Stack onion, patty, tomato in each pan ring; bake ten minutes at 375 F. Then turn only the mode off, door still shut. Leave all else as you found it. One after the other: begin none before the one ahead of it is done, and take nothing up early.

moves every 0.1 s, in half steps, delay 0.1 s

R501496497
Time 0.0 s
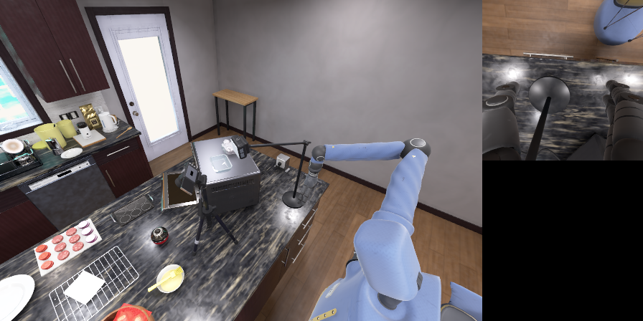C537 R611754490501600500435501424153t500408677i515590678m485590678e707637449

B500499499
B500496498
B501491495
B501486492
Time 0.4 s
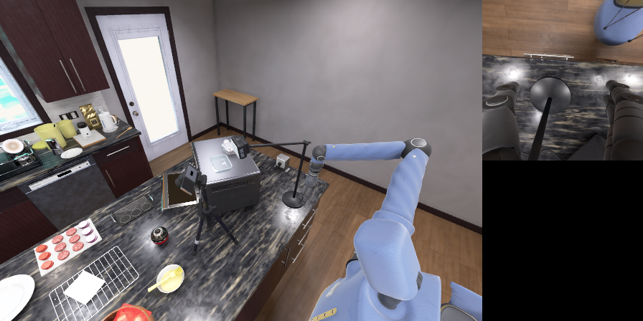C537 R612753490501600500435501424153t500408677i515590678m485590678e708637449

R502500499 B501482490
B501478488
B501474485
B501470483
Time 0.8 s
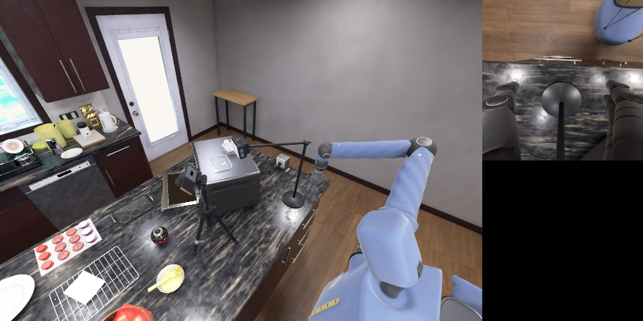C537 R624754497501600500433500426153t500408677i515590678m485590678e716637452

B502467481
B502463479
B502461477
B501459477
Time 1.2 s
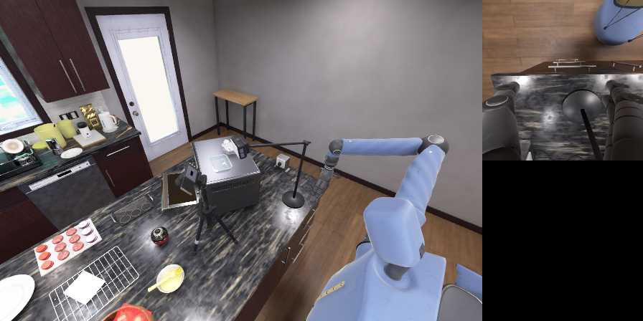C537 R644754506501600500429500430153t500408677i515590678m485590678e733637456

B501457476
B502455475
B502455474
B502454473
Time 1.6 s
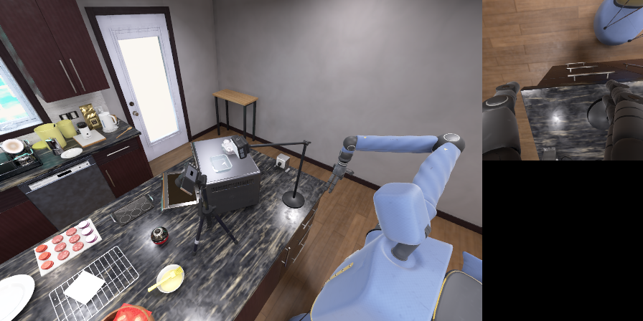C537 R671754517501600500424500435153t500408677i515590678m485590678e756637460

B502454474
B502454474
B501456475
B501456475
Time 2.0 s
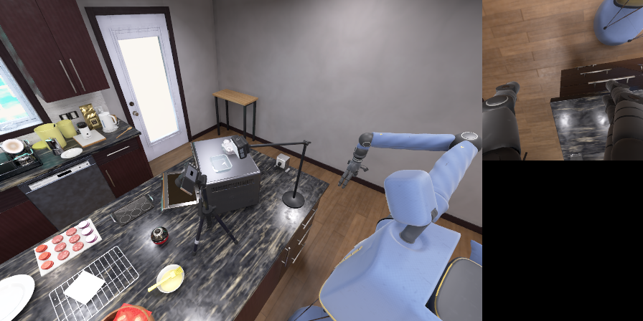C537 R700754526500600500419500441153t500408677i515590678m485590678e780637463

B502458476
B502461477
B501464479
B501467481
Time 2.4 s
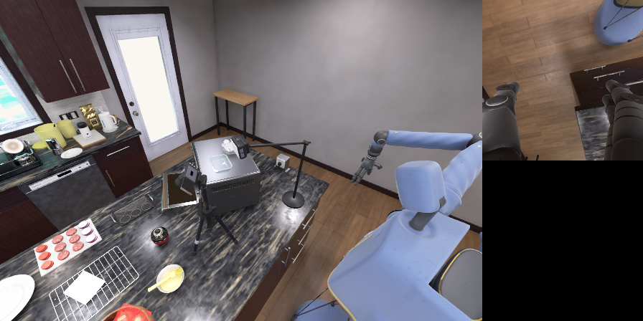C537 R727754532500600500415500447153t500408677i515590678m485590678e803637464

B502470483
B502473485
B501478488
B500482490
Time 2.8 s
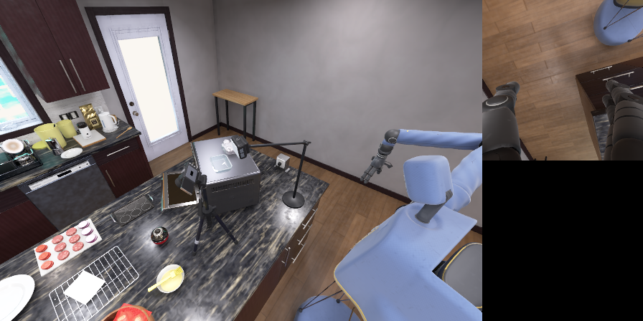C537 R746754535500600500413500451153t500408677i515590678m485590678e819637463

B501486492
B501491494
B500496497
B500497499
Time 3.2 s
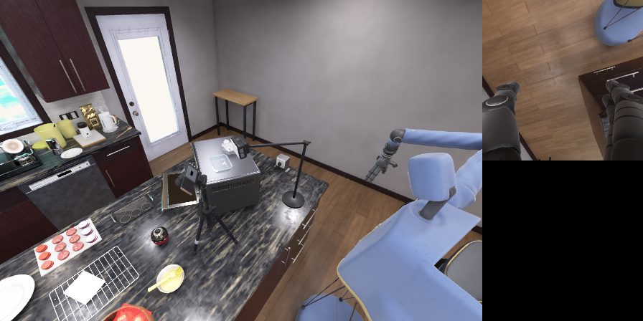C537 R754754536500600500412500453153t500408677i515590678m485590678e827637463

B503495498
B505491494
B508486491
B510480489
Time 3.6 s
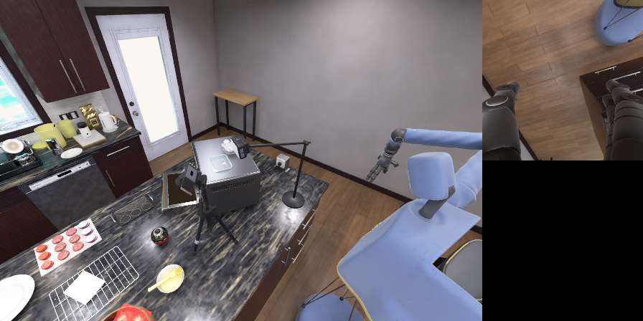C537 R757753537501600500411501454153t500408677i515590678m485590678e830637463

B512476487
B514472485
B516469482
B518465480
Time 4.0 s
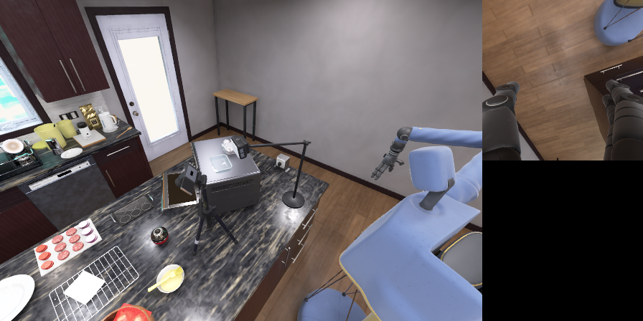C537 R772754544501600500409500457153t500408677i515590678m485590678e840637466

B519462479
B521459478
B521457476
B522455475
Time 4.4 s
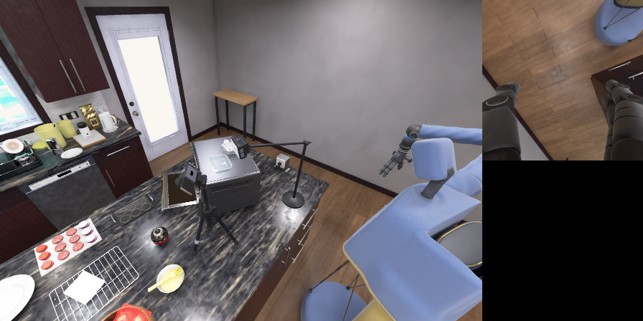C537 R794754551501600500407500463153t500408677i515590678m485590678e856637470

B522455475
B523455474
B523454474
B523455475
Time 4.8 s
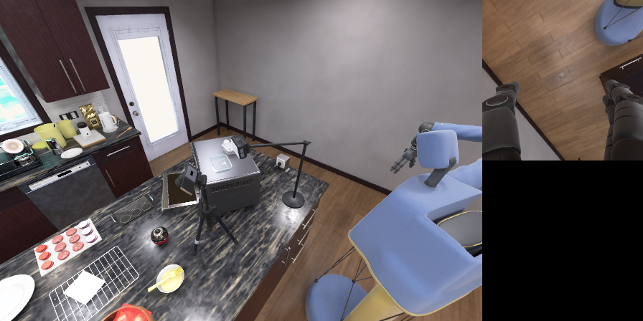C537 R821754559500600500404500470153t500408677i515590678m485590678e877637473

B522456476
B521458476
B520460477
B519463479
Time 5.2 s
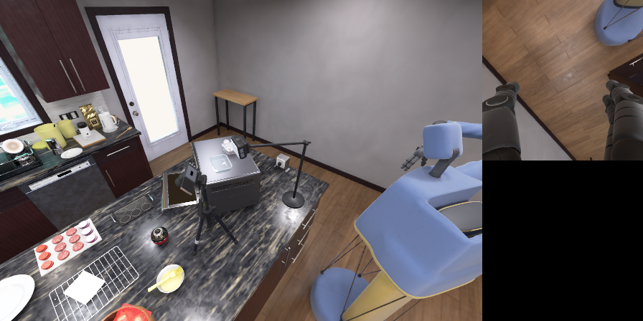C537 R847754564500600500403500477153t500408677i515590678m485590678e897637474

B517466481
B515469483
B514473485
B512477487
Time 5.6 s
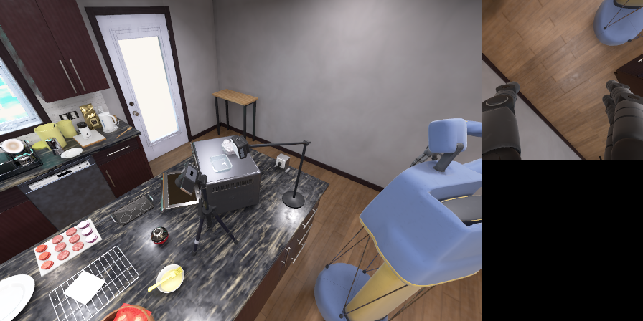C537 R867754567500600500402500482153t500408677i515590678m485590678e913637474

B509482489
B507486492
B505491495
hold
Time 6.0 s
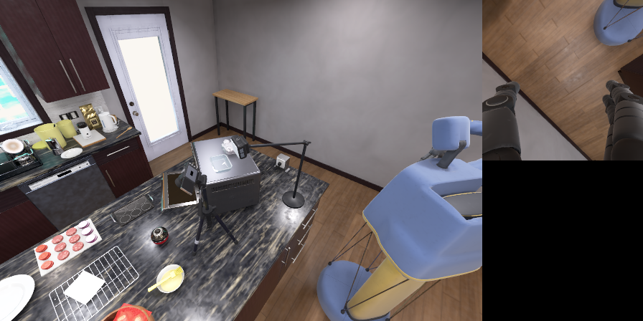C537 R877754568500600500401500485153t500408677i515590678m485590678e922637474

B503497498
B507493497
B513487494
B520482491
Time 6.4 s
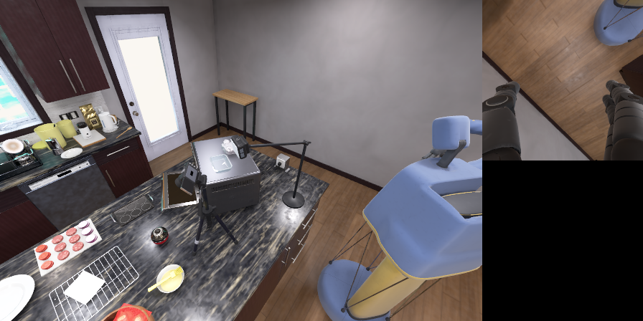C537 R880753569501600500401501486153t500408677i515590678m485590678e924637475

B526476488
B531471485
B534466483
B538463481
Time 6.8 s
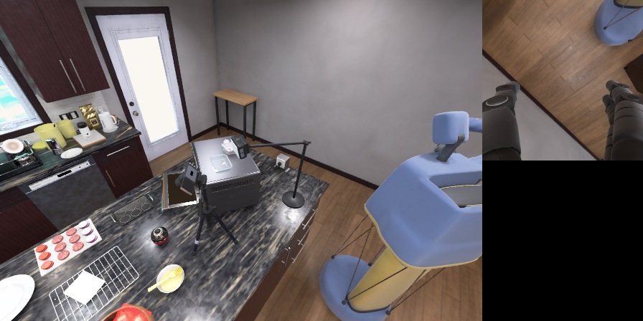C537 R895754576500600500401500490153t500408677i515590678m485590678e934637480

B541460480
B544458479
B546455478
B546455478
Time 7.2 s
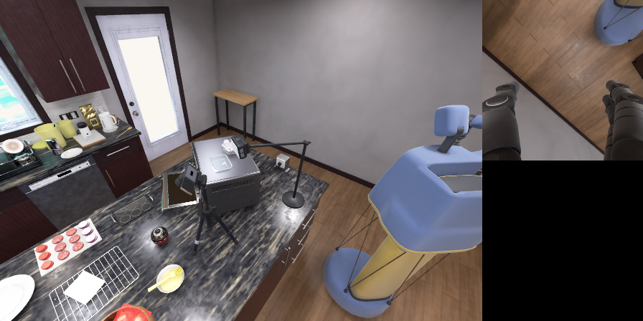C537 R918754586500600500400500496153t500408677i515590678m485590678e950637487

B545456478
B544457479
B542459480
B540462481
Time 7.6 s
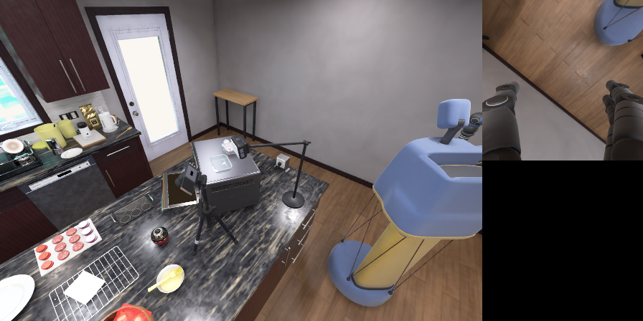C537 R943754596500600500400500502153t500408677i515590678m485590678e969637495

B536465482
B532469484
B527474487
B522479490
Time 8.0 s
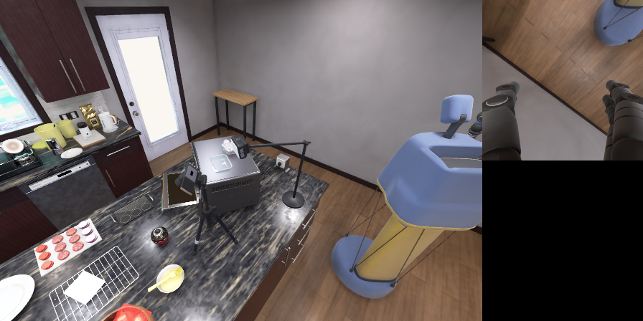C537 R963754602500600499400500507153t500408677i515590678m485590678e985636500

B516484492
B510490495
hold
hold
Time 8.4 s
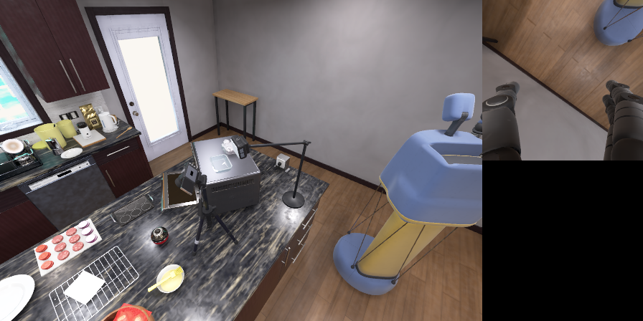C537 R972754604500600499400500509153t500408677i515590678m485590678e993636502

R496496498
hold
R500502500501502502500
R498504501502502503500
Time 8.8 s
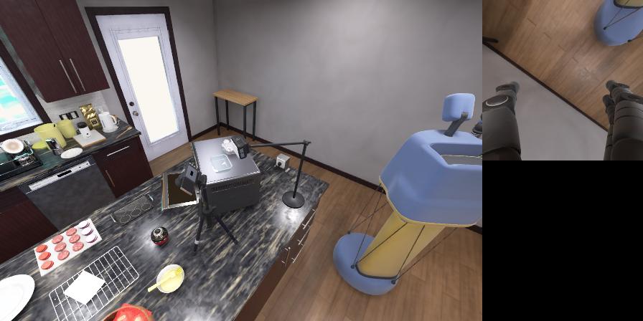C537 R971754604500600500400500509153t500408677i515590678m485590678e993637502

R494506501501504506500e507522496
R490508503501506506500e511534496
R487512505502506508500e514542492
R483514507504506511500e513546490
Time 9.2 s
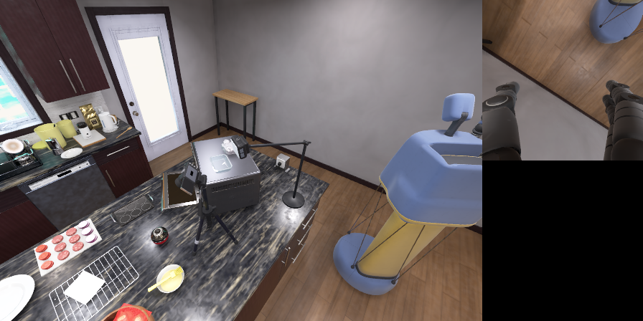C537 R970756604496600501401496512153t500408677i515590678m485590678e994640501

R482516508503508514500e515552489
R478518510503510514500e515556489
R474522515503510514500e515562494
R470522520504508516500e514566497
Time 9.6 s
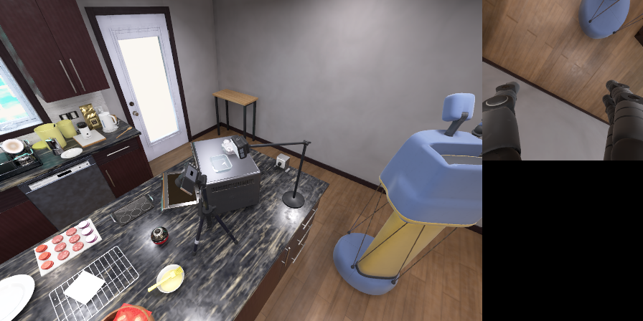C537 R966760607486599504403486518153t500408677i515590678m485590678e997650499

R464522523504508519500e514572501
R461520525504508519500e512570505
R457520529504508519500e508566514
R454518533504506519500e507564517
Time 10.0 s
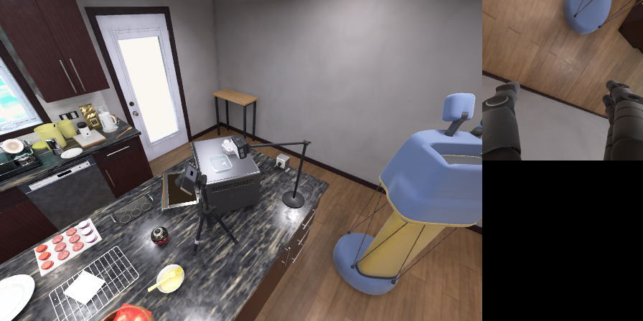C537 R959765612474596507407473523153t500408677i515590678m485590678e999665499

R453516534501504518500e508564523
R451514535501504518500e506560527
R452514532501504518500e503554526
R452508532502502515500
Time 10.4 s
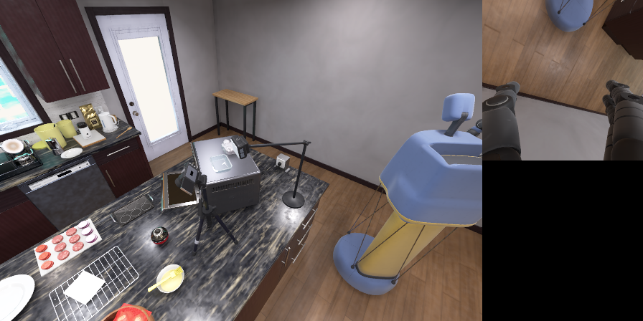C537 R949769620462592509412461526153t500408677i515590678m485590678e999679504

R453504531502502512500
R455504530502502512500
R460500527500500512500e499532526
R464500523500500509500
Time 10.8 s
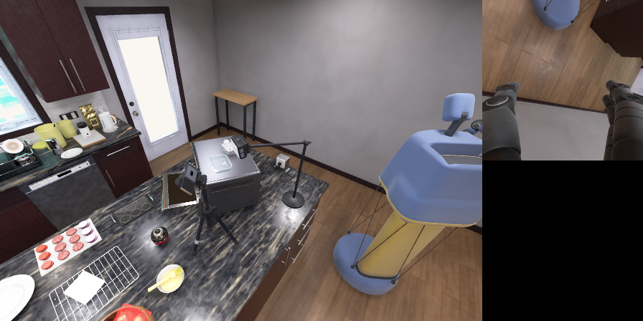C537 R940771626453588511416452527153t500408677i515590678m485590678e999689510

R468496521500500509500
R474500515
R484496509500500504500
R490496503
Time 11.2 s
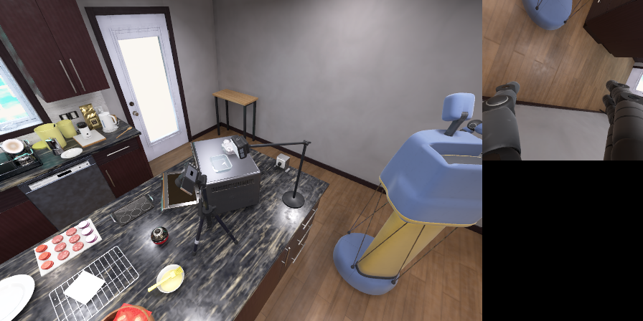C537 R935771630449585511419448527153t500408677i515590678m485590678e999694514

hold
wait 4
R496494498
hold
hold
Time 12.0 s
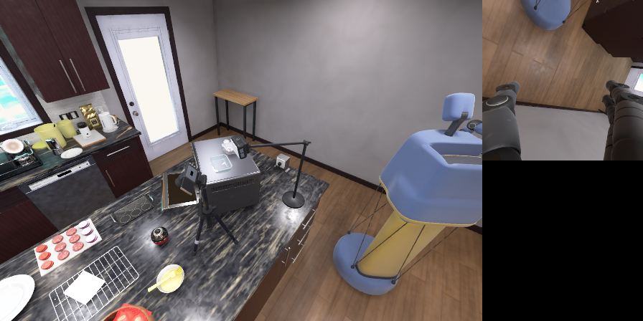C537 R934771631448585511419447527153t500408677i515590678m485590678e999695515

hold
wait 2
R496498500
R492498502
R489496504501500502500
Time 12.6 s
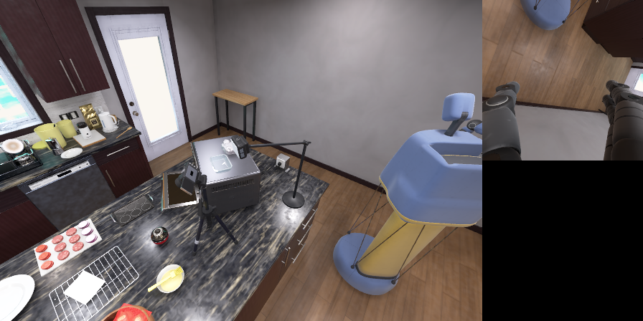C537 R934771631448585511419447527153t500408677i515590678m485590678e999695515

R487496505
R485496506499500503500e500504512
R484498509500498504500
R482496513500498504500
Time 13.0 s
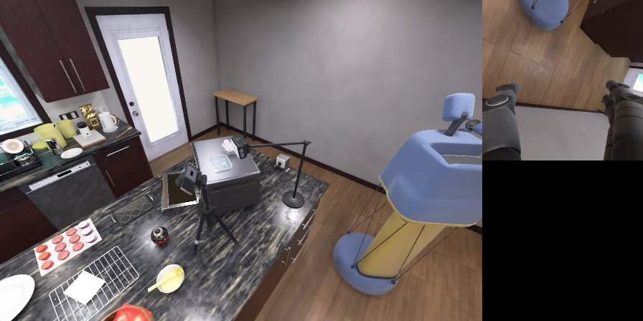C537 R931771633447584510420446527153t500408677i515590678m485590678e999696517

R477496513500500504500
R474496515500500504500
R472496516501498506500e497512520
R470494517499498507500e497512523
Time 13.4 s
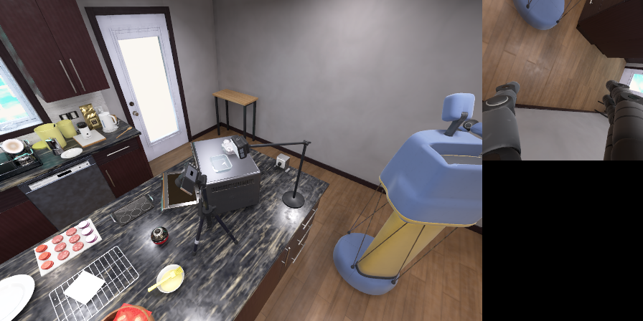C537 R927771636444582510422443526153t500408677i515590678m485590678e999700520

R468492521499500507500e496514525
R464494521499500505500e494518526
R461492525499498507500e494516533
R458492524499496507500
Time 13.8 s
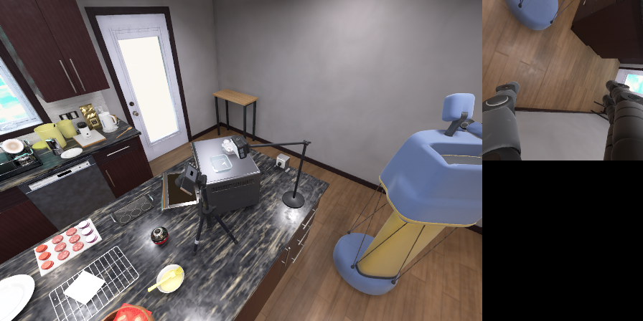C537 R920770640440579509425440526153t500408677i515590678m485590678e999703526

R457490525499496507500
R453488527499496507500e490518535
R451486528499498507500e491512540
R450484529499496507500e489510545
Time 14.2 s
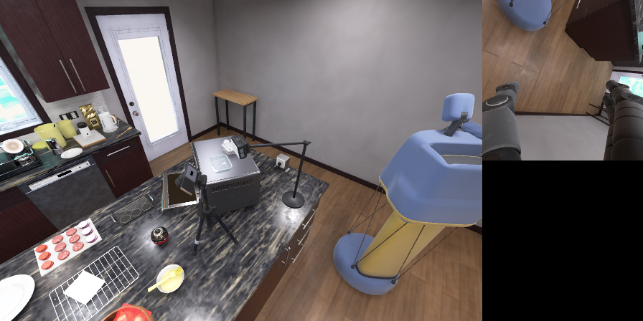C537 R911768646435576507428436525153t500408677i515590678m485590678e998707534

R448484530499496507500e487514546
R442480531499494507500e485514550
R442478531499494507500e484510553
R439476530499494507500e482510557
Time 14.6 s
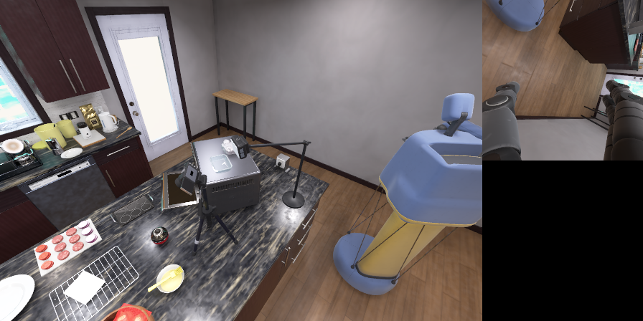C537 R900765653431572504430432523153t500408677i515590678m485590678e995709545

R437476531499494505500e480506558
R434474530499494505500e479500560
R433470531499494505500e478494566
R432468530499492505500e475494565
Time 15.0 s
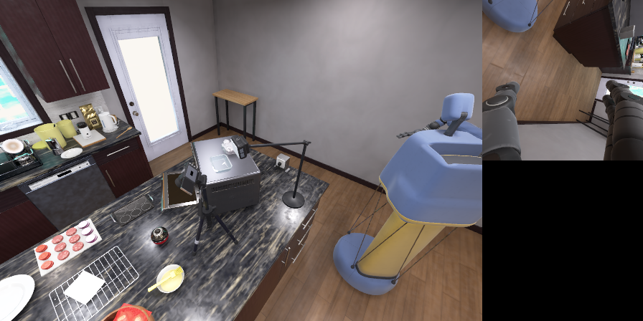C537 R887760660428569500432429520153t500408677i515590678m485590678e991710557

R431466528498492504500e473490566
R428464527498492504500e471486567
R428462527498492501500e468484569
R427462525498492501500e467480567
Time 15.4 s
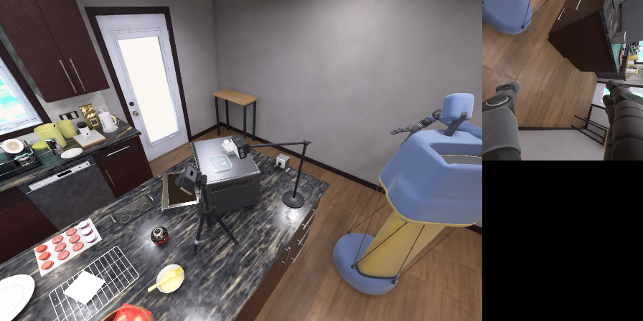C537 R873754666426567494433428518153t500408677i515590678m485590678e985708572

R426458524498490501500e465470568
R427458521499490498500e462468567
R429456520498492497500e461462566
R428458518498492497500e460456567
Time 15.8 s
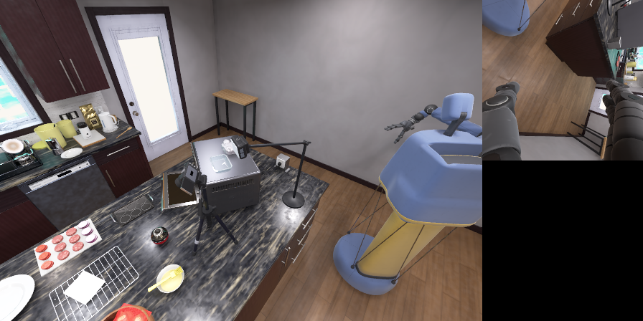C537 R858746672427567488432429514153t500408677i515590678m485590678e977702586

R427454517498490497500e455456562
R429454513500490496500e456452560
R431454512499492494500e454448556
R433456511499492494500e453444555
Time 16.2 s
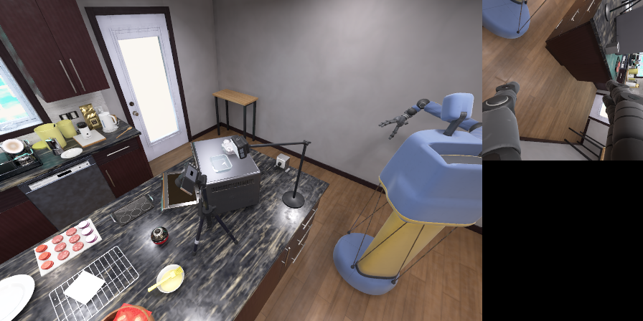C537 R843737676430569482429431510153t500408677i515590678m485590678e968693600

R432454509501492493500e452440553
R433454508500492491500e451434551
R435454507500494488500e444430548
R438456505500494488500e446430542
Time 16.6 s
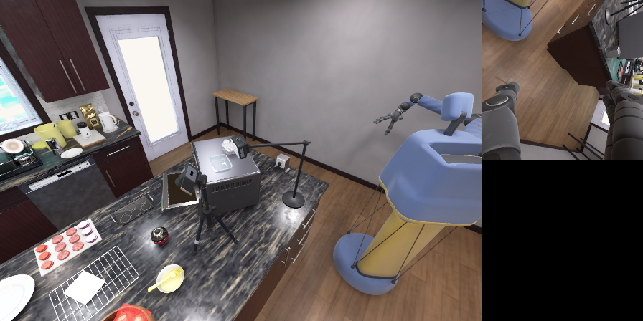C537 R830728678435573478424435507153t500408677i515590678m485590678e958680611

R442454503500494488500e444428539
R444456502500494488500e444426534
R445458501502494487500e443428530
R447458500504496486500e442422524
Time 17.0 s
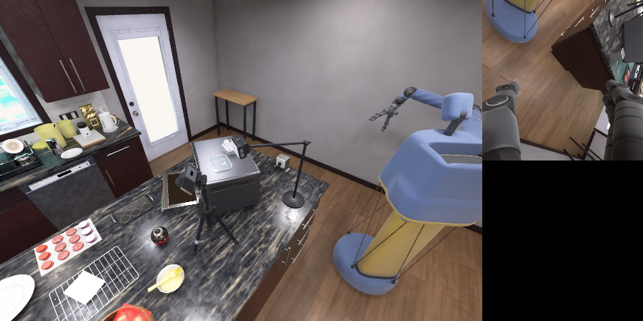C537 R818720679443578475419442503153t500408677i515590678m485590678e946664620

R452458500503498485500e442422519
R455458498503498485500e441426518
R455460498503498485500e441426513
R459462500504498486500e440424509
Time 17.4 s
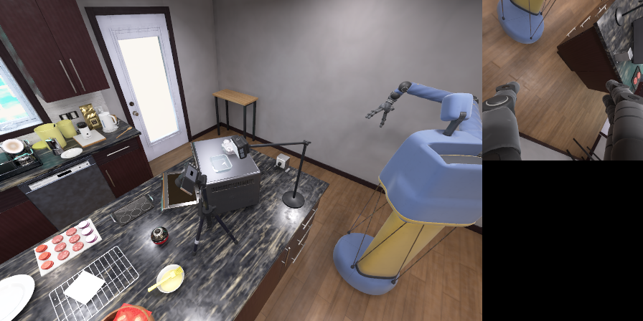C537 R809712680452584475413450501153t500408677i515590678m485590678e933648624

R463462500504500486500e440424504
R467462498504500484500e440426500
R467464498504500484500e439428498
R468464497505502485500e440430495
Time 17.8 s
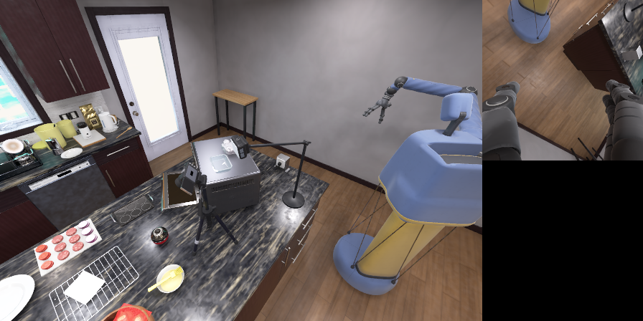C537 R802705680461589477408460499153t500408677i515590678m485590678e921632625

R471464498505502485500e442432491
R476464498505502485500e443436489
R477464499505502485500e442438487
R478466501505504485500e443440484
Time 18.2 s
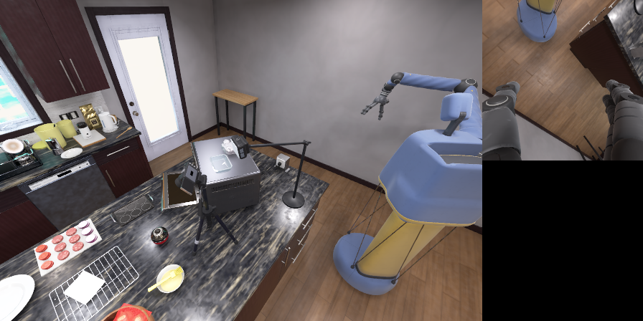C537 R797698681470593481405469499153t500408677i515590678m485590678e909617623

R481468499506504487500e446444482
R483468498508504486500e448446481
R483468498508504486500e447450480
R486468499506504487500e449452479
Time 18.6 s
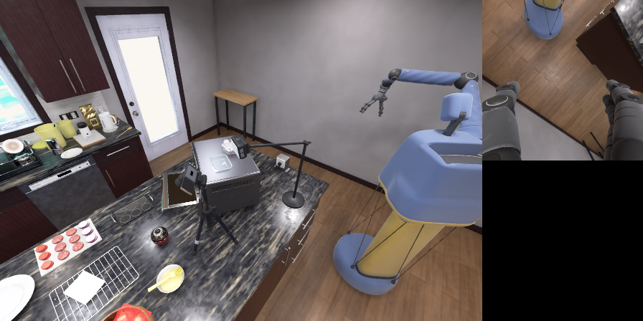C537 R794691681479597486402479501153t500408677i515590678m485590678e898604619

R486470499506504490500e451456479
R488470500506504490500e456460479
R490472499507504489500e457464481
R491472500507506489500e459466480
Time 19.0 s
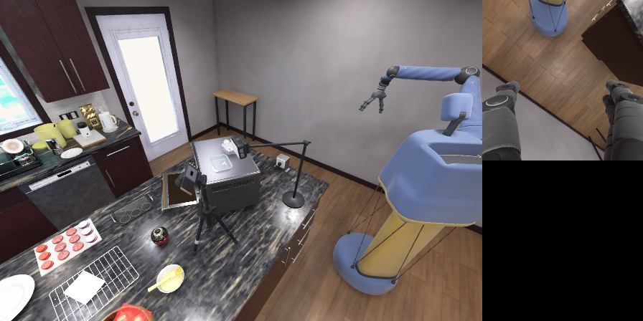C537 R792685682486599490401486503153t500408677i515590678m485590678e888594614

R490472499506506490500e459468480
R492476498505504493500e462474482
R492476498505502493500e465476483
R495480499505504493500e468478484
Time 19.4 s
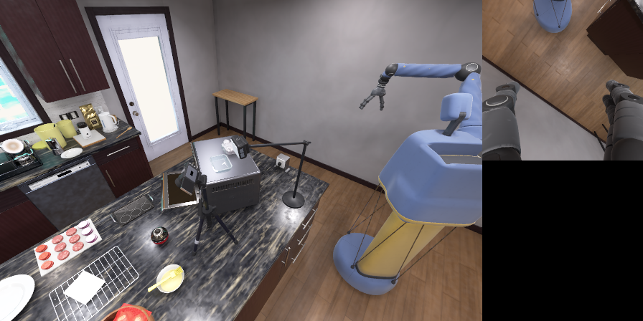C537 R791680682492600495400493506153t500408677i515590678m485590678e881587609

R495480499505504493500e471480485
R495482499503504494500e472484488
R495482499504502495500e475486489
R495484499504502495500e481488490
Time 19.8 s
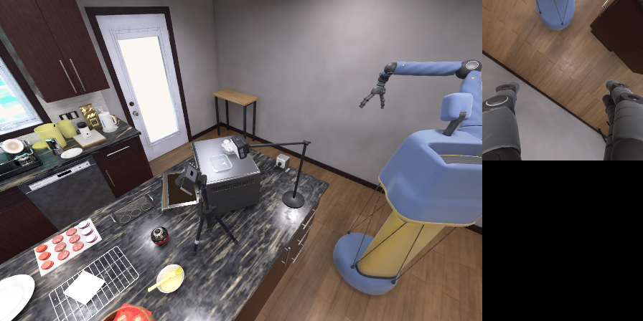C537 R791677683497600498400497508153t500408677i515590678m485590678e875582605

R496488498e483492494
R496490498502502496500
R496492498
R496492498
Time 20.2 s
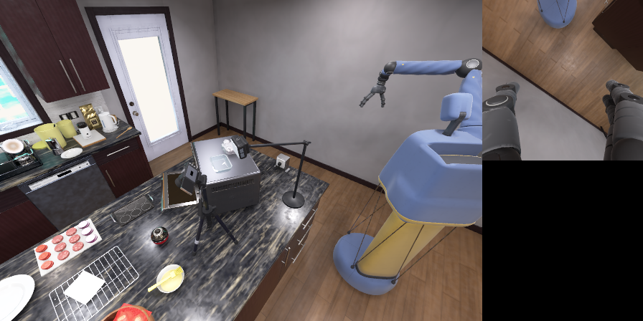C537 R790675683499600500400499509153t500408677i515590678m485590678e872580603

hold
hold
hold
R496492498
R496480498e495486503
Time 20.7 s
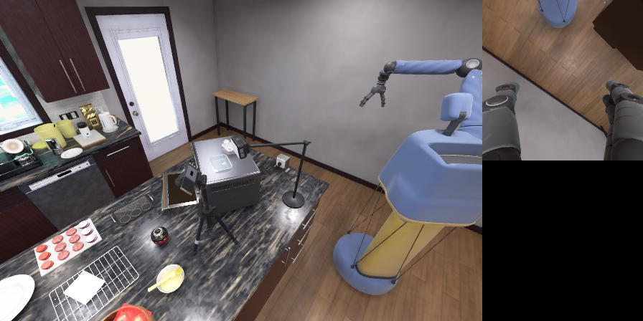C537 R790674683499600500400499509153t500408677i515590678m485590678e871579602

R496464498e495468503
R495452496e495458503
R497446495e494458501
R498450497e495460503
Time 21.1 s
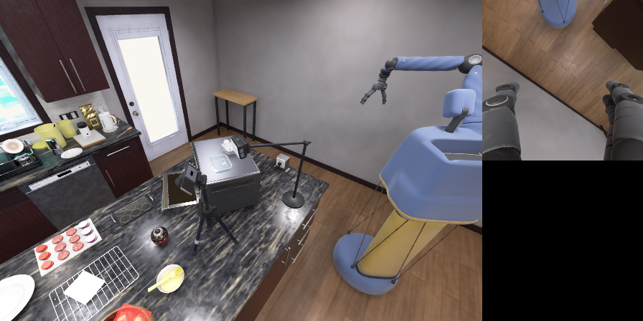C537 R790666683499600500400499509153t500408677i515590678m485590678e871573602

R496456498e497462506
R496458498e497462506
R496454498e496460505
R498454497e496460505
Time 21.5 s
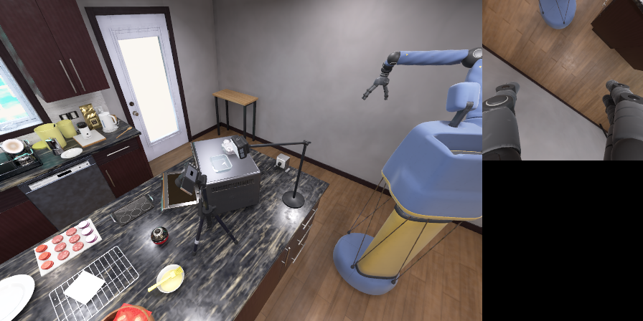C537 R790657683499600500400499509153t500408677i515590678m485590678e870564601

R498454497502500499500e497460506
R496460498e499462507
R496468498e501466511
R496482498e499482510
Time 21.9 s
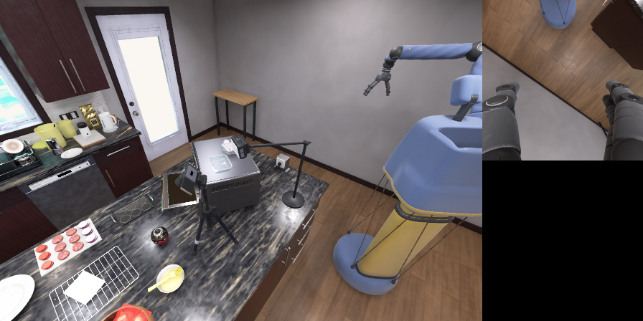C537 R790648683500600500400500509153t500408677i515590678m485590678e871555601

hold
hold
hold
R498496497
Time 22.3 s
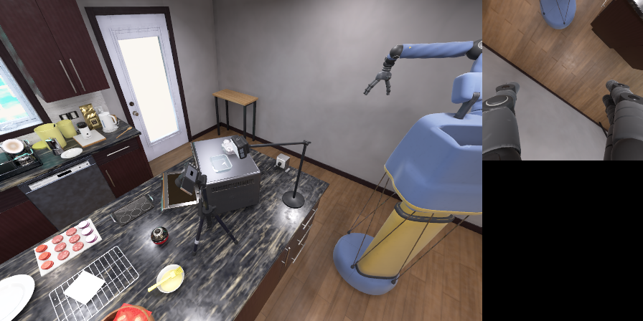C537 R790647683500600500400500509153t500408677i515590678m485590678e871552602

B501500500
B502500500
B505499501
B509500503
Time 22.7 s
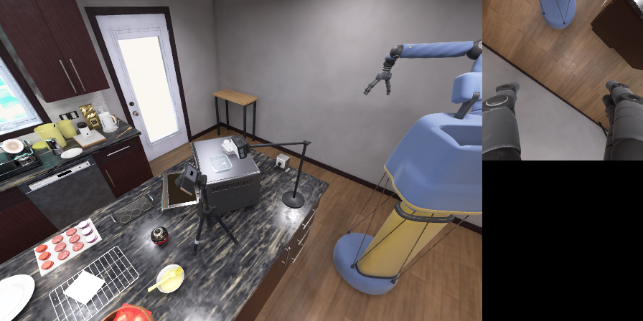C537 R790647683500600500400500509153t500408677i515590678m485590678e871552602

B514500505
B518500506
B522500507
B526500508
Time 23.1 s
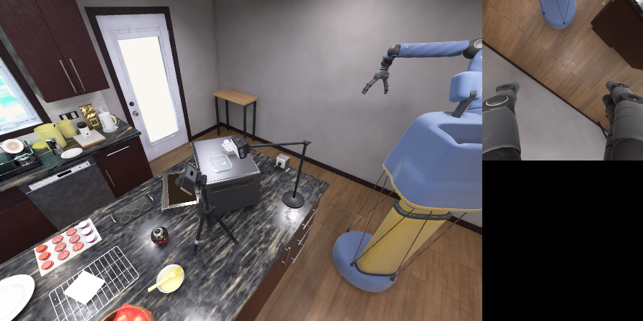C537 R788647689500600500400500508153t500408677i515590678m485590678e870552609

B529500509
B533500511
B537501512
B540501513
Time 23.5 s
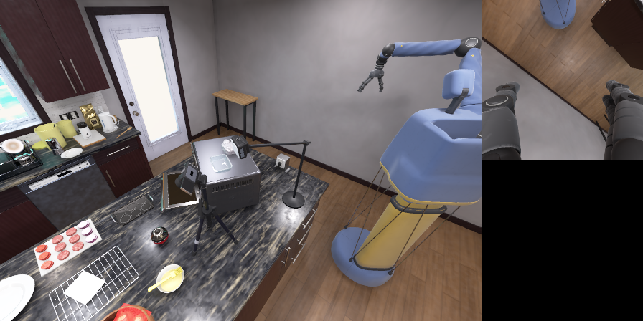C537 R784647701500600500400500505153t500408677i515590678m485590678e868552622

B542500514
B544500514
B547500515
B549501516
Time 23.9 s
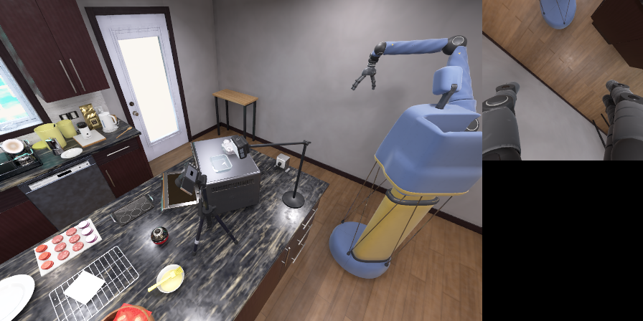C537 R777647719500600500400500501153t500408677i515590678m485590678e864552642

B551501517
B552501516
B553500517
B554501517
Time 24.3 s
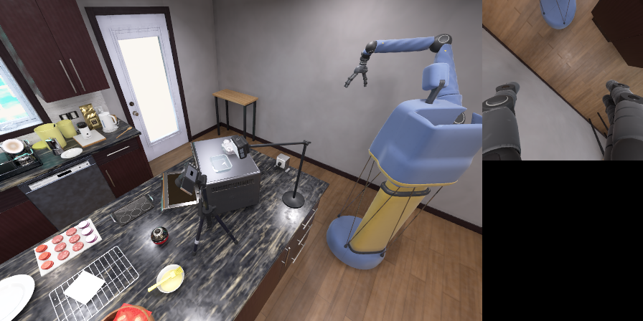C537 R767647738500600500400500496153t500408677i515590678m485590678e859552666

B554501518
B553501517
B552500517
B552500517
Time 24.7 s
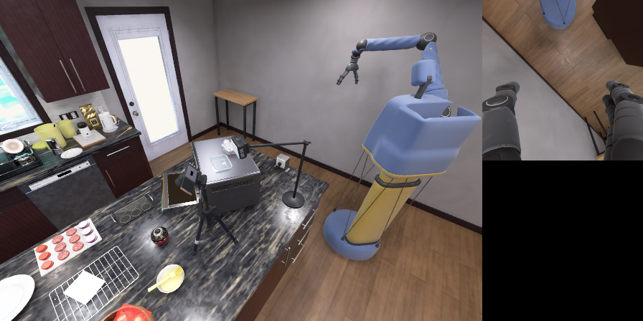C537 R757647759500600500400500491153t500408677i515590678m485590678e852552691

B550501516
B548501515
B547501515
B545500515
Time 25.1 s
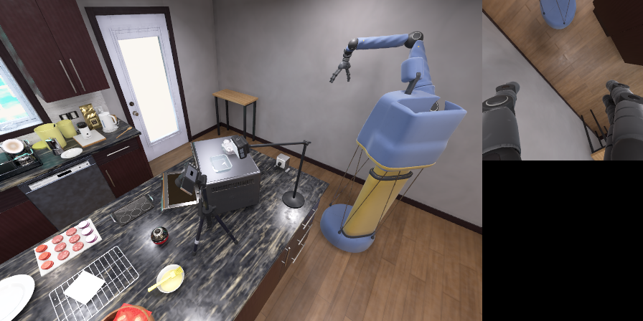C537 R746647777500600500401500487153t500408677i515590678m485590678e844552714

B542500514
B540500513
B537501512
B532500510
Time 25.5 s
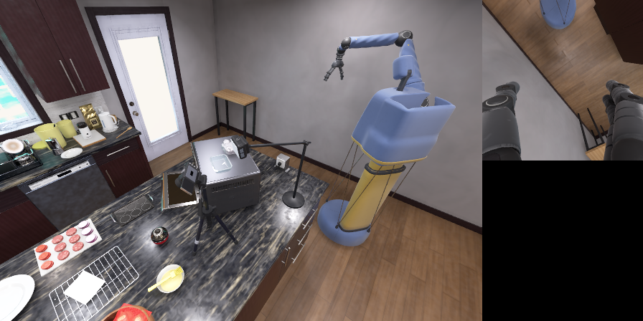C537 R736647792500600500402500483153t500408677i515590678m485590678e836552733

B529500509
B526500508
B522500507
B517500506
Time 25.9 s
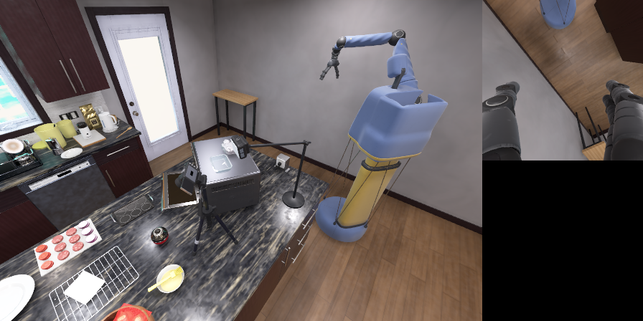C537 R729647802500600500402500480153t500408677i515590678m485590678e831552747

B513500505
B509500503
B505500501
B502500500
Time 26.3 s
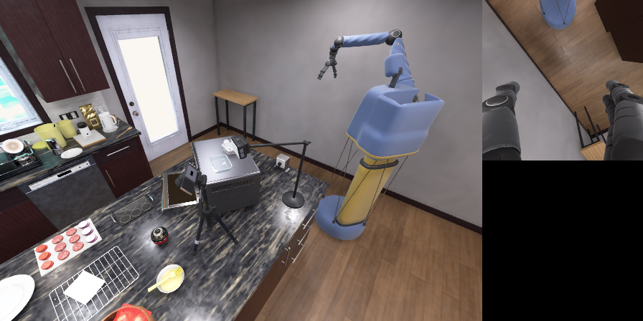C537 R726647806500600500402500479153t500408677i515590678m485590678e828552753

B502500501
B504501503
B507501504
B510501505
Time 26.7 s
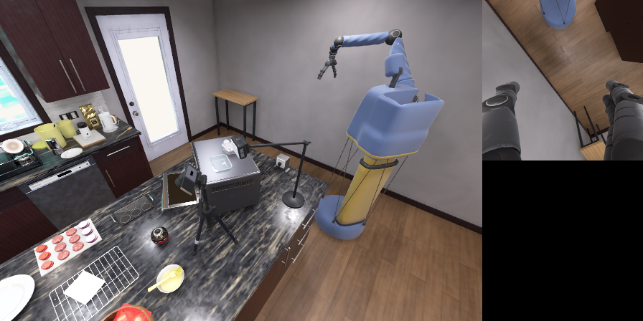C537 R725647806499600500402500478153t500408677i515590678m485590678e827552754

B512500506
B514501508
B516501509
B519501510
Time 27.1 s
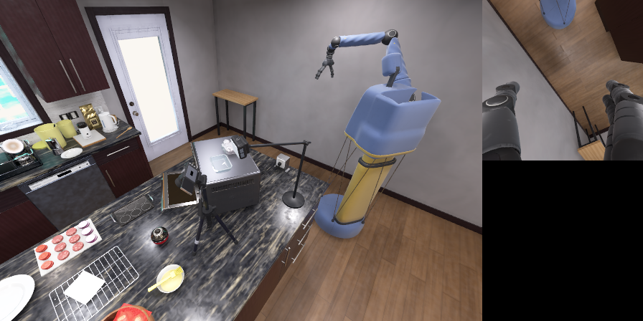C537 R720647811500600500403500476153t500408677i515590678m485590678e823552760

B521501511
B523502513
B525502514
B528502515
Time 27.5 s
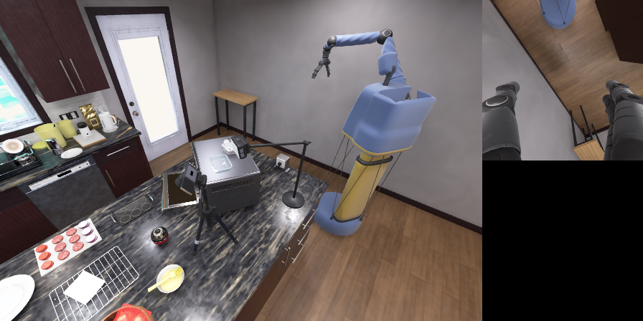C537 R711647817499600500404500473153t500408677i515590678m485590678e816552769

B530502516
B531502517
B533502518
B536503519
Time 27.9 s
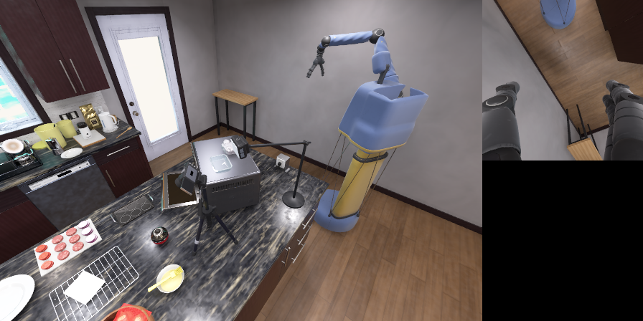C537 R699647825500600500405500469153t500408677i515590678m485590678e806552781

B538503520
B539503521
B540503522
B542504523
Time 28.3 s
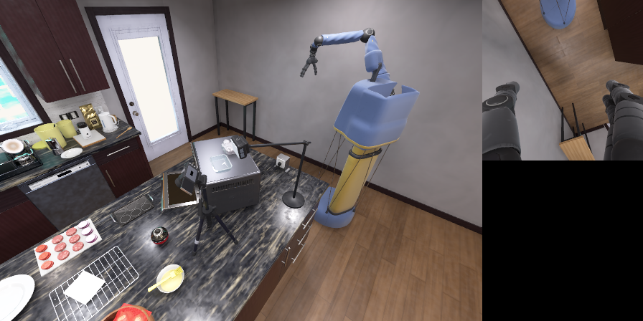C537 R683647834500600500407500463153t500408677i515590678m485590678e793552797

B544504524
B545503524
B547503525
B547504526
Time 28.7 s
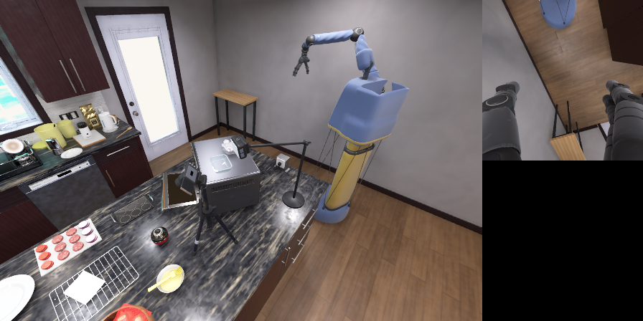C537 R663647843500600500410500457153t500408677i515590678m485590678e776552814

B549505527
B550504527
B551504528
B551504528
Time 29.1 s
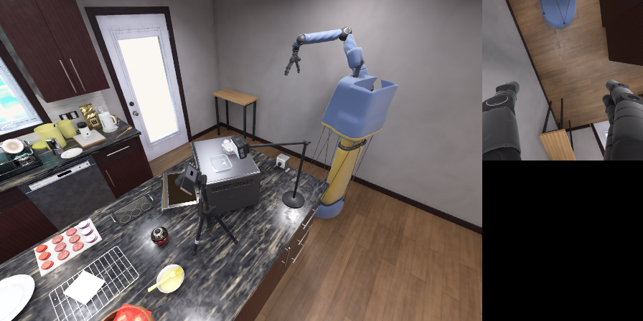C537 R640647852500600500414500450153t500408677i515590678m485590678e756552831

B553505528
B554505529
B554505529
B554504530
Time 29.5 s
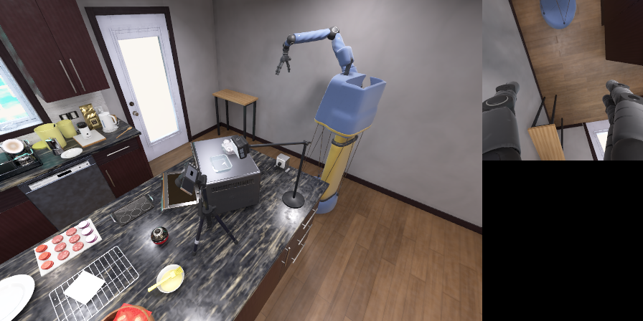C537 R616647860499600500418500443153t500408677i515590678m485590678e732552848

B555504530
B555505530
B556505530
B556505530
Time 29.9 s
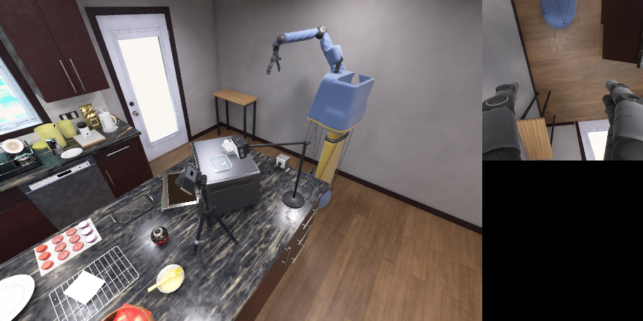C537 R590647865499600500423500436153t500408677i515590678m485590678e707552864

B555504530
B554505530
B554505530
B554505529
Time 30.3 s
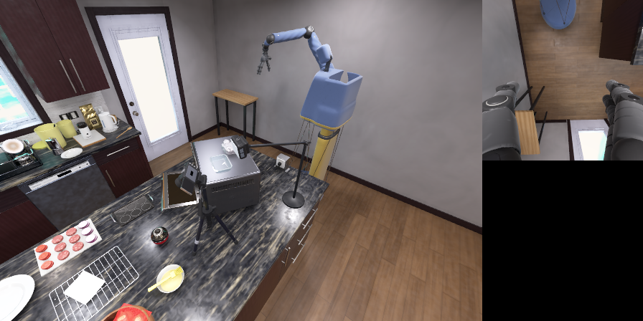C537 R562647869500600500429500429153t500408677i515590678m485590678e679552877

B554504529
B553504529
B552504528
B552505528
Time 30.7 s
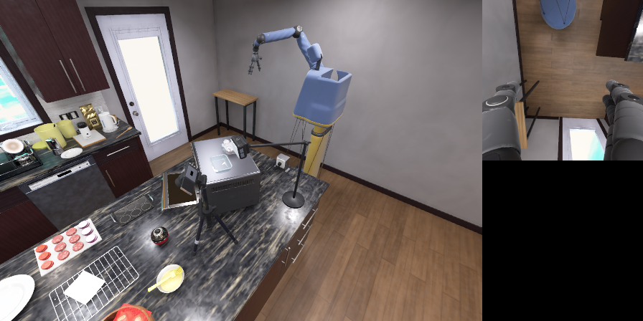C537 R536647870500600500435500424153t500408677i515590678m485590678e652552888

B551504528
B550504527
B549504527
B548504526
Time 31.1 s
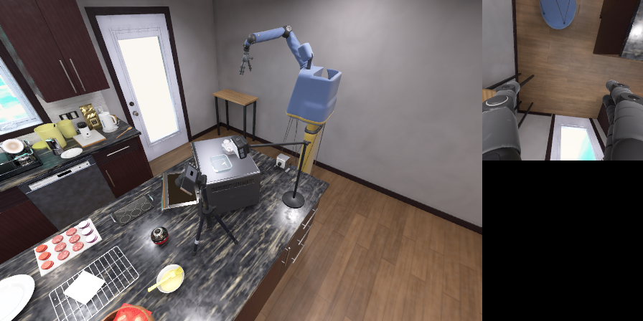C537 R511647868500600500442500419153t500408677i515590678m485590678e625552896

B547504525
B545504524
B543504524
B542503523
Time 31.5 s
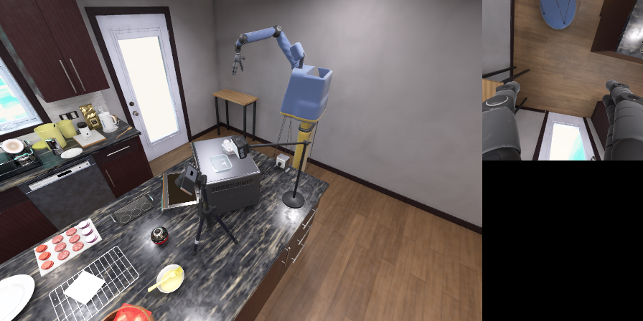C537 R489647866500600500448500415153t500408677i515590678m485590678e600552902

B541503522
B539503521
B537503520
B535502519
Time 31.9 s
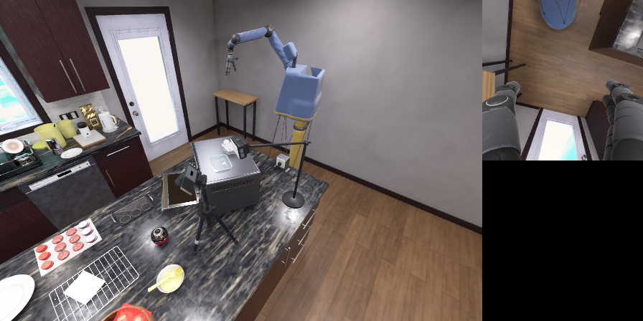C537 R469647862500600500453500412153t500408677i515590678m485590678e578552905

B534502518
B532503517
B529503516
B527502515
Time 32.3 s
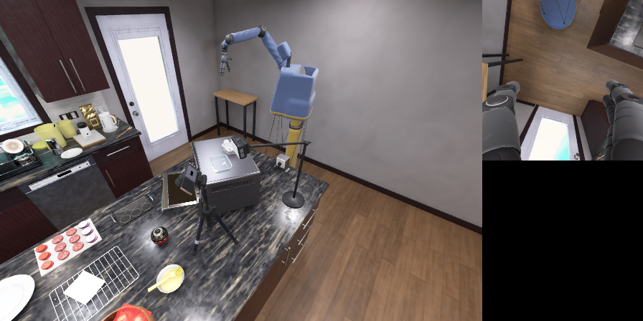C537 R454647858500600500458500409153t500408677i515590678m485590678e559552907

B525501514
B523501513
B521502511
B519502510
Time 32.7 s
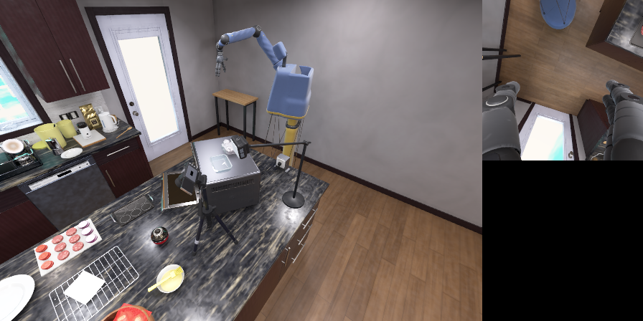C537 R442647854500600500462500408153t500408677i515590678m485590678e545552908

B516501509
B514501508
B512501506
B510500505
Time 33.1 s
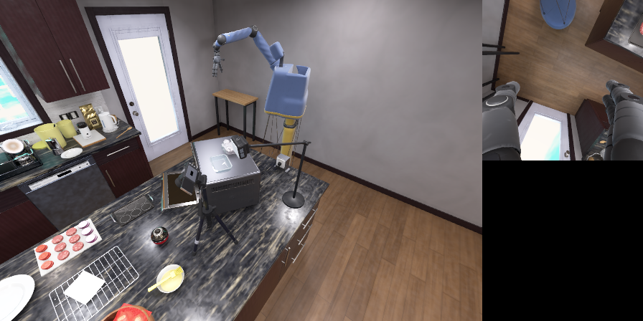C537 R435647852500600500464500407153t500408677i515590678m485590678e536552907

B506500504
B504500502
hold
B502499501
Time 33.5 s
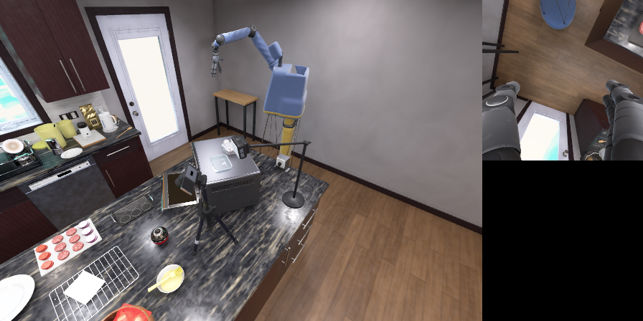C537 R432647851500600500465500406153t500408677i515590678m485590678e532552908

B504498504
B508496507
B512493510
B516491513
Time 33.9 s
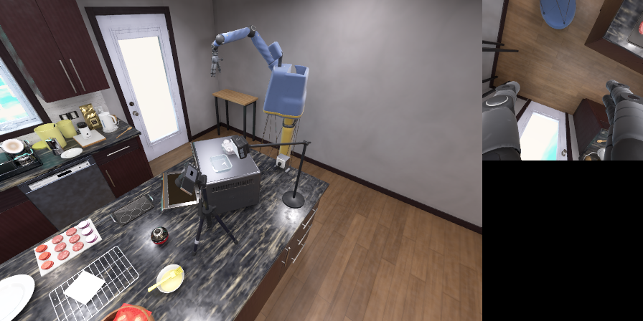C537 R430647850499600500466500406153t500408677i515590678m485590678e529552908

B519489516
B523487519
B526484522
B530483525
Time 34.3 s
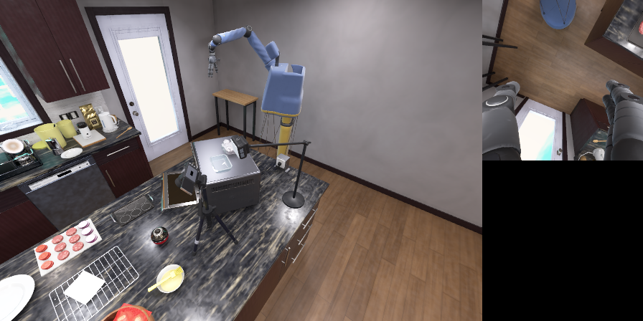C537 R422647849500600500471500404153t500408677i515590678m485590678e519552911

B533482527
B536480530
B539478532
B542477534
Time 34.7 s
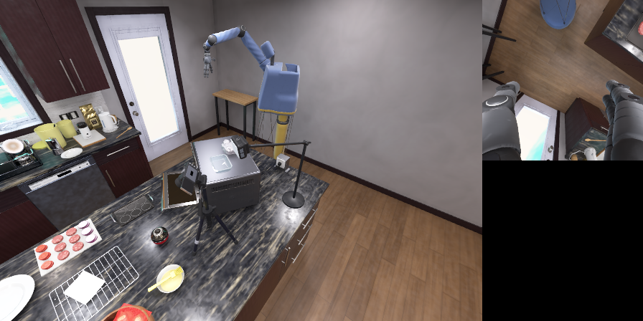C537 R409647845500600500479500402153t500408677i515590678m485590678e501552915

B544476536
B546474539
B548473540
B550473541
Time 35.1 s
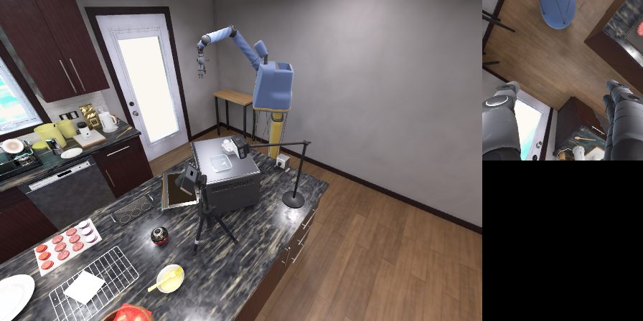C537 R392647839500600500489500401153t500408677i515590678m485590678e477552918

B552472542
B553471544
B553471544
B554470545
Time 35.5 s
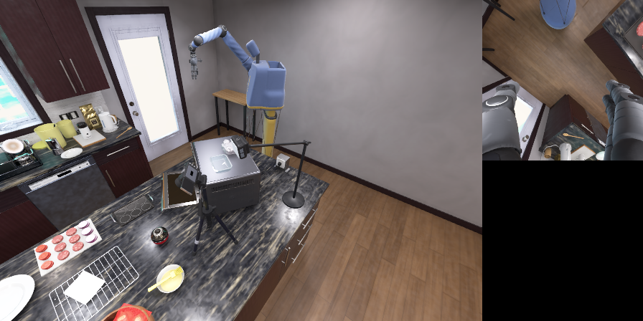C537 R374647829500600500502500400153t500408677i515590678m485590678e449552918

B555470545
B555470545
B555470545
B554470545
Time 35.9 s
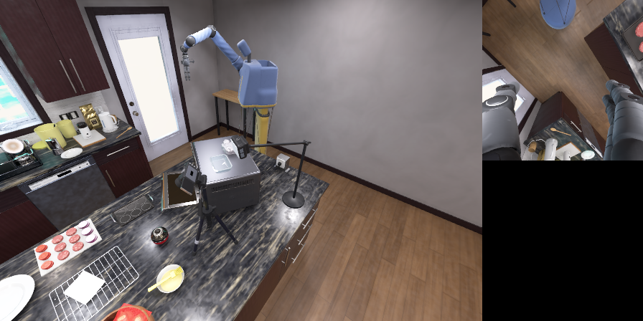C537 R356647817500600500515500401153t500408677i515590678m485590678e419552915

B555471545
B554471544
B552472542
B549473540
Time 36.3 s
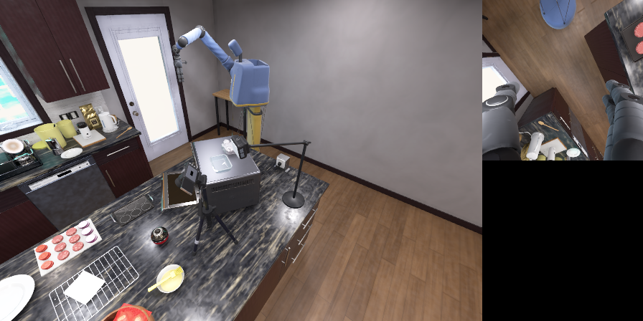C537 R340647802500600500527500404153t500408677i515590678m485590678e390552907

B548474539
B546474538
B544475537
B541477534
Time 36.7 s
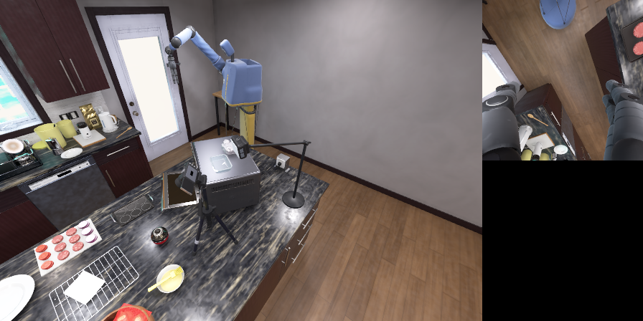C537 R328647788500600500538500408153t500408677i515590678m485590678e365552898

B539479532
B536480530
B532482527
B530483525
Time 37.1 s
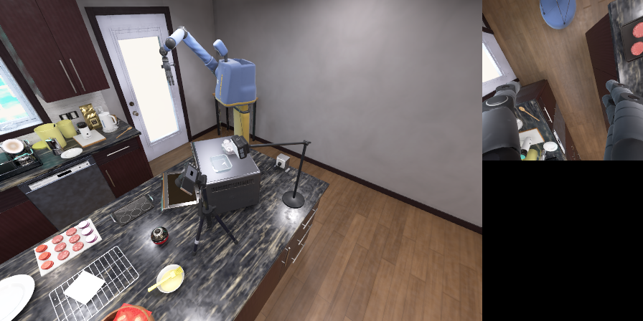C537 R319647775500600500546500411153t500408677i515590678m485590678e346552888

B526485522
B522487519
B519489516
B516491512
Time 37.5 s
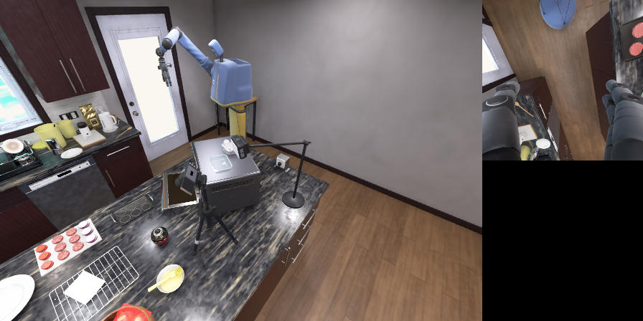C537 R314647766500600500552500414153t500408677i515590678m485590678e333552880

B512493509
B508496507
B504498504
hold
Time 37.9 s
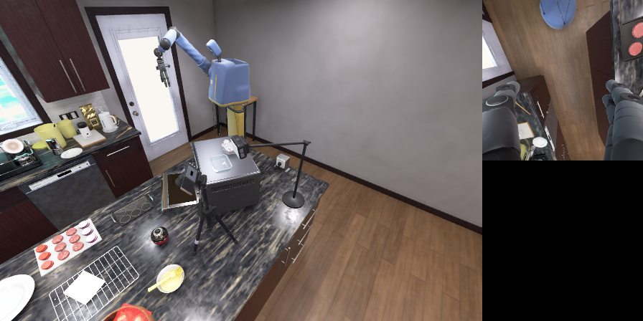C537 R312647762500600500554500416153t500408677i515590678m485590678e327552876

hold
hold
hold
hold
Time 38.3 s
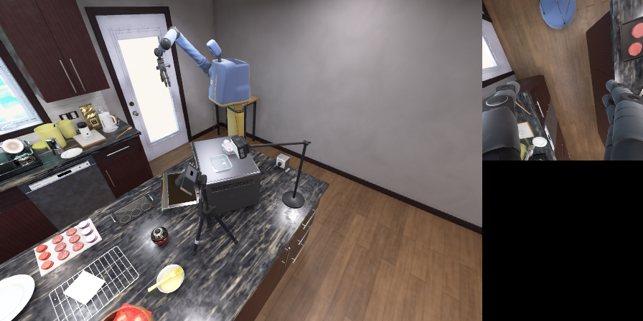C537 R313647763500600499554500416153t500408677i515590678m485590678e326552876

hold
hold
hold
hold
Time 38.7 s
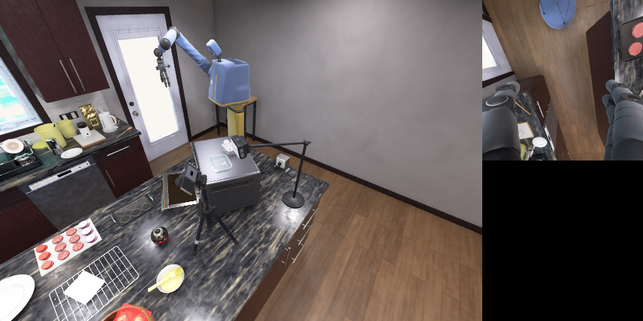C537 R312647762500600500554500416153t500408677i515590678m485590678e326552876

hold
hold
B503500502
B507499504
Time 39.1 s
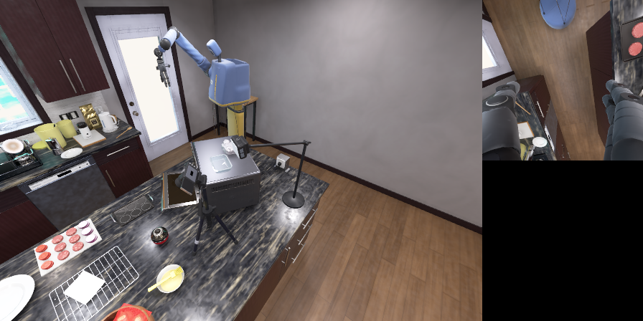C537 R312647762500600499554500416153t500408677i515590678m485590678e326552876

B513498507
B518498510
B523497514
B527497516
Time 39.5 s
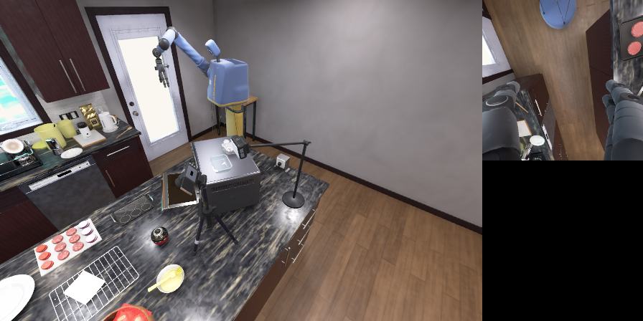C537 R310647757500600499556500417153t500408677i515590678m485590678e322552871

B532496519
B536496521
B539496523
B543495525
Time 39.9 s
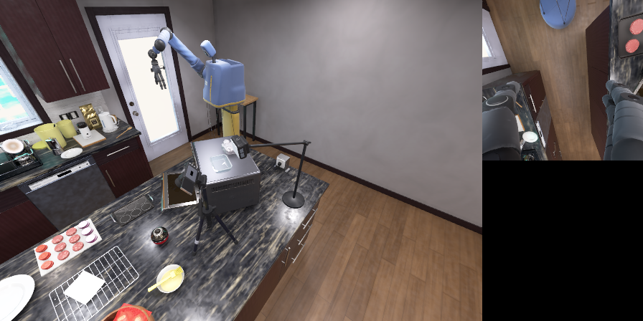C537 R305647742500600499561500420153t500408677i515590678m485590678e312552858

B545495526
B548495528
B550495529
B551494530
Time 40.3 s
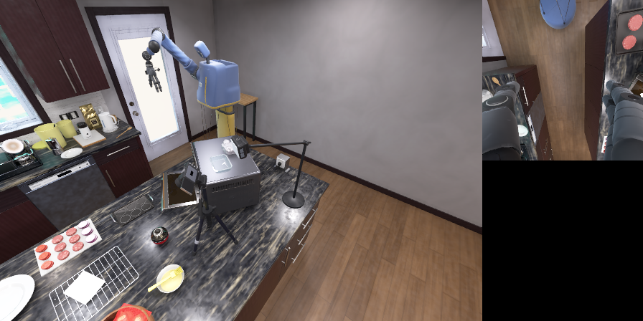C537 R300647722500600499567500425153t500408677i515590678m485590678e298552839

B552494531
B552495531
B553495531
B552494531
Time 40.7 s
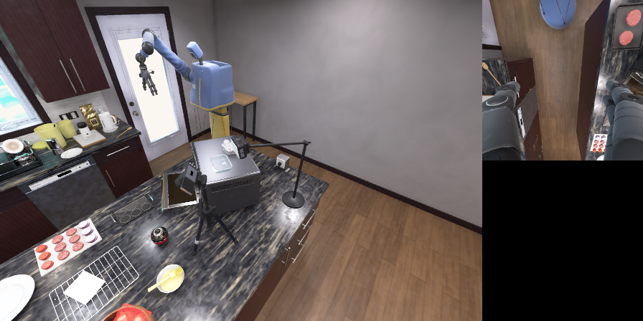C537 R296647699500600499573500432153t500408677i515590678m485590678e283552815

B550494530
B549495529
B547495527
B544495525
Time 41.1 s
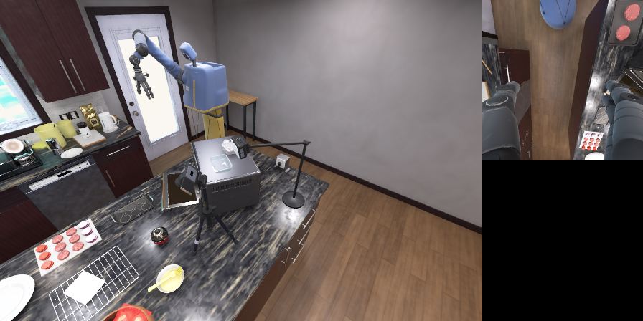C537 R294647676500600500579500438153t500408677i515590678m485590678e271552791

B541496524
B538496522
B533496520
B529497517
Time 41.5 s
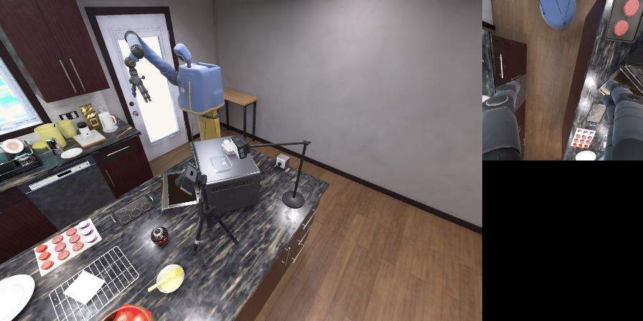C537 R293647658500600500583500444153t500408677i515590678m485590678e263552771

B525497515
B520498512
B515498509
B510499505
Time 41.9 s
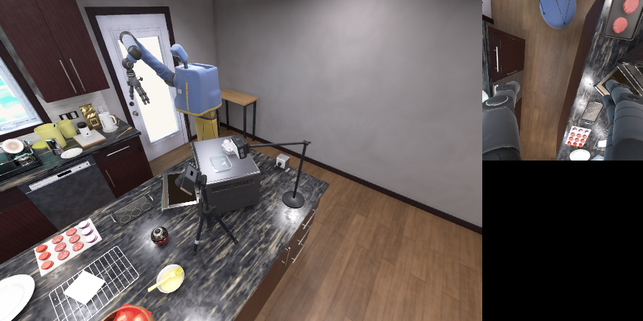C537 R294647648500600500585500447153t500408677i515590678m485590678e259552758

B505499503
B503499503
B507497506
B513494511
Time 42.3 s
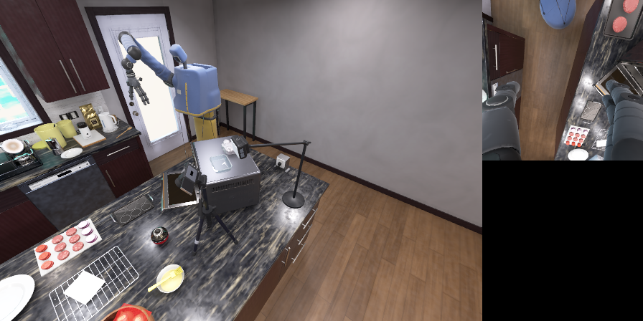C537 R295647646500600499585500448153t500408677i515590678m485590678e257552754

B520491517
B526489522
B532487526
B537485530
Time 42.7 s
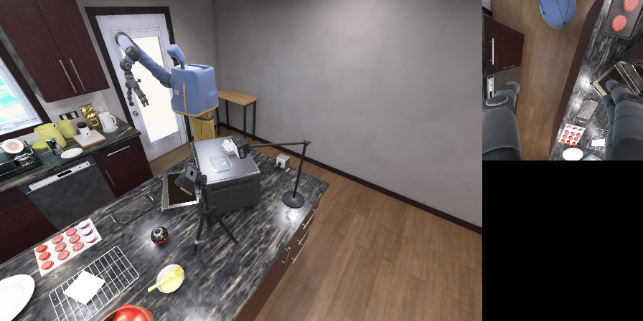C537 R295647635500600500588500453153t500408677i515590678m485590678e254553743

B541483534
B545481537
B548481539
B550480541
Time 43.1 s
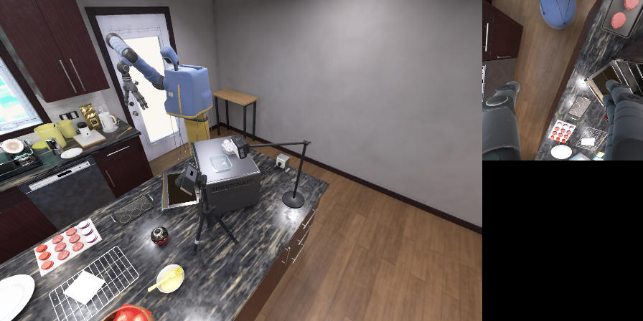C537 R299647618500600499592500462153t500408677i515590678m485590678e247552722

B551480542
B551480542
B551480541
B548480540
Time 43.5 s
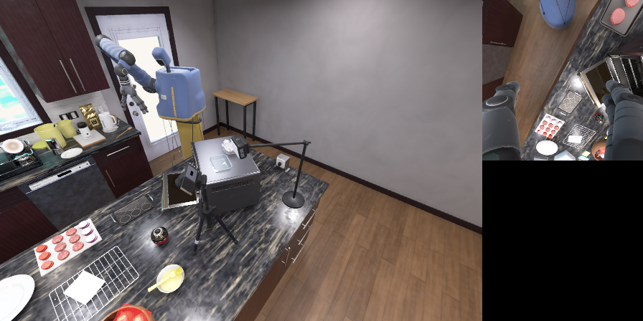C537 R306647597500600500596500473153t500408677i515590678m485590678e242552694

B545482537
B543483535
B538485531
B533486528
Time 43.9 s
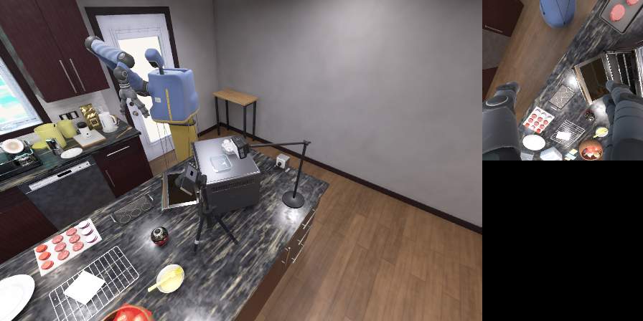C537 R314647579500600500599500483153t500408677i515590678m485590678e240552669

B528488523
B522491518
B516493513
B509496508
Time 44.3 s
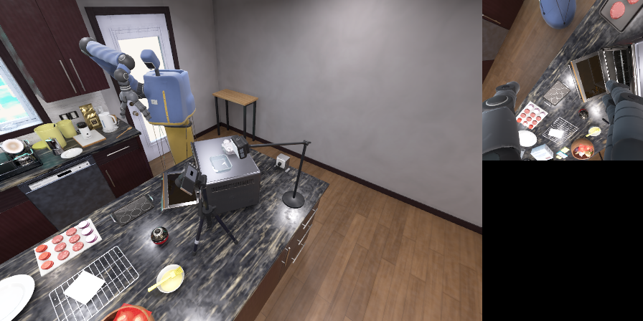C537 R320647569500600500599500490153t500408677i515590678m485590678e240552653

B504497504
B506494507
B513486515
B521477525
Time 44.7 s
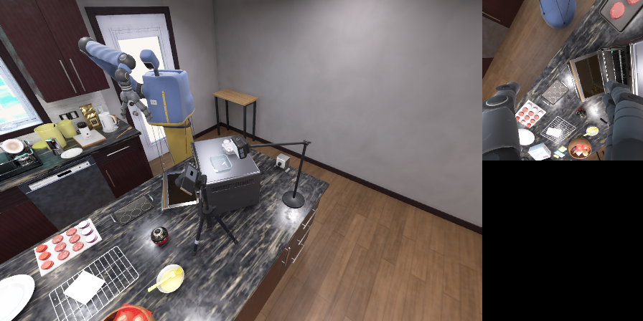C537 R322646568500600499600500492153t500408677i515590678m485590678e240552648

B529469534
B535462542
B540457548
B544453552
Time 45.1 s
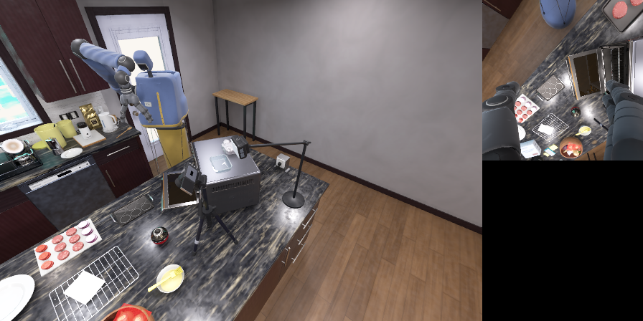C537 R326648556500600500600500502153t500408677i515590678m485590678e238553631

B548451555
B548451555
B547452554
B544454551
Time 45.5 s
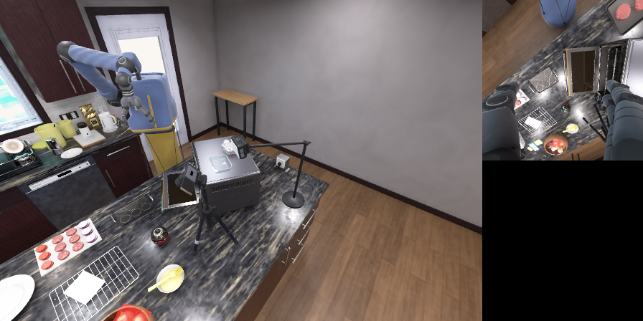C537 R336647544500600500598500518153t500408677i515590678m485590678e236552604

B540458546
B534464540
B528470533
B520479523
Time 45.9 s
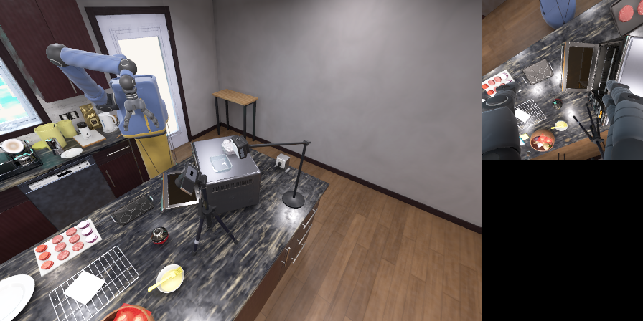C537 R345647534500600500595500530153t500408677i515590678m485590678e239552580

B512487514
B504494506
B502493506
B504486512
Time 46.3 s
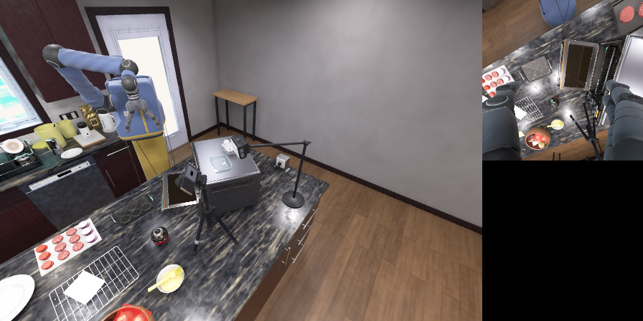C537 R348647532500600500594500534153t500408677i515590678m485590678e241552571

B508476521
B511467528
B513459534
B516453539
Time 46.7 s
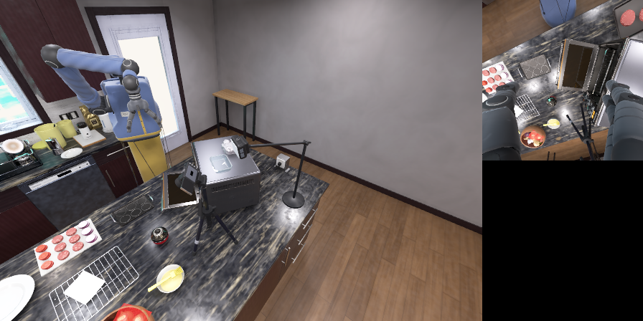C537 R350647531500600500592500540153t500408677i515590678m485590678e240552564

B518449544
B519446547
B519443549
B520442549
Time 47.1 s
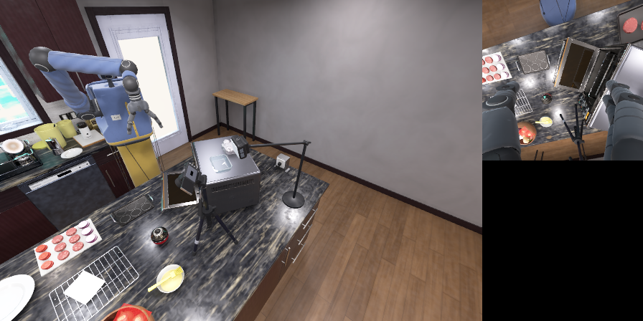C537 R352647529500600500586500551153t500408677i515590678m485590678e239552548

B519445546
B518448544
B517452540
B515458536
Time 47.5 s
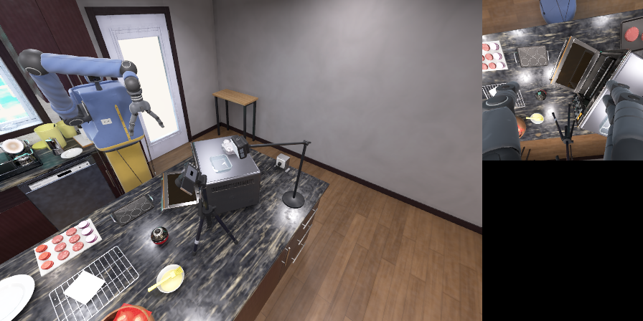C537 R356647527501600500578500562153t500408677i515590678m485590678e241552531

B512466529
B508473523
B505482515
B503491507
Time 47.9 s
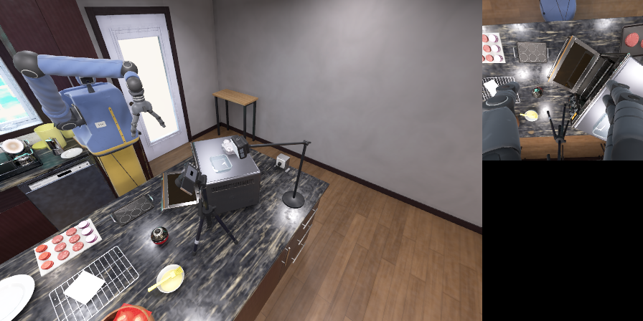C537 R358647526500600500573500568153t500408677i515590678m485590678e244552521

hold
hold
R483516487t500502500i500498500m500498500e484502484
R464536465t500511500i500489500m500489500e469506462
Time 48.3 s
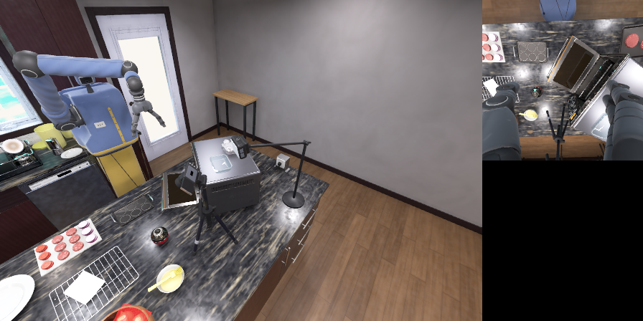C537 R358647527500600500572500569153t500408677i515590678m485590678e244552519

R444552447t500512500i500488500m500488500e459518440
R439562441t500510499i500489499m500489499e459526431
R438566439t500508499i500490499m500490499
R441564444t500506500i500489500m500489500
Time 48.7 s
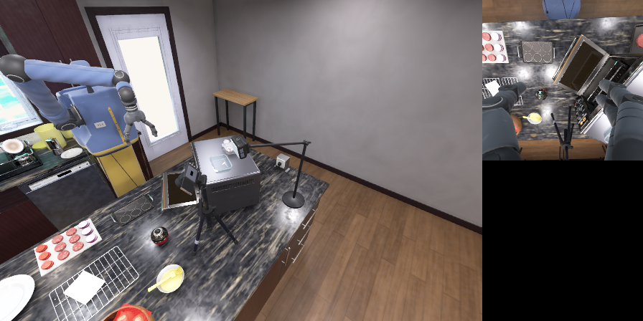C537 R347659515501600500572500569132t500422677i515576678m485576678e236554508

R443564448t500506500i500488500m500488500
R441564449t500506500i500488500m500488500e457530444
R439564445t500507500i500488500m500488500e455528450
R438566443t500508500i500488500m500488500
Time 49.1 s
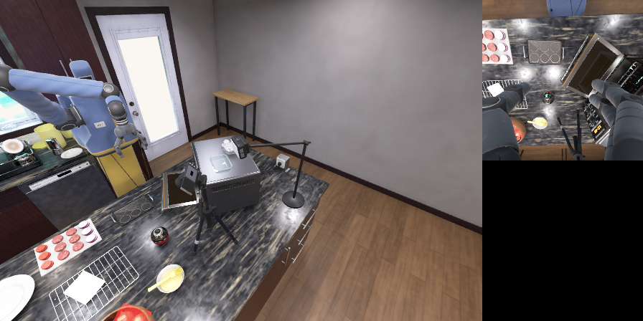C537 R335673503501600500572500569109t500430677i515561678m485561678e225560495

R439564441t500509500i500488500m500488500
R440564440t500509500i500488500m500488500
R441564441t500509500i500495500m500495500e456534456
R441564444t500510500i500495500m500495500e458544450
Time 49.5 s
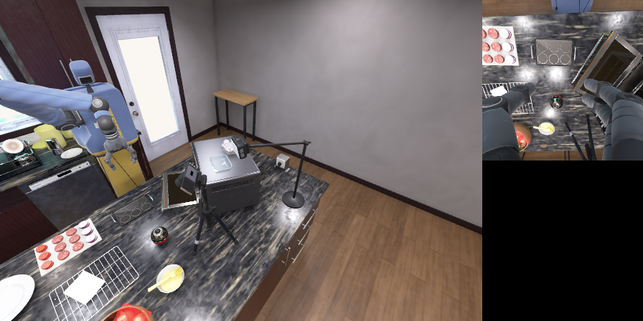C537 R322687489501600500572499569085t500440677i515547678m485547678e215568484

R441562444t500510500e454552448
R441564444t500510500e452568440
R440566442t500506499i500493499m500493499e448576437
R440564442t500502500i500499500m500499500
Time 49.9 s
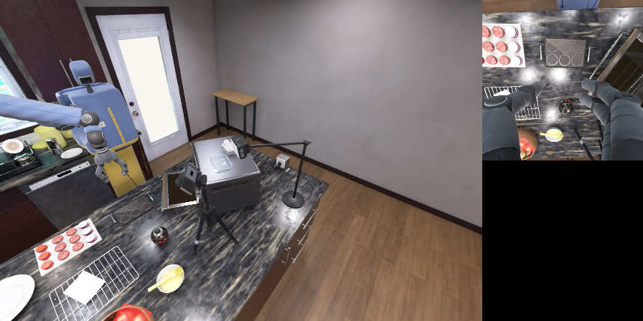C537 R309701477501600500572500569070t500452677i515544678m485544678e204578474

R440564442t500506500i500496500m500496500
R442562446498498501500t500501500i500502500m500502500e451562459
R441562444i500502500m500502500e446574455
R440566442t500499500e446568462
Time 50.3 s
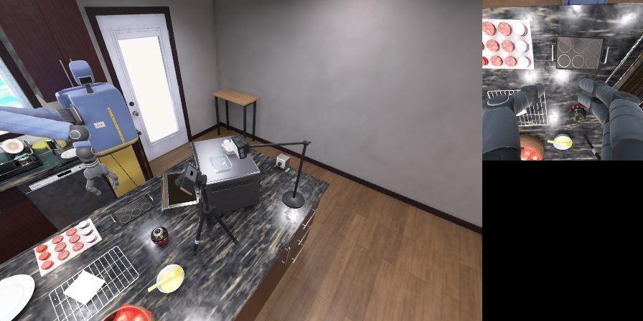C537 R296715464500600500572500570064t500456676i515542678m485542678e193590464

R440566440e452554472
R441564441e452552477
R441562444e444572470
R441562444e445576472
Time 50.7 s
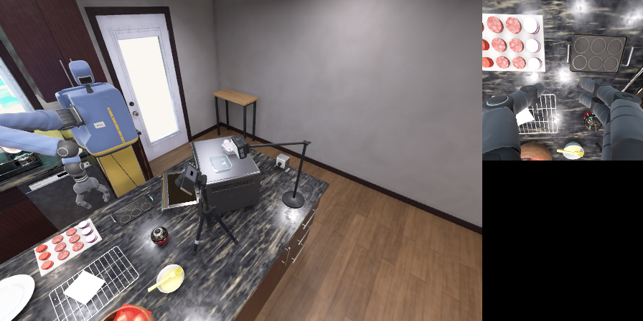C537 R283730451500600500572500570066t500455676i515543678m485543678e182602457

R442562443e451560479
R447558447
R459544461e465546488
R473526476e470552487
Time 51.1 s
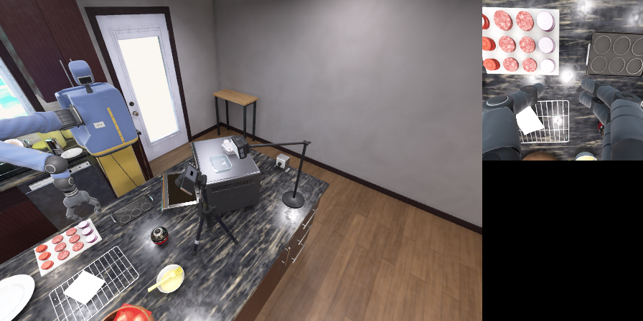C537 R271743439500600500572500570066t500455676i515543678m485543678e172615453

R484514488
R490506494500500500500
R497500499
hold
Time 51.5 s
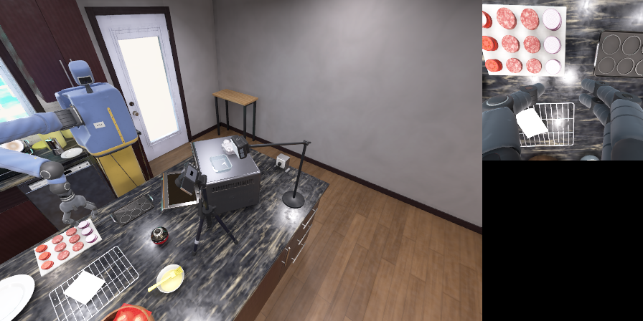C537 R268746436500600500572500570066t500455676i515543678m485543678e167621452

hold
hold
hold
R493524499500516500500t500503500i500498500m500498500
R485552495500532500500t500510498i500493499m500493499
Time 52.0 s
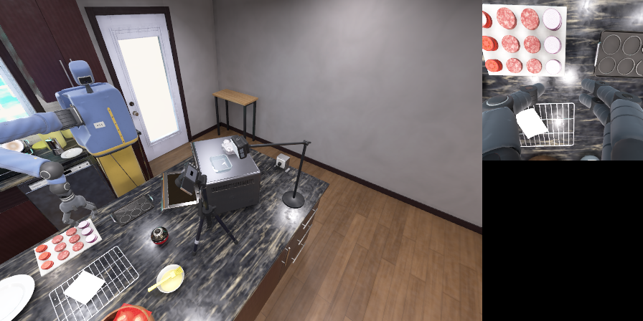C537 R268747436500600500572500569066t500455676i515543678m485543678e167621452

R477578492500546500500t500504500i500497500m500497500e491552489
R473588490500554500500t500511498i500491499m500491499e491556489
R472596491500556500500t500496501i500502501m500502501e491562489
R473590493497554499500e488562491
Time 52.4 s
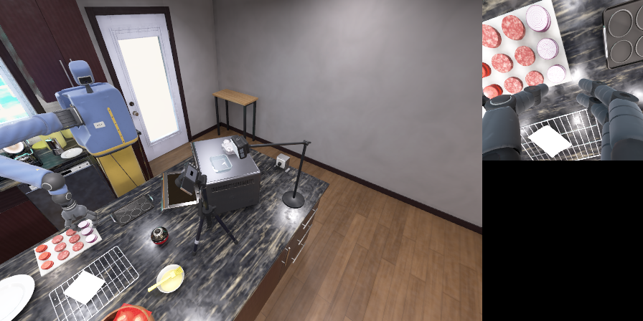C537 R263764433499600501592500540050t500465675i515537677m485537677e166630450

R479568496497546499500e484562493
R486544499499534498500e484556496
R493524499499518498500e489540497
R495514503500506500500
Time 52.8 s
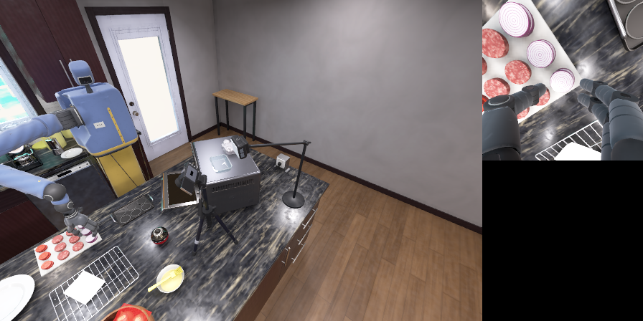C537 R259778432500600500599500512060t500458676i515541678m485541678e163642448

R499504503
R499502503
hold
hold
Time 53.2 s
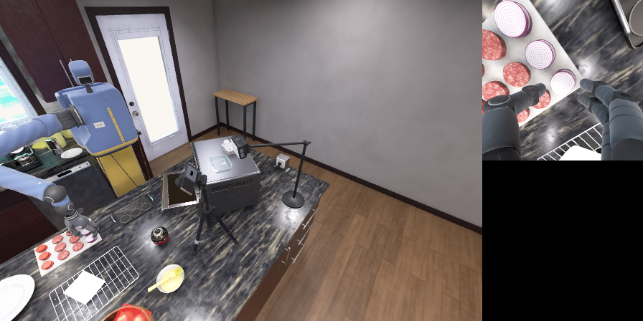C537 R259780432500600500599500511060t500458676i515541678m485541678e163644448

hold
R499510503
R498522504
R498526504
R499522503
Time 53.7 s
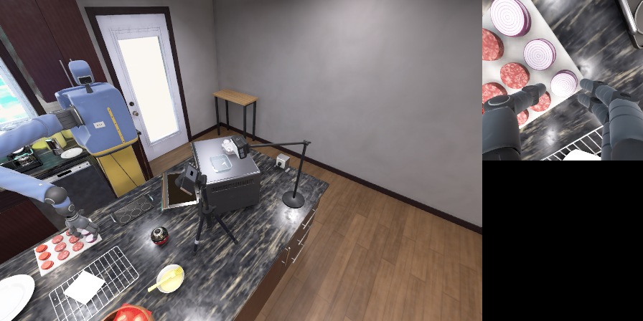C537 R258783432499600500599500511060t500458676i515541678m485541678e163646448

R499518503
R499514503
R500508504
hold
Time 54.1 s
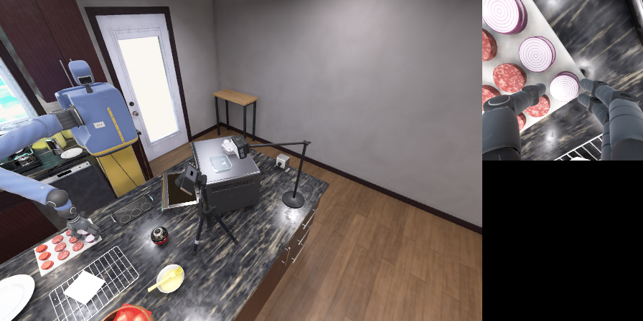C537 R258787432500600500599500511060t500458676i515541678m485541678e164648447

hold
hold
Rt500508500i500491500m500491500
Rt500502500i500498500m500498500
Rt500505499i500496499m500496499
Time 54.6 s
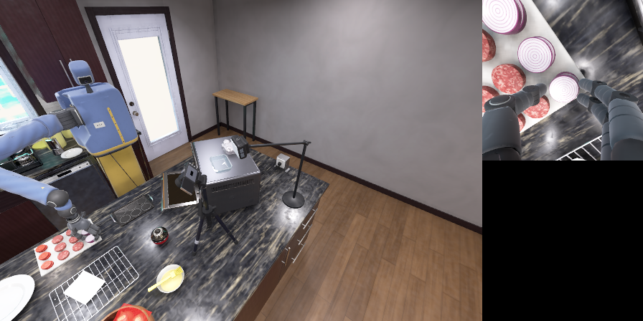C537 R258787432500600500599500511053t500461677i515537678m485537678e164649447

Rt500505500i500495500m500495500
Ri500495500m500495500
Rt500499500i500500501m500501500
R499498503t500502499i500499499m500499499
Rt500504499i500497499m500498499
R499496503t500505499m500496499
R499494503
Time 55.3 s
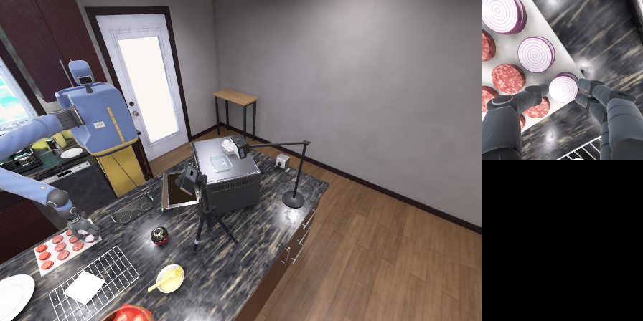C537 R258788432500600500599500511049t500464676i515535678m485535678e164649447

R500480504i500496499
R501460506m500497500
R508444523e492476502
R521440553e505474501
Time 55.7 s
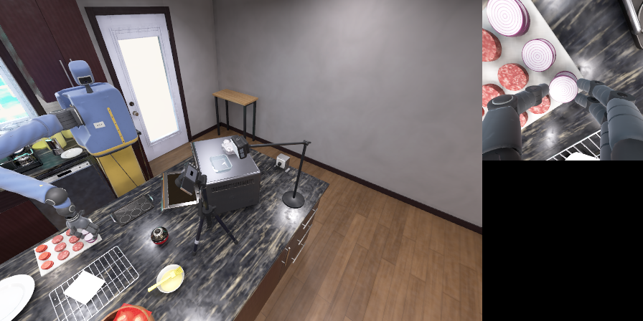C537 R258783432500600500599500511048t500464676i515534678m485534678e163647448

R533452587e518480499
R544476613e539496496
R551496625e554502494
R552504627500500500500e569504495
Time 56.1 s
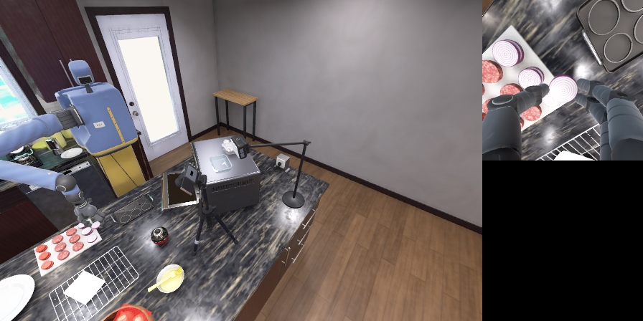C537 R266775451500600499599500511048t500464676i515534678m485534678e166643448

R549508626e574508497
R547518623e577516498
R539526604
R528526574
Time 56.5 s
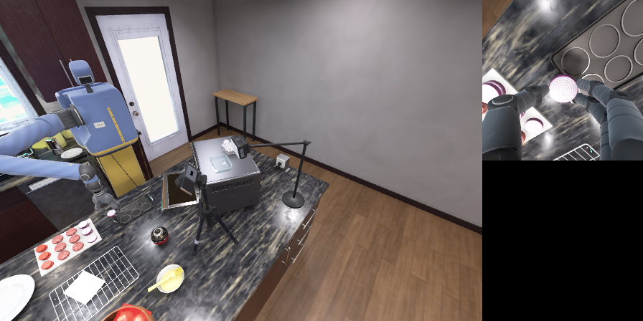C537 R276779476500600499599500511048t500464676i515534678m485534678e182644447

R517520546
R509514527
R504504516
R503500510
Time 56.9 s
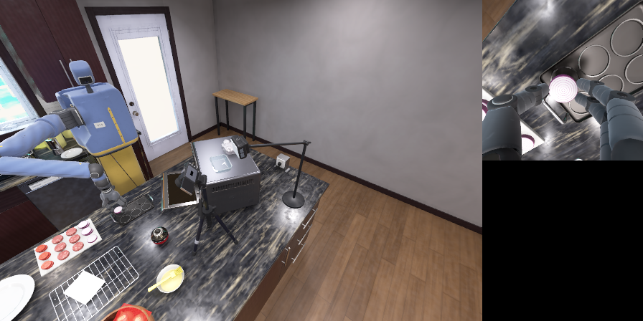C537 R280783484500600500599500511048t500464676i515534678m485534678e191648447

R501500506
hold
hold
hold
R502508503
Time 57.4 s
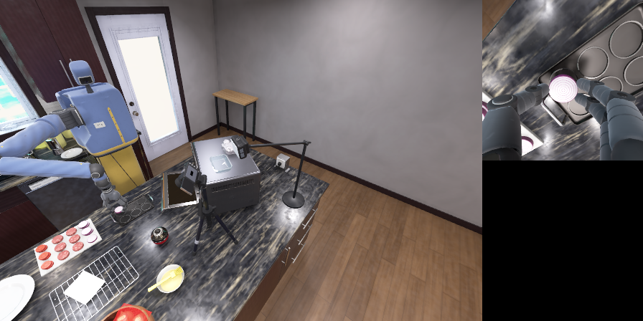C537 R280783485500600500599500511048t500464676i515534678m485534678e191648447

R505518504
R505520504
R502516503
R500512504
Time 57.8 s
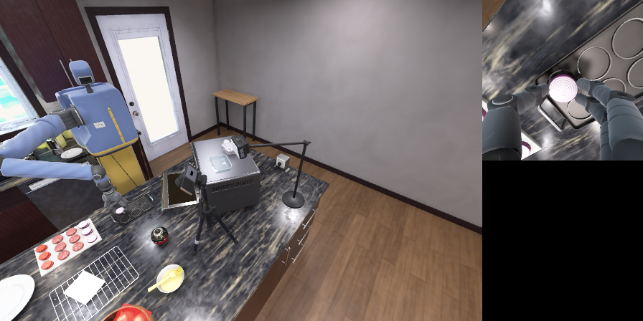C537 R281787485500600500599500511048t500464676i515534678m485534678e193650447

R499510503e505508501
R499506503e505504501
hold
hold
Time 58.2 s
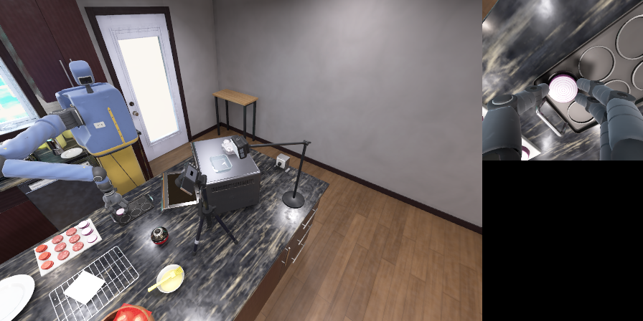C537 R280789485500600500599500511048t500464676i515534678m485534678e194651447

hold
R501498502i500498500m500498500
Rt500501500i500499500m500499500
Rt500499500i500501500m500501500
Rt500498500i500502500m500502500
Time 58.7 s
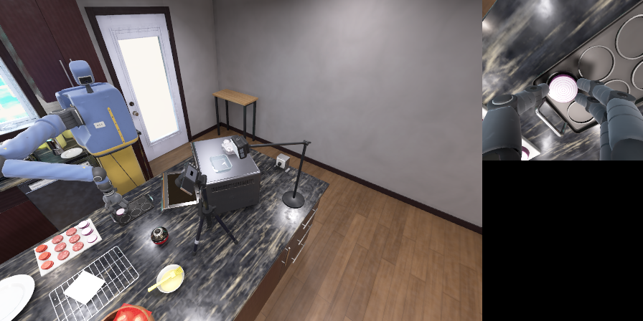C537 R281790485500600500599500511048t500464676i515535678m485535678e194652447

R500496504t500496500i500504500m500504500
R500490504t500496500i500505500m500505500
R499472503t500496500
R495452499m500503500
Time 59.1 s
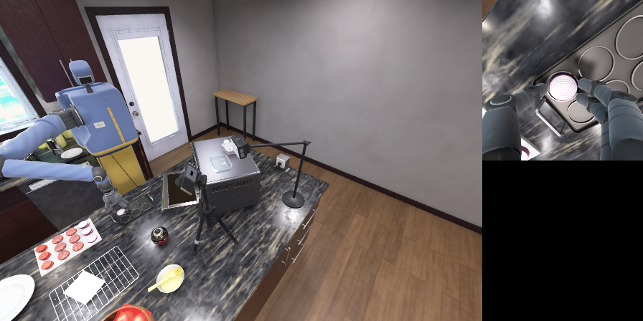C537 R281789485500600500599500511056t500460676i515538678m485538678e193651447

R481434483
R462428462e436458502
R440452435e409470501
R422482416e394492503
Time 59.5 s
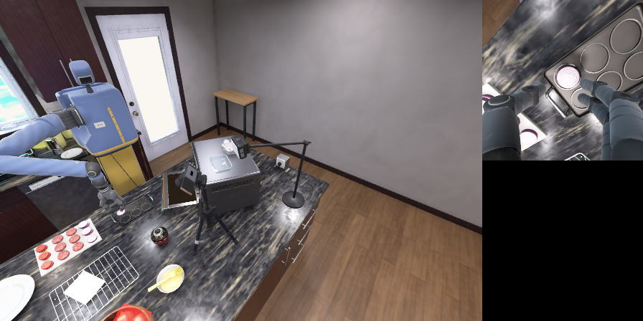C537 R277777481501600500599499510060t500458676i515540678m485541678e185644447

R412500405e388506506
R413504404e398508510
R417506407e401512513
R423510413e416514514
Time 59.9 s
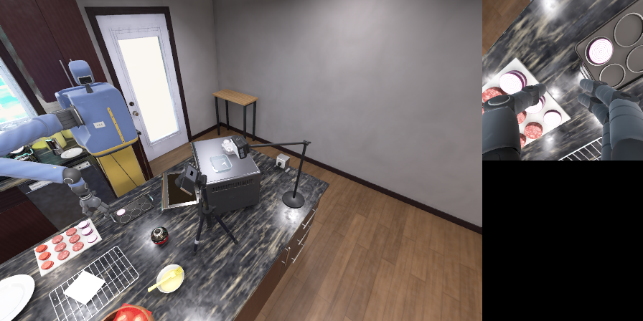C537 R259776462501600500599499511060t500458676i515540678m485541678e162643448

R437512434
R457510458
R477508476
R489504488
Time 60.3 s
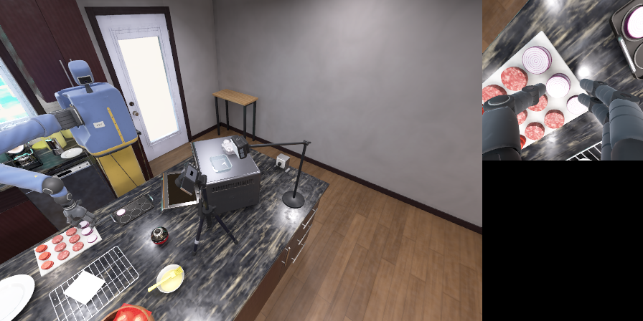C537 R246779447500600500599499511060t500458676i515540678m485541678e148646451

R495500496
R497498499
hold
hold
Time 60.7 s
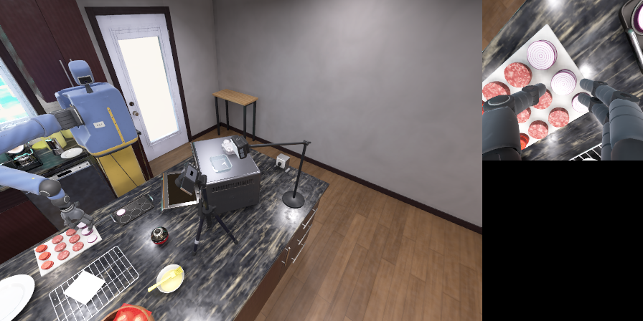C537 R244780445500600500599500511060t500458676i515540678m485541678e146646451

hold
R501510502
R501522502
R499526503
R499520503500500500500
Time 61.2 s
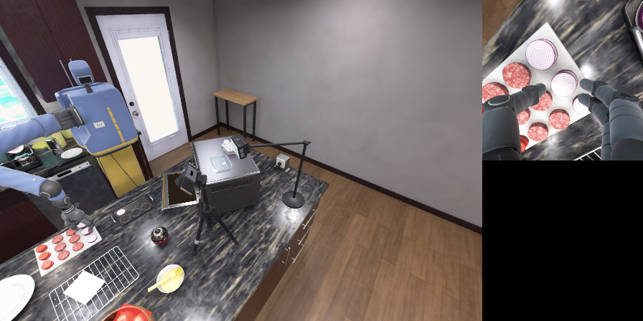C537 R244782444500600500599500511060t500458676i515540678m485541678e147648451

R499518503
R500514504e506506499
R500508504e506500499
Re500504500
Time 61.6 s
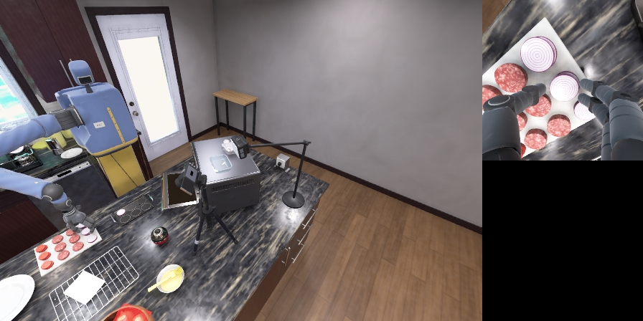C537 R244787444500600500599500511060t500458676i515540678m485541678e148649450

hold
hold
Rt500504500i500496500m500496500
Rt500507500i500494500m500494500
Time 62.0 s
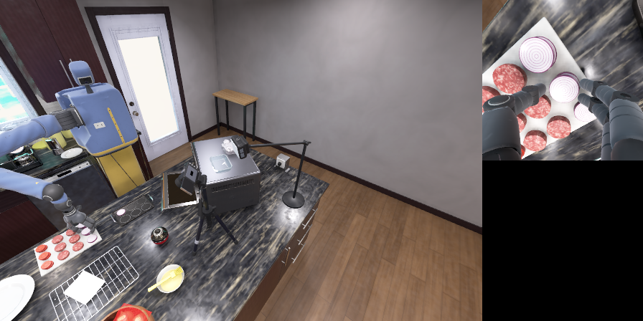C537 R244787444500600500599500511060t500458676i515540678m485541678e149649450

Rt500503500i500498500m500497500
Rt500502500i500498500m500497500
Ri500500501m500495500
Rt500500501
Rt500501500i500499500m500499500
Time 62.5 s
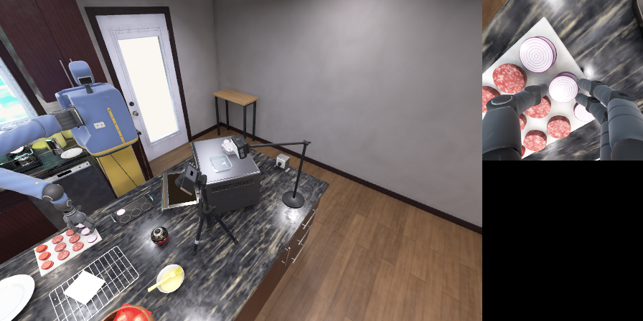C537 R244787444500600500599500511051t500462677i515537678m485535678e149649450

Rt500505499i500497499m500499499
Rm500498499
R501494502t500506499i500496499m500496499
R501490502
R500474504
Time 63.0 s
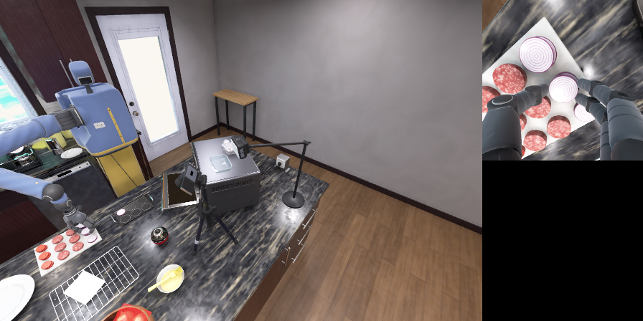C537 R244787444500600500599500511049t500464676i515536678m485535678e149649450

R502456508t500504499
R517442522e507476501
R534440540
R557460564
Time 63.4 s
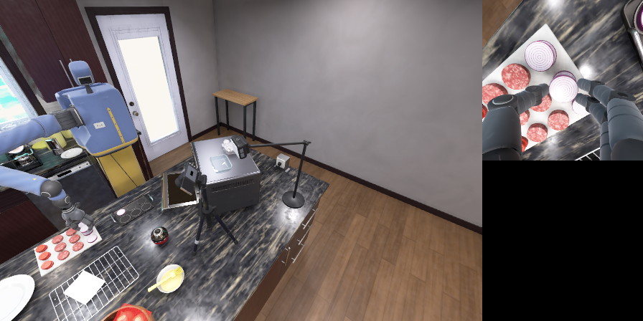C537 R245780446500600500599500511049t500464676i515535678m485535678e148646451

R573486583e577494486
R583498593e595496485
R583500593e601498488
R580500592e596504491
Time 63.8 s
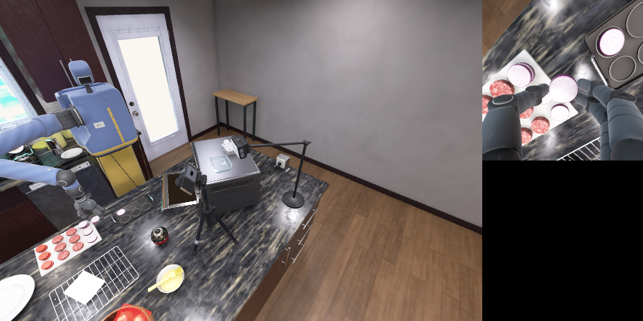C537 R259775461500600500599500511048t500464676i515535678m485535678e163643448

R579498591e598504495
R578500592e603508499
R579502591e609508505
R577514590
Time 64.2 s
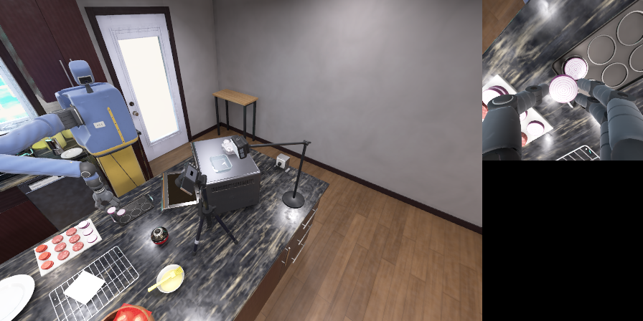C537 R276776480500600500599500510048t500464676i515535678m485535678e185643447

R571524579
R553524562
R533522538500500500500
R517514522e528512505
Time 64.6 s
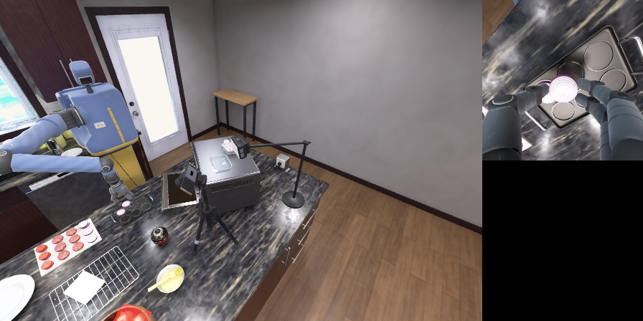C537 R291780496500600500599500510048t500464676i515535678m485535678e206647449

R509508516e515506503
R505502509
R503500505
R502498503
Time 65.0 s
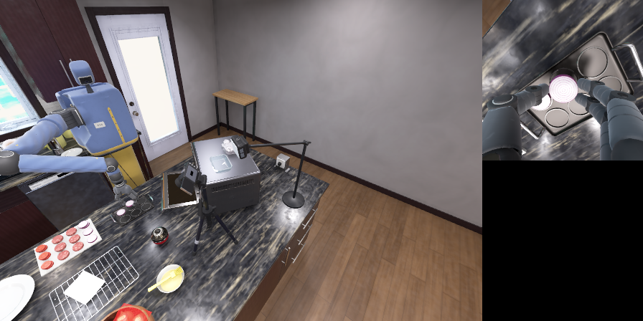C537 R294783499500600500599500511048t500464676i515535678m485535678e211648450

hold
hold
hold
R499508503
R500518504
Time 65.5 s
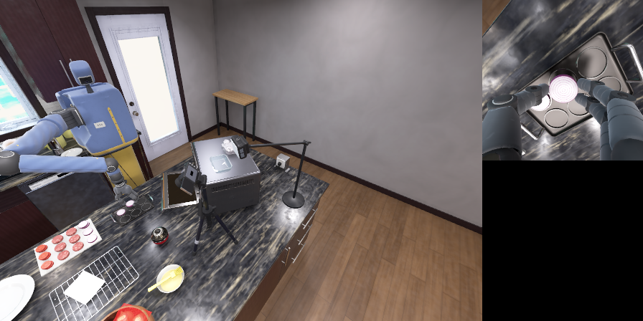C537 R294783499500600500599500511048t500464676i515535678m485535678e211649450

R500522504
R501516502
R501514502
R499512503
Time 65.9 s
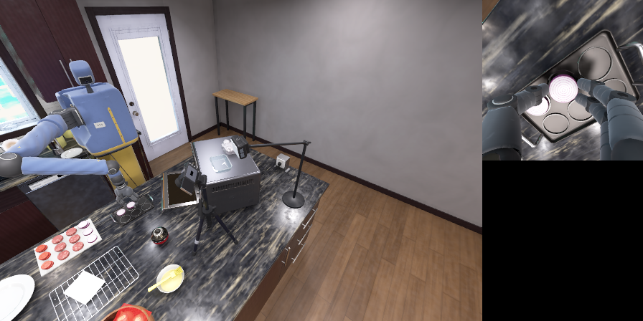C537 R294788499500600500599500511048t500464676i515535678m485535678e212652450

hold
hold
hold
R500498504t500502500i500499500m500498500
R502500503t500501500i500499500m500500501
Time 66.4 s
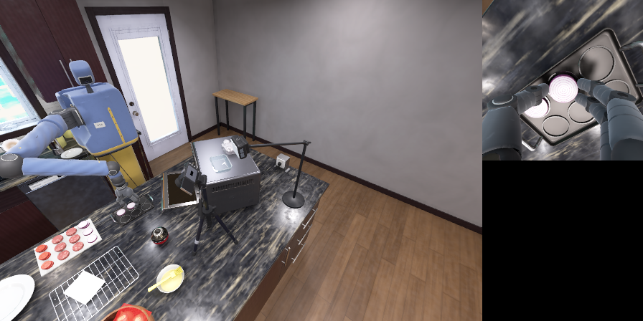C537 R294789499500600500599500511048t500464676i515535678m485535678e212653450

Rt500498500i500502500m500502500
R499498503t500497500i500503500m500503500
R499494503t500496500i500504500m500504500
R499490503t500496500i500504500m500504500
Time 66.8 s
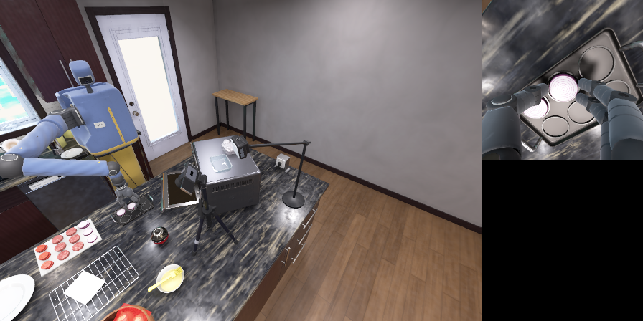C537 R294790499500600500599500511053t500462677i515538678m485537678e212653450

R499474503
R496456500t500498500e482472497
R482436492e465456495
R463428480e437454490
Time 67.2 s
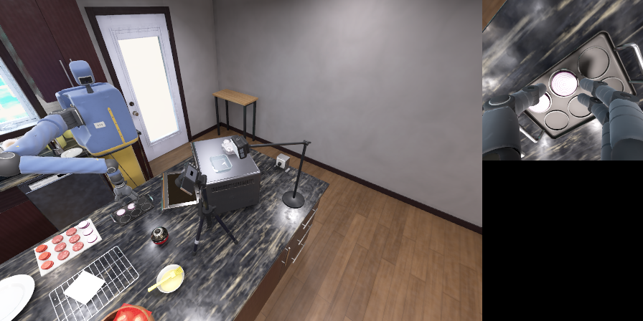C537 R293783499500600500599500511060t500459677i515541678m485540678e211650450

R433448460e408470488
R407480442e382492487
R396498435e367504488
R396500435e366504496
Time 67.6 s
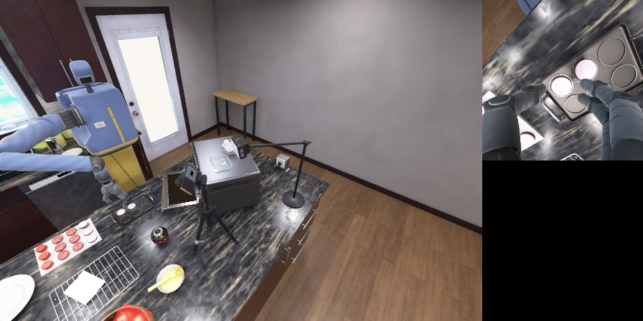C537 R278775489500600500599500511060t500458677i515541678m485540678e193643447

R399500436e368504502
R400500437e366508507
R399498436e367508513
R397502437e368510520
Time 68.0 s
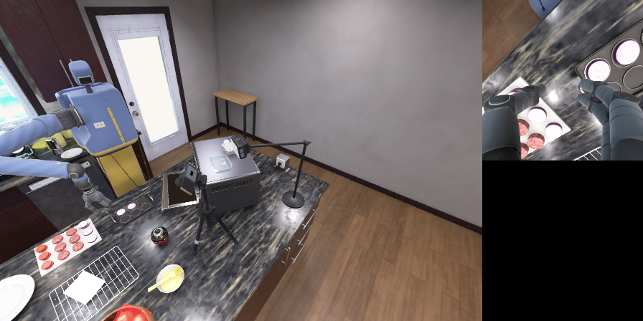C537 R257776475501600500599499511060t500458677i515541678m485540678e165644448

R400506437500500500500e381514526
R407512442e391516527
R431512456
R454510471
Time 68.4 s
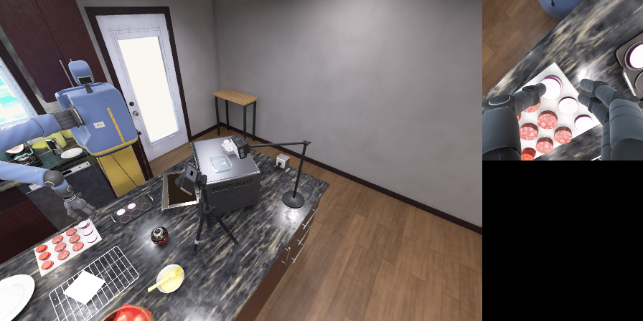C537 R236778461501600501599499511060t500458677i515541678m485540678e140647453

R475506484
R486502492
R494498497
R496498500
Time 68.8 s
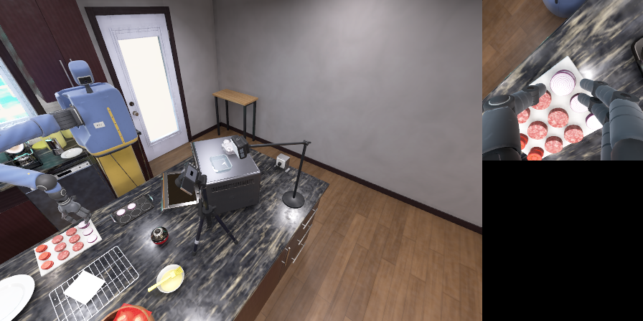C537 R231779458500600500599500511060t500458677i515541678m485540678e132648455

hold
hold
hold
R501510502
R501522502
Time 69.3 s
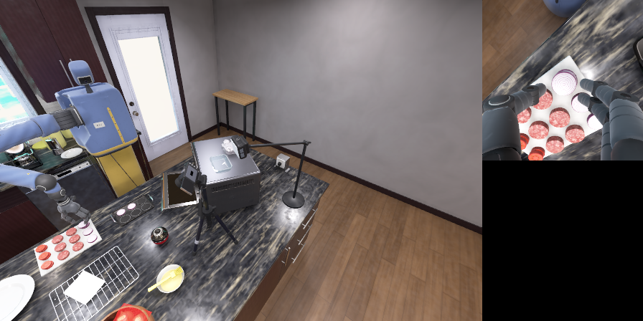C537 R230780457500600500599500511060t500458677i515541678m485540678e132649455

R499526503
R500522504
R500518504
R500514504
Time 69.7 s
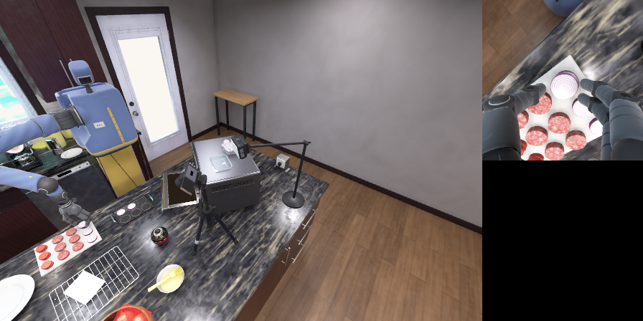C537 R230785457500600500599500511060t500458677i515541678m485540678e133651455

R500508504
hold
hold
hold
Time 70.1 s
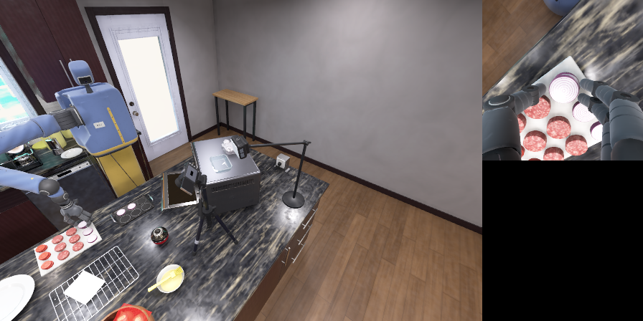C537 R230787458500600500599500511060t500458677i515541678m485540678e134652454

Rt500508500i500492500m500491500
Rt500502500i500499500m500498500
Rt500505499i500496499m500496499
Rt500501500i500495500m500494500
Rt500500501i500495500m500494500
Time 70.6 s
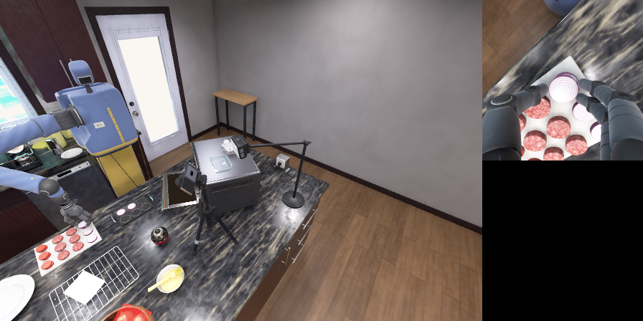C537 R230787458500600500599500511052t500463676i515537678m485536678e134652454

Rt500500501i500501500m500499500
Rt500504499i500501500m500500499
Rt500507498i500499499m500499499
R499496503i500497499m500497499
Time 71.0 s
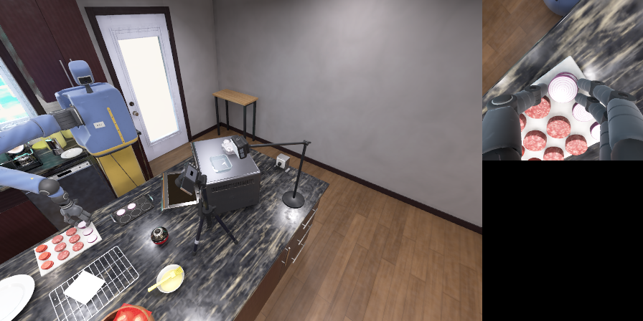C537 R230787458500600500599500511050t500463677i515536678m485535678e134652454

R499494503m500496499
R501482502
R502462503i500497500
R514446513498496501500
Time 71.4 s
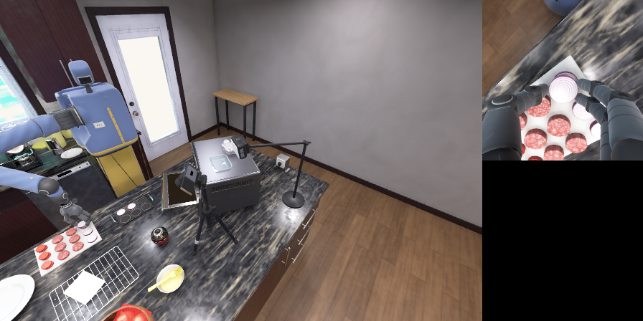C537 R230785457500600500599500511049t500464676i515535677m485534678e134651454

R533440530498488501500
R558452545500474500500
R577476558501458502500
R588494562501446502500e604488473
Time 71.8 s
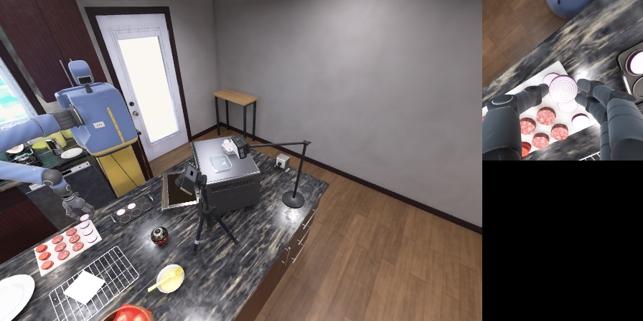C537 R239775464501600500597500524049t500464676i515535678m485534678e138648453

R591500568500442500500e613488477
R589498567500442500500e609488482
R587498568500444500500e609492486
R587498568500444500500e610496490
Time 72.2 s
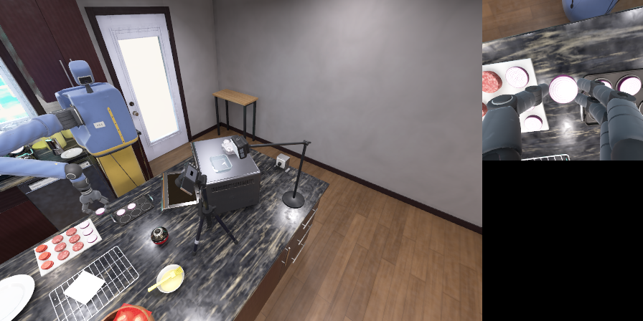C537 R258776477499600500579501561049t500464676i515535678m485534678e162644448

R590498569499444498500e610496495
R591498568502442499500e614496502
R590498566502444499500e612496507
R588498565500444500500e610498511
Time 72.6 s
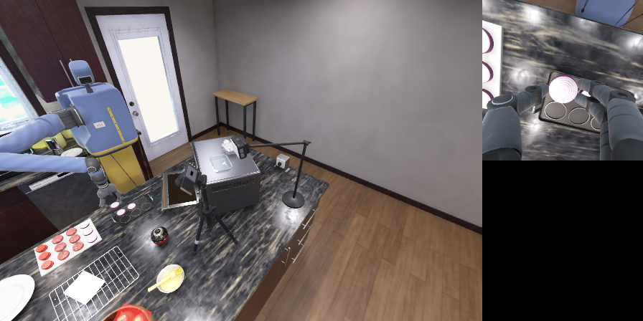C537 R277776490499600500548500588049t500464676i515535678m485534678e187642447

R589496567499444498500e607498515
R590504569499444498500e610502520
R590514566500448500500e611508524
R579520558500458500500e597514525
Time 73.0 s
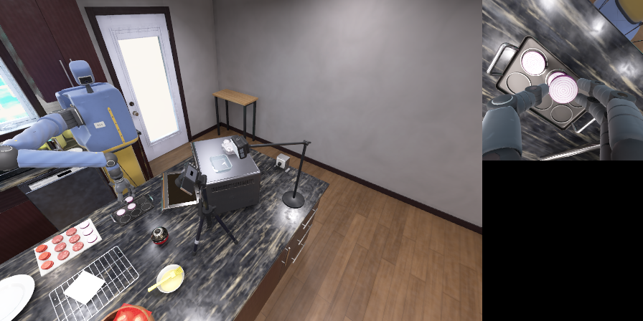C537 R296777504500600499510501600049t500464676i515535678m485534678e213641451

R558520545502470499500e569516520
R534514527501482497500e534514511
R517508513499492498500
R508502509
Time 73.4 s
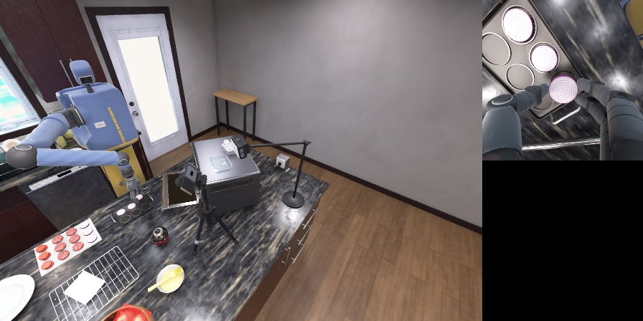C537 R307781512500600500490500599049t500464676i515535678m485534678e229643455

R507498508
hold
R502498503
hold
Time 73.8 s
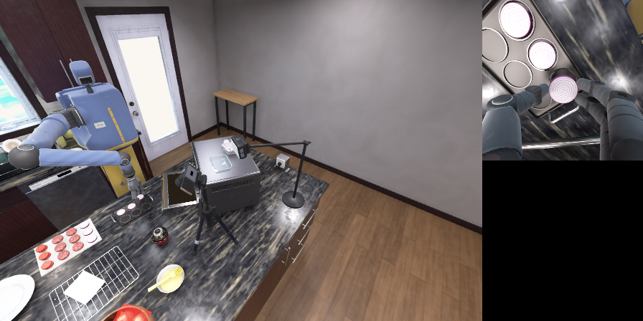C537 R308782512500600500489500599049t500464676i515535678m485534678e231644456

hold
hold
R499508503
R499520503
R499522503
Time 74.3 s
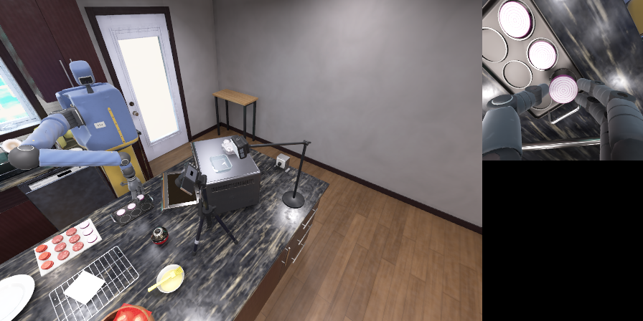C537 R308783512500600500490500599049t500464676i515535678m485534678e231645456

R501516502
R501512502
R499512503
R499506503
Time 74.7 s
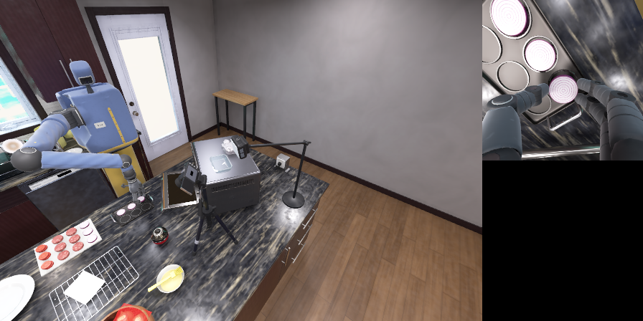C537 R308787512500600500490500599049t500464676i515535678m485534678e232648456

hold
hold
R499500503t500503500m500497500
Rt500501500i500499500m500499500
Rt500499500i500501500m500501500
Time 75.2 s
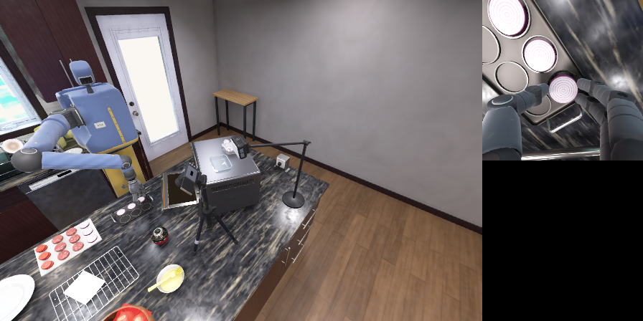C537 R308788512500600500490500599049t500464676i515535678m485534678e232649456

Rt500498500i500502500m500502500
R500496504t500497500i500504500m500504500
R499490503t500496500i500504500m500504500
R498474501m500504500
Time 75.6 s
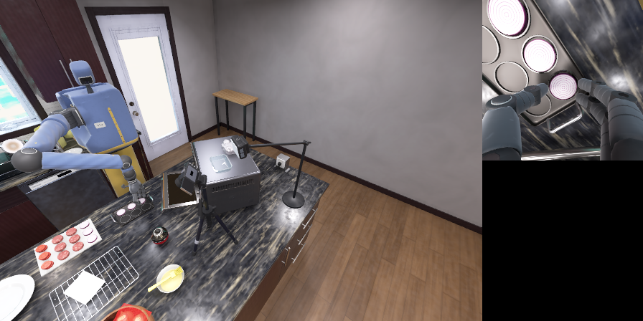C537 R308788512500600500490500599054t500461676i515538678m485537678e232649456

R493456495i500502500
R480450481e461466488
R465454467t500499500m500501500e442466483
R453464453e425474478
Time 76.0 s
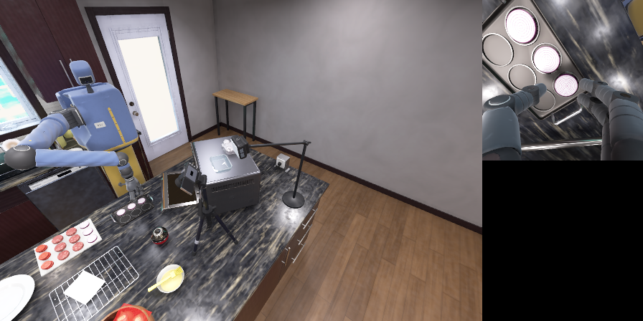C537 R305780509500600499490501599059t500459676i515540678m485540678e228644455

R451472450e421482478
R456478456e433486483
R469484469e449492488
R484490484e474496494
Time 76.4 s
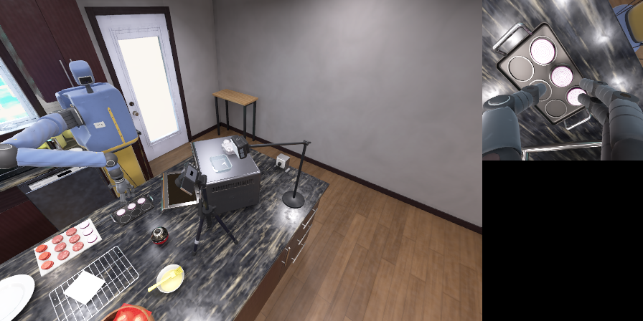C537 R295775499500600500490500599060t500458676i515540678m485540678e213639451

Re489500497
R502498503500500500500
hold
Rt500499500i500501500m500501500
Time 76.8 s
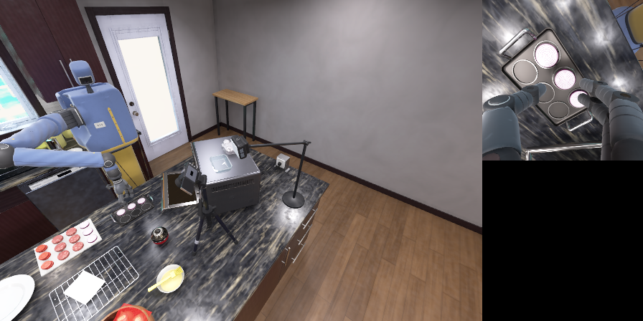C537 R294774498500600500489500599060t500458676i515540678m485540678e210639451

Rt500492503i500508502m500508502
Rt500476505i500524504m500524504
Rt500461502i500534502m500533502
Rt500461498i500540498m500540498
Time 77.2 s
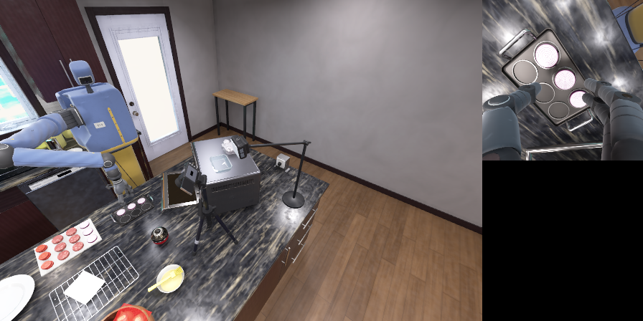C537 R294774498500600500490500599092t500442681i515556681m485556682e210639450

Rm500528496
Rt500488497i500516497m500516497
Rt500495498
hold
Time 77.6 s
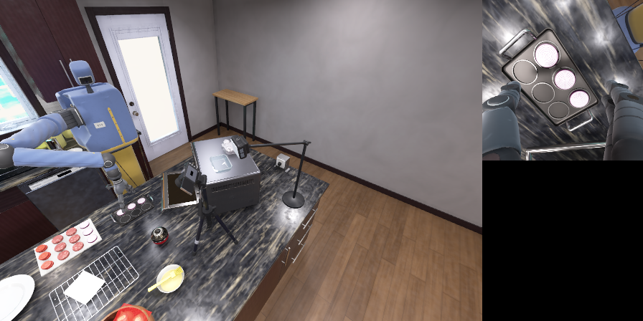C537 R294774498500600500489500599153t500409678i515590679m485590678e210639451

R497498499t500503499i500496500m500496500
R486500480500502500500t500512500i500488500m500488500
R477500460500504500500
R470502448500504500500t500510499i500490499m500490499
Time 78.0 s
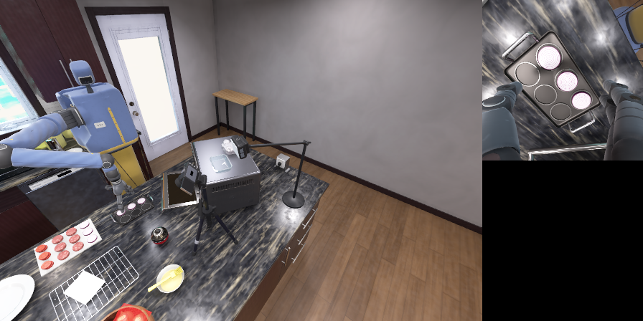C537 R292774494500600500491500600143t500416677i515582679m485582679e208639450

R469502446500504500500t500507499i500490499m500490499e449500492
R469502446500506500500t500506500i500489500m500489500
R471500445t500506500i500488500m500488500
R469502446498504501500t500507500i500488500m500488500
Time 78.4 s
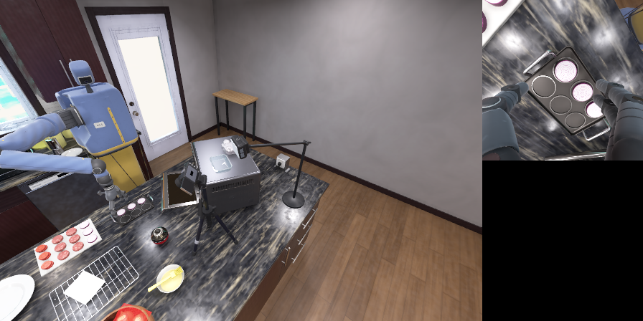C537 R286775482500600501494499600121t500426677i515569678m485569678e197639448

R469502446498504501500t500507500i500488500m500488500
R470502443500506500500t500508500i500488500m500488500e452502497
R471502445500506500500t500508500i500488500m500488500
R469502446t500509500i500488497m500488497
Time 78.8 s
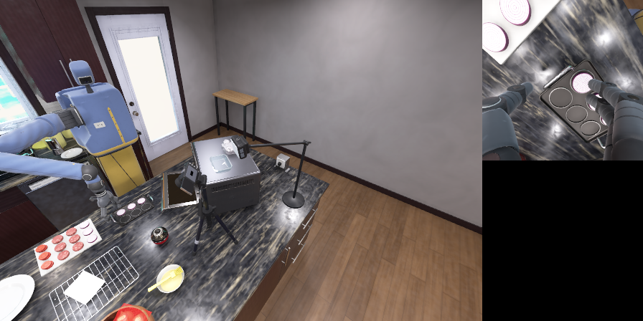C537 R279776470500600501497499600097t500435677i515554678m485554678e187640447

R469504446498504501500t500509500i500488491m500488491
R468502444497506499500t500510500m500492491
R469502446499506498500t500510500i500495493m500495493e459502500
R468502444500506500500t500511494i500498495m500498495e463502500
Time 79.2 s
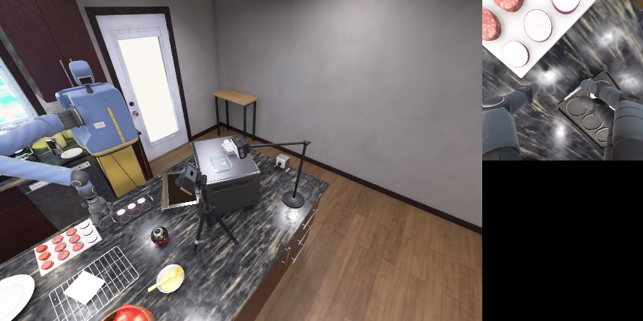C537 R273778458500600500501500600072t500446677i515540670m485540670e178641447

R471502445t500512489i500499497m500499497
R468502444498504501500t500505497i500499498m500499498
R469504446498504501500t500501503i500497499m500497499
R469504446499504498500t500501498i500501500m500501500
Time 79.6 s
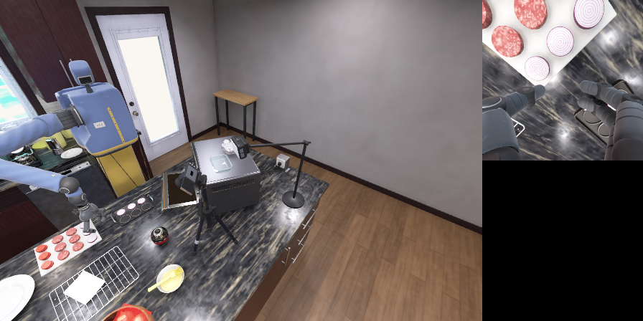C537 R266779446500600500504500600058t500457670i515538666m485538666e171641447

R469506446499504498500t500503496i500499500m500500501e476506502
R473504453498504501500t500504496i500499500m500499500
R480502461t500501496i500501500m500501500
R487500477
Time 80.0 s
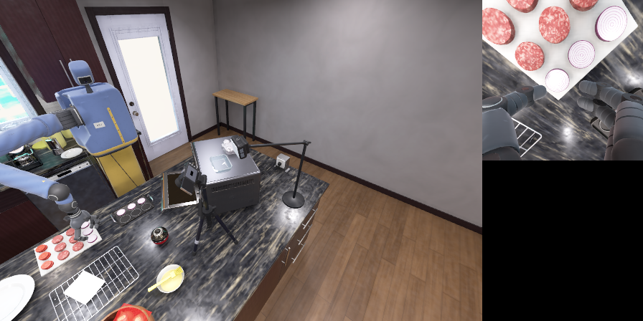C537 R260780435500600500507500600054t500461668i515537666m485537666e166642448

R490500487
R495498496t500499499
R497498499
hold
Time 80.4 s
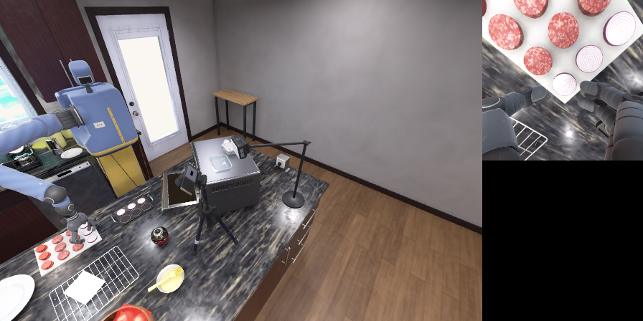C537 R258781432500600500507500600056t500460665i515538666m485539666e164642448

hold
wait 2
R503514505497500499500e496526498
R504530507e502544496
R504536507497500499500e502544496
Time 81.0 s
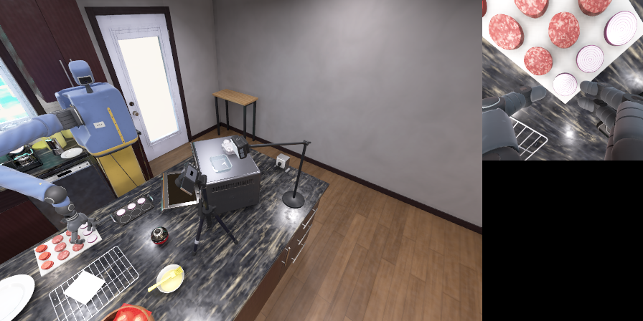C537 R259782432500600499507501600056t500460665i515538666m485539666e164644448

R504528507497500499500e508528498
R503520505
R500516504
R501512502
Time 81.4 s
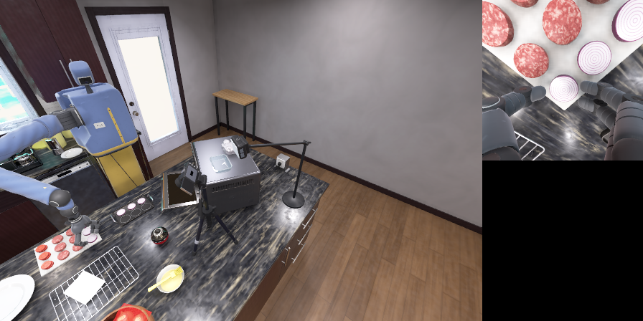C537 R259789432500600498507502600056t500460665i515538666m485539666e165650447

R499512503
hold
hold
hold
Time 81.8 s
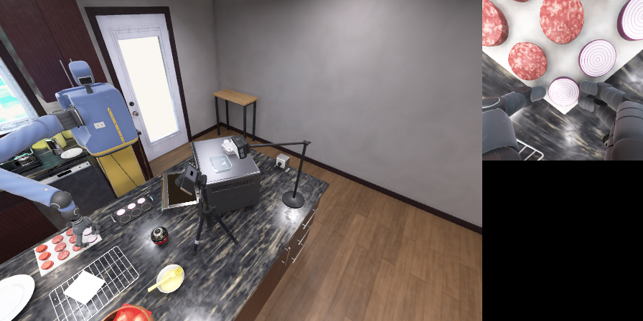C537 R259792432500600498507502600056t500460665i515538666m485539666e165651447

R502498503
R502500503
hold
hold
R499502503t500505494i500495494m500495494
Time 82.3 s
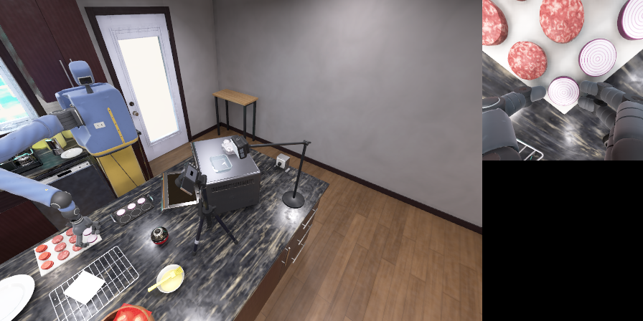C537 R259792432500600498507502600056t500460665i515538666m485538666e166651447

R499506503
R499506503i500495496m500495496
R499502503t500500501i500501500m500501500
R499500503t500500504i500500501m500499501
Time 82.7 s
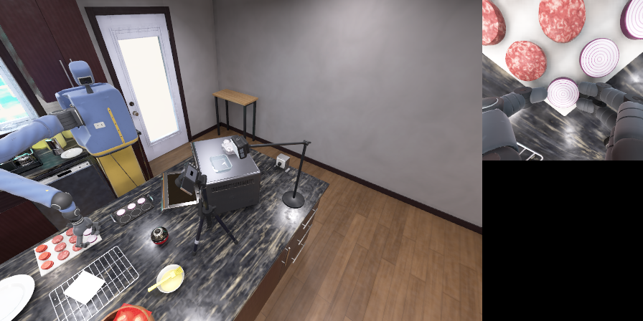C537 R259794432500600498507502600048t500463659i515534660m485534661e166652447

Rt500502504i500499501
R500502504t500502502i500498500m500498500
Rt500503499i500497498m500497498
R499504505500500500500t500503498i500497498
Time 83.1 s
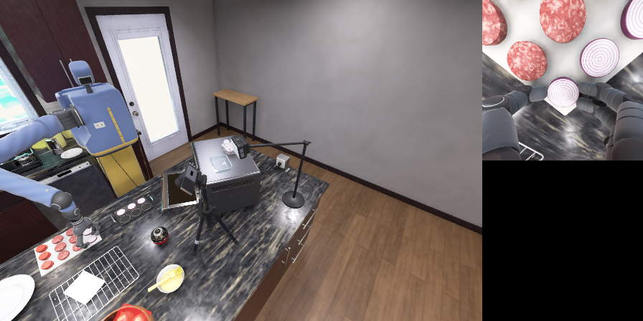C537 R259793432500600497507503600049t500463662i515534661m485534661e166652447

R499502505
R499496505t500504497i500497499m500497499
R499488505t500504498
R500470504
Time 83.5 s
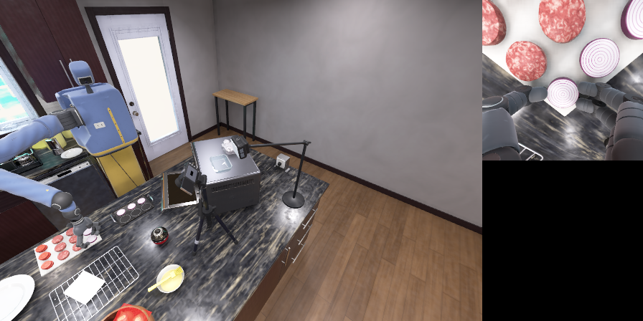C537 R259794432500600497507503600047t500464660i515533660m485533660e166652447

R505452509
R518438524e507472501
R537432545
R563454570501500502500
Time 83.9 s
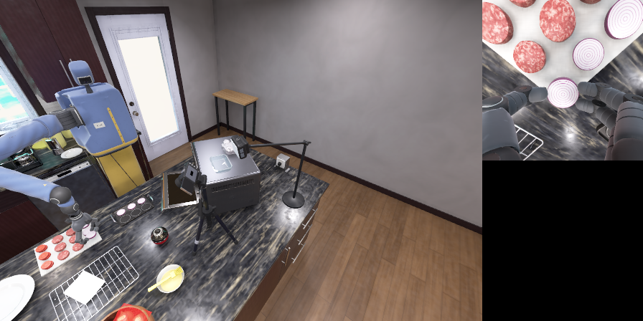C537 R262784435501600497507503600047t500464660i515533660m485533660e164648447

R578486589e578498495
R587502596503500501500e588504496
R587504596e594508499
R581510594503500501500
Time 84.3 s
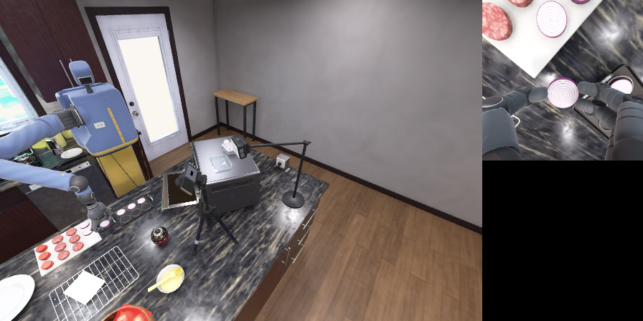C537 R278781453500600498507502600047t500464660i515533660m485533660e179646447

R576520593
R557526571
R538522547
R521514525
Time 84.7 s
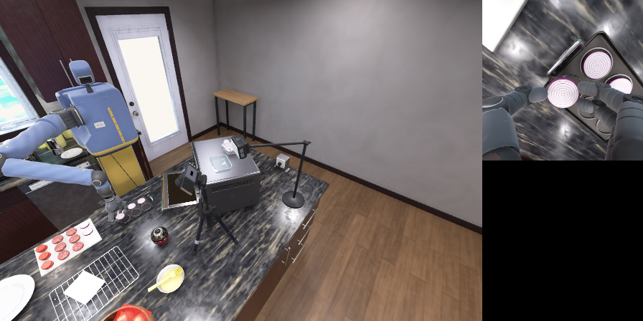C537 R292785469499600499507501600047t500464660i515533660m485533660e197650447

R511508515e512504500
R505502509
R503500505
hold
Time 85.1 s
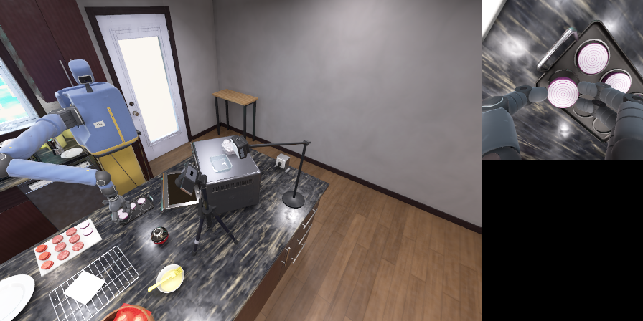C537 R295787472500600499507501600047t500464660i515533660m485533660e202650448

hold
hold
hold
R500508504
R500518504502500499500
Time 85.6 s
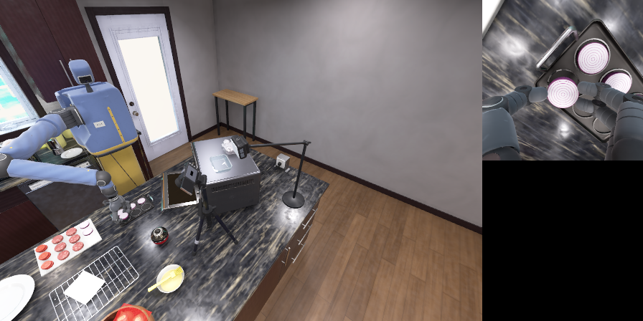C537 R295788472500600499507501600047t500464660i515533660m485533660e202651448

R499522503
R499516503
R498514504
R499512505
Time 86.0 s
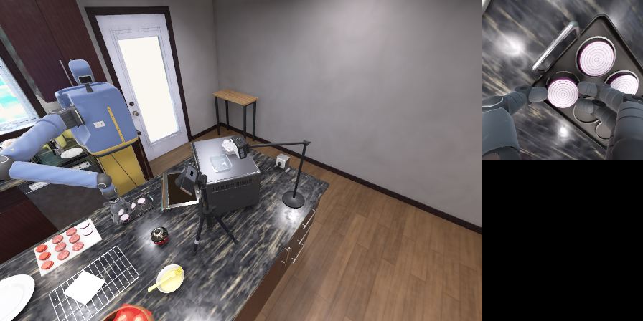C537 R295792472500600500507500600047t500464660i515533660m485533660e202654448

R499506503
hold
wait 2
R500496504t500502499i500499500m500499500
R500494504t500499500i500499500m500499500
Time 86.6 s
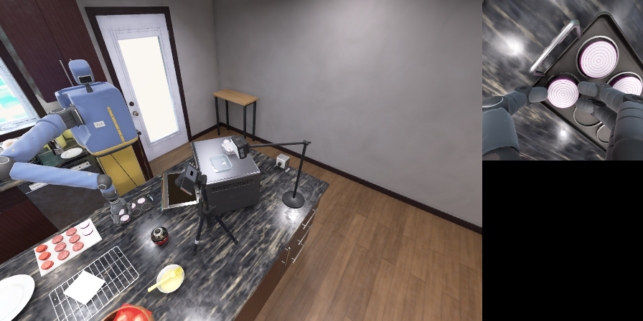C537 R295794472500600500507500600047t500464660i515533660m485533660e202655448

R501490502t500499502i500502501m500501501
R501486502t500497505i500503503m500503503
R499486503t500498505i500504504m500504504
R498484504t500500502i500504505m500504505
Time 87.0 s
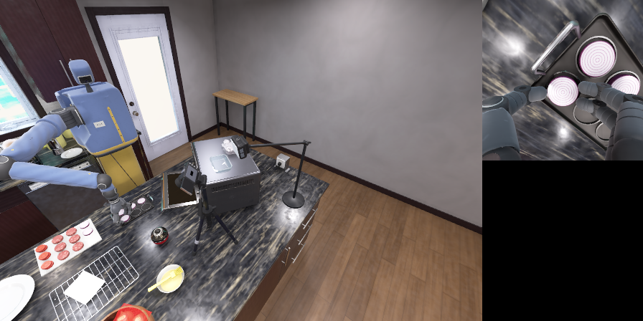C537 R295792472500600500507500600052t500461663i515536662m485536662e202654448

R498472504t500500499i500502503m500502503
R495456503498502501500t500500499
R476444498498510501500e471468498
R454442492500520500500t500499500
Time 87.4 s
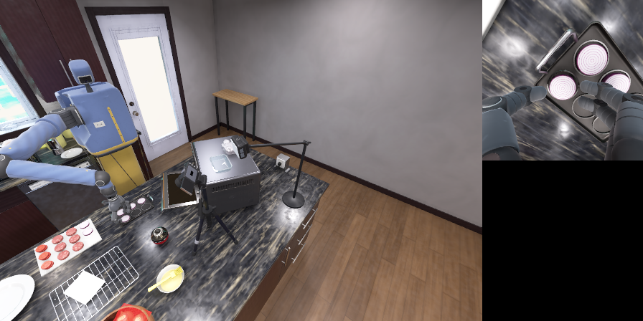C537 R294786472500600500508500600055t500461664i515539666m485539666e200652448

R433462488500536500500t500499501
R425484485501550502500
R420500485501556502500
R425502485500558500500e417512499
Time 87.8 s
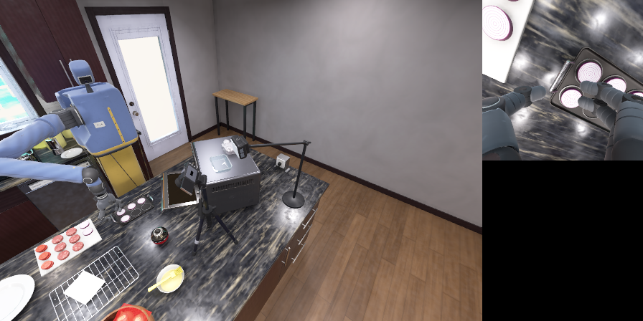C537 R280780468500600500536500593056t500460664i515538666m485539666e186648446

R426500487500558500500e420506502
R426498487501556502500
R423498486501556502500
R420502485500558500500
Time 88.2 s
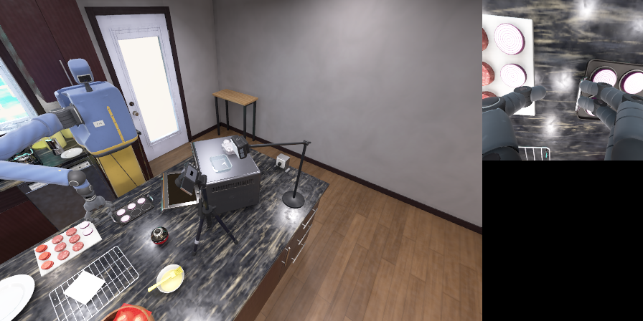C537 R264780465500600500571500571056t500460665i515538666m485539666e169649447

R420498485500558500500
R420500485500556500500
R415506484501554502500e408508520
R409510483501550502500e408510525
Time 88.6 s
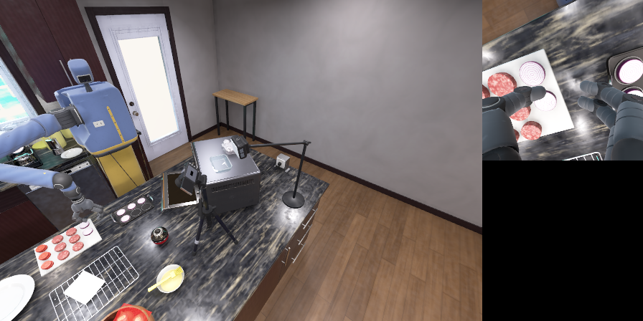C537 R247781461501600500593500536056t500460665i515538666m485539666e150653450

R425512485500540500500e422512524
R448510490500526500500
R468508495
R480502497
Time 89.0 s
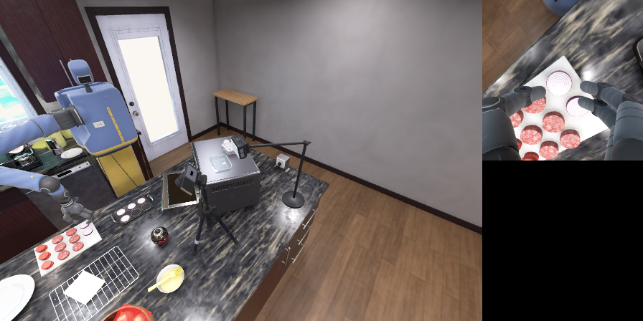C537 R232784458501600500599499511056t500460665i515538666m485539666e134654454

R491500500498500501500
R497498502
R498498504
hold
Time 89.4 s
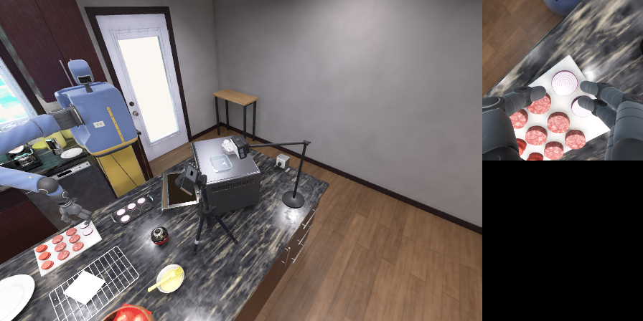C537 R230784457500600500599500511056t500460665i515538666m485539666e132655455

hold
hold
R503510505501500502500
R505522509500500504500
R505524509
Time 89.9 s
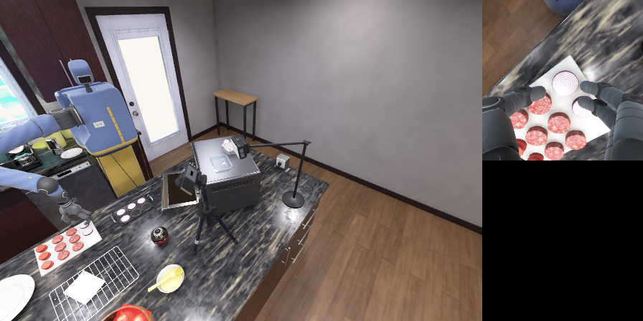C537 R230785458500600500599500511056t500460665i515538666m485539666e132655455

R503518505499500503500
R500514504
R500512504
R499510503
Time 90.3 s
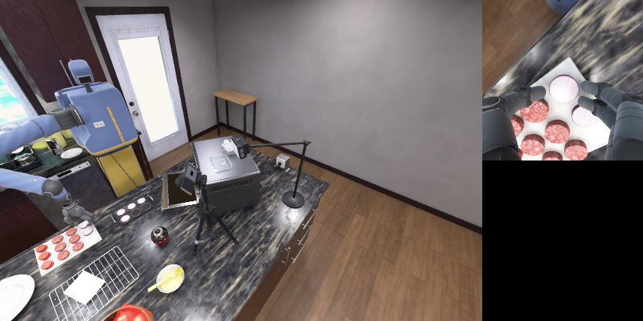C537 R231790458497600500599503511056t500460665i515538666m485539666e136657453

R501508502
R501504502
hold
hold
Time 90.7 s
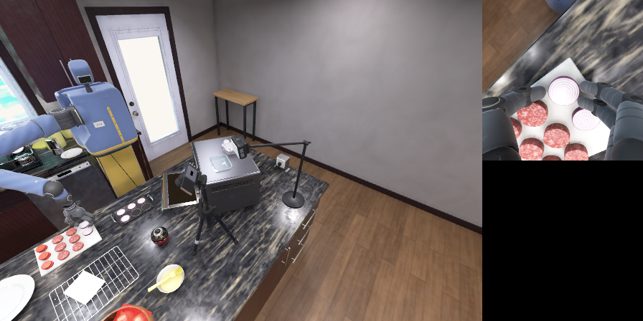C537 R231792458498600500599502511056t500460665i515538666m485538665e136658453

R499504503t500505494i500495494m500495494
R499506503m500495495
R499506503i500496496
R501502502t500500502i500501501m500501501
Ri500500501m500500501
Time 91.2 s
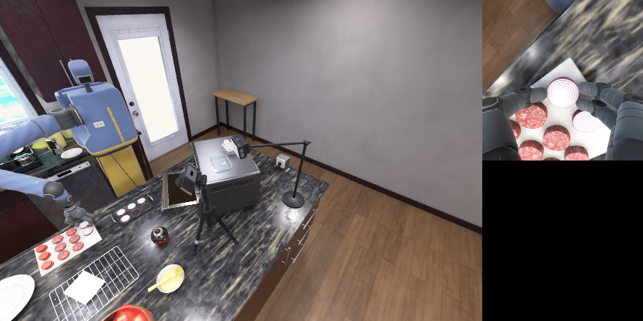C537 R231793458498600500599502511049t500463659i515534661m485534661e137659453

R499502503t500502503i500499501m500499501
Rt500503502
Rt500504499i500497498m500497498
hold
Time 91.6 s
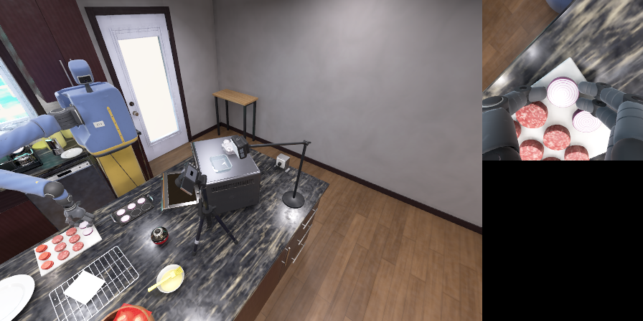C537 R231793458497600500599503511049t500463662i515534662m485534661e137658453

R500502504
R500496504t500504497i500497499m500497499
R500490504
R502472503e494484501
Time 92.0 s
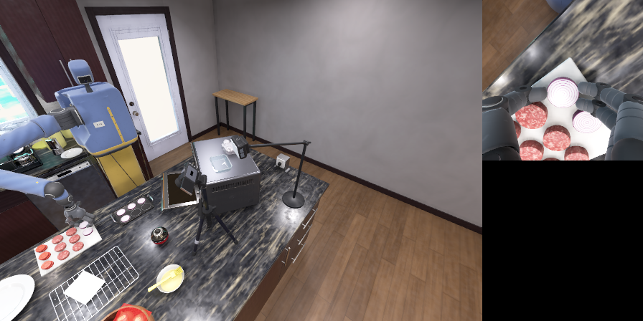C537 R231793458497600500599503511048t500463660i515533660m485533660e137659453

R506452506
R529434514
R554434522500498500500
R588454533500494500500
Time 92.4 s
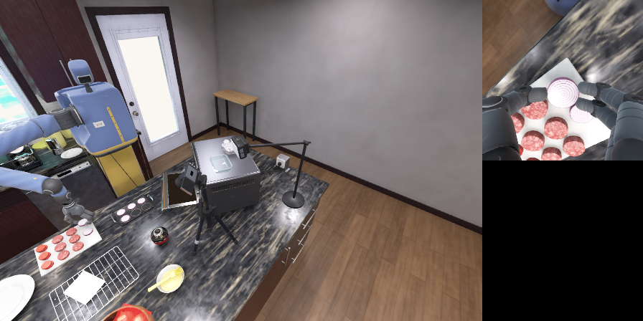C537 R233785459498600500599502511047t500464659i515533660m485533660e137655453

R612484542500492500500e613494472
R623498547500492500500e628496473
R623500547500490500500e629496480
R621498546500490500500e626500486
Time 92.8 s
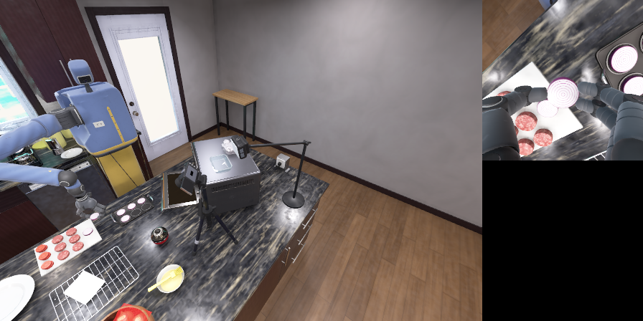C537 R255780467498600500599502515047t500464659i515533660m485533660e159652448

R622496548501490497500e623508494
R622498548501492497500e622506500
R619500547501492497500
R620510545499492498500
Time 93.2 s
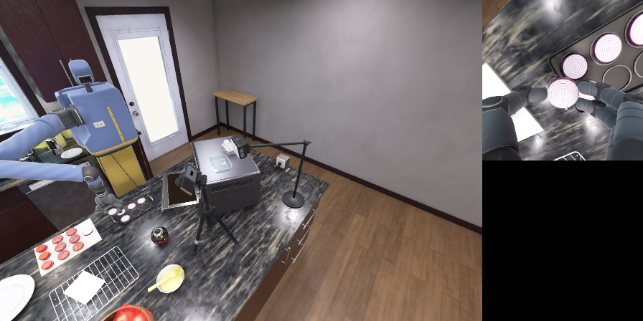C537 R280781476498600500598501522047t500464659i515533660m485533660e187652446

R611522541499492498500
R583526533e584524514
R554522522e551516508
R526514513
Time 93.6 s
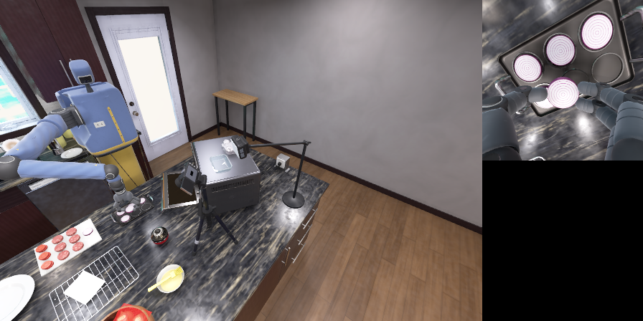C537 R303785484499600500596501527047t500464659i515533660m485533660e211656449

R514506508501498497500
R507498505
R505500504499500498500
hold
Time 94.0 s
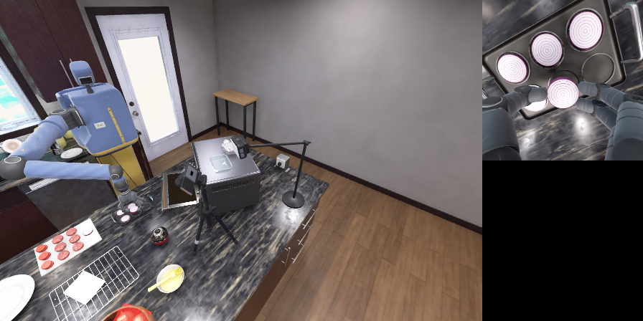C537 R307787485500600501596500528047t500464659i515533660m485533660e215657450

R502498503
hold
R499498503
hold
hold
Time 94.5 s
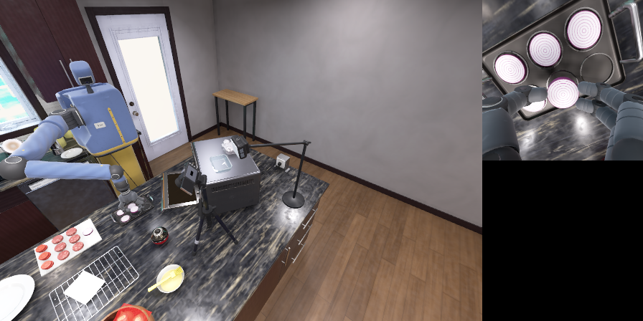C537 R307787486500600500596500528047t500464659i515533660m485533660e215657450

R499510503
R499520503
R500524504
R502516503
R501514502
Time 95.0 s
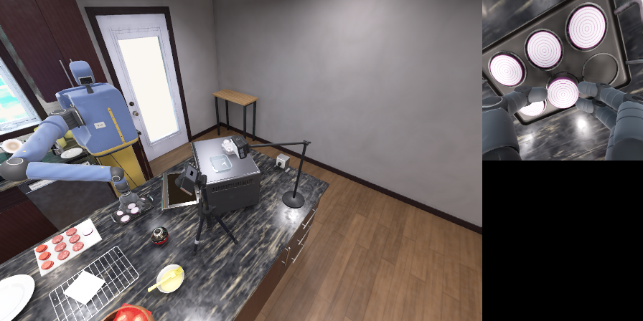C537 R307791486500600500596500528047t500464659i515533660m485533660e215660450

R499512503
hold
R499500503
hold
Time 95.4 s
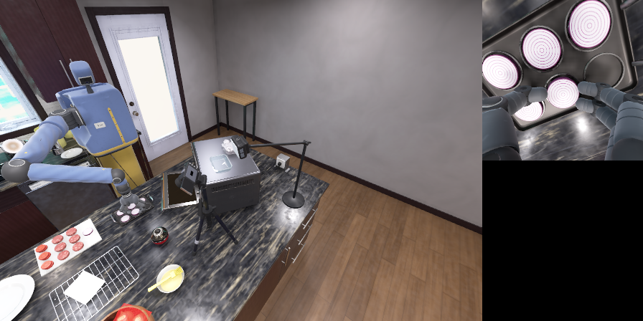C537 R307794486500600500596500528047t500464659i515533660m485533660e216662451

hold
R500496504t500503499
R500494504t500501500i500499500m500499500
R501490502t500499501i500501500m500501500
R501488502t500498504i500502502m500502502
R499486503t500498505i500504504m500504504
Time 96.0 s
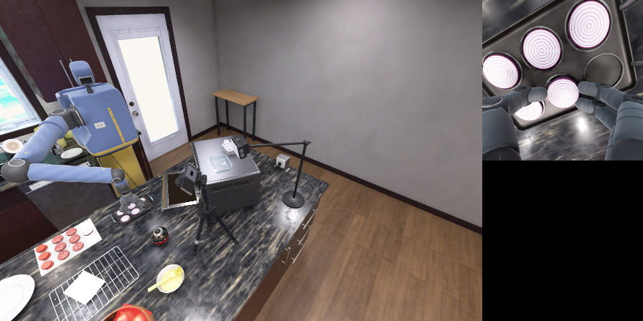C537 R307794486500600500596500528048t500463659i515534660m485534660e216662450

R499484503t500497505i500503504m500503504
R499472503t500499502i500503504m500503504
R496458500i500501502m500501502e489476497
R478444490500504500500
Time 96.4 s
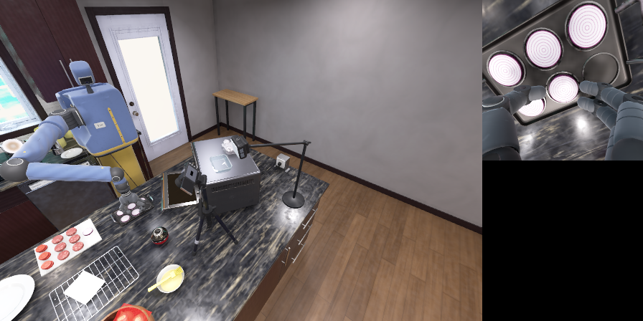C537 R307790485500600500596500528056t500460665i515538665m485538665e215660450

R456440475501508502500
R428460458501518502500e415480484
R410486443500528500500t500499500e397496485
R400500437500532500500e387506488
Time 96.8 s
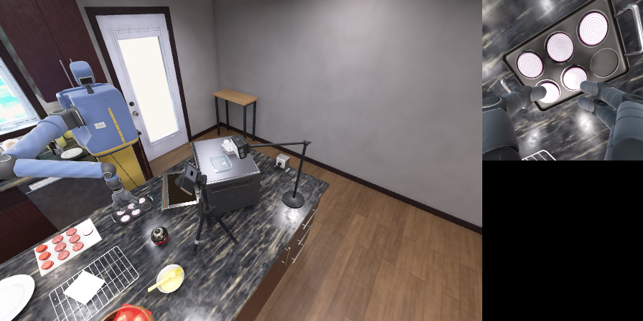C537 R299780480500600500598500521056t500461665i515539666m485539666e203653448

R397500437501532502500e385506492
R398500438501532502500e388502497
R400498437498532501500
R400502437498532501500
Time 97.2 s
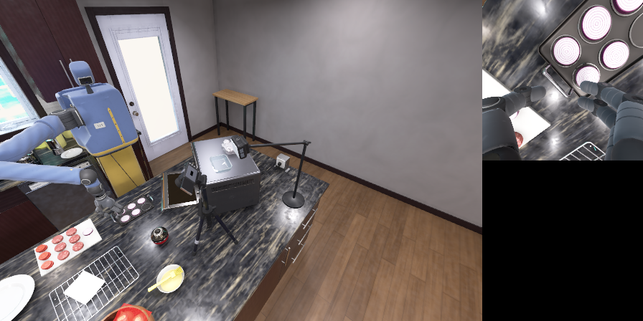C537 R278780466500600501600500498056t500460665i515539666m485539666e179653446

R400500437500530500500
R403504438500528500500
R408510444500524500500e411506518
R430512457499518503500e438504512
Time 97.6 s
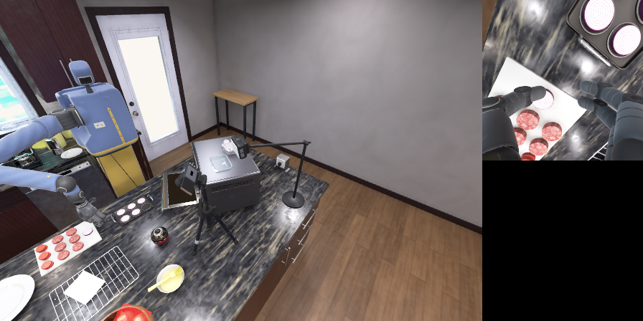C537 R257781453501600500597499477056t500460665i515539666m485539666e156656448

R456508472498510501500e459506509
R478504485498504501500e480504505
R485502495
R492498498
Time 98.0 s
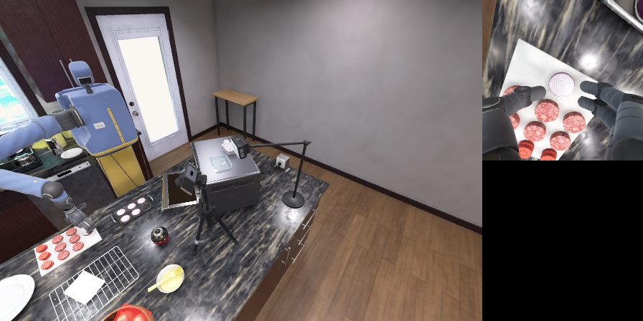C537 R245784445500600500595500468056t500460665i515539666m485539666e145656451

hold
hold
hold
hold
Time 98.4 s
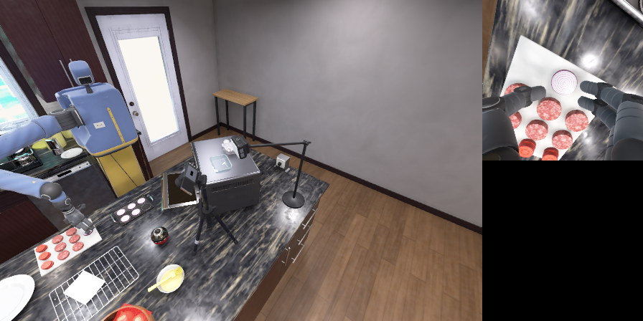C537 R244784445500600500595500468056t500460665i515539666m485539666e144656451

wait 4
R504510507501500502500
R506522510502500503500
R505524509
R503518505499502503500
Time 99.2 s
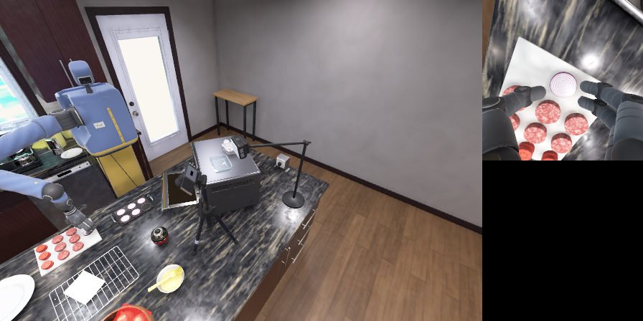C537 R245787445499600501595501468056t500460665i515539666m485539666e147657450

R500512504
R500510504500500500500
R499510503
R499510503
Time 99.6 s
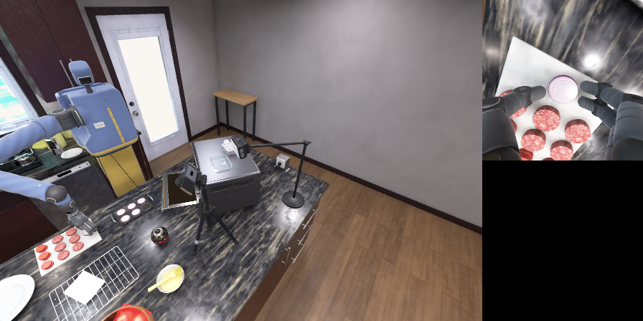C537 R245790446498600501594502467056t500460665i515539666m485539666e149659450

R500506504
hold
hold
hold
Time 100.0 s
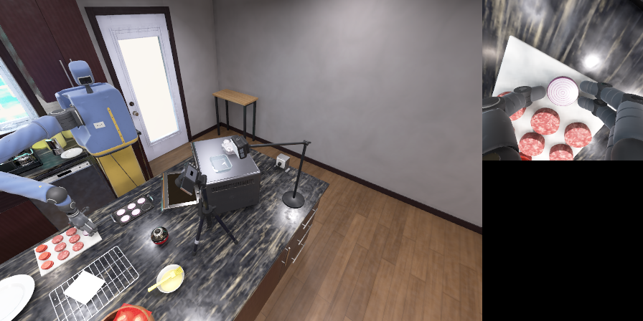C537 R245792446498600501595502467056t500460665i515538666m485538666e149660450

R499502503t500505494i500495494m500495494
R501506502
R501506502i500495496m500495496
R501502502t500500501i500501500m500501500
R499500503t500499504i500500501m500500501
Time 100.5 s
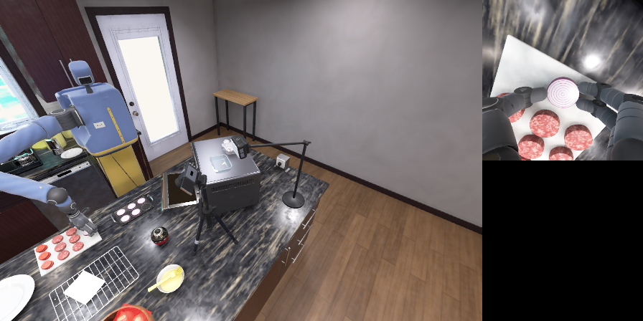C537 R245794446498600501595503467048t500464659i515534660m485534660e150660450

R499500503t500502503i500499500m500498500
Ri500498500
Rt500503499i500497498m500497498
hold
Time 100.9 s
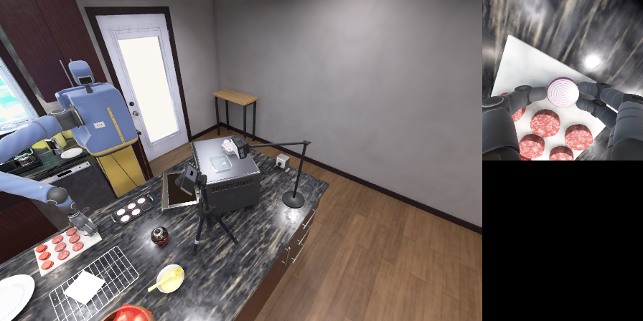C537 R245793446497600501595503467049t500463662i515534661m485534661e150660450

Rt500504498i500497499m500497499
R501496502t500504498
R502490503m500497500
R502472503t500504498e496484500
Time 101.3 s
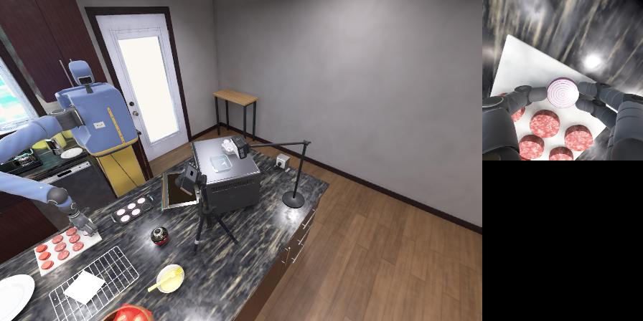C537 R245794446497600501595503467047t500464660i515533660m485533660e150660450

R504452507
R521434520500498500500
R543432535500496500500
R575454554500492500500
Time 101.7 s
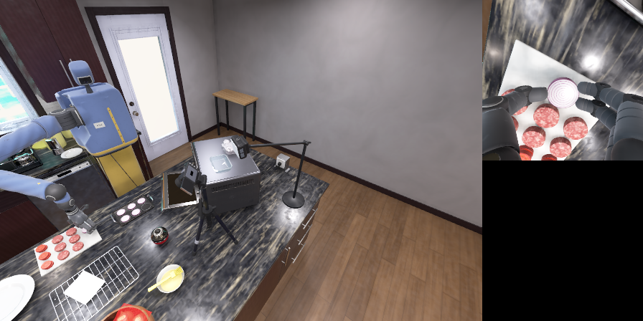C537 R247785447498600501595502468047t500464660i515533660m485533661e149656450

R594484568500488500500e595496485
R605498576500484500500e611496485
R605498576500484500500e614502490
R605498579500484500500e613502493
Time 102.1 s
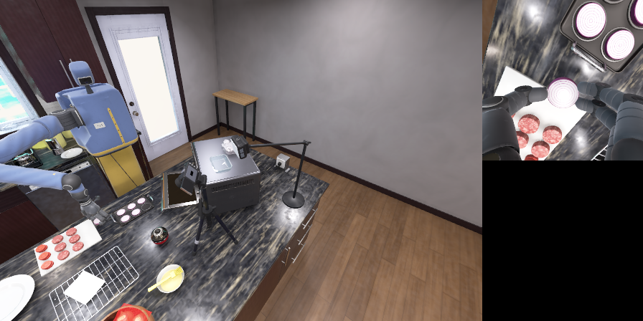C537 R265780459498600501597502475047t500464659i515533660m485533661e167654447

R600500579500484500500e612506498
R602498578499484498500e613508505
R603500575501486497500e609512509
R604498574501486497500e609510514
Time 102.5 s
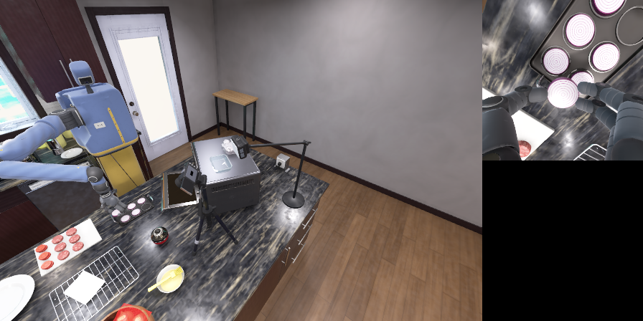C537 R287781475498600500599502487047t500464659i515533660m485533661e192654447

R604500577499486498500e615508520
R601510576499486498500e612514523
R592522569499488498500
R569524553501492497500
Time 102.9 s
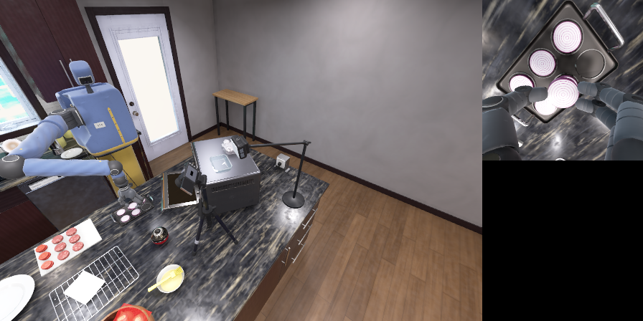C537 R308782490499600500600501497047t500464659i515533660m485533661e217656451

R545518534501494497500
R524512518
R514506513
R507502508
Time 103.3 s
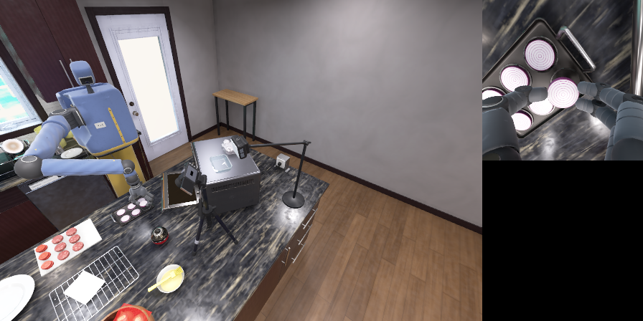C537 R320787498500600500600500502047t500464659i515533660m485533661e229660455

R503500505
hold
hold
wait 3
R499498503
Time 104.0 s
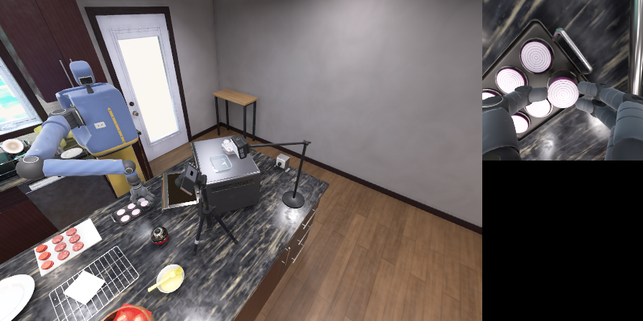C537 R321787499500600501600500502047t500464659i515533660m485533661e230661455

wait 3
R499510503
R499520503e508510502
R500524504
R502516503
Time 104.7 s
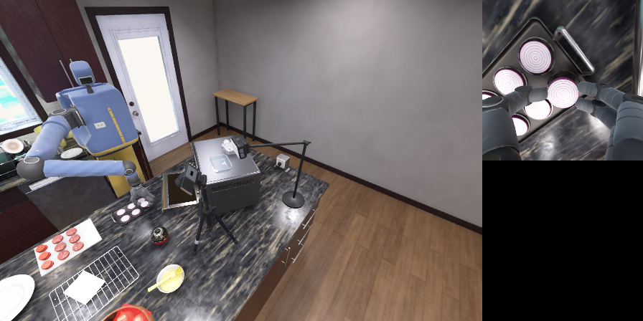C537 R320790499500600501600500502047t500464659i515533660m485533661e231662455

R501514502
R499512503
R499508503
hold
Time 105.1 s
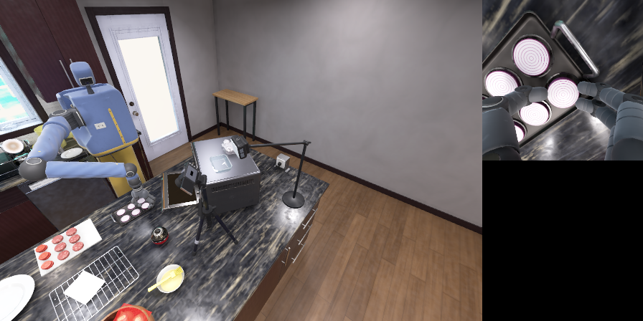C537 R321794499500600501600500502047t500464659i515533660m485533661e231664456

hold
R499496503t500502499m500497499
R499494503t500501500i500499500m500499500
R501490502t500499501i500501500m500501500
R502486503t500498503i500502501m500502501
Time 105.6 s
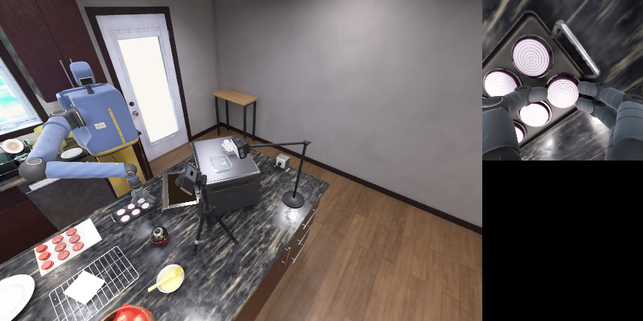C537 R320794499500600500600500502047t500464659i515533660m485533660e231664455

R500486504t500498505i500504504m500504504
R499484503t500498505
R496470500t500499502i500503504m500503504
R492454498t500499500
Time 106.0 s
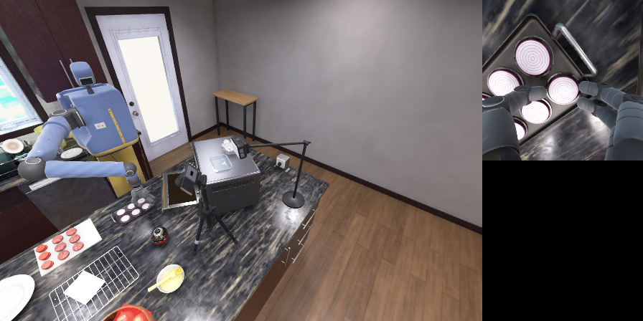C537 R321791499500600500600500502054t500461664i515537664m485537664e231663455

R476448486
R461446472e449464483
R446452462e436466481
R441458457e429470481
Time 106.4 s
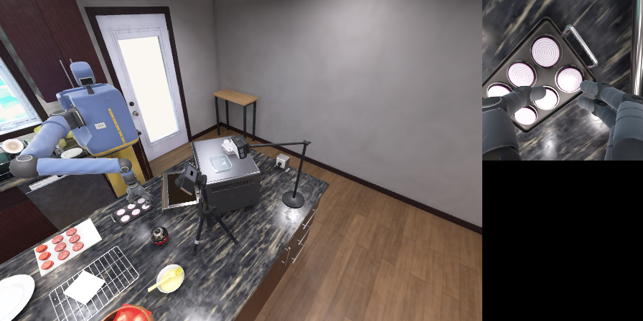C537 R316782495500600500600500502056t500460665i515539666m485539666e224657453

R449466462e447462489
R463478475e468456495
R484484488e486468499
R495494499
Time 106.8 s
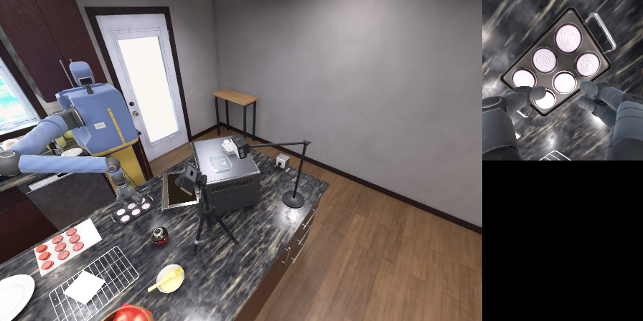C537 R306775487501600500600499502056t500460664i515538666m485539666e213648450

hold
hold
hold
Rt500493505i500507505m500507505
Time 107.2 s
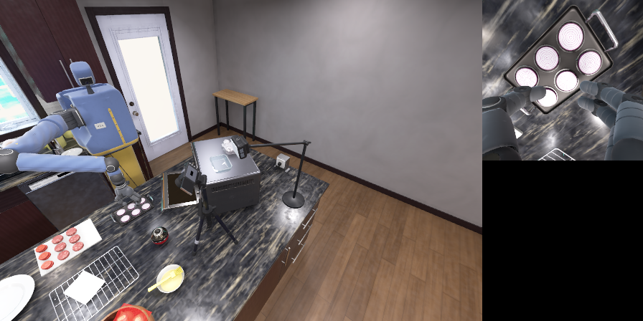C537 R305775487500600500600500502056t500460664i515538666m485539666e212646450

Rt500478512i500523512m500523512
Rt500460513i500539513m500539513
Rt500461507i500536507m500536507
Ri500528500m500528500
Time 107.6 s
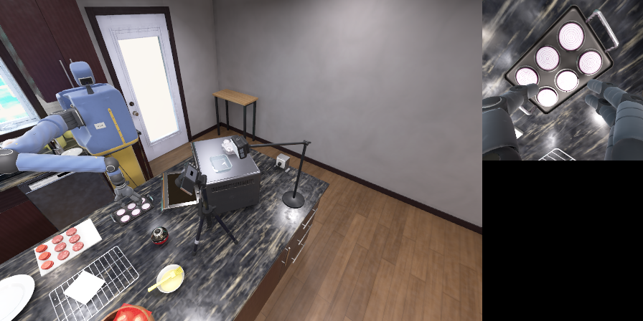C537 R305775487500600500600500502102t500437677i515562678m485562678e212646450

hold
Rt500493499i500507499
Rt500494499
Rt500497499
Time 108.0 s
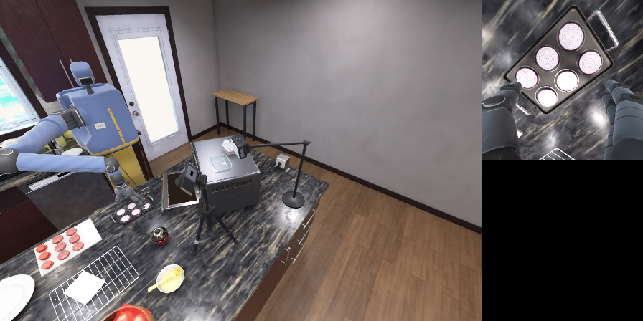C537 R305775487500600500600500502153t500411678i515590678m485590678e212646450

R495498496t500507499i500493500m500493500
R481498479t500512500i500488500m500487500e479496496
R466498464t500511500i500489500m500488500
R459496457t500509500i500489500m500489500
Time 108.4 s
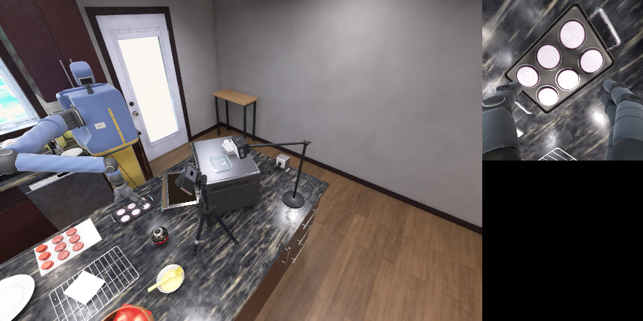C537 R303775485500600500600500502145t500415677i515583679m485583678e210646450

R457498458t500507500i500489500m500488500
R461496456t500506500i500489500m500488500
R461498456t500506500i500489500m500489500e456498495
R461498456t500507500i500489500m500488500
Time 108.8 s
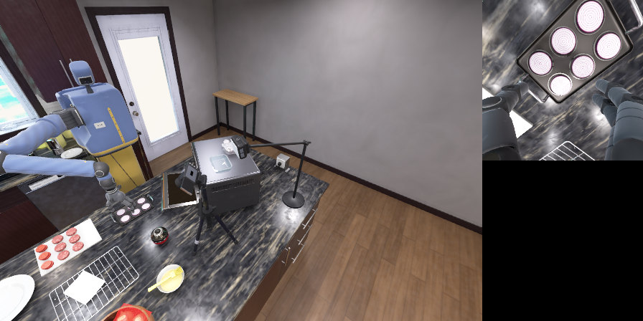C537 R295775475500600501600500502120t500426677i515569678m485568678e199646448

R459498457t500507500i500489500m500488500
R460500458t500508500i500489500m500488500
R459498457t500509500i500489500m500488500
R458498455t500509500i500489500m500488500e458498499
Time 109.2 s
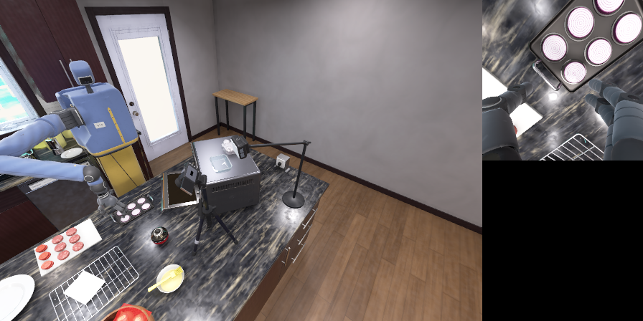C537 R286775465500600501600500502098t500434677i515556678m485554678e189645447

R459498457t500509500i500489500m500495500
R462496457t500509500i500495500m500495500
R459498457t500509500i500496500
R461498456t500511500
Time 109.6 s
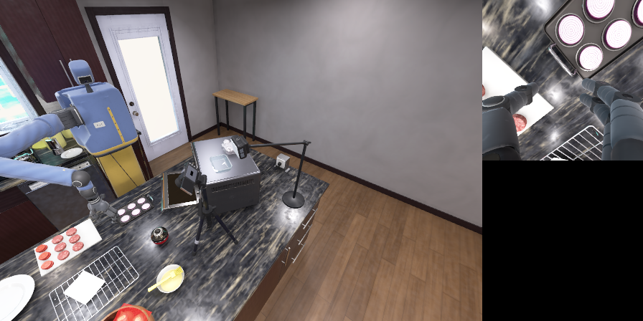C537 R278775455500600501600500502076t500445677i515544678m485544678e179645447

R461498456t500501499i500496499m500497499
R459498457t500501500i500499500m500499500e463500503
R459498457t500502500i500499500e465498504
R462496457t500506499i500497500m500498500
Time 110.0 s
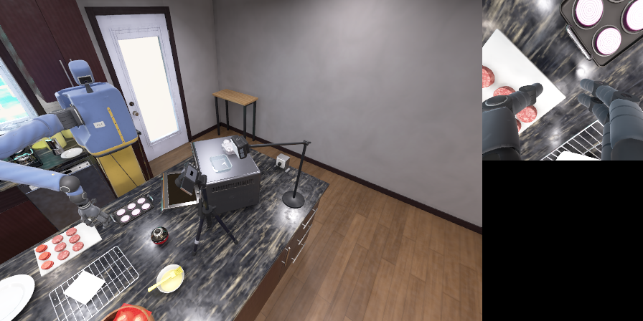C537 R269775445500600501600500502067t500452677i515541678m485541678e170645447

R461496456t500504500i500501500m500501500
R458498455t500502500i500501500m500501500
R459500457
R460500458e472502504
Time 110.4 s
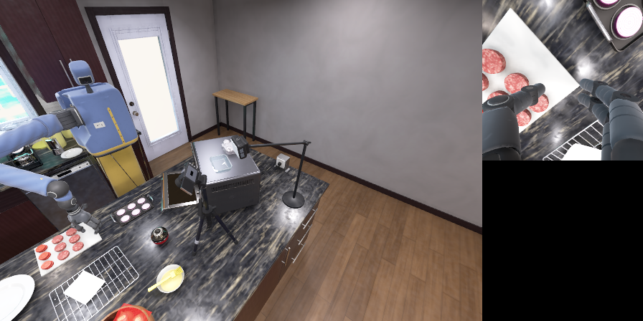C537 R260775435500600501600500502063t500456677i515541678m485541678e162645448

R461500456e472498504
R461500456
R463502459
R467504466
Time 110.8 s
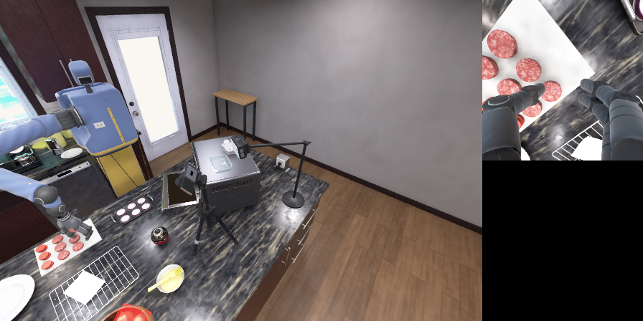C537 R252776426500600501600500502063t500457677i515542678m485542678e156645449

R475502473497500499500
R484500484
R492498493
R496498498
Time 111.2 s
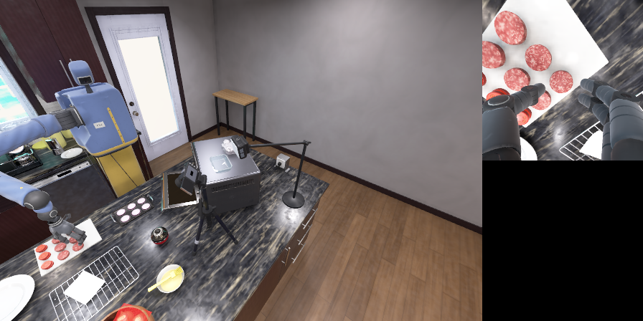C537 R246778419500600500600500502063t500457677i515542678m485542678e151647450

hold
hold
R499496503
hold
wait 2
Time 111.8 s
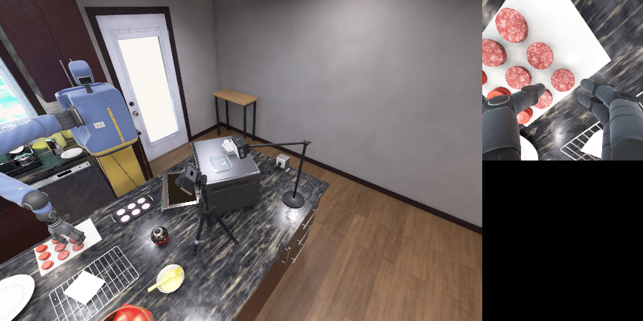C537 R246778418500600500600500502063t500457677i515542678m485542678e151647450

hold
hold
R500496504
hold
R502496503
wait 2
R500514504
R500532504
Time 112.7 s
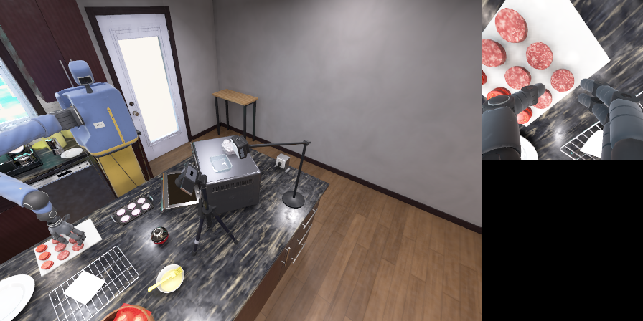C537 R246778418500600500600500502063t500457677i515542678m485542678e151647450

R499540505e516516496
R499534503
R502526503
R499522505
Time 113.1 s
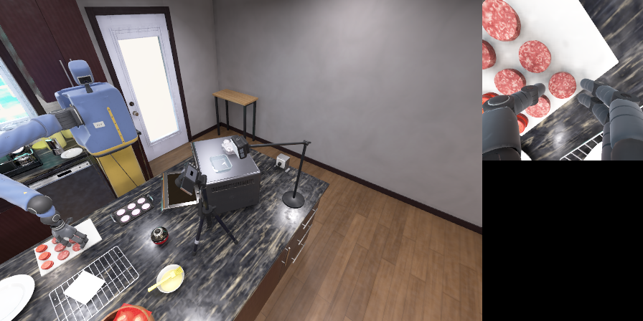C537 R246786419500600500600500502063t500457677i515542678m485542678e154649449

R500510504
hold
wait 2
Rt500509500i500492500m500492500
Rt500502500i500498500m500499500
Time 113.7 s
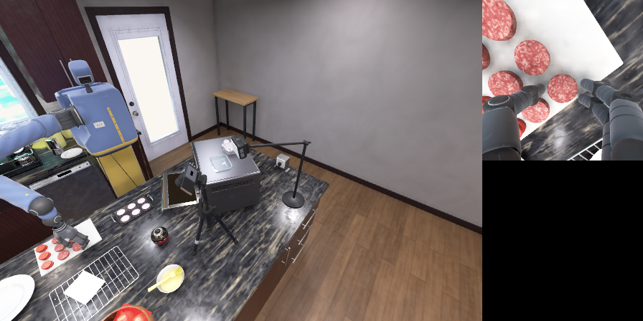C537 R246789419500600500600500502063t500457677i515542678m485542678e154651449

R499498503t500505499i500496499m500496499
Rt500505499i500495499m500495499
Rt500506499
hold
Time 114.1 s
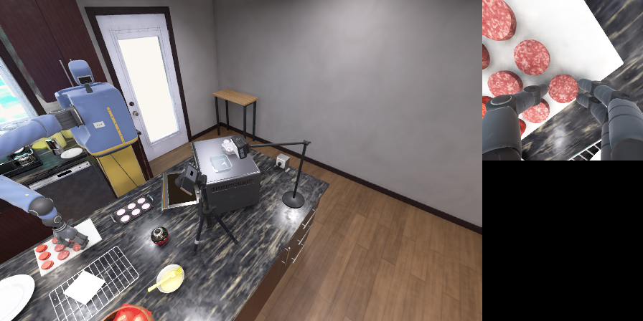C537 R246789419500600500600500502052t500462676i515537678m485537677e154651449

R499494503
R499492503t500504499i500496500
R500480504
R501464506m500497500
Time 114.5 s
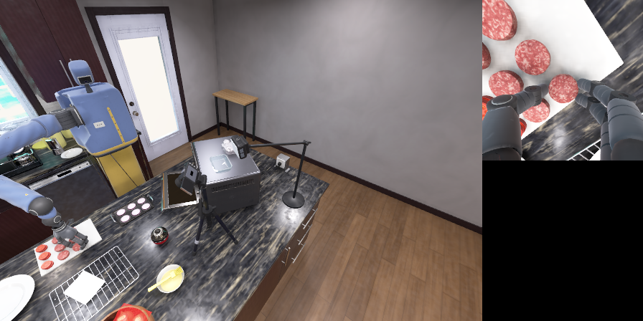C537 R246788419500600500600500502050t500463676i515536678m485535677e154651449

R506446515
R516434532e501476502
R529444559e512474500
R545470587
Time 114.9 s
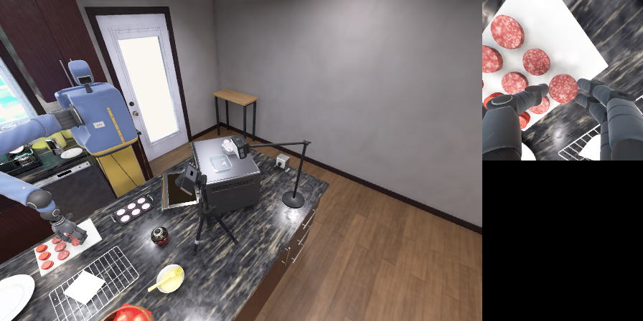C537 R248777423500600499600500502049t500464676i515535678m485535678e152647450

R553492606
R556500611
R555500613e555502492
R555500613503500501500e560500491
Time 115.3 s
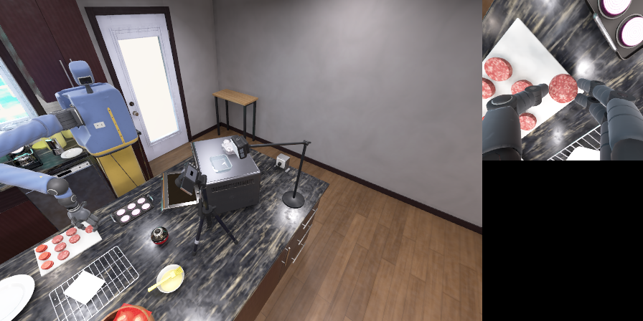C537 R259776444500600499600500502049t500464676i515535678m485535678e159646448

R554500612e562502492
R554500612e568506494
R553504610e576508496
R553512606e577514498
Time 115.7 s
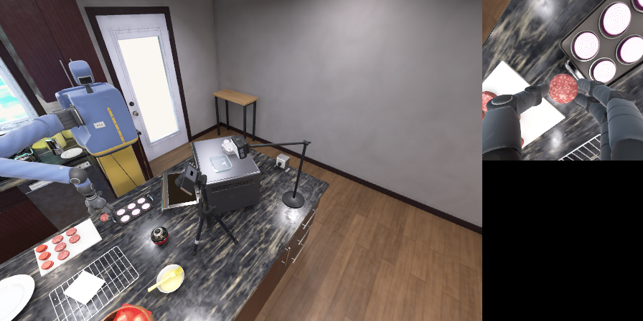C537 R271776467500600500600500502049t500464676i515535678m485535678e173645447

R543518588e566518499
R529518564
R519510537
R508508523
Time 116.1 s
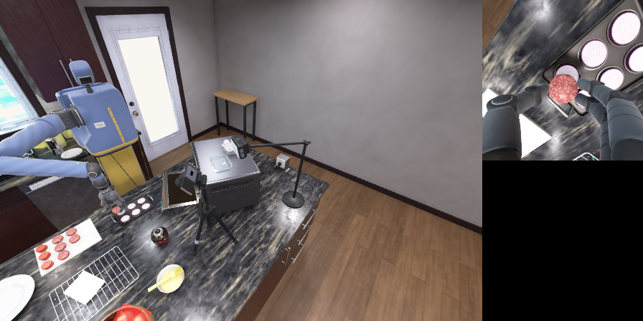C537 R279780483500600500600500502049t500464676i515535678m485535678e188648447

R503502514
R502500508
R503498505
hold
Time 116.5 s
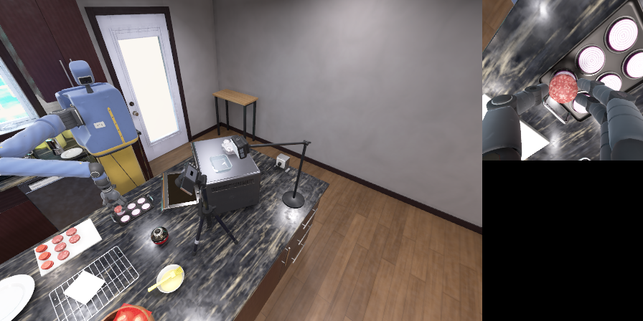C537 R280781485500600500600500502049t500464676i515535678m485535678e190649447

hold
hold
R499508503
R501518502
R501522502
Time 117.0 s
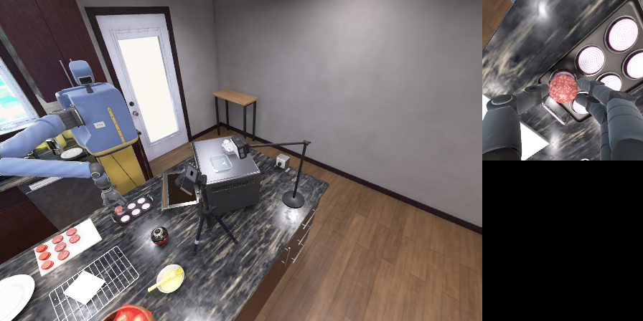C537 R280783485500600500600500502049t500464676i515535678m485535678e191650447

R501516502
R500514504
R500512504
hold
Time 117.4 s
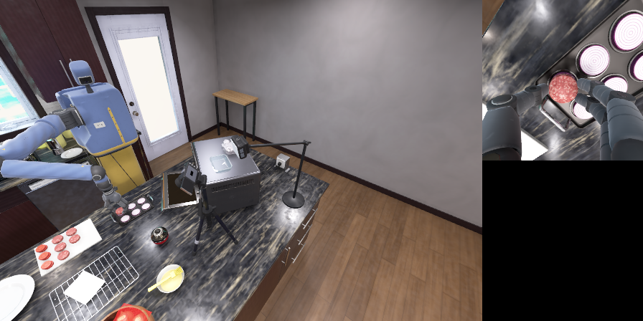C537 R280787485500600500600500502049t500464676i515535678m485535678e192653447

R501500502
hold
hold
Rt500503500
R499500503t500501500i500499500m500499500
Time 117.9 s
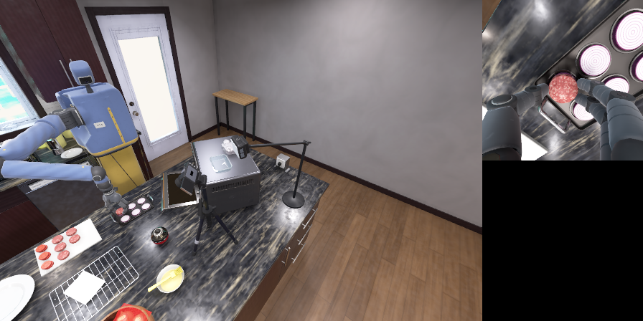C537 R280788485500600500600500502049t500464676i515535678m485534678e192653447

Rt500499500i500501500m500501500
Rt500498500i500503500m500503500
R501496502t500497500i500504500m500504500
R501490502t500496500i500505500m500505500
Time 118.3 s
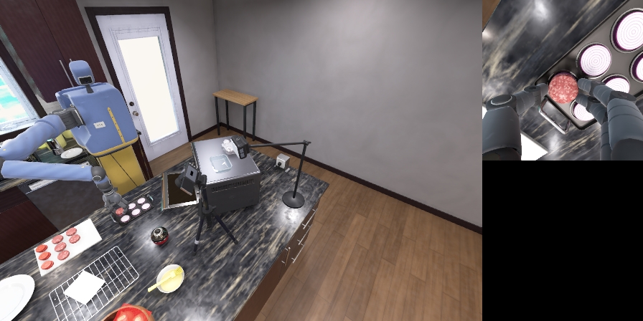C537 R280788485500600500600500502052t500462676i515537678m485536678e192654447

R499472503t500496500i500504500m500505500e496480500
R495452499t500497500i500503500
R475440477t500498500
R453446453
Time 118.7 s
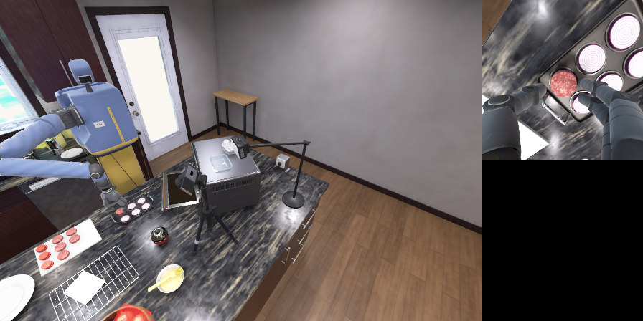C537 R280781484500600500600500502061t500458676i515541678m485541678e191649447

R431462427
R417486411e393494506
R411500404e390496510
R411500404
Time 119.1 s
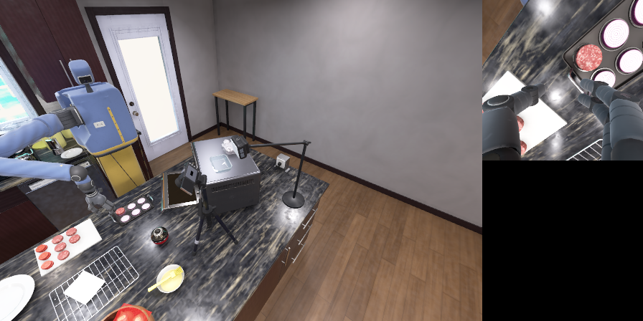C537 R265776468500600500600500502062t500457676i515542678m485541678e171646447

R412498403
R411500404e407510518
R412506405e414508519
R419510410e428510518
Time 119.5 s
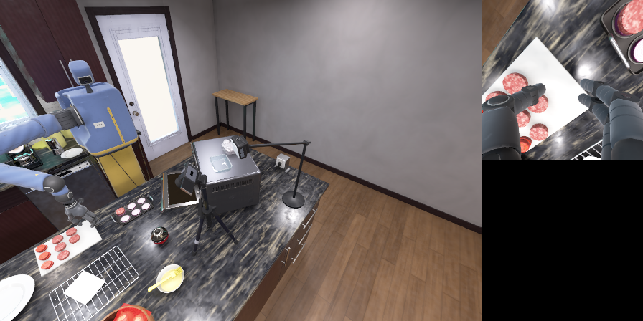C537 R246777447500600501600500502062t500457676i515542678m485541678e149647450

R438514432e448512514
R459514457e470510508
R480508477
R488504486
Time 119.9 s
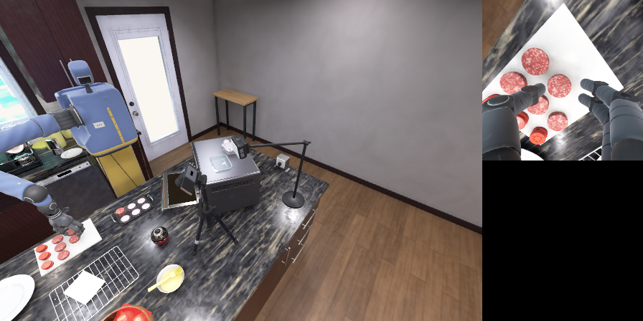C537 R233780433500600501600500502062t500457676i515542678m485541678e137649453

R493500495
hold
hold
R501498502
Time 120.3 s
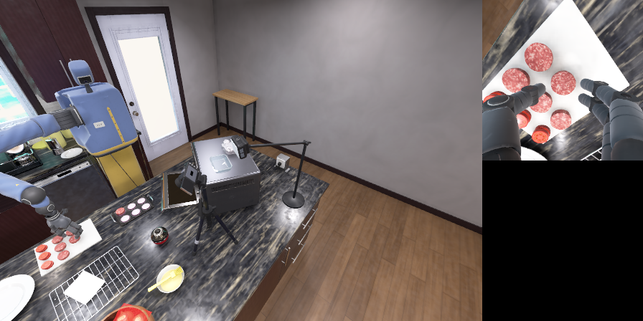C537 R232780432500600500600500502062t500457676i515542678m485541678e136649454

hold
hold
hold
R500510504
R500522504
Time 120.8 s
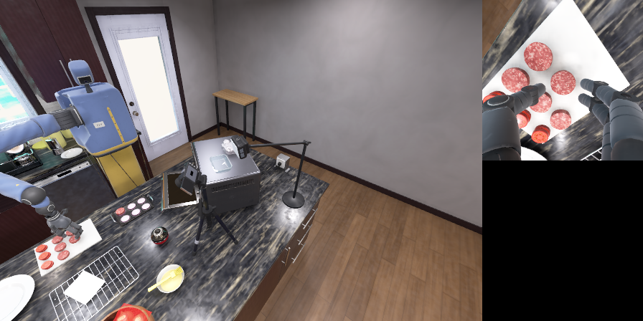C537 R232781432500600500600500502062t500457676i515542678m485541678e136649454

R499526503
R499522503499500498500
R500518504
R500514504
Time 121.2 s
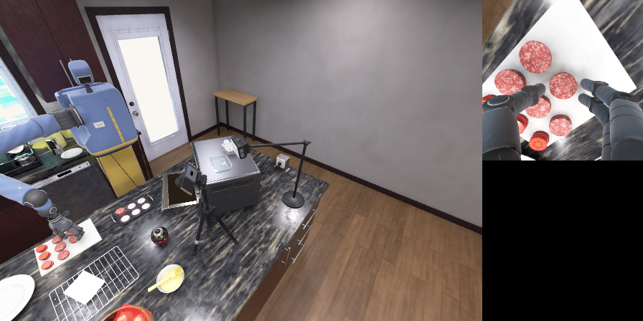C537 R232786432500600500600500502062t500457676i515542678m485541678e137651453

R499508503
hold
hold
hold
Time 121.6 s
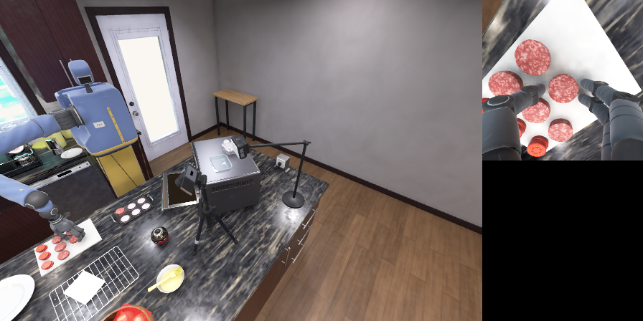C537 R232789432500600500600500502062t500457676i515542678m485541678e138652453

Rt500508500i500492500m500492500
Rt500501500i500499500m500499500
Rt500504500i500496500m500497500
Rt500504500i500495500m500495500
Ri500495500m500495500
Rt500499500i500499500m500495500
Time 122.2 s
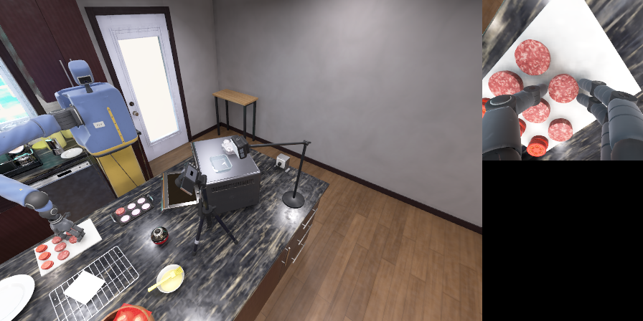C537 R232789432500600500600500502053t500462676i515537678m485537678e138652453

Rt500502500i500498500m500499500
Rt500506499i500496499m500498499
hold
R501494502t500506499i500496499m500497500
R502480503i500495499
R501462506
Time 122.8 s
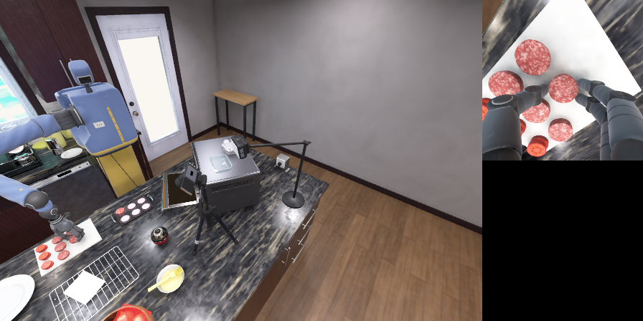C537 R232789432500600500600500502050t500463677i515536678m485535678e138652453

R509444516m500497499e501480502
R525436532e511474499
R548444556e530478492
R568472579e556490484
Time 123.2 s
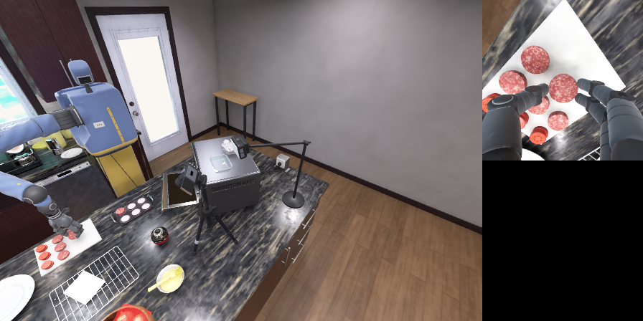C537 R235779435501600500600499502049t500464677i515535678m485534678e137648453

R582492591e580496480
R585502597e588500480
R584498595e587500483
R582498596500500500500e592504484
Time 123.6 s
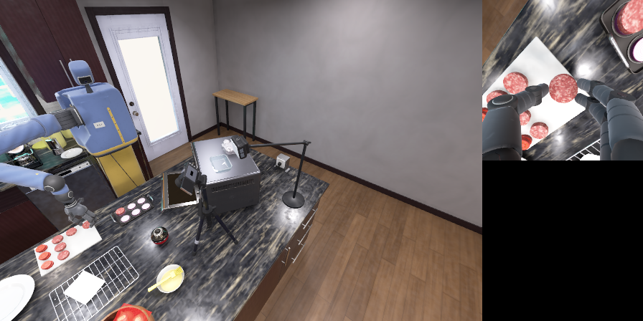C537 R250776452500600499600500502049t500464677i515535678m485534678e152646450

R583498598e603502487
R583500598e605504491
R584498595e605504495
R584498595e608510500
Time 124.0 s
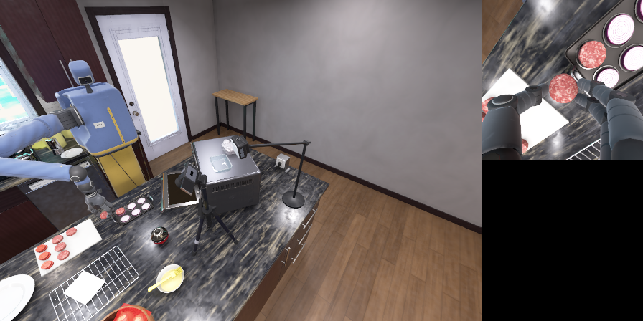C537 R268776471500600499600500502049t500464677i515535678m485534678e174645447

R583504593e605512502
R578512589e609518509
R567516577e596520512
R548518556e565520509
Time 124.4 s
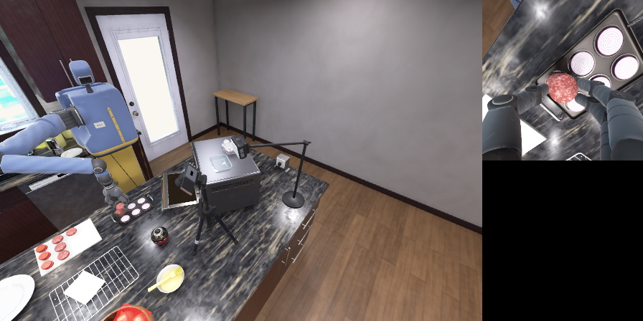C537 R286778490500600499600500502049t500464677i515535678m485534678e198647448

R529512534
R514508520
R507502512
hold
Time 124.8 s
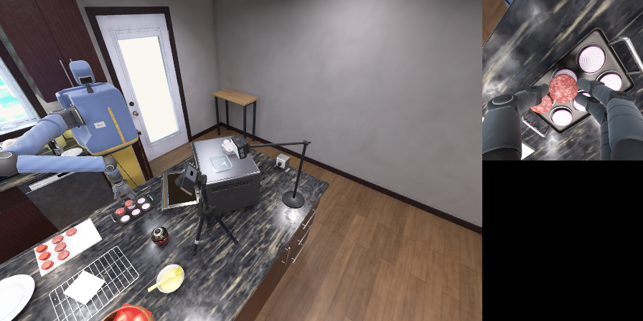C537 R293781498500600500600500502049t500464677i515535678m485534678e209650449

R503498505
hold
R500498504
hold
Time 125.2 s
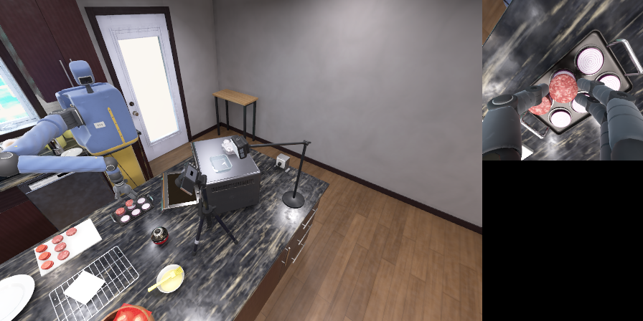C537 R294781499500600500600500502049t500464677i515535678m485534678e209650449

hold
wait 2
R501508502
R501520502
R501522502
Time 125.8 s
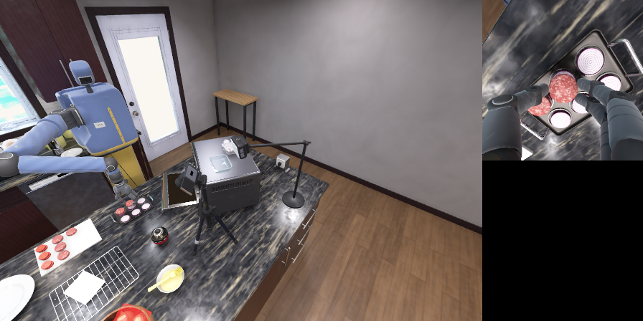C537 R294783499500600500600500502049t500464677i515535678m485534678e209651449

R501516502
R501512502
R499512503
hold
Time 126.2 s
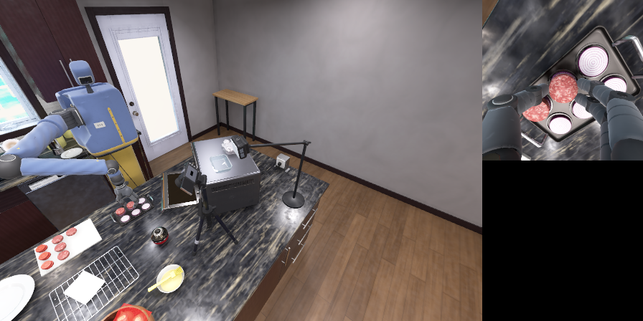C537 R294787499500600500600500502049t500464677i515535678m485534678e210654449

hold
hold
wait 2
R499500503501500502500t500503499i500497500m500498500
Rt500501500i500499500m500499500
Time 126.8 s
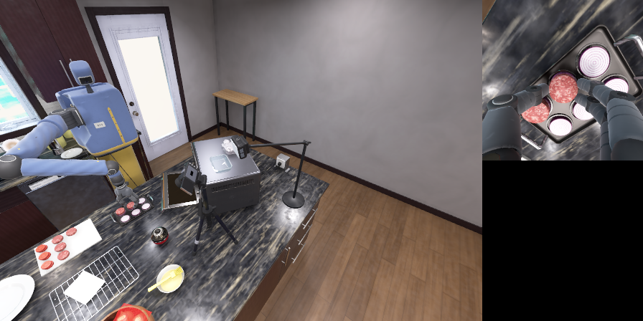C537 R294788499500600500600500502048t500464676i515535678m485534678e210654449

Rt500499500i500501500m500501500
Rt500498500i500502500m500502500
R499498503t500496500i500504500m500504500
R499492503t500496500i500504500m500505500
R499474503t500495500i500505500m500505500
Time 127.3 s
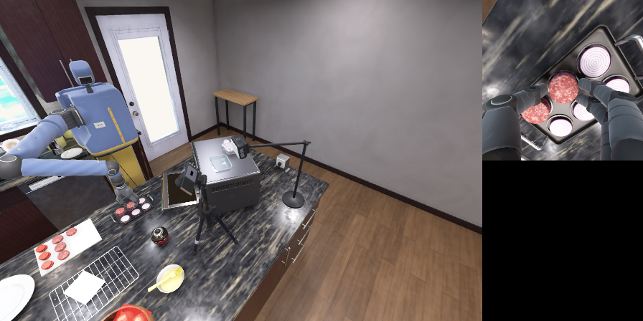C537 R294788499500600500600500502054t500461676i515538678m485537678e210655449

R496454500i500503500m500504500e485470497
R476442486e463462496
R454440468e433464492
R426462450e395478486
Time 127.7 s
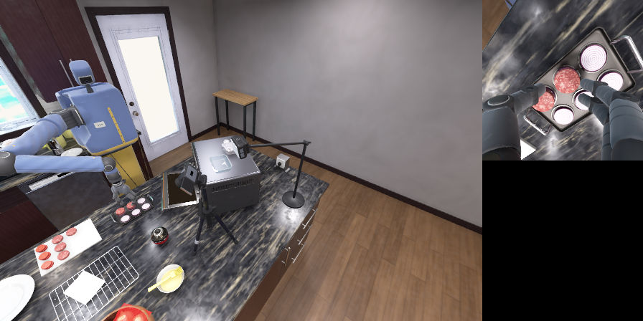C537 R291779497500600500600500502062t500457676i515541678m485541678e207649449

R408482435e378490489
R398498429e369500492
R399500428e368508499
R400498430e367504505
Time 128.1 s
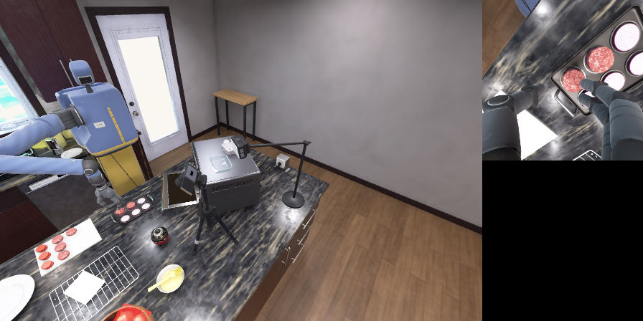C537 R271776483500600501600500502062t500457676i515541678m485541678e183646447

R397502432e368508511
R400496430e371504516
R398500429498500501500e379508523
R399500428e380508527
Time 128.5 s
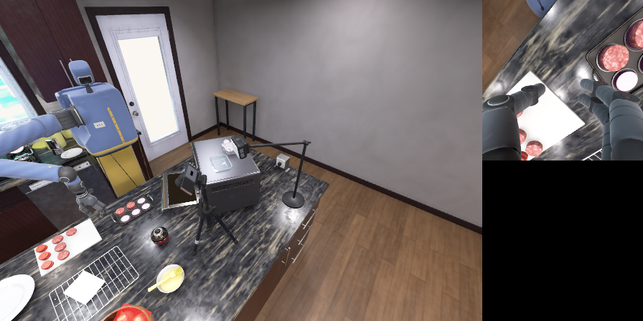C537 R250776467500600501600500502062t500457676i515541678m485541678e156647449

R400500430e389512531
R400506430e397514533
R408512435
R430514450
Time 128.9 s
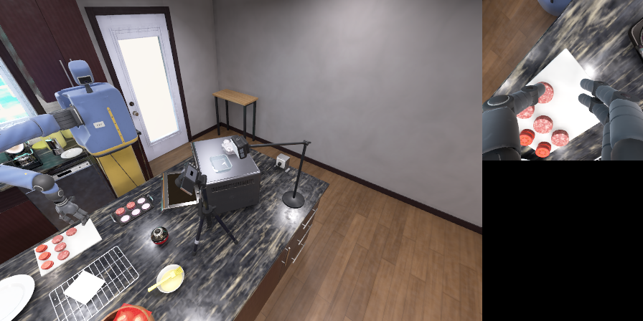C537 R228777452500600501600500502062t500457676i515541678m485541678e132649455

R454512468
R475508484
R486504492
R494500497
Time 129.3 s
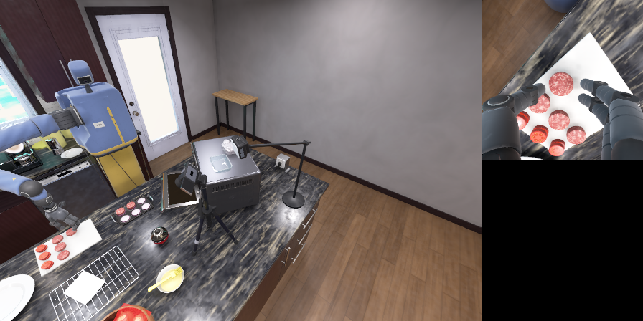C537 R219780445500600500600500502062t500457676i515541678m485541678e122651459

hold
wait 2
R499498503
hold
hold
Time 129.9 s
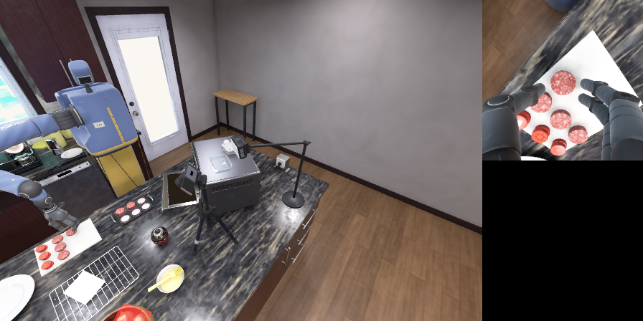C537 R218781445499600500600501502062t500457676i515541678m485541678e121652460

hold
R500510504
R500522504
R499526503
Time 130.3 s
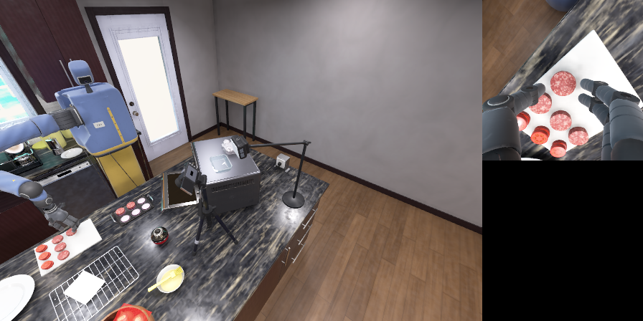C537 R218782445499600500600501502062t500457676i515541678m485541678e121652460

R499522503
R499518503
R501514502
R499508503
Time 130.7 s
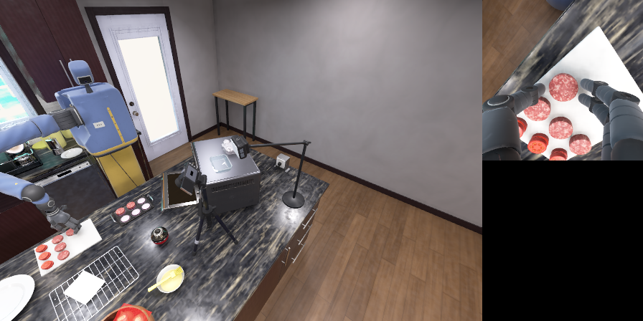C537 R218788445499600500600501502062t500457676i515541678m485541678e122654459

R500502504
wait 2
Rt500504500i500496500m500496500
Rt500511500i500489500m500489500
Rt500503500i500498500m500498500
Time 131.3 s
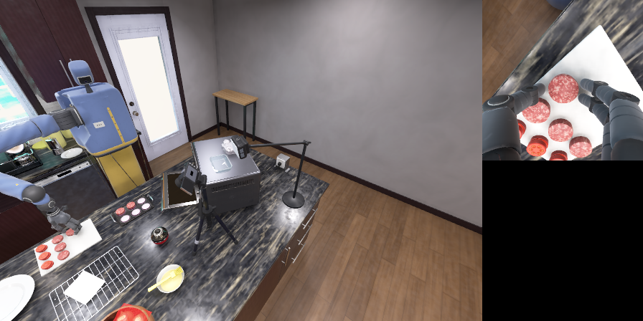C537 R218789445499600500600501502061t500457676i515541678m485541678e123654459

Rt500502500i500499500m500498500
Rt500503499i500498499m500499500
Rt500506499i500495499m500496500
Ri500495499
R499494503m500496499
R499488503t500505499i500495499
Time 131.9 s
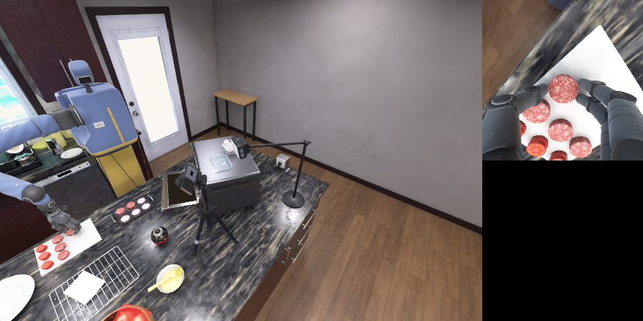C537 R218789445499600500600501502051t500463676i515537678m485536678e123654459

R502472503e495492503
R507452508500498500500e495482503
R525438523500490500500
R552436542500480500500
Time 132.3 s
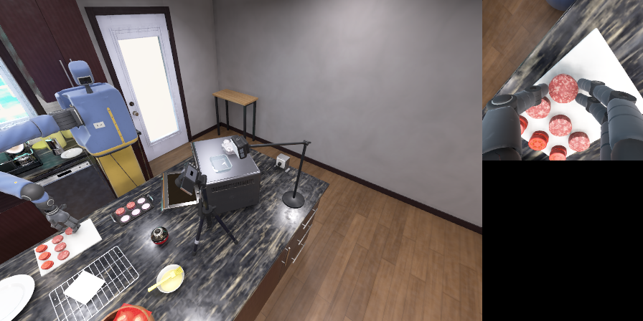C537 R219784445500600500600500502050t500463676i515536678m485535678e122652459

R578460564500466500500
R598482575500452500500e593482465
R604498581501444502500e612480462
R607498582500442500500e619484467
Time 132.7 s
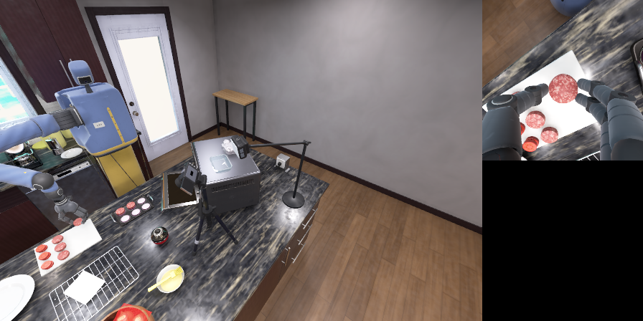C537 R233775456500600500597500525050t500463676i515536678m485535678e134648454

R605498583500444500500e622490472
R601498585500444500500e628492478
R603496584500444500500e626492483
R605498583502444499500e630494490
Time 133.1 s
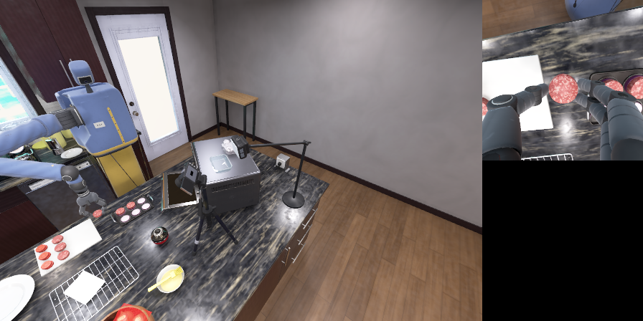C537 R256776473499600499578501562049t500463676i515536678m485535678e162644448

R606498585502444499500e635496499
R607498582501444497500e632494505
R605500583499442498500e630500511
R607496582499444498500e629498516
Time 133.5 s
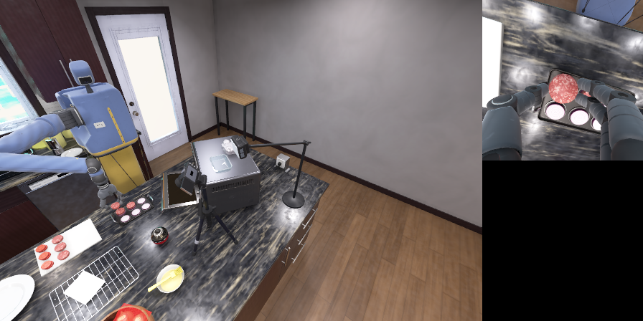C537 R278776490499600500547500588049t500464676i515536678m485535678e192643447

R602506582500446500500e631506524
R596514576502452499500e620510528
R574518561502462499500
R548516540499474498500
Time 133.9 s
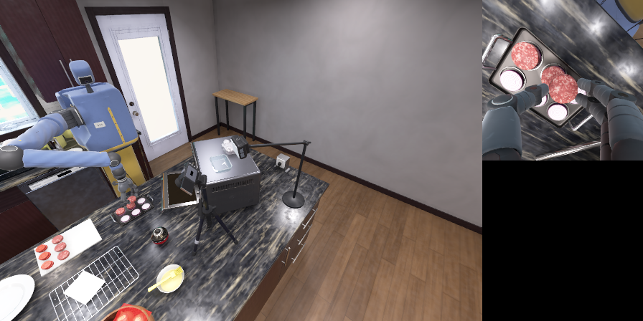C537 R300778506499600500510500600049t500464676i515536678m485535678e220643453

R526510522
R514504513
R507502508502500499500
R503500505
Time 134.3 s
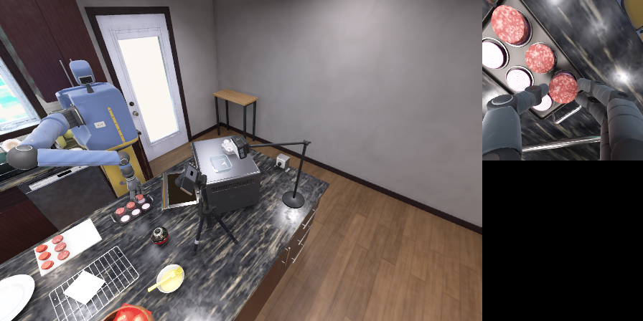C537 R307781512500600499498501600049t500464676i515536678m485535678e230644456

hold
hold
R500498504
hold
hold
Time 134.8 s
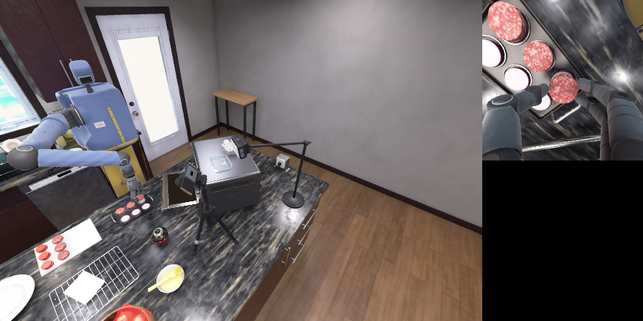C537 R308781512500600500498500600049t500464676i515536678m485535678e230645456

hold
hold
hold
R499498503
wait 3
R499508503
R501520502
R501522502
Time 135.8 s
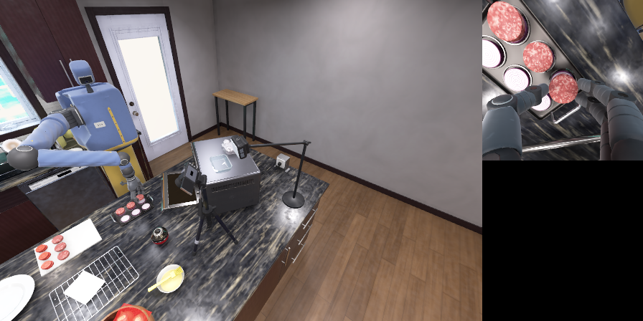C537 R307782512500600500498500600049t500464676i515536678m485535678e230646455

R503516501
R502512503
R500512504
hold
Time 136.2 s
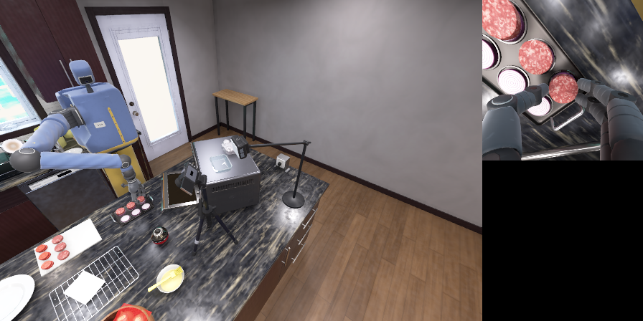C537 R308787512500600500498500600049t500464676i515536678m485535678e231649456

R499500503
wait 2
R499498503t500502500i500498500m500498500
R499500503t500499500i500499500m500499500
Rt500498500i500502500m500502500
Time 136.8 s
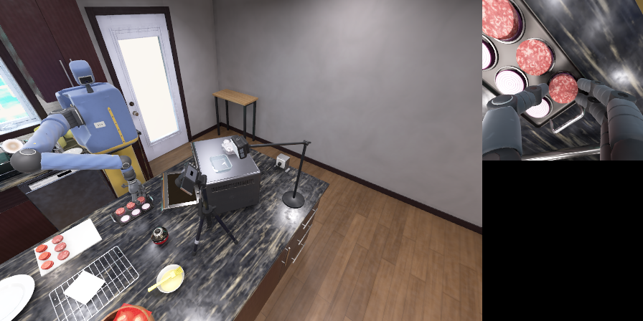C537 R308788512500600500498500600050t500463676i515536678m485535678e231650456

Rt500497500i500503500m500503500
R500496504t500496500i500504500m500505500
R499490503t500496500i500504500m500505500
R499472503e496480500
R494452497t500498500i500502500e485464497
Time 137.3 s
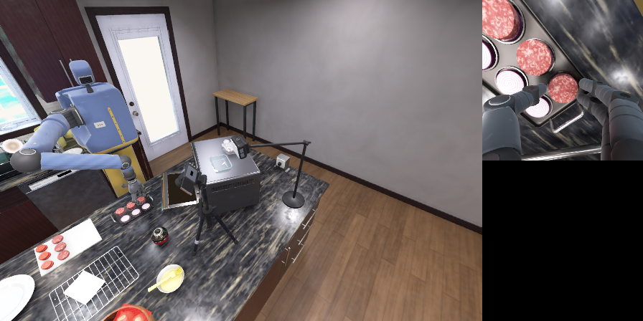C537 R307787512500600500498500600059t500458676i515540678m485540678e231650455

R470440480
R444442458i500501500
R416464437
R401486423e373488471
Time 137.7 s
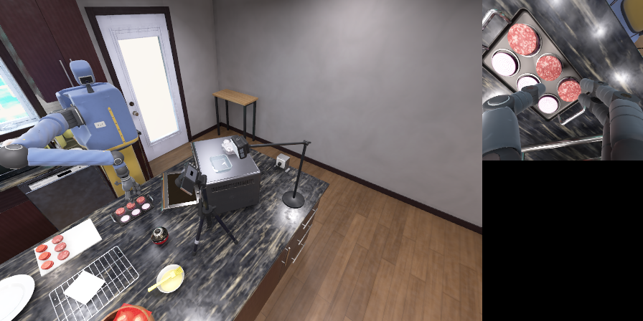C537 R300776506501600500498500600062t500457676i515541678m485541678e222642453

R395498417e363494474
R396498419e366498482
R396500419e362502489
R394500420e362504496
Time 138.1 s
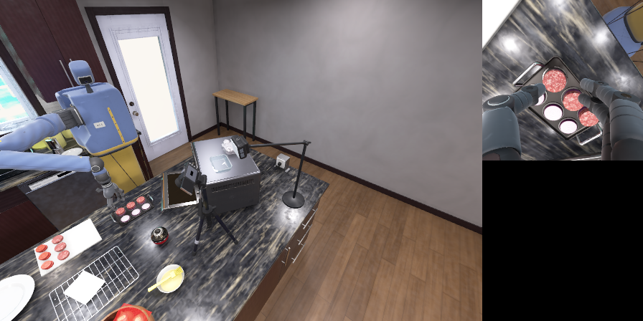C537 R278776488500600501498499600062t500457676i515541678m485541678e194640448

R396498419e360508501
R395498417e364508508
R395498417e368508515
R394500420498500501500e369512521
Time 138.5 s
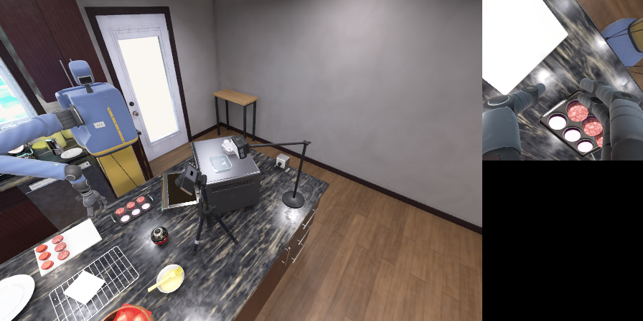C537 R255776470500600501498499600062t500457676i515541678m485541678e164640448

R396498419e372516527
R395498417e382518531
R398498418e384534534
R398498418e390540537
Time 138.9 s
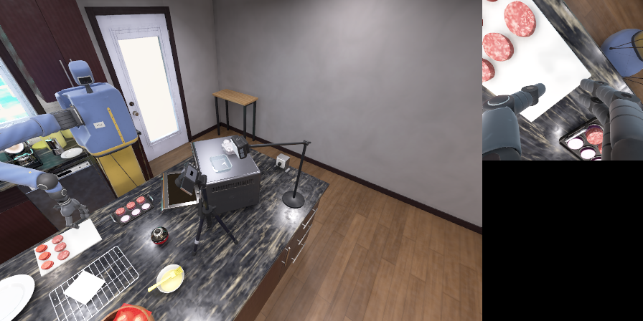C537 R233776452500600501498499600062t500457676i515541678m485541678e138643454

R396506419e400536539
R403512422e417524536
R425514441e448518525
R452512460e469514515
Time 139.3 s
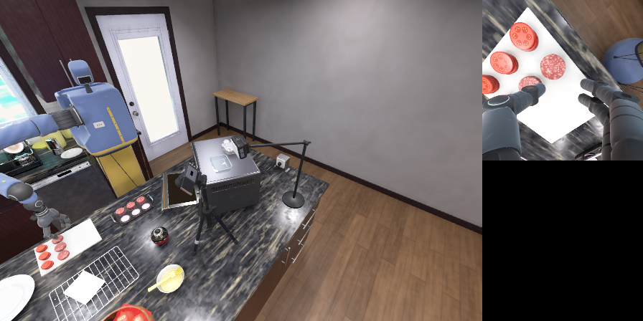C537 R212778436500600501498499600062t500457676i515541678m485541678e117650462

R475508480e483504507
R487504489
R494500497
R496500500
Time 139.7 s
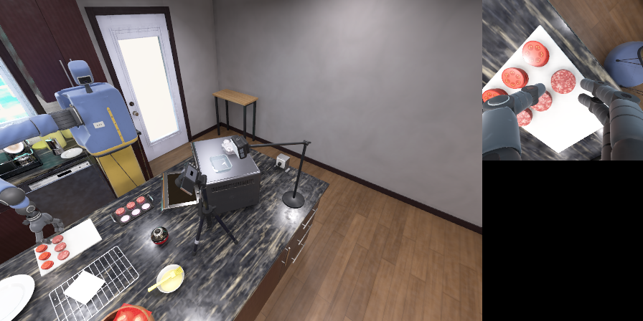C537 R206780431500600500498500600062t500457676i515541678m485541678e113651464

R497496502
R498496501499500498500
hold
hold
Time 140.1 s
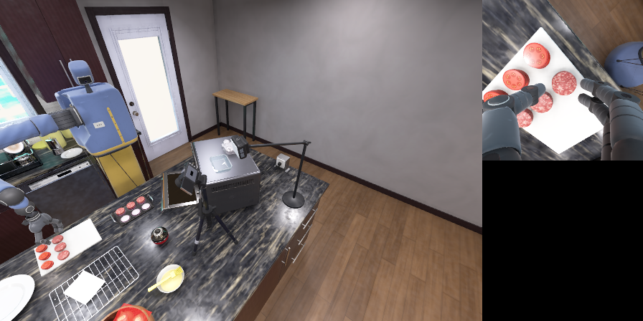C537 R206781430500600500498500600062t500457676i515541678m485541678e112652464

R500496504
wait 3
R500510504
R501524506
R500528504e509518495
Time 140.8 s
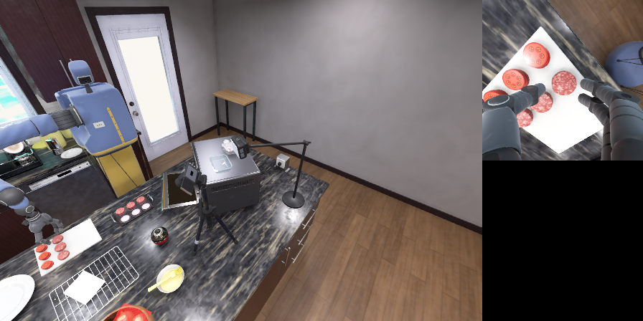C537 R206781431500600500498500600062t500457676i515541678m485541678e112652464

R500522504e503520498
R500518504e503516498
R500514504
R499508503
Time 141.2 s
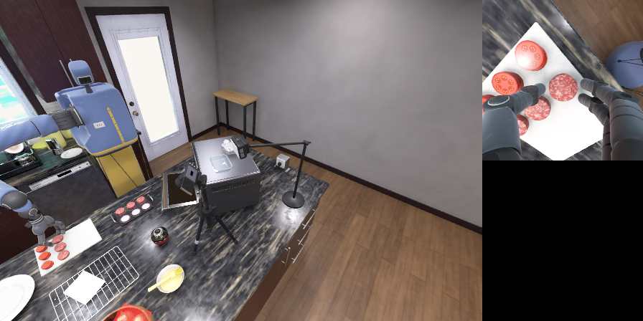C537 R206787431500600500498500600062t500457676i515541678m485541678e113655464

hold
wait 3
Rt500504500i500496500m500496500
Rt500507500i500494500m500494500
Rt500503500i500498500m500498500
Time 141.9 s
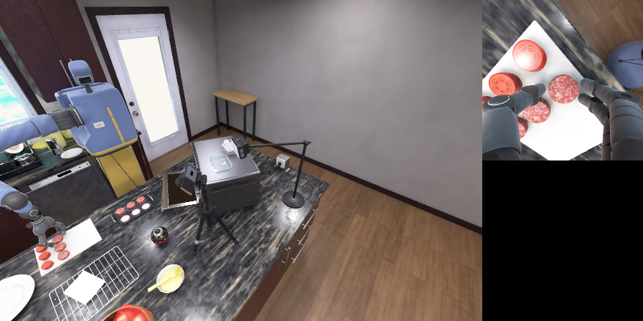C537 R206789431500600500498500600061t500458676i515541678m485540678e113655464

Rt500502500i500498500m500498500
Rt500505500i500495500m500496500
Rt500505500i500495500
Rt500501500i500500501m500500501
Rt500503499i500499500m500498500
Rt500505499i500497499m500497499
R500496504i500496499m500496499
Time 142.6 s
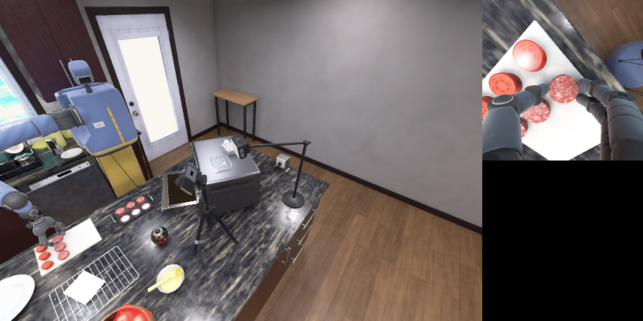C537 R206789431500600500498500600051t500463677i515537679m485537678e113655464

R500490504t500505499i500495499m500495499
R502470503t500505499
R507450505
R529438518500502500500
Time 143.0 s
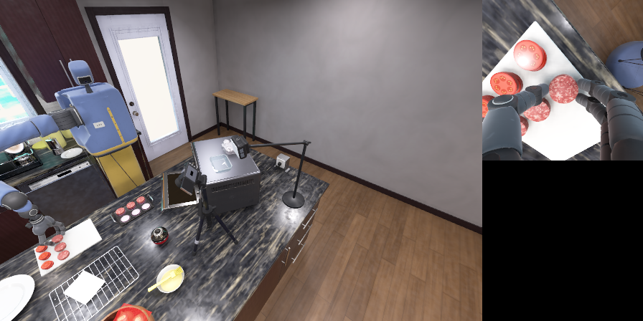C537 R206786431500600500498500600049t500464677i515535678m485535678e112655464

R556438530501504502500
R589458544501504502500e568478466
R612484551501506502500e594480455
R620498558501508502500e609486454
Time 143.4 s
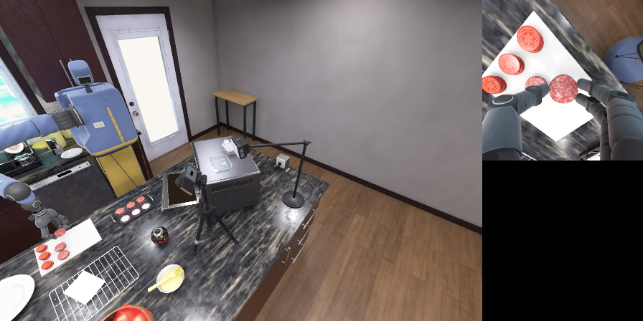C537 R217776436500600500500500600049t500464677i515535678m485535678e119651461

R620498558500508500500e612488459
R618498557500506500500
R619496559500506500500
R619498559500508500500
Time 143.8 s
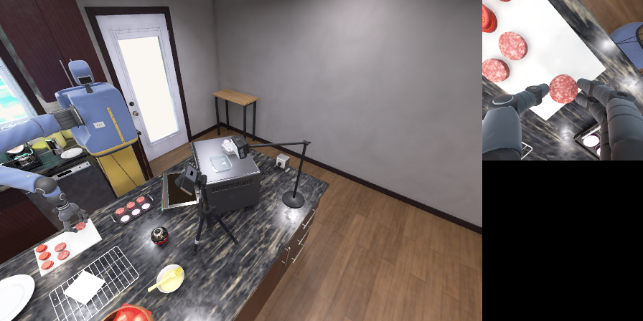C537 R242776447499600500505500600049t500464677i515535678m485535678e143648452

R619498559499508498500e620500480
R618500557501508497500e621496486
R619500556501506497500
R617506555500506500500
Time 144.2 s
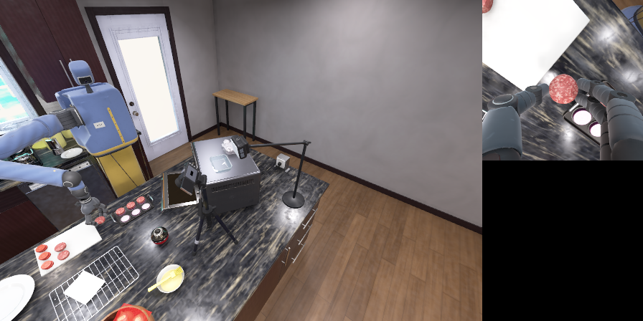C537 R267776459499600500511501599048t500464676i515535678m485535678e169647447

R610514555500506500500
R585516544
R555514528499504498500e552512503
R528510516
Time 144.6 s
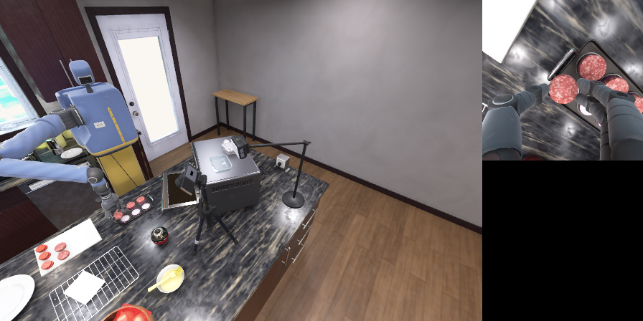C537 R290779469499600500515500599048t500464676i515535678m485535678e194650447

R515506510
R508500507
R505498504
hold
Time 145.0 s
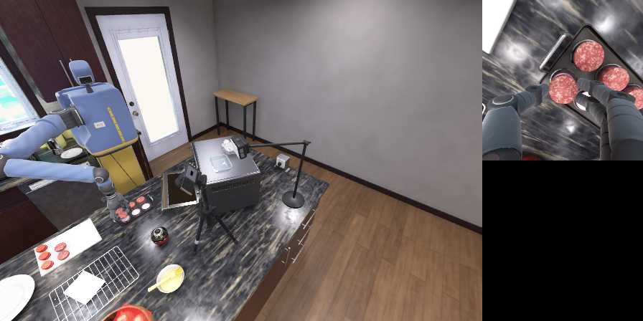C537 R294782471499600500516501599048t500464676i515535678m485535678e199651447

hold
hold
R499508503
R499518503
R499522503
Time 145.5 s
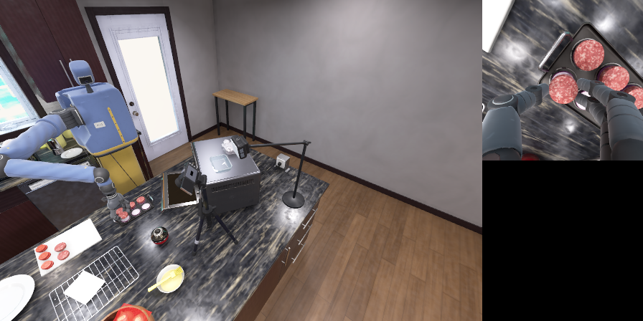C537 R295782472500600499516501599048t500464676i515535678m485535678e199652447

R502516503
R500512504
R500510504
R499506503
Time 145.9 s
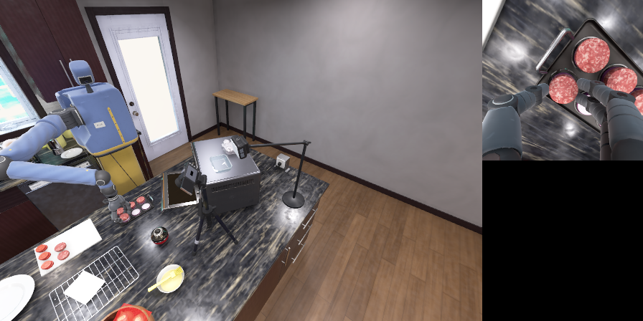C537 R294787472500600499516501599048t500464676i515535678m485535678e200654447

hold
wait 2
Rt500502500i500498500m500498500
R501500502t500499500i500499500m500499500
Rt500498500i500502500m500502500
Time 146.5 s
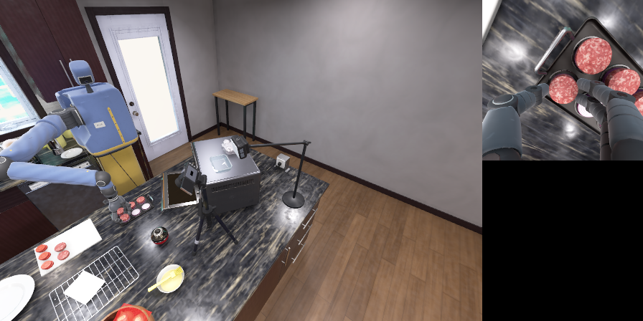C537 R294788472500600499516501599049t500464677i515535678m485535678e200655447

R500498504t500497500i500503500m500503500
R500494504t500496500i500504500m500504500
R499490503t500495500i500505500m500505500
R498474501
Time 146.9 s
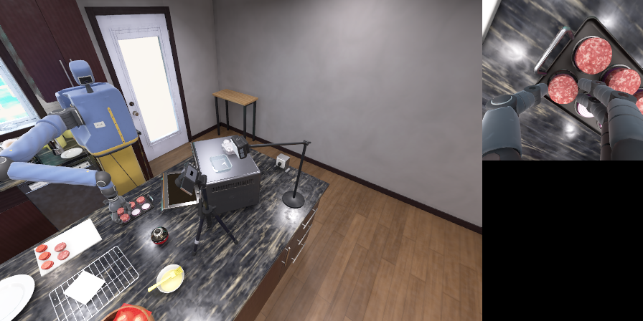C537 R294788472500600499516501599055t500461677i515538678m485538678e200655447

R493456499i500503500m500503500e486476499
R477440488e464466497
R454440471t500499500e440468495
R426460450502500499500e407480495
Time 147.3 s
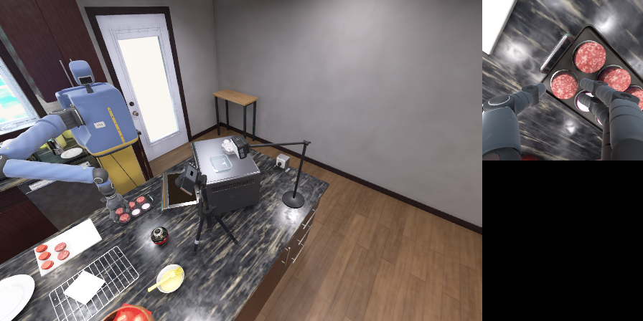C537 R293781470500600499516501599062t500457677i515541678m485541678e196650447

R409484437e392492497
R398502429e390506501
R398498427e395504505
R398500429e397502508
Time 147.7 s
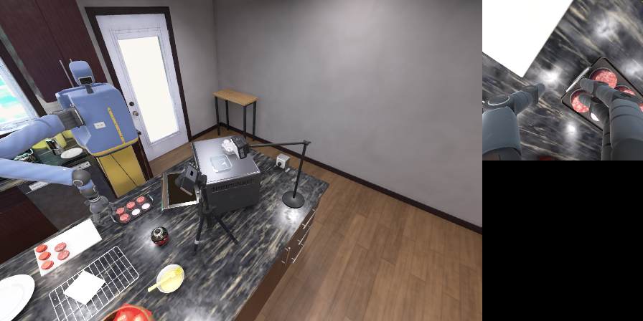C537 R275776458501600500516500599063t500457677i515542678m485542678e175647447

R399500431
R400498430
R399500431
R398500429e415504521
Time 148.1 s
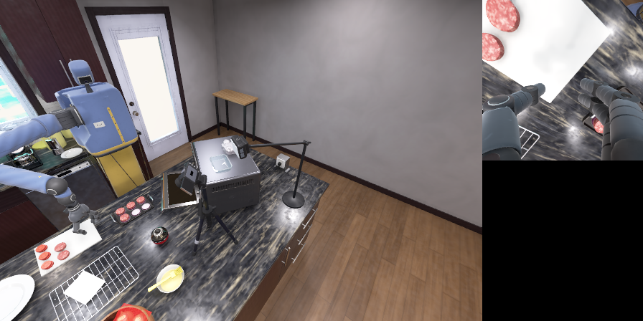C537 R253776442500600500516499599063t500457677i515542678m485542678e153648449

R399502428
R403506431
R410512439
R429514453
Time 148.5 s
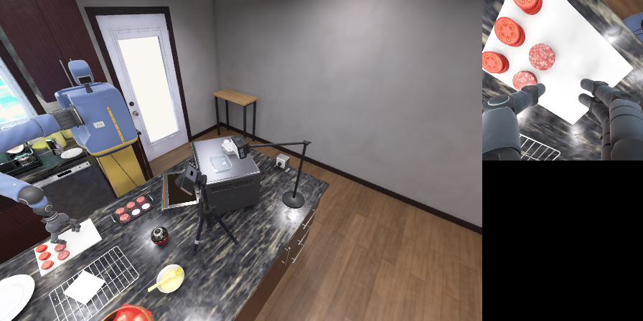C537 R232777427500600501516499599063t500457677i515542678m485542678e135650454

R454512468
R477506483
R487502494
R492500498
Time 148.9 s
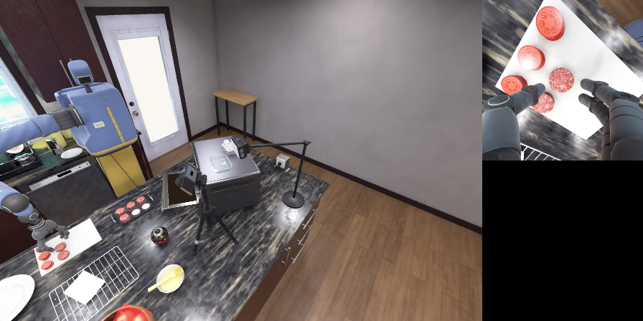C537 R221780419500600501516499599063t500457677i515542678m485542678e128652457

hold
hold
R499496503
hold
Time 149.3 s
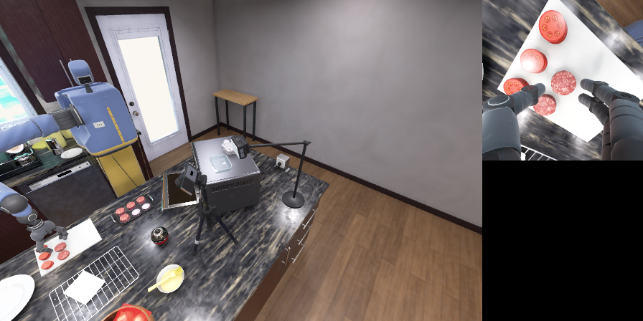C537 R219781418500600500516500599063t500457677i515542678m485542678e127652457

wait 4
R502496503
hold
hold
hold
R500510504e503500498
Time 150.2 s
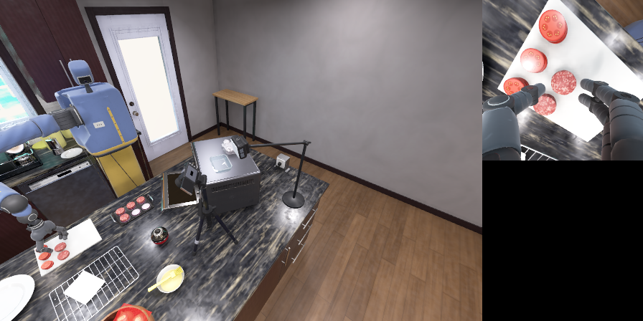C537 R220781418500600500516500599063t500457677i515542678m485542678e127652457

R500522504e507504496
R500524504e507508496
R499522503
R499520503
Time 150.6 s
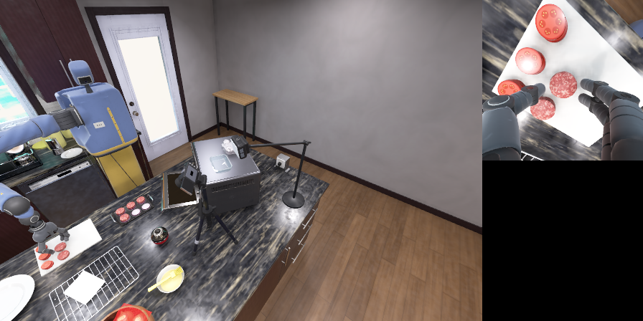C537 R220785418500600500516500599063t500457677i515542678m485542678e129652456

R501514502
R502506503
R500500504
hold
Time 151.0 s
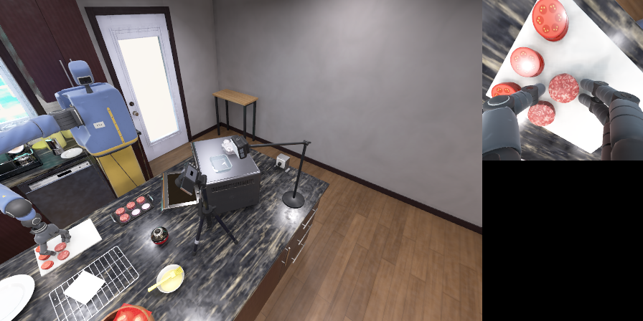C537 R220789418500600500516500599063t500457677i515542678m485542678e130654456

hold
Rt500504500i500496500m500496500
Rt500507500i500494500m500494500
Rt500504500i500497500m500498500
Rt500503500i500497500m500497500
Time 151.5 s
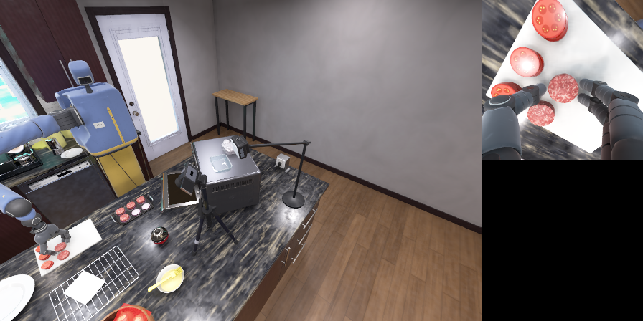C537 R220789418500600500516500599057t500460677i515539678m485539678e130654456

Rt500505500i500495500m500495500
hold
Rt500499500i500500499m500495500
Rt500503499i500498499m500499499
Rt500506498i500496499m500498499
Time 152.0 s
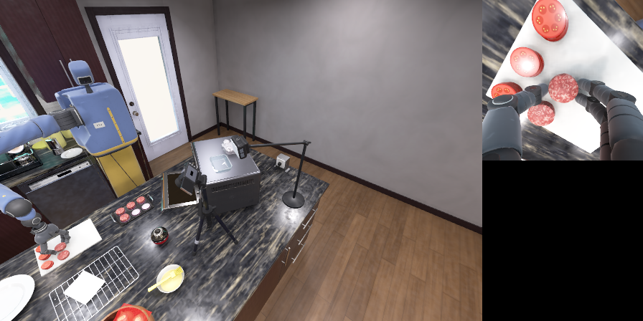C537 R220789418500600500516500599051t500462677i515536678m485534678e130654456

hold
Rm500497500
R501494502
R502488503
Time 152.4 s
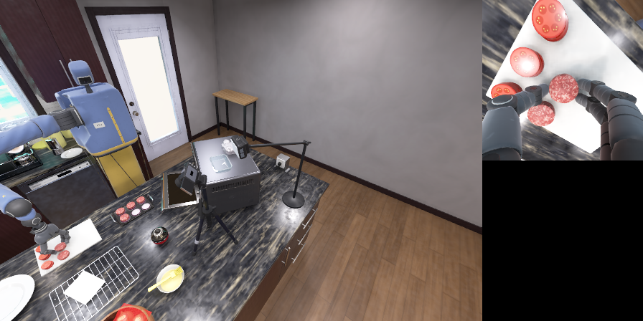C537 R220789418500600500516500599049t500464676i515536678m485535678e130654456

R500470504i500496499
R505452509
R525438523
R549436541500498500500e521478493
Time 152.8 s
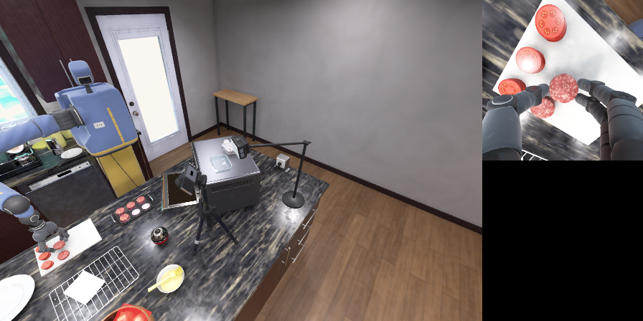C537 R220782419500600500516500599049t500464676i515536678m485535678e128653456

R577456562e546480483
R596484576e571488476
R604498581e584496473
R604498581e589496475
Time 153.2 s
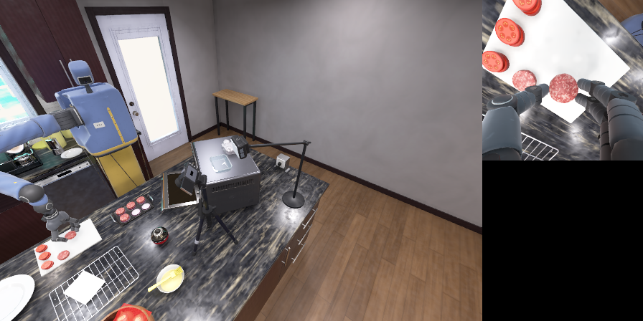C537 R237776432500600500515500599049t500464676i515536678m485535678e137649454

R603496584e593498477
R603498584e599502480
R604498586e599504483
R602498582e603504487
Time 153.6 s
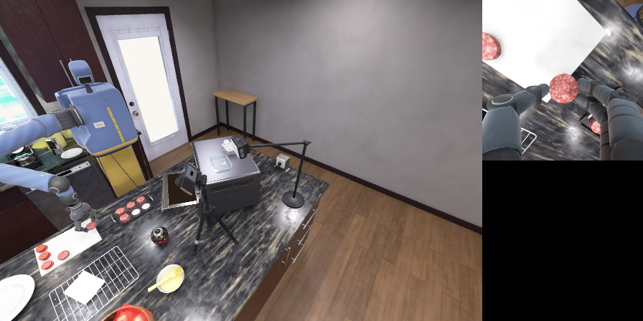C537 R259776448500600500515500599049t500464676i515536678m485535678e157647449

R602496582e608502491
R605498583e610506495
R606496585e613508500
R605498583e616508505
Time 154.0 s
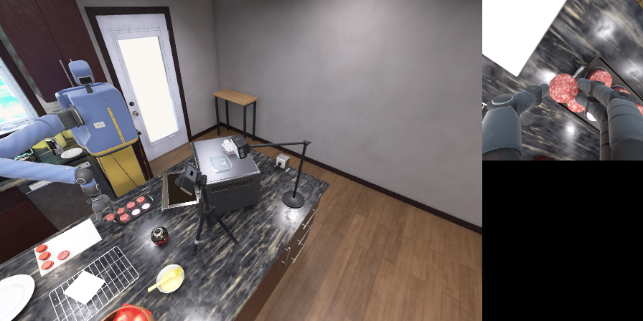C537 R281776465500600500515500599049t500464676i515536678m485534678e180647446

R601506581e617516512
R594514576e606518513
R570518559
R548514540
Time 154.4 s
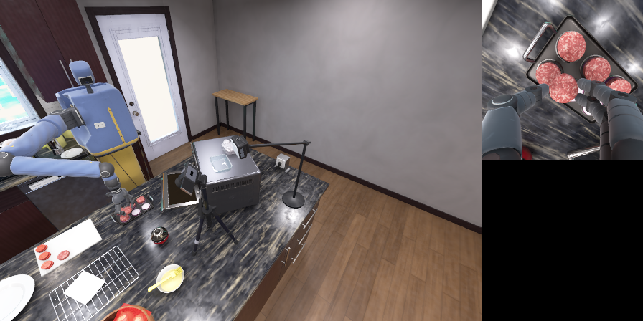C537 R302778481500600500515500599049t500464676i515536678m485534678e205649449

R525512523
R514504513t500504500i500496500m500496499
R507500508
R504500507
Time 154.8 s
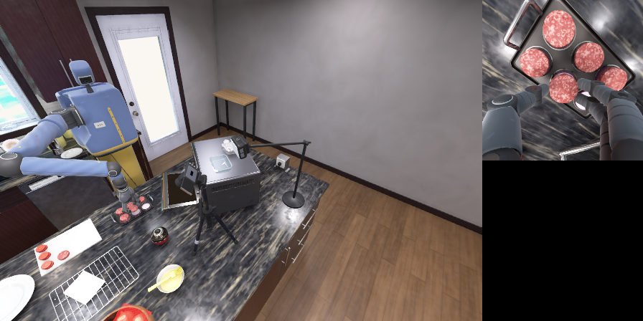C537 R307781485500600500515500599048t500464676i515536678m485534678e214652450

hold
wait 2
R499496503
hold
hold
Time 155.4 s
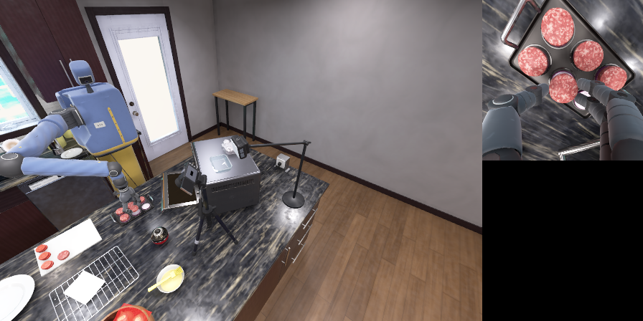C537 R308781485501600500515500599048t500464677i515535678m485534678e214652450

hold
R499498503
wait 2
R499496503
R499502503
R499514503
R502522503
R502518503
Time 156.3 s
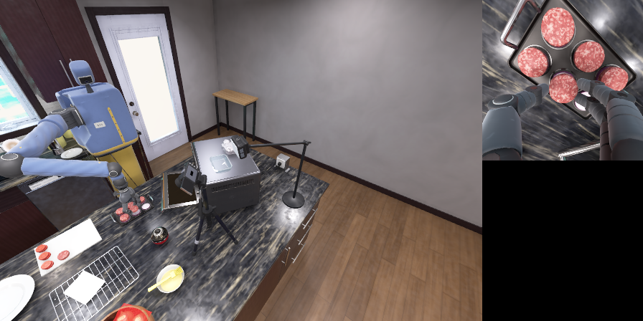C537 R307783485501600500515500599048t500464677i515535678m485534678e214653450

R501514502
R499512503
R499508503
hold
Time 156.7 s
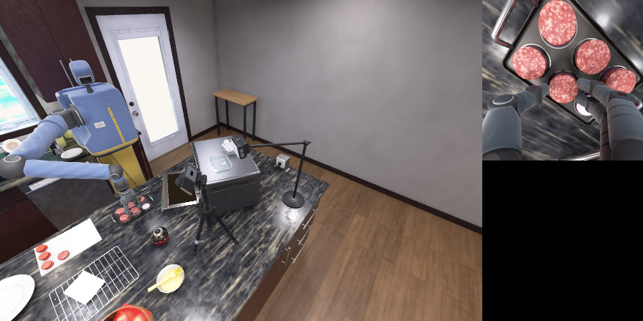C537 R307787485501600500515500599048t500464677i515535678m485534678e215656450

hold
hold
R500500504t500502500i500498500m500499500
Rt500501500i500499500m500499500
Rt500499500i500502500m500502500
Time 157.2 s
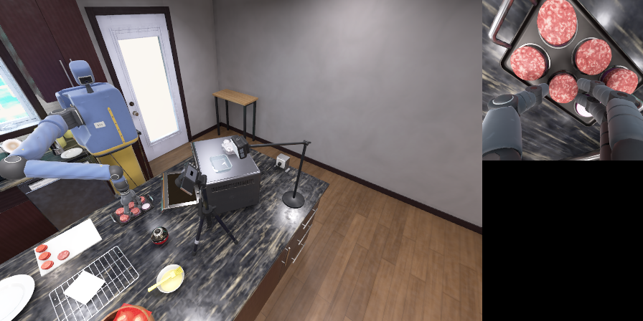C537 R307788485501600500515500599049t500464677i515535678m485534678e215656450

Rt500497500i500503500m500503500
R501496502t500496500i500504500m500504500
R501490502t500494500i500505500m500506500
R498472501
R495454499e490468499
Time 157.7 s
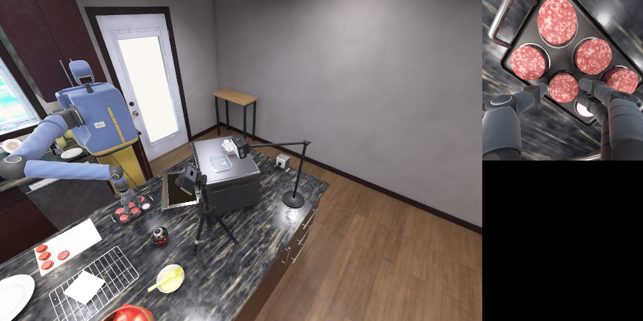C537 R308787485501600500515500599057t500459677i515539678m485538678e215656450

R477442481e467460494
R458440459
R435462434
R418486416
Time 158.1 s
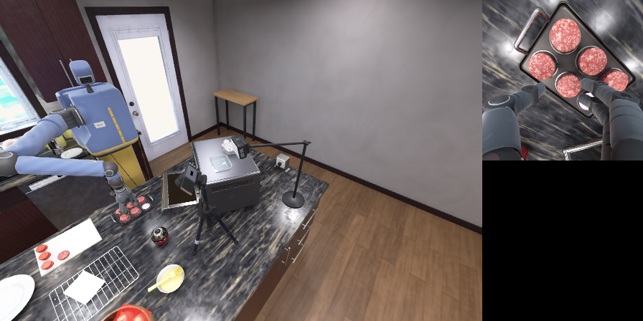C537 R303777481501600500515500599063t500457677i515542678m485541678e208649449

R413498407e400498490
R413498407e407494495
R414498409e404498497
R414496409e410502500
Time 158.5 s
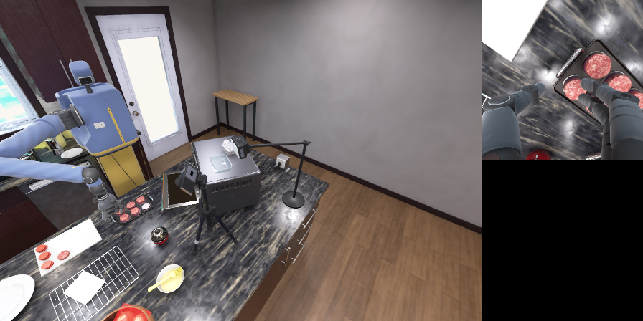C537 R285776462501600500515499599063t500457677i515542678m485541678e186647447

R412500410e417504504
R412498410498502501500
R411498408
R413498407
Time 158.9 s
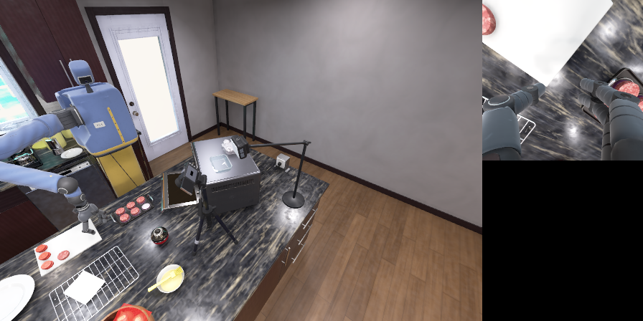C537 R267776442500600500515499599063t500457677i515542678m485541678e167647447

R413498407e437500511
R414500409
R417504411
R421512418
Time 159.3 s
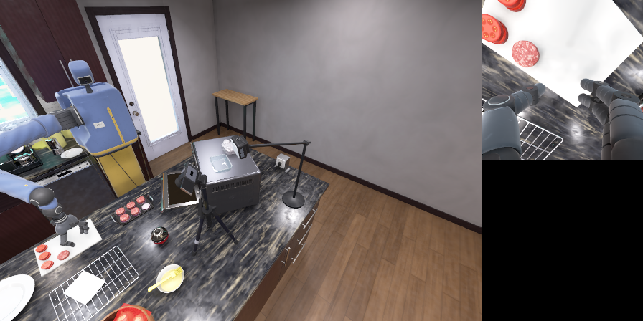C537 R248776422500600501516499599063t500457677i515542678m485541678e152647450

R439514438
R457512458e488508502
R477508476e500502500
R489502488
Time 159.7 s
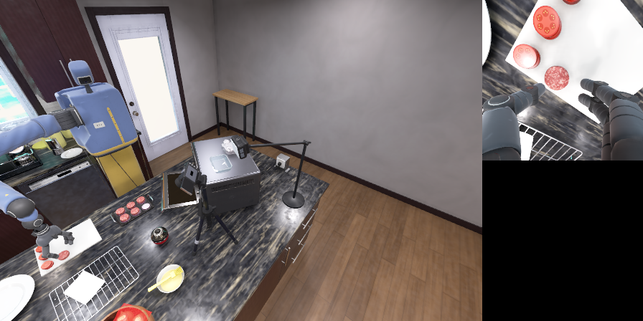C537 R235780408500600501516499599063t500457677i515542678m485541678e145650451

R495498496
R496496500
hold
R499498503
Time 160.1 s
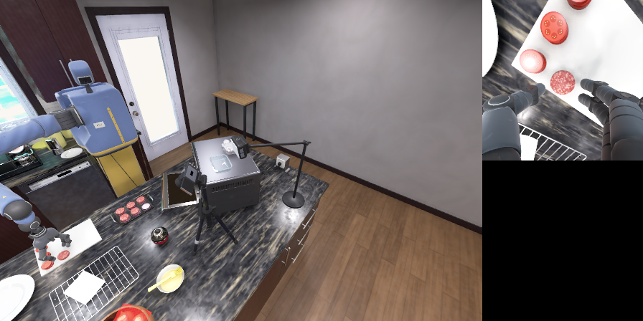C537 R233780406500600500516500599063t500457677i515542678m485541678e144649451

hold
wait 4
R502496503
hold
hold
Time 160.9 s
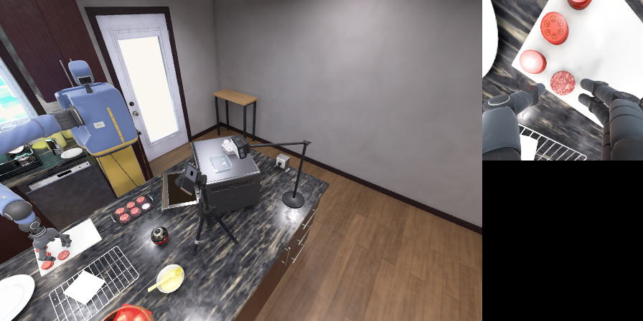C537 R233780405500600500516500599063t500457677i515542678m485541678e144650451

hold
R499510503
R499524503
R499528503
R499522503
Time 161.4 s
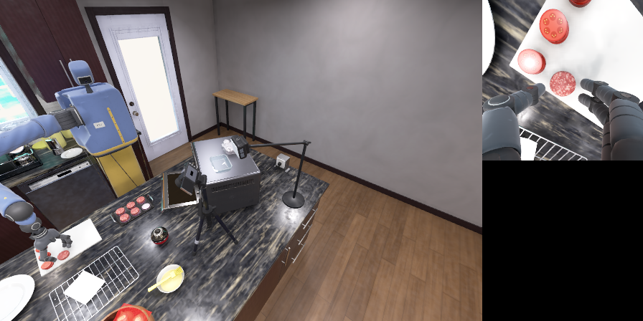C537 R233783405500600500516500599063t500457677i515542678m485541678e145651451

R500516504
R500514504
hold
hold
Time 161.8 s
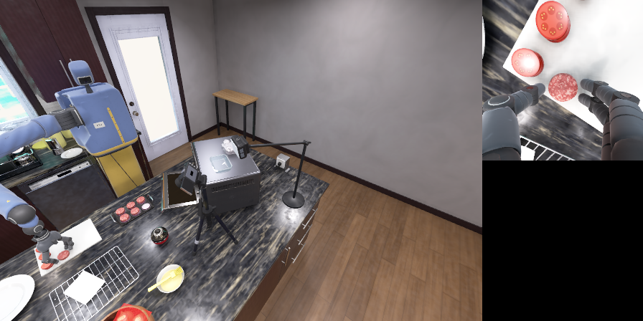C537 R233788405500600500516500599063t500457677i515542678m485541678e146653451

R499496503
hold
Rt500505500i500496500m500496500
Rt500508500i500494500m500494500
R500498504t500504499i500497500m500497500
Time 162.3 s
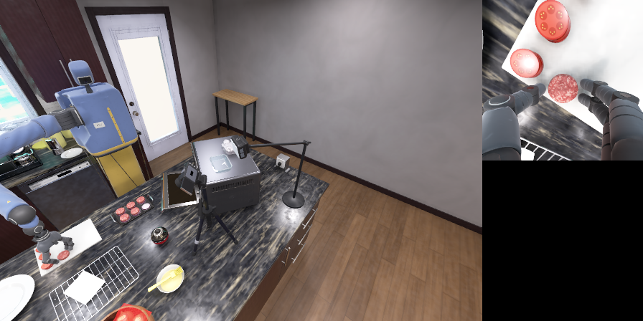C537 R233788405500600500516500599059t500459677i515540678m485540678e146653451

Rt500503500i500497500m500497500
Ri500495500m500495500
R501496502t500501500
Rt500502500i500499500m500499500
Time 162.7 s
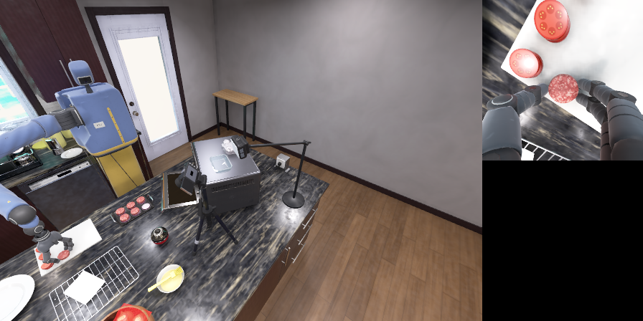C537 R233789406500600500516500599052t500462677i515536678m485536678e146653451

Rt500506498i500498499m500499499
Rt500507498i500498499m500498499
R499494503t500507499i500496499m500496499
R500488504t500505499
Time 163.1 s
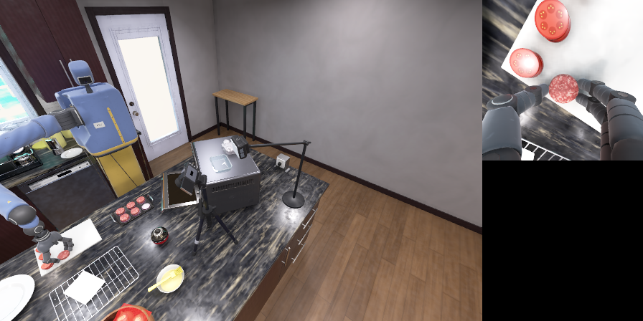C537 R233789405500600500516500599050t500464676i515536678m485536678e146653451

R500470504i500495499
R505452509
R523436528500506500500e503478501
R546436552500516500500e517474497
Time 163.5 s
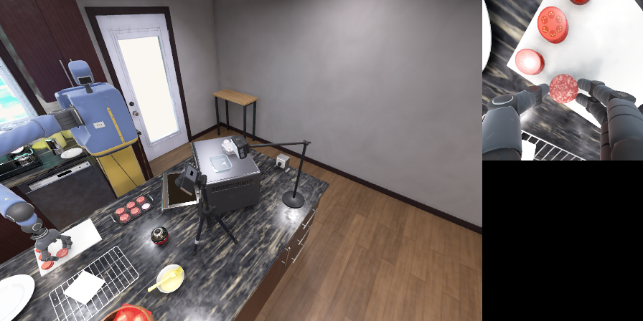C537 R234782406500600500516500599049t500464676i515536678m485535678e145651451

R570456578501528502500
R586484594501538502500
R592498602501542502500
R591500603502544499500e567508487
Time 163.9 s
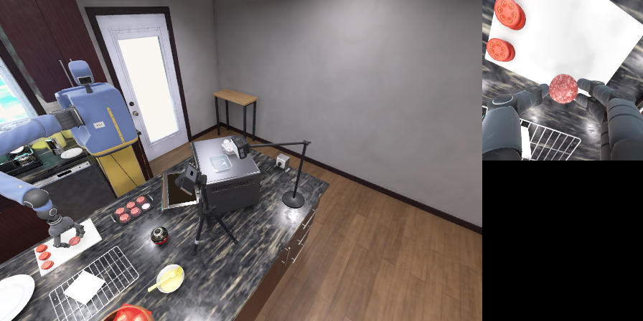C537 R249776423500600499537501593048t500465676i515535678m485535678e151648450

R591498603502544499500e574506488
R591498603502544499500e576510489
R591498603502544499500e585510491
R591498603502544499500
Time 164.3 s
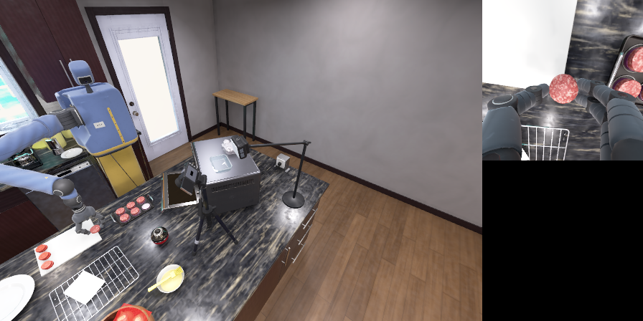C537 R268776443500600500565500576048t500465676i515535678m485535678e165649447

R591498603500544500500
R591498600500544500500
R593498603502544499500e604518505
R592498602502544499500e606506509
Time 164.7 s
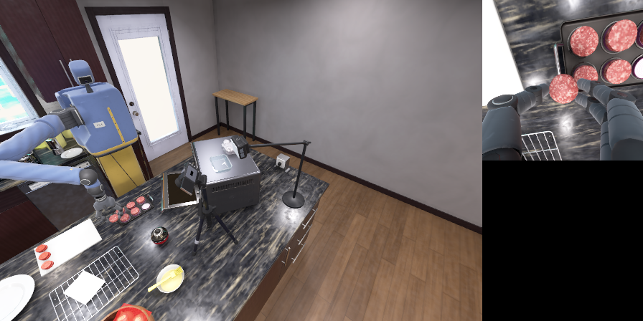C537 R288776464500600499585501552048t500465676i515535678m485535678e186652446

R591498603502544499500e615484515
R589498599500542500500e615484520
R589506599500542500500e610510523
R583512593502540499500e600528526
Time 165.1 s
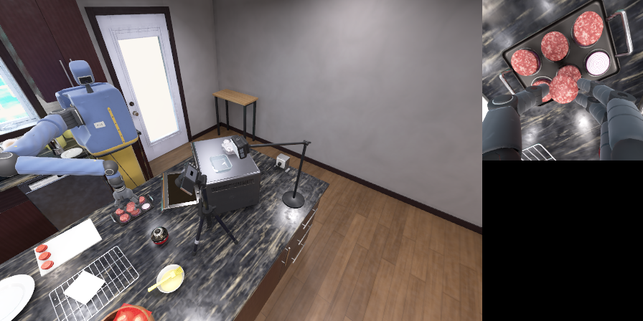C537 R307777485500600500597500524048t500465676i515535678m485535678e210650449

R564518572502532499500
R542514550500522500500
R523512528500512500500
R514504517
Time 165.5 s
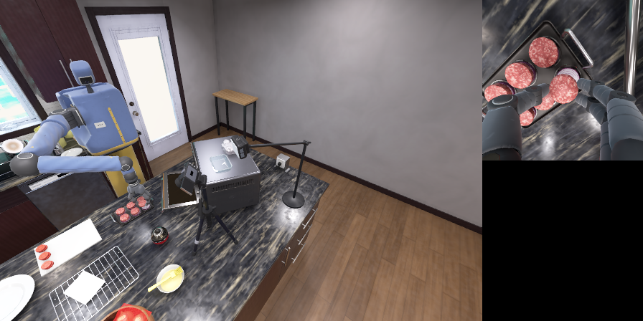C537 R319781498499600500600501503048t500465676i515535678m485535678e228655454

R506502510
hold
hold
R502496503
hold
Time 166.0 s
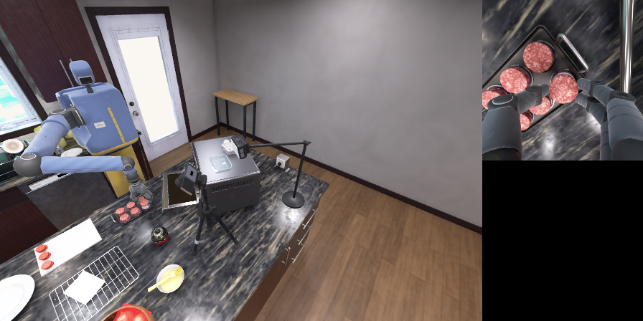C537 R320781499499600500600501502048t500465676i515535678m485535678e230656455

hold
R499498503
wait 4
R499498503
hold
hold
hold
R499508503
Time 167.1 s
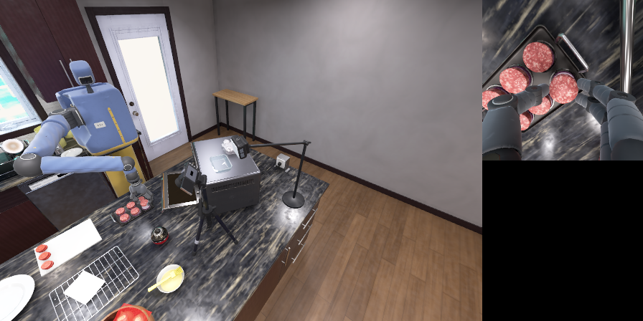C537 R320782499500600500600500502048t500465676i515535678m485535678e230657455

R501520502499500498500
R501522502
R501516502
R500512504
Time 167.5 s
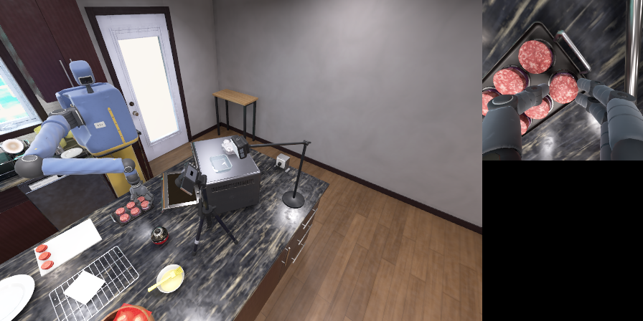C537 R321785499500600500600500502048t500465676i515535678m485535678e230659455

R500512504
hold
hold
hold
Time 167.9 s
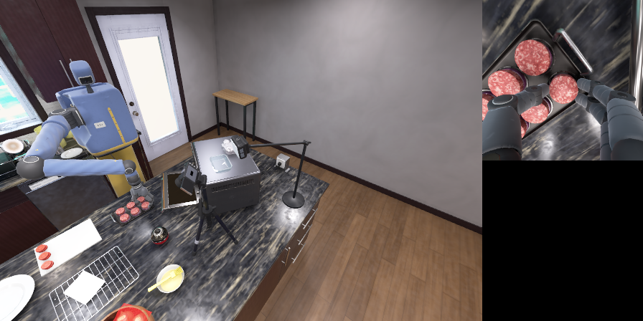C537 R321788499500600500600500502048t500465676i515535678m485535678e231661455

R499500503t500502500i500498500m500498500
Rt500499500i500499500m500499500
Rt500498500i500502500m500502500
Rt500497500i500503500m500503500
R499496503t500496500i500504500m500505500
R499490503t500495500i500505500m500505500
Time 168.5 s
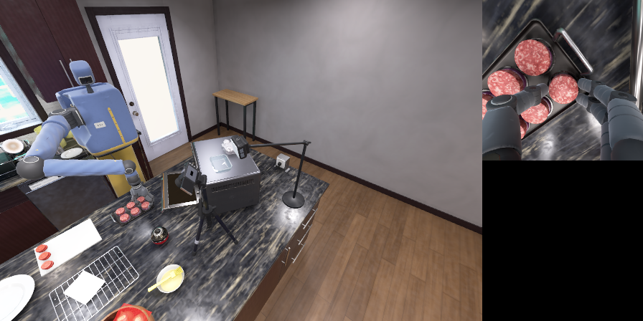C537 R320788499500600500600500502053t500462676i515537678m485537678e231661455

R499472503e499482498
R495456499t500497500
R477442483
R452440465e444444483
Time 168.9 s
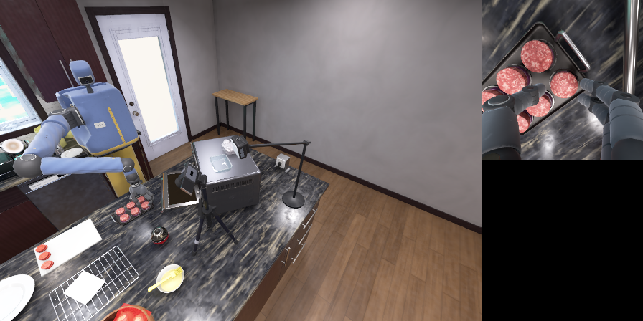C537 R320782498500600500600500502061t500457676i515541678m485541678e230657455

R426460443e421436478
R408482428e401458476
R399498419e387488475
R401500418e381500478
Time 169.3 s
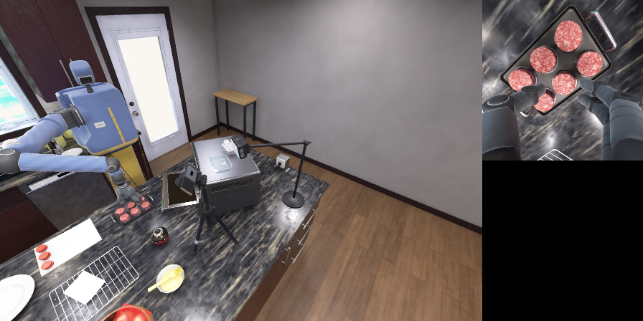C537 R304775486501600500600499502062t500457676i515542678m485541678e213647450

R402498420e385500485
R403500422e386502489
R403498422e389502494
R403496422e392500500
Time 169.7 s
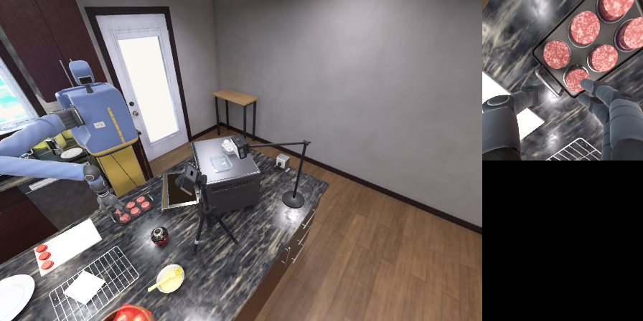C537 R283776468501600500600499502062t500457676i515542678m485541678e189646447

R402498420e392504504
R402500420e394508508
R402498420e391518511
R402498420e393518515
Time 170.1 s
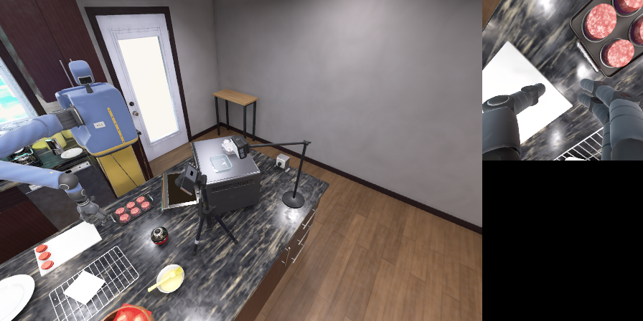C537 R262776451500600500600500502062t500457676i515542678m485541678e165646447

R403498422e404514518
R403496422e412508520
R403498422e418508521
R402498420e425510522
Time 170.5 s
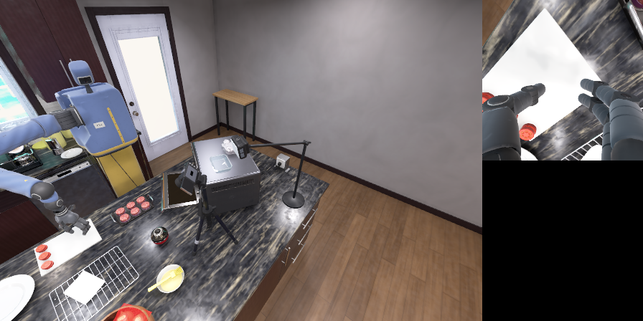C537 R241776434500600500600500502062t500457676i515542678m485541678e144649451

R402498420e432508522
R402500420e437506522
R405504423e449512520
R410508427e459510517
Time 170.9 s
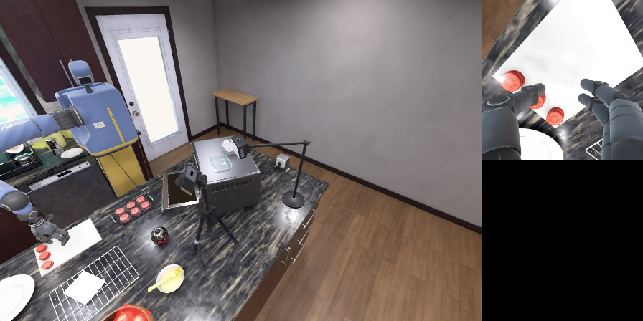C537 R220777416500600500600500502062t500457676i515542678m485541678e129650456

R432512445e474510510
R454510464e487506505
R476506482
R485502490
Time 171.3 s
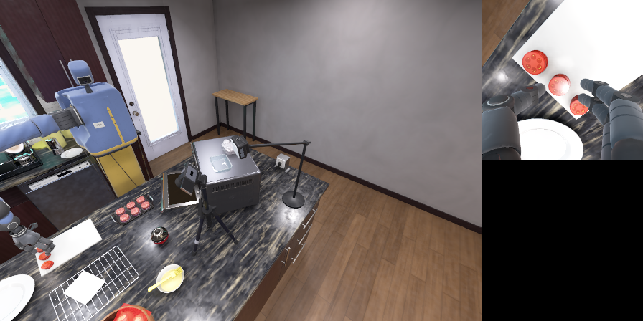C537 R207780405500600501600500502062t500457676i515542678m485541678e122652459

R494498497
hold
R499496503499500498500
hold
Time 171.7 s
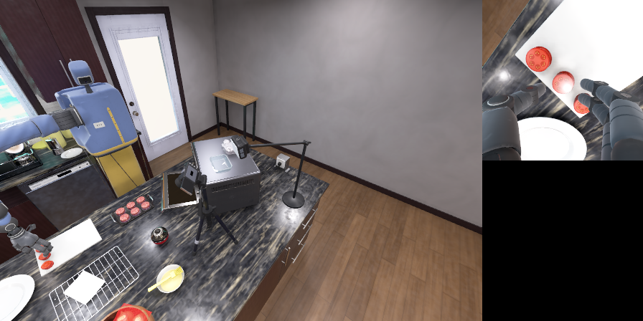C537 R205780404500600500600500502062t500457676i515542678m485541678e121652459

R499498503500500500500
hold
hold
hold
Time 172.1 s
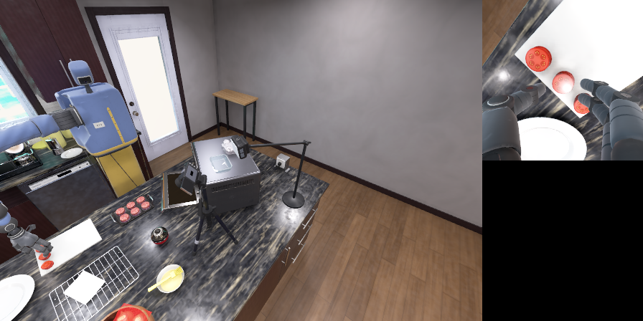C537 R205780404500600500600500502062t500457676i515542678m485541678e121652460

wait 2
R499508503t500505500i500495500m500495500
R499522503
R499526503t500501500i500499500m500499500
R499522503t500504500i500497500m500497500
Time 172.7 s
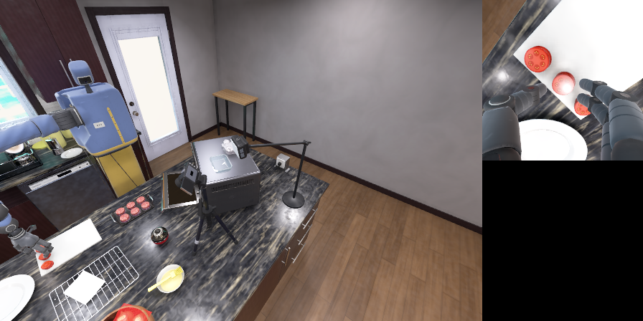C537 R205783404500600500600500502056t500460676i515538678m485538678e122653459

R499518503t500502500i500498500m500499500
R500514504t500505499i500496499m500496499
R500506504t500499500i500499500m500500501
Ri500501500m500501500
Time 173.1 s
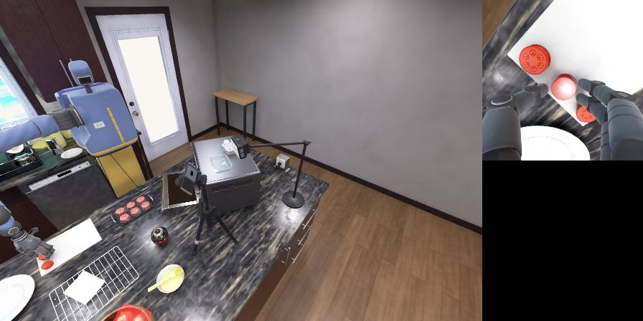C537 R205788404500600500600500502051t500463676i515536678m485536678e123654459

Rt500498501
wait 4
R502496503
hold
hold
hold
Rt500509500i500492500m500492500
Rt500502499i500499500m500499500
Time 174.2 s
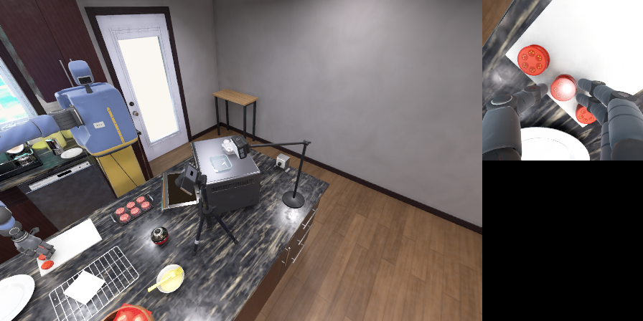C537 R205788404500600500600500502053t500462677i515537678m485537678e123655459

Rt500505499i500497500m500497500
Rt500505500i500495500m500496500
Rt500504500i500495500
Rt500499500i500501500m500496500
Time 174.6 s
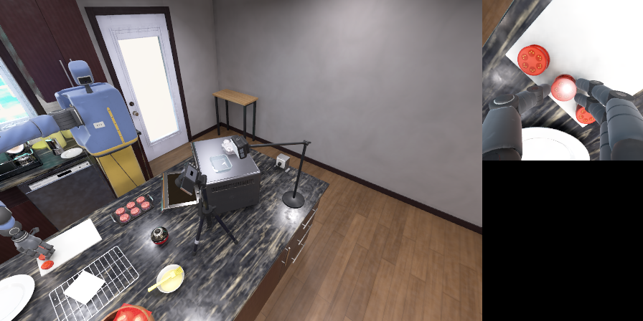C537 R205788404500600500600500502042t500468676i515532678m485533678e123655459

Rt500502500i500499500m500499500
Rt500505499i500497499m500498499
R499496503i500496499
R499492503t500505499i500496499m500497499
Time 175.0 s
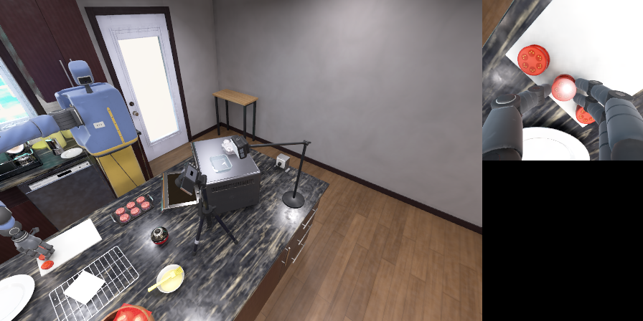C537 R205788404500600500600500502040t500469677i515532678m485531678e123655459

R501480502
R503462505
R513446518e497484502
R532438539e500480500
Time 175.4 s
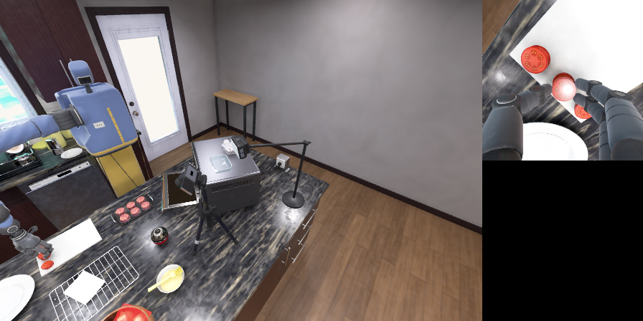C537 R205783404500600500600500502039t500470677i515531678m485531678e122654459

R554448563e513484495
R574474585e532492487
R585492597e546496480
R591498600e556498477
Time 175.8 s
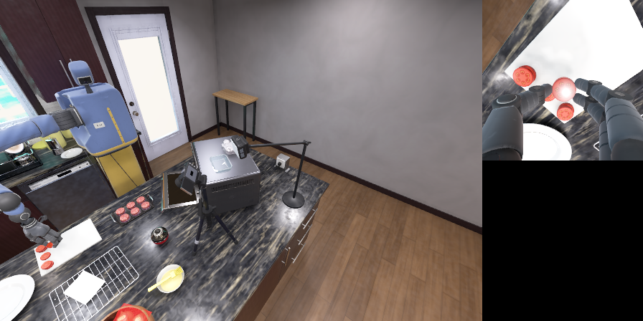C537 R218775418500600499600500502038t500470676i515531678m485531678e123650459

R589500599e561496477
R587500600
R586496598
R587498600e579500478
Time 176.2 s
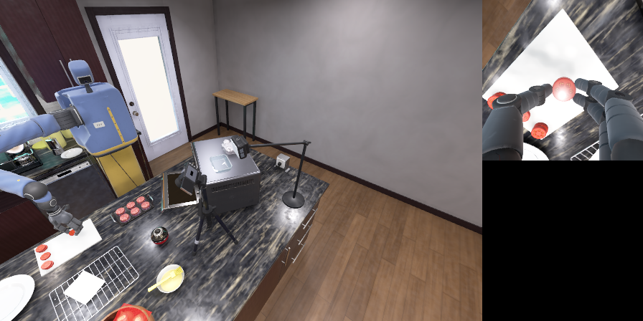C537 R237776438500600499600500502038t500470676i515531678m485531678e136649454

R589498599e587498478
R591498600e592500480
R589498599e599502483
R589498599e602502486
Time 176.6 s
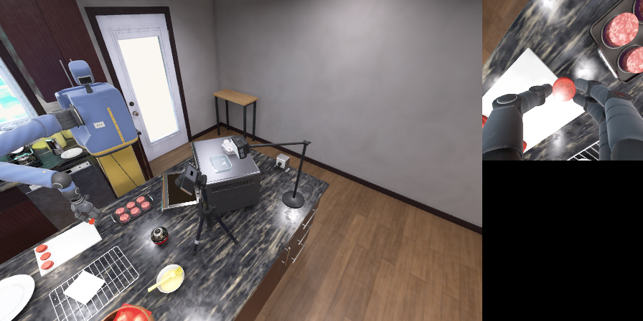C537 R256776458500600499600500502038t500470676i515531678m485530678e154648449

R585500597e602506490
R584504595500500500500e606508492
R573504583
R553504560
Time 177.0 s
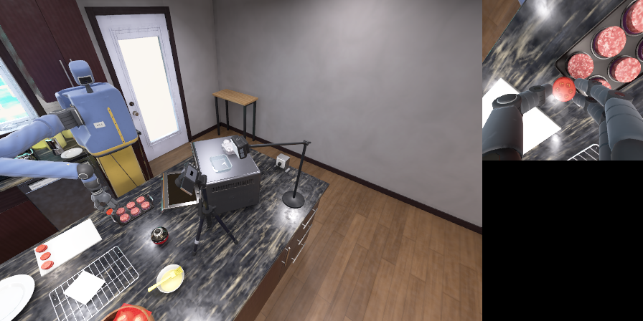C537 R274777478500600499600500502038t500471676i515531678m485530678e177648446

R531506538502500499500
R517502522
R510500513
R505498509
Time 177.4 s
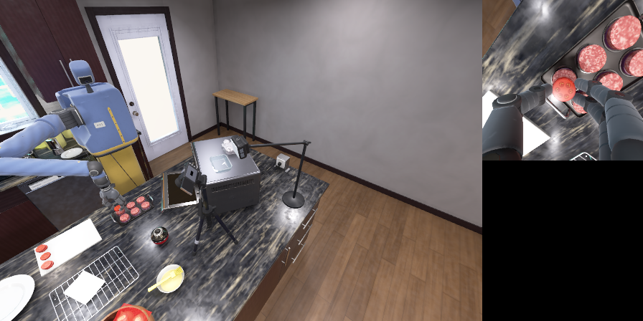C537 R280778485500600500600500502038t500471676i515531678m485530678e188650447

Rt500504499i500496500m500497500
hold
hold
hold
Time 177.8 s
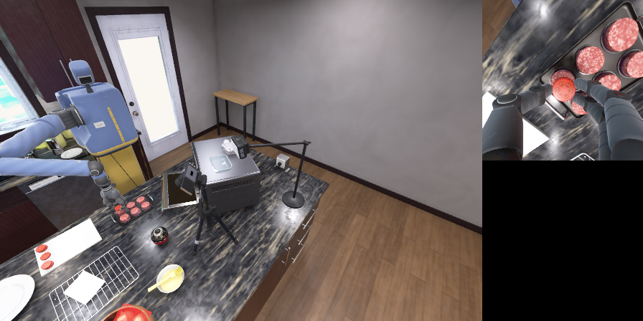C537 R281778485500600500600500502037t500471676i515530678m485530678e189650447

Rt500505499m500497499
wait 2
R500498504
hold
R499498503
hold
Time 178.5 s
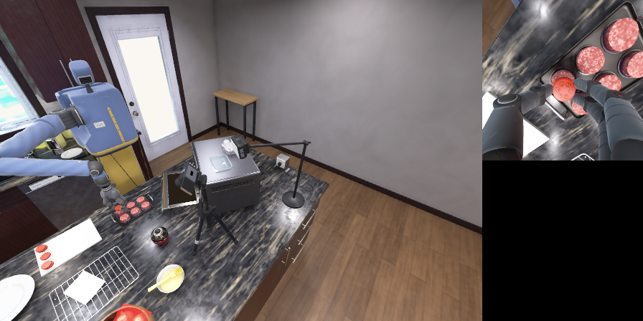C537 R280779485500600500600500502036t500472676i515530678m485530678e189650447

hold
R500508504
R500520504
R498522504
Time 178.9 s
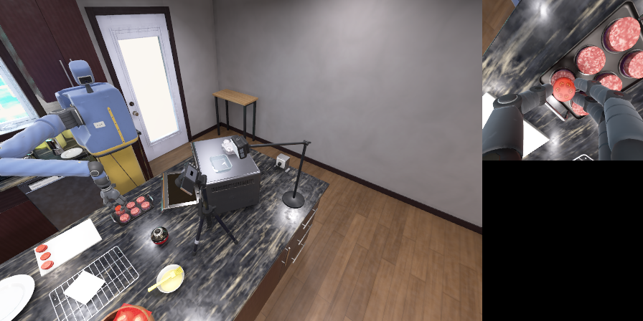C537 R280780486500600500600500502036t500472676i515530678m485530678e189651446

R499516503e500508500
R499512503
R499510503
R499506503
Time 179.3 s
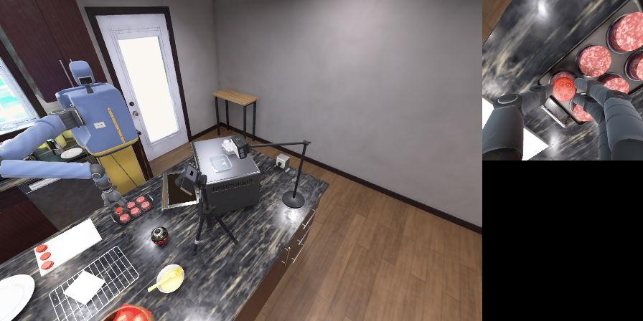C537 R280784485500600500600500502036t500472676i515530678m485530678e190653447

hold
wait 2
Rt500502500i500498500m500498500
R500500504t500501500i500499500m500499500
Rt500499500i500501500m500501500
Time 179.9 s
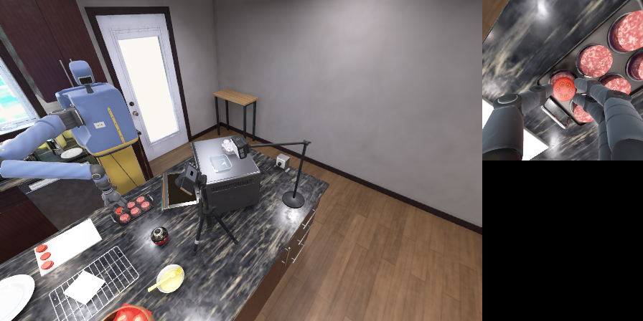C537 R280785485500600500600500502036t500472676i515530679m485530678e190653446

Rt500497500i500503500m500503500
R499498503t500495500i500504500m500504500
R499492503t500491500i500506500m500507500
R498474501t500491500m500504500
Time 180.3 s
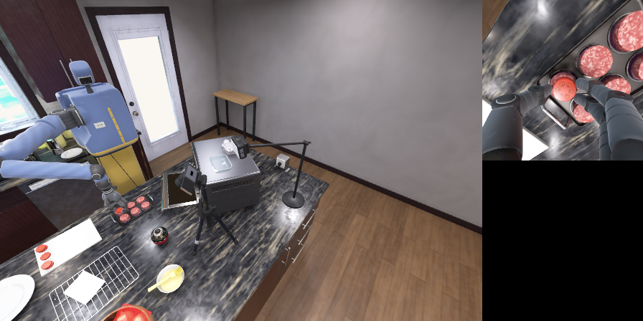C537 R280785485500600500600500502043t500468676i515534679m485533678e190654446

R495456496t500495500i500502499
R478452469
R458460439e428474499
R443478413
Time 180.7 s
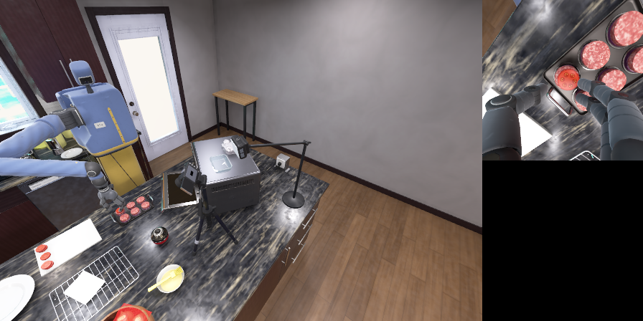C537 R277777481500600500600500502053t500462676i515536678m485537678e185650446

R434490397
R428500394e403504507
R430498393e414500510
R432498393e421502511
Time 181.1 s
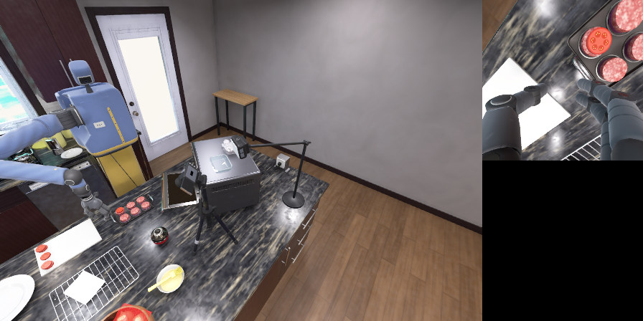C537 R263776459500600500600500502053t500462676i515536678m485537678e166648447

R432498393e428504511
R431498394e438502512
R430498393e447504512
R431496392e453506511
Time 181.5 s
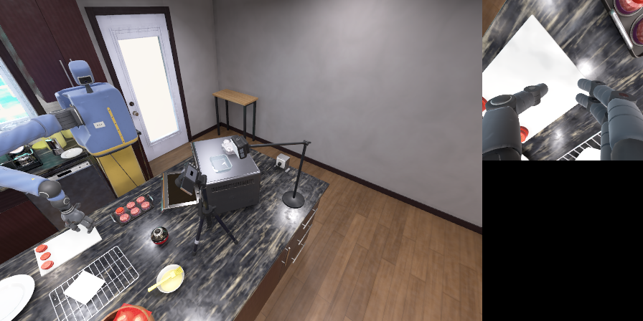C537 R248776436500600501600500502053t500462676i515536678m485537678e151648450

R431498394e458504510
R430500393e470504508
R431498394e476506507
R432500393e486508503
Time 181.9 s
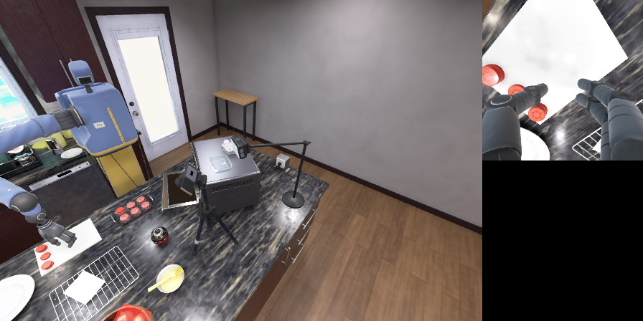C537 R233777413500600501600500502053t500462676i515536678m485537678e142648452

R436510403e496514500
R450512425e503510498
R469512453e510506497
R483506475
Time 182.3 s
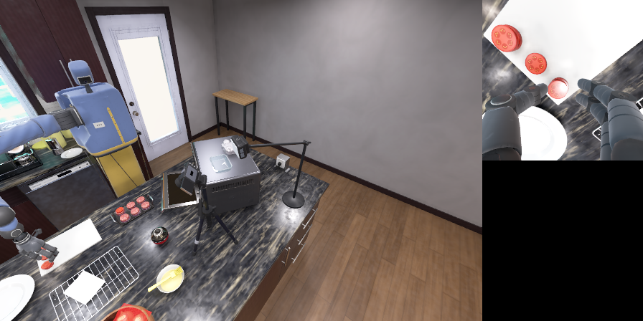C537 R221779394500600501600500502053t500462676i515536678m485537678e139650453

R492500486
R494498494
hold
hold
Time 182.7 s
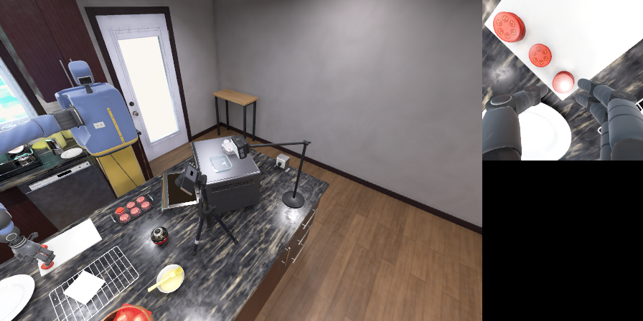C537 R219780391500600500600500502053t500462676i515536678m485537678e140650453

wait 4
R502496503
hold
hold
hold
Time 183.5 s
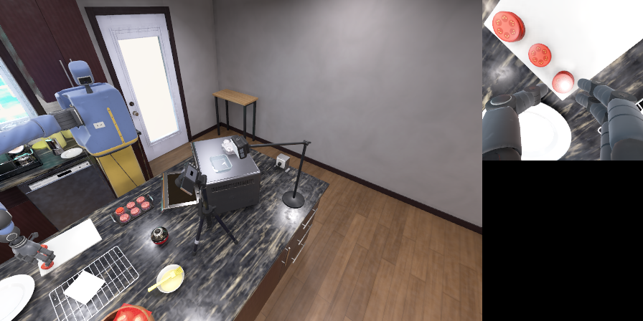C537 R219780391499600500600501502053t500462676i515536678m485537678e140650453

R499510503
R499522503
R499526503
R502520503499500498500
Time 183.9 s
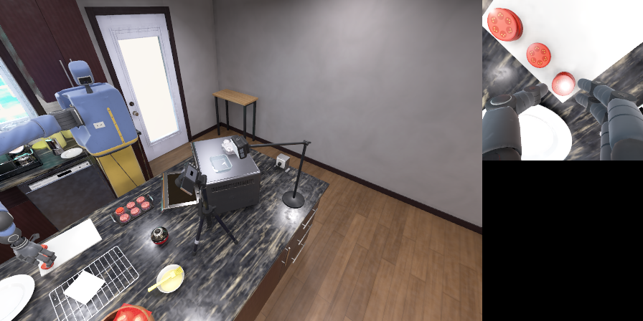C537 R219784391499600500600501502053t500462676i515536678m485537678e141651452

R500516504
R498514504
R499506503
hold
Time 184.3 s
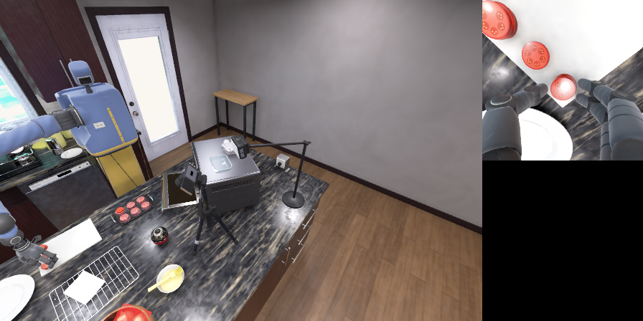C537 R219788391500600500600500502053t500462676i515536678m485537678e141653452

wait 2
Rt500508500i500492500m500492500
R499498503t500501500i500499500m500499500
Rt500504500i500497500m500497500
Rt500505500i500496500m500495500
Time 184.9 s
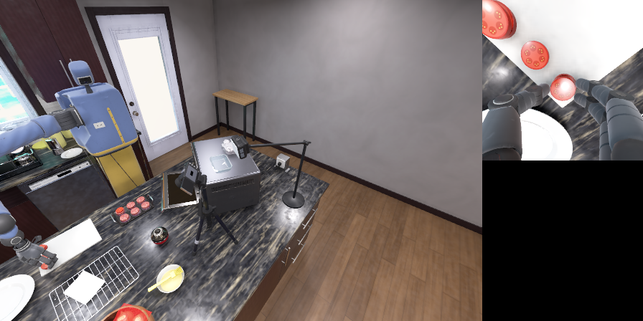C537 R219788391500600500600500502045t500466676i515532678m485533678e141653452

Rt500505500m500495500
Rt500501500i500500501m500495500
Rt500502500i500499500m500499500
Rt500505499i500497499m500498499
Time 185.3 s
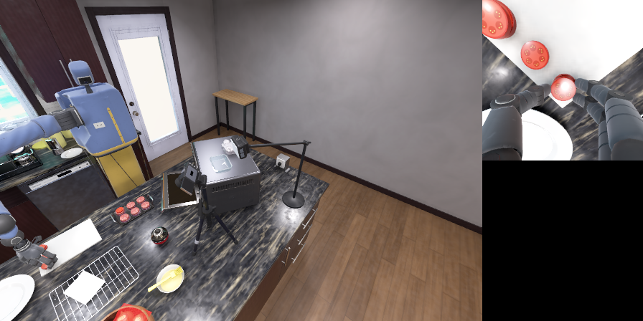C537 R219788391500600500600500502041t500467677i515531678m485530678e141653452

hold
R500492504t500505499i500495499m500496499
R500478504i500496499
R501458506
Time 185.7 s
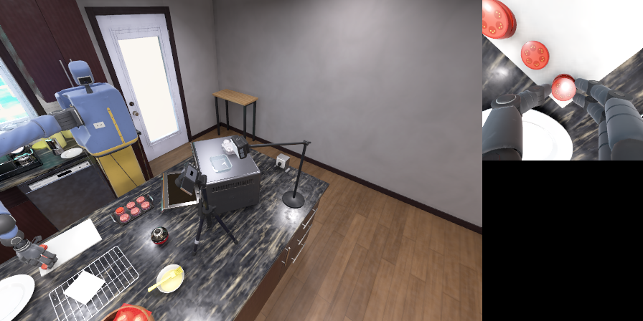C537 R219788391500600500600500502039t500469677i515531678m485530678e141653452

R512444521
R532440548e498480501
R552452579e506480499
R569472601e522490494
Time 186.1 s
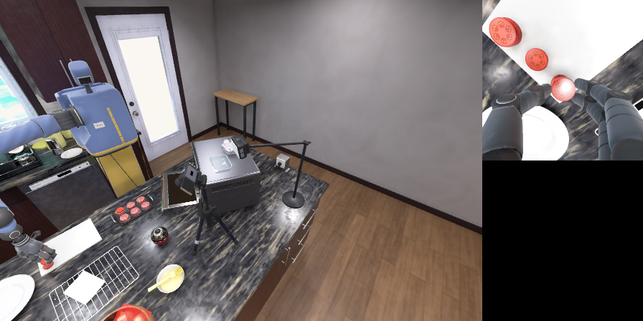C537 R222779395500600499600500502038t500469677i515530678m485529678e138650453

R574494614e532500491
R579498614503500501500e535504489
R577498615e540500489
R576500618e550502487
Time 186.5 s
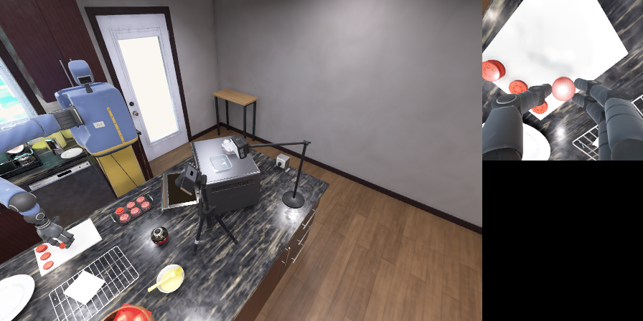C537 R237775417500600499600500502038t500470677i515530678m485529678e143648452

R576498618e555500487
R577498615
R577500615
R578498617e578504488
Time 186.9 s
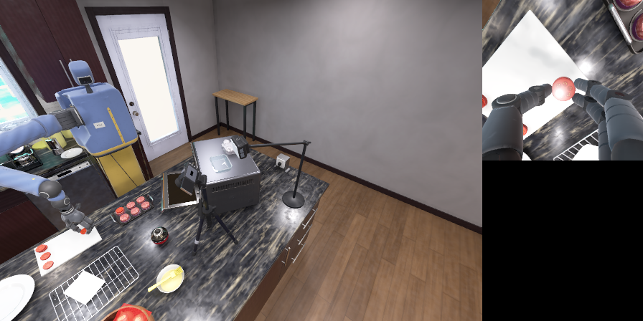C537 R253776440500600499600500502037t500470677i515530678m485529678e154648449

R578498617e584500489
R578498617e595504492
R575498616e594508495
R577496615e601510500
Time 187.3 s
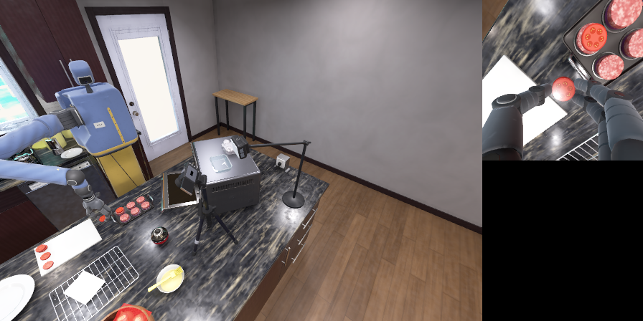C537 R270776464500600500600500502037t500470677i515530678m485529678e172648447

R574500614e606512504
R575502611500500500500e612512507
R566504596e600512510
R546508573e569516509
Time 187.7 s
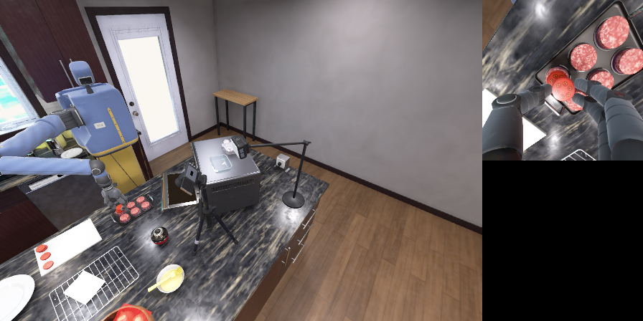C537 R286776487500600499600500502037t500470677i515530678m485529678e196649447

R526506545e538512506
R515502526
R509500516
R505498509502500499500
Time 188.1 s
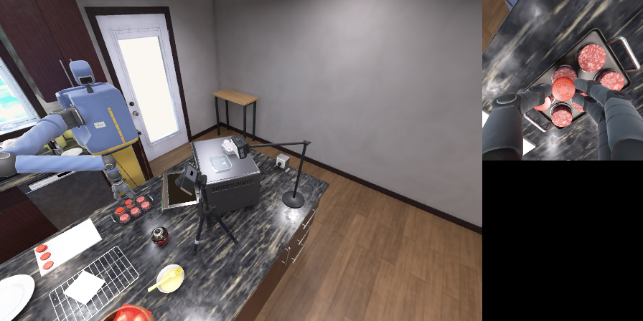C537 R293778498500600499600500502037t500470677i515530678m485529678e207650449

hold
hold
hold
hold
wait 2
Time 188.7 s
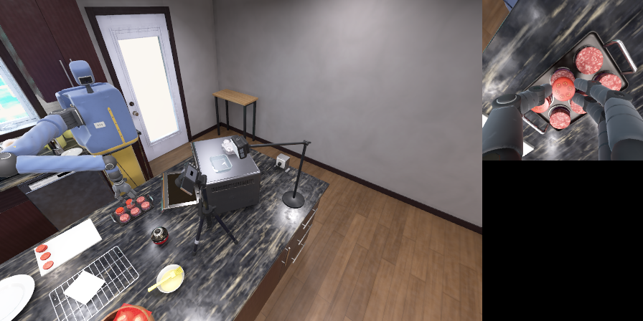C537 R294778499500600500600500502037t500470677i515530678m485529678e208651449

R499498503t500504499i500497500
hold
R499498503
R499498503
hold
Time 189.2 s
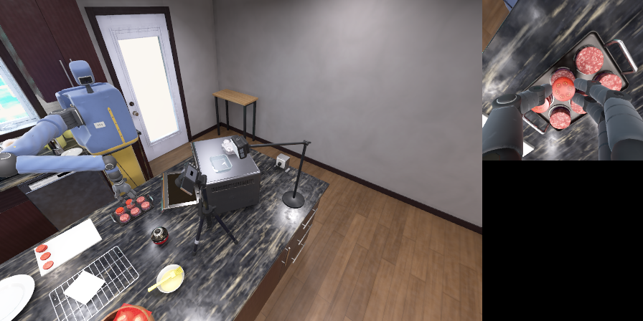C537 R294779499500600500600500502037t500470676i515529678m485529678e208651449

R499500503
R499508503
R499518503
R499520503
R499518503
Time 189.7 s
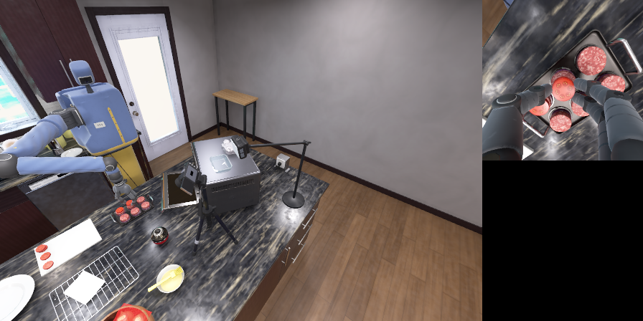C537 R294781499500600500600500502037t500470676i515529678m485529678e208652449

R499514503
R499512503
R499506503
hold
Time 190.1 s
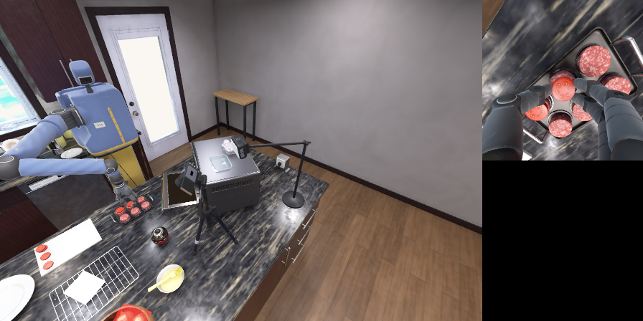C537 R294785499500600500600500502037t500470676i515529678m485529678e208655449

Rt500504499i500496499m500496499
hold
Rt500503499i500497499m500497499
R501500502t500501500i500499500m500499500
Rt500499500i500501500m500501500
Rt500498500i500503500m500503500
Rt500496500i500504500m500504500
R499498503t500495500i500505500m500505500
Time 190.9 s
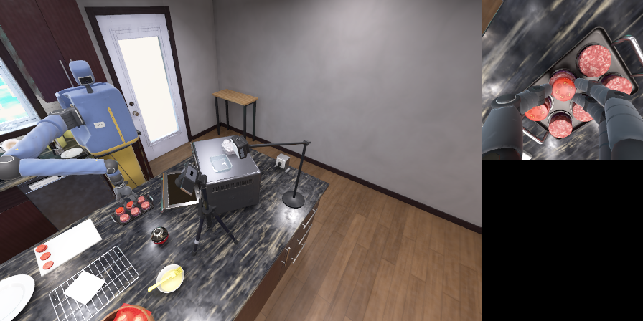C537 R294785499500600500600500502040t500469676i515531678m485531678e208655449

R499492503t500492500i500505500m500505500
R497472502
R491454496t500497500e480470497
R466452476e448468493
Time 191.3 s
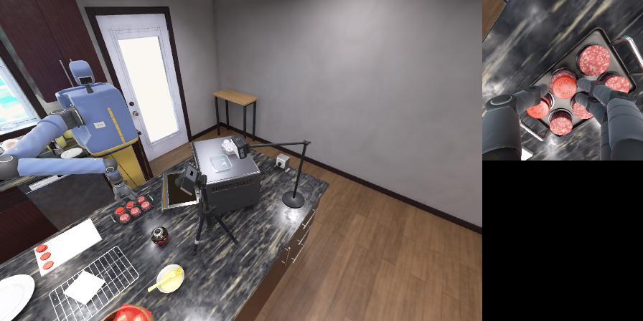C537 R293782498500600500600500502053t500461676i515537678m485536678e207654449

R436462452e408476488
R410478431e378492489
R397490420e367494493
R396500419
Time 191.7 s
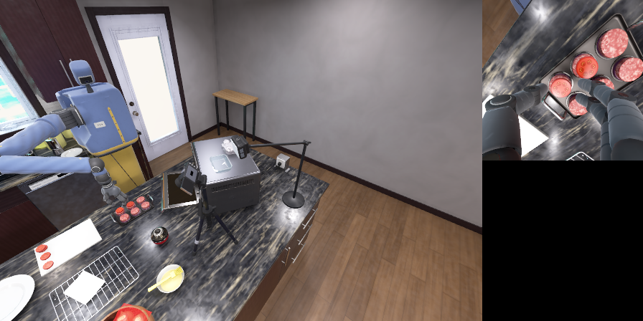C537 R279776487501600500600499502053t500461676i515537678m485536678e191648447

R398498418
R397502420e366508512
R396498419e370504519
R396498419e378506524
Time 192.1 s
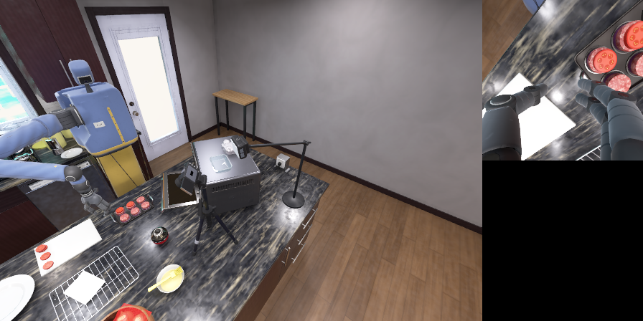C537 R257776469501600501600499502053t500461676i515537678m485536678e162649448

R398496418e384504527
R398498418e389510531
R398498418e395512534
R396498419e399514537
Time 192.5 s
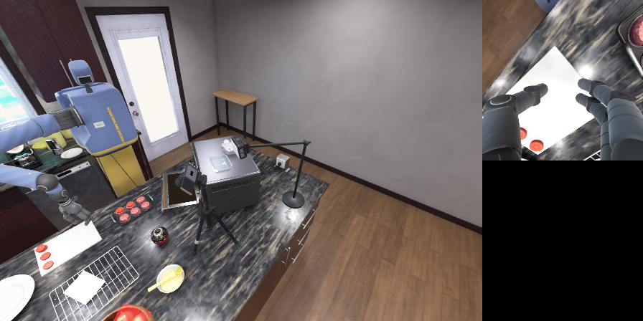C537 R235776451501600501600499502053t500461676i515537678m485536678e137650453

R395496417e411510537
R395498417e420508537
R398500418
R402504420
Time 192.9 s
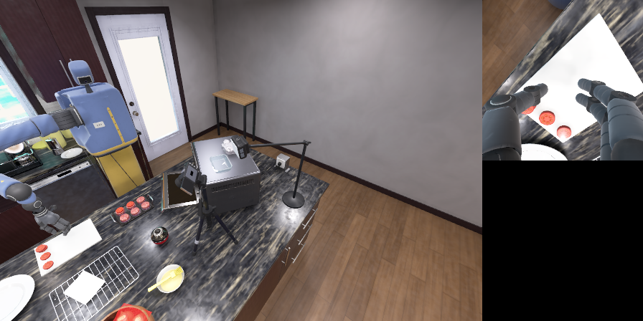C537 R212776433500600501600500502053t500461676i515537678m485536678e117652461

R405510425
R426512443
R450510461
R474504478
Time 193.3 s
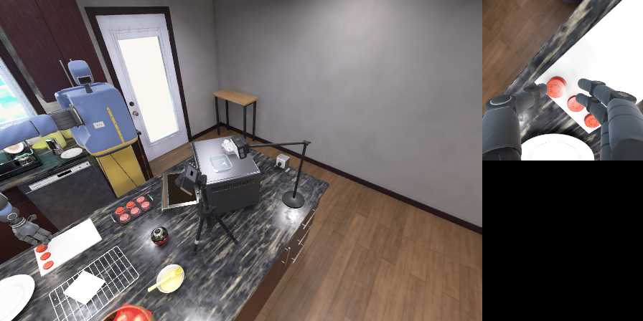C537 R194779419500600501600500502053t500461676i515537678m485536678e106655468

R485502490
R494500497497500499500
R496498500
hold
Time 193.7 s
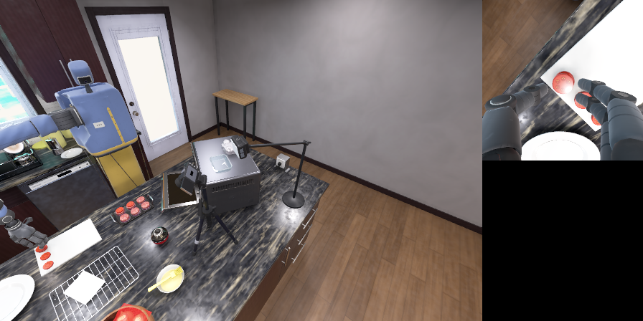C537 R191780416500600500600500502053t500461676i515537678m485536678e104656469

hold
hold
hold
hold
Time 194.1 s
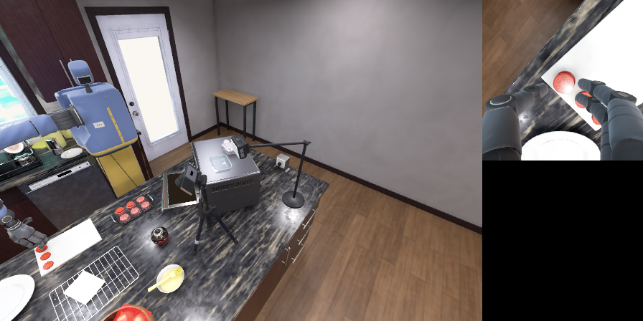C537 R191780416500600500600500502053t500461676i515537678m485536678e104656469

R502496503
hold
R502496503
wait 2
R501510502
R501524502
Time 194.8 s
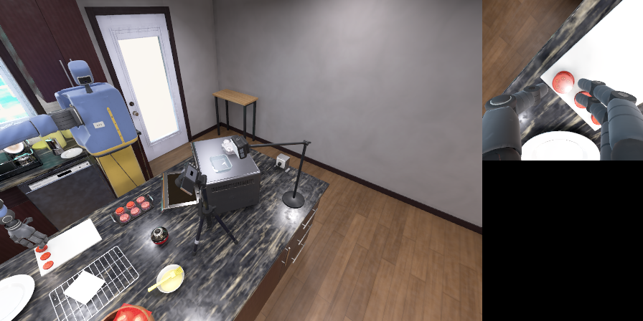C537 R191780416500600500600500502053t500461676i515537678m485536678e104656469

R501528502e514500492
R499520503e511498496
R500516504
R500514504
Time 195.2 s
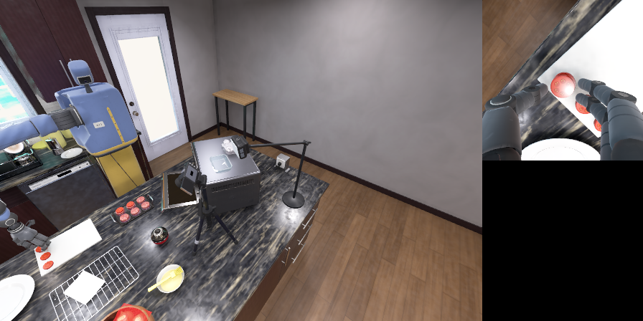C537 R191786416500600500600500502053t500461676i515537678m485536678e106656468

R501508502
hold
hold
R500496504
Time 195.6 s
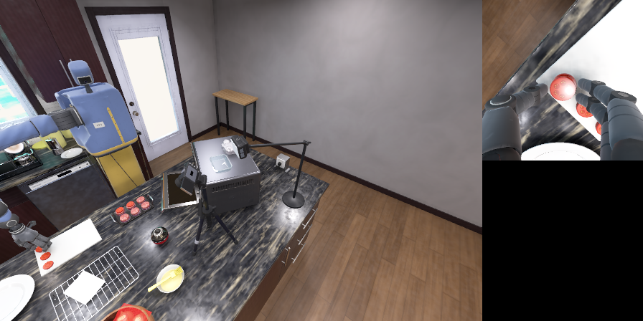C537 R192788416500600500600500502053t500461676i515537678m485536678e107656467

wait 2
Rt500508500i500491500m500492500
Rt500511500i500488500m500489500
Rt500501500i500499500m500499500
Rt500502499i500498499m500499499
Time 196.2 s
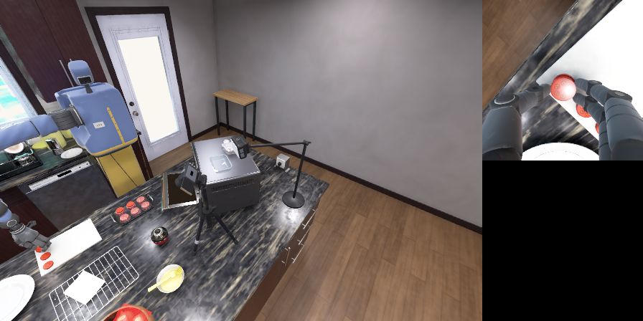C537 R192788416500600500600500502041t500467677i515531679m485530678e107656467

R499496503m500499499
R499494503t500505499i500495499m500496499
R500480504
R503462505
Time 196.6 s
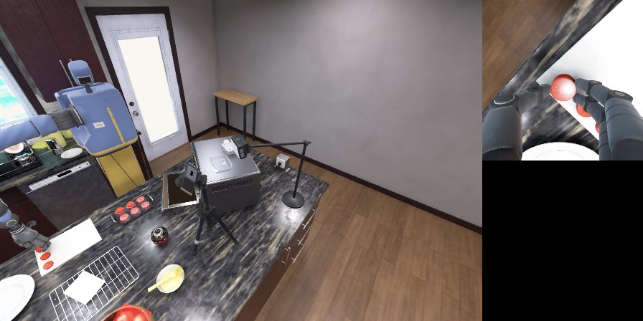C537 R191788416500600500600500502040t500468676i515531678m485530678e107656467

R515446514
R535438533
R561448555
R584472574501500502500e547482473
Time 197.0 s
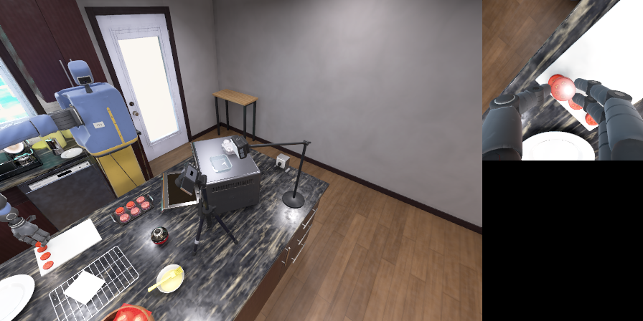C537 R196777420501600499600499502039t500468676i515530678m485529678e105655468

R597494585
R601498585
R597500585
R598498587e579490464
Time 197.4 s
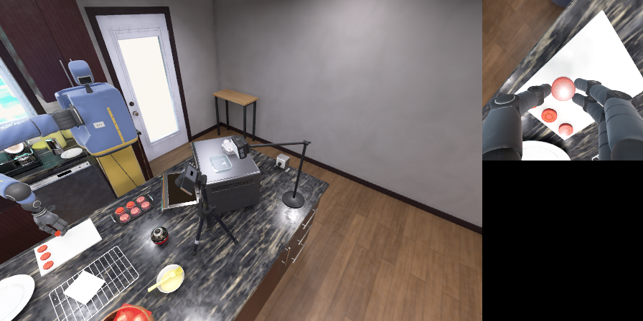C537 R217776436500600499600500502039t500468676i515530678m485529677e117652462

R598498587e588486464
R600496586
R598498587
R598498587e603496471
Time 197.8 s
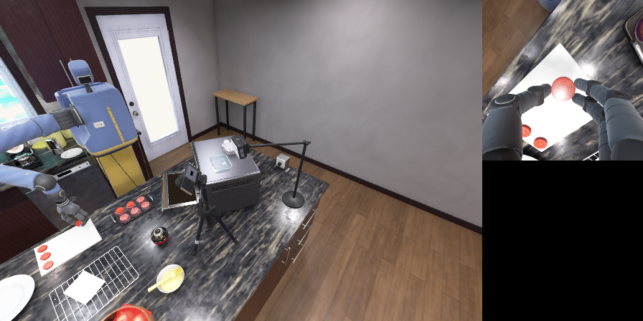C537 R237776454500600499600500502038t500469676i515530678m485529677e135649454

R600496586m500498500
R600498586
R598498587t500503500e617504484
R597498585500500500500m500498500e622500488
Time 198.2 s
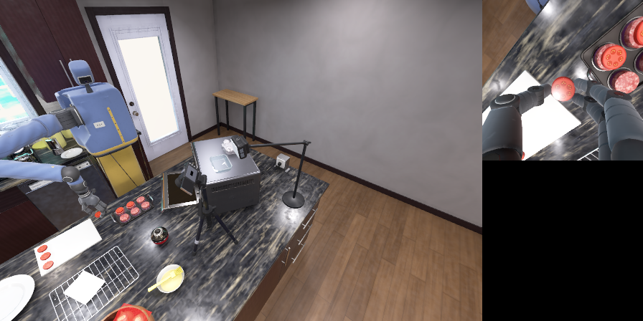C537 R258776471500600500600500502038t500469676i515530678m485529678e159649448

R597496585e623502494
R598498587t500504499i500496499m500497499e621502498
R598498587e626508507
R600498586e627508513
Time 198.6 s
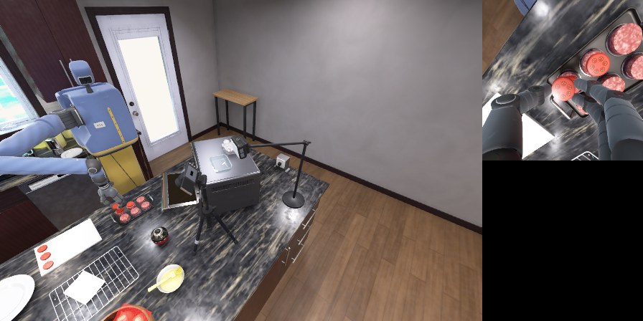C537 R279776489500600499600500502037t500469676i515529678m485528678e187648447

R596502583e617512516
R596500579e617510523
R580506572e602516525
R560506553e571514519
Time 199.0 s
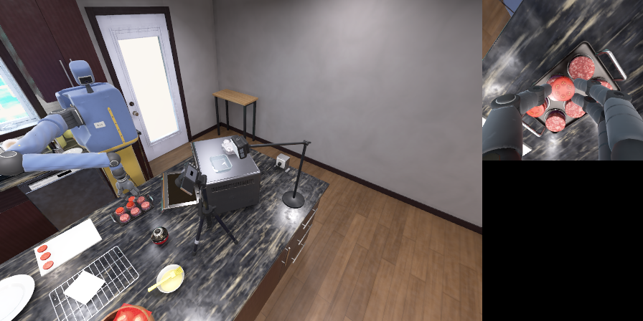C537 R300777506500600500600500502037t500469676i515529678m485528677e214649450

R535504533
R518502520
R509500511
R507498508
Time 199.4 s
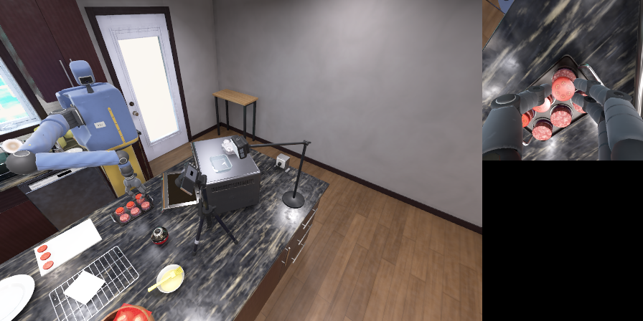C537 R307779512500600500600500502037t500469676i515529678m485528677e226651454

hold
hold
hold
R499498503
hold
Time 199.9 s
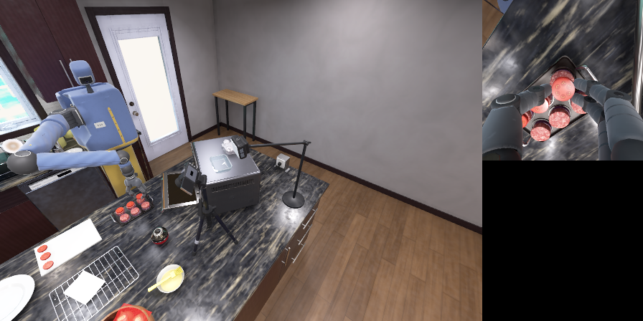C537 R307779512500600500600500502037t500469676i515529678m485528677e227651454

hold
hold
hold
R498498504
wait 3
R502510503
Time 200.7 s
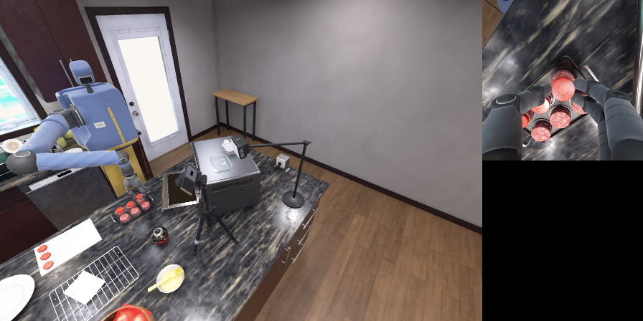C537 R307779512500600500600500502037t500469676i515529678m485528677e226652454

R502520503
R499522503
R499516503
R499514503
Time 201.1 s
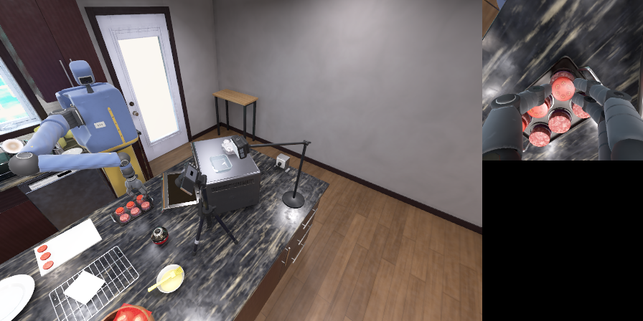C537 R307783512500600500600500502037t500469676i515529678m485528677e227654454

R499512503
R501506502
hold
hold
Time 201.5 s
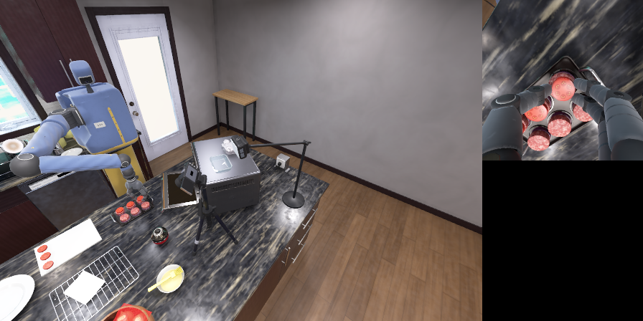C537 R307785512500600500600500502037t500470676i515529678m485528677e227656454

hold
R500500504i500498500
R500502504t500501500i500499500m500499500
Rt500499500i500501500m500501500
R499500503t500498500i500502500m500502500
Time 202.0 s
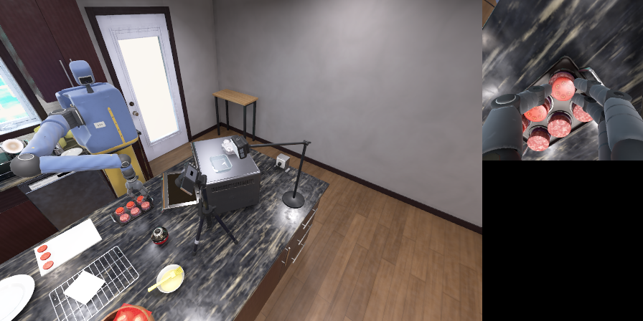C537 R307785512500600500600500502037t500470676i515529678m485528678e228656454

R499498503t500496500i500503500m500503500
R499494503t500495500i500504500m500504500
R496476500t500493501i500505500m500506500
R493458495e484470496
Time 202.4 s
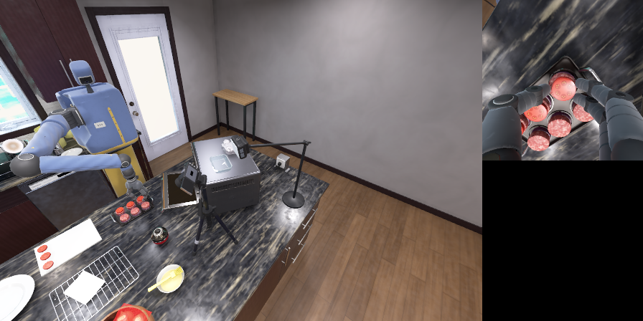C537 R307785512500600500600500502045t500465676i515533678m485532678e227656454

R480454481
R465462467t500499500
R451476454i500501500
R450482448
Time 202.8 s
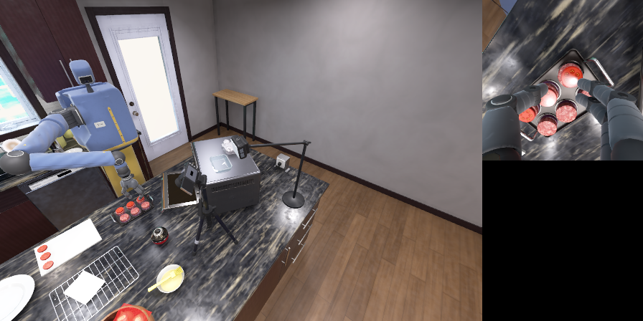C537 R302777507500600500600500502052t500462677i515536678m485536678e220650452

R456490456m500501500e440492488
R469492469
R485494486
hold
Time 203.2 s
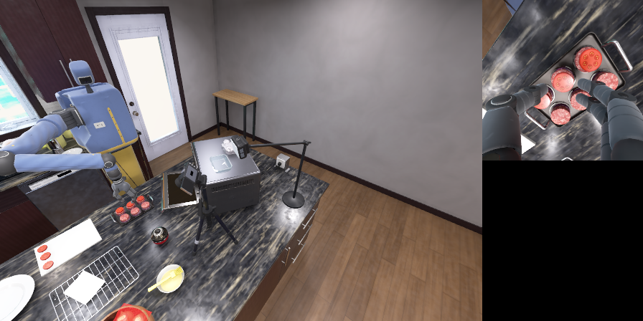C537 R293775498500600500600500502053t500462677i515537678m485537678e208648449

hold
hold
hold
Rt500492503i500508502m500508503
Rt500475505i500525504m500521504
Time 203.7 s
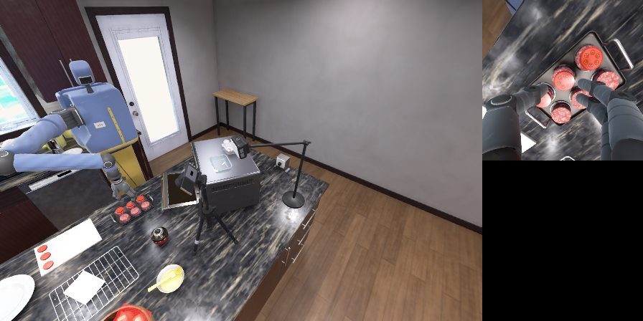C537 R293775498500600500600500502053t500462677i515537678m485537678e207648449

Rt500458503i500537503m500539503
Rt500457498i500544498m500540499
Rt500472495m500528497
Rt500486496i500517496m500518496
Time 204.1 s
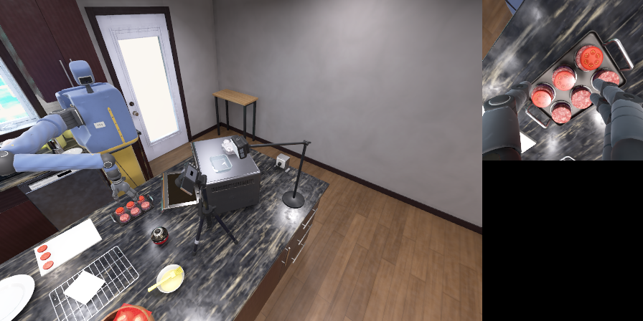C537 R293775498500600500600500502130t500422681i515574682m485573682e207648449

Rt500495498
Ri500502499
R497498499t500504499i500496499m500497499
R484498484t500512500i500488500m500488500
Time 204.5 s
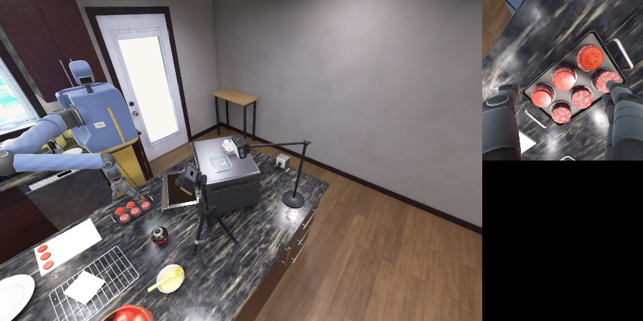C537 R293775498500600500600500502153t500408677i515590678m485590678e207648449

R468500468i500489500
R456500459t500510500i500489500m500489500
R455500457t500507499i500489499m500490499e439500493
R456500456t500506499i500490499m500490499e440500495
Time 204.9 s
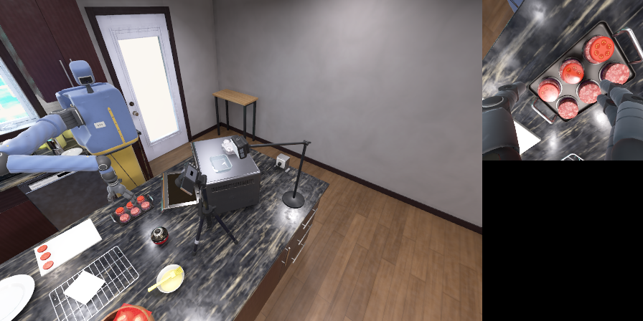C537 R288775492500600500600500502134t500421677i515577679m485577679e198649447

R457500458t500506500i500489500m500489500e437498494
R456502456t500507500i500488500m500488500
R456500456t500508500i500487500m500487500
R455504457t500508500i500488500m500488500
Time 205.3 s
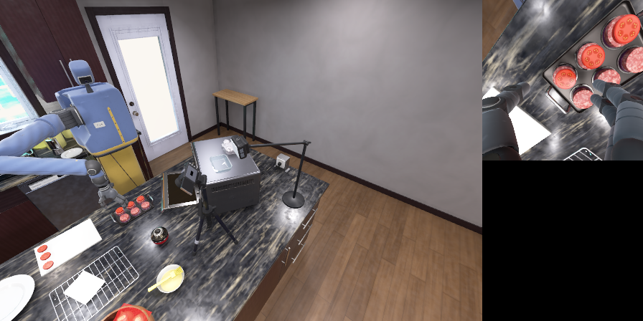C537 R278775482500600500600500502112t500429677i515563678m485563678e186648446

R456500456500500500500t500508500i500488500m500488500
R456500456t500509500i500488495m500488496e439502502
R456500456t500509500i500488490m500488491e445496504
R457500458t500510500i500488484m500487484
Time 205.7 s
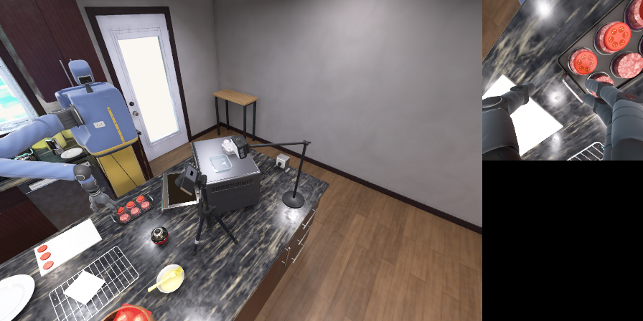C537 R269777472500600500600500502086t500439677i515547677m485548677e173649447

R458498455t500509500i500496493m500496493
R455500454t500511494i500496493m500497493
R456500456t500512488m500498495
R455500457t500512484i500498496
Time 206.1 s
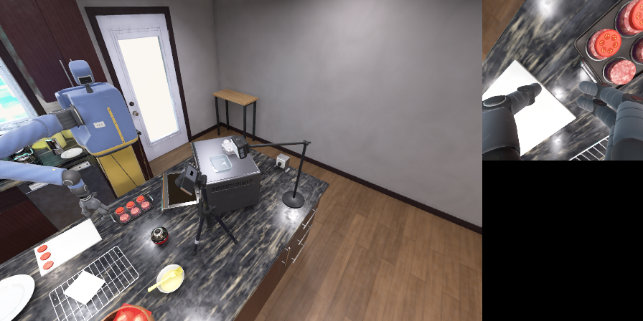C537 R260777462500600500600500502063t500452676i515537664m485537665e161649448

R456500456t500508493i500499498m500498498e452502509
R456500456t500501503i500498499m500498499e455500510
R456500456t500498503i500501500m500501500e455502510
R456500456t500501494e455504510
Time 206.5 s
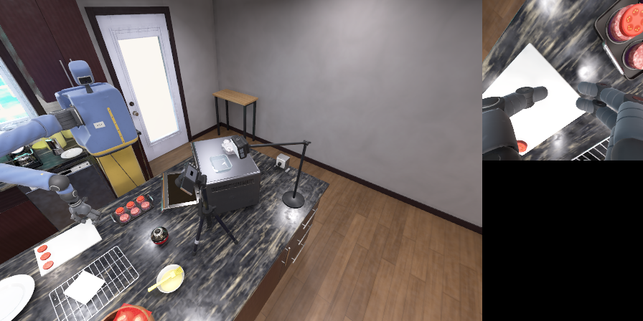C537 R250778452500600500600500502048t500463664i515534660m485534660e151649450

R456500456t500501497i500499500m500499500
R456502456t500501495i500501500m500500501
R456500456
R456500456i500501500m500501500
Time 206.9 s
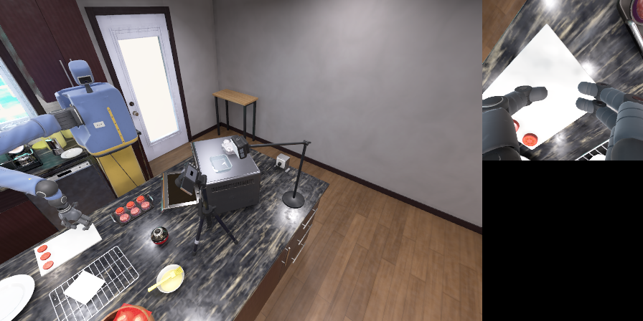C537 R241779442500600500600500502048t500463661i515534660m485534660e142650452

R456500456
R456500456e465502511
R455500454e469502511
R456498456e471500510
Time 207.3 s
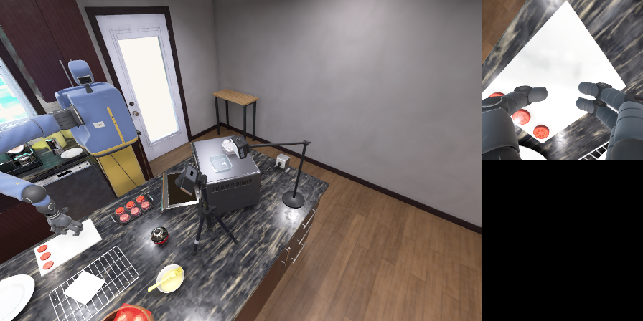C537 R231779432500600500600500502049t500464659i515535660m485535660e134651454

R456498456
R456500456
R455502454
R456500456
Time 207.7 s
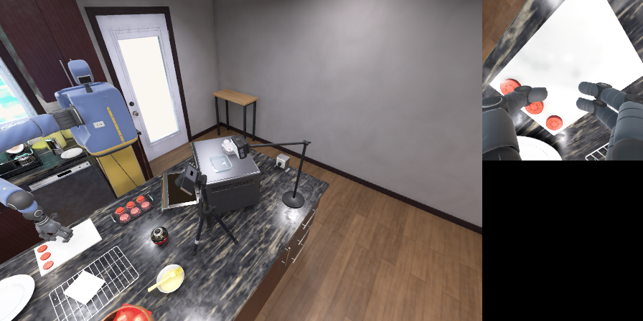C537 R222780422500600500600500502049t500464659i515535660m485535660e129651456

R456502456
R456504456e485504506
R457504458e487500505
R463502463e489502504
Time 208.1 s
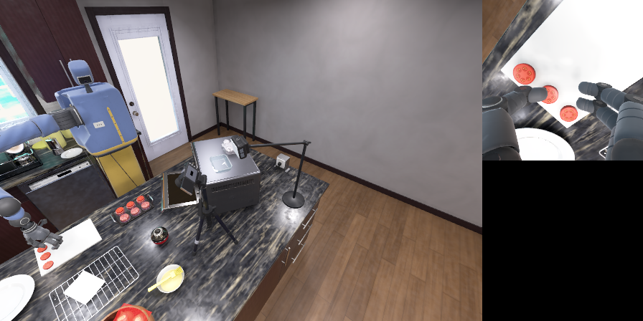C537 R213781412500600500600500502049t500464659i515535660m485535660e124652458

R470502471e492504502
R480500481e496504500
R489498488e503502498
R495498496
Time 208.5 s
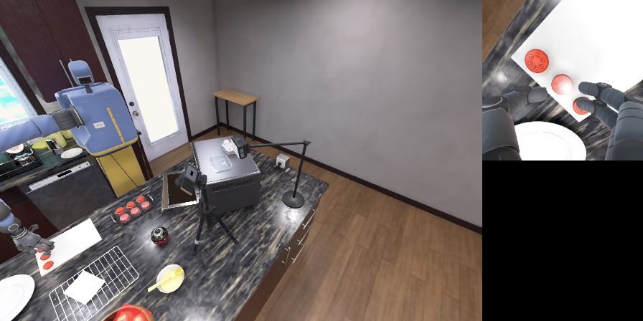C537 R206782405500600500600500502049t500464659i515535660m485535660e122653459

hold
R498496501499500498500
hold
hold
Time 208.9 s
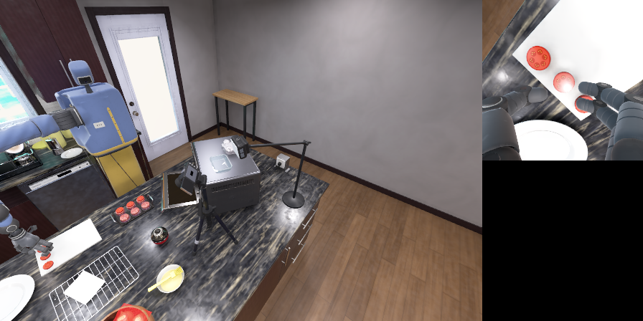C537 R205783404500600500600500502049t500464659i515535660m485535660e122653459

R502496503
hold
hold
hold
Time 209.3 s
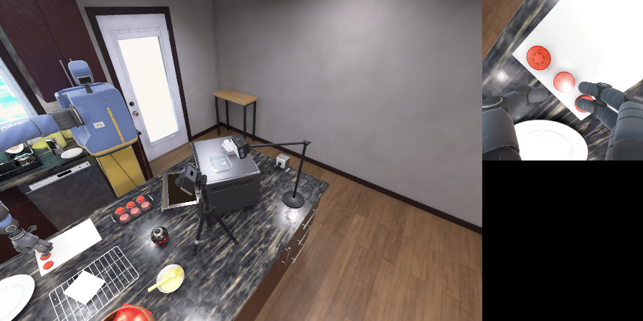C537 R205783404500600500600500502049t500464659i515535660m485535660e122653459

hold
R500514504
R502532508
R502536508
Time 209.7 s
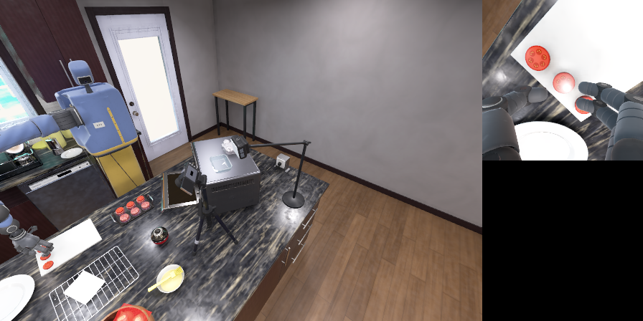C537 R205785404500600500600500502049t500464659i515535660m485535660e122653459

R503528505
R502520503
R500516504
R500512504
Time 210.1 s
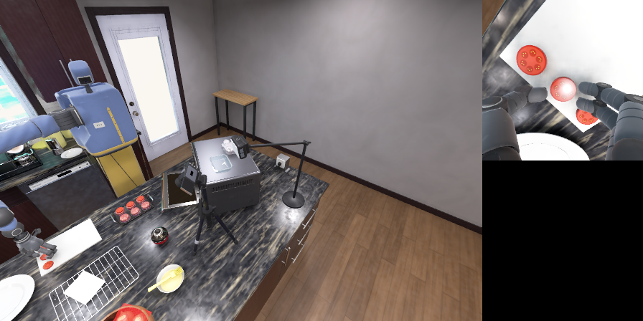C537 R206791404500600500600500502049t500464659i515535660m485535660e124655458

R500512504
hold
R499500503
hold
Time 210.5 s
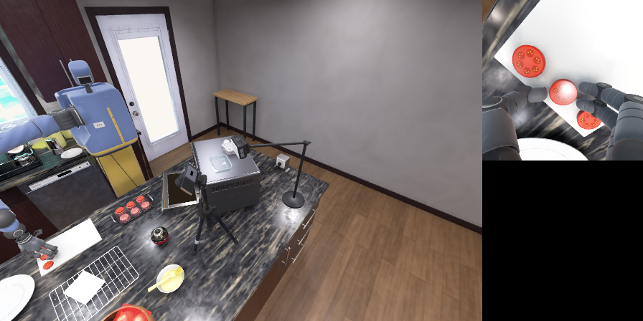C537 R206794405500600500600500502049t500464659i515535660m485535660e125656458

hold
Rt500505500i500495500m500495500
hold
Ri500495500m500495500
Ri500499500m500501500
Rt500503499i500499499m500500499
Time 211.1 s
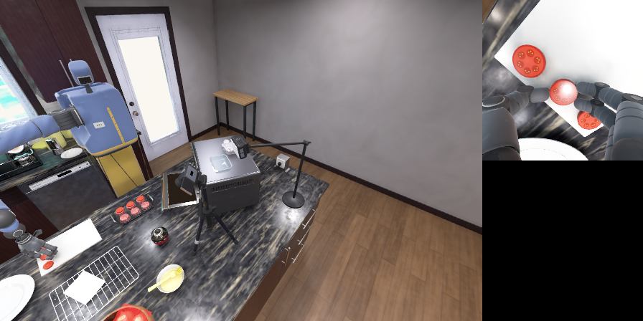C537 R206794405500600500600500502041t500468659i515531660m485531660e125656458

Rt500505499i500497499m500498499
Rt500505498m500497499
Ri500496499
Rt500504499i500495499m500497499
R500494504
R500480504m500497499
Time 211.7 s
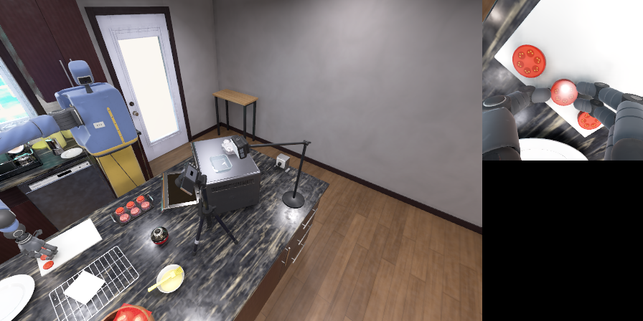C537 R206794405500600500600500502038t500470658i515531660m485530659e125656458

R502460503e501486502
R514440513
R532426528
R557434548
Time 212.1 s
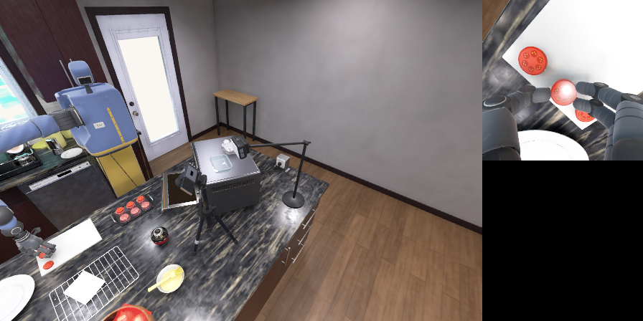C537 R207787405500600500600500502037t500470658i515530660m485529659e123654459

R584466567t500504499i500496499m500497500e546486480
R603490580e568492473
R608500584501500502500e574498472
R603502584t500505498i500495498e579498473
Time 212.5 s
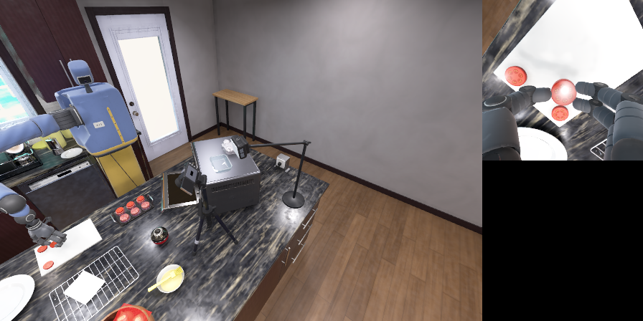C537 R223779418500600499600500502036t500471658i515529660m485528659e130650456

R602498582i500495499
R604496586
R604498586e589502479
R603498584e598498481
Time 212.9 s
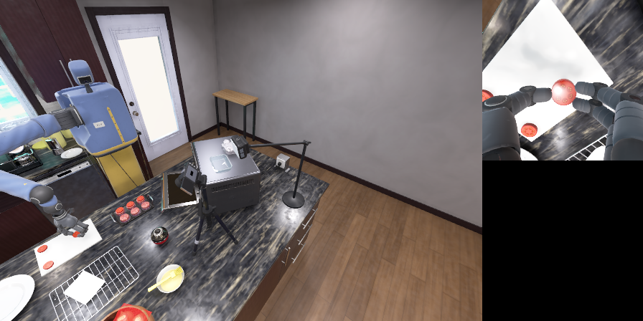C537 R245780434500600499600500502035t500471658i515529660m485528660e147650450

R604498581
R605498583
R605498583e611508492
R602500582e608506496
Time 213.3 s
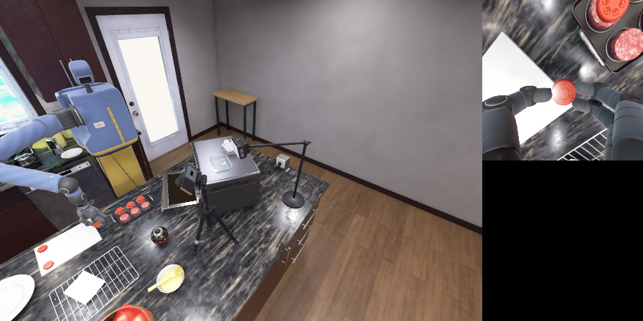C537 R267780451500600500600500502034t500472658i515529660m485527660e168650447

R602502582e611510501
R585504569500500500500e594514504
R563502549e569508504
R537504532
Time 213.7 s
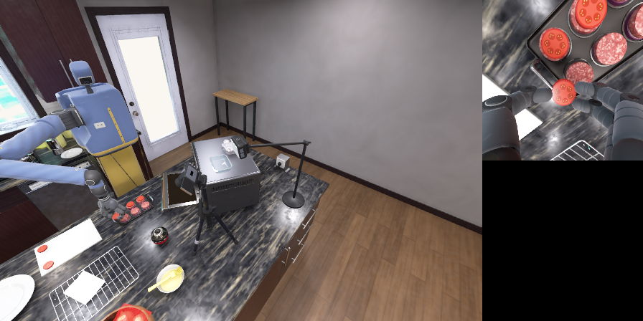C537 R288781467499600500600501502034t500472658i515529660m485527660e192651447

R520502519t500503499m500497499
R510502513
R507498508
Rt500503499m500498499
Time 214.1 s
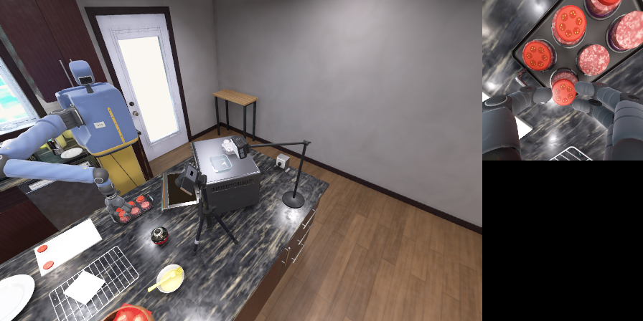C537 R293782472500600500600500502034t500472658i515529660m485527659e198652447

hold
R501496502t500502500i500497499m500499500
hold
Ri500498499
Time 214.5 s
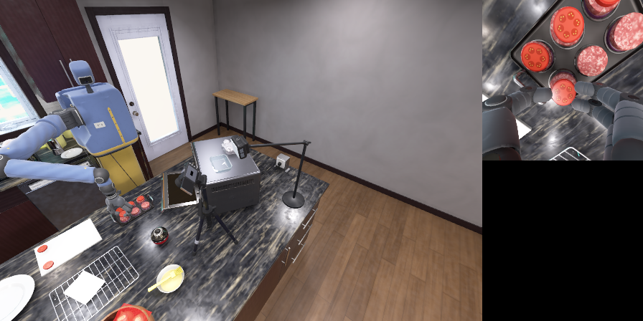C537 R294783472500600500600500502034t500472658i515528660m485527659e199652447

Rt500502499
hold
R499502503m500500499
R500514500t500501499
R500520500
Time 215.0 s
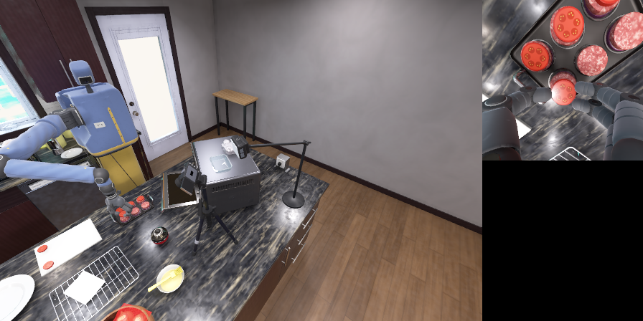C537 R294783472500600500600500502035t500471659i515529660m485527660e199652447

R501518502t500503499i500497499m500498500
R499514503t500504499i500496499
R499514503t500505499m500497500
R499510503
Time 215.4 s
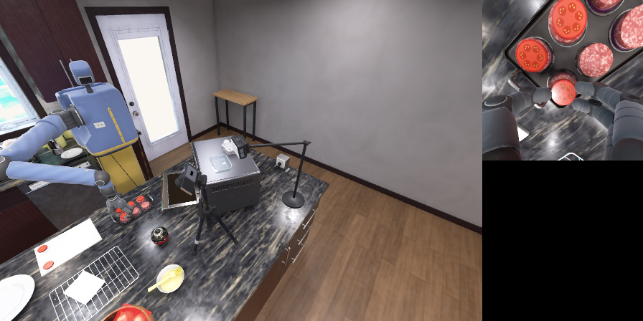C537 R294787471500600500600500502035t500471659i515529660m485527659e199655447

Rt500504498m500498499
Rt500503499i500497499
Rt500502499m500499500
hold
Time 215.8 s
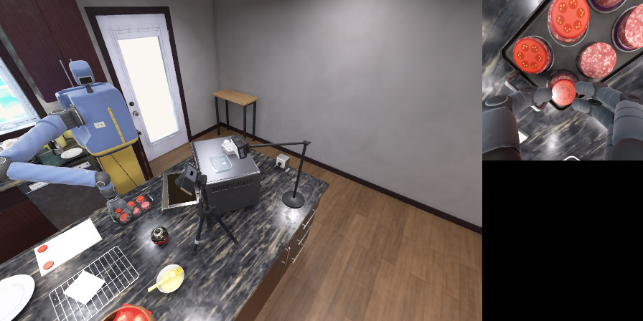C537 R294789471500600500600500502034t500472659i515529660m485527659e199656447

Rt500501500i500499500
R499498503t500501500i500500501m500500499
R499500503t500499500i500502500m500501500
Rt500497500i500503500m500503500
R500498504t500496500i500504500m500504500
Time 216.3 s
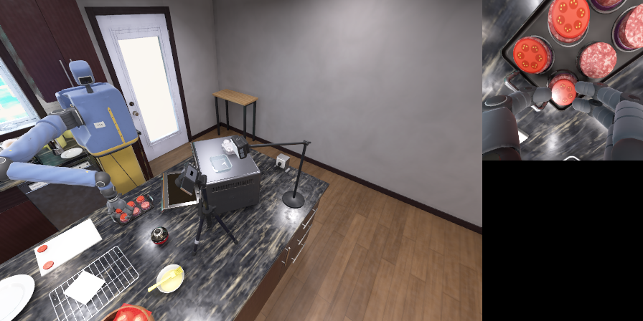C537 R294789471500600500600500502036t500471659i515530660m485528659e199656447

R500496504t500493501i500506502m500506501
R499484503t500493500i500506502
R497464499t500496500i500506503
R484454484t500499500i500502500e470474496
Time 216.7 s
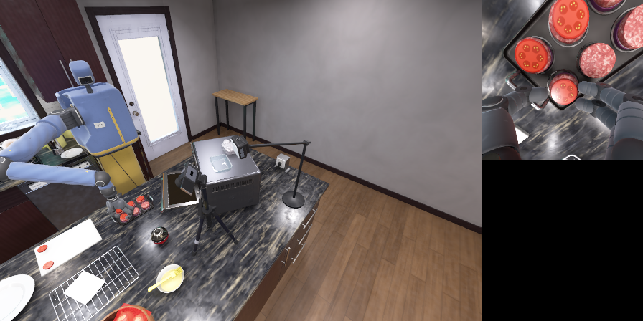C537 R294787471500600500600500502049t500464659i515535662m485533660e199655447

R459460461i500499499m500501500e447476496
R436474435i500498498e421482494
R421488418e410494496
R415494408e409496499
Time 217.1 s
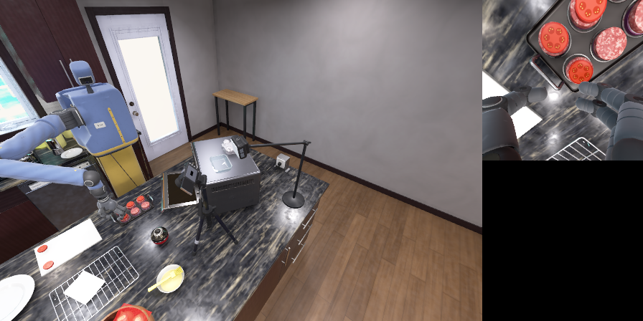C537 R284780461500600500600500502049t500463659i515535661m485534660e189650447

R415500408e413498501
R415500408e412502504
R416498410e416504506
R415498411e424504509
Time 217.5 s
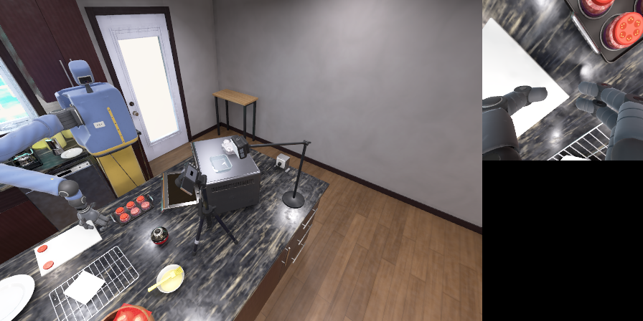C537 R266781441500600500600500502049t500463659i515535660m485534660e170649447

R414498409500500500500e430502510
R414496409e437504511
R414498409e441504510
R414498409e450506510
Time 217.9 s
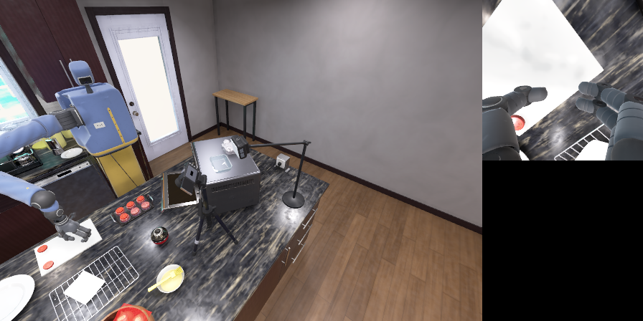C537 R248781422500600501600500502049t500463659i515535660m485534660e154649449

R416500410e461508508
R416502410e466504508
R417510411e478512506
R430514425e488510502
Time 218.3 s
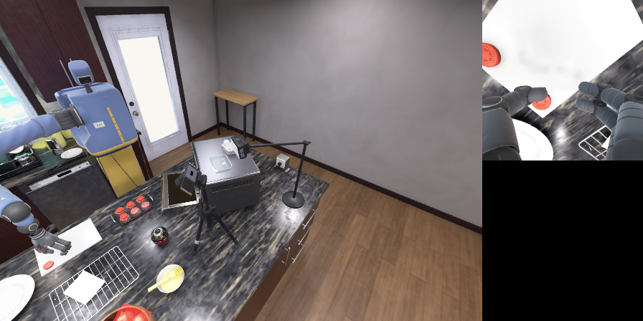C537 R230782402500600501600500502049t500463659i515535660m485534660e144650451

R452514449
R472512470
R485506486
R493500495
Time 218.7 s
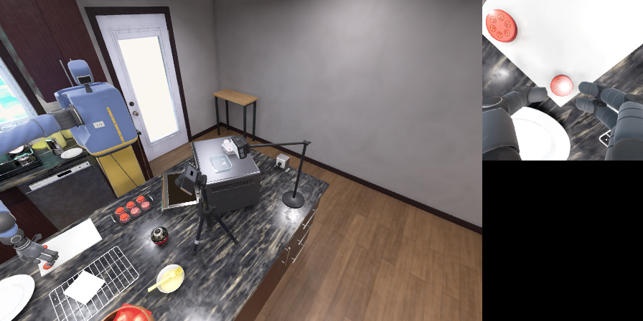C537 R220786392500600501600500502049t500463659i515535660m485534660e142651452

R496498500
R498498501
hold
hold
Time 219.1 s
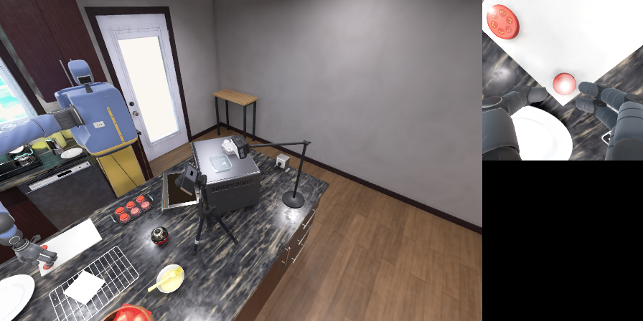C537 R219786391500600500600500502049t500463659i515535660m485534660e141652452

hold
hold
hold
R500494504
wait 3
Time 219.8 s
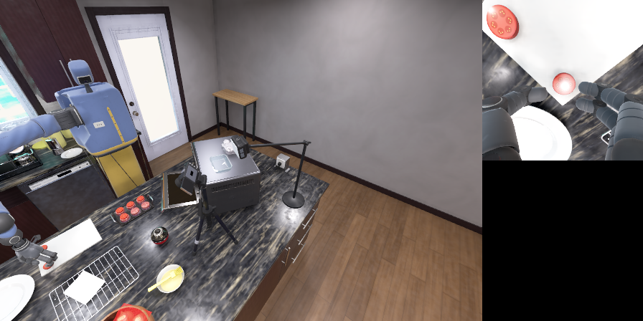C537 R219786391500600500600500502049t500463659i515535660m485534660e141652452

R503510505
R502522508
R502524508
R501518506
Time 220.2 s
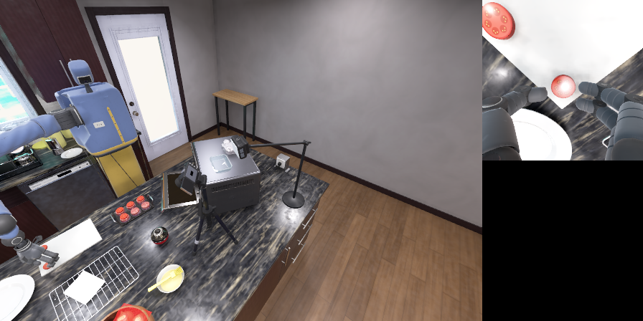C537 R220789391500600500600500502049t500463659i515535660m485534660e142653452

R502512503
R500510504
R500510504
R500510504
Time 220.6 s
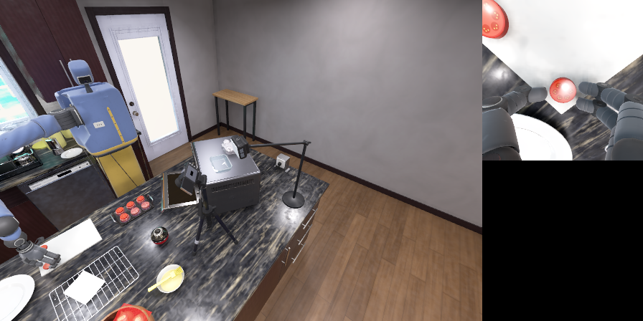C537 R220792392500600500600500502049t500463659i515535660m485534660e143655451

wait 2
R499498503
hold
Rt500504500i500496500m500496500
Rt500505500i500495500m500495500
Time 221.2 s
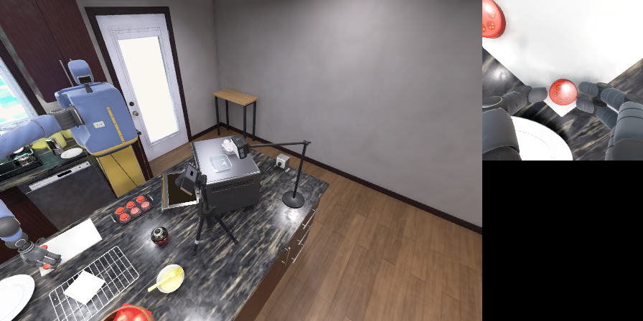C537 R220794392500600500600500502049t500464659i515535660m485534660e143656451

Rm500495500
R502498503t500505500i500495500m500496500
Rt500503499i500499499m500500499
Rt500504498i500498499m500499499
R499498503t500505497i500497498m500497498
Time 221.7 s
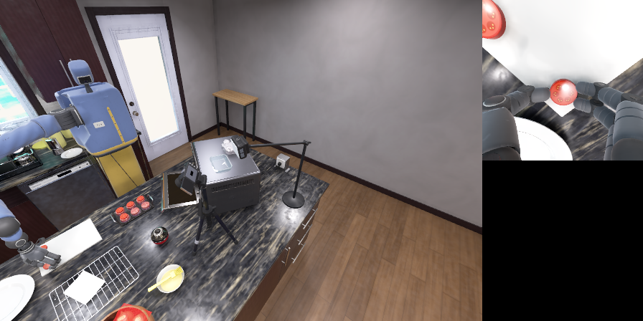C537 R220794392500600500600500502040t500468659i515531660m485530660e144656451

R499494503t500504498m500497499
R499488503t500504499i500496499m500497499
R502470503
R505450509t500504499i500496499
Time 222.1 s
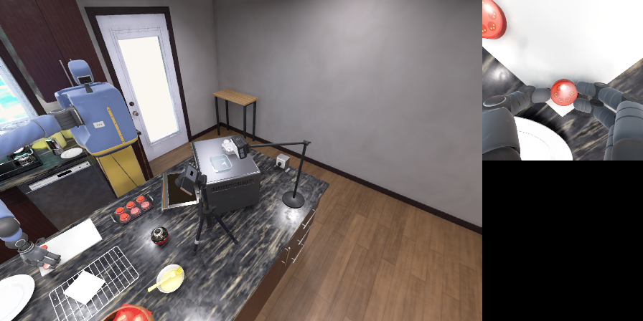C537 R220793392500600500600500502038t500470658i515531660m485529659e143655451

R519430526m500497499e492474502
R538426547i500496499e497468502
R563450575t500504499e514482497
R583480593e538494490
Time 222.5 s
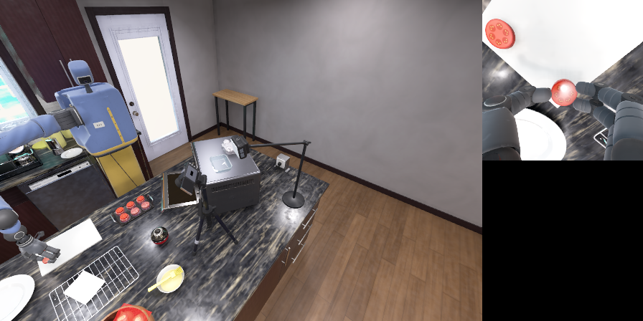C537 R224782396500600500600500502036t500471658i515530660m485529659e141650452

R592498602e548498487
R594500601e552502486
R592498604e555504487
R592496604e564502487
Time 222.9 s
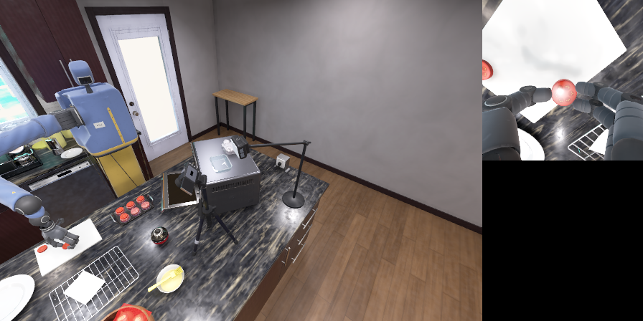C537 R242780415500600500600500502036t500471658i515530660m485528659e149649450

R592498604e571504487
R593498603e578504488
R593500603i500496499m500497500e579508489
R591498600e583508492
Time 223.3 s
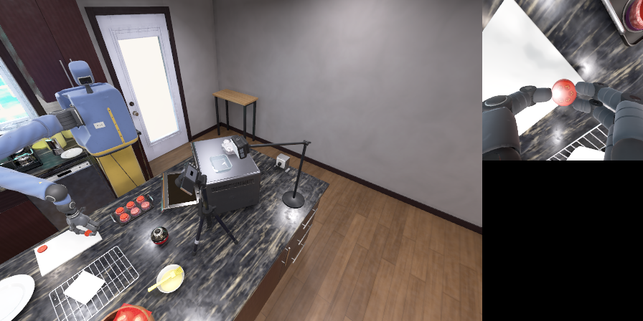C537 R262780437500600500600500502035t500471658i515529660m485528659e164649447

R591500603t500504499e587510494
R591496603i500496499e598508499
R592498604m500497499e599510501
R591498600e600508505
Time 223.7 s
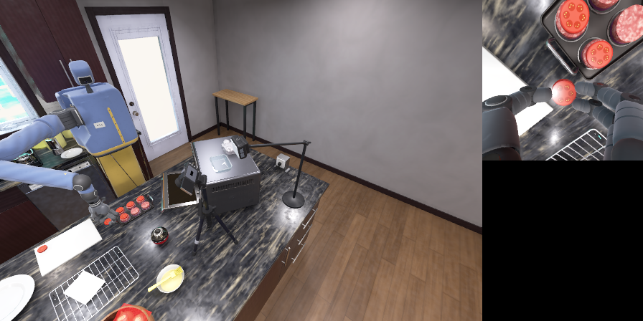C537 R281780457500600500600500502034t500472658i515529660m485528660e183650446

R590502601e608512512
R584504595500500500500
R566502575
R542506550
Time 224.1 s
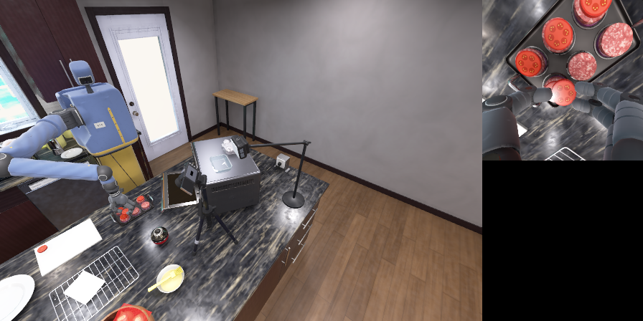C537 R300781478500600500600500502034t500472659i515529660m485527660e206651448

R523504528
R513500518m500498500
R507498512t500503499
R505498509
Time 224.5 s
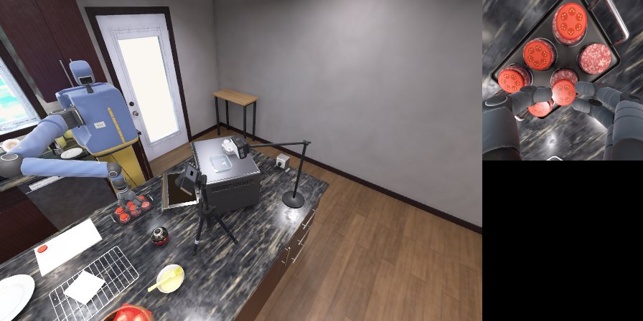C537 R306782485500600500600500502034t500472659i515529660m485527660e214653450

Ri500497499
hold
Rt500502499i500498500m500499500
hold
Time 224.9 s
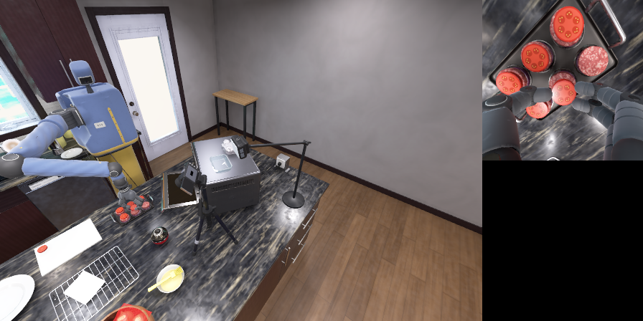C537 R307782486500600500600500502034t500472659i515529660m485527660e214653450

hold
Rm500499499
hold
R499498503t500501499
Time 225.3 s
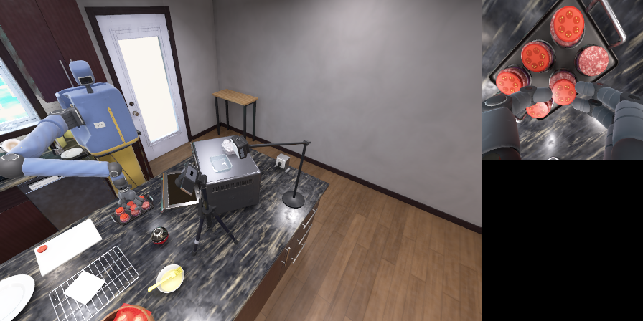C537 R307782486500600500600500502035t500472659i515529660m485528660e214653450

Rt500502499
Ri500497499
Rt500503499
Rm500498500
R499500503
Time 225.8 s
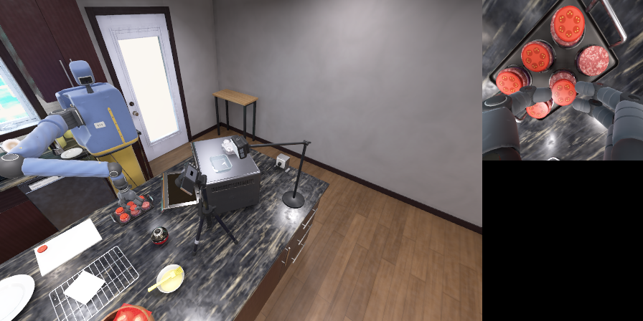C537 R307782486500600500600500502035t500471659i515529660m485528660e214653450

R501510502i500496499
R500518500m500498499e505508501
R500520500e505508501
R503514501i500497499e503512501
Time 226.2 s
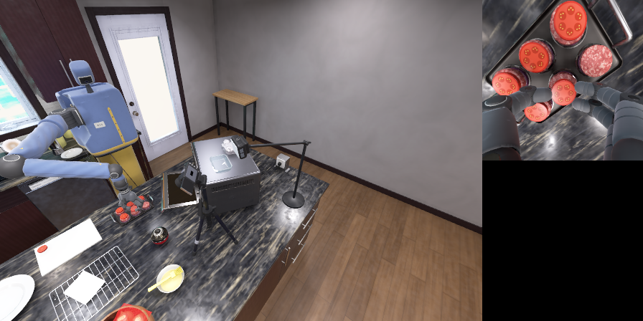C537 R307785485500600500600500502035t500471659i515529660m485527660e215654450

R501514502
R501510502
Ri500498499
Rm500499500
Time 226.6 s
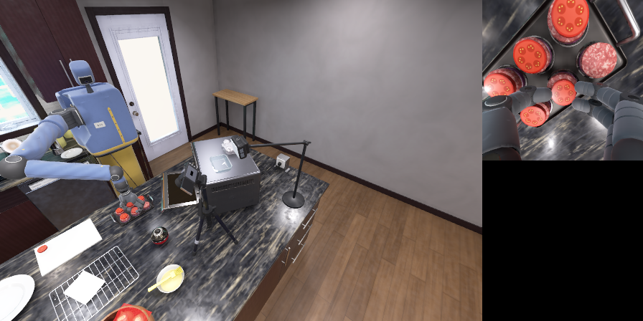C537 R307789485500600500600500502034t500471659i515528660m485527660e215656450

R499498503
hold
Rt500502499
R499500503t500501500i500499500
Rt500499500i500501500m500501500
Rt500498500i500502500m500502500
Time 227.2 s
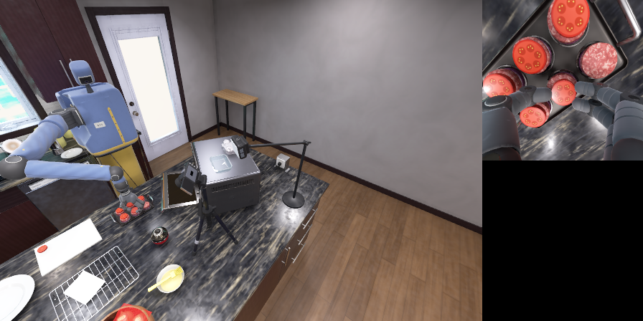C537 R307789485500600500600500502035t500471659i515529660m485527660e215657450

Rt500496500i500504500m500504500
R499498503t500495500i500505500m500505500
R499492503t500494500i500506502m500506500
R497472502t500494501i500504501
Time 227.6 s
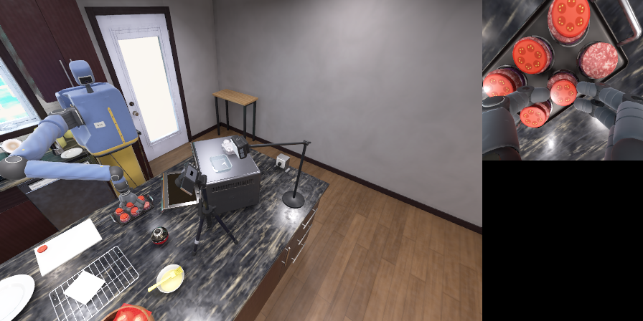C537 R307789485500600500600500502043t500467658i515533660m485532660e215657450

R489454497t500497500i500501500
R458454478e445472488
R422466457t500501500e413478485
R396484439e387488484
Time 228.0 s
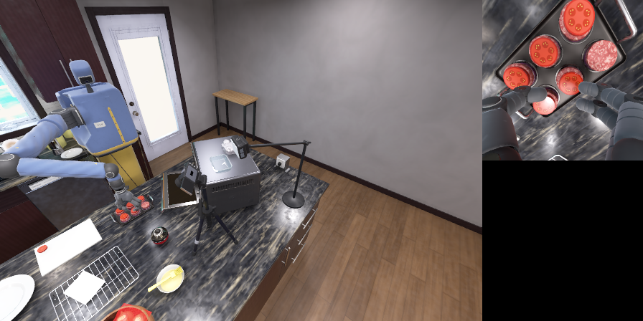C537 R301781481500600500600500502050t500463659i515535660m485535660e210653449

R384494435e372496485
R383496431e369498492
R383500431e370500498
R384502433e371506504
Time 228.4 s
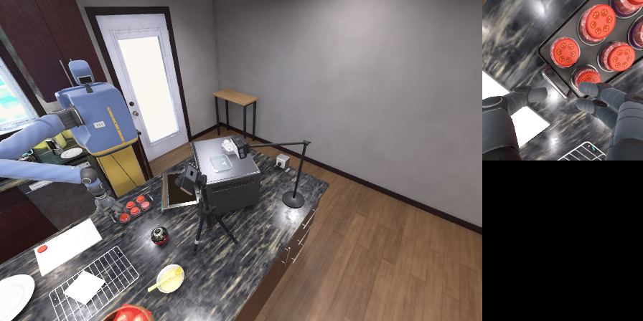C537 R277781467501600500600499502049t500464659i515535660m485535660e184650446

R385494432e370500510
R381500432e378506516
R383498431e381506522
R384500433498500501500e386504526
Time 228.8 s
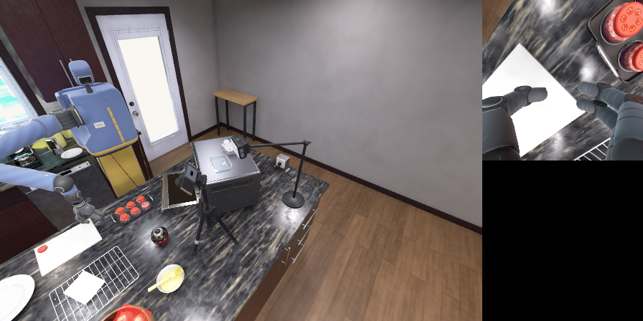C537 R252781452500600500600500502049t500464659i515535660m485535660e157650448

R385498432
R385498432
R383498431
R383498431e403510539
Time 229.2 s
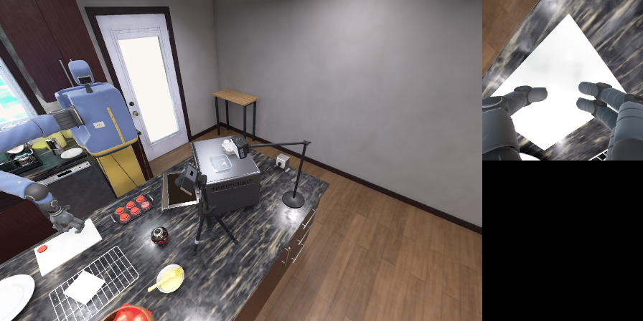C537 R228781437500600500600500502049t500464659i515535660m485535660e133652455

R384500433e412508539
R385506432e422510537
R393512437498500501500e438512533
R418516453
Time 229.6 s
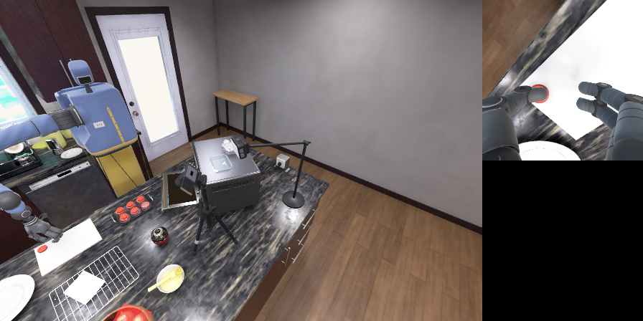C537 R203782423500600500600500502049t500464659i515535660m485535660e113654463

R445514469
R471510485
R484504493
R492500498
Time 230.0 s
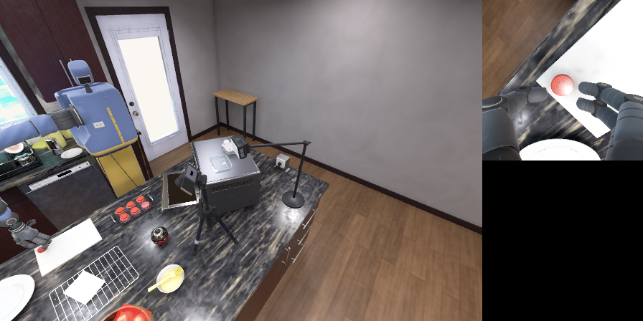C537 R192785416500600500600500502049t500464659i515535660m485535660e107656467

R496498500
hold
hold
hold
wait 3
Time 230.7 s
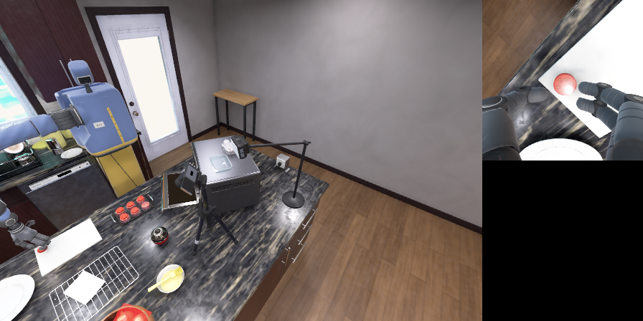C537 R191786415500600500600500502049t500464659i515535660m485535660e106656468

R502496503
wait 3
R502510503
R506522506
R506524506
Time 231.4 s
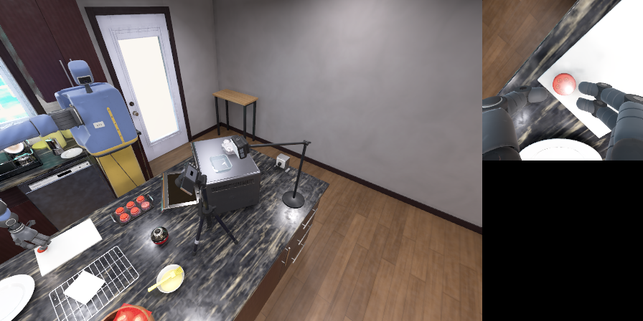C537 R192787416500600500600500502049t500464659i515535660m485535660e107656467

R505516504
R502512503
R499510503
R499512503
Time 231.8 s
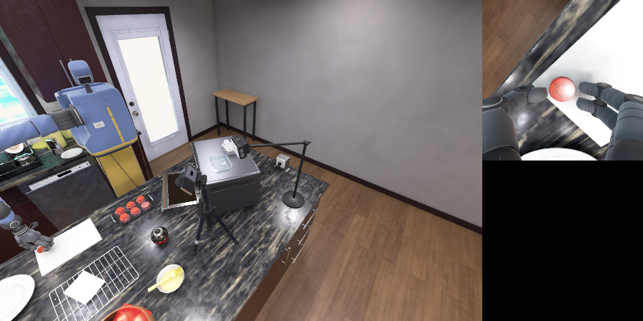C537 R193791416500600500600500502049t500464659i515535660m485535660e109657466

R499510503
hold
hold
Rt500504500i500496500m500495500
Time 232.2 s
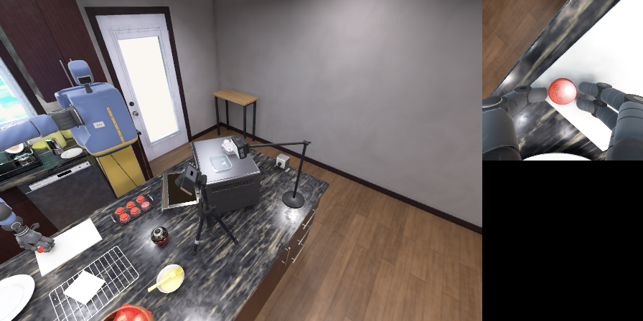C537 R193794416500600500600500502049t500464659i515535660m485535660e109658466

R499500503t500505500i500495500
Ri500495500m500495500
Rt500502500i500499500m500499500
Rt500503500i500499500
Rt500504498i500498499m500499499
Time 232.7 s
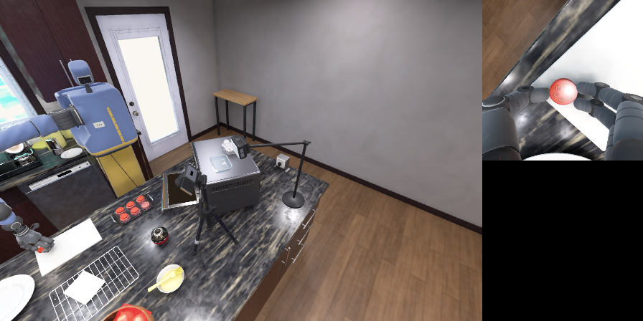C537 R192794416500600500600500502041t500467659i515532660m485530660e109658466

Rt500505498i500496499m500498499
R502496503
R500490504t500504499m500497499
R500472504i500496499
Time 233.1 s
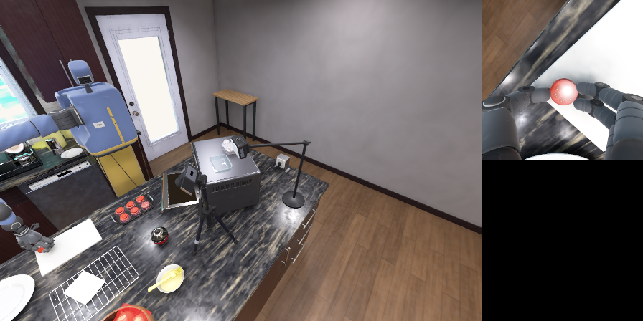C537 R193794416500600500600500502039t500469658i515531660m485530659e109658466

R504450507i500495499
R523430519t500504499e499482503
R547424533
R578448552m500498500
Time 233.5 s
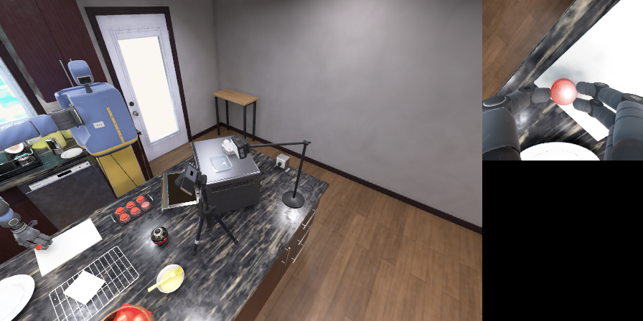C537 R194785417500600499600500502037t500470658i515530660m485529659e107656467

R600480567t500504499
R609498574e578490460
R613498576e583486460
R613496576502500499500e588488461
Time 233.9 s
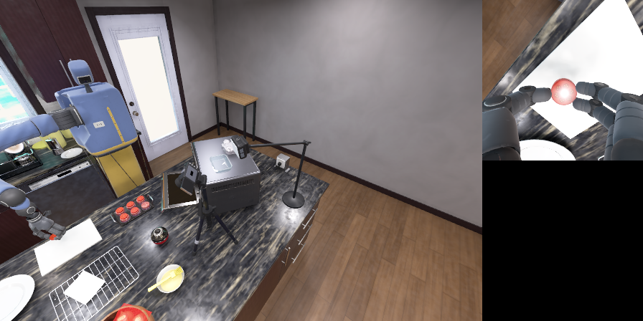C537 R213780429500600499600500502036t500471658i515530660m485528659e118653461

R611496577e592494464
R608498577e596496466
R610496576e604498468
R609496574e606494472
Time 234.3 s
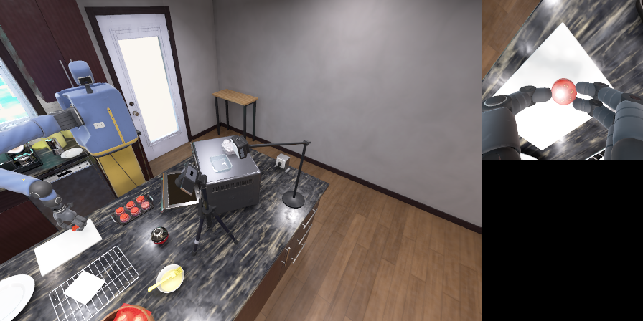C537 R237780445500600499600500502036t500471658i515530660m485528659e138651453

R610498576t500504499i500495499m500497500
R611498577
R610498576m500497499e618504486
R609498574500500500500t500505498e623500490
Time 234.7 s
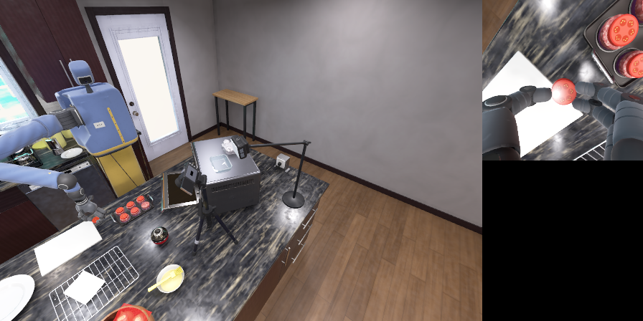C537 R260780460500600500600500502035t500471658i515529660m485527660e162650448

R609496574i500495498e623506497
R610496576e624508503
R610498576e622512509
R612494575t500504499e623504513
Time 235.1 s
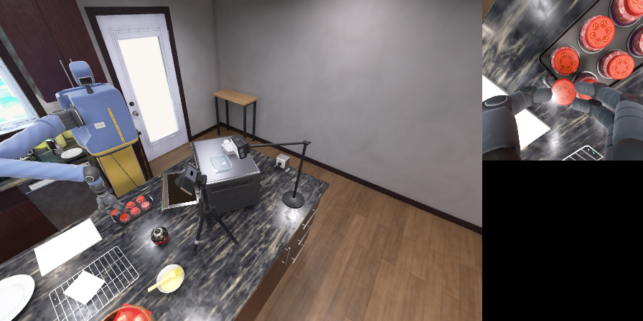C537 R283780475500600499600501502034t500472658i515529660m485527659e189650447

R610500576i500496499e618512518
R610500576t500503499e621516526
R602506571e614518530
R581504553m500499500e583512524
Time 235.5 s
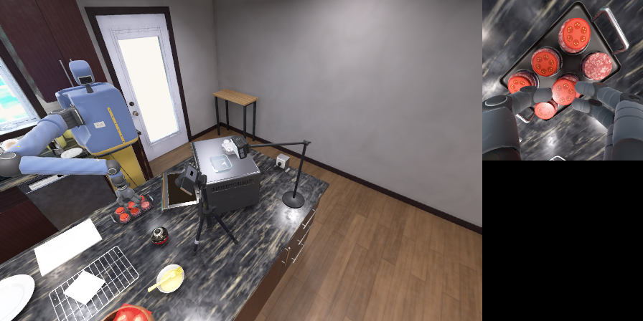C537 R306781490500600500600500502034t500472658i515529660m485527659e216652451

R553504537t500502499i500497499
R527506524
R517498513
R507498508
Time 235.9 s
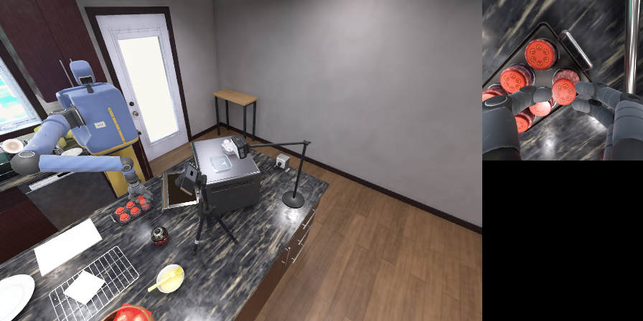C537 R319782498500600500600500502034t500471658i515529660m485527660e230653455

R503498505m500499500
R503498505
hold
hold
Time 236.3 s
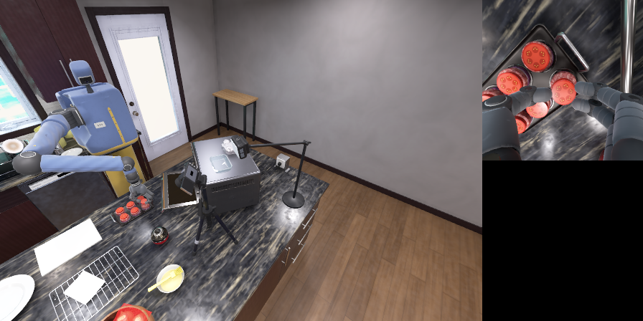C537 R321782499500600500600500502034t500471658i515529660m485527660e231654455

hold
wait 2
R499498503
R497498502
hold
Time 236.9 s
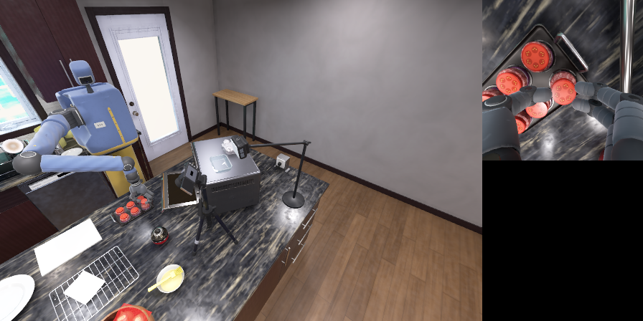C537 R321782499500600500600500502034t500471658i515529660m485527660e231654455

R499498503
hold
hold
R502508499
R502518496
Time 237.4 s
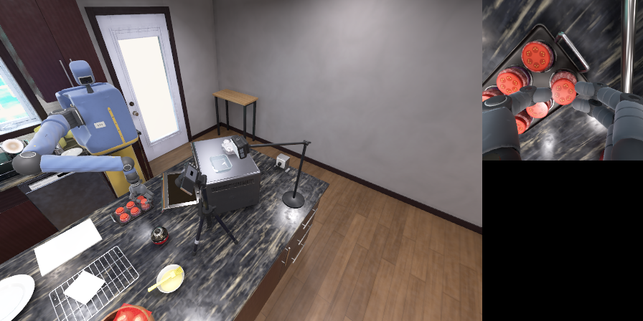C537 R320782499500600500600500502034t500471658i515529660m485527660e231654455

R501522497
R502516499
R501514502
R499512503
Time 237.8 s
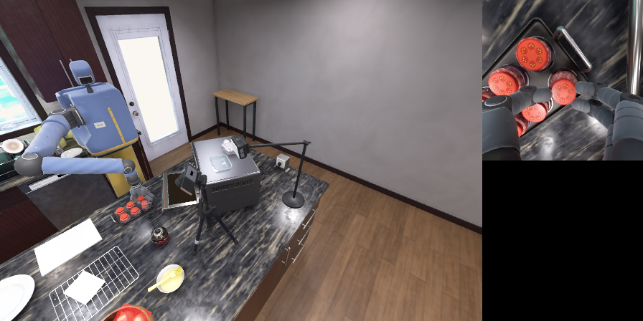C537 R321786498500600500600500502034t500471658i515529660m485527660e231657455

hold
R499500503
hold
hold
R499498503t500501500i500499500m500499500
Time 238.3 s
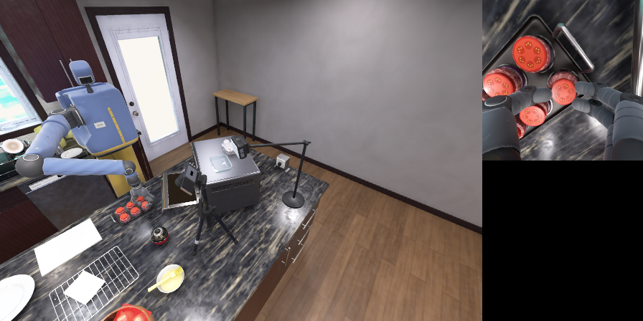C537 R321788498500600500600500502034t500471658i515529660m485527660e231658455

R499500503t500501500i500499500m500499500
Rt500498500i500501500m500502500
Rt500497500i500503500m500503500
R502496503t500496500i500504500m500505500
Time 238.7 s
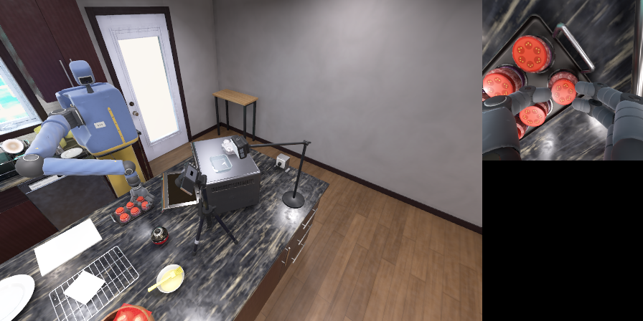C537 R321789498500600500600500502037t500470659i515530660m485528660e231658455

R502492503t500494500i500506502m500506500
R499478503
R499462503i500502500
R499452503e495468499
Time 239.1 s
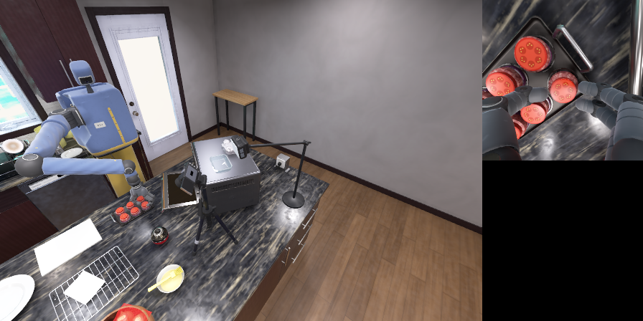C537 R321786498500600500600500502048t500464659i515535662m485534660e231657455

R500450504
R500452504
R499460503
R501474502
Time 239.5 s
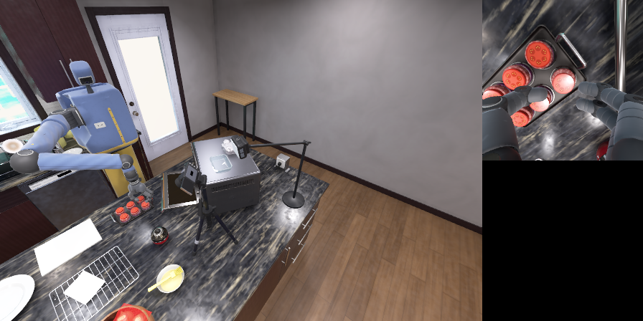C537 R321777498501600500600499502049t500464659i515535661m485535660e230651455

hold
R499498503
hold
Rt500500501m500501501
Rt500494507i500507506m500507507
Rt500477517i500524516m500524516
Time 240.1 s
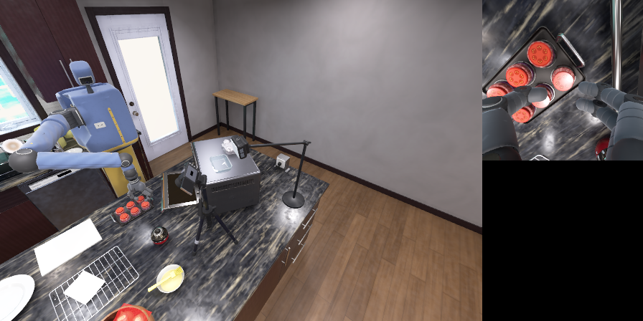C537 R321775498500600500600500502049t500464659i515535661m485535660e229649455

Rt500458518i500543518m500542518
Rt500459511i500545510m500545510
Rt500468501
Ri500514498m500514498
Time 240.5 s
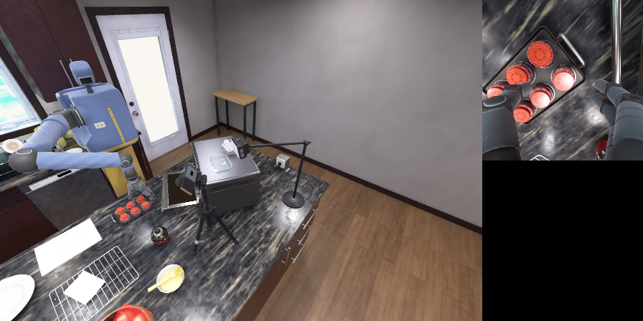C537 R321775498500600500600500502130t500424679i515577680m485577680e229649455

Ri500504499m500504499
hold
R496496500500498500500t500504500i500495500m500496500
R476494486500488500500t500512500i500488500m500488500
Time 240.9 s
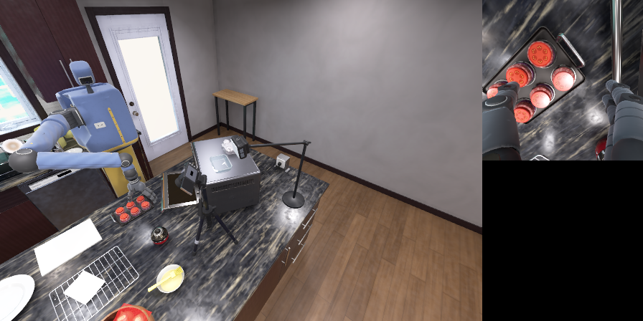C537 R321775498500600500600500502153t500408677i515590678m485590678e229649455

R452494468501476497500i500488500m500488500e441490481
R428492454502464496500t500510499i500489499m500489499
R415490445502458496500t500507500i500489500m500489500
R410492439502456496500t500506500i500488500m500489500
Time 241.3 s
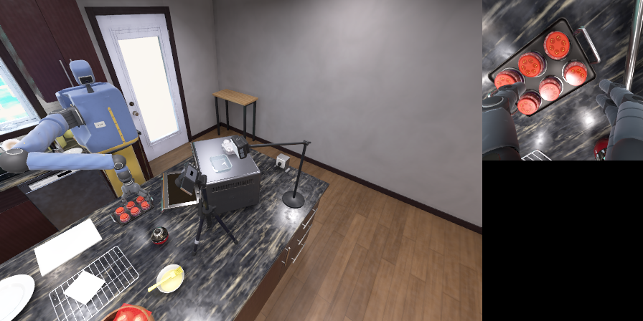C537 R312774492502600501598498518133t500421677i515576678m485576678e218647451

R412488438501456495500t500506500i500487500m500488500e378488480
R413488439501456495500t500507499i500488500m500489500e382486487
R412490442502454496500t500507499i500488500m500488500e385490492
R414496443502456496500t500508500i500488500m500488500e390496496
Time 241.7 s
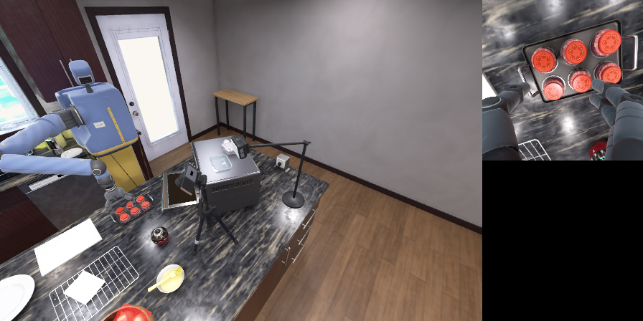C537 R293772478505600503588494548110t500430677i515561678m485562678e193644447

R421504446501460497500t500509500i500488500m500488500
R447516463501472497500t500510500i500488500m500488500
R475530484500486500500t500510500i500488500m500488500
R494528497t500510500i500488500m500488500
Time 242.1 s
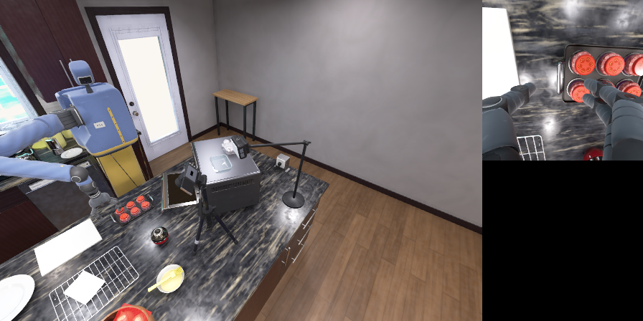C537 R277774468506600506571491570085t500440677i515547678m485548678e174644447

R500514500t500510500i500488500m500488500
R499506503500500500500t500512500i500488500m500488500
Rt500512500i500488500m500488500
R498498504t500512500i500494500m500489500
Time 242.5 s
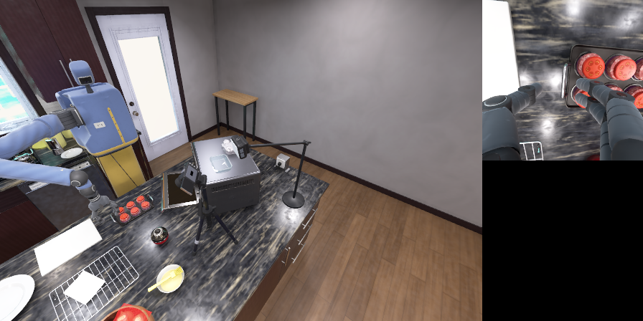C537 R276778466506600507570491571058t500453677i515532678m485534678e174647447

Rt500512500i500495500m500495500
Rt500512500i500496500m500496500
Rt500512500
Rt500506498i500494498m500493498
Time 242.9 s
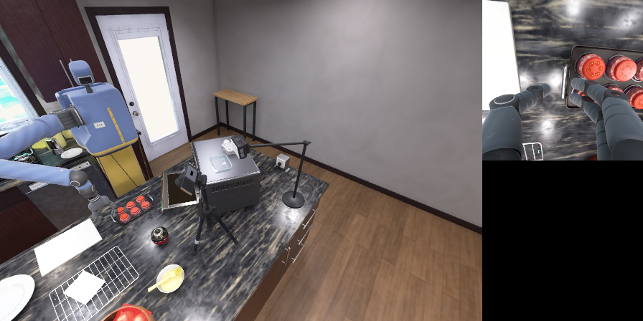C537 R276778467506600507570491571034t500468677i515524678m485524678e173647447

Rt500503500i500499500m500499500
Rt500506498i500495499m500495499
Rt500514496i500491497m500491497
Rt500501500i500499500m500500499
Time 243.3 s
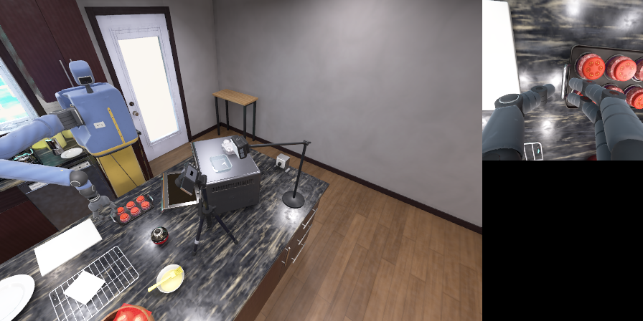C537 R276778467506600507570491571023t500476676i515521677m485520678e173647447

Rt500496502i500505501m500505501
Ri500507502
hold
R499498503
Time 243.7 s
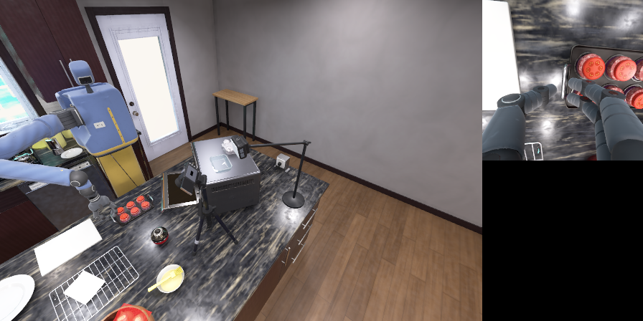C537 R276778467506600507570491571021t500477676i515521677m485521677e173647447

hold
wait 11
R499508503
R499518503
R500524504
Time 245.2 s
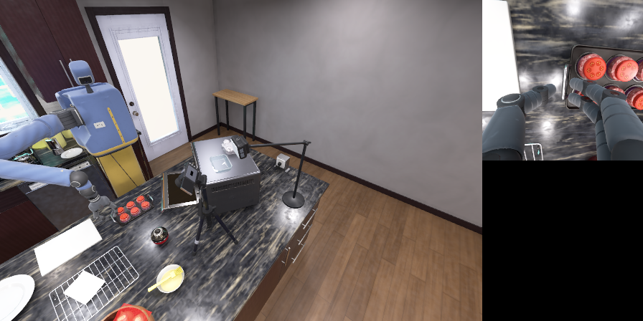C537 R276780467506600507570491571023t500477676i515522678m485522678e174648447

R502524503
R501524502e506510499
R499520503
R499510503
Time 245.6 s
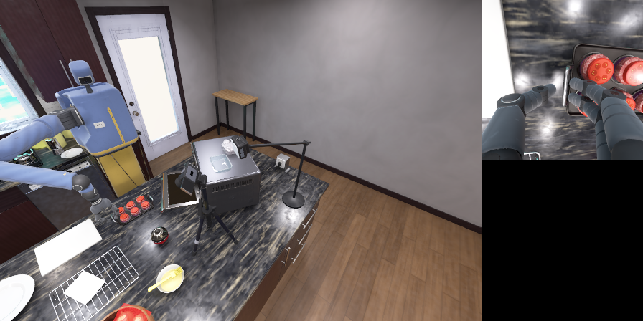C537 R276786467506600507570491571023t500477676i515522678m485522678e175650446

hold
hold
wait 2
R501500502t500504500i500497500m500497500
R501502502i500496500m500496500
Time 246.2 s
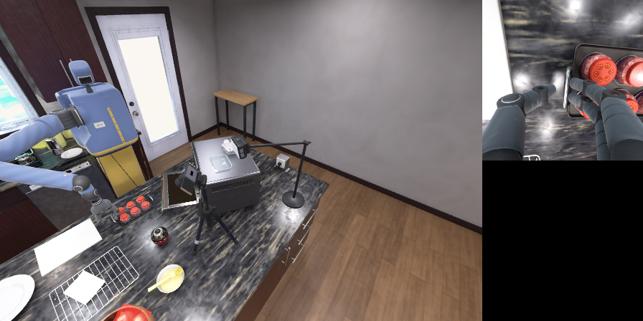C537 R276787467506600507570491571023t500477676i515522678m485522678e175651446

R500504504t500505500
R500504504t500504500i500496500m500496500
R500504504t500504500i500496500m500496500
R499504503t500504500i500496500m500496500
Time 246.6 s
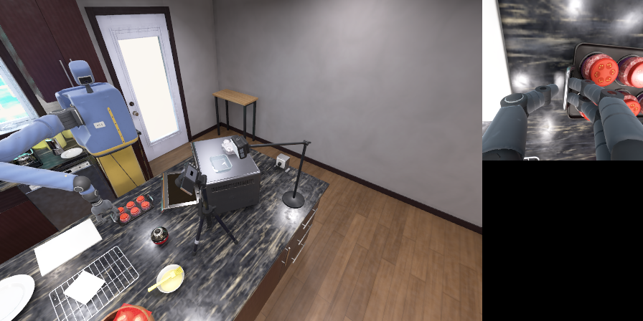C537 R276788467506600507570491571014t500482676i515518678m485518678e176652446

R499506503t500504500i500496500m500496500
R499506503t500504500i500496500m500495500
R500506504t500504500i500496500m500496500
R500508504t500504500i500496500m500501500
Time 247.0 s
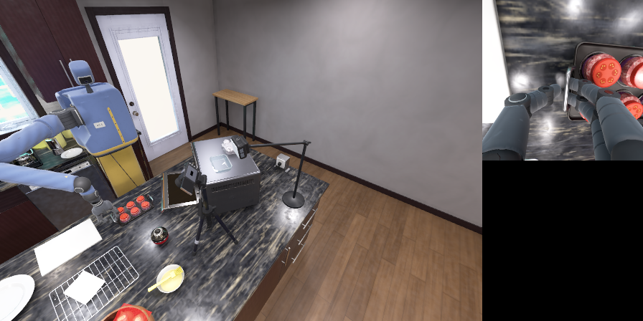C537 R276789467506600507570491571004t500487676i515513678m485513678e176652446

R499508503t500502500i500501501m500501501
R499506503500500500500t500505497i500498499m500497499
R499506503506500494500t500514492i500491495m500490496
R499506503513500486500t500523486i500484491m500483492
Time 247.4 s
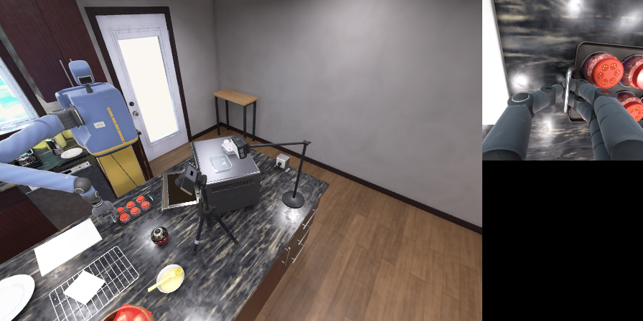C537 R276790467506600507570491571000t500491676i515509677m485509676e176653446

R497506502519500480500i500485493
R496504500522500478500t500513493i500490496m500490496
R498502501526500476500t500507497i500495499m500495499
R499502503525500474500t500491504i500507504m500507504e435526507
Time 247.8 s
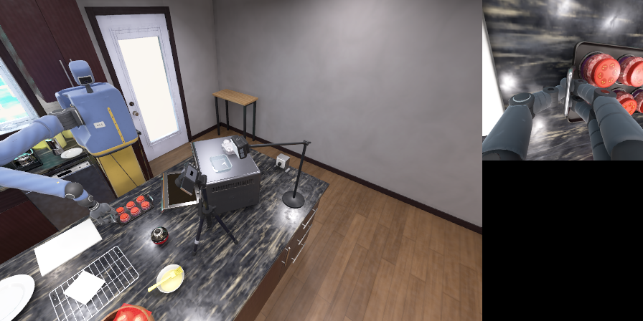C537 R276792467518597518568474569000t500496672i515505675m485505675e164658447

R499502503523500475500t500494503i500506503m500506503
R501500502521500476500t500495502
R502498503520500479500t500499500i500502501m500502501
R502496503519500480500t500510495i500494498m500494498
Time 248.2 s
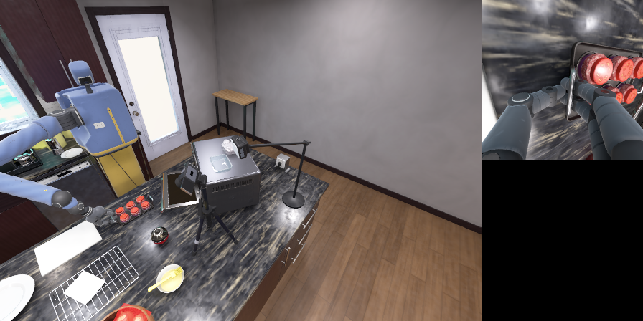C537 R276792467532589533562454563000t500494673i515506675m485505675e152662449

R502492503516500484500t500519488i500487494m500488494
R499486503514500485500t500515491i500492497m500492497
R499480503t500510495i500498500m500498500
R499474503t500504499i500503503m500503503
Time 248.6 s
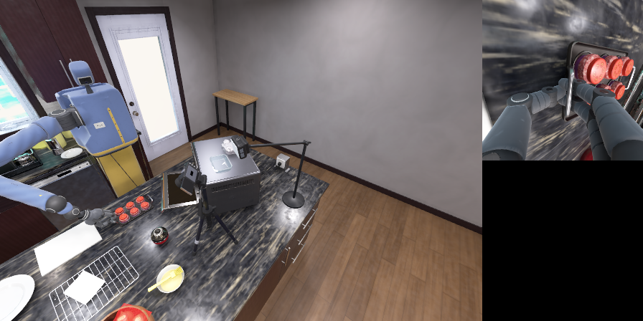C537 R276792467539583540558444559000t500494672i515502672m485502672e147665450

R502466503t500498501i500508505m500508505
R500462504t500493503i500511506m500511506
R499456503t500494502m500512506
R499452503t500495502i500511506
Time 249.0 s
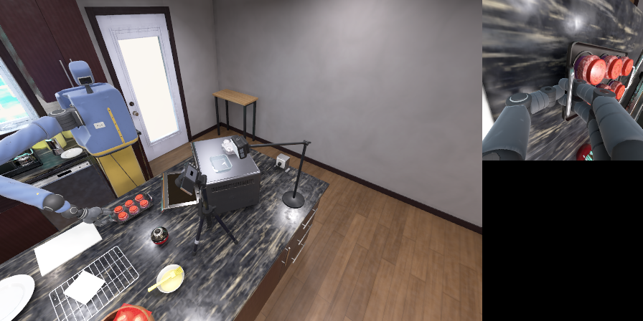C537 R276787467540582540558443559000t500491673i515502672m485502672e145664451

R501454502e484490504
R500462504e488490500
R500474504t500504498i500508504m500509505
R499484503t500515493i500500501m500500502
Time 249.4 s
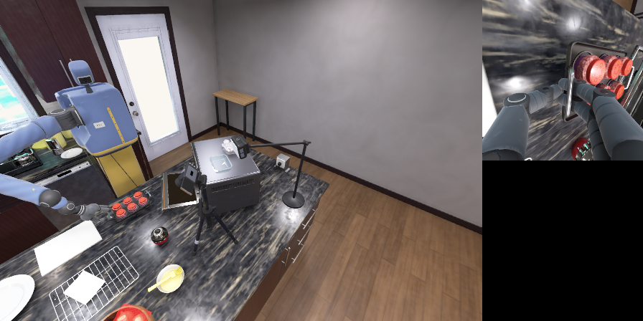C537 R276780467540582540558443559000t500487675i515502672m485502672e143660451

Rt500525486i500492497m500493498
R499492503t500519490i500496500m500497500
Rt500512494i500502503m500503503
Rt500506497i500507505m500508506
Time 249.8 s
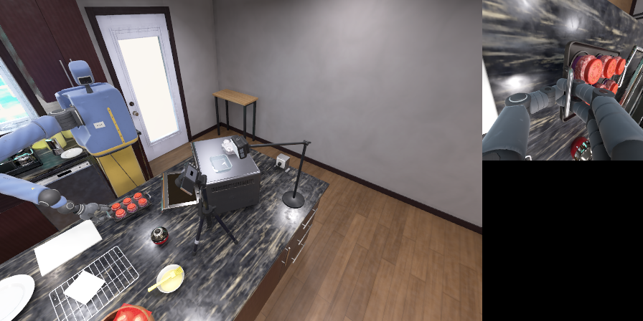C537 R276778467540582540558443559000t500491673i515499670m485499669e143660451

Rt500500499i500511507m500512507
R499492503t500495502i500514508m500515508
Ri500514508
Rm500515508
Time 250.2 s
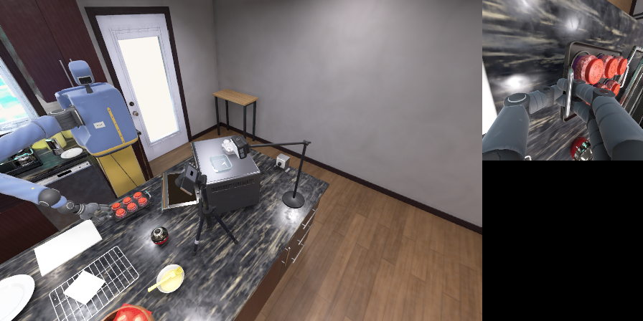C537 R276778467540582540558443559000t500488674i515500670m485500670e143660451

hold
Rt500505497i500509505m500510506
Rt500517492i500500502m500501503
R499476503508500493500t500525487i500494499m500495500
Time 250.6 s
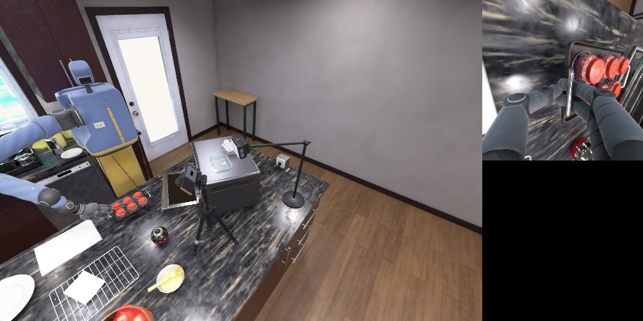C537 R276778467540582540558443559000t500487675i515501671m485501670e143660451

R499452503508500491500t500517492i500499502m500500502
R504428511510502490500t500510495i500505504m500505505
R510416522512504489500t500504498i500509506m500510507
R521418536510510490500t500498501i500513508m500514508e468488509
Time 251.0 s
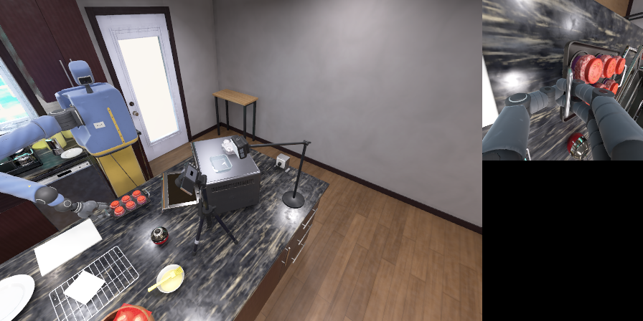C537 R276771467542581541557441558000t500490673i515499670m485499669e140658452

R531428551510514490500t500496501i500515508m500516508
R541446564509518492500t500497501m500515508
R548462572508522493500m500515508
R551474577507524492500
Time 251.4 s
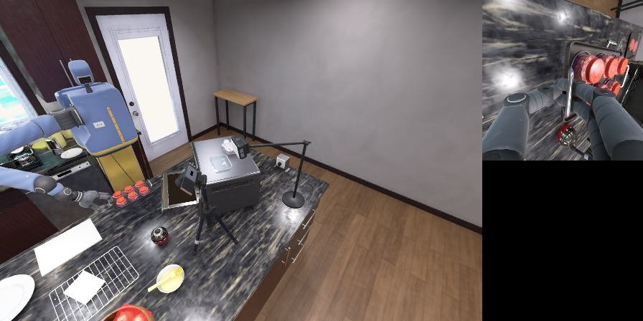C537 R283757476548579539560438550000t500487674i515501670m485501670e137655453

R552480579507524492500t500507497i500507505m500508505e509512495
R552480579505524493500t500519491i500499501m500499502
R553478580505524493500t500526486i500493498m500493499
R555482577505522493500t500518491i500498502m500498502
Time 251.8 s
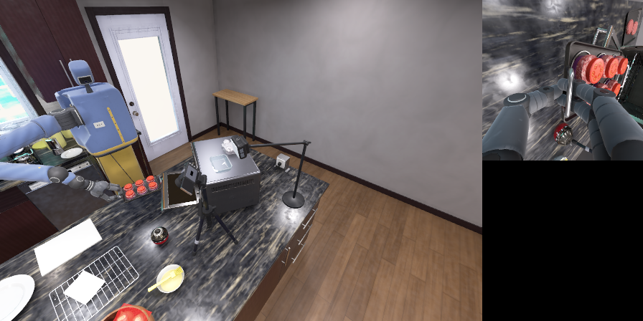C537 R294754491554578530568438539000t500489673i515500670m485500670e143656451

R559482572505518493500t500511494i500503504m500504504e550510487
R565484566505516493500t500505498i500508506m500508506e559510487
R571486561505514493500t500500501i500512507m500513507e567514487
R576486556504510491500t500496501i500515508m500515508e570514490
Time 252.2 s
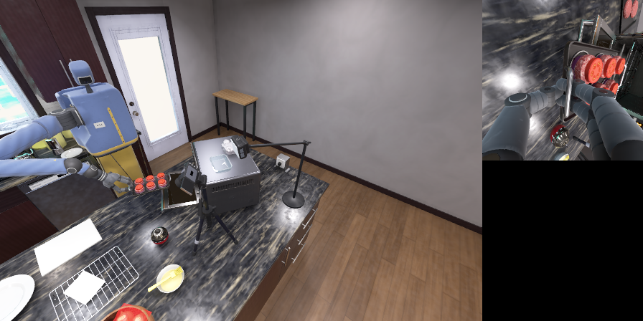C537 R307752505558578522573438529000t500490673i515499670m485499669e159656448

R579488549504508491500t500497501m500515508e574510492
R581490541
R583490536
R583492533502500492500
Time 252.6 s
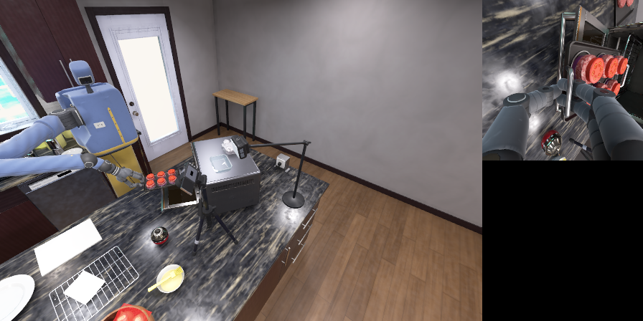C537 R324751515559578519574437524000t500487675i515500670m485500670e181656446

R585492532e571514503
R585492532t500507497i500508506m500508506
R585492532t500518491i500500502m500500502
R585494532t500525486i500494499m500494499e566518511
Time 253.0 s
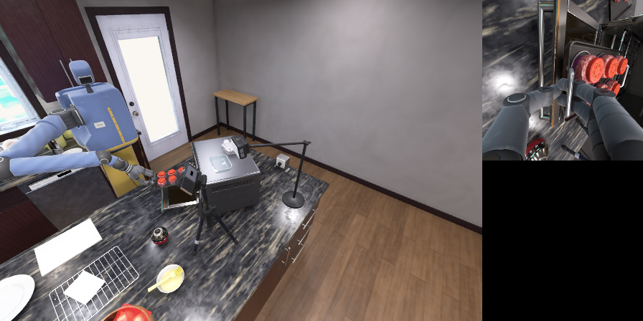C537 R342751521559578519574438524000t500487675i515501670m485500670e202656448

R585492532t500518490i500499501m500499501
R585490532t500511494i500504504m500505504
R585492532t500505497i500509506m500509506
R585492532t500499500i500513507m500513508e562520520
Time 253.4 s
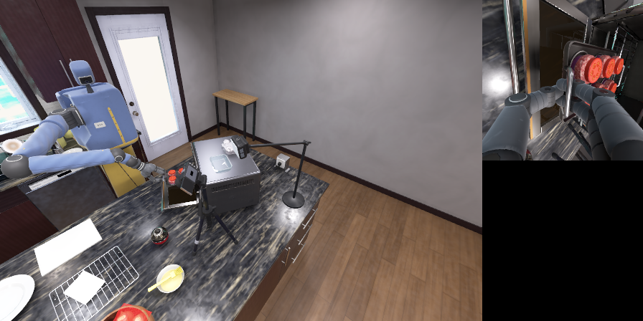C537 R360751527559578520574438524000t500491673i515499669m485498669e221656452

R587492531t500496502i500515509m500516509e564512523
R584490530t500496502
R581492530i500515508
R573492527t500499500
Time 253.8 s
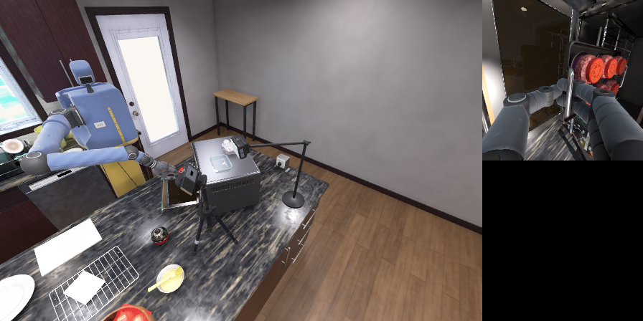C537 R378751533559578520574438524000t500487675i515500670m485500670e239656458

R564492523t500508497i500508505m500508506e539520519
R549494521t500519491i500499502m500499502e527518515
R535498517t500526486i500493499m500493499e516518507
R528498512t500518491i500498501m500498502e511522503
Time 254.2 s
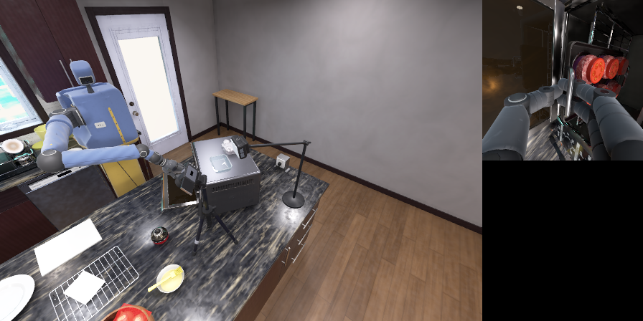C537 R392751538559578520574438524000t500490674i515500670m485500670e251657465

R523502512t500512494i500504504m500504504
R516498507t500506497i500508505m500509506
R506498506t500500499i500512507m500513507
Rt500496502i500515508m500515508
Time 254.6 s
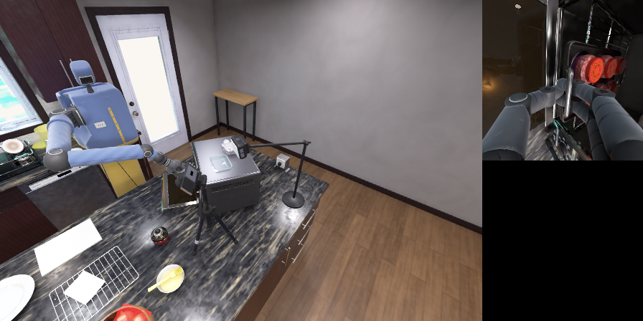C537 R397753539559578519574437524000t500490674i515500670m485499670e255659467

hold
Rt500498501
R503496505
R511500507t500502499i500512507m500512507
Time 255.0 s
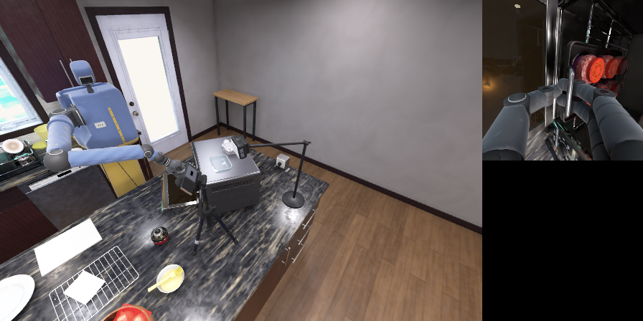C537 R397753539560578519574437524000t500487675i515501670m485500670e255659467

R514502508501500497500t500513494i500504504m500504504
R507500505495500512500t500523487i500496500m500496500
R500496504491500521500t500521488i500497500m500497500
R498492504491500521500t500513493i500502503m500502503
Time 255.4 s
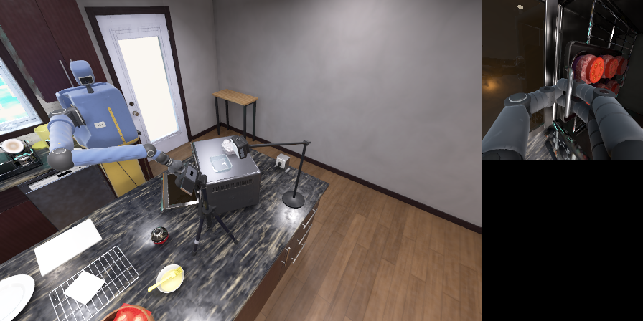C537 R399754540555581518577442525000t500490674i515500670m485499670e260657471

R497494502491502521500t500507496i500506504m500506504
R498494501492502523500t500501499i500509505m500510505e549466541
R501494502492500526500t500495502i500513506m500513506
R501494502490500527500m500512505
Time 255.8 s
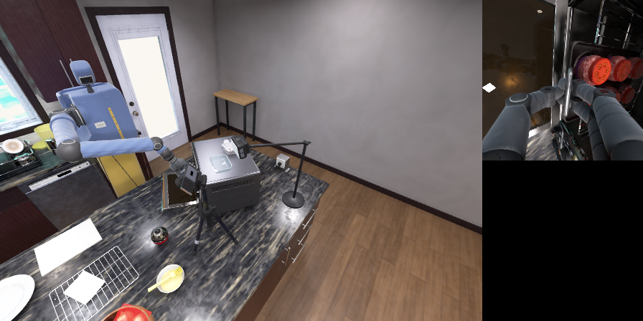C537 R399754540541590513586457528000t500491673i515503673m485502672e270649479

R502492503488500528500t500498501i500505503m500506503
R502492503489500529500t500513494i500493497m500493497
R500492504490500527500t500524487i500483492m500483492
R500494504491502524500t500524487i500481491m500481491
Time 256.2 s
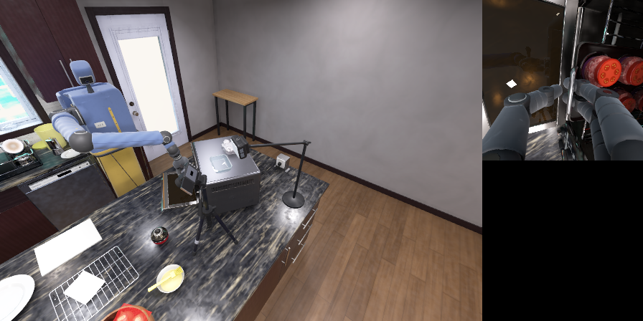C537 R399754540522597507592476530000t500491674i515510677m485510676e283643491

R499494503494502517500t500515491i500485493m500485493
R499494503496500509500t500513493i500487494m500487494
Rt500516491i500485493m500485493
hold
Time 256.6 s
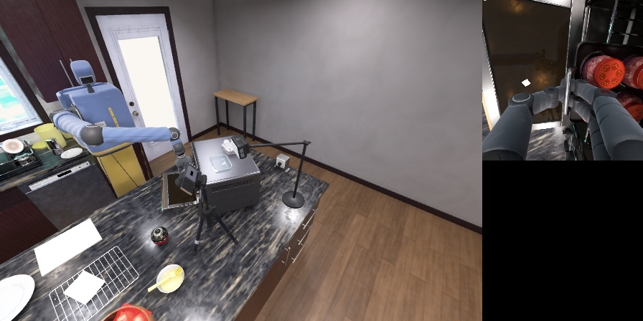C537 R399753540510599503595490531000t500498671i515506675m485506675e291640500

Rm500484492
Ri500484492
Rt500512493i500488494m500487494
Rt500500501i500497500m500497500
R498494501t500489504i500507502m500507502
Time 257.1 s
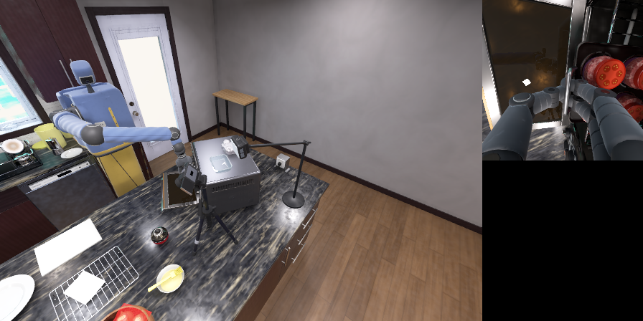C537 R399753540510599503595490531000t500498671i515506675m485506675e291640501

R498492501t500482505i500514502m500514502
R499490503t500483504
R500490504t500489502i500512502m500512502
R500490504i500509502m500510502e503494505
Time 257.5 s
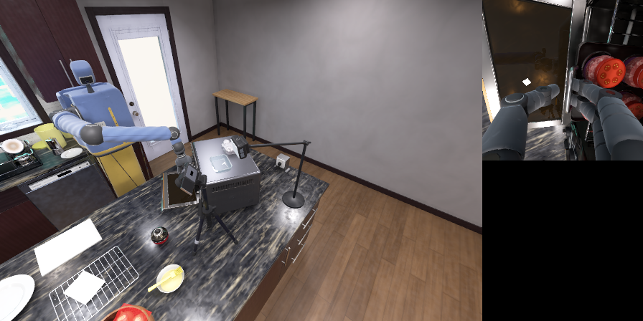C537 R399752540510599503595490531013t500481676i515516677m485516677e291639501

R500492504i500507501m500508501
R502490503i500506501m500506501
R499492503i500502500m500501500
R499488503i500498500m500497500
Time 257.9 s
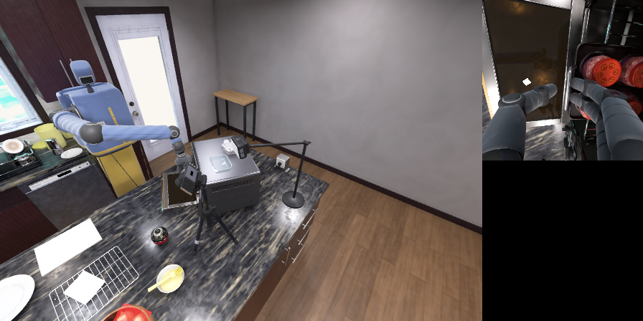C537 R399750540510599503595490531025t500478676i515525678m485525678e291637501

R499490503i500496500m500496500
R499488503
R499480503501500497500
R498468504501500495500
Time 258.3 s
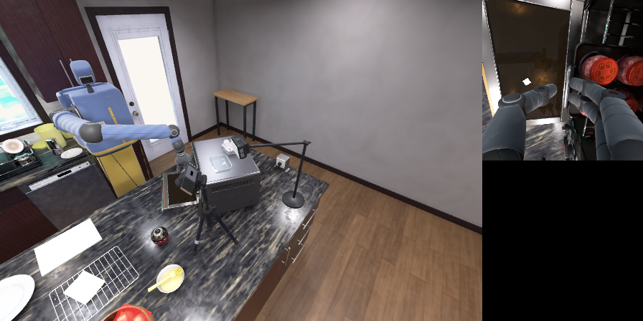C537 R399749540510599503595490531022t500478676i515522679m485522678e291636501

R488468500504500486500
R480476497507500480500
R469488490511500471500
R465494490512500465500e400534398
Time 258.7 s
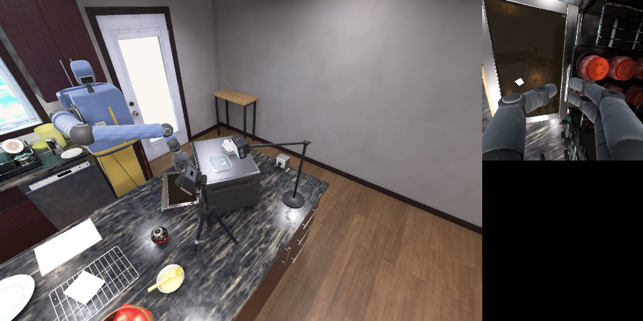C537 R397743539521598506593478530021t500478676i515521678m485521678e283635493

R461502488513500463500
R464506493515500462500
R469516494515500462500
R475526496514498460500
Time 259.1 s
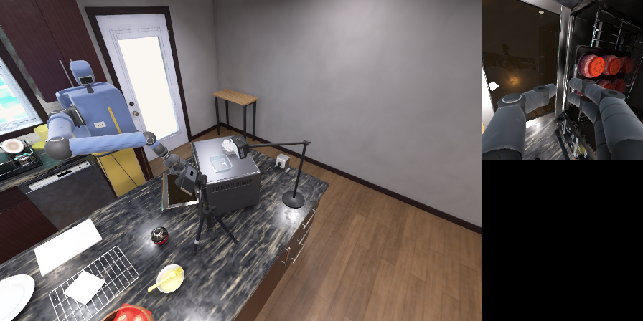C537 R390744537546588514584452527021t500478676i515521678m485521678e262643473

R483528498513498463500e402592441
R488528500512500465500e414586454
R500528504510500469500
R511528507508500474500
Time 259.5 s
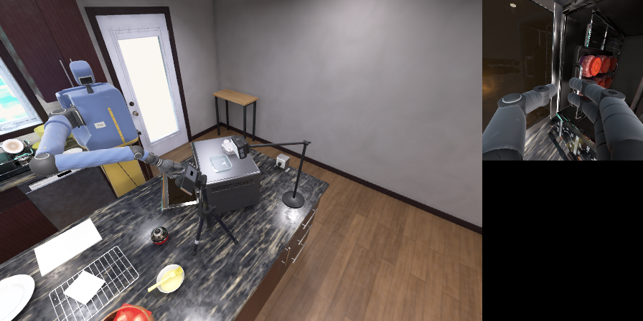C537 R387749536566572521569431522021t500478676i515521678m485521678e243660461

R521526509507500480500
R530516513505500485500
R536506514502500492500
R539500517501500495500
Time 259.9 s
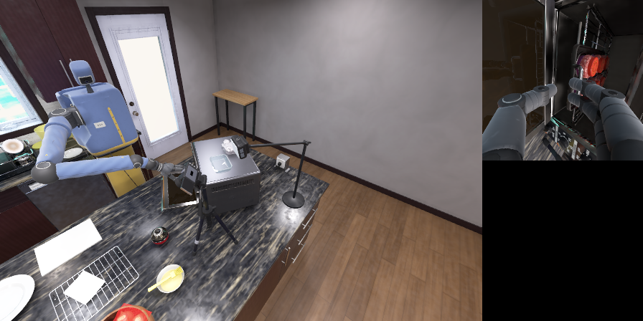C537 R392754538574563524560422519021t500478676i515521678m485521678e238673459

R548496519i500501500e535504517
R556498521i500502500
R560498524i500503500
R560498524m500503501
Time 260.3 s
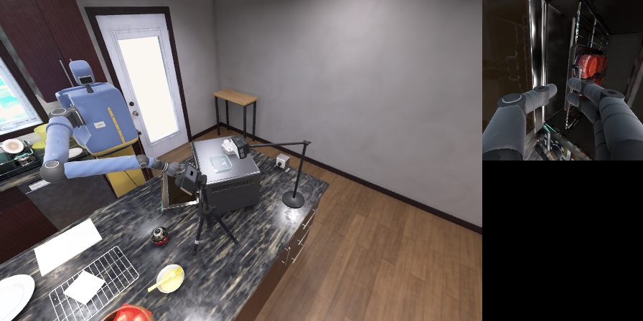C537 R402754541575561524558421519019t500478676i515519677m485519678e246674463

R553496520
R544496516i500504501m500504501e539500524
R528498512
hold
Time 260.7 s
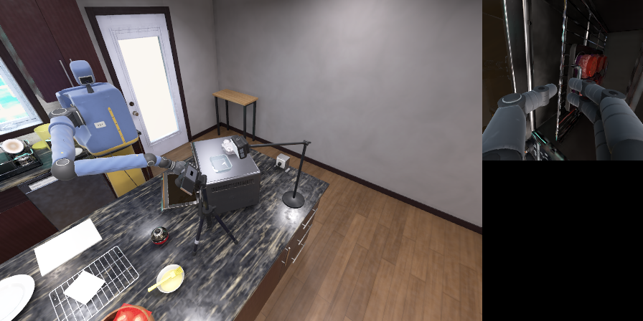C537 R413753544575561524559421519020t500478676i515520677m485520678e255675468

Ri500503501
hold
Ri500502501
hold
Ri500501501
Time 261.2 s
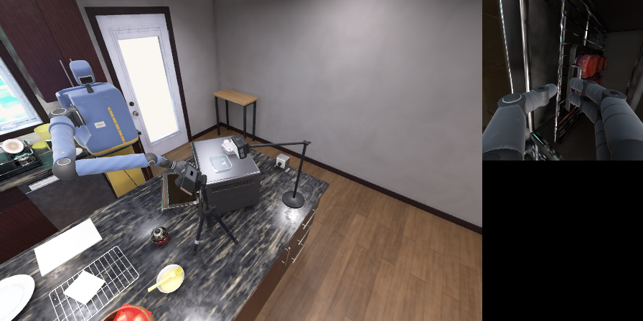C537 R413754544575561524558421519022t500478676i515522678m485522678e256675469

R502500503
hold
Ri500501501
Rm500501500
hold
R491498500t500493500i500509500m500508500
R467494494t500484500i500519500m500518500
R437492483t500477500i500525499m500524499
R414490475t500474500i500525499m500525500e428492458
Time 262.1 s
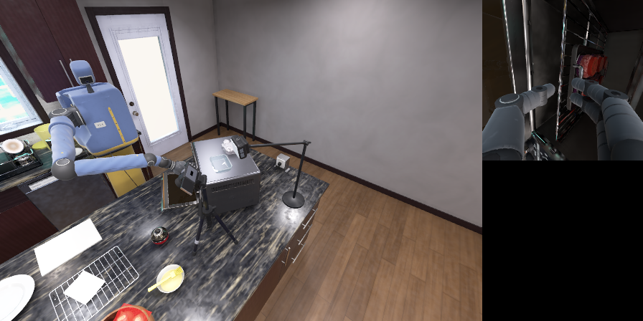C537 R411753543575561524558421519036t500471676i515529679m485529678e254675468

R403492470t500479500i500519499m500520500e414494454
R398494471501498497500t500487500m500512500e406500457
R401498471m500505500e400504458
R401500471502498496500i500502500e396508463
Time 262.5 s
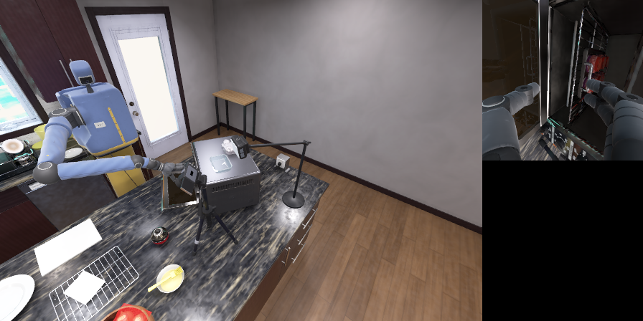C537 R391752537576561524558421519088t500444677i515555678m485555678e236674458

R402500473502500496500e393508466
R398502471502500496500e385508469
R399502472501498497500e389508476
R403500470501498497500e384510479
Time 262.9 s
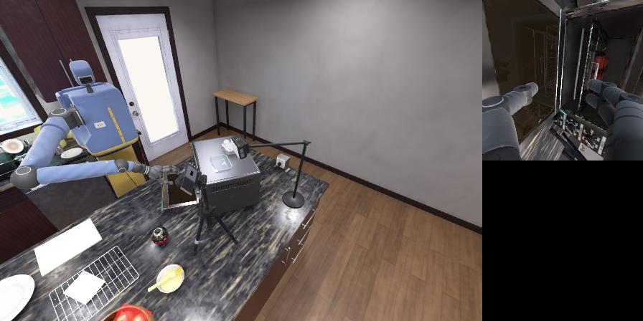C537 R370752531578558525555419518091t500443677i515556678m485556678e214675451

R403504470501500495500e384510486
R403514470501500495500
R413532473501500495500
R439560482503498494500
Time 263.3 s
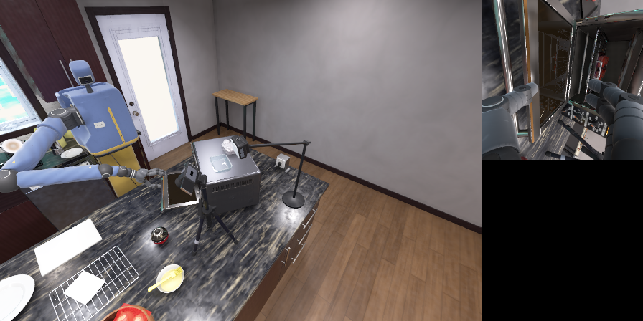C537 R349754524579556525553417517092t500443677i515556678m485556678e190677448

R468574493503498494500e454550508
R493564499
R504542502501500497500
R505526504
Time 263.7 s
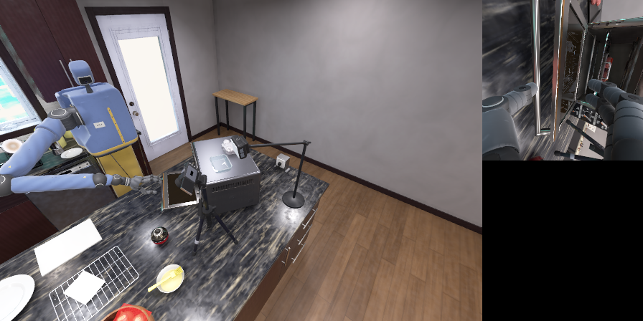C537 R341767521581552527549415516092t500442677i515556678m485556678e180686449

R500514504
R500504504
R499502503
hold
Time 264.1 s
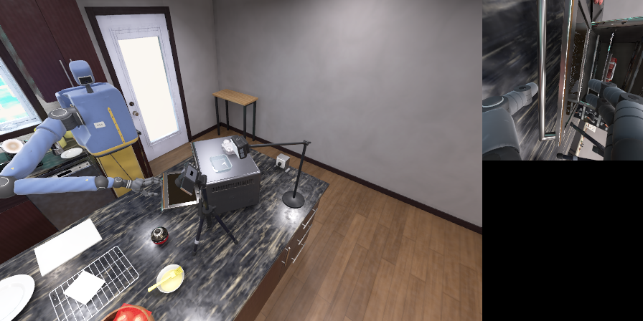C537 R341771521581552527549414516092t500442677i515556678m485556678e179689450

hold
hold
R510512506
R517528509
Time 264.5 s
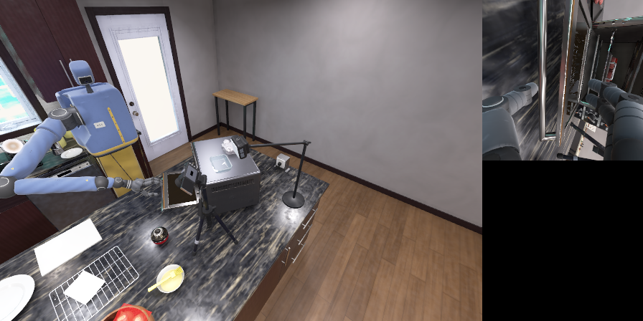C537 R341771521581552527549414516092t500442677i515556678m485556678e180689450

R522536510e526522506
R524532509e526520506
R528520512e528516505
R526504513e525510504
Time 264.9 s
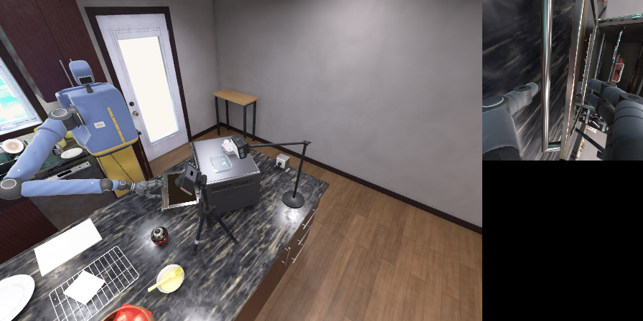C537 R346779523581552527549414516092t500442677i515556678m485556678e185693451

R521484509501502497500e514500501
R511470507
R503458505501500495500
R500444504502500492500t500504500
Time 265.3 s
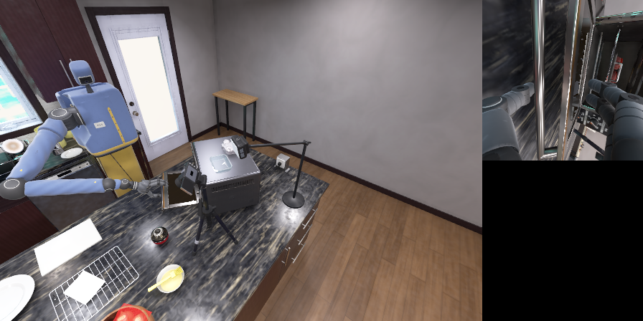C537 R349776524582551526548414515096t500438676i515556678m485556678e189694451

R500422504503500489500t500506500
R503400505504500486500t500507500e473472493
R508388507504500484500t500507500e477468492
R515386510504500484500t500507501e483474494
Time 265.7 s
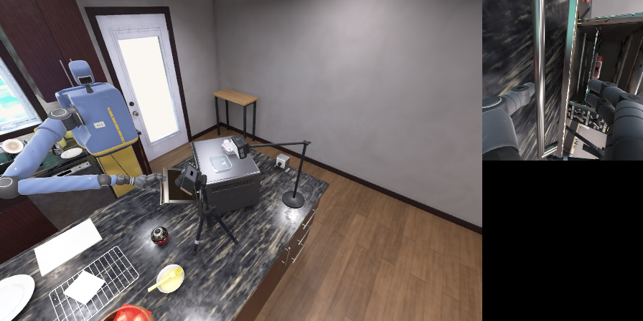C537 R349760524586544527542410513095t500439676i515556678m485556678e184690450

R526388513505500485500e494476494
R534390515505498485500t500506501e509474495
R543396519505498488500t500505500e525470495
R550400522504500491500e537472497
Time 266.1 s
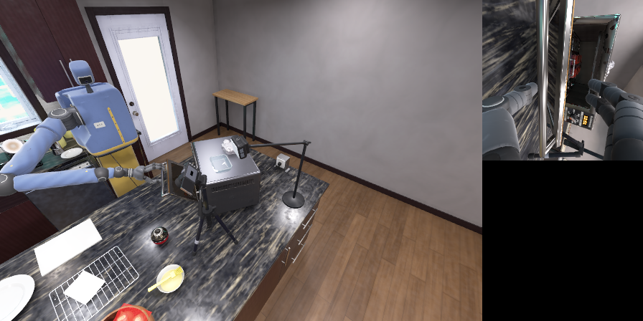C537 R355737526589534529532406510091t500443677i515556678m485556678e184684449

R559406526502500492500e550474499
R568412526501500493500t500503500e560472500
R573422527501500495500t500502500e569474504
R578428527501500495500e570476506
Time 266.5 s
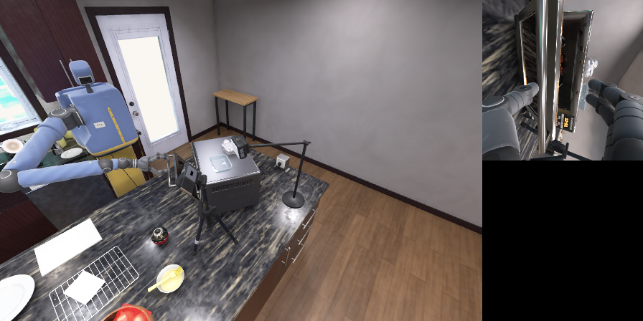C537 R368719530591529530528404509090t500444677i515556678m485556678e196677448

R571440528501500495500t500501500
R562454524
R554466522501502497500
R550474520500502496500t500500499
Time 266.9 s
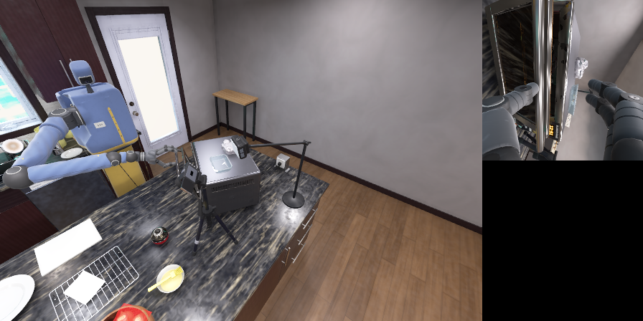C537 R383707534592526530525404508090t500444677i515556678m485556678e210673450

R539480517e538500510
R531484514501500497500t500499500e526494506
R526486513
R525490511t500499500
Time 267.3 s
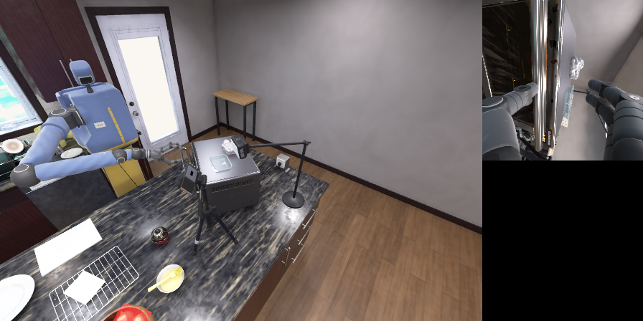C537 R391704537592524530523403508091t500443676i515556678m485556678e219672452

R524490509t500499500
R522492510501500497500
R515494510
hold
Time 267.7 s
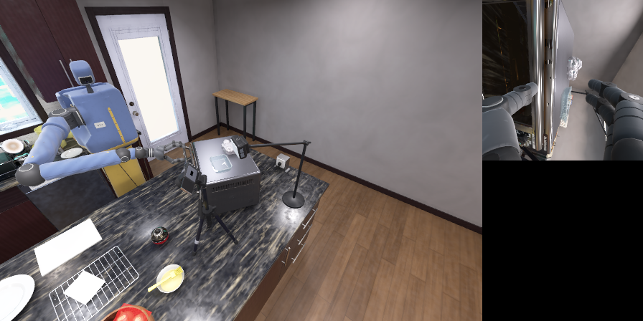C537 R396702539592523530522403507092t500443676i515556678m485556678e224672453

R499496503
hold
hold
hold
R474500494484496496500t500509500i500491500m500492500
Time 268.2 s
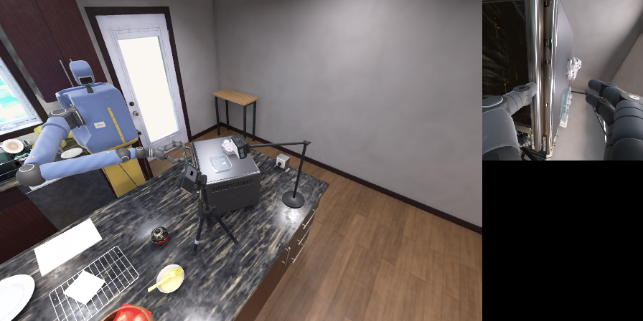C537 R396702539593523530522403507092t500442676i515556678m485556678e224672454

R448502481467492491500t500512500i500488500m500488500e446480482
R440506467449488483500t500512500i500488500m500488500e435472479
R454514459433484476500t500512500i500488500m500488500e442476483
R480524456423482470500t500511500i500488500m500488500e462486490
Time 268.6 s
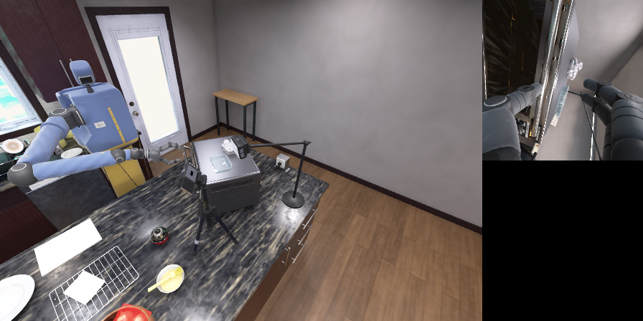C537 R388703535593524529515405528071t500453676i515546678m485546678e216668451

R501526453419482468500t500512500i500488500m500488500e478488494
R510532453418482469500t500512500i500488500m500488500
R512530452418482469500t500512500i500488500m500487500
R511528455418482469500t500503499i500497499m500496499e500494500
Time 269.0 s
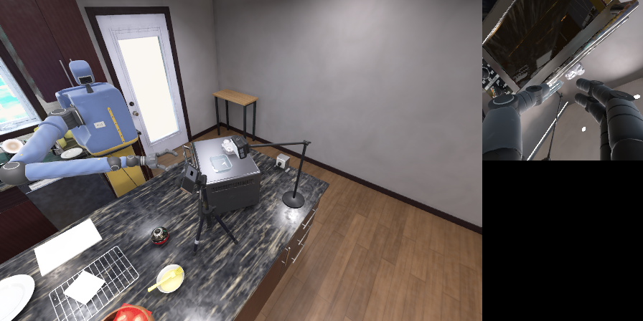C537 R386709524593520529490436576043t500467676i515532678m485533678e211665450

R513528454419484468500t500513496i500490497m500489497e504486500
R515528454417486467500t500502500i500499500m500498500
R516530456417486467500t500512497i500491498m500490498
R519528457417488467500t500497502i500501502m500501501
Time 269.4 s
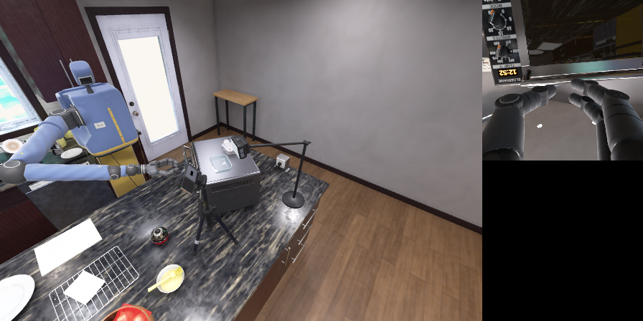C537 R388715514594517530471493595022t500478674i515523676m485522677e212663450

R521530456418488469500t500505499i500496500m500496499
R524530457417488467500t500495502i500502501m500504501
R526528457417490467500i500501501m500503501
R527532459417492467500i500502501e549482513
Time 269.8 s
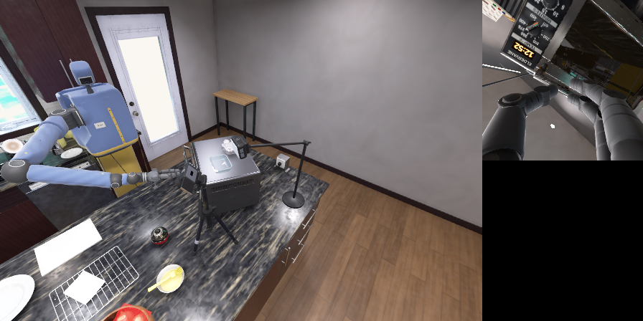C537 R393722504594513530468554577018t500480675i515521677m485520677e216662451

R530530460417492467500t500498501
R533528461417492467500
R533532461418494469500
R535528460417494467500e533540513
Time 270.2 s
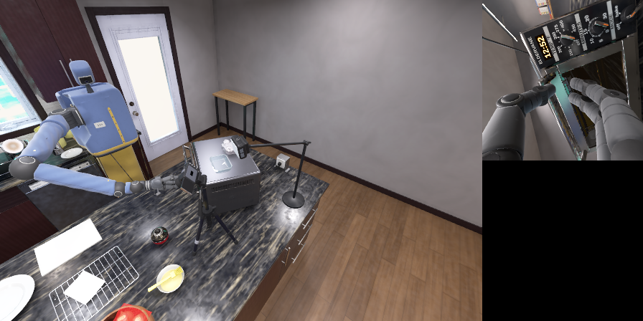C537 R399729495595509530482594529025t500476677i515523678m485523678e226660453

R536528461417494467500e531556514
R537530460416496465500e529564515
R541528463417498467500e539552519
R539530464419498468500e538556522
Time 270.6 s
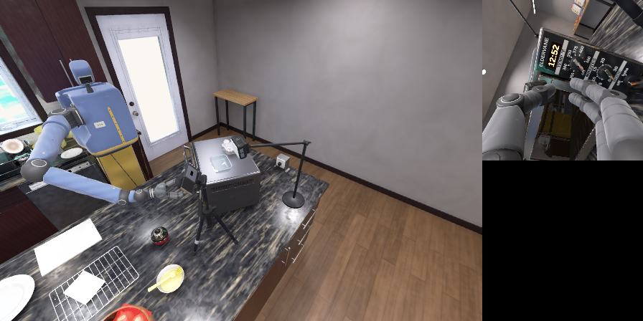C537 R407735486595505531505595469025t500476677i515523678m485523678e233668456

R539522468421498467500e543548526
R531518482433498471500
R526508497449500479500
R518500503470502487500
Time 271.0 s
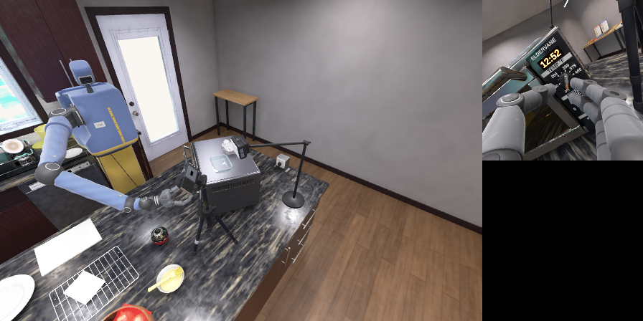C537 R414741479595501531524562425025t500476677i515523678m485523678e241676461

R509498504
hold
R502498503
hold
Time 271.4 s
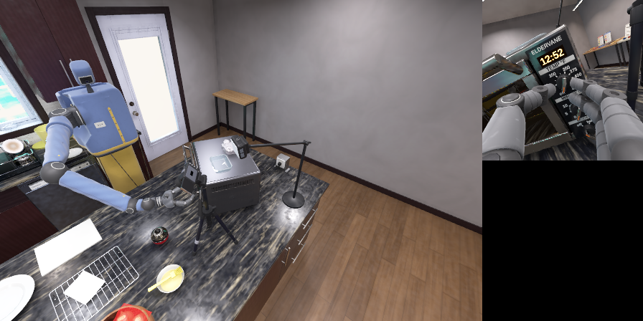C537 R417741479595500531527550417025t500476677i515523678m485523678e245676463

hold
R500496504
hold
hold
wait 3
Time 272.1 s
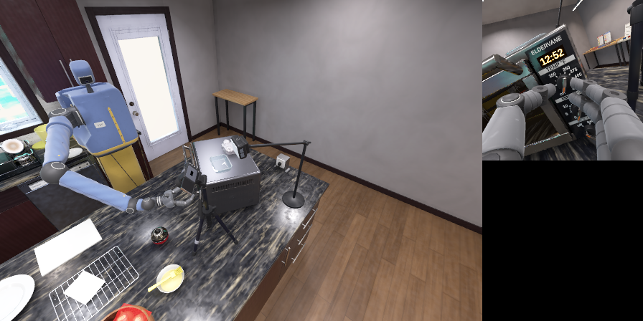C537 R417741479595500531526550417025t500476677i515523678m485523678e245676463

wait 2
R512498505t500505500i500495500m500495500
R524500505
R528502509t500505500i500495500
R523500508t500505500i500495500m500495500
R517496509t500505500i500495500m500495500
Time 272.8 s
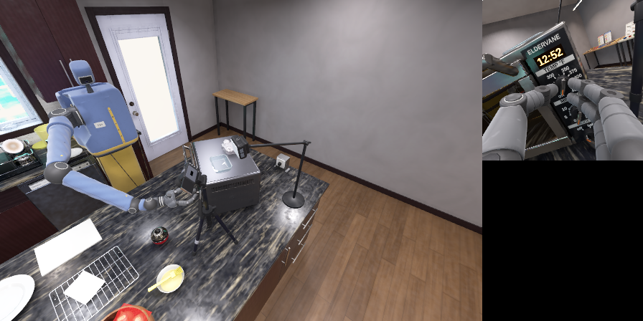C537 R421742479595500531527550417016t500480677i515518678m485519678e248678465

R511496507t500505500i500495500m500495500
Rt500505500i500495500m500495500
R502498503t500500499i500499500m500495500
Rt500502499i500499499m500499499
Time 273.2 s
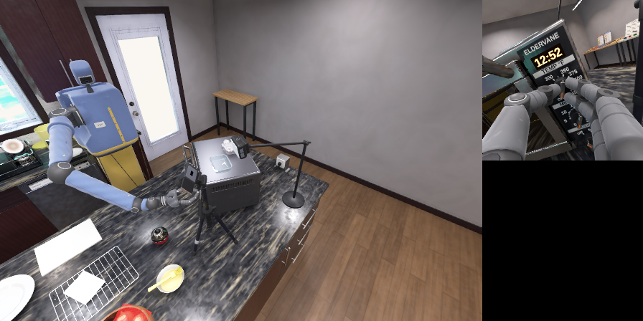C537 R423742480595500531527550417007t500485677i515514678m485514678e250678466

R502498503503500501500t500511496i500493497m500494497
R503496505511500503500t500520491i500486494m500488494
R502496503526500508500t500525487i500482492m500483492
R502496503554500518500t500524488m500482492
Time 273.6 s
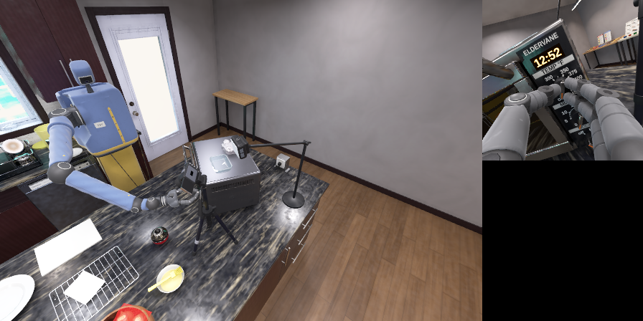C537 R424742480595500531526553419004t500486677i515512678m485513678e250679466

R502496503578500527500i500484493
R502496503591500531500e478548498
R502496503594500532500m500480491
R502496503594500532500
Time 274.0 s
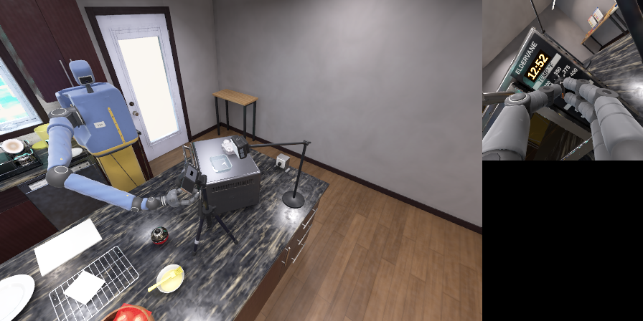C537 R424742480595500531514588455003t500487676i515510677m485514678e245686465

R503494505594500532500
R502494503594500532500
R503494505594500532500e484552509
R503494505594500532500
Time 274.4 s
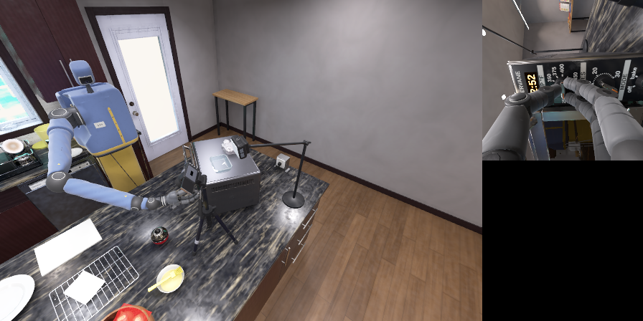C537 R424742480595500531493598520003t500487676i515511677m485515678e240696465

R503494505593500530500
R503494505594500532500
R502492503594500532500e493548516
R502492503594500532500e497546518
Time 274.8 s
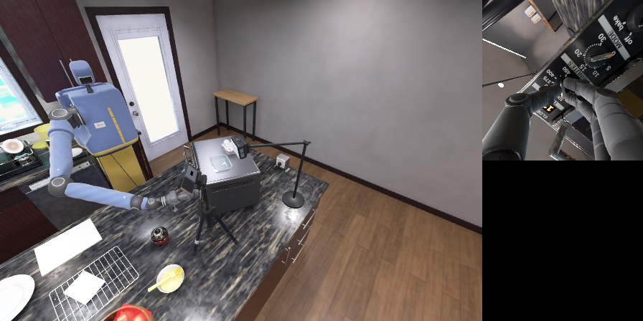C537 R424742480595500531476561576003t500487676i515511677m485515678e235706467

R502492503594498532500t500521489m500477490e498548522
R503490505596498531500e499548523
R503490505596500531500
R502490503594500532500
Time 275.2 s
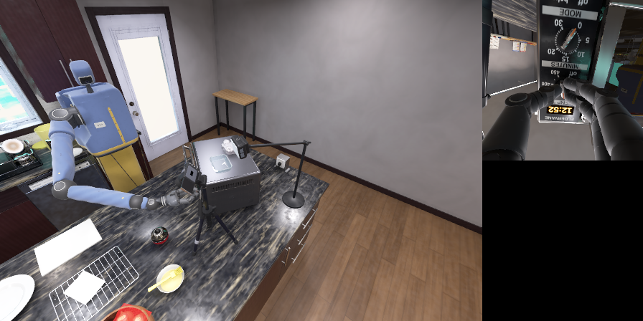C537 R423742480595500531469494595003t500487676i515511677m485515678e233716470

R504488502594498532500
R504488502595498529500
R504488502592500528500
R504488502573500523500
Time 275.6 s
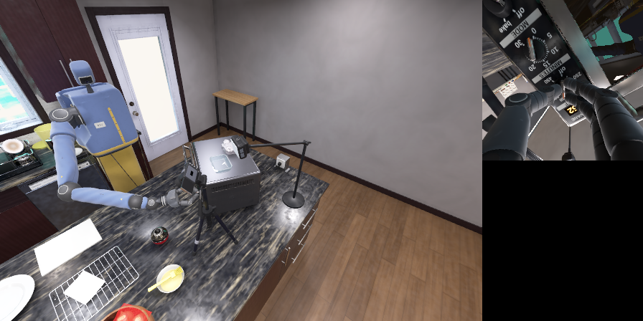C537 R423743480595501531479430568003t500487676i515510677m485515678e232726475

R503488501553500516500
R503490501527500507500
hold
hold
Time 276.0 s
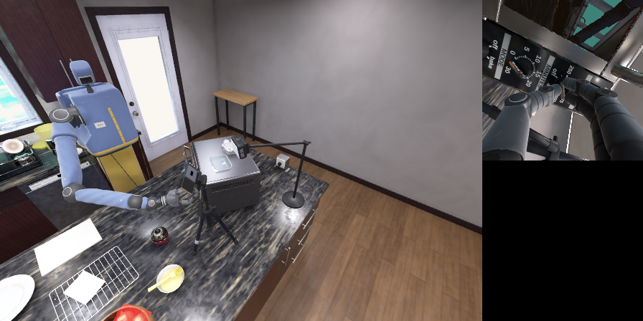C537 R423743480595501530489407535003t500487676i515510677m485514678e233732479

R499498503500500500500i500486494
hold
R499496503
hold
Rt500519491i500488495m500481492
R501494502496500498500t500508497i500495498m500492497
R502490499491498496500t500499500i500501500m500501500
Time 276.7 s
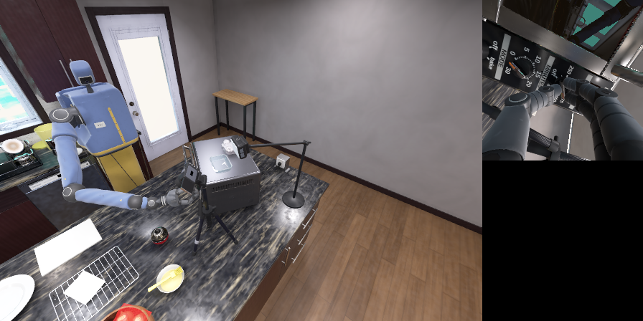C537 R423743481595501530489407535003t500487676i515510678m485514678e233732479

R502488499488498495500t500498500i500502500m500502500
R499490498485500495500t500498500i500503500m500504500
R494494501485500495500t500498499i500504500m500505500
R486496499486500496500t500495499i500507500
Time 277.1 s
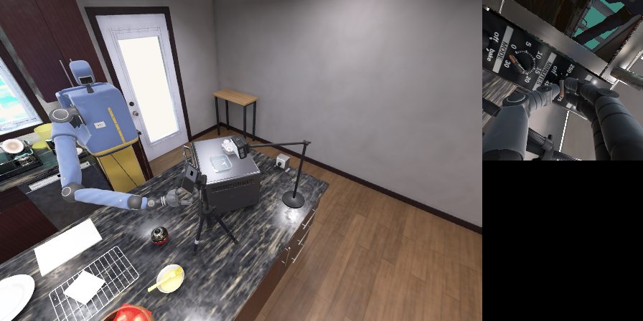C537 R423742480595500531486411543010t500483677i515513678m485517678e233731478

R470502496493502504500t500495500i500507500m500503500
R454508492505506513500
R459526493527514519500t500499500
R479540503549524518500
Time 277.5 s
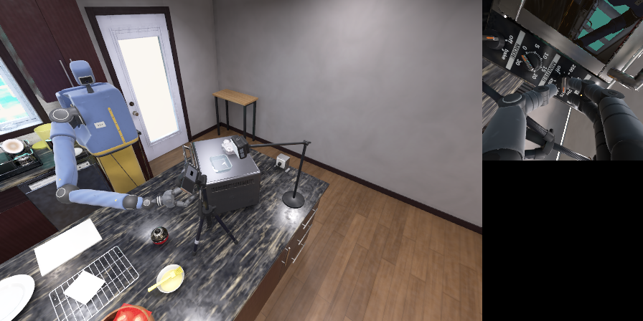C537 R416743477596505528492411544020t500478676i515520678m485520678e226731475

R496556514563530517500
R501556513564532516500e492582562
R501554511563532514500e496574562
R498554508563532514500
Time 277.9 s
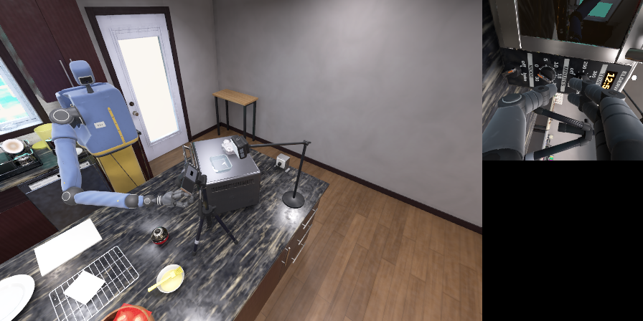C537 R415754479599509510509400502020t500478676i515520678m485520678e221746485

R496554509564532516500
R498552508564532516500
R501552511563532514500
R501556511562532515500
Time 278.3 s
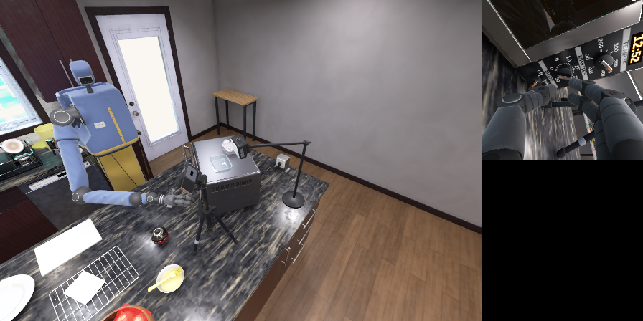C537 R414766479598519494515412454020t500478676i515520678m485521678e221759498

R505552509545524511500
R508544507525514507500e520512530
R510532506
R506518503
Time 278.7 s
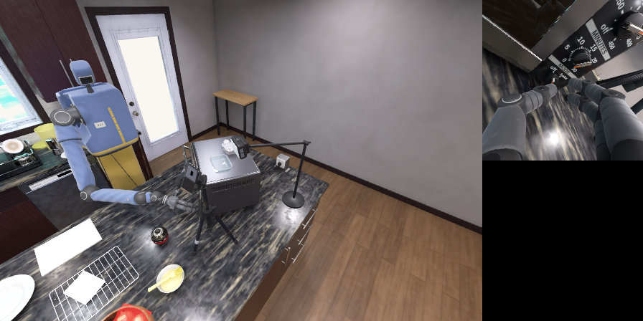C537 R415778480595529487512430430020t500478676i515520678m485521678e225767509

R502510503
R502502503
hold
hold
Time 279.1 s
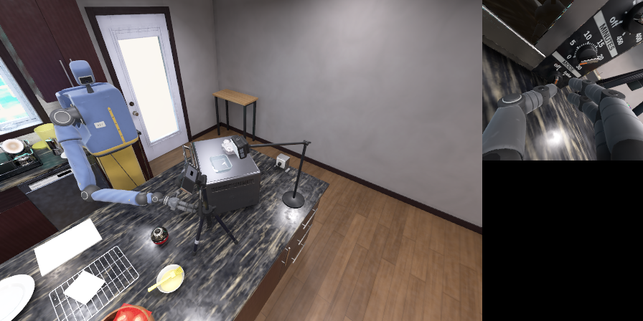C537 R416780481595529487512430430020t500478676i515520678m485521678e226767510

hold
R510502510
R523508517
R530506520
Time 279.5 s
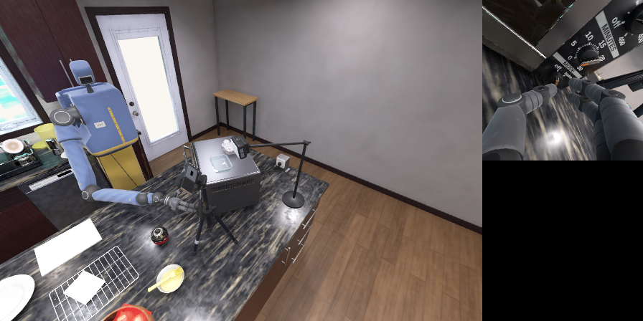C537 R417781482595529487512430430020t500478676i515520678m485521678e227767511

R527502515
R519496505
R513494499
R509490492
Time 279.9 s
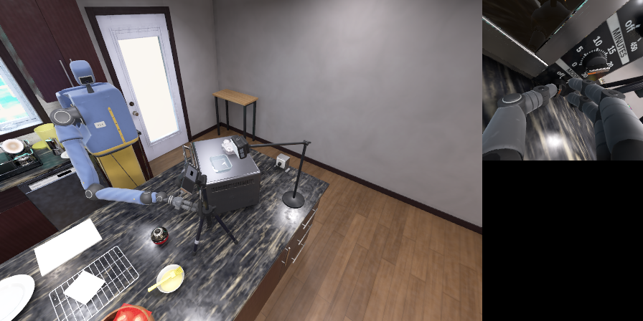C537 R422781483595529487512429430020t500478676i515520678m485521678e232766513

R507488489502500499500t500500501
R510488485505500501500
R512490484512502505500t500504500
R512492481522502506500t500506499
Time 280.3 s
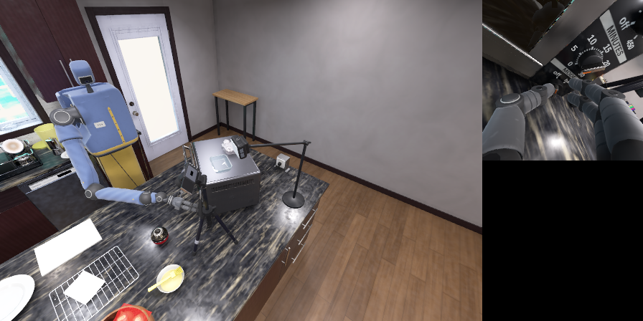C537 R422780482594531489514432428026t500473678i515520678m485521678e233764512

R514494480530502508500t500509498
R516496479536502511500t500511498
R515496478541504511500t500513497
R516496475544504512500t500515497
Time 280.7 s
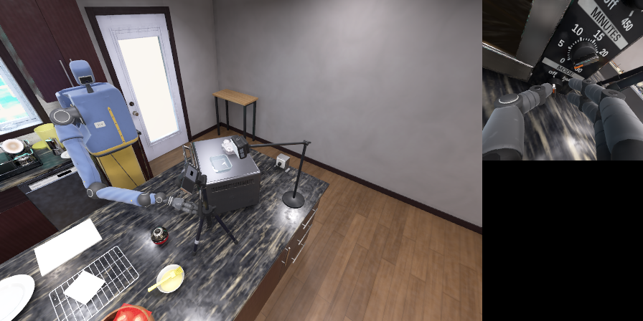C537 R423780480592540497519452415029t500469678i515520678m485521678e238761511

R516500472545504514500t500517496e557454486
R516502472545504514500t500519495
R516506472543504515500t500522494
R516510472541504516500t500524494
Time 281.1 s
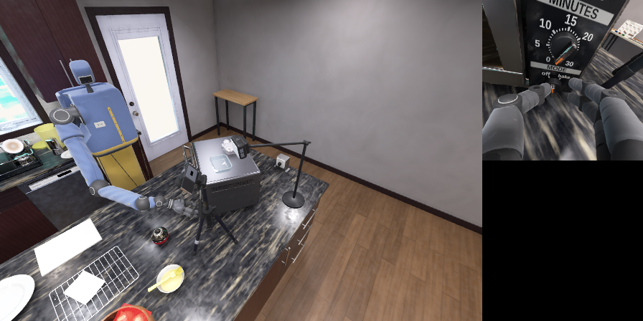C537 R424781478587548512522484404031t500468679i515520678m485521678e248754509

R516512472538504515500t500526493
R516514475535506512500t500529492
R513516479527506510500t500531491
R513514483t500534490
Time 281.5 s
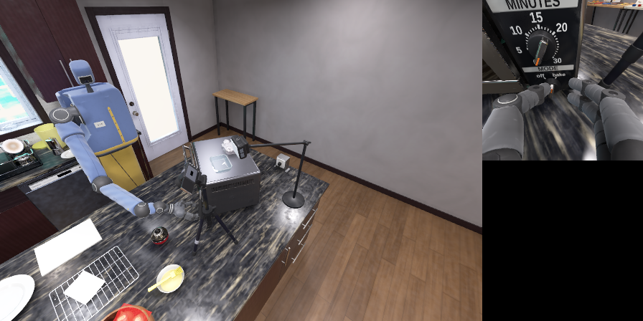C537 R424782476582550527524514404032t500466679i515520678m485521678e259742506

R511510487500508504500t500535488
R506504499t500537487
R502498508t500538486
R495496507
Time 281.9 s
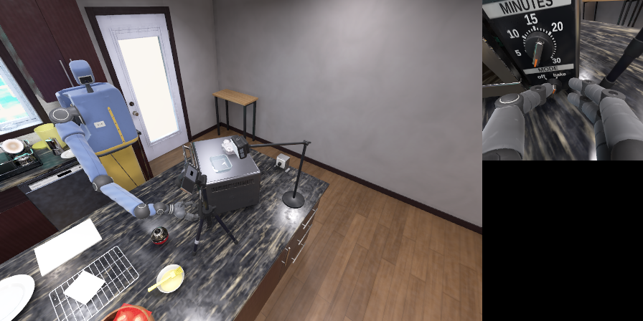C537 R424782477581550530523519405026t500473678i515520678m485521678e262739506

R487496501t500530487
R477496492
R469496486497504499500t500521489
R471496485t500515492
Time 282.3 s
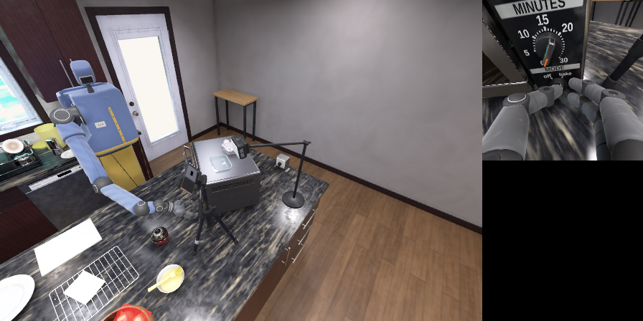C537 R421781478582551527521518404006t500492672i515520678m485521678e258745508

R482498497t500493503
R492496502t500479509
Rt500478509
hold
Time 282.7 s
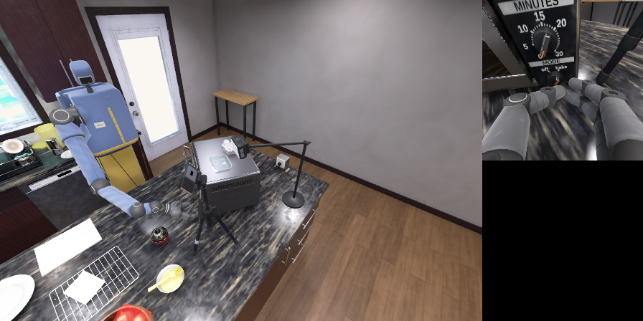C537 R418781476582551526520517404010t500489673i515520678m485521678e253748507

Rt500493502
Rt500497501
hold
R498494504496498498500t500497500i500503500m500502500
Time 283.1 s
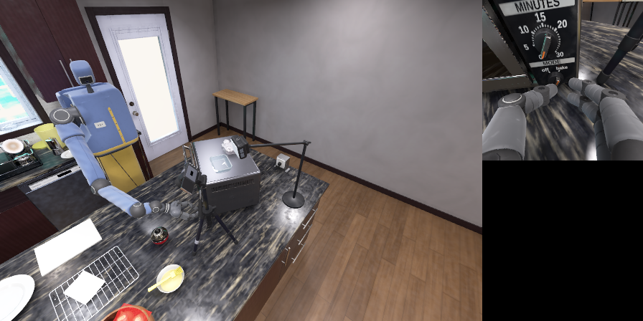C537 R418781476582551526520517404020t500479676i515520678m485521678e253748507

R495478503480488486500t500497500
R492464502461478472500i500502500m500502500
R489458501443470461500
R486466503430466457500
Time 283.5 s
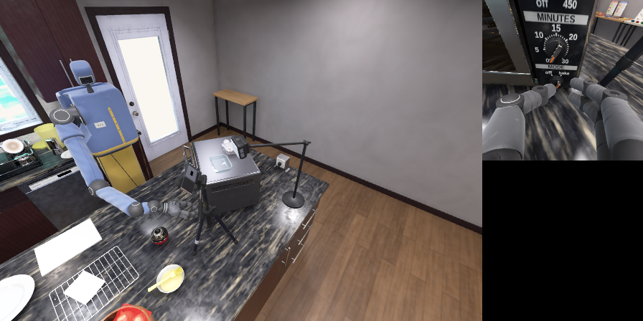C537 R417776476586545526531496405025t500476676i515523678m485522678e250749506

R487476505422468457500
R489484504420470456500
R490486506420470456500
R490486506418470457500e464486461
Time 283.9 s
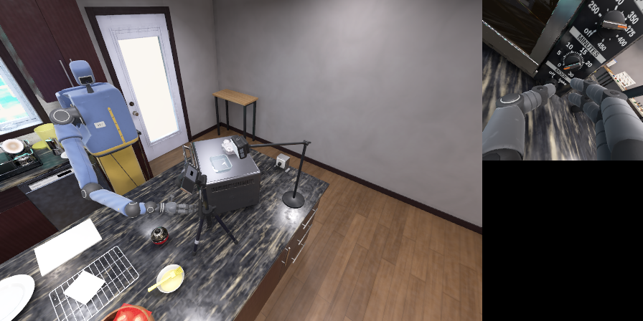C537 R415772476591532526541437434025t500475676i515523678m485523678e240752501

R491488505419474459500
R491488505416476458500
R496486509416480458500
R499486510415484456500
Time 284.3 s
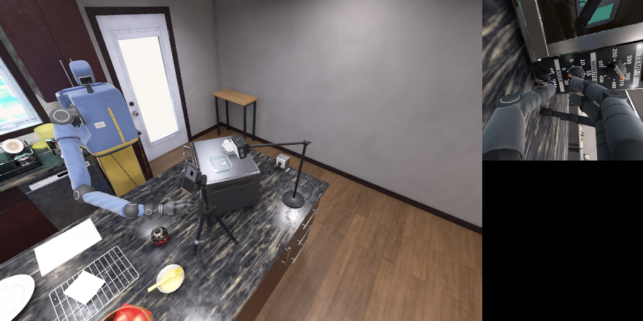C537 R413769476594521528524403490025t500475676i515523678m485523678e232750493

R501488511415488456500
R502490508415490456500
R503486510415490456500
R502488508419492459500
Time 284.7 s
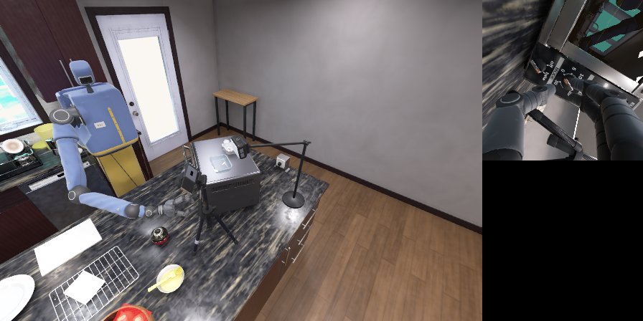C537 R414767478595508529493413550025t500475676i515523678m485523678e227747489

R509492508430494466500
R515496510446496473500
R515494510470498483500
R508498507490500494500
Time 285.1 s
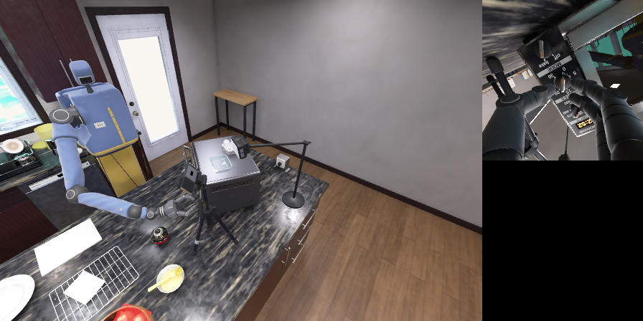C537 R416765479595500531474448581025t500475676i515523678m485523678e229743485

hold
R502494503
hold
hold
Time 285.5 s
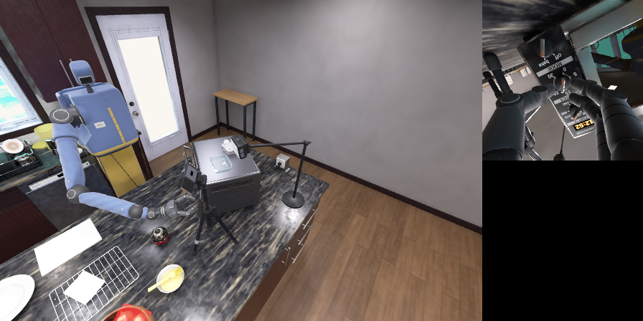C537 R417765479595500531473450582025t500475676i515523678m485523678e230742486

hold
R510496506t500504500i500495500m500495500
R521494509
R526494513t500504500m500495500
R522496510t500504500i500495500m500495500
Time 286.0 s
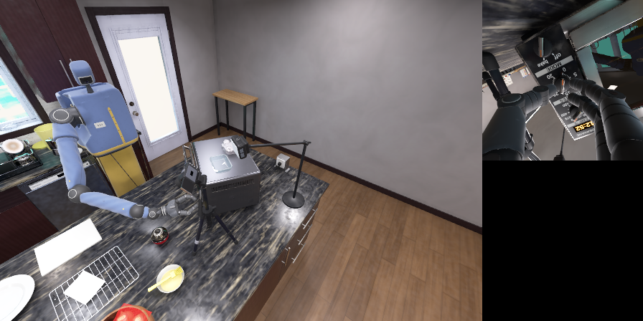C537 R419765480595500531473450582019t500478676i515520678m485520678e232742486

R517496509t500504500i500495500m500495500
R512496505t500504500m500495500
R506498503t500504500i500495500m500495500
Rt500504500i500495500m500495500
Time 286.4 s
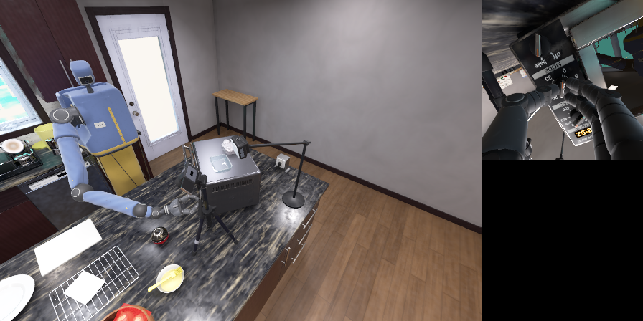C537 R423765481595500531473450582009t500483676i515515678m485514678e236741488

Rt500501500i500499500m500500499
R502498503501500502500t500508497i500494497m500494497
R502498503509500504500t500516492i500488494m500487494
R502498503523500508500t500523489i500482492m500481492
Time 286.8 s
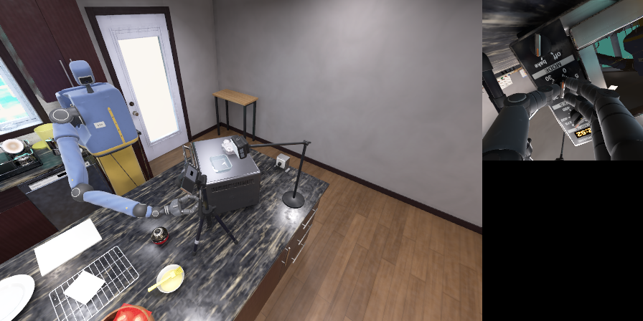C537 R423765481595500531473449582006t500485676i515513678m485513678e236741488

R502498503548500516500t500521489
R502498503571500524500t500520490m500480492
R502496503582500527500m500480491
R502498503585498528500
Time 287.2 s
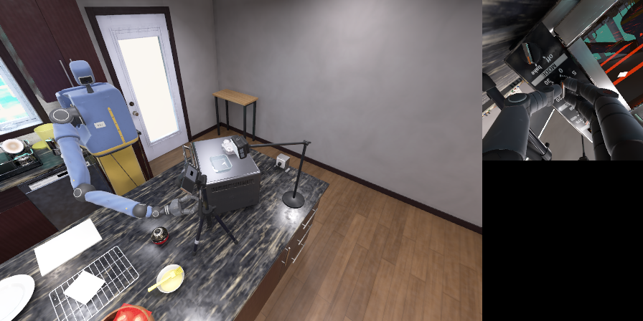C537 R423765481595500531480424562003t500487675i515511677m485513678e237745491

R502498503585498528500e523514528
R501498502588498528500
R503496501586500529500
R503496501586500529500
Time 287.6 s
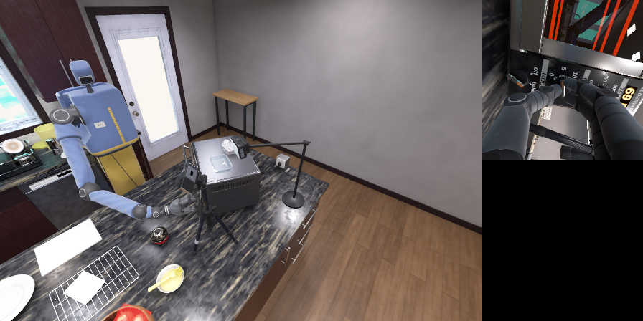C537 R423765481595500531497400507003t500487675i515511677m485513678e240749498

R503498501585498528500
R503498501582498527500
R503498501568498523500
R503498501548500516500
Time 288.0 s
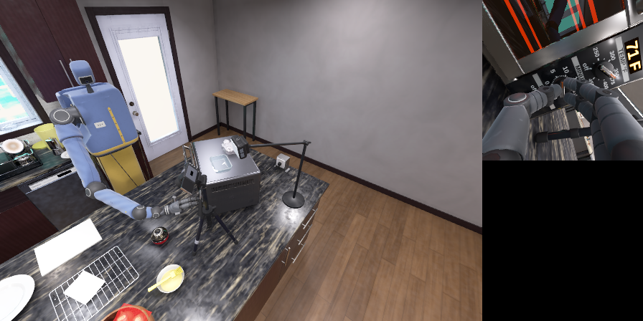C537 R423765481595500531516415450003t500486675i515511677m485513677e244753505

R501498502526500508500
hold
hold
R500498500499500498500t500516493i500489495m500485494
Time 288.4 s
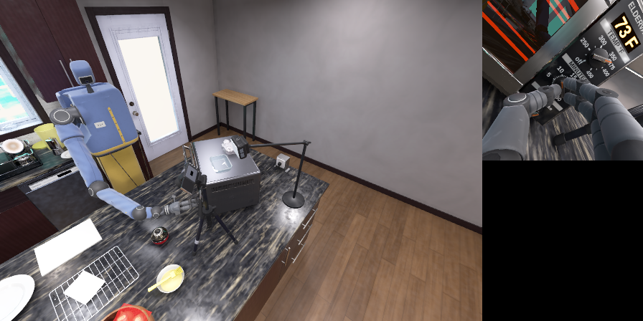C537 R423765481595500531522429433003t500486675i515511677m485513677e246755508

R500498500495500499500t500505498i500496499m500495499
R498498501492500498500t500499500i500501500m500501500
R497498499492500498500t500498500i500502500m500502500
R492498498492500498500t500497500i500503500m500504500
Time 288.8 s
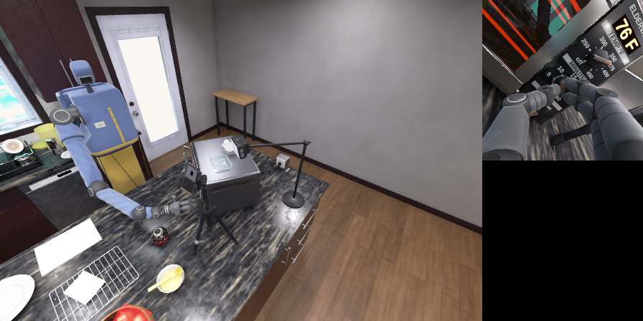C537 R423765481595500531521427435005t500485676i515512678m485513678e245755508

R482498497493500499500t500497500i500503500m500504500
R465500495499502510500t500495500i500506500m500505500
R453502490506504522500i500506500m500504500
R463512491523510533500
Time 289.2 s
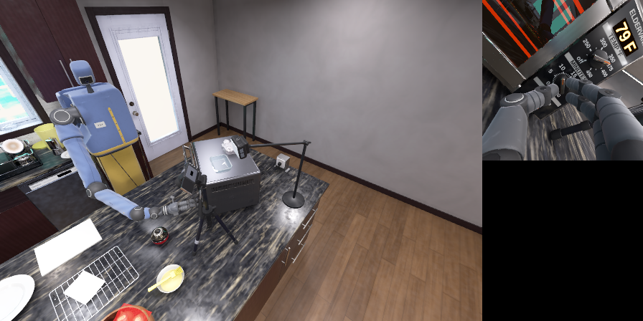C537 R420765479595503530522425438014t500481676i515516678m485518678e241756507

R483522498542516541500
R499530505551518545500
R502530503551520545500
R501528502551520545500
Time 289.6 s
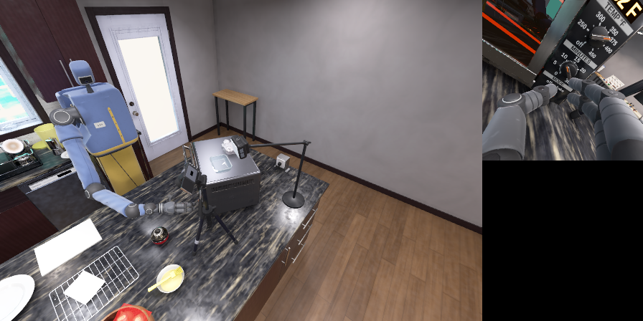C537 R414770478595522524532451419020t500478676i515520678m485520678e238760509

R497530499551520545500
R499530498551520545500
R501534502549520541500
R506534503533514530500
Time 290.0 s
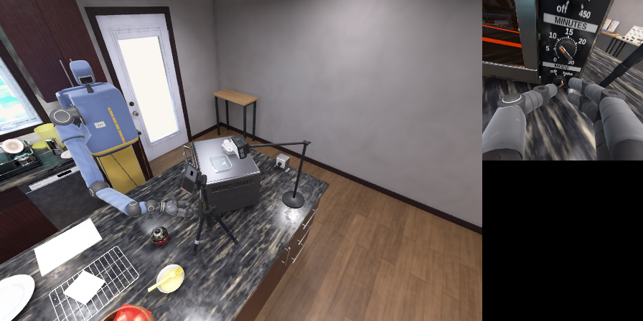C537 R414778478588542523528495404020t500478676i515520678m485520678e245758511

R510536506516506516500
R509526504504502507500
R505516504
R502506503
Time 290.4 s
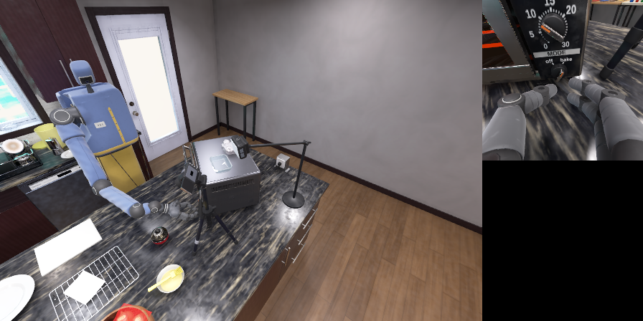C537 R415785478583550525521514403020t500478676i515520678m485520678e251754512

R499500503500500500500
hold
R500498504
hold
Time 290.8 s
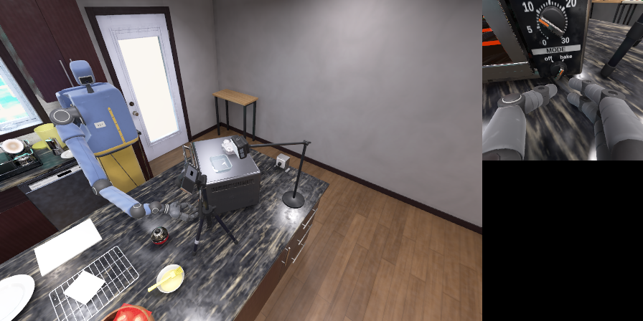C537 R415787478583551525521514403020t500478676i515520678m485520678e251754512

hold
hold
hold
hold
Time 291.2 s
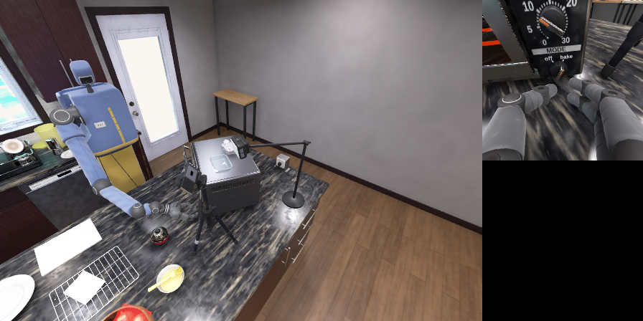C537 R416787478583551525521514403020t500478676i515520678m485520678e251754512

hold
hold
hold
hold
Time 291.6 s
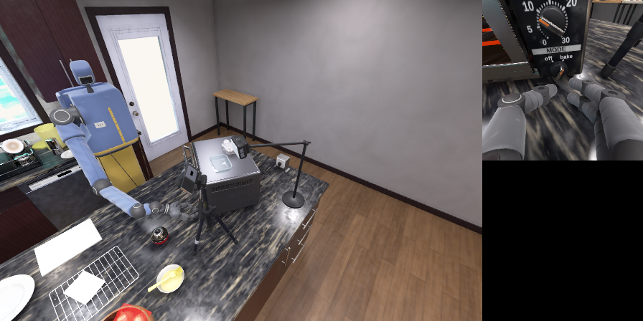C537 R416787478583551525521514403020t500478676i515520678m485520678e251754512

hold
hold
hold
hold
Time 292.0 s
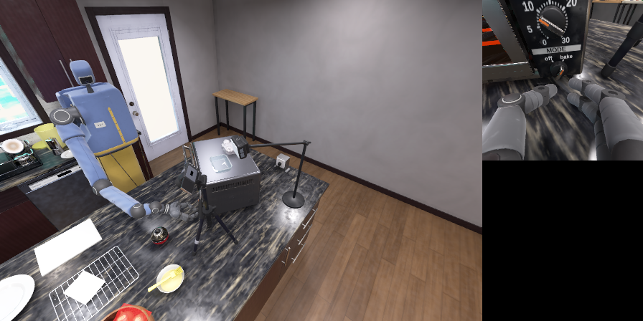C537 R416787478583551525521514403020t500478676i515520678m485520678e251754512

hold
hold
hold
hold
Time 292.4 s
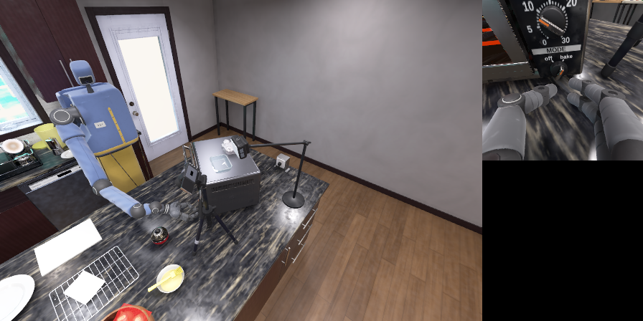C537 R416787478583551525521514403020t500478676i515520678m485520678e251754512

hold
hold
hold
hold
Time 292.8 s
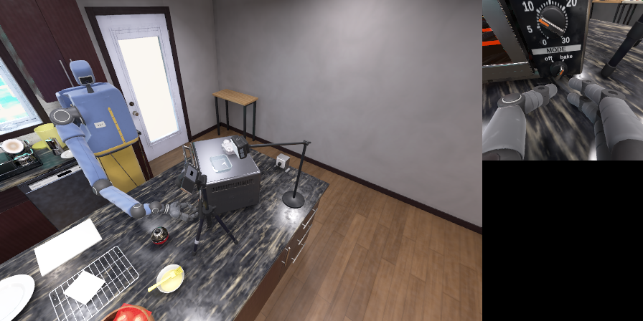C537 R416787478583551525521514403020t500478676i515520678m485520678e251754512

hold
hold
hold
hold
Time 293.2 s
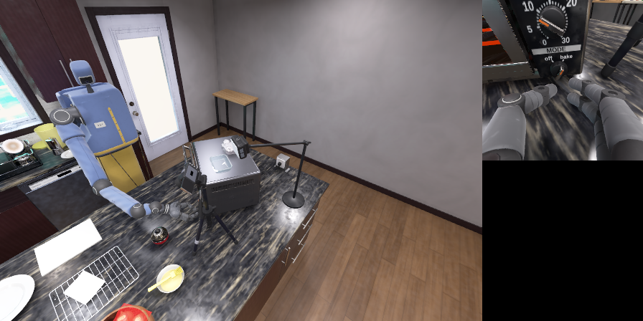C537 R416787478583551525521514403020t500478676i515520678m485520678e251754512

hold
hold
hold
hold
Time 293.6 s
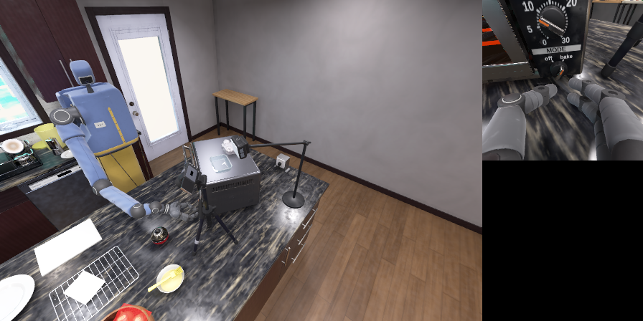C537 R416787478583551525521514403020t500478676i515520678m485520678e251754512

hold
hold
hold
hold
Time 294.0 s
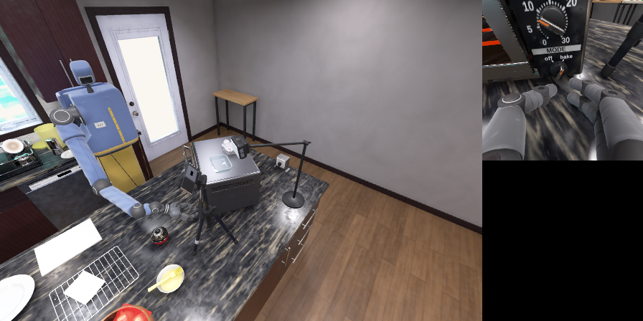C537 R416787478583551525521514403020t500478676i515520678m485520678e251754512

hold
hold
hold
hold
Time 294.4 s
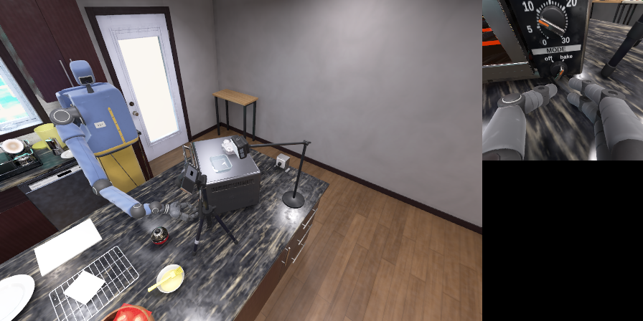C537 R416787478583551525521514403020t500478676i515520678m485520678e251754512

hold
hold
hold
hold
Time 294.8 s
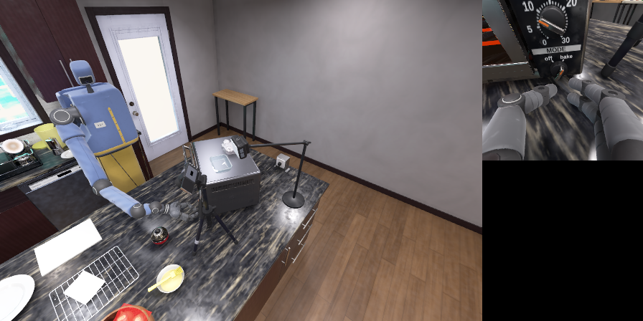C537 R416787478583551525521514403020t500478676i515520678m485520678e251754512

hold
hold
hold
hold
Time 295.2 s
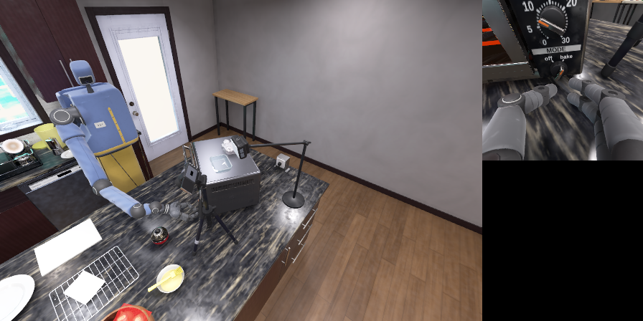C537 R416787478583551525521514403020t500478676i515520678m485520678e251754512

hold
hold
hold
hold
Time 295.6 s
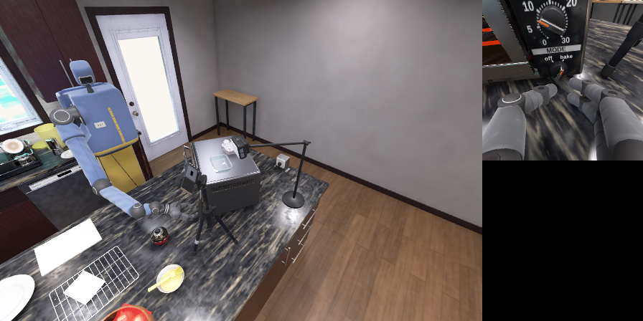C537 R416787478583551525521514403020t500478676i515520678m485520678e251754512

hold
hold
hold
hold
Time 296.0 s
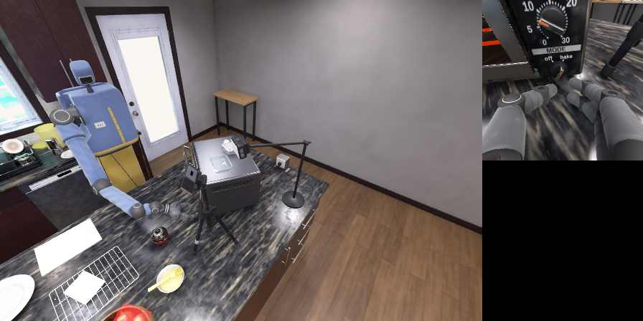C537 R416787478583551525521514403020t500478676i515520678m485520678e251754512

hold
hold
hold
hold
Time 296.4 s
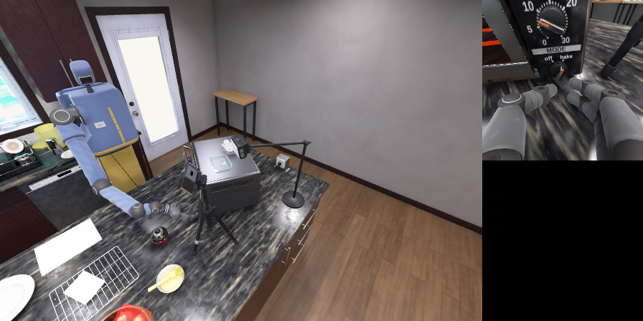C537 R416787478583551525521514403020t500478676i515520678m485520678e251754512

hold
hold
hold
hold
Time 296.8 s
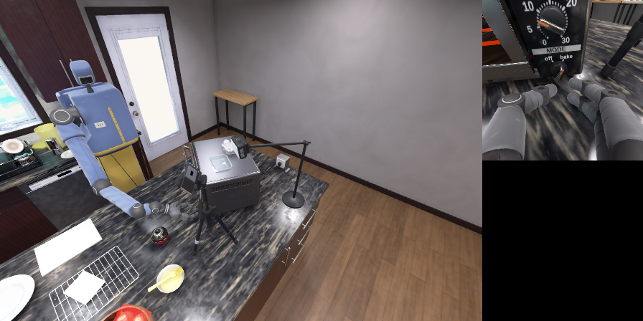C537 R416787478583551525521514403020t500478676i515520678m485520678e251754512

hold
hold
hold
hold
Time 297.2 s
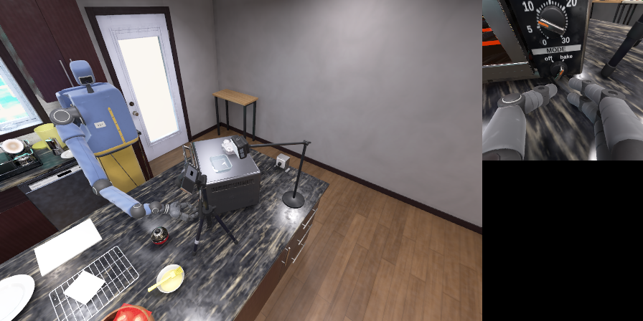C537 R416787478583551525521514403020t500478676i515520678m485520678e251754512

hold
hold
hold
hold
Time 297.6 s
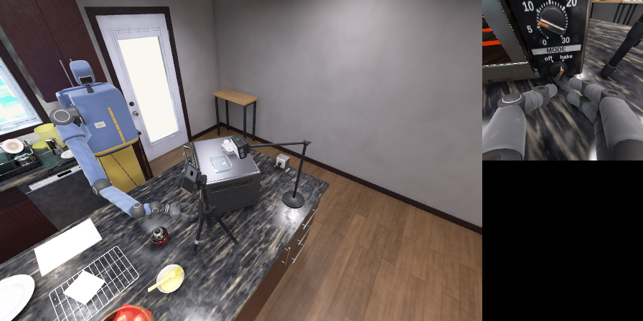C537 R416787478583551525521514403020t500478676i515520678m485520678e251754512

hold
hold
hold
hold
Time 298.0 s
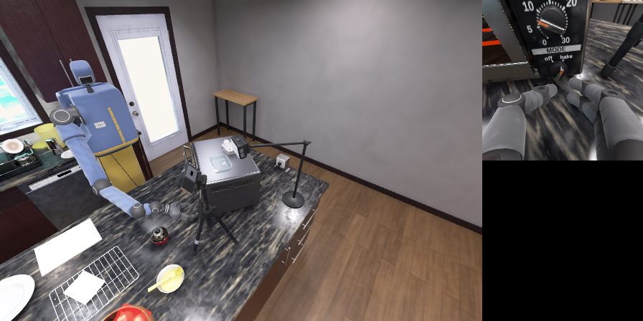C537 R416787478583551525521514403020t500478676i515520678m485520678e251754512

hold
hold
hold
hold
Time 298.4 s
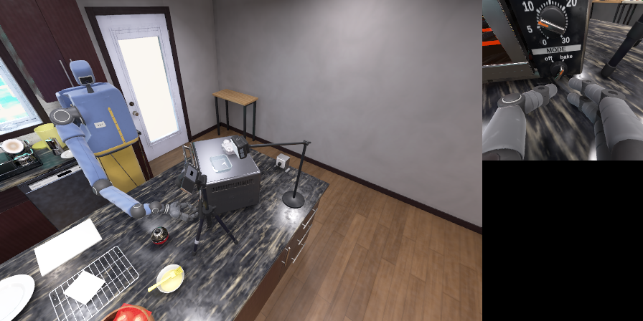C537 R416787478583551525521514403020t500478676i515520678m485520678e251754512

hold
hold
hold
hold
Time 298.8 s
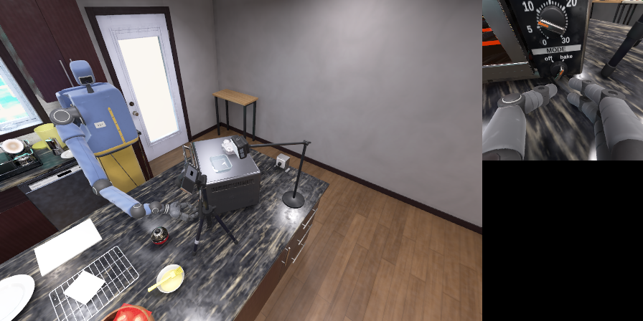C537 R416787478583551525521514403020t500478676i515520678m485520678e251754512

hold
hold
hold
hold
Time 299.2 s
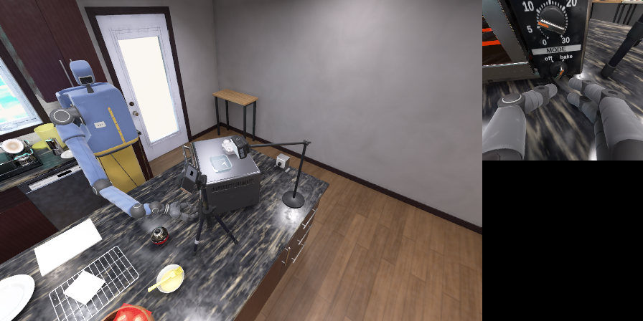C537 R416787478583551525521514403020t500478676i515520678m485520678e251754512

hold
hold
hold
hold
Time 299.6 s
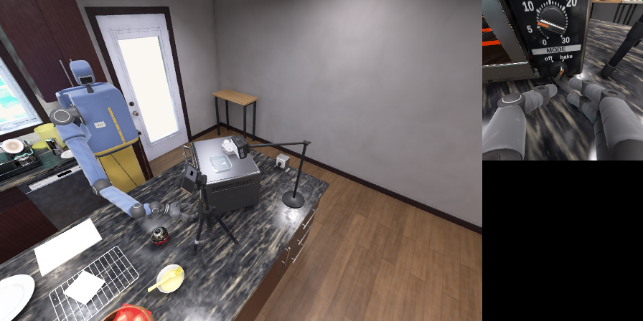C537 R416787478583551525521514403020t500478676i515520678m485520678e251754512

hold
hold
hold
hold
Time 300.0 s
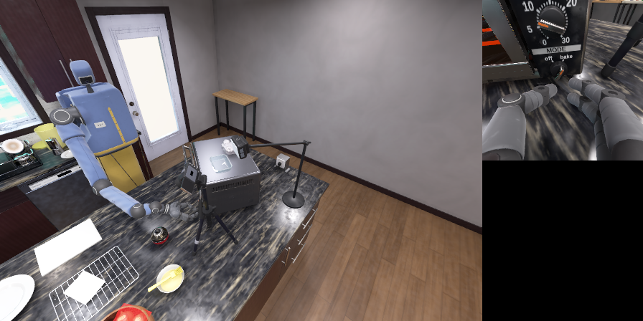C537 R416787478583551525521514403020t500478676i515520678m485520678e251754512

hold
hold
hold
hold
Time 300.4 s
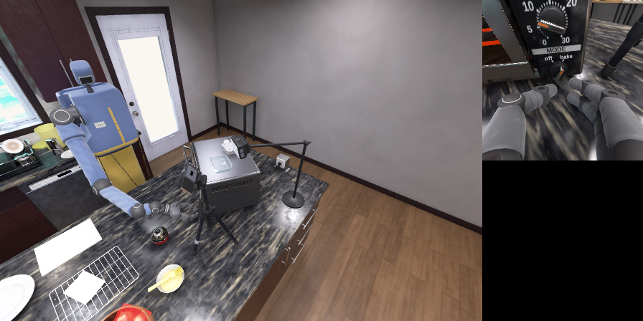C537 R416787478583551525521514403020t500478676i515520678m485520678e251754512

hold
hold
hold
hold
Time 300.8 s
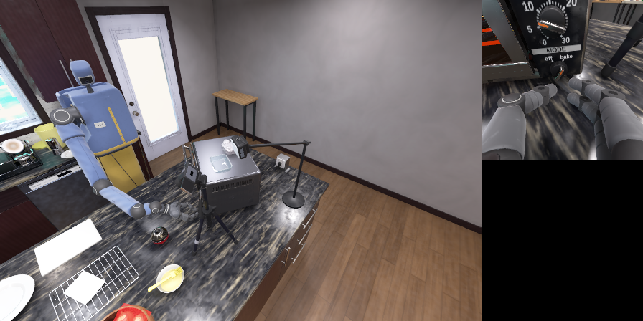C537 R416787478583551525521514403020t500478676i515520678m485520678e251754512

hold
hold
hold
hold
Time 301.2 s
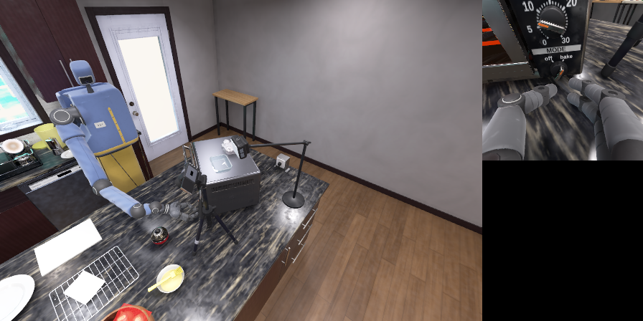C537 R416787478583551525521514403020t500478676i515520678m485520678e251754512

hold
hold
hold
hold
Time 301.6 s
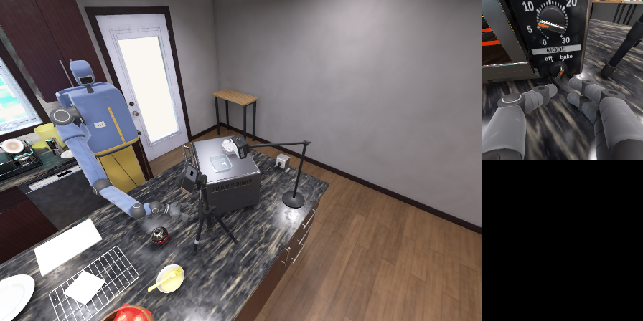C537 R416787478583551525521514403020t500478676i515520678m485520678e251754512

hold
hold
hold
hold
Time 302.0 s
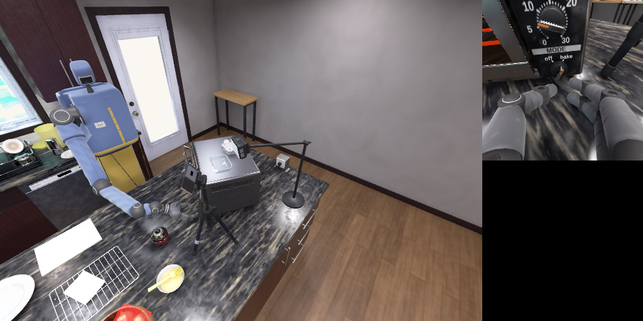C537 R416787478583551525521514403020t500478676i515520678m485520678e251754512

hold
hold
hold
hold
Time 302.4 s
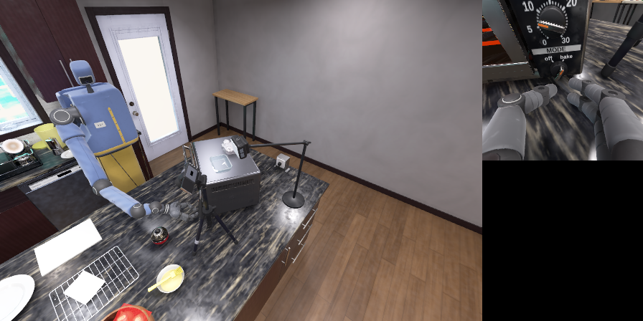C537 R416787478583551525521514403020t500478676i515520678m485520678e251754512

hold
hold
hold
hold
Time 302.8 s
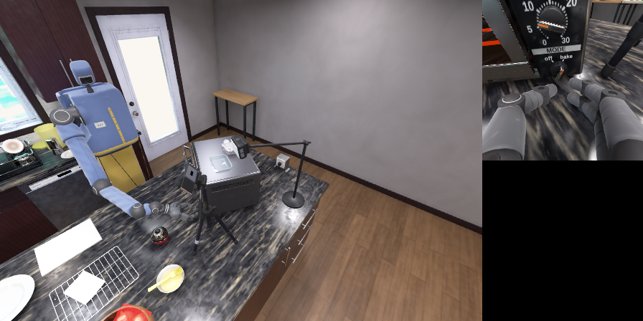C537 R416787478583551525521514403020t500478676i515520678m485520678e251754512

hold
hold
hold
hold
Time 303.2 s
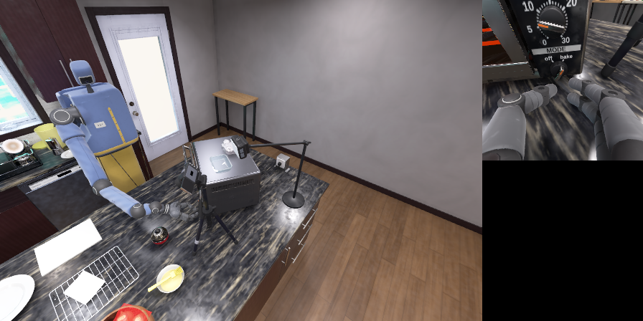C537 R416787478583551525521514403020t500478676i515520678m485520678e251754512

hold
hold
hold
hold
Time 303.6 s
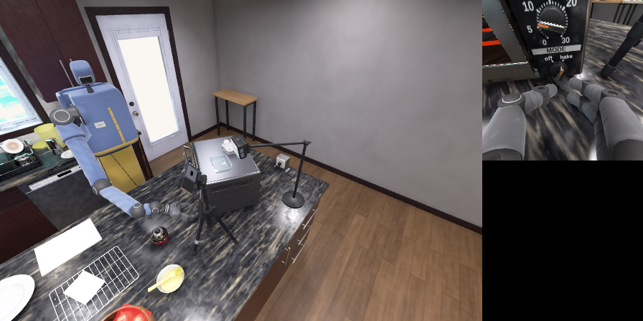C537 R416787478583551525521514403020t500478676i515520678m485520678e251754512

hold
hold
hold
hold
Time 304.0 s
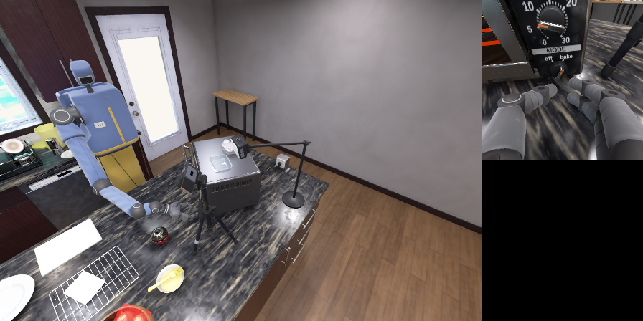C537 R416787478583551525521514403020t500478676i515520678m485520678e251754512

hold
hold
hold
hold
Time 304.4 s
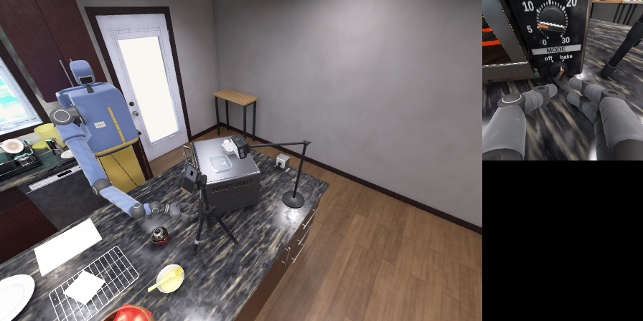C537 R416787478583551525521514403020t500478676i515520678m485520678e251754512

hold
hold
hold
hold
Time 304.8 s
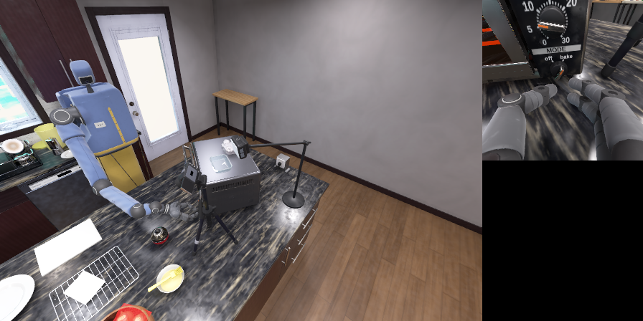C537 R416787478583551525521514403020t500478676i515520678m485520678e251754512

hold
hold
hold
hold
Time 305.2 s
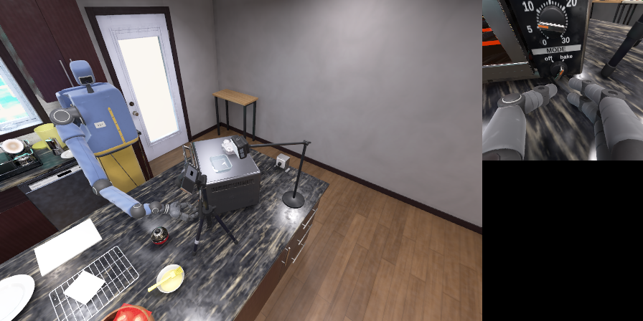C537 R416787478583551525521514403020t500478676i515520678m485520678e251754512

hold
hold
hold
hold
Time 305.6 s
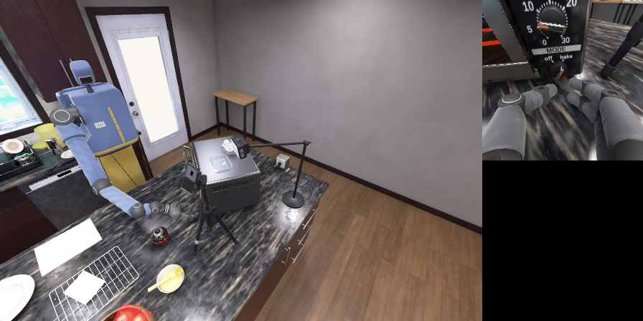C537 R416787478583551525521514403020t500478676i515520678m485520678e251754512

hold
hold
hold
hold
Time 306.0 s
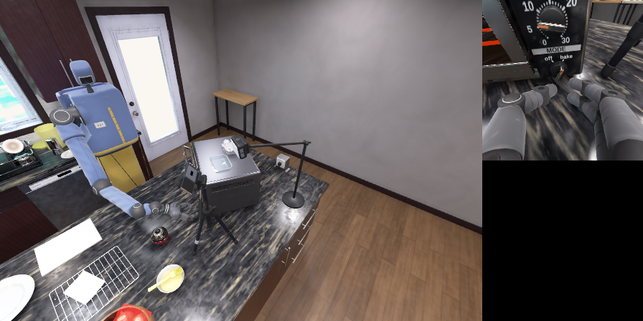C537 R416787478583551525521514403020t500478676i515520678m485520678e251754512

hold
hold
hold
hold
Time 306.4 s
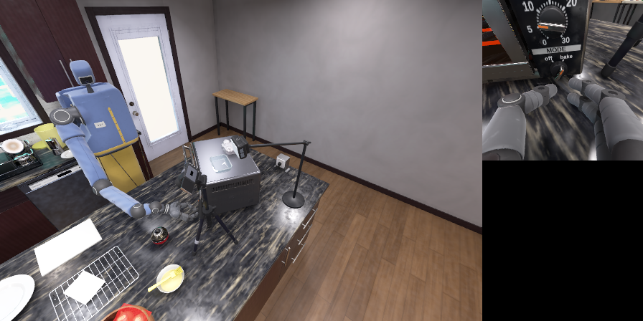C537 R416787478583551525521514403020t500478676i515520678m485520678e251754512

hold
hold
hold
hold
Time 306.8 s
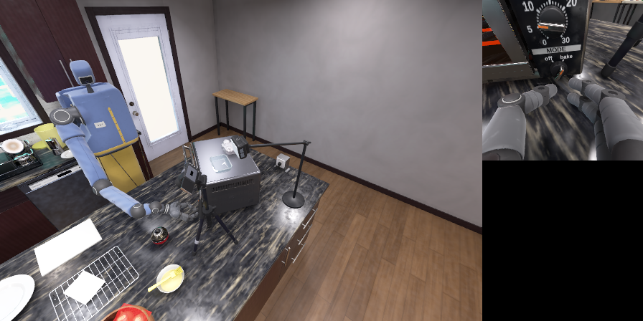C537 R416787478583551525521514403020t500478676i515520678m485520678e251754512

hold
hold
hold
hold
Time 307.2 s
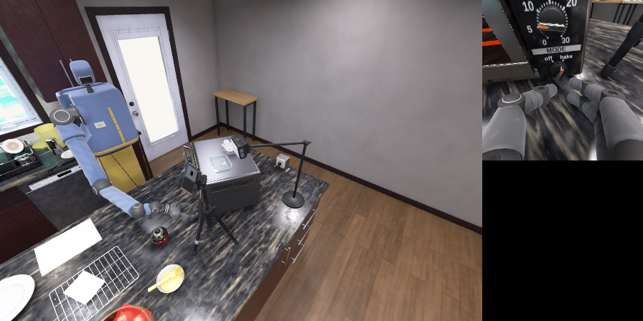C537 R416787478583551525521514403020t500478676i515520678m485520678e251754512

hold
hold
hold
hold
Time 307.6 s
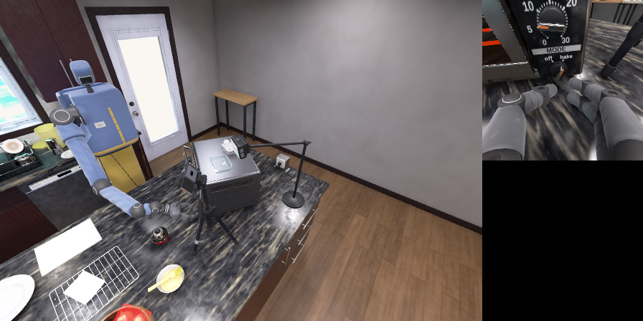C537 R416787478583551525521514403020t500478676i515520678m485520678e251754512

hold
hold
hold
hold
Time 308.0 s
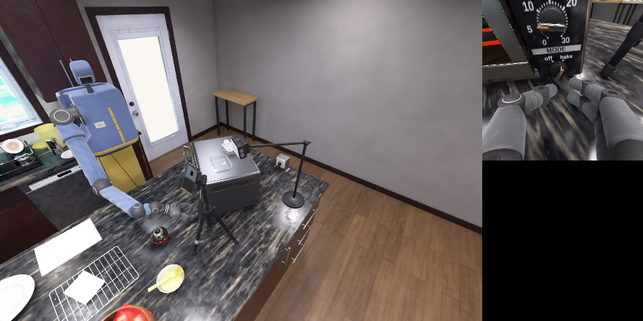C537 R416787478583551525521514403020t500478676i515520678m485520678e251754512

hold
hold
hold
hold
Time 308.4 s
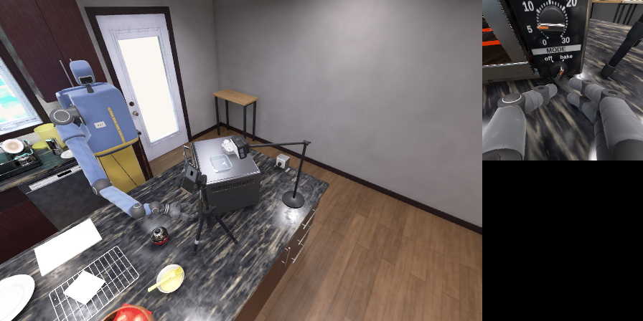C537 R416787478583551525521514403020t500478676i515520678m485520678e251754512

hold
hold
hold
hold
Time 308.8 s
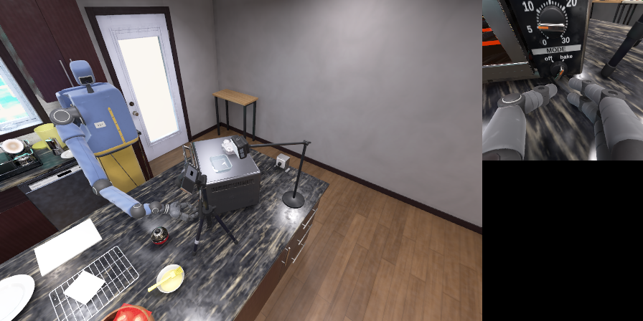C537 R416787478583551525521514403020t500478676i515520678m485520678e251754512

hold
hold
hold
hold
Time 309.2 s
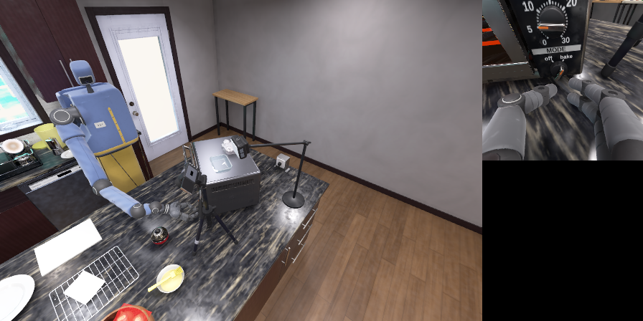C537 R416787478583551525521514403020t500478676i515520678m485520678e251754512

hold
hold
hold
hold
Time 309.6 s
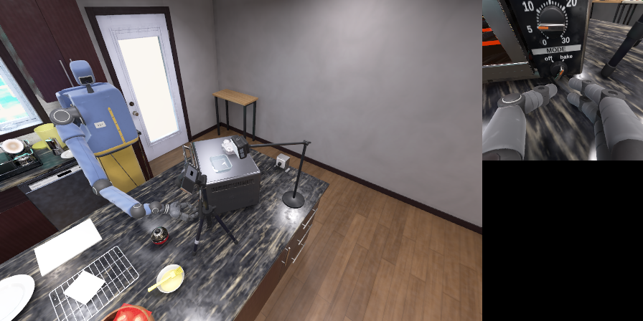C537 R416787478583551525521514403020t500478676i515520678m485520678e251754512

hold
hold
hold
hold
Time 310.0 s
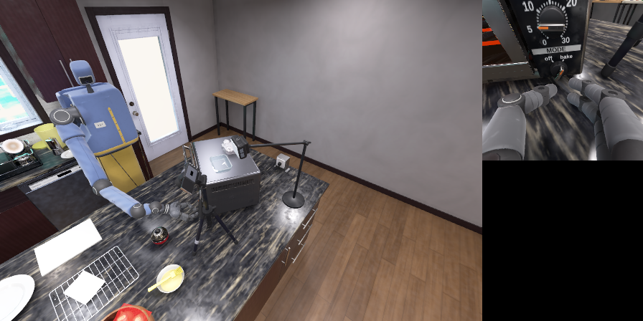C537 R416787478583551525521514403020t500478676i515520678m485520678e251754512

hold
hold
hold
hold
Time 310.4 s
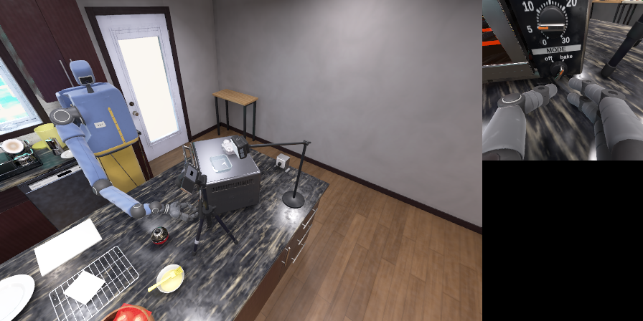C537 R416787478583551525521514403020t500478676i515520678m485520678e251754512

hold
hold
hold
hold
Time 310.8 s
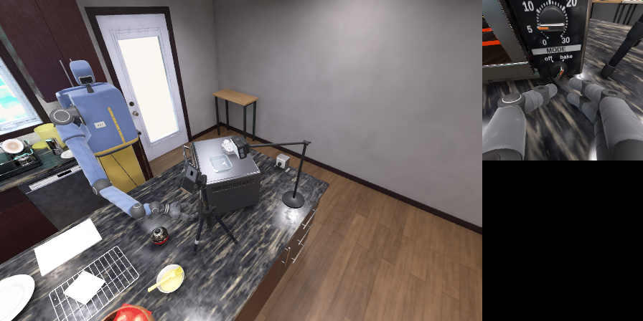C537 R416787478583551525521514403020t500478676i515520678m485520678e251754512

hold
hold
hold
hold
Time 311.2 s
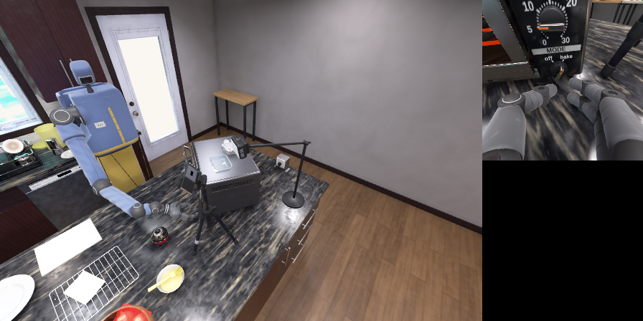C537 R416787478583551525521514403020t500478676i515520678m485520678e251754512

hold
hold
hold
hold
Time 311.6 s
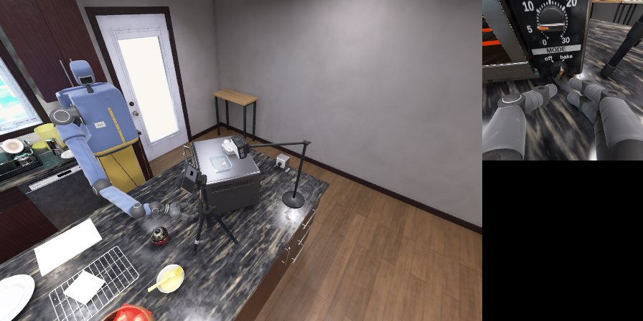C537 R416787478583551525521514403020t500478676i515520678m485520678e251754512

hold
hold
hold
hold
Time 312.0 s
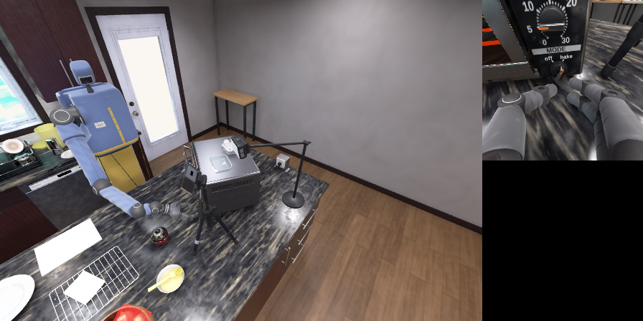C537 R416787478583551525521514403020t500478676i515520678m485520678e251754512

hold
hold
hold
hold
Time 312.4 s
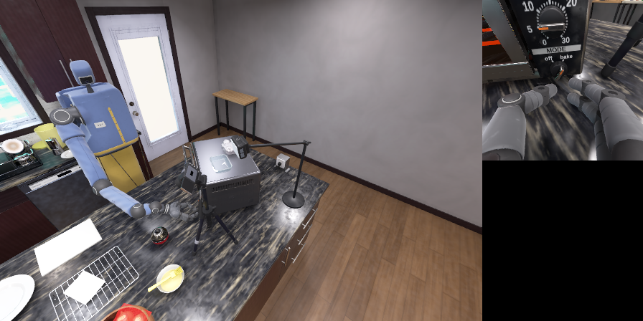C537 R416787478583551525521514403020t500478676i515520678m485520678e251754512

hold
hold
hold
hold
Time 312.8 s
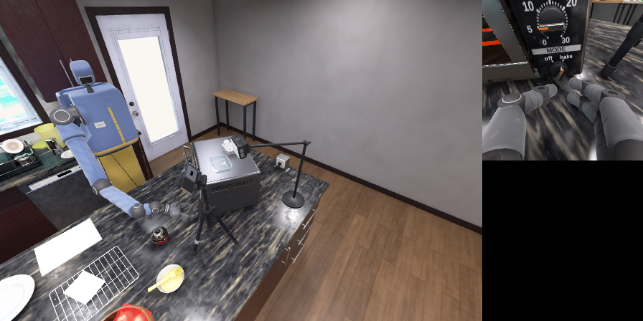C537 R416787478583551525521514403020t500478676i515520678m485520678e251754512

hold
hold
hold
hold
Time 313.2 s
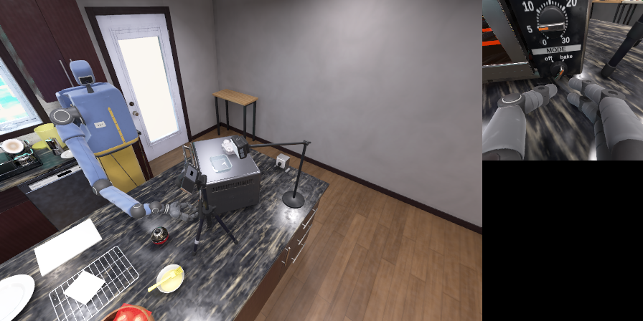C537 R416787478583551525521514403020t500478676i515520678m485520678e251754512

hold
hold
hold
hold
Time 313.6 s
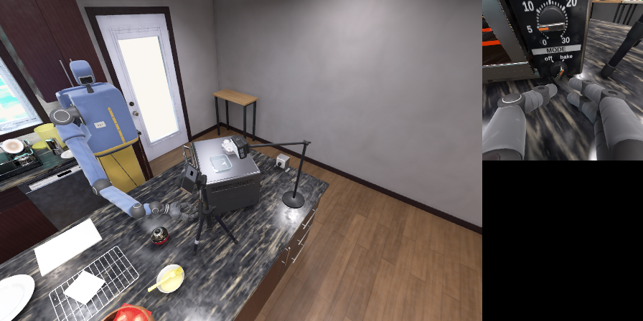C537 R416787478583551525521514403020t500478676i515520678m485520678e251754512

hold
hold
hold
hold
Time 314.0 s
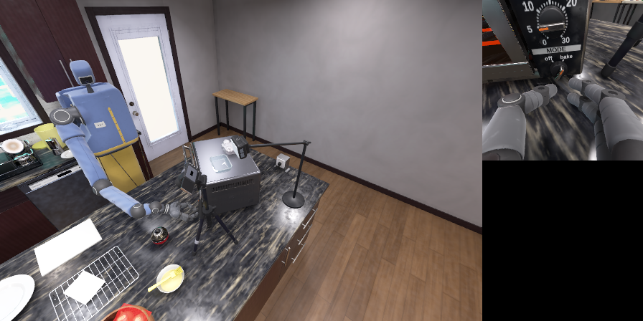C537 R416787478583551525521514403020t500478676i515520678m485520678e251754512

hold
hold
hold
hold
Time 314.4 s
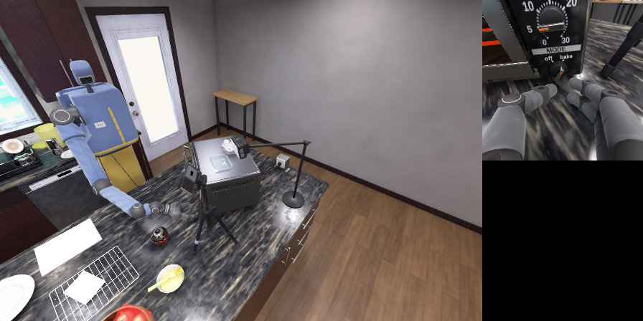C537 R416787478583551525521514403020t500478676i515520678m485520678e251754512

hold
hold
hold
hold
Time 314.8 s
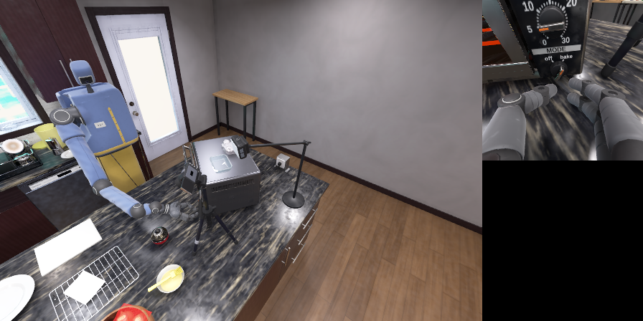C537 R416787478583551525521514403020t500478676i515520678m485520678e251754512

hold
hold
hold
hold
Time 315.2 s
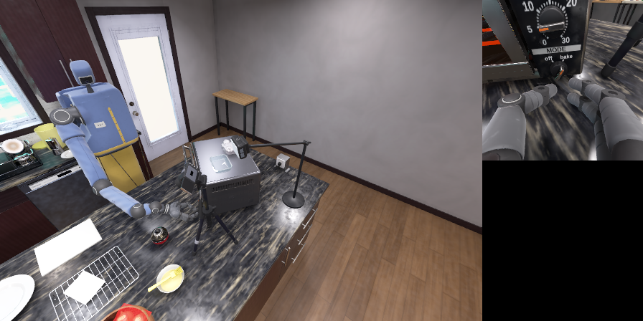C537 R416787478583551525521514403020t500478676i515520678m485520678e251754512

hold
hold
hold
hold
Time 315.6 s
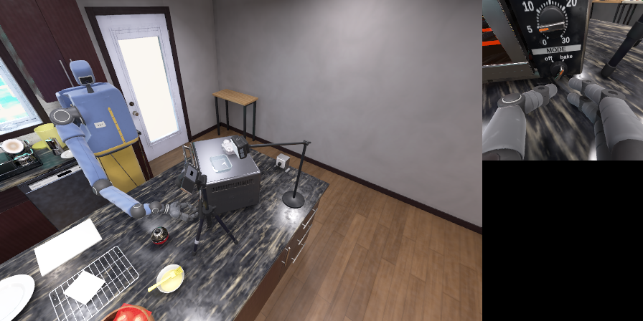C537 R416787478583551525521514403020t500478676i515520678m485520678e251754512

hold
hold
hold
hold
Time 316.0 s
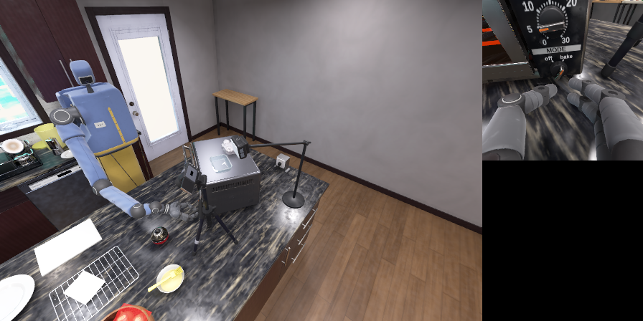C537 R416787478583551525521514403020t500478676i515520678m485520678e251754512

hold
hold
hold
hold
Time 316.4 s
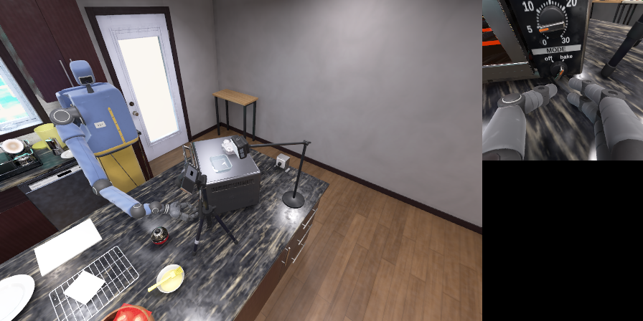C537 R416787478583551525521514403020t500478676i515520678m485520678e251754512

hold
hold
hold
hold
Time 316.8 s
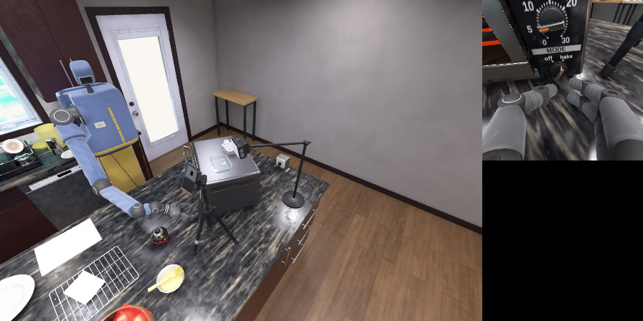C537 R416787478583551525521514403020t500478676i515520678m485520678e251754512

hold
hold
hold
hold
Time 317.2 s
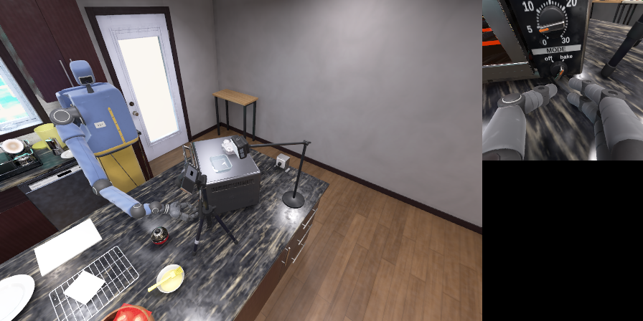C537 R416787478583551525521514403020t500478676i515520678m485520678e251754512

hold
hold
hold
hold
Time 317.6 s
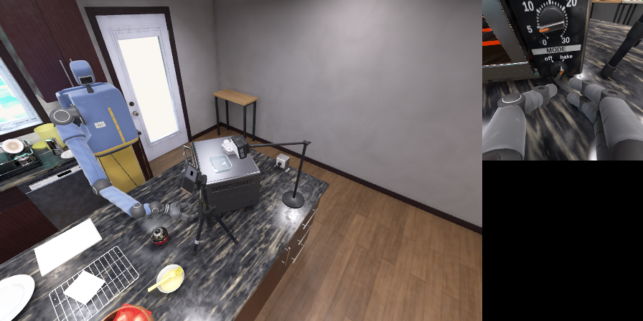C537 R416787478583551525521514403020t500478676i515520678m485520678e251754512

hold
hold
hold
hold
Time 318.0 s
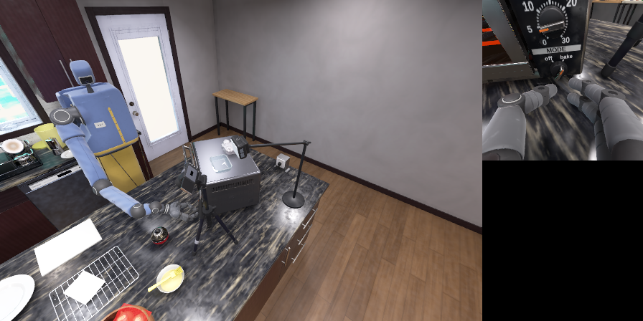C537 R416787478583551525521514403020t500478676i515520678m485520678e251754512

hold
hold
hold
hold
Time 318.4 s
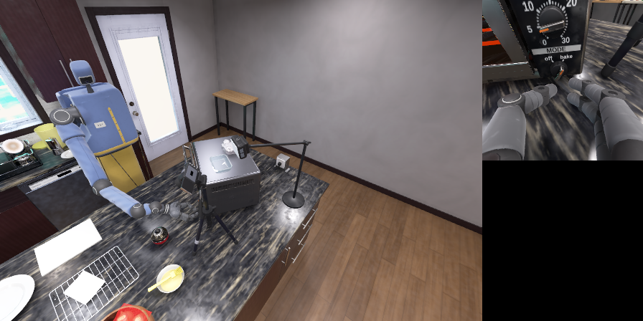C537 R416787478583551525521514403020t500478676i515520678m485520678e251754512

hold
hold
hold
hold
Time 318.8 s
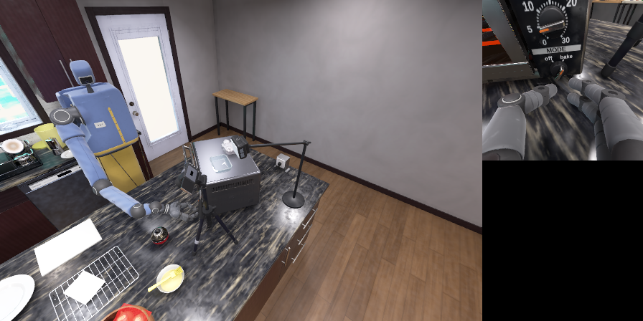C537 R416787478583551525521514403020t500478676i515520678m485520678e251754512

hold
hold
hold
hold
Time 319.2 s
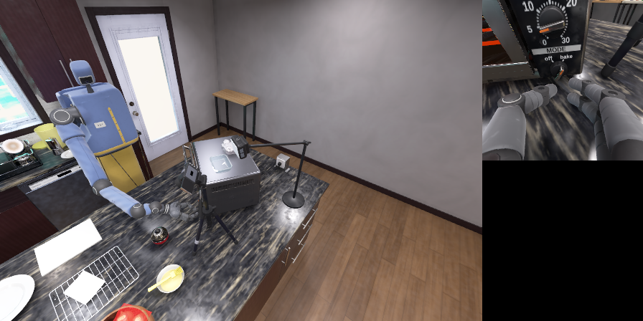C537 R416787478583551525521514403020t500478676i515520678m485520678e251754512

hold
hold
hold
hold
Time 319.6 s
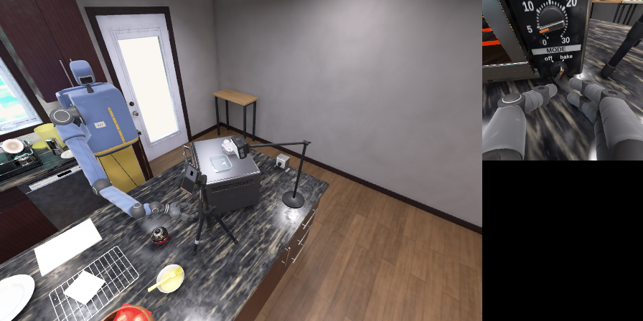C537 R416787478583551525521514403020t500478676i515520678m485520678e251754512

hold
hold
hold
hold
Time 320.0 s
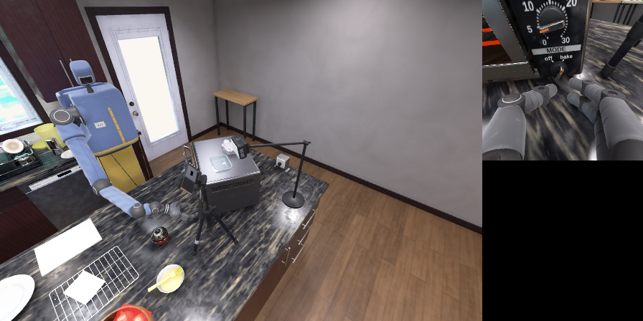C537 R416787478583551525521514403020t500478676i515520678m485520678e251754512

hold
hold
hold
hold
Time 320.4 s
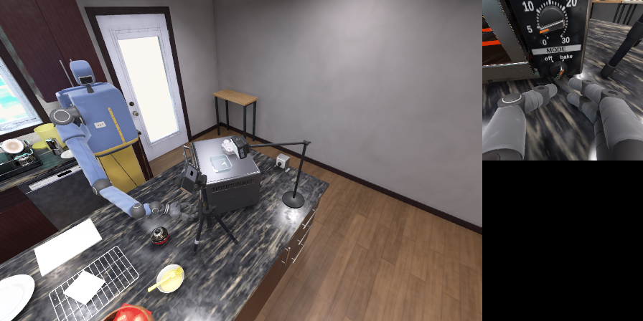C537 R416787478583551525521514403020t500478676i515520678m485520678e251754512

hold
hold
hold
hold
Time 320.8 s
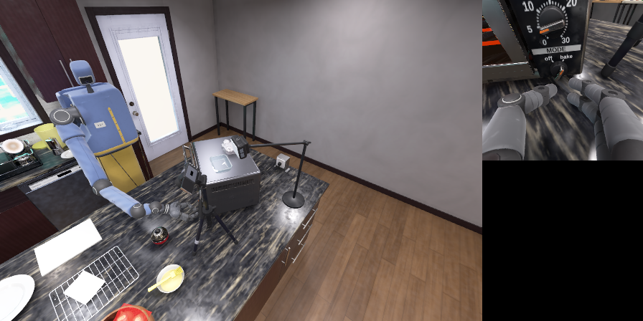C537 R416787478583551525521514403020t500478676i515520678m485520678e251754512

hold
hold
hold
hold
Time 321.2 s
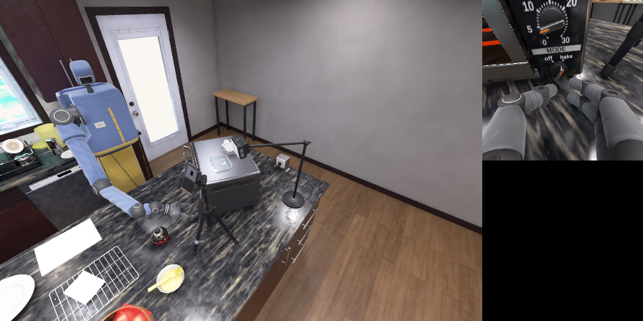C537 R416787478583551525521514403020t500478676i515520678m485520678e251754512

hold
hold
hold
hold
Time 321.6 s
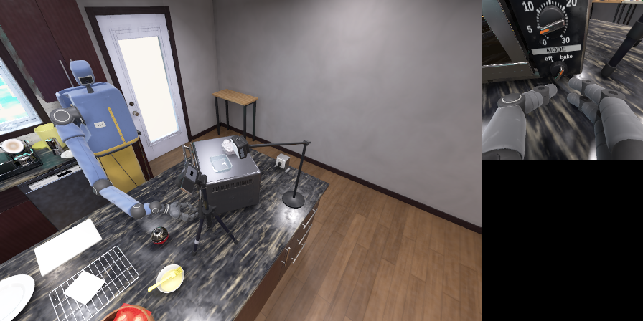C537 R416787478583551525521514403020t500478676i515520678m485520678e251754512

hold
hold
hold
hold
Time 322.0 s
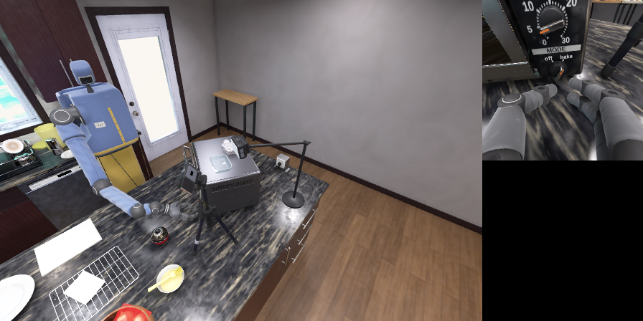C537 R416787478583551525521514403020t500478676i515520678m485520678e251754512

hold
hold
hold
hold
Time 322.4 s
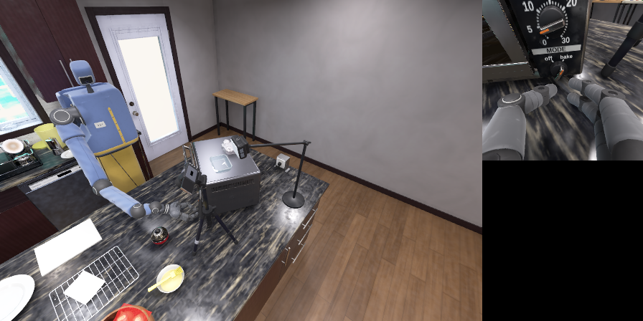C537 R416787478583551525521514403020t500478676i515520678m485520678e251754512

hold
hold
hold
hold
hold
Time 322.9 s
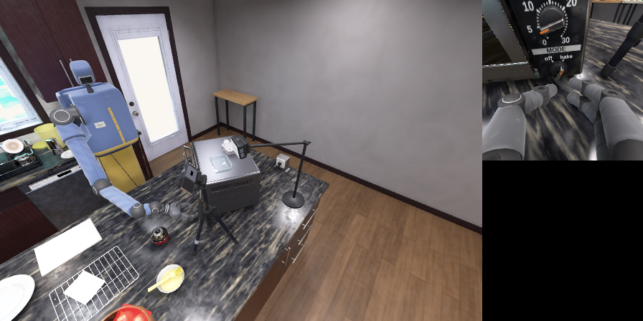C537 R416787478583551525521514403020t500478676i515520678m485520678e251754512

hold
hold
hold
hold
hold
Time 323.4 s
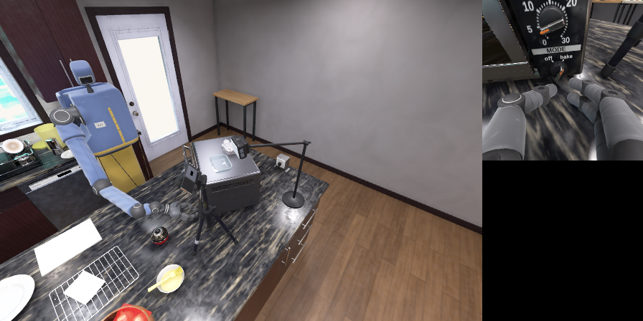C537 R416787478583551525521514403020t500478676i515520678m485520678e251754512

hold
hold
hold
hold
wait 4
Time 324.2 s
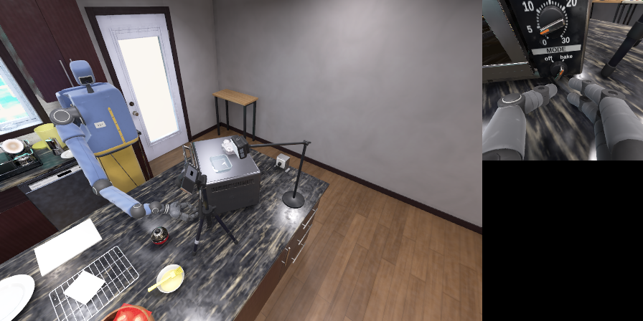C537 R416787478583551525521514403020t500478676i515520678m485520678e251754512

hold
hold
hold
hold
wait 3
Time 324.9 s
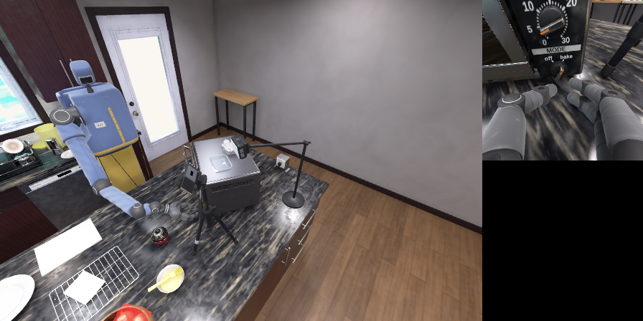C537 R416787478583551525521514403020t500478676i515520678m485520678e251754512

hold
hold
hold
hold
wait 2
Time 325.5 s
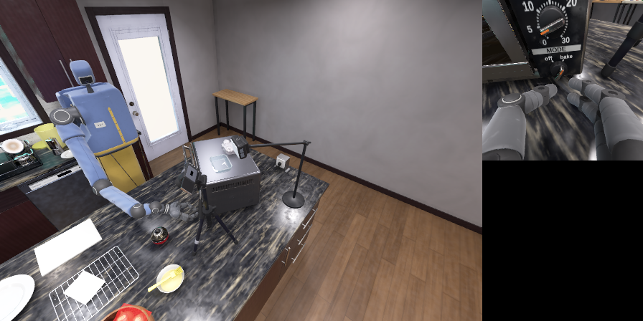C537 R416787478583551525521514403020t500478676i515520678m485520678e251754512

hold
hold
hold
hold
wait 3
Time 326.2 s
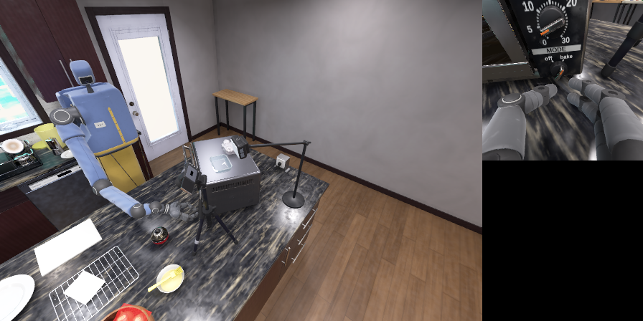C537 R416787478583551525521514403020t500478676i515520678m485520678e251754512

hold
hold
hold
hold
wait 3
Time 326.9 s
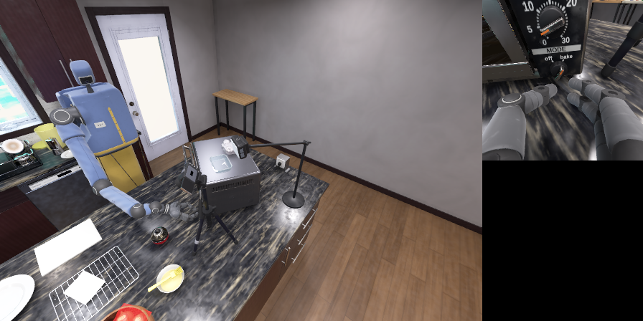C537 R416787478583551525521514403020t500478676i515520678m485520678e251754512

hold
hold
hold
hold
hold
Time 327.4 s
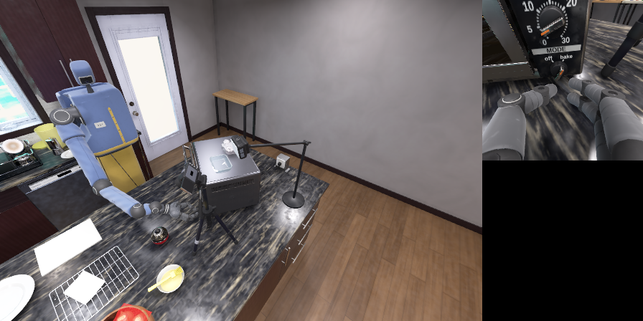C537 R416787478583551525521514403020t500478676i515520678m485520678e251754512

hold
hold
hold
hold
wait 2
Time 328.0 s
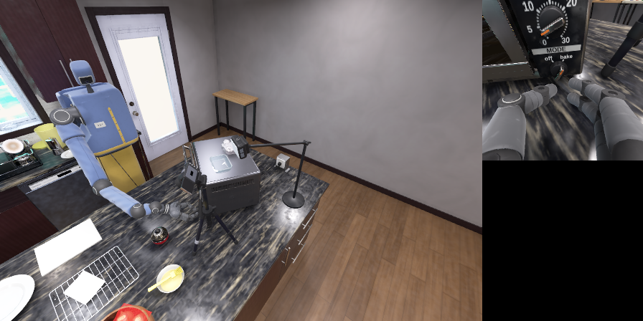C537 R416787478583551525521514403020t500478676i515520678m485520678e251754512

hold
hold
hold
hold
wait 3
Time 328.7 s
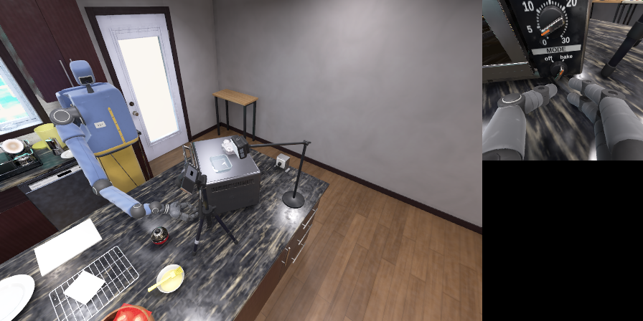C537 R416787478583551525521514403020t500478676i515520678m485520678e251754512

hold
hold
hold
hold
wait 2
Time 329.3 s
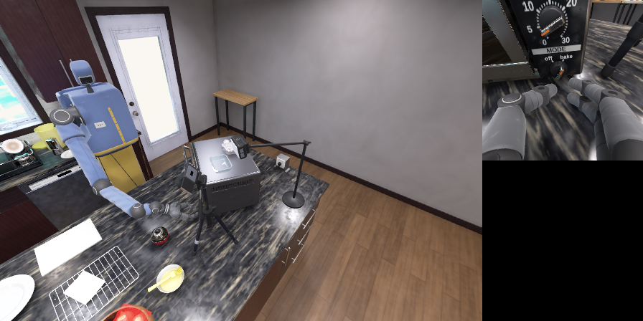C537 R416787478583551525521514403020t500478676i515520678m485520678e251754512

hold
hold
hold
hold
hold
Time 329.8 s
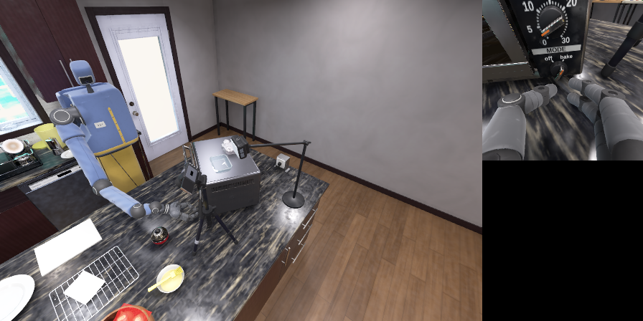C537 R416787478583551525521514403020t500478676i515520678m485520678e251754512

hold
hold
hold
hold
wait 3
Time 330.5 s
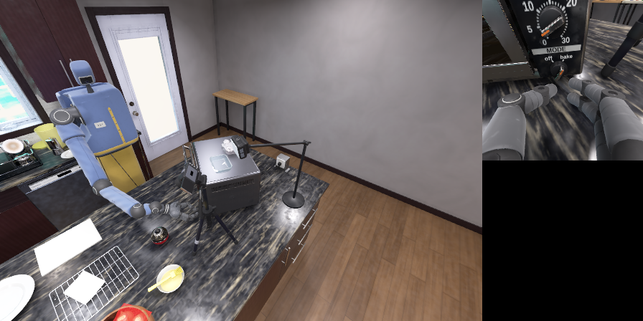C537 R416787478583551525521514403020t500478676i515520678m485520678e251754512

hold
hold
hold
hold
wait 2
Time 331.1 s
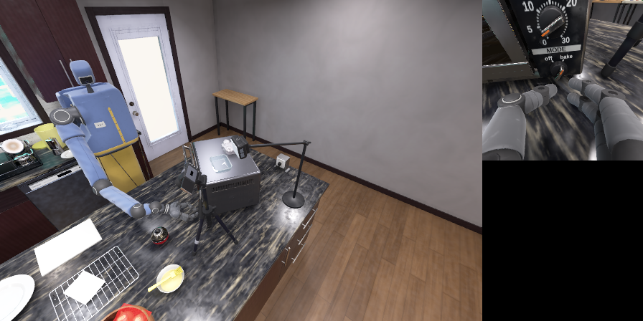C537 R416787478583551525521514403020t500478676i515520678m485520678e251754512

hold
hold
hold
hold
hold
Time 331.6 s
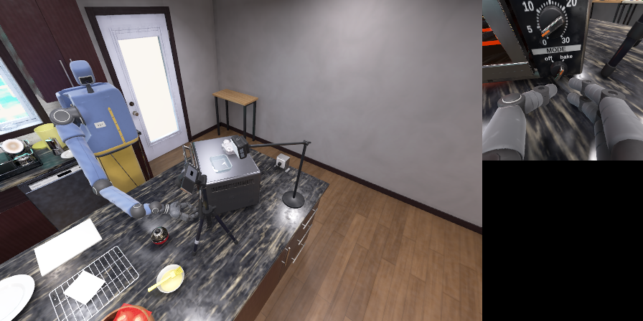C537 R416787478583551525521514403020t500478676i515520678m485520678e251754512

hold
hold
hold
hold
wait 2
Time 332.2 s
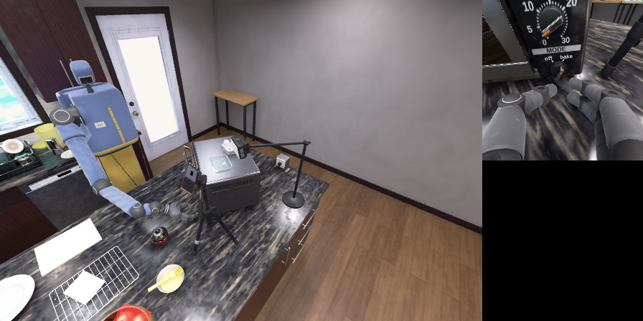C537 R416787478583551525521514403020t500478676i515520678m485520678e251754512

hold
hold
hold
hold
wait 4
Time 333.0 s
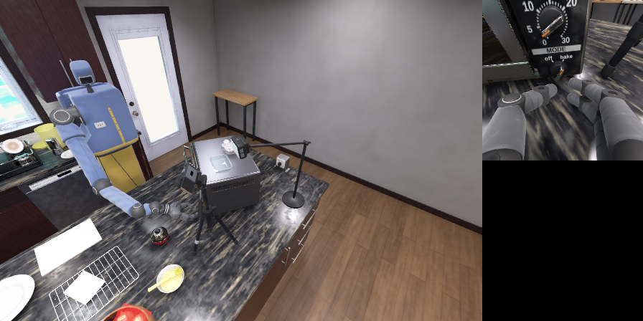C537 R416787478583551525521514403020t500478676i515520678m485520678e251754512

hold
hold
hold
hold
hold
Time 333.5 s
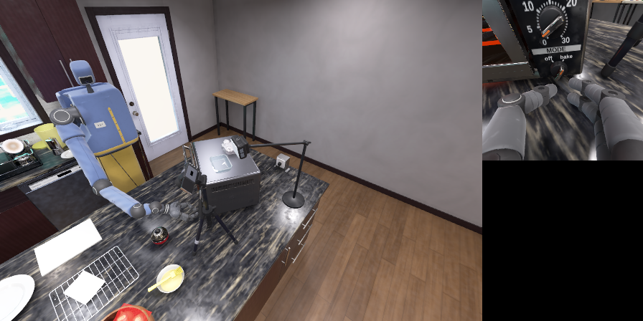C537 R416787478583551525521514403020t500478676i515520678m485520678e251754512

hold
hold
hold
hold
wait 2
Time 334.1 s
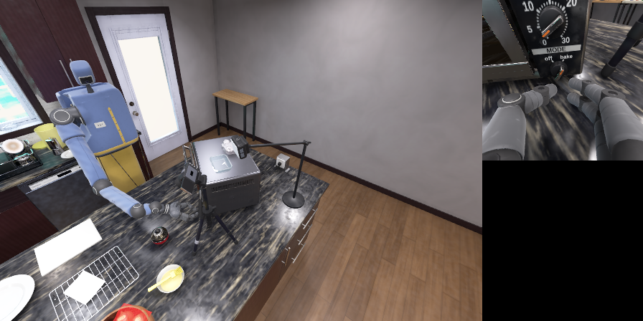C537 R416787478583551525521514403020t500478676i515520678m485520678e251754512

hold
hold
hold
hold
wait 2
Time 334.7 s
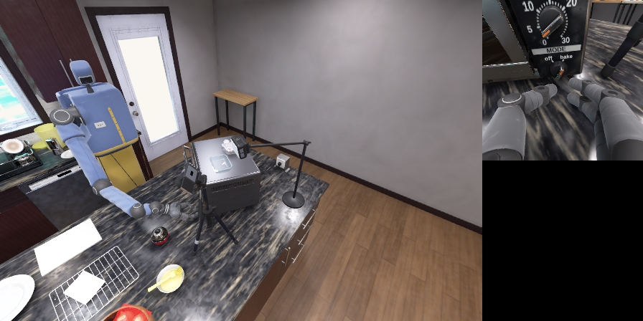C537 R416787478583551525521514403020t500478676i515520678m485520678e251754512

hold
hold
hold
hold
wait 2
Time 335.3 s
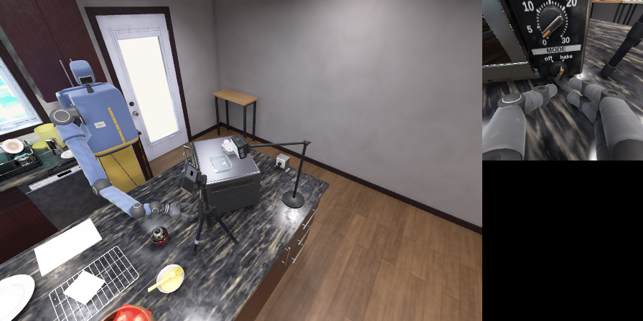C537 R416787478583551525521514403020t500478676i515520678m485520678e251754512

hold
hold
hold
hold
hold
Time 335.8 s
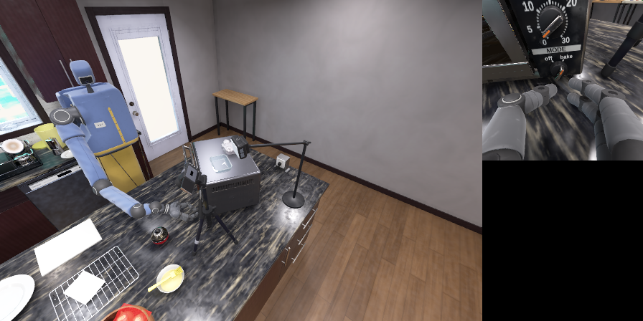C537 R416787478583551525521514403020t500478676i515520678m485520678e251754512

hold
hold
hold
hold
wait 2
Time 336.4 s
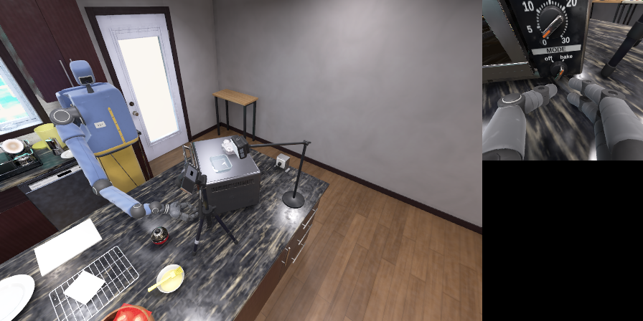C537 R416787478583551525521514403020t500478676i515520678m485520678e251754512

hold
hold
hold
hold
hold
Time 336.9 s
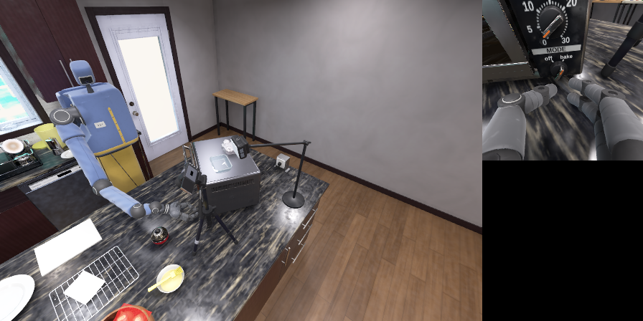C537 R416787478583551525521514403020t500478676i515520678m485520678e251754512

hold
hold
hold
hold
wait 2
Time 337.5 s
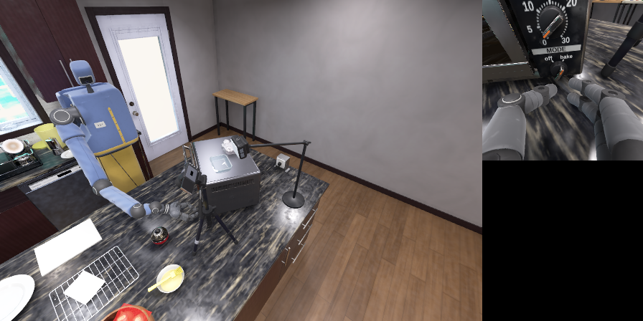C537 R416787478583551525521514403020t500478676i515520678m485520678e251754512

hold
hold
hold
hold
hold
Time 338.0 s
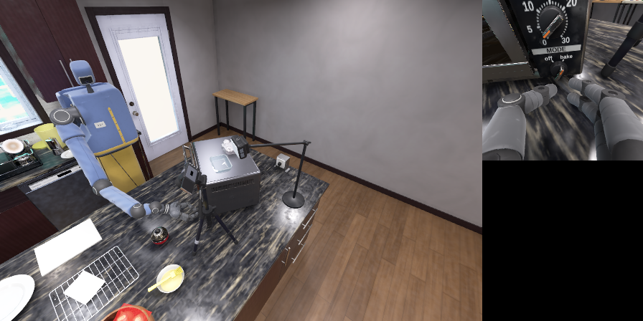C537 R416787478583551525521514403020t500478676i515520678m485520678e251754512

hold
hold
hold
hold
hold
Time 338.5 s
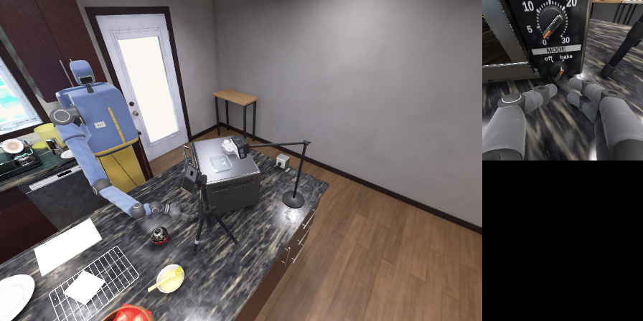C537 R416787478583551525521514403020t500478676i515520678m485520678e251754512

hold
hold
hold
hold
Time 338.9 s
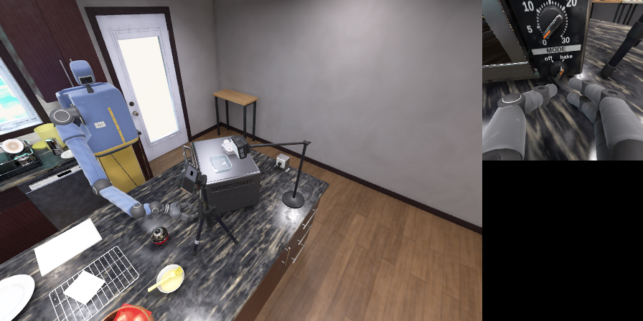C537 R416787478583551525521514403020t500478676i515520678m485520678e251754512

hold
hold
hold
hold
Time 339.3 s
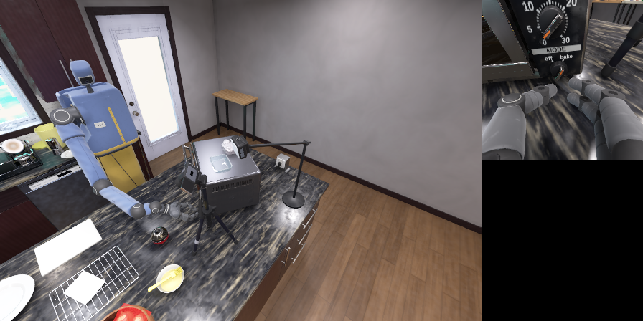C537 R416787478583551525521514403020t500478676i515520678m485520678e251754512

hold
hold
hold
hold
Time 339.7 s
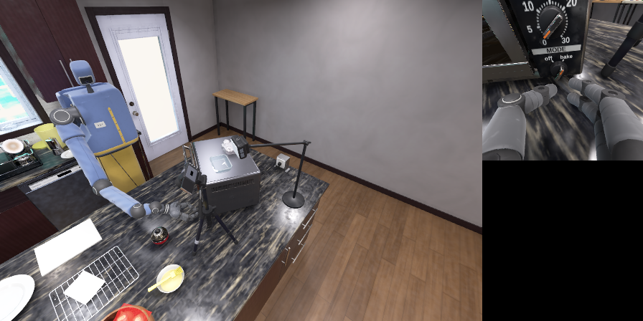C537 R416787478583551525521514403020t500478676i515520678m485520678e251754512

hold
hold
hold
hold
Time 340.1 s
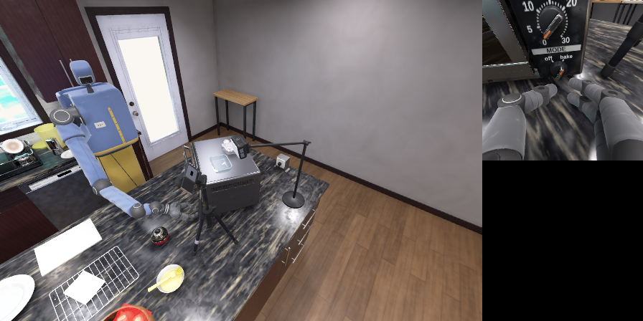C537 R416787478583551525521514403020t500478676i515520678m485520678e251754512

hold
hold
hold
hold
hold
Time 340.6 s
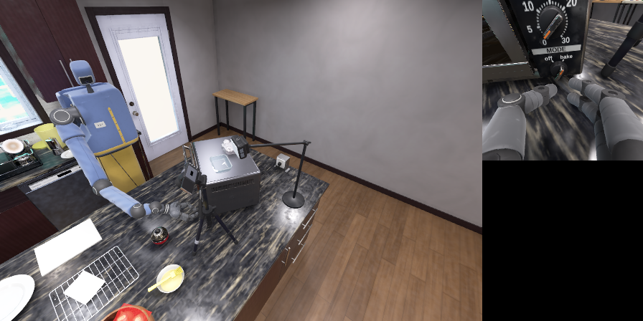C537 R416787478583551525521514403020t500478676i515520678m485520678e251754512

hold
hold
hold
hold
hold
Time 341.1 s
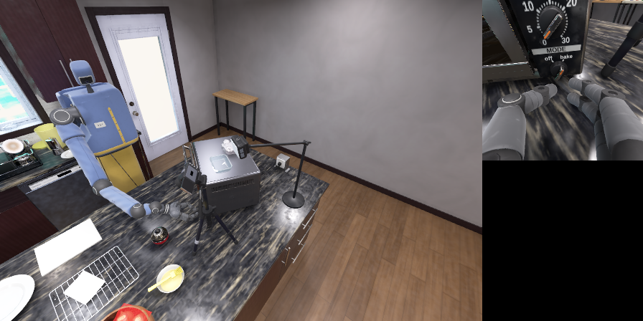C537 R416787478583551525521514403020t500478676i515520678m485520678e251754512

hold
hold
hold
hold
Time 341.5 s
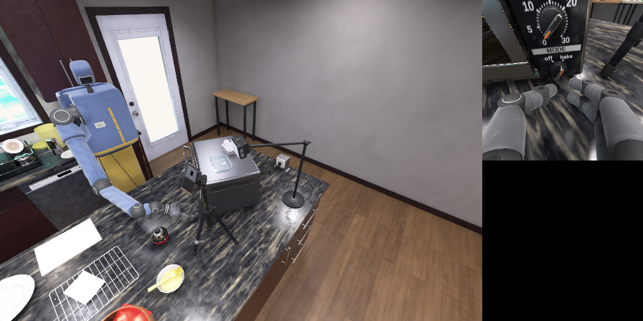C537 R416787478583551525521514403020t500478676i515520678m485520678e251754512

hold
hold
hold
hold
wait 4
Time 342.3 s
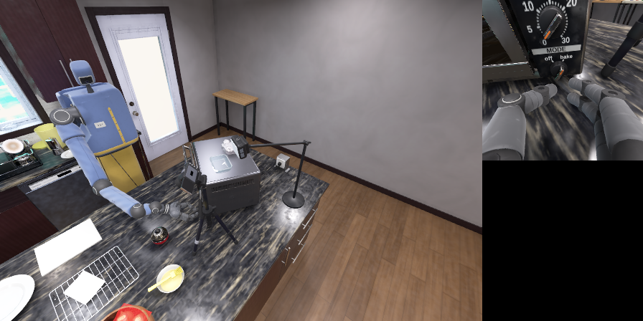C537 R416787478583551525521514403020t500478676i515520678m485520678e251754512

hold
hold
hold
hold
hold
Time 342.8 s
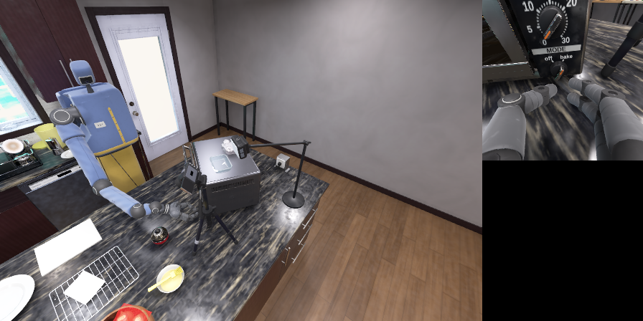C537 R416787478583551525521514403020t500478676i515520678m485520678e251754512

hold
hold
hold
hold
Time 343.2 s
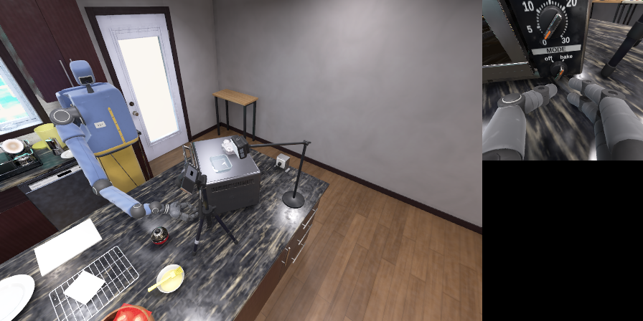C537 R416787478583551525521514403020t500478676i515520678m485520678e251754512

hold
hold
hold
hold
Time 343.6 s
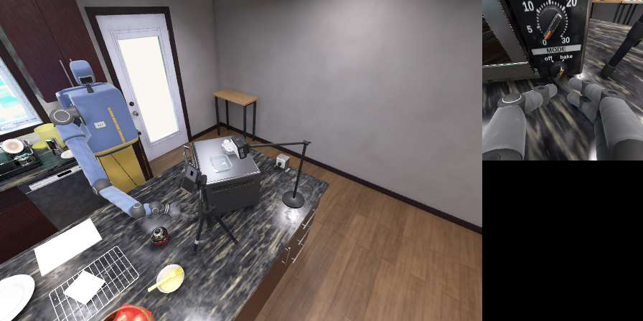C537 R416787478583551525521514403020t500478676i515520678m485520678e251754512

hold
hold
hold
hold
hold
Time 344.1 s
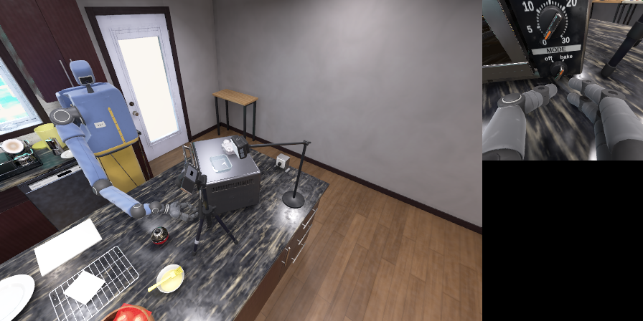C537 R416787478583551525521514403020t500478676i515520678m485520678e251754512

hold
hold
hold
hold
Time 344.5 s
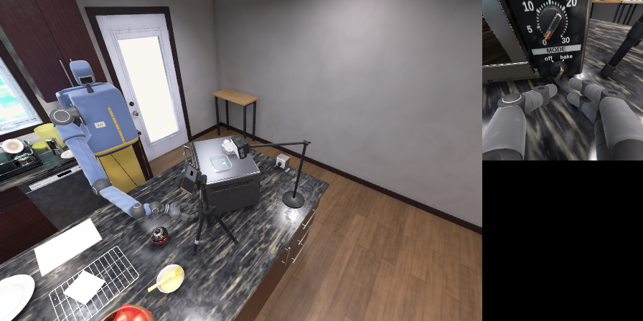C537 R416787478583551525521514403020t500478676i515520678m485520678e251754512

hold
hold
hold
hold
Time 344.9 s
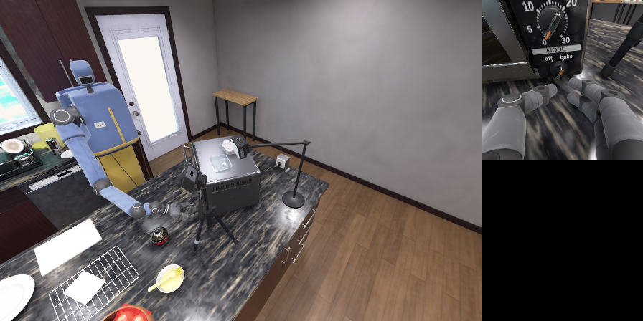C537 R416787478583551525521514403020t500478676i515520678m485520678e251754512

hold
hold
hold
hold
hold
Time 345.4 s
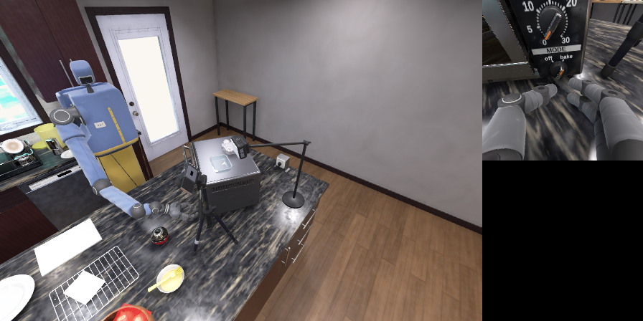C537 R416787478583551525521514403020t500478676i515520678m485520678e251754512

hold
hold
hold
hold
hold
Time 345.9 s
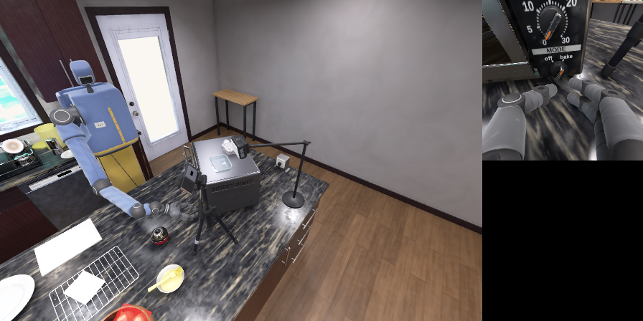C537 R416787478583551525521514403020t500478676i515520678m485520678e251754512

hold
hold
hold
hold
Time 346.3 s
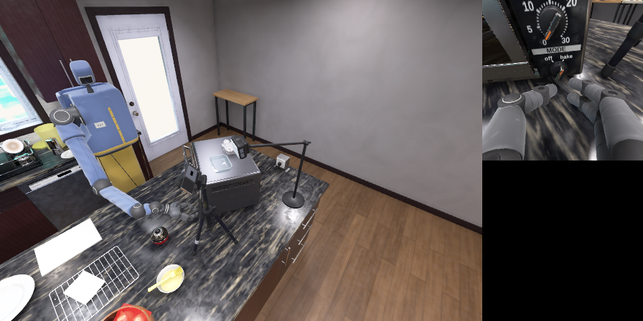C537 R416787478583551525521514403020t500478676i515520678m485520678e251754512

hold
hold
hold
hold
hold
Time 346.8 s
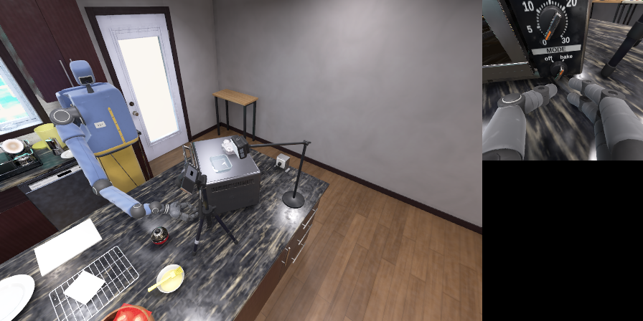C537 R416787478583551525521514403020t500478676i515520678m485520678e251754512

hold
hold
hold
hold
hold
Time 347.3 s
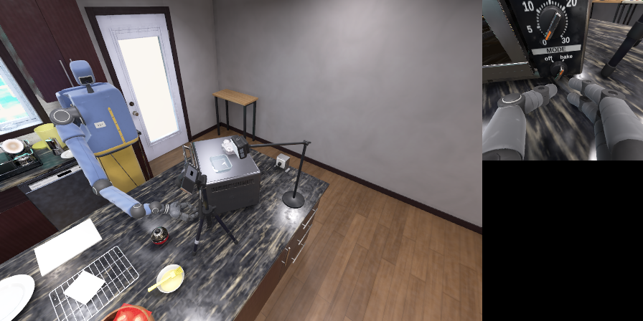C537 R416787478583551525521514403020t500478676i515520678m485520678e251754512

hold
hold
hold
hold
hold
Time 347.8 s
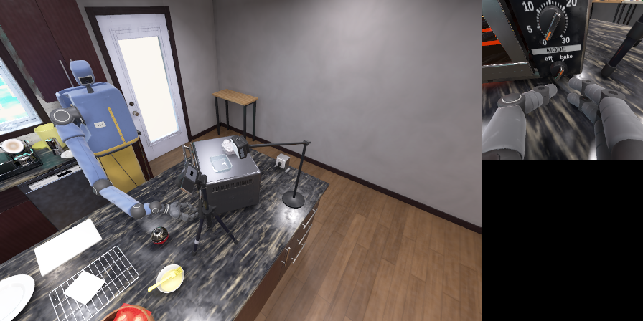C537 R416787478583551525521514403020t500478676i515520678m485520678e251754512

hold
hold
hold
hold
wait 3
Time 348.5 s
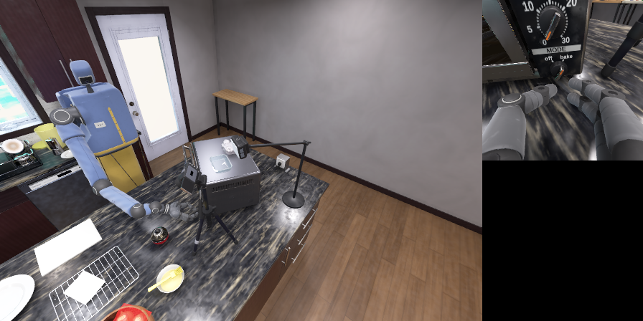C537 R416787478583551525521514403020t500478676i515520678m485520678e251754512

hold
hold
hold
hold
hold
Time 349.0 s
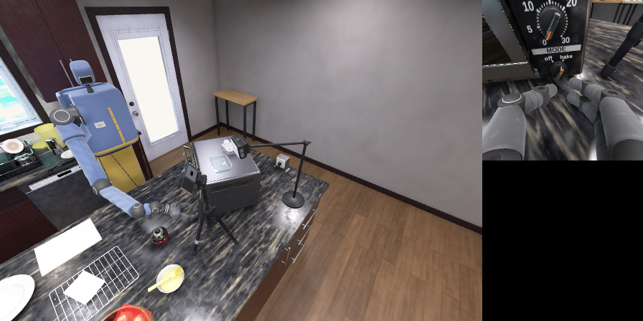C537 R416787478583551525521514403020t500478676i515520678m485520678e251754512

hold
hold
hold
hold
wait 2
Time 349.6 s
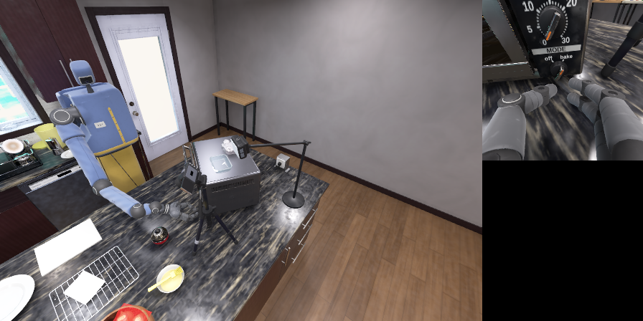C537 R416787478583551525521514403020t500478676i515520678m485520678e251754512

hold
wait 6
R512498509
R525498516
R529496518
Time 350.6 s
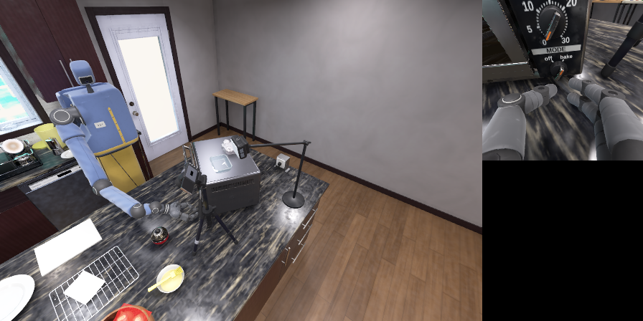C537 R416787478583551525521514403020t500478676i515520678m485520678e251754512

R522496515
R512494514
R506492515
R499488519
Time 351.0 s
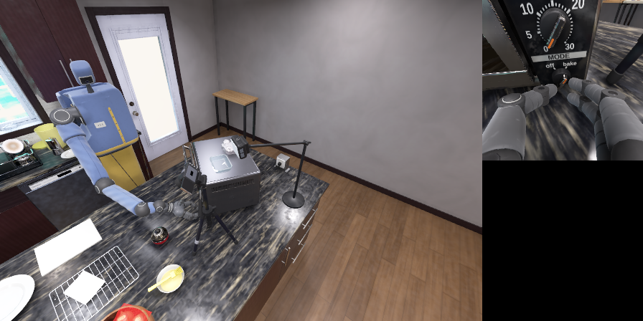C537 R421787481583551525521514403020t500478676i515520678m485520678e255752513

R496486521
R496488521496500498500
R497490520491500496500
R498490517484500496500i500491498
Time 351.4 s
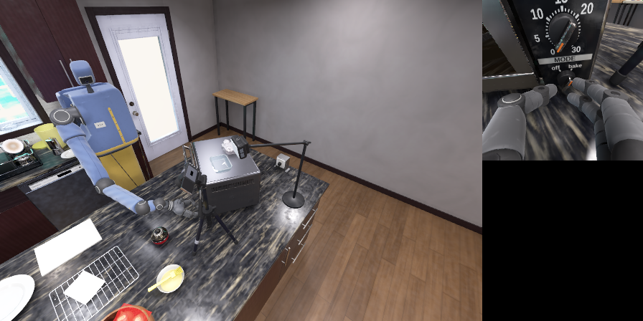C537 R421785484583551524520513403023t500478676i515528680m485520678e254754515

R500492516477498492500i500487497e479514500
R500494516473498490500i500484496
R498496517471498489500i500482495
R499498519471498489500i500480494
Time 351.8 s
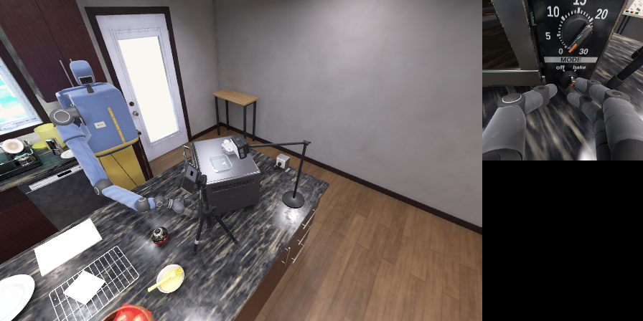C537 R420785485585550517520499402025t500478676i515531680m485520678e249759516

R497500520468500488500i500479494
R497504520468500488500i500477493
R497506520468498488500i500476492
R498508517471498489500i500474492
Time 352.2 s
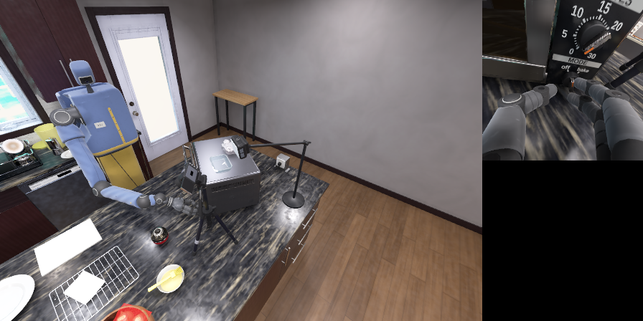C537 R420786486588547506519477404025t500478676i515530680m485520678e242764519

R498508517472498491500i500473491
R498510517474498492500i500471490
R498510517478498494500i500470489
R497508520486498496500i500468488
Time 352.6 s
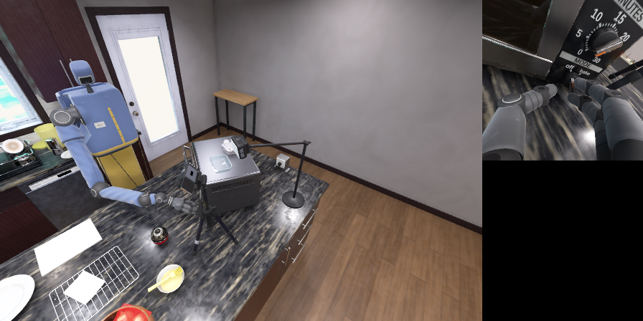C537 R420787486591541498517459411025t500478676i515530680m485520678e237768520

R498504517i500466487
R501498506i500464486e505492488
R503490494i500463485
R497488490i500464485
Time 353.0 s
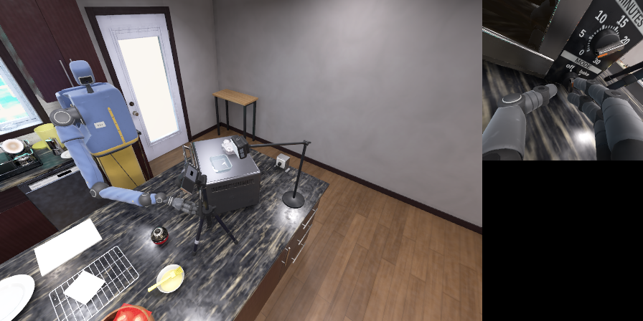C537 R420787485592540496516454413023t500478676i515527680m485520678e236768519

R489490493
R476492495
R470496496i500478488
R476502498i500485492
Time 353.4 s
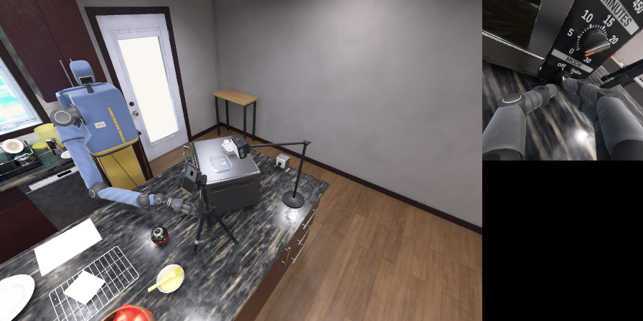C537 R419785482592540496516454413014t500478676i515509674m485520678e235767517

R485498495i500516507
R493498499i500524511
Ri500523510
R499498503t500500501
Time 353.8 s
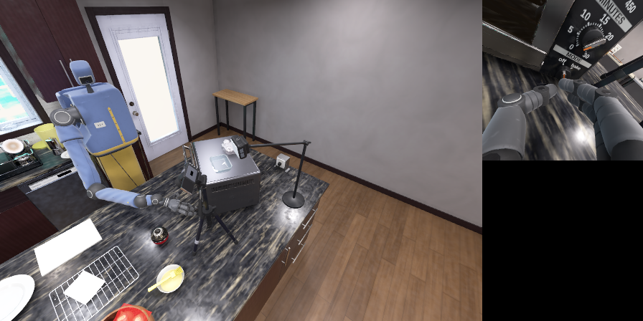C537 R415785481592540497517453413013t500478676i515508673m485520678e232768516

hold
hold
hold
R480478493504494500500t500496500i500505500m500504500
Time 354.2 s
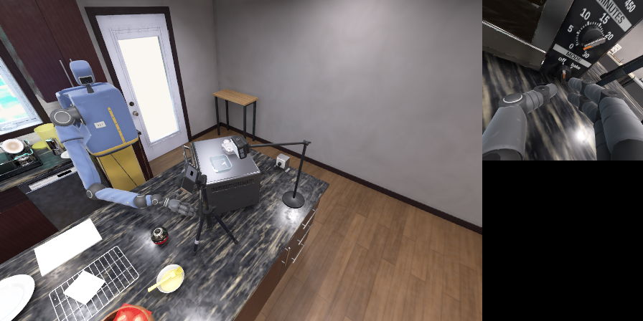C537 R415785481592540497517453413019t500478677i515520678m485520678e232768516

R459454484508486498500t500488499i500513500m500512500
R440434475512478498500t500481499i500520500m500520500
R431426472515474498500t500484500
R430424471517474497500e476456429
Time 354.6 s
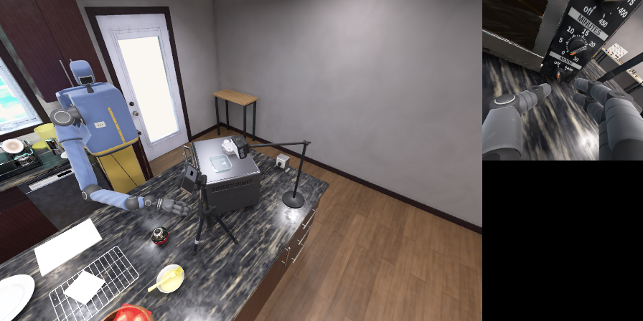C537 R406776477592538508525459413048t500464676i515534678m485534678e228766510

R435430475515474498500e480454433
R447442480512478498500
R462456485509484500500
R479476496504490500500
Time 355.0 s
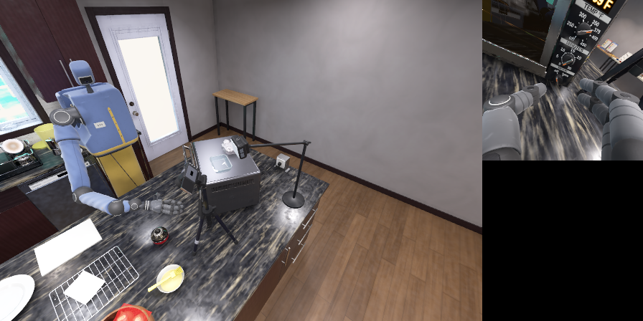C537 R394763472590535526537466414060t500458677i515540678m485541678e223759498

R493486499
hold
hold
hold
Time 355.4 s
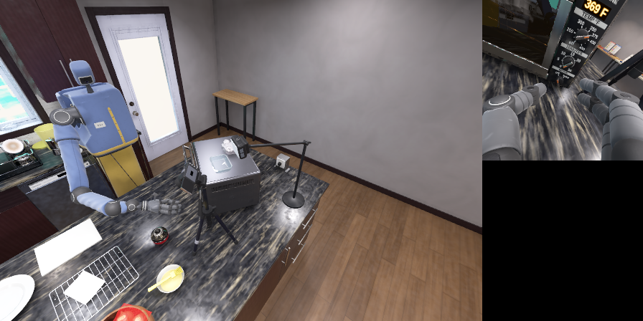C537 R392761472589534529540467414060t500458677i515541678m485541678e222757496

hold
hold
hold
hold
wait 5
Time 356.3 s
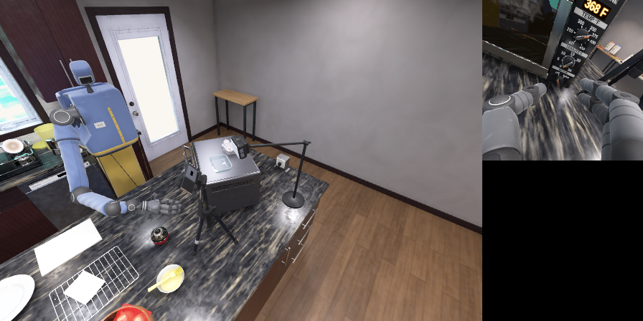C537 R392761472589534529540467414060t500458677i515541678m485541678e222757496

hold
hold
hold
hold
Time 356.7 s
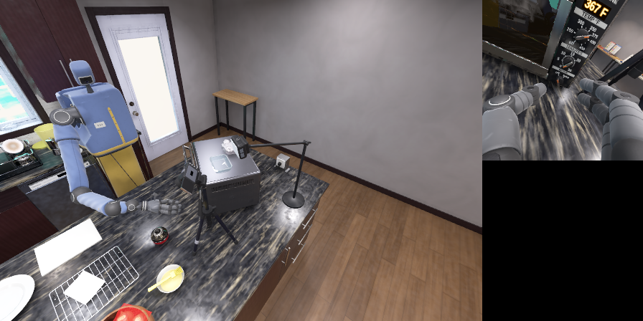C537 R392761472589534529540467414060t500458677i515541678m485541678e222757496

done
